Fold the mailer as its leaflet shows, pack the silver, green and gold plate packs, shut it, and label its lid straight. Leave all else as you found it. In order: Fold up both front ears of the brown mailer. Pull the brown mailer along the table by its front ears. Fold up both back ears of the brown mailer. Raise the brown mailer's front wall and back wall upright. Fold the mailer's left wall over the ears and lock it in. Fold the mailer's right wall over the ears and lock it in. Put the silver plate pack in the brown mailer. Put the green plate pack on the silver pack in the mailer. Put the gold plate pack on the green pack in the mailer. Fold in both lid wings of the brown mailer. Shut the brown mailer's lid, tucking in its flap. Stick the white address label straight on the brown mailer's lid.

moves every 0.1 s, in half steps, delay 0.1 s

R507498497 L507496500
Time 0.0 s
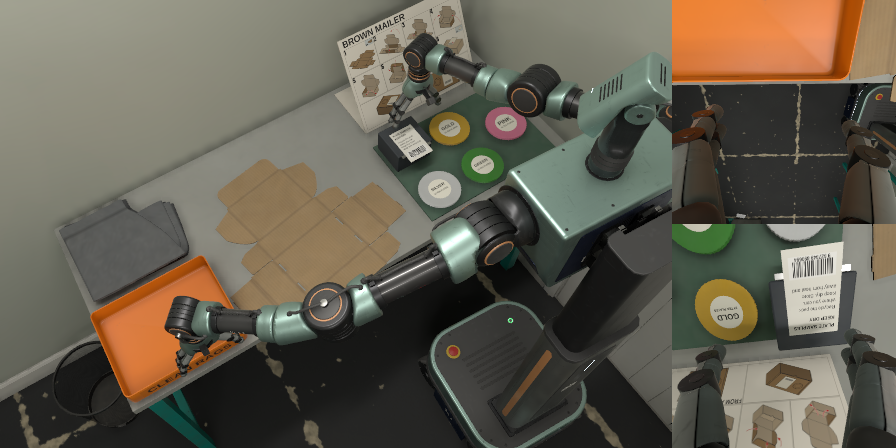C560 R539859544500600500411500454126t500425646i512574647m488574647e600785495 L406861368500600500589500546126t500575645i512426647m488426647e484783361

hold
hold
R505496496 L505496499
hold
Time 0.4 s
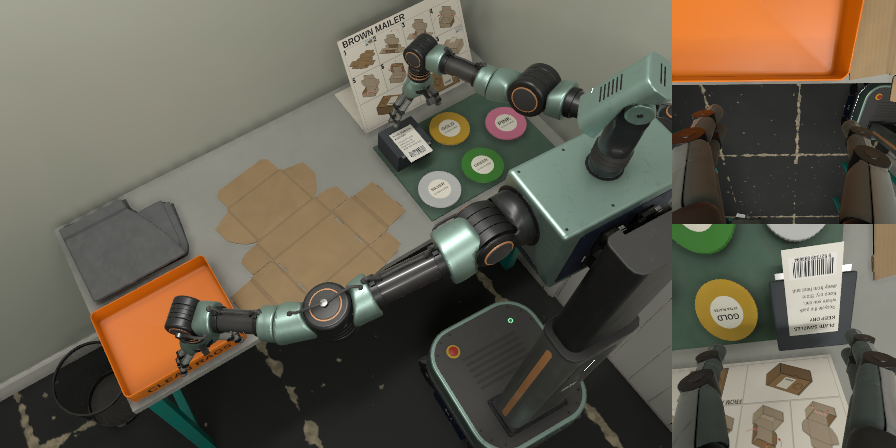C560 R539859544500600500411500454126t500425646i512574647m488574647e600784495 L406861368500600500589500546126t500575645i512426647m488426647e484783361

hold
hold
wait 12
R507490497 L505490499
R507476497e501488498 L505476499e500482500
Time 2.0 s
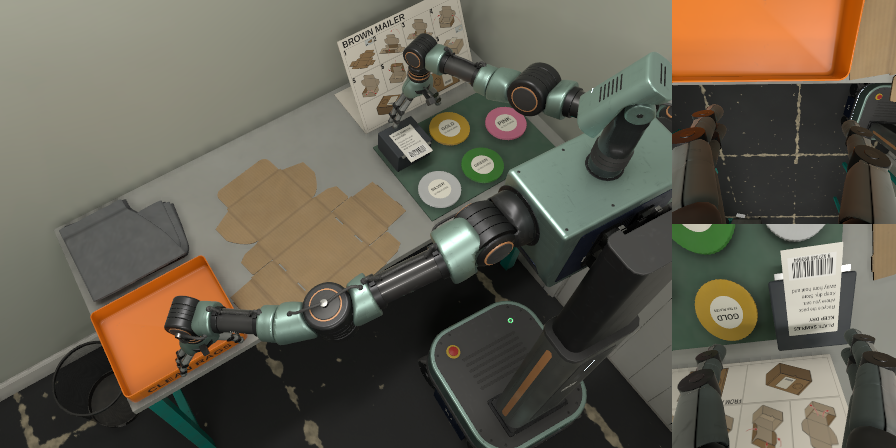C560 R538859544500600500411500454126t500425646i512574647m488574647e600784495 L406861368500600500589500546126t500575645i512426647m488426647e484784361

R507462497e499474497 L507460500e501464498
R508454495e500468496 L508452498e501456498
R508456495e501460498 L508454498e500460500
R508466495e499452502 L508464498e500472504
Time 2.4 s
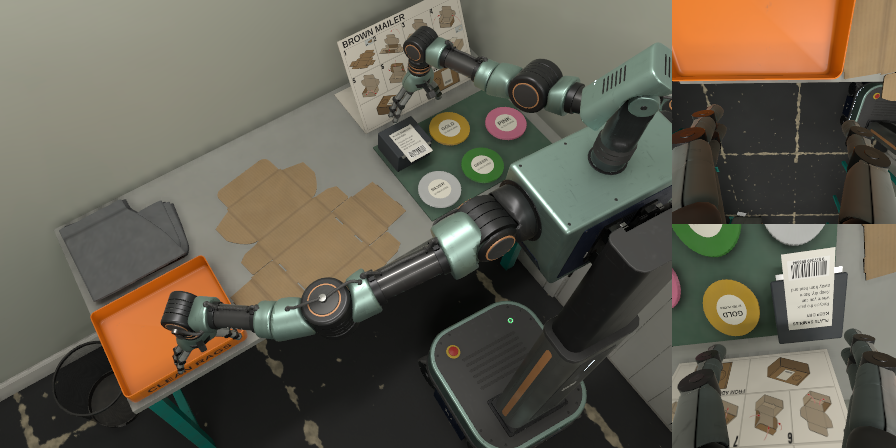C560 R538852544500600500411500454126t500425646i512574647m488574647e600780495 L406854368500600500589500546126t500575645i512426647m488426647e484776360

R507482497e499468502
hold
L504498500
hold
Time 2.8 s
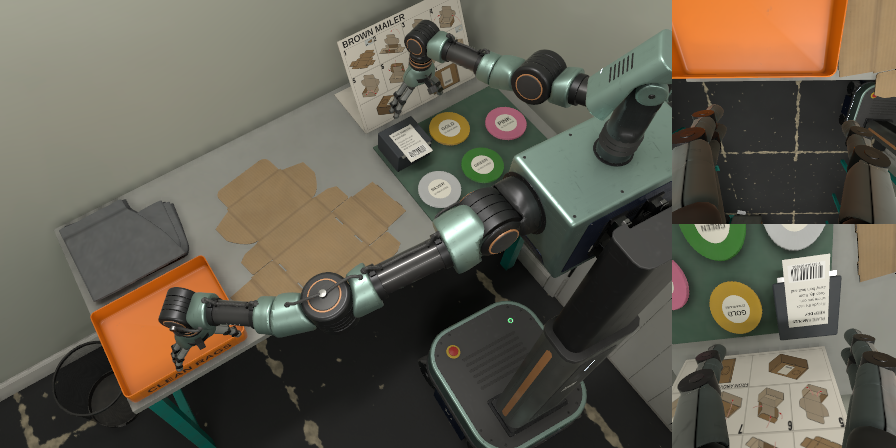C560 R539848544500600500411500454126t500425646i512574647m488574647e600774495 L406850368500600500589500546126t500575645i512426647m488426647e484772361

hold
R508498498499508502500t500503500i500497500m500497500 L519496519t500497500i500504500m500504500
R512502500496516502500t500512500i500489500m500489500 L531498542503498499500t500488500i500512500m500512500
R514506499495522504500i500488500m500488500e507518504 L543502564505498496500t500488500i500512500m500512500
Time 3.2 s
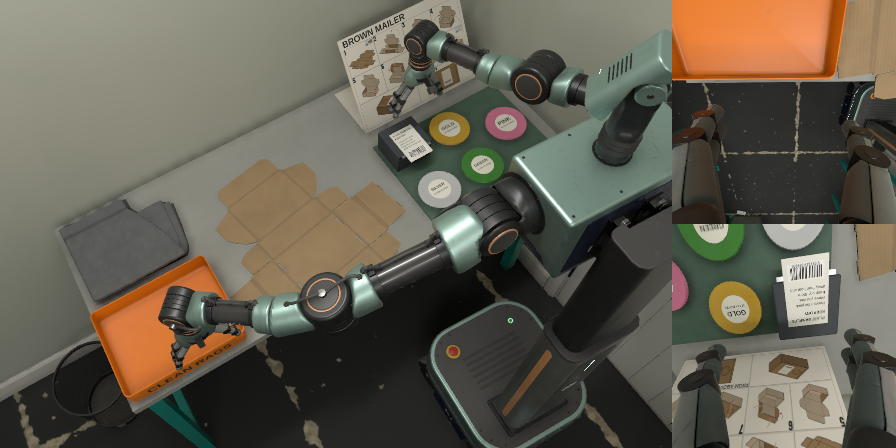C560 R539848544500600500410500456126t500426646i512573647m488573647e600774495 L407850370500600500589500546126t500574646i512427647m488427647e484771360

R514506499495524504500t500510499i500489499m500489499e509526501 L550504579506498494500t500490500i500511500m500511500e492448502
R515510502495526504500t500507499i500490499m500490499 L554506584504496493500t500493500i500511500m500511500e488442512
R517508503493530503500t500506500i500489500m500489500 L557506583504496493500t500494500i500511500m500511500
R518510501493534503500t500506500i500488500m500488500 L556506581504498493500t500494500i500511500m500511500e504512493
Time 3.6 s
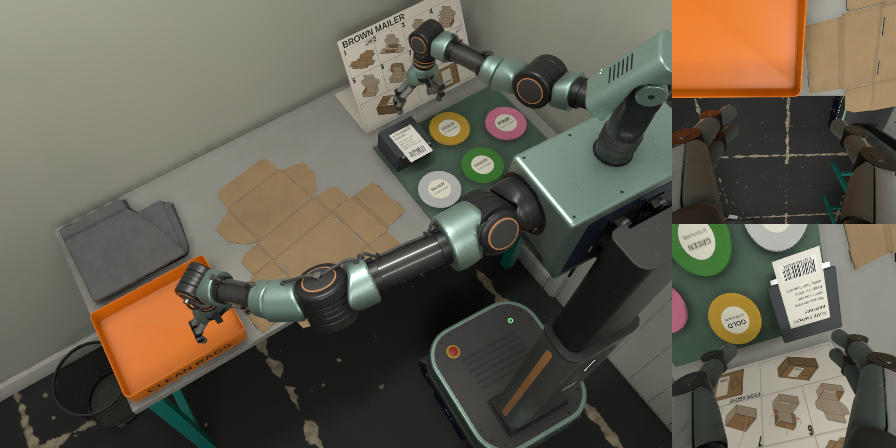C560 R541850545497600496404496473102t500439645i512558647m488558647e602779496 L416852386504600502588495548102t500561646i512442647m488442647e482759360

R520510502492538502500t500506500i500487498m500487498 L554504577506498494500t500494500i500511499m500511499e513554482
R525514501489544503500t500507500i500488494m500488494 L553504579506496494500t500493499i500511494m500511494
R526512504489550503500t500508500i500494497m500494497 L552504580505496496500t500492500i500510492m500510492
R531520502487554502500t500509499i500496494m500496494 L554504581505498496500t500491499
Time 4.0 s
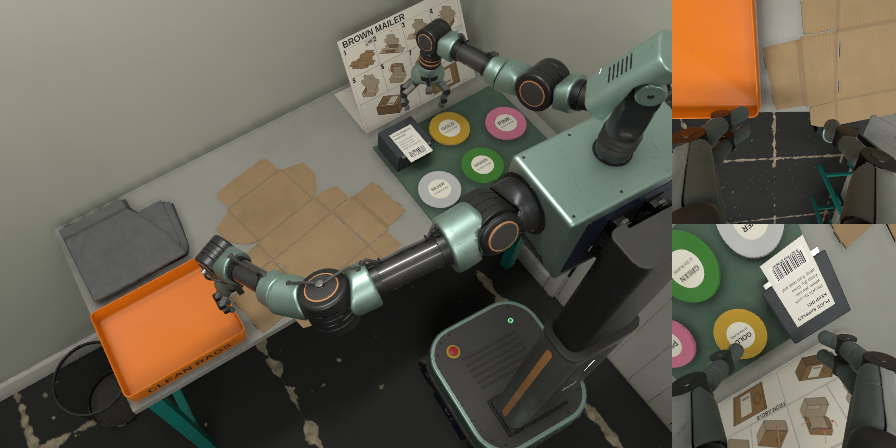C560 R544853546493599491400493502079t500447645i512543644m488543644e605783497 L427854404509599506586489550080t500553646i512456645m488456645e484767358

R534518506486558503500t500509495i500498496m500498496 L556506581504498493500t500491496
R539522505483564501500t500508494i500499499m500499499 L558508582504496493500t500491492
R542520504482568499500t500506501i500495498m500495498 L558506577506496494500t500495501i500504499m500504499
R543520502480570498500t500500501i500500499m500500499 L561506574506498494500t500501501i500499500m500499500
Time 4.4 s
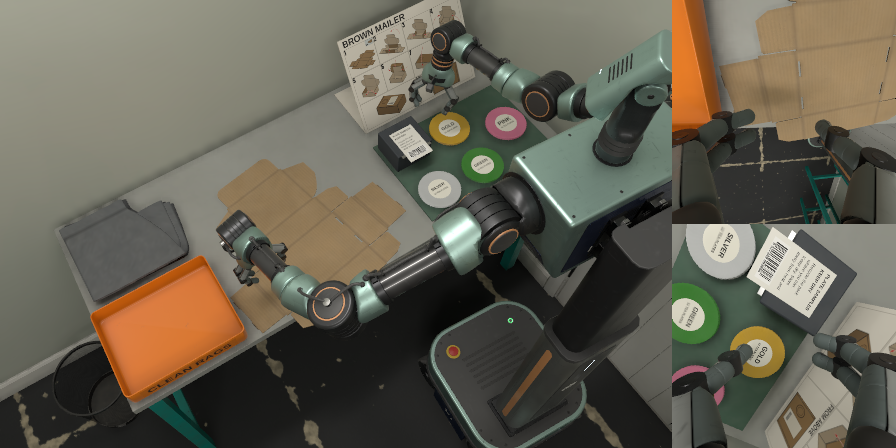C560 R550858547486598485412495546064t500458642i512538639m488538639e611793497 L439856423513599509584484551063t500542642i512462639m488462639e487783362

R547520500480572498500t500503498i500499500m500499500 L563508573504498493500t500497498i500501500m500501500
R551518500479570497500t500511496i500495500m500495500 L567508571504496493500t500489496i500506499m500506499
R552518499478570494500t500500497i500501500m500501500 L568508569506496494500t500500497i500499500m500499500
R554516495476570493500t500498498 L572508567506498494500t500502497
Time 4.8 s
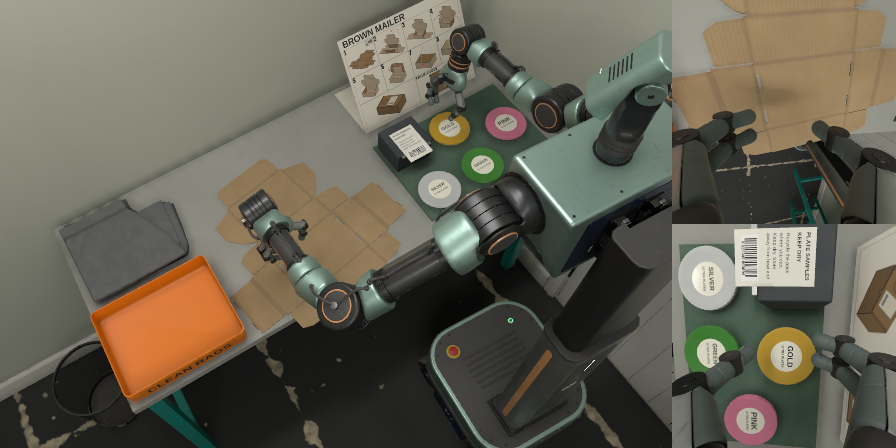C560 R560862548478595479448507585056t500463640i512536639m488536639e619803495 L453859439517598512582479553056t500537640i512464638m488464638e491796368

R554516493476568493500t500495498 L574508563504498493500
R553514490477564491500 L579510562504496493500
R549510488479558492500 L580508557504496493500
R548508487479556492500 L582508554504496493500
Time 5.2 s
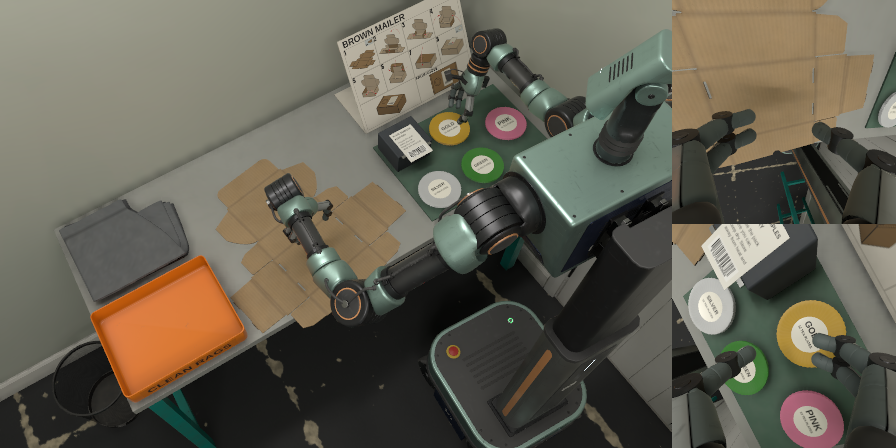C560 R571866547472593476496524597059t500461638i512537639m488537639e628812492 L469861454522596516580473554059t500539638i512463639m488463639e498808376

R546506486480552490500 L583508552506496494500
R542504485482546491500 L583510548507498492500
R539504486484540492500 L585510544505498491500
R534502486485536493500 L589510547504496493500
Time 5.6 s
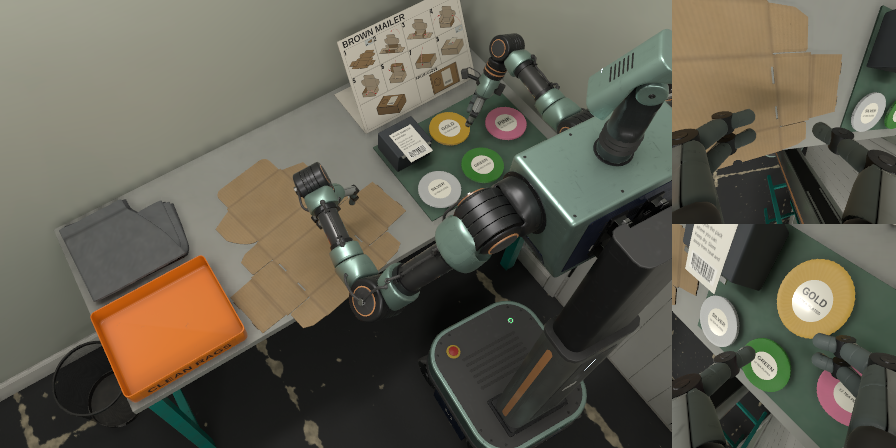C560 R580868544468591474535537586060t500461638i512538639m488538639e637818489 L487863466526594520577467555060t500539637i512462639m488462639e507818383

R531500488487530494500 L587508545504496493500
R526500488487526494500 L586508543504498493500
R524500487490524494500 L589510542504498493500
R521498489491520495500 L586510543506496494500
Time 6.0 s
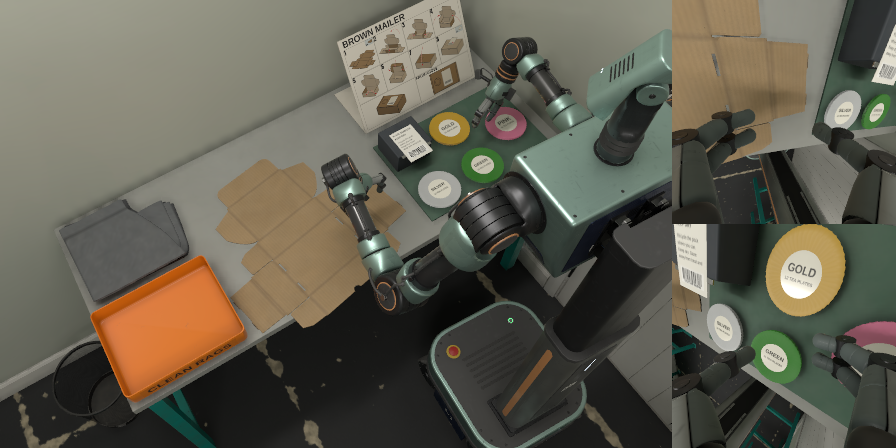C560 R586868541466590472557543570060t500461638i512538639m488538639e643822486 L506866476531592524574461555060t500539637i512462639m488462639e521827391

R518498490491516495500 L585508542506496494500
R515498490493514496500 L570506535503498495500
R515500490495512497500 L550504525503498495500
R509498494497508498500 L526502511
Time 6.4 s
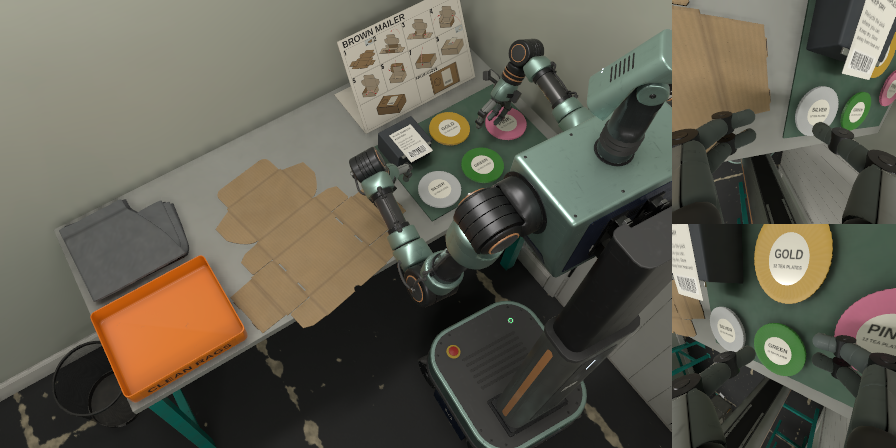C560 R590868539465589472567545559060t500461638i512538639m488538639e646824484 L524868485534590527570456556060t500539637i512462639m488462639e538832399

L509500501
L501498498
hold
hold
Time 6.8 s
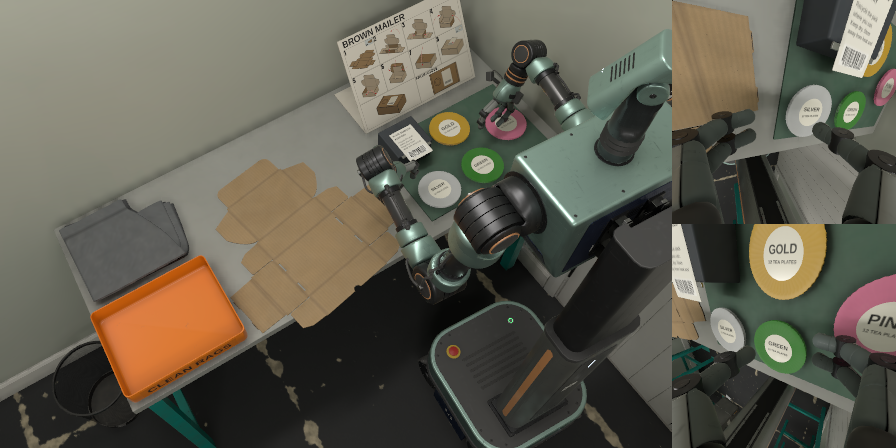C560 R591868538465589472570545556060t500461638i512538639m488538639e647824484 L527868486535589529569455556060t500539637i512462639m488462639e541833400

R503498499
hold
R504496498 L500496496
hold
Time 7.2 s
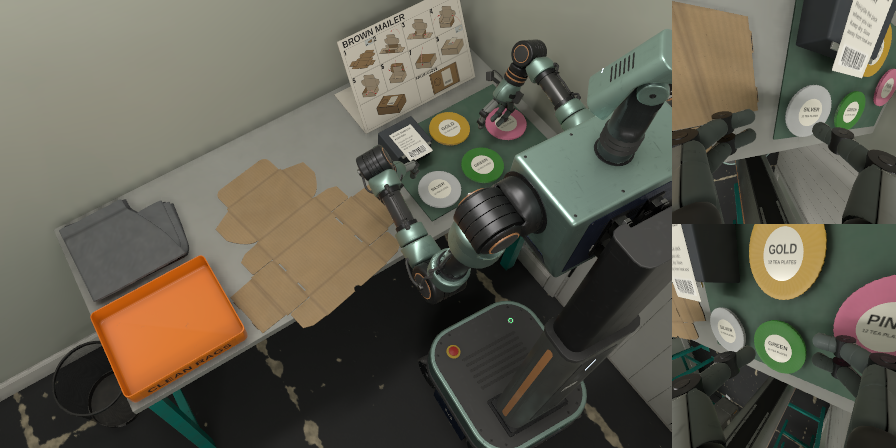C560 R591868538465589471570545556060t500461638i512538639m488538639e647824484 L527868487535589529569455556060t500539637i512462639m488462639e541833400

hold
hold
B499502500
B497508501
B494516502
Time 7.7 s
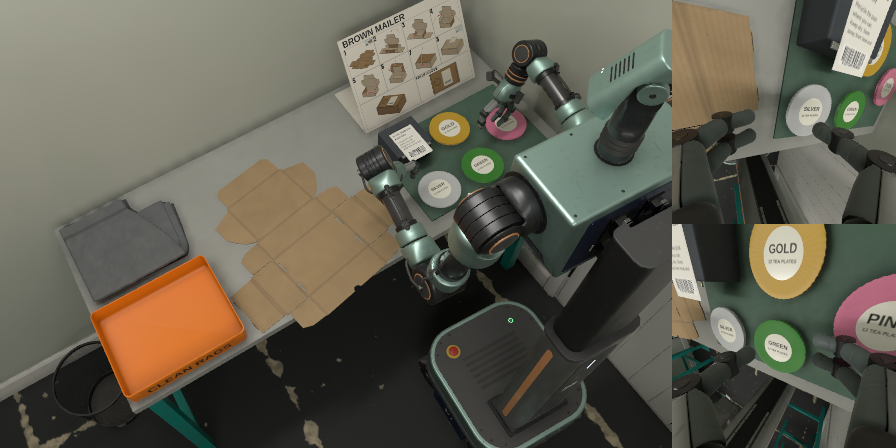C560 R592868538465589471570545556060t500461638i512538639m488538639e647824484 L527868486535589529569455556060t500539637i512462639m488462639e541833400

B491526502
B487535503
B484543504
B481549505
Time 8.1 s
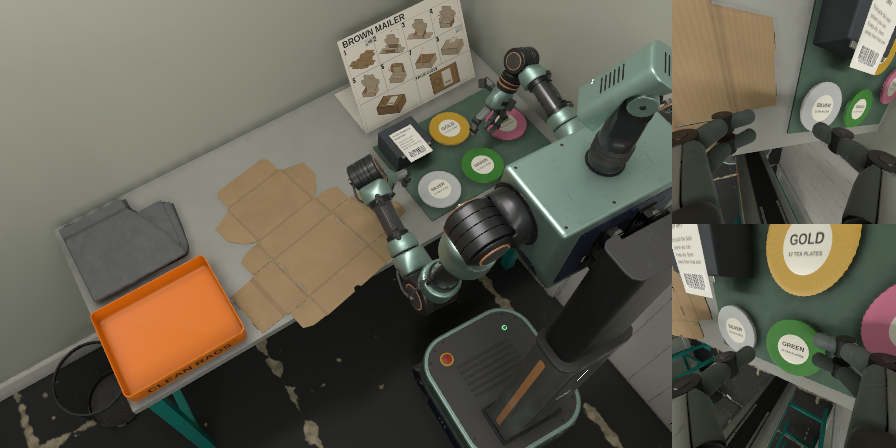C560 R583868530465589471569545556060t500461638i512538639m488538639e639824475 L519868478535589529569455557060t500539637i512462639m488462639e533833391

B480554506
B478558506
B477561506
B476563506
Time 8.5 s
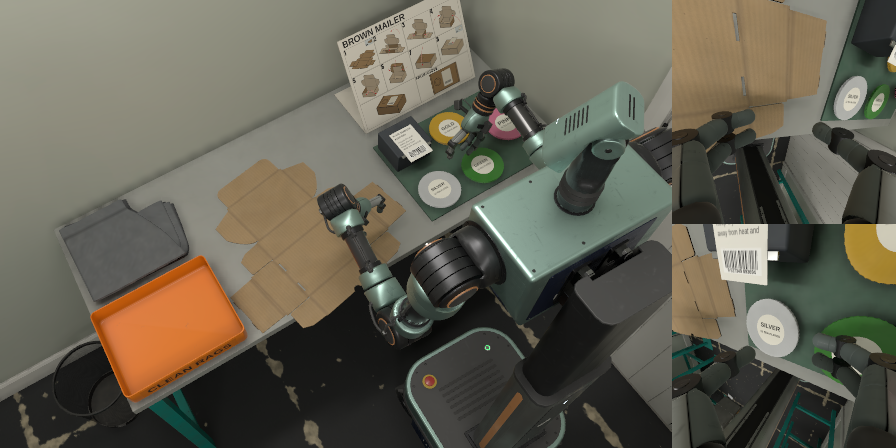C560 R564868510466589471568545558060t500461638i512538639m488538639e621824457 L501868457534589529568455558060t500539637i512462639m488462639e517833371

B476565507
B477561506
B478559506
B479556506
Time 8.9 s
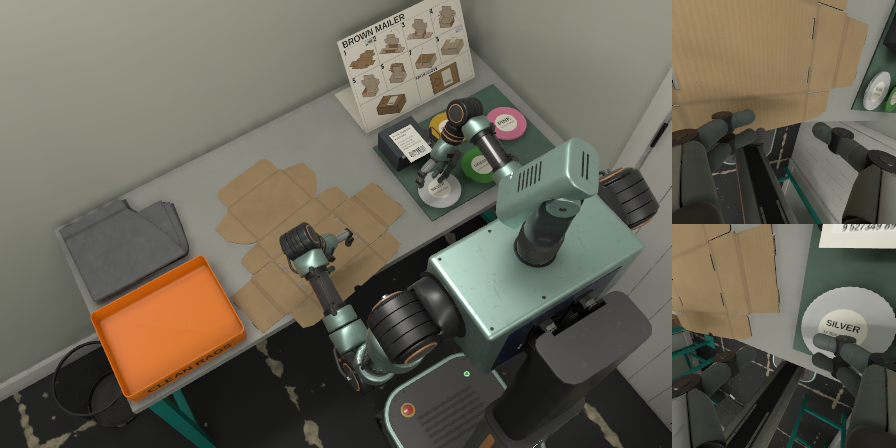C560 R542868487467589470567545559060t500461638i512538639m488538639e601824435 L480868432534589530567454559060t500539637i512462639m488462639e498833347

B481550505
B483544505
L504498500 B486536504
B490528503
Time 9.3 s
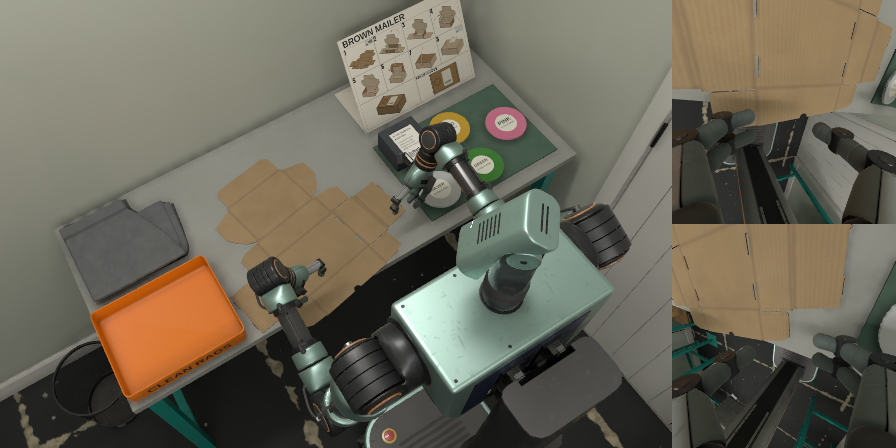C560 R525868468467589470566545560060t500461638i512538639m488538639e584824417 L463868412534589531566454560060t500539637i512462639m488462639e483833327

B493519502
B496510501
hold
hold
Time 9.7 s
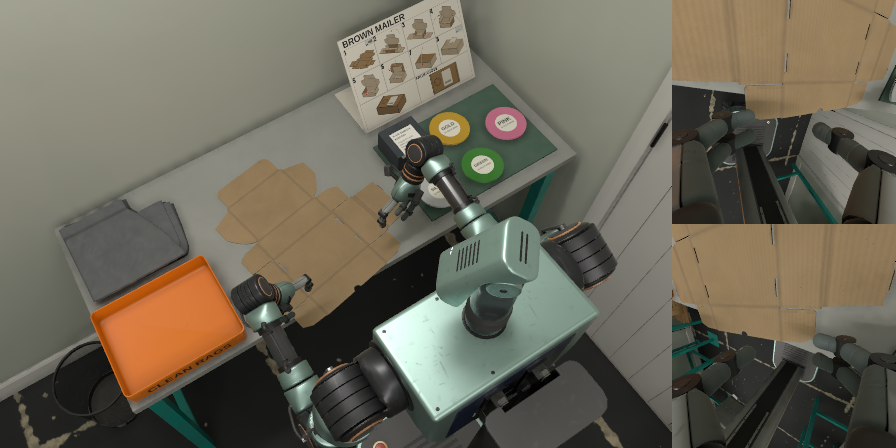C560 R518868460467589469566545561060t500461638i512538639m488538639e577824410 L457868404533589531565454560060t500539637i512462639m488462639e477833319

hold
hold
hold
R498518496 L498518496
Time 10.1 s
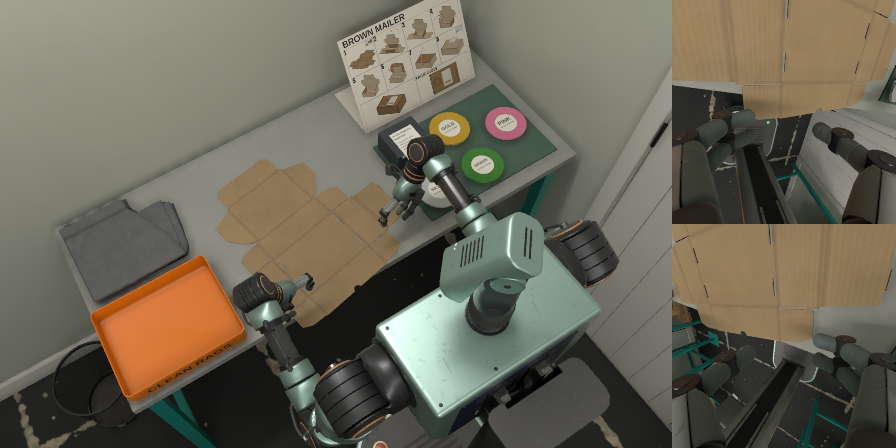C560 R519868461467589469566545560060t500461638i512538639m488538639e578824410 L458868404533589531566455560060t500539637i512462639m488462639e477833319

R497540498 L495540497
R495558497 L495560497
R495566497 L495566497
R495558497 L495558497
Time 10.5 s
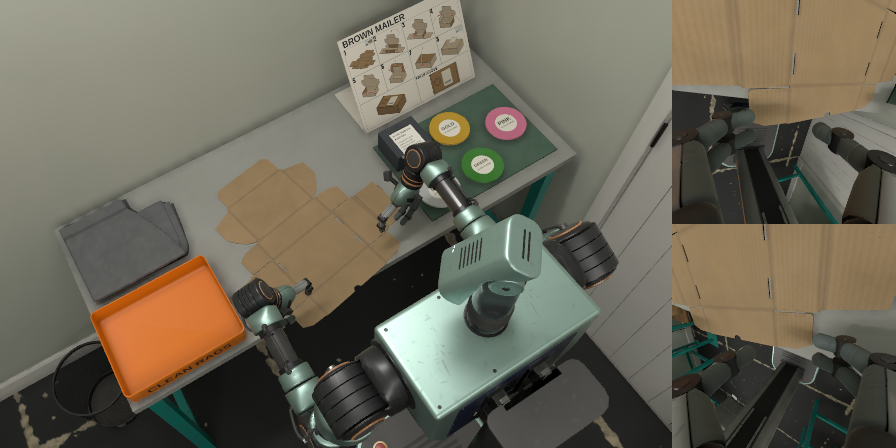C560 R517876460467589469566545560060t500461638i512538639m488538639e577824409 L456876404533589531565455560060t500539637i512462639m488462639e478833318

R498542496 L495544497
R498526496 L498528499
R498518496 L502518501
R498514496 L506514501
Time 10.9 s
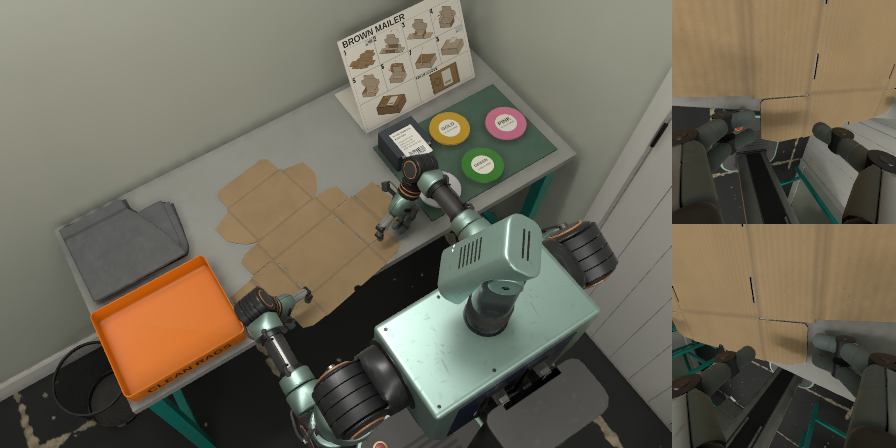C560 R516887459467589469566545560060t500461638i512538639m488538639e575824409 L455887404533589531566455560060t500539637i512462639m488462639e478833318

R498510496 L506510501
hold
R501500498
Ri500501500m500501500
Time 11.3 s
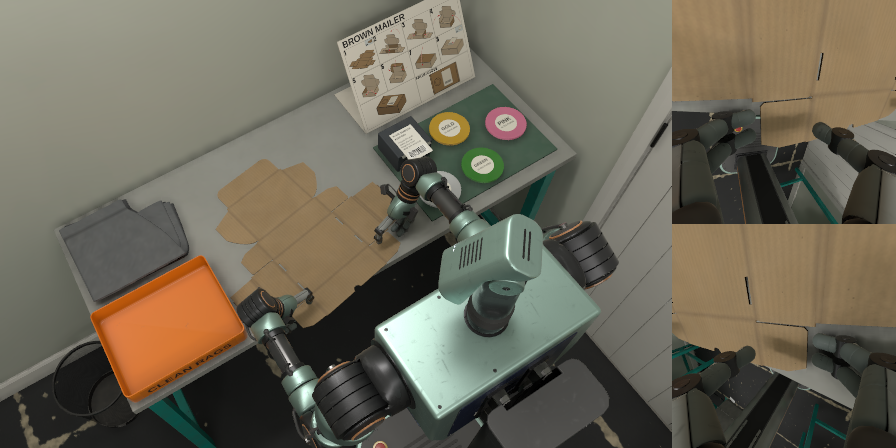C560 R516889459467589469566545560059t500461638i512537638m488537639e575824409 L456889404533589531566455560059t500539637i512463638m488462639e479833318

Li500498501
R500500496 L503500499
R495500492 L508500502
R493500489i500502501 L515500507
R489500487 L515500509i500498501
R489500487499500502500m500501501 L514500508
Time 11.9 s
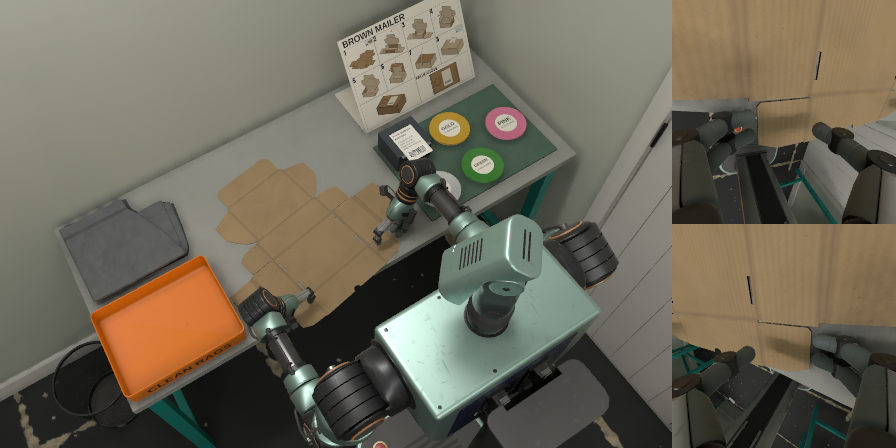C560 R515889458467589470566545561060t500461638i512538638m488538638e574824408 L457889405533589531566455560059t500539637i512463638m488462639e480833319

R492500490 L510500506i500498501
R494500491 L509500505
R495496492i500499500 L507496504
R497490493i500497500m500497500 L506490501502500497500i500501501m500503500
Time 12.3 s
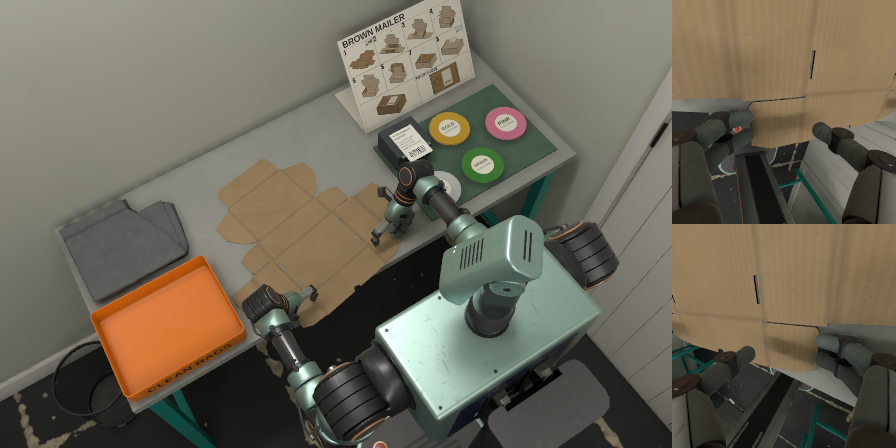C560 R513889457467590470566544561063t500461638i512541639m488541639e573824407 L458889406532590530566456561062t500539637i512460638m488460639e481833321

R499482495494500506500 L504482500507500492500
R499474495491500511500i500496500m500495500 L504474500509500489500i500503500m500505500
R499468495486500515500i500495500m500495500 L506468501513500487500i500504500
R497466493482500517500i500494499m500494499 L505464503518500483500i500505499m500507499
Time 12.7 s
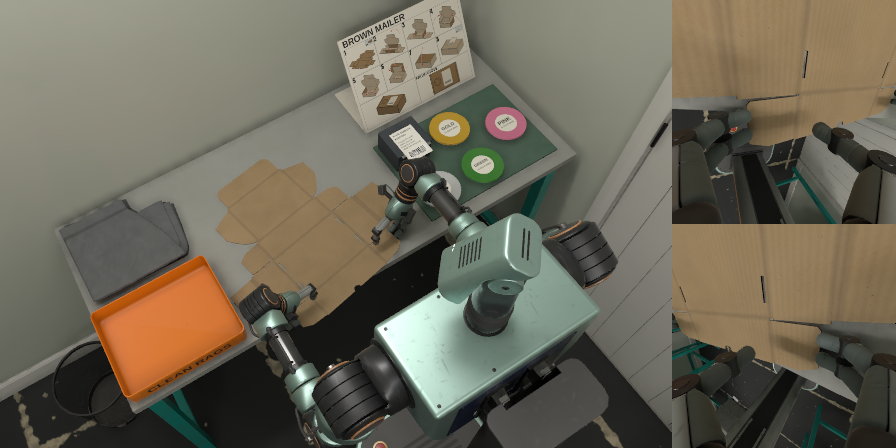C560 R513885457464588467564548559064t500461638i512542639m488542639e575825408 L459886406536587533564451559064t500539637i512458639m488458639e480833319

R494464491480500521500i500493499m500493499 L508462507521500477500i500506499m500508499
R491464488478500524500m500492499 L511462509523500474500i500507499
R486464485475500527500i500493499 L515462514524500475500i500508499m500509499
R483466482475500527500m500493500 L518464516525500473500i500507500m500509500
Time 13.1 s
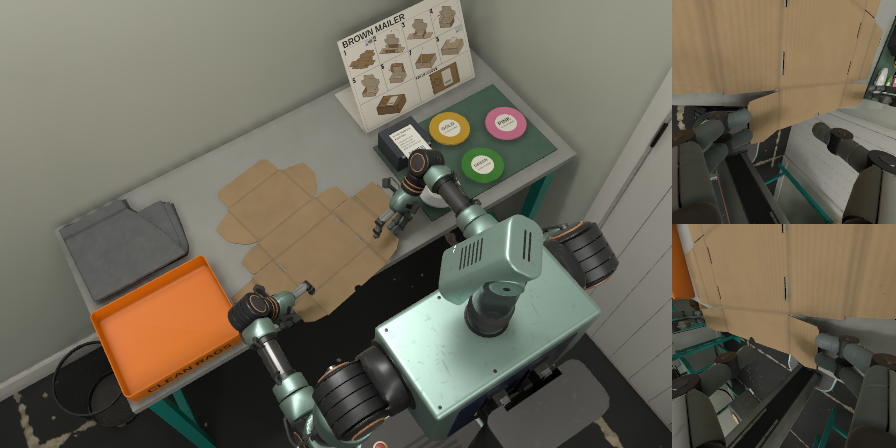C560 R513878456453577457557563552062t500461638i512540638m488540638e578823412 L459878406547577543557436552063t500539637i512459638m488459638e474832314

R480472479476500525500i500496501 L523470521524500475500i500505501
R478476478478500524500 L524476522522500476500m500503501
R474480473482500517500i500501501m500501501 L528480524517500480500i500499502m500499501
R470486468487500513500i500503501m500502501 L532486529513500487500i500497502m500497501
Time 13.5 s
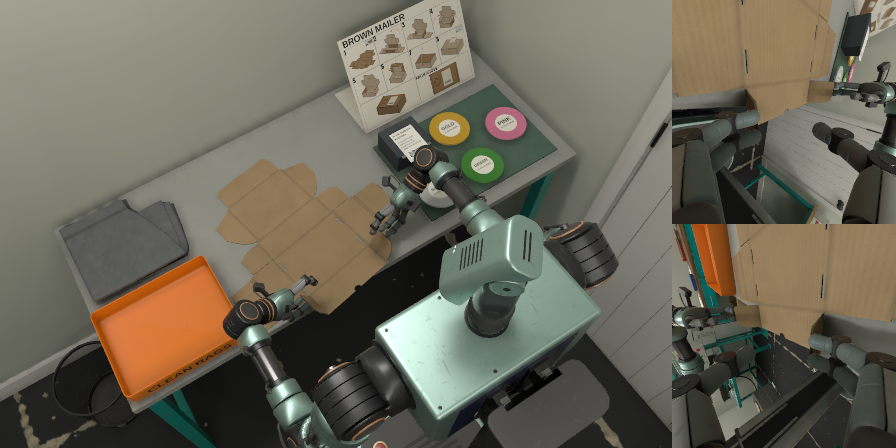C560 R509871452441560446544580541055t500461638i512533638m488533638e579822414 L463871410559560554544420541054t500539637i512468637m488469638e472832311

R469498467i500504501m500503501 L535498531i500495502m500496501
R467510466i500505501m500504501 L537510532i500494501m500495501
R466526463m500505501 L539524533i500493501m500495501
R465534465501500498500m500505501 L536532533499500502500i500495500
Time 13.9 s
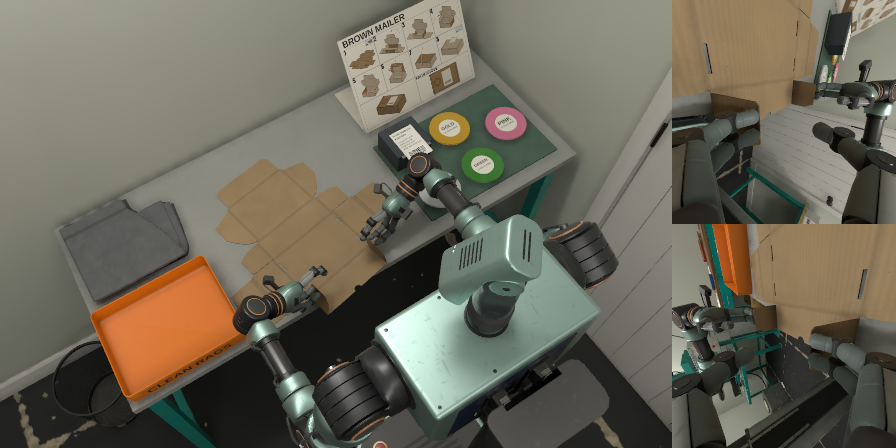C560 R502870446438554443540584536057t500461638i512535639m488534638e576823411 L471871417562554557539416536057t500539637i512465639m488465639e477833316

R471540471504500498500m500504500 L530540528498500503500
R478540478505500496500 L524542519498500503500i500497500
R486536485 L516536512498500503500
R492528490504500498500 L510528506495500504500
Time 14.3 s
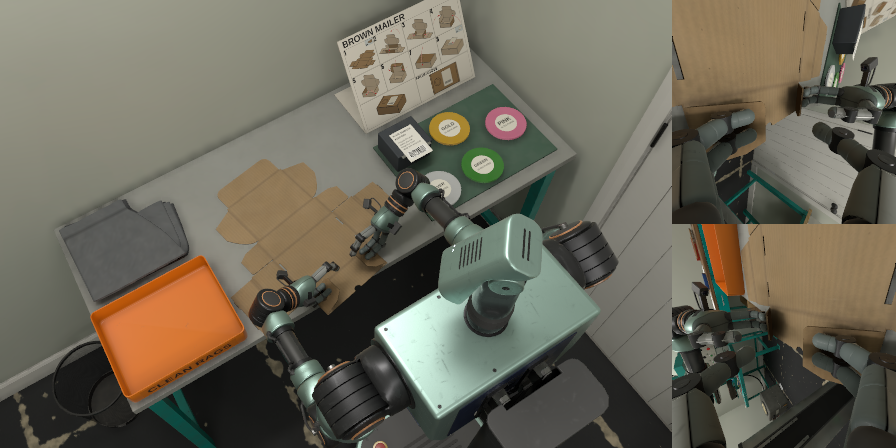C560 R495879440439556444541583538060t500461638i512537639m488538639e571823408 L477879423561555556541417537060t500539637i512462639m488463639e482833323

R497516493 L506516501
R499504497501500498500 L503506499
R499504497 Lm500498499
hold
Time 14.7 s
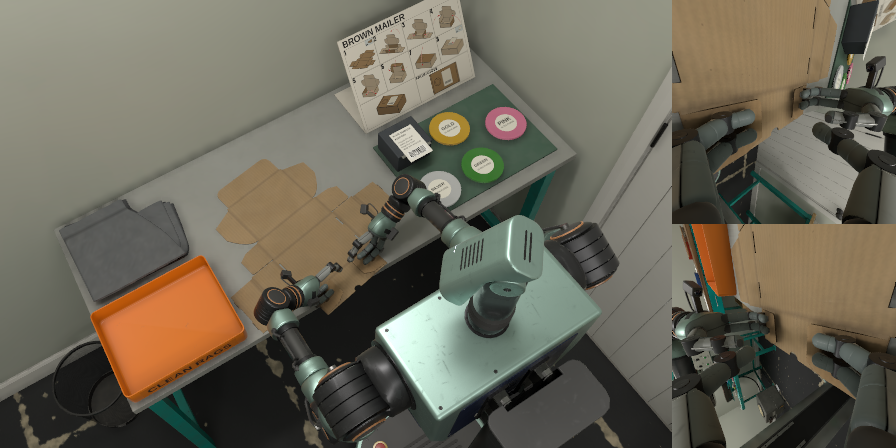C560 R494882439440558445542581540060t500461638i512537639m488538638e570823408 L478882424560558555543418539059t500539637i512462639m488463639e484833325

Rt500502497i500497494m500497494 Lt500498498i500503495m500502495
R499506497t500505493i500496493m500496493 L503508499t500495493i500504493m500504493
R499508497i500497493m500496493 L503510499i500504493m500504493
R500508496i500497496m500496497 L504510500504500498500i500504496m500503496
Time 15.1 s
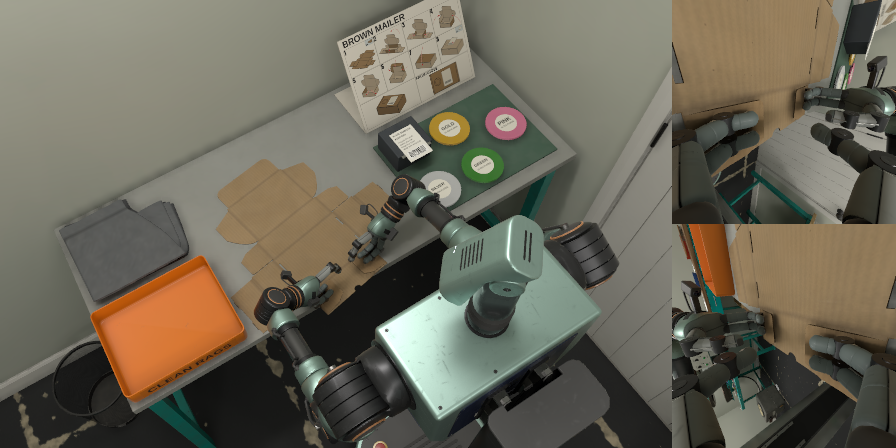C560 R494883439440558445543581540051t500464633i512532633m488533632e569823408 L478883424560558555543419539051t500535633i512468633m488468633e484833325

R500508496501500503500t500502498i500496499m500496499 L504510500503500499500t500499498i500504499m500503499
R500504496503500502500t500502498i500495500m500496500 L503504499501500503500t500499499i500504500m500504500
R501496498505500499500t500502499m500496500 L501496498498500503500t500498500i500504501m500504501
R505486503509500494500t500503500i500495500m500496501 L499488495495500509500t500497500i500504501m500504501
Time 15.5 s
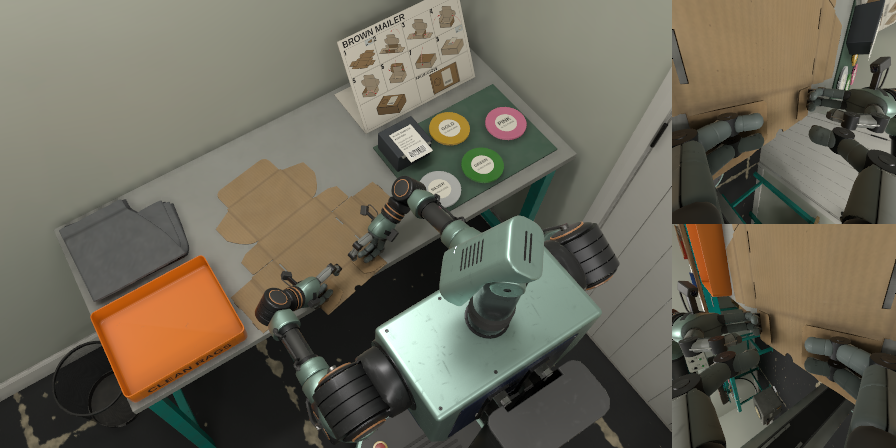C560 R494884439441560447543580542043t500467629i512527631m488528630e570823407 L478884424558560555545420540044t500533630i512473630m488473630e484833325

R514480508514500488500t500503500i500495500m500496501 L491482488489500514500t500496500i500505500m500505500
R519480511518500485500t500505500i500495500m500496500 L485482482486500520500i500505500m500505500
R521484515519502484500t500506500i500495500m500495500 L482484480485500521500t500494500i500505500m500505500
R523490521520502482500t500505500i500495500m500495500 L478490478483498520500i500505500m500505500
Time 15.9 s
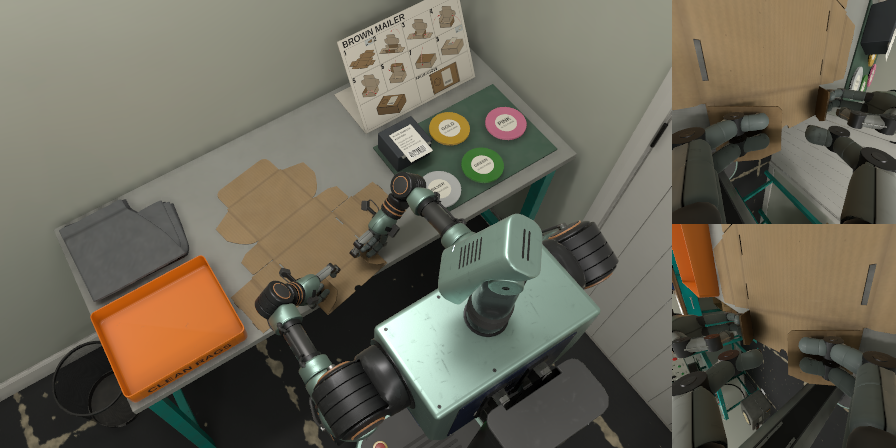C560 R497881441447571454551570550034t500471629i512522631m488523630e571826403 L475881421550571549554430546034t500529630i512478631m488479630e487833324

R524496522520500482500t500504500i500495500m500495500 L477496477483498520500t500495500i500505500m500505500
R523500521520500482500t500504500i500495500m500495500 L477500477482498522500t500495500i500505500m500505500
R523504521520502482500t500504500i500495500m500495500 L478502478484498523500t500495500i500505500m500505500
R520506517516502484500t500505500i500495500m500495500 L481506481486500520500t500495499i500505500m500505500
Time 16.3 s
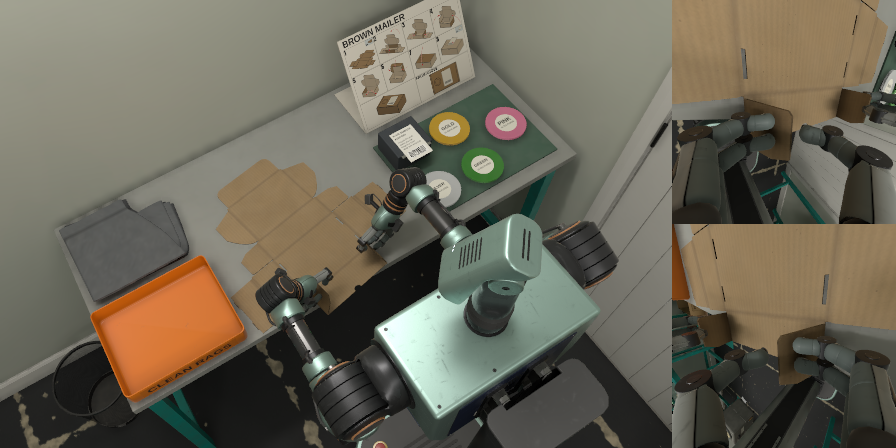C560 R502881447457584467560554559023t500477630i512516630m488517630e571827400 L469881416537584540563446556022t500523630i512484631m488484630e489834325

R518506513514500488500t500505500i500495500m500495500 L484508484488500516500t500495499i500505500m500505500
R516508512512500491500t500505500i500495500m500495500 L487506487493500512500t500495500i500505500m500505500
R512506512509500494500t500505500i500495500m500495500 L489506487495500509500t500496500i500505500m500505500
R506502506505500496500t500505500i500495500m500495500 L494504491497500505500t500495500i500505500m500505500
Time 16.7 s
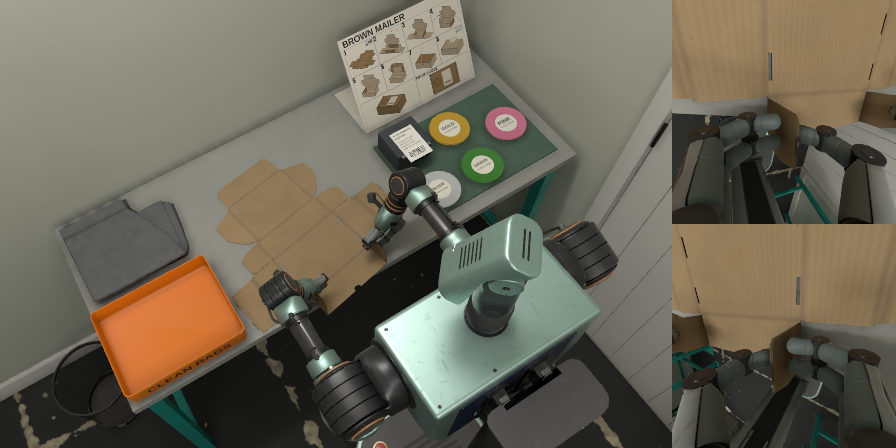C560 R506883450465590476565542564011t500482630i512510631m488511630e570827398 L466883413527590533568457559011t500517630i512489631m488490630e491833325

R502500501t500505500i500495500m500495500 Lt500495500i500505500m500505500
Rt500505500i500496500m500495500 Lt500495500i500505500
R505498496t500502499i500499500 L504496498t500500499i500501500m500501500
R517498480500504500500t500502498i500499499m500500499 L509498489500504500500t500498498i500501498m500501498
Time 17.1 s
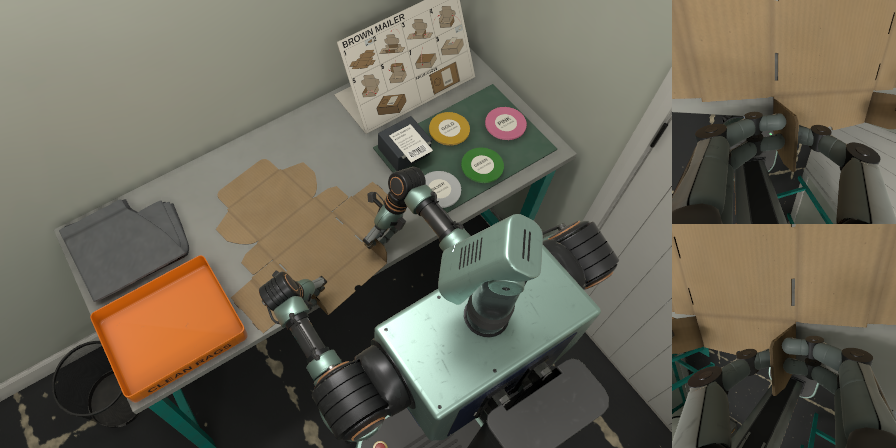C560 R506883451466591477565540564003t500487631i512507631m488506631e570827398 L465884412526591532569459560003t500513630i512494632m488494631e491833325

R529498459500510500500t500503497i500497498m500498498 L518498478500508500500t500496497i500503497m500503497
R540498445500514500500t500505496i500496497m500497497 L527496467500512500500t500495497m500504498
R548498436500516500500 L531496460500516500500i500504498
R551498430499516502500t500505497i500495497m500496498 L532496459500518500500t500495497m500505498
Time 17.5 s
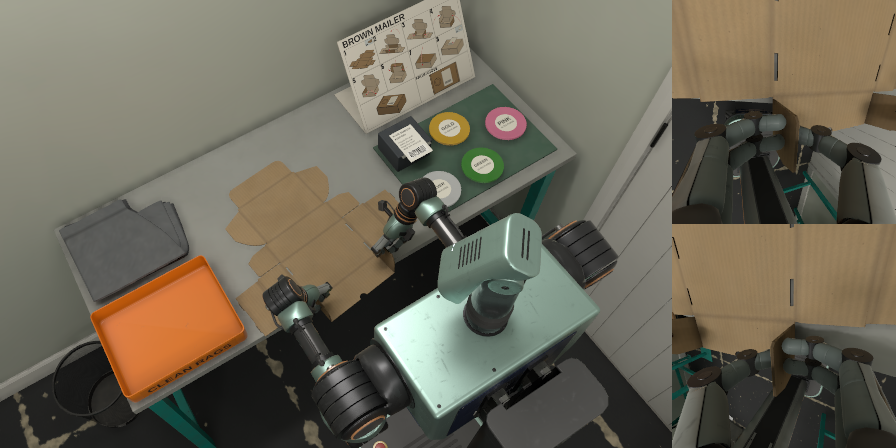C560 R513883442465591480571540559002t500487629i512506630m488506630e575831388 L469884407528591530573460555002t500513629i512494630m488494630e494834322

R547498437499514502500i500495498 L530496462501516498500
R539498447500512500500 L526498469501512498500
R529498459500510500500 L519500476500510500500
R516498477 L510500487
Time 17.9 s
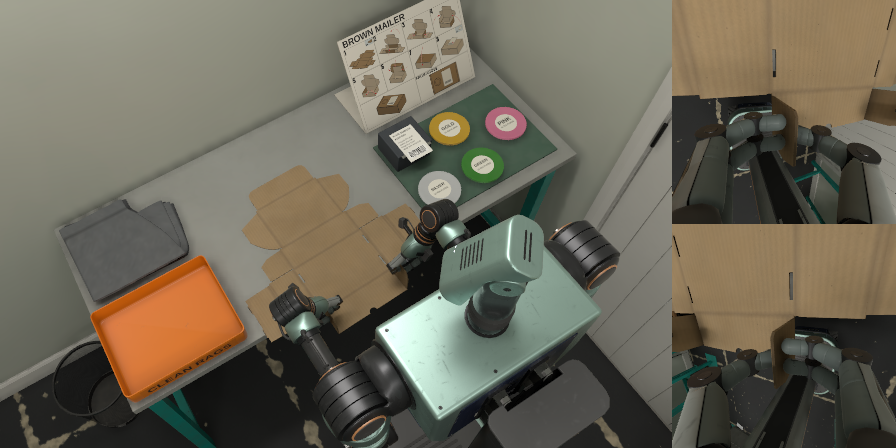C560 R523883429462591485576540551002t500487629i512506630m488506630e584834372 L475883399531591527579459546002t500513629i512494630m488494630e498834316

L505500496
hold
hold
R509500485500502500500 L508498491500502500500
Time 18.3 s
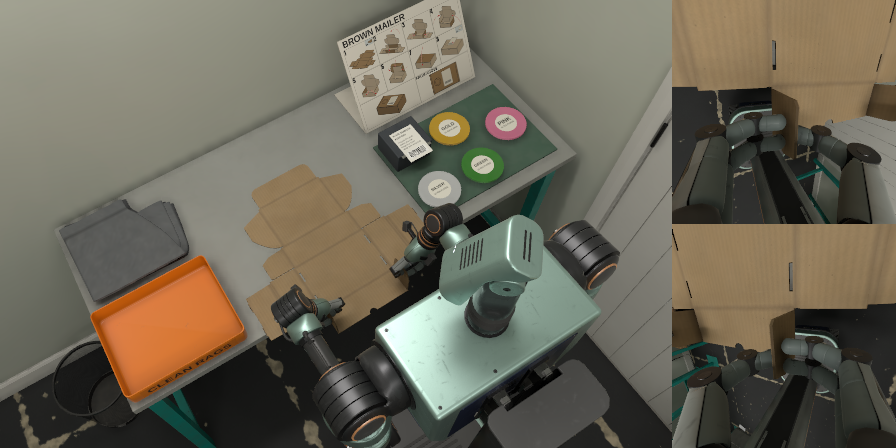C560 R524883428462591485577540550002t500487629i512506630m488506630e586834368 L476883398531591527580460545002t500513629i512494630m488494630e500834316

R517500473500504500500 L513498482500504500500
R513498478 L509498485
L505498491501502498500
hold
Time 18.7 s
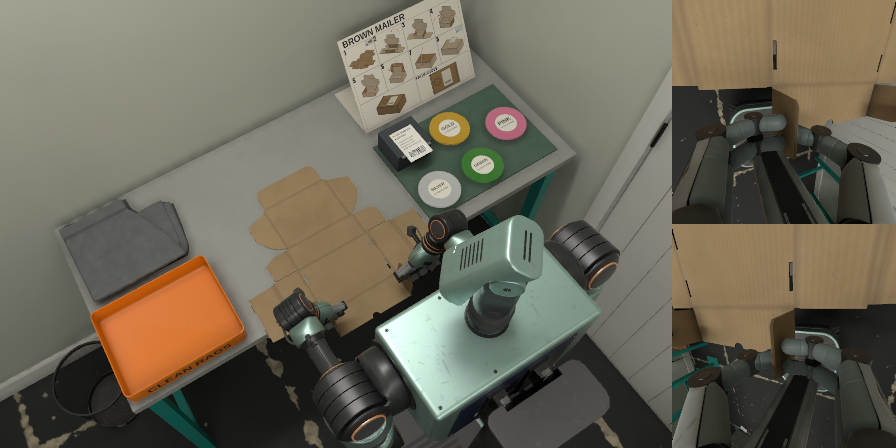C560 R526883424462591486578540549002t500487629i512506630m488506630e588834364 L477883396532591526580460544002t500513629i512494630m488494630e501834314

hold
Rt500504498i500496498m500497499 L500498500500498500500t500496498i500503499m500503499
R501498498499498502500t500501499i500499499m500499499 L501496498500496500500t500499500i500501500m500501500
R503496499t500499500i500501500m500501500 L500494496t500501500i500499500m500499500
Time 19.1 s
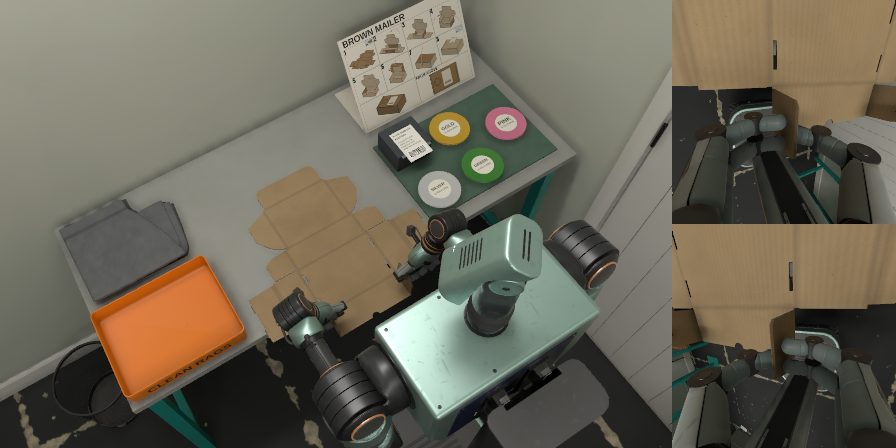C560 R526883425462591485578540549002t500487630i512506630m488506630e588834364 L477883396532591526580459544002t500513630i512494630m488494630e501834314

R504490500500498500500t500498500i500502500m500502500 L499490497t500502500i500498500m500498500
R506470501t500497500i500504500m500504500 L495472497t500504500i500496500m500496500
R505456508t500495500i500505500m500505500 L490456501t500505500i500495500m500495500
R495462535497500501500t500489499i500514500m500514500 L473462518t500511499i500486500m500486500
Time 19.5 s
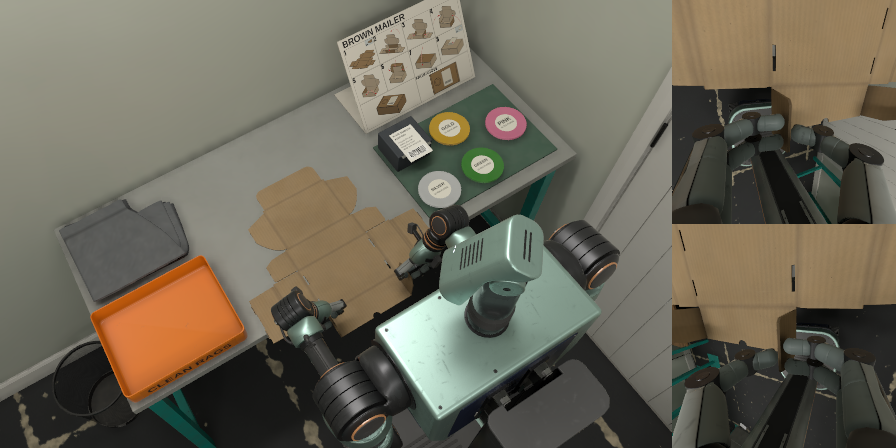C560 R527879425462591485577540550007t500485630i512509630m488509630e588834365 L476879396532591526580459545008t500516630i512491631m488491630e501834313

R483480562t500483500i500520500m500520500 L453482539498500496500t500517500i500480500m500480500
R473498584496500500500t500482506i500526508m500525508 L439498559497500493500t500517506i500475508m500474508
R469510591493500500500t500486508i500518508m500518508 L434510567499500495500t500514508m500482508
R470514592495500501500i500511506m500511506 L432514566499500495500i500489506m500489506
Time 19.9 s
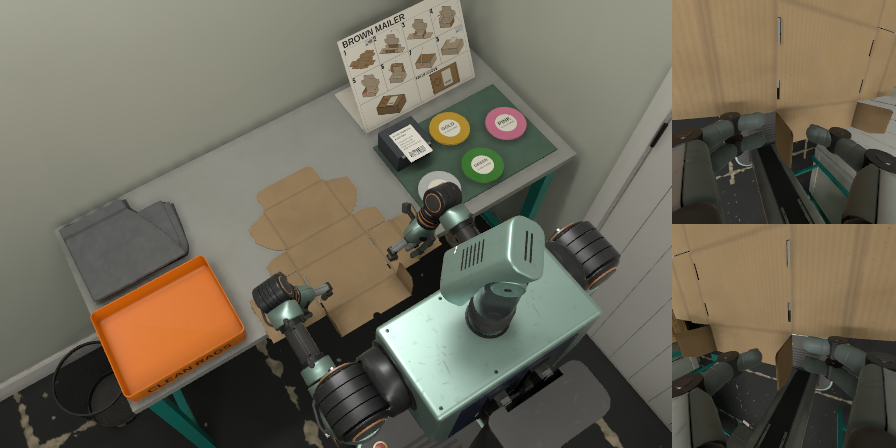C560 R523876439462591482577542548047t500467633i512531635m488531635e586834380 L466876406534590525578458545047t500534633i512469635m488469635e489834322

R473512591495500501500i500504502 L432512566499500495500m500496502
R472512588t500499501m500502501 L436512564
R470516589497500501500 L436516564499500497500
R471522578 L443522559
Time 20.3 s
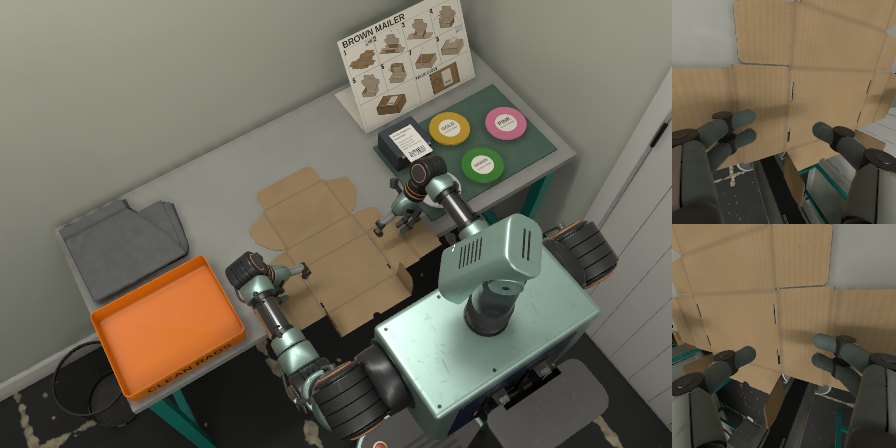C560 R516879460461590478576545547059t500461638i512538638m488538638e580828402 L451880421538589524577455546059t500539638i512463639m488463639e473828337

R474528571 L448528555
R479530558500502500500 L460528543500500500500
R483524544 L470524534
R488520523 L485520521
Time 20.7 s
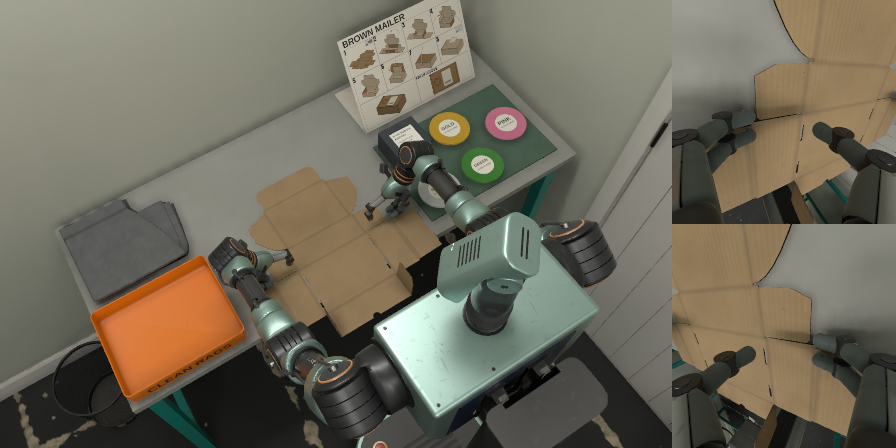C560 R510886475461589476576546546059t500461637i512538639m488538639e572817419 L440886433540589523576454546059t500539638i512463639m488462639e462816353

R492516505 L499516509
R494512491 L510512503
R490502489 L514504504
R488500488 L519500504
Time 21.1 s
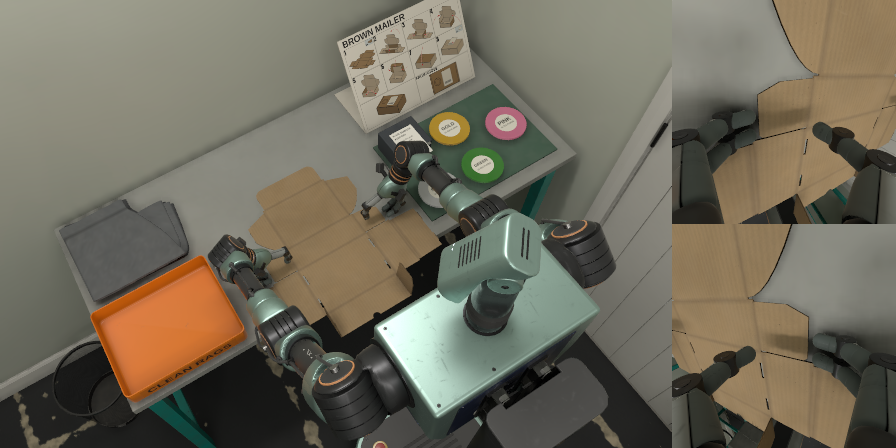C560 R508889477461589477576545546059t500461637i512538639m488538638e568811424 L440889436539589523576454546059t500539638i512463638m488463638e459810359

R488500488 L519500504i500499500m500499500
R490498489 L514500504
L512500503i500499501m500499501
R495496492 L511498502
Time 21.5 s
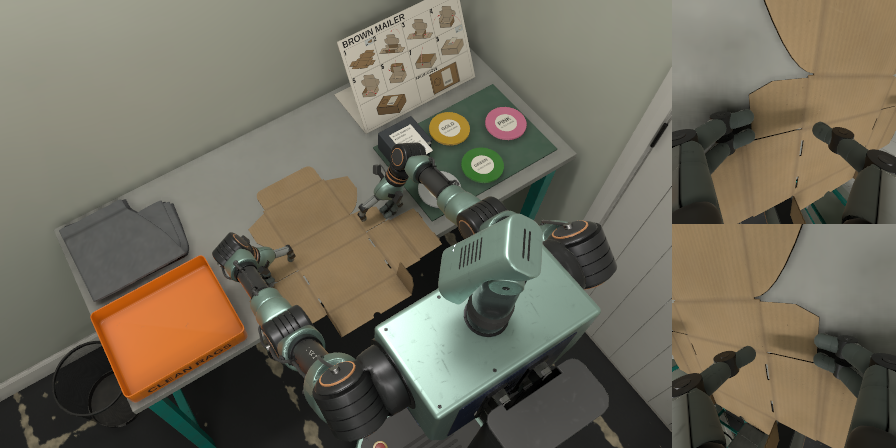C560 R506889476462590477577544546061t500461637i512540638m488540638e566811423 L442889437538589523577455546061t500539638i512461638m488461638e460810360

R495492492 L510492499i500501501m500501501
R496484495497502505500i500497500m500497500 L507486500503498495500
R498476496494506510500m500496500 L505478499506494490500i500503500m500503500
R498468496492508514500i500496500m500495500 L504470500511490486500i500504500m500504500
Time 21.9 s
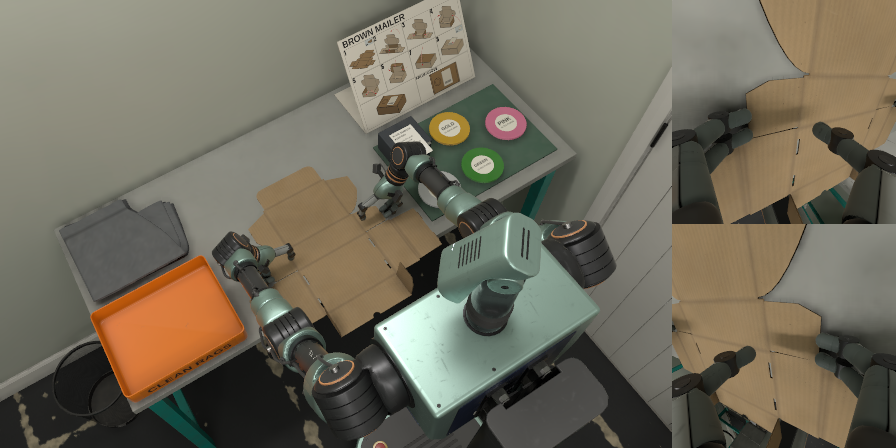C560 R506887476460589477577546544063t500461638i512541639m488541639e567812422 L442887437540589525575454547064t500539638i512459639m488458639e461811359

R498464496490512520500i500495500 L506464501513486482500i500505500m500505500
R495462497487516525500m500493500 L508462502515484479500i500506499m500507499
R492462493485520528500 L510462503518482474500i500506499m500508499
R488462493486522531500m500491499 L513464506521480473500i500503499m500510499
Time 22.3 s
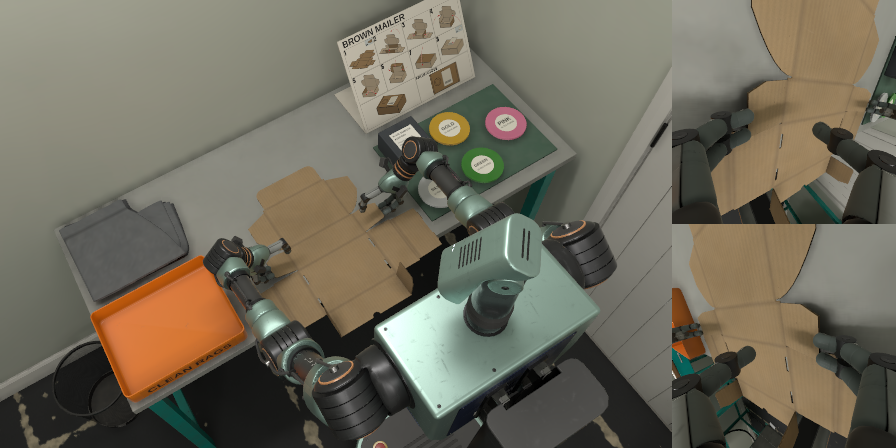C560 R505880476446580475573560533061t500461637i512537639m488542639e572815421 L442880438547580537564440549063t500539638i512463639m488456639e459815353

R484464488487522534500i500501500m500490499 L518464509524478472500i500499500m500511499
R479470485489520533500m500491500 L525468513524478475500m500511500
R476474486490520532500i500502500 L527474514523480477500
R474478485493516526500 L530480516521484480500
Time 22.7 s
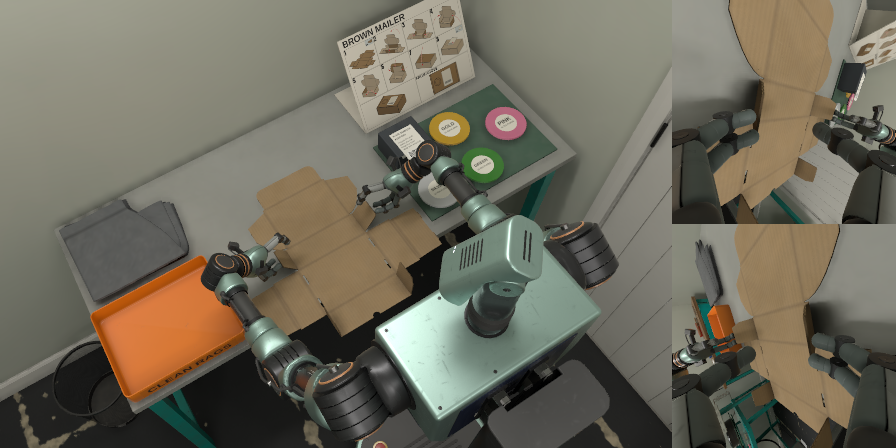C560 R502872474426564480561577517056t500461637i512537639m488533637e580820417 L445872440552564556544423546057t500539638i512463639m488467637e460820345

R470482480495512520500m500501502 L534484518516488484500i500499500m500499502
R463492476496508514500m500503502 L541494520511492490500m500496502
R460506474m500505502 L545506522m500494502
R458520472m500506501 L546520525m500492502
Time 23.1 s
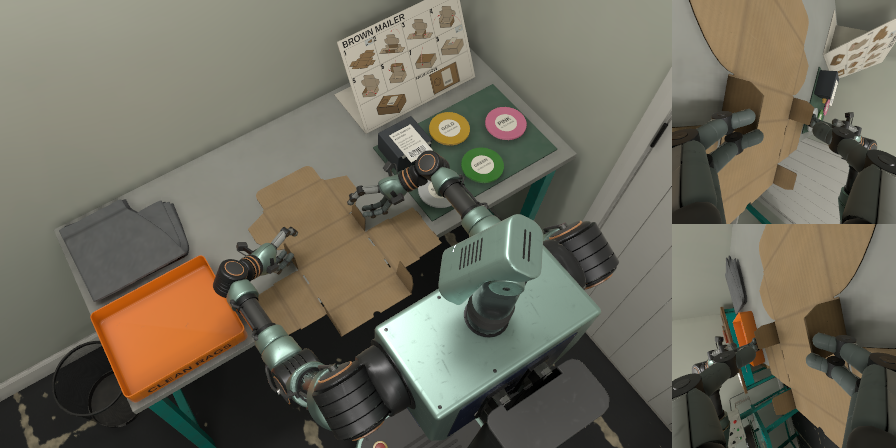C560 R494869470417553484552585510056t500461637i512538639m488531638e581824411 L452869445553553566534415541056t500539637i512462639m488470638e464824341

R458532472501498498500m500508501 L544532524497502501500m500491502
R463538476500498496500m500506500 L539536521496502502500m500493501
R472540481501498494500m500505500 L532538517498502503500m500494500
R480536483502496497500m500504500 L524536510498504503500
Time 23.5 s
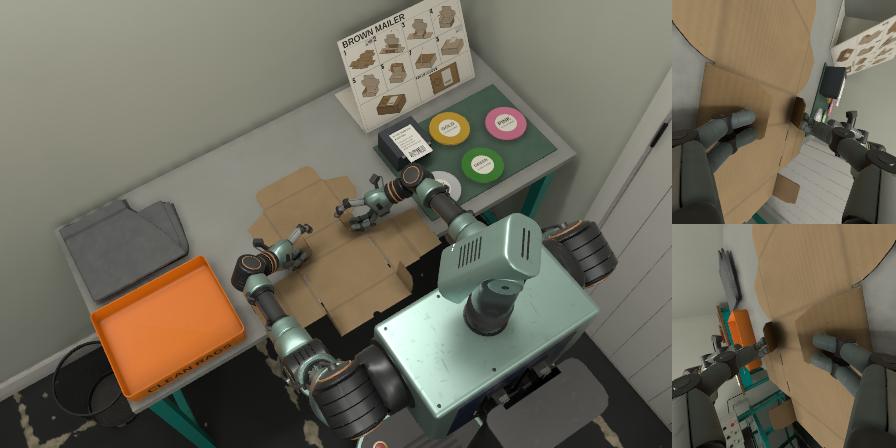C560 R486877465418555483554583511059t500461637i512538639m488537639e574824409 L460877450553555564535416543060t500539638i512462639m488462639e469823346

R488532488502496497500 L515534507495504504500
R494520494502498497500 L508522502
R499508497
L504506498m500497500
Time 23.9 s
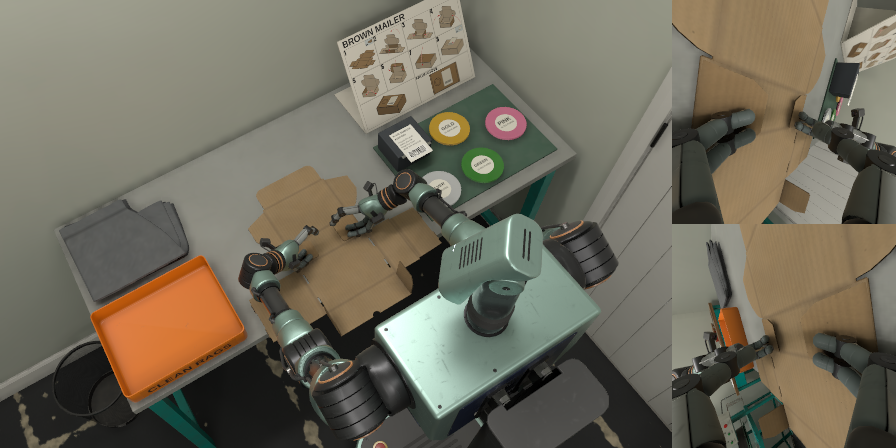C560 R483882463420558482556582513060t500461637i512538639m488538639e570821411 L463882451553558562538418544060t500539638i512462639m488462639e470821351

Lm500497500
hold
hold
Lm500496501
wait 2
R503492499500498500500 L500492496500500500500m500495501
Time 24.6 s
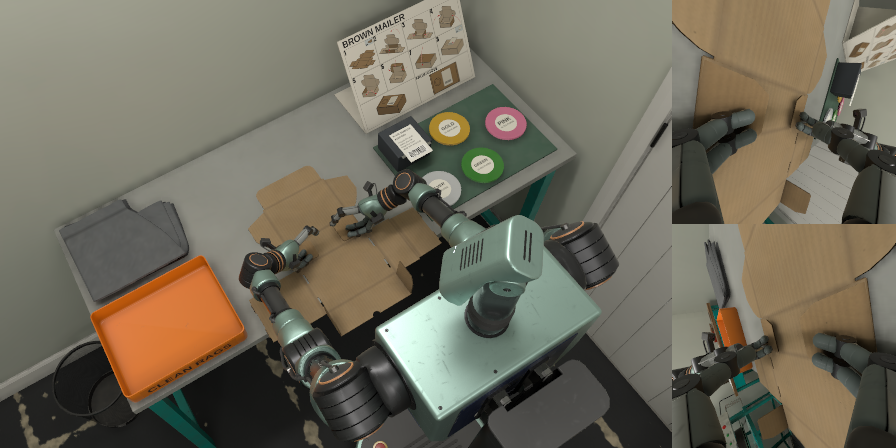C560 R483883463421558482557581513059t500461637i512538639m488538639e569821411 L463883451553558562538419544059t500539638i512462639m488463638e470821351

R508474502500496496500m500503501 L497476493496504502500
R521458512503492488500 L482458487493508508500
R537450520507486481500 L465448477487514513500
R555458529508484479500m500499500 L447460464484516516500m500501500
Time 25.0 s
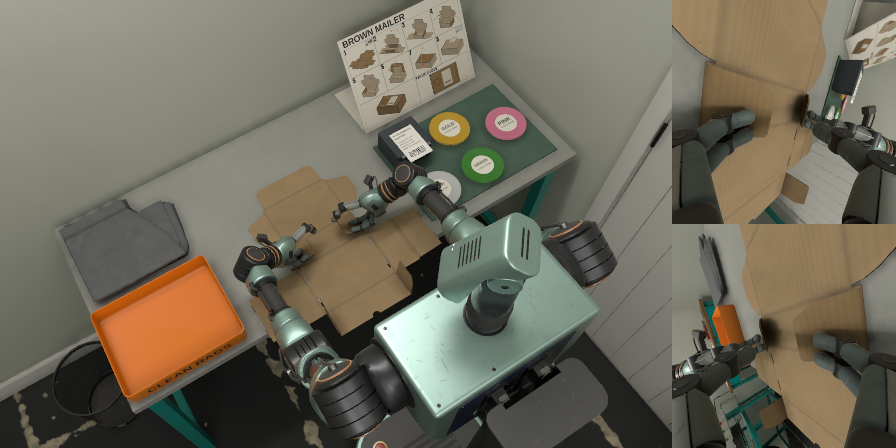C560 R486877466426564479562577517061t500461637i512538639m488540639e570822410 L460877450553563556544423546061t500539638i512462639m488459639e470821350

R569480537506484478500m500498499 L434480455482516517500m500503499
R570490540505488484500 L435490456487512513500
R557486534 L446486465
R537486520501498498500 L466486475
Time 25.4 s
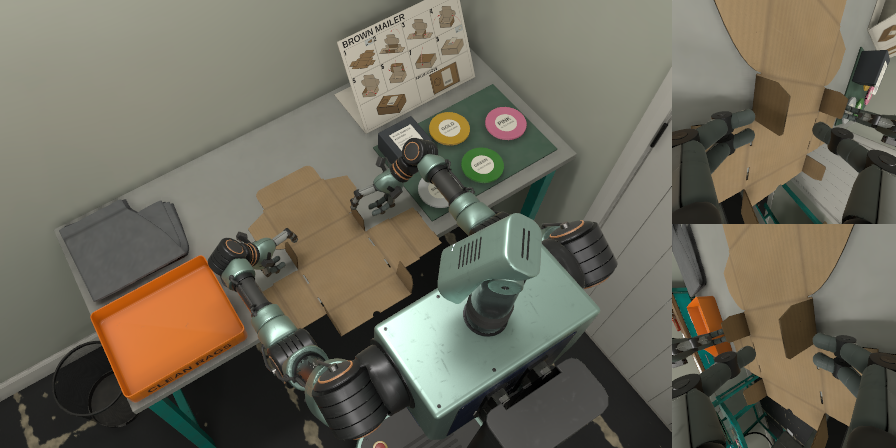C560 R500873473437574476569567527060t500461637i512538639m488539639e574819417 L446873441550574544556433549060t500539638i512462639m488461639e462818350

hold
R504496498
hold
hold
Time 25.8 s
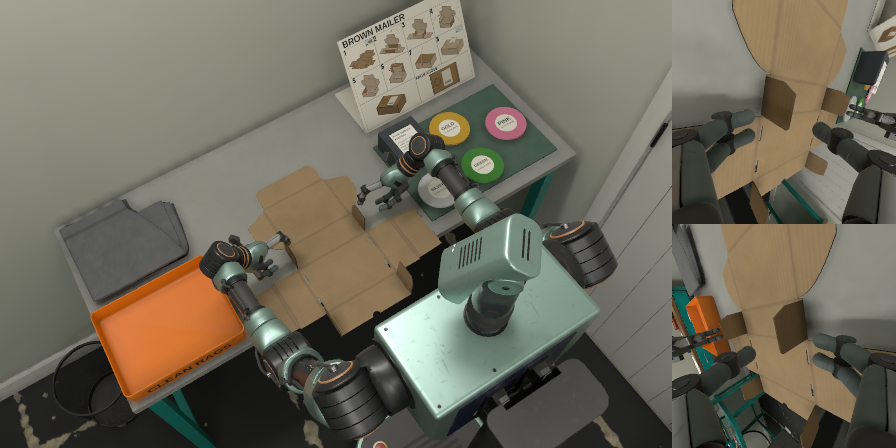C560 R504871475438574476569567527060t500461637i512538639m488538639e577818419 L443872439551574544556433549060t500539638i512462639m488461638e460818348

hold
hold
Lt500506504i500494504m500495504
Lt500518508i500482508m500483508
Lt500528508i500471508m500472508
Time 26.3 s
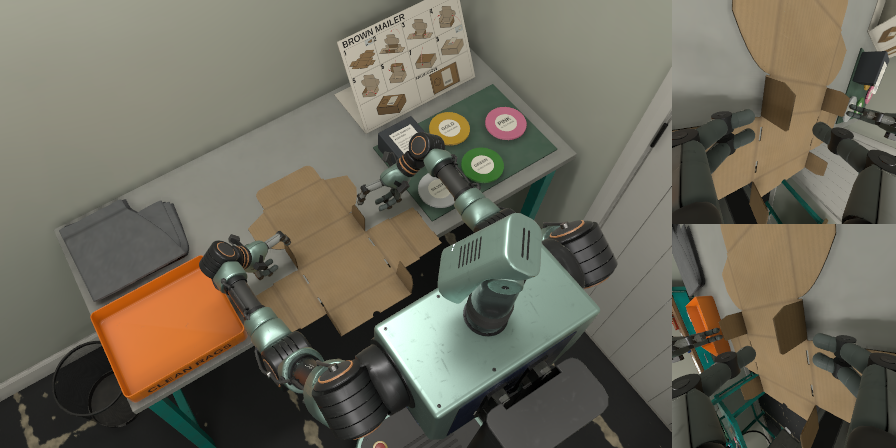C560 R504872475438574476569567527060t500461637i512538639m488538639e577818419 L443872439551574544556433549063t500540638i512461639m488460639e460818348

Lt500528504i500473504m500473504
Li500485501m500485501
R501498498 Lt500509499i500492499m500491499
Lm500496500
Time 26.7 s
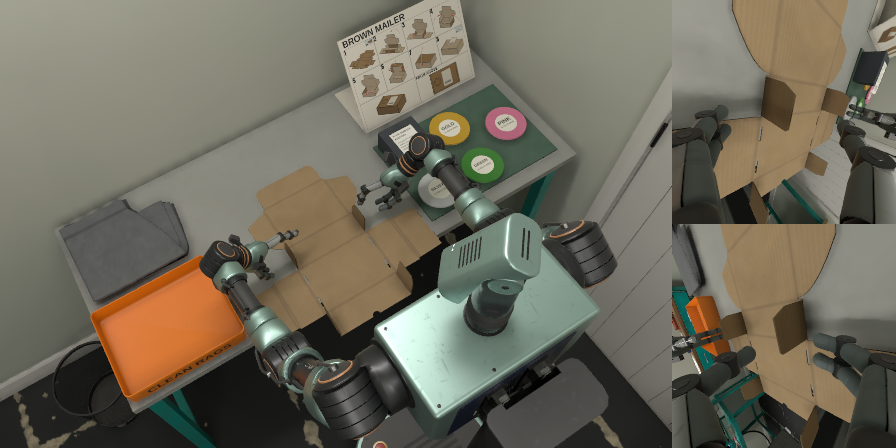C560 R504872475438574476569567527060t500461637i512538639m488538639e577818419 L443872439551574544556433549125t500572646i512430647m488430647e460818348

hold
Rt500499500
Rt500493504i500506504m500505504 Li500499500
Rt500481509i500518508m500517508
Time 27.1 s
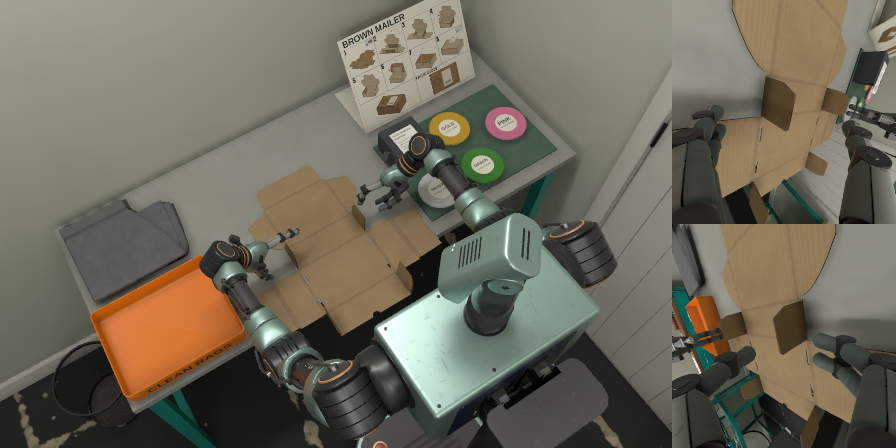C560 R504872475438574476569567527060t500461638i512538639m488539639e577818419 L443872439551574544556433549126t500575645i512427646m488426647e460818348

Rt500472508i500529508m500528508
Rt500472504i500527504m500527504
Ri500515501m500515501
Ri500508499m500509499
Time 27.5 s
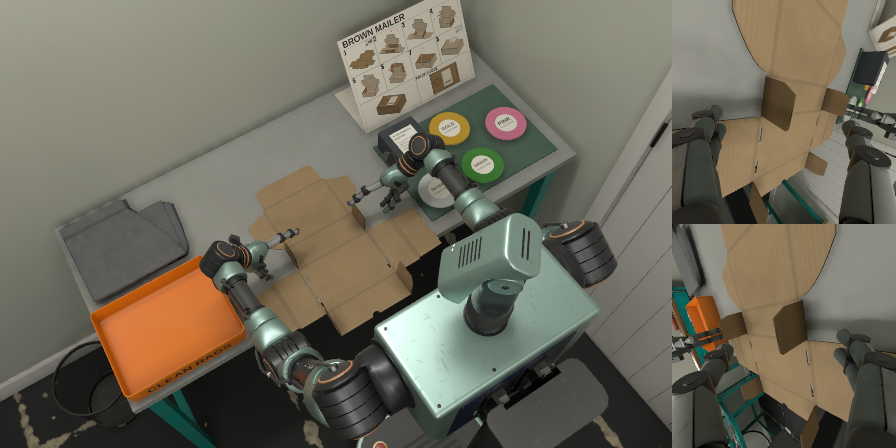C560 R504872475438574476569567527122t500430646i512569647m488568647e577818419 L443872439551574544556433549126t500575645i512426646m488426647e460818348

Rt500497499
Rm500503500
R501496494499502502500 L502496492502502501500t500495500i500506500m500505500
R505488480498502508500 L510488476510506506500t500488500i500513500m500512500
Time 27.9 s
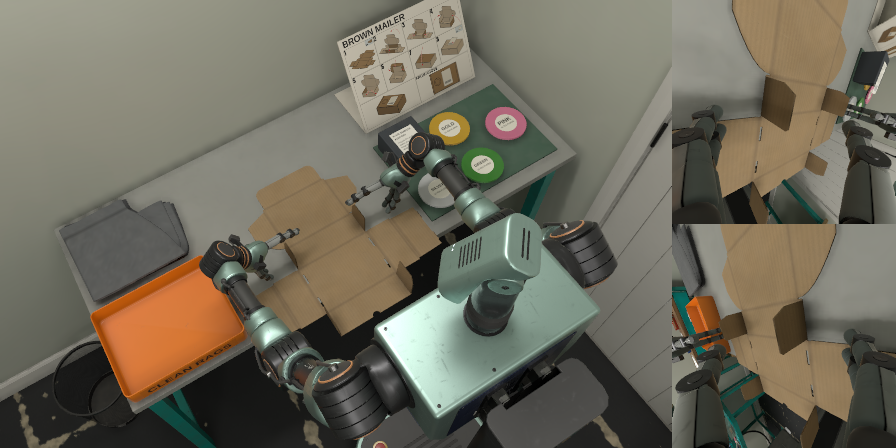C560 R504872475438574476569567527126t500425645i512573647m488574646e577818419 L443872439551574544556433548126t500575645i512426646m488426647e460818348

R508480463495502516500 L521480454518508513500t500488500i500512500
R509472447491502523500 L530474434524512519500t500490500i500511500m500510500
R509468435489504526500 L535468426528516519500t500493500i500511500m500510500
R496476425491504523500 L540470419529514518500t500495500i500512500m500511500
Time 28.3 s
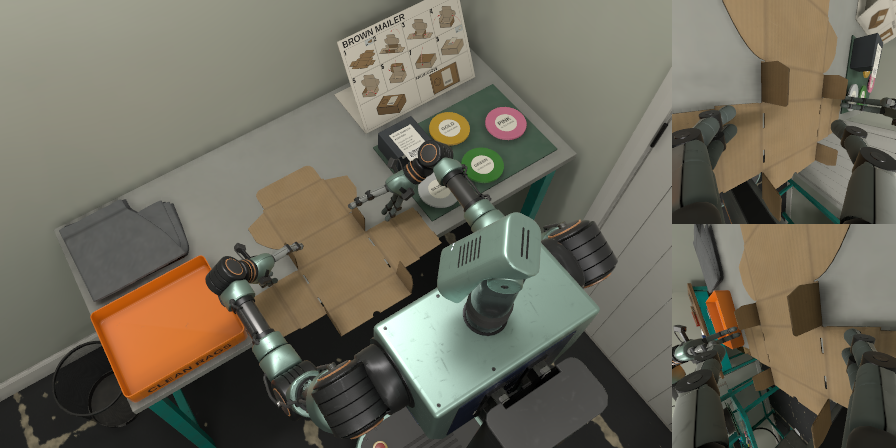C560 R505867467428564473560577522126t500424645i512573647m488574647e583823413 L448867428546573551567434534104t500561646i512441647m488440647e464826335

R479490419494502517500 L542476415528508512500t500495500i500511500m500510500
R461506418496500511500 L541488413521498496500t500494500i500512500m500510500
R451520419 L540500410511490481500t500493500i500512500m500511500
R449524425 L542506411507484474500t500492500i500505500m500511500
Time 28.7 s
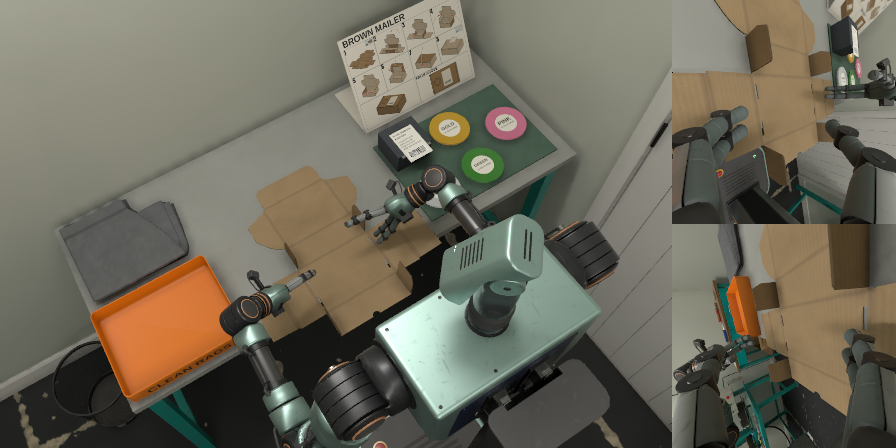C560 R499866449421555472552584518126t500424645i512573647m488574647e586830399 L457863410544565562570432521084t500554646i512455647m488452647e470831308

R455522435 L542508411506482471500t500491500i500505500m500504500
R466524452 L545508410506482471500t500491500m500505500
R476526467 L548510410504482470500t500491500
R484528481 L554518423504482470500t500501500i500502500
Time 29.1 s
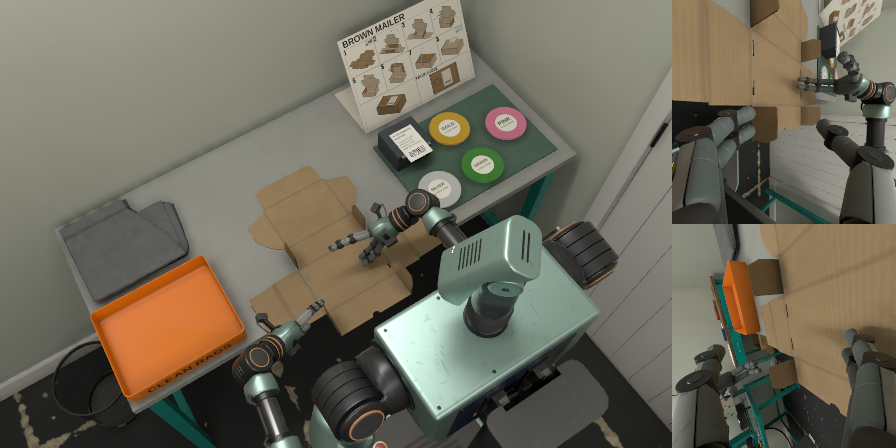C560 R489872437421555472552584518126t500424645i512573647m488574647e579832387 L466865390548552570551418527067t500544646i512461647m488460647e471825280

R486530489 L564532436504480470500t500500499i500501500
R492522493 L571546463505480473500t500498500i500501500
L576556490506484475500t500493499i500504499m500504499
Ri500502499 L575562510502488480500t500496500i500500499m500500499
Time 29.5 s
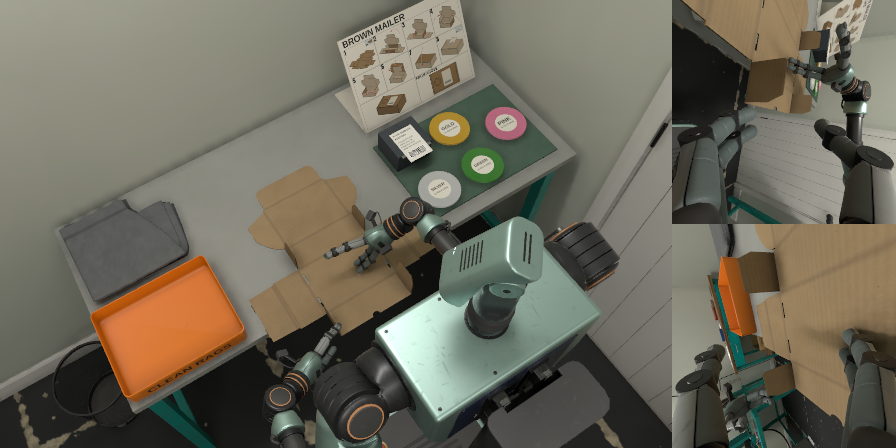C560 R487876435421555473552583519126t500424645i512571647m488571648e576832385 L480873379547539579527408529063t500542646i512462647m488462647e482820266

Ri500504499m500504498 L574560521502492485500i500499500m500499500
Rm500505498 L568556534501496491500
Ri500505498m500506497 L562550549
Ri500506497m500507497 L544534559
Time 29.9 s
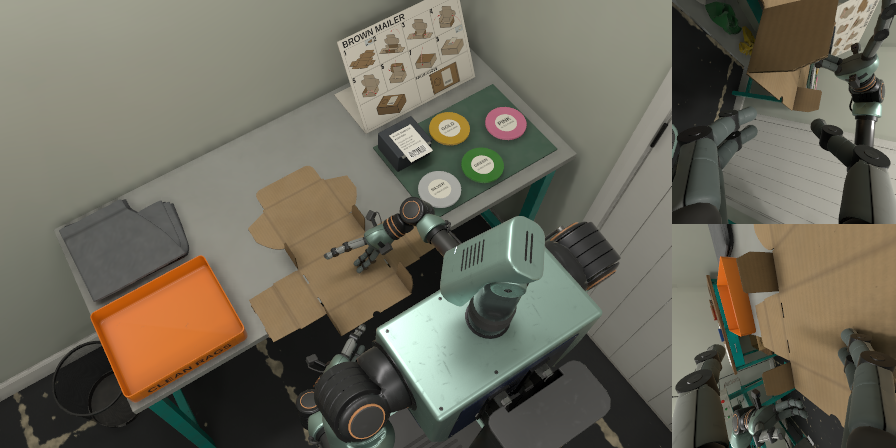C560 R487876435422556473552583519126t500424645i512571648m488571648e576832385 L496886385546533582516406529060t500539645i512462646m488462647e503826276

Rm500507497 L525518567
Ri500507497m500508497 L509502566
Ri500507498 L501488561
Ri500508498m500509497 L496468542
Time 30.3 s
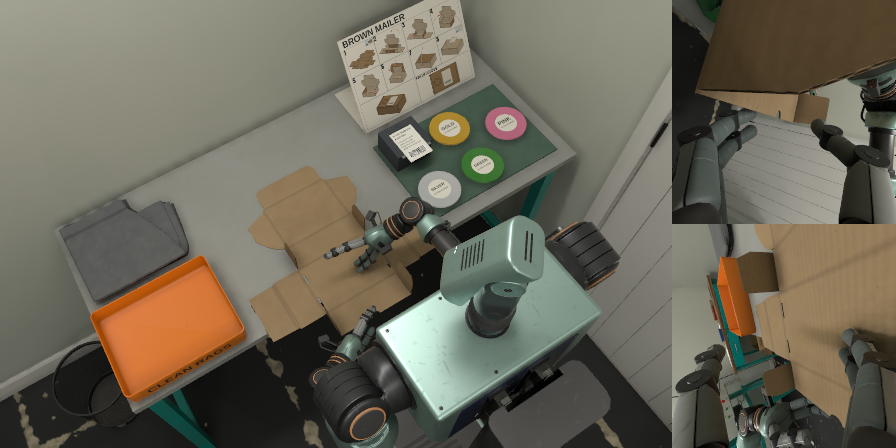C560 R486876435421555473552583519126t500424645i512572647m488571647e575832385 L501889399546534582516406529060t500539645i512462647m488462647e509830290

L495452523
Ri500508497 L493442515
Rm500509496 L490438517
Ri500508496 L483442527i500508500
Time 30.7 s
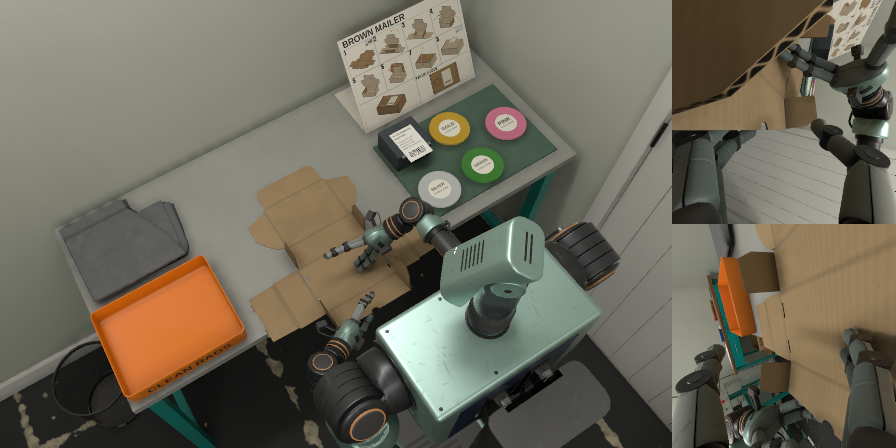C560 R486876435421555473552583519126t500424645i512572648m488572648e575832385 L500879404546534582516406530064t500539645i512454647m488461647e511830293

Ri500509496 L480450537i500512500
Rm500510495 L475460541i500514499
Rm500510495 L476470539i500516499
Ri500509495m500510495 L483480527i500517499
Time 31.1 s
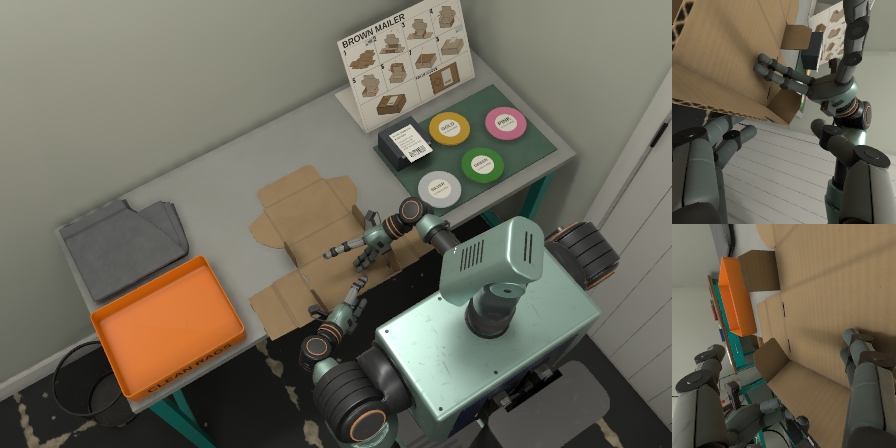C560 R486876435421555473552583519126t500424645i512573648m488573647e575832385 L495871411546534582516406530064t500539645i512455647m488461647e510831297

Li500516499
Ri500510495 L508494486
Rm500511496 L518490462t500498500m500503500
L500468453501502505500t500489500i500506500m500511500
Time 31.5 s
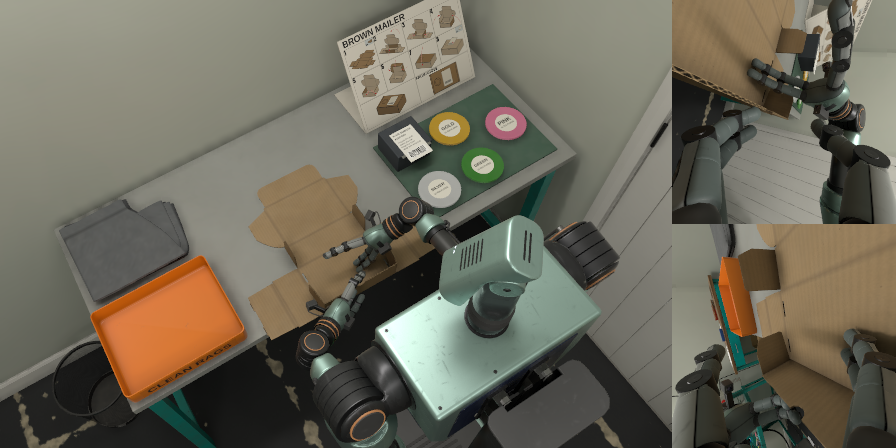C560 R486876435421555473552584519126t500424645i512573646m488573646e575832385 L495868411546534582516406530058t500539645i512468646m488461647e509832299

L470444461498506511500t500488500i500499501m500512500
Rm500511495 L451448477495512523500t500499500i500501501m500501500
L444468499493518535500t500496499i500507500m500503499
L445482514491520541500t500496500i500505500m500504500
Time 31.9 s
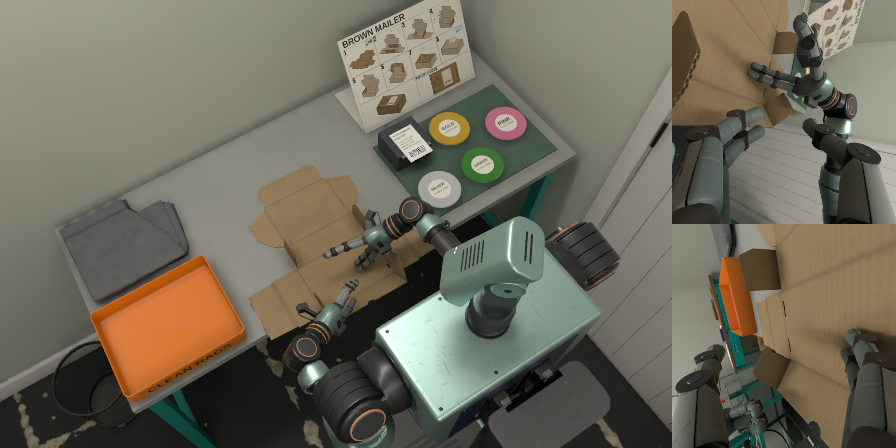C560 R486876435421555473551584519126t500424645i512574646m488573647e575832385 L488859404546542578530410530044t500531646i512470647m488469647e504831290

L446488519492522544500t500495499i500501499m500505499
Rm500511494 L449492518492522544500t500499500i500501500m500502500
L449492518490520543500t500499500i500502500m500501500
Ri500509497 L446492528489520542500t500496499i500505499m500503499
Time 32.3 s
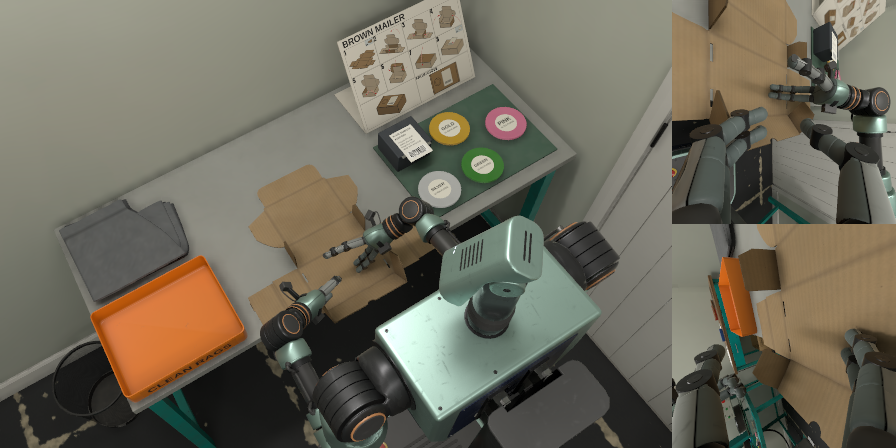C560 R486876435421555473552583519126t500424645i512574646m488573647e575832385 L476857408541561568563427528036t500527645i512474646m488473646e492834299

Rm500511495 L441496539485518540500t500499500i500501500m500501500
L438500556480512533500i500499500m500501500
L439506573476502521500
Rm500510496 L442510582475496511500
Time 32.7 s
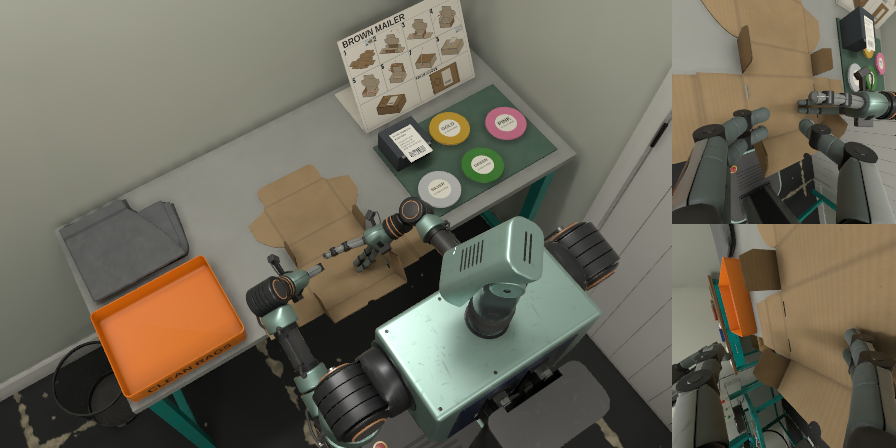C560 R486875435421555473552583519126t500424645i512574647m488575646e575832385 L463858418529578555582450527033t500525645i512476646m488475646e486834317

L445512584476494509500
Rm500510496 L451522580479494508500
Ri500509495 L461536577480494506500
L470540561484496507500
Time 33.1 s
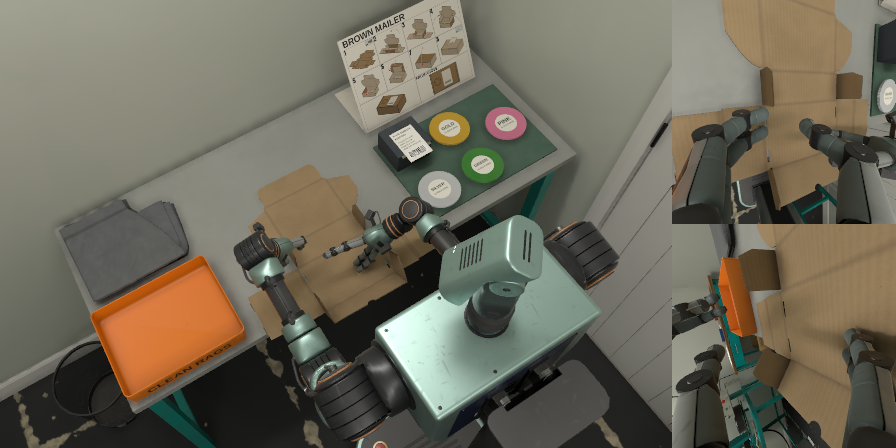C560 R486875435421555473552583519126t500424645i512574647m488574647e575832385 L451862436523588541583461538034t500526645i512475646m488475646e478827343

L481534547490496505500
L492520525493498503500
Rm500510495 L498506508
hold
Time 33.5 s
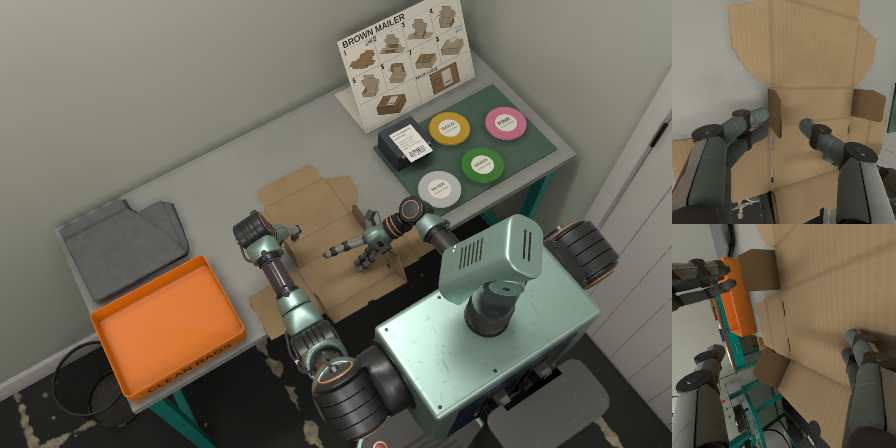C560 R486876435421555472552583519126t500424645i512574646m488574647e575832385 L447869445520592534584466543034t500526645i512475646m488475646e474820355

Ri500508496
L501500498t500499500i500502500m500502500
L501512503t500496500i500504500m500504500
L500524507m500504500
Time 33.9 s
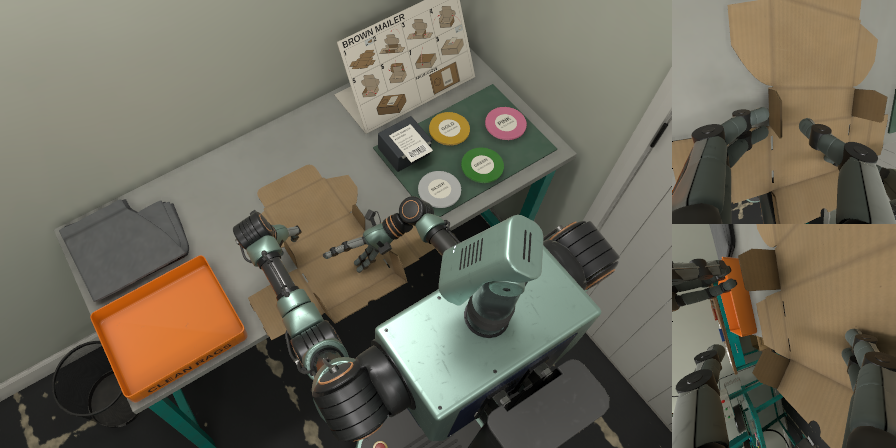C560 R486876435421555473552583519126t500424645i512575646m488574646e575832385 L447869445520592534584466543032t500525645i512476646m488476646e474820355

Ri500508497 L499532509t500496500i500504500m500504500
L498538511502502501500t500496500i500504500m500504500
L498538511t500496500i500504500m500504500
Rm500510496 L499530509t500496500i500504500m500504500
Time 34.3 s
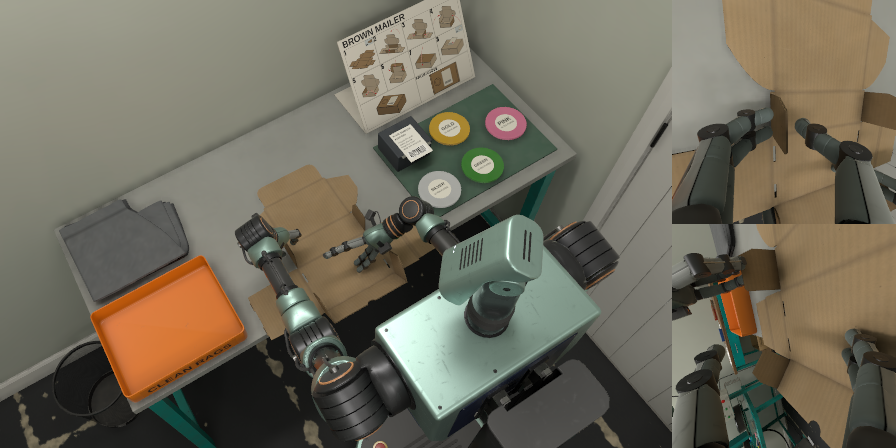C560 R486876435421555473552583519126t500424645i512574646m488574646e575832385 L447877447520592535584466542023t500520645i512481646m488480646e473818356

Ri500508497 L500518504500500500500t500496500i500504500m500504500
Lt500496500i500504500m500504500
R505512496 Lt500496500i500504500m500504500
Ri500507496 Lt500496500i500504500m500504500
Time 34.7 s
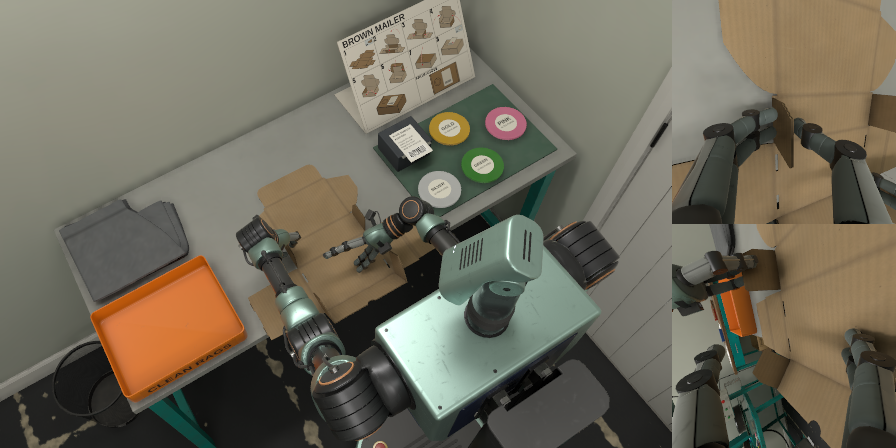C560 R486875435421555473552583519126t500424645i512574647m488574647e575832385 L446880448520592535584466542013t500515645i512485646m488485646e472817358

Lt500496500i500504500m500504500
Lt500496500i500504500m500504500
Rm500510495 Lt500496500i500504500m500505500
Lt500496500i500504500m500505500
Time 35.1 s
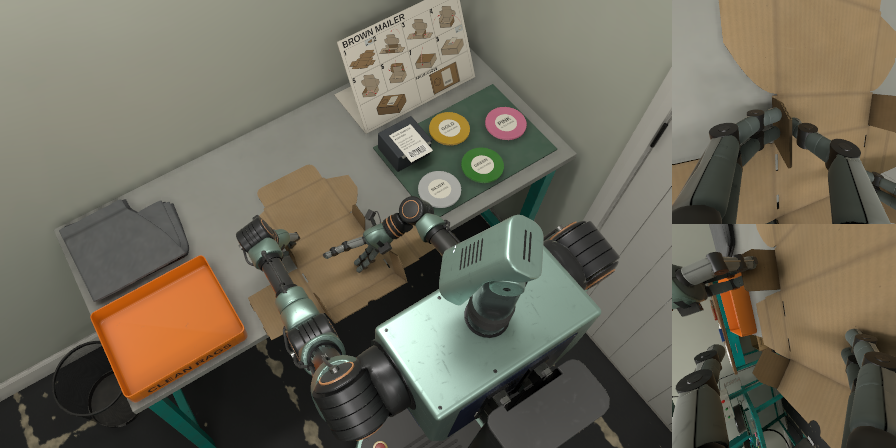C560 R486876435421555473552583519126t500424645i512575646m488574647e575832385 L446880448520592535584466542004t500511645i512490646m488489646e472817358

Lt500501500i500500501m500505500
Rm500510495 Lt500496498i500503498m500503498
Lt500489495i500508496m500507496
Ri500506498 Lt500483491i500512494m500511494
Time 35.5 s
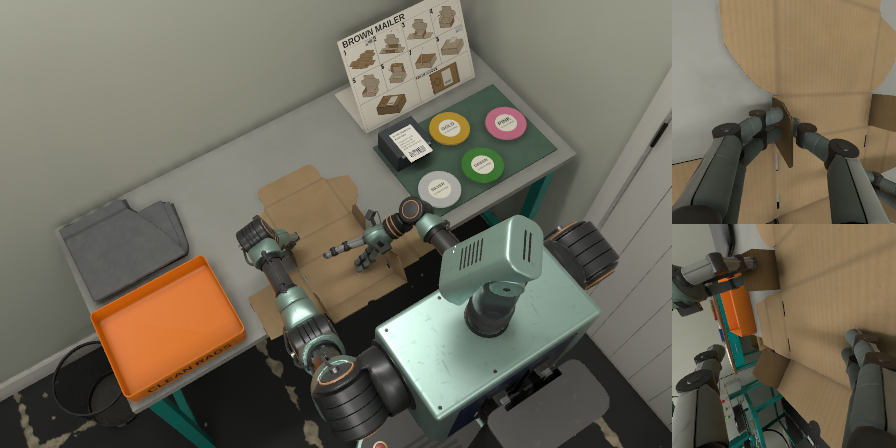C560 R486876435421555473552583519126t500424645i512575646m488574647e575832385 L446880448520592535584466542002t500510645i512491646m488492647e472817358

L508490491503500502500
L515480479510502503500t500485493i500512495m500512495
L521478468513502506500t500486493
L523480465513500506500
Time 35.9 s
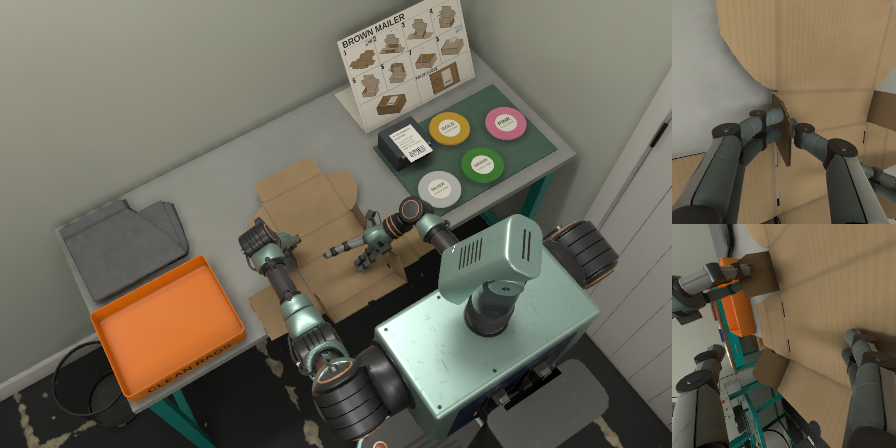C560 R486876435422556473552583519126t500424645i512574647m488574647e576832385 L448878445518591539585466540000t500508645i512492646m488492646e475820354

L526486464513500506500t500485492
L527490463513502506500
Ri500509496m500510495 L530498462512502503500
L531504460512502503500
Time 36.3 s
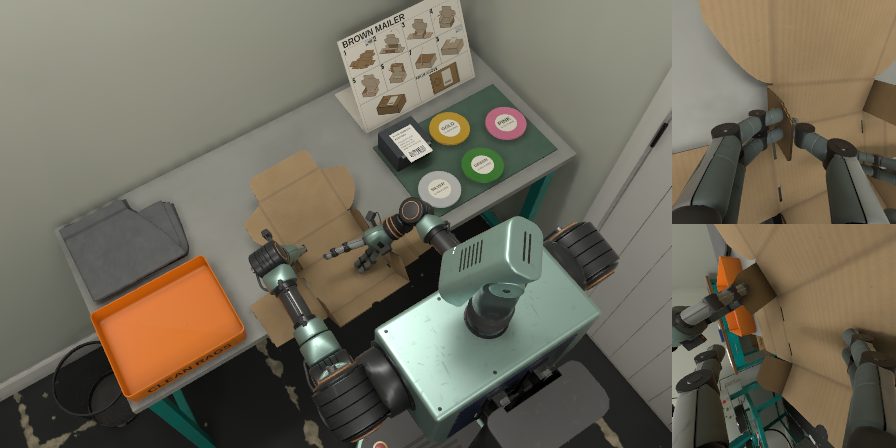C560 R486876434422556472553583518126t500424645i512572647m488574646e576832385 L452876437512587548587467537000t500509645i512491646m488493646e483828342

Ri500509496 L530512462512502503500
Ri500509496m500510496 L529518464510504503500
L528526465510504503500
R503510502t500503500i500504497m500503498 L526532469511502502500
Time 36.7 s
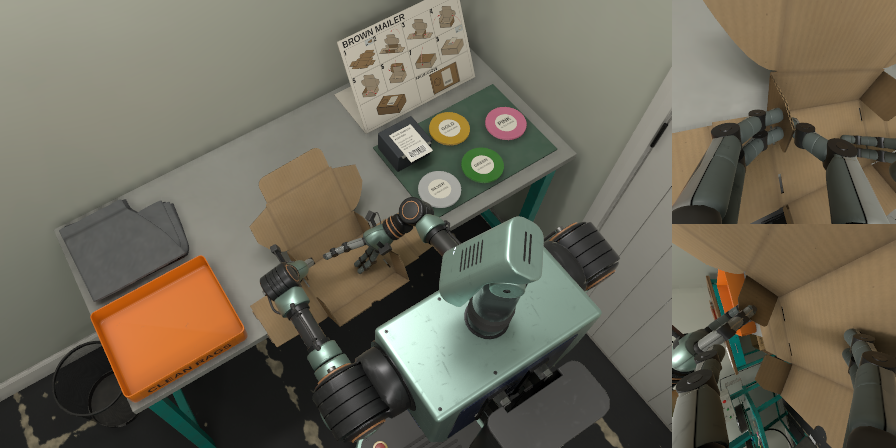C560 R486876434422556472553583518126t500424645i512574647m488575646e575832385 L456877430509582556589468533000t500509645i512491646m488493646e491832330

R504490505t500512500i500491499m500489500 L518528478504502500500
R508464507502500504500t500513500i500488500m500488500
R519436511508498510500t500511500i500486501m500486501 Lt500484491i500509497m500510496
R533426511518494513500t500508500i500487500m500487500
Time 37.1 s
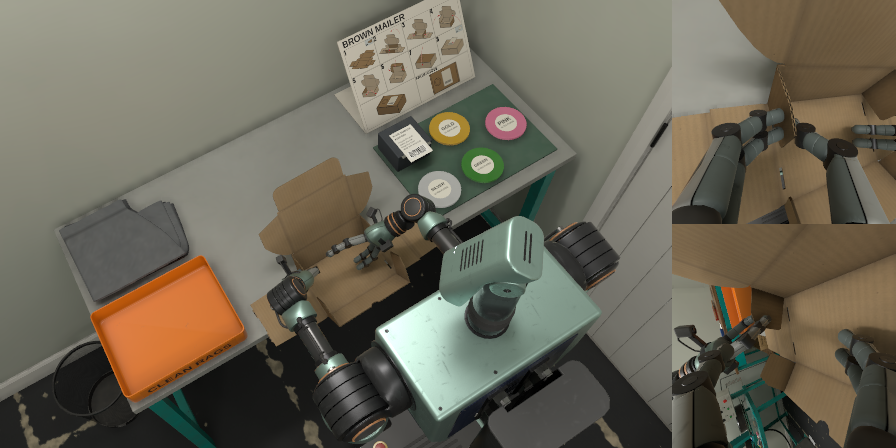C560 R487870435421555473552584519111t500436645i512565646m488564646e576832385 L459879427508580560589468531000t500509645i512493645m488494645e495834324

R543436510527488517500t500506500i500487500m500487500
R549454508534482521500t500505500i500488500m500488500
R551468508536480522500t500505500i500487500m500487500
R551470508538478523500t500506500i500487500m500487500
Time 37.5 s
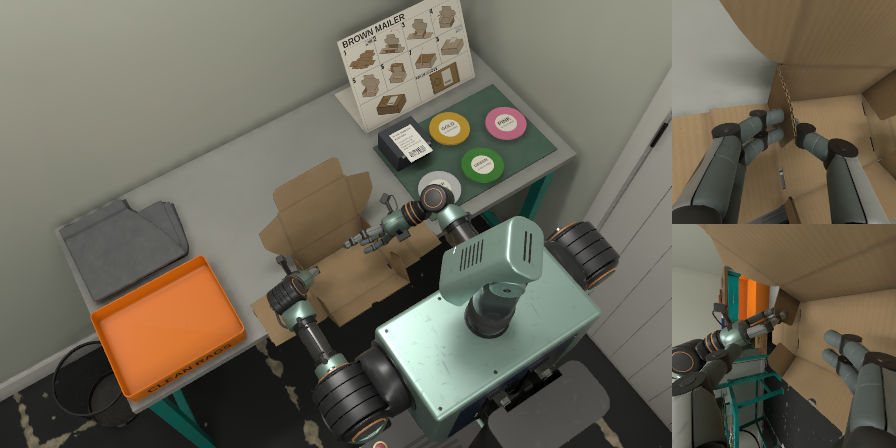C560 R497858437417550476538582542089t500444646i512550646m488550646e585834383 L459879426508580560589468531000t500509645i512493645m488493646e495834324

R546476505538478523500t500508500i500495500m500495500
R542486500538480523500t500509500i500495500m500495500
R534500495538482523500t500510500
R527510490538480523500t500505500i500499500m500499500
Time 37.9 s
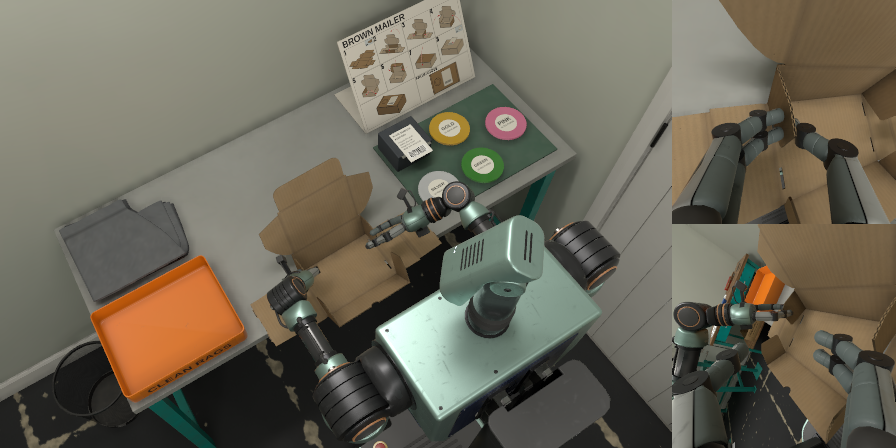C560 R507854438413543477516571569071t500453646i512541646m488541646e598834384 L459879427508580560589468531000t500509645i512493645m488493646e495834324

R523516486538480523500t500501500i500496500m500496500
R520520482538480523500t500501500i500499500m500499500
R519522484539480521500t500503500i500498500m500498500
R519522484539480521500t500511498i500493499m500493499
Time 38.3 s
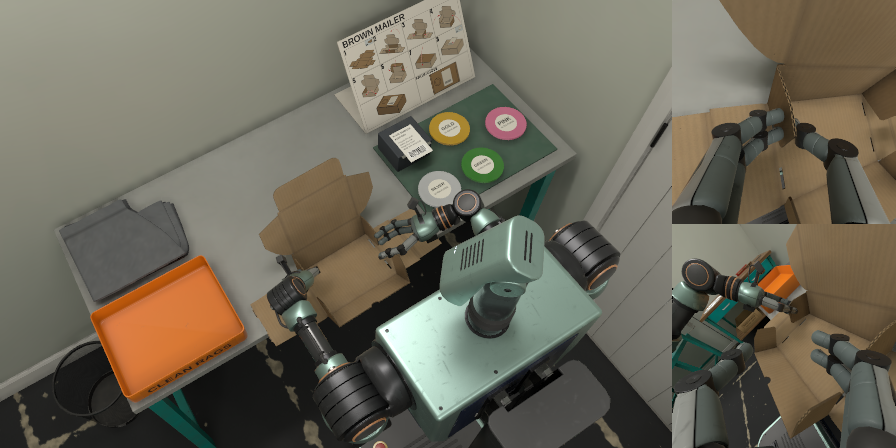C560 R511858435410535475494548587065t500456646i512538646m488538646e605833382 L459879427508580560589468531000t500509645i512493645m488493646e495834324

R519520484538480523500t500501500i500500501m500500501
R520522482538478523500t500501500i500502500m500502500
R520522482539478521500 Lt500482491i500508498m500509496
R519520484539480521500i500502500m500502500
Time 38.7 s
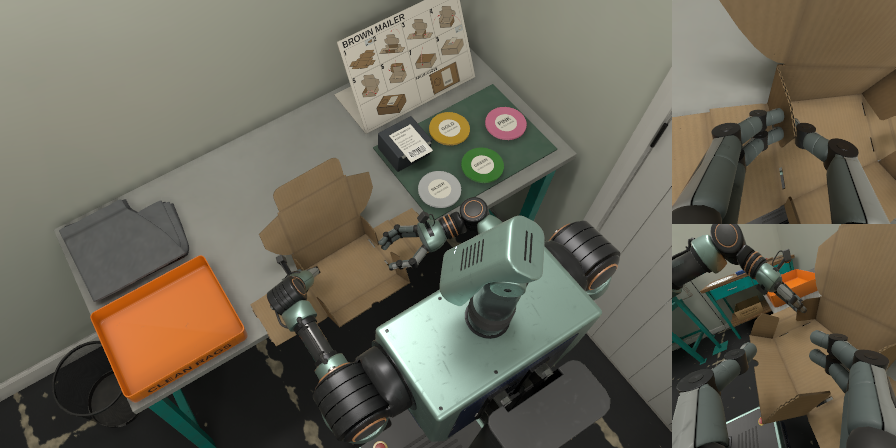C560 R516862431409528469474519595060t500461645i512537647m488537647e608833381 L459879427508580560589468531000t500509645i512493645m488493646e495834324

R519520484538480523500
R516520484538480523500
R516522484539480521500
R518520485537482520500
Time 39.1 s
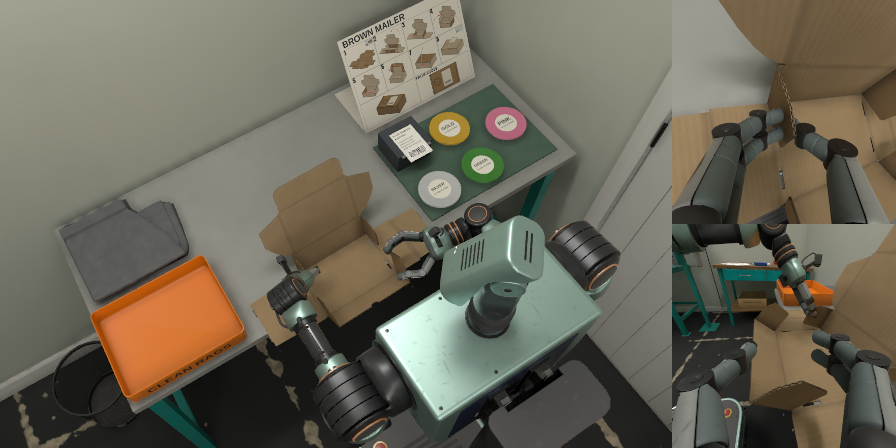C560 R520867427410523463459486590061t500461645i512539647m488539647e610833382 L459879427508580560589468531000t500509645i512492645m488493646e495834324

R515516486529484518500
R512512488524488514500
R506506494515494507500
hold
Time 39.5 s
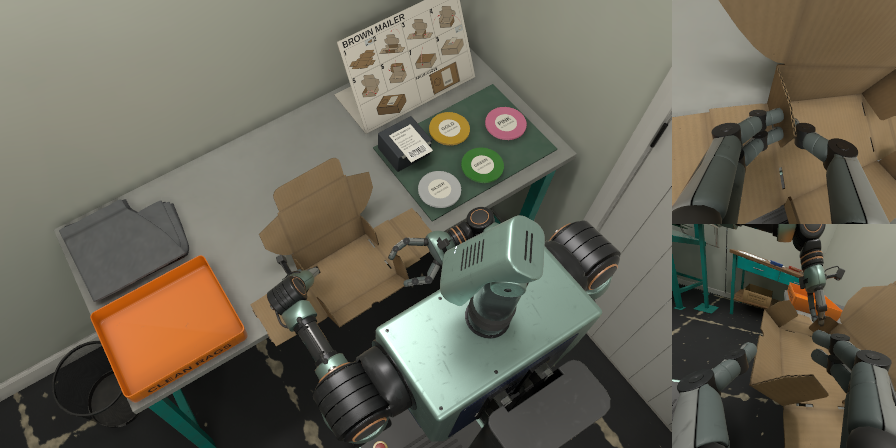C560 R523870425411520459454463581061t500461645i512539647m488539647e610832383 L459879427508580560589468531000t500509645i512492645m488493646e495834324

R500498500500498500500
R500498500
R500500500500500500500
hold
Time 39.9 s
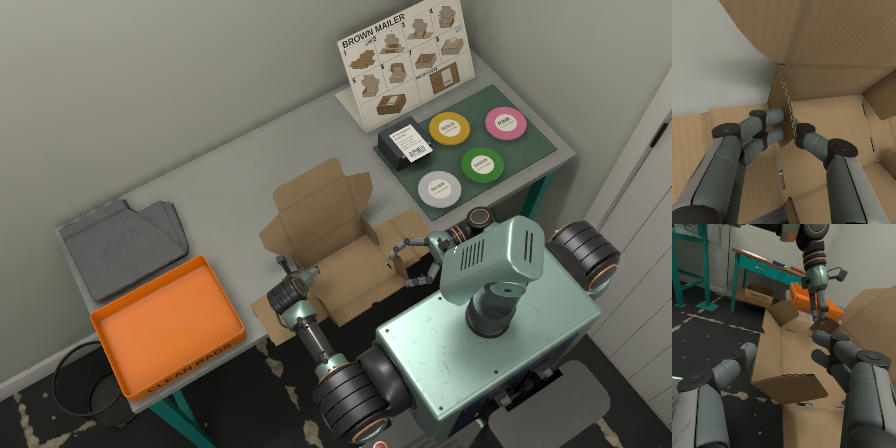C560 R523870425412520458453462580061t500461645i512539647m488539647e610832383 L459879427508580560589468531000t500509645i512492645m488493646e495834324

R500504500497496498500 L504512498500502500500
R501510503495492497500 L505514496503502502500
R492514514491494495500 L506516494506502501500
R481512528488498493500 L506516494505500503500
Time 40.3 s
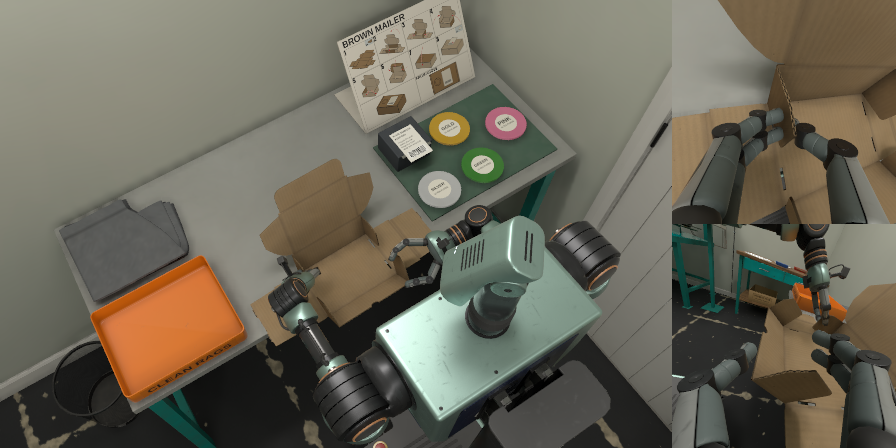C560 R523872425413521454450465579061t500461645i512539647m488539647e608833385 L459880426507578562590469530000t500509645i512492645m488493646e496834323

R477506535492500493500 L505516496507500504500
R479498532498500496500 L508518495509502505500
R480494530 L507518492510502506500
R481494531 L507518492510502506500
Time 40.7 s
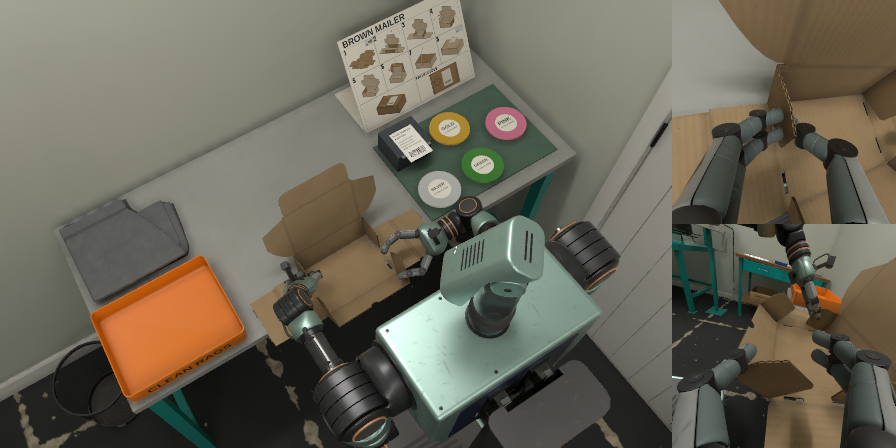C560 R518873432414521453448471581061t500461645i512539647m488539647e601832392 L460881425503574567591471528000t500509645i512492646m488493645e499834319

R480494533 L506518494510502506500
R479496532 L505518496509500505500
R479498532 L505516496507500504500
R479502532 L504516498505502503500
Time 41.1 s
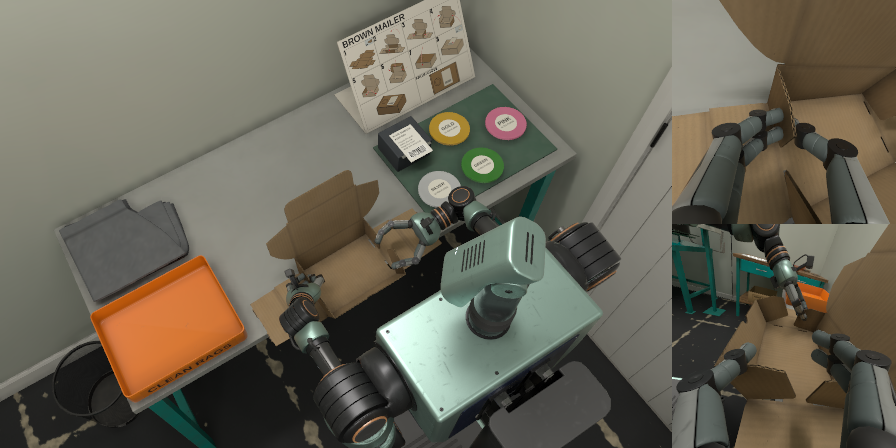C560 R514871439414521453448471581062t500460645i512539647m488539647e596830399 L460882424499568573593473526000t500509645i512492646m488493645e502834315

R480506530 L503514499505502503500
R481508528 L504514498503502502500
R490508517
R496506507 L502510501500500500500
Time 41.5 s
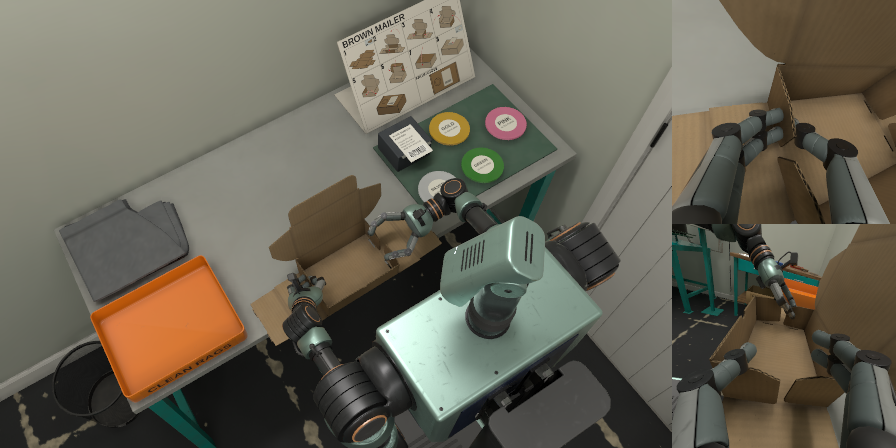C560 R510872445414521453448472581061t500460645i512539647m488539647e590828406 L461883423498565576594475524000t500509645i512492646m488493646e503834312

Lt500482490i500508498
hold
hold
R500504500 L503512499502502501500
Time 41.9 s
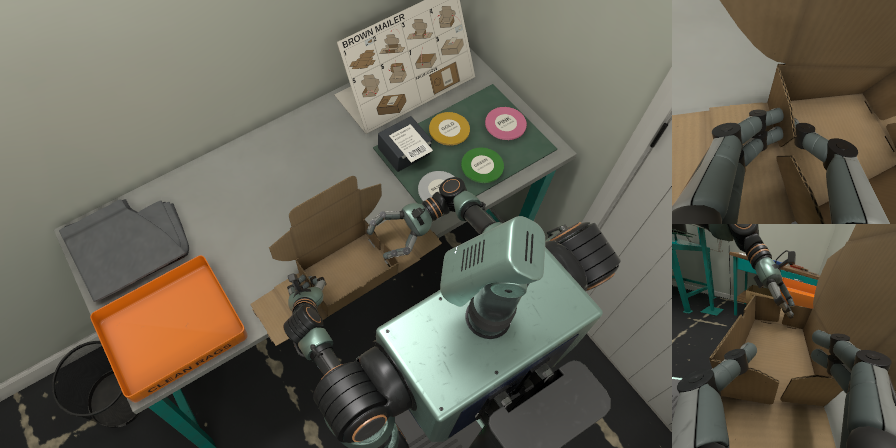C560 R510872446414521453448471581061t500461645i512539647m488539647e589827407 L461883423497564576594475525000t500509645i512492646m488493646e503834312

R499504502t500499500 L504514498507502504500
R500504504497500498500 L504514498505502503500
R501506503491500495500
R500510500486500492500
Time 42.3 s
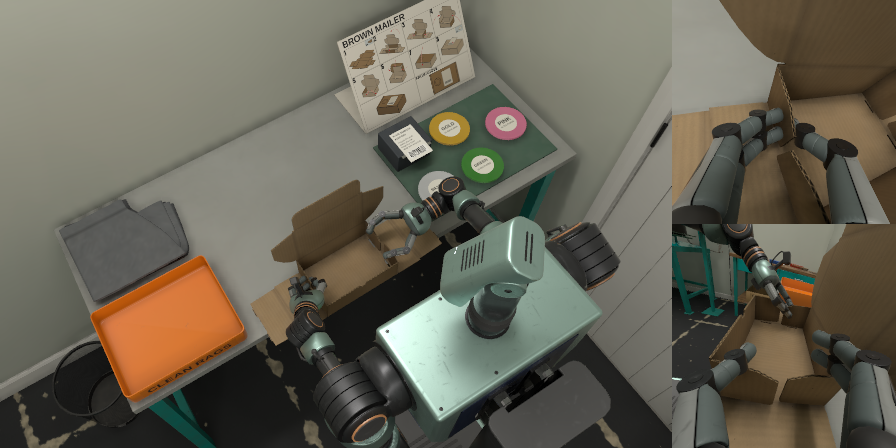C560 R509872446415522452448474581062t500460645i512539647m488539647e589827408 L461884423496561579594477523000t500509645i512492646m488493646e504834310

R500512500483500490500
R500510500484500488500
R500508500487500490500 Lt500485492i500507498m500508497
R500506500493500496500 Lt500493497i500503499m500504499
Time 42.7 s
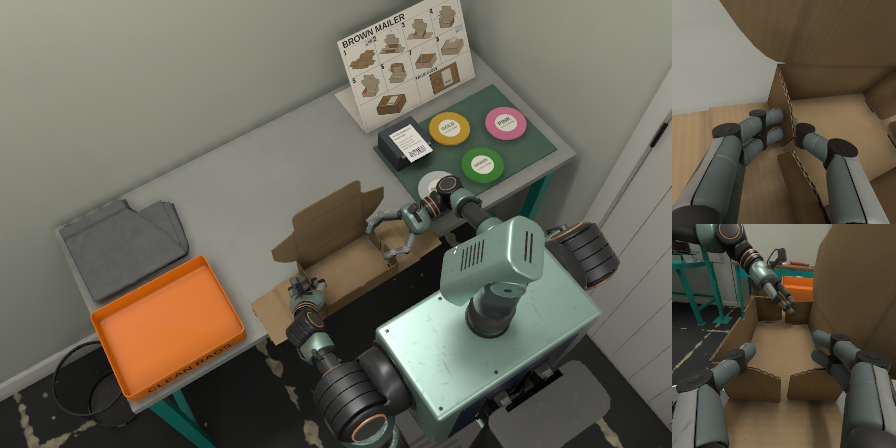C560 R509874446417522450446488584062t500460645i512539647m488539647e586825411 L461884423496561579594477523000t500509645i512492646m488493646e504834310

Rt500501501 Lt500501500i500499500m500499500
R501504498500500500500 Lt500502500i500498500m500498500
Lt500503500i500497500m500497500
Rt500502500 L500504500500500500500t500503500i500496500m500496500
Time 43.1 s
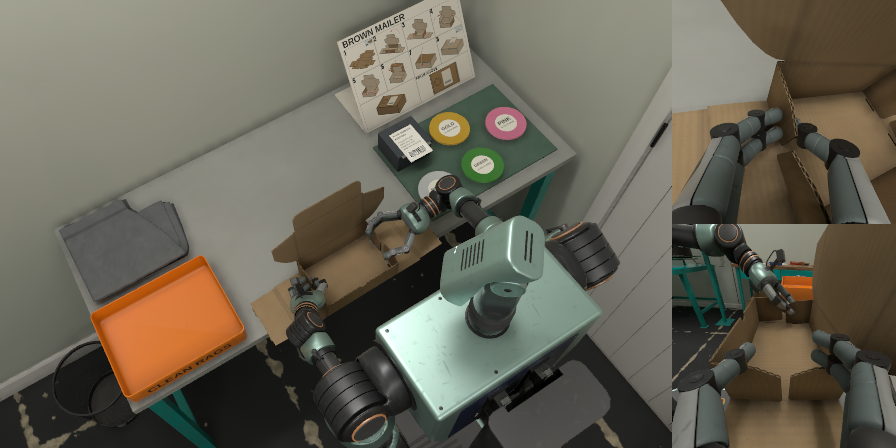C560 R509874447417522449446491584062t500459646i512539647m488538647e586824412 L461885423496562579594476523004t500511645i512490646m488491646e504834310

Lt500506500i500493500m500493500
Rt500502499
Lm500495501
Li500499501
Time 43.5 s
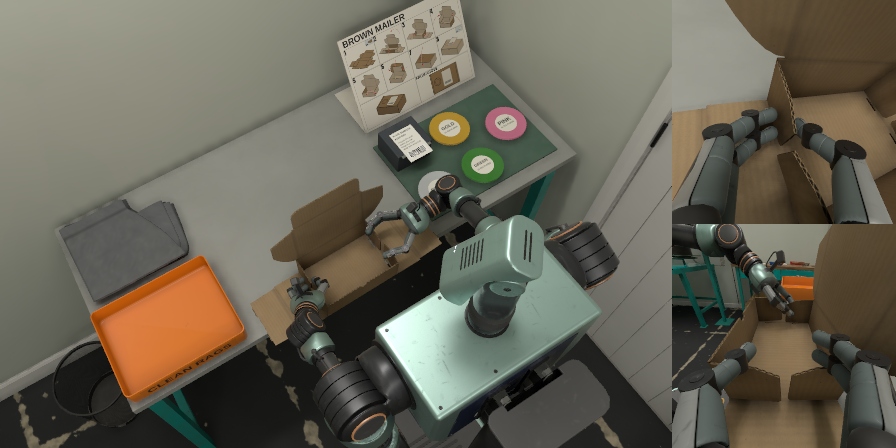C560 R509874447417522449446490584062t500460646i512539647m488539647e586825412 L461885423496562579594477523015t500517645i512484646m488485646e504834310

L498496499t500503501i500497501m500496501
L499482497t500512500i500489500m500488500
Rm500499500 L500462493t500520500i500481500m500481500
L499448483499502495500t500518500i500482500m500482500
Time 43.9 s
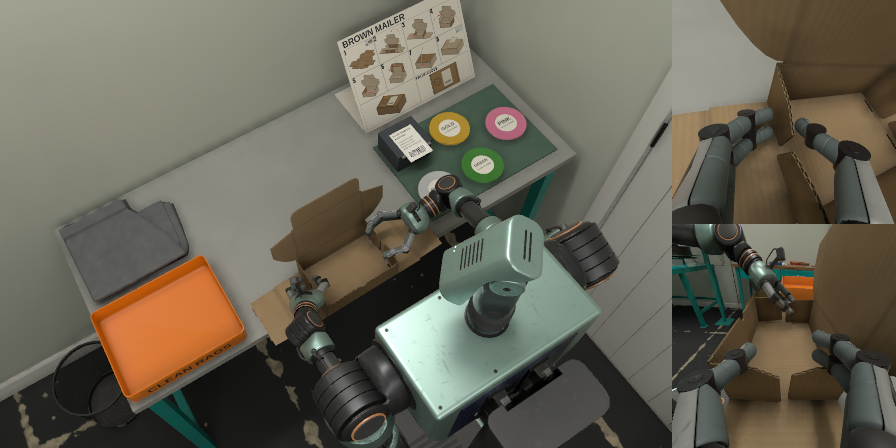C560 R509874447417522449446490584061t500461645i512539647m488539647e586825412 L461882423496562579594477523029t500524646i512478647m488477647e504834310

Rm500498500 L494446471495504490500
L484444453489506479500t500505500
L478444435485506470500
L479456427489502463500
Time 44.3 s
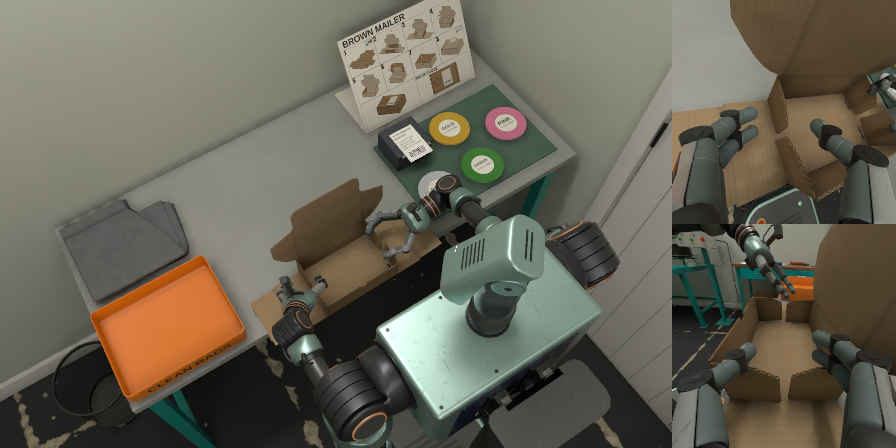C560 R509874447417522449446490584061t500461645i512539647m488539647e586825412 L459870415506566575592467522059t500538646i512463647m488463647e499834304

L484472425497492458500
L492490432504482458500
L499504443511476462500
Rm500497499 L502512450514472464500
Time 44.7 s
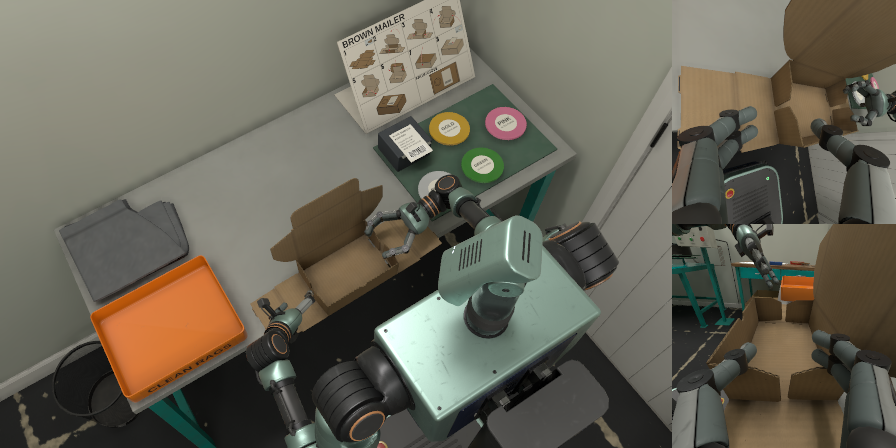C560 R509874447417522449446490584061t500461645i512539647m488539647e586825412 L457866399519563575576442529059t500539646i512463647m488463647e480830286

L504516451516470465500
L503516453516468465500
Rm500498500 L503516453515470467500
L505516454515470467500
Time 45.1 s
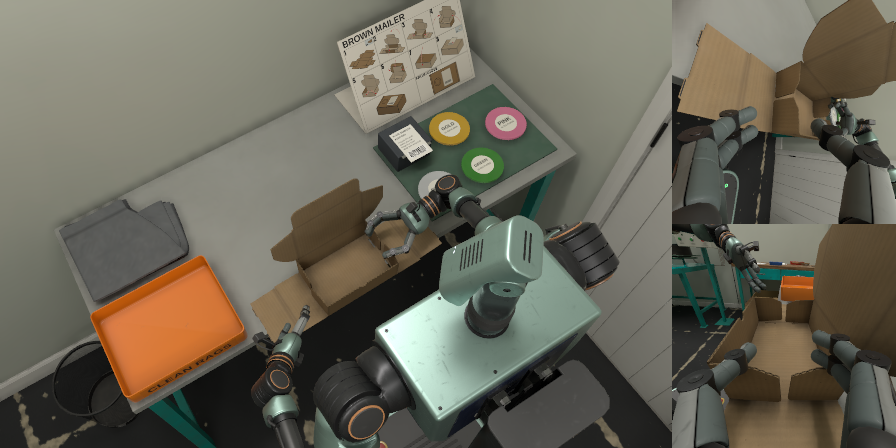C560 R509874447417522449446490584061t500461645i512539647m488538646e586824412 L457869389516549586550421536059t500539646i512462647m488463647e479822270

L505516454514470464500
Rm500498501 L501524456514470464500
Rt500500501 L495536462513470466500
L485556475512474472500
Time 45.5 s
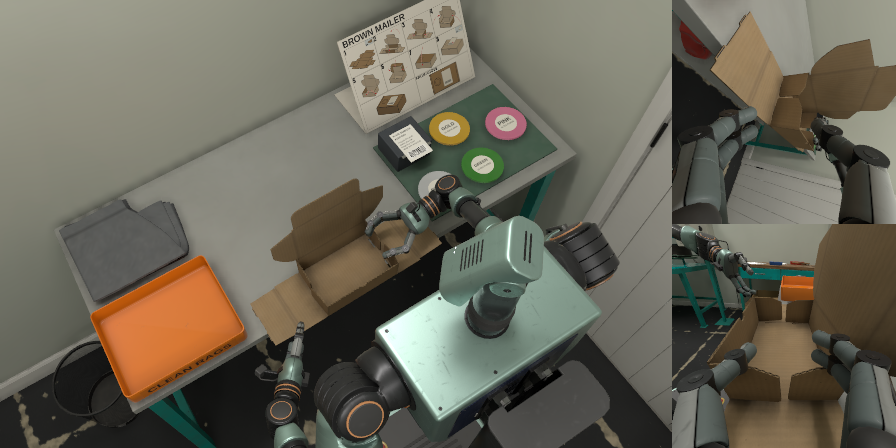C560 R509874447417522449446490584061t500461645i512539647m488539646e585824412 L456874379507536593519408535059t500539646i512462647m488463647e483817262

L475572492510482480500
Rt500501500 L473570502507486485500
L480552506503492490500
L489530503
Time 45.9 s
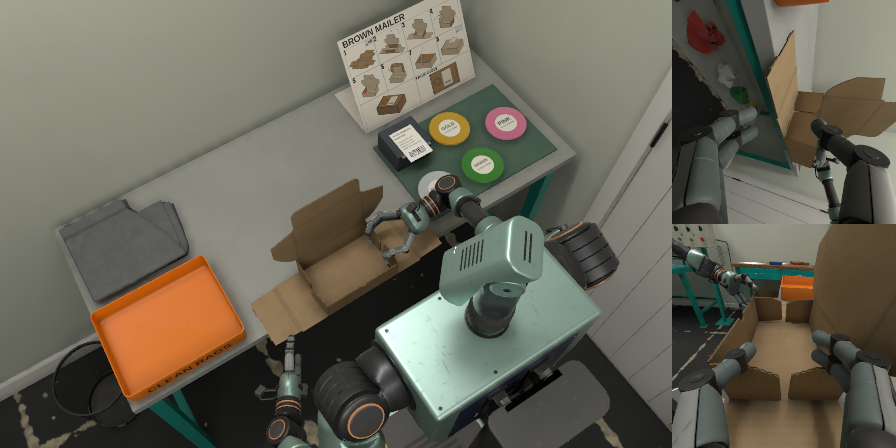C560 R509874447417522449446490584062t500460646i512539647m488539647e585824412 L451888378499530595501405530059t500539646i512462647m488463647e487822268

L497508501500498500500
hold
Rt500501499
hold
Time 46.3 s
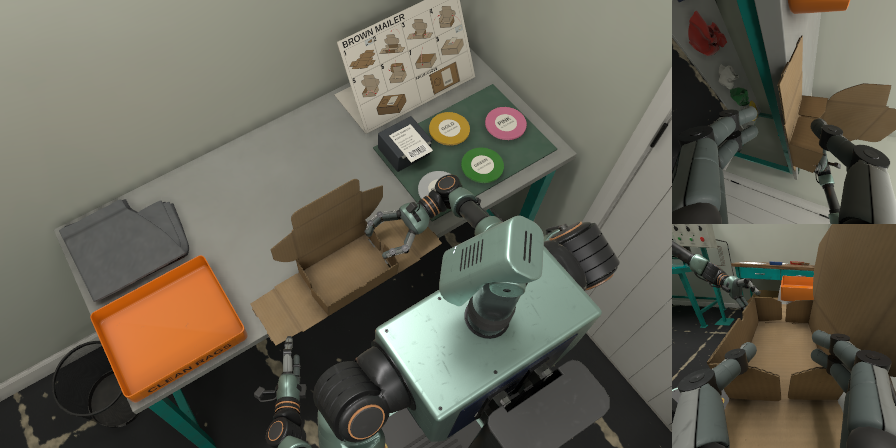C560 R509874447417522449446490584061t500460646i512539647m488538647e585824412 L450891378498530595500405530059t500539646i512462647m488463647e487824271

hold
L500500500
hold
L502500501
Rm500499499
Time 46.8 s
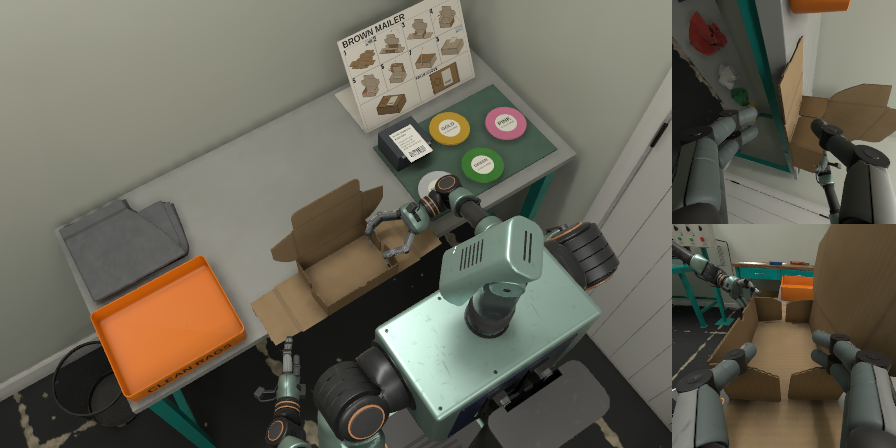C560 R509874447417522449446490584061t500461645i512539647m488538647e585824412 L450891378498530595500405530059t500539646i512462647m488463647e487824271

hold
hold
hold
Rt500503500i500498500m500497500 L494496525
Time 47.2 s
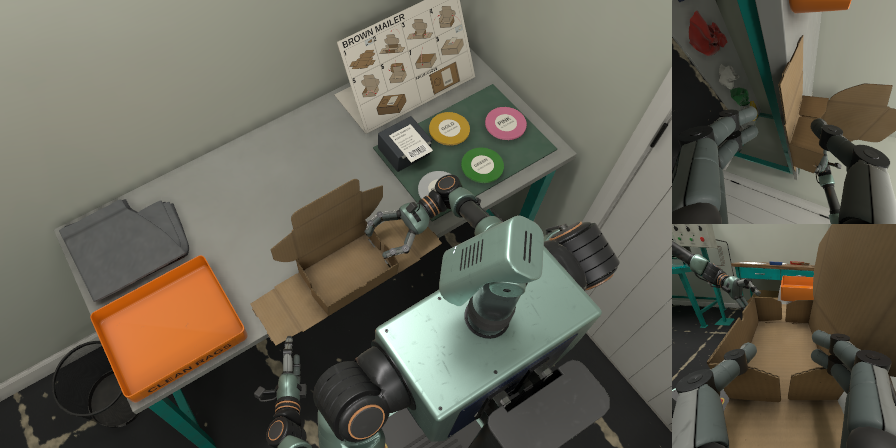C560 R509874447417522449446490584061t500461645i512539647m488538646e585824412 L450891378498530595500405530059t500539646i512462647m488463647e487824272

Rt500510499i500492499m500492500 L489494549
R503506499t500517497i500487498m500487499 L486492557
Rt500518497i500486498m500485498 L488490551500502500500
Rt500507499i500494499m500492499 L496480530499506506500
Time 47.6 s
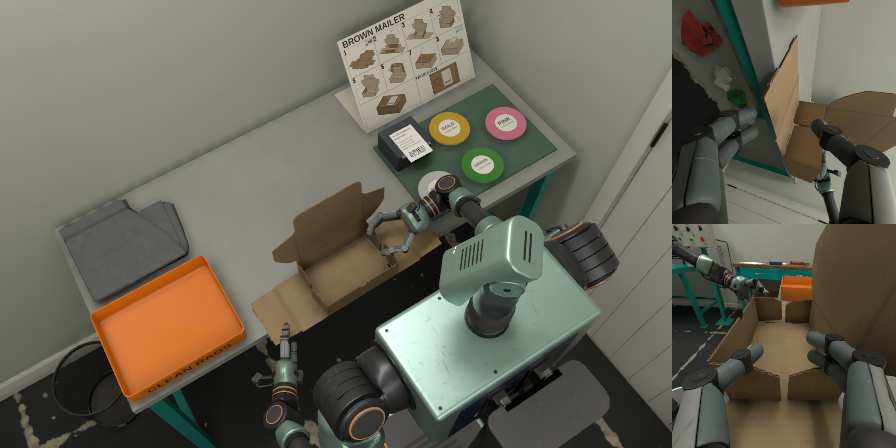C560 R509874447417522449446490584042t500472644i512530645m488532646e585824412 L448890388498530595500405530059t500539646i512462647m488463647e487827278

Rt500498501i500501500m500499500 L504466509498510515500
Rt500492502i500506501m500502501 L508454498498514522500
Rt500492502i500506501m500503501 L512444500498518527500
Rt500493501i500505501m500503500 L515446507498520527500
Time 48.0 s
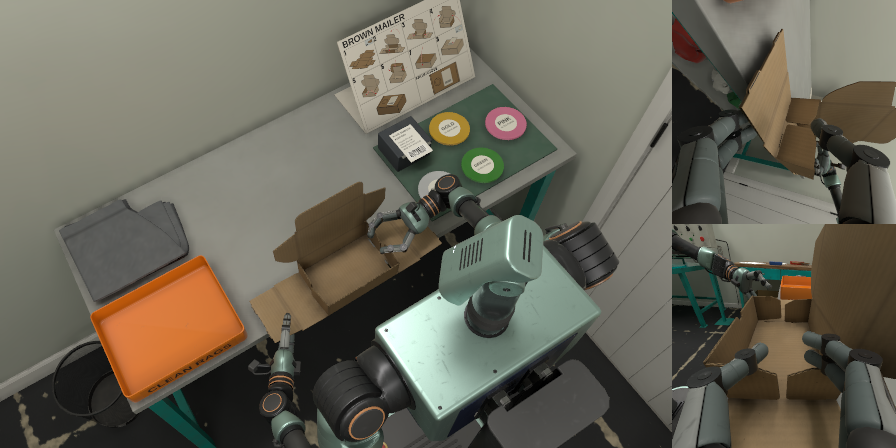C560 R509874447417522449446490584040t500473644i512529645m488531646e585824412 L449882391503531595514406531060t500539646i512462647m488462647e485826277

Rt500494501i500504501m500502500 L517452510498520527500
Rt500494501 L521456512497522528500
Ri500503501m500501501 L524456514499522529500
Ri500502500 L528458515499522529500
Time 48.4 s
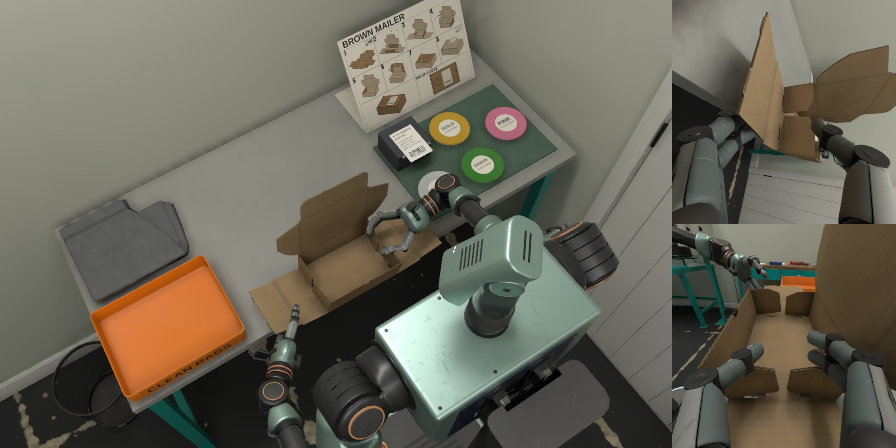C560 R509874447417522449446491584049t500468645i512533647m488534646e585824412 L453872393510535593539412528060t500539646i512461647m488462647e482824273

Rt500496500 L534464513497520528500
L537466516499520529500
Ri500501500m500499500 L539470517500520528500i500502500
L541472518497522528500i500503500
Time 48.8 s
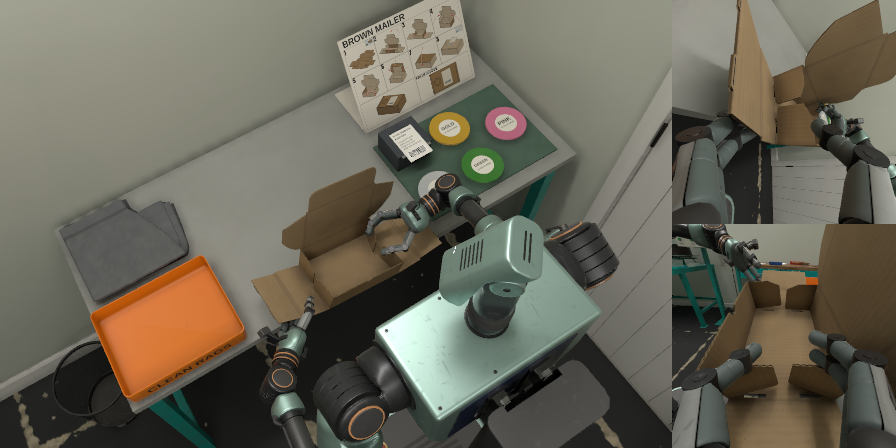C560 R509874447417522449446491584052t500467645i512535647m488536647e585824412 L460865396516539591561424522061t500539646i512460647m488462647e484824273

Rt500497501 L540476519497522528500
L541482520497520528500i500504500
Rm500499500 L544486520498520527500i500504499
L544490520498520527500i500504499
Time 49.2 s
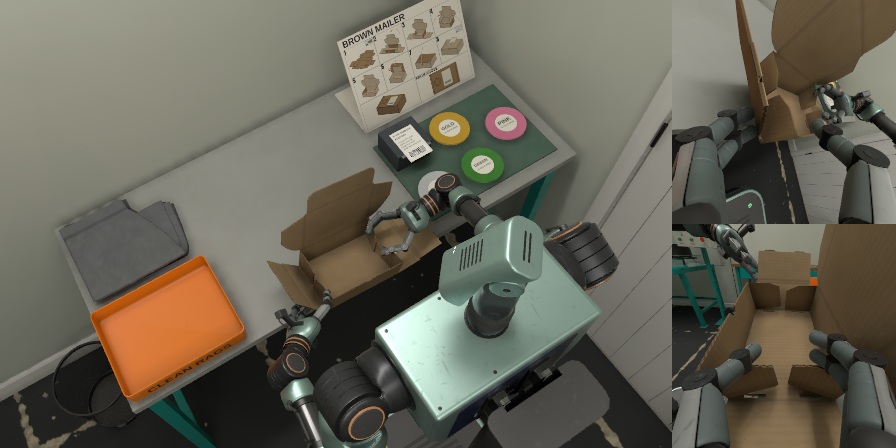C560 R509874447417522449446491584053t500466645i512535647m488537647e585824412 L469861400521545587579440513061t500539646i512461647m488462647e491827278

L541494520498520527500i500504499
L535498516498516520500
L525498513498512515500
L513498506i500502500
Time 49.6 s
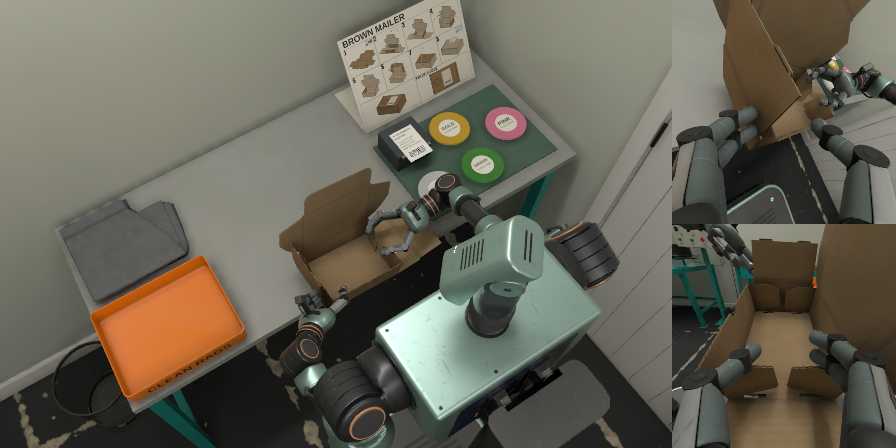C560 R509874447417522449446491584053t500466645i512535647m488537647e585824412 L477860404523551583589455503060t500539646i512463646m488462647e503830286

L501500498
L479502485501492487500i500501501
L460504469503480472500
L461508441505472461500i500500501
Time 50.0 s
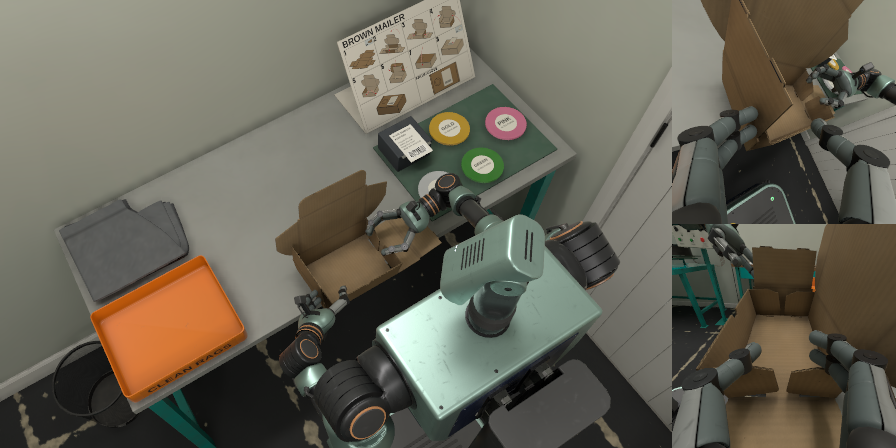C560 R509874447417522449446491584053t500466645i512535647m488537647e585824412 L475860403523549584587451505060t500539646i512463646m488461647e502830286

L471512420505472461500t500496500i500501500m500504500
L476516416503484483500t500488500i500501500m500512500
L474522426503498511500t500488500i500501500m500512500
L465526453501514538500t500488500m500512500
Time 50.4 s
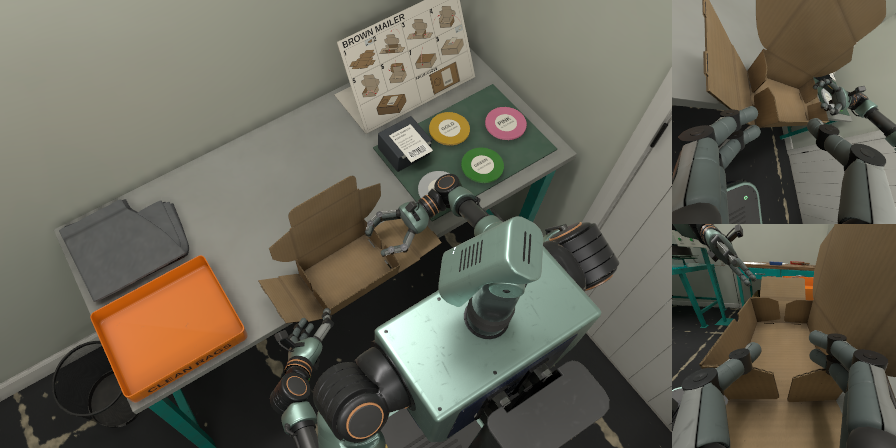C560 R509874447417522449446491584053t500466645i512535647m488537647e585824412 L468863386519543588575435516050t500532646i512463647m488468647e488820266

L455526478498524557500t500498500i500502500m500501500
L451524492496530565500t500495498i500508499m500504499
L451524492496530565500t500496500i500504500m500504500
L452522490497530563500t500495500i500510500m500505500
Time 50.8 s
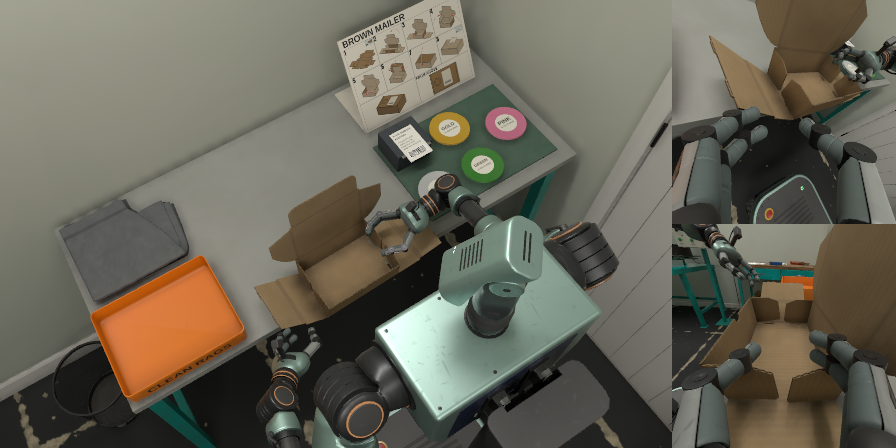C560 R509874447417522449446491584053t500466645i512535647m488537647e585824412 L458869381515552584596472500037t500525645i512468647m488475647e477815261

L458522489496528561500i500512500m500505500
L466518491495522551500i500502500m500502500
L475512494497516536500t500491497i500504498m500508498
L486506496500510519500t500499500i500504500m500501500
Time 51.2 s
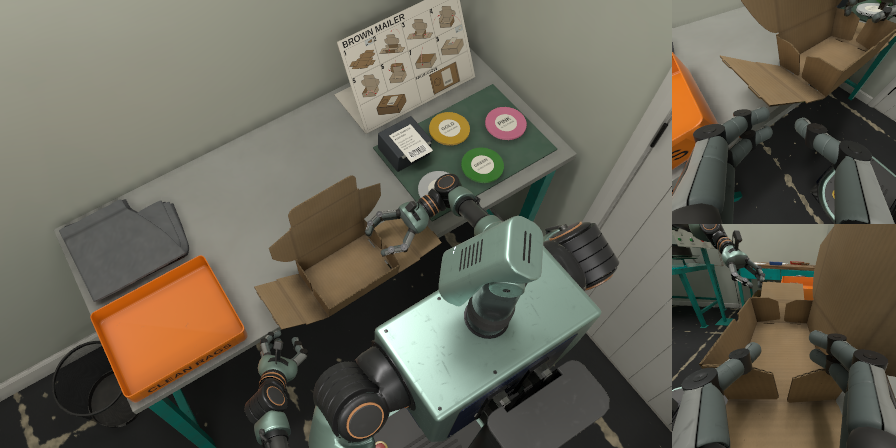C560 R509874447417522449446491584053t500466645i512535647m488537647e585824412 L449874379508558581598512482026t500521645i512475647m488480647e472814262

Lt500497499i500504499m500503499
Lt500493497i500508498m500506498
Lt500502501i500499501m500499501
Lt500505502i500501501m500497501
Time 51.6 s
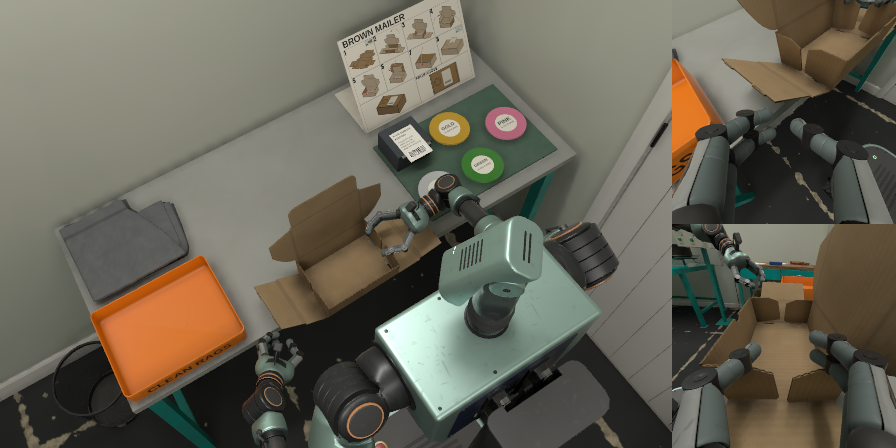C560 R509874447417522449446491584053t500466645i512535647m488537647e585824412 L447875379508558581596517479014t500514643i512481645m488485645e471814262

hold
Lt500503501
L504498500
hold
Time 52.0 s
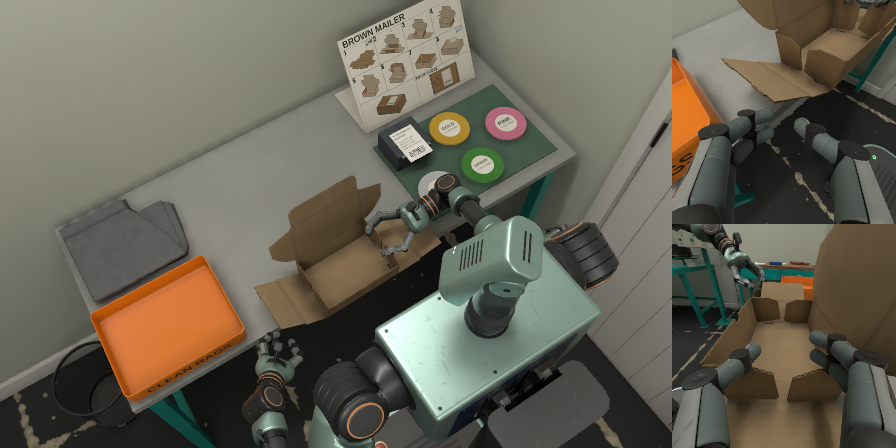C560 R509874447417522449446491584053t500466645i512535647m488537647e585824412 L448874379508558581596517479022t500520646i512481646m488481646e471814262

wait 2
R505510496
R505512496502500501500
R505512496 L500498500499500502500
R505512496502500501500
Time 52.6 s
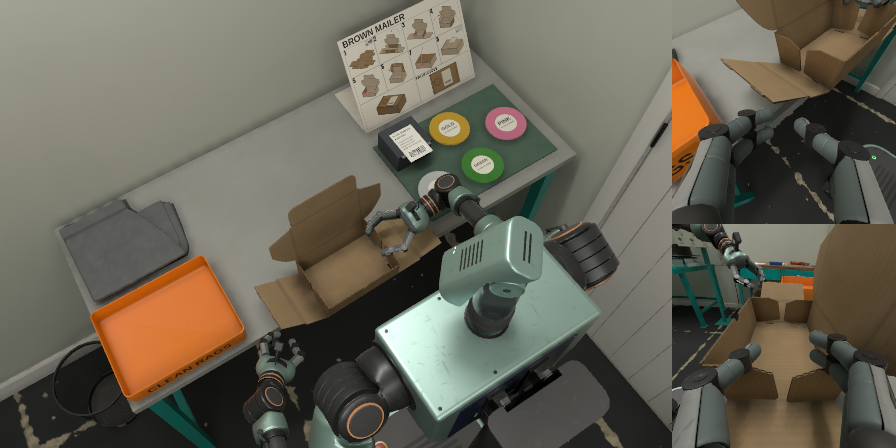C560 R508874447417522449446490584053t500466645i512535647m488537647e585824413 L448874379508558581596517479022t500520646i512481646m488481646e471814262

R505514496502500501500
R505514496503500502500
R506516494
R506516494
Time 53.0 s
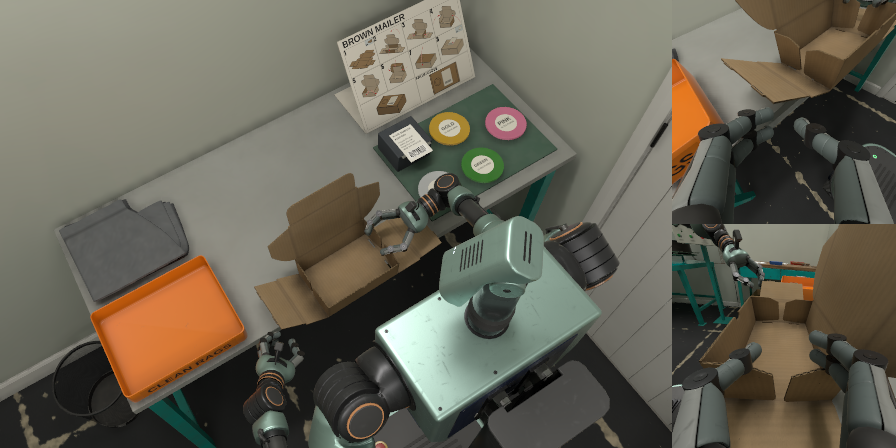C560 R508874448417522449446487583053t500466645i512535647m488537647e585824413 L448874379507559581596517479022t500520646i512481646m488481646e471814262

R507516492500502500500
hold
R507516492
hold
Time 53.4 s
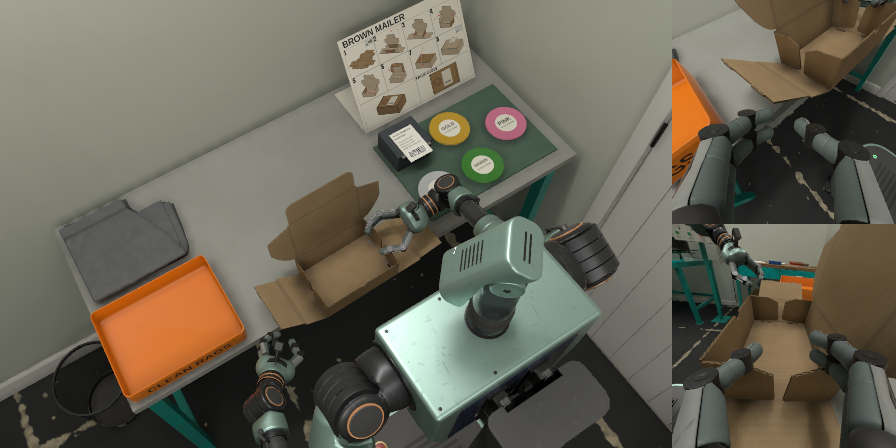C560 R508874448416522450447486583051t500467645i512535647m488537647e585824413 L448874379507559581596517479022t500520646i512481646m488481646e471814262

Rt500503500i500494500m500493500
Rt500508499i500490499m500489499
Rt500513497i500486498m500484498
R507514492497500498500t500512497i500488498
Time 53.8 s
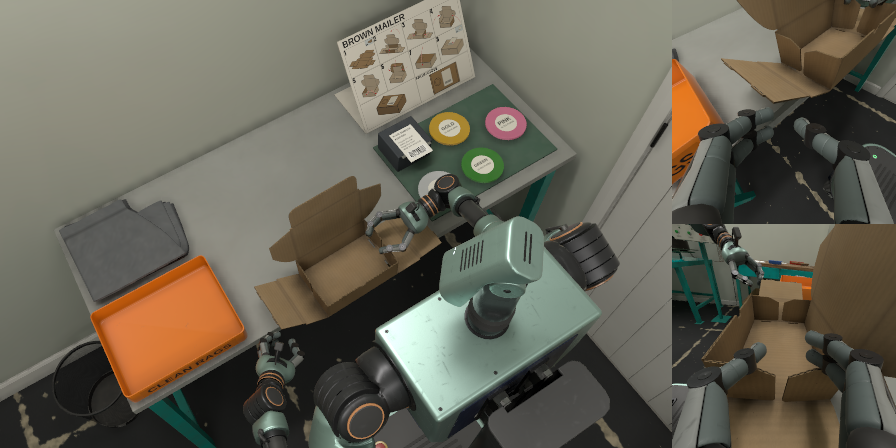C560 R508874448416522450447486583039t500474644i512529646m488530646e585824413 L448874379507559581596517479022t500520646i512481646m488481646e471814262

Rt500503499i500496499m500495499
R506510494t500497501i500502500m500499500
R507510492495500497500t500493502i500505501m500501500
Rt500493502i500505501m500502500
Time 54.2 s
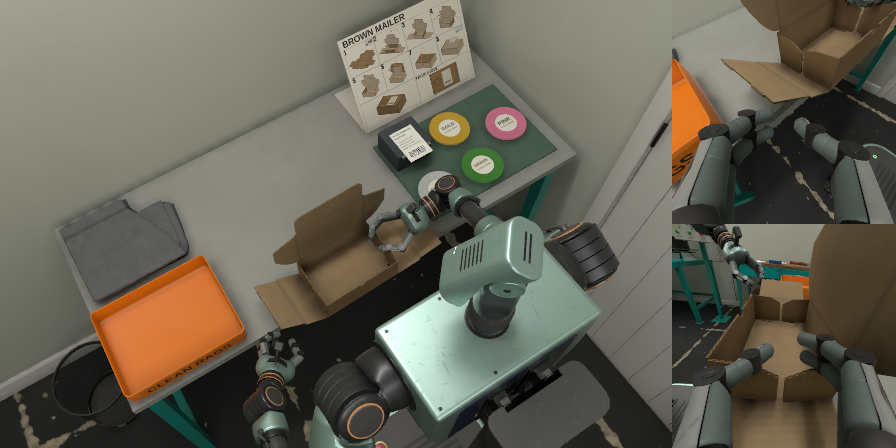C560 R508875447416522450447486583028t500479643i512523645m488525646e585824412 L448874379507559581596517479022t500520646i512481646m488481646e471814262

Rt500493502i500504501m500502501
Rt500493502i500503501m500502501
Rt500493501i500503500
Ri500502500m500502500
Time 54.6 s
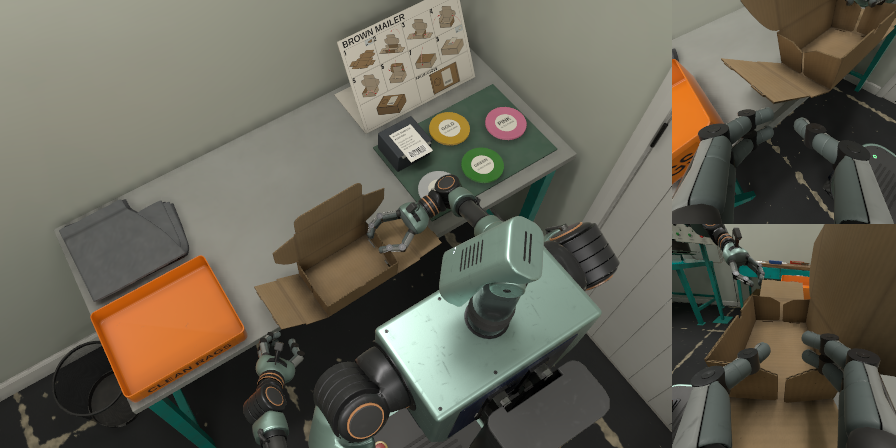C560 R509875447417523450446488584035t500476644i512528646m488528646e585824412 L448874379507559581596517479022t500520646i512481646m488481646e471814262

Rt500494501i500502500
R503512495
R503512495500500500500
R505512496t500495501m500501500
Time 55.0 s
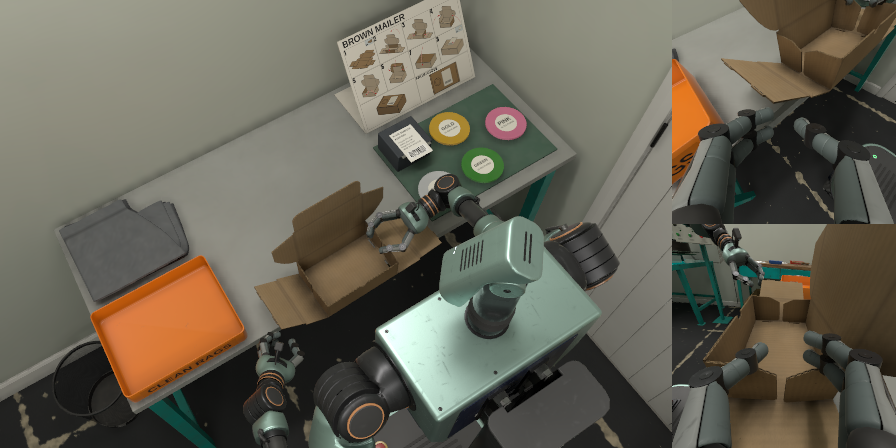C560 R508874448417523450446488583039t500473645i512530646m488529646e585824413 L448874379507559581596517479022t500520646i512481646m488481646e471814262

hold
hold
hold
L486506515498500499500
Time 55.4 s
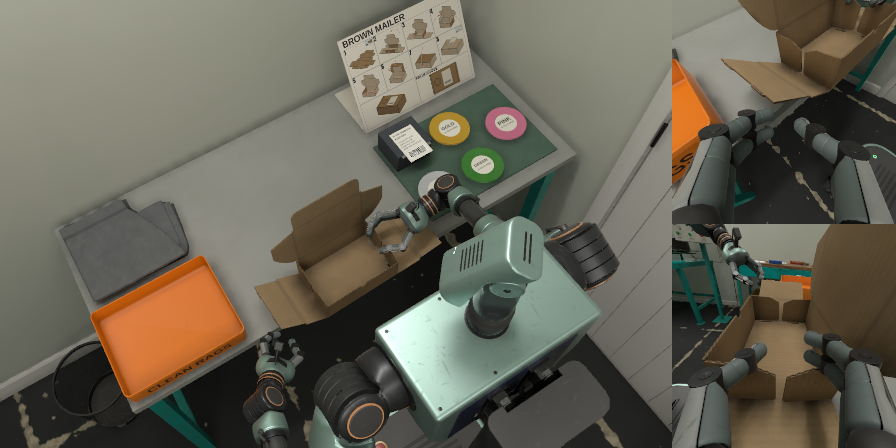C560 R508874448416523450446487583040t500472645i512530646m488530646e585824413 L448874379507559581596517479022t500520646i512481646m488481646e471814262

L470512531
L457510549497502498500
L449506561495504497500
L451502566495504497500
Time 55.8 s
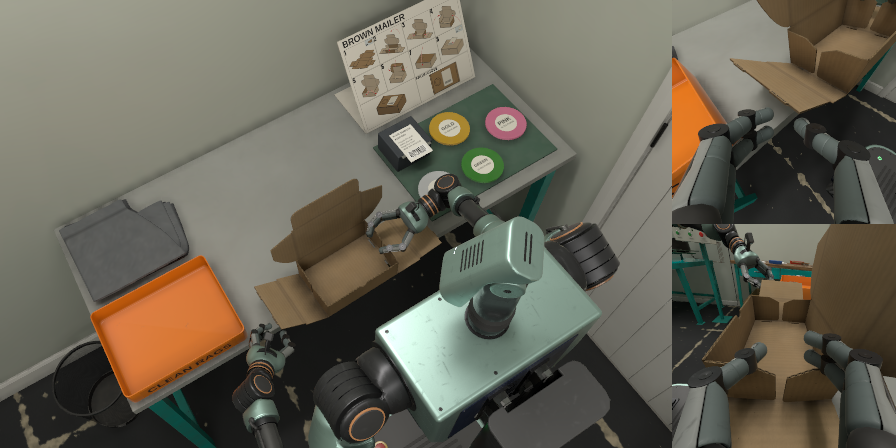C560 R508874448416523450446487583040t500472645i512530646m488530646e585824413 L440877387509560579596516477022t500520646i512481646m488481646e469819270

L454500568495504497500t500504500i500496500m500496500
L455498571494504494500
L460496567495500490500
L479490550496490476500
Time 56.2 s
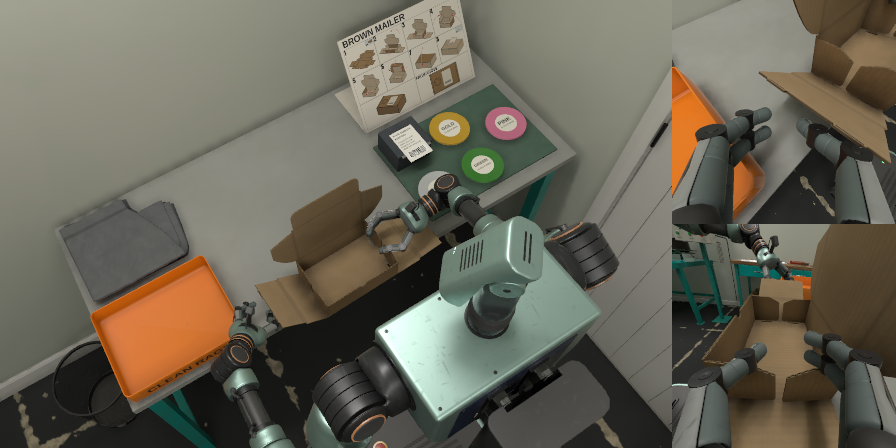C560 R508874448416523450446487583041t500472645i512530646m488530646e585824413 L430877402514562577596510474028t500523646i512478646m488478646e464826288

L501484529494478459500t500504500i500496500m500496500
L511480516494474452500t500512500i500488500m500488500
L512478514495472450500t500512500i500488500m500488500
L516484512495472450500
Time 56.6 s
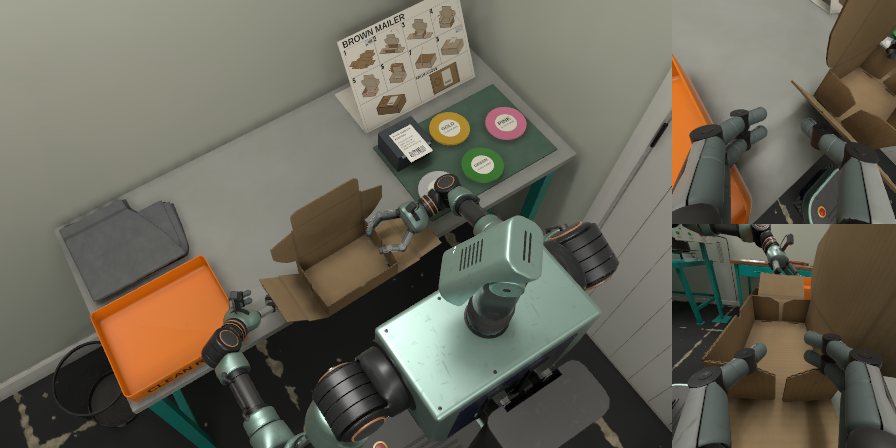C560 R508874448416523450446487583041t500472645i512530646m488530646e585824413 L430873409521560577597480489043t500530646i512471647m488471647e462827298

L522488511495472450500
L524490510493470449500t500502500
L524492510493470449500
L525494508496474449500
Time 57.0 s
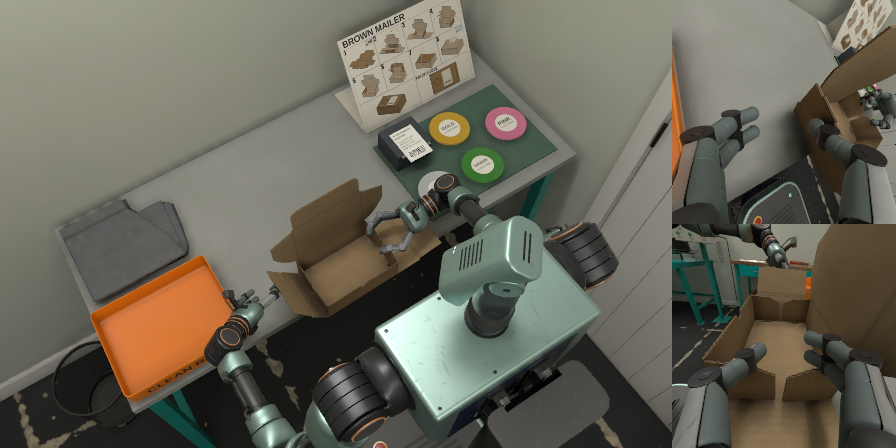C560 R508874448416523450446487583041t500472645i512530646m488530646e585824413 L434871411526555579582445512054t500536646i512465646m488465647e463828299

L529496510499476448500t500501500
L536498514500480449500
L544498517502484450500
L549498523506488459500
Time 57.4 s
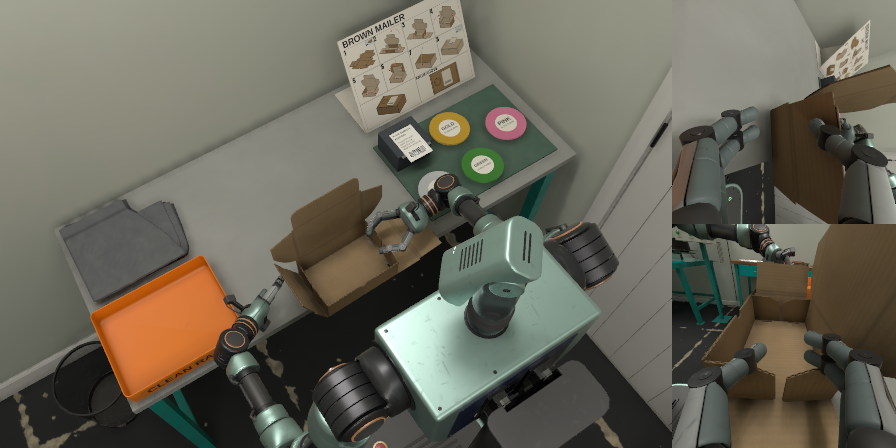C560 R508874448416523450446487583041t500472645i512530646m488530646e585824413 L441870414532545584552418524055t500536646i512465646m488465647e466829300

L552500529509494470500
L549500532506498483500
L544502531t500501500
L540504531499500502500
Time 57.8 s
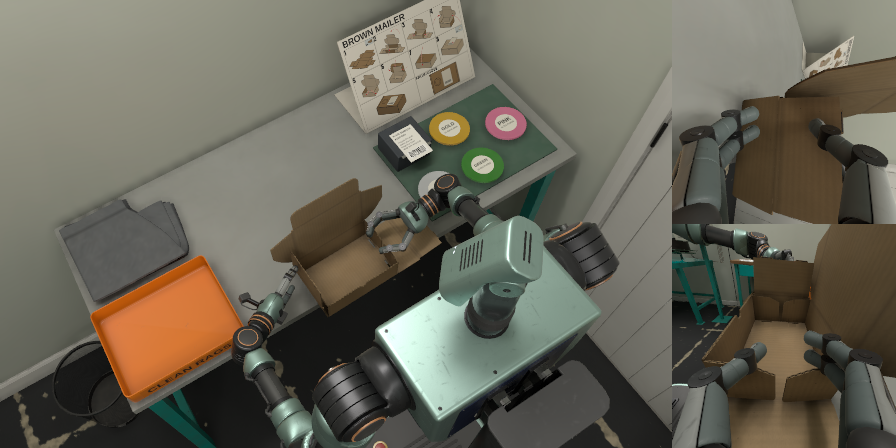C560 R508874448416523450446487583041t500472645i512530646m488530646e585824413 L452870420536534587533408522055t500537645i512465646m488465647e473832304

L535506528494500510500t500501500
L527508521486500524500
L521512515477500535500
L521516512471500543500
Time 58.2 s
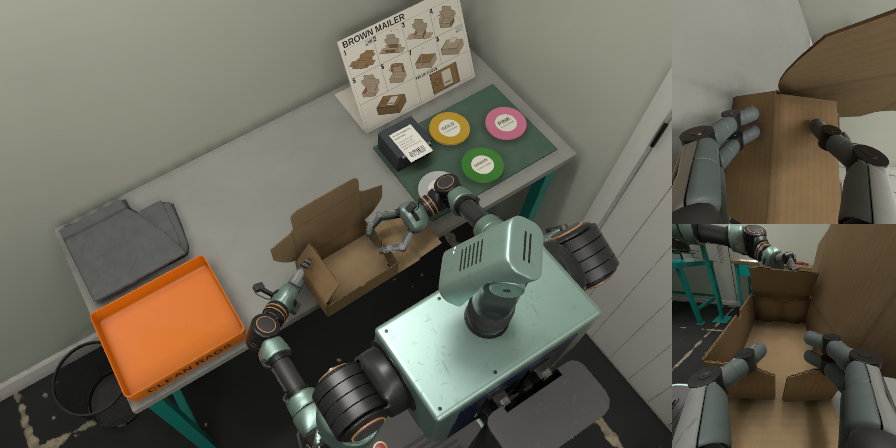C560 R508874448416523450446487583041t500472645i512530646m488530646e585824413 L459872425531544584544415528056t500537645i512465646m488465647e481834309

L519520511471498548500
L514522508475496541500
L511524504481498531500t500499500
L511528502482514529500
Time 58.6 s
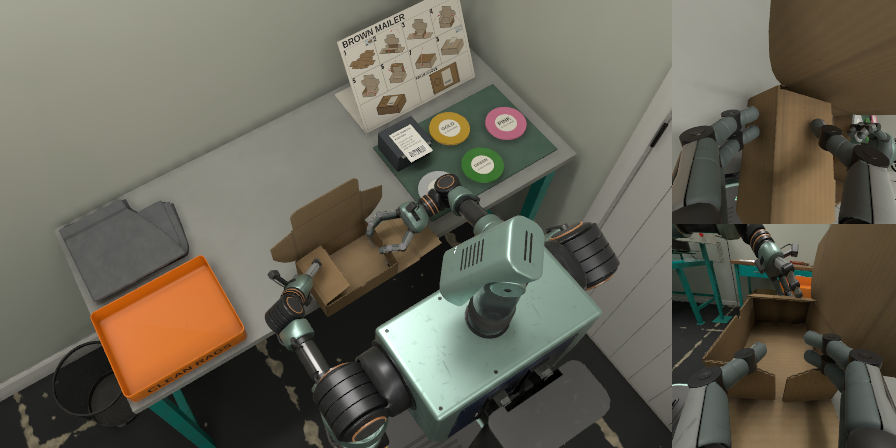C560 R508874448416522450446487583041t500472645i512530646m488530646e585824413 L462876427513565574566438543056t500538645i512465646m488465647e494835315

L513532498479530527500
L514530497475532522500
L512528496476528516500i500504500
L505524496483516509500t500500501i500505500
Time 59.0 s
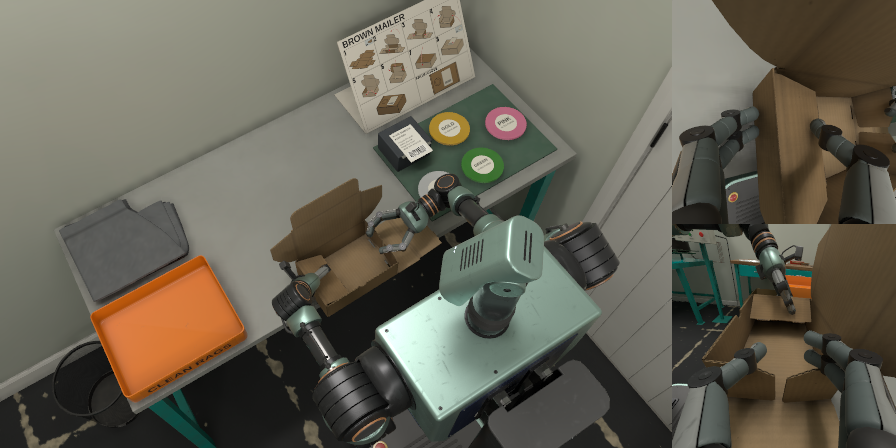C560 R508874448416523450446487583041t500472645i512530646m488530646e585824413 L464883427513578561583458536057t500538645i512465646m488464647e498834322

L499522497491504506500i500501500
L497516498t500493499i500503500m500505500
L495510497499498502500i500502500
L493506496499498502500t500492499i500504500
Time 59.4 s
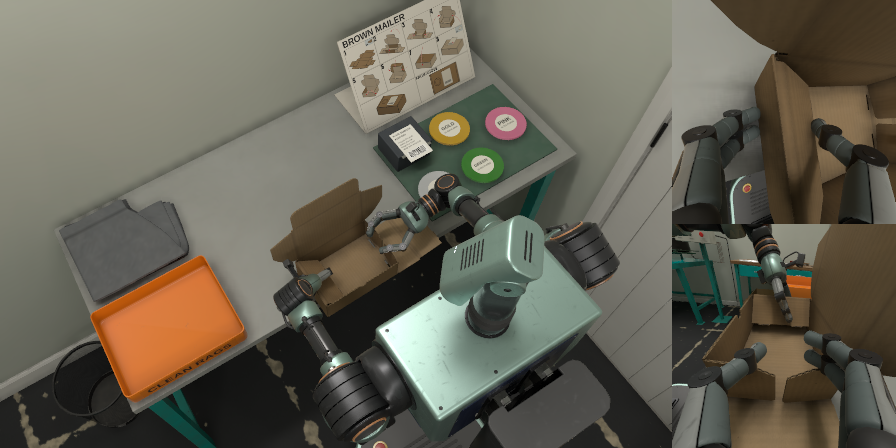C560 R508874448416523450446487583041t500472645i512530646m488530646e585824413 L464887426512582556586463535054t500537646i512467647m488466646e497833325

L492504498499498502500t500493499i500504499m500504499
L492504498498498503500t500492499i500505499m500504499
L492504498498498503500t500491498i500505499m500504499
L493502496t500490499i500505500m500504500
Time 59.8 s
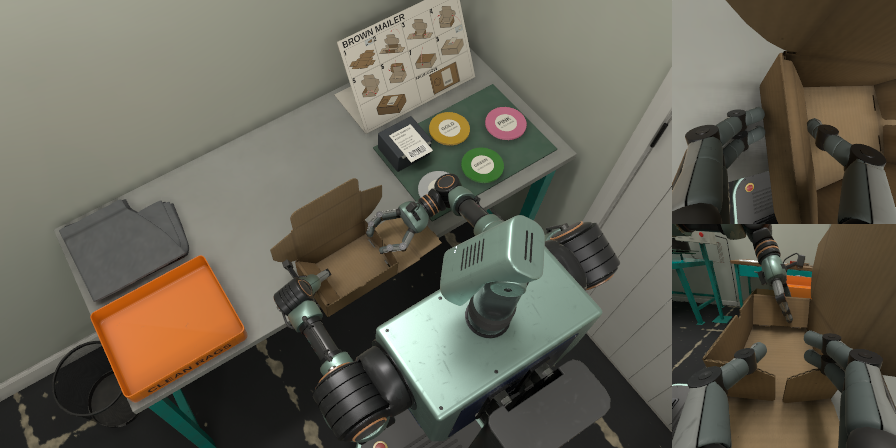C560 R508874448416522450446487583041t500472645i512530646m488530646e585824413 L463888426510583555587466536044t500533645i512472646m488472645e497833325

L493502496499498502500t500490498i500505499m500504500
L493500496t500490498i500506499m500505500
Lt500490498i500507499m500506500
Lt500490498i500507499m500506499
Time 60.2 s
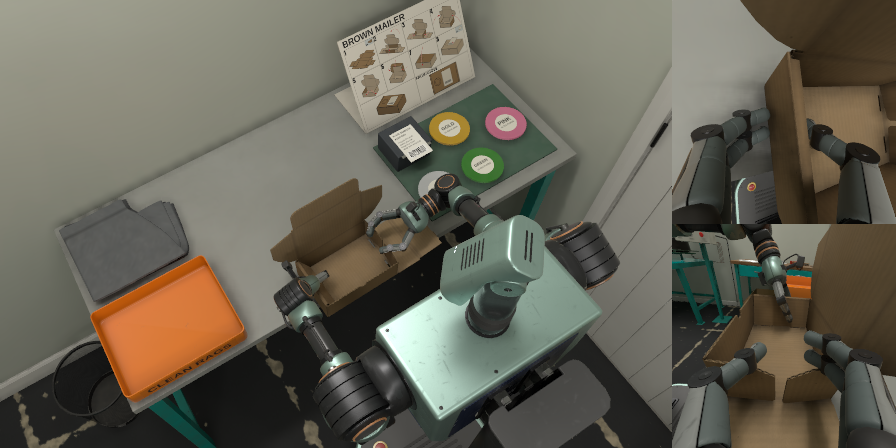C560 R508874448416522450446487583041t500472645i512530646m488530646e585824413 L462888425509584554587467537031t500526644i512478645m488477645e497833325

R500498500500500500500 L500500500t500490498i500507499m500507499
Lt500490497i500508498m500508498
L501498498t500489497i500509498m500508498
Lt500488497i500510498m500509498
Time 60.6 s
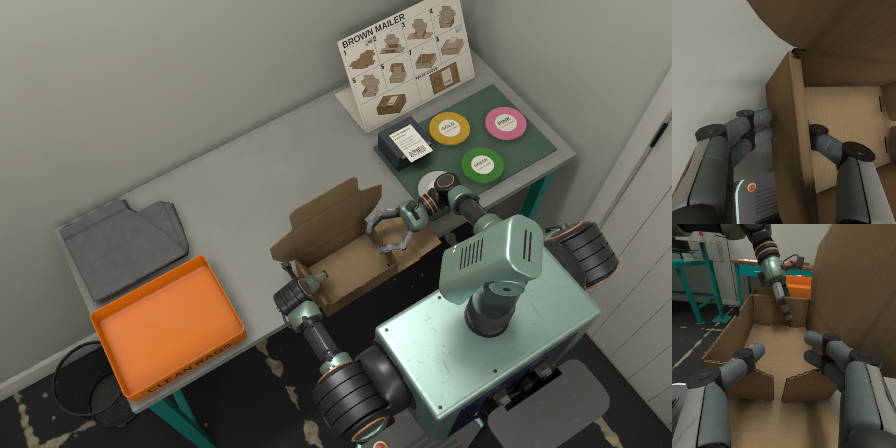C560 R508874449417523450446487583043t500470645i512530646m488530646e585824413 L462888425508584554587467537024t500522644i512480645m488480645e497833325

R501502494 Lt500487496m500510497
Lt500487496i500512497m500511497
L498500499502502497500t500485495i500513496m500512497
L497500498504506493500t500484494i500514495m500513496
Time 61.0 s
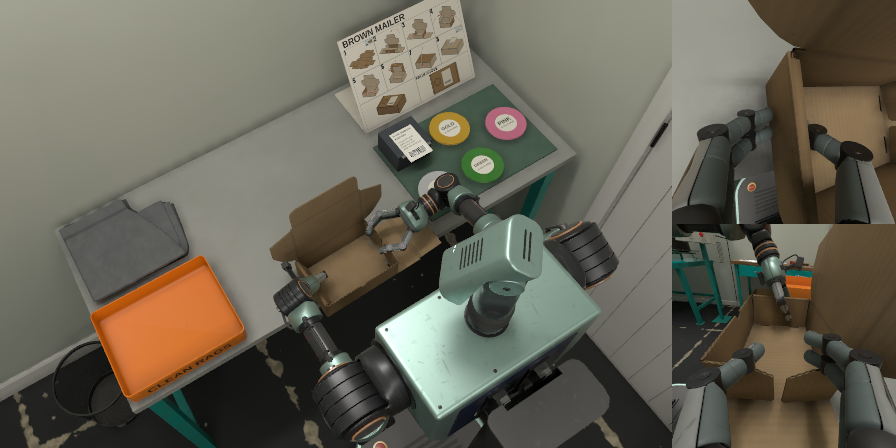C560 R508874448416523450446487583043t500470645i512530646m488530646e585824413 L462888425509583554587467537023t500520644i512481646m488481645e497833325

L497498498505506491500t500483494m500513496
L495498497506506490500t500481492i500514495
L496498495509506489500m500514495
L496498495511508486500t500479491i500514495
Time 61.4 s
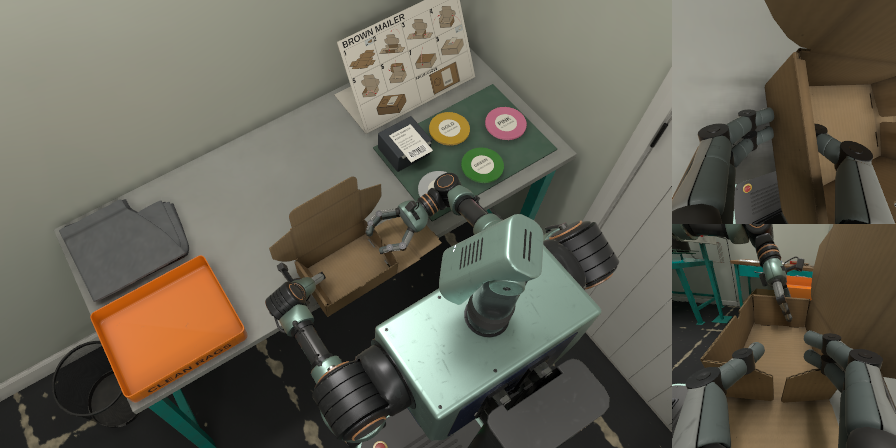C560 R508874448416522450446487583043t500469645i512530646m488530646e585824413 L461888425517580557586460532022t500521645i512482645m488482645e493834323

L496498495509510485500i500515495m500514495
L496498495509510485500t500477490
Li500515495m500514495
L499496497505502496500t500477489i500516495m500515495
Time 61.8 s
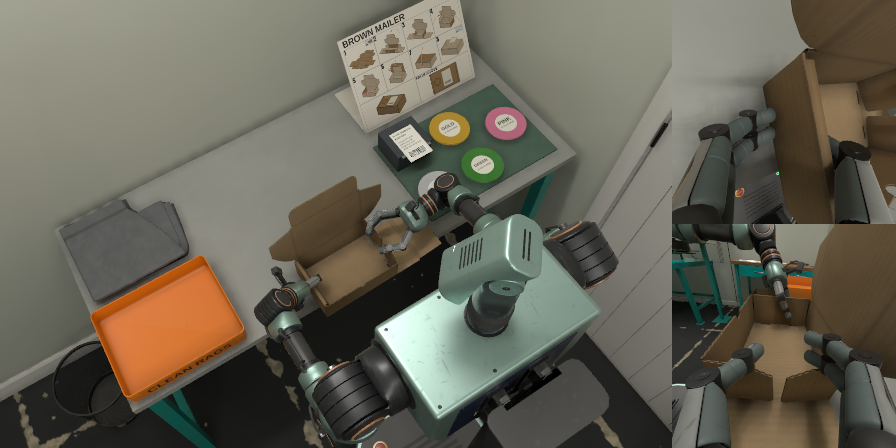C560 R508874448416522450446487583044t500469646i512530646m488530646e585824413 L460888424527575561583450525020t500520645i512483645m488483645e486834321

hold
Lt500476488i500517494m500516494
Lt500476488m500517494
Li500518493m500518493
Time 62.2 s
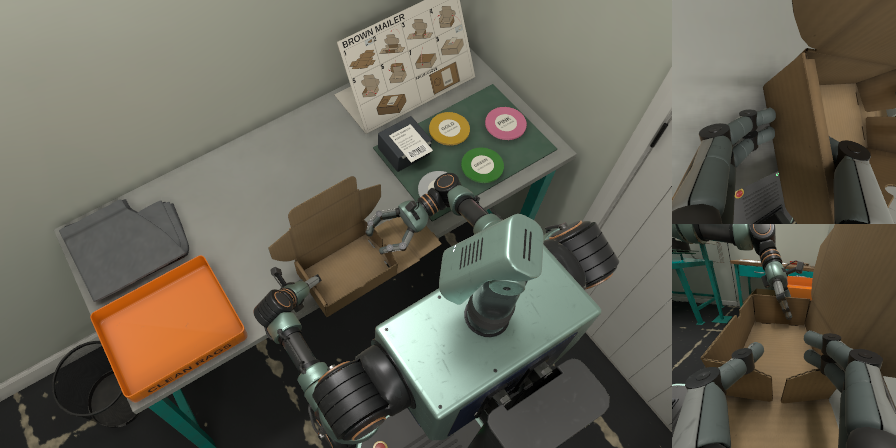C560 R508874448416522450446487583044t500469646i512530646m488530646e585824413 L460888424526575561583450525019t500519645i512483645m488483645e486834321

Lt500476488i500519493
Lt500475487i500520492m500519492
L504496498502502497500t500480491i500515495m500515495
L507496500496498507500t500493498i500505499m500505499
L509496501489494519500t500501500i500499500m500499500
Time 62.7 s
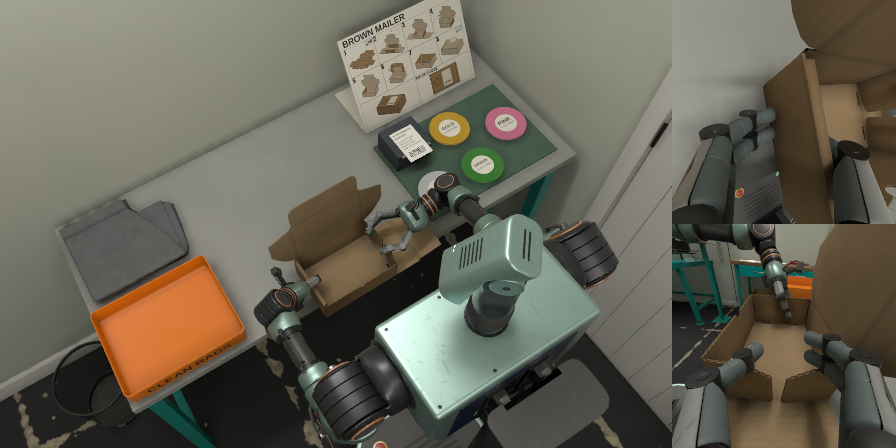C560 R508874448416522450446487583044t500469646i512530646m488530646e585824413 L460888424525576560583451526018t500518644i512483645m488483645e486834321

L509498501487490522500t500503500i500498500m500498500
L508502502488488521500t500497499i500502500m500502500
L502502501491492515500t500484495i500512497m500512497
L497502498495496509500t500473487i500521492m500521492
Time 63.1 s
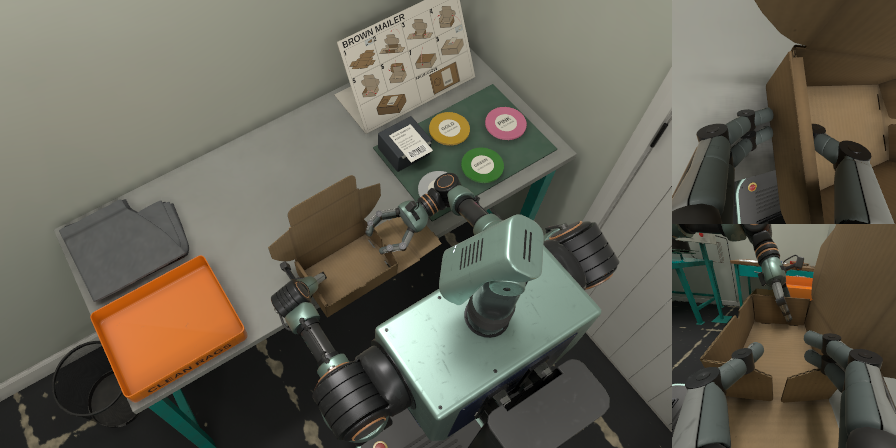C560 R508874448416522450446487583044t500469646i512530646m488531646e585824413 L461888425508584554587468537019t500517644i512481646m488481646e496834324

L493502496t500475487i500521491m500521491
Lt500479490i500517494m500517494
L495502497t500478489i500518493m500518493
L495502497t500476487i500520492m500520492
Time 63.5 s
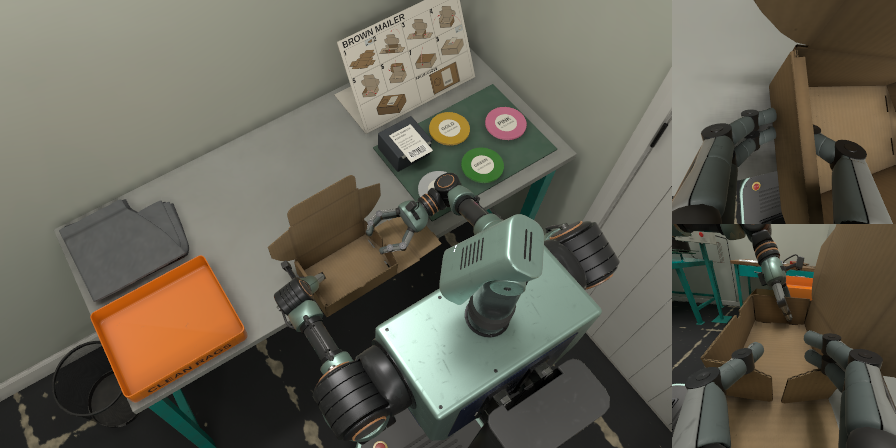C560 R508874448416522450446487583045t500469646i512530646m488531646e585824413 L461888424506585553588470538012t500513643i512485645m488485645e498833325

L496502495505504491500t500475486i500521491m500521491
L494500494510510483500t500474486
L494498494511512481500t500479489
L494498494511510481500t500477488
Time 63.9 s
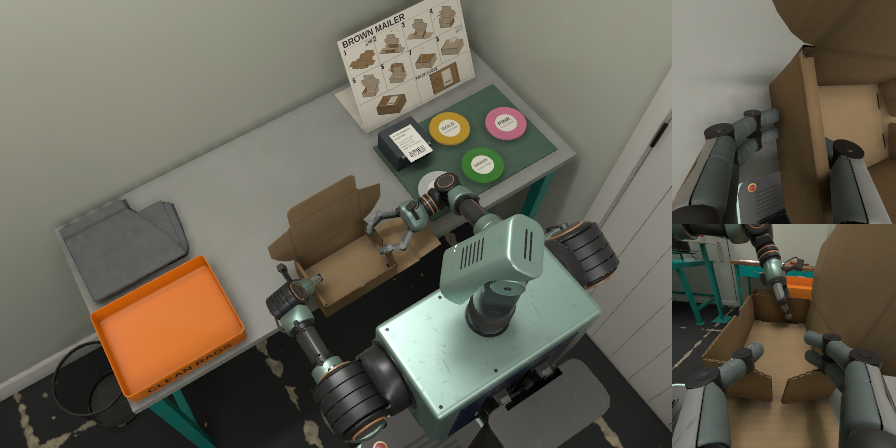C560 R508874448416522450446487583045t500469646i512530646m488531646e585824413 L460889424515581556587462533007t500511643i512487645m488488645e493834323

L496498495511510481500t500475485i500520491m500520491
L499500495510510483500
L500500496508508486500
Rt500499500i500501501m500503501 L502500497
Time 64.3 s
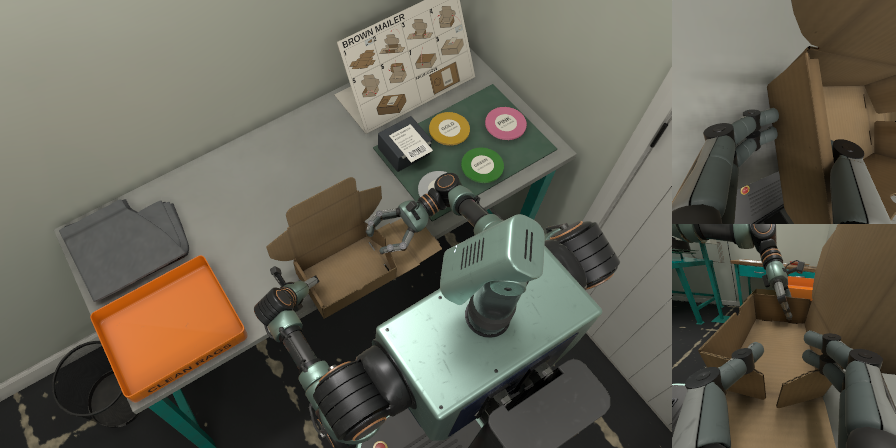C560 R508874448416522450446486583043t500469646i512530646m488528646e585824413 L459888423524577559585454527009t500512643i512487645m488486645e486834321

Ri500501500m500504501
Ri500501500m500505501 L504500498508504491500
hold
Rm500505501
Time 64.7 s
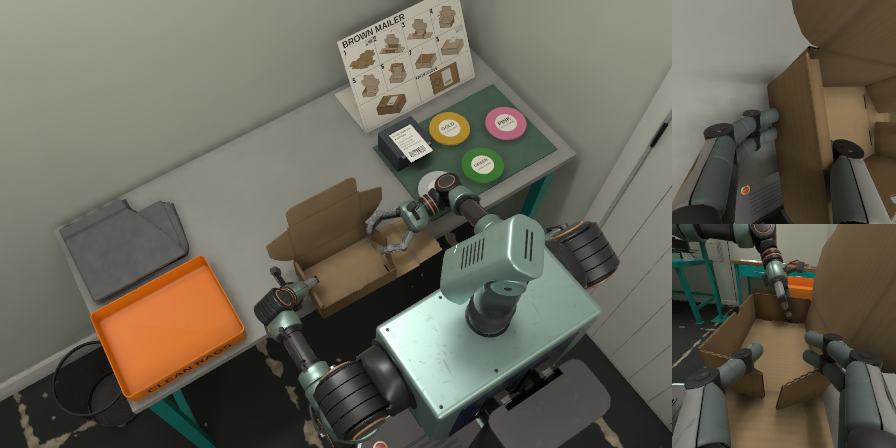C560 R508874448416522450447486583045t500468646i512531646m488529646e585824412 L459888423523577559585454527009t500512643i512487645m488486645e486834321

hold
L504500498507506492500
Rm500504500 L505502499505504503500
L508504498504500516500
L510506499506494525500
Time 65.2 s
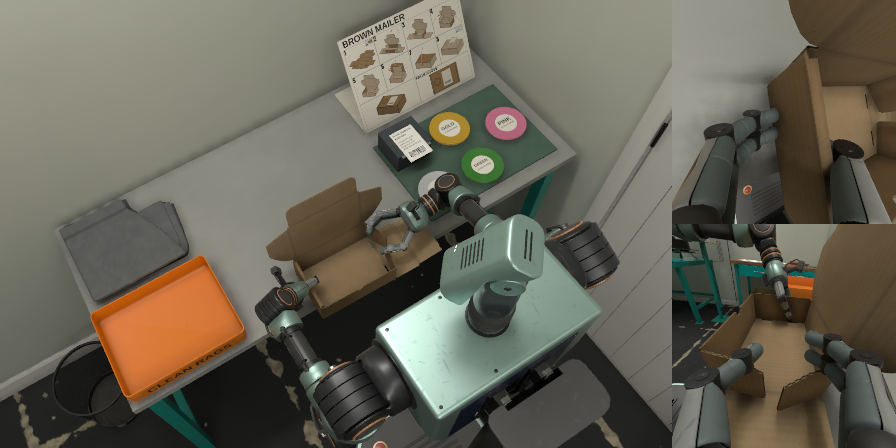C560 R508874448416523450447486583046t500468646i512531646m488531647e585824413 L459889423520579558586457527008t500511643i512487645m488486645e488834321

L511508497507490527500
L509510496509490524500
Rm500501500 L507512497511494516500
L505514496516498512500
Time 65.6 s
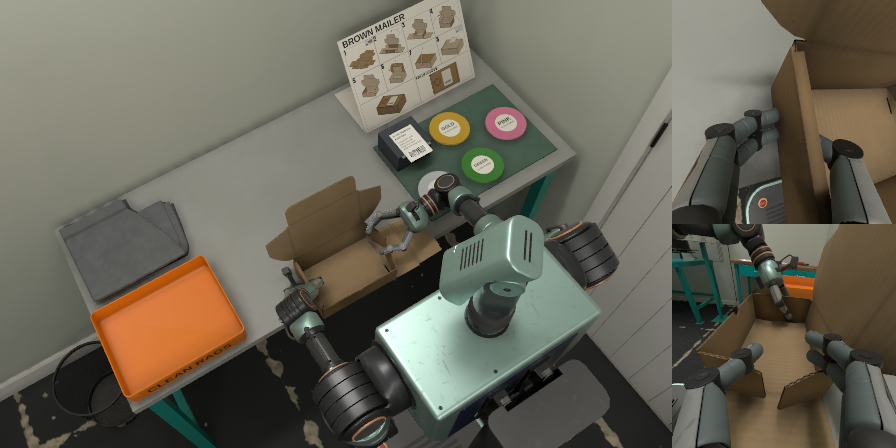C560 R508874448416522450446486583047t500468646i512531646m488533647e585824413 L459889423500579562591475533005t500510642i512488645m488488644e500834320

Rm500499500 L505514496517500510500
L505514496512500507500t500477486m500517493
hold
Rm500498500 L505512496501502498500
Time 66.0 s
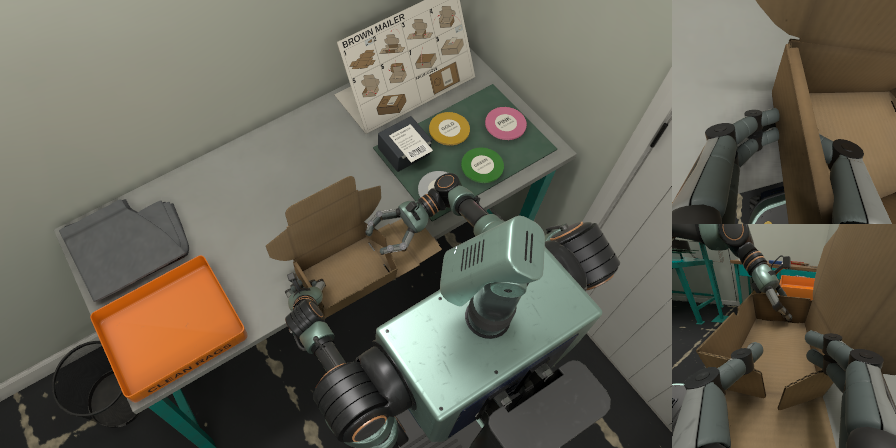C560 R508874448416522450446486583047t500468646i512531646m488533647e585824413 L459889423492572569592479532005t500510642i512488645m488489643e504834316

hold
hold
hold
Rm500498499 L505516496506502501500
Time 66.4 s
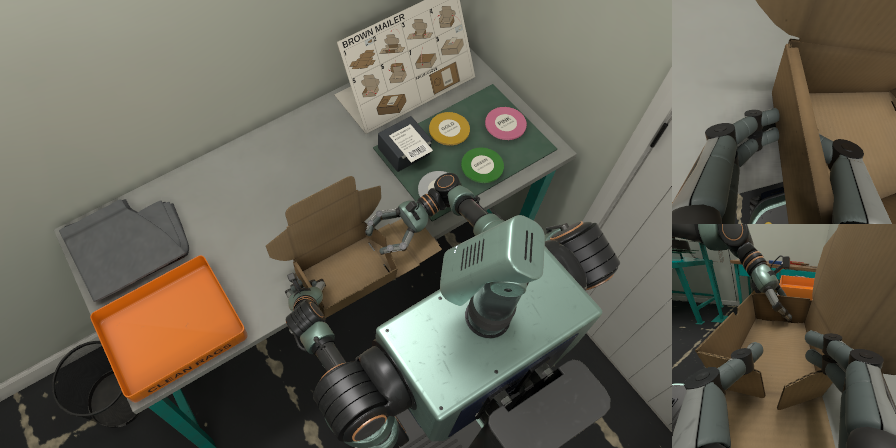C560 R508874448416522450446486583046t500468646i512531646m488532647e585824413 L459889423492572569592479532005t500510642i512488645m488489643e504834316

L507518497507502504500
L507518497505502503500
Rm500499500 L505518496
hold
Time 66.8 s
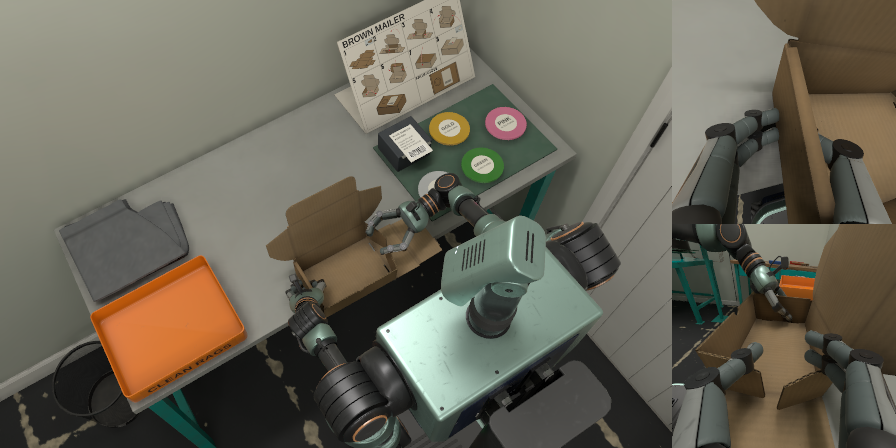C560 R508874448416522450446486583046t500468646i512531646m488531646e585824413 L459889423490570571593480532004t500510642i512488645m488489643e505834315

hold
R503494499 L504514498t500488494i500510496m500509497
R505486499m500500501 L504510498503502499500t500501500i500501500m500501500
R507480500 L504506498t500501500i500498500m500499500
R508478502 L503502499503502499500t500502500i500497500m500497500
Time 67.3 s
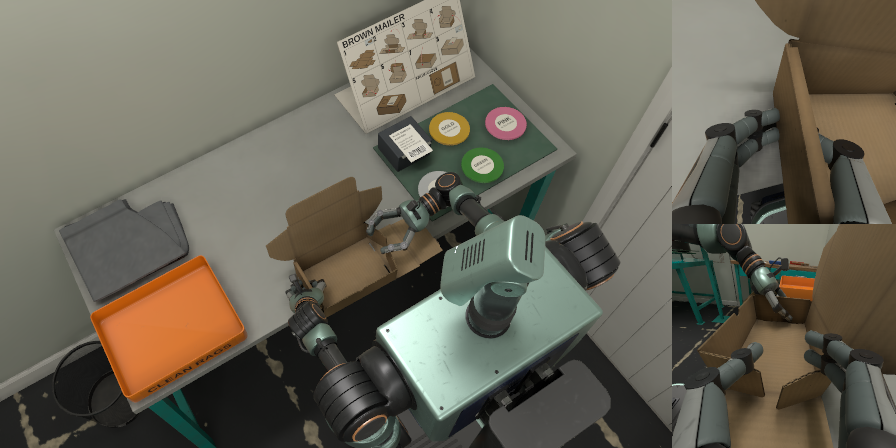C560 R509873448416523450446487583046t500468646i512531646m488530646e586824412 L459889423490570571593480532006t500511643i512488645m488489643e505834315

R509478501 L501500498500500500500t500502500i500496500m500496501
R508482498t500496500i500504500m500504500 L499494497t500509501i500491501m500490502
R515488495491506499500t500493500i500507500m500507500 L500482496498502496500t500522501i500482501m500477503
R523494488479514499500 L500470496495504492500t500530501i500475501m500470502
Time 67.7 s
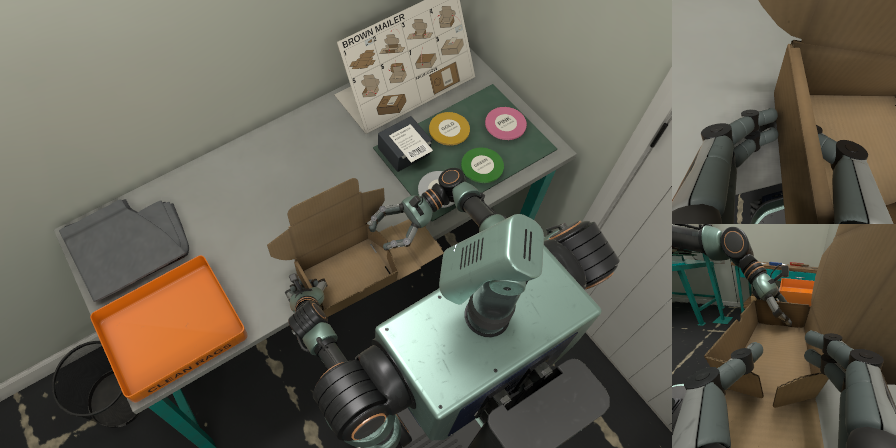C560 R511869449416523450446487583047t500467646i512531646m488531647e589826410 L459889423490571570592480533015t500516643i512484645m488485644e505834315

R534496483472520497500 L502462497492504490500t500530502i500471501m500469502
R543494479465524495500 L502458497490504489500t500527501i500470501m500471501
R547494480458526496500 L502454497488504488500t500526500i500471500m500474500
R546494481458526496500 L503454495488504486500t500515501i500497500m500494501
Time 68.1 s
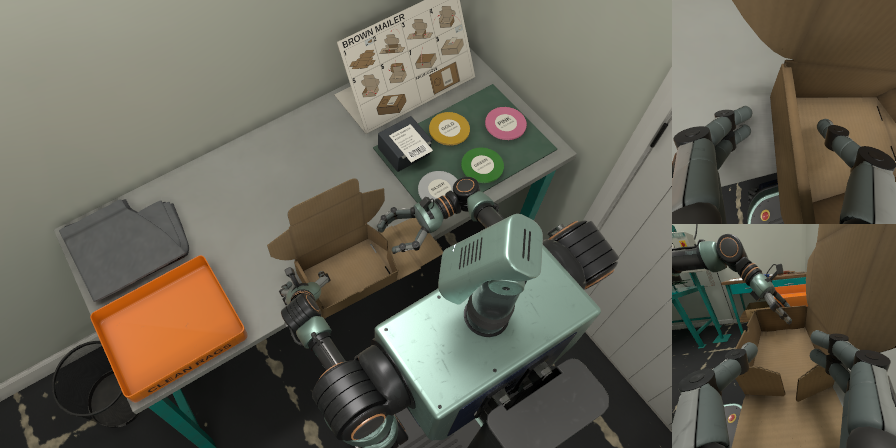C560 R517867446410515458459506591059t500461646i512537646m488537647e599829402 L460882423497575566592476531082t500550646i512453647m488450647e503834316

R545494480461526495500 L502448497488504481500t500491499i500509499m500510499
R544494477461526495500 L505444496488504477500i500512499
R541496478460526497500 L512450500492504474500t500487499
R541500478460528497500 L519458507499504471500
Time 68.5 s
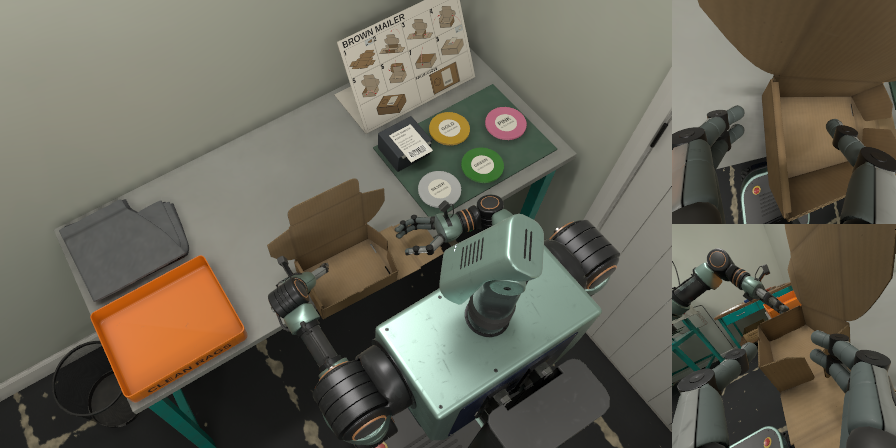C560 R527866442404508473478536591059t500461646i512537646m488537647e613830391 L461871422510580559589466531086t500553646i512450647m488449647e497834321

R540504480460528497500 L522468511502502469500
R536506479459528499500 L523474512505502468500
R533508480462528498500 L523476512504502470500
R530510481462530498500 L523476512504500470500
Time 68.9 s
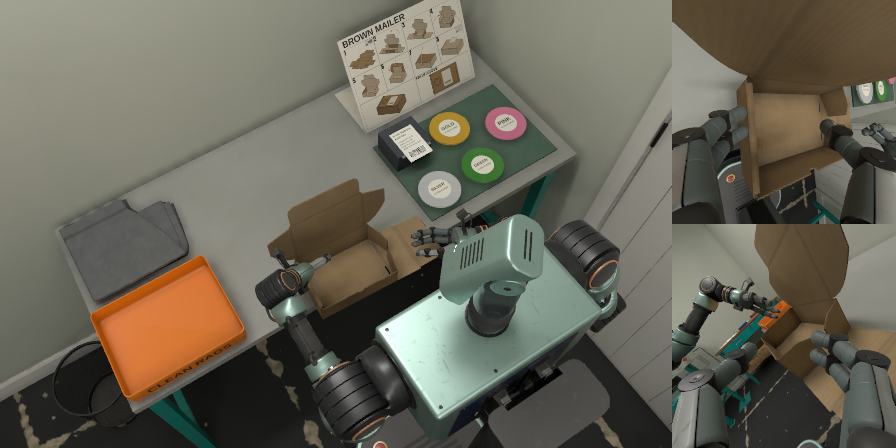C560 R536867439400505492497563578059t500461646i512538646m488537647e625828379 L466863424529576559580447529081t500549646i512451647m488452646e490834323

R529510483462530498500 L523476512506500471500
R529510483462528498500 L525476513505502468500
R530510481462528498500 L525476513505502468500
R527512482462530498500 L522476513504500470500
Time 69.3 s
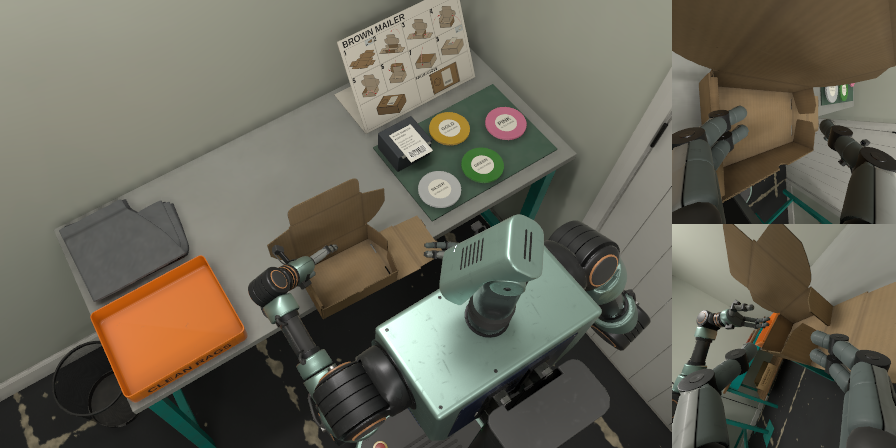C560 R542869436401508512513583554059t500461646i512538646m488537647e633824368 L472858427546565561565429527081t500549645i512451647m488452646e486833325

R527512482462530498500 L525476513504500470500
R528512484462528498500 L525476513507500469500
R528520489462528498500 L525476513507500469500
R523532497464528497500 L523478512504500470500
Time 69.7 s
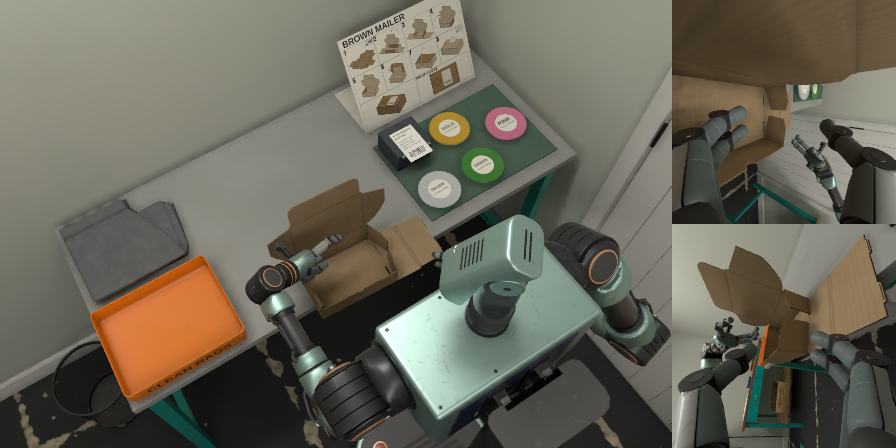C560 R549873433406516531524594523059t500461646i512538646m488537647e639819358 L478853431559550563547415524081t500549645i512451647m488452646e484833327

R516554512469526498500 L522480511504502474500
R508572526471522499500 L520482510505502477500
R502564527478516498500 L514486508503500483500
R501550522485512498500 L510488506501500487500
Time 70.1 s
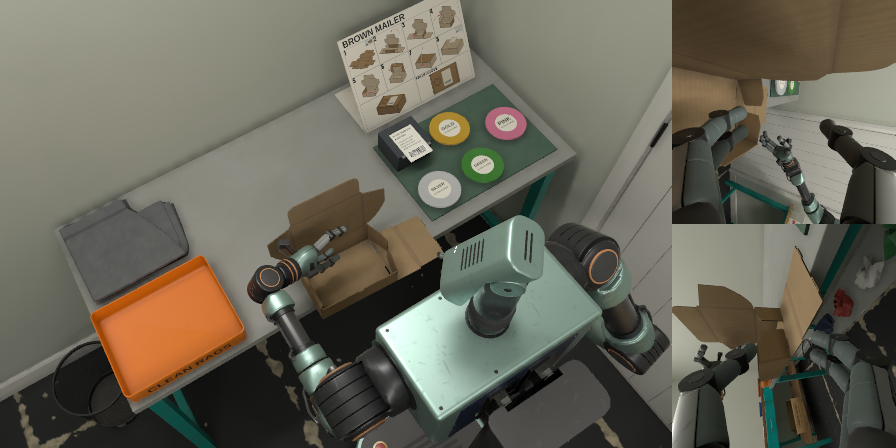C560 R553884435413526543526596494059t500461646i512538646m488537647e635821356 L483848433569536563529407521081t500549645i512451647m488452646e483832329

R501526510 L506492501502500492500
R502506501498502499500
R501498498 L500498496500500500500
hold
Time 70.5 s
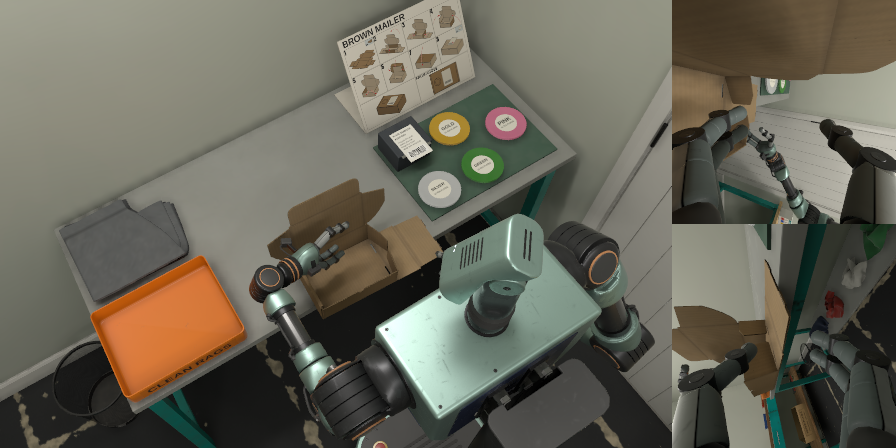C560 R553891439416530545526595485059t500461646i512538646m488537647e631824357 L484847435571530564523405520081t500549645i512451647m488452646e484832329

hold
L501500498
hold
R499498497
L500498496
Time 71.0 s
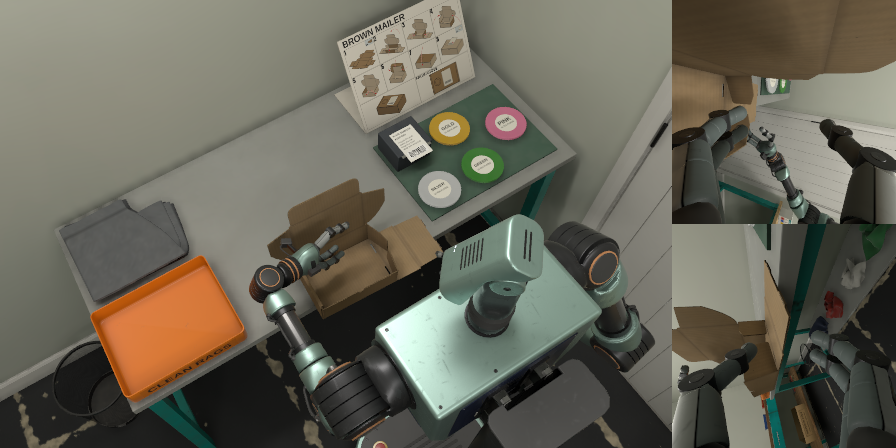C560 R553891439416530546526595485059t500461646i512538646m488537647e631824357 L484847434571531564523405521081t500549645i512451647m488452646e484832329

hold
hold
L499500497
hold
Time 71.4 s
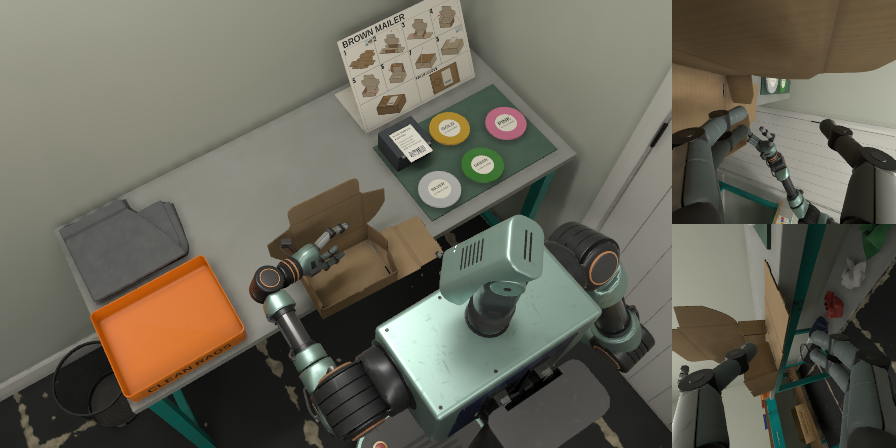C560 R553891438416530546527595485059t500461646i512538646m488537647e631824357 L484847434571531564523405521081t500549645i512451647m488452646e484832329

Lt500503500i500497500m500497500
Lt500517499i500483499m500483499
Lt500538492i500464493m500464493
Lt500543485i500458487m500458487
Lt500536481i500463483m500463483
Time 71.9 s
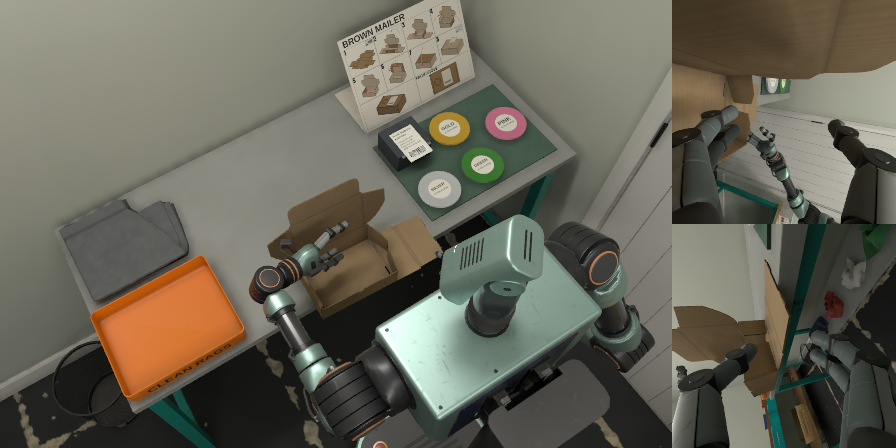C560 R553891438416530546526595485059t500461646i512538646m488537647e631824357 L484847434571531564523405521113t500566645i512435646m488436646e484832329

Li500477487m500477487
Li500489492
hold
hold
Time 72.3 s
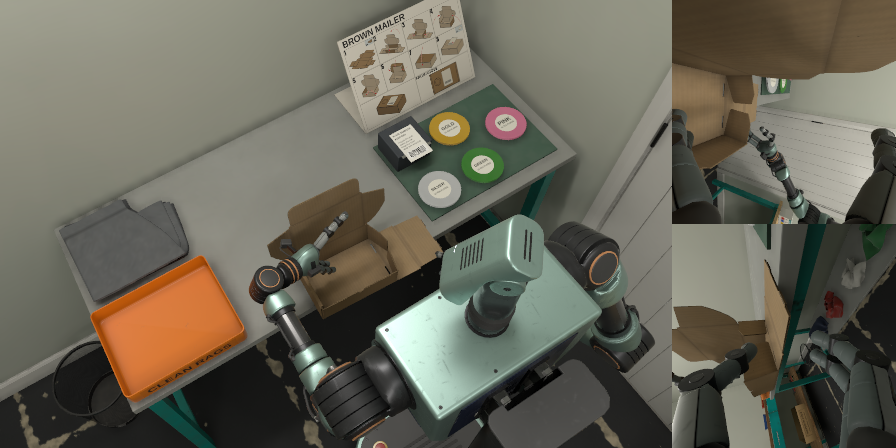C560 R553891439416530546526595485059t500461646i512538646m488537647e631824357 L484847434571531564523405521126t500600628i512398630m488398629e484832329

R492498505 L507522500500502500500
R485496510 L515550502500504500500
R477494514500502500500 L514566504
R474494517 L511570502
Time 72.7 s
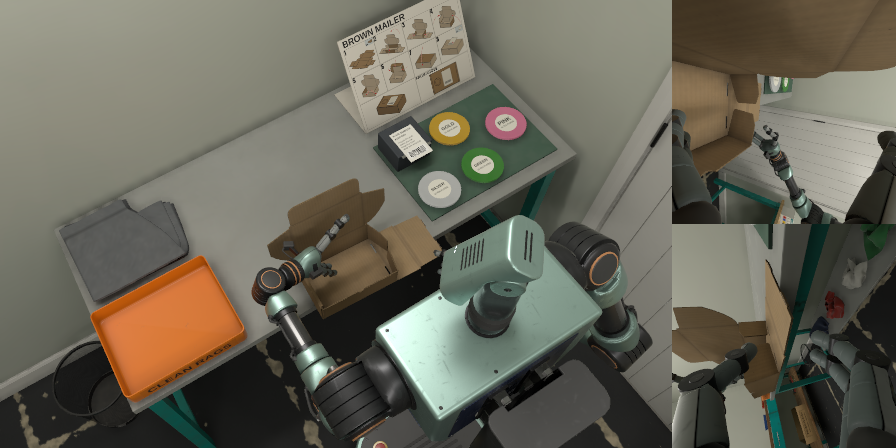C560 R551891440416530546526595485059t500461646i512538646m488537647e630824358 L486852434572531562523405520126t500602626i512399629m488397629e484832330

R474494517 L505564499
R477496514500502500500 L503550499
R481496512 L501542498
R486494508 L499536497
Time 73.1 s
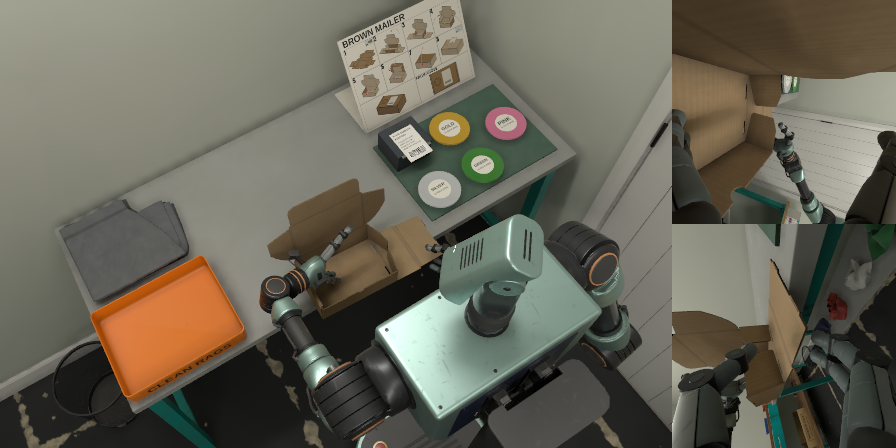C560 R546890444417530547526595485059t500461646i512538646m488537647e625827359 L487866435572530562523405520126t500602626i512399629m488397629e484832331

R492482502507496497500 L499522497
R494468499512490491500 Lm500496497
R493456496517484487500 Li500494495m500494494
R491448495523482486500 Li500492494m500492493
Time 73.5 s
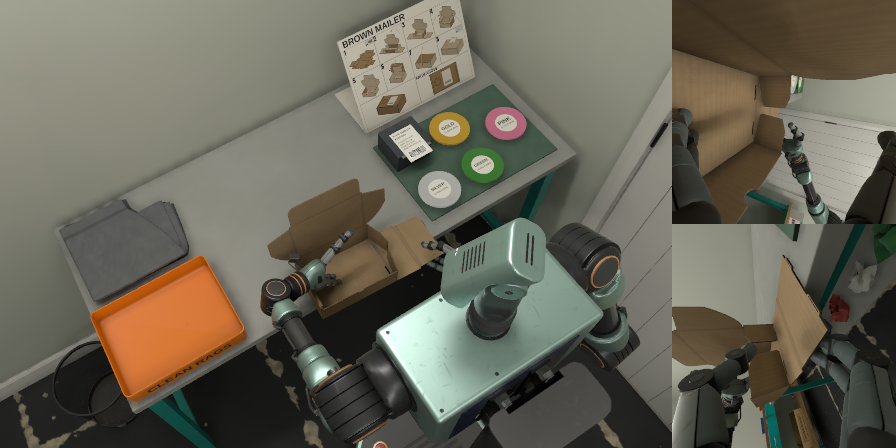C560 R543887444416531545529595490059t500461646i512538646m488537647e626827360 L486870435571532562524405521126t500602626i512403632m488403633e483831332

R488448493523480486500 Li500491494m500491492
R482450491524480484500 Li500490492m500490491
R477454491525480485500m500499499 Li500490491m500490491
R475458487525480485500m500497499 Li500489490m500489490
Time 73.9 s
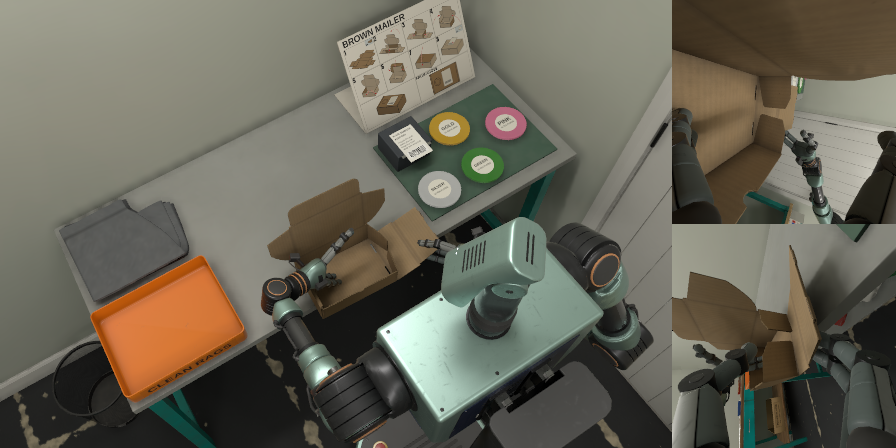C560 R541876442414533539540591511061t500461646i512538646m488540647e631824359 L487869435571533562525406522126t500602626i512402633m488402632e484831332

R471460482524478484500 Li500489490m500489490
R467462480523478486500m500493499 Li500489489m500489489
R467466478523480486500m500490499 Li500489489m500489489
R465470477524480484500m500489499 Li500489488m500489489
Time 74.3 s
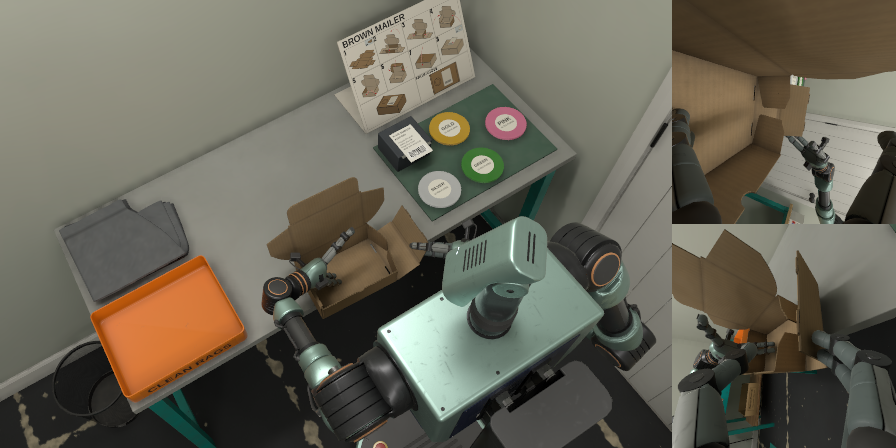C560 R536867438413537531547581535063t500461646i512538647m488545647e631824359 L487869435571533562525406521126t500602626i512401631m488400631e484831332

R463474473524478484500m500489499 Li500488488m500488489
R460480474523480486500m500490500 Li500488488m500488488
R458484472523480486500m500491500 L497520493502502497500i500488487
R457486471524478484500 Li500486484m500489487
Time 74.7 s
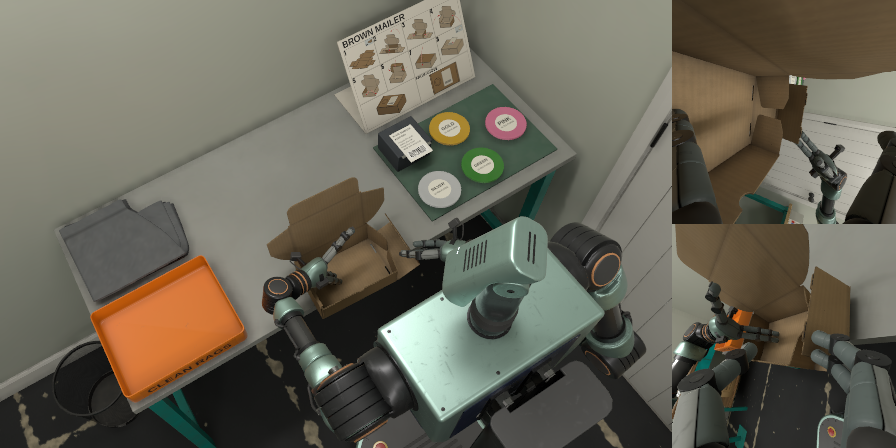C560 R529862433413543526549567556060t500461646i512538646m488537646e625826354 L487869436571532562524405521126t500602626i512399631m488399631e484831333

R458492472524478484500m500496500 Lm500488486
R461498476521482485500m500501500 Li500486483m500488485
R467498480516486489500m500505501 Li500486482m500488484
R476498486512488491500m500506501 Li500486481m500488483
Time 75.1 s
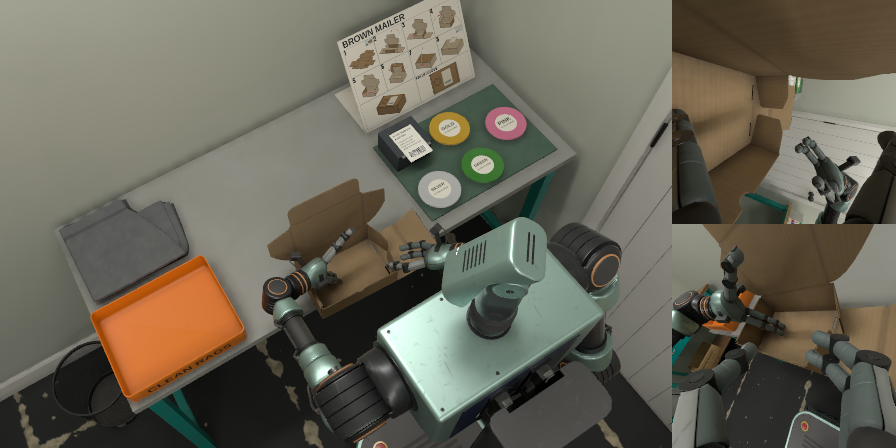C560 R520860427415549521547549573057t500461646i512538646m488532646e611828347 L487869436572531562524405521126t500602626i512399631m488399631e484831333

R487500494 Li500486480m500488482
R496502502 Li500486480m500488482
R512502512492506505500 Li500486480m500488482
R530504520484514511500 Li500486480m500489482
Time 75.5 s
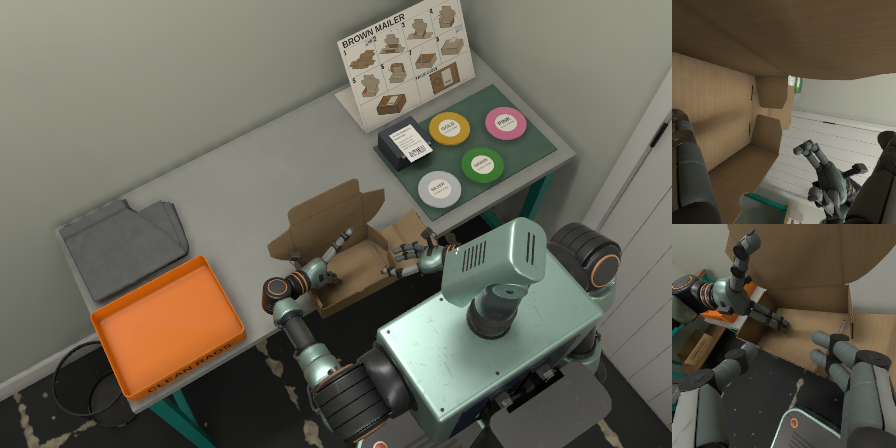C560 R517860425416551519545543578060t500461646i512538646m488537647e605828345 L487869436572531562524405520126t500602626i512398630m488398630e484831333

R550506518474520517500 Li500486480m500489482
R563508508469526521500t500504500i500496500m500496500 Li500486480m500489482
R574514486469528521500t500512500i500488500m500488500 Li500486481m500489483
R579522470472526516500t500512500i500488500m500488500 Li500487481m500489483
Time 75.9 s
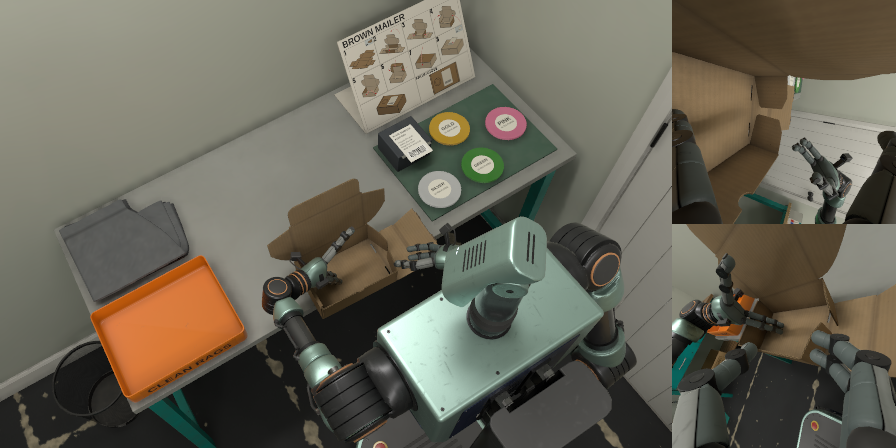C560 R528861427414545523548562562059t500462646i512538647m488537647e623825350 L488869436572531562524405520126t500602626i512398630m488398630e484831333

R575536492476520504500t500512500i500488500m500487500 Li500487481m500489483
R566550526481514496500t500502500i500499500m500498500 Li500487481m500489483
R562558549486512492500t500506498i500496499m500495498 Li500487481m500489483
R555556552490510489500t500504500i500497500m500496500 Li500487481m500489483
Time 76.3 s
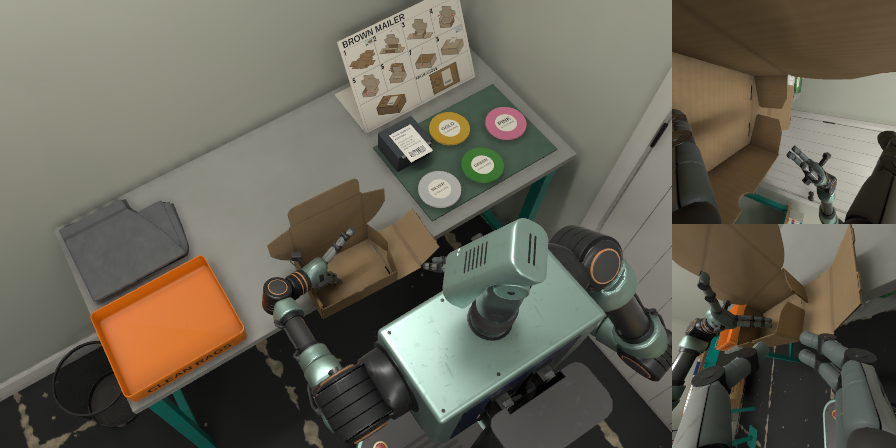C560 R545869426415545528553574542033t500475646i512525647m488524647e642816353 L488868436572531562524405520126t500602626i512398629m488398630e484831333

R541546544493506489500t500505500i500495500m500495500 Li500487481m500489483
R530534532495506490500 Li500487481m500489483
R515518518t500502500 Li500487481m500489483
Rt500509497i500493498m500493498 Li500487481m500489483
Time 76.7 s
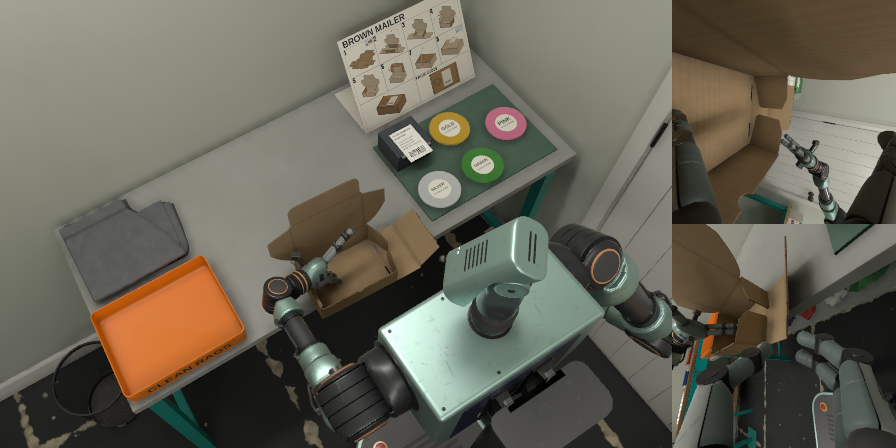C560 R555879436420552530560572534025t500479645i512522646m488520647e646814362 L488868436572531562524405520126t500602626i512398629m488398629e484831333

Rt500502500i500498500m500498500 Li500487481m500489483
Rt500499500m500501500 Li500487481m500489483
Rt500496502 Li500487481m500489483
Rt500497501 Li500487481m500489483
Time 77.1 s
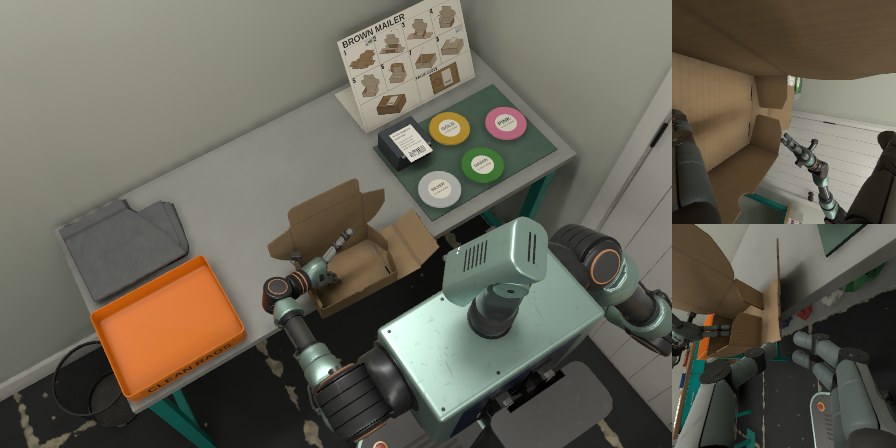C560 R556880436421553530561572533018t500483645i512519646m488517646e646814363 L488868436572531562524405520126t500602626i512398629m488398629e484831333

R495500501 Li500487481m500489483
R493502500 Li500487481m500489483
R493502500 Li500487481m500489483
R495500501 Li500487481m500489483
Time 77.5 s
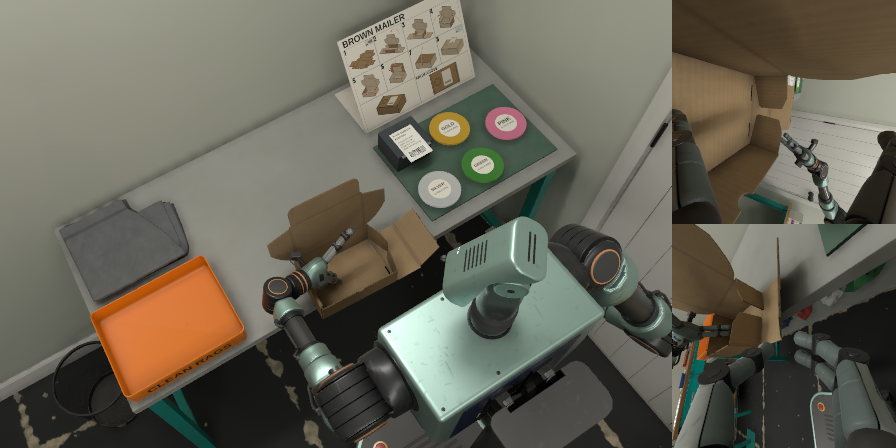C560 R556880436421553530561572533022t500480646i512519646m488519646e646815362 L488868436572531562524405520126t500602626i512398629m488398629e484831333

Li500487481m500489483
Li500487481m500489483
R498506503 Li500487481m500489483
R506526509 Li500487481m500489483
R506542520497500501500 Li500487481m500489483
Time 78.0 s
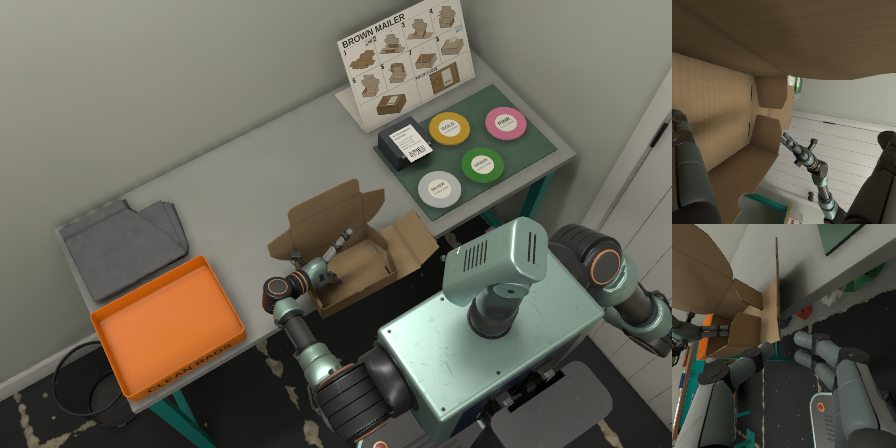C560 R556881437421553530561572533022t500480646i512519646m488519646e645815363 L488868436572531562524405520126t500602626i512398629m488398629e484831333

R493536547496498500500 Li500487481m500489483
R478522568496496500500 Li500487481m500489483
R469514575493496500500 Li500487481m500489483
R461506577493496500500 Li500487481m500489483
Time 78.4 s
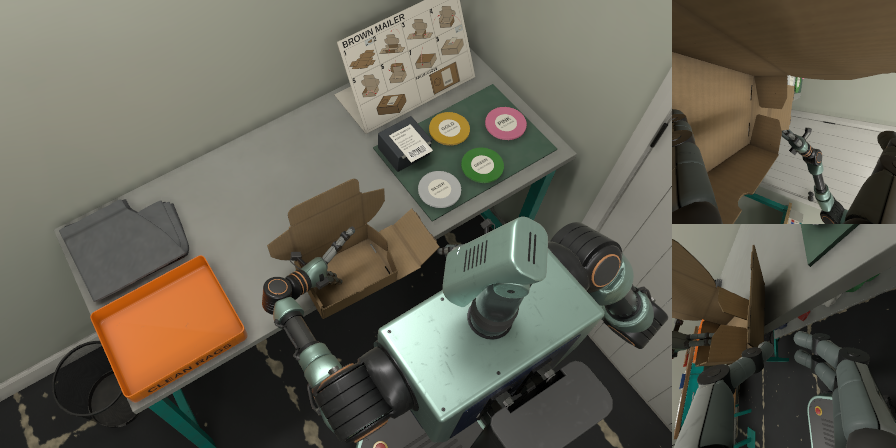C560 R554888448420553527559574533022t500480646i512519646m488519646e639821369 L488868436572531562524405520126t500602626i512398629m488398629e484831333

R457502575493494500500 Li500487481m500489483
R457498567493494500500t500496500i500504500m500504500 Li500487481m500489483
R454486561493494500500 Li500487481m500489483
R453474547493494500500t500495500i500506501m500510502 Li500487481m500489483
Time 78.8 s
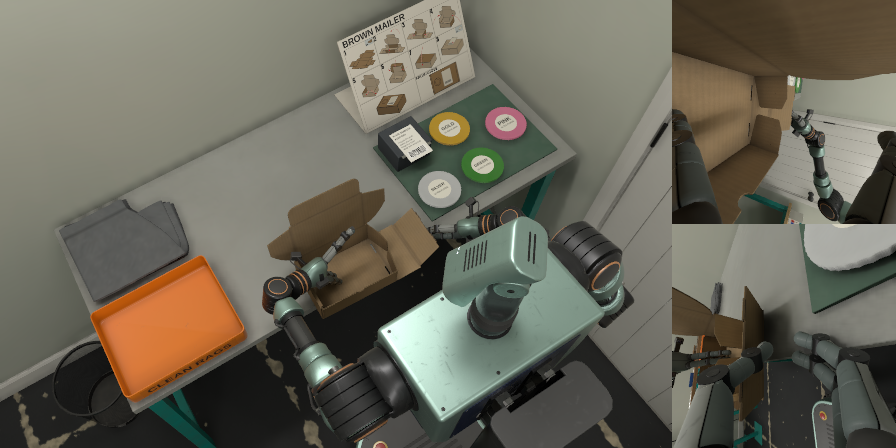C560 R546888462418553520557576530022t500478646i512520646m488515644e627827383 L488868436572531562524405520126t500602626i512398629m488398629e484831333

R442450535497496505500t500488500i500513500m500522502 Li500487481m500490483
R443446501494496506500t500486500i500513500 Li500488482m500490484
R448442478496498507500t500487500m500510500 Li500487481m500490483
R448450471497498510500t500490499 Li500487481m500490483
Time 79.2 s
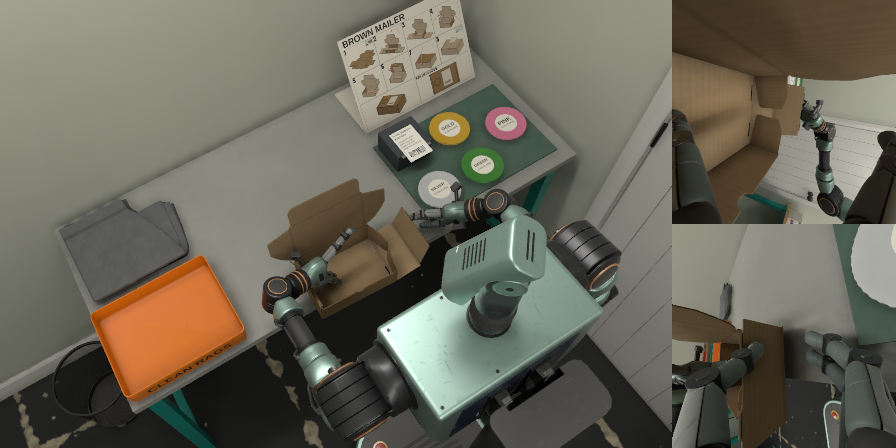C560 R535878466416552515554579528050t500467646i512532647m488534646e621828389 L488868436572531562523405521126t500602626i512397629m488397629e484831333

R448466471492500516500 Li500487481m500490483
R447482472488500521500t500497500 Li500487481m500490483
R448494473488500521500t500502500 Li500487481m500490483
R446496474489500519500t500504501 Li500487481m500490483
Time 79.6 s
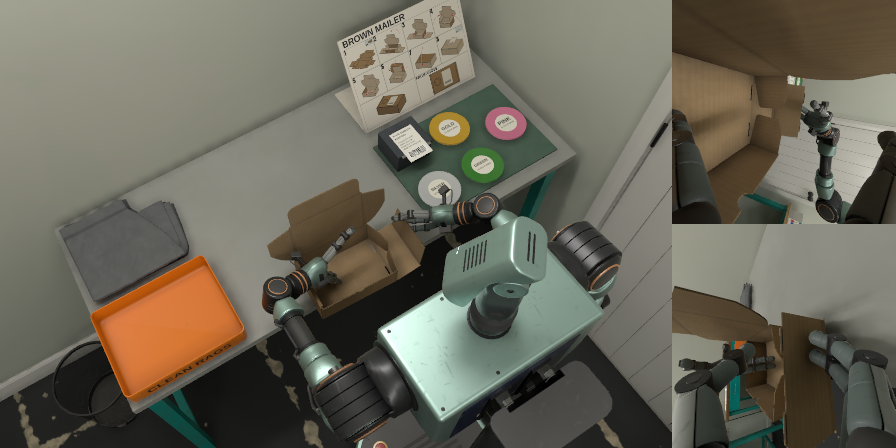C560 R525871460410542512544587523060t500459645i512535647m488536646e616830385 L488868436572531562524405521126t500602626i512397629m488397629e484831333

R444500473492500514500m500499500 Li500487481m500490483
R447502475495500509500 Li500487481m500490483
R448506478499500502500t500501500m500499500 Li500487481m500490483
R453510481503498495500m500502501 Li500487481m500490483
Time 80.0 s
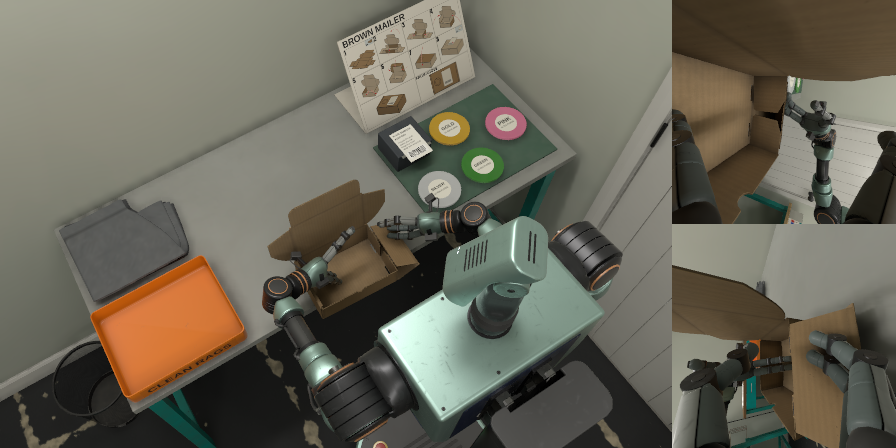C560 R514870455407534511536592519053t500463646i512535647m488531645e608833382 L488868436572532562524405521126t500602626i512397629m488397629e484831333

R462510486509500485500m500504502 Li500487481m500490483
R476510490515500472500 Li500487481m500490483
R484510492519500465500m500503501 Li500487481m500490483
R484512492520500463500 Li500487481m500490483
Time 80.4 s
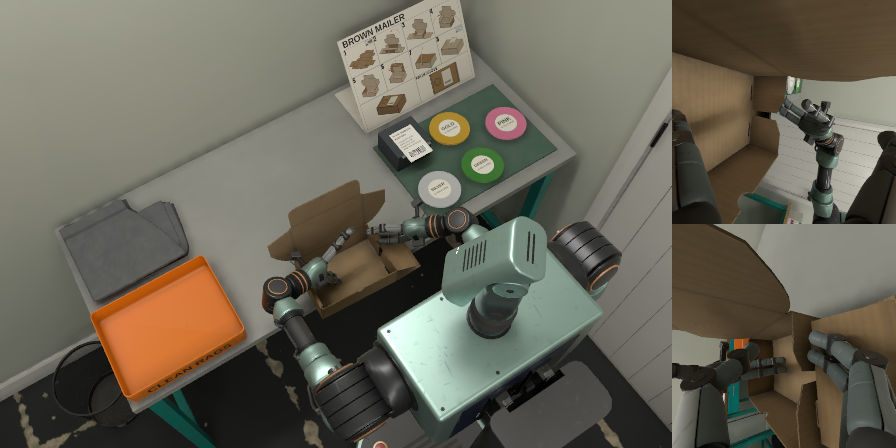C560 R508873451413547513549583526055t500463646i512535647m488535647e600834377 L488868436572531562524405520126t500602626i512397629m488397629e484831333

R485518493522502464500 Li500487481m500490483
R487522494521504466500m500503500 Li500487481m500490483
R489520496518504474500 Li500487481m500490483
R490520497516498477500 Li500487481m500490483
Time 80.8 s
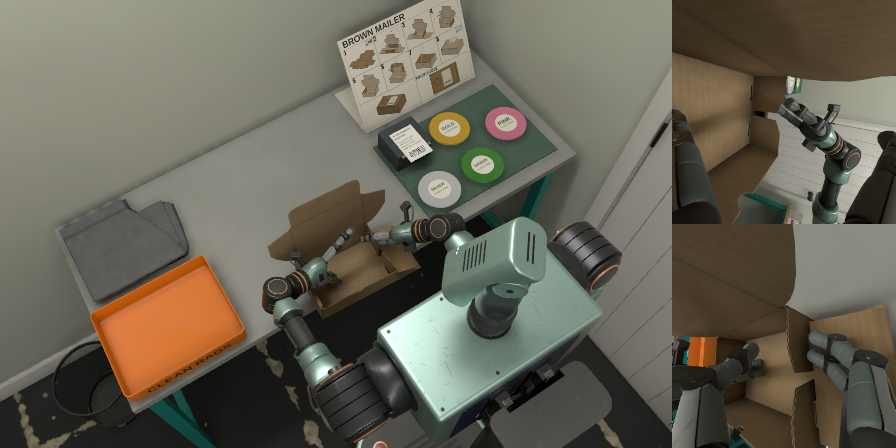C560 R505876450427564524568564536054t500463646i512535647m488534647e590834370 L488868436572531562523405520126t500602626i512397629m488397629e484831333

R492526493513482475500 Li500487481m500490483
R494530491509468473500m500504500 Li500487481m500490483
R496530491505466473500 Li500487481m500490483
R499530490500472477500t500505500i500495500m500496500 Li500487481m500490483
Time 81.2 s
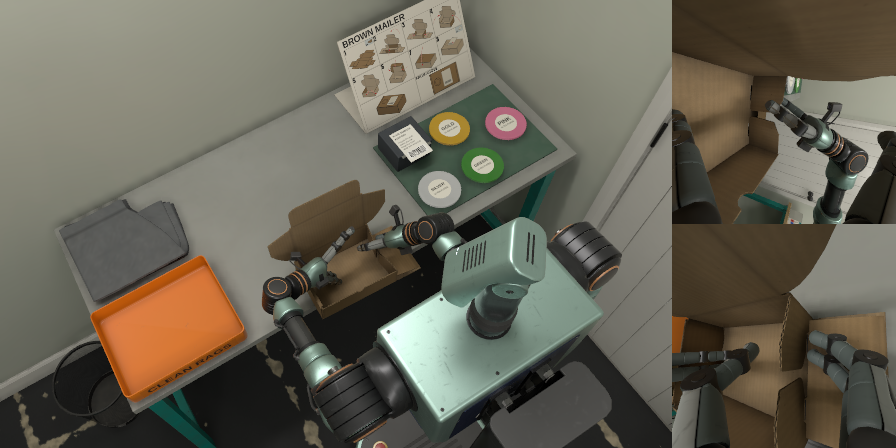C560 R504882448437575520571546553054t500463646i512535647m488533646e583834369 L488868436572531562523405520126t500602626i512397629m488397629e484831333

R501528494498484487500m500496501 Li500487481m500490483
R501524498499496495500t500505500i500495500m500496501 Li500487481m500490483
R500518500500502496500t500505500i500495500m500496501 Li500487481m500490483
R499512502t500505500i500495500m500496501 Li500487481m500490483
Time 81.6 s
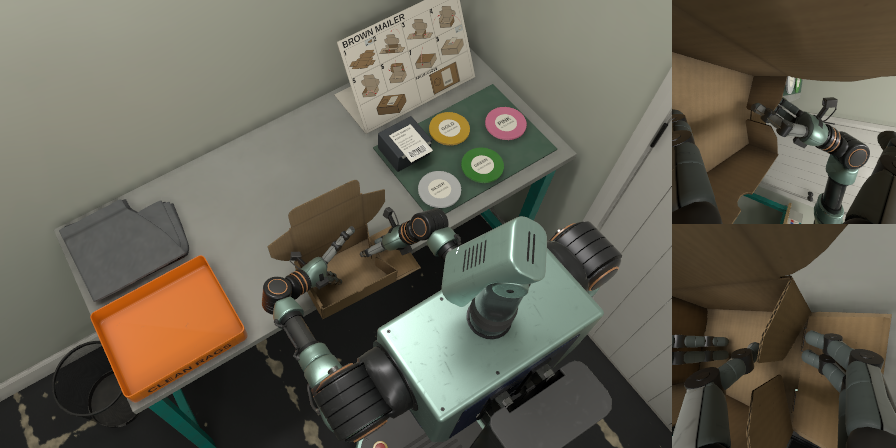C560 R505886448442580515570539560043t500468646i512531647m488527646e580833372 L488868436572531562524405520126t500602626i512397629m488397629e484831333

R499512502498502499500t500505500i500495500m500497501 Li500487481m500490483
R501512503498502499500t500506500i500495500m500497501 Li500487481m500490483
R502510501499502497500t500505500i500495500m500497501 Li500487481m500490483
R502510501t500500499i500495500m500498501 Li500487481m500490483
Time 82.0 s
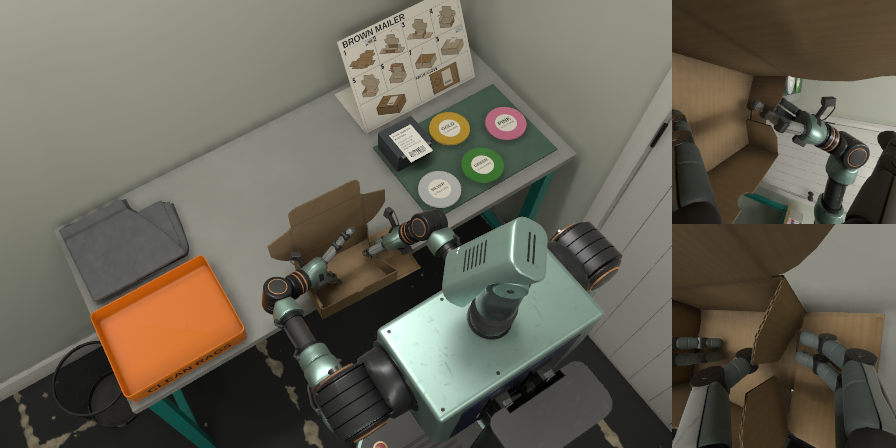C560 R506887449444581516571537560032t500474646i512525647m488520645e580833372 L488868436572531562524405520126t500602626i512397629m488397629e484831333

R501510503499502497500i500495500m500498501 Li500487481m500490483
R502510504t500499500i500495500m500498502 Li500487481m500490483
Ri500495500m500499502 Li500487481m500490483
R502508501t500500501i500495500m500499502 Li500487481m500490483
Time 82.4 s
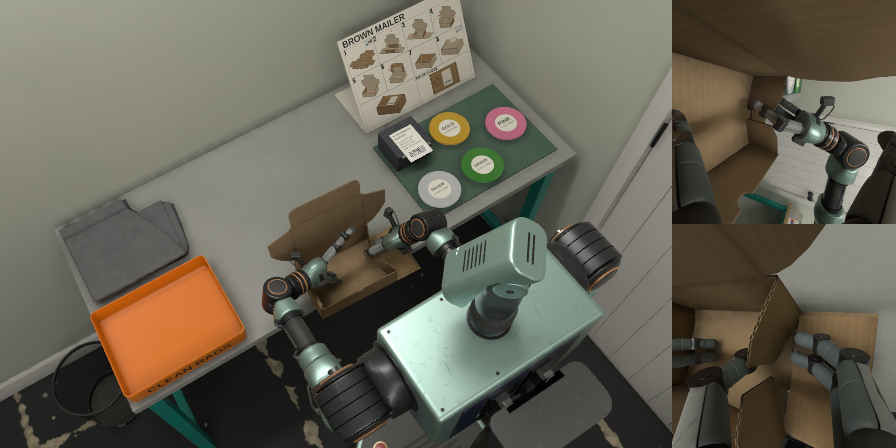C560 R507888449446582517572536559028t500471646i512519647m488514645e580833373 L488868436572531562523405520126t500602626i512397629m488397629e484831333

R503508502496498507500t500501499i500495500m500498501 Li500487481m500490483
R505506503493494512500t500501499i500495500m500498501 Li500487481m500490483
R507506504491492515500i500495500m500498501 Li500487481m500490483
R505504503490492517500t500501500i500495500m500498501 Li500487481m500490483
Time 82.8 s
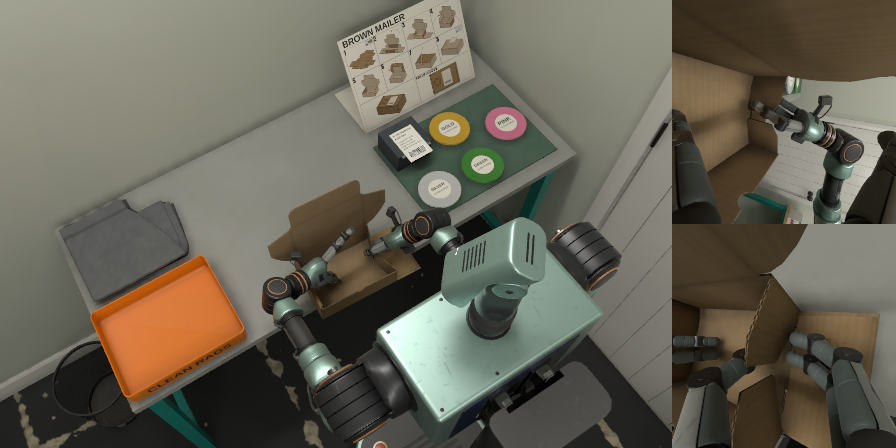C560 R507888449441580513568541560025t500470646i512514647m488509645e582834375 L487868436572531562523405520126t500602626i512397629m488397629e484831333

R505504503491492515500i500495500m500498502 Li500487481m500490483
R502504504493494512500i500495500m500498502 Li500487481m500490483
R501502503t500501500i500495500m500498501 Li500487481m500490483
R499502502498500503500t500503499i500499499m500501500 Li500487481m500490483
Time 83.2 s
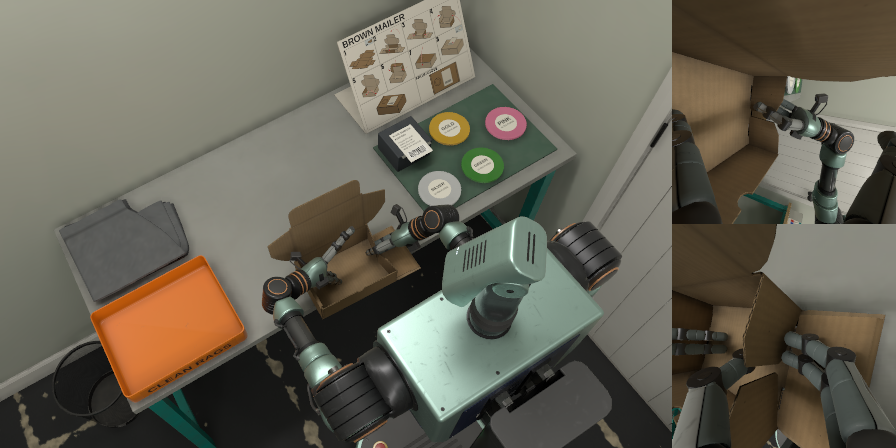C560 R508888450433574505561550561020t500469646i512508647m488504646e588834380 L488868436572531562523405520126t500602626i512397629m488397629e484831333

Rt500516495i500491495m500493496 Li500487481m500490483
R499500502499500502500t500528490i500483490m500485491 Li500487481m500490483
Rt500526490i500481490m500484491 Li500487481m500490483
Rt500518494m500483491 Li500487481m500490483
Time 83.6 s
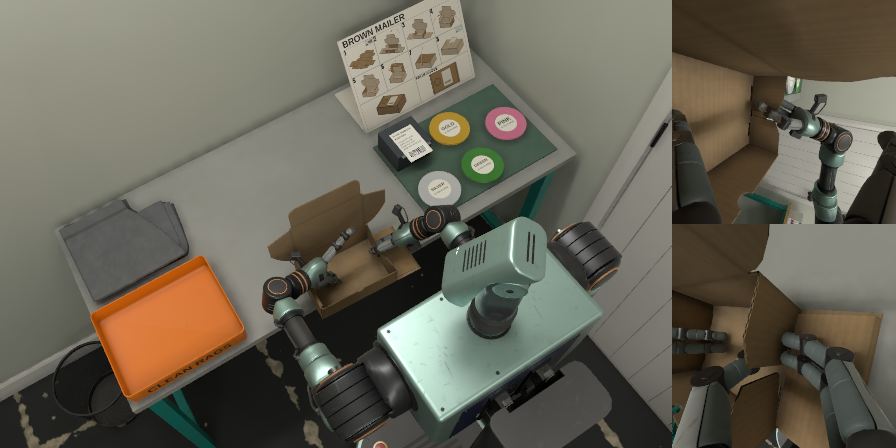C560 R509888450433574506561550561008t500480643i512505645m488504645e588834380 L488868436572531562524405520126t500602626i512397629m488397629e484831333

Rt500516493i500480489m500478487 Li500487481m500490483
Rt500517493i500480489m500477486 Li500487481m500490483
R489500498499500502500t500519492i500479488m500476485 Li500487481m500490483
R489500496508504495500 Li500487481m500490483
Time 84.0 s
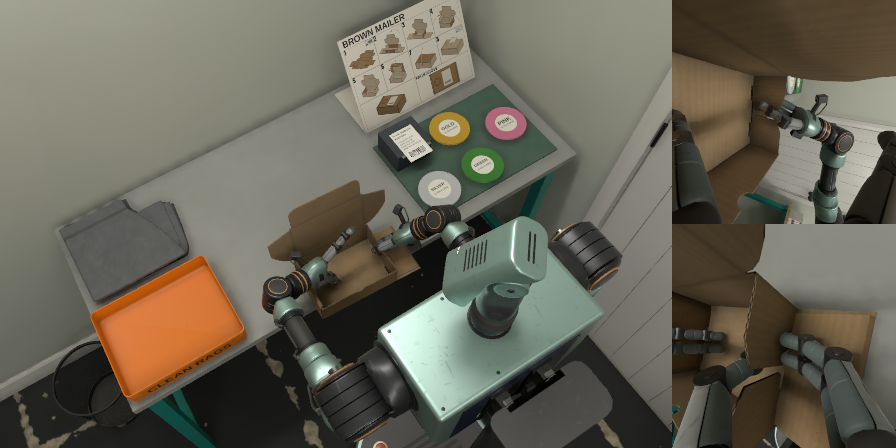C560 R509888450434575507562549561005t500482642i512504645m488504645e588834379 L488868436572532562524405521126t500602626i512397629m488397629e484831333

R490502494518510490500 Li500487481m500490483
R490502494521512492500 Li500487481m500490483
R490504494522510495500 Li500487481m500490483
R491506495520506502500t500520492i500479489m500477487 Li500487481m500490483
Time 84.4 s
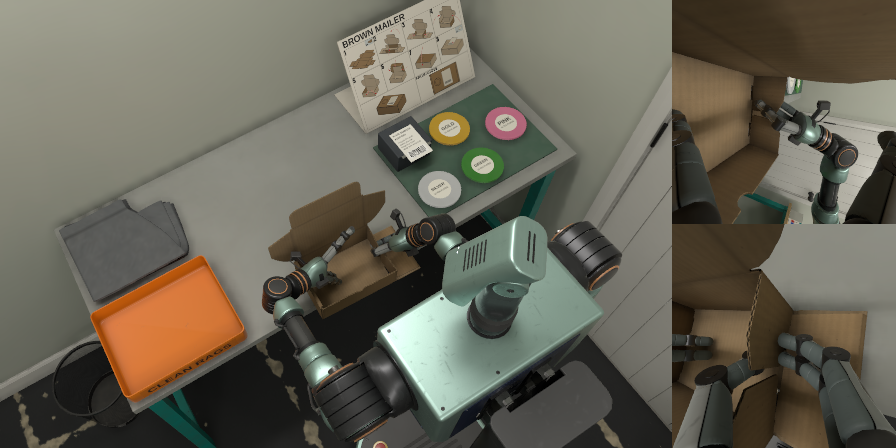C560 R509889450442578523571535561001t500483642i512501644m488500643e585834371 L488868436572531562524405521126t500602626i512397629m488397629e484831333

R493508496518500509500 Li500487481m500490483
R495510497519498511500 Li500487481m500490483
R495510497516498512500t500522490i500482489m500481489 Li500487481m500490483
R493510496511498509500t500524488m500484490 Li500488482m500490484
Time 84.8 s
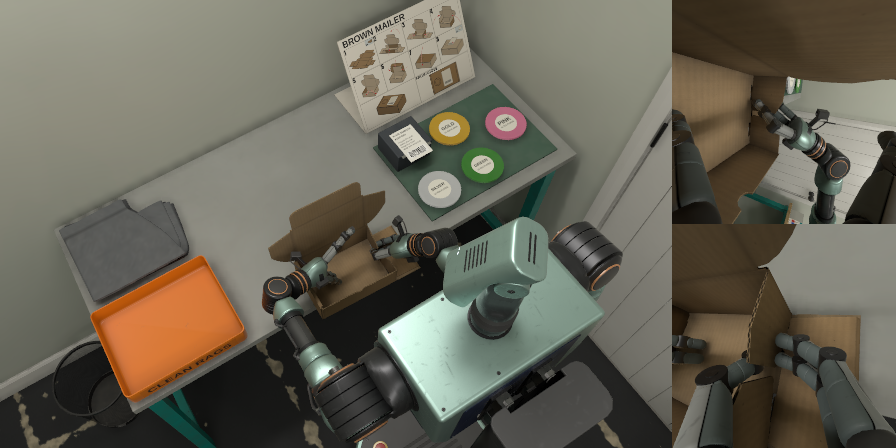C560 R509889450439571535571529564000t500481644i512499644m488497642e585834364 L488868436572531562524405520126t500602626i512397629m488397629e484831333

Rm500483490 Li500488482m500490484
Li500488482m500490484
Li500487482m500490484
Li500487482m500490484
R493514496506496506500 Li500488482m500490484
R493516496508496507500 Li500488482m500490484
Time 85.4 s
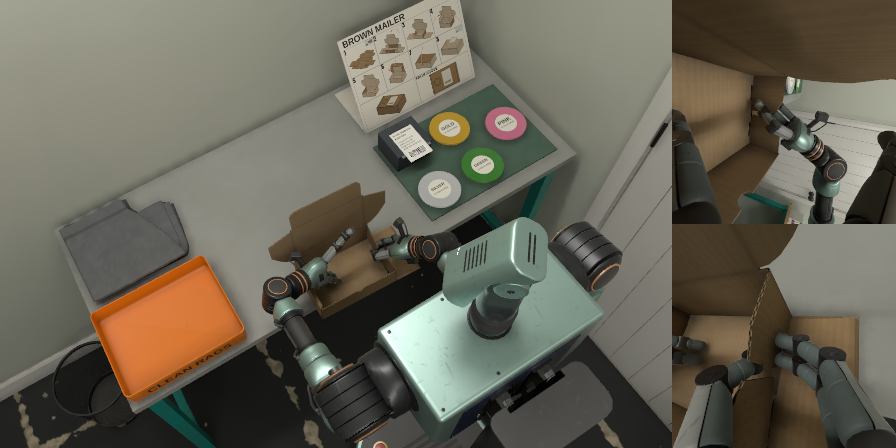C560 R509889450439570537571528565000t500481643i512499644m488497642e585833363 L488868436572531562524405520126t500602626i512397629m488397629e484831333

R493518496508496507500 Li500488482m500490484
Rt500525488m500484492 Li500487482m500490484
Li500487482m500490484
Li500488482m500490484
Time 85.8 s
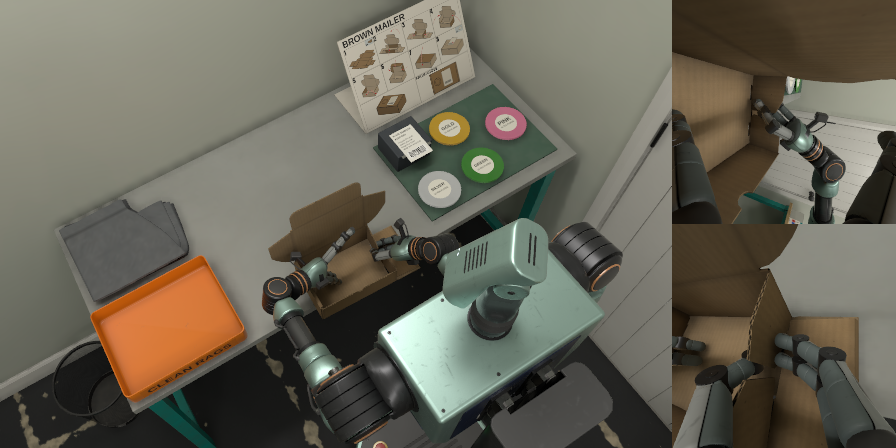C560 R509889450438568539571528565000t500481643i512498644m488497642e586833362 L488868436572531562524405520126t500602626i512397629m488397629e484831333

Li500488482m500490484
R493520496509494508500 Li500488482m500490484
R493522496512496507500 Li500488482m500490484
R493524496512496507500 Li500487482m500490484
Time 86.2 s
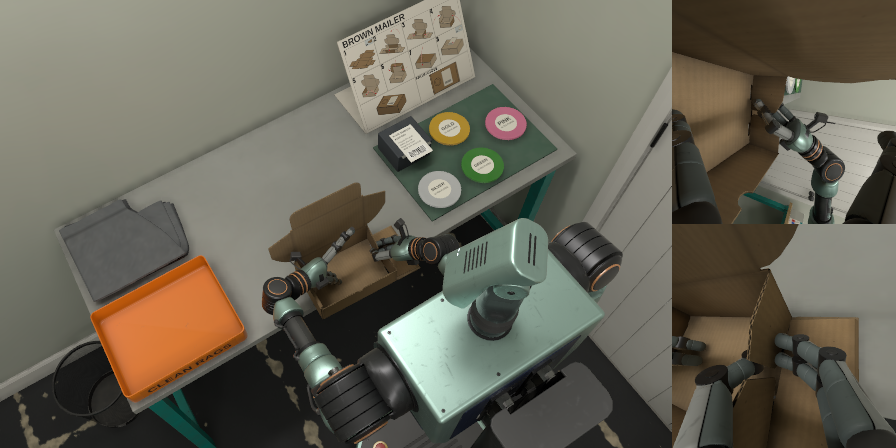C560 R509889450438568539571528565000t500481643i512498644m488497642e586833362 L488868436572531562524405520126t500602626i512397629m488397629e484831333

Li500487482m500490484
Li500487482m500490484
Li500487482m500490484
R493522496t500519491i500488493m500488494 Li500487482m500490484
R491512495504496505500t500507498i500496498m500496498 Li500487482m500490484
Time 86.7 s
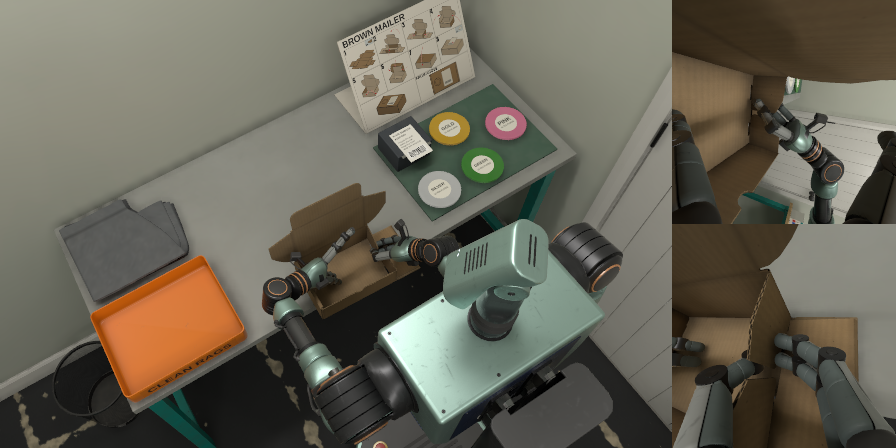C560 R509889450438567540571527565000t500481643i512498643m488497642e586833361 L488868435572531563524405519126t500602626i512397629m488397629e484831333

R491502492499500506500t500499500i500501500m500501500 Li500487482m500490484
R491498492497500512500t500498500i500502500m500502500 Li500488482m500490484
R492496493500498516500t500497500i500503500m500503500 Li500488482m500490484
R493492496501498514500t500496500i500503499m500503500 Li500487482m500490484
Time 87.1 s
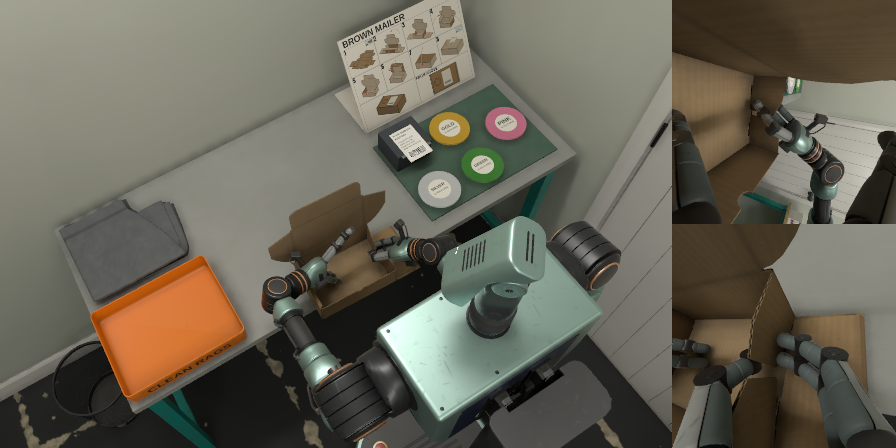C560 R508889449436567538571532563005t500479644i512501645m488499643e585833361 L487868436572531562524405521126t500602626i512397629m488397629e484831333

R493488496499498509500t500485501i500523501m500525502 Li500487482m500490484
R495476497496494500500t500478501i500530501m500531503 Li500488482m500490484
R499464497494490491500t500485501i500527502m500527503 Li500488482m500490484
R504454498493490489500t500495501i500515501m500515502 Li500487482m500490484
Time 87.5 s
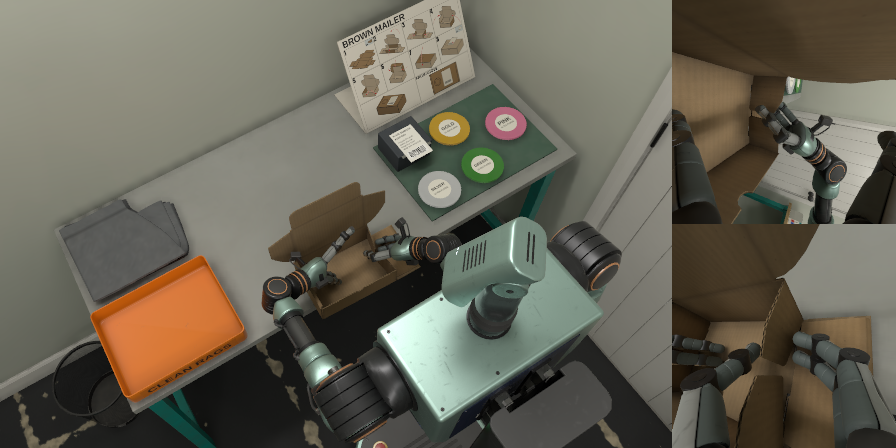C560 R507884448433565535568536564043t500462645i512523645m488522645e587833361 L487868436572531562524405520126t500602626i512397629m488397629e484831333

R509444494490492489500t500504501m500507501 Li500487482m500490484
R517432487491494495500t500506500 Li500487482m500490484
R529430483495494501500t500505500 Li500488482m500490484
R550440479499492509500 Li500487482m500490484
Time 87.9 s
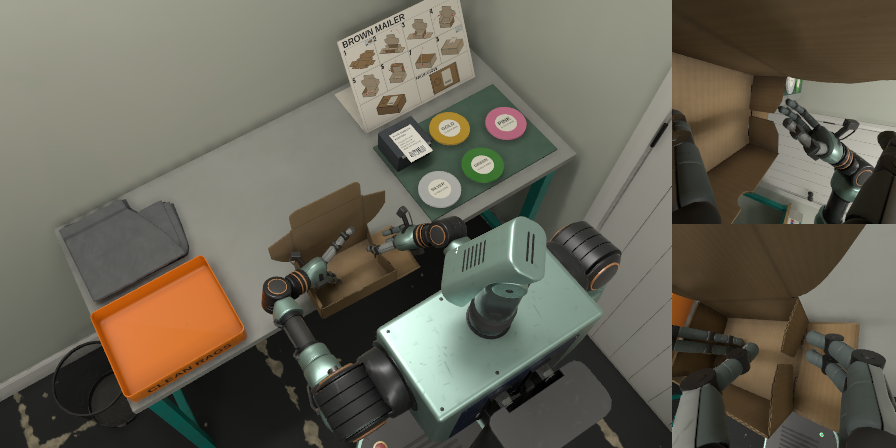C560 R511871445435571527566536566051t500464646i512532646m488532647e587833361 L487868436572531562524405521126t500602626i512397629m488397629e484831333

R564454475504492512500 Li500487482m500490484
R557468479506494513500 Li500487482m500490484
R542478485505494510500 Li500487482m500490484
R520488494 Li500488482m500490484
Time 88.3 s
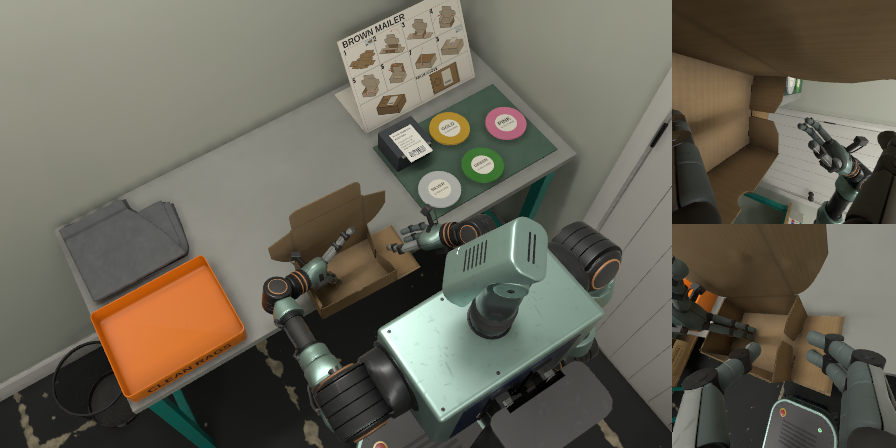C560 R523862440428564526560539570050t500466646i512533646m488532647e605833359 L488868436572531562524405520126t500602626i512397629m488397629e484831333

Li500488482m500490484
Li500488482m500490484
Li500488482m500490484
Li500487482m500490484
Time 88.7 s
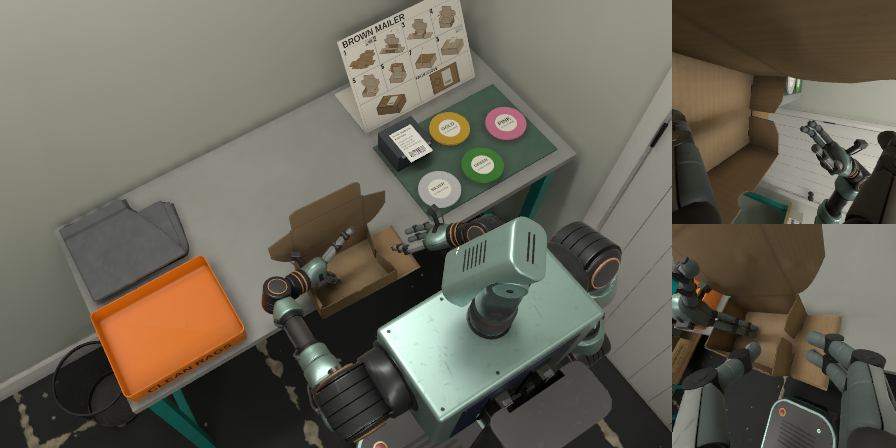C560 R525861440427563525558539571050t500466646i512533646m488532647e611831360 L487868436572531562524405520126t500602626i512397629m488397629e484831333

Li500488482m500490484
Li500488482m500490484
R499502502 Li500488482m500490484
Li500488482m500490484
Li500488482m500490484
Li500488482m500490484
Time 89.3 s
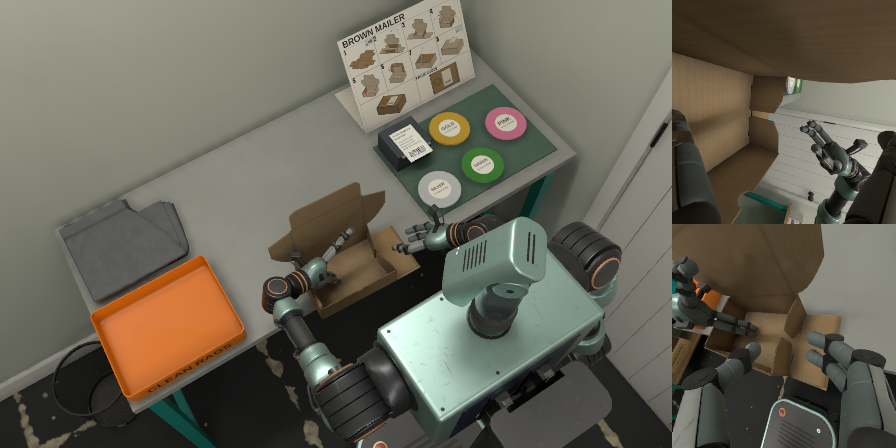C560 R525861440427563525558539571050t500466646i512533646m488532647e612831360 L487868436572531562524405520126t500602626i512397629m488397629e484831333

Li500488482m500490484
R495504504502494501500t500492500i500509500m500509500 Li500488482m500490484
R495506509506482501500t500490500i500510500m500510500 Li500488482m500490484
R494510513512468503500m500509500 Li500488482m500490484
R493516515517458503500t500496500 Li500488482m500490484
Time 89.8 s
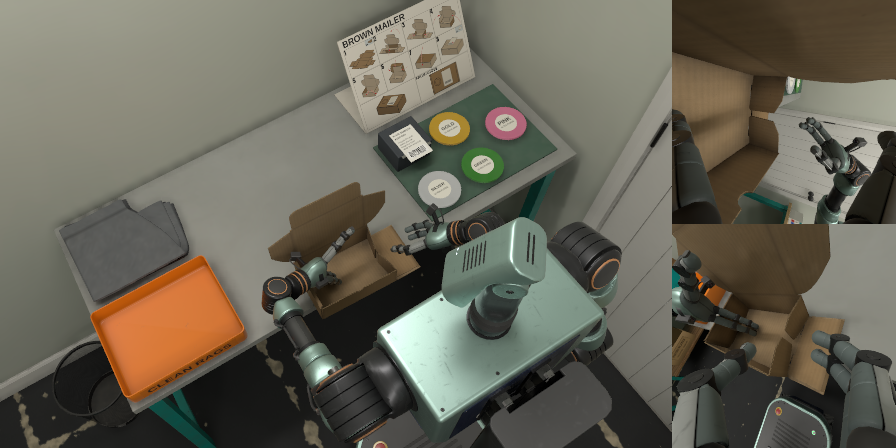C560 R525862441424562520551537578064t500458646i512540646m488540647e613832363 L487868436572531562524405520126t500602626i512397629m488397629e484831333

R491516518519452504500 Li500488482m500490484
R491516518519450504500 Li500488482m500490484
R491516518519450504500 Li500488482m500490484
R490516517519450504500 Li500488482m500490484
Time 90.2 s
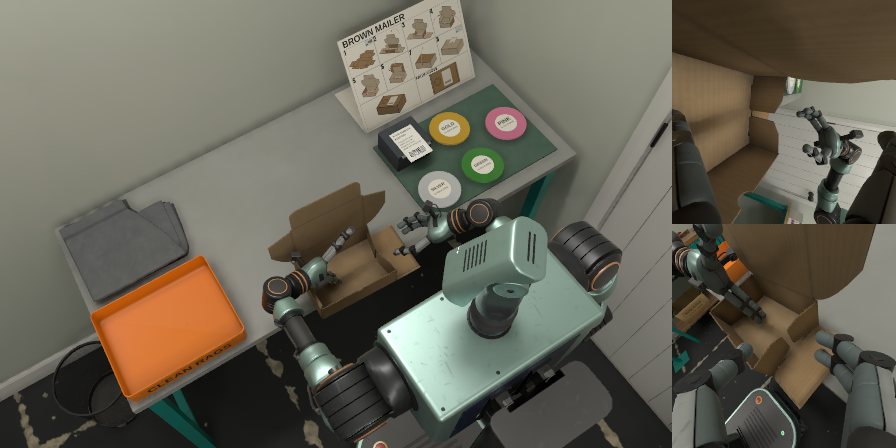C560 R524865444418558500518526595069t500456646i512542646m488543647e616831377 L487868436572532562524405521126t500602626i512397629m488397629e484831333

R490516517520448502500 Li500488482m500490484
R489514519520448502500 Li500488482m500490484
R487516518519450504500 Li500488482m500490484
R488518516519450504500 Li500488482m500490484
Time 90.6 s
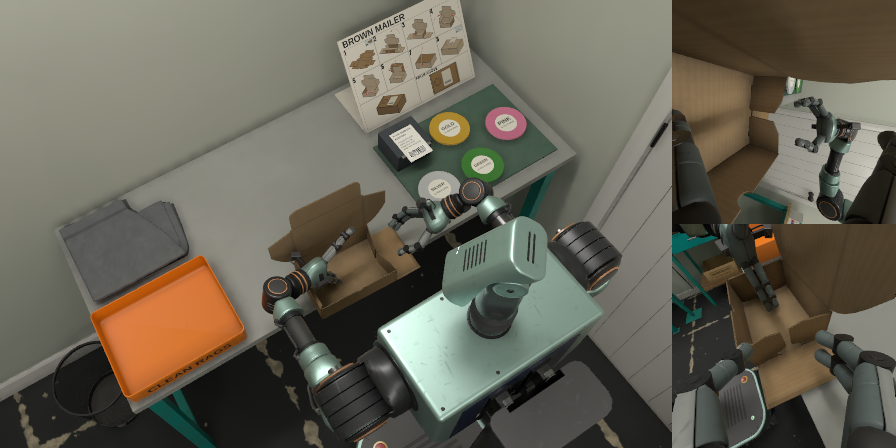C560 R522868447421557477480512597069t500456646i512542646m488543647e609831391 L487868436572532562524405521126t500602626i512397629m488397629e484831333

R483524509516458505500 Li500488482m500490484
R474538501512470507500 Li500487482m500490484
R470546491505482508500 Li500488482m500490484
R467544485499492506500 Li500487482m500490484
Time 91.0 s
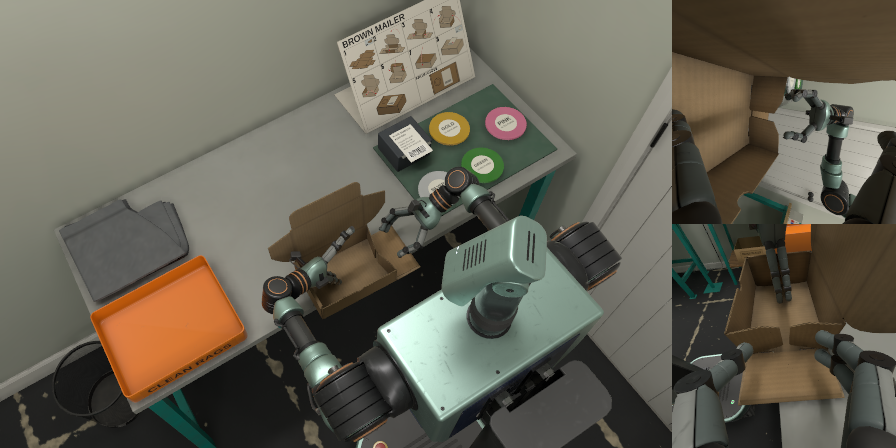C560 R518875448427556461454501589069t500456646i512542646m488543647e598830400 L487868436572532562524405521126t500602626i512397629m488397629e484831333

R468536483497498505500 Li500487482m500490484
R468522483 Li500487482m500490484
R469512486 Li500487482m500490484
R467506485 Li500488482m500490484
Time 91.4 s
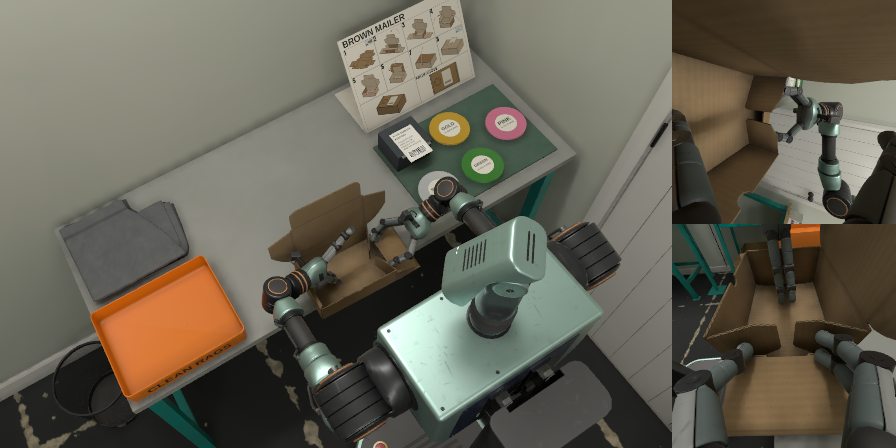C560 R512881444426552459451500587069t500456646i512542646m488543647e591830401 L487868436572532562524405521126t500602626i512397629m488397629e484831333

R475504487i500501501 Li500488482m500490484
R485502493 Li500488482m500490484
R494502499 Li500487482m500490484
Ri500501500 Li500487482m500490484
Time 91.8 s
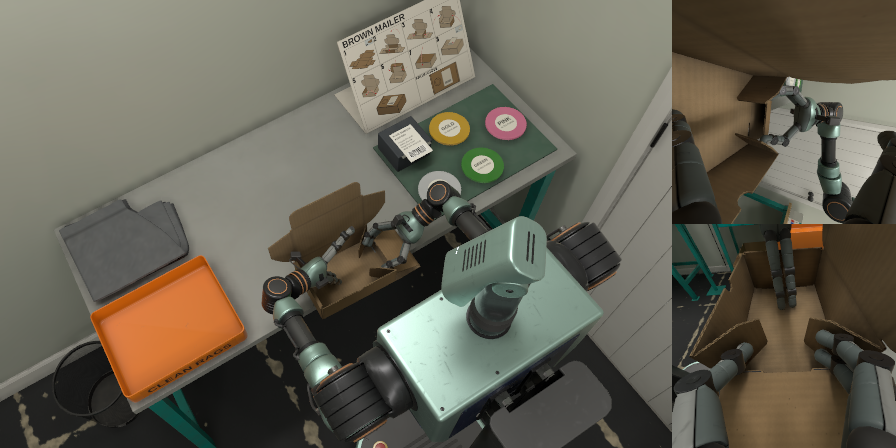C560 R508882442426553459452500587069t500456646i512543647m488543647e587830399 L487868436572532562524405521126t500602626i512397629m488397629e484831333

Rt500499500 Li500488482m500490484
Li500488482m500490484
R497500498t500490500i500510500m500510500 Li500488482m500490484
R495500497t500483499i500517499m500517499 Li500487482m500490484
R492498498t500482499i500519499m500518499 Li500487482m500490484
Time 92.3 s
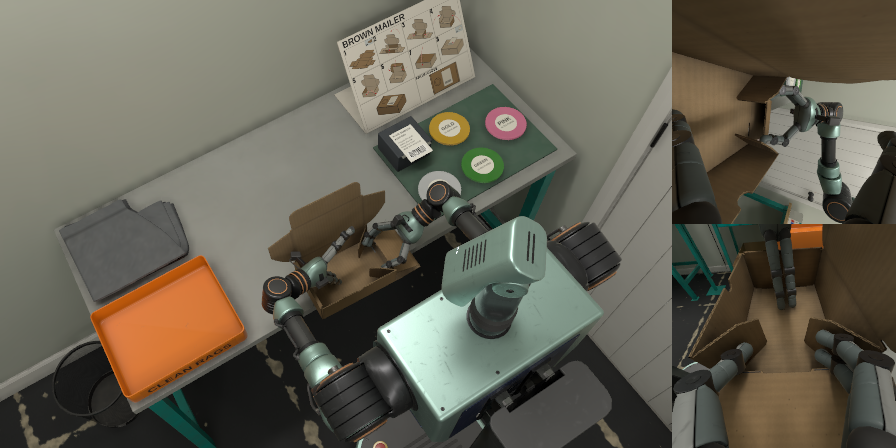C560 R508882442426553459452500588072t500455646i512544647m488544647e587830399 L487868436572532562524405521126t500602626i512397629m488397629e484831333

R492498498t500485498i500515498m500514499 Li500487482m500490484
R490498497i500510498m500508499 Li500488482m500490484
R490500497m500503499 Li500487482m500490484
R492500498t500497499i500503499m500499500 Li500488482m500490484
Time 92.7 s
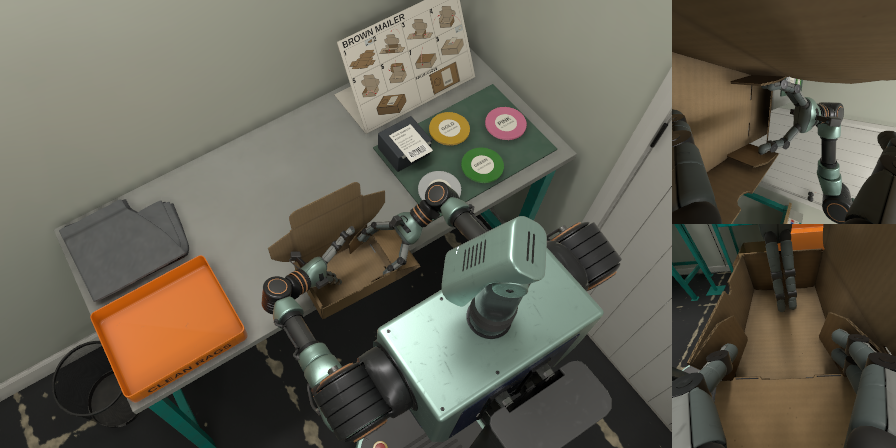C560 R506882441426553459452500588107t500438645i512561646m488563646e586830399 L487868436572532562524405521126t500602626i512397629m488397629e484831333

R492500498t500503501i500500501m500499501 Li500488482m500490484
R493500496t500517501i500489502m500489502 Li500488482m500490484
R493500496t500530500i500478502m500479502 Li500488482m500490484
Rt500539496i500469500m500470501 Li500487482m500490484
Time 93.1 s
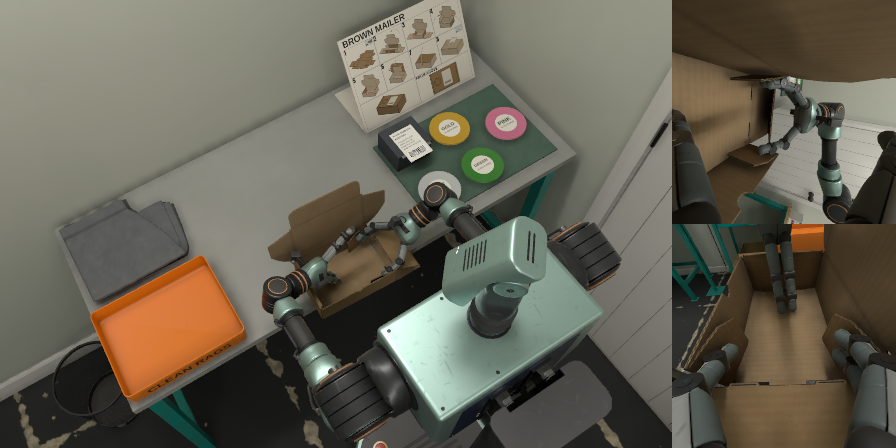C560 R505882441426553459452500588101t500443645i512560647m488561646e586830398 L487868436572532562524405521126t500602626i512397629m488397629e484831333

Rt500528496i500477500 Li500487482m500490484
R504500505t500521494i500481497m500480497 Li500487482m500490484
R514498511t500519493i500479494m500477494 Li500487482m500490484
R522496513t500508497i500485495m500483495 Li500487482m500490484
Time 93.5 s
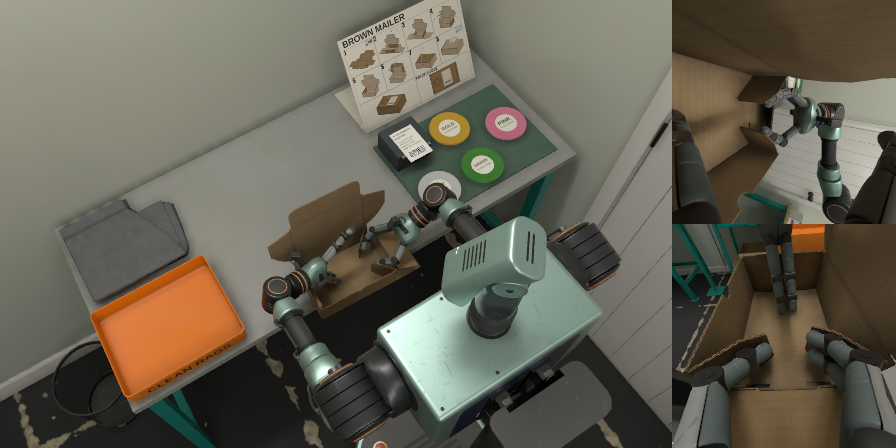C560 R505882441426553459452500587033t500481642i512530647m488532647e586830398 L487868436572531562524405521126t500602626i512397629m488397629e484831333

R524496514t500496502i500497499m500495499 Li500487482m500490484
R528498515t500485506i500509503m500507502 Li500487482m500490484
R532498517t500482506i500514504m500512503 Li500487482m500490484
R531492519499502497500t500485503i500512502m500512502 Li500487482m500490484
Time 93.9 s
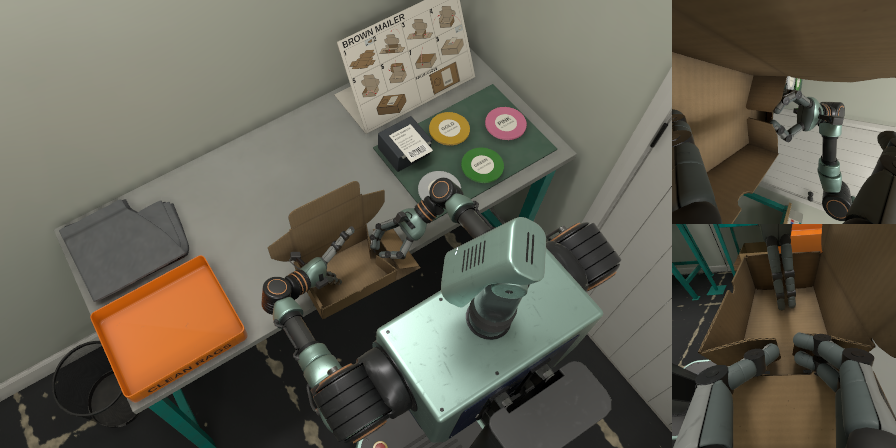C560 R510880444426553459451499587020t500484641i512520644m488520644e589830400 L487868436572531562523405520126t500602626i512397629m488397629e484831333

R526480518502502497500t500492502i500505501m500506502 Li500487482m500490484
R526472518503502495500t500488501i500509501m500516502 Li500488482m500490484
R518470513501500494500i500508501m500514501 Li500488482m500490484
R506482506m500508500 Li500488482m500490484
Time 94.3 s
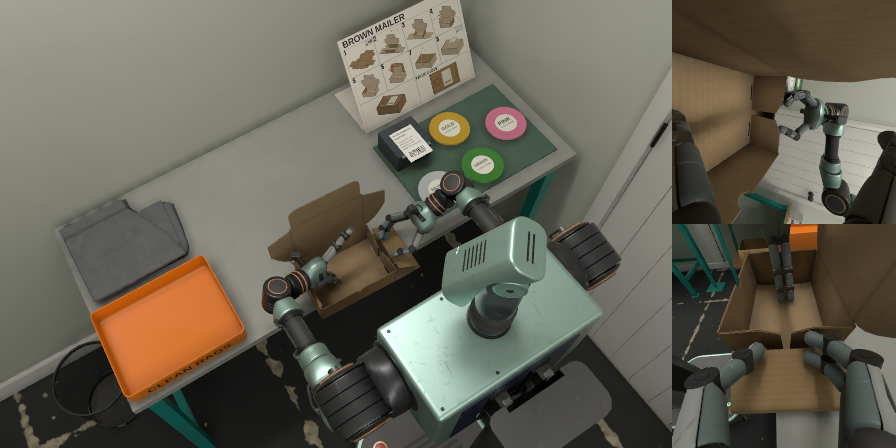C560 R517876447427555460452500588046t500468645i512531646m488531647e595830401 L487868436572532562524405521126t500602626i512397629m488397629e484831333

R499496502m500501500 Li500488482m500490484
Li500488482m500490484
R497500501m500498500 L497500501500500500500i500487482m500490484
Li500487482m500490484
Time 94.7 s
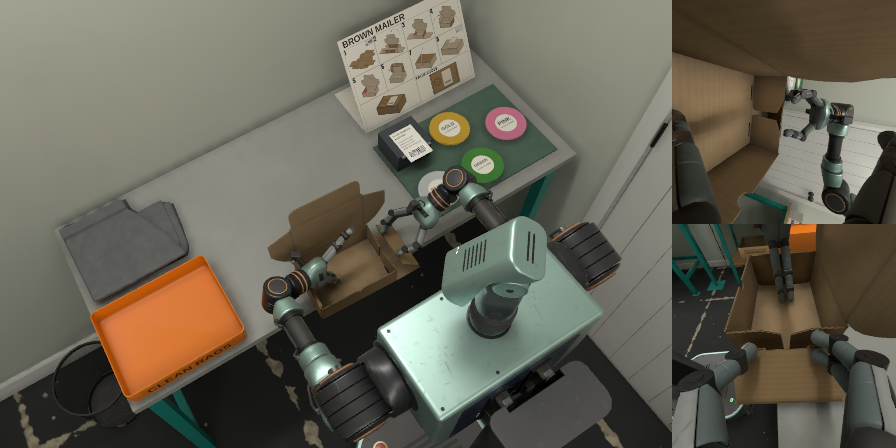C560 R518874448428556460452500588060t500461645i512538647m488539647e596829402 L487868436572532562524405521126t500602626i512397629m488397629e484831333

Li500490484m500493486
Li500493487m500495489
L500506493i500493487m500496490
Li500494488m500496490
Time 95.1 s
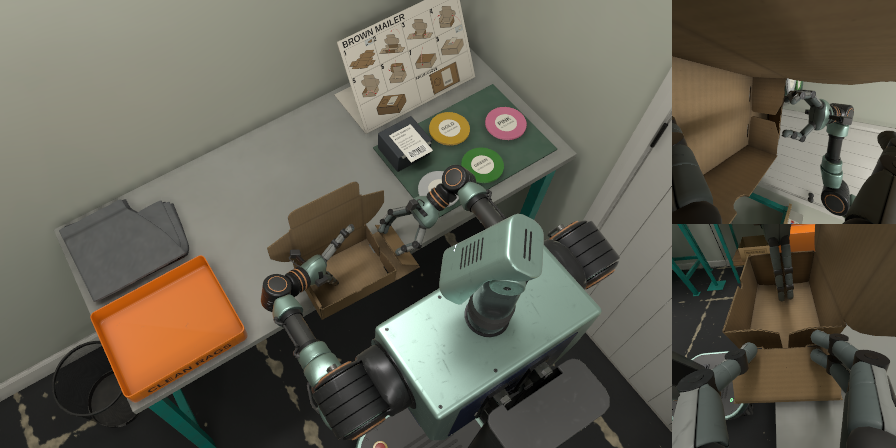C560 R518874448428556460452500588060t500461645i512538647m488538647e596830402 L487868437571532562525405521126t500602626i512391622m488391622e484831333

R501496498 Li500494488m500496490
R510482503501500498500 Li500494488m500496490
R520464510502500497500 Li500494488m500497490
R523458509502500497500 Li500494488m500497490
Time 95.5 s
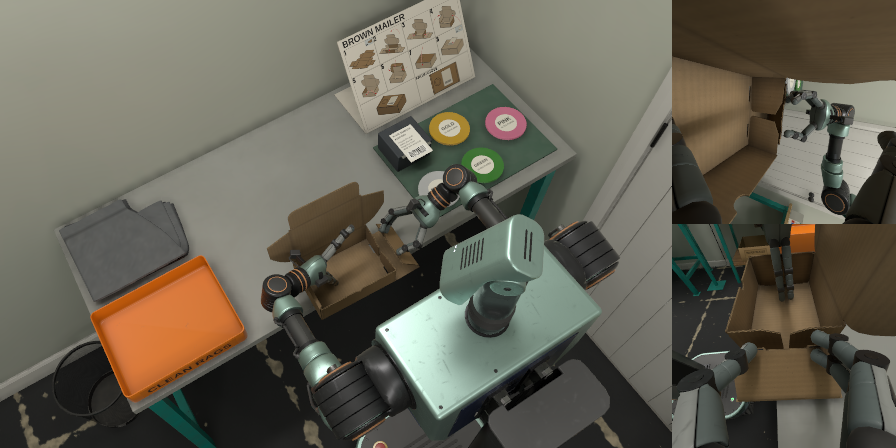C560 R519872449428557460452500588060t500461645i512538647m488538647e597829402 L487868437571532562525405521126t500602626i512390622m488391622e484831333

R523460509502500497500 Li500494488m500497490
R522462511 Li500494489m500497491
R520464510 Li500494489m500497491
R510478506 Li500494489m500497491
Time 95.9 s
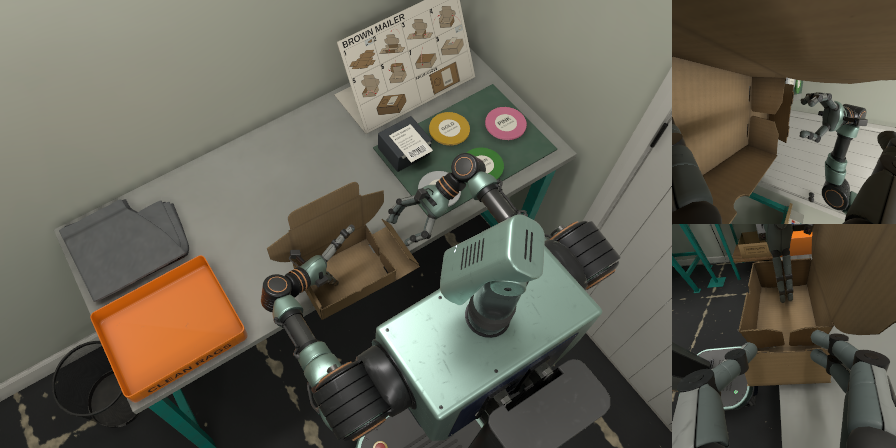C560 R524864451429559461452500588060t500461645i512538647m488538647e603828404 L487868437571532562525405521126t500602626i512390622m488390622e484831333

R502492501 Li500494489m500497491
Li500494489m500497491
Li500494489m500497491
Li500494489m500497491
Li500494489m500497491
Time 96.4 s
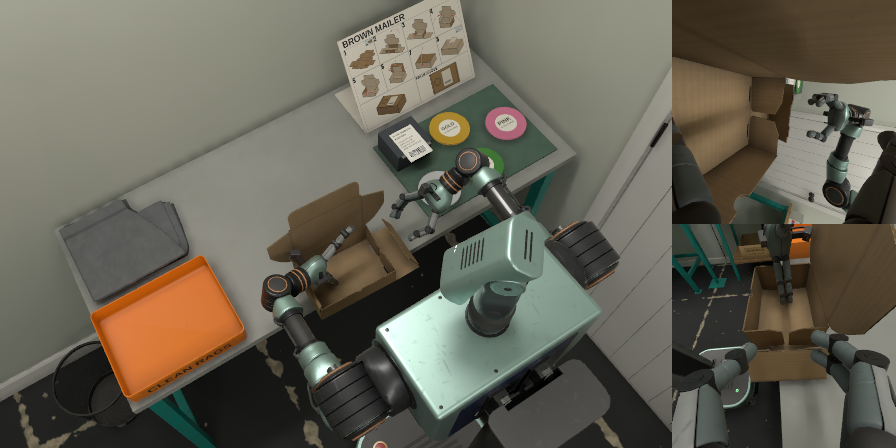C560 R526861452429559461452500588060t500461645i512538647m488538647e604827405 L487868437571532562525405521126t500602626i512390622m488390622e484831333

R502498497 Li500494489m500497491
Li500494489m500497491
Li500494489m500497491
R499498497 Li500494489m500497491
Li500494489m500497491
Li500494489m500497491
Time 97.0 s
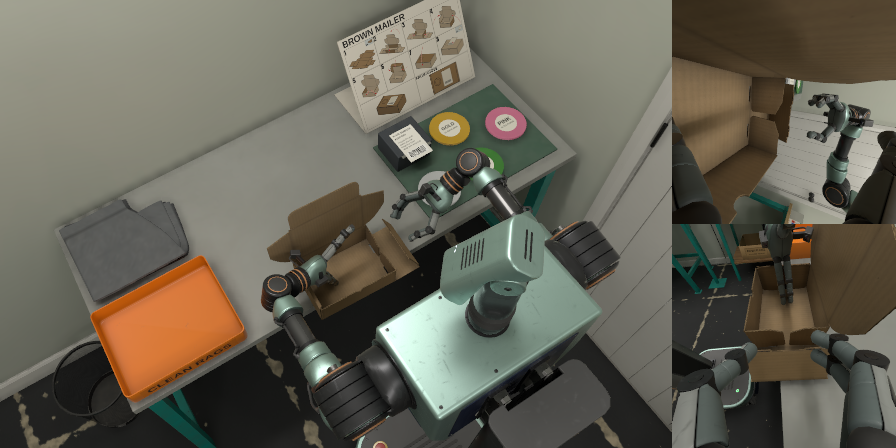C560 R526861452429559461452500588060t500461645i512538647m488538647e605828404 L487868437571532562525405521126t500602626i512390622m488390622e484831333

R505500496496504500500t500492501i500508500m500508500 Li500494489m500497491
R512500491487512502500t500483501i500517500m500517500 L500510496i500494489m500497491
R519502484476522502500t500479500i500524500m500524500 Li500494488m500497490
R527504479466530503500t500482499i500520499m500520499 L500512496i500494489m500497491
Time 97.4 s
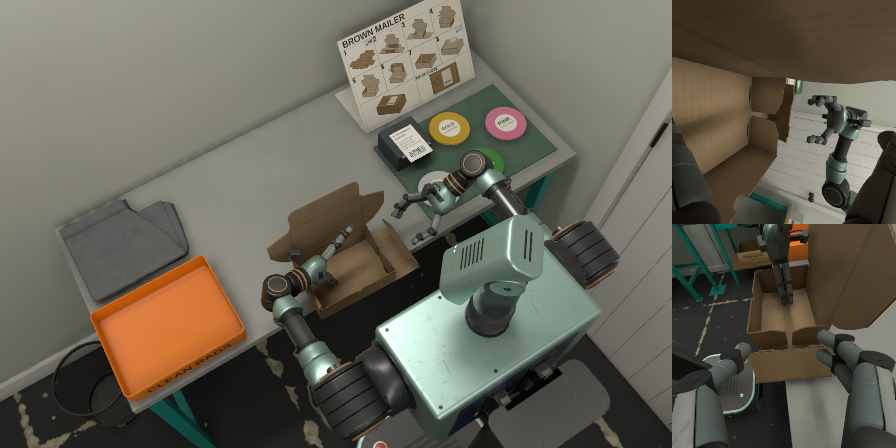C560 R528861451426556462457506590081t500450646i512548647m488549647e607827404 L487868437571533562525405521126t500602626i512390622m488391622e484831333

R532504477461536502500t500487499 L500512496i500494488m500496490
R533504476461536502500 L500514496i500494488m500496490
R529504475461536502500m500502500 L503514495i500494488m500496490
R526506476460536504500 L503516495i500494488m500496490
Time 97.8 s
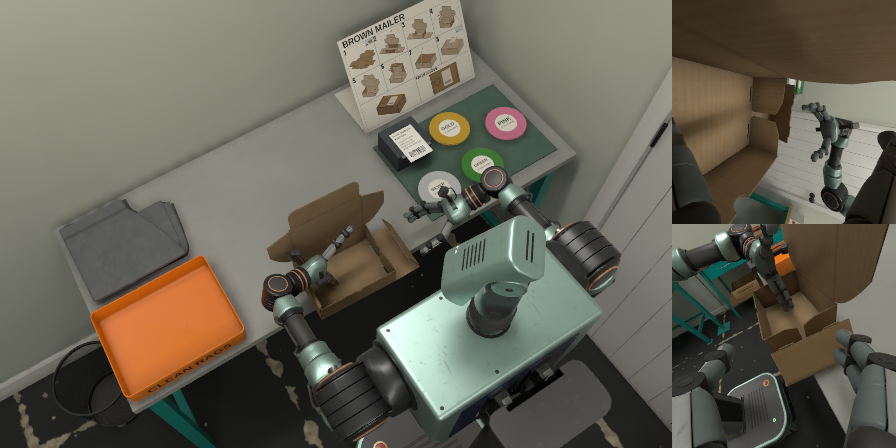C560 R535862446416544468481532593112t500435646i512564646m488564646e620826397 L487868437571533562525406522126t500602626i512390622m488391622e484831333

R527508474460536504500i500501500 Li500494488m500496490
R524510475461536502500 L503518495i500494488m500496490
R517514475461534502500 Li500494488m500496490
R513516475460534504500 Li500494488m500496490
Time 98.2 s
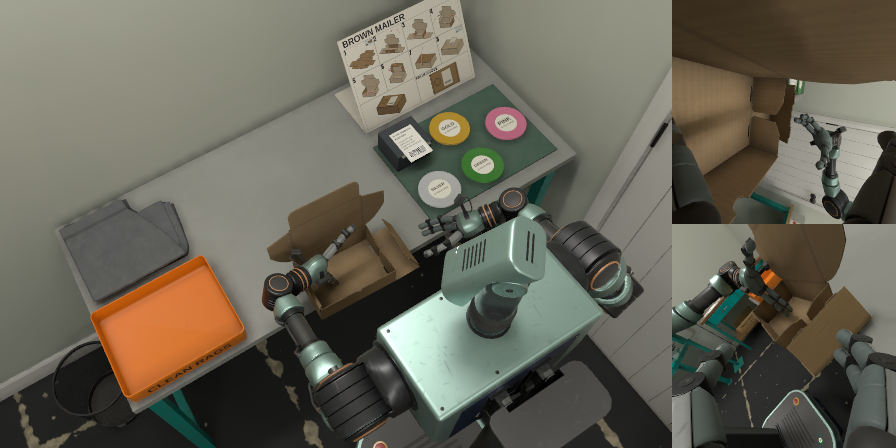C560 R540863440408534481505559581114t500434645i512565646m488565647e632823387 L488868437571534562526406522126t500602626i512390622m488391622e484831333

R510518476461536502500 Li500494488m500496490
R508520475461536502500 L501518494i500494488m500496490
R508520475461536502500 Li500494488m500496490
R507520476461536502500 Li500494488m500496490
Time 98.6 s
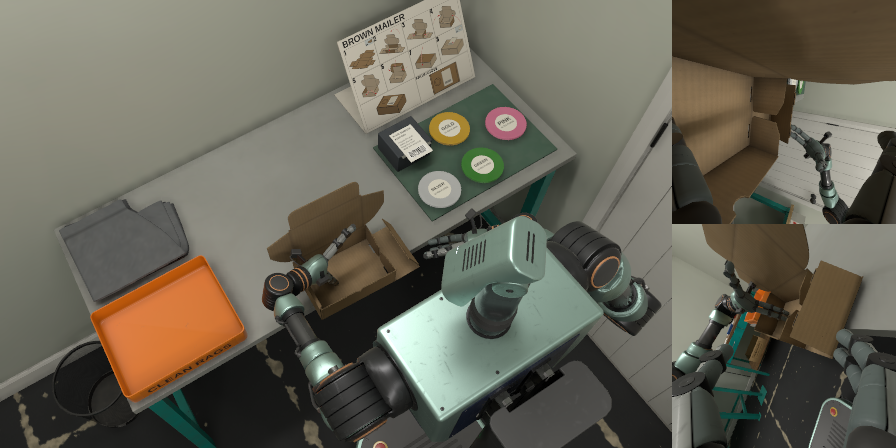C560 R543868435404528497522580555114t500434645i512565646m488565647e638821377 L488868437571534562526406522126t500602626i512391622m488391622e485831333

R506520478461536502500 Li500494488m500496490
R506520475460536504500 Li500494488m500496490
R500526481461534502500 Li500494488m500496490
R493542489460536501500 Li500494488m500496490
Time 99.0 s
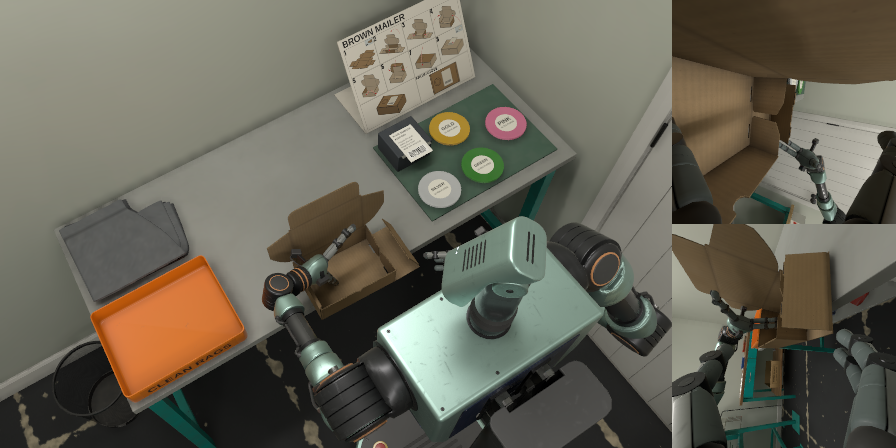C560 R545872431405528515531593522114t500434645i512565646m488565647e639820365 L488868437571534562526406522126t500602626i512391622m488391622e485831334

R481550505466532503500 Li500494488m500496490
R466556522473524502500 Li500494488m500496490
R454544533484514500500 Li500494488m500496490
R448522539492506498500 Li500494488m500496490
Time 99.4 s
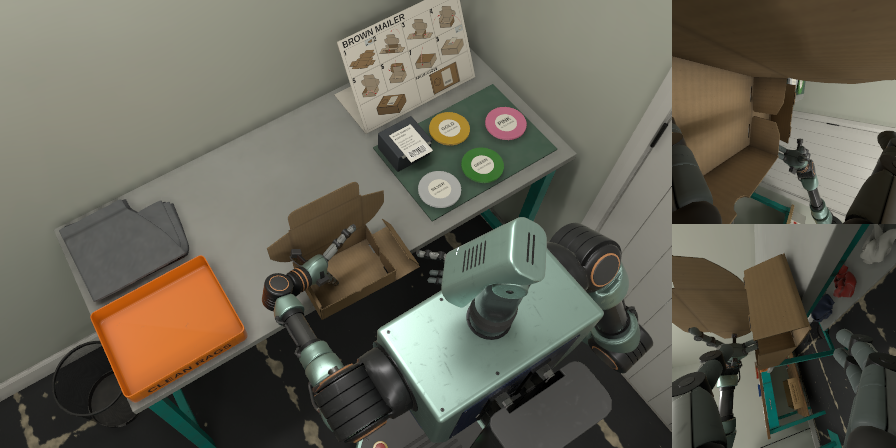C560 R540883433409531528530595493114t500434645i512565646m488565647e630824358 L488868437571534562526406522126t500602626i512391622m488391622e485831334

R452498537497502498500 Li500494488m500496490
R460482527 Li500494488m500496490
R473474514501498498500t500509500i500491500m500492500 Li500494488m500496490
R484468504505494499500t500513500i500487500m500488500 Li500494488m500496490
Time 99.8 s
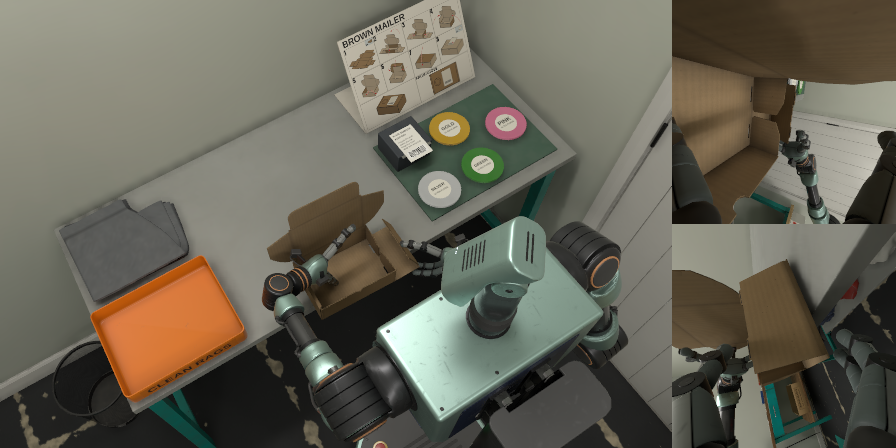C560 R530882440410532529531595490114t500434645i512565646m488565647e620829361 L487868437570534562526406522126t500602626i512391622m488391622e485831333

R488466497509488496500i500487500m500488500 Li500494488m500496490
R487466499515478495500t500507500i500494500m500502500 Li500494488m500496490
R480472509519474495500t500504500i500494500 Li500494488m500496490
R475482522516476496500t500504500i500499500 Li500494488m500496490
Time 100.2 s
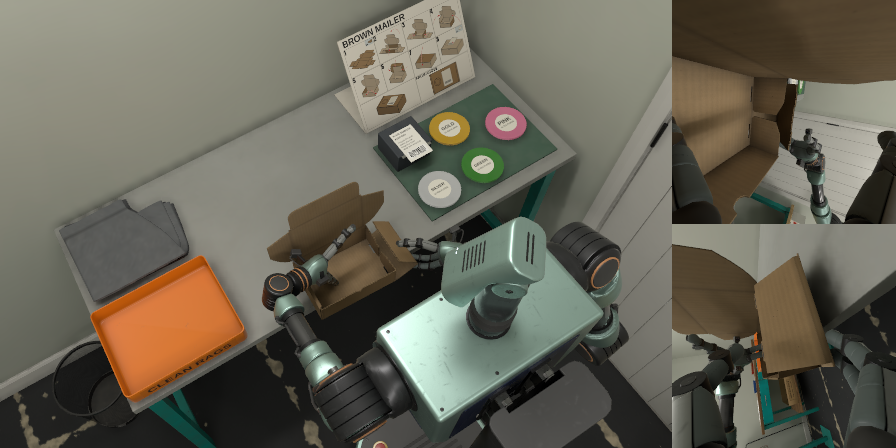C560 R528875440408533520534594503092t500447645i512553646m488559647e621829363 L487868437571534562526406522126t500602626i512391622m488391623e485831334

R474494531512482496500t500496501i500495501m500495501 Li500494488m500496490
R475500538508490498500t500507501i500487501m500485501 Li500494488m500496490
R474504543505494499500t500521500i500476500m500476501 Li500494488m500496490
R475504546504494498500t500532497i500471498m500472499 Li500494488m500496490
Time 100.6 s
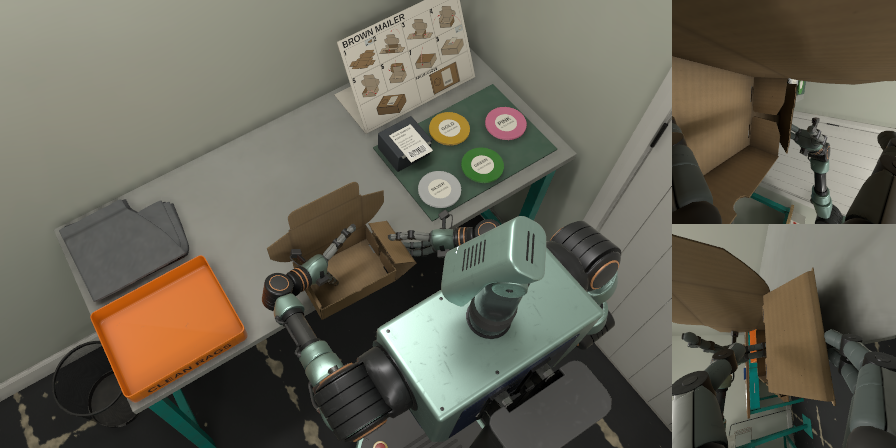C560 R523874447407533512535593515084t500450646i512549647m488553647e616831373 L487868437570535562526406522126t500602626i512391622m488391623e485831333

R475504546504494498500 Li500494488m500496490
R477506542505494499500t500485500i500514500m500507499 Li500494488m500496490
R481504531i500522501m500516499 Li500494488m500496490
R490502513501498498500i500522501m500518499 Li500494488m500496490
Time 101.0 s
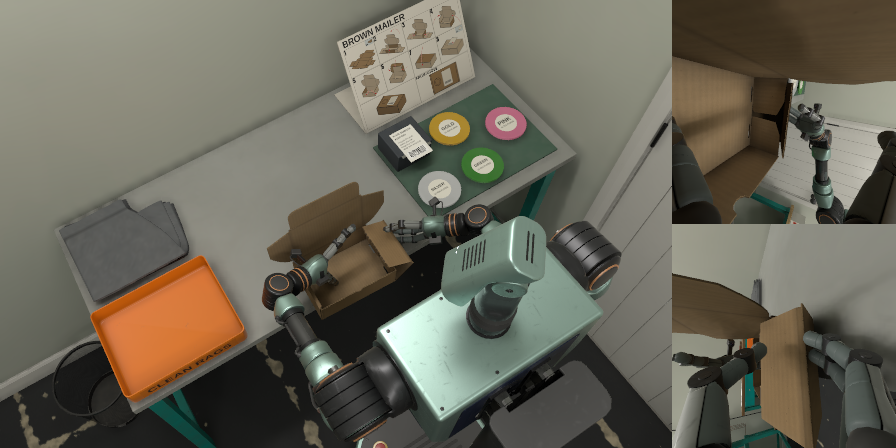C560 R518875456406534509535592520055t500465646i512536647m488540647e609833383 L487868437570535562526406522126t500602626i512391622m488391623e485831333

R496500502m500511498 Li500494488m500496490
R498500499i500503500m500506499 Li500494488m500496490
Rm500498500 Li500493488m500496490
Ri500498500m500495501 Li500494488m500496490
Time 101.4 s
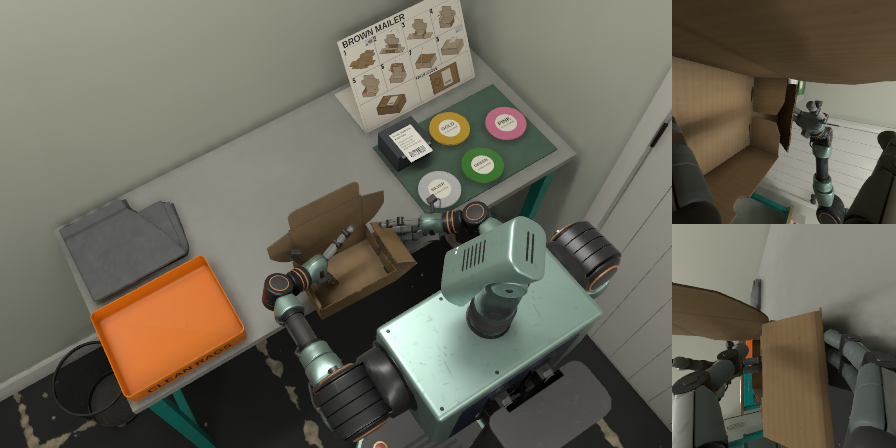C560 R517875457407535509536591520084t500451646i512551647m488553646e608833385 L487868437570535562526406522126t500602626i512391623m488391623e485831333

Li500494488m500496490
Ri500497500m500496501 Li500494488m500496490
R497502501m500496501 Li500494488m500496490
Rm500496501 Li500494488m500496490
Rm500496500 Li500494488m500496490
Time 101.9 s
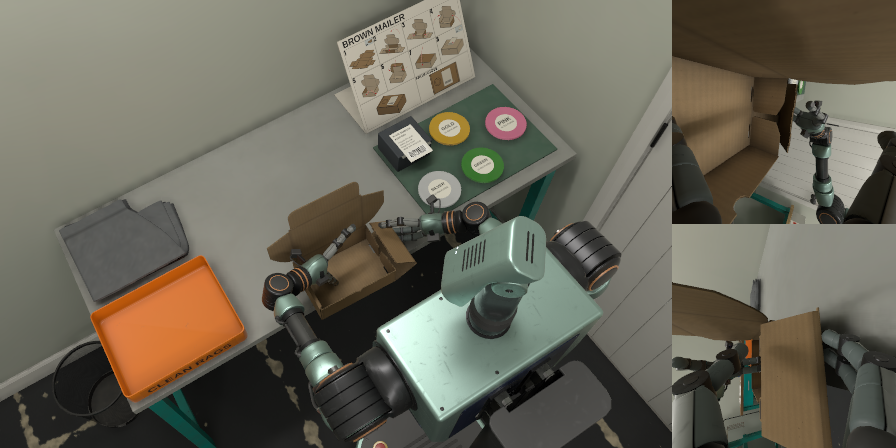C560 R517876457407535509536591520082t500451646i512549647m488550647e608833385 L487868437570535562526406522126t500602626i512391623m488391623e485831333

Rm500496500 Li500494488m500496490
R498498499t500502500i500496500m500499500 Li500494488m500496490
R490488494t500511500i500488500m500501500 Li500494488m500496490
R478480489i500488500 Li500494488m500496490
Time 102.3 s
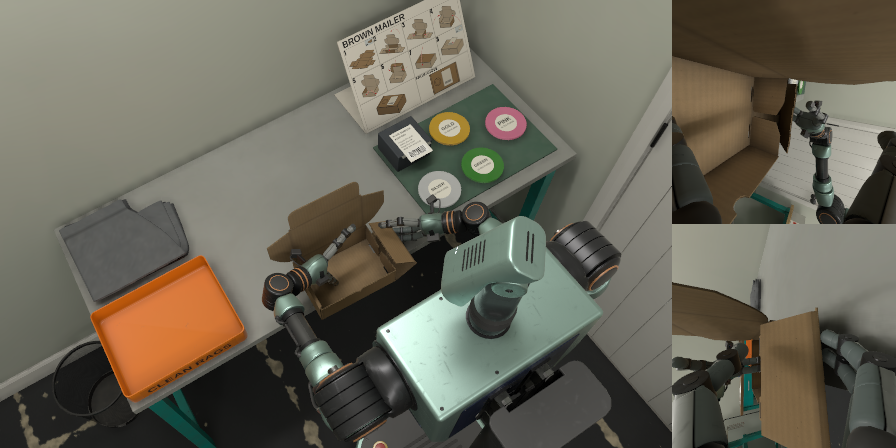C560 R517875457407535509536591520080t500452646i512547647m488549647e608833385 L487868437570535562526406522126t500602626i512391623m488391623e485831333

R472476485i500501500m500501500 Li500494488m500496490
R470478484t500496500i500498500m500497500 Li500494488m500496490
R468484483501500498500t500503499i500492499m500490500 Li500494488m500496490
R468492483504500493500t500507499i500488499m500487500 Li500494488m500496490
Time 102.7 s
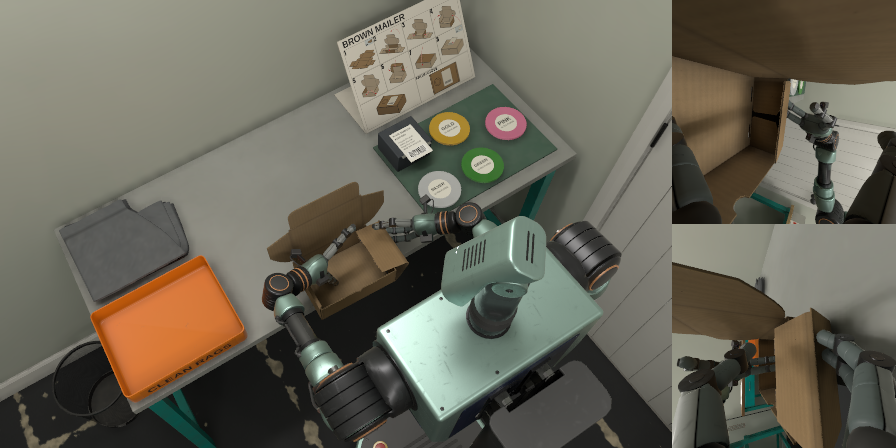C560 R512871454407535509536591520071t500458646i512543647m488550647e605833382 L487868437570535562527406522126t500602626i512391622m488391623e485831333

R473500486510498483500t500503499i500494500m500492500 Li500494488m500496490
R482508491515498474500t500503500i500495500m500491500 Li500494488m500496490
R485514493517500468500t500501500 Li500494488m500496490
R488516493519502465500 Li500494488m500496490
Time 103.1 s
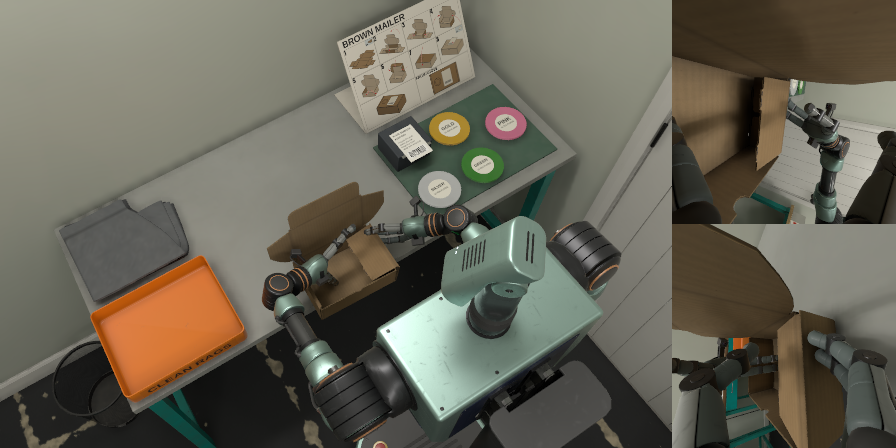C560 R507872451413548512549583528057t500464645i512533646m488542647e599834378 L487868437570535562527406522126t500602626i512391622m488391623e485831333

R488520493521502466500t500504500i500495500m500493500 Li500494488m500496490
R488522493521502468500t500499500i500503500m500495500 Li500494488m500496490
R490520494517504475500m500495500 Li500493488m500496490
R493516496513504482500m500496500 Li500493488m500496490
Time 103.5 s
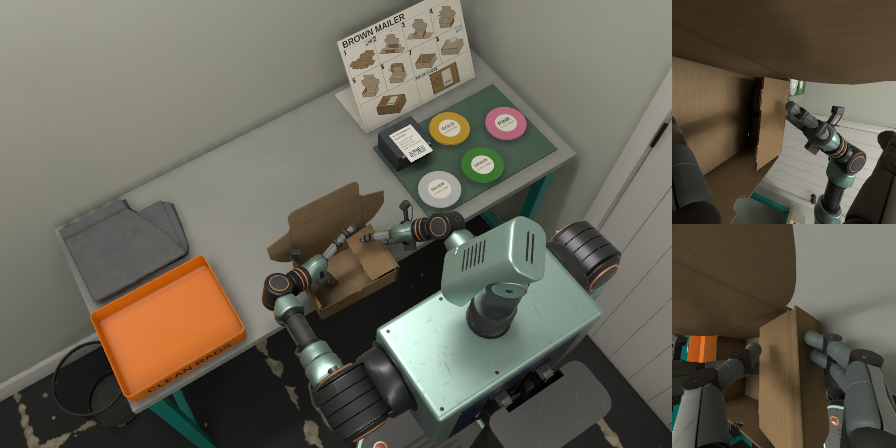C560 R505876450427565522567563538052t500465645i512532646m488537647e590834370 L487868437570535562526406522126t500602626i512391623m488391623e485831333

R496510500m500496500 Li500493488m500496490
R497506501502500497500m500496500 Li500493488m500496490
Li500493488m500496490
Li500494488m500496490
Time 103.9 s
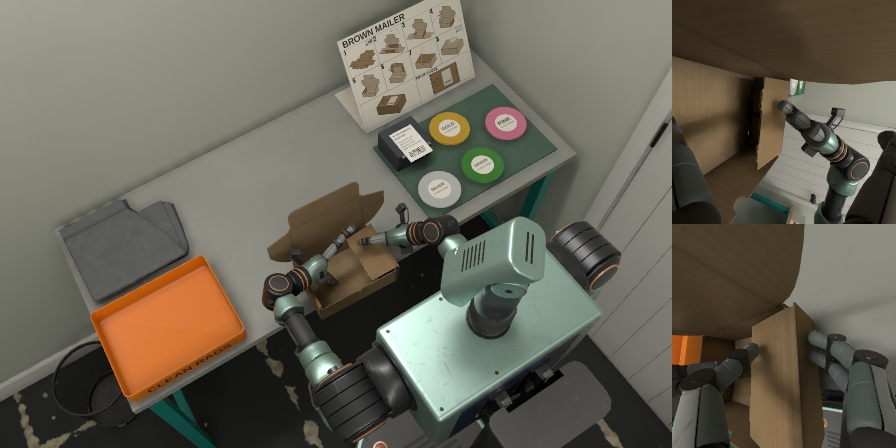C560 R505878450431568526572557540054t500464645i512535646m488536647e585834367 L487868437570535562526406522126t500602626i512391623m488391623e485831333

R497504498499498497500 Li500494488m500496490
R494514494504484489500 Li500493488m500496490
R492524490508468479500 Li500493488m500496490
R494528487506464475500 Li500493488m500496490
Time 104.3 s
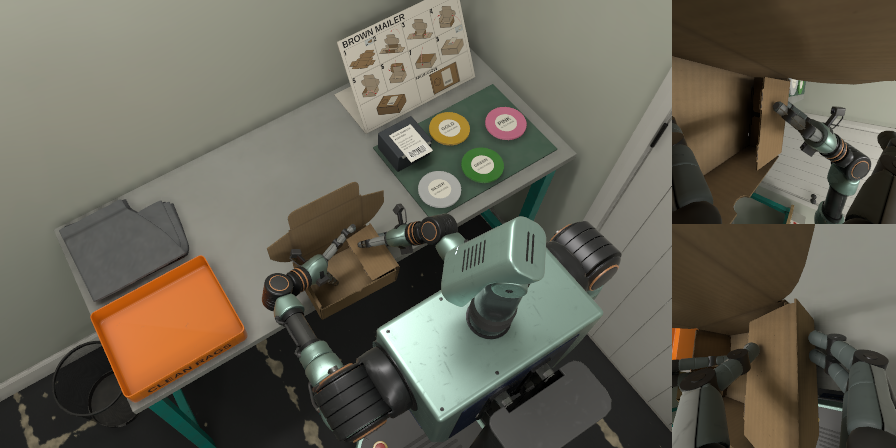C560 R504880449434571522571552547054t500464645i512535646m488536647e584834368 L487868437570535562527406522126t500602626i512391623m488391623e485831333

R496528488502468478500i500496500m500498500 Li500494488m500496490
R500528493499480486500i500499500m500499500 Li500493488m500496490
R502526497500494493500t500507499i500495500m500496499 Li500493488m500496490
R502518501500500496500i500496500 Li500493488m500496490
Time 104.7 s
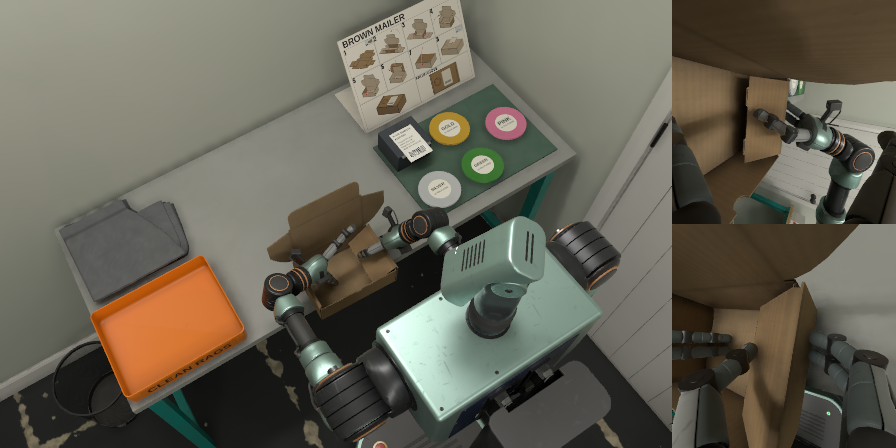C560 R504885447440579512567542561056t500462645i512535646m488535647e581834373 L487868437570535562526406522126t500602626i512391623m488391623e485831333

R502508504500502496500i500496500m500496500 Li500493488m500496490
R501504505502502497500t500506500i500494500m500495500 Li500493488m500496490
R503504507502502497500t500507499i500494499m500494499 Li500493488m500496490
R504504505t500509499i500494499m500494499 Li500493488m500496490
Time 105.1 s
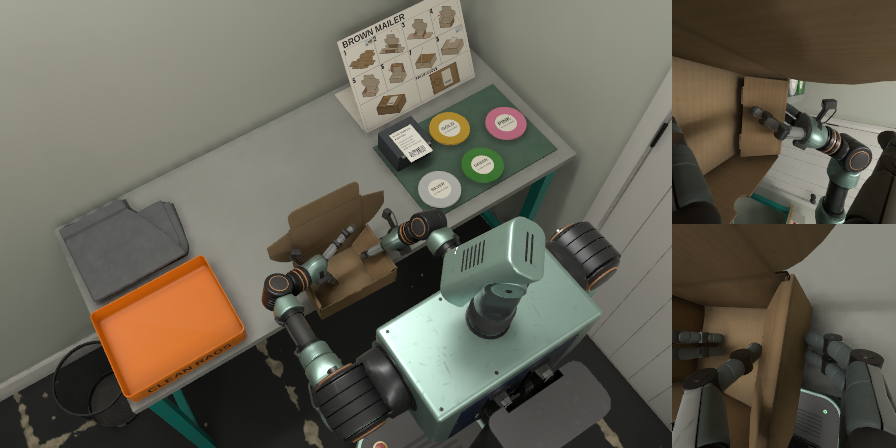C560 R505887447443581513569539561045t500468645i512530646m488530646e580833373 L487868437570534562526406522126t500602626i512391623m488391623e485831333

R504502505501502498500t500509498i500493499m500493499 Li500493488m500496490
R504502505t500510498i500493499m500494499 Li500493488m500496490
R504502505501500498500t500510498i500493499m500493499 Li500493488m500496490
R504502505501500498500t500510498i500493499m500493499 Li500493488m500496490
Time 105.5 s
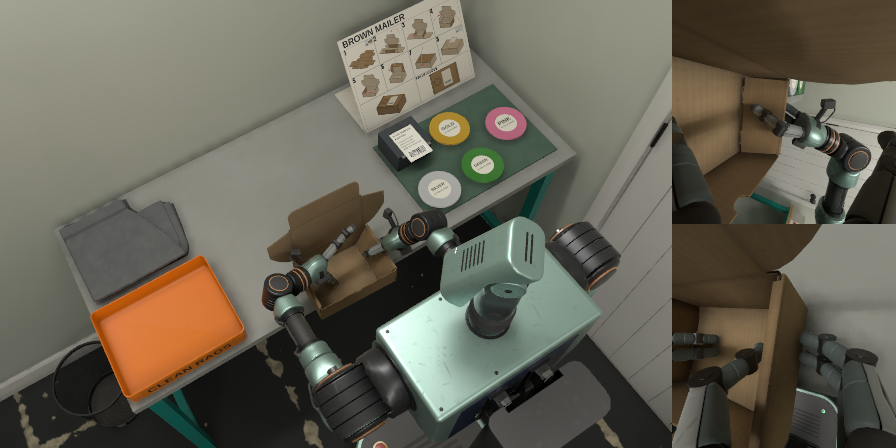C560 R506888448444582514570538560032t500475644i512524645m488524645e580833373 L487868437571534562526406522126t500602626i512391623m488391623e485831333

R504500505t500510498i500492499m500493499 Li500493488m500496490
R504500505498498503500t500510498i500492499m500492499 Li500493488m500496490
R504500505495496509500t500511497i500492498m500492499 Li500493488m500496490
R507500504493494512500t500513496i500491498m500492498 Li500493488m500496490
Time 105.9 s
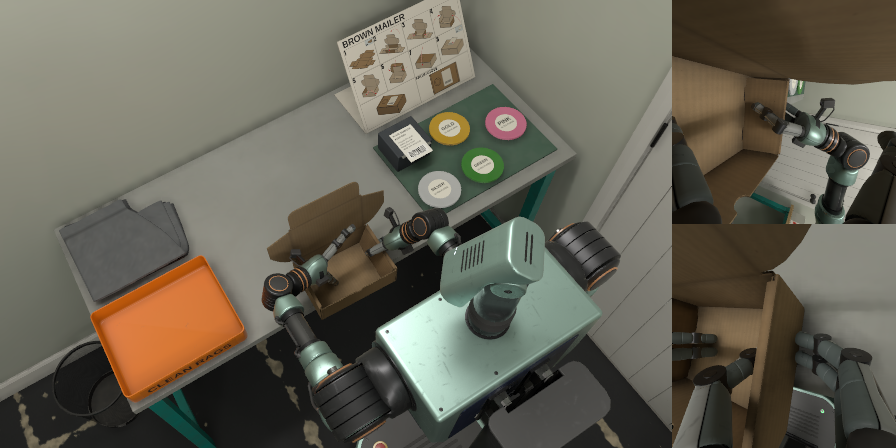C560 R506888449443581513569539561024t500478644i512519645m488519645e581834374 L487868437571534562526406522126t500602626i512391623m488391623e485831333

R507500504492492514500t500515495i500491498m500492498 Li500493488m500496490
R507500504492490514500t500517494m500491498 Li500493488m500496490
R507500504492492514500t500519493i500491498 Li500493488m500496490
Rt500521492 Li500493488m500496490
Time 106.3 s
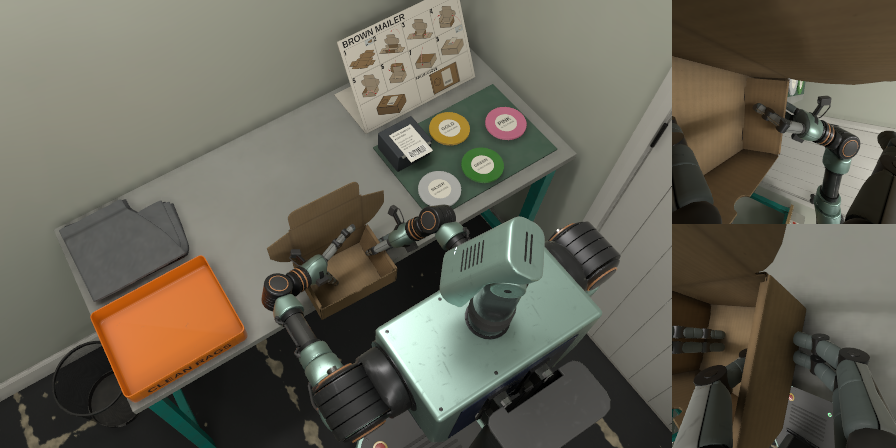C560 R507888449435576505562549562024t500476646i512518645m488517645e586834379 L487868437571534562526406522126t500602626i512391623m488391623e485831333

Rt500523491 Li500493487m500496489
Rt500524490i500491497m500491497 Li500493487m500496489
Li500493487m500496489
R502498501499498502500t500519493i500492498m500492498 Li500493487m500496489
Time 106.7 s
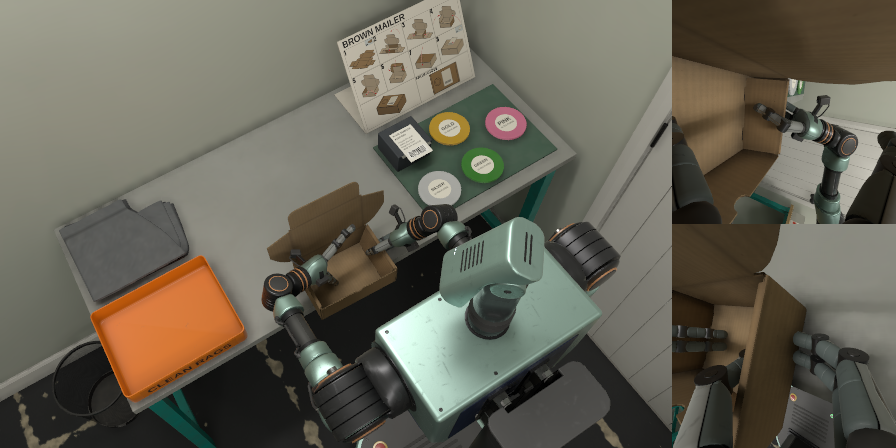C560 R507888449434575505561550562024t500476646i512518645m488517645e587834380 L487868437571534562526406522126t500602626i512391623m488391623e485831333

R500498496505504491500t500506498i500497499m500497499 Li500493487m500496489
R497498489511510481500t500499500i500501500m500501500 Li500493487m500496489
R497498489510510483500t500498500i500502500m500502500 Li500493488m500496490
R497500493506506487500t500506498i500498500m500499500 Li500493488m500496490
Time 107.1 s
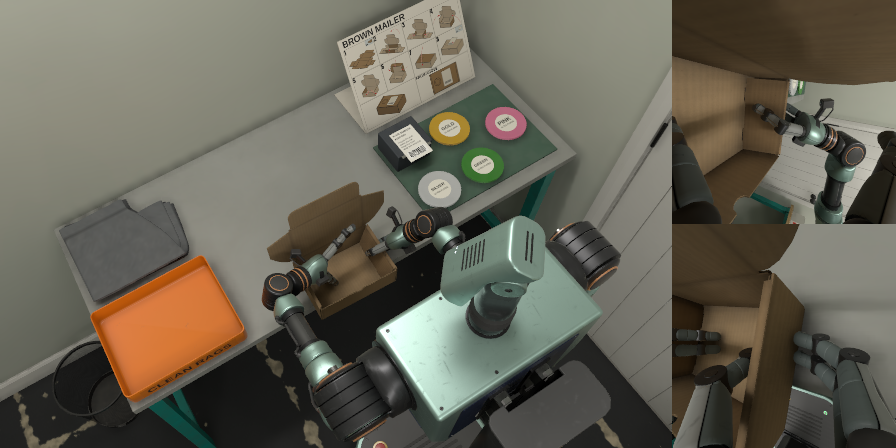C560 R507888448442580512568540561026t500476646i512519646m488518645e583834375 L487868437570535562526406523126t500602626i512391623m488391623e485831333

R500502500502504492500t500520493i500488497m500489497 Li500493488m500496490
R503502502502502497500t500527489i500483494m500483494 Li500493488m500496490
R505504503t500523490i500483494 Li500493487m500496489
R506504506502502497500t500526489i500482493m500483494 Li500493487m500496489
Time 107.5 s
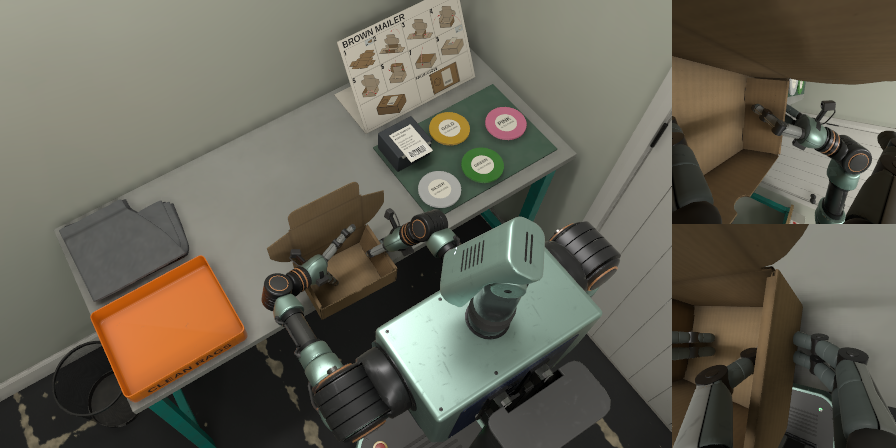C560 R507888448446582516572536560021t500478645i512517645m488517645e580834372 L487868437571534562526406522126t500602626i512391623m488391623e485831333

Rt500528487i500481492m500481493 Li500493487m500496489
R507504504t500532484i500479491m500480492 Li500493487m500496489
R508504507498498503500m500480491 Li500493487m500496489
R509504508496494507500 Li500493487m500496489
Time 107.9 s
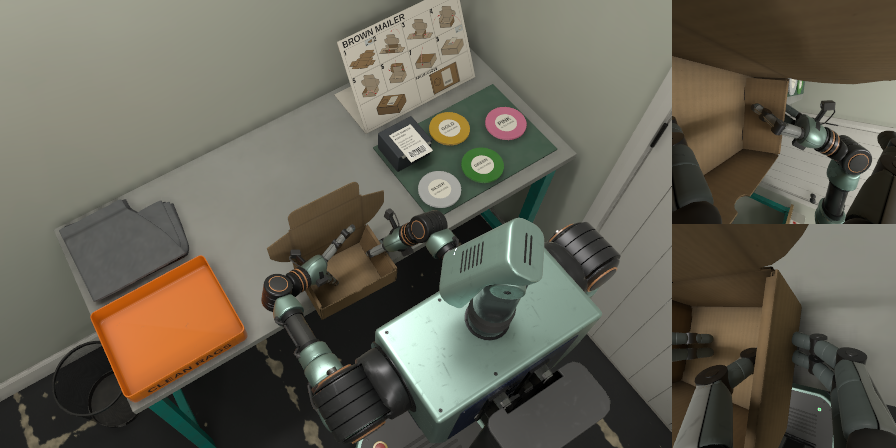C560 R507888448446583517573535559020t500478645i512516645m488515645e580833371 L487868437571534562526406522126t500602626i512391623m488391623e485831333

R510504506493492512500i500480491 Li500493487m500496489
R512504507491490515500 Li500493487m500496489
R510504506490490517500 Li500493487m500496489
R510504506491490515500i500482492m500482492 Li500493487m500496489
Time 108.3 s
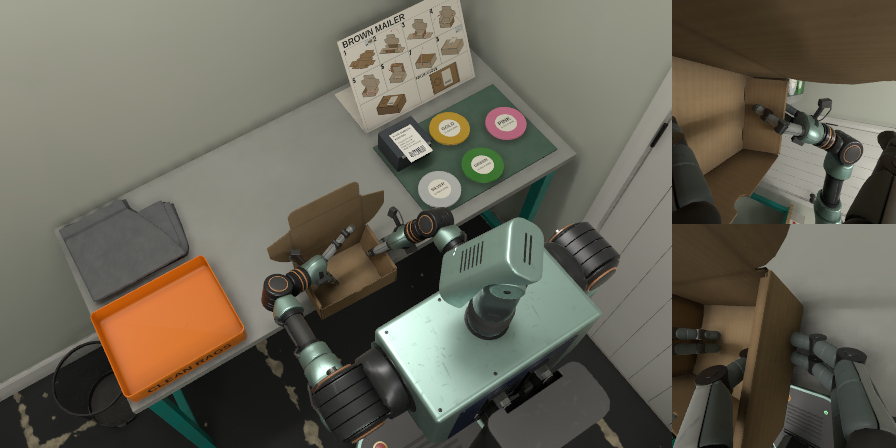C560 R508888449438578509566544561021t500476646i512515644m488514644e585834376 L487868437571534562526406522126t500602626i512391623m488391623e485831333

Li500493487m500496489
R508502502497496505500t500535482i500483494m500484494 Li500493487m500496489
Li500493487m500496489
Li500493487m500496489
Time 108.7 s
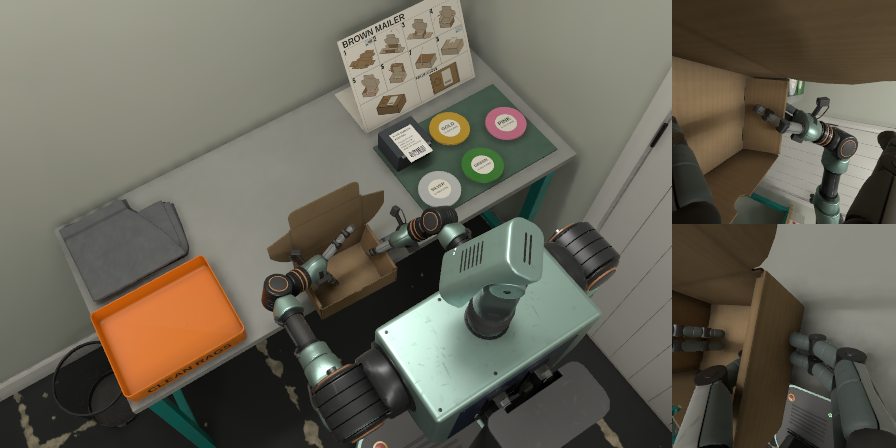C560 R508888449435576507563548561022t500475647i512514644m488514644e587834378 L487868437571534562526406522126t500602626i512391623m488392623e485831333

R506500501498498503500t500528488i500488496m500488496 Li500493487m500496489
R501498494503502495500t500510497i500496499m500496499 Li500493487m500496489
R497496486507506485500t500499500i500501500m500501500 Li500493487m500496489
R497498486508506484500t500498500i500501500m500501500 Li500493487m500496489
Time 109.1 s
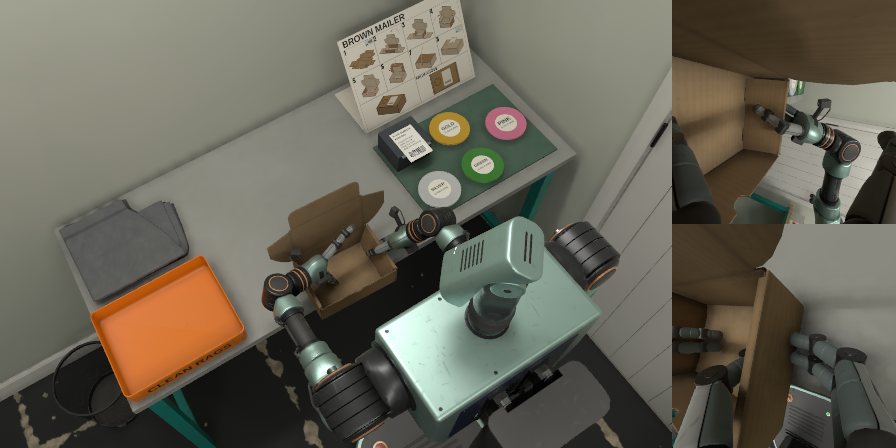C560 R508888448439578510566544561022t500475647i512515645m488515644e586834376 L487868437571534562526406522126t500602626i512391623m488391623e485831333

R496500491504506489500t500508498i500500501m500500501 Li500493488m500496490
R499500497504504493500t500521492i500489497m500490498 Li500493488m500496490
R501502503502502497500t500532485i500480492m500481493 Li500493488m500496490
R504504505501500498500t500531485i500478491m500479491 Li500493487m500496489
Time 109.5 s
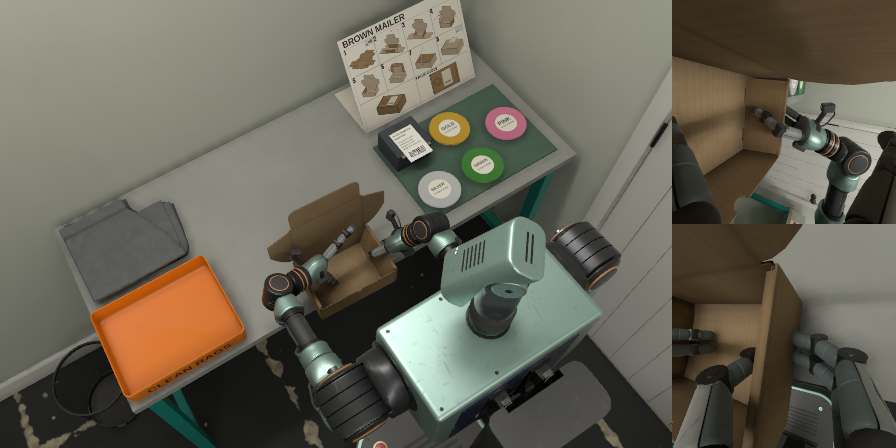C560 R508888447446583516572535560021t500478646i512516645m488516645e581834371 L487868437570534562526406522126t500602626i512391623m488391623e485831333

R504504505501500498500t500531485i500479491 Li500493487m500496489
R504504505t500532483i500479490m500479490 Li500493487m500496489
R506504506 Li500493487m500496489
R506504506498498503500 Li500493487m500496489
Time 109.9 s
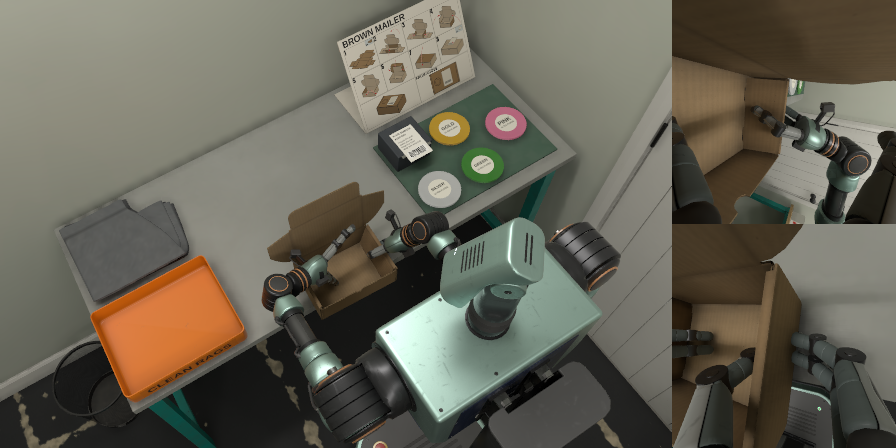C560 R508888447447583517573535559020t500478646i512515645m488514645e581834371 L487868437571534562526406522126t500602626i512391623m488392623e485831333

R508504507496494507500 Li500493487m500496489
R509504508493492512500 Li500493487m500496489
R510504506491490515500 Li500493487m500496489
R510504506490490517500t500534483i500481492m500481492 Li500493487m500496489
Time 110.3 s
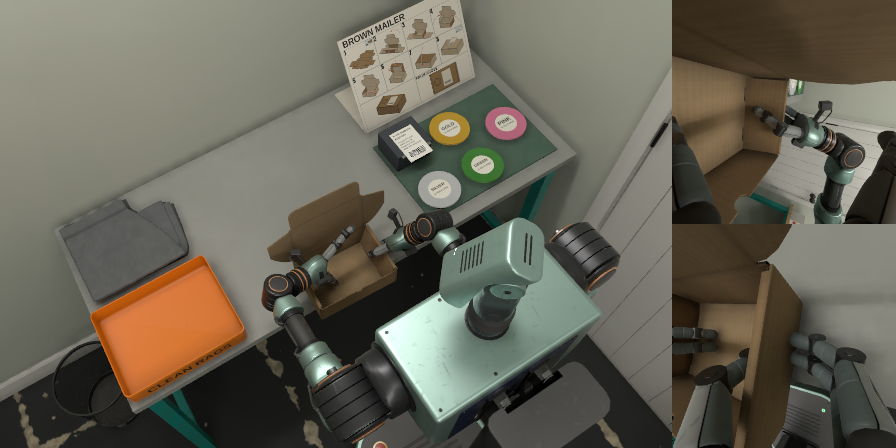C560 R508888448441580512568541561020t500476646i512514644m488513644e584834373 L487868437571534562526406522126t500602626i512391623m488392623e485831333

R509502505491490515500 Li500493487m500496489
R507502504494492510500 Li500493487m500496489
Li500493487m500496489
R506500501 Li500493487m500496489
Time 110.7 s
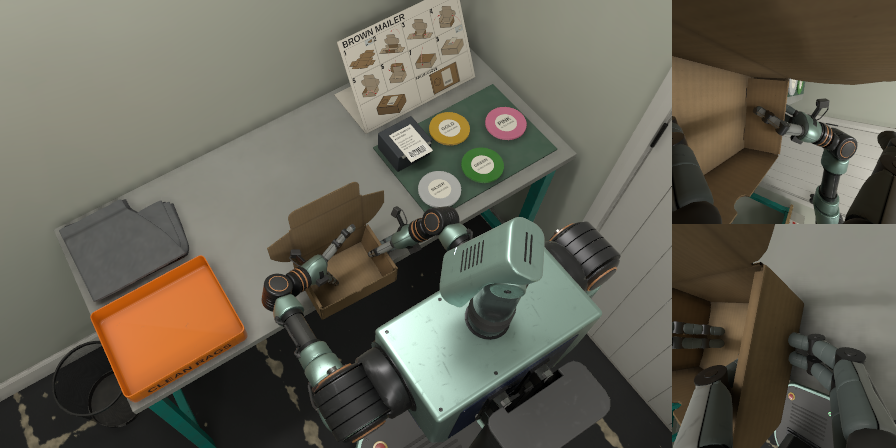C560 R509888448435576506562548561020t500476646i512513644m488512643e588834378 L487868437571534562526406522126t500602626i512391623m488392623e485831333

Li500493487m500496489
R504500500498498503500t500527488i500487495m500487495 Li500493487m500495489
R500498493503502495500t500510497i500495499m500496499 Li500493487m500495489
R495496485508506486500t500499500i500501500m500501500 Li500493487m500496489
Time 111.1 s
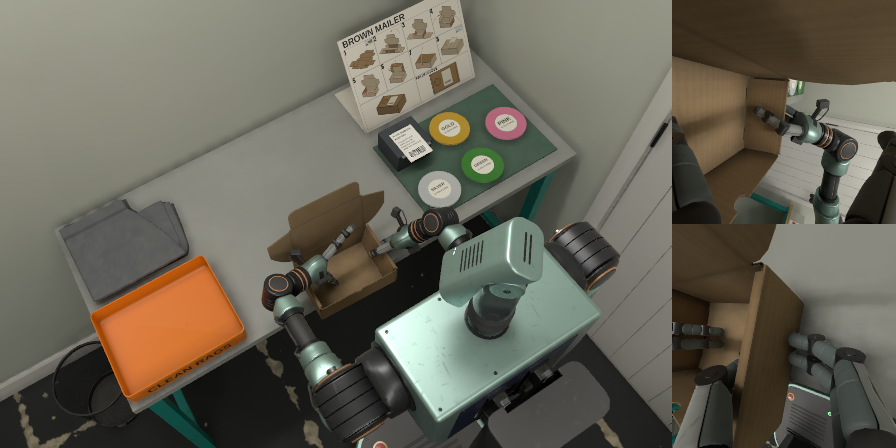C560 R509888448436577508564547561020t500476646i512513644m488513644e588834377 L487868437571534562526406522126t500602626i512391623m488391623e485831333

R495498485508506486500t500497500i500502500m500502500 Li500493487m500496489
R495498490503504490500t500506498i500500501m500501501 Li500493488m500496490
R497500498501504494500t500520493i500490498m500490498 Li500493488m500496490
R501502503502502497500t500530486i500480493m500481493 Li500493488m500496490
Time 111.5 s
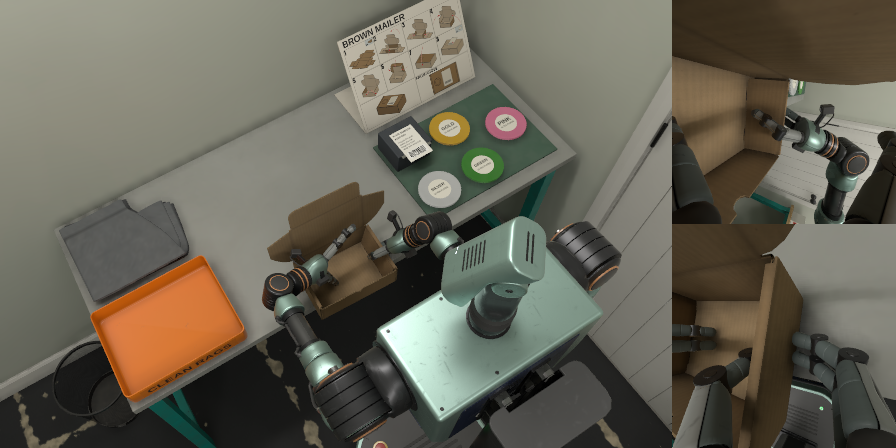C560 R508888446445582515571537560022t500478645i512517645m488516645e582834371 L488868437570535562526406522126t500602626i512391623m488391623e485831333

Rt500531484i500477490m500477490 Li500493488m500496490
R502504504501500498500 Li500493487m500496489
Li500493487m500496489
R504504505 Li500493487m500496489
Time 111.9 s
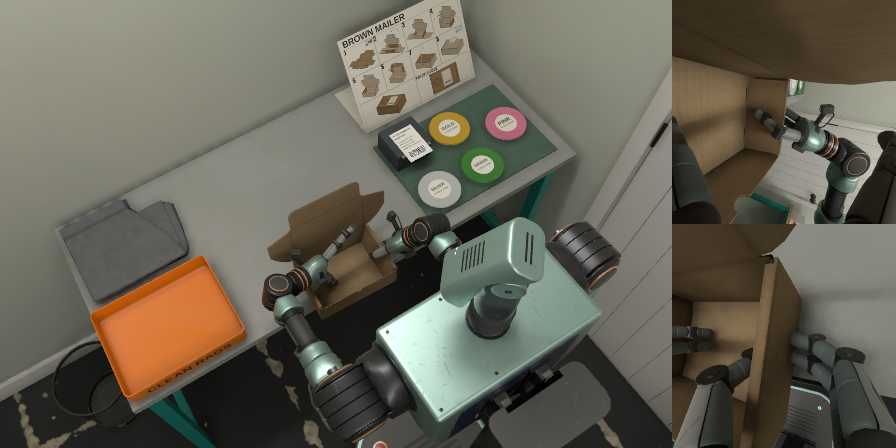C560 R509888446446583517572535560017t500480645i512514645m488514645e581834370 L487868437571534562526406522126t500602626i512391623m488391623e485831333

R504504505498498503500 Li500493487m500496489
R506504506496496507500 Li500493487m500496489
R508504507493492512500 Li500493487m500496489
R508504507491490515500 Li500493487m500496489
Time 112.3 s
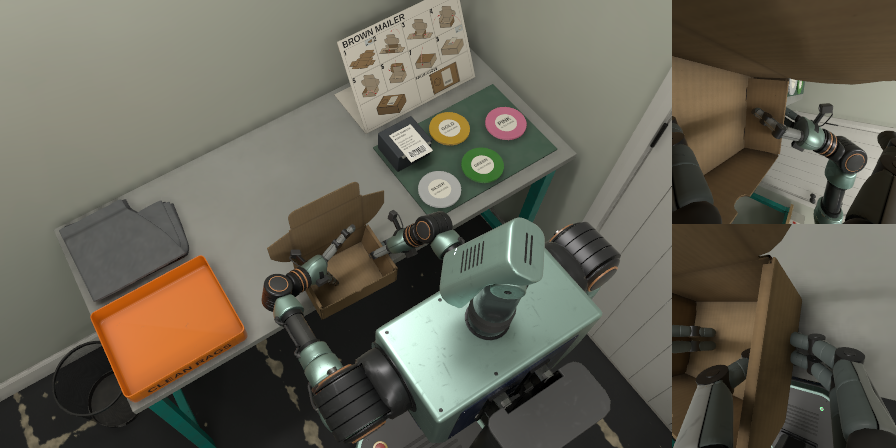C560 R509888447443581514570538560017t500479645i512514645m488513645e583834371 L487868437571534562526406522126t500602626i512391623m488391623e485831333

R507504504490490517500 Li500493487m500496489
R507502504491492515500i500481492m500481492 Li500493487m500496489
R505502503494494510500 Li500493487m500496489
Li500493487m500496489
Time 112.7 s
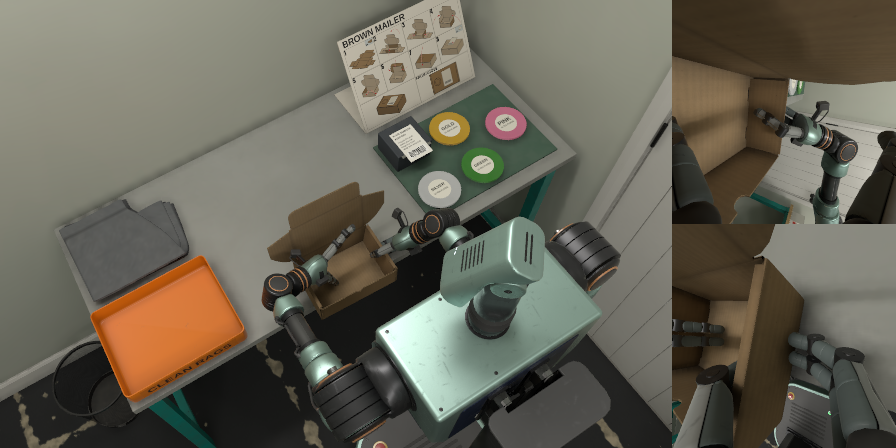C560 R509888447435576507563548561016t500479645i512513644m488512644e588834376 L487868437571534562526406522126t500602626i512391623m488391623e485831333

Li500493487m500496489
Li500493487m500496489
R504502500497496505500t500524489i500486495m500486495 Li500493487m500496489
R501500494502500497500t500509497i500495498m500495498 Li500493487m500496489
R498498487508506486500t500499500i500501500m500501500 Li500493487m500496489
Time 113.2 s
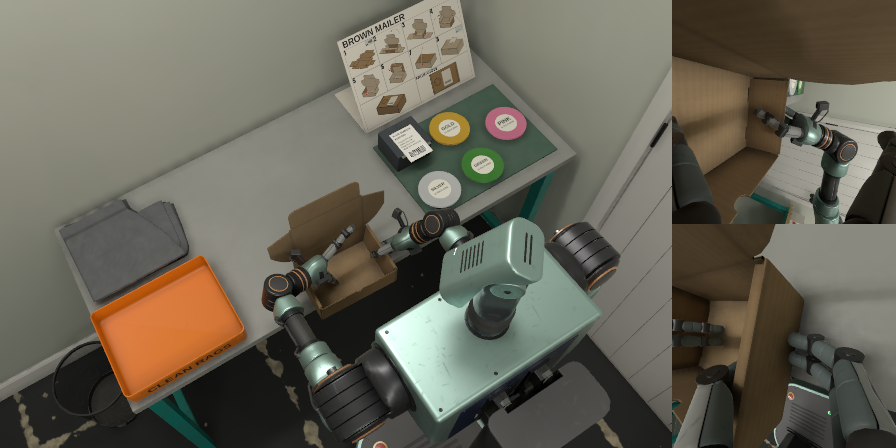C560 R509888447436576507563547561016t500479645i512513644m488512644e588834376 L487868437571534562526406522126t500602626i512391623m488391623e485831333

R497498489507506485500t500498500i500502500m500502500 Li500493487m500496489
R498500492503506490500t500504499i500500501m500501501 Li500493487m500496489
R498500499503504495500t500517494i500490497m500490497 Li500493487m500496489
R501502503502502497500t500523490i500485495m500485495 Li500493487m500496489
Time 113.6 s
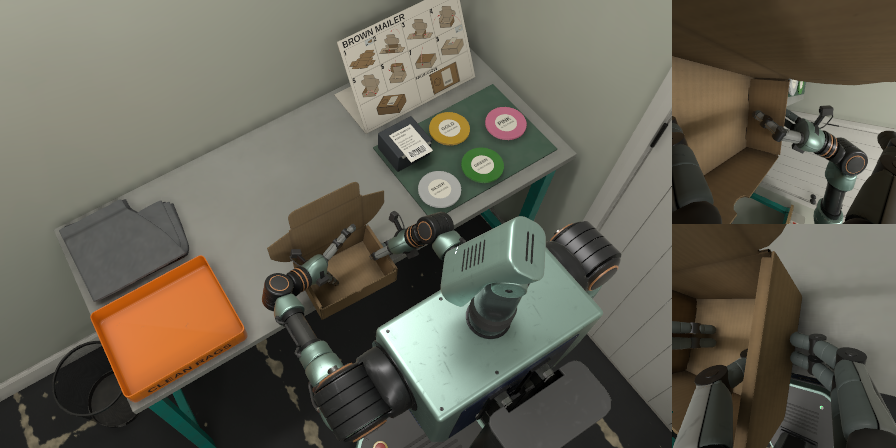C560 R509888446445582515571537560019t500479645i512515645m488515645e583834370 L487868437570535562526406522126t500602626i512391623m488391623e485831333

R502502504502500497500t500520491i500485494 Li500493487m500496489
R502502504t500522490i500485494m500485494 Li500493487m500496489
R502502504501500498500t500525488i500483493m500484493 Li500493487m500496489
R504502505500500500500t500528485i500481491m500482491 Li500493487m500496489
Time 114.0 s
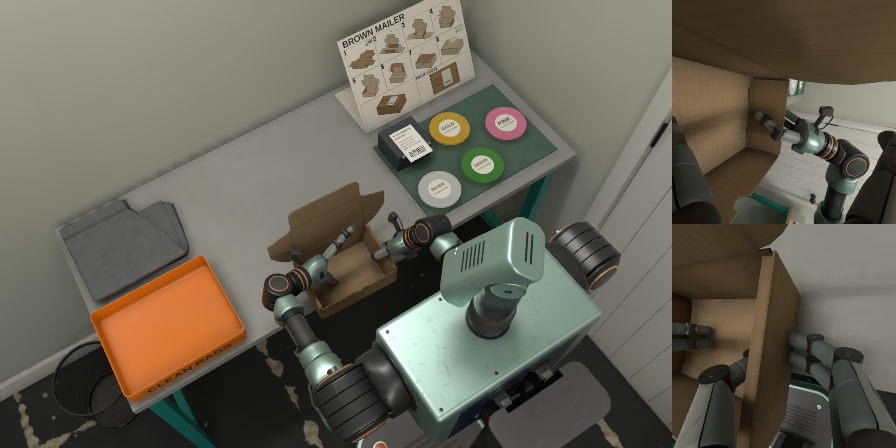C560 R509888446447583517572535560014t500482644i512513645m488512645e582834369 L487868437571534562526406522126t500602626i512391623m488391623e485831333

R504504505498498503500t500529484i500480491m500481491 Li500493487m500496489
R506504506496496507500 Li500493487m500496489
R509502505493492512500 Li500493487m500496489
R509502505490490517500 Li500493487m500496489
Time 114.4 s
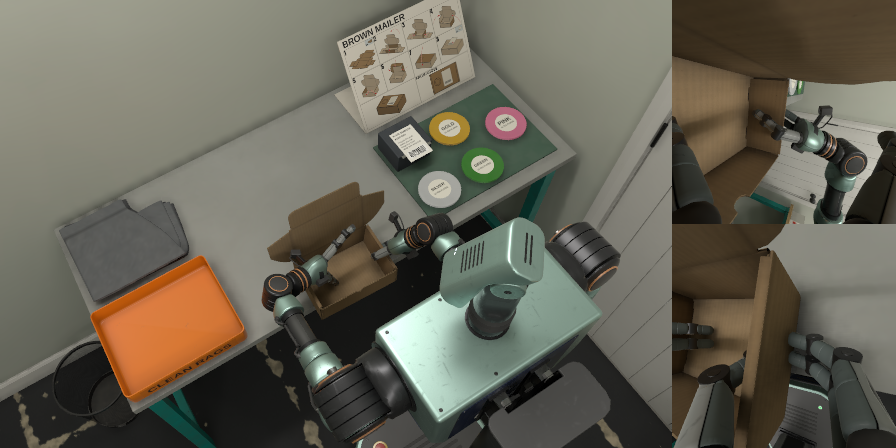C560 R510888446445582515571537560012t500482644i512511645m488511644e583834370 L487868437571534562526406522126t500602626i512391623m488391623e485831333

R507502504490490517500 Li500493487m500496489
R507502504491490515500 Li500493487m500496489
Li500493487m500496489
R505502503495494509500 L502518497i500493487m500495489
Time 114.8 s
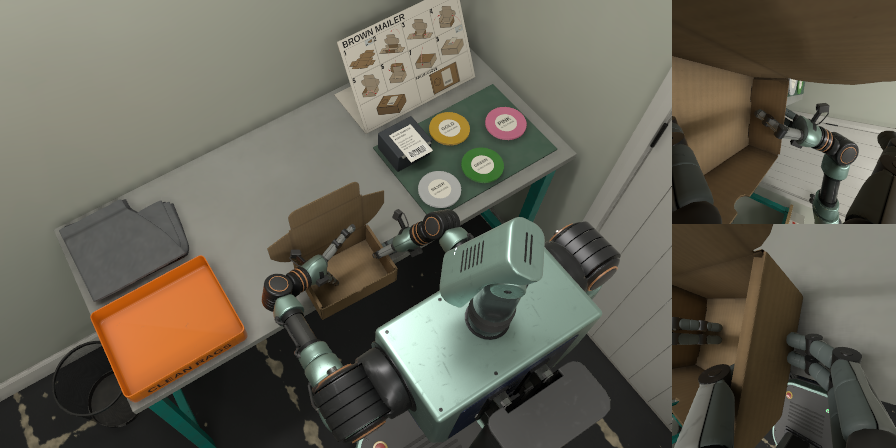C560 R510888446437577508564546561010t500484644i512511644m488511644e588834375 L487868437571534562526406522126t500602626i512391623m488392623e485831333

Li500493487m500495489
Li500493487m500495489
R504500500t500521490i500485494m500486494 Li500493487m500495489
R501500494500498500500t500507497i500495498m500495498 Li500493487m500495489
R497498489506504490500t500499500i500501500m500501500 Li500493487m500495489
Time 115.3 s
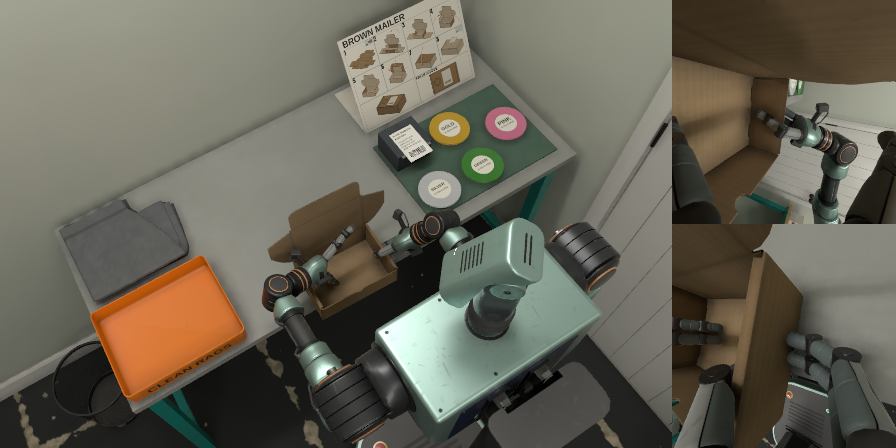C560 R510888446437577508564546561010t500484644i512511644m488511644e588834375 L487868437571534562525406522126t500602626i512392623m488392623e485831333

R496498488507506488500t500498500i500502500m500502500 Li500493487m500495489
R496500491505504491500t500500501i500500501m500501502 Li500493487m500495489
R497500498503502495500t500513496i500490497m500491498 Li500493487m500495489
R501502503502502497500t500524489i500481492m500482493 Li500493487m500495489
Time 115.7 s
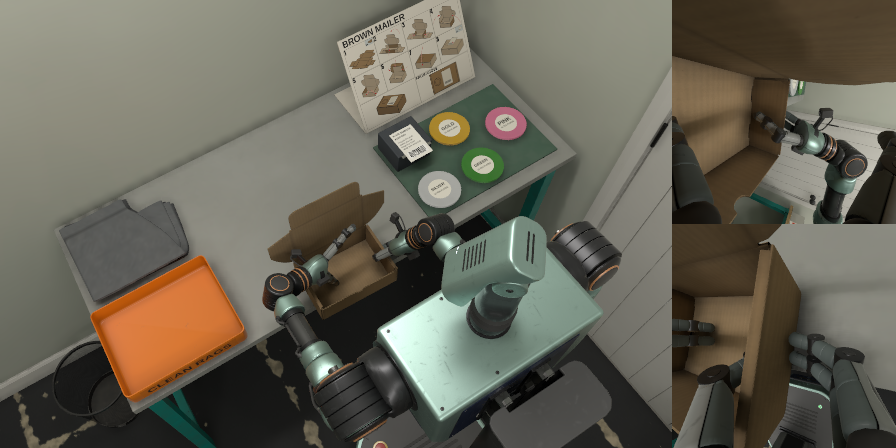C560 R510888445445582515571536560014t500483644i512514645m488513645e583834369 L488868437570535562526406523126t500602626i512392623m488392623e485831333

Rt500526486i500478490m500479490 Li500493487m500495489
Rt500521489i500482492m500483492 Li500493487m500495489
R499500502t500517492i500486495m500487495 Li500493487m500495489
Li500493487m500495489
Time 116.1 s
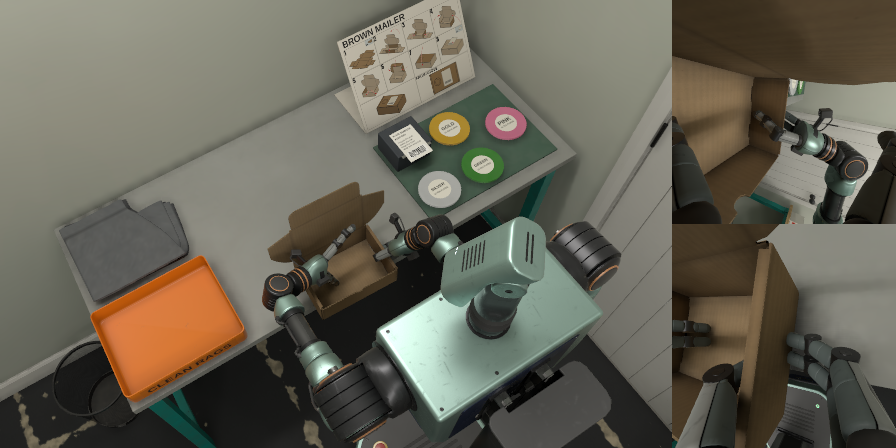C560 R511889445447583517572534560006t500487643i512510645m488510644e582834368 L488868437570534562526406523126t500602626i512392623m488392623e485831333

R501500503497498505500 Li500493487m500495489
R501500503495494509500 Li500493487m500495489
R502500504493492512500 Li500493487m500495489
R502500504490490517500 Li500493487m500495489
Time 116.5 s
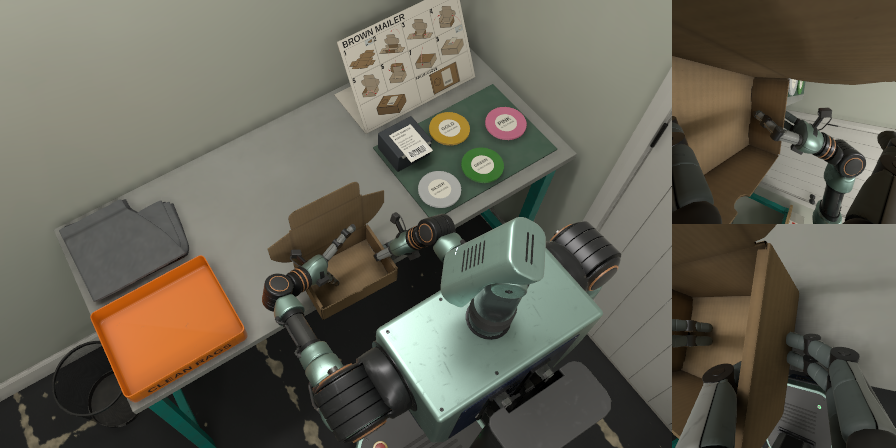C560 R511888445445582515570537561006t500486644i512510645m488509645e584834369 L488868437570534562526406523126t500602626i512392623m488392623e485831333

R502500504489490519500t500521489i500486493m500487494 Li500493487m500495489
R505500503490490517500t500524487i500483492m500484493 Li500493487m500495489
Rt500527485i500480491m500481491 Li500493487m500495489
Rt500528484i500478490m500479490 Li500493487m500495489
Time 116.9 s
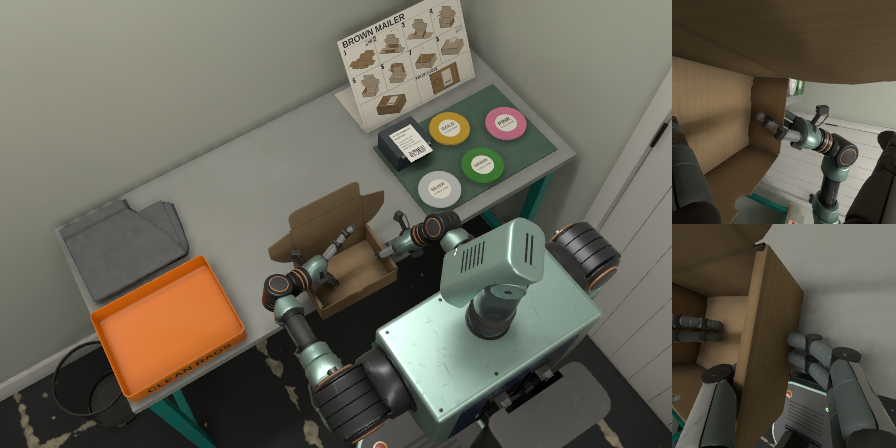C560 R511888445437577508564546561009t500485644i512512645m488511645e589834374 L487868437571534562525406522126t500602626i512392623m488392623e485831333

Li500493487m500495489
R503502502496494511500 Li500493487m500495489
Li500493487m500495489
Li500493487m500495489
R503502502497494510500 Li500493487m500495489
R503504502506498501500 Li500493487m500495489
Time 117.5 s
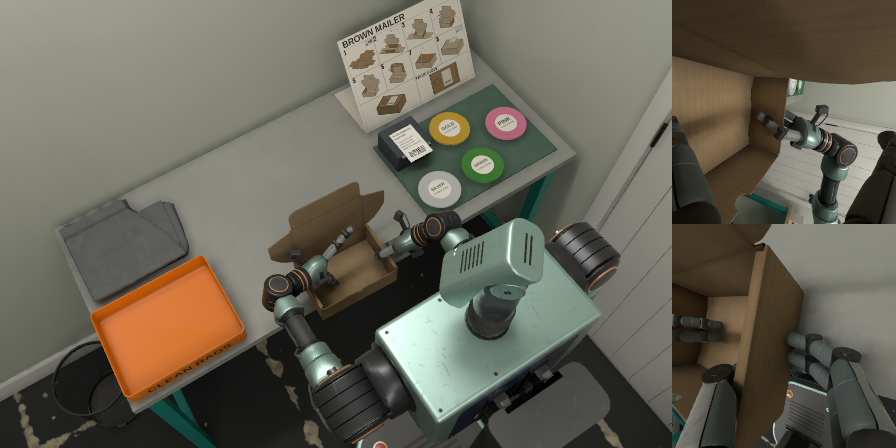C560 R511888445437577508564546561009t500485644i512511645m488511645e589834374 L487868437571534562525406522126t500602626i512392624m488392624e485831333

R503504499518504494500 Li500493487m500495489
R502506497521506496500 Li500493487m500495489
R502510497523506500500 Li500493487m500495489
R504512498520504505500 Li500493487m500495489
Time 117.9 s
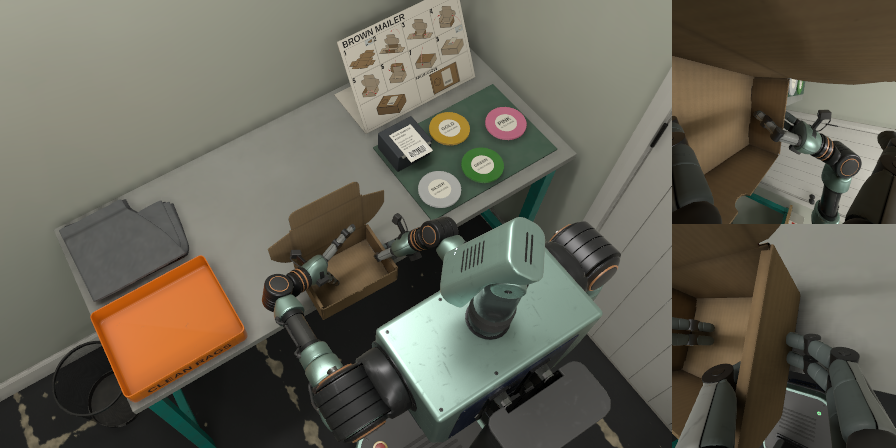C560 R511888445443579520570535562006t500486644i512509645m488509644e585834367 L487868437570534562525406523126t500602626i512392624m488392624e485831333

R505514499517500510500t500527484m500483492 Li500493487m500495489
R505516499518496513500 Li500493487m500495489
R505518499519496511500 Li500493487m500495489
R504520500t500526485i500480490m500481491 Li500492487m500495489
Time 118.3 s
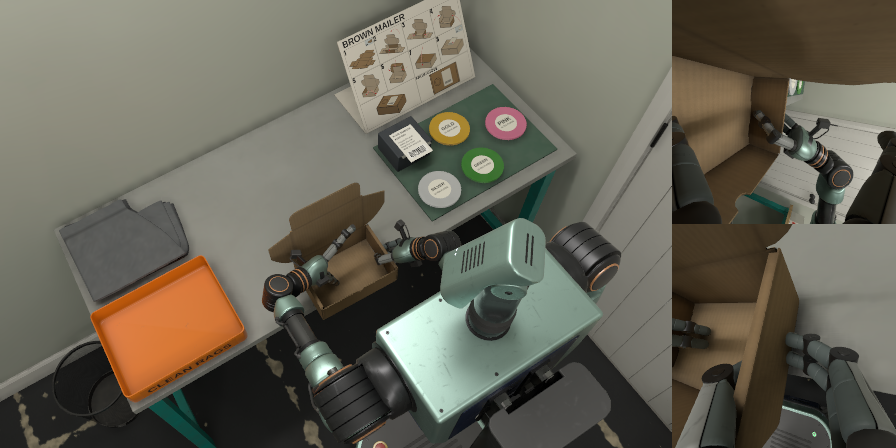C560 R511888445440573532570529565005t500486643i512509645m488509644e586833360 L488868436571534562526406522126t500602626i512392624m488392623e485831333

R504520500506496506500 Li500492486m500495489
Li500492486m500495489
Li500492486m500495489
Rt500524487i500482491m500483493 L501516498i500492486m500495489
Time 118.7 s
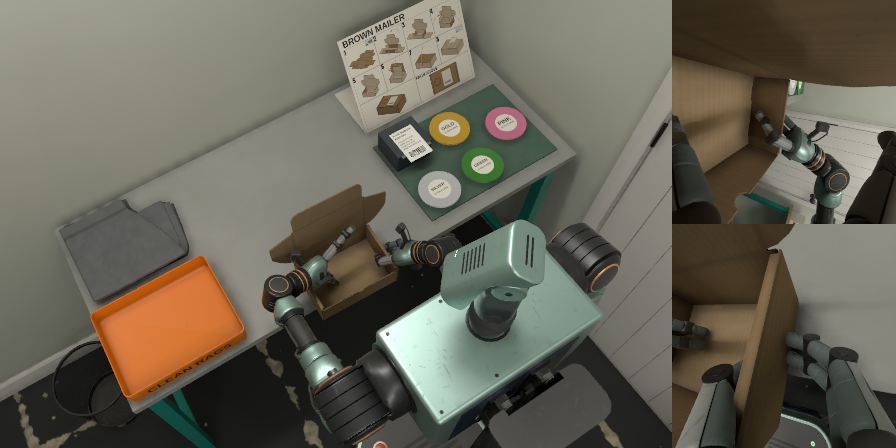C560 R511888445439571535571528565005t500487643i512509645m488509644e586833358 L487868436570534562526406522126t500602626i512393624m488392623e485831333

R503514499504494505500t500519490i500486493m500487495 L499498495i500492486m500495489
R502508497502496504500t500516492i500488494m500489496 L497478489504500493500i500492486m500495489
R502504497502498501500t500514494i500490496m500491497 L495460490i500493487m500498493
R504498498500500500500t500513495i500492497m500493498 L495452490i500499495m500506505
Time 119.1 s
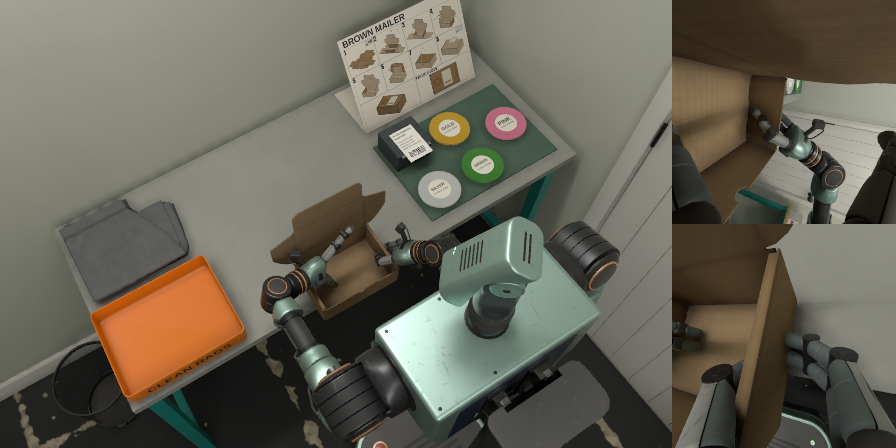C560 R511888445440572535571527565005t500486643i512509645m488508644e586833358 L487865435571532563524405521126t500602626i512388618m488389620e485832331

R507496504500500500500t500512495m500494498 L494448491i500505506m500508508
R509498517501500498500t500509497i500494498m500496499 L489440491t500496504i500514513m500512510
R510498530499502497500t500506498i500496499m500497500 L481430489501500503500t500488511i500522517m500516510
R514498539499504495500i500497499 L471428482499500509500t500488510
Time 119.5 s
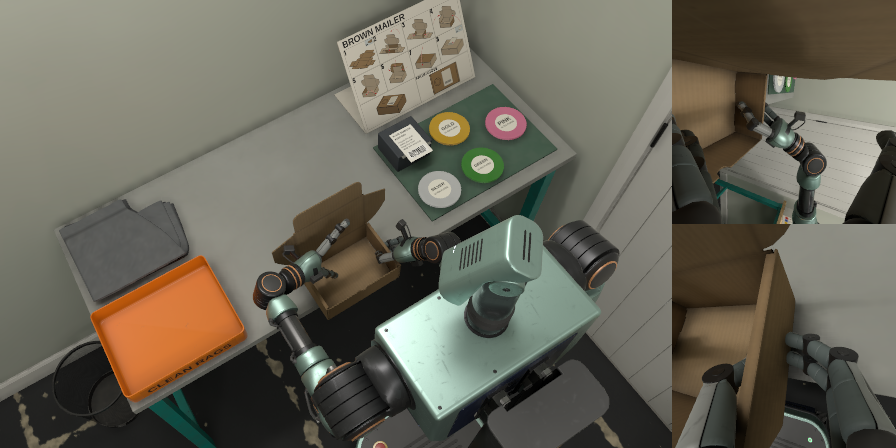C560 R512888448442573535572526564006t500486644i512509645m488509644e587833359 L484853433571531563523405520126t500600628i512396628m488402633e484833329

R517498545498504492500m500497499 L455458461495502523500t500486510
R517498550496504491500t500508497i500496498m500495498 L442492442493504538500t500485510i500509505m500504501
R517498553496504491500m500494498 L435510430491504546500t500488508i500513508m500510506
R517498550496504491500 L436514431491504546500t500489506i500513508m500512507
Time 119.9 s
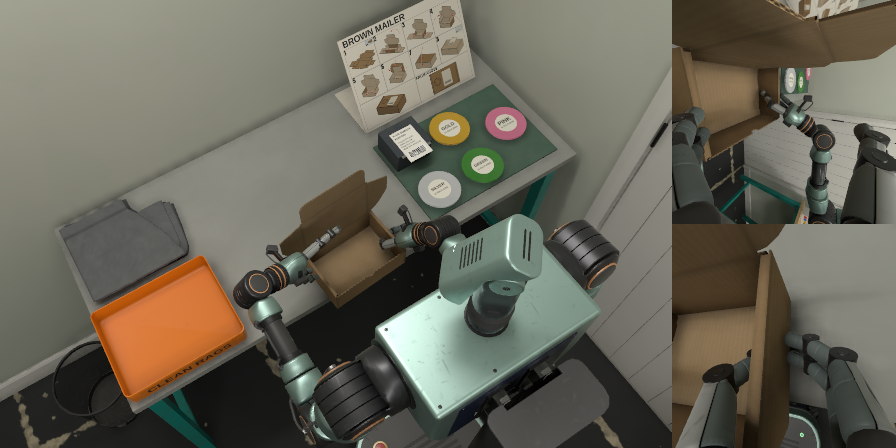C560 R516888458447578535575523562006t500486644i512508645m488510645e588834369 L473846424564548561543413523126t500583641i512413639m488413638e477833323

R518498551496504491500t500508497i500496499m500493498 L436516431491504546500t500490503i500511507m500511507
R517498550498504492500t500509496i500495498m500491497 L438516432492504544500t500491502i500511504m500510505
R515498544497504493500t500510496i500494498m500490496 L440514436490502543500t500495501i500512502m500510503
R515498537497502493500 L442514437490502543500t500499500i500511500m500510501
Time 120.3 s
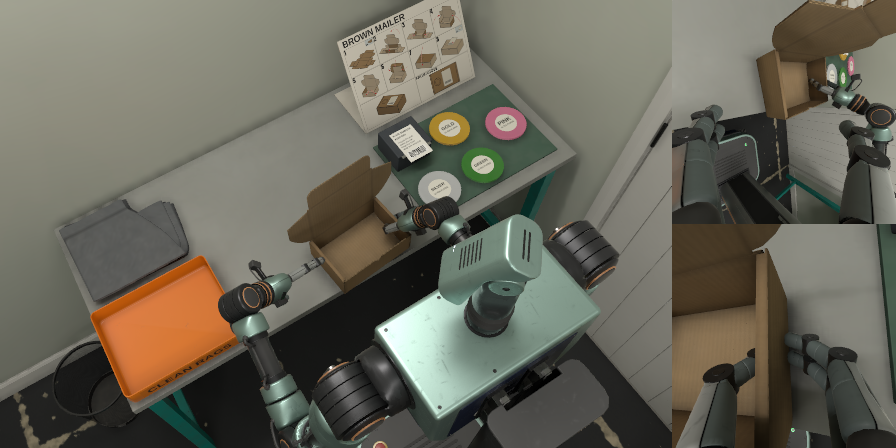C560 R519888470454582534578520559006t500486644i512508645m488510646e588834380 L458850409544571555571435527126t500571646i512428647m488426646e468831310

R511498528497502493500 L454512449493502535500t500499500i500511500m500512500
R508498521 L467508462496502526500t500495500i500511500m500511500
R505500510 L483504478496502514500t500490500i500512500m500511500
R503500502 Lt500490500i500512500m500511500
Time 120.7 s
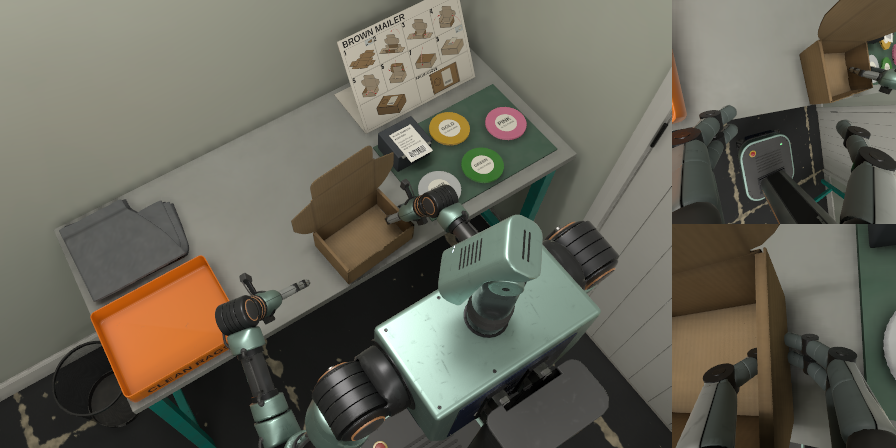C560 R521888476457584533580518558005t500486644i512508645m488510646e588833388 L448853399527582551584455528109t500567646i512442647m488440647e463828299

L502498501500500500500t500491500i500512500m500511500
Lt500492500i500512500m500511500
Lt500492500i500512500m500512500
Lt500492500i500512500m500512500
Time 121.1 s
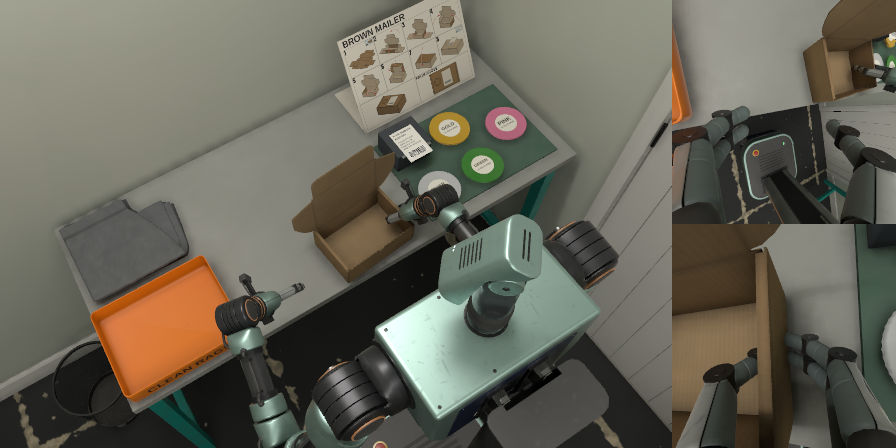C560 R522888476457584533580518558005t500486644i512508645m488510646e588833388 L448853399526582551585455529084t500555646i512457647m488453647e462828299

R502498497i500495498m500489495 Lt500491500i500512500m500512500
Lt500490500i500512500m500512500
R502498497 Lt500490500i500512500m500512500
Lt500491500i500511500m500512500
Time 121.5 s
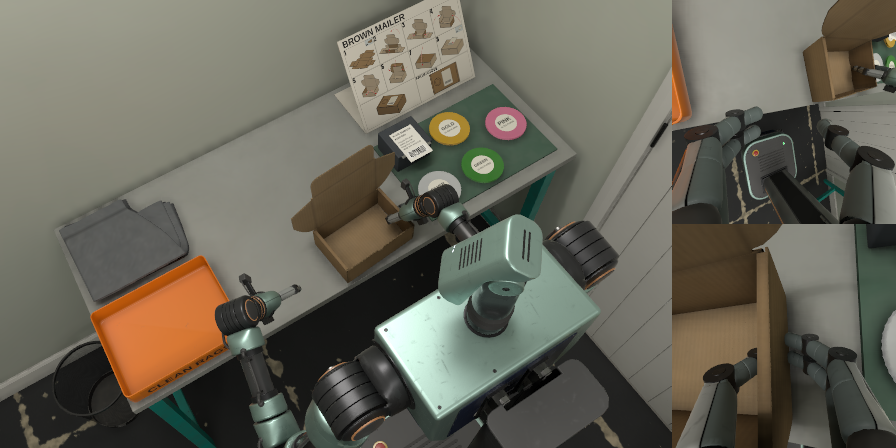C560 R522888475457584534580518558005t500486644i512508645m488510646e588833388 L448853399526582551585455529059t500545646i512470647m488467647e462828299

Lt500489500i500505500m500511500
Lt500488500i500505500m500506500
Lt500487500m500504500
Lt500488500i500502500
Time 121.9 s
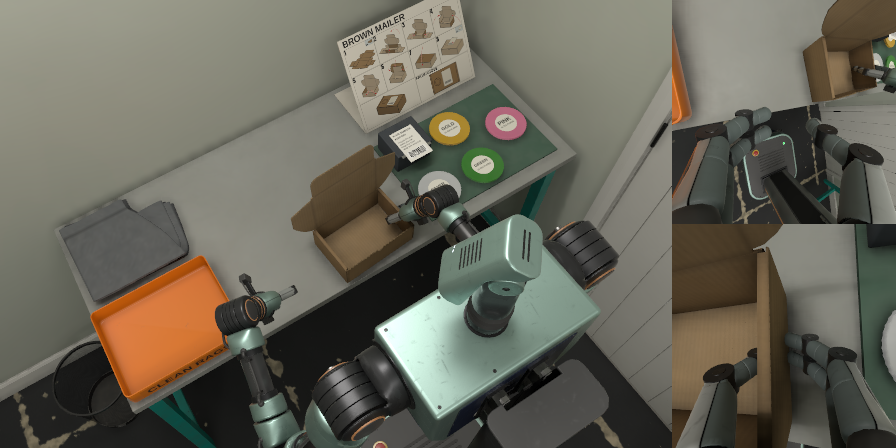C560 R522888475457584533580518558005t500486644i512508645m488510646e588833388 L448853399526582551585455529036t500532646i512479647m488479647e462828299

Lt500496499i500503499m500504499
Rt500508497i500497499m500491496 Lt500496500i500501500m500501500
R502496497t500503499i500499500m500496499 Lt500497500i500499500
R504496493t500499500i500501500m500501500 Lt500497500i500499500m500499500
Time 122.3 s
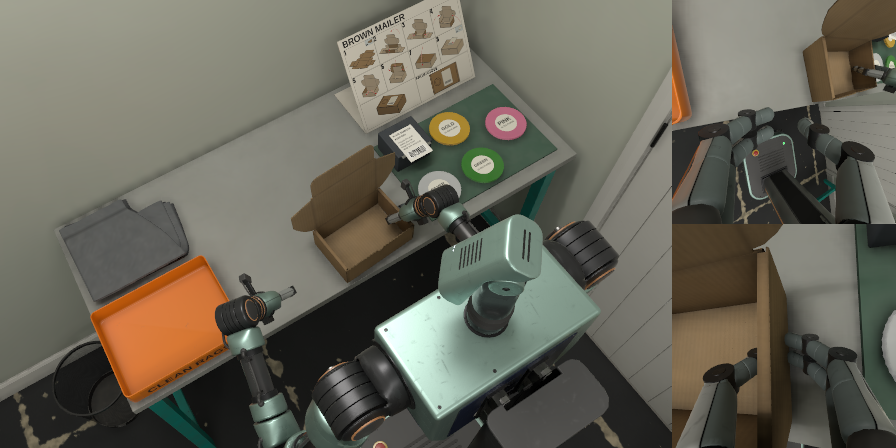C560 R522888475457584533580518558006t500486644i512508645m488510646e588833388 L448853399526582551585455529026t500524646i512481646m488481647e462828299

Rt500498500i500502500m500502500
R501494498t500497500i500503500m500503500
R500484500501494503500t500496500i500504500m500504500
R501474498501488505500t500487500i500514500m500513500
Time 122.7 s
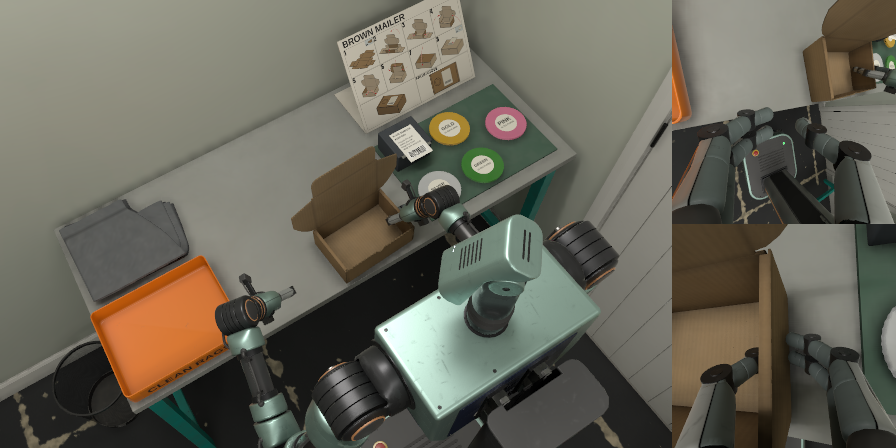C560 R522887474456584533579518558011t500483645i512511646m488512646e588833387 L448853399526582551585455529024t500521646i512480646m488480647e462828299

R504464498501484510500t500480501i500522501m500521501
R504452498499480513500t500475501i500528501m500527501
R504444498491482511500t500473500i500530500m500529500
R505440496485486505500t500472500i500530500m500529500
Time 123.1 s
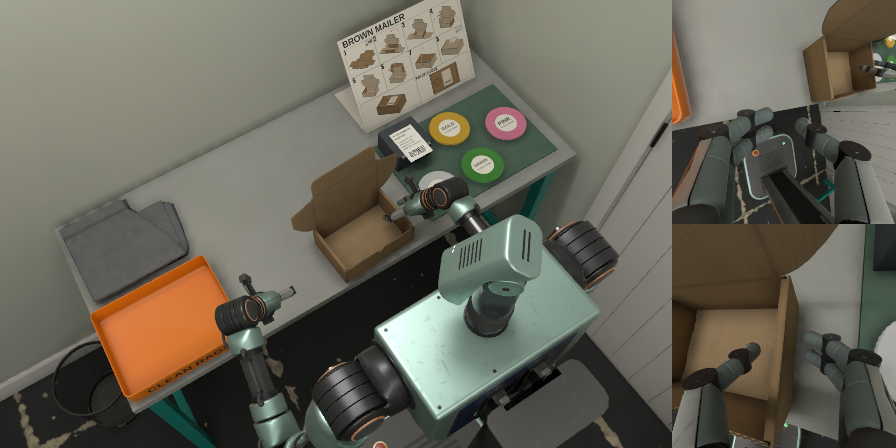C560 R522879474447580526570524568057t500461646i512534647m488535647e593833389 L448853399526582551585455528024t500521646i512480646m488480647e462828299

R505446496483490501500t500472500i500529500m500529500
R507462497484494500500t500478500i500523500m500522500
R524478503491496495500t500488500m500515499
R546488509498498492500t500493499i500509499m500508499
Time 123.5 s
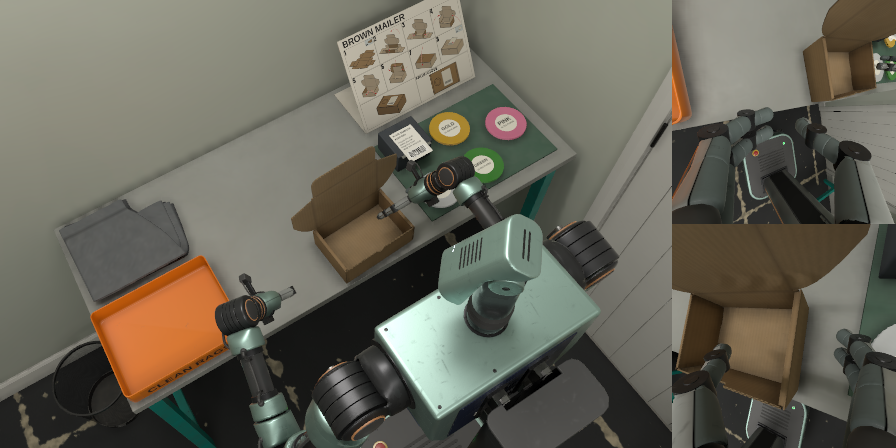C560 R523869473445582514565532569122t500429646i512568647m488568647e596831397 L448853399526582551585455529024t500521646i512480646m488480647e462828299

R567492517500498488500
R584494520500496484500t500499500m500502500
R592492525501496482500
R592492525501498482500
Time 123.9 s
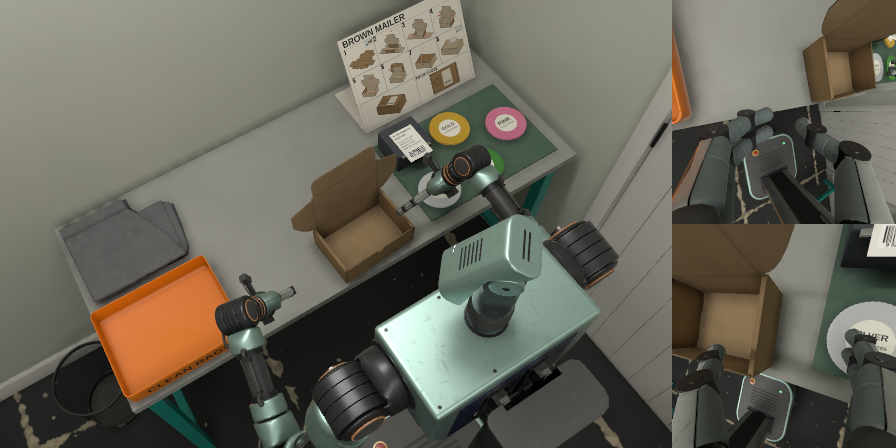C560 R539867477453588512567525570126t500425646i512574646m488574647e606828402 L448853399526582551585455528024t500521646i512480646m488480647e462828299

R593492524500498481500
R592492522500496481500
R592492522501496482500
R592494522500498484500
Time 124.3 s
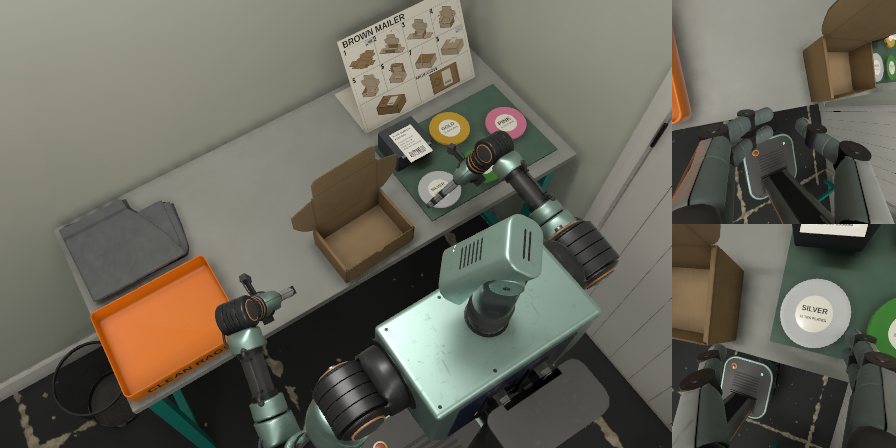C560 R560866483466593512568516572126t500425646i512574646m488574647e619822408 L448853399526582551585455529024t500521646i512480646m488480647e462828299

R590492524500498484500
R590492524501498482500
R592492522501496482500
R585492521501496482500
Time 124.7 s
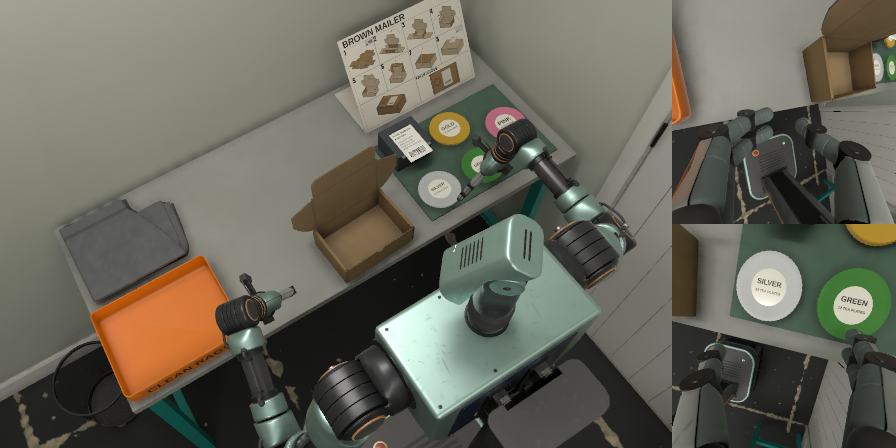C560 R580865488478597512568507573126t500425646i512574646m488574647e631814412 L448853399526582551585455529024t500521646i512480646m488480647e462828299

R571492517500498484500
R551494512500500488500
R529496506
hold
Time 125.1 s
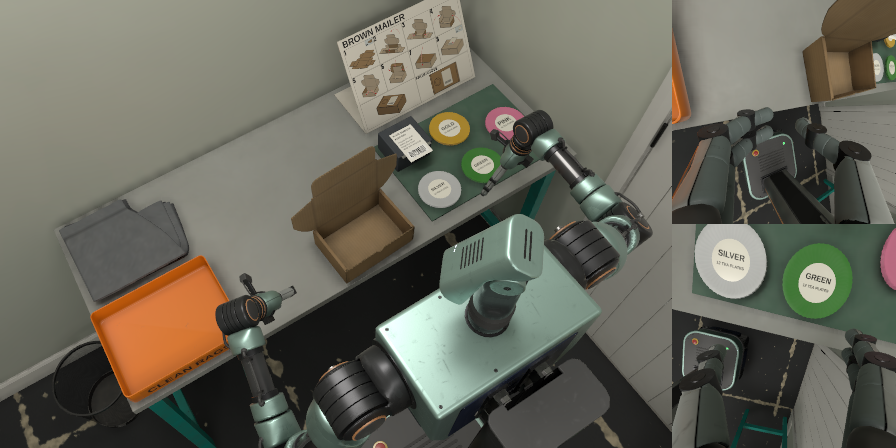C560 R594864492487599511567500574126t500425646i512574646m488574647e638808414 L448853399526582551585455529024t500521646i512480646m488480647e462828299

hold
hold
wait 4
B500500504
B500500517
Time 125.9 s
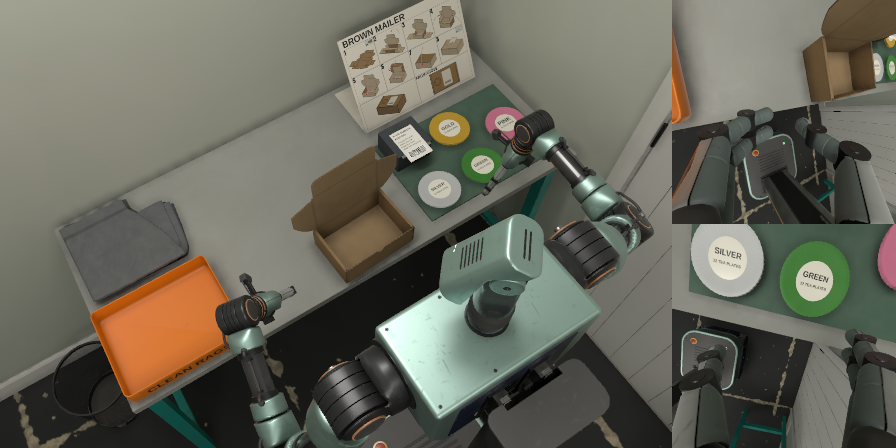C560 R595864492487599512567500574126t500425646i512574646m488574647e638807414 L448853399526582551585455529024t500521646i512480646m488480647e462828299

B501500535
B501500549
R497496498 B502500555
B502500554
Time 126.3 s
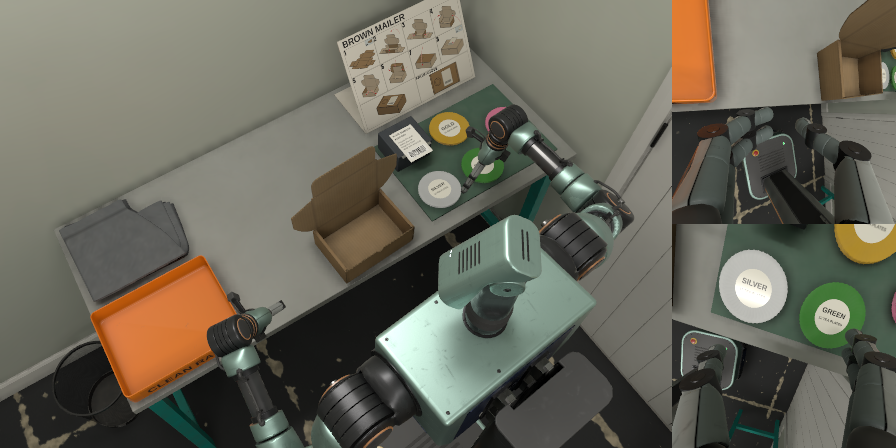C560 R575864496486599510558500581126t500425646i512574646m488574647e630807422 L440853387520582553581455538024t500521646i512480646m488480647e465828291

B501500543
B500500527
hold
hold
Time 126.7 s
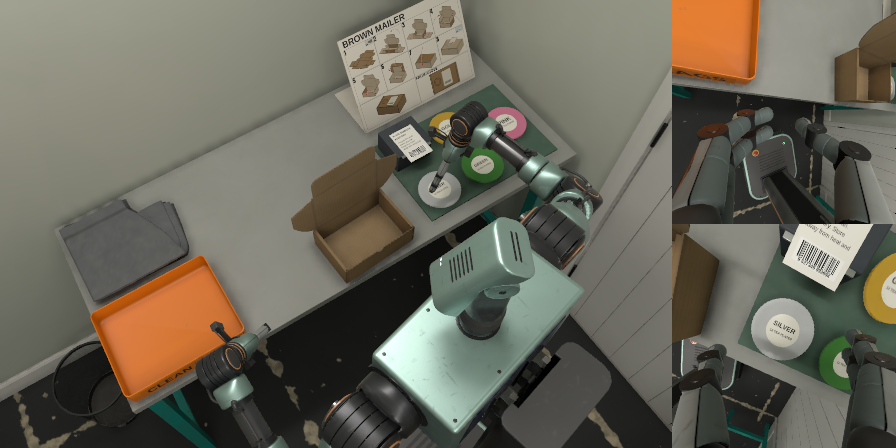C560 R555864498485599508549500587126t500425646i512574646m488574647e616807432 L434853374514582555576455547024t500521646i512480646m488480647e470828280

hold
hold
hold
hold
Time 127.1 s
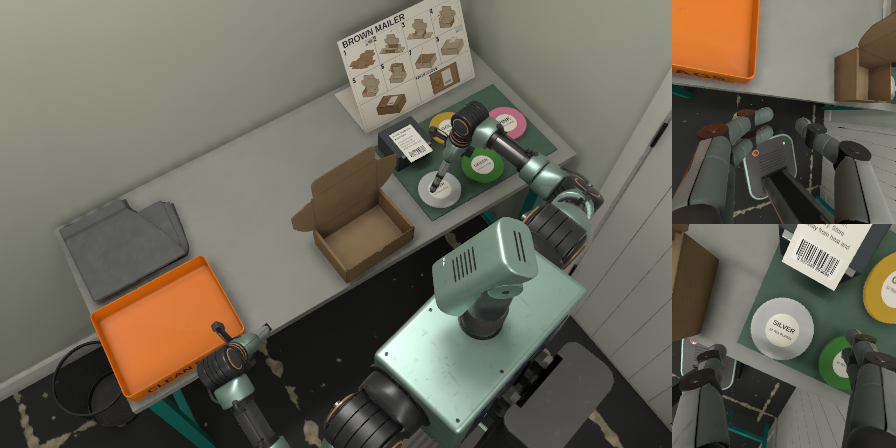C560 R556864498485599508549500587126t500425646i512574646m488574647e616807432 L434853375514582555576455547024t500521646i512480646m488480647e471828280

hold
hold
R499514497
R498532496
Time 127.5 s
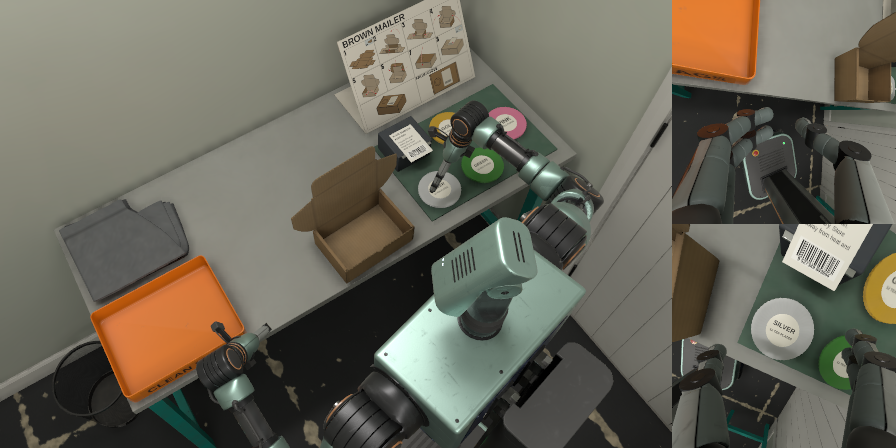C560 R556864498485599509549500587126t500425646i512574646m488574647e616807432 L434853374514582555576455547024t500521646i512480646m488480647e471828280

R498544496500502500500
R498548496
R496542495
R498532496
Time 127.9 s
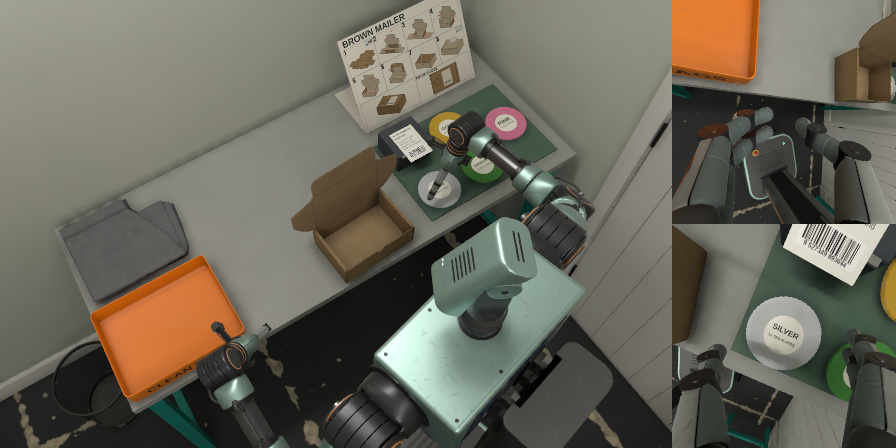C560 R555874498485599508550500587126t500425646i512574646m488574647e612812429 L434853374514582555576455547024t500521646i512480646m488480647e471828280

R499516497
hold
hold
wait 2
R504514498
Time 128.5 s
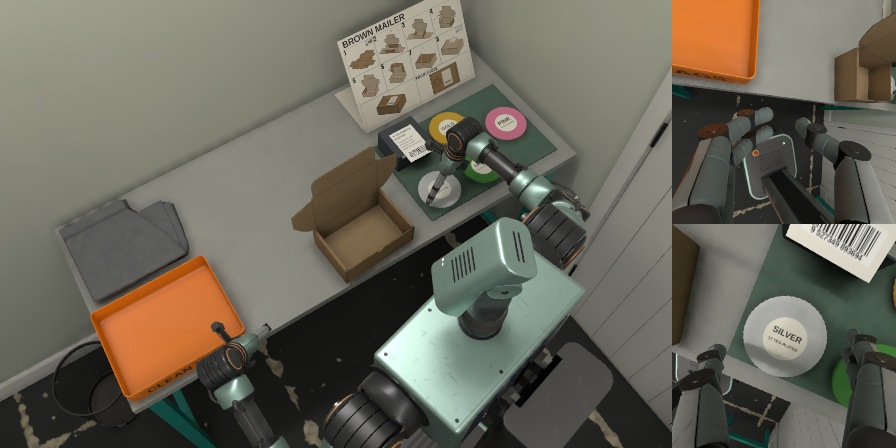C560 R555878497485599508550500587126t500425646i512574646m488574647e610814428 L434853374514582555576455547024t500521646i512480646m488480647e471828280

R504530498
R501536498
R498532499
R501530498
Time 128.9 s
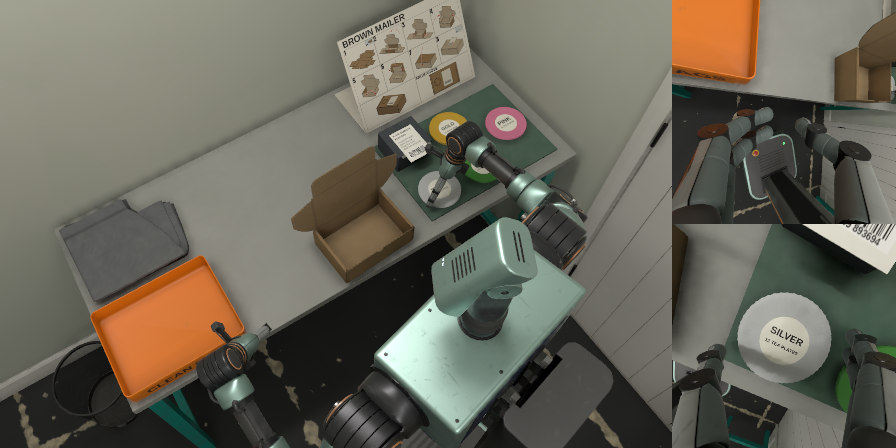C560 R555883497485599508550500587126t500425646i512574646m488574647e608816427 L434853374514582555576455547024t500521646i512480646m488480647e471828280

R501526498
R500514496
R501502498
hold
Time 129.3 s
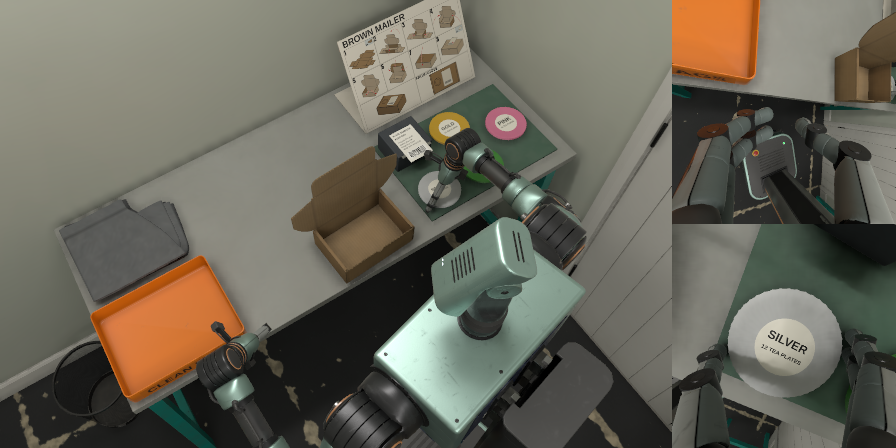C560 R555889497485599508549500587126t500425646i512574646m488574647e606817426 L434853374514582555576455547024t500521646i512480646m488480647e471828280

Rt500504500i500495501m500496500
Rt500505500i500494501m500495500
hold
Rt500503499i500496499m500496499
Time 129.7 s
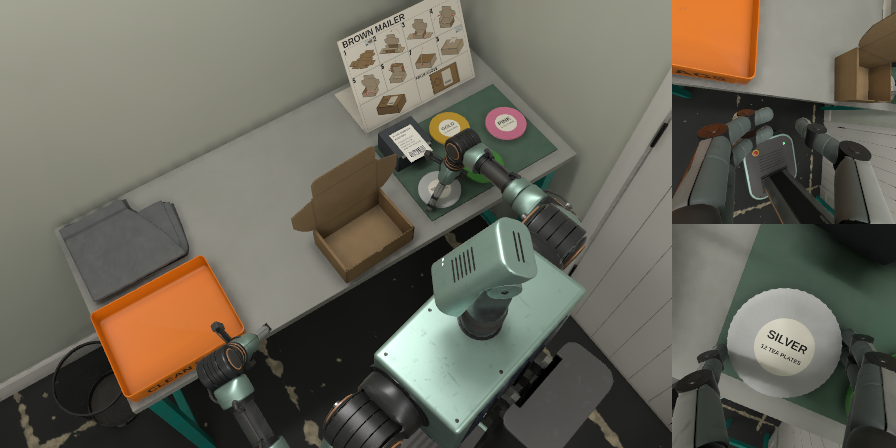C560 R555889497485599508550500587123t500430646i512569647m488570647e606817426 L434853374514582555576455547024t500521646i512480646m488480647e471828280

Rt500503499i500497499m500496499
Rt500502500i500496500m500496500
Rt500501501i500499501m500499501
Rt500505503i500496502m500496502
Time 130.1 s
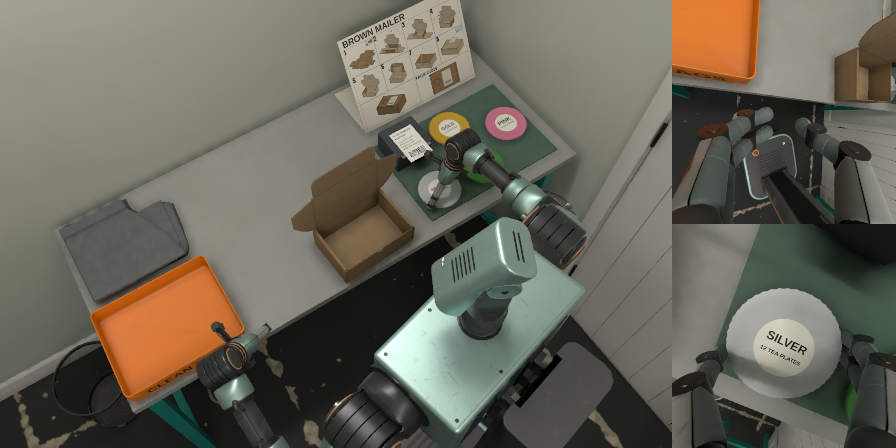C560 R555889497485599508550500587119t500430645i512567646m488567646e606817426 L434853374514582555576455547024t500521646i512480646m488480647e471828280

Rt500510503i500493502m500493502
Rt500511503i500492502m500492502
Ri500492502m500492502
Rt500510502i500492502m500492502
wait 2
R499472497
R499442497
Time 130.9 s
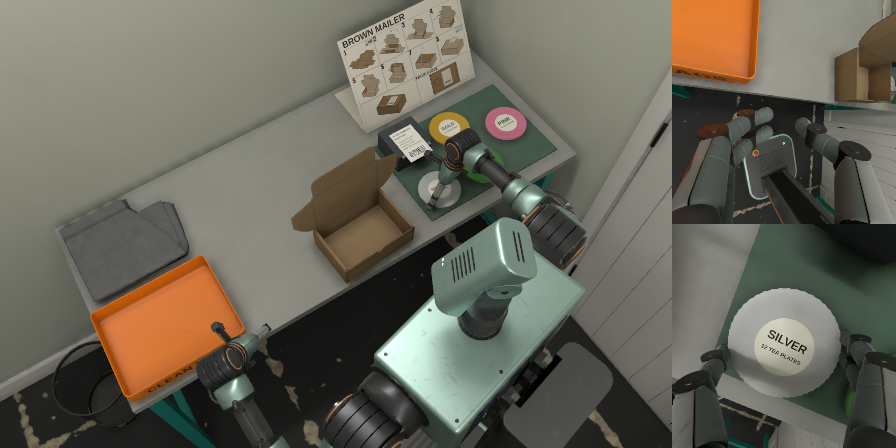C560 R555889497485599508550500587116t500433647i512566647m488566647e606817426 L434853374514582555576455547024t500521646i512480646m488480647e471828280

R501416498
R499404495500502500500
R483416478500508500500
R464438459499516502500
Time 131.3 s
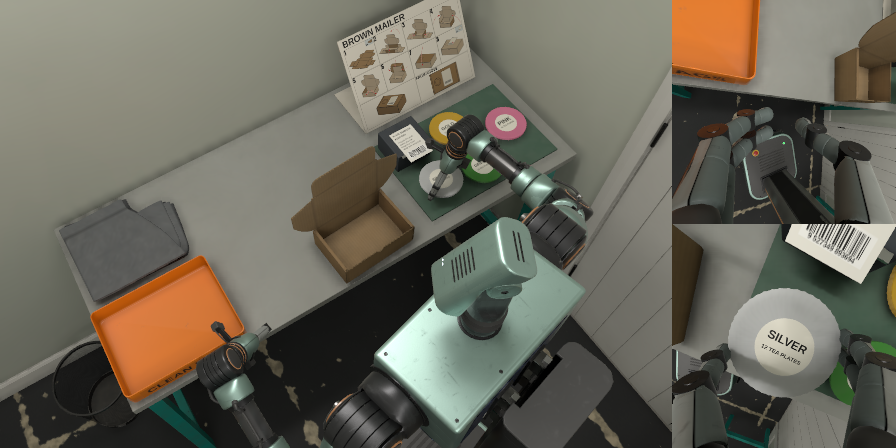C560 R555873497485599509550500587116t500433647i512566647m488566647e612812429 L434853374514582555576455547024t500521646i512480646m488480647e471828280

R444466443500522500500
R431492433500526500500
R421500429500528500500
R419500433500524500500
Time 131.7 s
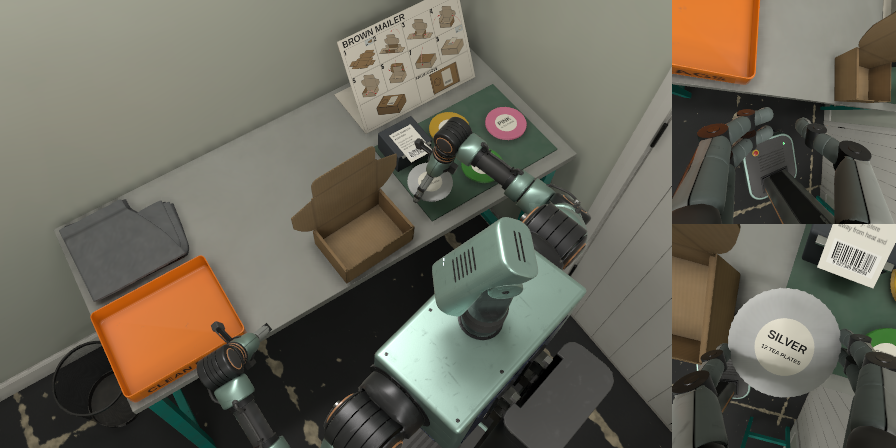C560 R543865486487598511563500578116t500433647i512566647m488566647e609817425 L434853374514582555576455547024t500521646i512480646m488480647e471828280

R414500437500520500500
R417500440500518500500
R414500441500518500500
R414500441500516500500
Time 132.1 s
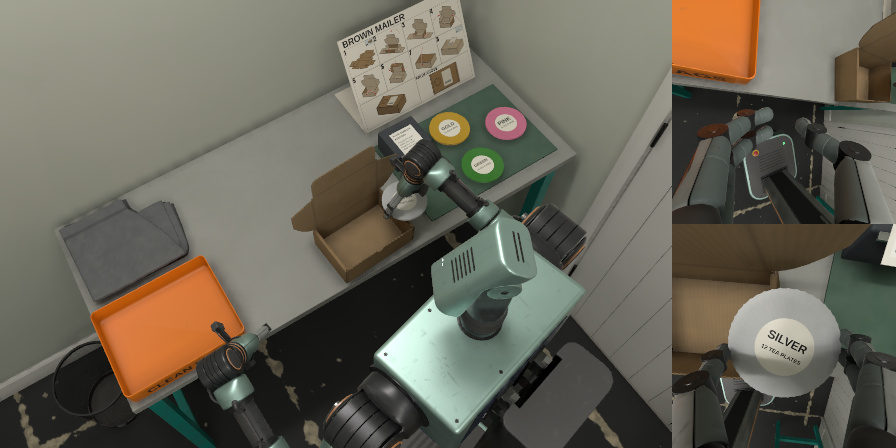C560 R525866472489598513575500566116t500433647i512566647m488566647e588829412 L434853374514582555576455547024t500521646i512480646m488480647e471828280

R414502446500512500500
R416506449500510500500
R430506460
R451506473
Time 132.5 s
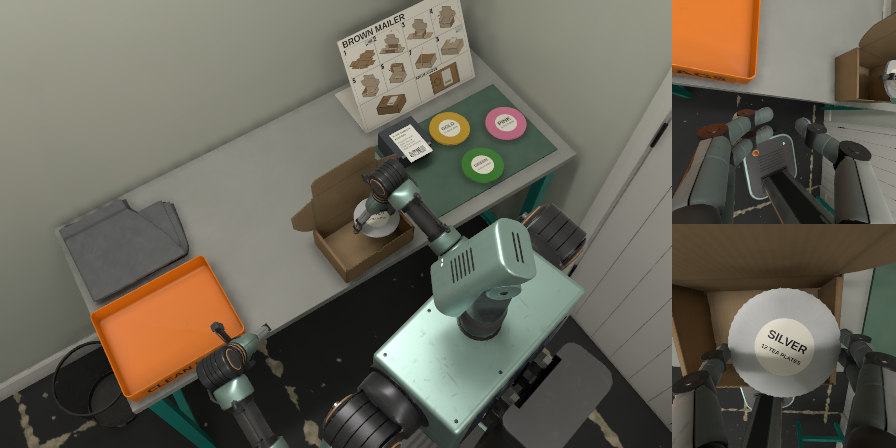C560 R506867461490599514582500558116t500433647i512566647m488566647e565831398 L434853374514582555576455547024t500521646i512480646m488480647e471828280

R473504486
hold
hold
hold
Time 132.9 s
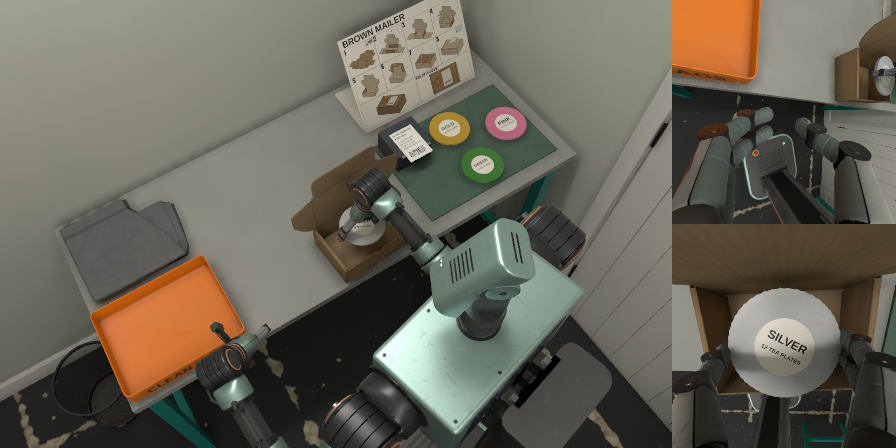C560 R498868457491598515582499557116t500433647i512566647m488566647e558830393 L434853374514582555576455547024t500521646i512480646m488480647e471828280

hold
hold
R504498500
hold
R504500500
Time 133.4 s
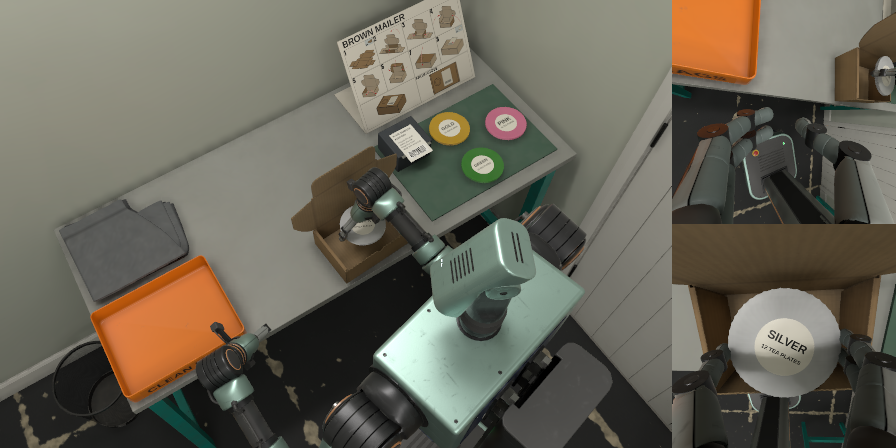C560 R499868457490598514582500558116t500433647i512566647m488566647e558830394 L434853374514582555576455547024t500521646i512480646m488480647e471828280

hold
hold
hold
R504518500
R506542501
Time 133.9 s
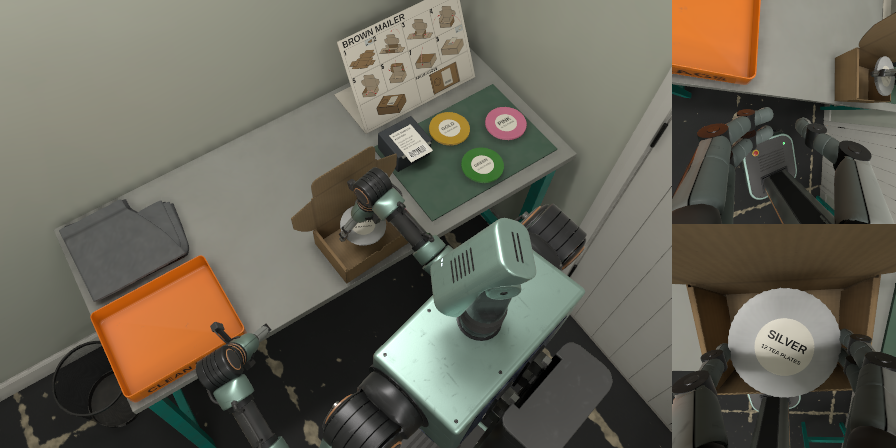C560 R499868457490598514582500558116t500433647i512566647m488566647e558830394 L434853374514582555576455547024t500521646i512480646m488480647e471828280

R504558500
R502562501
R501558498
R501550498
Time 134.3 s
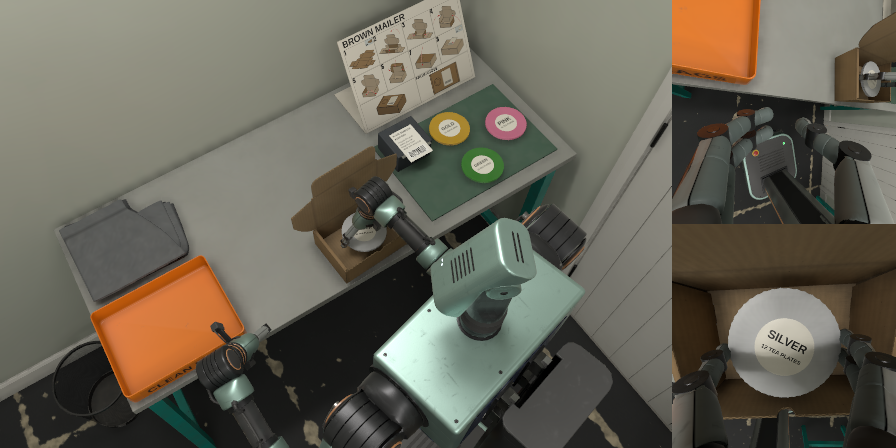C560 R499880458491599514582499558116t500433647i512566647m488566647e561831393 L434853374514582555576455547024t500521646i512480646m488480647e471828280

R503540499
R503528499t500506501i500493501m500493501
R503514499t500502500i500498500m500498500
Rt500499500i500501500m500501500
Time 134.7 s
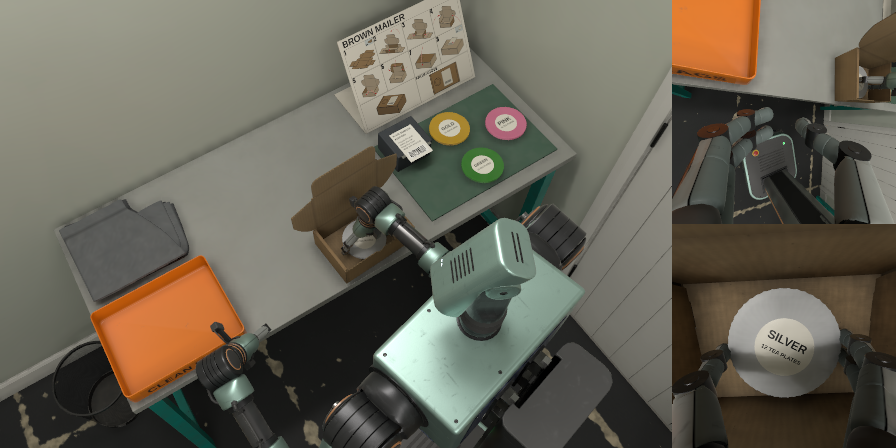C560 R499889458490599514582500558116t500433646i512566647m488566647e562831393 L434853374514582555576455547024t500521646i512480646m488480647e471828280

Rt500499500i500503500m500503500
Rt500498501i500504501m500504501
Rt500497501i500504501m500504501
Rt500495500i500504500m500504500
Ri500503499m500503499
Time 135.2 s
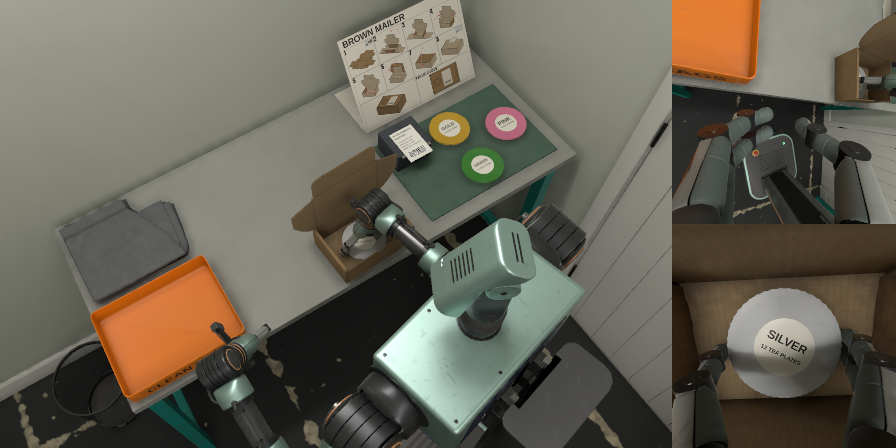C560 R499890458490598514582500558125t500429646i512571647m488571647e562831393 L434853374514582555576455547024t500521646i512480646m488480647e471828280

hold
hold
R501474498m500501500
R501448498
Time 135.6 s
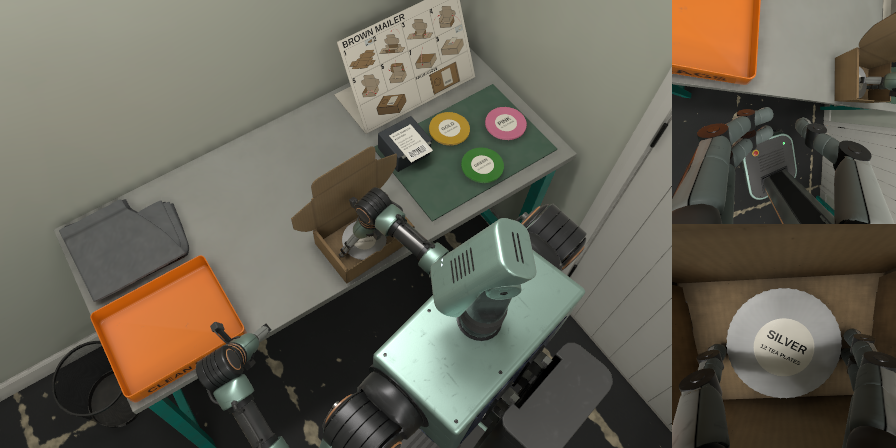C560 R500889458490599514582500558126t500425646i512573647m488573646e562831393 L434853374514582555576455547024t500521646i512480646m488480647e471828280

R501424498
R506414501
R529420513
R556440527
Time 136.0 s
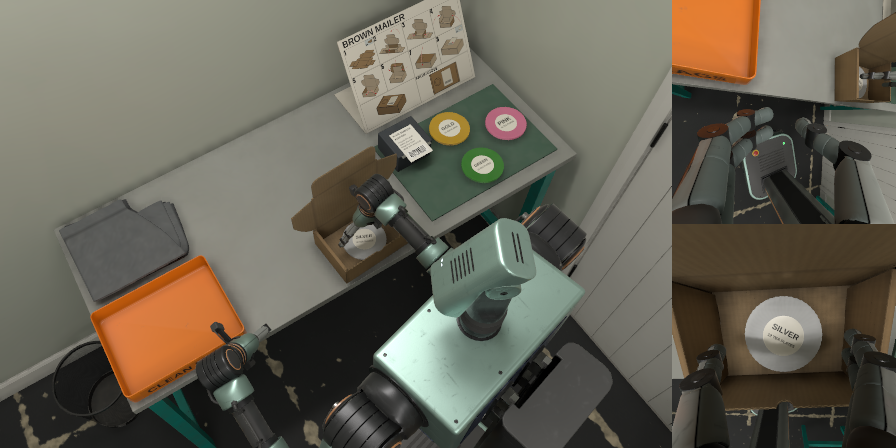C560 R500873458490598515582500558126t500425646i512574647m488574647e561831393 L434853374514582555576455547024t500521646i512480646m488480647e471828280

R574462540
R583480548500498500500
R584492551500496500500
R581496551500496500500
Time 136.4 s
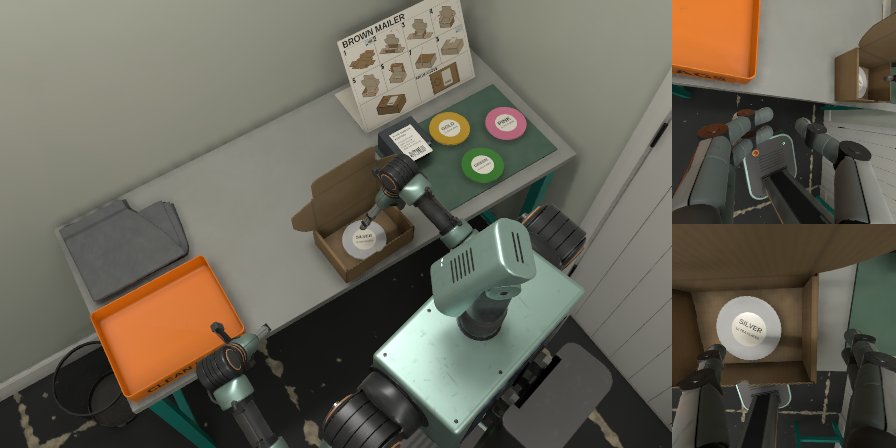C560 R517866467490598515581499558126t500425646i512574646m488574647e574831404 L434853374514582555576455547024t500521646i512480646m488480647e470828280

R581498551500496500500
R582498554500494500500
R584498555
R582498554499496502500
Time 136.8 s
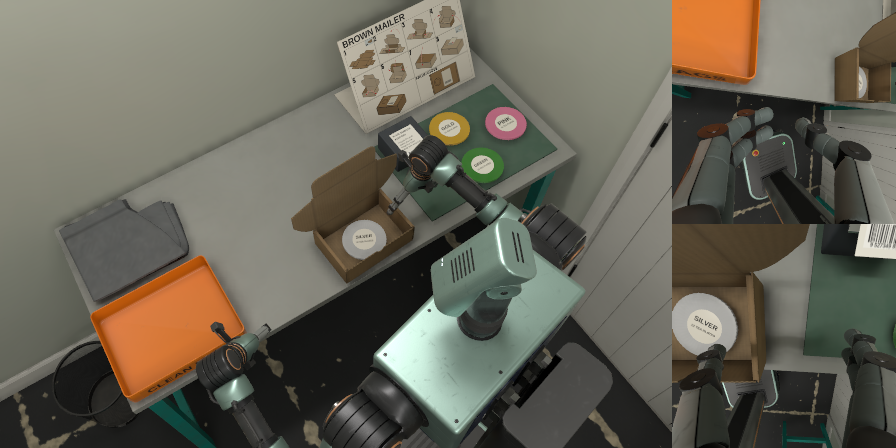C560 R534866479490598514579499561126t500425646i512574646m488574647e596826417 L434853374514582555576455547024t500521646i512480646m488480647e471828280

R581498551500494500500
R582496554500494500500
R579496555500496500500
R580496557500496500500
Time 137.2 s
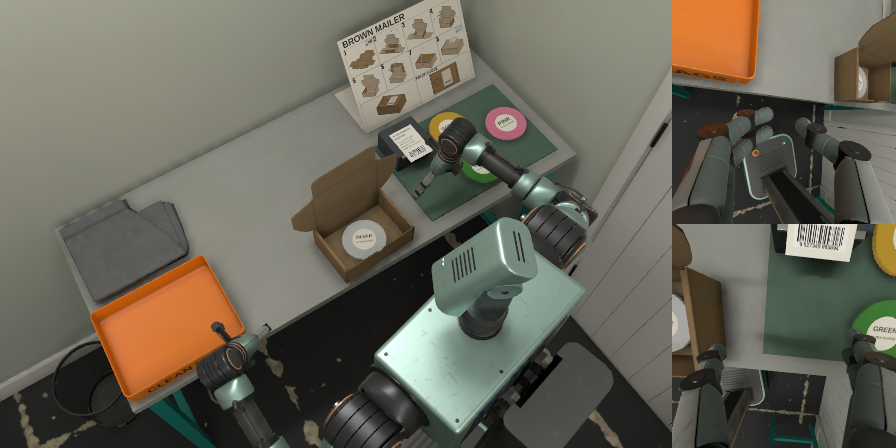C560 R552865491489598513577500564126t500425646i512574646m488574647e614813427 L434853374514582555576455547024t500521646i512480646m488480647e470828280

R578496556500494500500
R576496555500494500500
R578496556502494501500
R577496558502494501500
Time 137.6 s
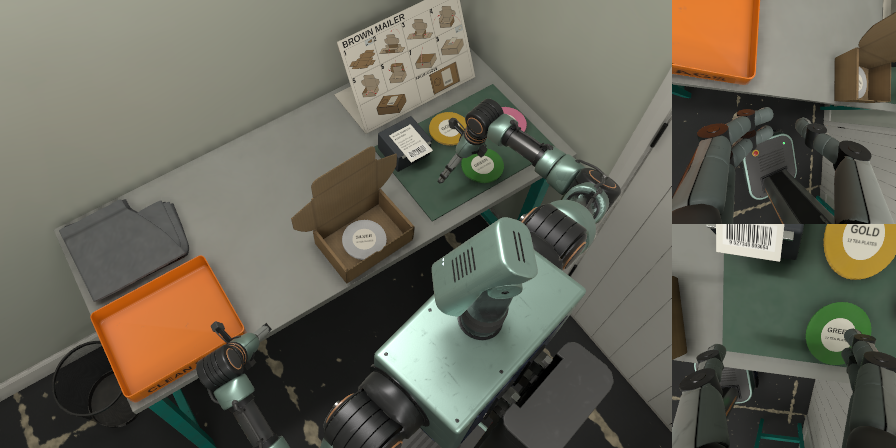C560 R569865504488599512574501567126t500425646i512574646m488574647e623801433 L434853374514582555576455547024t500521646i512480646m488480647e470828280

R579496559501496498500
R573500553501496498500
R555526540
R536554526500498500500
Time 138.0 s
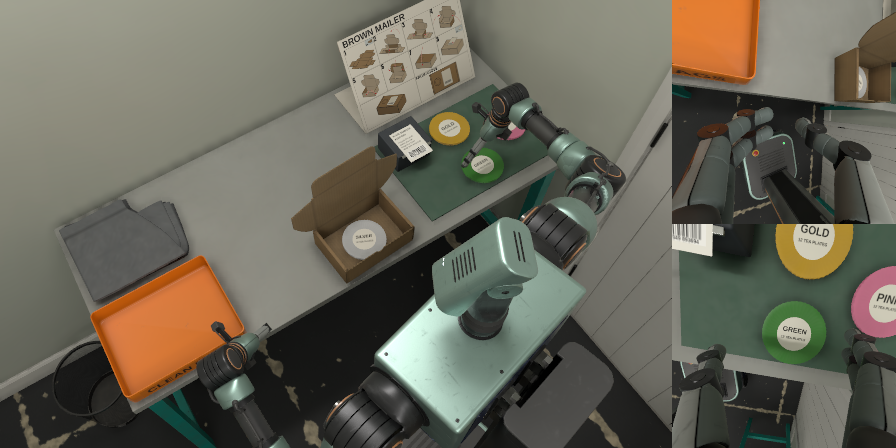C560 R586866517488598512571500570126t500425646i512574646m488574647e625795437 L434853374514582555576455547024t500521646i512480646m488480647e471828280

R515560509
R503548499
R499526495
R500506496503500499500
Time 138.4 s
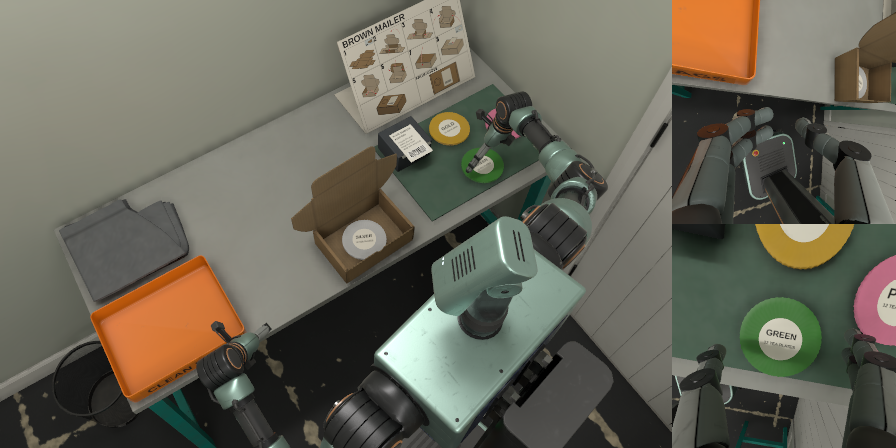C560 R589878519487599511571501571126t500425646i512574646m488574647e617801437 L434853375514582555576455547024t500521646i512480646m488480647e471828280

hold
R499496497
R499498497
R499512495
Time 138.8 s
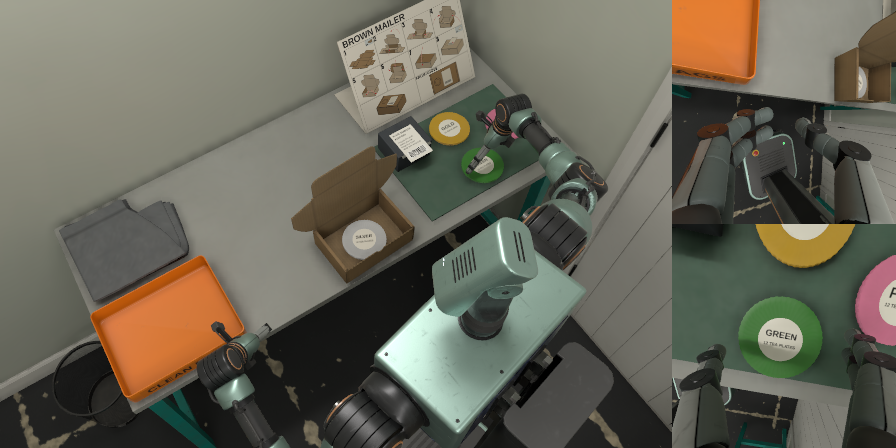C560 R589878519488598513571500571126t500425646i512574646m488574647e617801437 L434853374514582555576455547024t500521646i512480646m488480647e471828280

R498528492
R500534493
R500532496
R500530496
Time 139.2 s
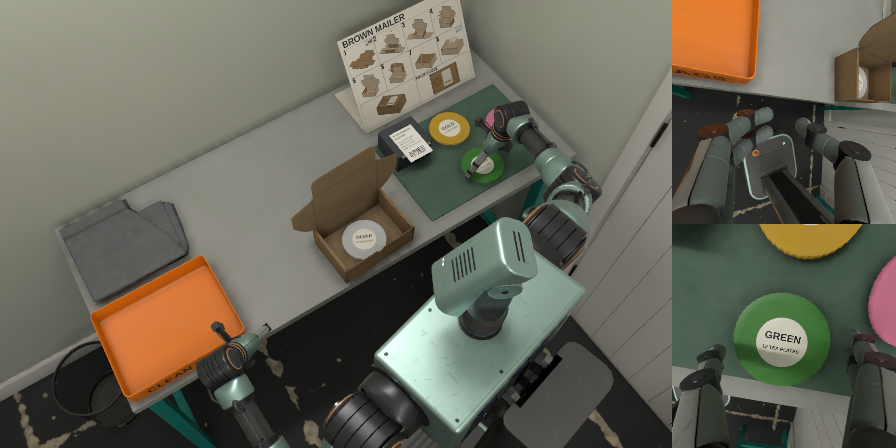C560 R589884518487598512571500571126t500425646i512574646m488574647e615804436 L434853374514582555576455547024t500521646i512480646m488480647e471828280

R502524497
R499514497
hold
hold
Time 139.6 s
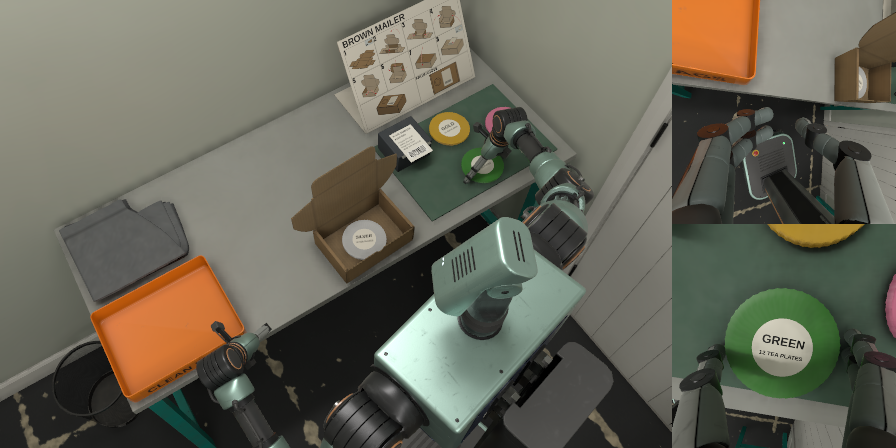C560 R589889518487598512571500571126t500425646i512574646m488574647e611806436 L434853375514582555576455547024t500521646i512480646m488480647e471828280

Rt500504500i500495500m500496500
Rt500505500m500495500
Ri500495500m500495500
Rt500503500i500495500m500496500
Rt500503500i500495500m500496500
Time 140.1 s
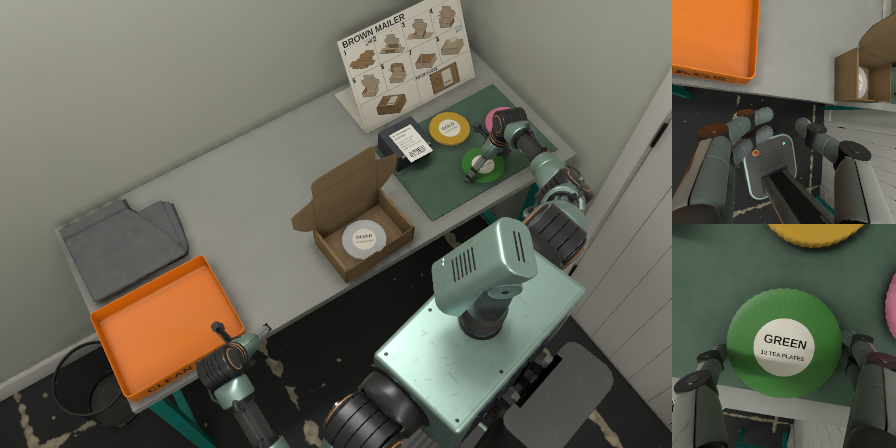C560 R589889518488598513571500571122t500430646i512568647m488569647e611806436 L434853374514582555576455547024t500521646i512480646m488480647e471828280

Rt500500499i500501500m500495500
Rt500498500i500501500m500495500
Rt500501500i500498500m500499500
Rt500507502i500494501m500498501
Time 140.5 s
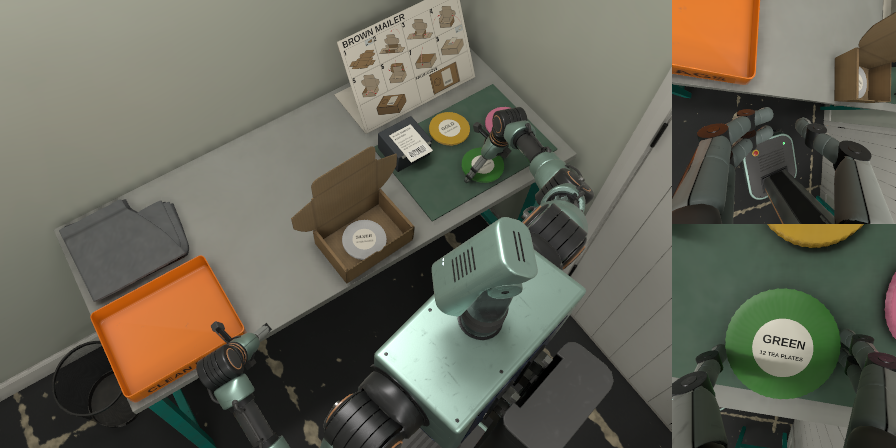C560 R589889518488598513571500571121t500428645i512568646m488565646e611806436 L434853374514582555576455547024t500521646i512480646m488480647e471828280

Rt500512503i500491502m500495502
Rt500512503i500491502m500492502
hold
Ri500490502m500491502
hold
Rm500491502
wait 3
R499498497
hold
hold
R500472496
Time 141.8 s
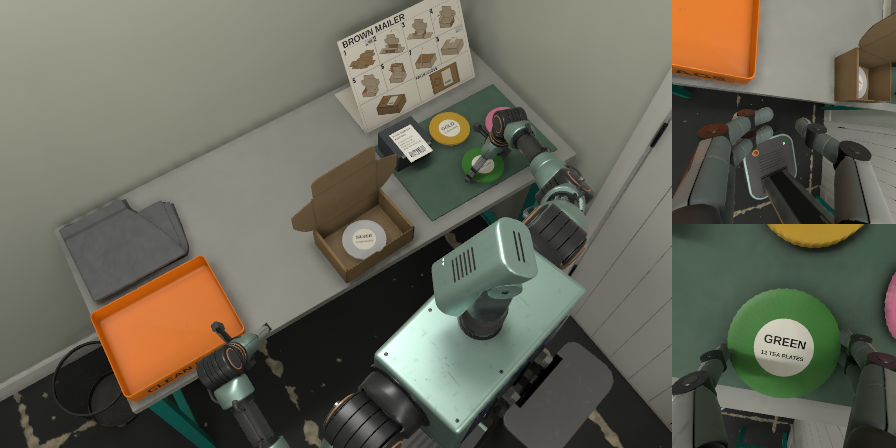C560 R589889518488598513571500571116t500432646i512565647m488565647e611806436 L434853374514582555576455547024t500521646i512480646m488480647e471828280

R499444497
R501420498
R499410495
R485412486
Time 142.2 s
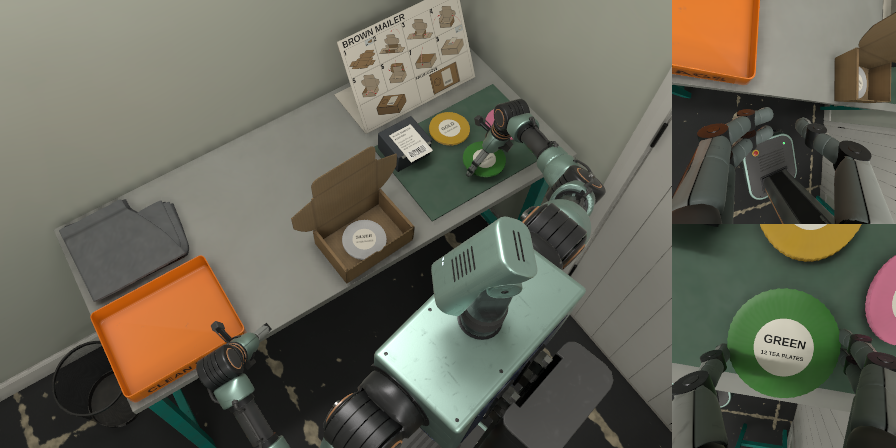C560 R588879518488598513571500570116t500432646i512565647m488565647e618802436 L434853375514582555576455547024t500521646i512480646m488480647e471828280

R467428473500502500500
R447460456500504500500
R429486443499504502500
R421498438499506502500
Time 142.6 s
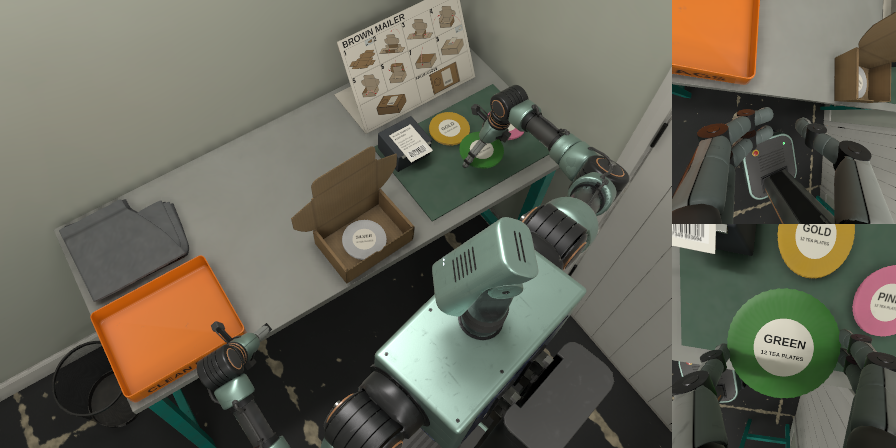C560 R582865512488598513572499569116t500432646i512565647m488565647e627794436 L434853374514582555576455547024t500521646i512480646m488480647e471828280

R422500439500506500500
R422500439500504500500
R422498439499504502500
R421498441499506502500
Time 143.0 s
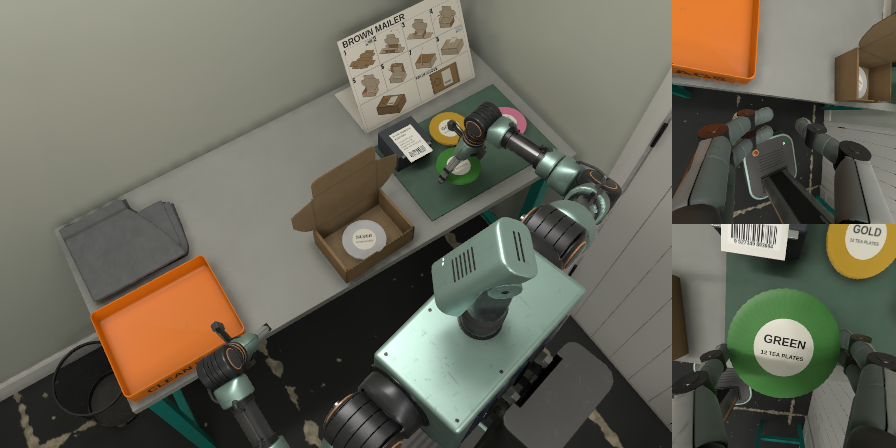C560 R564865499489598514575499567116t500432646i512565647m488565647e623803432 L434853374514582555576455547024t500521646i512480646m488480647e471828280

R420498443500506500500
R418498442498504499500
R418498442500504500500
R418500442500504500500
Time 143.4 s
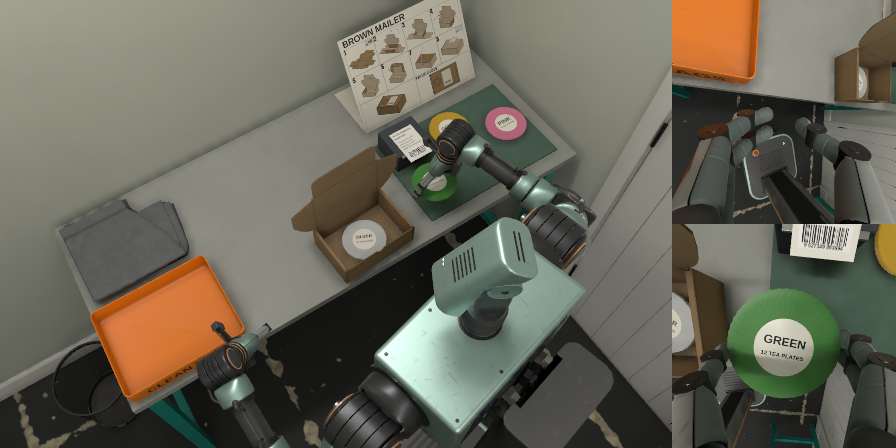C560 R546865487489598513577500563116t500432646i512565647m488565647e611816425 L434853374514582555576455547024t500521646i512480646m488480647e471828280

R418500442500506500500
R419498444500506500500
R417498443500504500500
R419498444500504500500
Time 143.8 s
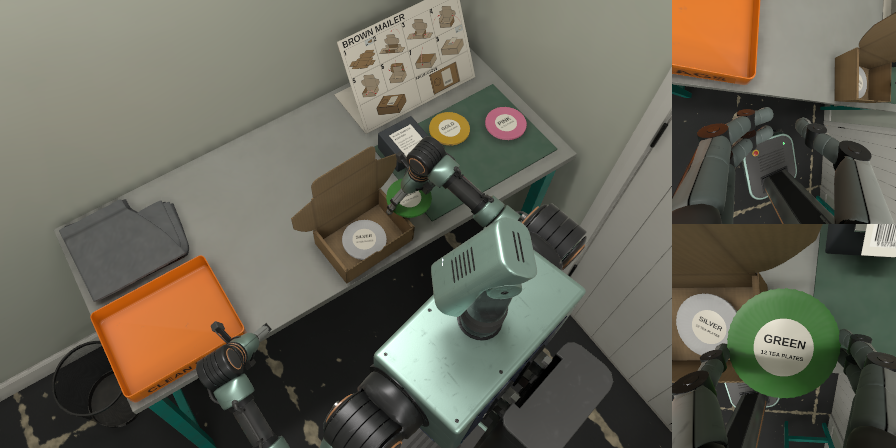C560 R528866475490598514580500560116t500432646i512565647m488565647e591827414 L434853374514582555576455547024t500521646i512480646m488480647e471828280

R421500445500504500500
R422504448500504500500
R424506452
R437506465
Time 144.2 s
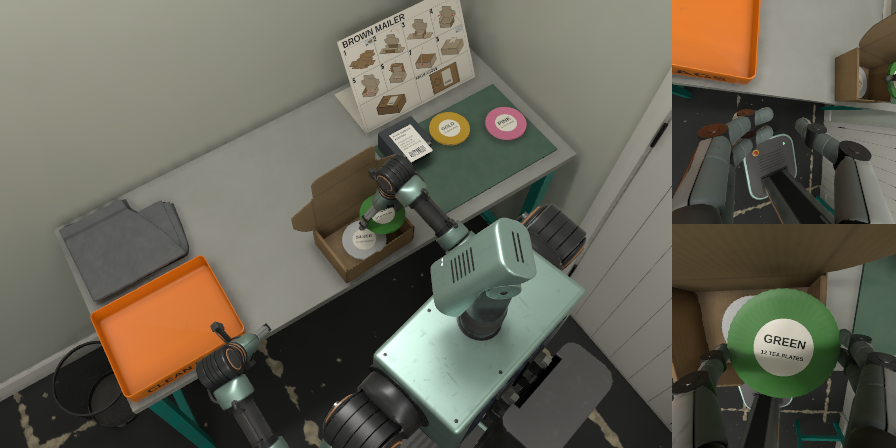C560 R510866463490599514582500558116t500432646i512565647m488565647e569831401 L434853374514582555576455547024t500521646i512480646m488480647e471828280

R453506474
R475504487
hold
hold
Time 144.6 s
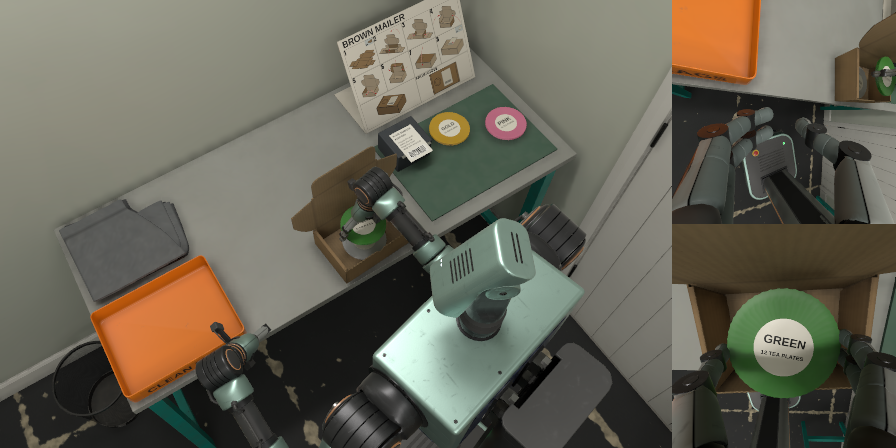C560 R499868457491599514582500558116t500432646i512565647m488565647e558830394 L434853374514582555576455547024t500521646i512480646m488480647e471828280

hold
hold
hold
R504498500
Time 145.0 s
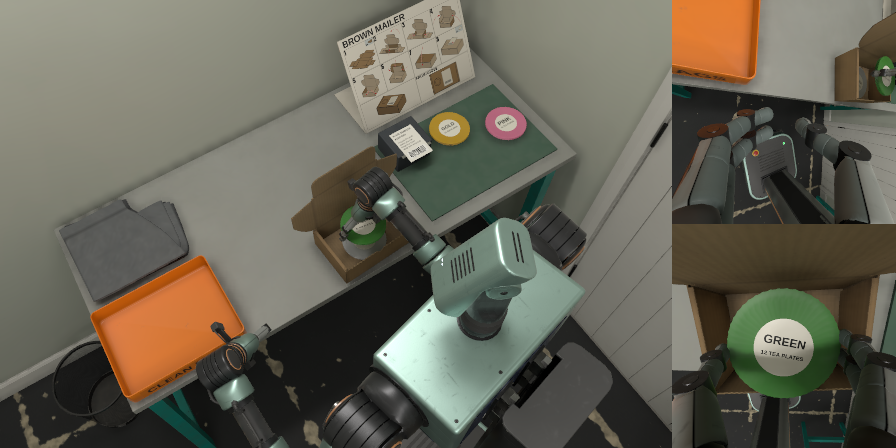C560 R499868458490598514582500558116t500432646i512565647m488565647e558830394 L434853374514582555576455547024t500521646i512480646m488480647e471828280

hold
hold
hold
R504518500
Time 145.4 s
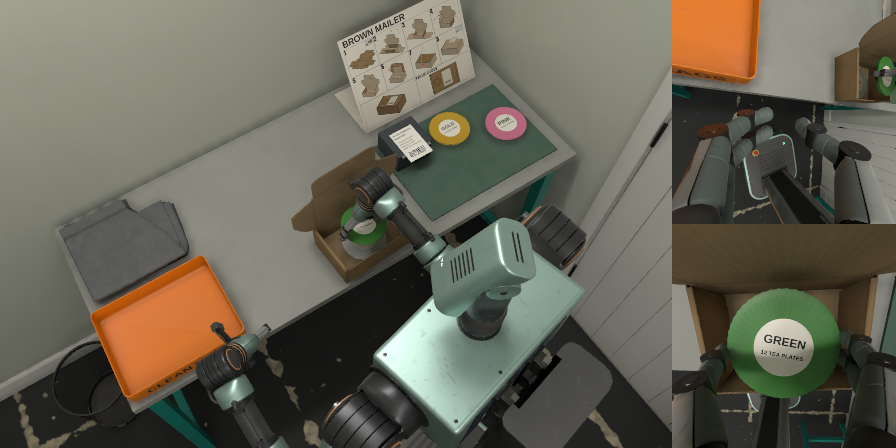C560 R499868458490598514582500558116t500432646i512565647m488565647e559830394 L434853374514582555576455547024t500521646i512480646m488480647e471828280

R504536500
R504550500
R503554499
R503548499
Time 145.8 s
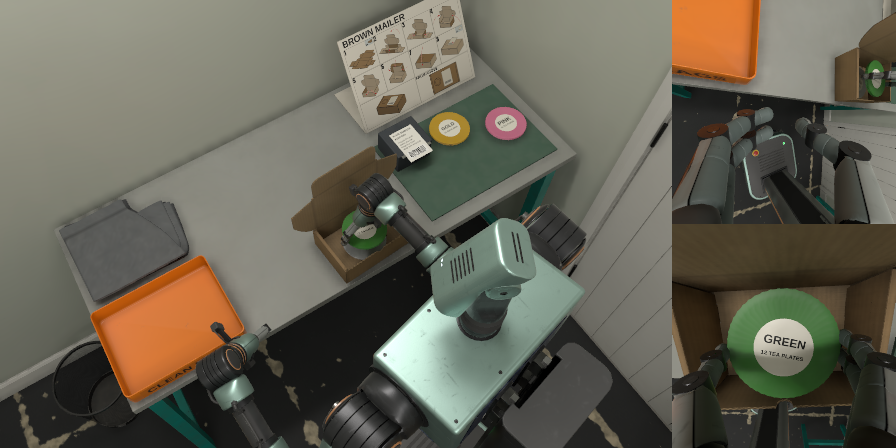C560 R500877458491599514582500558116t500432646i512565647m488565647e560831394 L434853374514582555576455547024t500521646i512480646m488480647e471828280

R501538498
R501530498
R503524499t500507501i500492501m500494501
R503512499t500502501i500497501m500498501
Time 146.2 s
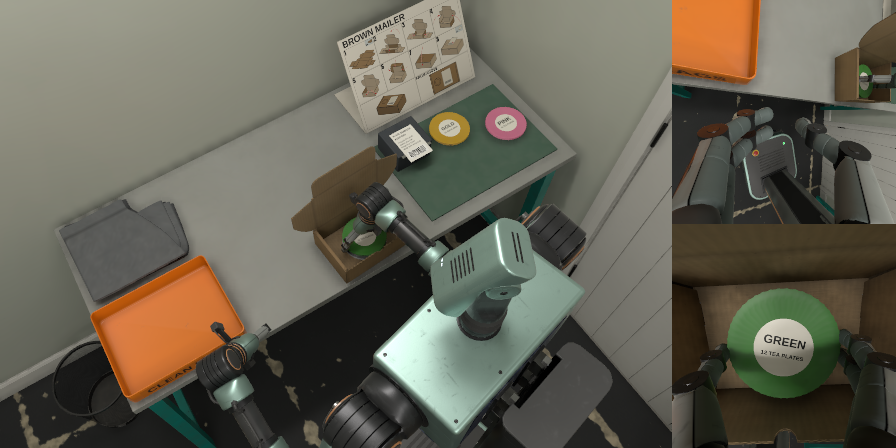C560 R500885458490599514582500557116t500432646i512565647m488565647e562831393 L434853374514582555576455547024t500521646i512480646m488480647e471828280

Rt500499500i500501500m500501500
Rt500498500i500503500m500503500
Rt500498500i500504500m500503500
Rt500497500i500504500m500504500
Rt500496500i500506500m500506500
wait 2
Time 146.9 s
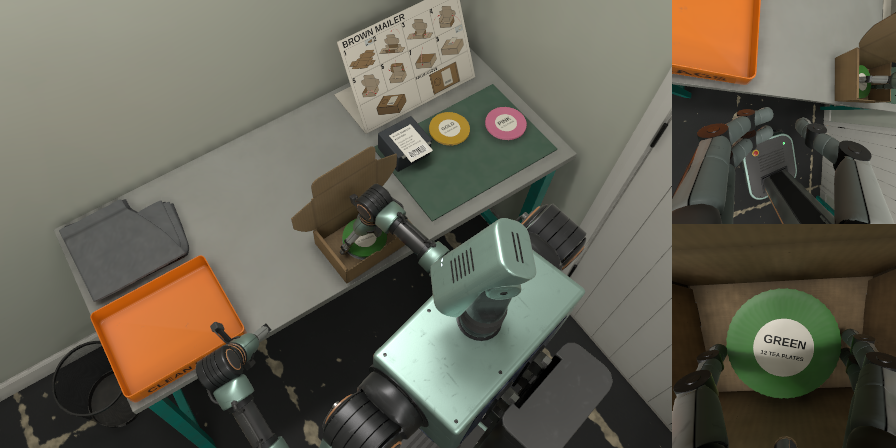C560 R500886458490599514582500558126t500426646i512572646m488572647e562831393 L434853374514582555576455547024t500521646i512480646m488480647e471828280

hold
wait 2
R502472501
R504444500
R510422503
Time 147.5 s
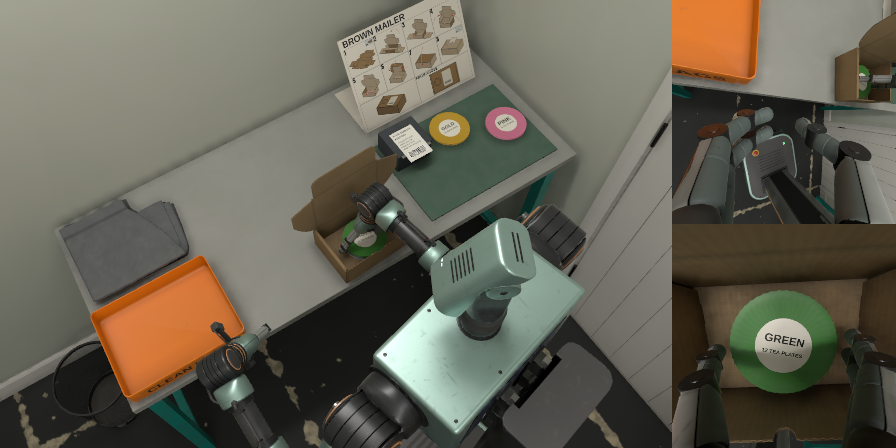C560 R500882458490598514582500558126t500425646i512574647m488574647e562831393 L434853374514582555576455547024t500521646i512480646m488480647e471828280

R523416509
R550432525
R577460539
R589482549500498500500
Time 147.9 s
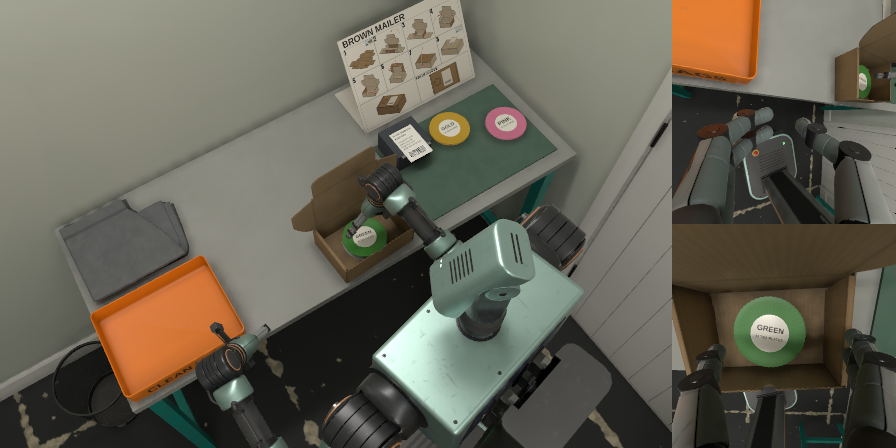C560 R507867462490598515582500558126t500425646i512574647m488574647e565831397 L434853374514582555576455547024t500521646i512480646m488480647e471828280

R591492555500496500500
R588498555500494500500
R587498557500494500500
R585498556500496500500
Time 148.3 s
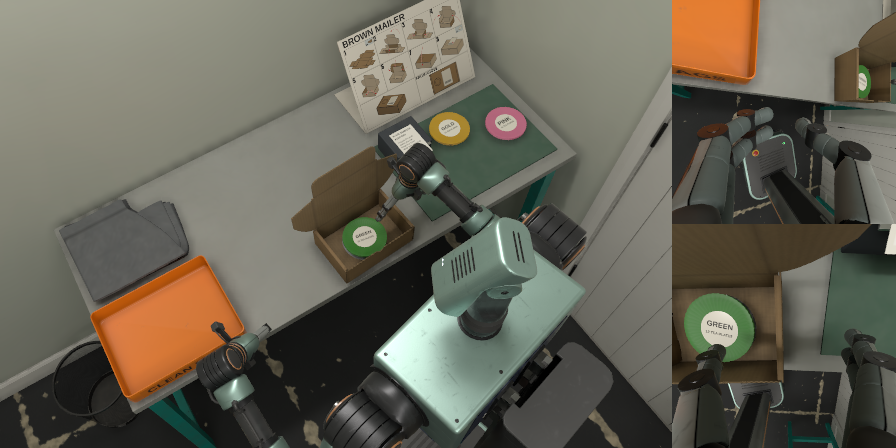C560 R527866474490598515580499560126t500425646i512574647m488574647e587829411 L434853374514582555576455547024t500521646i512480646m488480647e470828280

R585498556500496500500
R585496556499496502500
R585496556
R586496554500500500500
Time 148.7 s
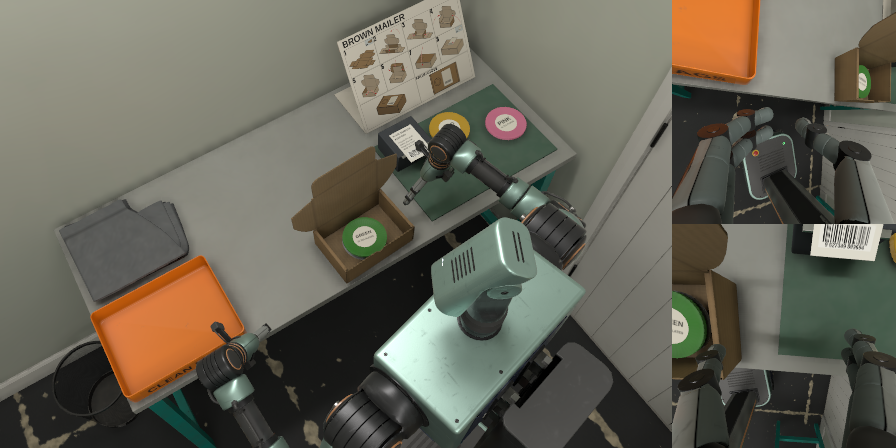C560 R546865487489598514578500563126t500425646i512574647m488574647e608818423 L434853374514582555576455547024t500521646i512480646m488480647e470828280

R584496555501504498500
R584496558501508498500
R584496558500512500500
R583496557502514501500
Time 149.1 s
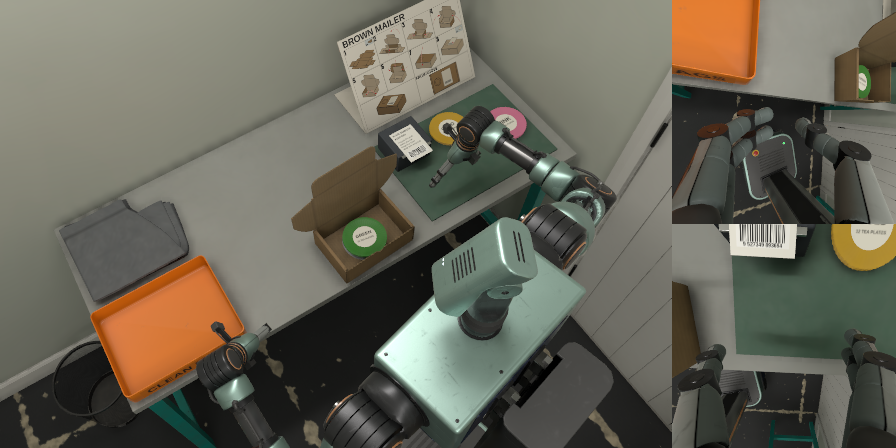C560 R564865499490599514581500559126t500425646i512574647m488574647e622804431 L434853374514582555576455547024t500521646i512480646m488480647e471828280

R583496557502514501500
R583496557500514500500
R583494560500514500500
R580494557501512498500
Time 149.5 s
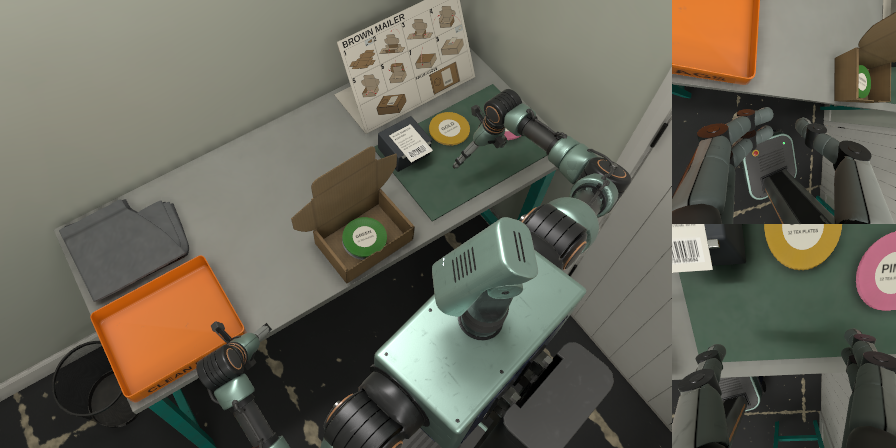C560 R583865512491598515587501550126t500425646i512574647m488574647e627794435 L434853374514582555576455547024t500521646i512480646m488480647e470828280

R577496554501512498500
R562496540501512498500
R547496531501508498500
R526496515
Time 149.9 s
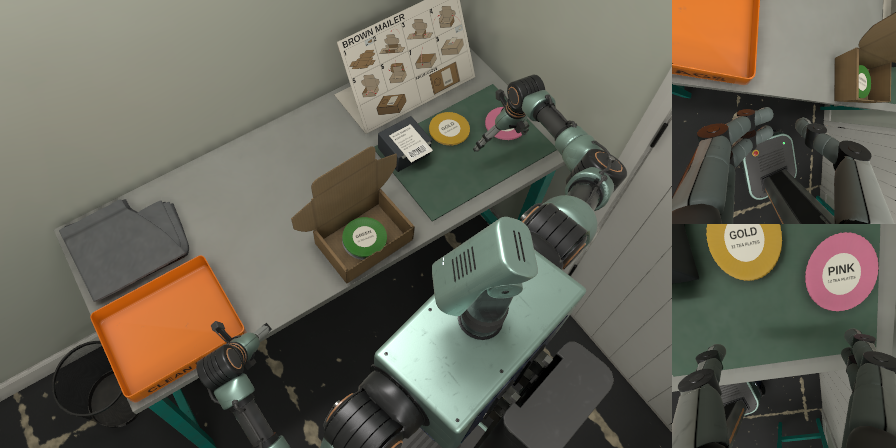C560 R598864523493599515591500542126t500425646i512574647m488574647e625792439 L434853375514582555576455547024t500521646i512480646m488480647e470828280

hold
hold
R499498497502502501500
hold
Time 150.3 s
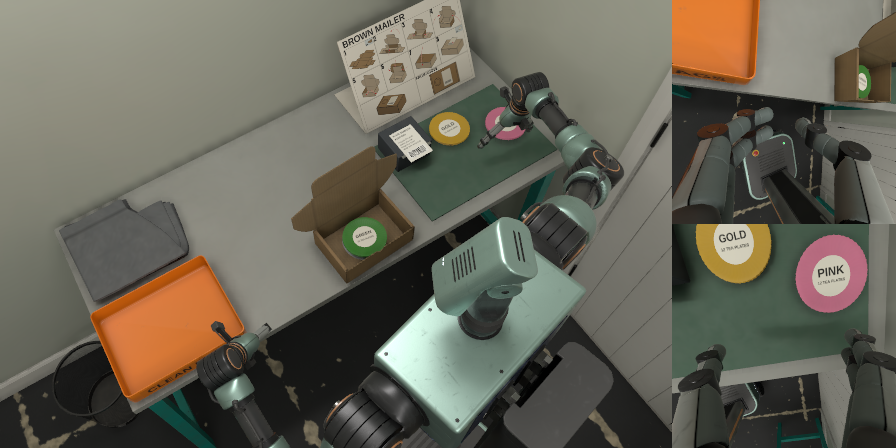C560 R600864525493599516591500542126t500425646i512574647m488574647e624792440 L434853375514582555576455547024t500521646i512480646m488480647e471828280

R499496497500500500500
hold
hold
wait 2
R500496496
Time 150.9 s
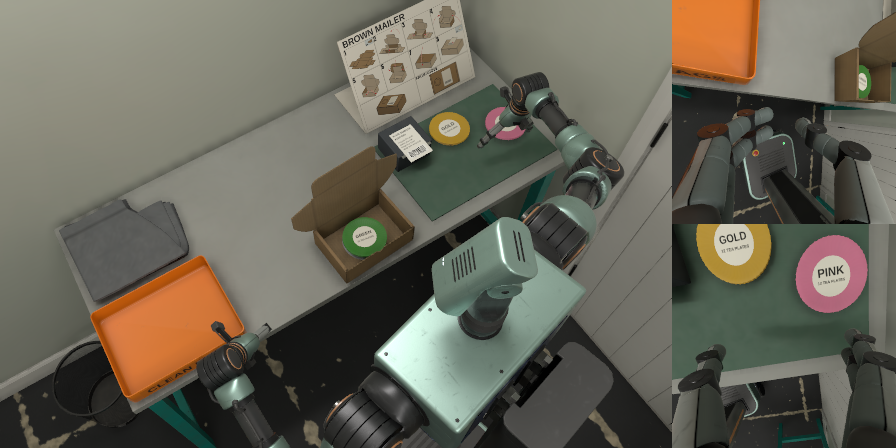C560 R600864525493598516591500541126t500425646i512574647m488574647e624792440 L434853375514582555576455547024t500521646i512480646m488480647e471828280

R499496495
hold
hold
hold
B499497504
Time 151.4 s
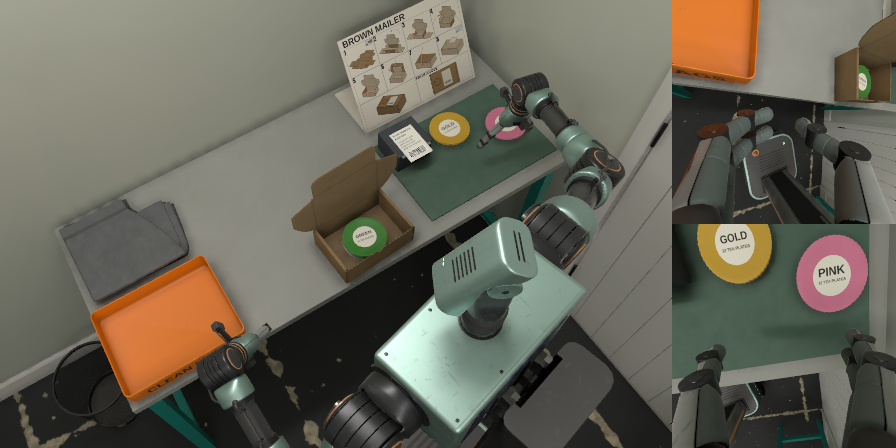C560 R600864525493598516591500541126t500425646i512574647m488574647e624792439 L434853374514582555576455547024t500521646i512480646m488480647e471828280

B495487515
B489473531
B485460546
B482451557
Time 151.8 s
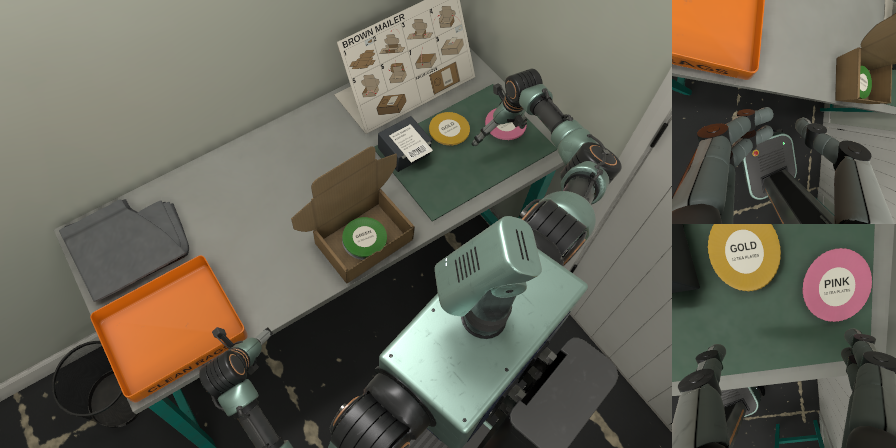C560 R595863528493598516589499546126t500425646i512574647m488574647e624792445 L436854371512582556574455550024t500521646i512480646m488480647e478828279

B481446561
B480445563
B481448561
B484456553
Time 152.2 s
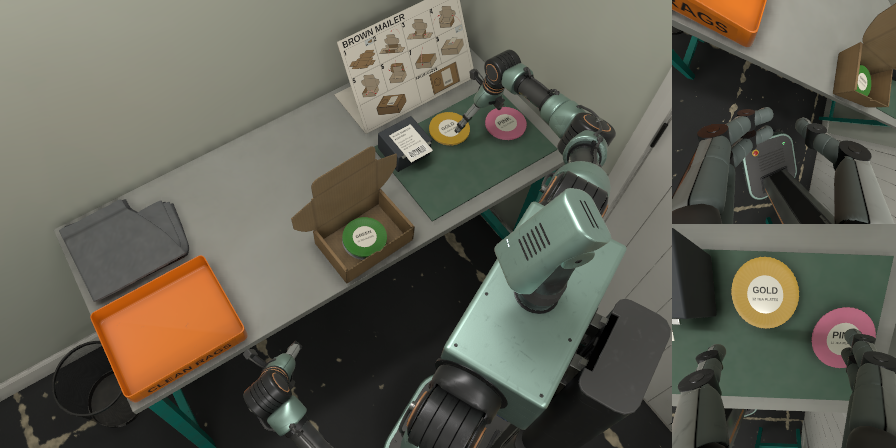C560 R582864545489598514579500561126t500425646i512574647m488574647e623792467 L454853361501582557564456563024t500521646i512480646m488480647e510828277

B489467539
B493481523
hold
hold
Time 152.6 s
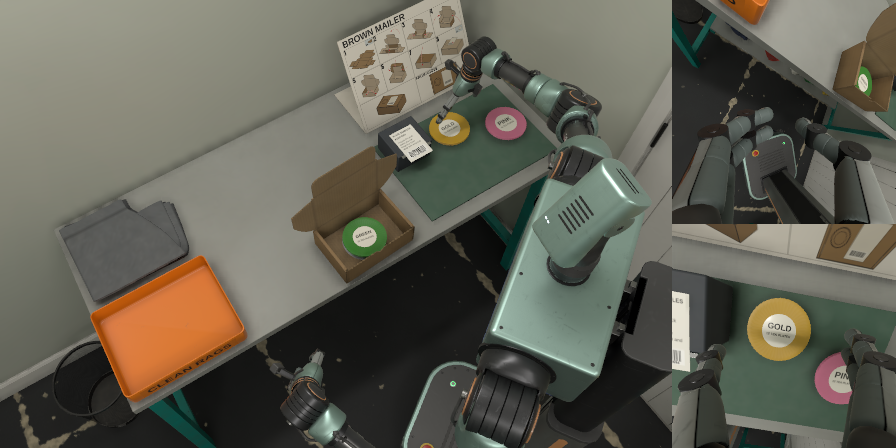C560 R569865554488599512571500570126t500425646i512574647m488574647e620792482 L465853356494582557555456571024t500521646i512480646m488480647e532828279

hold
hold
hold
hold
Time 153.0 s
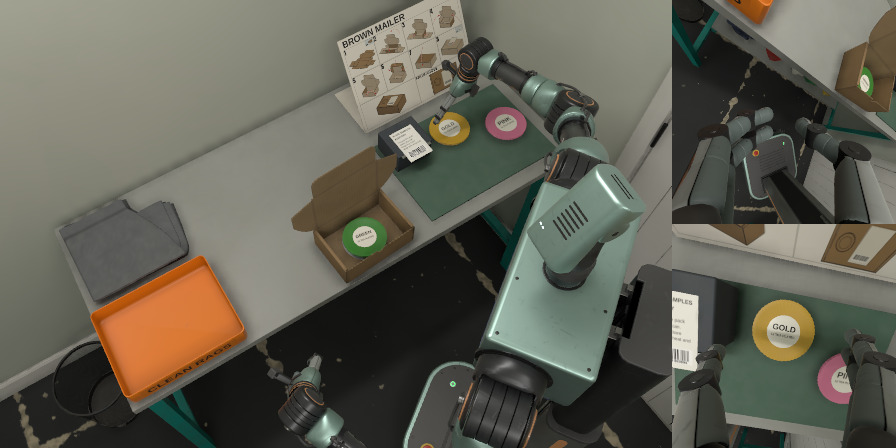C560 R567864553488598513571500570126t500425646i512574647m488574647e620792482 L464854354494582557555455570024t500521646i512480646m488480647e531828279

hold
hold
hold
hold
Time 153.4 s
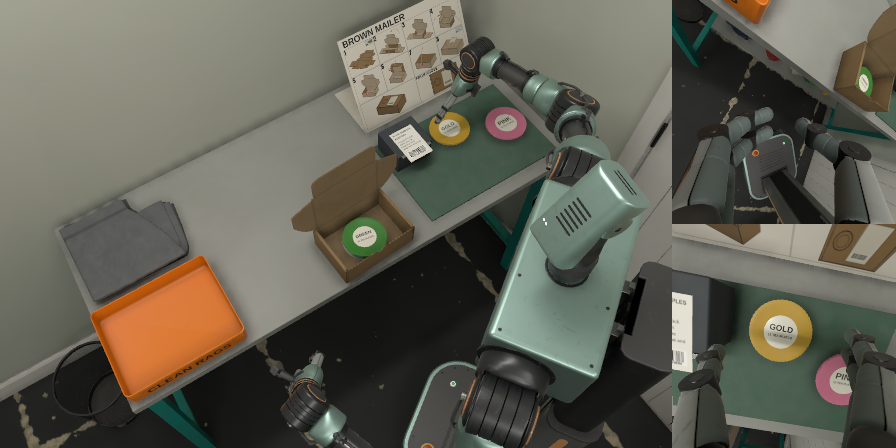C560 R568864554488598512571500570126t500425646i512574647m488574647e620792482 L465853355494582557555455571024t500521646i512480646m488480647e532828279

R500514496
R500532496
R498542496
R495548492
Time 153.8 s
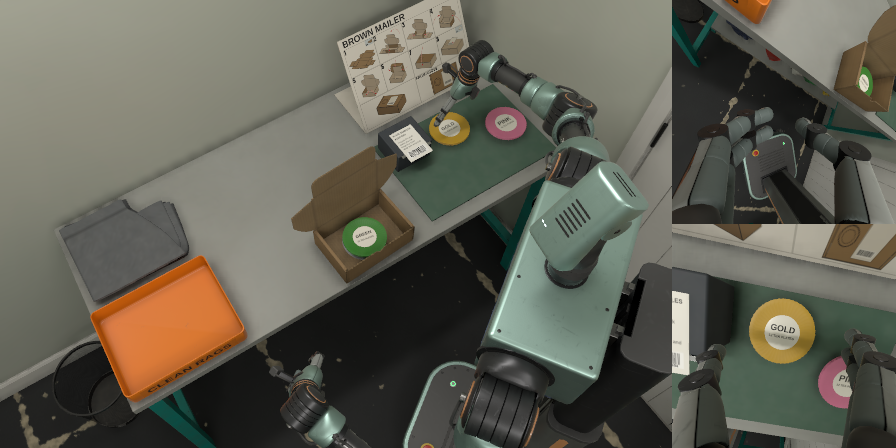C560 R568868553488598512571500570126t500425646i512574647m488574647e619794481 L465853355494582557555455570024t500521646i512480646m488480647e532828279

R495542492
R499530495
R500514496
hold
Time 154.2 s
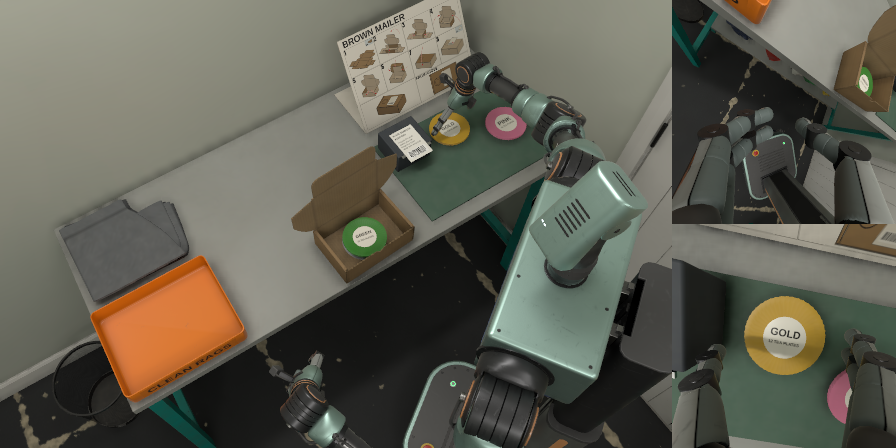C560 R567877552488599512571500570126t500425646i512574647m488574647e614799479 L465853355494582557555455570024t500521646i512480646m488480647e532828279

R501498498500498500500
hold
hold
R501512498
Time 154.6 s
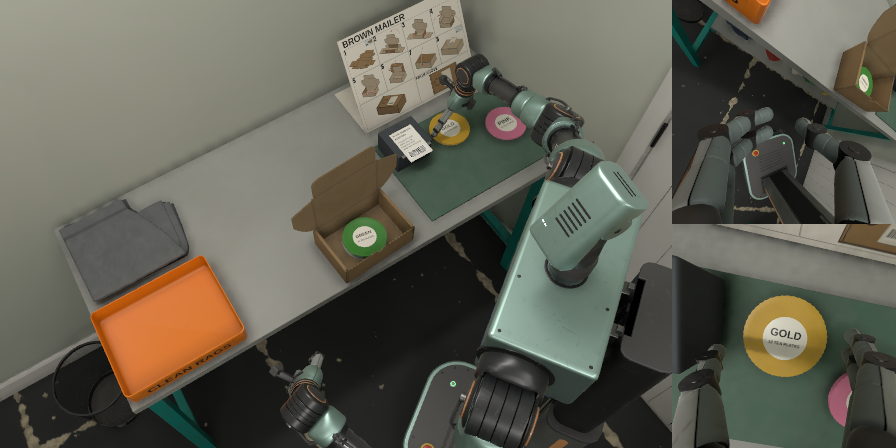C560 R567878552488599512570500571126t500425646i512574647m488574647e613800479 L465853355494582557555455570024t500521646i512480646m488480647e532828279

R502528497
R502534497
R501534498
R501530498
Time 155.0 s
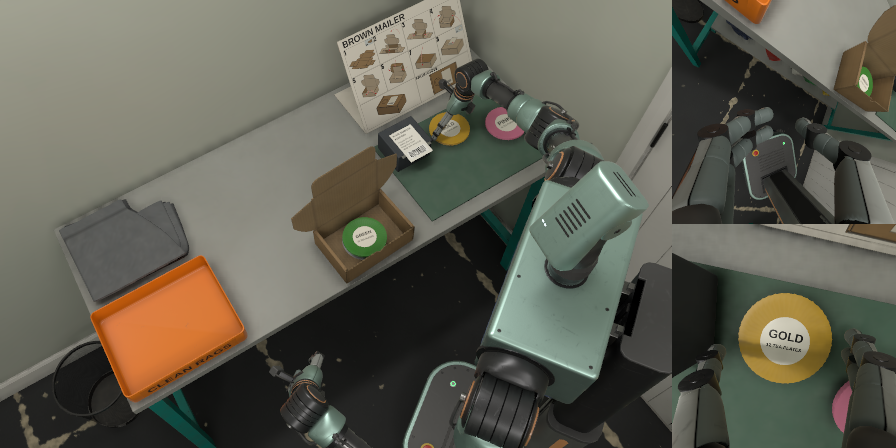C560 R567883552488599512570500571126t500425646i512574647m488574647e610802478 L465853355494582557555455570024t500521646i512480646m488480647e532828279

R500526496
R501512498
hold
hold
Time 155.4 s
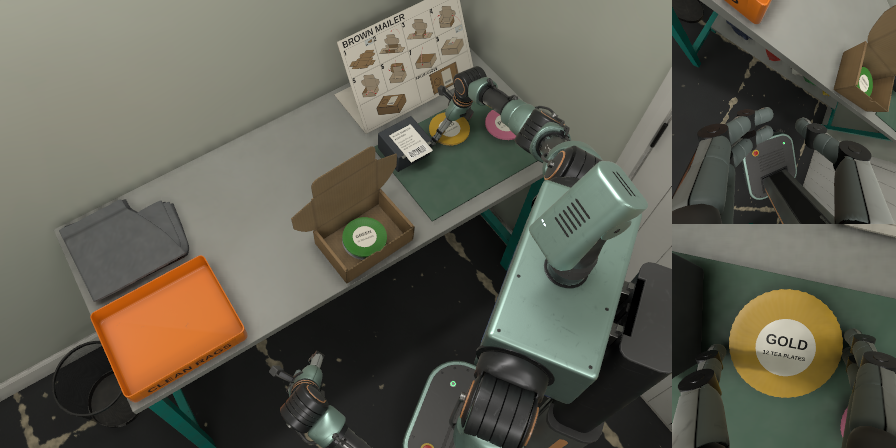C560 R567889552488599512570500571126t500425646i512574647m488574647e605803477 L465853355494582557555455570024t500521646i512480646m488480647e532828279

Rt500504500i500496500m500496500
Rt500505500i500495500m500495500
Ri500495500
Rt500504500i500496500m500496500
Rt500504500i500495500m500496500
Rt500502500
Rt500501501i500499501m500500501
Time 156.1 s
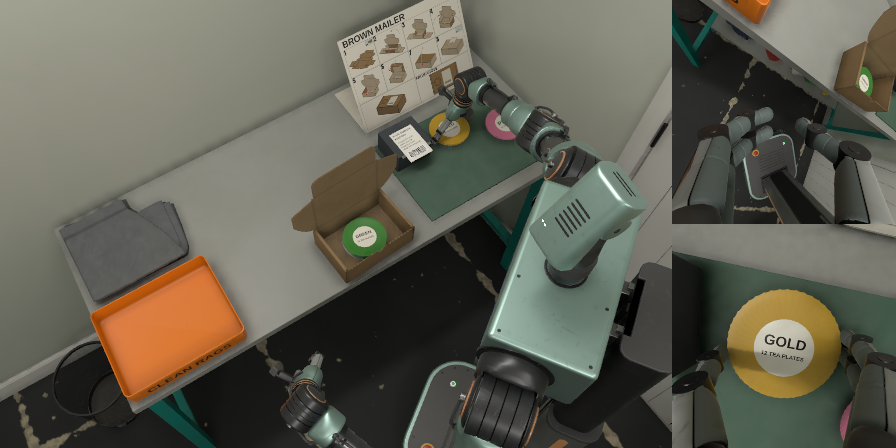C560 R567889552488599512570500571119t500431645i512567647m488567647e605803477 L465853355494582557555455570024t500521646i512480646m488480647e532828279

Rt500506502i500497501m500497501
Rt500511503i500493502m500494502
Rm500492502
Rt500510502i500491501m500492501
Ri500491502
Rm500492501
Rt500510502
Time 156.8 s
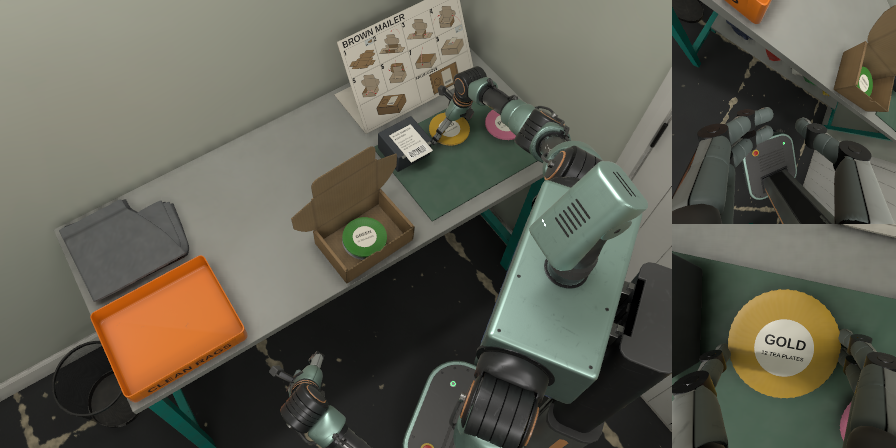C560 R567889552488599512570500571116t500433646i512565647m488565647e605803477 L465853355494582557555455570024t500521646i512480646m488480647e532828279

hold
R501494498
R501472498
R501444498
R502418497
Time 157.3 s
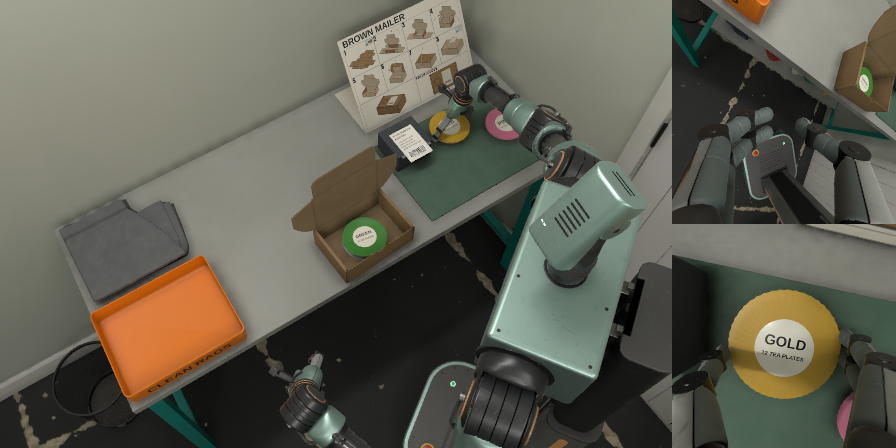C560 R567885552488599512570500571116t500433646i512565647m488566647e607803477 L465853355494582557555455570024t500521646i512480646m488480647e532828279

R501404494
R497414475500502500500
R491432450
R484464422500502500500
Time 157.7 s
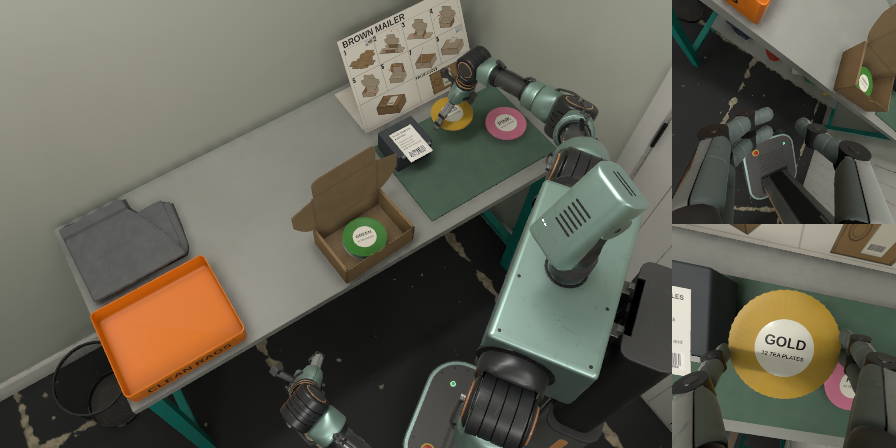C560 R566867549488598513571499570116t500433646i512565647m488566647e620795480 L465853355494582557555455570024t500521646i512480646m488480647e532828279

R478486405500504500500
R476498397499504502500
R475500394499504502500
R477500395499504502500
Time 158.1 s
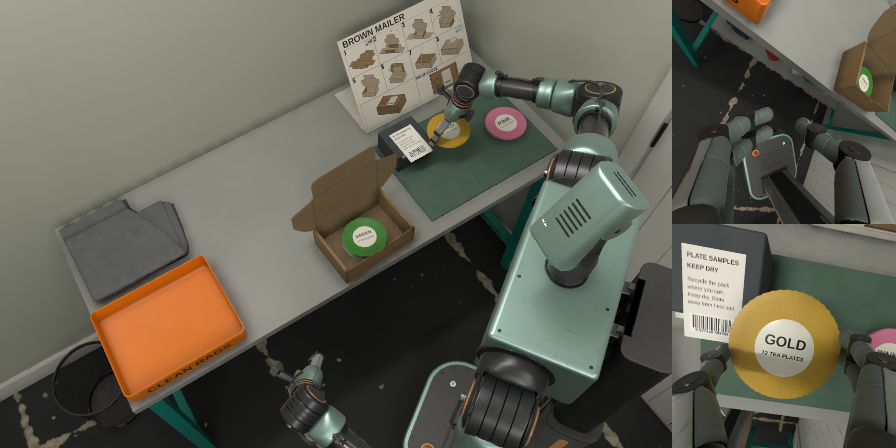C560 R561865529488598514573499569115t500433646i512565647m488566647e632784481 L465853355494582557555455570024t500521646i512480646m488480647e532828279

R479498396497504501500
R479496399497504501500
R477498399500504500500
R470500403500504500500
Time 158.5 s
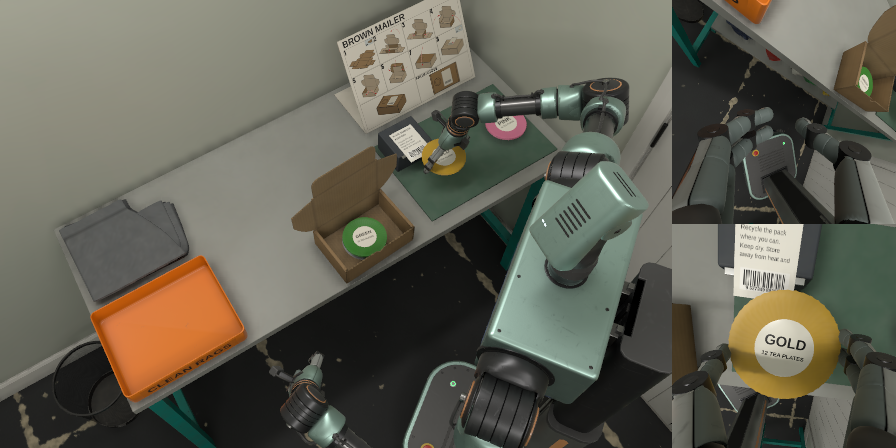C560 R556865507489598513575500566115t500433646i512565647m488566647e636781481 L465853355494582557555455570024t500521646i512480646m488480647e532828279

R461498406499504502500
R451498422500504500500
R441498432500504500500
R429500439500506500500
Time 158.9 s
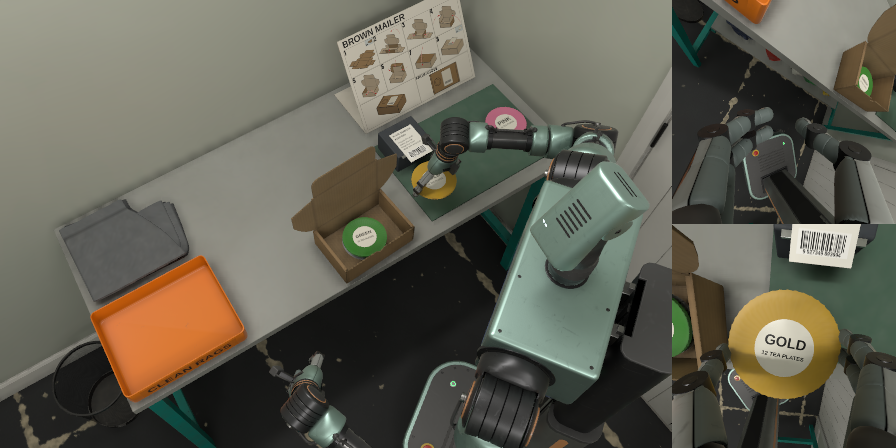C560 R546865488489598514577500564115t500433646i512565647m488566647e633804468 L465853355494582557555455570024t500521646i512480646m488480647e532828279

R425500443500506500500
R418500442500504500500
R417498440500504500500
R418498439500504500500
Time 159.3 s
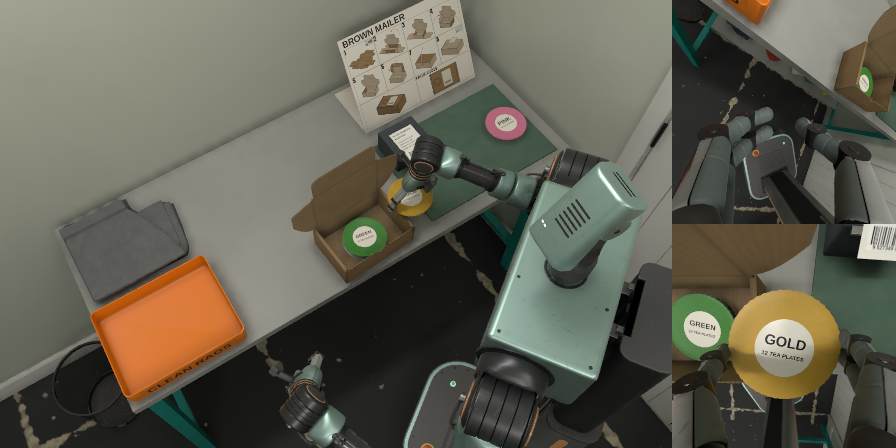C560 R529865476490598514579500561115t500433646i512565647m488566647e611827446 L465853355494582557555455571024t500521646i512480646m488480647e532828279

R417500440500506500500
R416502442
R415504447500504500500
R425506457
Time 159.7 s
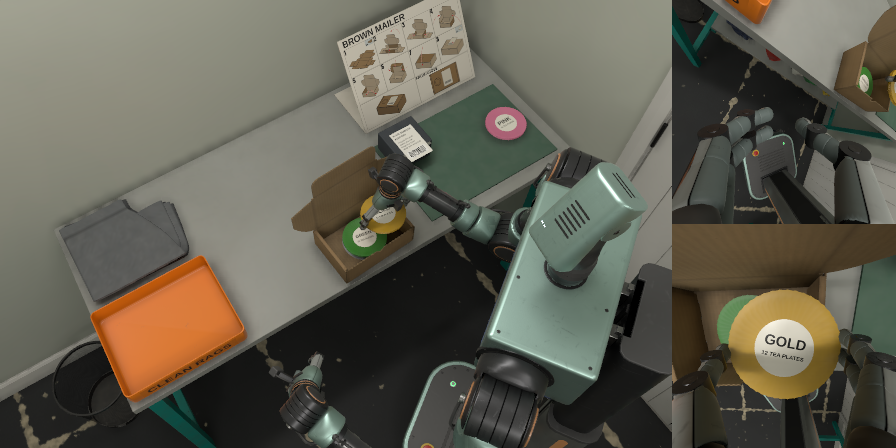C560 R510866463491599514581500558115t500433646i512565647m488566647e587833425 L465853355494582557555455570024t500521646i512480646m488480647e532828279

R441508469
R468506483
R490500494
hold
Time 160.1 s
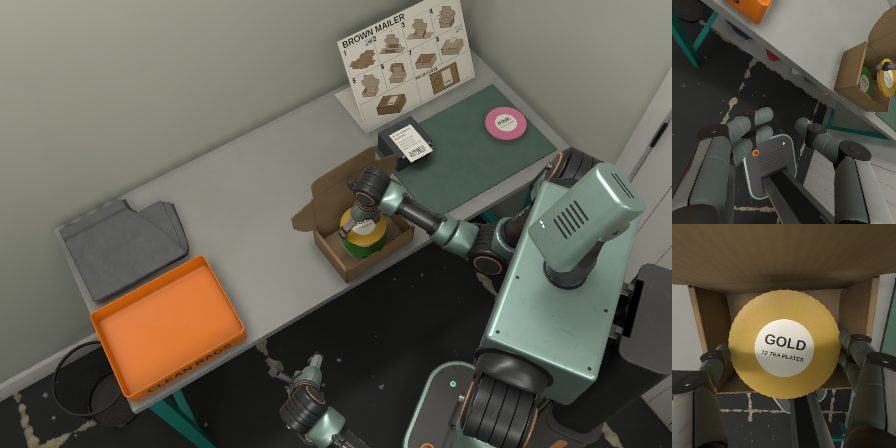C560 R499868457491599514582499557115t500433646i512565647m488566647e574830416 L464853355494582557555455570024t500521646i512480646m488480647e532828279

hold
hold
Rt500509502m500491502
hold
R502500504
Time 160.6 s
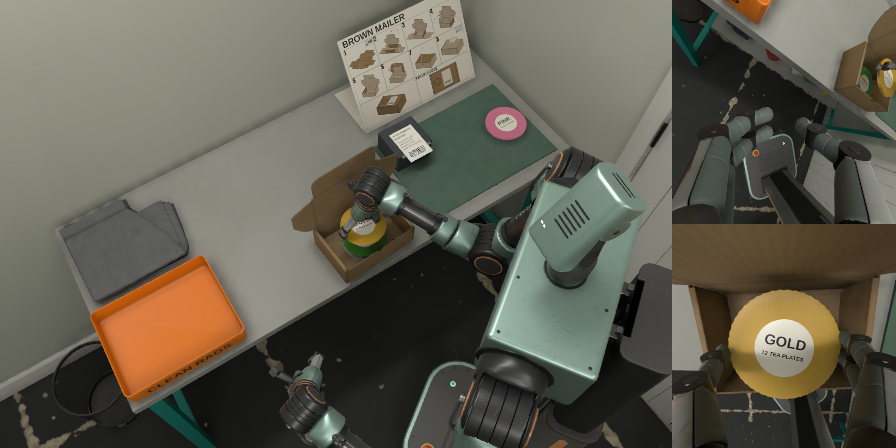C560 R499868457491599514582500557116t500433646i512565647m488565647e574830416 L465853355494582557555455570024t500521646i512480646m488480647e532828279

R504500505
hold
hold
hold
R503520499
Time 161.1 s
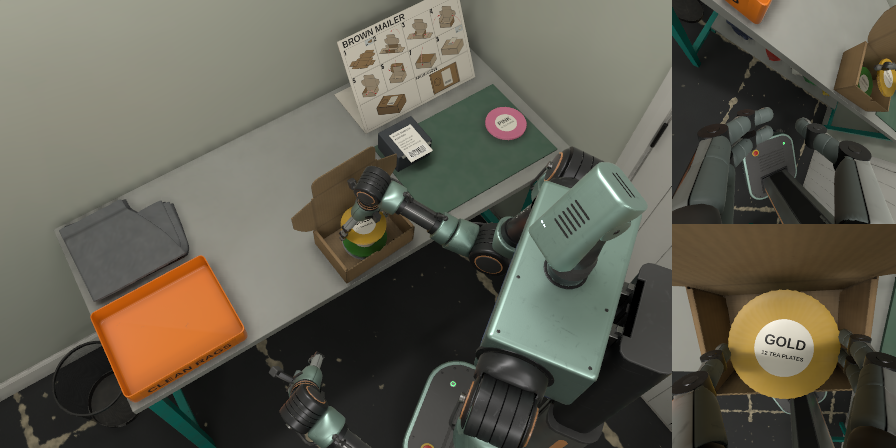C560 R499868458491599514582500557115t500433646i512565647m488565647e574830417 L465853355494582557555455570024t500521646i512480646m488480647e532828279

R504544500
R504552500
R503548499
R503538499
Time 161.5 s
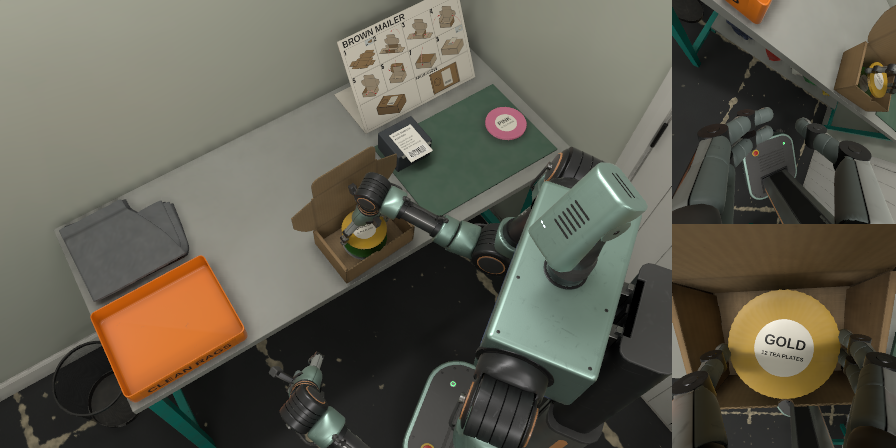C560 R499876458491599514582499557115t500433646i512565647m488565647e576831417 L465853355494582557555455570024t500521646i512480646m488480647e532828279

R503528499t500507501i500495501m500494501
R503516499t500502501i500498501m500498501
Rt500499500i500501500m500501500
R503500499t500498500i500502500m500502500
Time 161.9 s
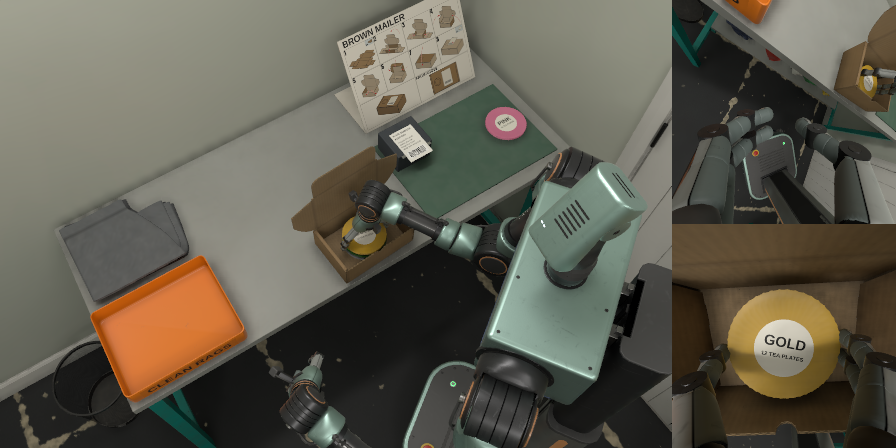C560 R499882458490599514582500557116t500432646i512565647m488566647e577831417 L465853355494582557555455570024t500521646i512480646m488480647e532828279

Rt500497500i500503500m500503500
Rt500497500i500504500m500504500
Rt500495500i500506500m500505500
Rt500497500m500504500
hold
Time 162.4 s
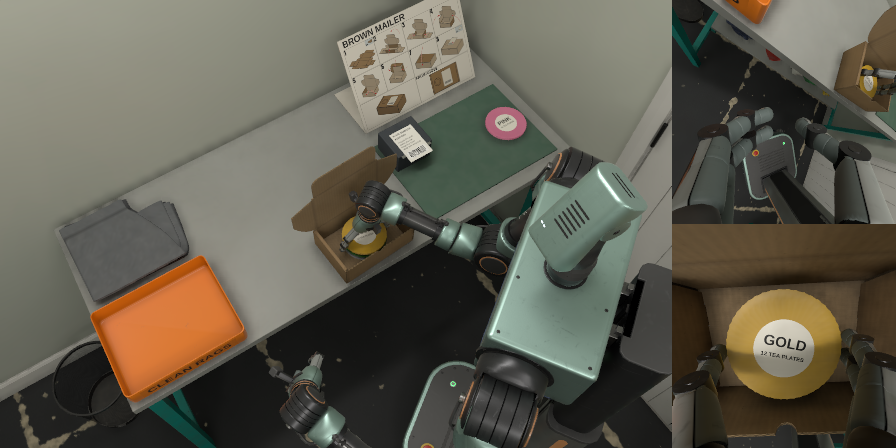C560 R499883458491599514582500557126t500427646i512571647m488571647e577831416 L465853355494582557555455570024t500521646i512480646m488480647e532828279

Rm500501500
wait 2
R502480501
R502462501
R500448500
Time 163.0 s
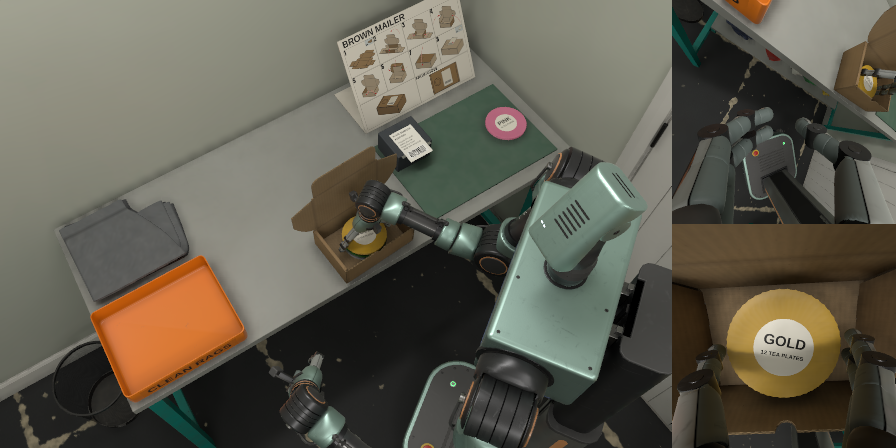C560 R499881458491599514582500557126t500425646i512574647m488574647e577831416 L465853355494582557555455570024t500521646i512480646m488480647e532828279

R501440498
R503446499
R503460499501498503500t500504500i500496500m500496500
R504474500500488507500t500512500i500488500m500488500 L501498498502504504500
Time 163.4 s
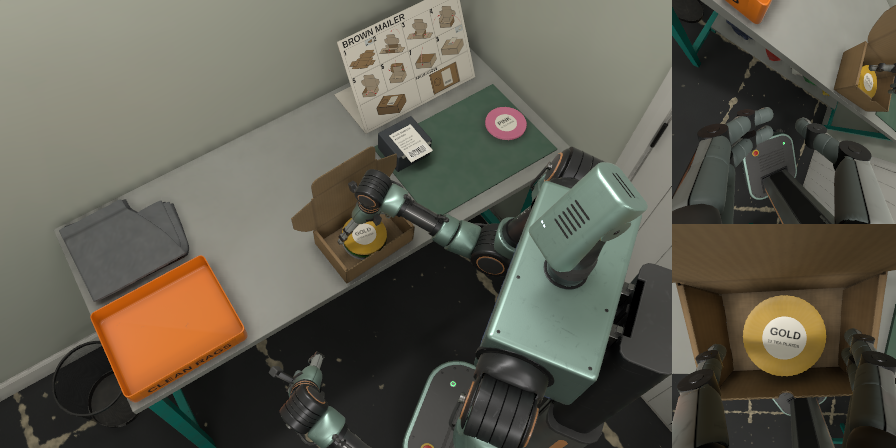C560 R499870458490598514582500557126t500425646i512574647m488574647e575830416 L465853355494582557555455570024t500521646i512480646m488480647e532828279

R509486501499478513500 L500496496506510509500
R512486503501468522500t500510499i500490499m500489499 L499496495509516512500
R515484502501460526500t500507499i500490499m500489499 L497496493512520514500
R515484502499456529500t500506500i500489500m500489500 L496494491515522518500
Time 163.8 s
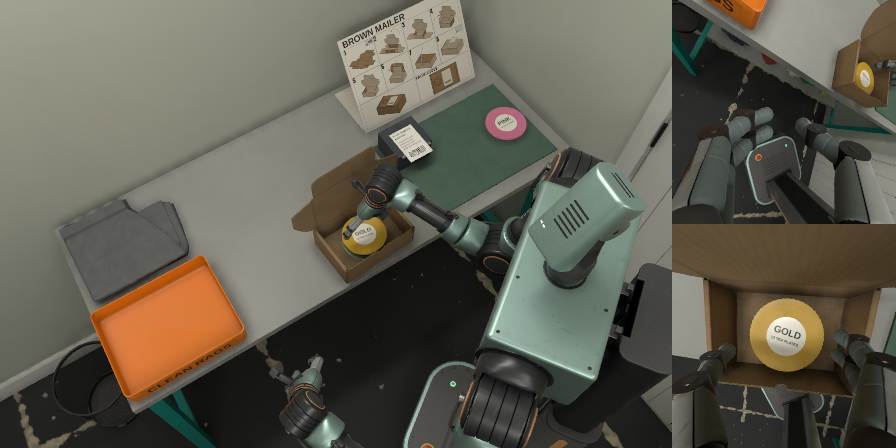C560 R500865458478597512572507569107t500437646i512561647m488561647e582832418 L464853354494579561562456564024t500521646i512480646m488480647e531826275

R514484504499456529500t500506500i500488500m500488500 L496494491515522518500
R514484504500456531500t500506500i500488500m500487500 L496496491516524519500
R515484502500456531500t500507500i500488500m500488500 L495496492516526519500
R515484502499456529500t500508500i500488500m500488500 L494496491516524519500
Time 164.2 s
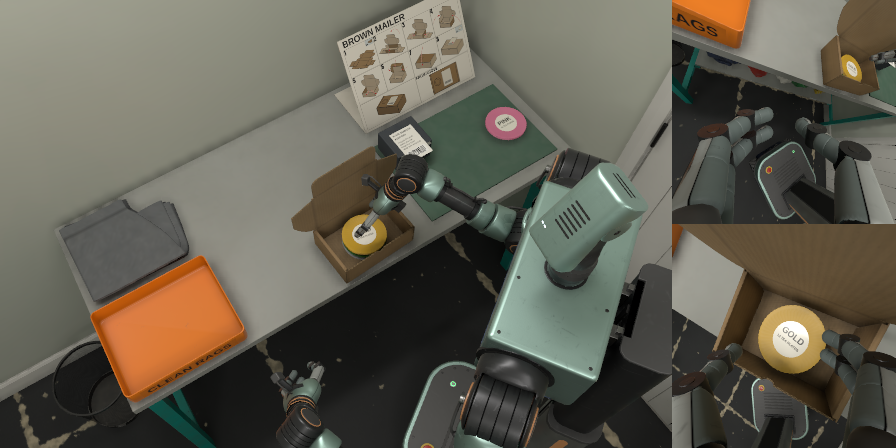C560 R502862458455589501541520589085t500445645i512548647m488547646e599833429 L463852352495571570578459547024t500521646i512480646m488480647e531822266

R515484502499454529500t500509500i500488500m500488500 L494494491516524519500
R512484503500454531500t500509500i500488500m500488500 L495496490515524518500
R512484503499456529500t500509500i500488500m500488500 L495496492514524520500
R513484501499456529500t500509500i500488500m500488500 L494496491515526521500
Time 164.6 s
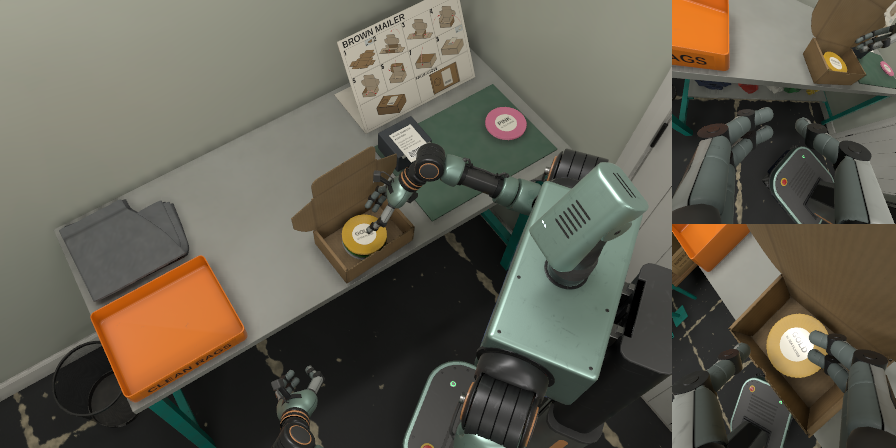C560 R505858458439578483504524597062t500455645i512534647m488533647e615827444 L461851351500562579590466527024t500521646i512480646m488480647e529818262

R512484503499456529500t500512500i500490500m500495500 L494494491516526519500
R511484502499454529500t500512500i500495500m500495500 L495494490515524518500
R511484502500454531500t500512500i500496500m500496500 L495496490515524518500
R511484502499454532500t500512500 L494496491516526519500
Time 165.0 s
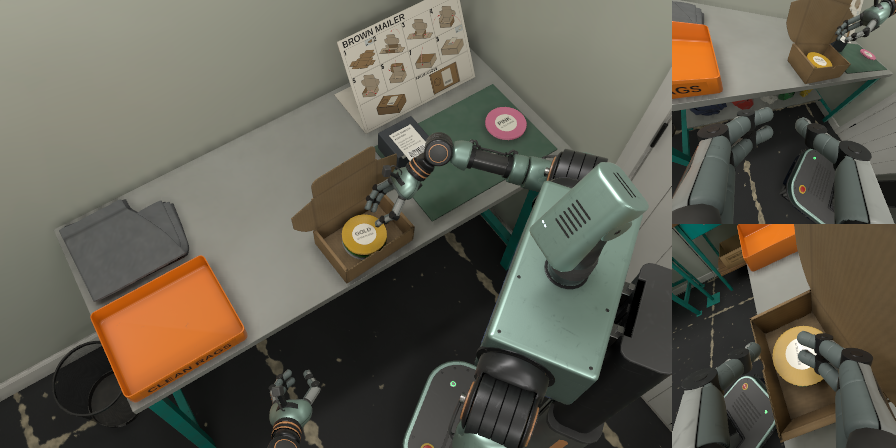C560 R507855458433563461467521592038t500467646i512522647m488523647e621820455 L460850349507553585597478506024t500521646i512480646m488480647e526817262

R511484502500456531500t500502499i500496499m500497499 L495496492516524519500
R508482502500456531500t500503500i500499500m500499500 L495496492513522517500
R509482501500458528500t500502500i500499500m500499500 L497496493511518516500
R507486500500464523500t500507499i500497499m500496499 L496496495509514512500
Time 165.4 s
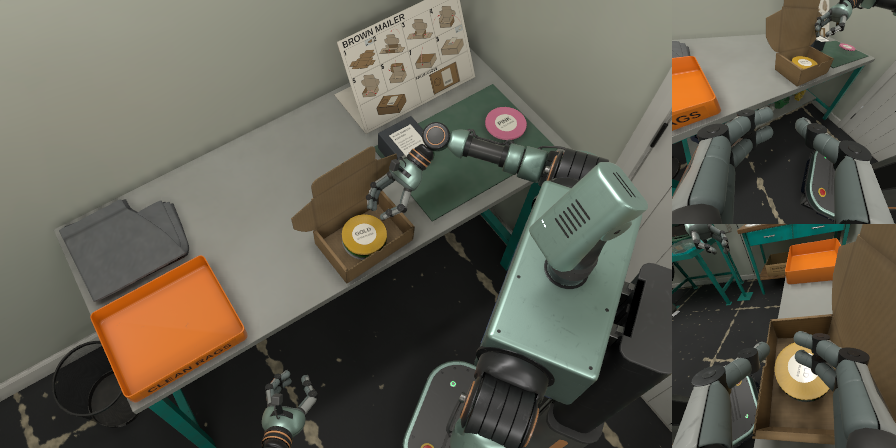C560 R509851459437548439435510575027t500475645i512519646m488519646e617818460 L458849347516544588599492486024t500521646i512480646m488480647e522818265

R507490500501474517500t500501500i500500499m500499500 L498498496506512509500
R505494499499486509500t500501500i500501500m500501500
L504498498
hold
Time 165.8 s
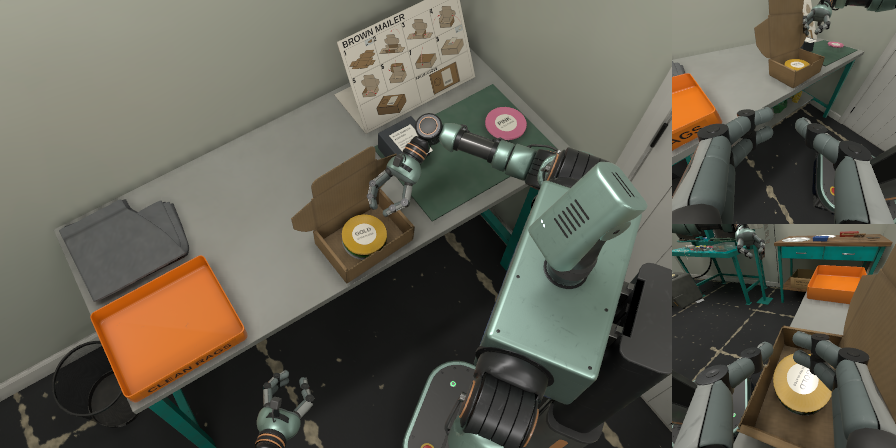C560 R510849459445540427420500560022t500479645i512518646m488518646e611819461 L457849347521541589597500477024t500521646i512480646m488480647e520818268

hold
hold
hold
L500498500
R501498498
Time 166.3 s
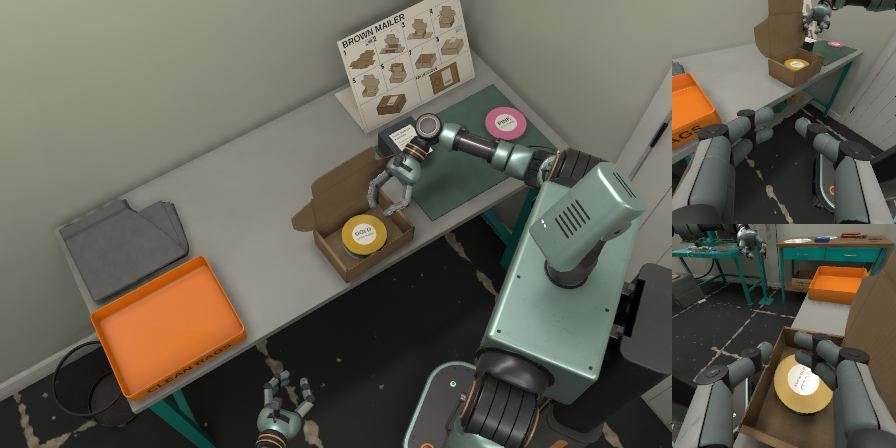C560 R510849459445540427420500560023t500479645i512519646m488519646e611819461 L458849347521541589597500477024t500521646i512480646m488480647e520818267

R501498498 L500498500
hold
hold
hold
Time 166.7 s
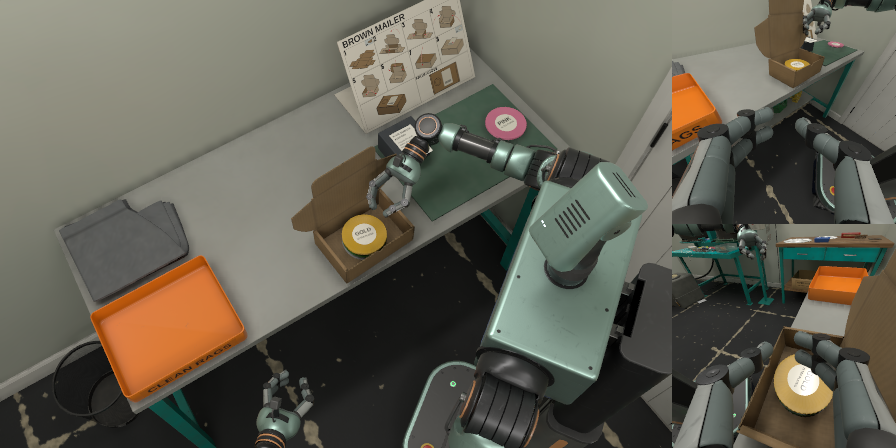C560 R510849459445540427420500560023t500479645i512519646m488519646e610819460 L457849347521541589597500477024t500521646i512480646m488480647e520818268

B501500496
B503502486
B507504472
R500500500 B510506459
B513507447
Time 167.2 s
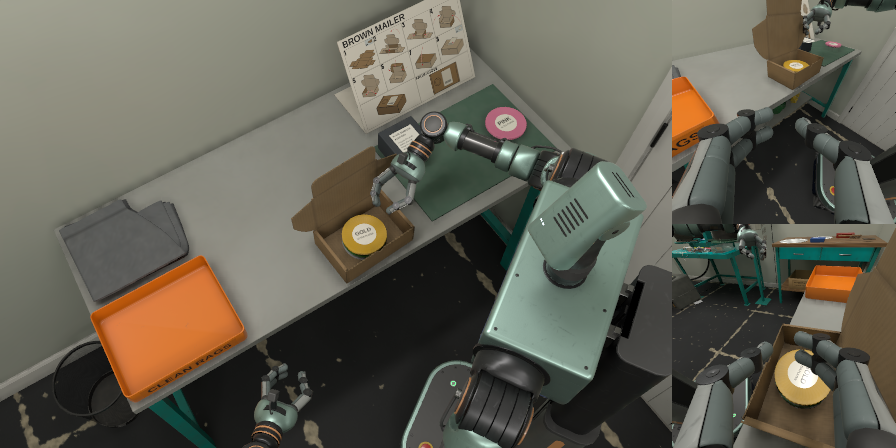C560 R513849462442540429423500564023t500479645i512519646m488520646e613819459 L456849352524541588596500473024t500521646i512480646m488480647e515818271

B516508438
B518508431
B518509428
B517509430
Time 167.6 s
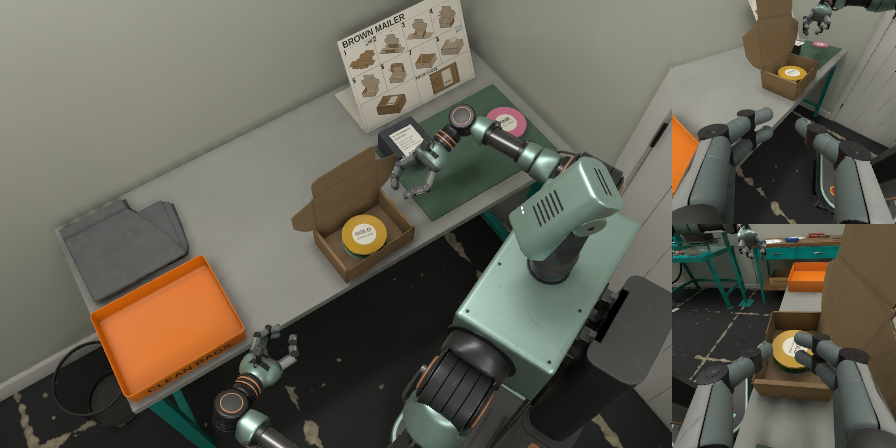C560 R527849474430540441436500577023t500479645i512519646m488520646e625819454 L450849377540541582590500456024t500521646i512480646m488480647e493818287

B516508433
B515507440
B513506447
B510505459
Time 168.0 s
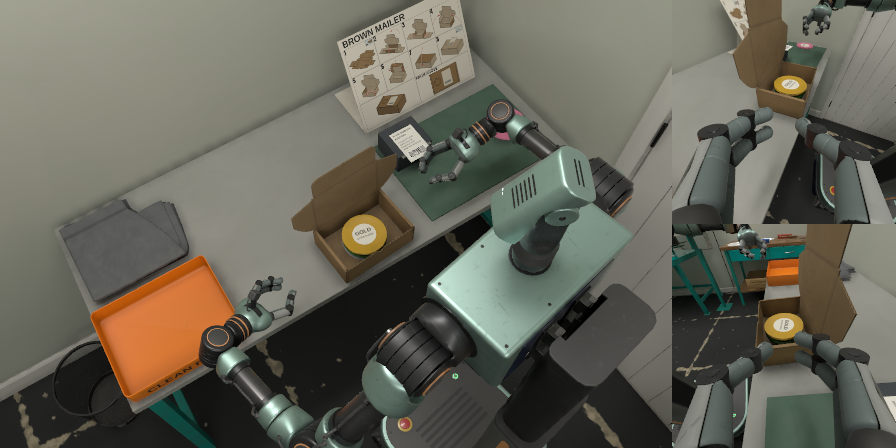C560 R545849485419540457453500588023t500479645i512519646m488520646e637819445 L450849405556541572579500439024t500521646i512480646m488480647e474818308

B506503474
B503502488
hold
hold
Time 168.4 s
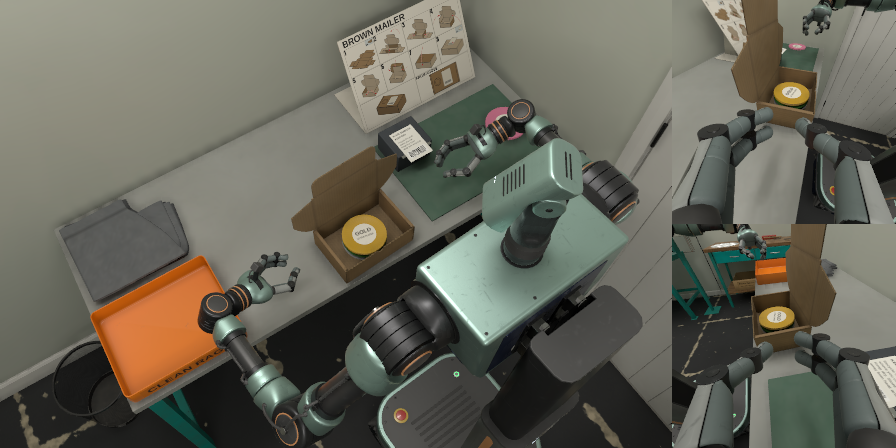C560 R554849489416540464461500592023t500479645i512519646m488520646e642819440 L452849418563541567573500432024t500521646i512480646m488480647e467818318

hold
hold
hold
hold
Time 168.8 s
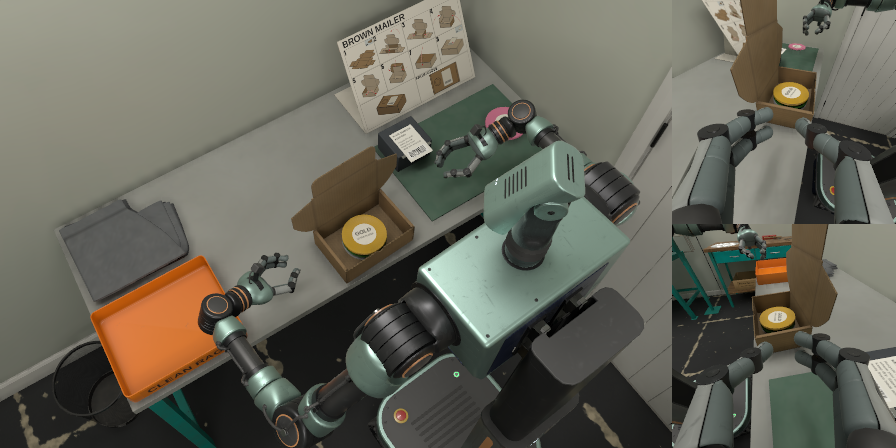C560 R554849488416540464461500592023t500479645i512519646m488520646e641819440 L452849417562541567573500432024t500521646i512480646m488480647e467818318

hold
hold
hold
R501502498 L501502498
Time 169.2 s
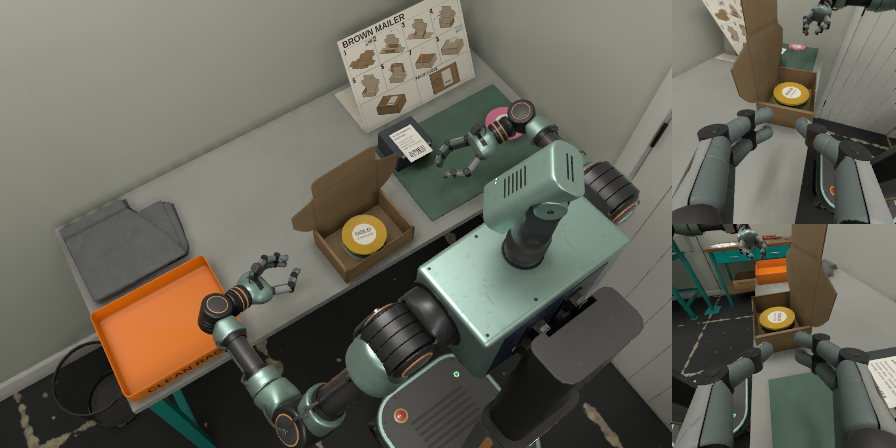C560 R553849488416540464461500592023t500479645i512519646m488520646e641819440 L452849418562541567573500432024t500521646i512480646m488480647e467818318

R501504498e497506501 L501504498e501508503
R501502498
hold
L501498498
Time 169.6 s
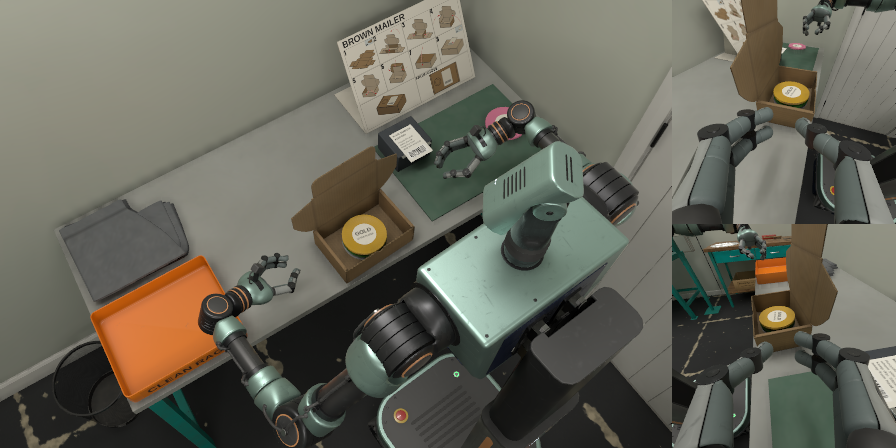C560 R553850488416540464461500592023t500479645i512519646m488520646e641820440 L452850418562541567573500432024t500521646i512480646m488480647e467819318

hold
hold
R478500513500498500500 L497500524500502500500t500499500
R454500526500496500500t500504499i500498499m500498499 L491500550500504500500t500495498i500503499m500503499
R431502540500496500500t500502500i500499500m500499500 L483502574500506500500t500498500i500502500m500502500
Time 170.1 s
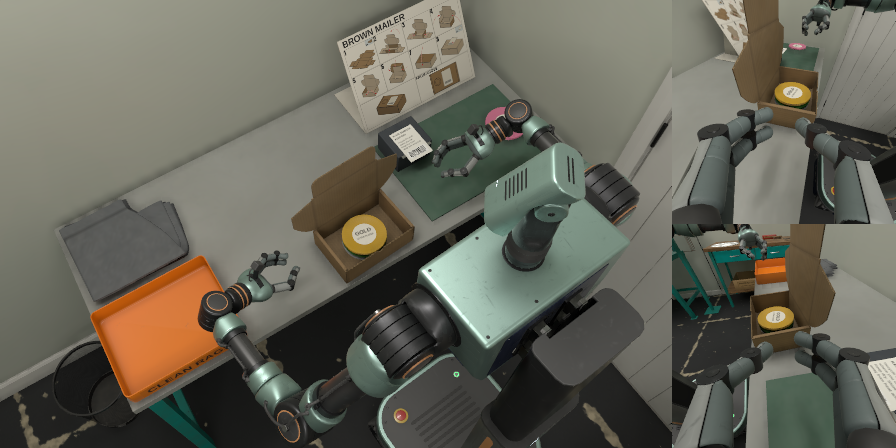C560 R550850490416540463460500592023t500479645i512519646m488519646e639820441 L452850421563541566572500431024t500521646i512480646m488480646e467820321

R423504547501494498500t500505498i500497499m500497499 L481504586500506500500t500495498i500504499m500504499
R420502543501494498500t500509497i500493498m500493498 L485502587500506500500t500490497i500507498m500507498
R427498533503494499500t500500501i500500501m500500501 L493500578501506503500t500499500i500500501m500501500
R437496511502494501500t500502500i500498500m500498500 L510498560501506503500t500497500i500502500m500502500
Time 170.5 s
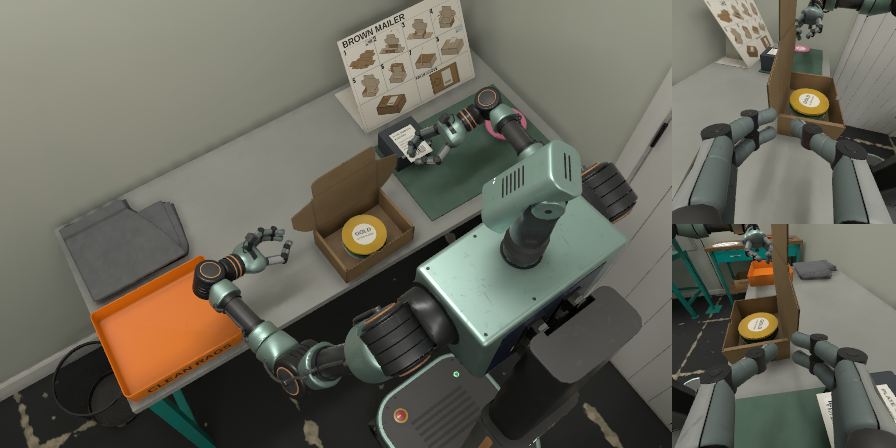C560 R533851500418540459456501590012t500486643i512515645m488515645e617821450 L448851440566540563569499428011t500513643i512485645m488486645e466821344

R449496492500494500500t500496502i500502501m500502501 L524496545499506502500t500504502i500497501m500497501
R459498480501496498500t500503499i500497499m500497499 L533496531t500496499i500503499m500503499
R467498478t500500501i500499501m500499501 L532496524500502500500t500501501i500502501m500501501
R482498484500498500500t500502500i500498500m500499500 L521500512500502500500t500497500i500502500m500502500
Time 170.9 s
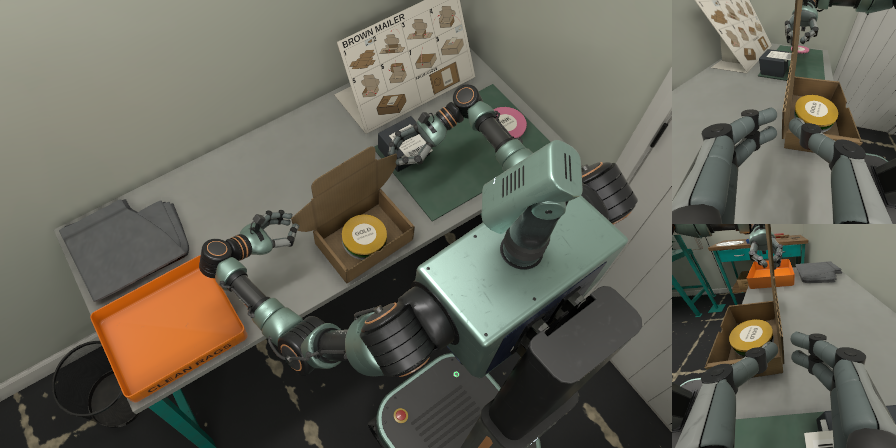C560 R522851499420541456452500588012t500485644i512515646m488515645e604819453 L453851450568541560566500425011t500513644i512485646m488486645e468819357

R495498492t500507498i500495499m500495499 Lt500493497i500506498m500506498
Rt500501500i500499500m500499500 Lt500502501i500500501m500500501
Rt500504499i500496499m500496499 Lt500499501i500502501m500502501
Rt500501502i500498501m500498501 Lt500500502i500502501m500501501
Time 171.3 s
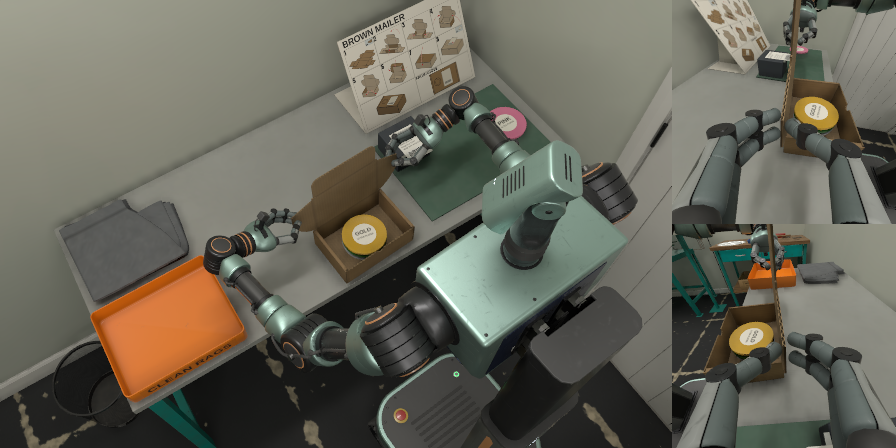C560 R520851497420541455451500587006t500489644i512512646m488513645e602819452 L455851451569541560566500425006t500511644i512488646m488488646e469820358

Ri500497501 Lt500497501i500505500m500504500
Rt500502501i500497501m500498501 Lt500496500i500505500m500504500
Rt500504500i500496500m500496500 Lt500496500i500505500m500504500
Rt500505500i500495500m500496500 Lt500501500i500501500m500502500
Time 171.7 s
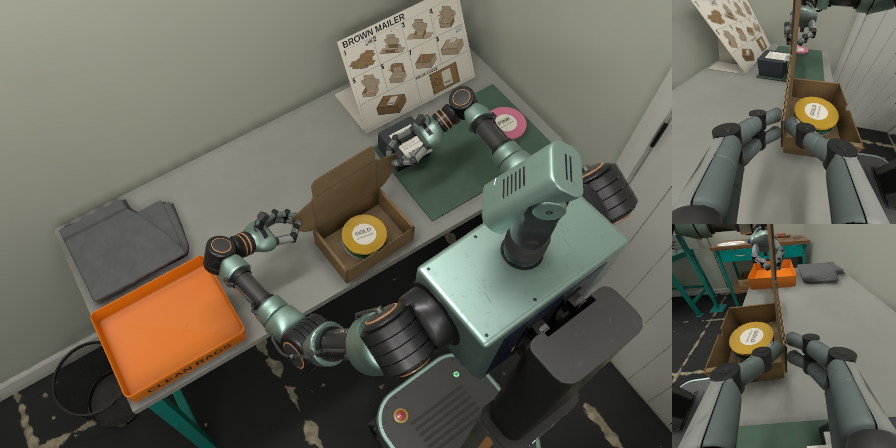C560 R521851497420541455451500587002t500490645i512509647m488510646e602819452 L455851451569541560566500425001t500509645i512491647m488491647e469820358

Rt500499500i500499500m500495500 Lt500495498i500504498m500503499
Rt500504498i500497499m500498499 Lt500489495i500508496m500507497
Rt500510495i500493496m500494497 Lt500485492i500511495m500510495
Rt500516492i500489495m500491495 Lm500510495
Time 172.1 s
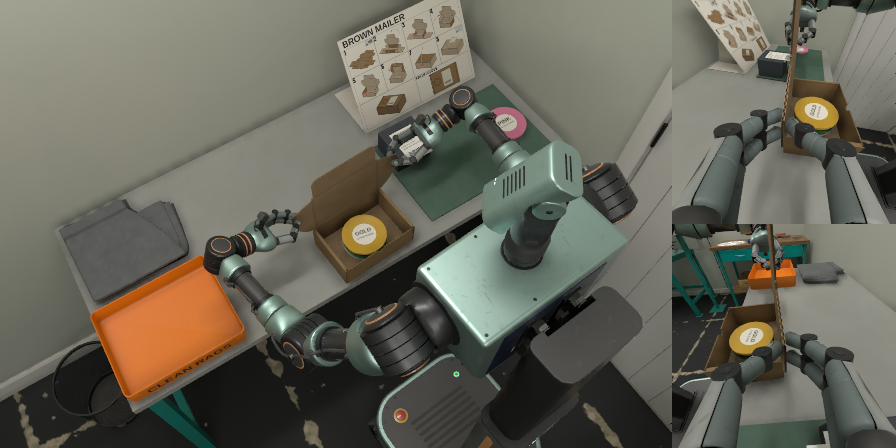C560 R521851497420541455451500587000t500491646i512508647m488508647e602819452 L455851451569541560566500425000t500508645i512492646m488492646e469820358

Rm500490495 Lt500486493i500512495m500511495
Ri500489495
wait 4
R504496498 L502496497
hold
hold
hold
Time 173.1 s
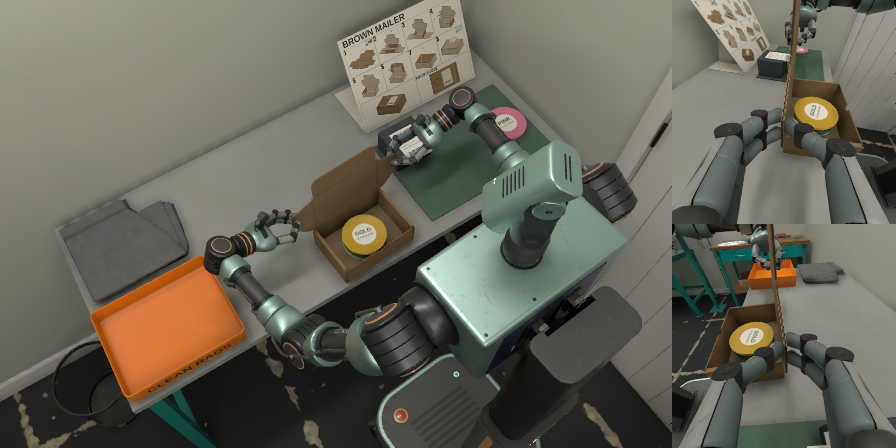C560 R521851497420541455451500587000t500493645i512507646m488508646e603819452 L455851451569541560566500425000t500507645i512493646m488492646e469820358

R505498491502512501500 L505498491500488500500
R509498485502526501500 L513498487503474499500
R513496475499538502500 L520496479503462499500
R514496469498546503500 L525496478503454499500
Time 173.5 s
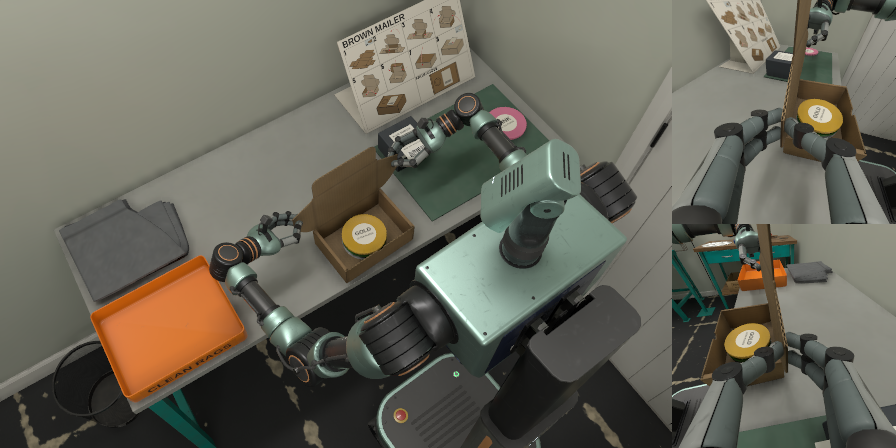C560 R521851496415541466463500593000t500493645i512507646m488508646e608823447 L456851450561540568575500434000t500507645i512493646m488492646e472823352

R509496466500550504500 L530496481504450498500
R503496464500548504500t500513494m500488495 L532496486504452498500
R498498464500550504500 L534498490504452498500
R492498463500550507500 L536498494505450499500
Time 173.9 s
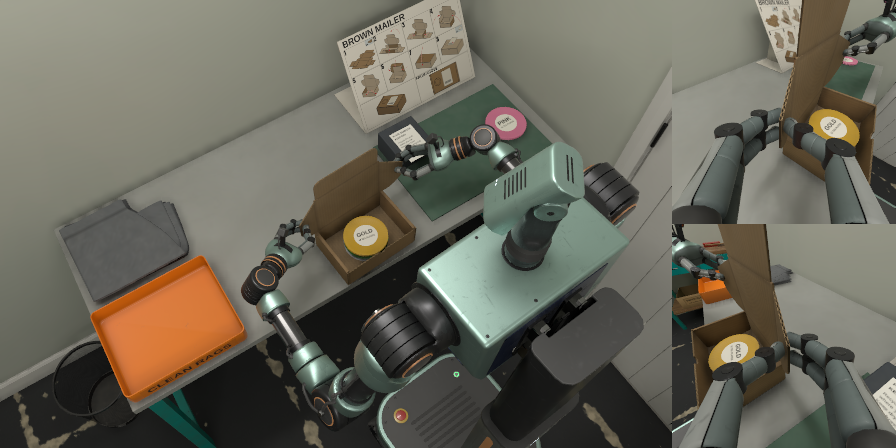C560 R524851490408539499499500600000t500494644i512508646m488509646e622831428 L461851445532539586594500465000t500506644i512493647m488491646e485830331

R487498459501548510500 L542498497508450498500
R485498456503546511500t500512494i500487494 L547498500513454498500
R478498454505536515500 L551498508517464499500
R472502453506524520500 L553502513521478501500
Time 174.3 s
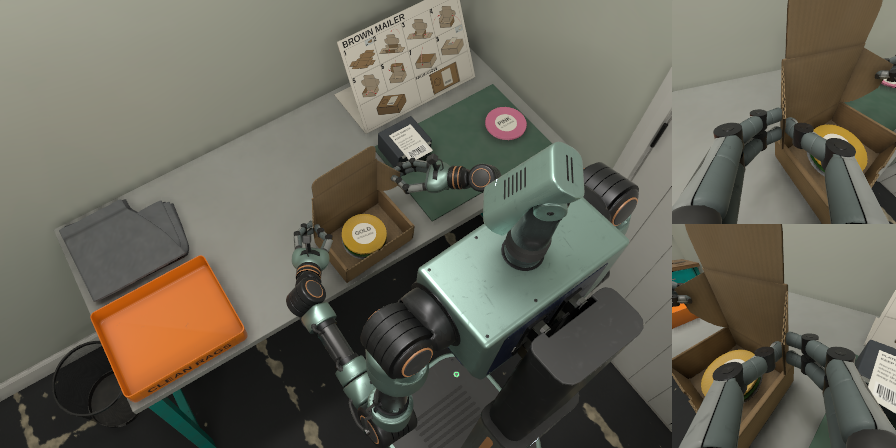C560 R521851482411532532534500594000t500493645i512509647m488507646e622834402 L469851445501532595600500499000t500507645i512492647m488493645e508834323

R478514454506512518500 L550514507518490501500i500514493m500509496
R490526454506502513500t500515493i500485494m500492497 L546526493514496499500
R505534456504498509500i500486494m500492497 L540532480511500502500m500508497
R514542457501498505500t500516491m500490496 L535542472506502501500i500515494m500510496
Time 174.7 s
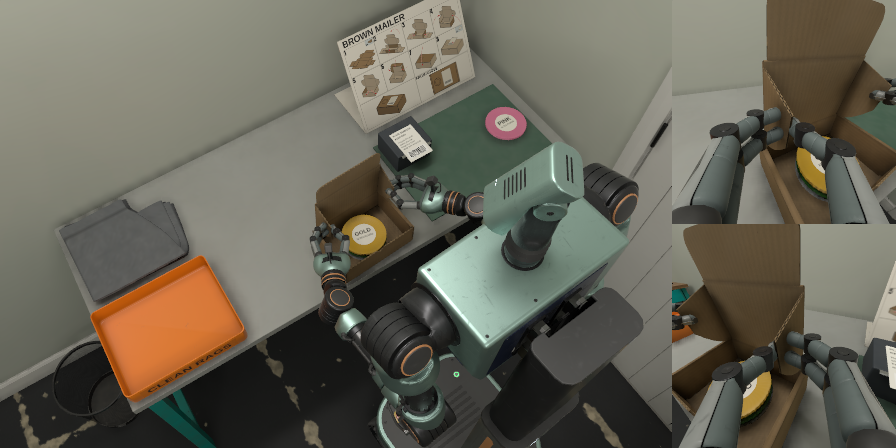C560 R519853474411520542543500590002t500490646i512511647m488508646e615833384 L477853444491520598600500509002t500509646i512489647m488492645e528833324

R516548463502498504500 L530548474503502499500
R514552469502498504500 L524552475503502499500
R513554475501500503500 L520552479504500500500
R510548483501502503500t500514493m500487495 L512548484504498500500
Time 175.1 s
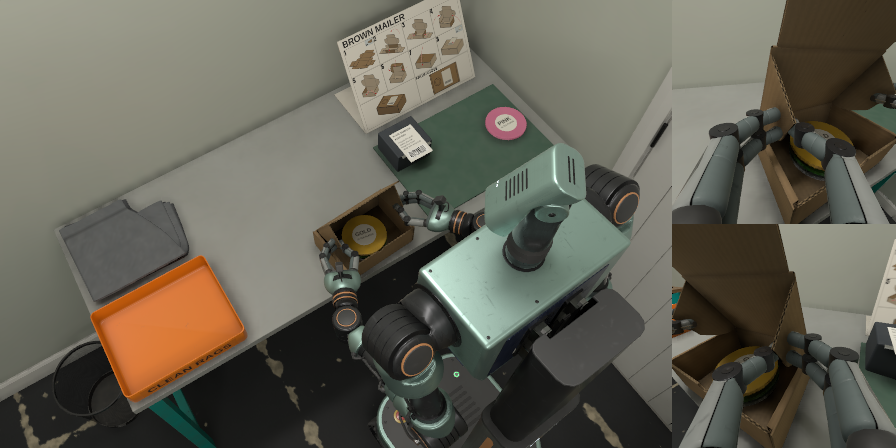C560 R524863467412515544545500589001t500492645i512511647m488509646e618831379 L482863437488516598599500512001t500509646i512489647m488492646e533831319

R506532490502500501500 L507532492502500501500
hold
R498506496 Li500513496m500512495
hold
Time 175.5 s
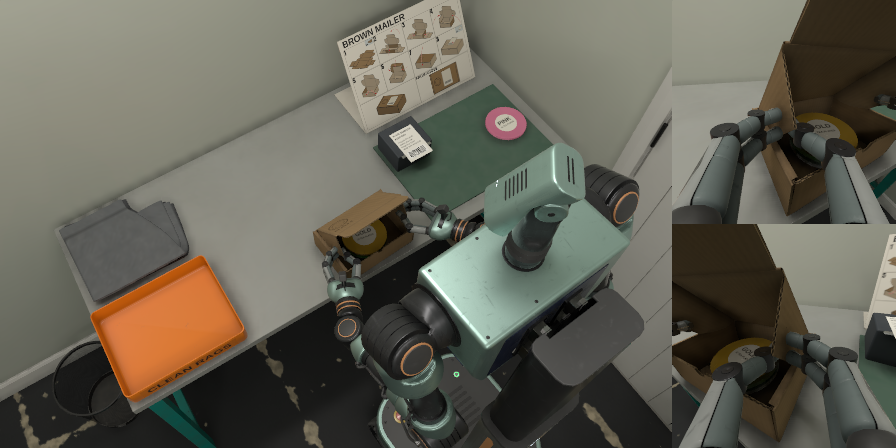C560 R525867466412513546547500589000t500492645i512510646m488509647e618830378 L483868435486514598599500514000t500508646i512490646m488492646e533830318

Lt500489495i500510497m500509497
Ri500487496m500487494 Lt500496498i500503499m500503499
Lt500501500i500499500m500499500
Lt500502500i500498500m500498500
L503502502t500503500i500497500m500496500
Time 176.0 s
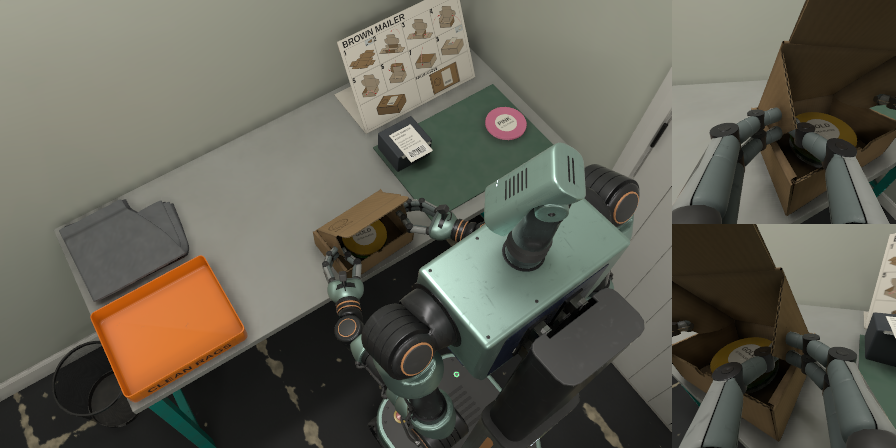C560 R526867466412513546546500589000t500492646i512509646m488508646e619830378 L483868436487514598599500513003t500510646i512489646m488491646e533830318

L502502501500502500500t500504500i500496500m500495500
Lt500505500i500495500m500494500
Li500495500
Lt500502499m500497500
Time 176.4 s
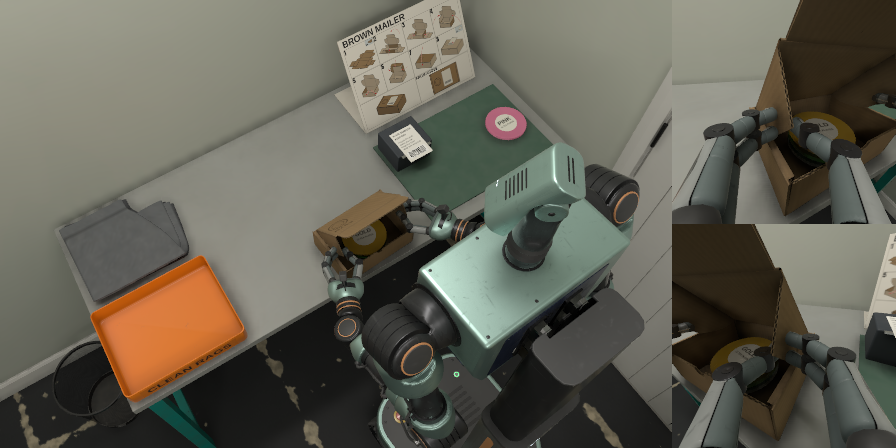C560 R526867466412513546546500589000t500492646i512509646m488508646e619830378 L483868436488514598599500512013t500515646i512484646m488485646e533830318

Lm500498500
L502498497i500499500
L510498483i500501500
L521498466t500506500i500496500m500494500
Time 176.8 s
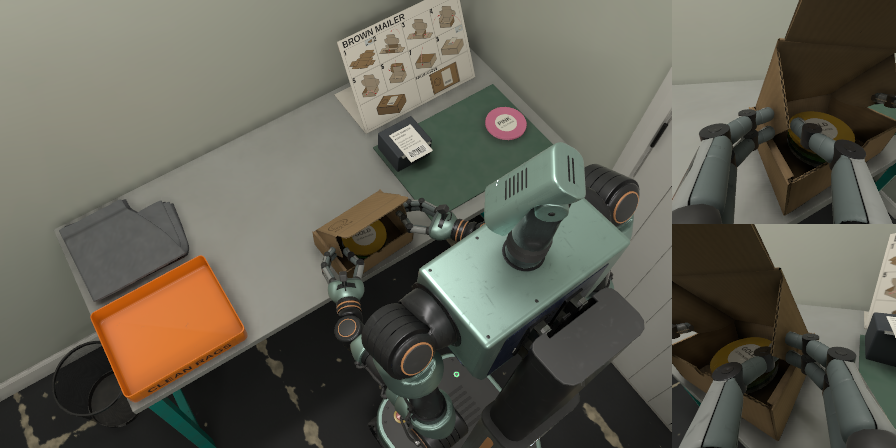C560 R525867466412513546546500589000t500492646i512509646m488508646e619830378 L484868435488514598599500512017t500516645i512481647m488482646e533830318

L521496454t500515500i500487500m500484500
Ri500489496m500487493 L511494451t500520500i500481500m500481500
L483480447498506499500t500516500i500486500m500486500
L455466454494514494500i500493500m500494500
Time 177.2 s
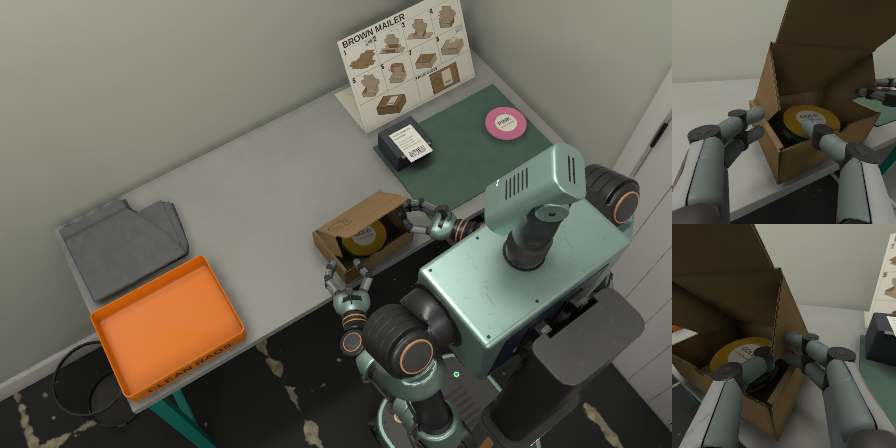C560 R525867466412513546546500589000t500492646i512509646m488508646e619830378 L487867425488515598599500512047t500531645i512468647m488468647e536827310

L453458481490524489500m500498500
L464456509487530487500
L470454522480534486500
L474452528479538485500
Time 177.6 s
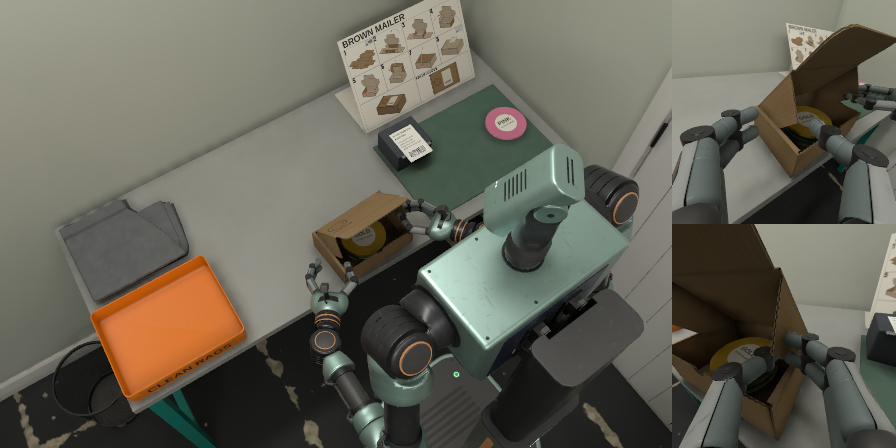C560 R525867465412514546546500589000t500491646i512508646m488507645e618830378 L478858423509523597599493492056t500537645i512464647m488464647e515826300

L471450532478542482500
L469448533478542482500
L470448534477542484500
L478450533477544484500
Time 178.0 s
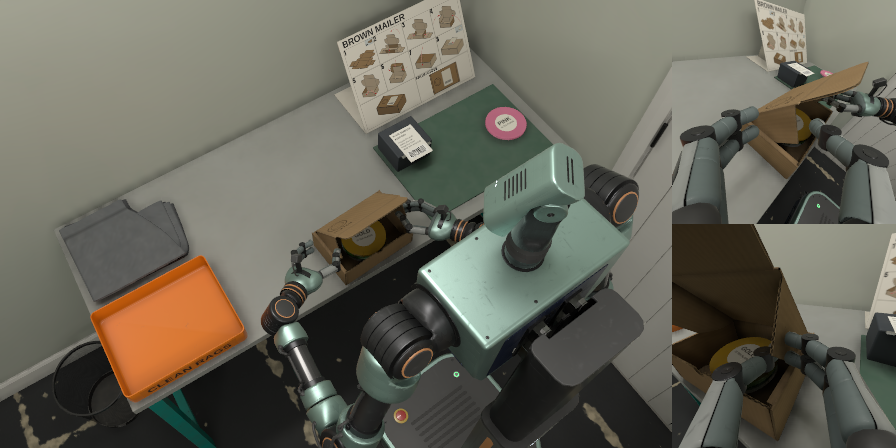C560 R525868465412514546546500589000t500491646i512508646m488507645e618830378 L472848429542536584591477465056t500537645i512464647m488464646e490827309

L492456537478544482500
L513464545478542482500
L541474553479540485500
L567490555481534489500
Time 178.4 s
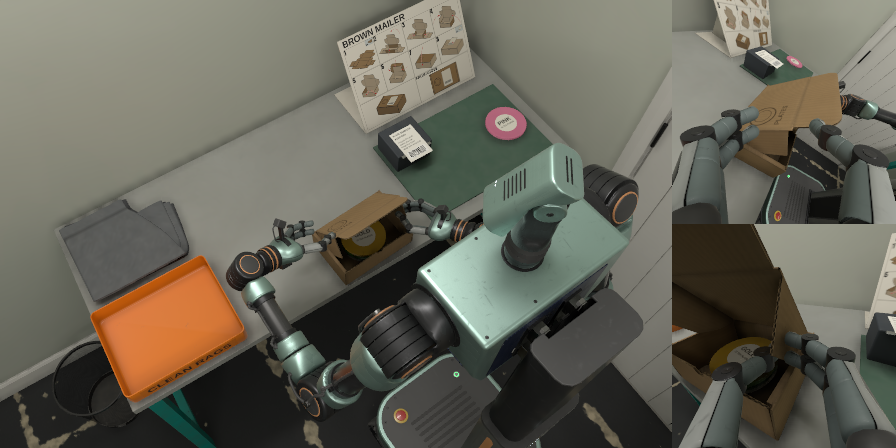C560 R525868465412514546546500589000t500491646i512508646m488507645e619830378 L473839438570540559571458444056t500537645i512464647m488464646e478828336

L579500555483530490500
L582502554486528489500
L568502546489524491500
L554500535490520494500
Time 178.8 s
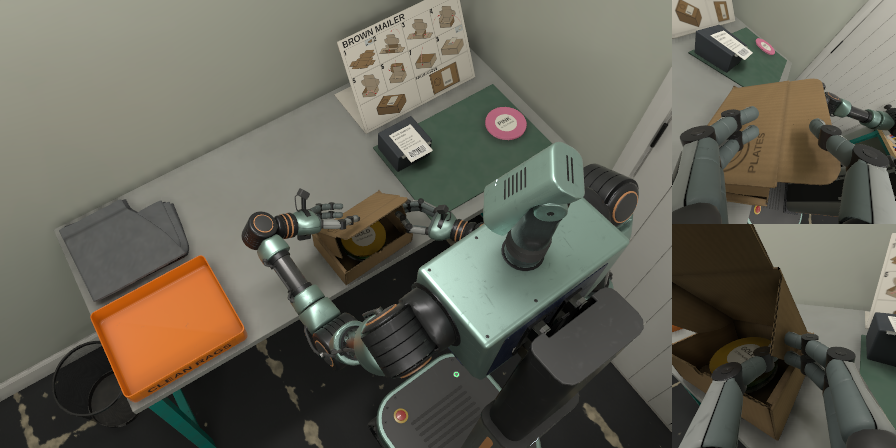C560 R525868465412514546546500589000t500491646i512508646m488507645e618830378 L490840449585539537553446435056t500537645i512464647m488464646e485827362

L536500522493512496500
hold
L503498499
L499498497
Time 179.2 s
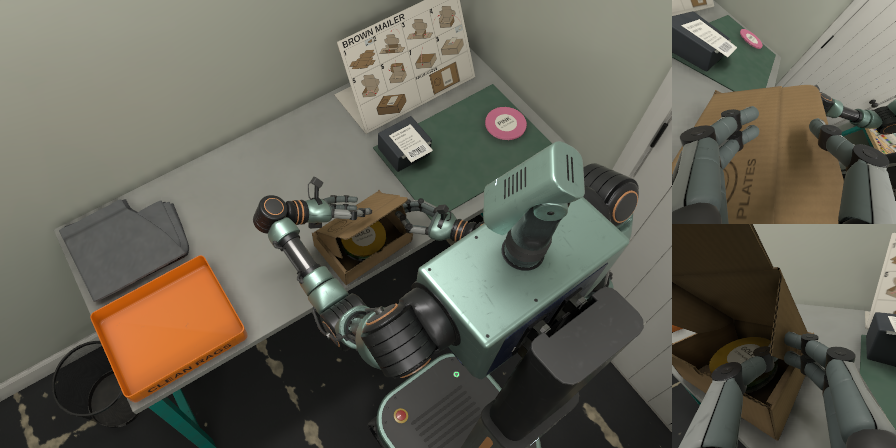C560 R525868465412514546546500589000t500491646i512508646m488507645e618830378 L496840453588538528547442434056t500537645i512464647m488464646e489824371

hold
hold
L507506485509500505500
L511514474518500513500
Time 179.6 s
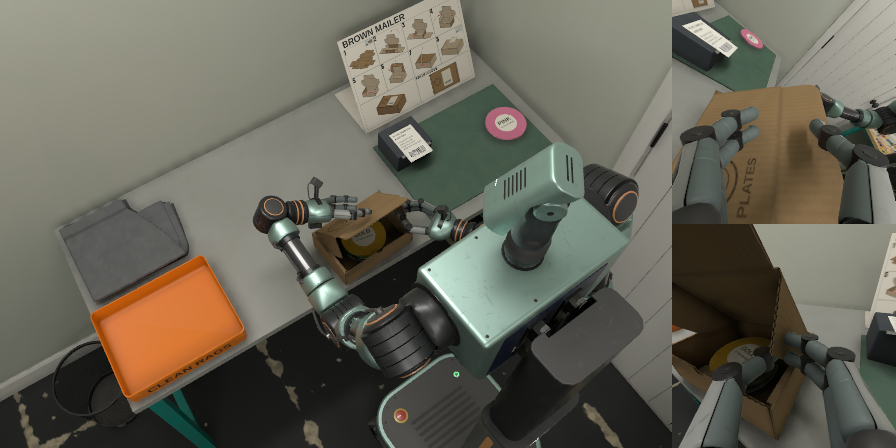C560 R525868466412514546546500589000t500491646i512508646m488507645e619830378 L496840453588538529547442433056t500537645i512464647m488464646e489824371

L512514472525500517500
L511510478530498520500
L509510482532500524500
L509508485534500525500
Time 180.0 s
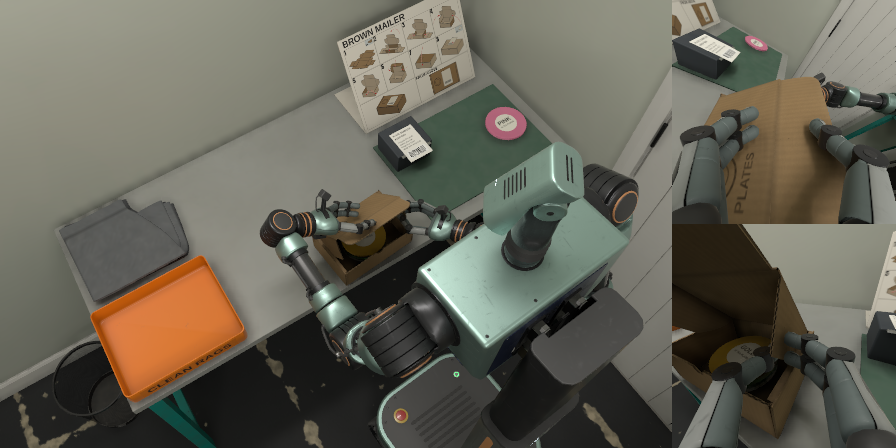C560 R525868465412514545546500589000t500491646i512508646m488507645e619830378 L498843448582543538554464424056t500537645i512464647m488464646e494829363

L507510488534500525500
L507514488534500525500
L506514490534500525500t500499500
L507516492535500528500
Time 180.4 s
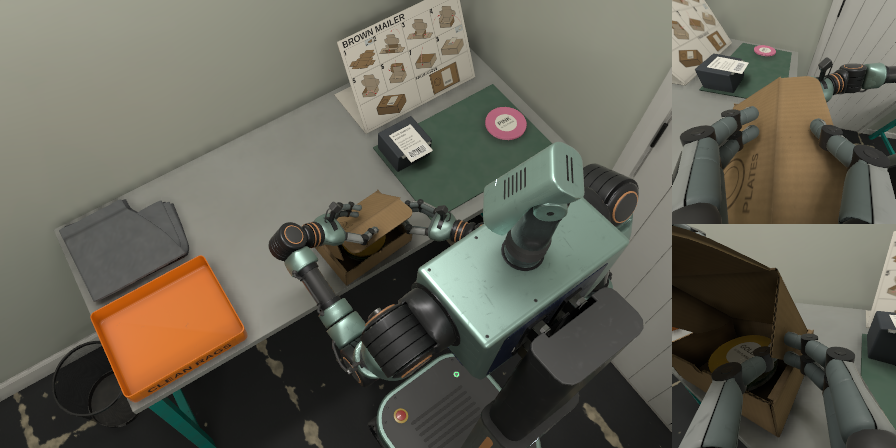C560 R525868465412514545546500589000t500491646i512508646m488506645e618830378 L499845446574546549558494419057t500538645i512464647m488464646e500832354

L505518496535500528500t500499500
L500522500534500525500
L496528507530500520500
R501498498 L490534513523500516500t500498501
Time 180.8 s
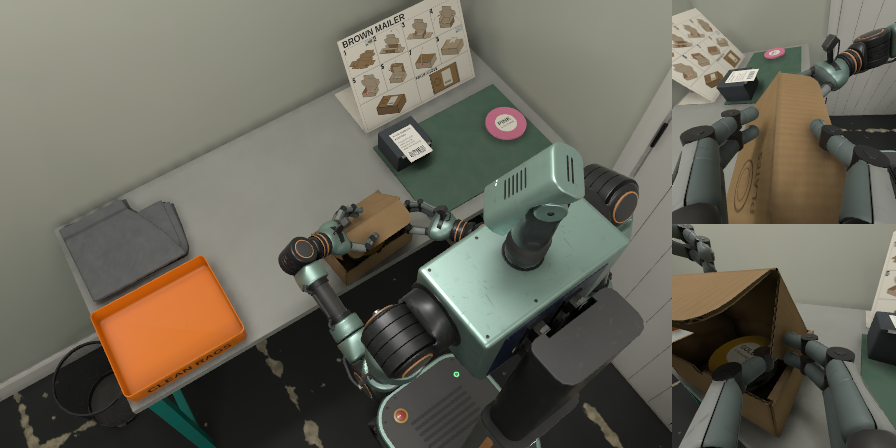C560 R525868465412514545546500589000t500491646i512508646m488506645e618831378 L499849446565545561556525421057t500538645i512464647m488464646e506835347

L485536521506500506500
L482534526491500495500
L483526525485500491500
Rt500511495i500492497m500492497 L487518518485498491500t500498500
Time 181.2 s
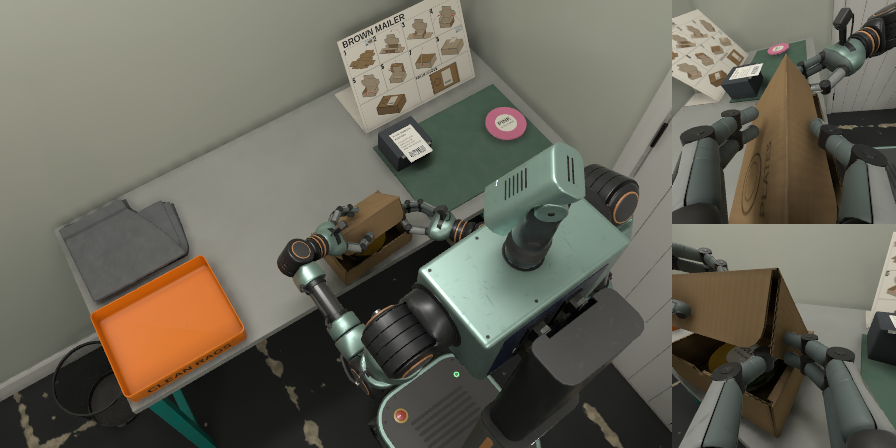C560 R525868466412514545546500589000t500491646i512508646m488506645e618831378 L496855450565545561556527421057t500538646i512464647m488464646e504834348

Rt500504498i500497499m500497499 L494508510491498495500t500497499
Rt500499500i500501500m500501500 L498502503497500498500
Rt500498500i500502500m500502500
Rt500497500i500503500m500503500
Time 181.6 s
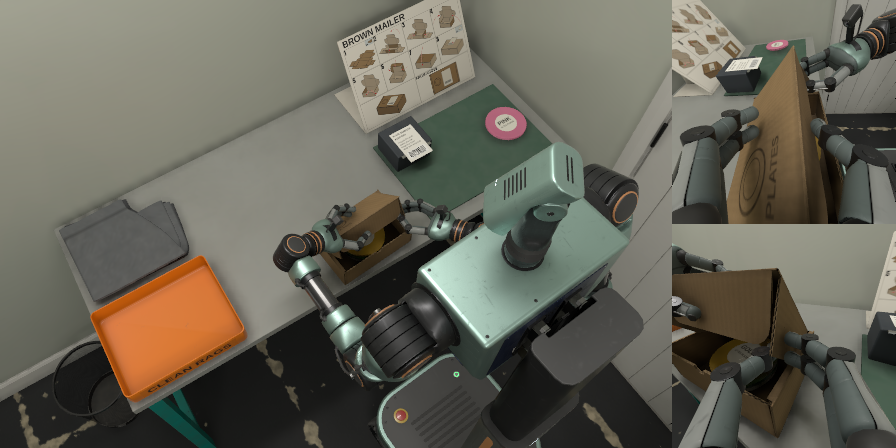C560 R525868465412514545546500589002t500489647i512509646m488507645e618831378 L495857452567546558557519420057t500538646i512464647m488464646e501833352

Rt500497499i500504500m500504500
Rt500495499i500505500m500506501
Rt500497499
hold
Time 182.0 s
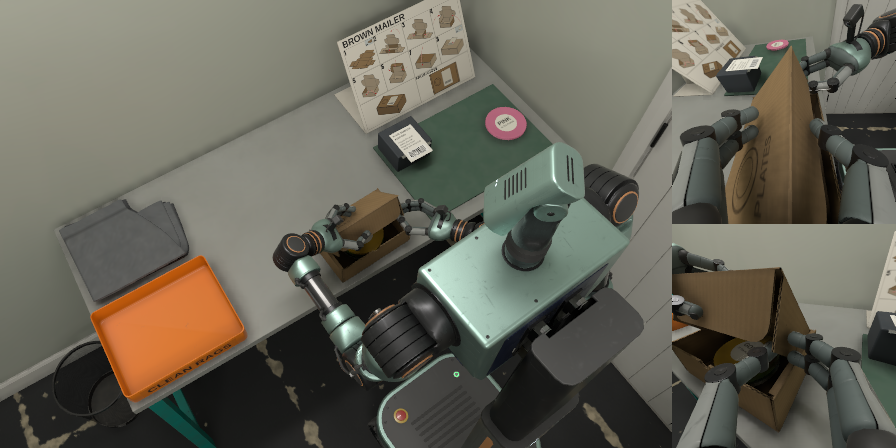C560 R525868465412514545545500589011t500484646i512513646m488512645e618831378 L495857452567546558557519420056t500537645i512464647m488463647e501833353

Rm500502501
R502498497 Lm500501500
R512498484
R524498472
R530498466
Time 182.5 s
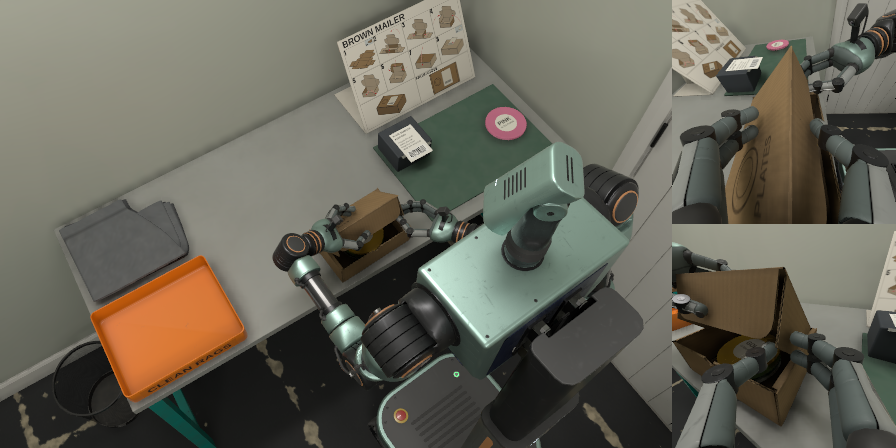C560 R526868463412514545545500589014t500484645i512515646m488515647e619830377 L495857452567546558557519420056t500537645i512464647m488463647e501833353

R536496468t500497500i500503500m500503500
R544492485
R551486505m500503500
R549484516 Lm500502500
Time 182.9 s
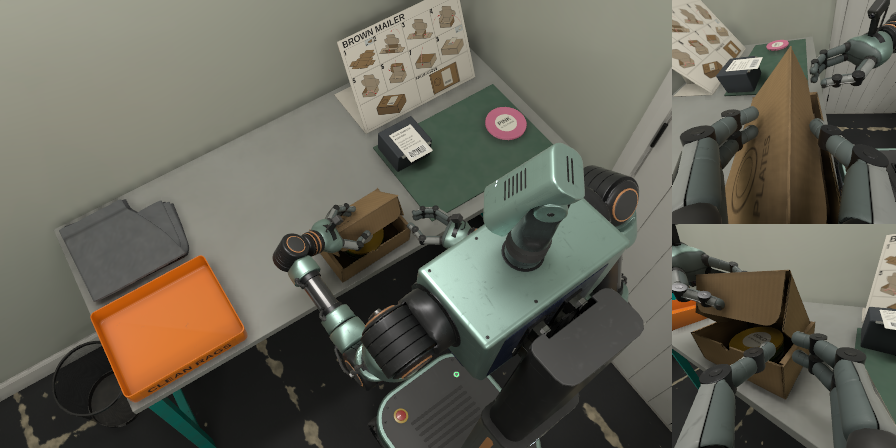C560 R535867459412514545545500589019t500481645i512517646m488517647e626827372 L495857452567546559557519420056t500537645i512464647m488463647e501833353

R539488517
R520492510
hold
hold
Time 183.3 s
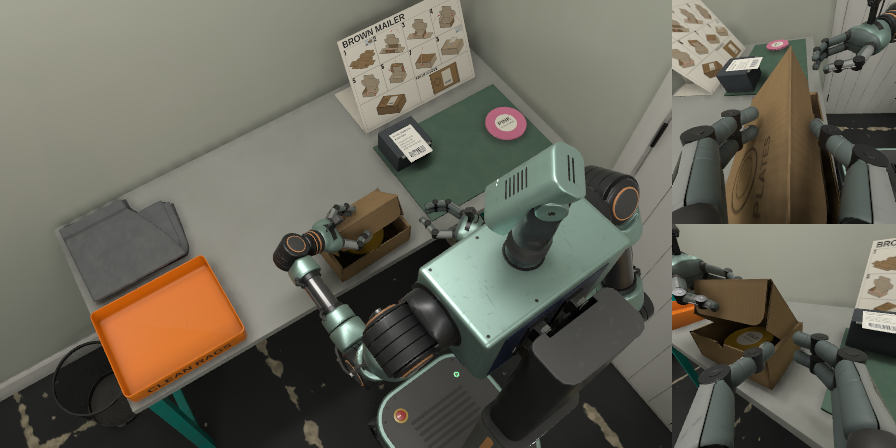C560 R542865461412514545545500589020t500481645i512518647m488518647e636825376 L495857452567546558557519420056t500537645i512464647m488463647e501833353

Lm500502500
R501500498
hold
L501504498505500503500
L501512498512502507500
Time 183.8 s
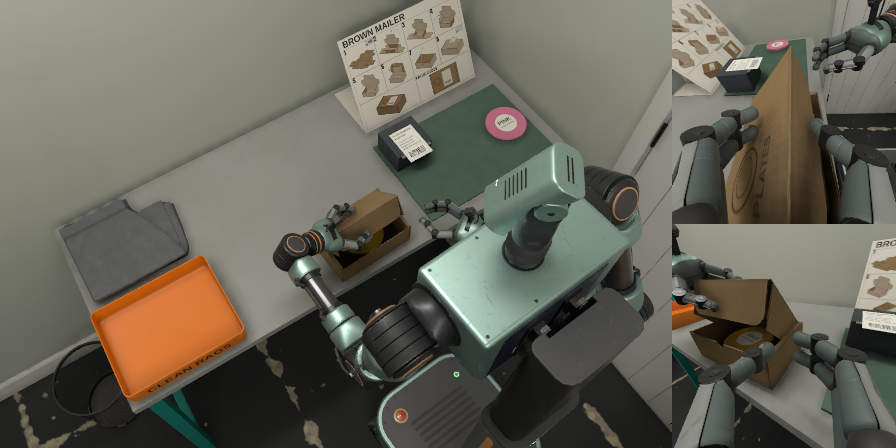C560 R542865461412514545545500589020t500481645i512518647m488518647e636825376 L495857452567546559557519420056t500537645i512464647m488463647e501833353

L501520494518502513500
L503526490522502518500m500502500
L506526487526502518500
L508524486528500519500
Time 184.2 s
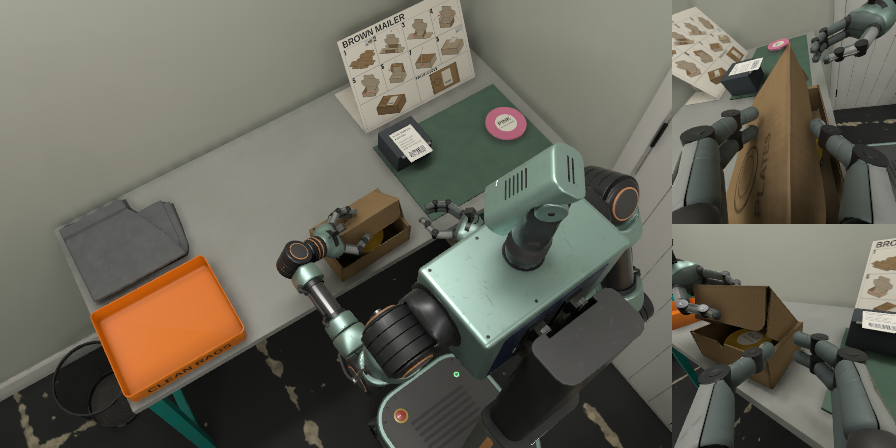C560 R542865461412514545545500589020t500481645i512518647m488518647e636825376 L495861451564544563553534422056t500537645i512464647m488464647e503834349

L509524485525500517500m500503500
L509524485518500513500
L512520484507500504500
L515514479493500496500m500505499
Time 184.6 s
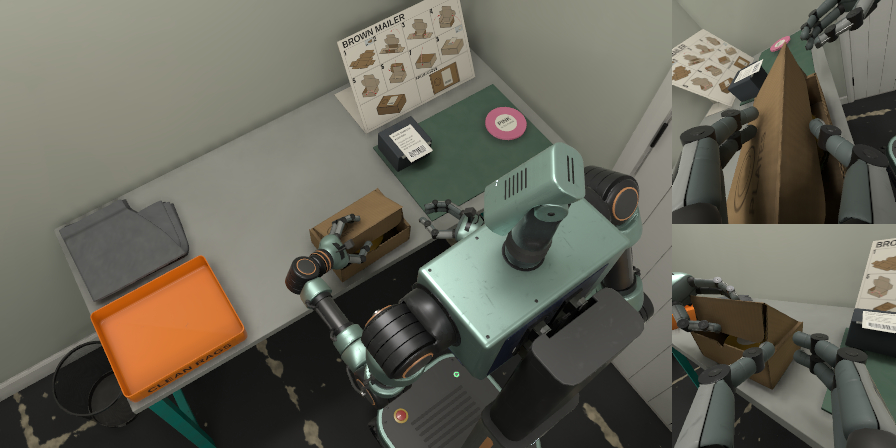C560 R542865461412514545545500589020t500481645i512518647m488518647e636825376 L496865449559540570548553430057t500537645i512464647m488462647e507835343

L514506480482500487500m500508499
L511502486474500482500t500496499i500503499m500505499
L506500490470500480500t500491499i500507499m500509499
L504500493470500480500t500486497i500511498m500514498
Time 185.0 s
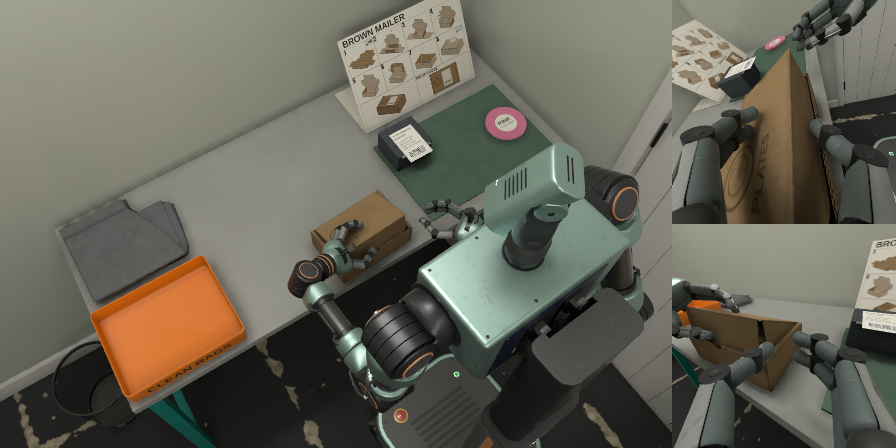C560 R542865461412514545545500589020t500481645i512518647m488518647e636825376 L499867445562543566552541425059t500537645i512465647m488457647e508835342

L502502497468502479500t500488498m500516499
L502502497468502479500t500493499m500513499
L501504498468500479500t500497500i500500501m500511499
L501508498468500479500i500497501m500510499
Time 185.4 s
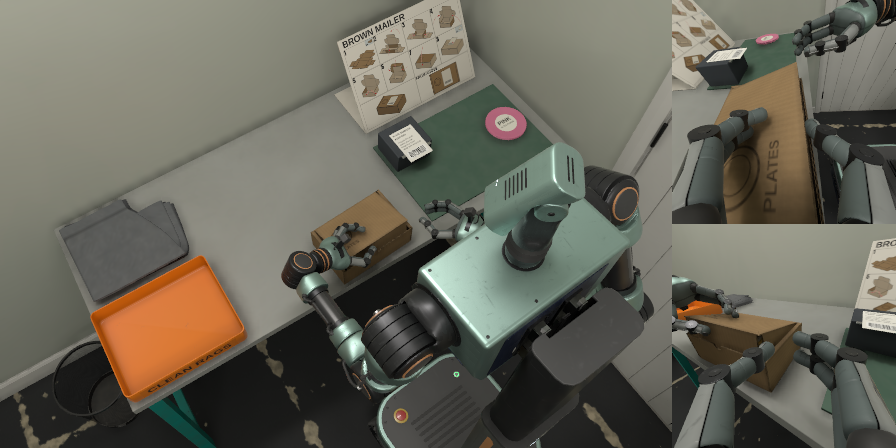C560 R542865461412514545545500589020t500481645i512518647m488518647e636825376 L499867444569546556555516418048t500530645i512475645m488457647e504834347

L501514498472500481500t500499500i500496501m500508499
L501518498478500487500t500504500i500493501m500506500
L502514497486500492500t500508501i500491501m500503501
hold
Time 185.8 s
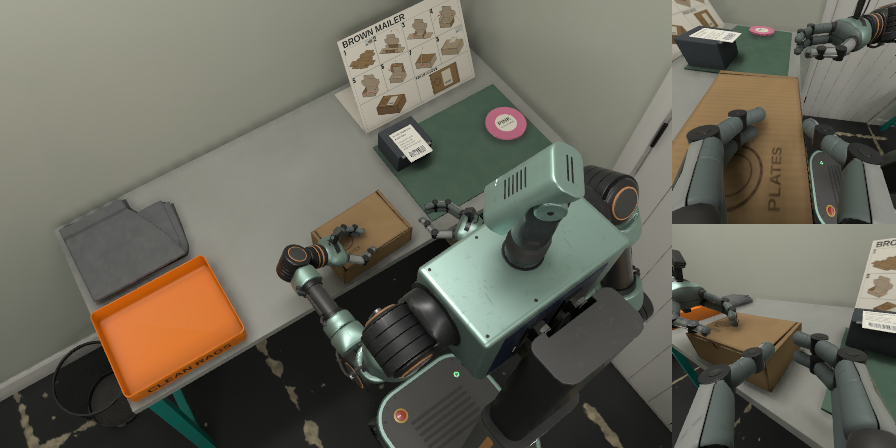C560 R542865461412514545545500589020t500481645i512518647m488518647e636825376 L499870444575547547556493418046t500530645i512471646m488462646e501833352

Li500496500
hold
Lm500503500
hold
Lm500504500
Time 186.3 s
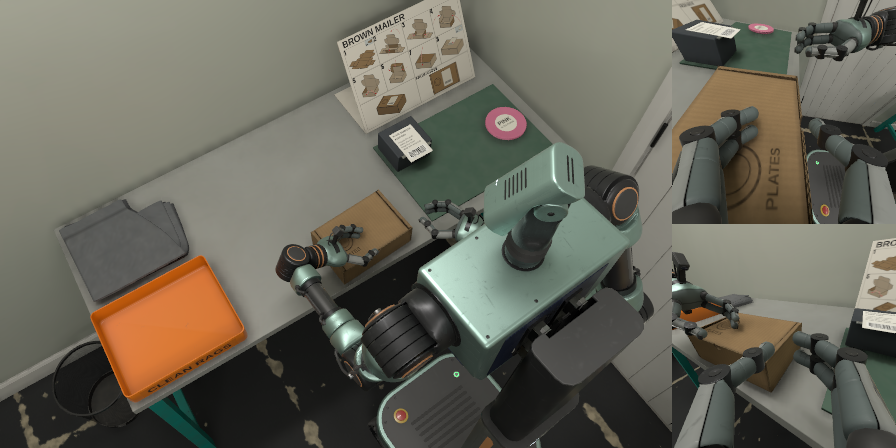C560 R542865461412514545545500589020t500481645i512518647m488518647e636825376 L499870444575547547556491418056t500537646i512464647m488463647e500833352

R505494510505496499500t500502500i500499500m500498500 L503492499497500498500
R513490529516490496500t500507498i500495499m500495499 L503472499
R520486547527482490500t500502499i500498499m500498499 L498456503491494495500t500491500i500508500m500508500
R526482565536474487500t500507497i500494498m500494498 L491460506478484489500t500490500i500511500m500506500
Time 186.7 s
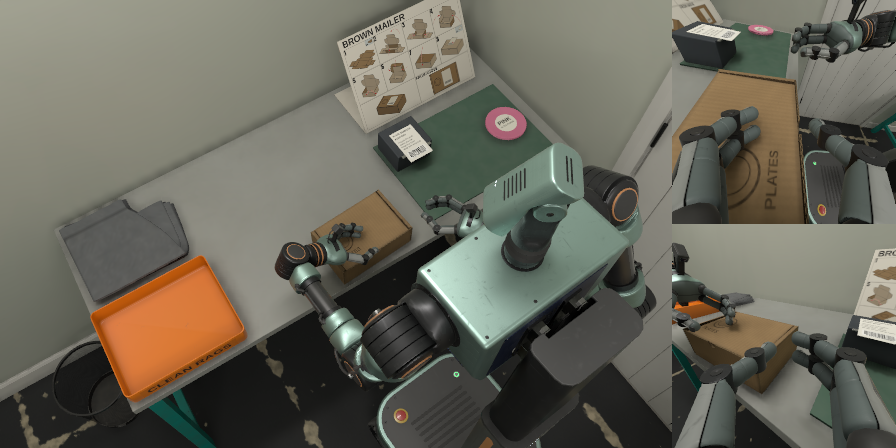C560 R543864465410513541541491591014t500485645i512515646m488515646e638826380 L499866444576547546557489418054t500537646i512464647m488466647e501833352

R531476577543472486500t500498501i500501500m500501500 L488470509470476484500t500495500i500505500m500506500
R531476580544472485500i500502501m500502501 L487480511466474482500t500496500i500505500m500505500
R529478576544470485500 L485484510465474481500t500496499m500503499
R528480573544470485500 L483486509465472481500t500491498i500506499m500506499
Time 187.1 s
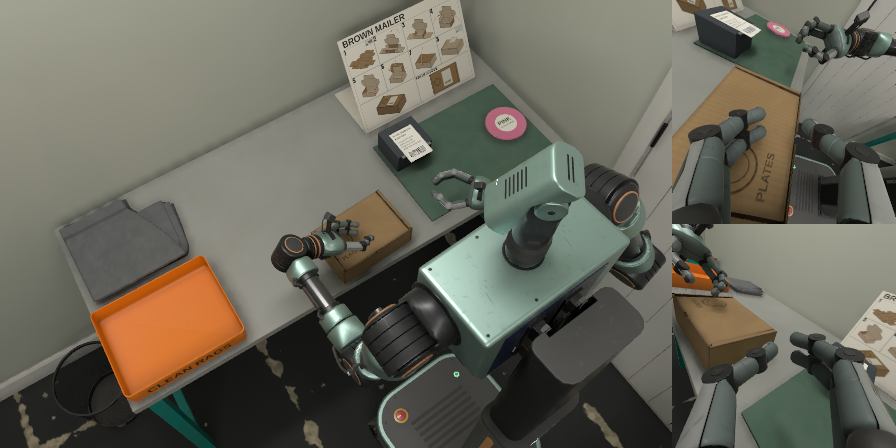C560 R550860482404513525517459590014t500484645i512515646m488515646e649825403 L497861447573549548567464435039t500528646i512472647m488473647e500833353

R525486567543472486500 L484488507465474484500t500497499i500502499m500503499
R525490564543472486500 L484486507465474484500t500501500i500501500m500500501
R523494558544472485500 L485486510466472482500m500499500
R521498555544472485500 L485486510466472482500i500499501
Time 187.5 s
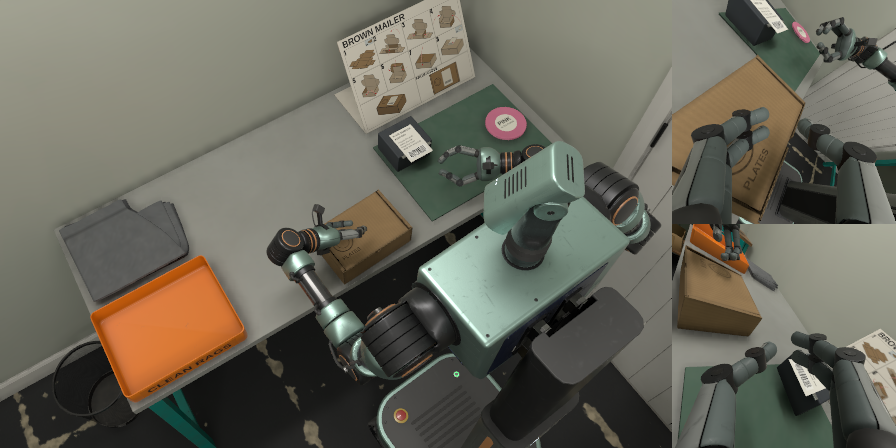C560 R555857496402518508493431572016t500483645i512516646m488516646e650822424 L493858449570553549571441462032t500524645i512476646m488476647e498832355

R518502551544472485500 L483486509465474484500t500501501
R518502551544470485500 L483486509465474484500
R517502550543470484500 L485488510466474482500
R517502550544472485500 L485486510466472482500
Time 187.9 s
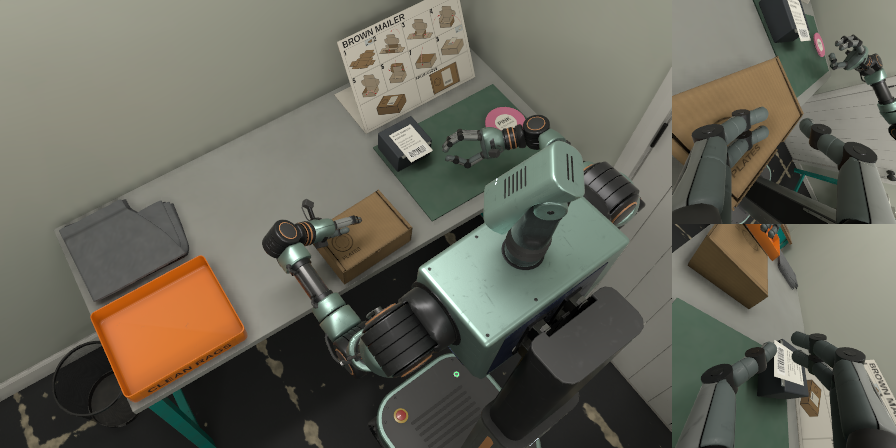C560 R560858508404529494471414542016t500483645i512516646m488516646e644819438 L489856452567557548568427493034t500526646i512475647m488475646e496831358

R518502548544472485500 L486486508466474482500
R518502548543472484500 L486488508468474483500
R516502543539474486500 L487490506472478485500
R512500531530480490500 L490490505478484489500
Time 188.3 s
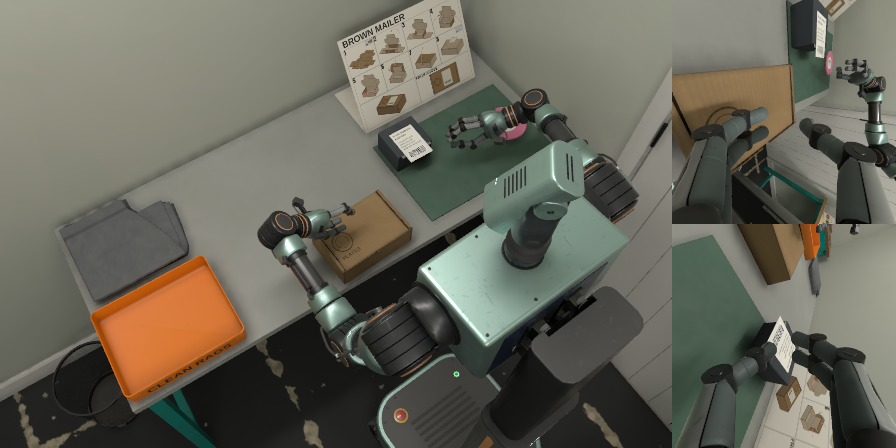C560 R564860519411543486456410505016t500483645i512516646m488516646e635815451 L486854454565560546556421525034t500526646i512475647m488475646e494829362

R508498519519488492500 L493492503485490493500
R501498505
R499498497
L500498496
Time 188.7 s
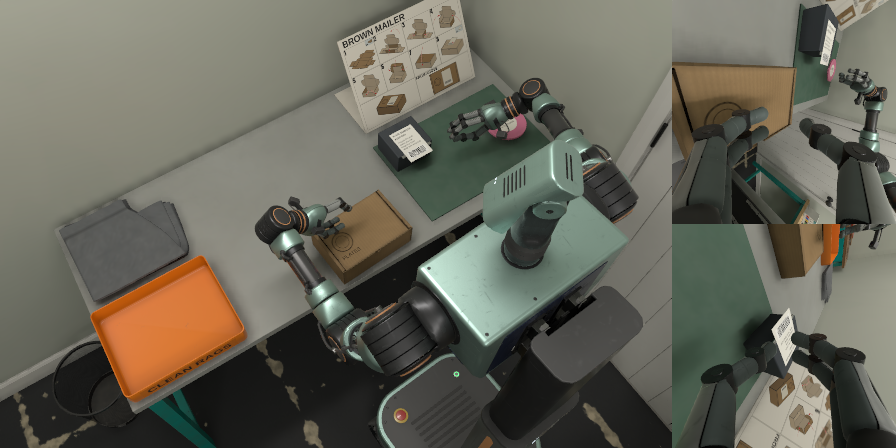C560 R565860523414548484452413492016t500483645i512516646m488516646e631813456 L485853455565562545550421536034t500526646i512475647m488475646e492828364

hold
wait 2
R498498496 L497498498
hold
hold
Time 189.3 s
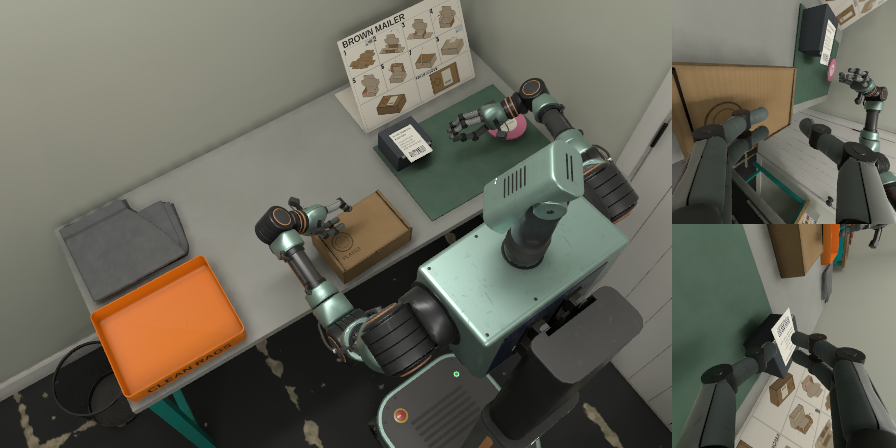C560 R565860523414548484452413492016t500483645i512516646m488516646e631813456 L485853455565562545551421535034t500526646i512475647m488475646e492828364

R499496497
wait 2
B505499505
B510497510
B511497511
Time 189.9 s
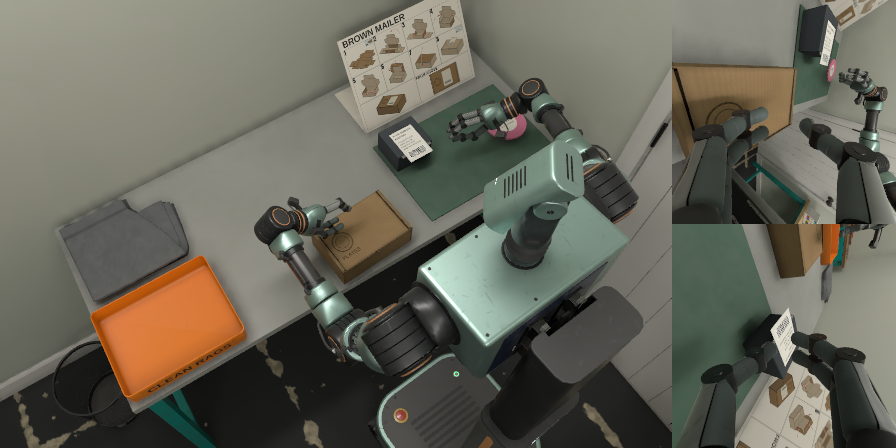C560 R564860523414548484452412492016t500483645i512516646m488516646e630813457 L484852455564562545551421535034t500526646i512475647m488475646e492828364

L498502503
hold
hold
hold
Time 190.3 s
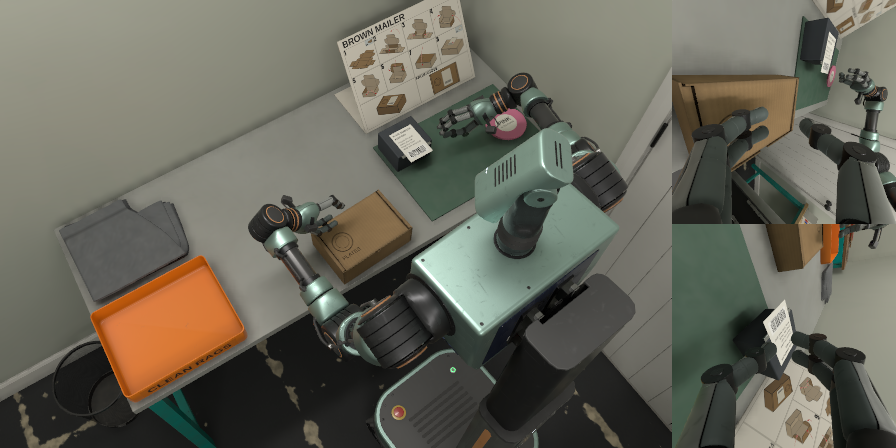C560 R559861527414549482452413491016t500483645i512516646m488516646e627813461 L481853457564562546550421537034t500526646i512475647m488475646e491828365

hold
hold
hold
hold
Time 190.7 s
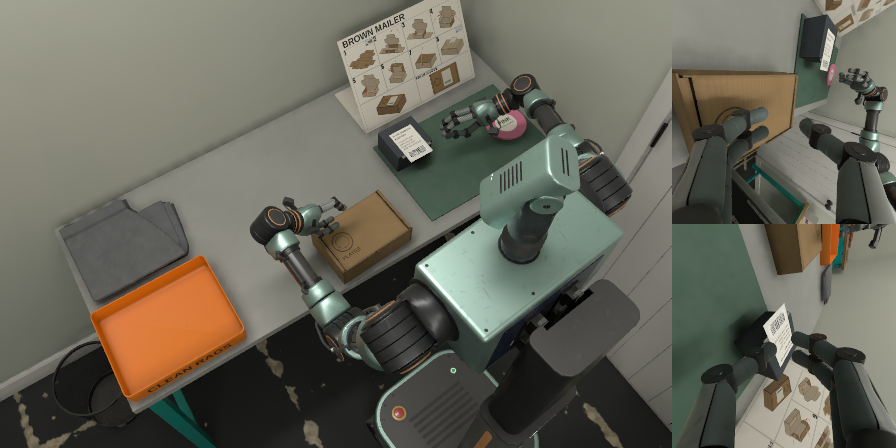C560 R560860526414548482452413491016t500483645i512516646m488516646e627813460 L481853456563562546550421537034t500526646i512475647m488475646e491828365

hold
hold
R492520493
R485544491t500503500i500497500m500497500
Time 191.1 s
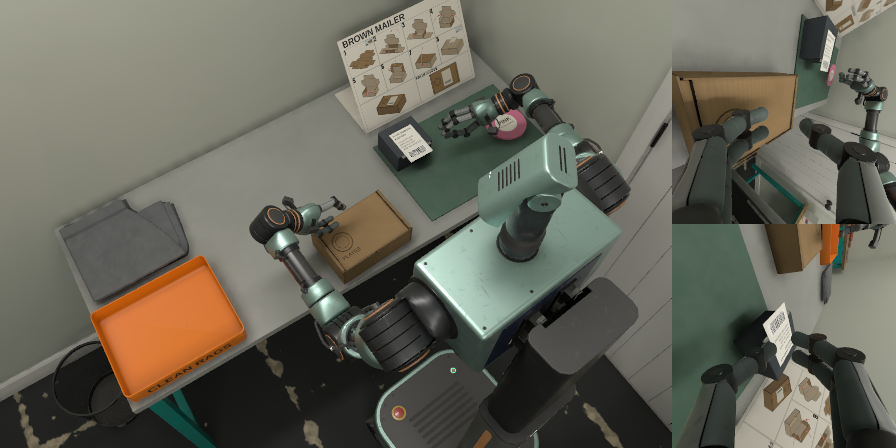C560 R560860526414548482452412491016t500483645i512516646m488516646e627813460 L481853456563562546550421537034t500526646i512475647m488475646e491828365

R478556489t500502499i500498499m500498499
R477552488t500502500i500497500m500497500 L498498499
R469534486t500502500m500498500
R464516486503502499500t500501501
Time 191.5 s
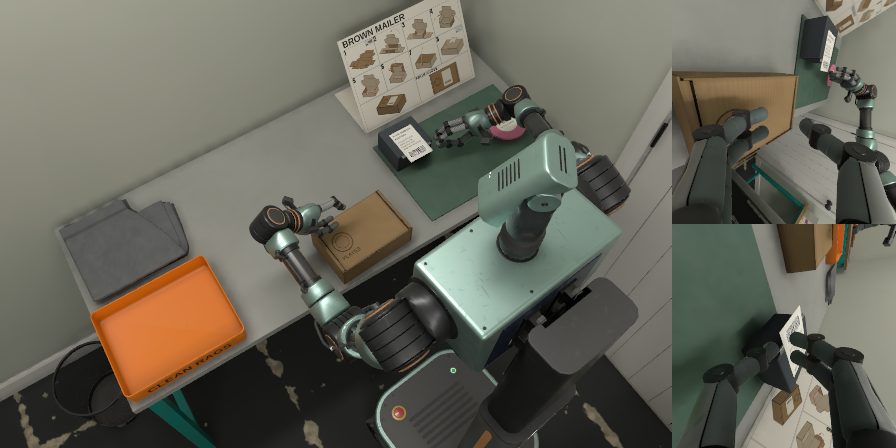C560 R556871524414548482453412491011t500485645i512514646m488514646e620814461 L481853456563562546550421537034t500526646i512475647m488475646e491828365

R464502486t500502499i500499499m500498499
R466500487t500499500i500500501m500500501
R477498491t500499500i500500501m500500501
Rt500499501i500500501
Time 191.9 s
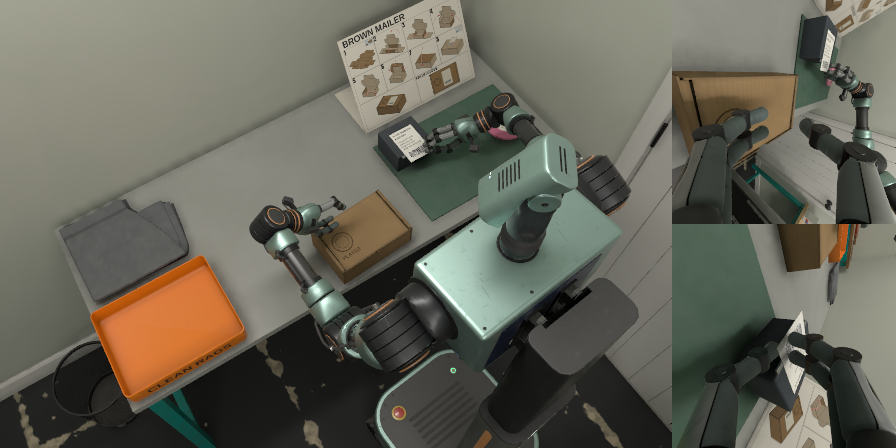C560 R548874522414548483453413490008t500487645i512513646m488512646e616817459 L481853456563562546550421537034t500526646i512475647m488475646e491828365

hold
Rt500503500i500495499m500495499
Rt500505500i500494499m500494499
Rt500505500i500494500m500494500
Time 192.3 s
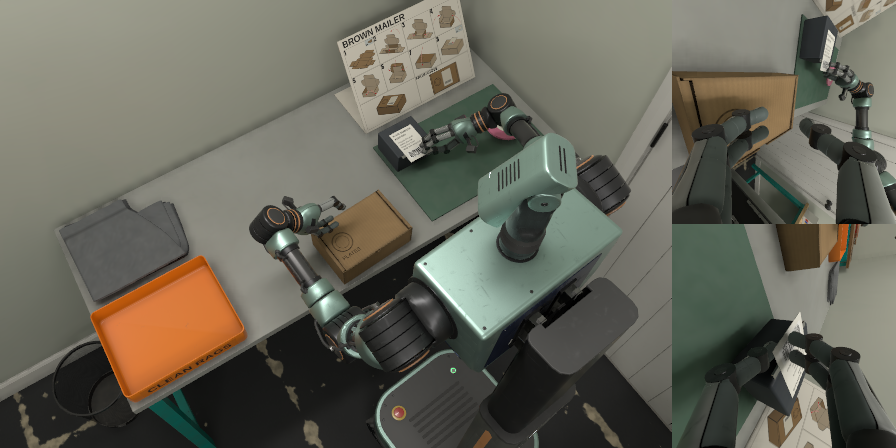C560 R547874522414549483452413490009t500486645i512512647m488512647e616817459 L481853456564562546550421537034t500526646i512475647m488475646e491828365

Rt500505500i500495500m500495500
Rt500505500i500496500m500500499
Rt500503499i500499499m500497499
Rt500504498i500497498m500495498
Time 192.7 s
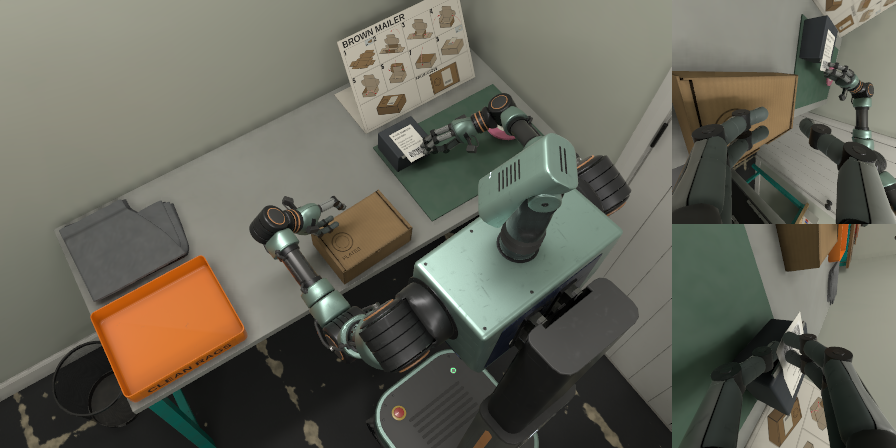C560 R547874522414549483452413490000t500491646i512507647m488508647e616817459 L481853456563562546550421537034t500526646i512475647m488475646e491828365

Rm500494498
Rt500504498i500496499m500493498
R500496496i500496499
R502484492
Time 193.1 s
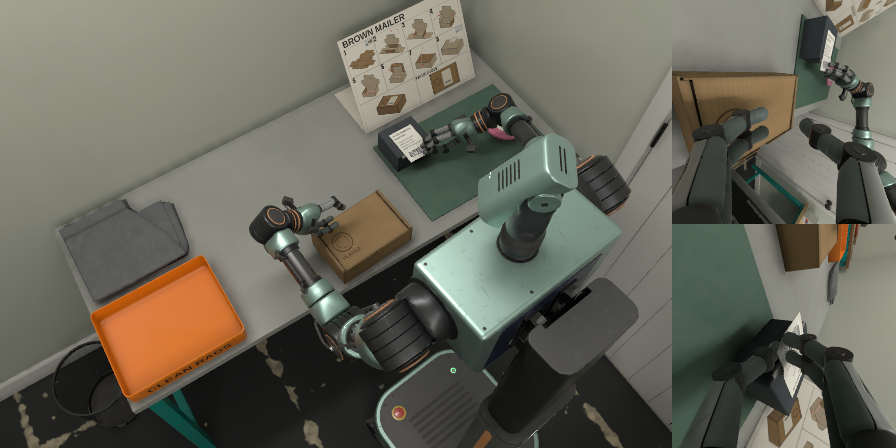C560 R547873522414548483453413490000t500491646i512506646m488508647e616817459 L481853456564562546550421537034t500526646i512475647m488475646e491828365

R506468490t500505498
R509458485i500498499m500495498
R510448483
R510438483
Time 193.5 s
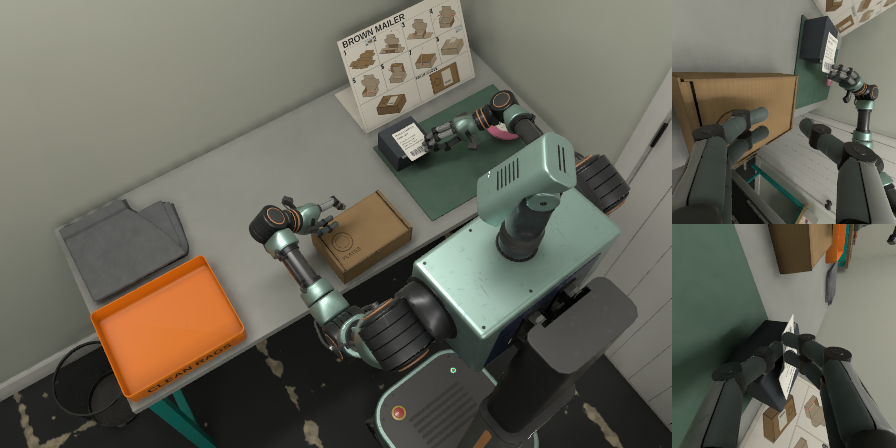C560 R548868520414549483452413490000t500492645i512506647m488506647e621818456 L481853456564562546550421537034t500526646i512475647m488475646e491828365

R510432483i500496498
R508442484
R506456487
R502474492499498502500
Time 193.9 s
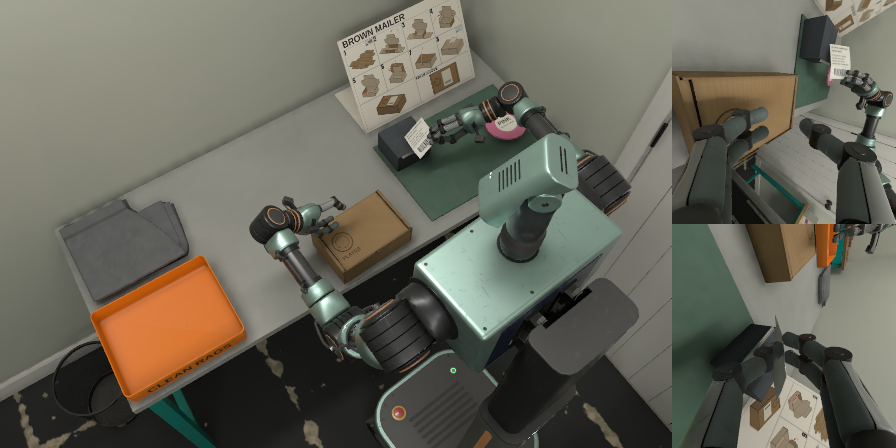C560 R550855517414549484452413490000t500492645i512506646m488506647e631817453 L481853456564562546550421537034t500526646i512475647m488475646e491828365

R500490496
hold
hold
R485500479497500505500 L496500495
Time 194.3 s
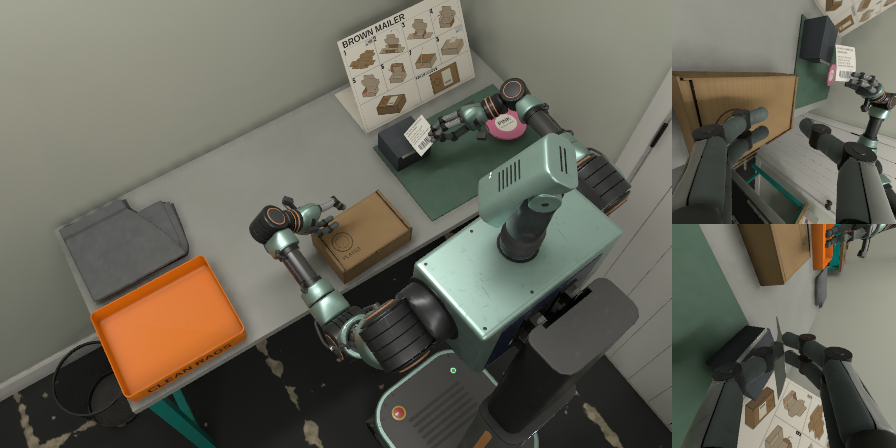C560 R550852516414548483453413490000t500492645i512506646m488506647e632817453 L481853456563562546550421537034t500526646i512475647m488475646e491828365

R466500459495500509500 L491500492499498502500
R450500440493498512500 L485500491
R440502429489496514500 L481502489499498502500
R437504427488498516500 L479502488499496502500
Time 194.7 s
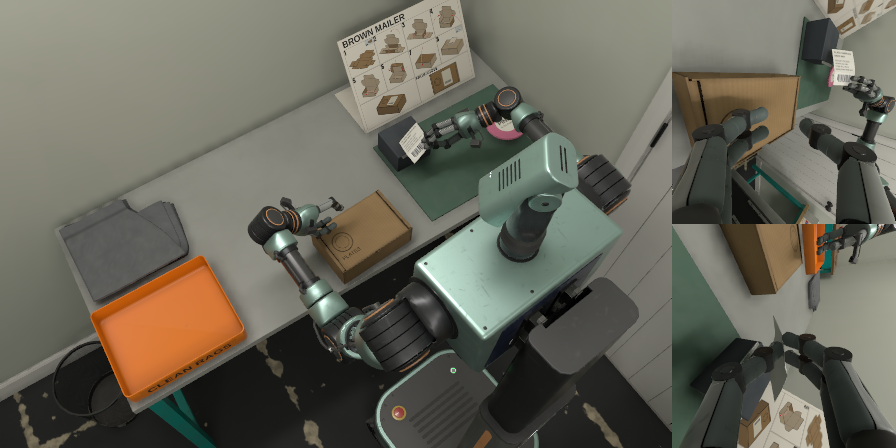C560 R543853508412543480458410493000t500492645i512506646m488506647e631820449 L479853456563563547550422538034t500526646i512475647m488475646e489828365

R437504427488498516500 L479502488498496503500
R434502423487496518500 L478502487498496503500
R434502423487496518500 L473502486498496503500
R436502424488496516500 L472504485498496503500
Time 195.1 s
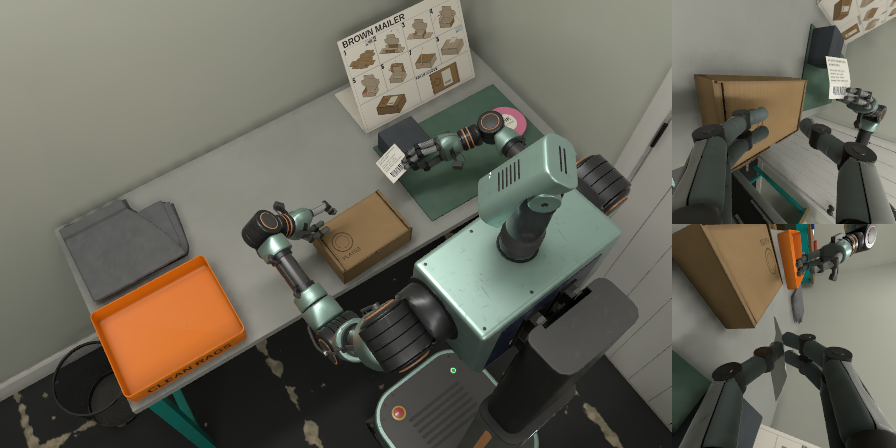C560 R529853492408529475470405502000t500492645i512506646m488506647e624827439 L474854453560565547551424540034t500526646i512475647m488475646e487828362

R436504424488498516500 L472504485498496503500
R437504427488498516500 L473504486498496503500
R436504424488496516500 L476502486498494503500
R438502425490496517500 L479502488
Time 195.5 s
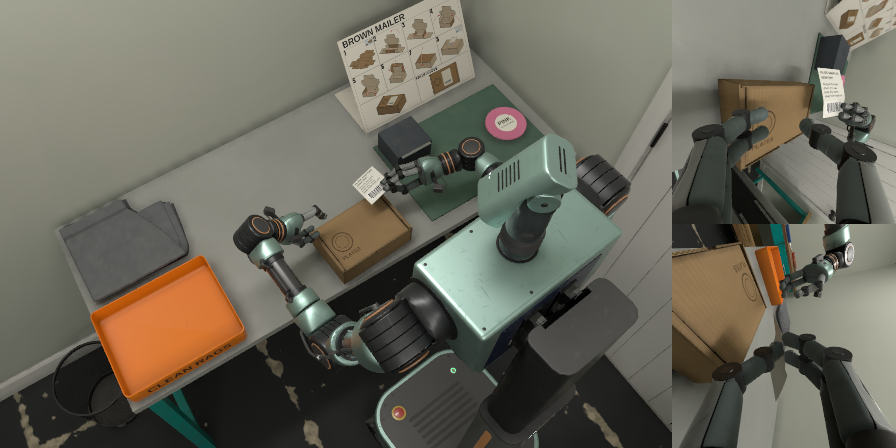C560 R514854476405514471482402510000t500492645i512506646m488506647e613833428 L468855451557567548551426543034t500526646i512475647m488475646e483827360

R438502425488498516500 L481502489499496502500
R437504427488498516500 L483500490498498503500
R441504432489496514500 L488500493498498503500
R451502442491496511500 L490500494
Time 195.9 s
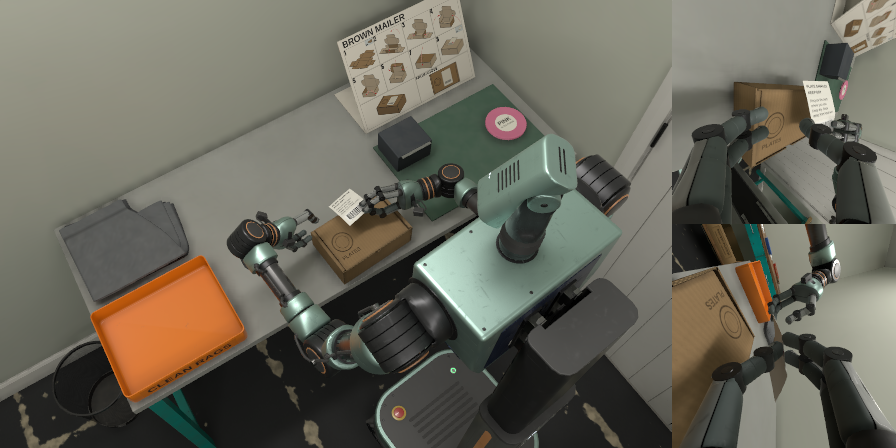C560 R500855460405500469494402519000t500492645i512506646m488506647e601835416 L463856448554568549551427545034t500526646i512475647m488475646e481827358

R466500459495498509500 L491500495
R484500476497500505500 L497500498500498500500
hold
hold
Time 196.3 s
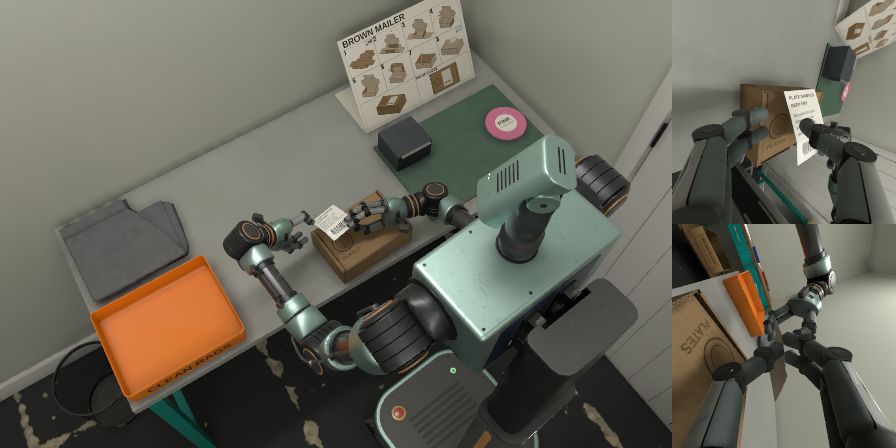C560 R491855451406492467500403524000t500492645i512506646m488506647e594834411 L461857448553569549551428546034t500526646i512475647m488475646e479826357

hold
hold
R501498498
R503498499 L504496498
hold
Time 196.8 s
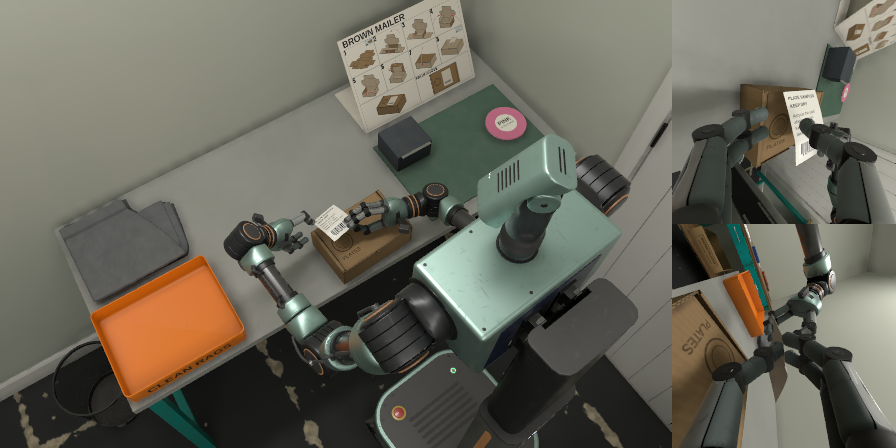C560 R491855451406492467500403524000t500492645i512506646m488506647e594834411 L461857448553569549551428547034t500526646i512475647m488475646e479826357

hold
R503500499 L503498499
hold
hold
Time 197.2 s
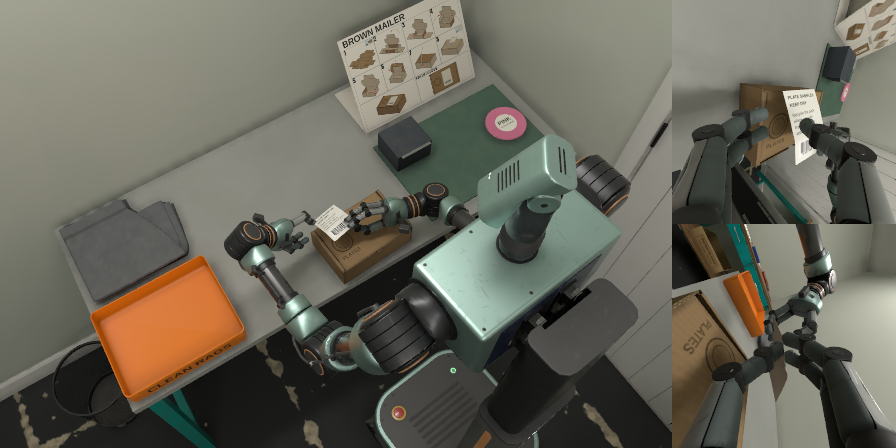C560 R492856451406492467500403524000t500492645i512506646m488506647e594834411 L462857448553569549551428547034t500526646i512475647m488475646e480827357

B498499495
B493495481
B487491465
L509494501499500502500 B483490458
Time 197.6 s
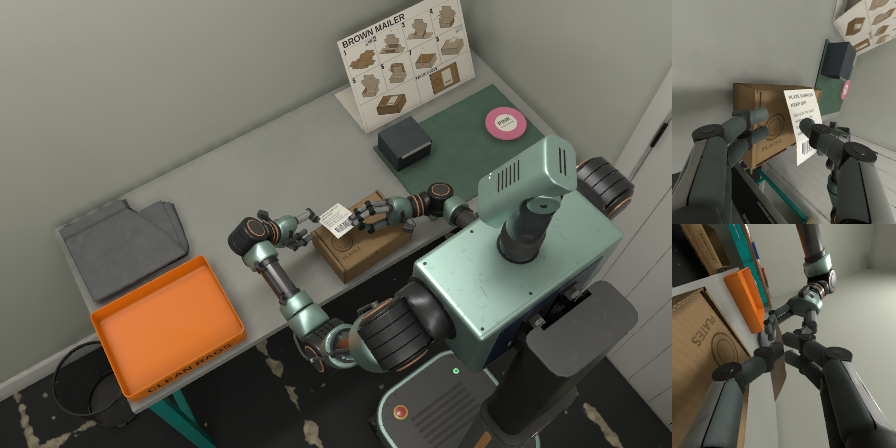C560 R496856453405492471501403523000t500492645i512506646m488506647e596834410 L466857451555569547552427545034t500526646i512475647m488475646e481827358

B485491462
L504496498 B491494478
hold
hold
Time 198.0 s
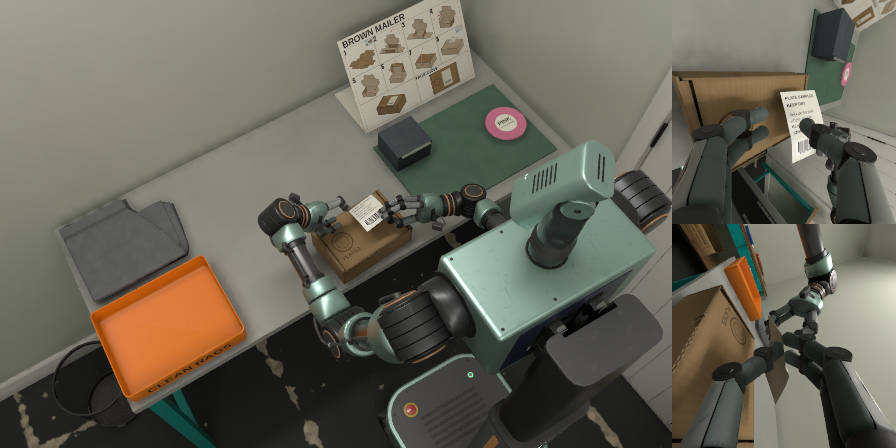C560 R514855457402491480504403523000t500492645i512506646m488506647e608834404 L484856457558570541557428540034t500526646i512475647m488475646e488827365

hold
hold
hold
hold
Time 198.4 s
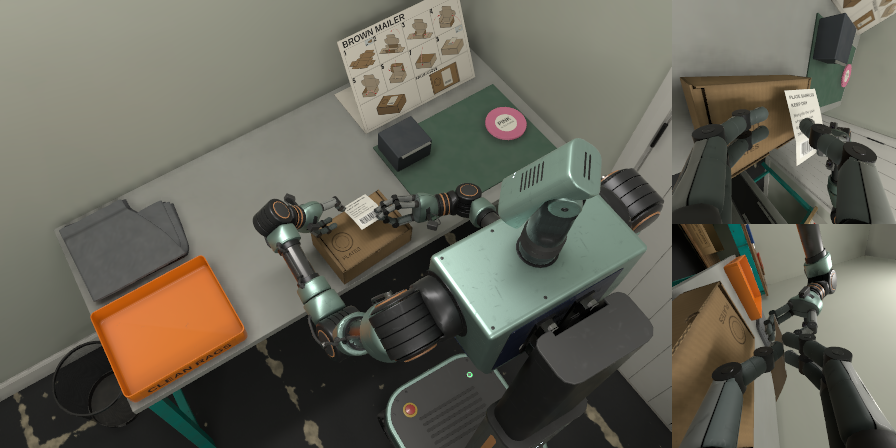C560 R511856457402492480503403523000t500492645i512506646m488506647e608834404 L481857458559569542557428540034t500526646i512475647m488475646e488826365

hold
hold
hold
R501500498498500499500
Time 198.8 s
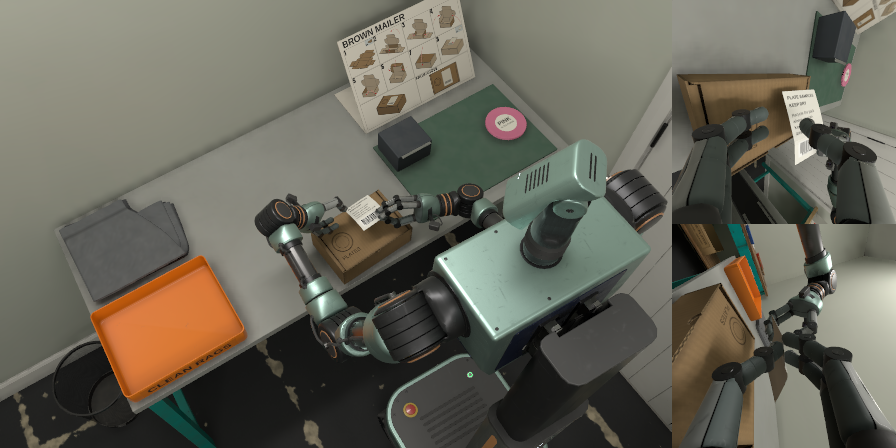C560 R512856457402492480503403523000t500492645i512506646m488506647e608834404 L481857457559569542557428540034t500526646i512475647m488475646e488827365

R504512498491500495500 L504500500
R504524498481500489500 L509502501
R501526498471500482500 L508506502
R500524500464500478500 L507508504
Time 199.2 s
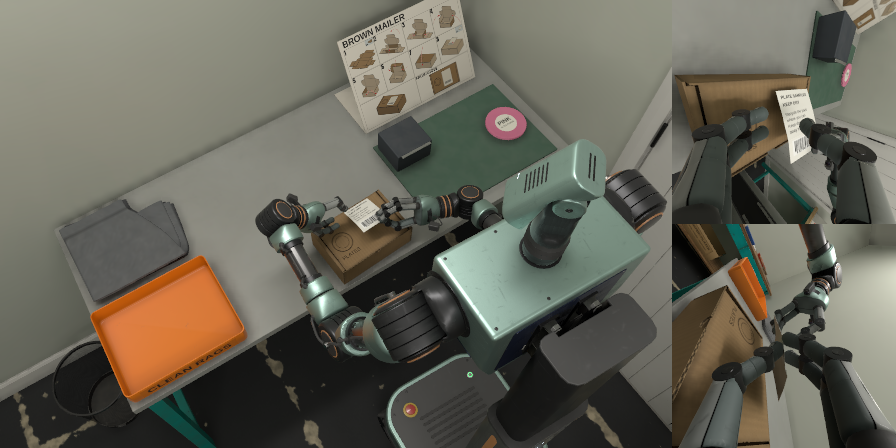C560 R512859457402496480498406533000t500492645i512506646m488506647e608834404 L482857458559569542557428540034t500526646i512475647m488475646e488827366

R500520500462500477500 L509506505
R499516502461500476500 L511506504
R502514501461500476500 L510506503
R502512501465500477500 L508506502
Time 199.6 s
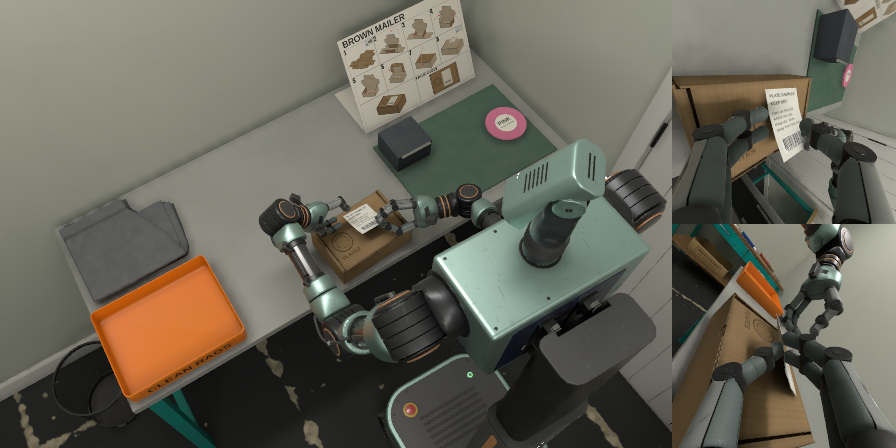C560 R511864457402507480482421559000t500492645i512506646m488506647e608834404 L484859459559569542557428540034t500526646i512475647m488475646e490827367

R500508500472500481500 L505504503
R500504500479500488500 L505502503
R501502498490500494500
R501500498497500498500 L503500499
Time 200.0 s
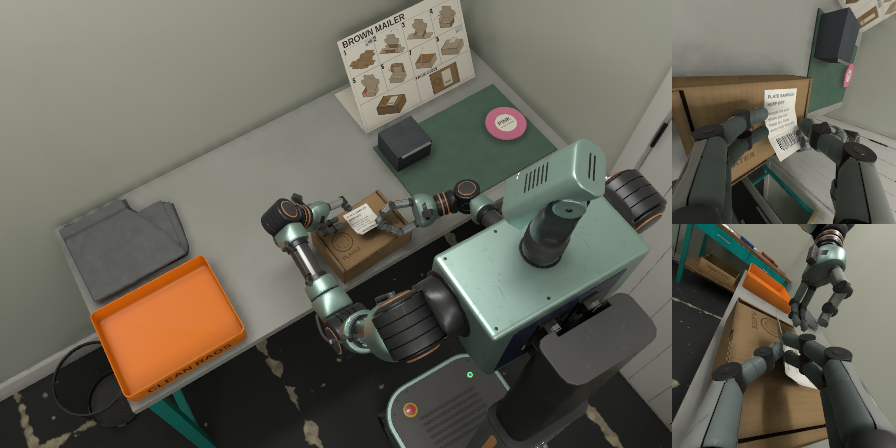C560 R511866457404515478474437573000t500492645i512506646m488506647e607834405 L485860460559569542557428540034t500526646i512475647m488475646e491827367

hold
hold
R504488498500496500500
R507480497500492500500
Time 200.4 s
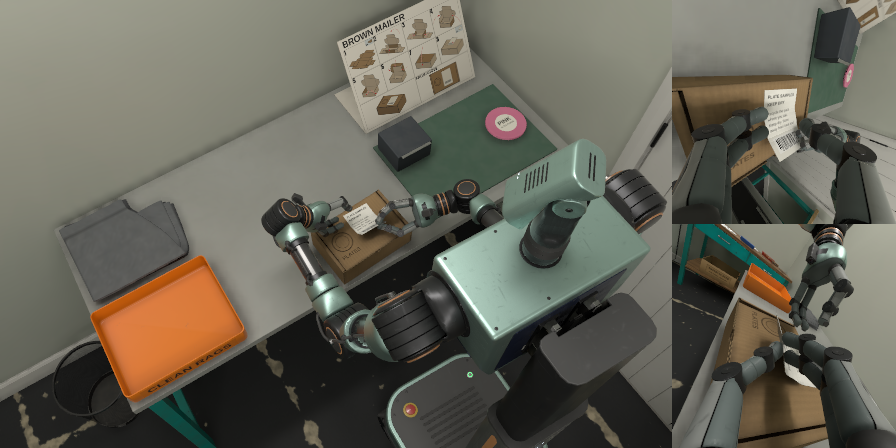C560 R511866457404515477473438573000t500492645i512506646m488506647e607834405 L485861460559569542557428540034t500526646i512475647m488475646e491827367

R507494497500492500500
R504510498500492500500
R504510498i500497499m500497499
hold
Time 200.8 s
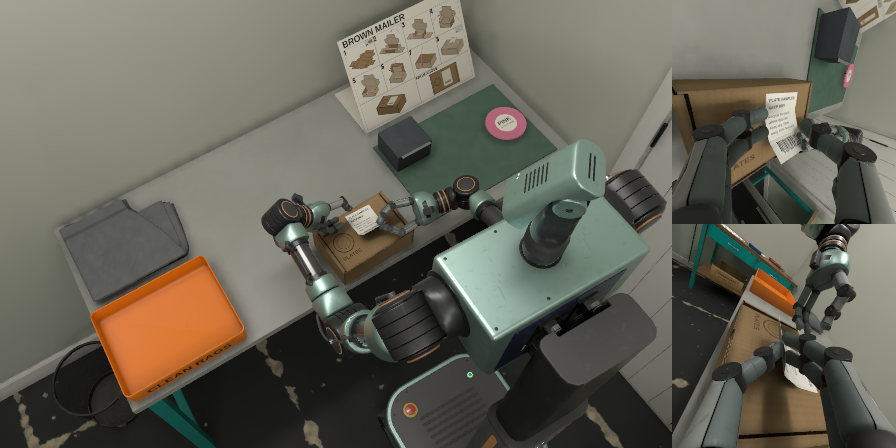C560 R512866457405515472469438572000t500492645i512506646m488506647e607834408 L485861460559569542557428540034t500526646i512475647m488475646e491827367

hold
hold
L506512490500502500500
L513526482500504500500
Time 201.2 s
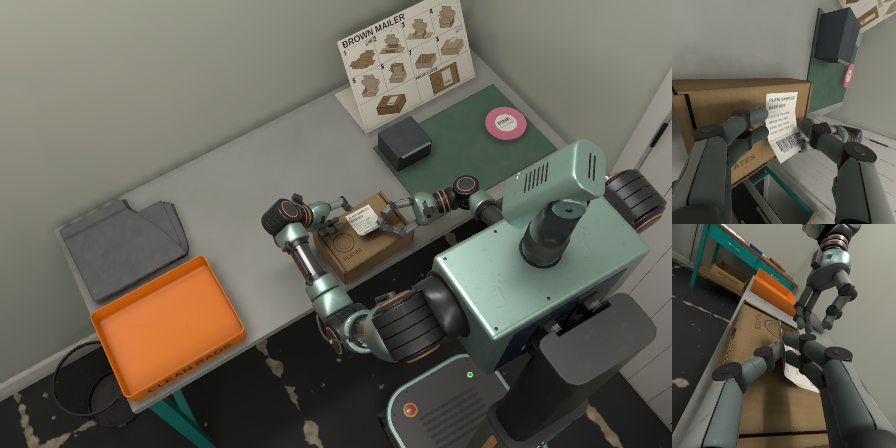C560 R512866457405515472469438572000t500492645i512506647m488506647e607834408 L485861460559569542557428540034t500526646i512475647m488475646e491827367

L513526482
L510522487500502500500
L507520492
L502516497
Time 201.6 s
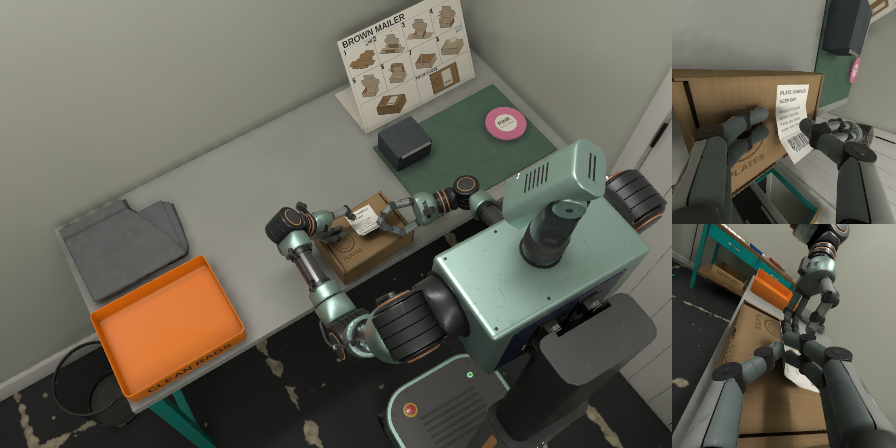C560 R512866457405515472469438572000t500492645i512506647m488506647e607834408 L487867457560569540557428539034t500526646i512475647m488475646e493828365

L501508498
hold
Lm500499501
Li500497500m500498501
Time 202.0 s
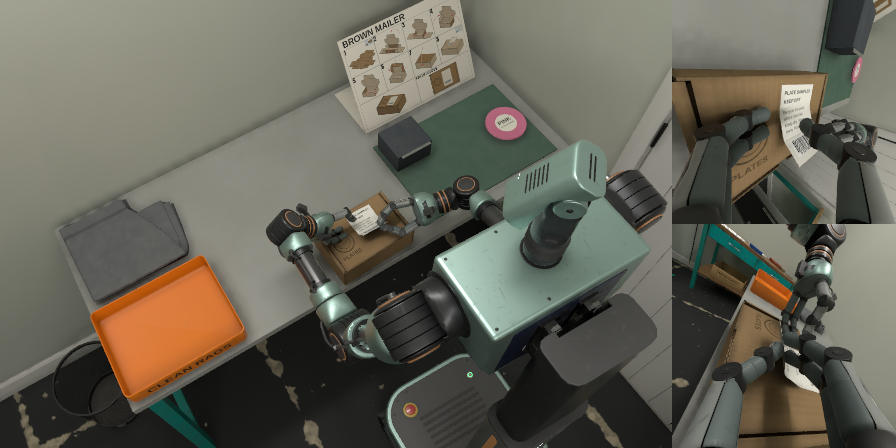C560 R512866457405515472469438572000t500492645i512506647m488506647e607834408 L487868456559570540558428539032t500526646i512477646m488476646e493829365

hold
R503500502 Li500496501
R505500503 Li500495501m500497501
R507498504
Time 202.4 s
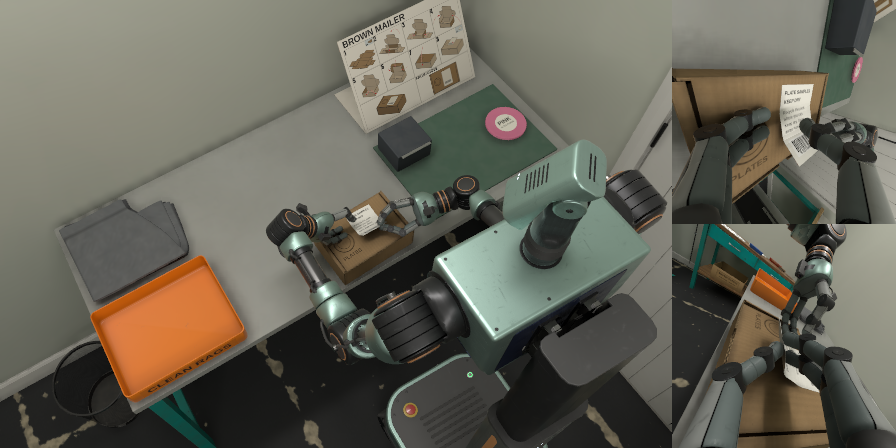C560 R512867457405515472469438572000t500492645i512506647m488506647e607834408 L487868456559570540558428539032t500526646i512477646m488476647e493829365

R501498498 L501498498500500500500i500495501
Li500494501m500497500
R501498498
L501500498i500495500
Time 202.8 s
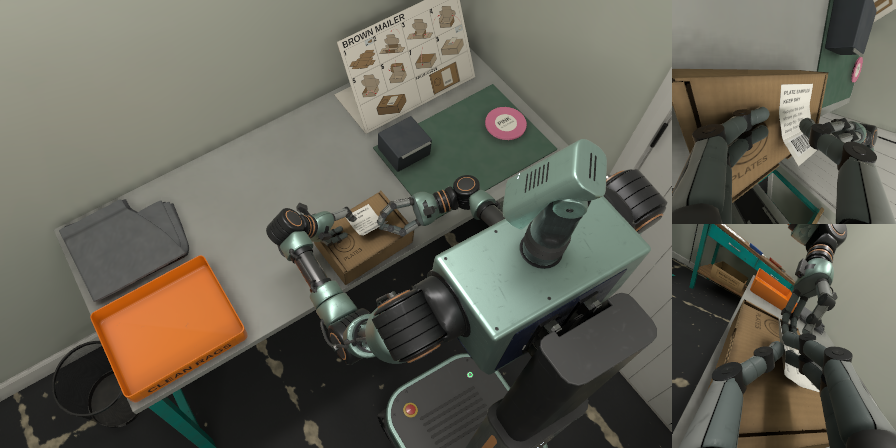C560 R512867457405515472469438572000t500492645i512506647m488506647e607834408 L487868457559570540558428539034t500526646i512475647m488475647e493829365

hold
hold
R500498500
R499494502
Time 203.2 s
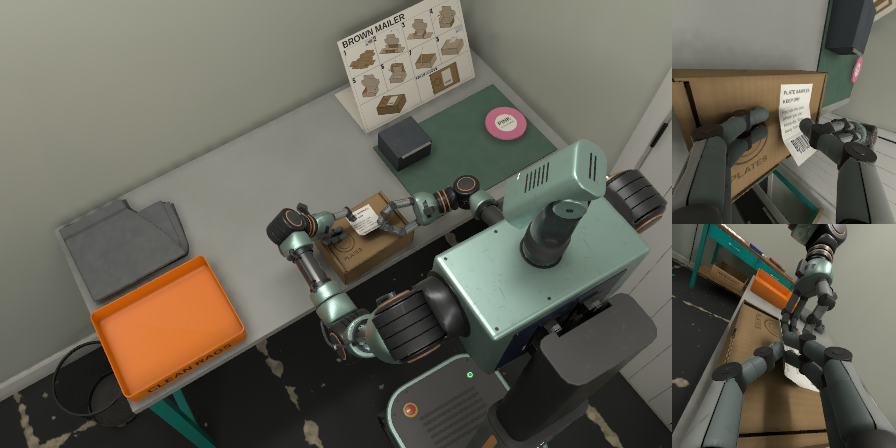C560 R512867457405515472469438572000t500492645i512506647m488506647e607834408 L487868457559570540558428539034t500526646i512475646m488474647e493829365

R498490503498500499500 Lm500499500
R497490505497500498500
R497490505497500498500
R497490505497500498500
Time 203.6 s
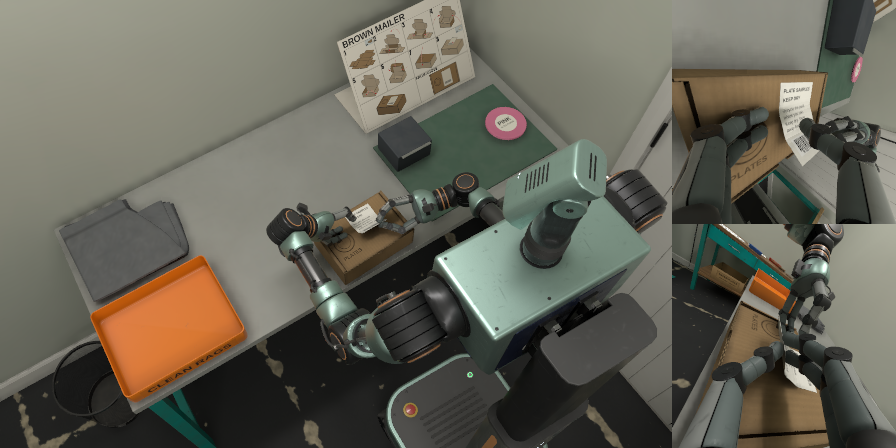C560 R512865458405516471468439573000t500492645i512506647m488506647e607834409 L487868457559570540558428539034t500526646i512475646m488474647e493829365

R497490505497500498500 Li500495501m500499500
R495490504495500497500 Lm500500499
R495490504495500497500 Lm500500499
R496490507495500497500 Lm500500501
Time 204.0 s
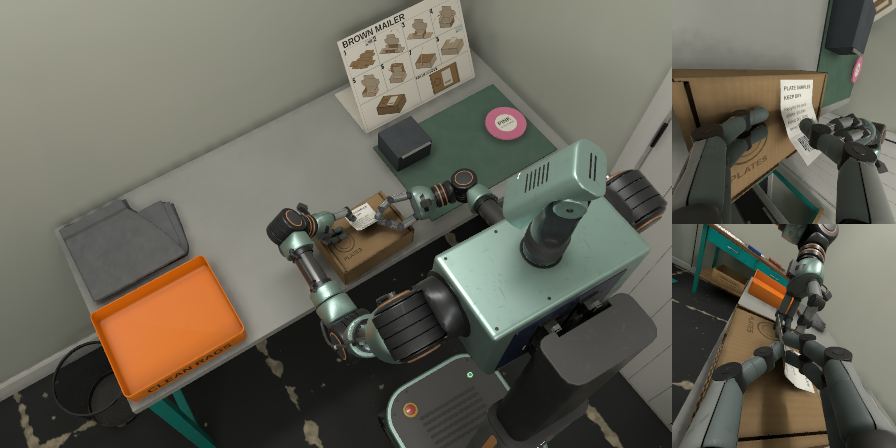C560 R511863459406517471467442575000t500492645i512506647m488506647e606833410 L487868457559570540558428539034t500526646i512475646m488474646e493829365

R497488505497500498500 Lm500500501
R499488502497500498500
R500488500
R500488500498500499500
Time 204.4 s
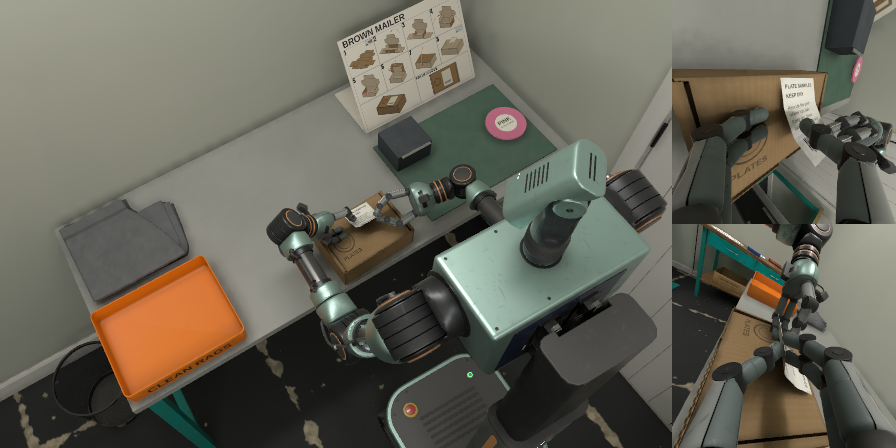C560 R510861460406517470466445576000t500492645i512506647m488506647e605833411 L487868457559570540558428539034t500526646i512475646m488474647e493829365

R501486498 Li500496501
R502486497
R502490497
Ri500495498m500498499
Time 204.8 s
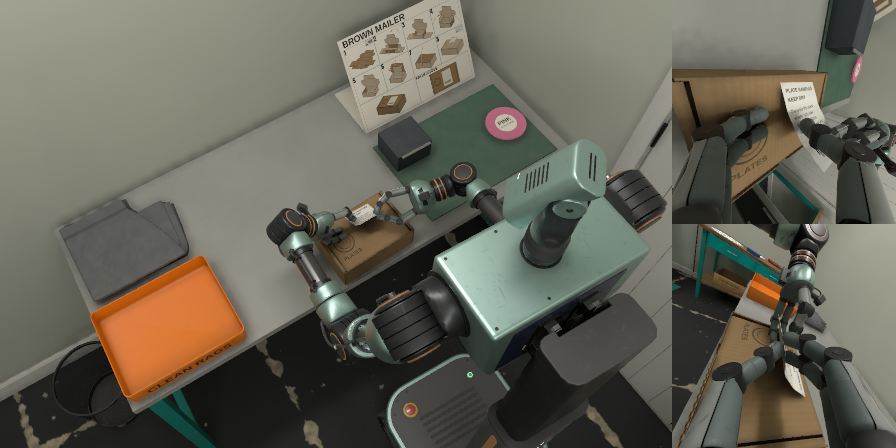C560 R510859460406518470466446577000t500492645i512506647m488506647e605833411 L487868457559570540558428539034t500526646i512475647m488475647e493829365

hold
hold
R503490499502500501500
R503480499505500503500
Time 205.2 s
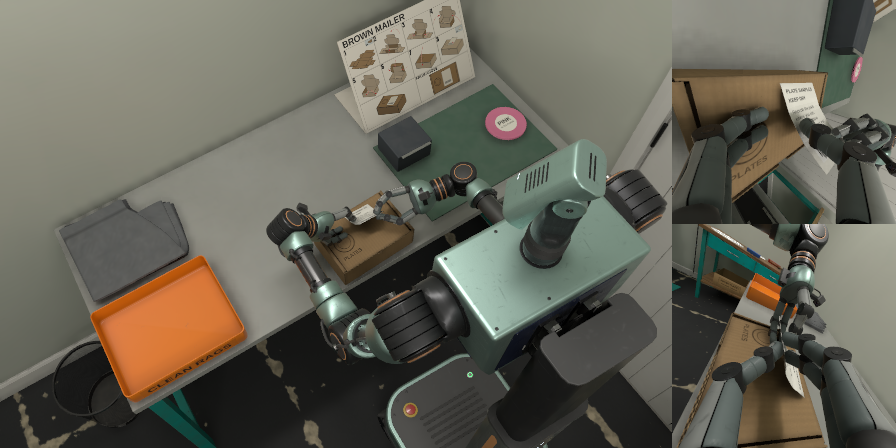C560 R510858460406518470466446577000t500492645i512505646m488507647e605833410 L487868457559570540558428539034t500526646i512475647m488475647e493829365

R502478497509500505500 L497496498
R500480496513500510500 L492490498
R503484495516500512500 L486484501
R504486493518500513500 L482478503i500501500
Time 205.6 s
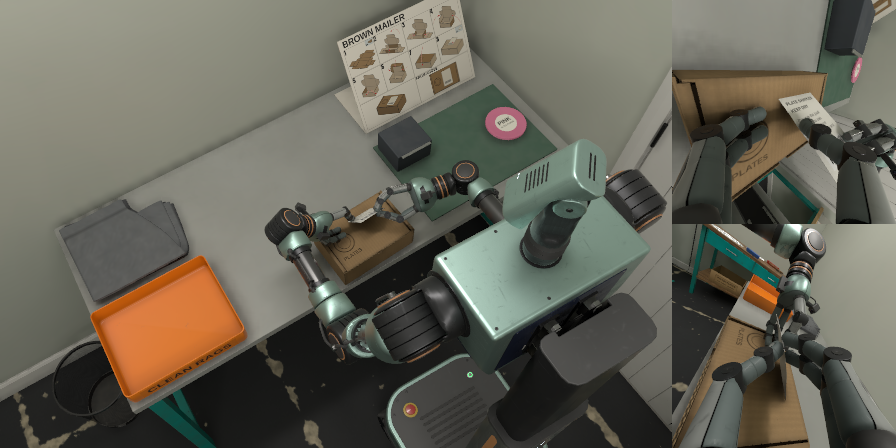C560 R510854460405515472469438572000t500492645i512505646m488507647e606833409 L486867457559570540558428539036t500526646i512472647m488475647e492828365

R505490496514500511500 L486478501i500503500
R504494498510500506500 L493480500i500503499
hold
L501494498
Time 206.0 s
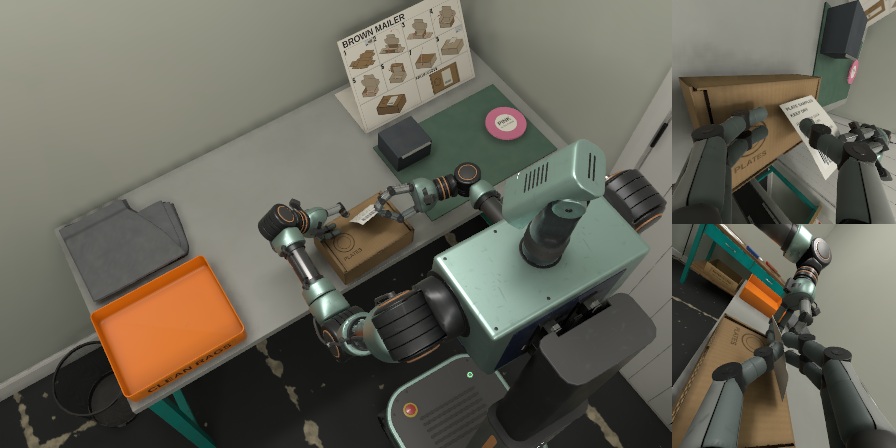C560 R511852459404512473473430566000t500492645i512505646m488507647e607834407 L483863457560570540558428539035t500526646i512474647m488475647e490827366

hold
hold
R502502501497494498500
R504506505493488496500
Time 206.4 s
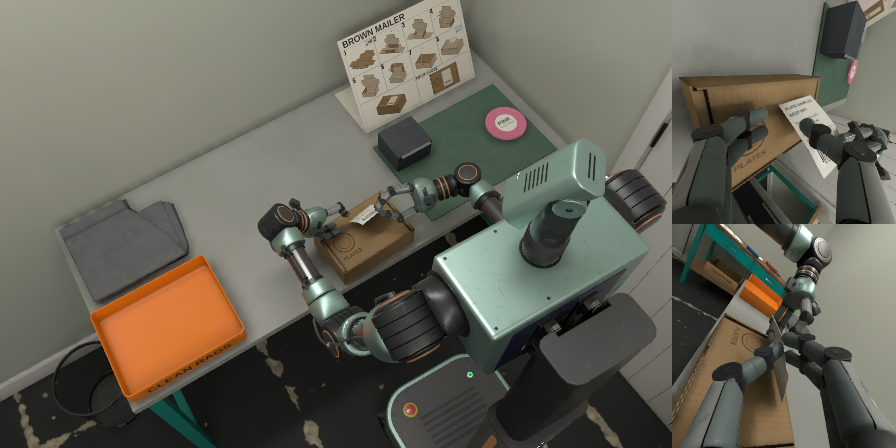C560 R511853459405512472472430566000t500492645i512505646m488507647e607834407 L483863457560570540558428539034t500526646i512475646m488475647e489827366

R504512505491492495500
R504518500491498492500 L502498501
R505518496492500493500
R504516493495500497500
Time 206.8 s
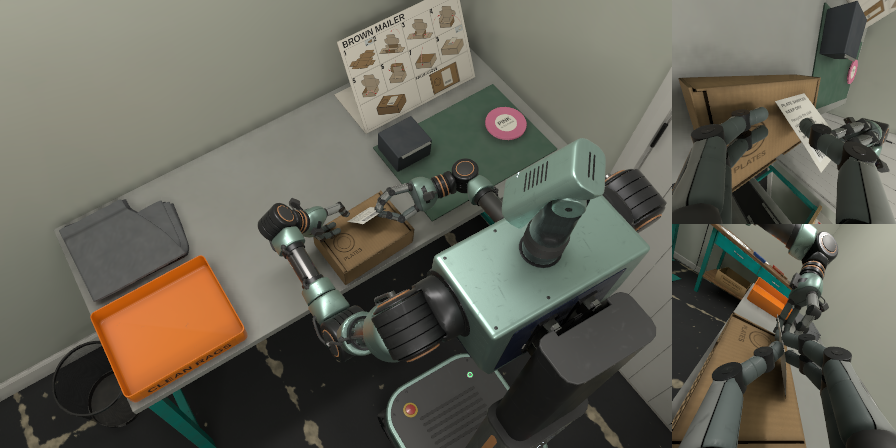C560 R511856460407514467466436569000t500492645i512505646m488507647e606833412 L483863457560570540558428539034t500526646i512475646m488475647e489827366

R504516493
R503514495
R504508498
hold
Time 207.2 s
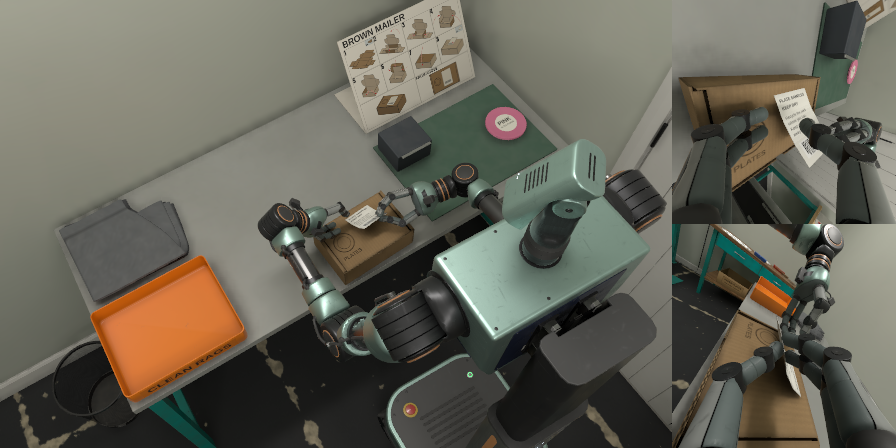C560 R512859459407514467465437570000t500492645i512505646m488507647e606833412 L483863457560570540558428539034t500526646i512475646m488475647e490827366

hold
hold
R504504498500502500500
R507510497500504500500
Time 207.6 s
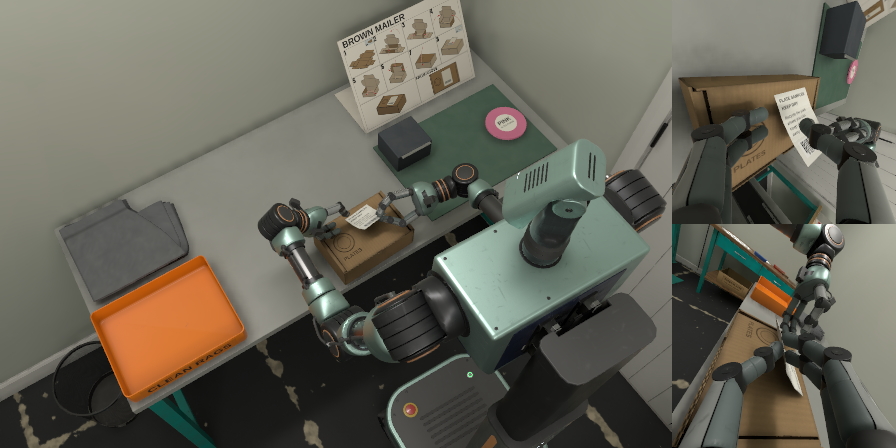C560 R512860459407514467466437570000t500492645i512505646m488507647e606833412 L483863457560570540558428539034t500526646i512475646m488475647e490827366

R508512495500504500500
R508510495500504500500
hold
hold
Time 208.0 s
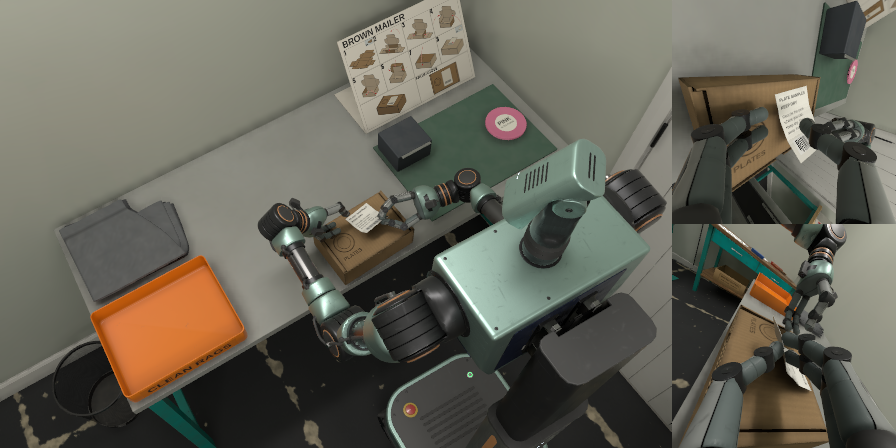C560 R513863459406514470468438571000t500492645i512505646m488507647e608834410 L483863457560570540558428539034t500526646i512475646m488475647e490827366

hold
R500500496
R501500491
R502502489
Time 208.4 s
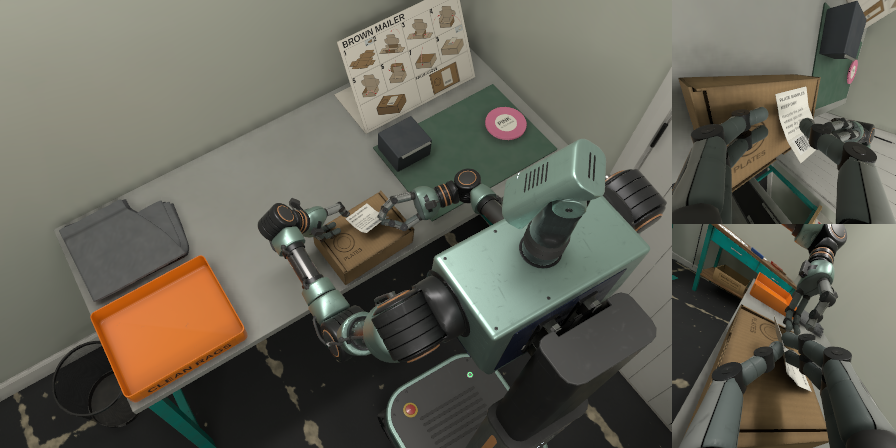C560 R513863458406514470468438571000t500492645i512505646m488507647e608834410 L483863457560570540558428539034t500526646i512475646m488475647e490827366

R502502492
hold
R501498498
hold
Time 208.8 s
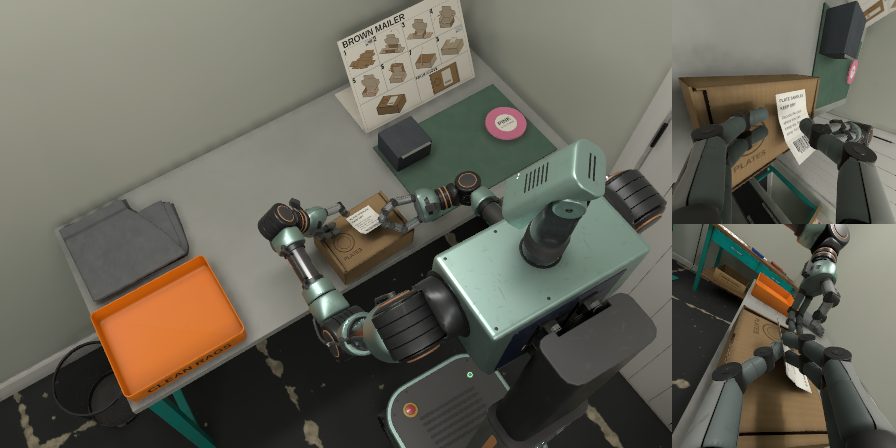C560 R513863457406514470468438571000t500492645i512505646m488507647e608834409 L483863457560570540558428539034t500526646i512475646m488475647e490827366

hold
R502504497
R504510493
R506512494
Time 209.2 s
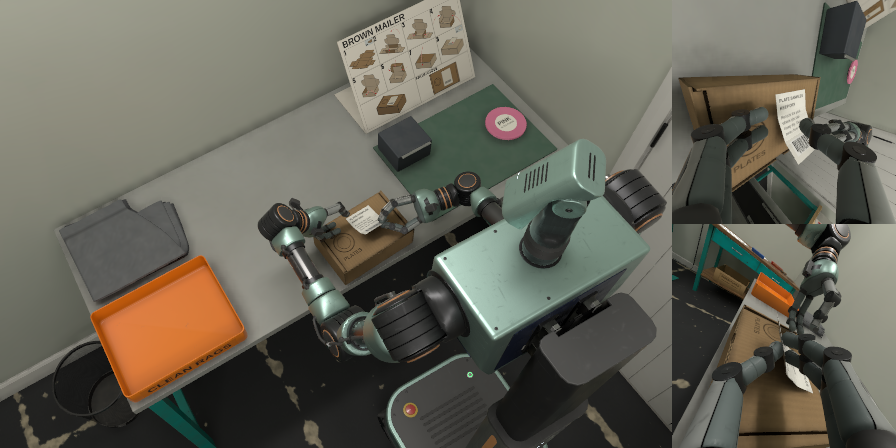C560 R513864457406514470468438571000t500492645i512505646m488507647e608834409 L483863457560570540558428539034t500526646i512475646m488475647e490827366

R505512496
hold
R501500498
hold
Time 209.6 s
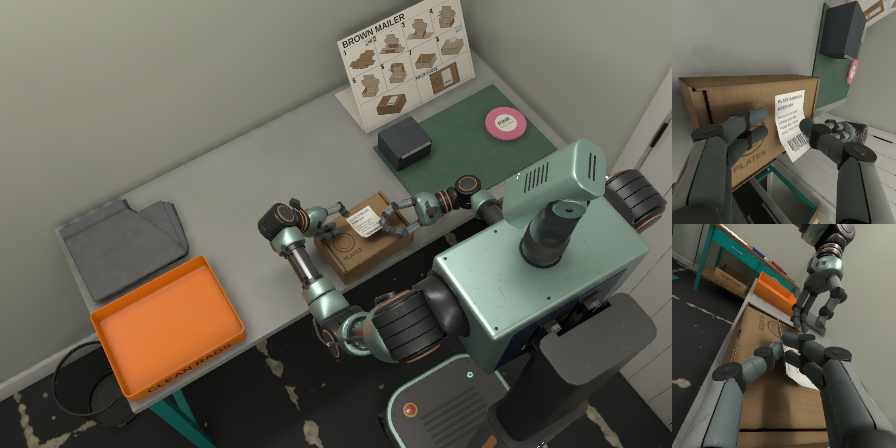C560 R514866456406514470468438571000t500492645i512505646m488507647e608834409 L483863457560570540558428539034t500526646i512475646m488475647e490827366

hold
L522500511
L541502525
L559502538499498502500
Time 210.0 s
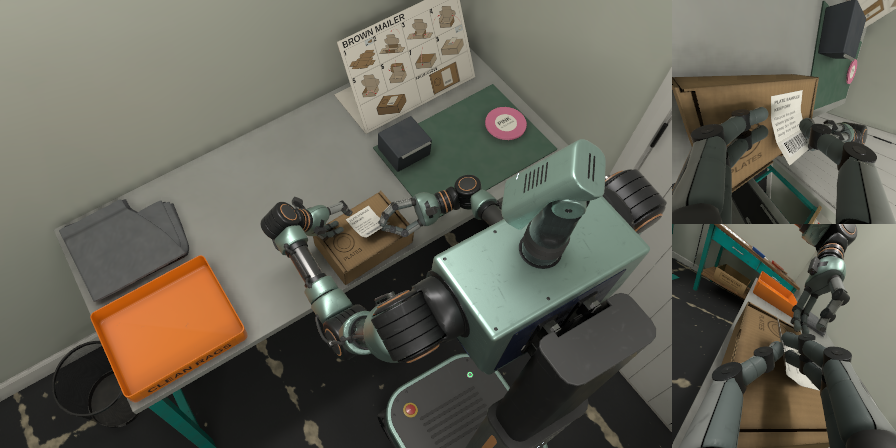C560 R514866456406515470468437571000t500492645i512505646m488507647e608834409 L486863459560570540558428539034t500526646i512475646m488475647e491827367

Ri500497499m500497499 L570502547498498503500
L566502545498500503500
L555504536498502503500
L536514522
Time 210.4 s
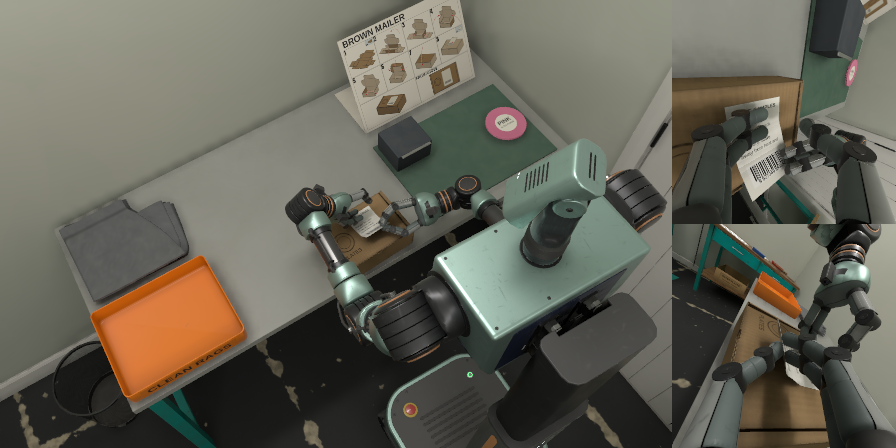C560 R514866456406514470468438571000t500492645i512506647m488507647e608834409 L499864469558571539559430540034t500526646i512475646m488475647e502827374

L518520509
L506520501
L501514498
hold
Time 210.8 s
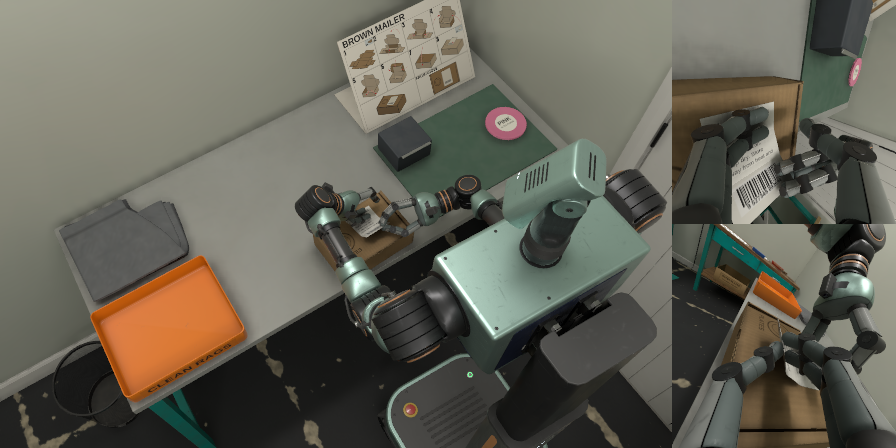C560 R514866456406514470468437571000t500492645i512506647m488507647e608834409 L503868471558572539560430540033t500526646i512475646m488476647e506827377

Rt500503499i500498499 L501506498
R499498502t500501500i500499500m500499500
R498496503t500499500i500501500m500501500 Li500498501m500497500
R499494506t500498500i500502500m500502500 Li500497501m500496500
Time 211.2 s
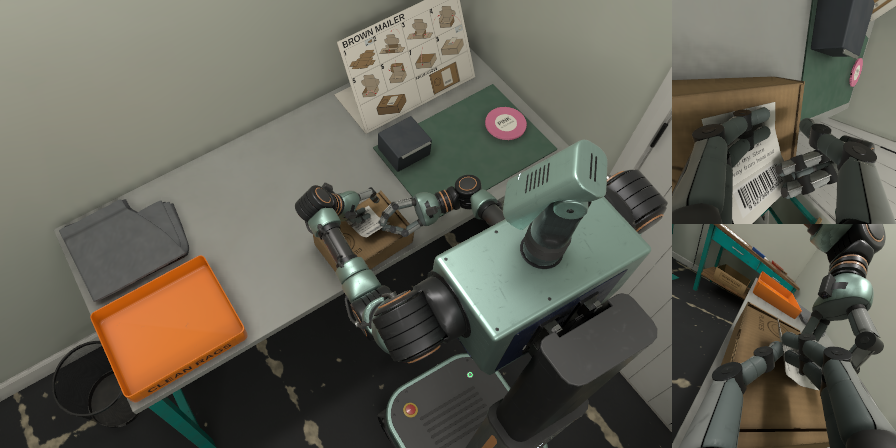C560 R514866456406514470468437571000t500492646i512506647m488507647e608834409 L503868471557572539560431540032t500526646i512477646m488477646e505827377

R499492506t500496500i500504500m500504500
R497492505t500496500i500505500m500505500 Lm500495501
R501494503t500488500i500512500m500511500 Li500496501
R512498491t500488499 Lm500494501
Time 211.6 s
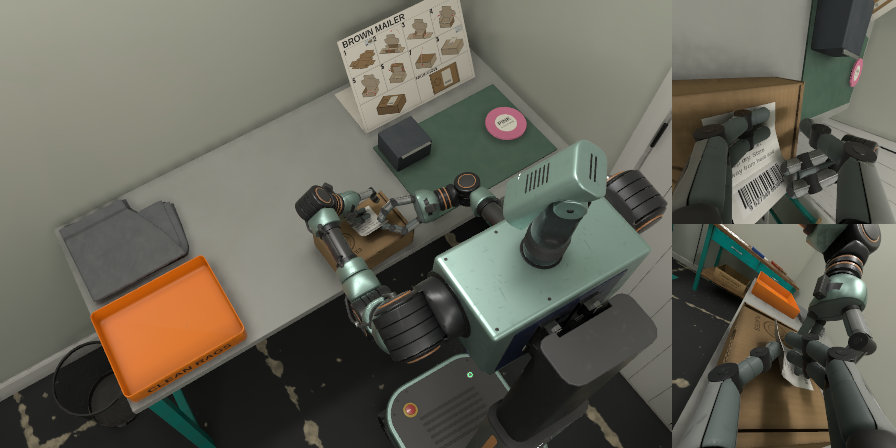C560 R513865458406514470468437571006t500487646i512510647m488511647e607834410 L503868471557572539560431540032t500526646i512476646m488477646e506827377

R524502479t500489499 Lm500494501
R529502475t500497499 Li500496501m500495501
R529504475t500502500 Li500495501
R518502485
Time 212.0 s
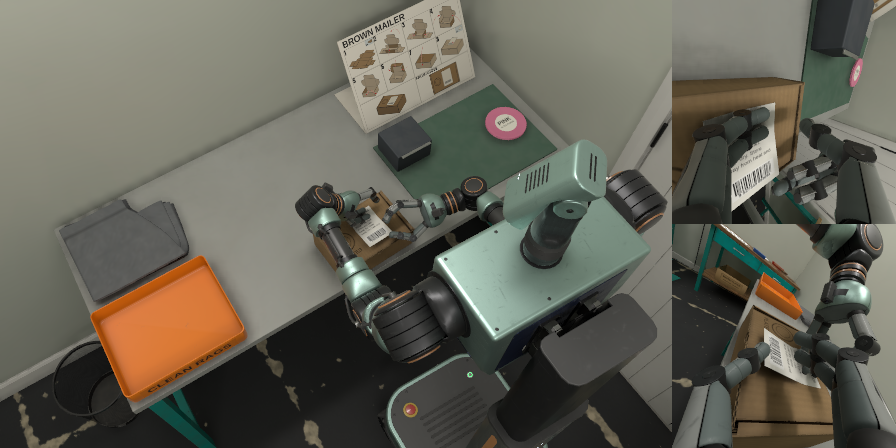C560 R518866454406515470468437571026t500476645i512519647m488519647e611835406 L503868471557572539560431540033t500526646i512476646m488475646e506827377

Li500495501
hold
Li500495501
hold
Li500494501
R512492503
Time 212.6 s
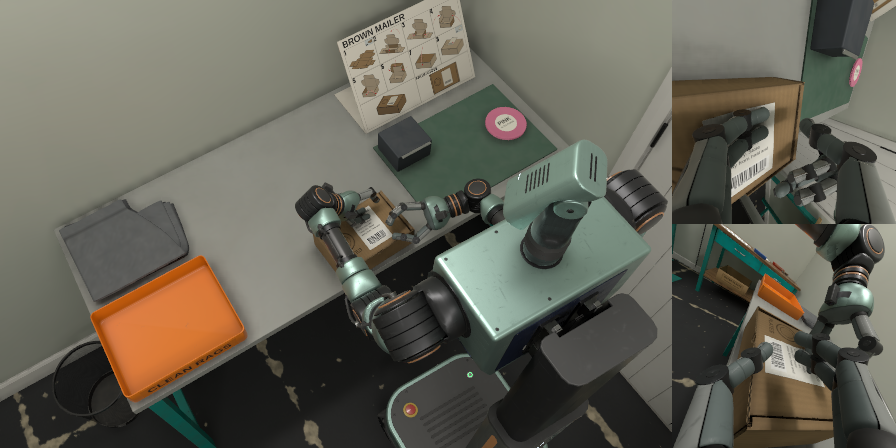C560 R519866452406514470468437571023t500479645i512519647m488519647e613835404 L503868471557572539560431540034t500526646i512476647m488475646e506827377

R532480510 Lm500496501
R555466517t500492500i500509500m500509499 L506506487
R571454522t500483500i500517500m500517499 L514506469i500493501
R579444524t500483500i500517500m500517500 L522506452
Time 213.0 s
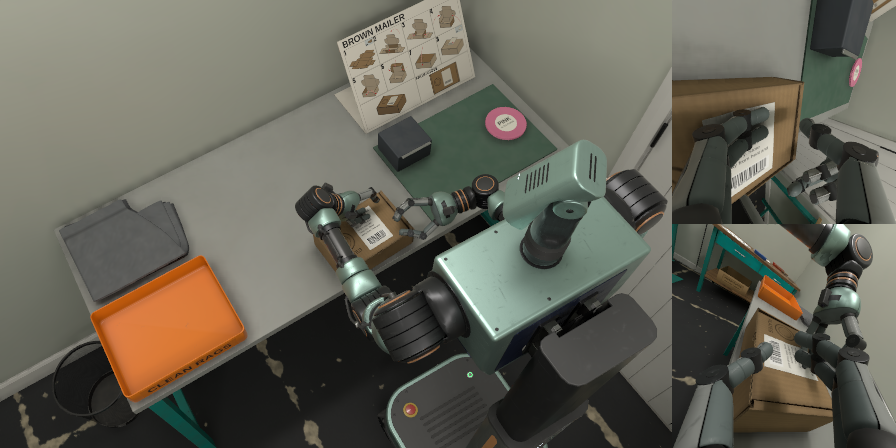C560 R526862455406515470467437571026t500478645i512521647m488521647e618835404 L503868470557572539560430540034t500526646i512476647m488475647e506827377

R579438524m500512500 L527506444
R566446519 L527506444
R550456514 L527506444
R530472509 L530506458499500497500
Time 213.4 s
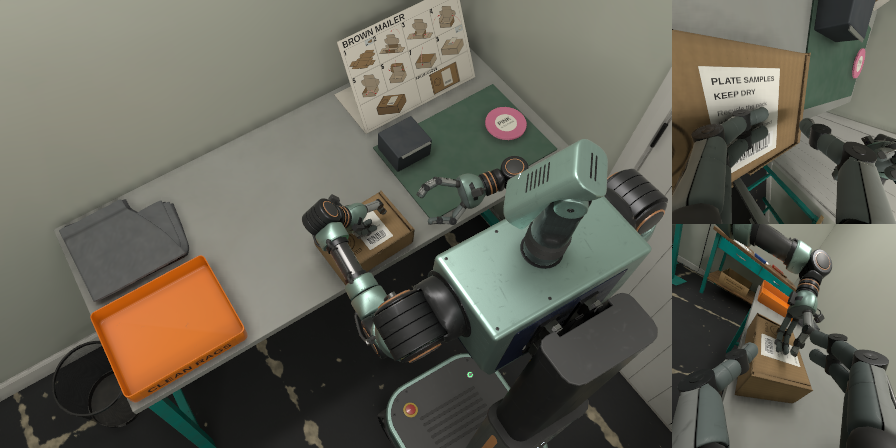C560 R542850460406515470467437571058t500462645i512537647m488537647e635834408 L508868460557572539560431540034t500526646i512475647m488474647e512831367

R512488503i500501500 L539506482501500494500
L531506507502500492500
L513504529501500494500
L493504543m500498501
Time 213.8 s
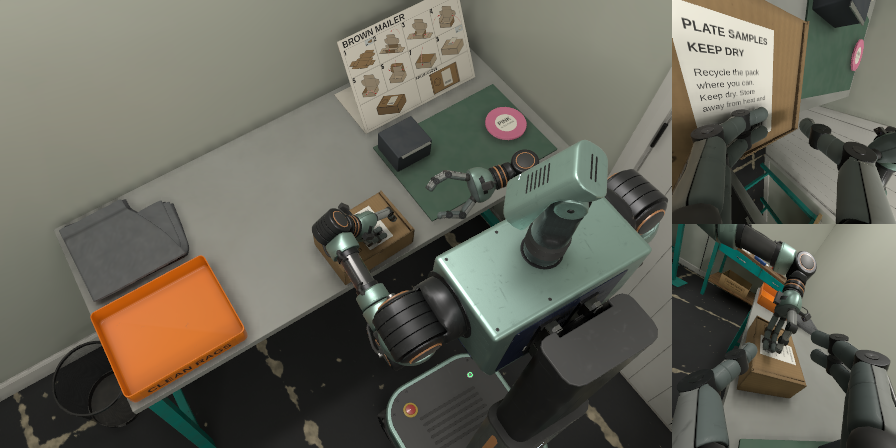C560 R546846461406515470467437571059t500461645i512538647m488538647e641832410 L514868456559570540558429539035t500526646i512474647m488474647e517833363

L477504549498500499500
L469504547499500502500
L467504543498500503500m500498500
L467498536m500498500
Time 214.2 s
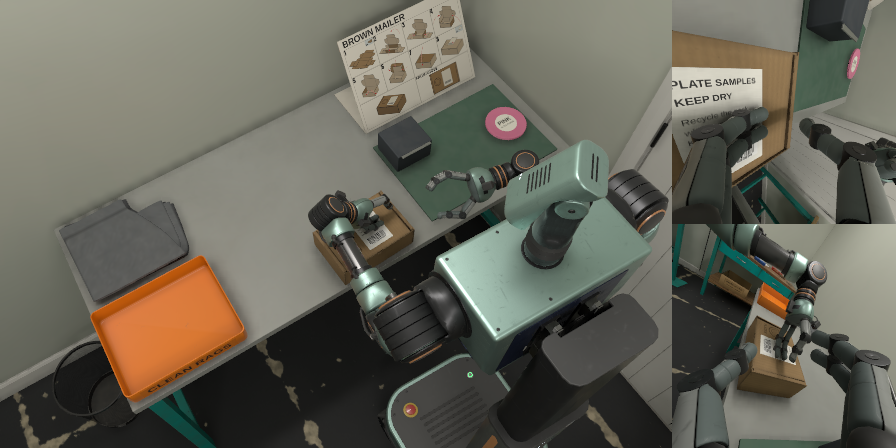C560 R547847461406514470468438571060t500461645i512538647m488538647e640832410 L511868467559570540558429539035t500526646i512475647m488474647e512829373

L465486528499500502500m500498500
L459470506t500508500i500486501m500490500
L454452475503500499500t500513500i500487500m500488500
L448446447504500498500i500492499m500490499
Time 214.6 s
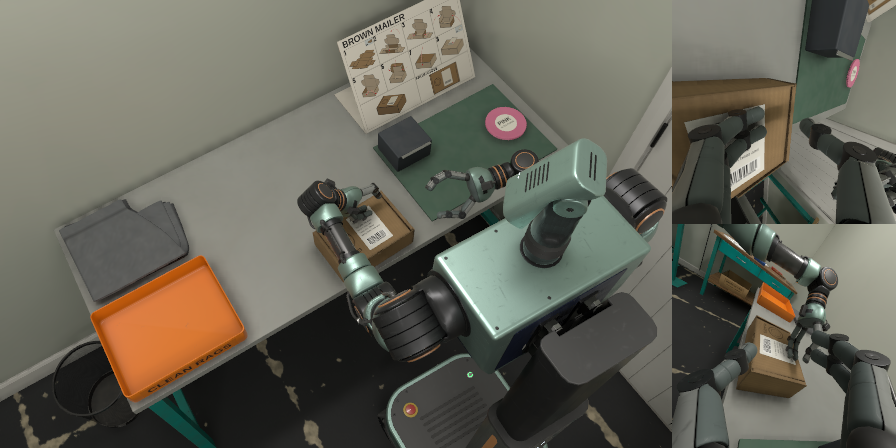C560 R546847461406514470468438571060t500461645i512538647m488538647e641832410 L503865473558572539559431540040t500527646i512469647m488472647e506826379

R500496496 L445452432503500495500i500498499
L443458428504500493500
L445462429504500493500
L445460432504500493500
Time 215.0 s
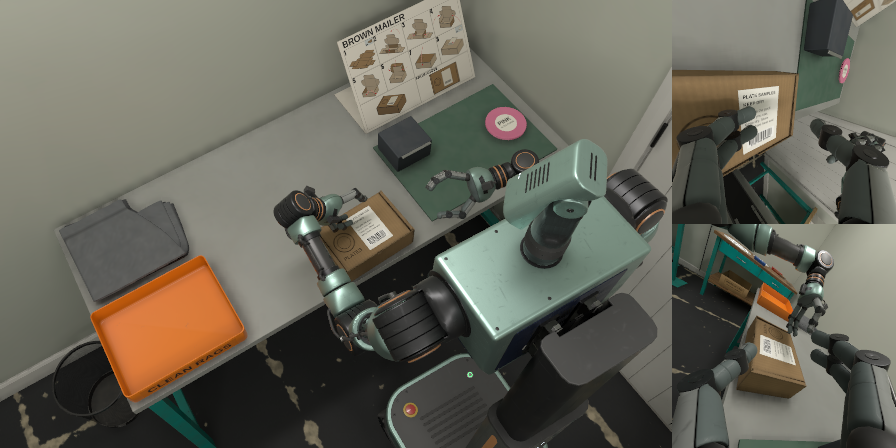C560 R546846461406514470468437571060t500461645i512538647m488538647e641832410 L491855460560569541557428539060t500539646i512461647m488462646e495828368

L445460432504502493500
L453466439503502495500
L464474455503500495500
L478482470
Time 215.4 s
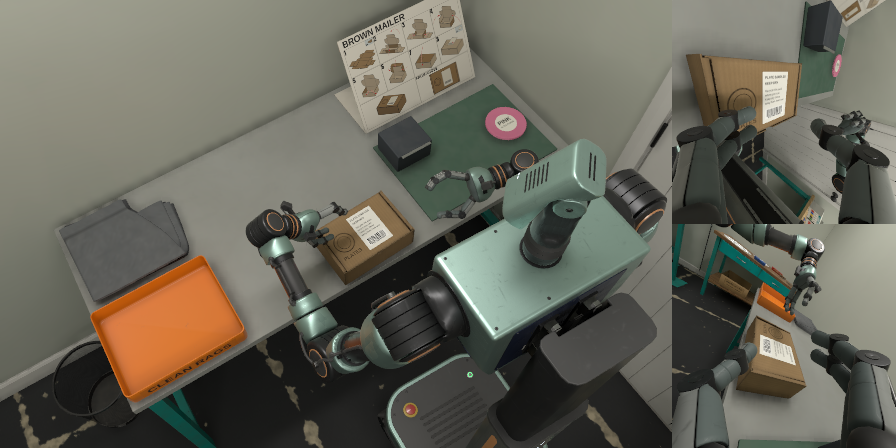C560 R546846461406514470468438571060t500461645i512538647m488538647e641832410 L479847446563565542554424536060t500539646i512462647m488462646e481826353

L491492488
L499498497
hold
hold
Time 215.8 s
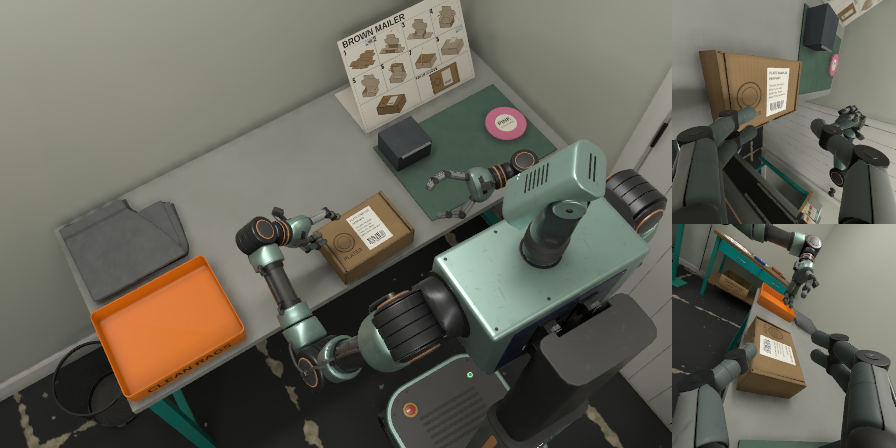C560 R546846461406514470468438571060t500461645i512538647m488538647e641832410 L476845442564564543553423536060t500539646i512462647m488462646e477825349

hold
hold
hold
hold
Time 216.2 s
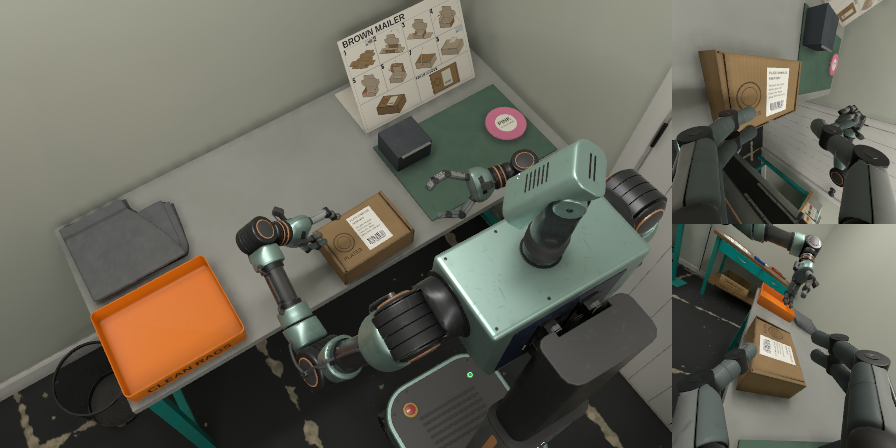C560 R546846461406514470468437571060t500461645i512538647m488538647e641832410 L476845442564564543553423536060t500539646i512462647m488462646e477825349

hold
hold
hold
hold
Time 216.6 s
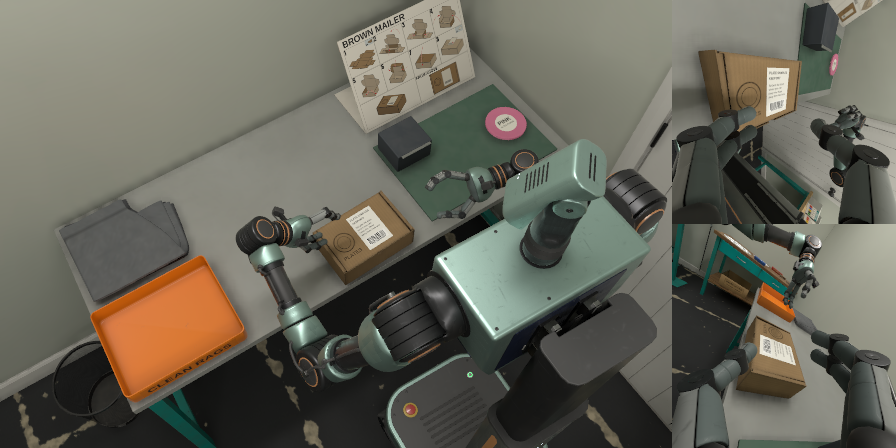C560 R546846461406514470468438571060t500461645i512538647m488538647e641832410 L476845442564564543553423536060t500539646i512462647m488462646e477825349

done
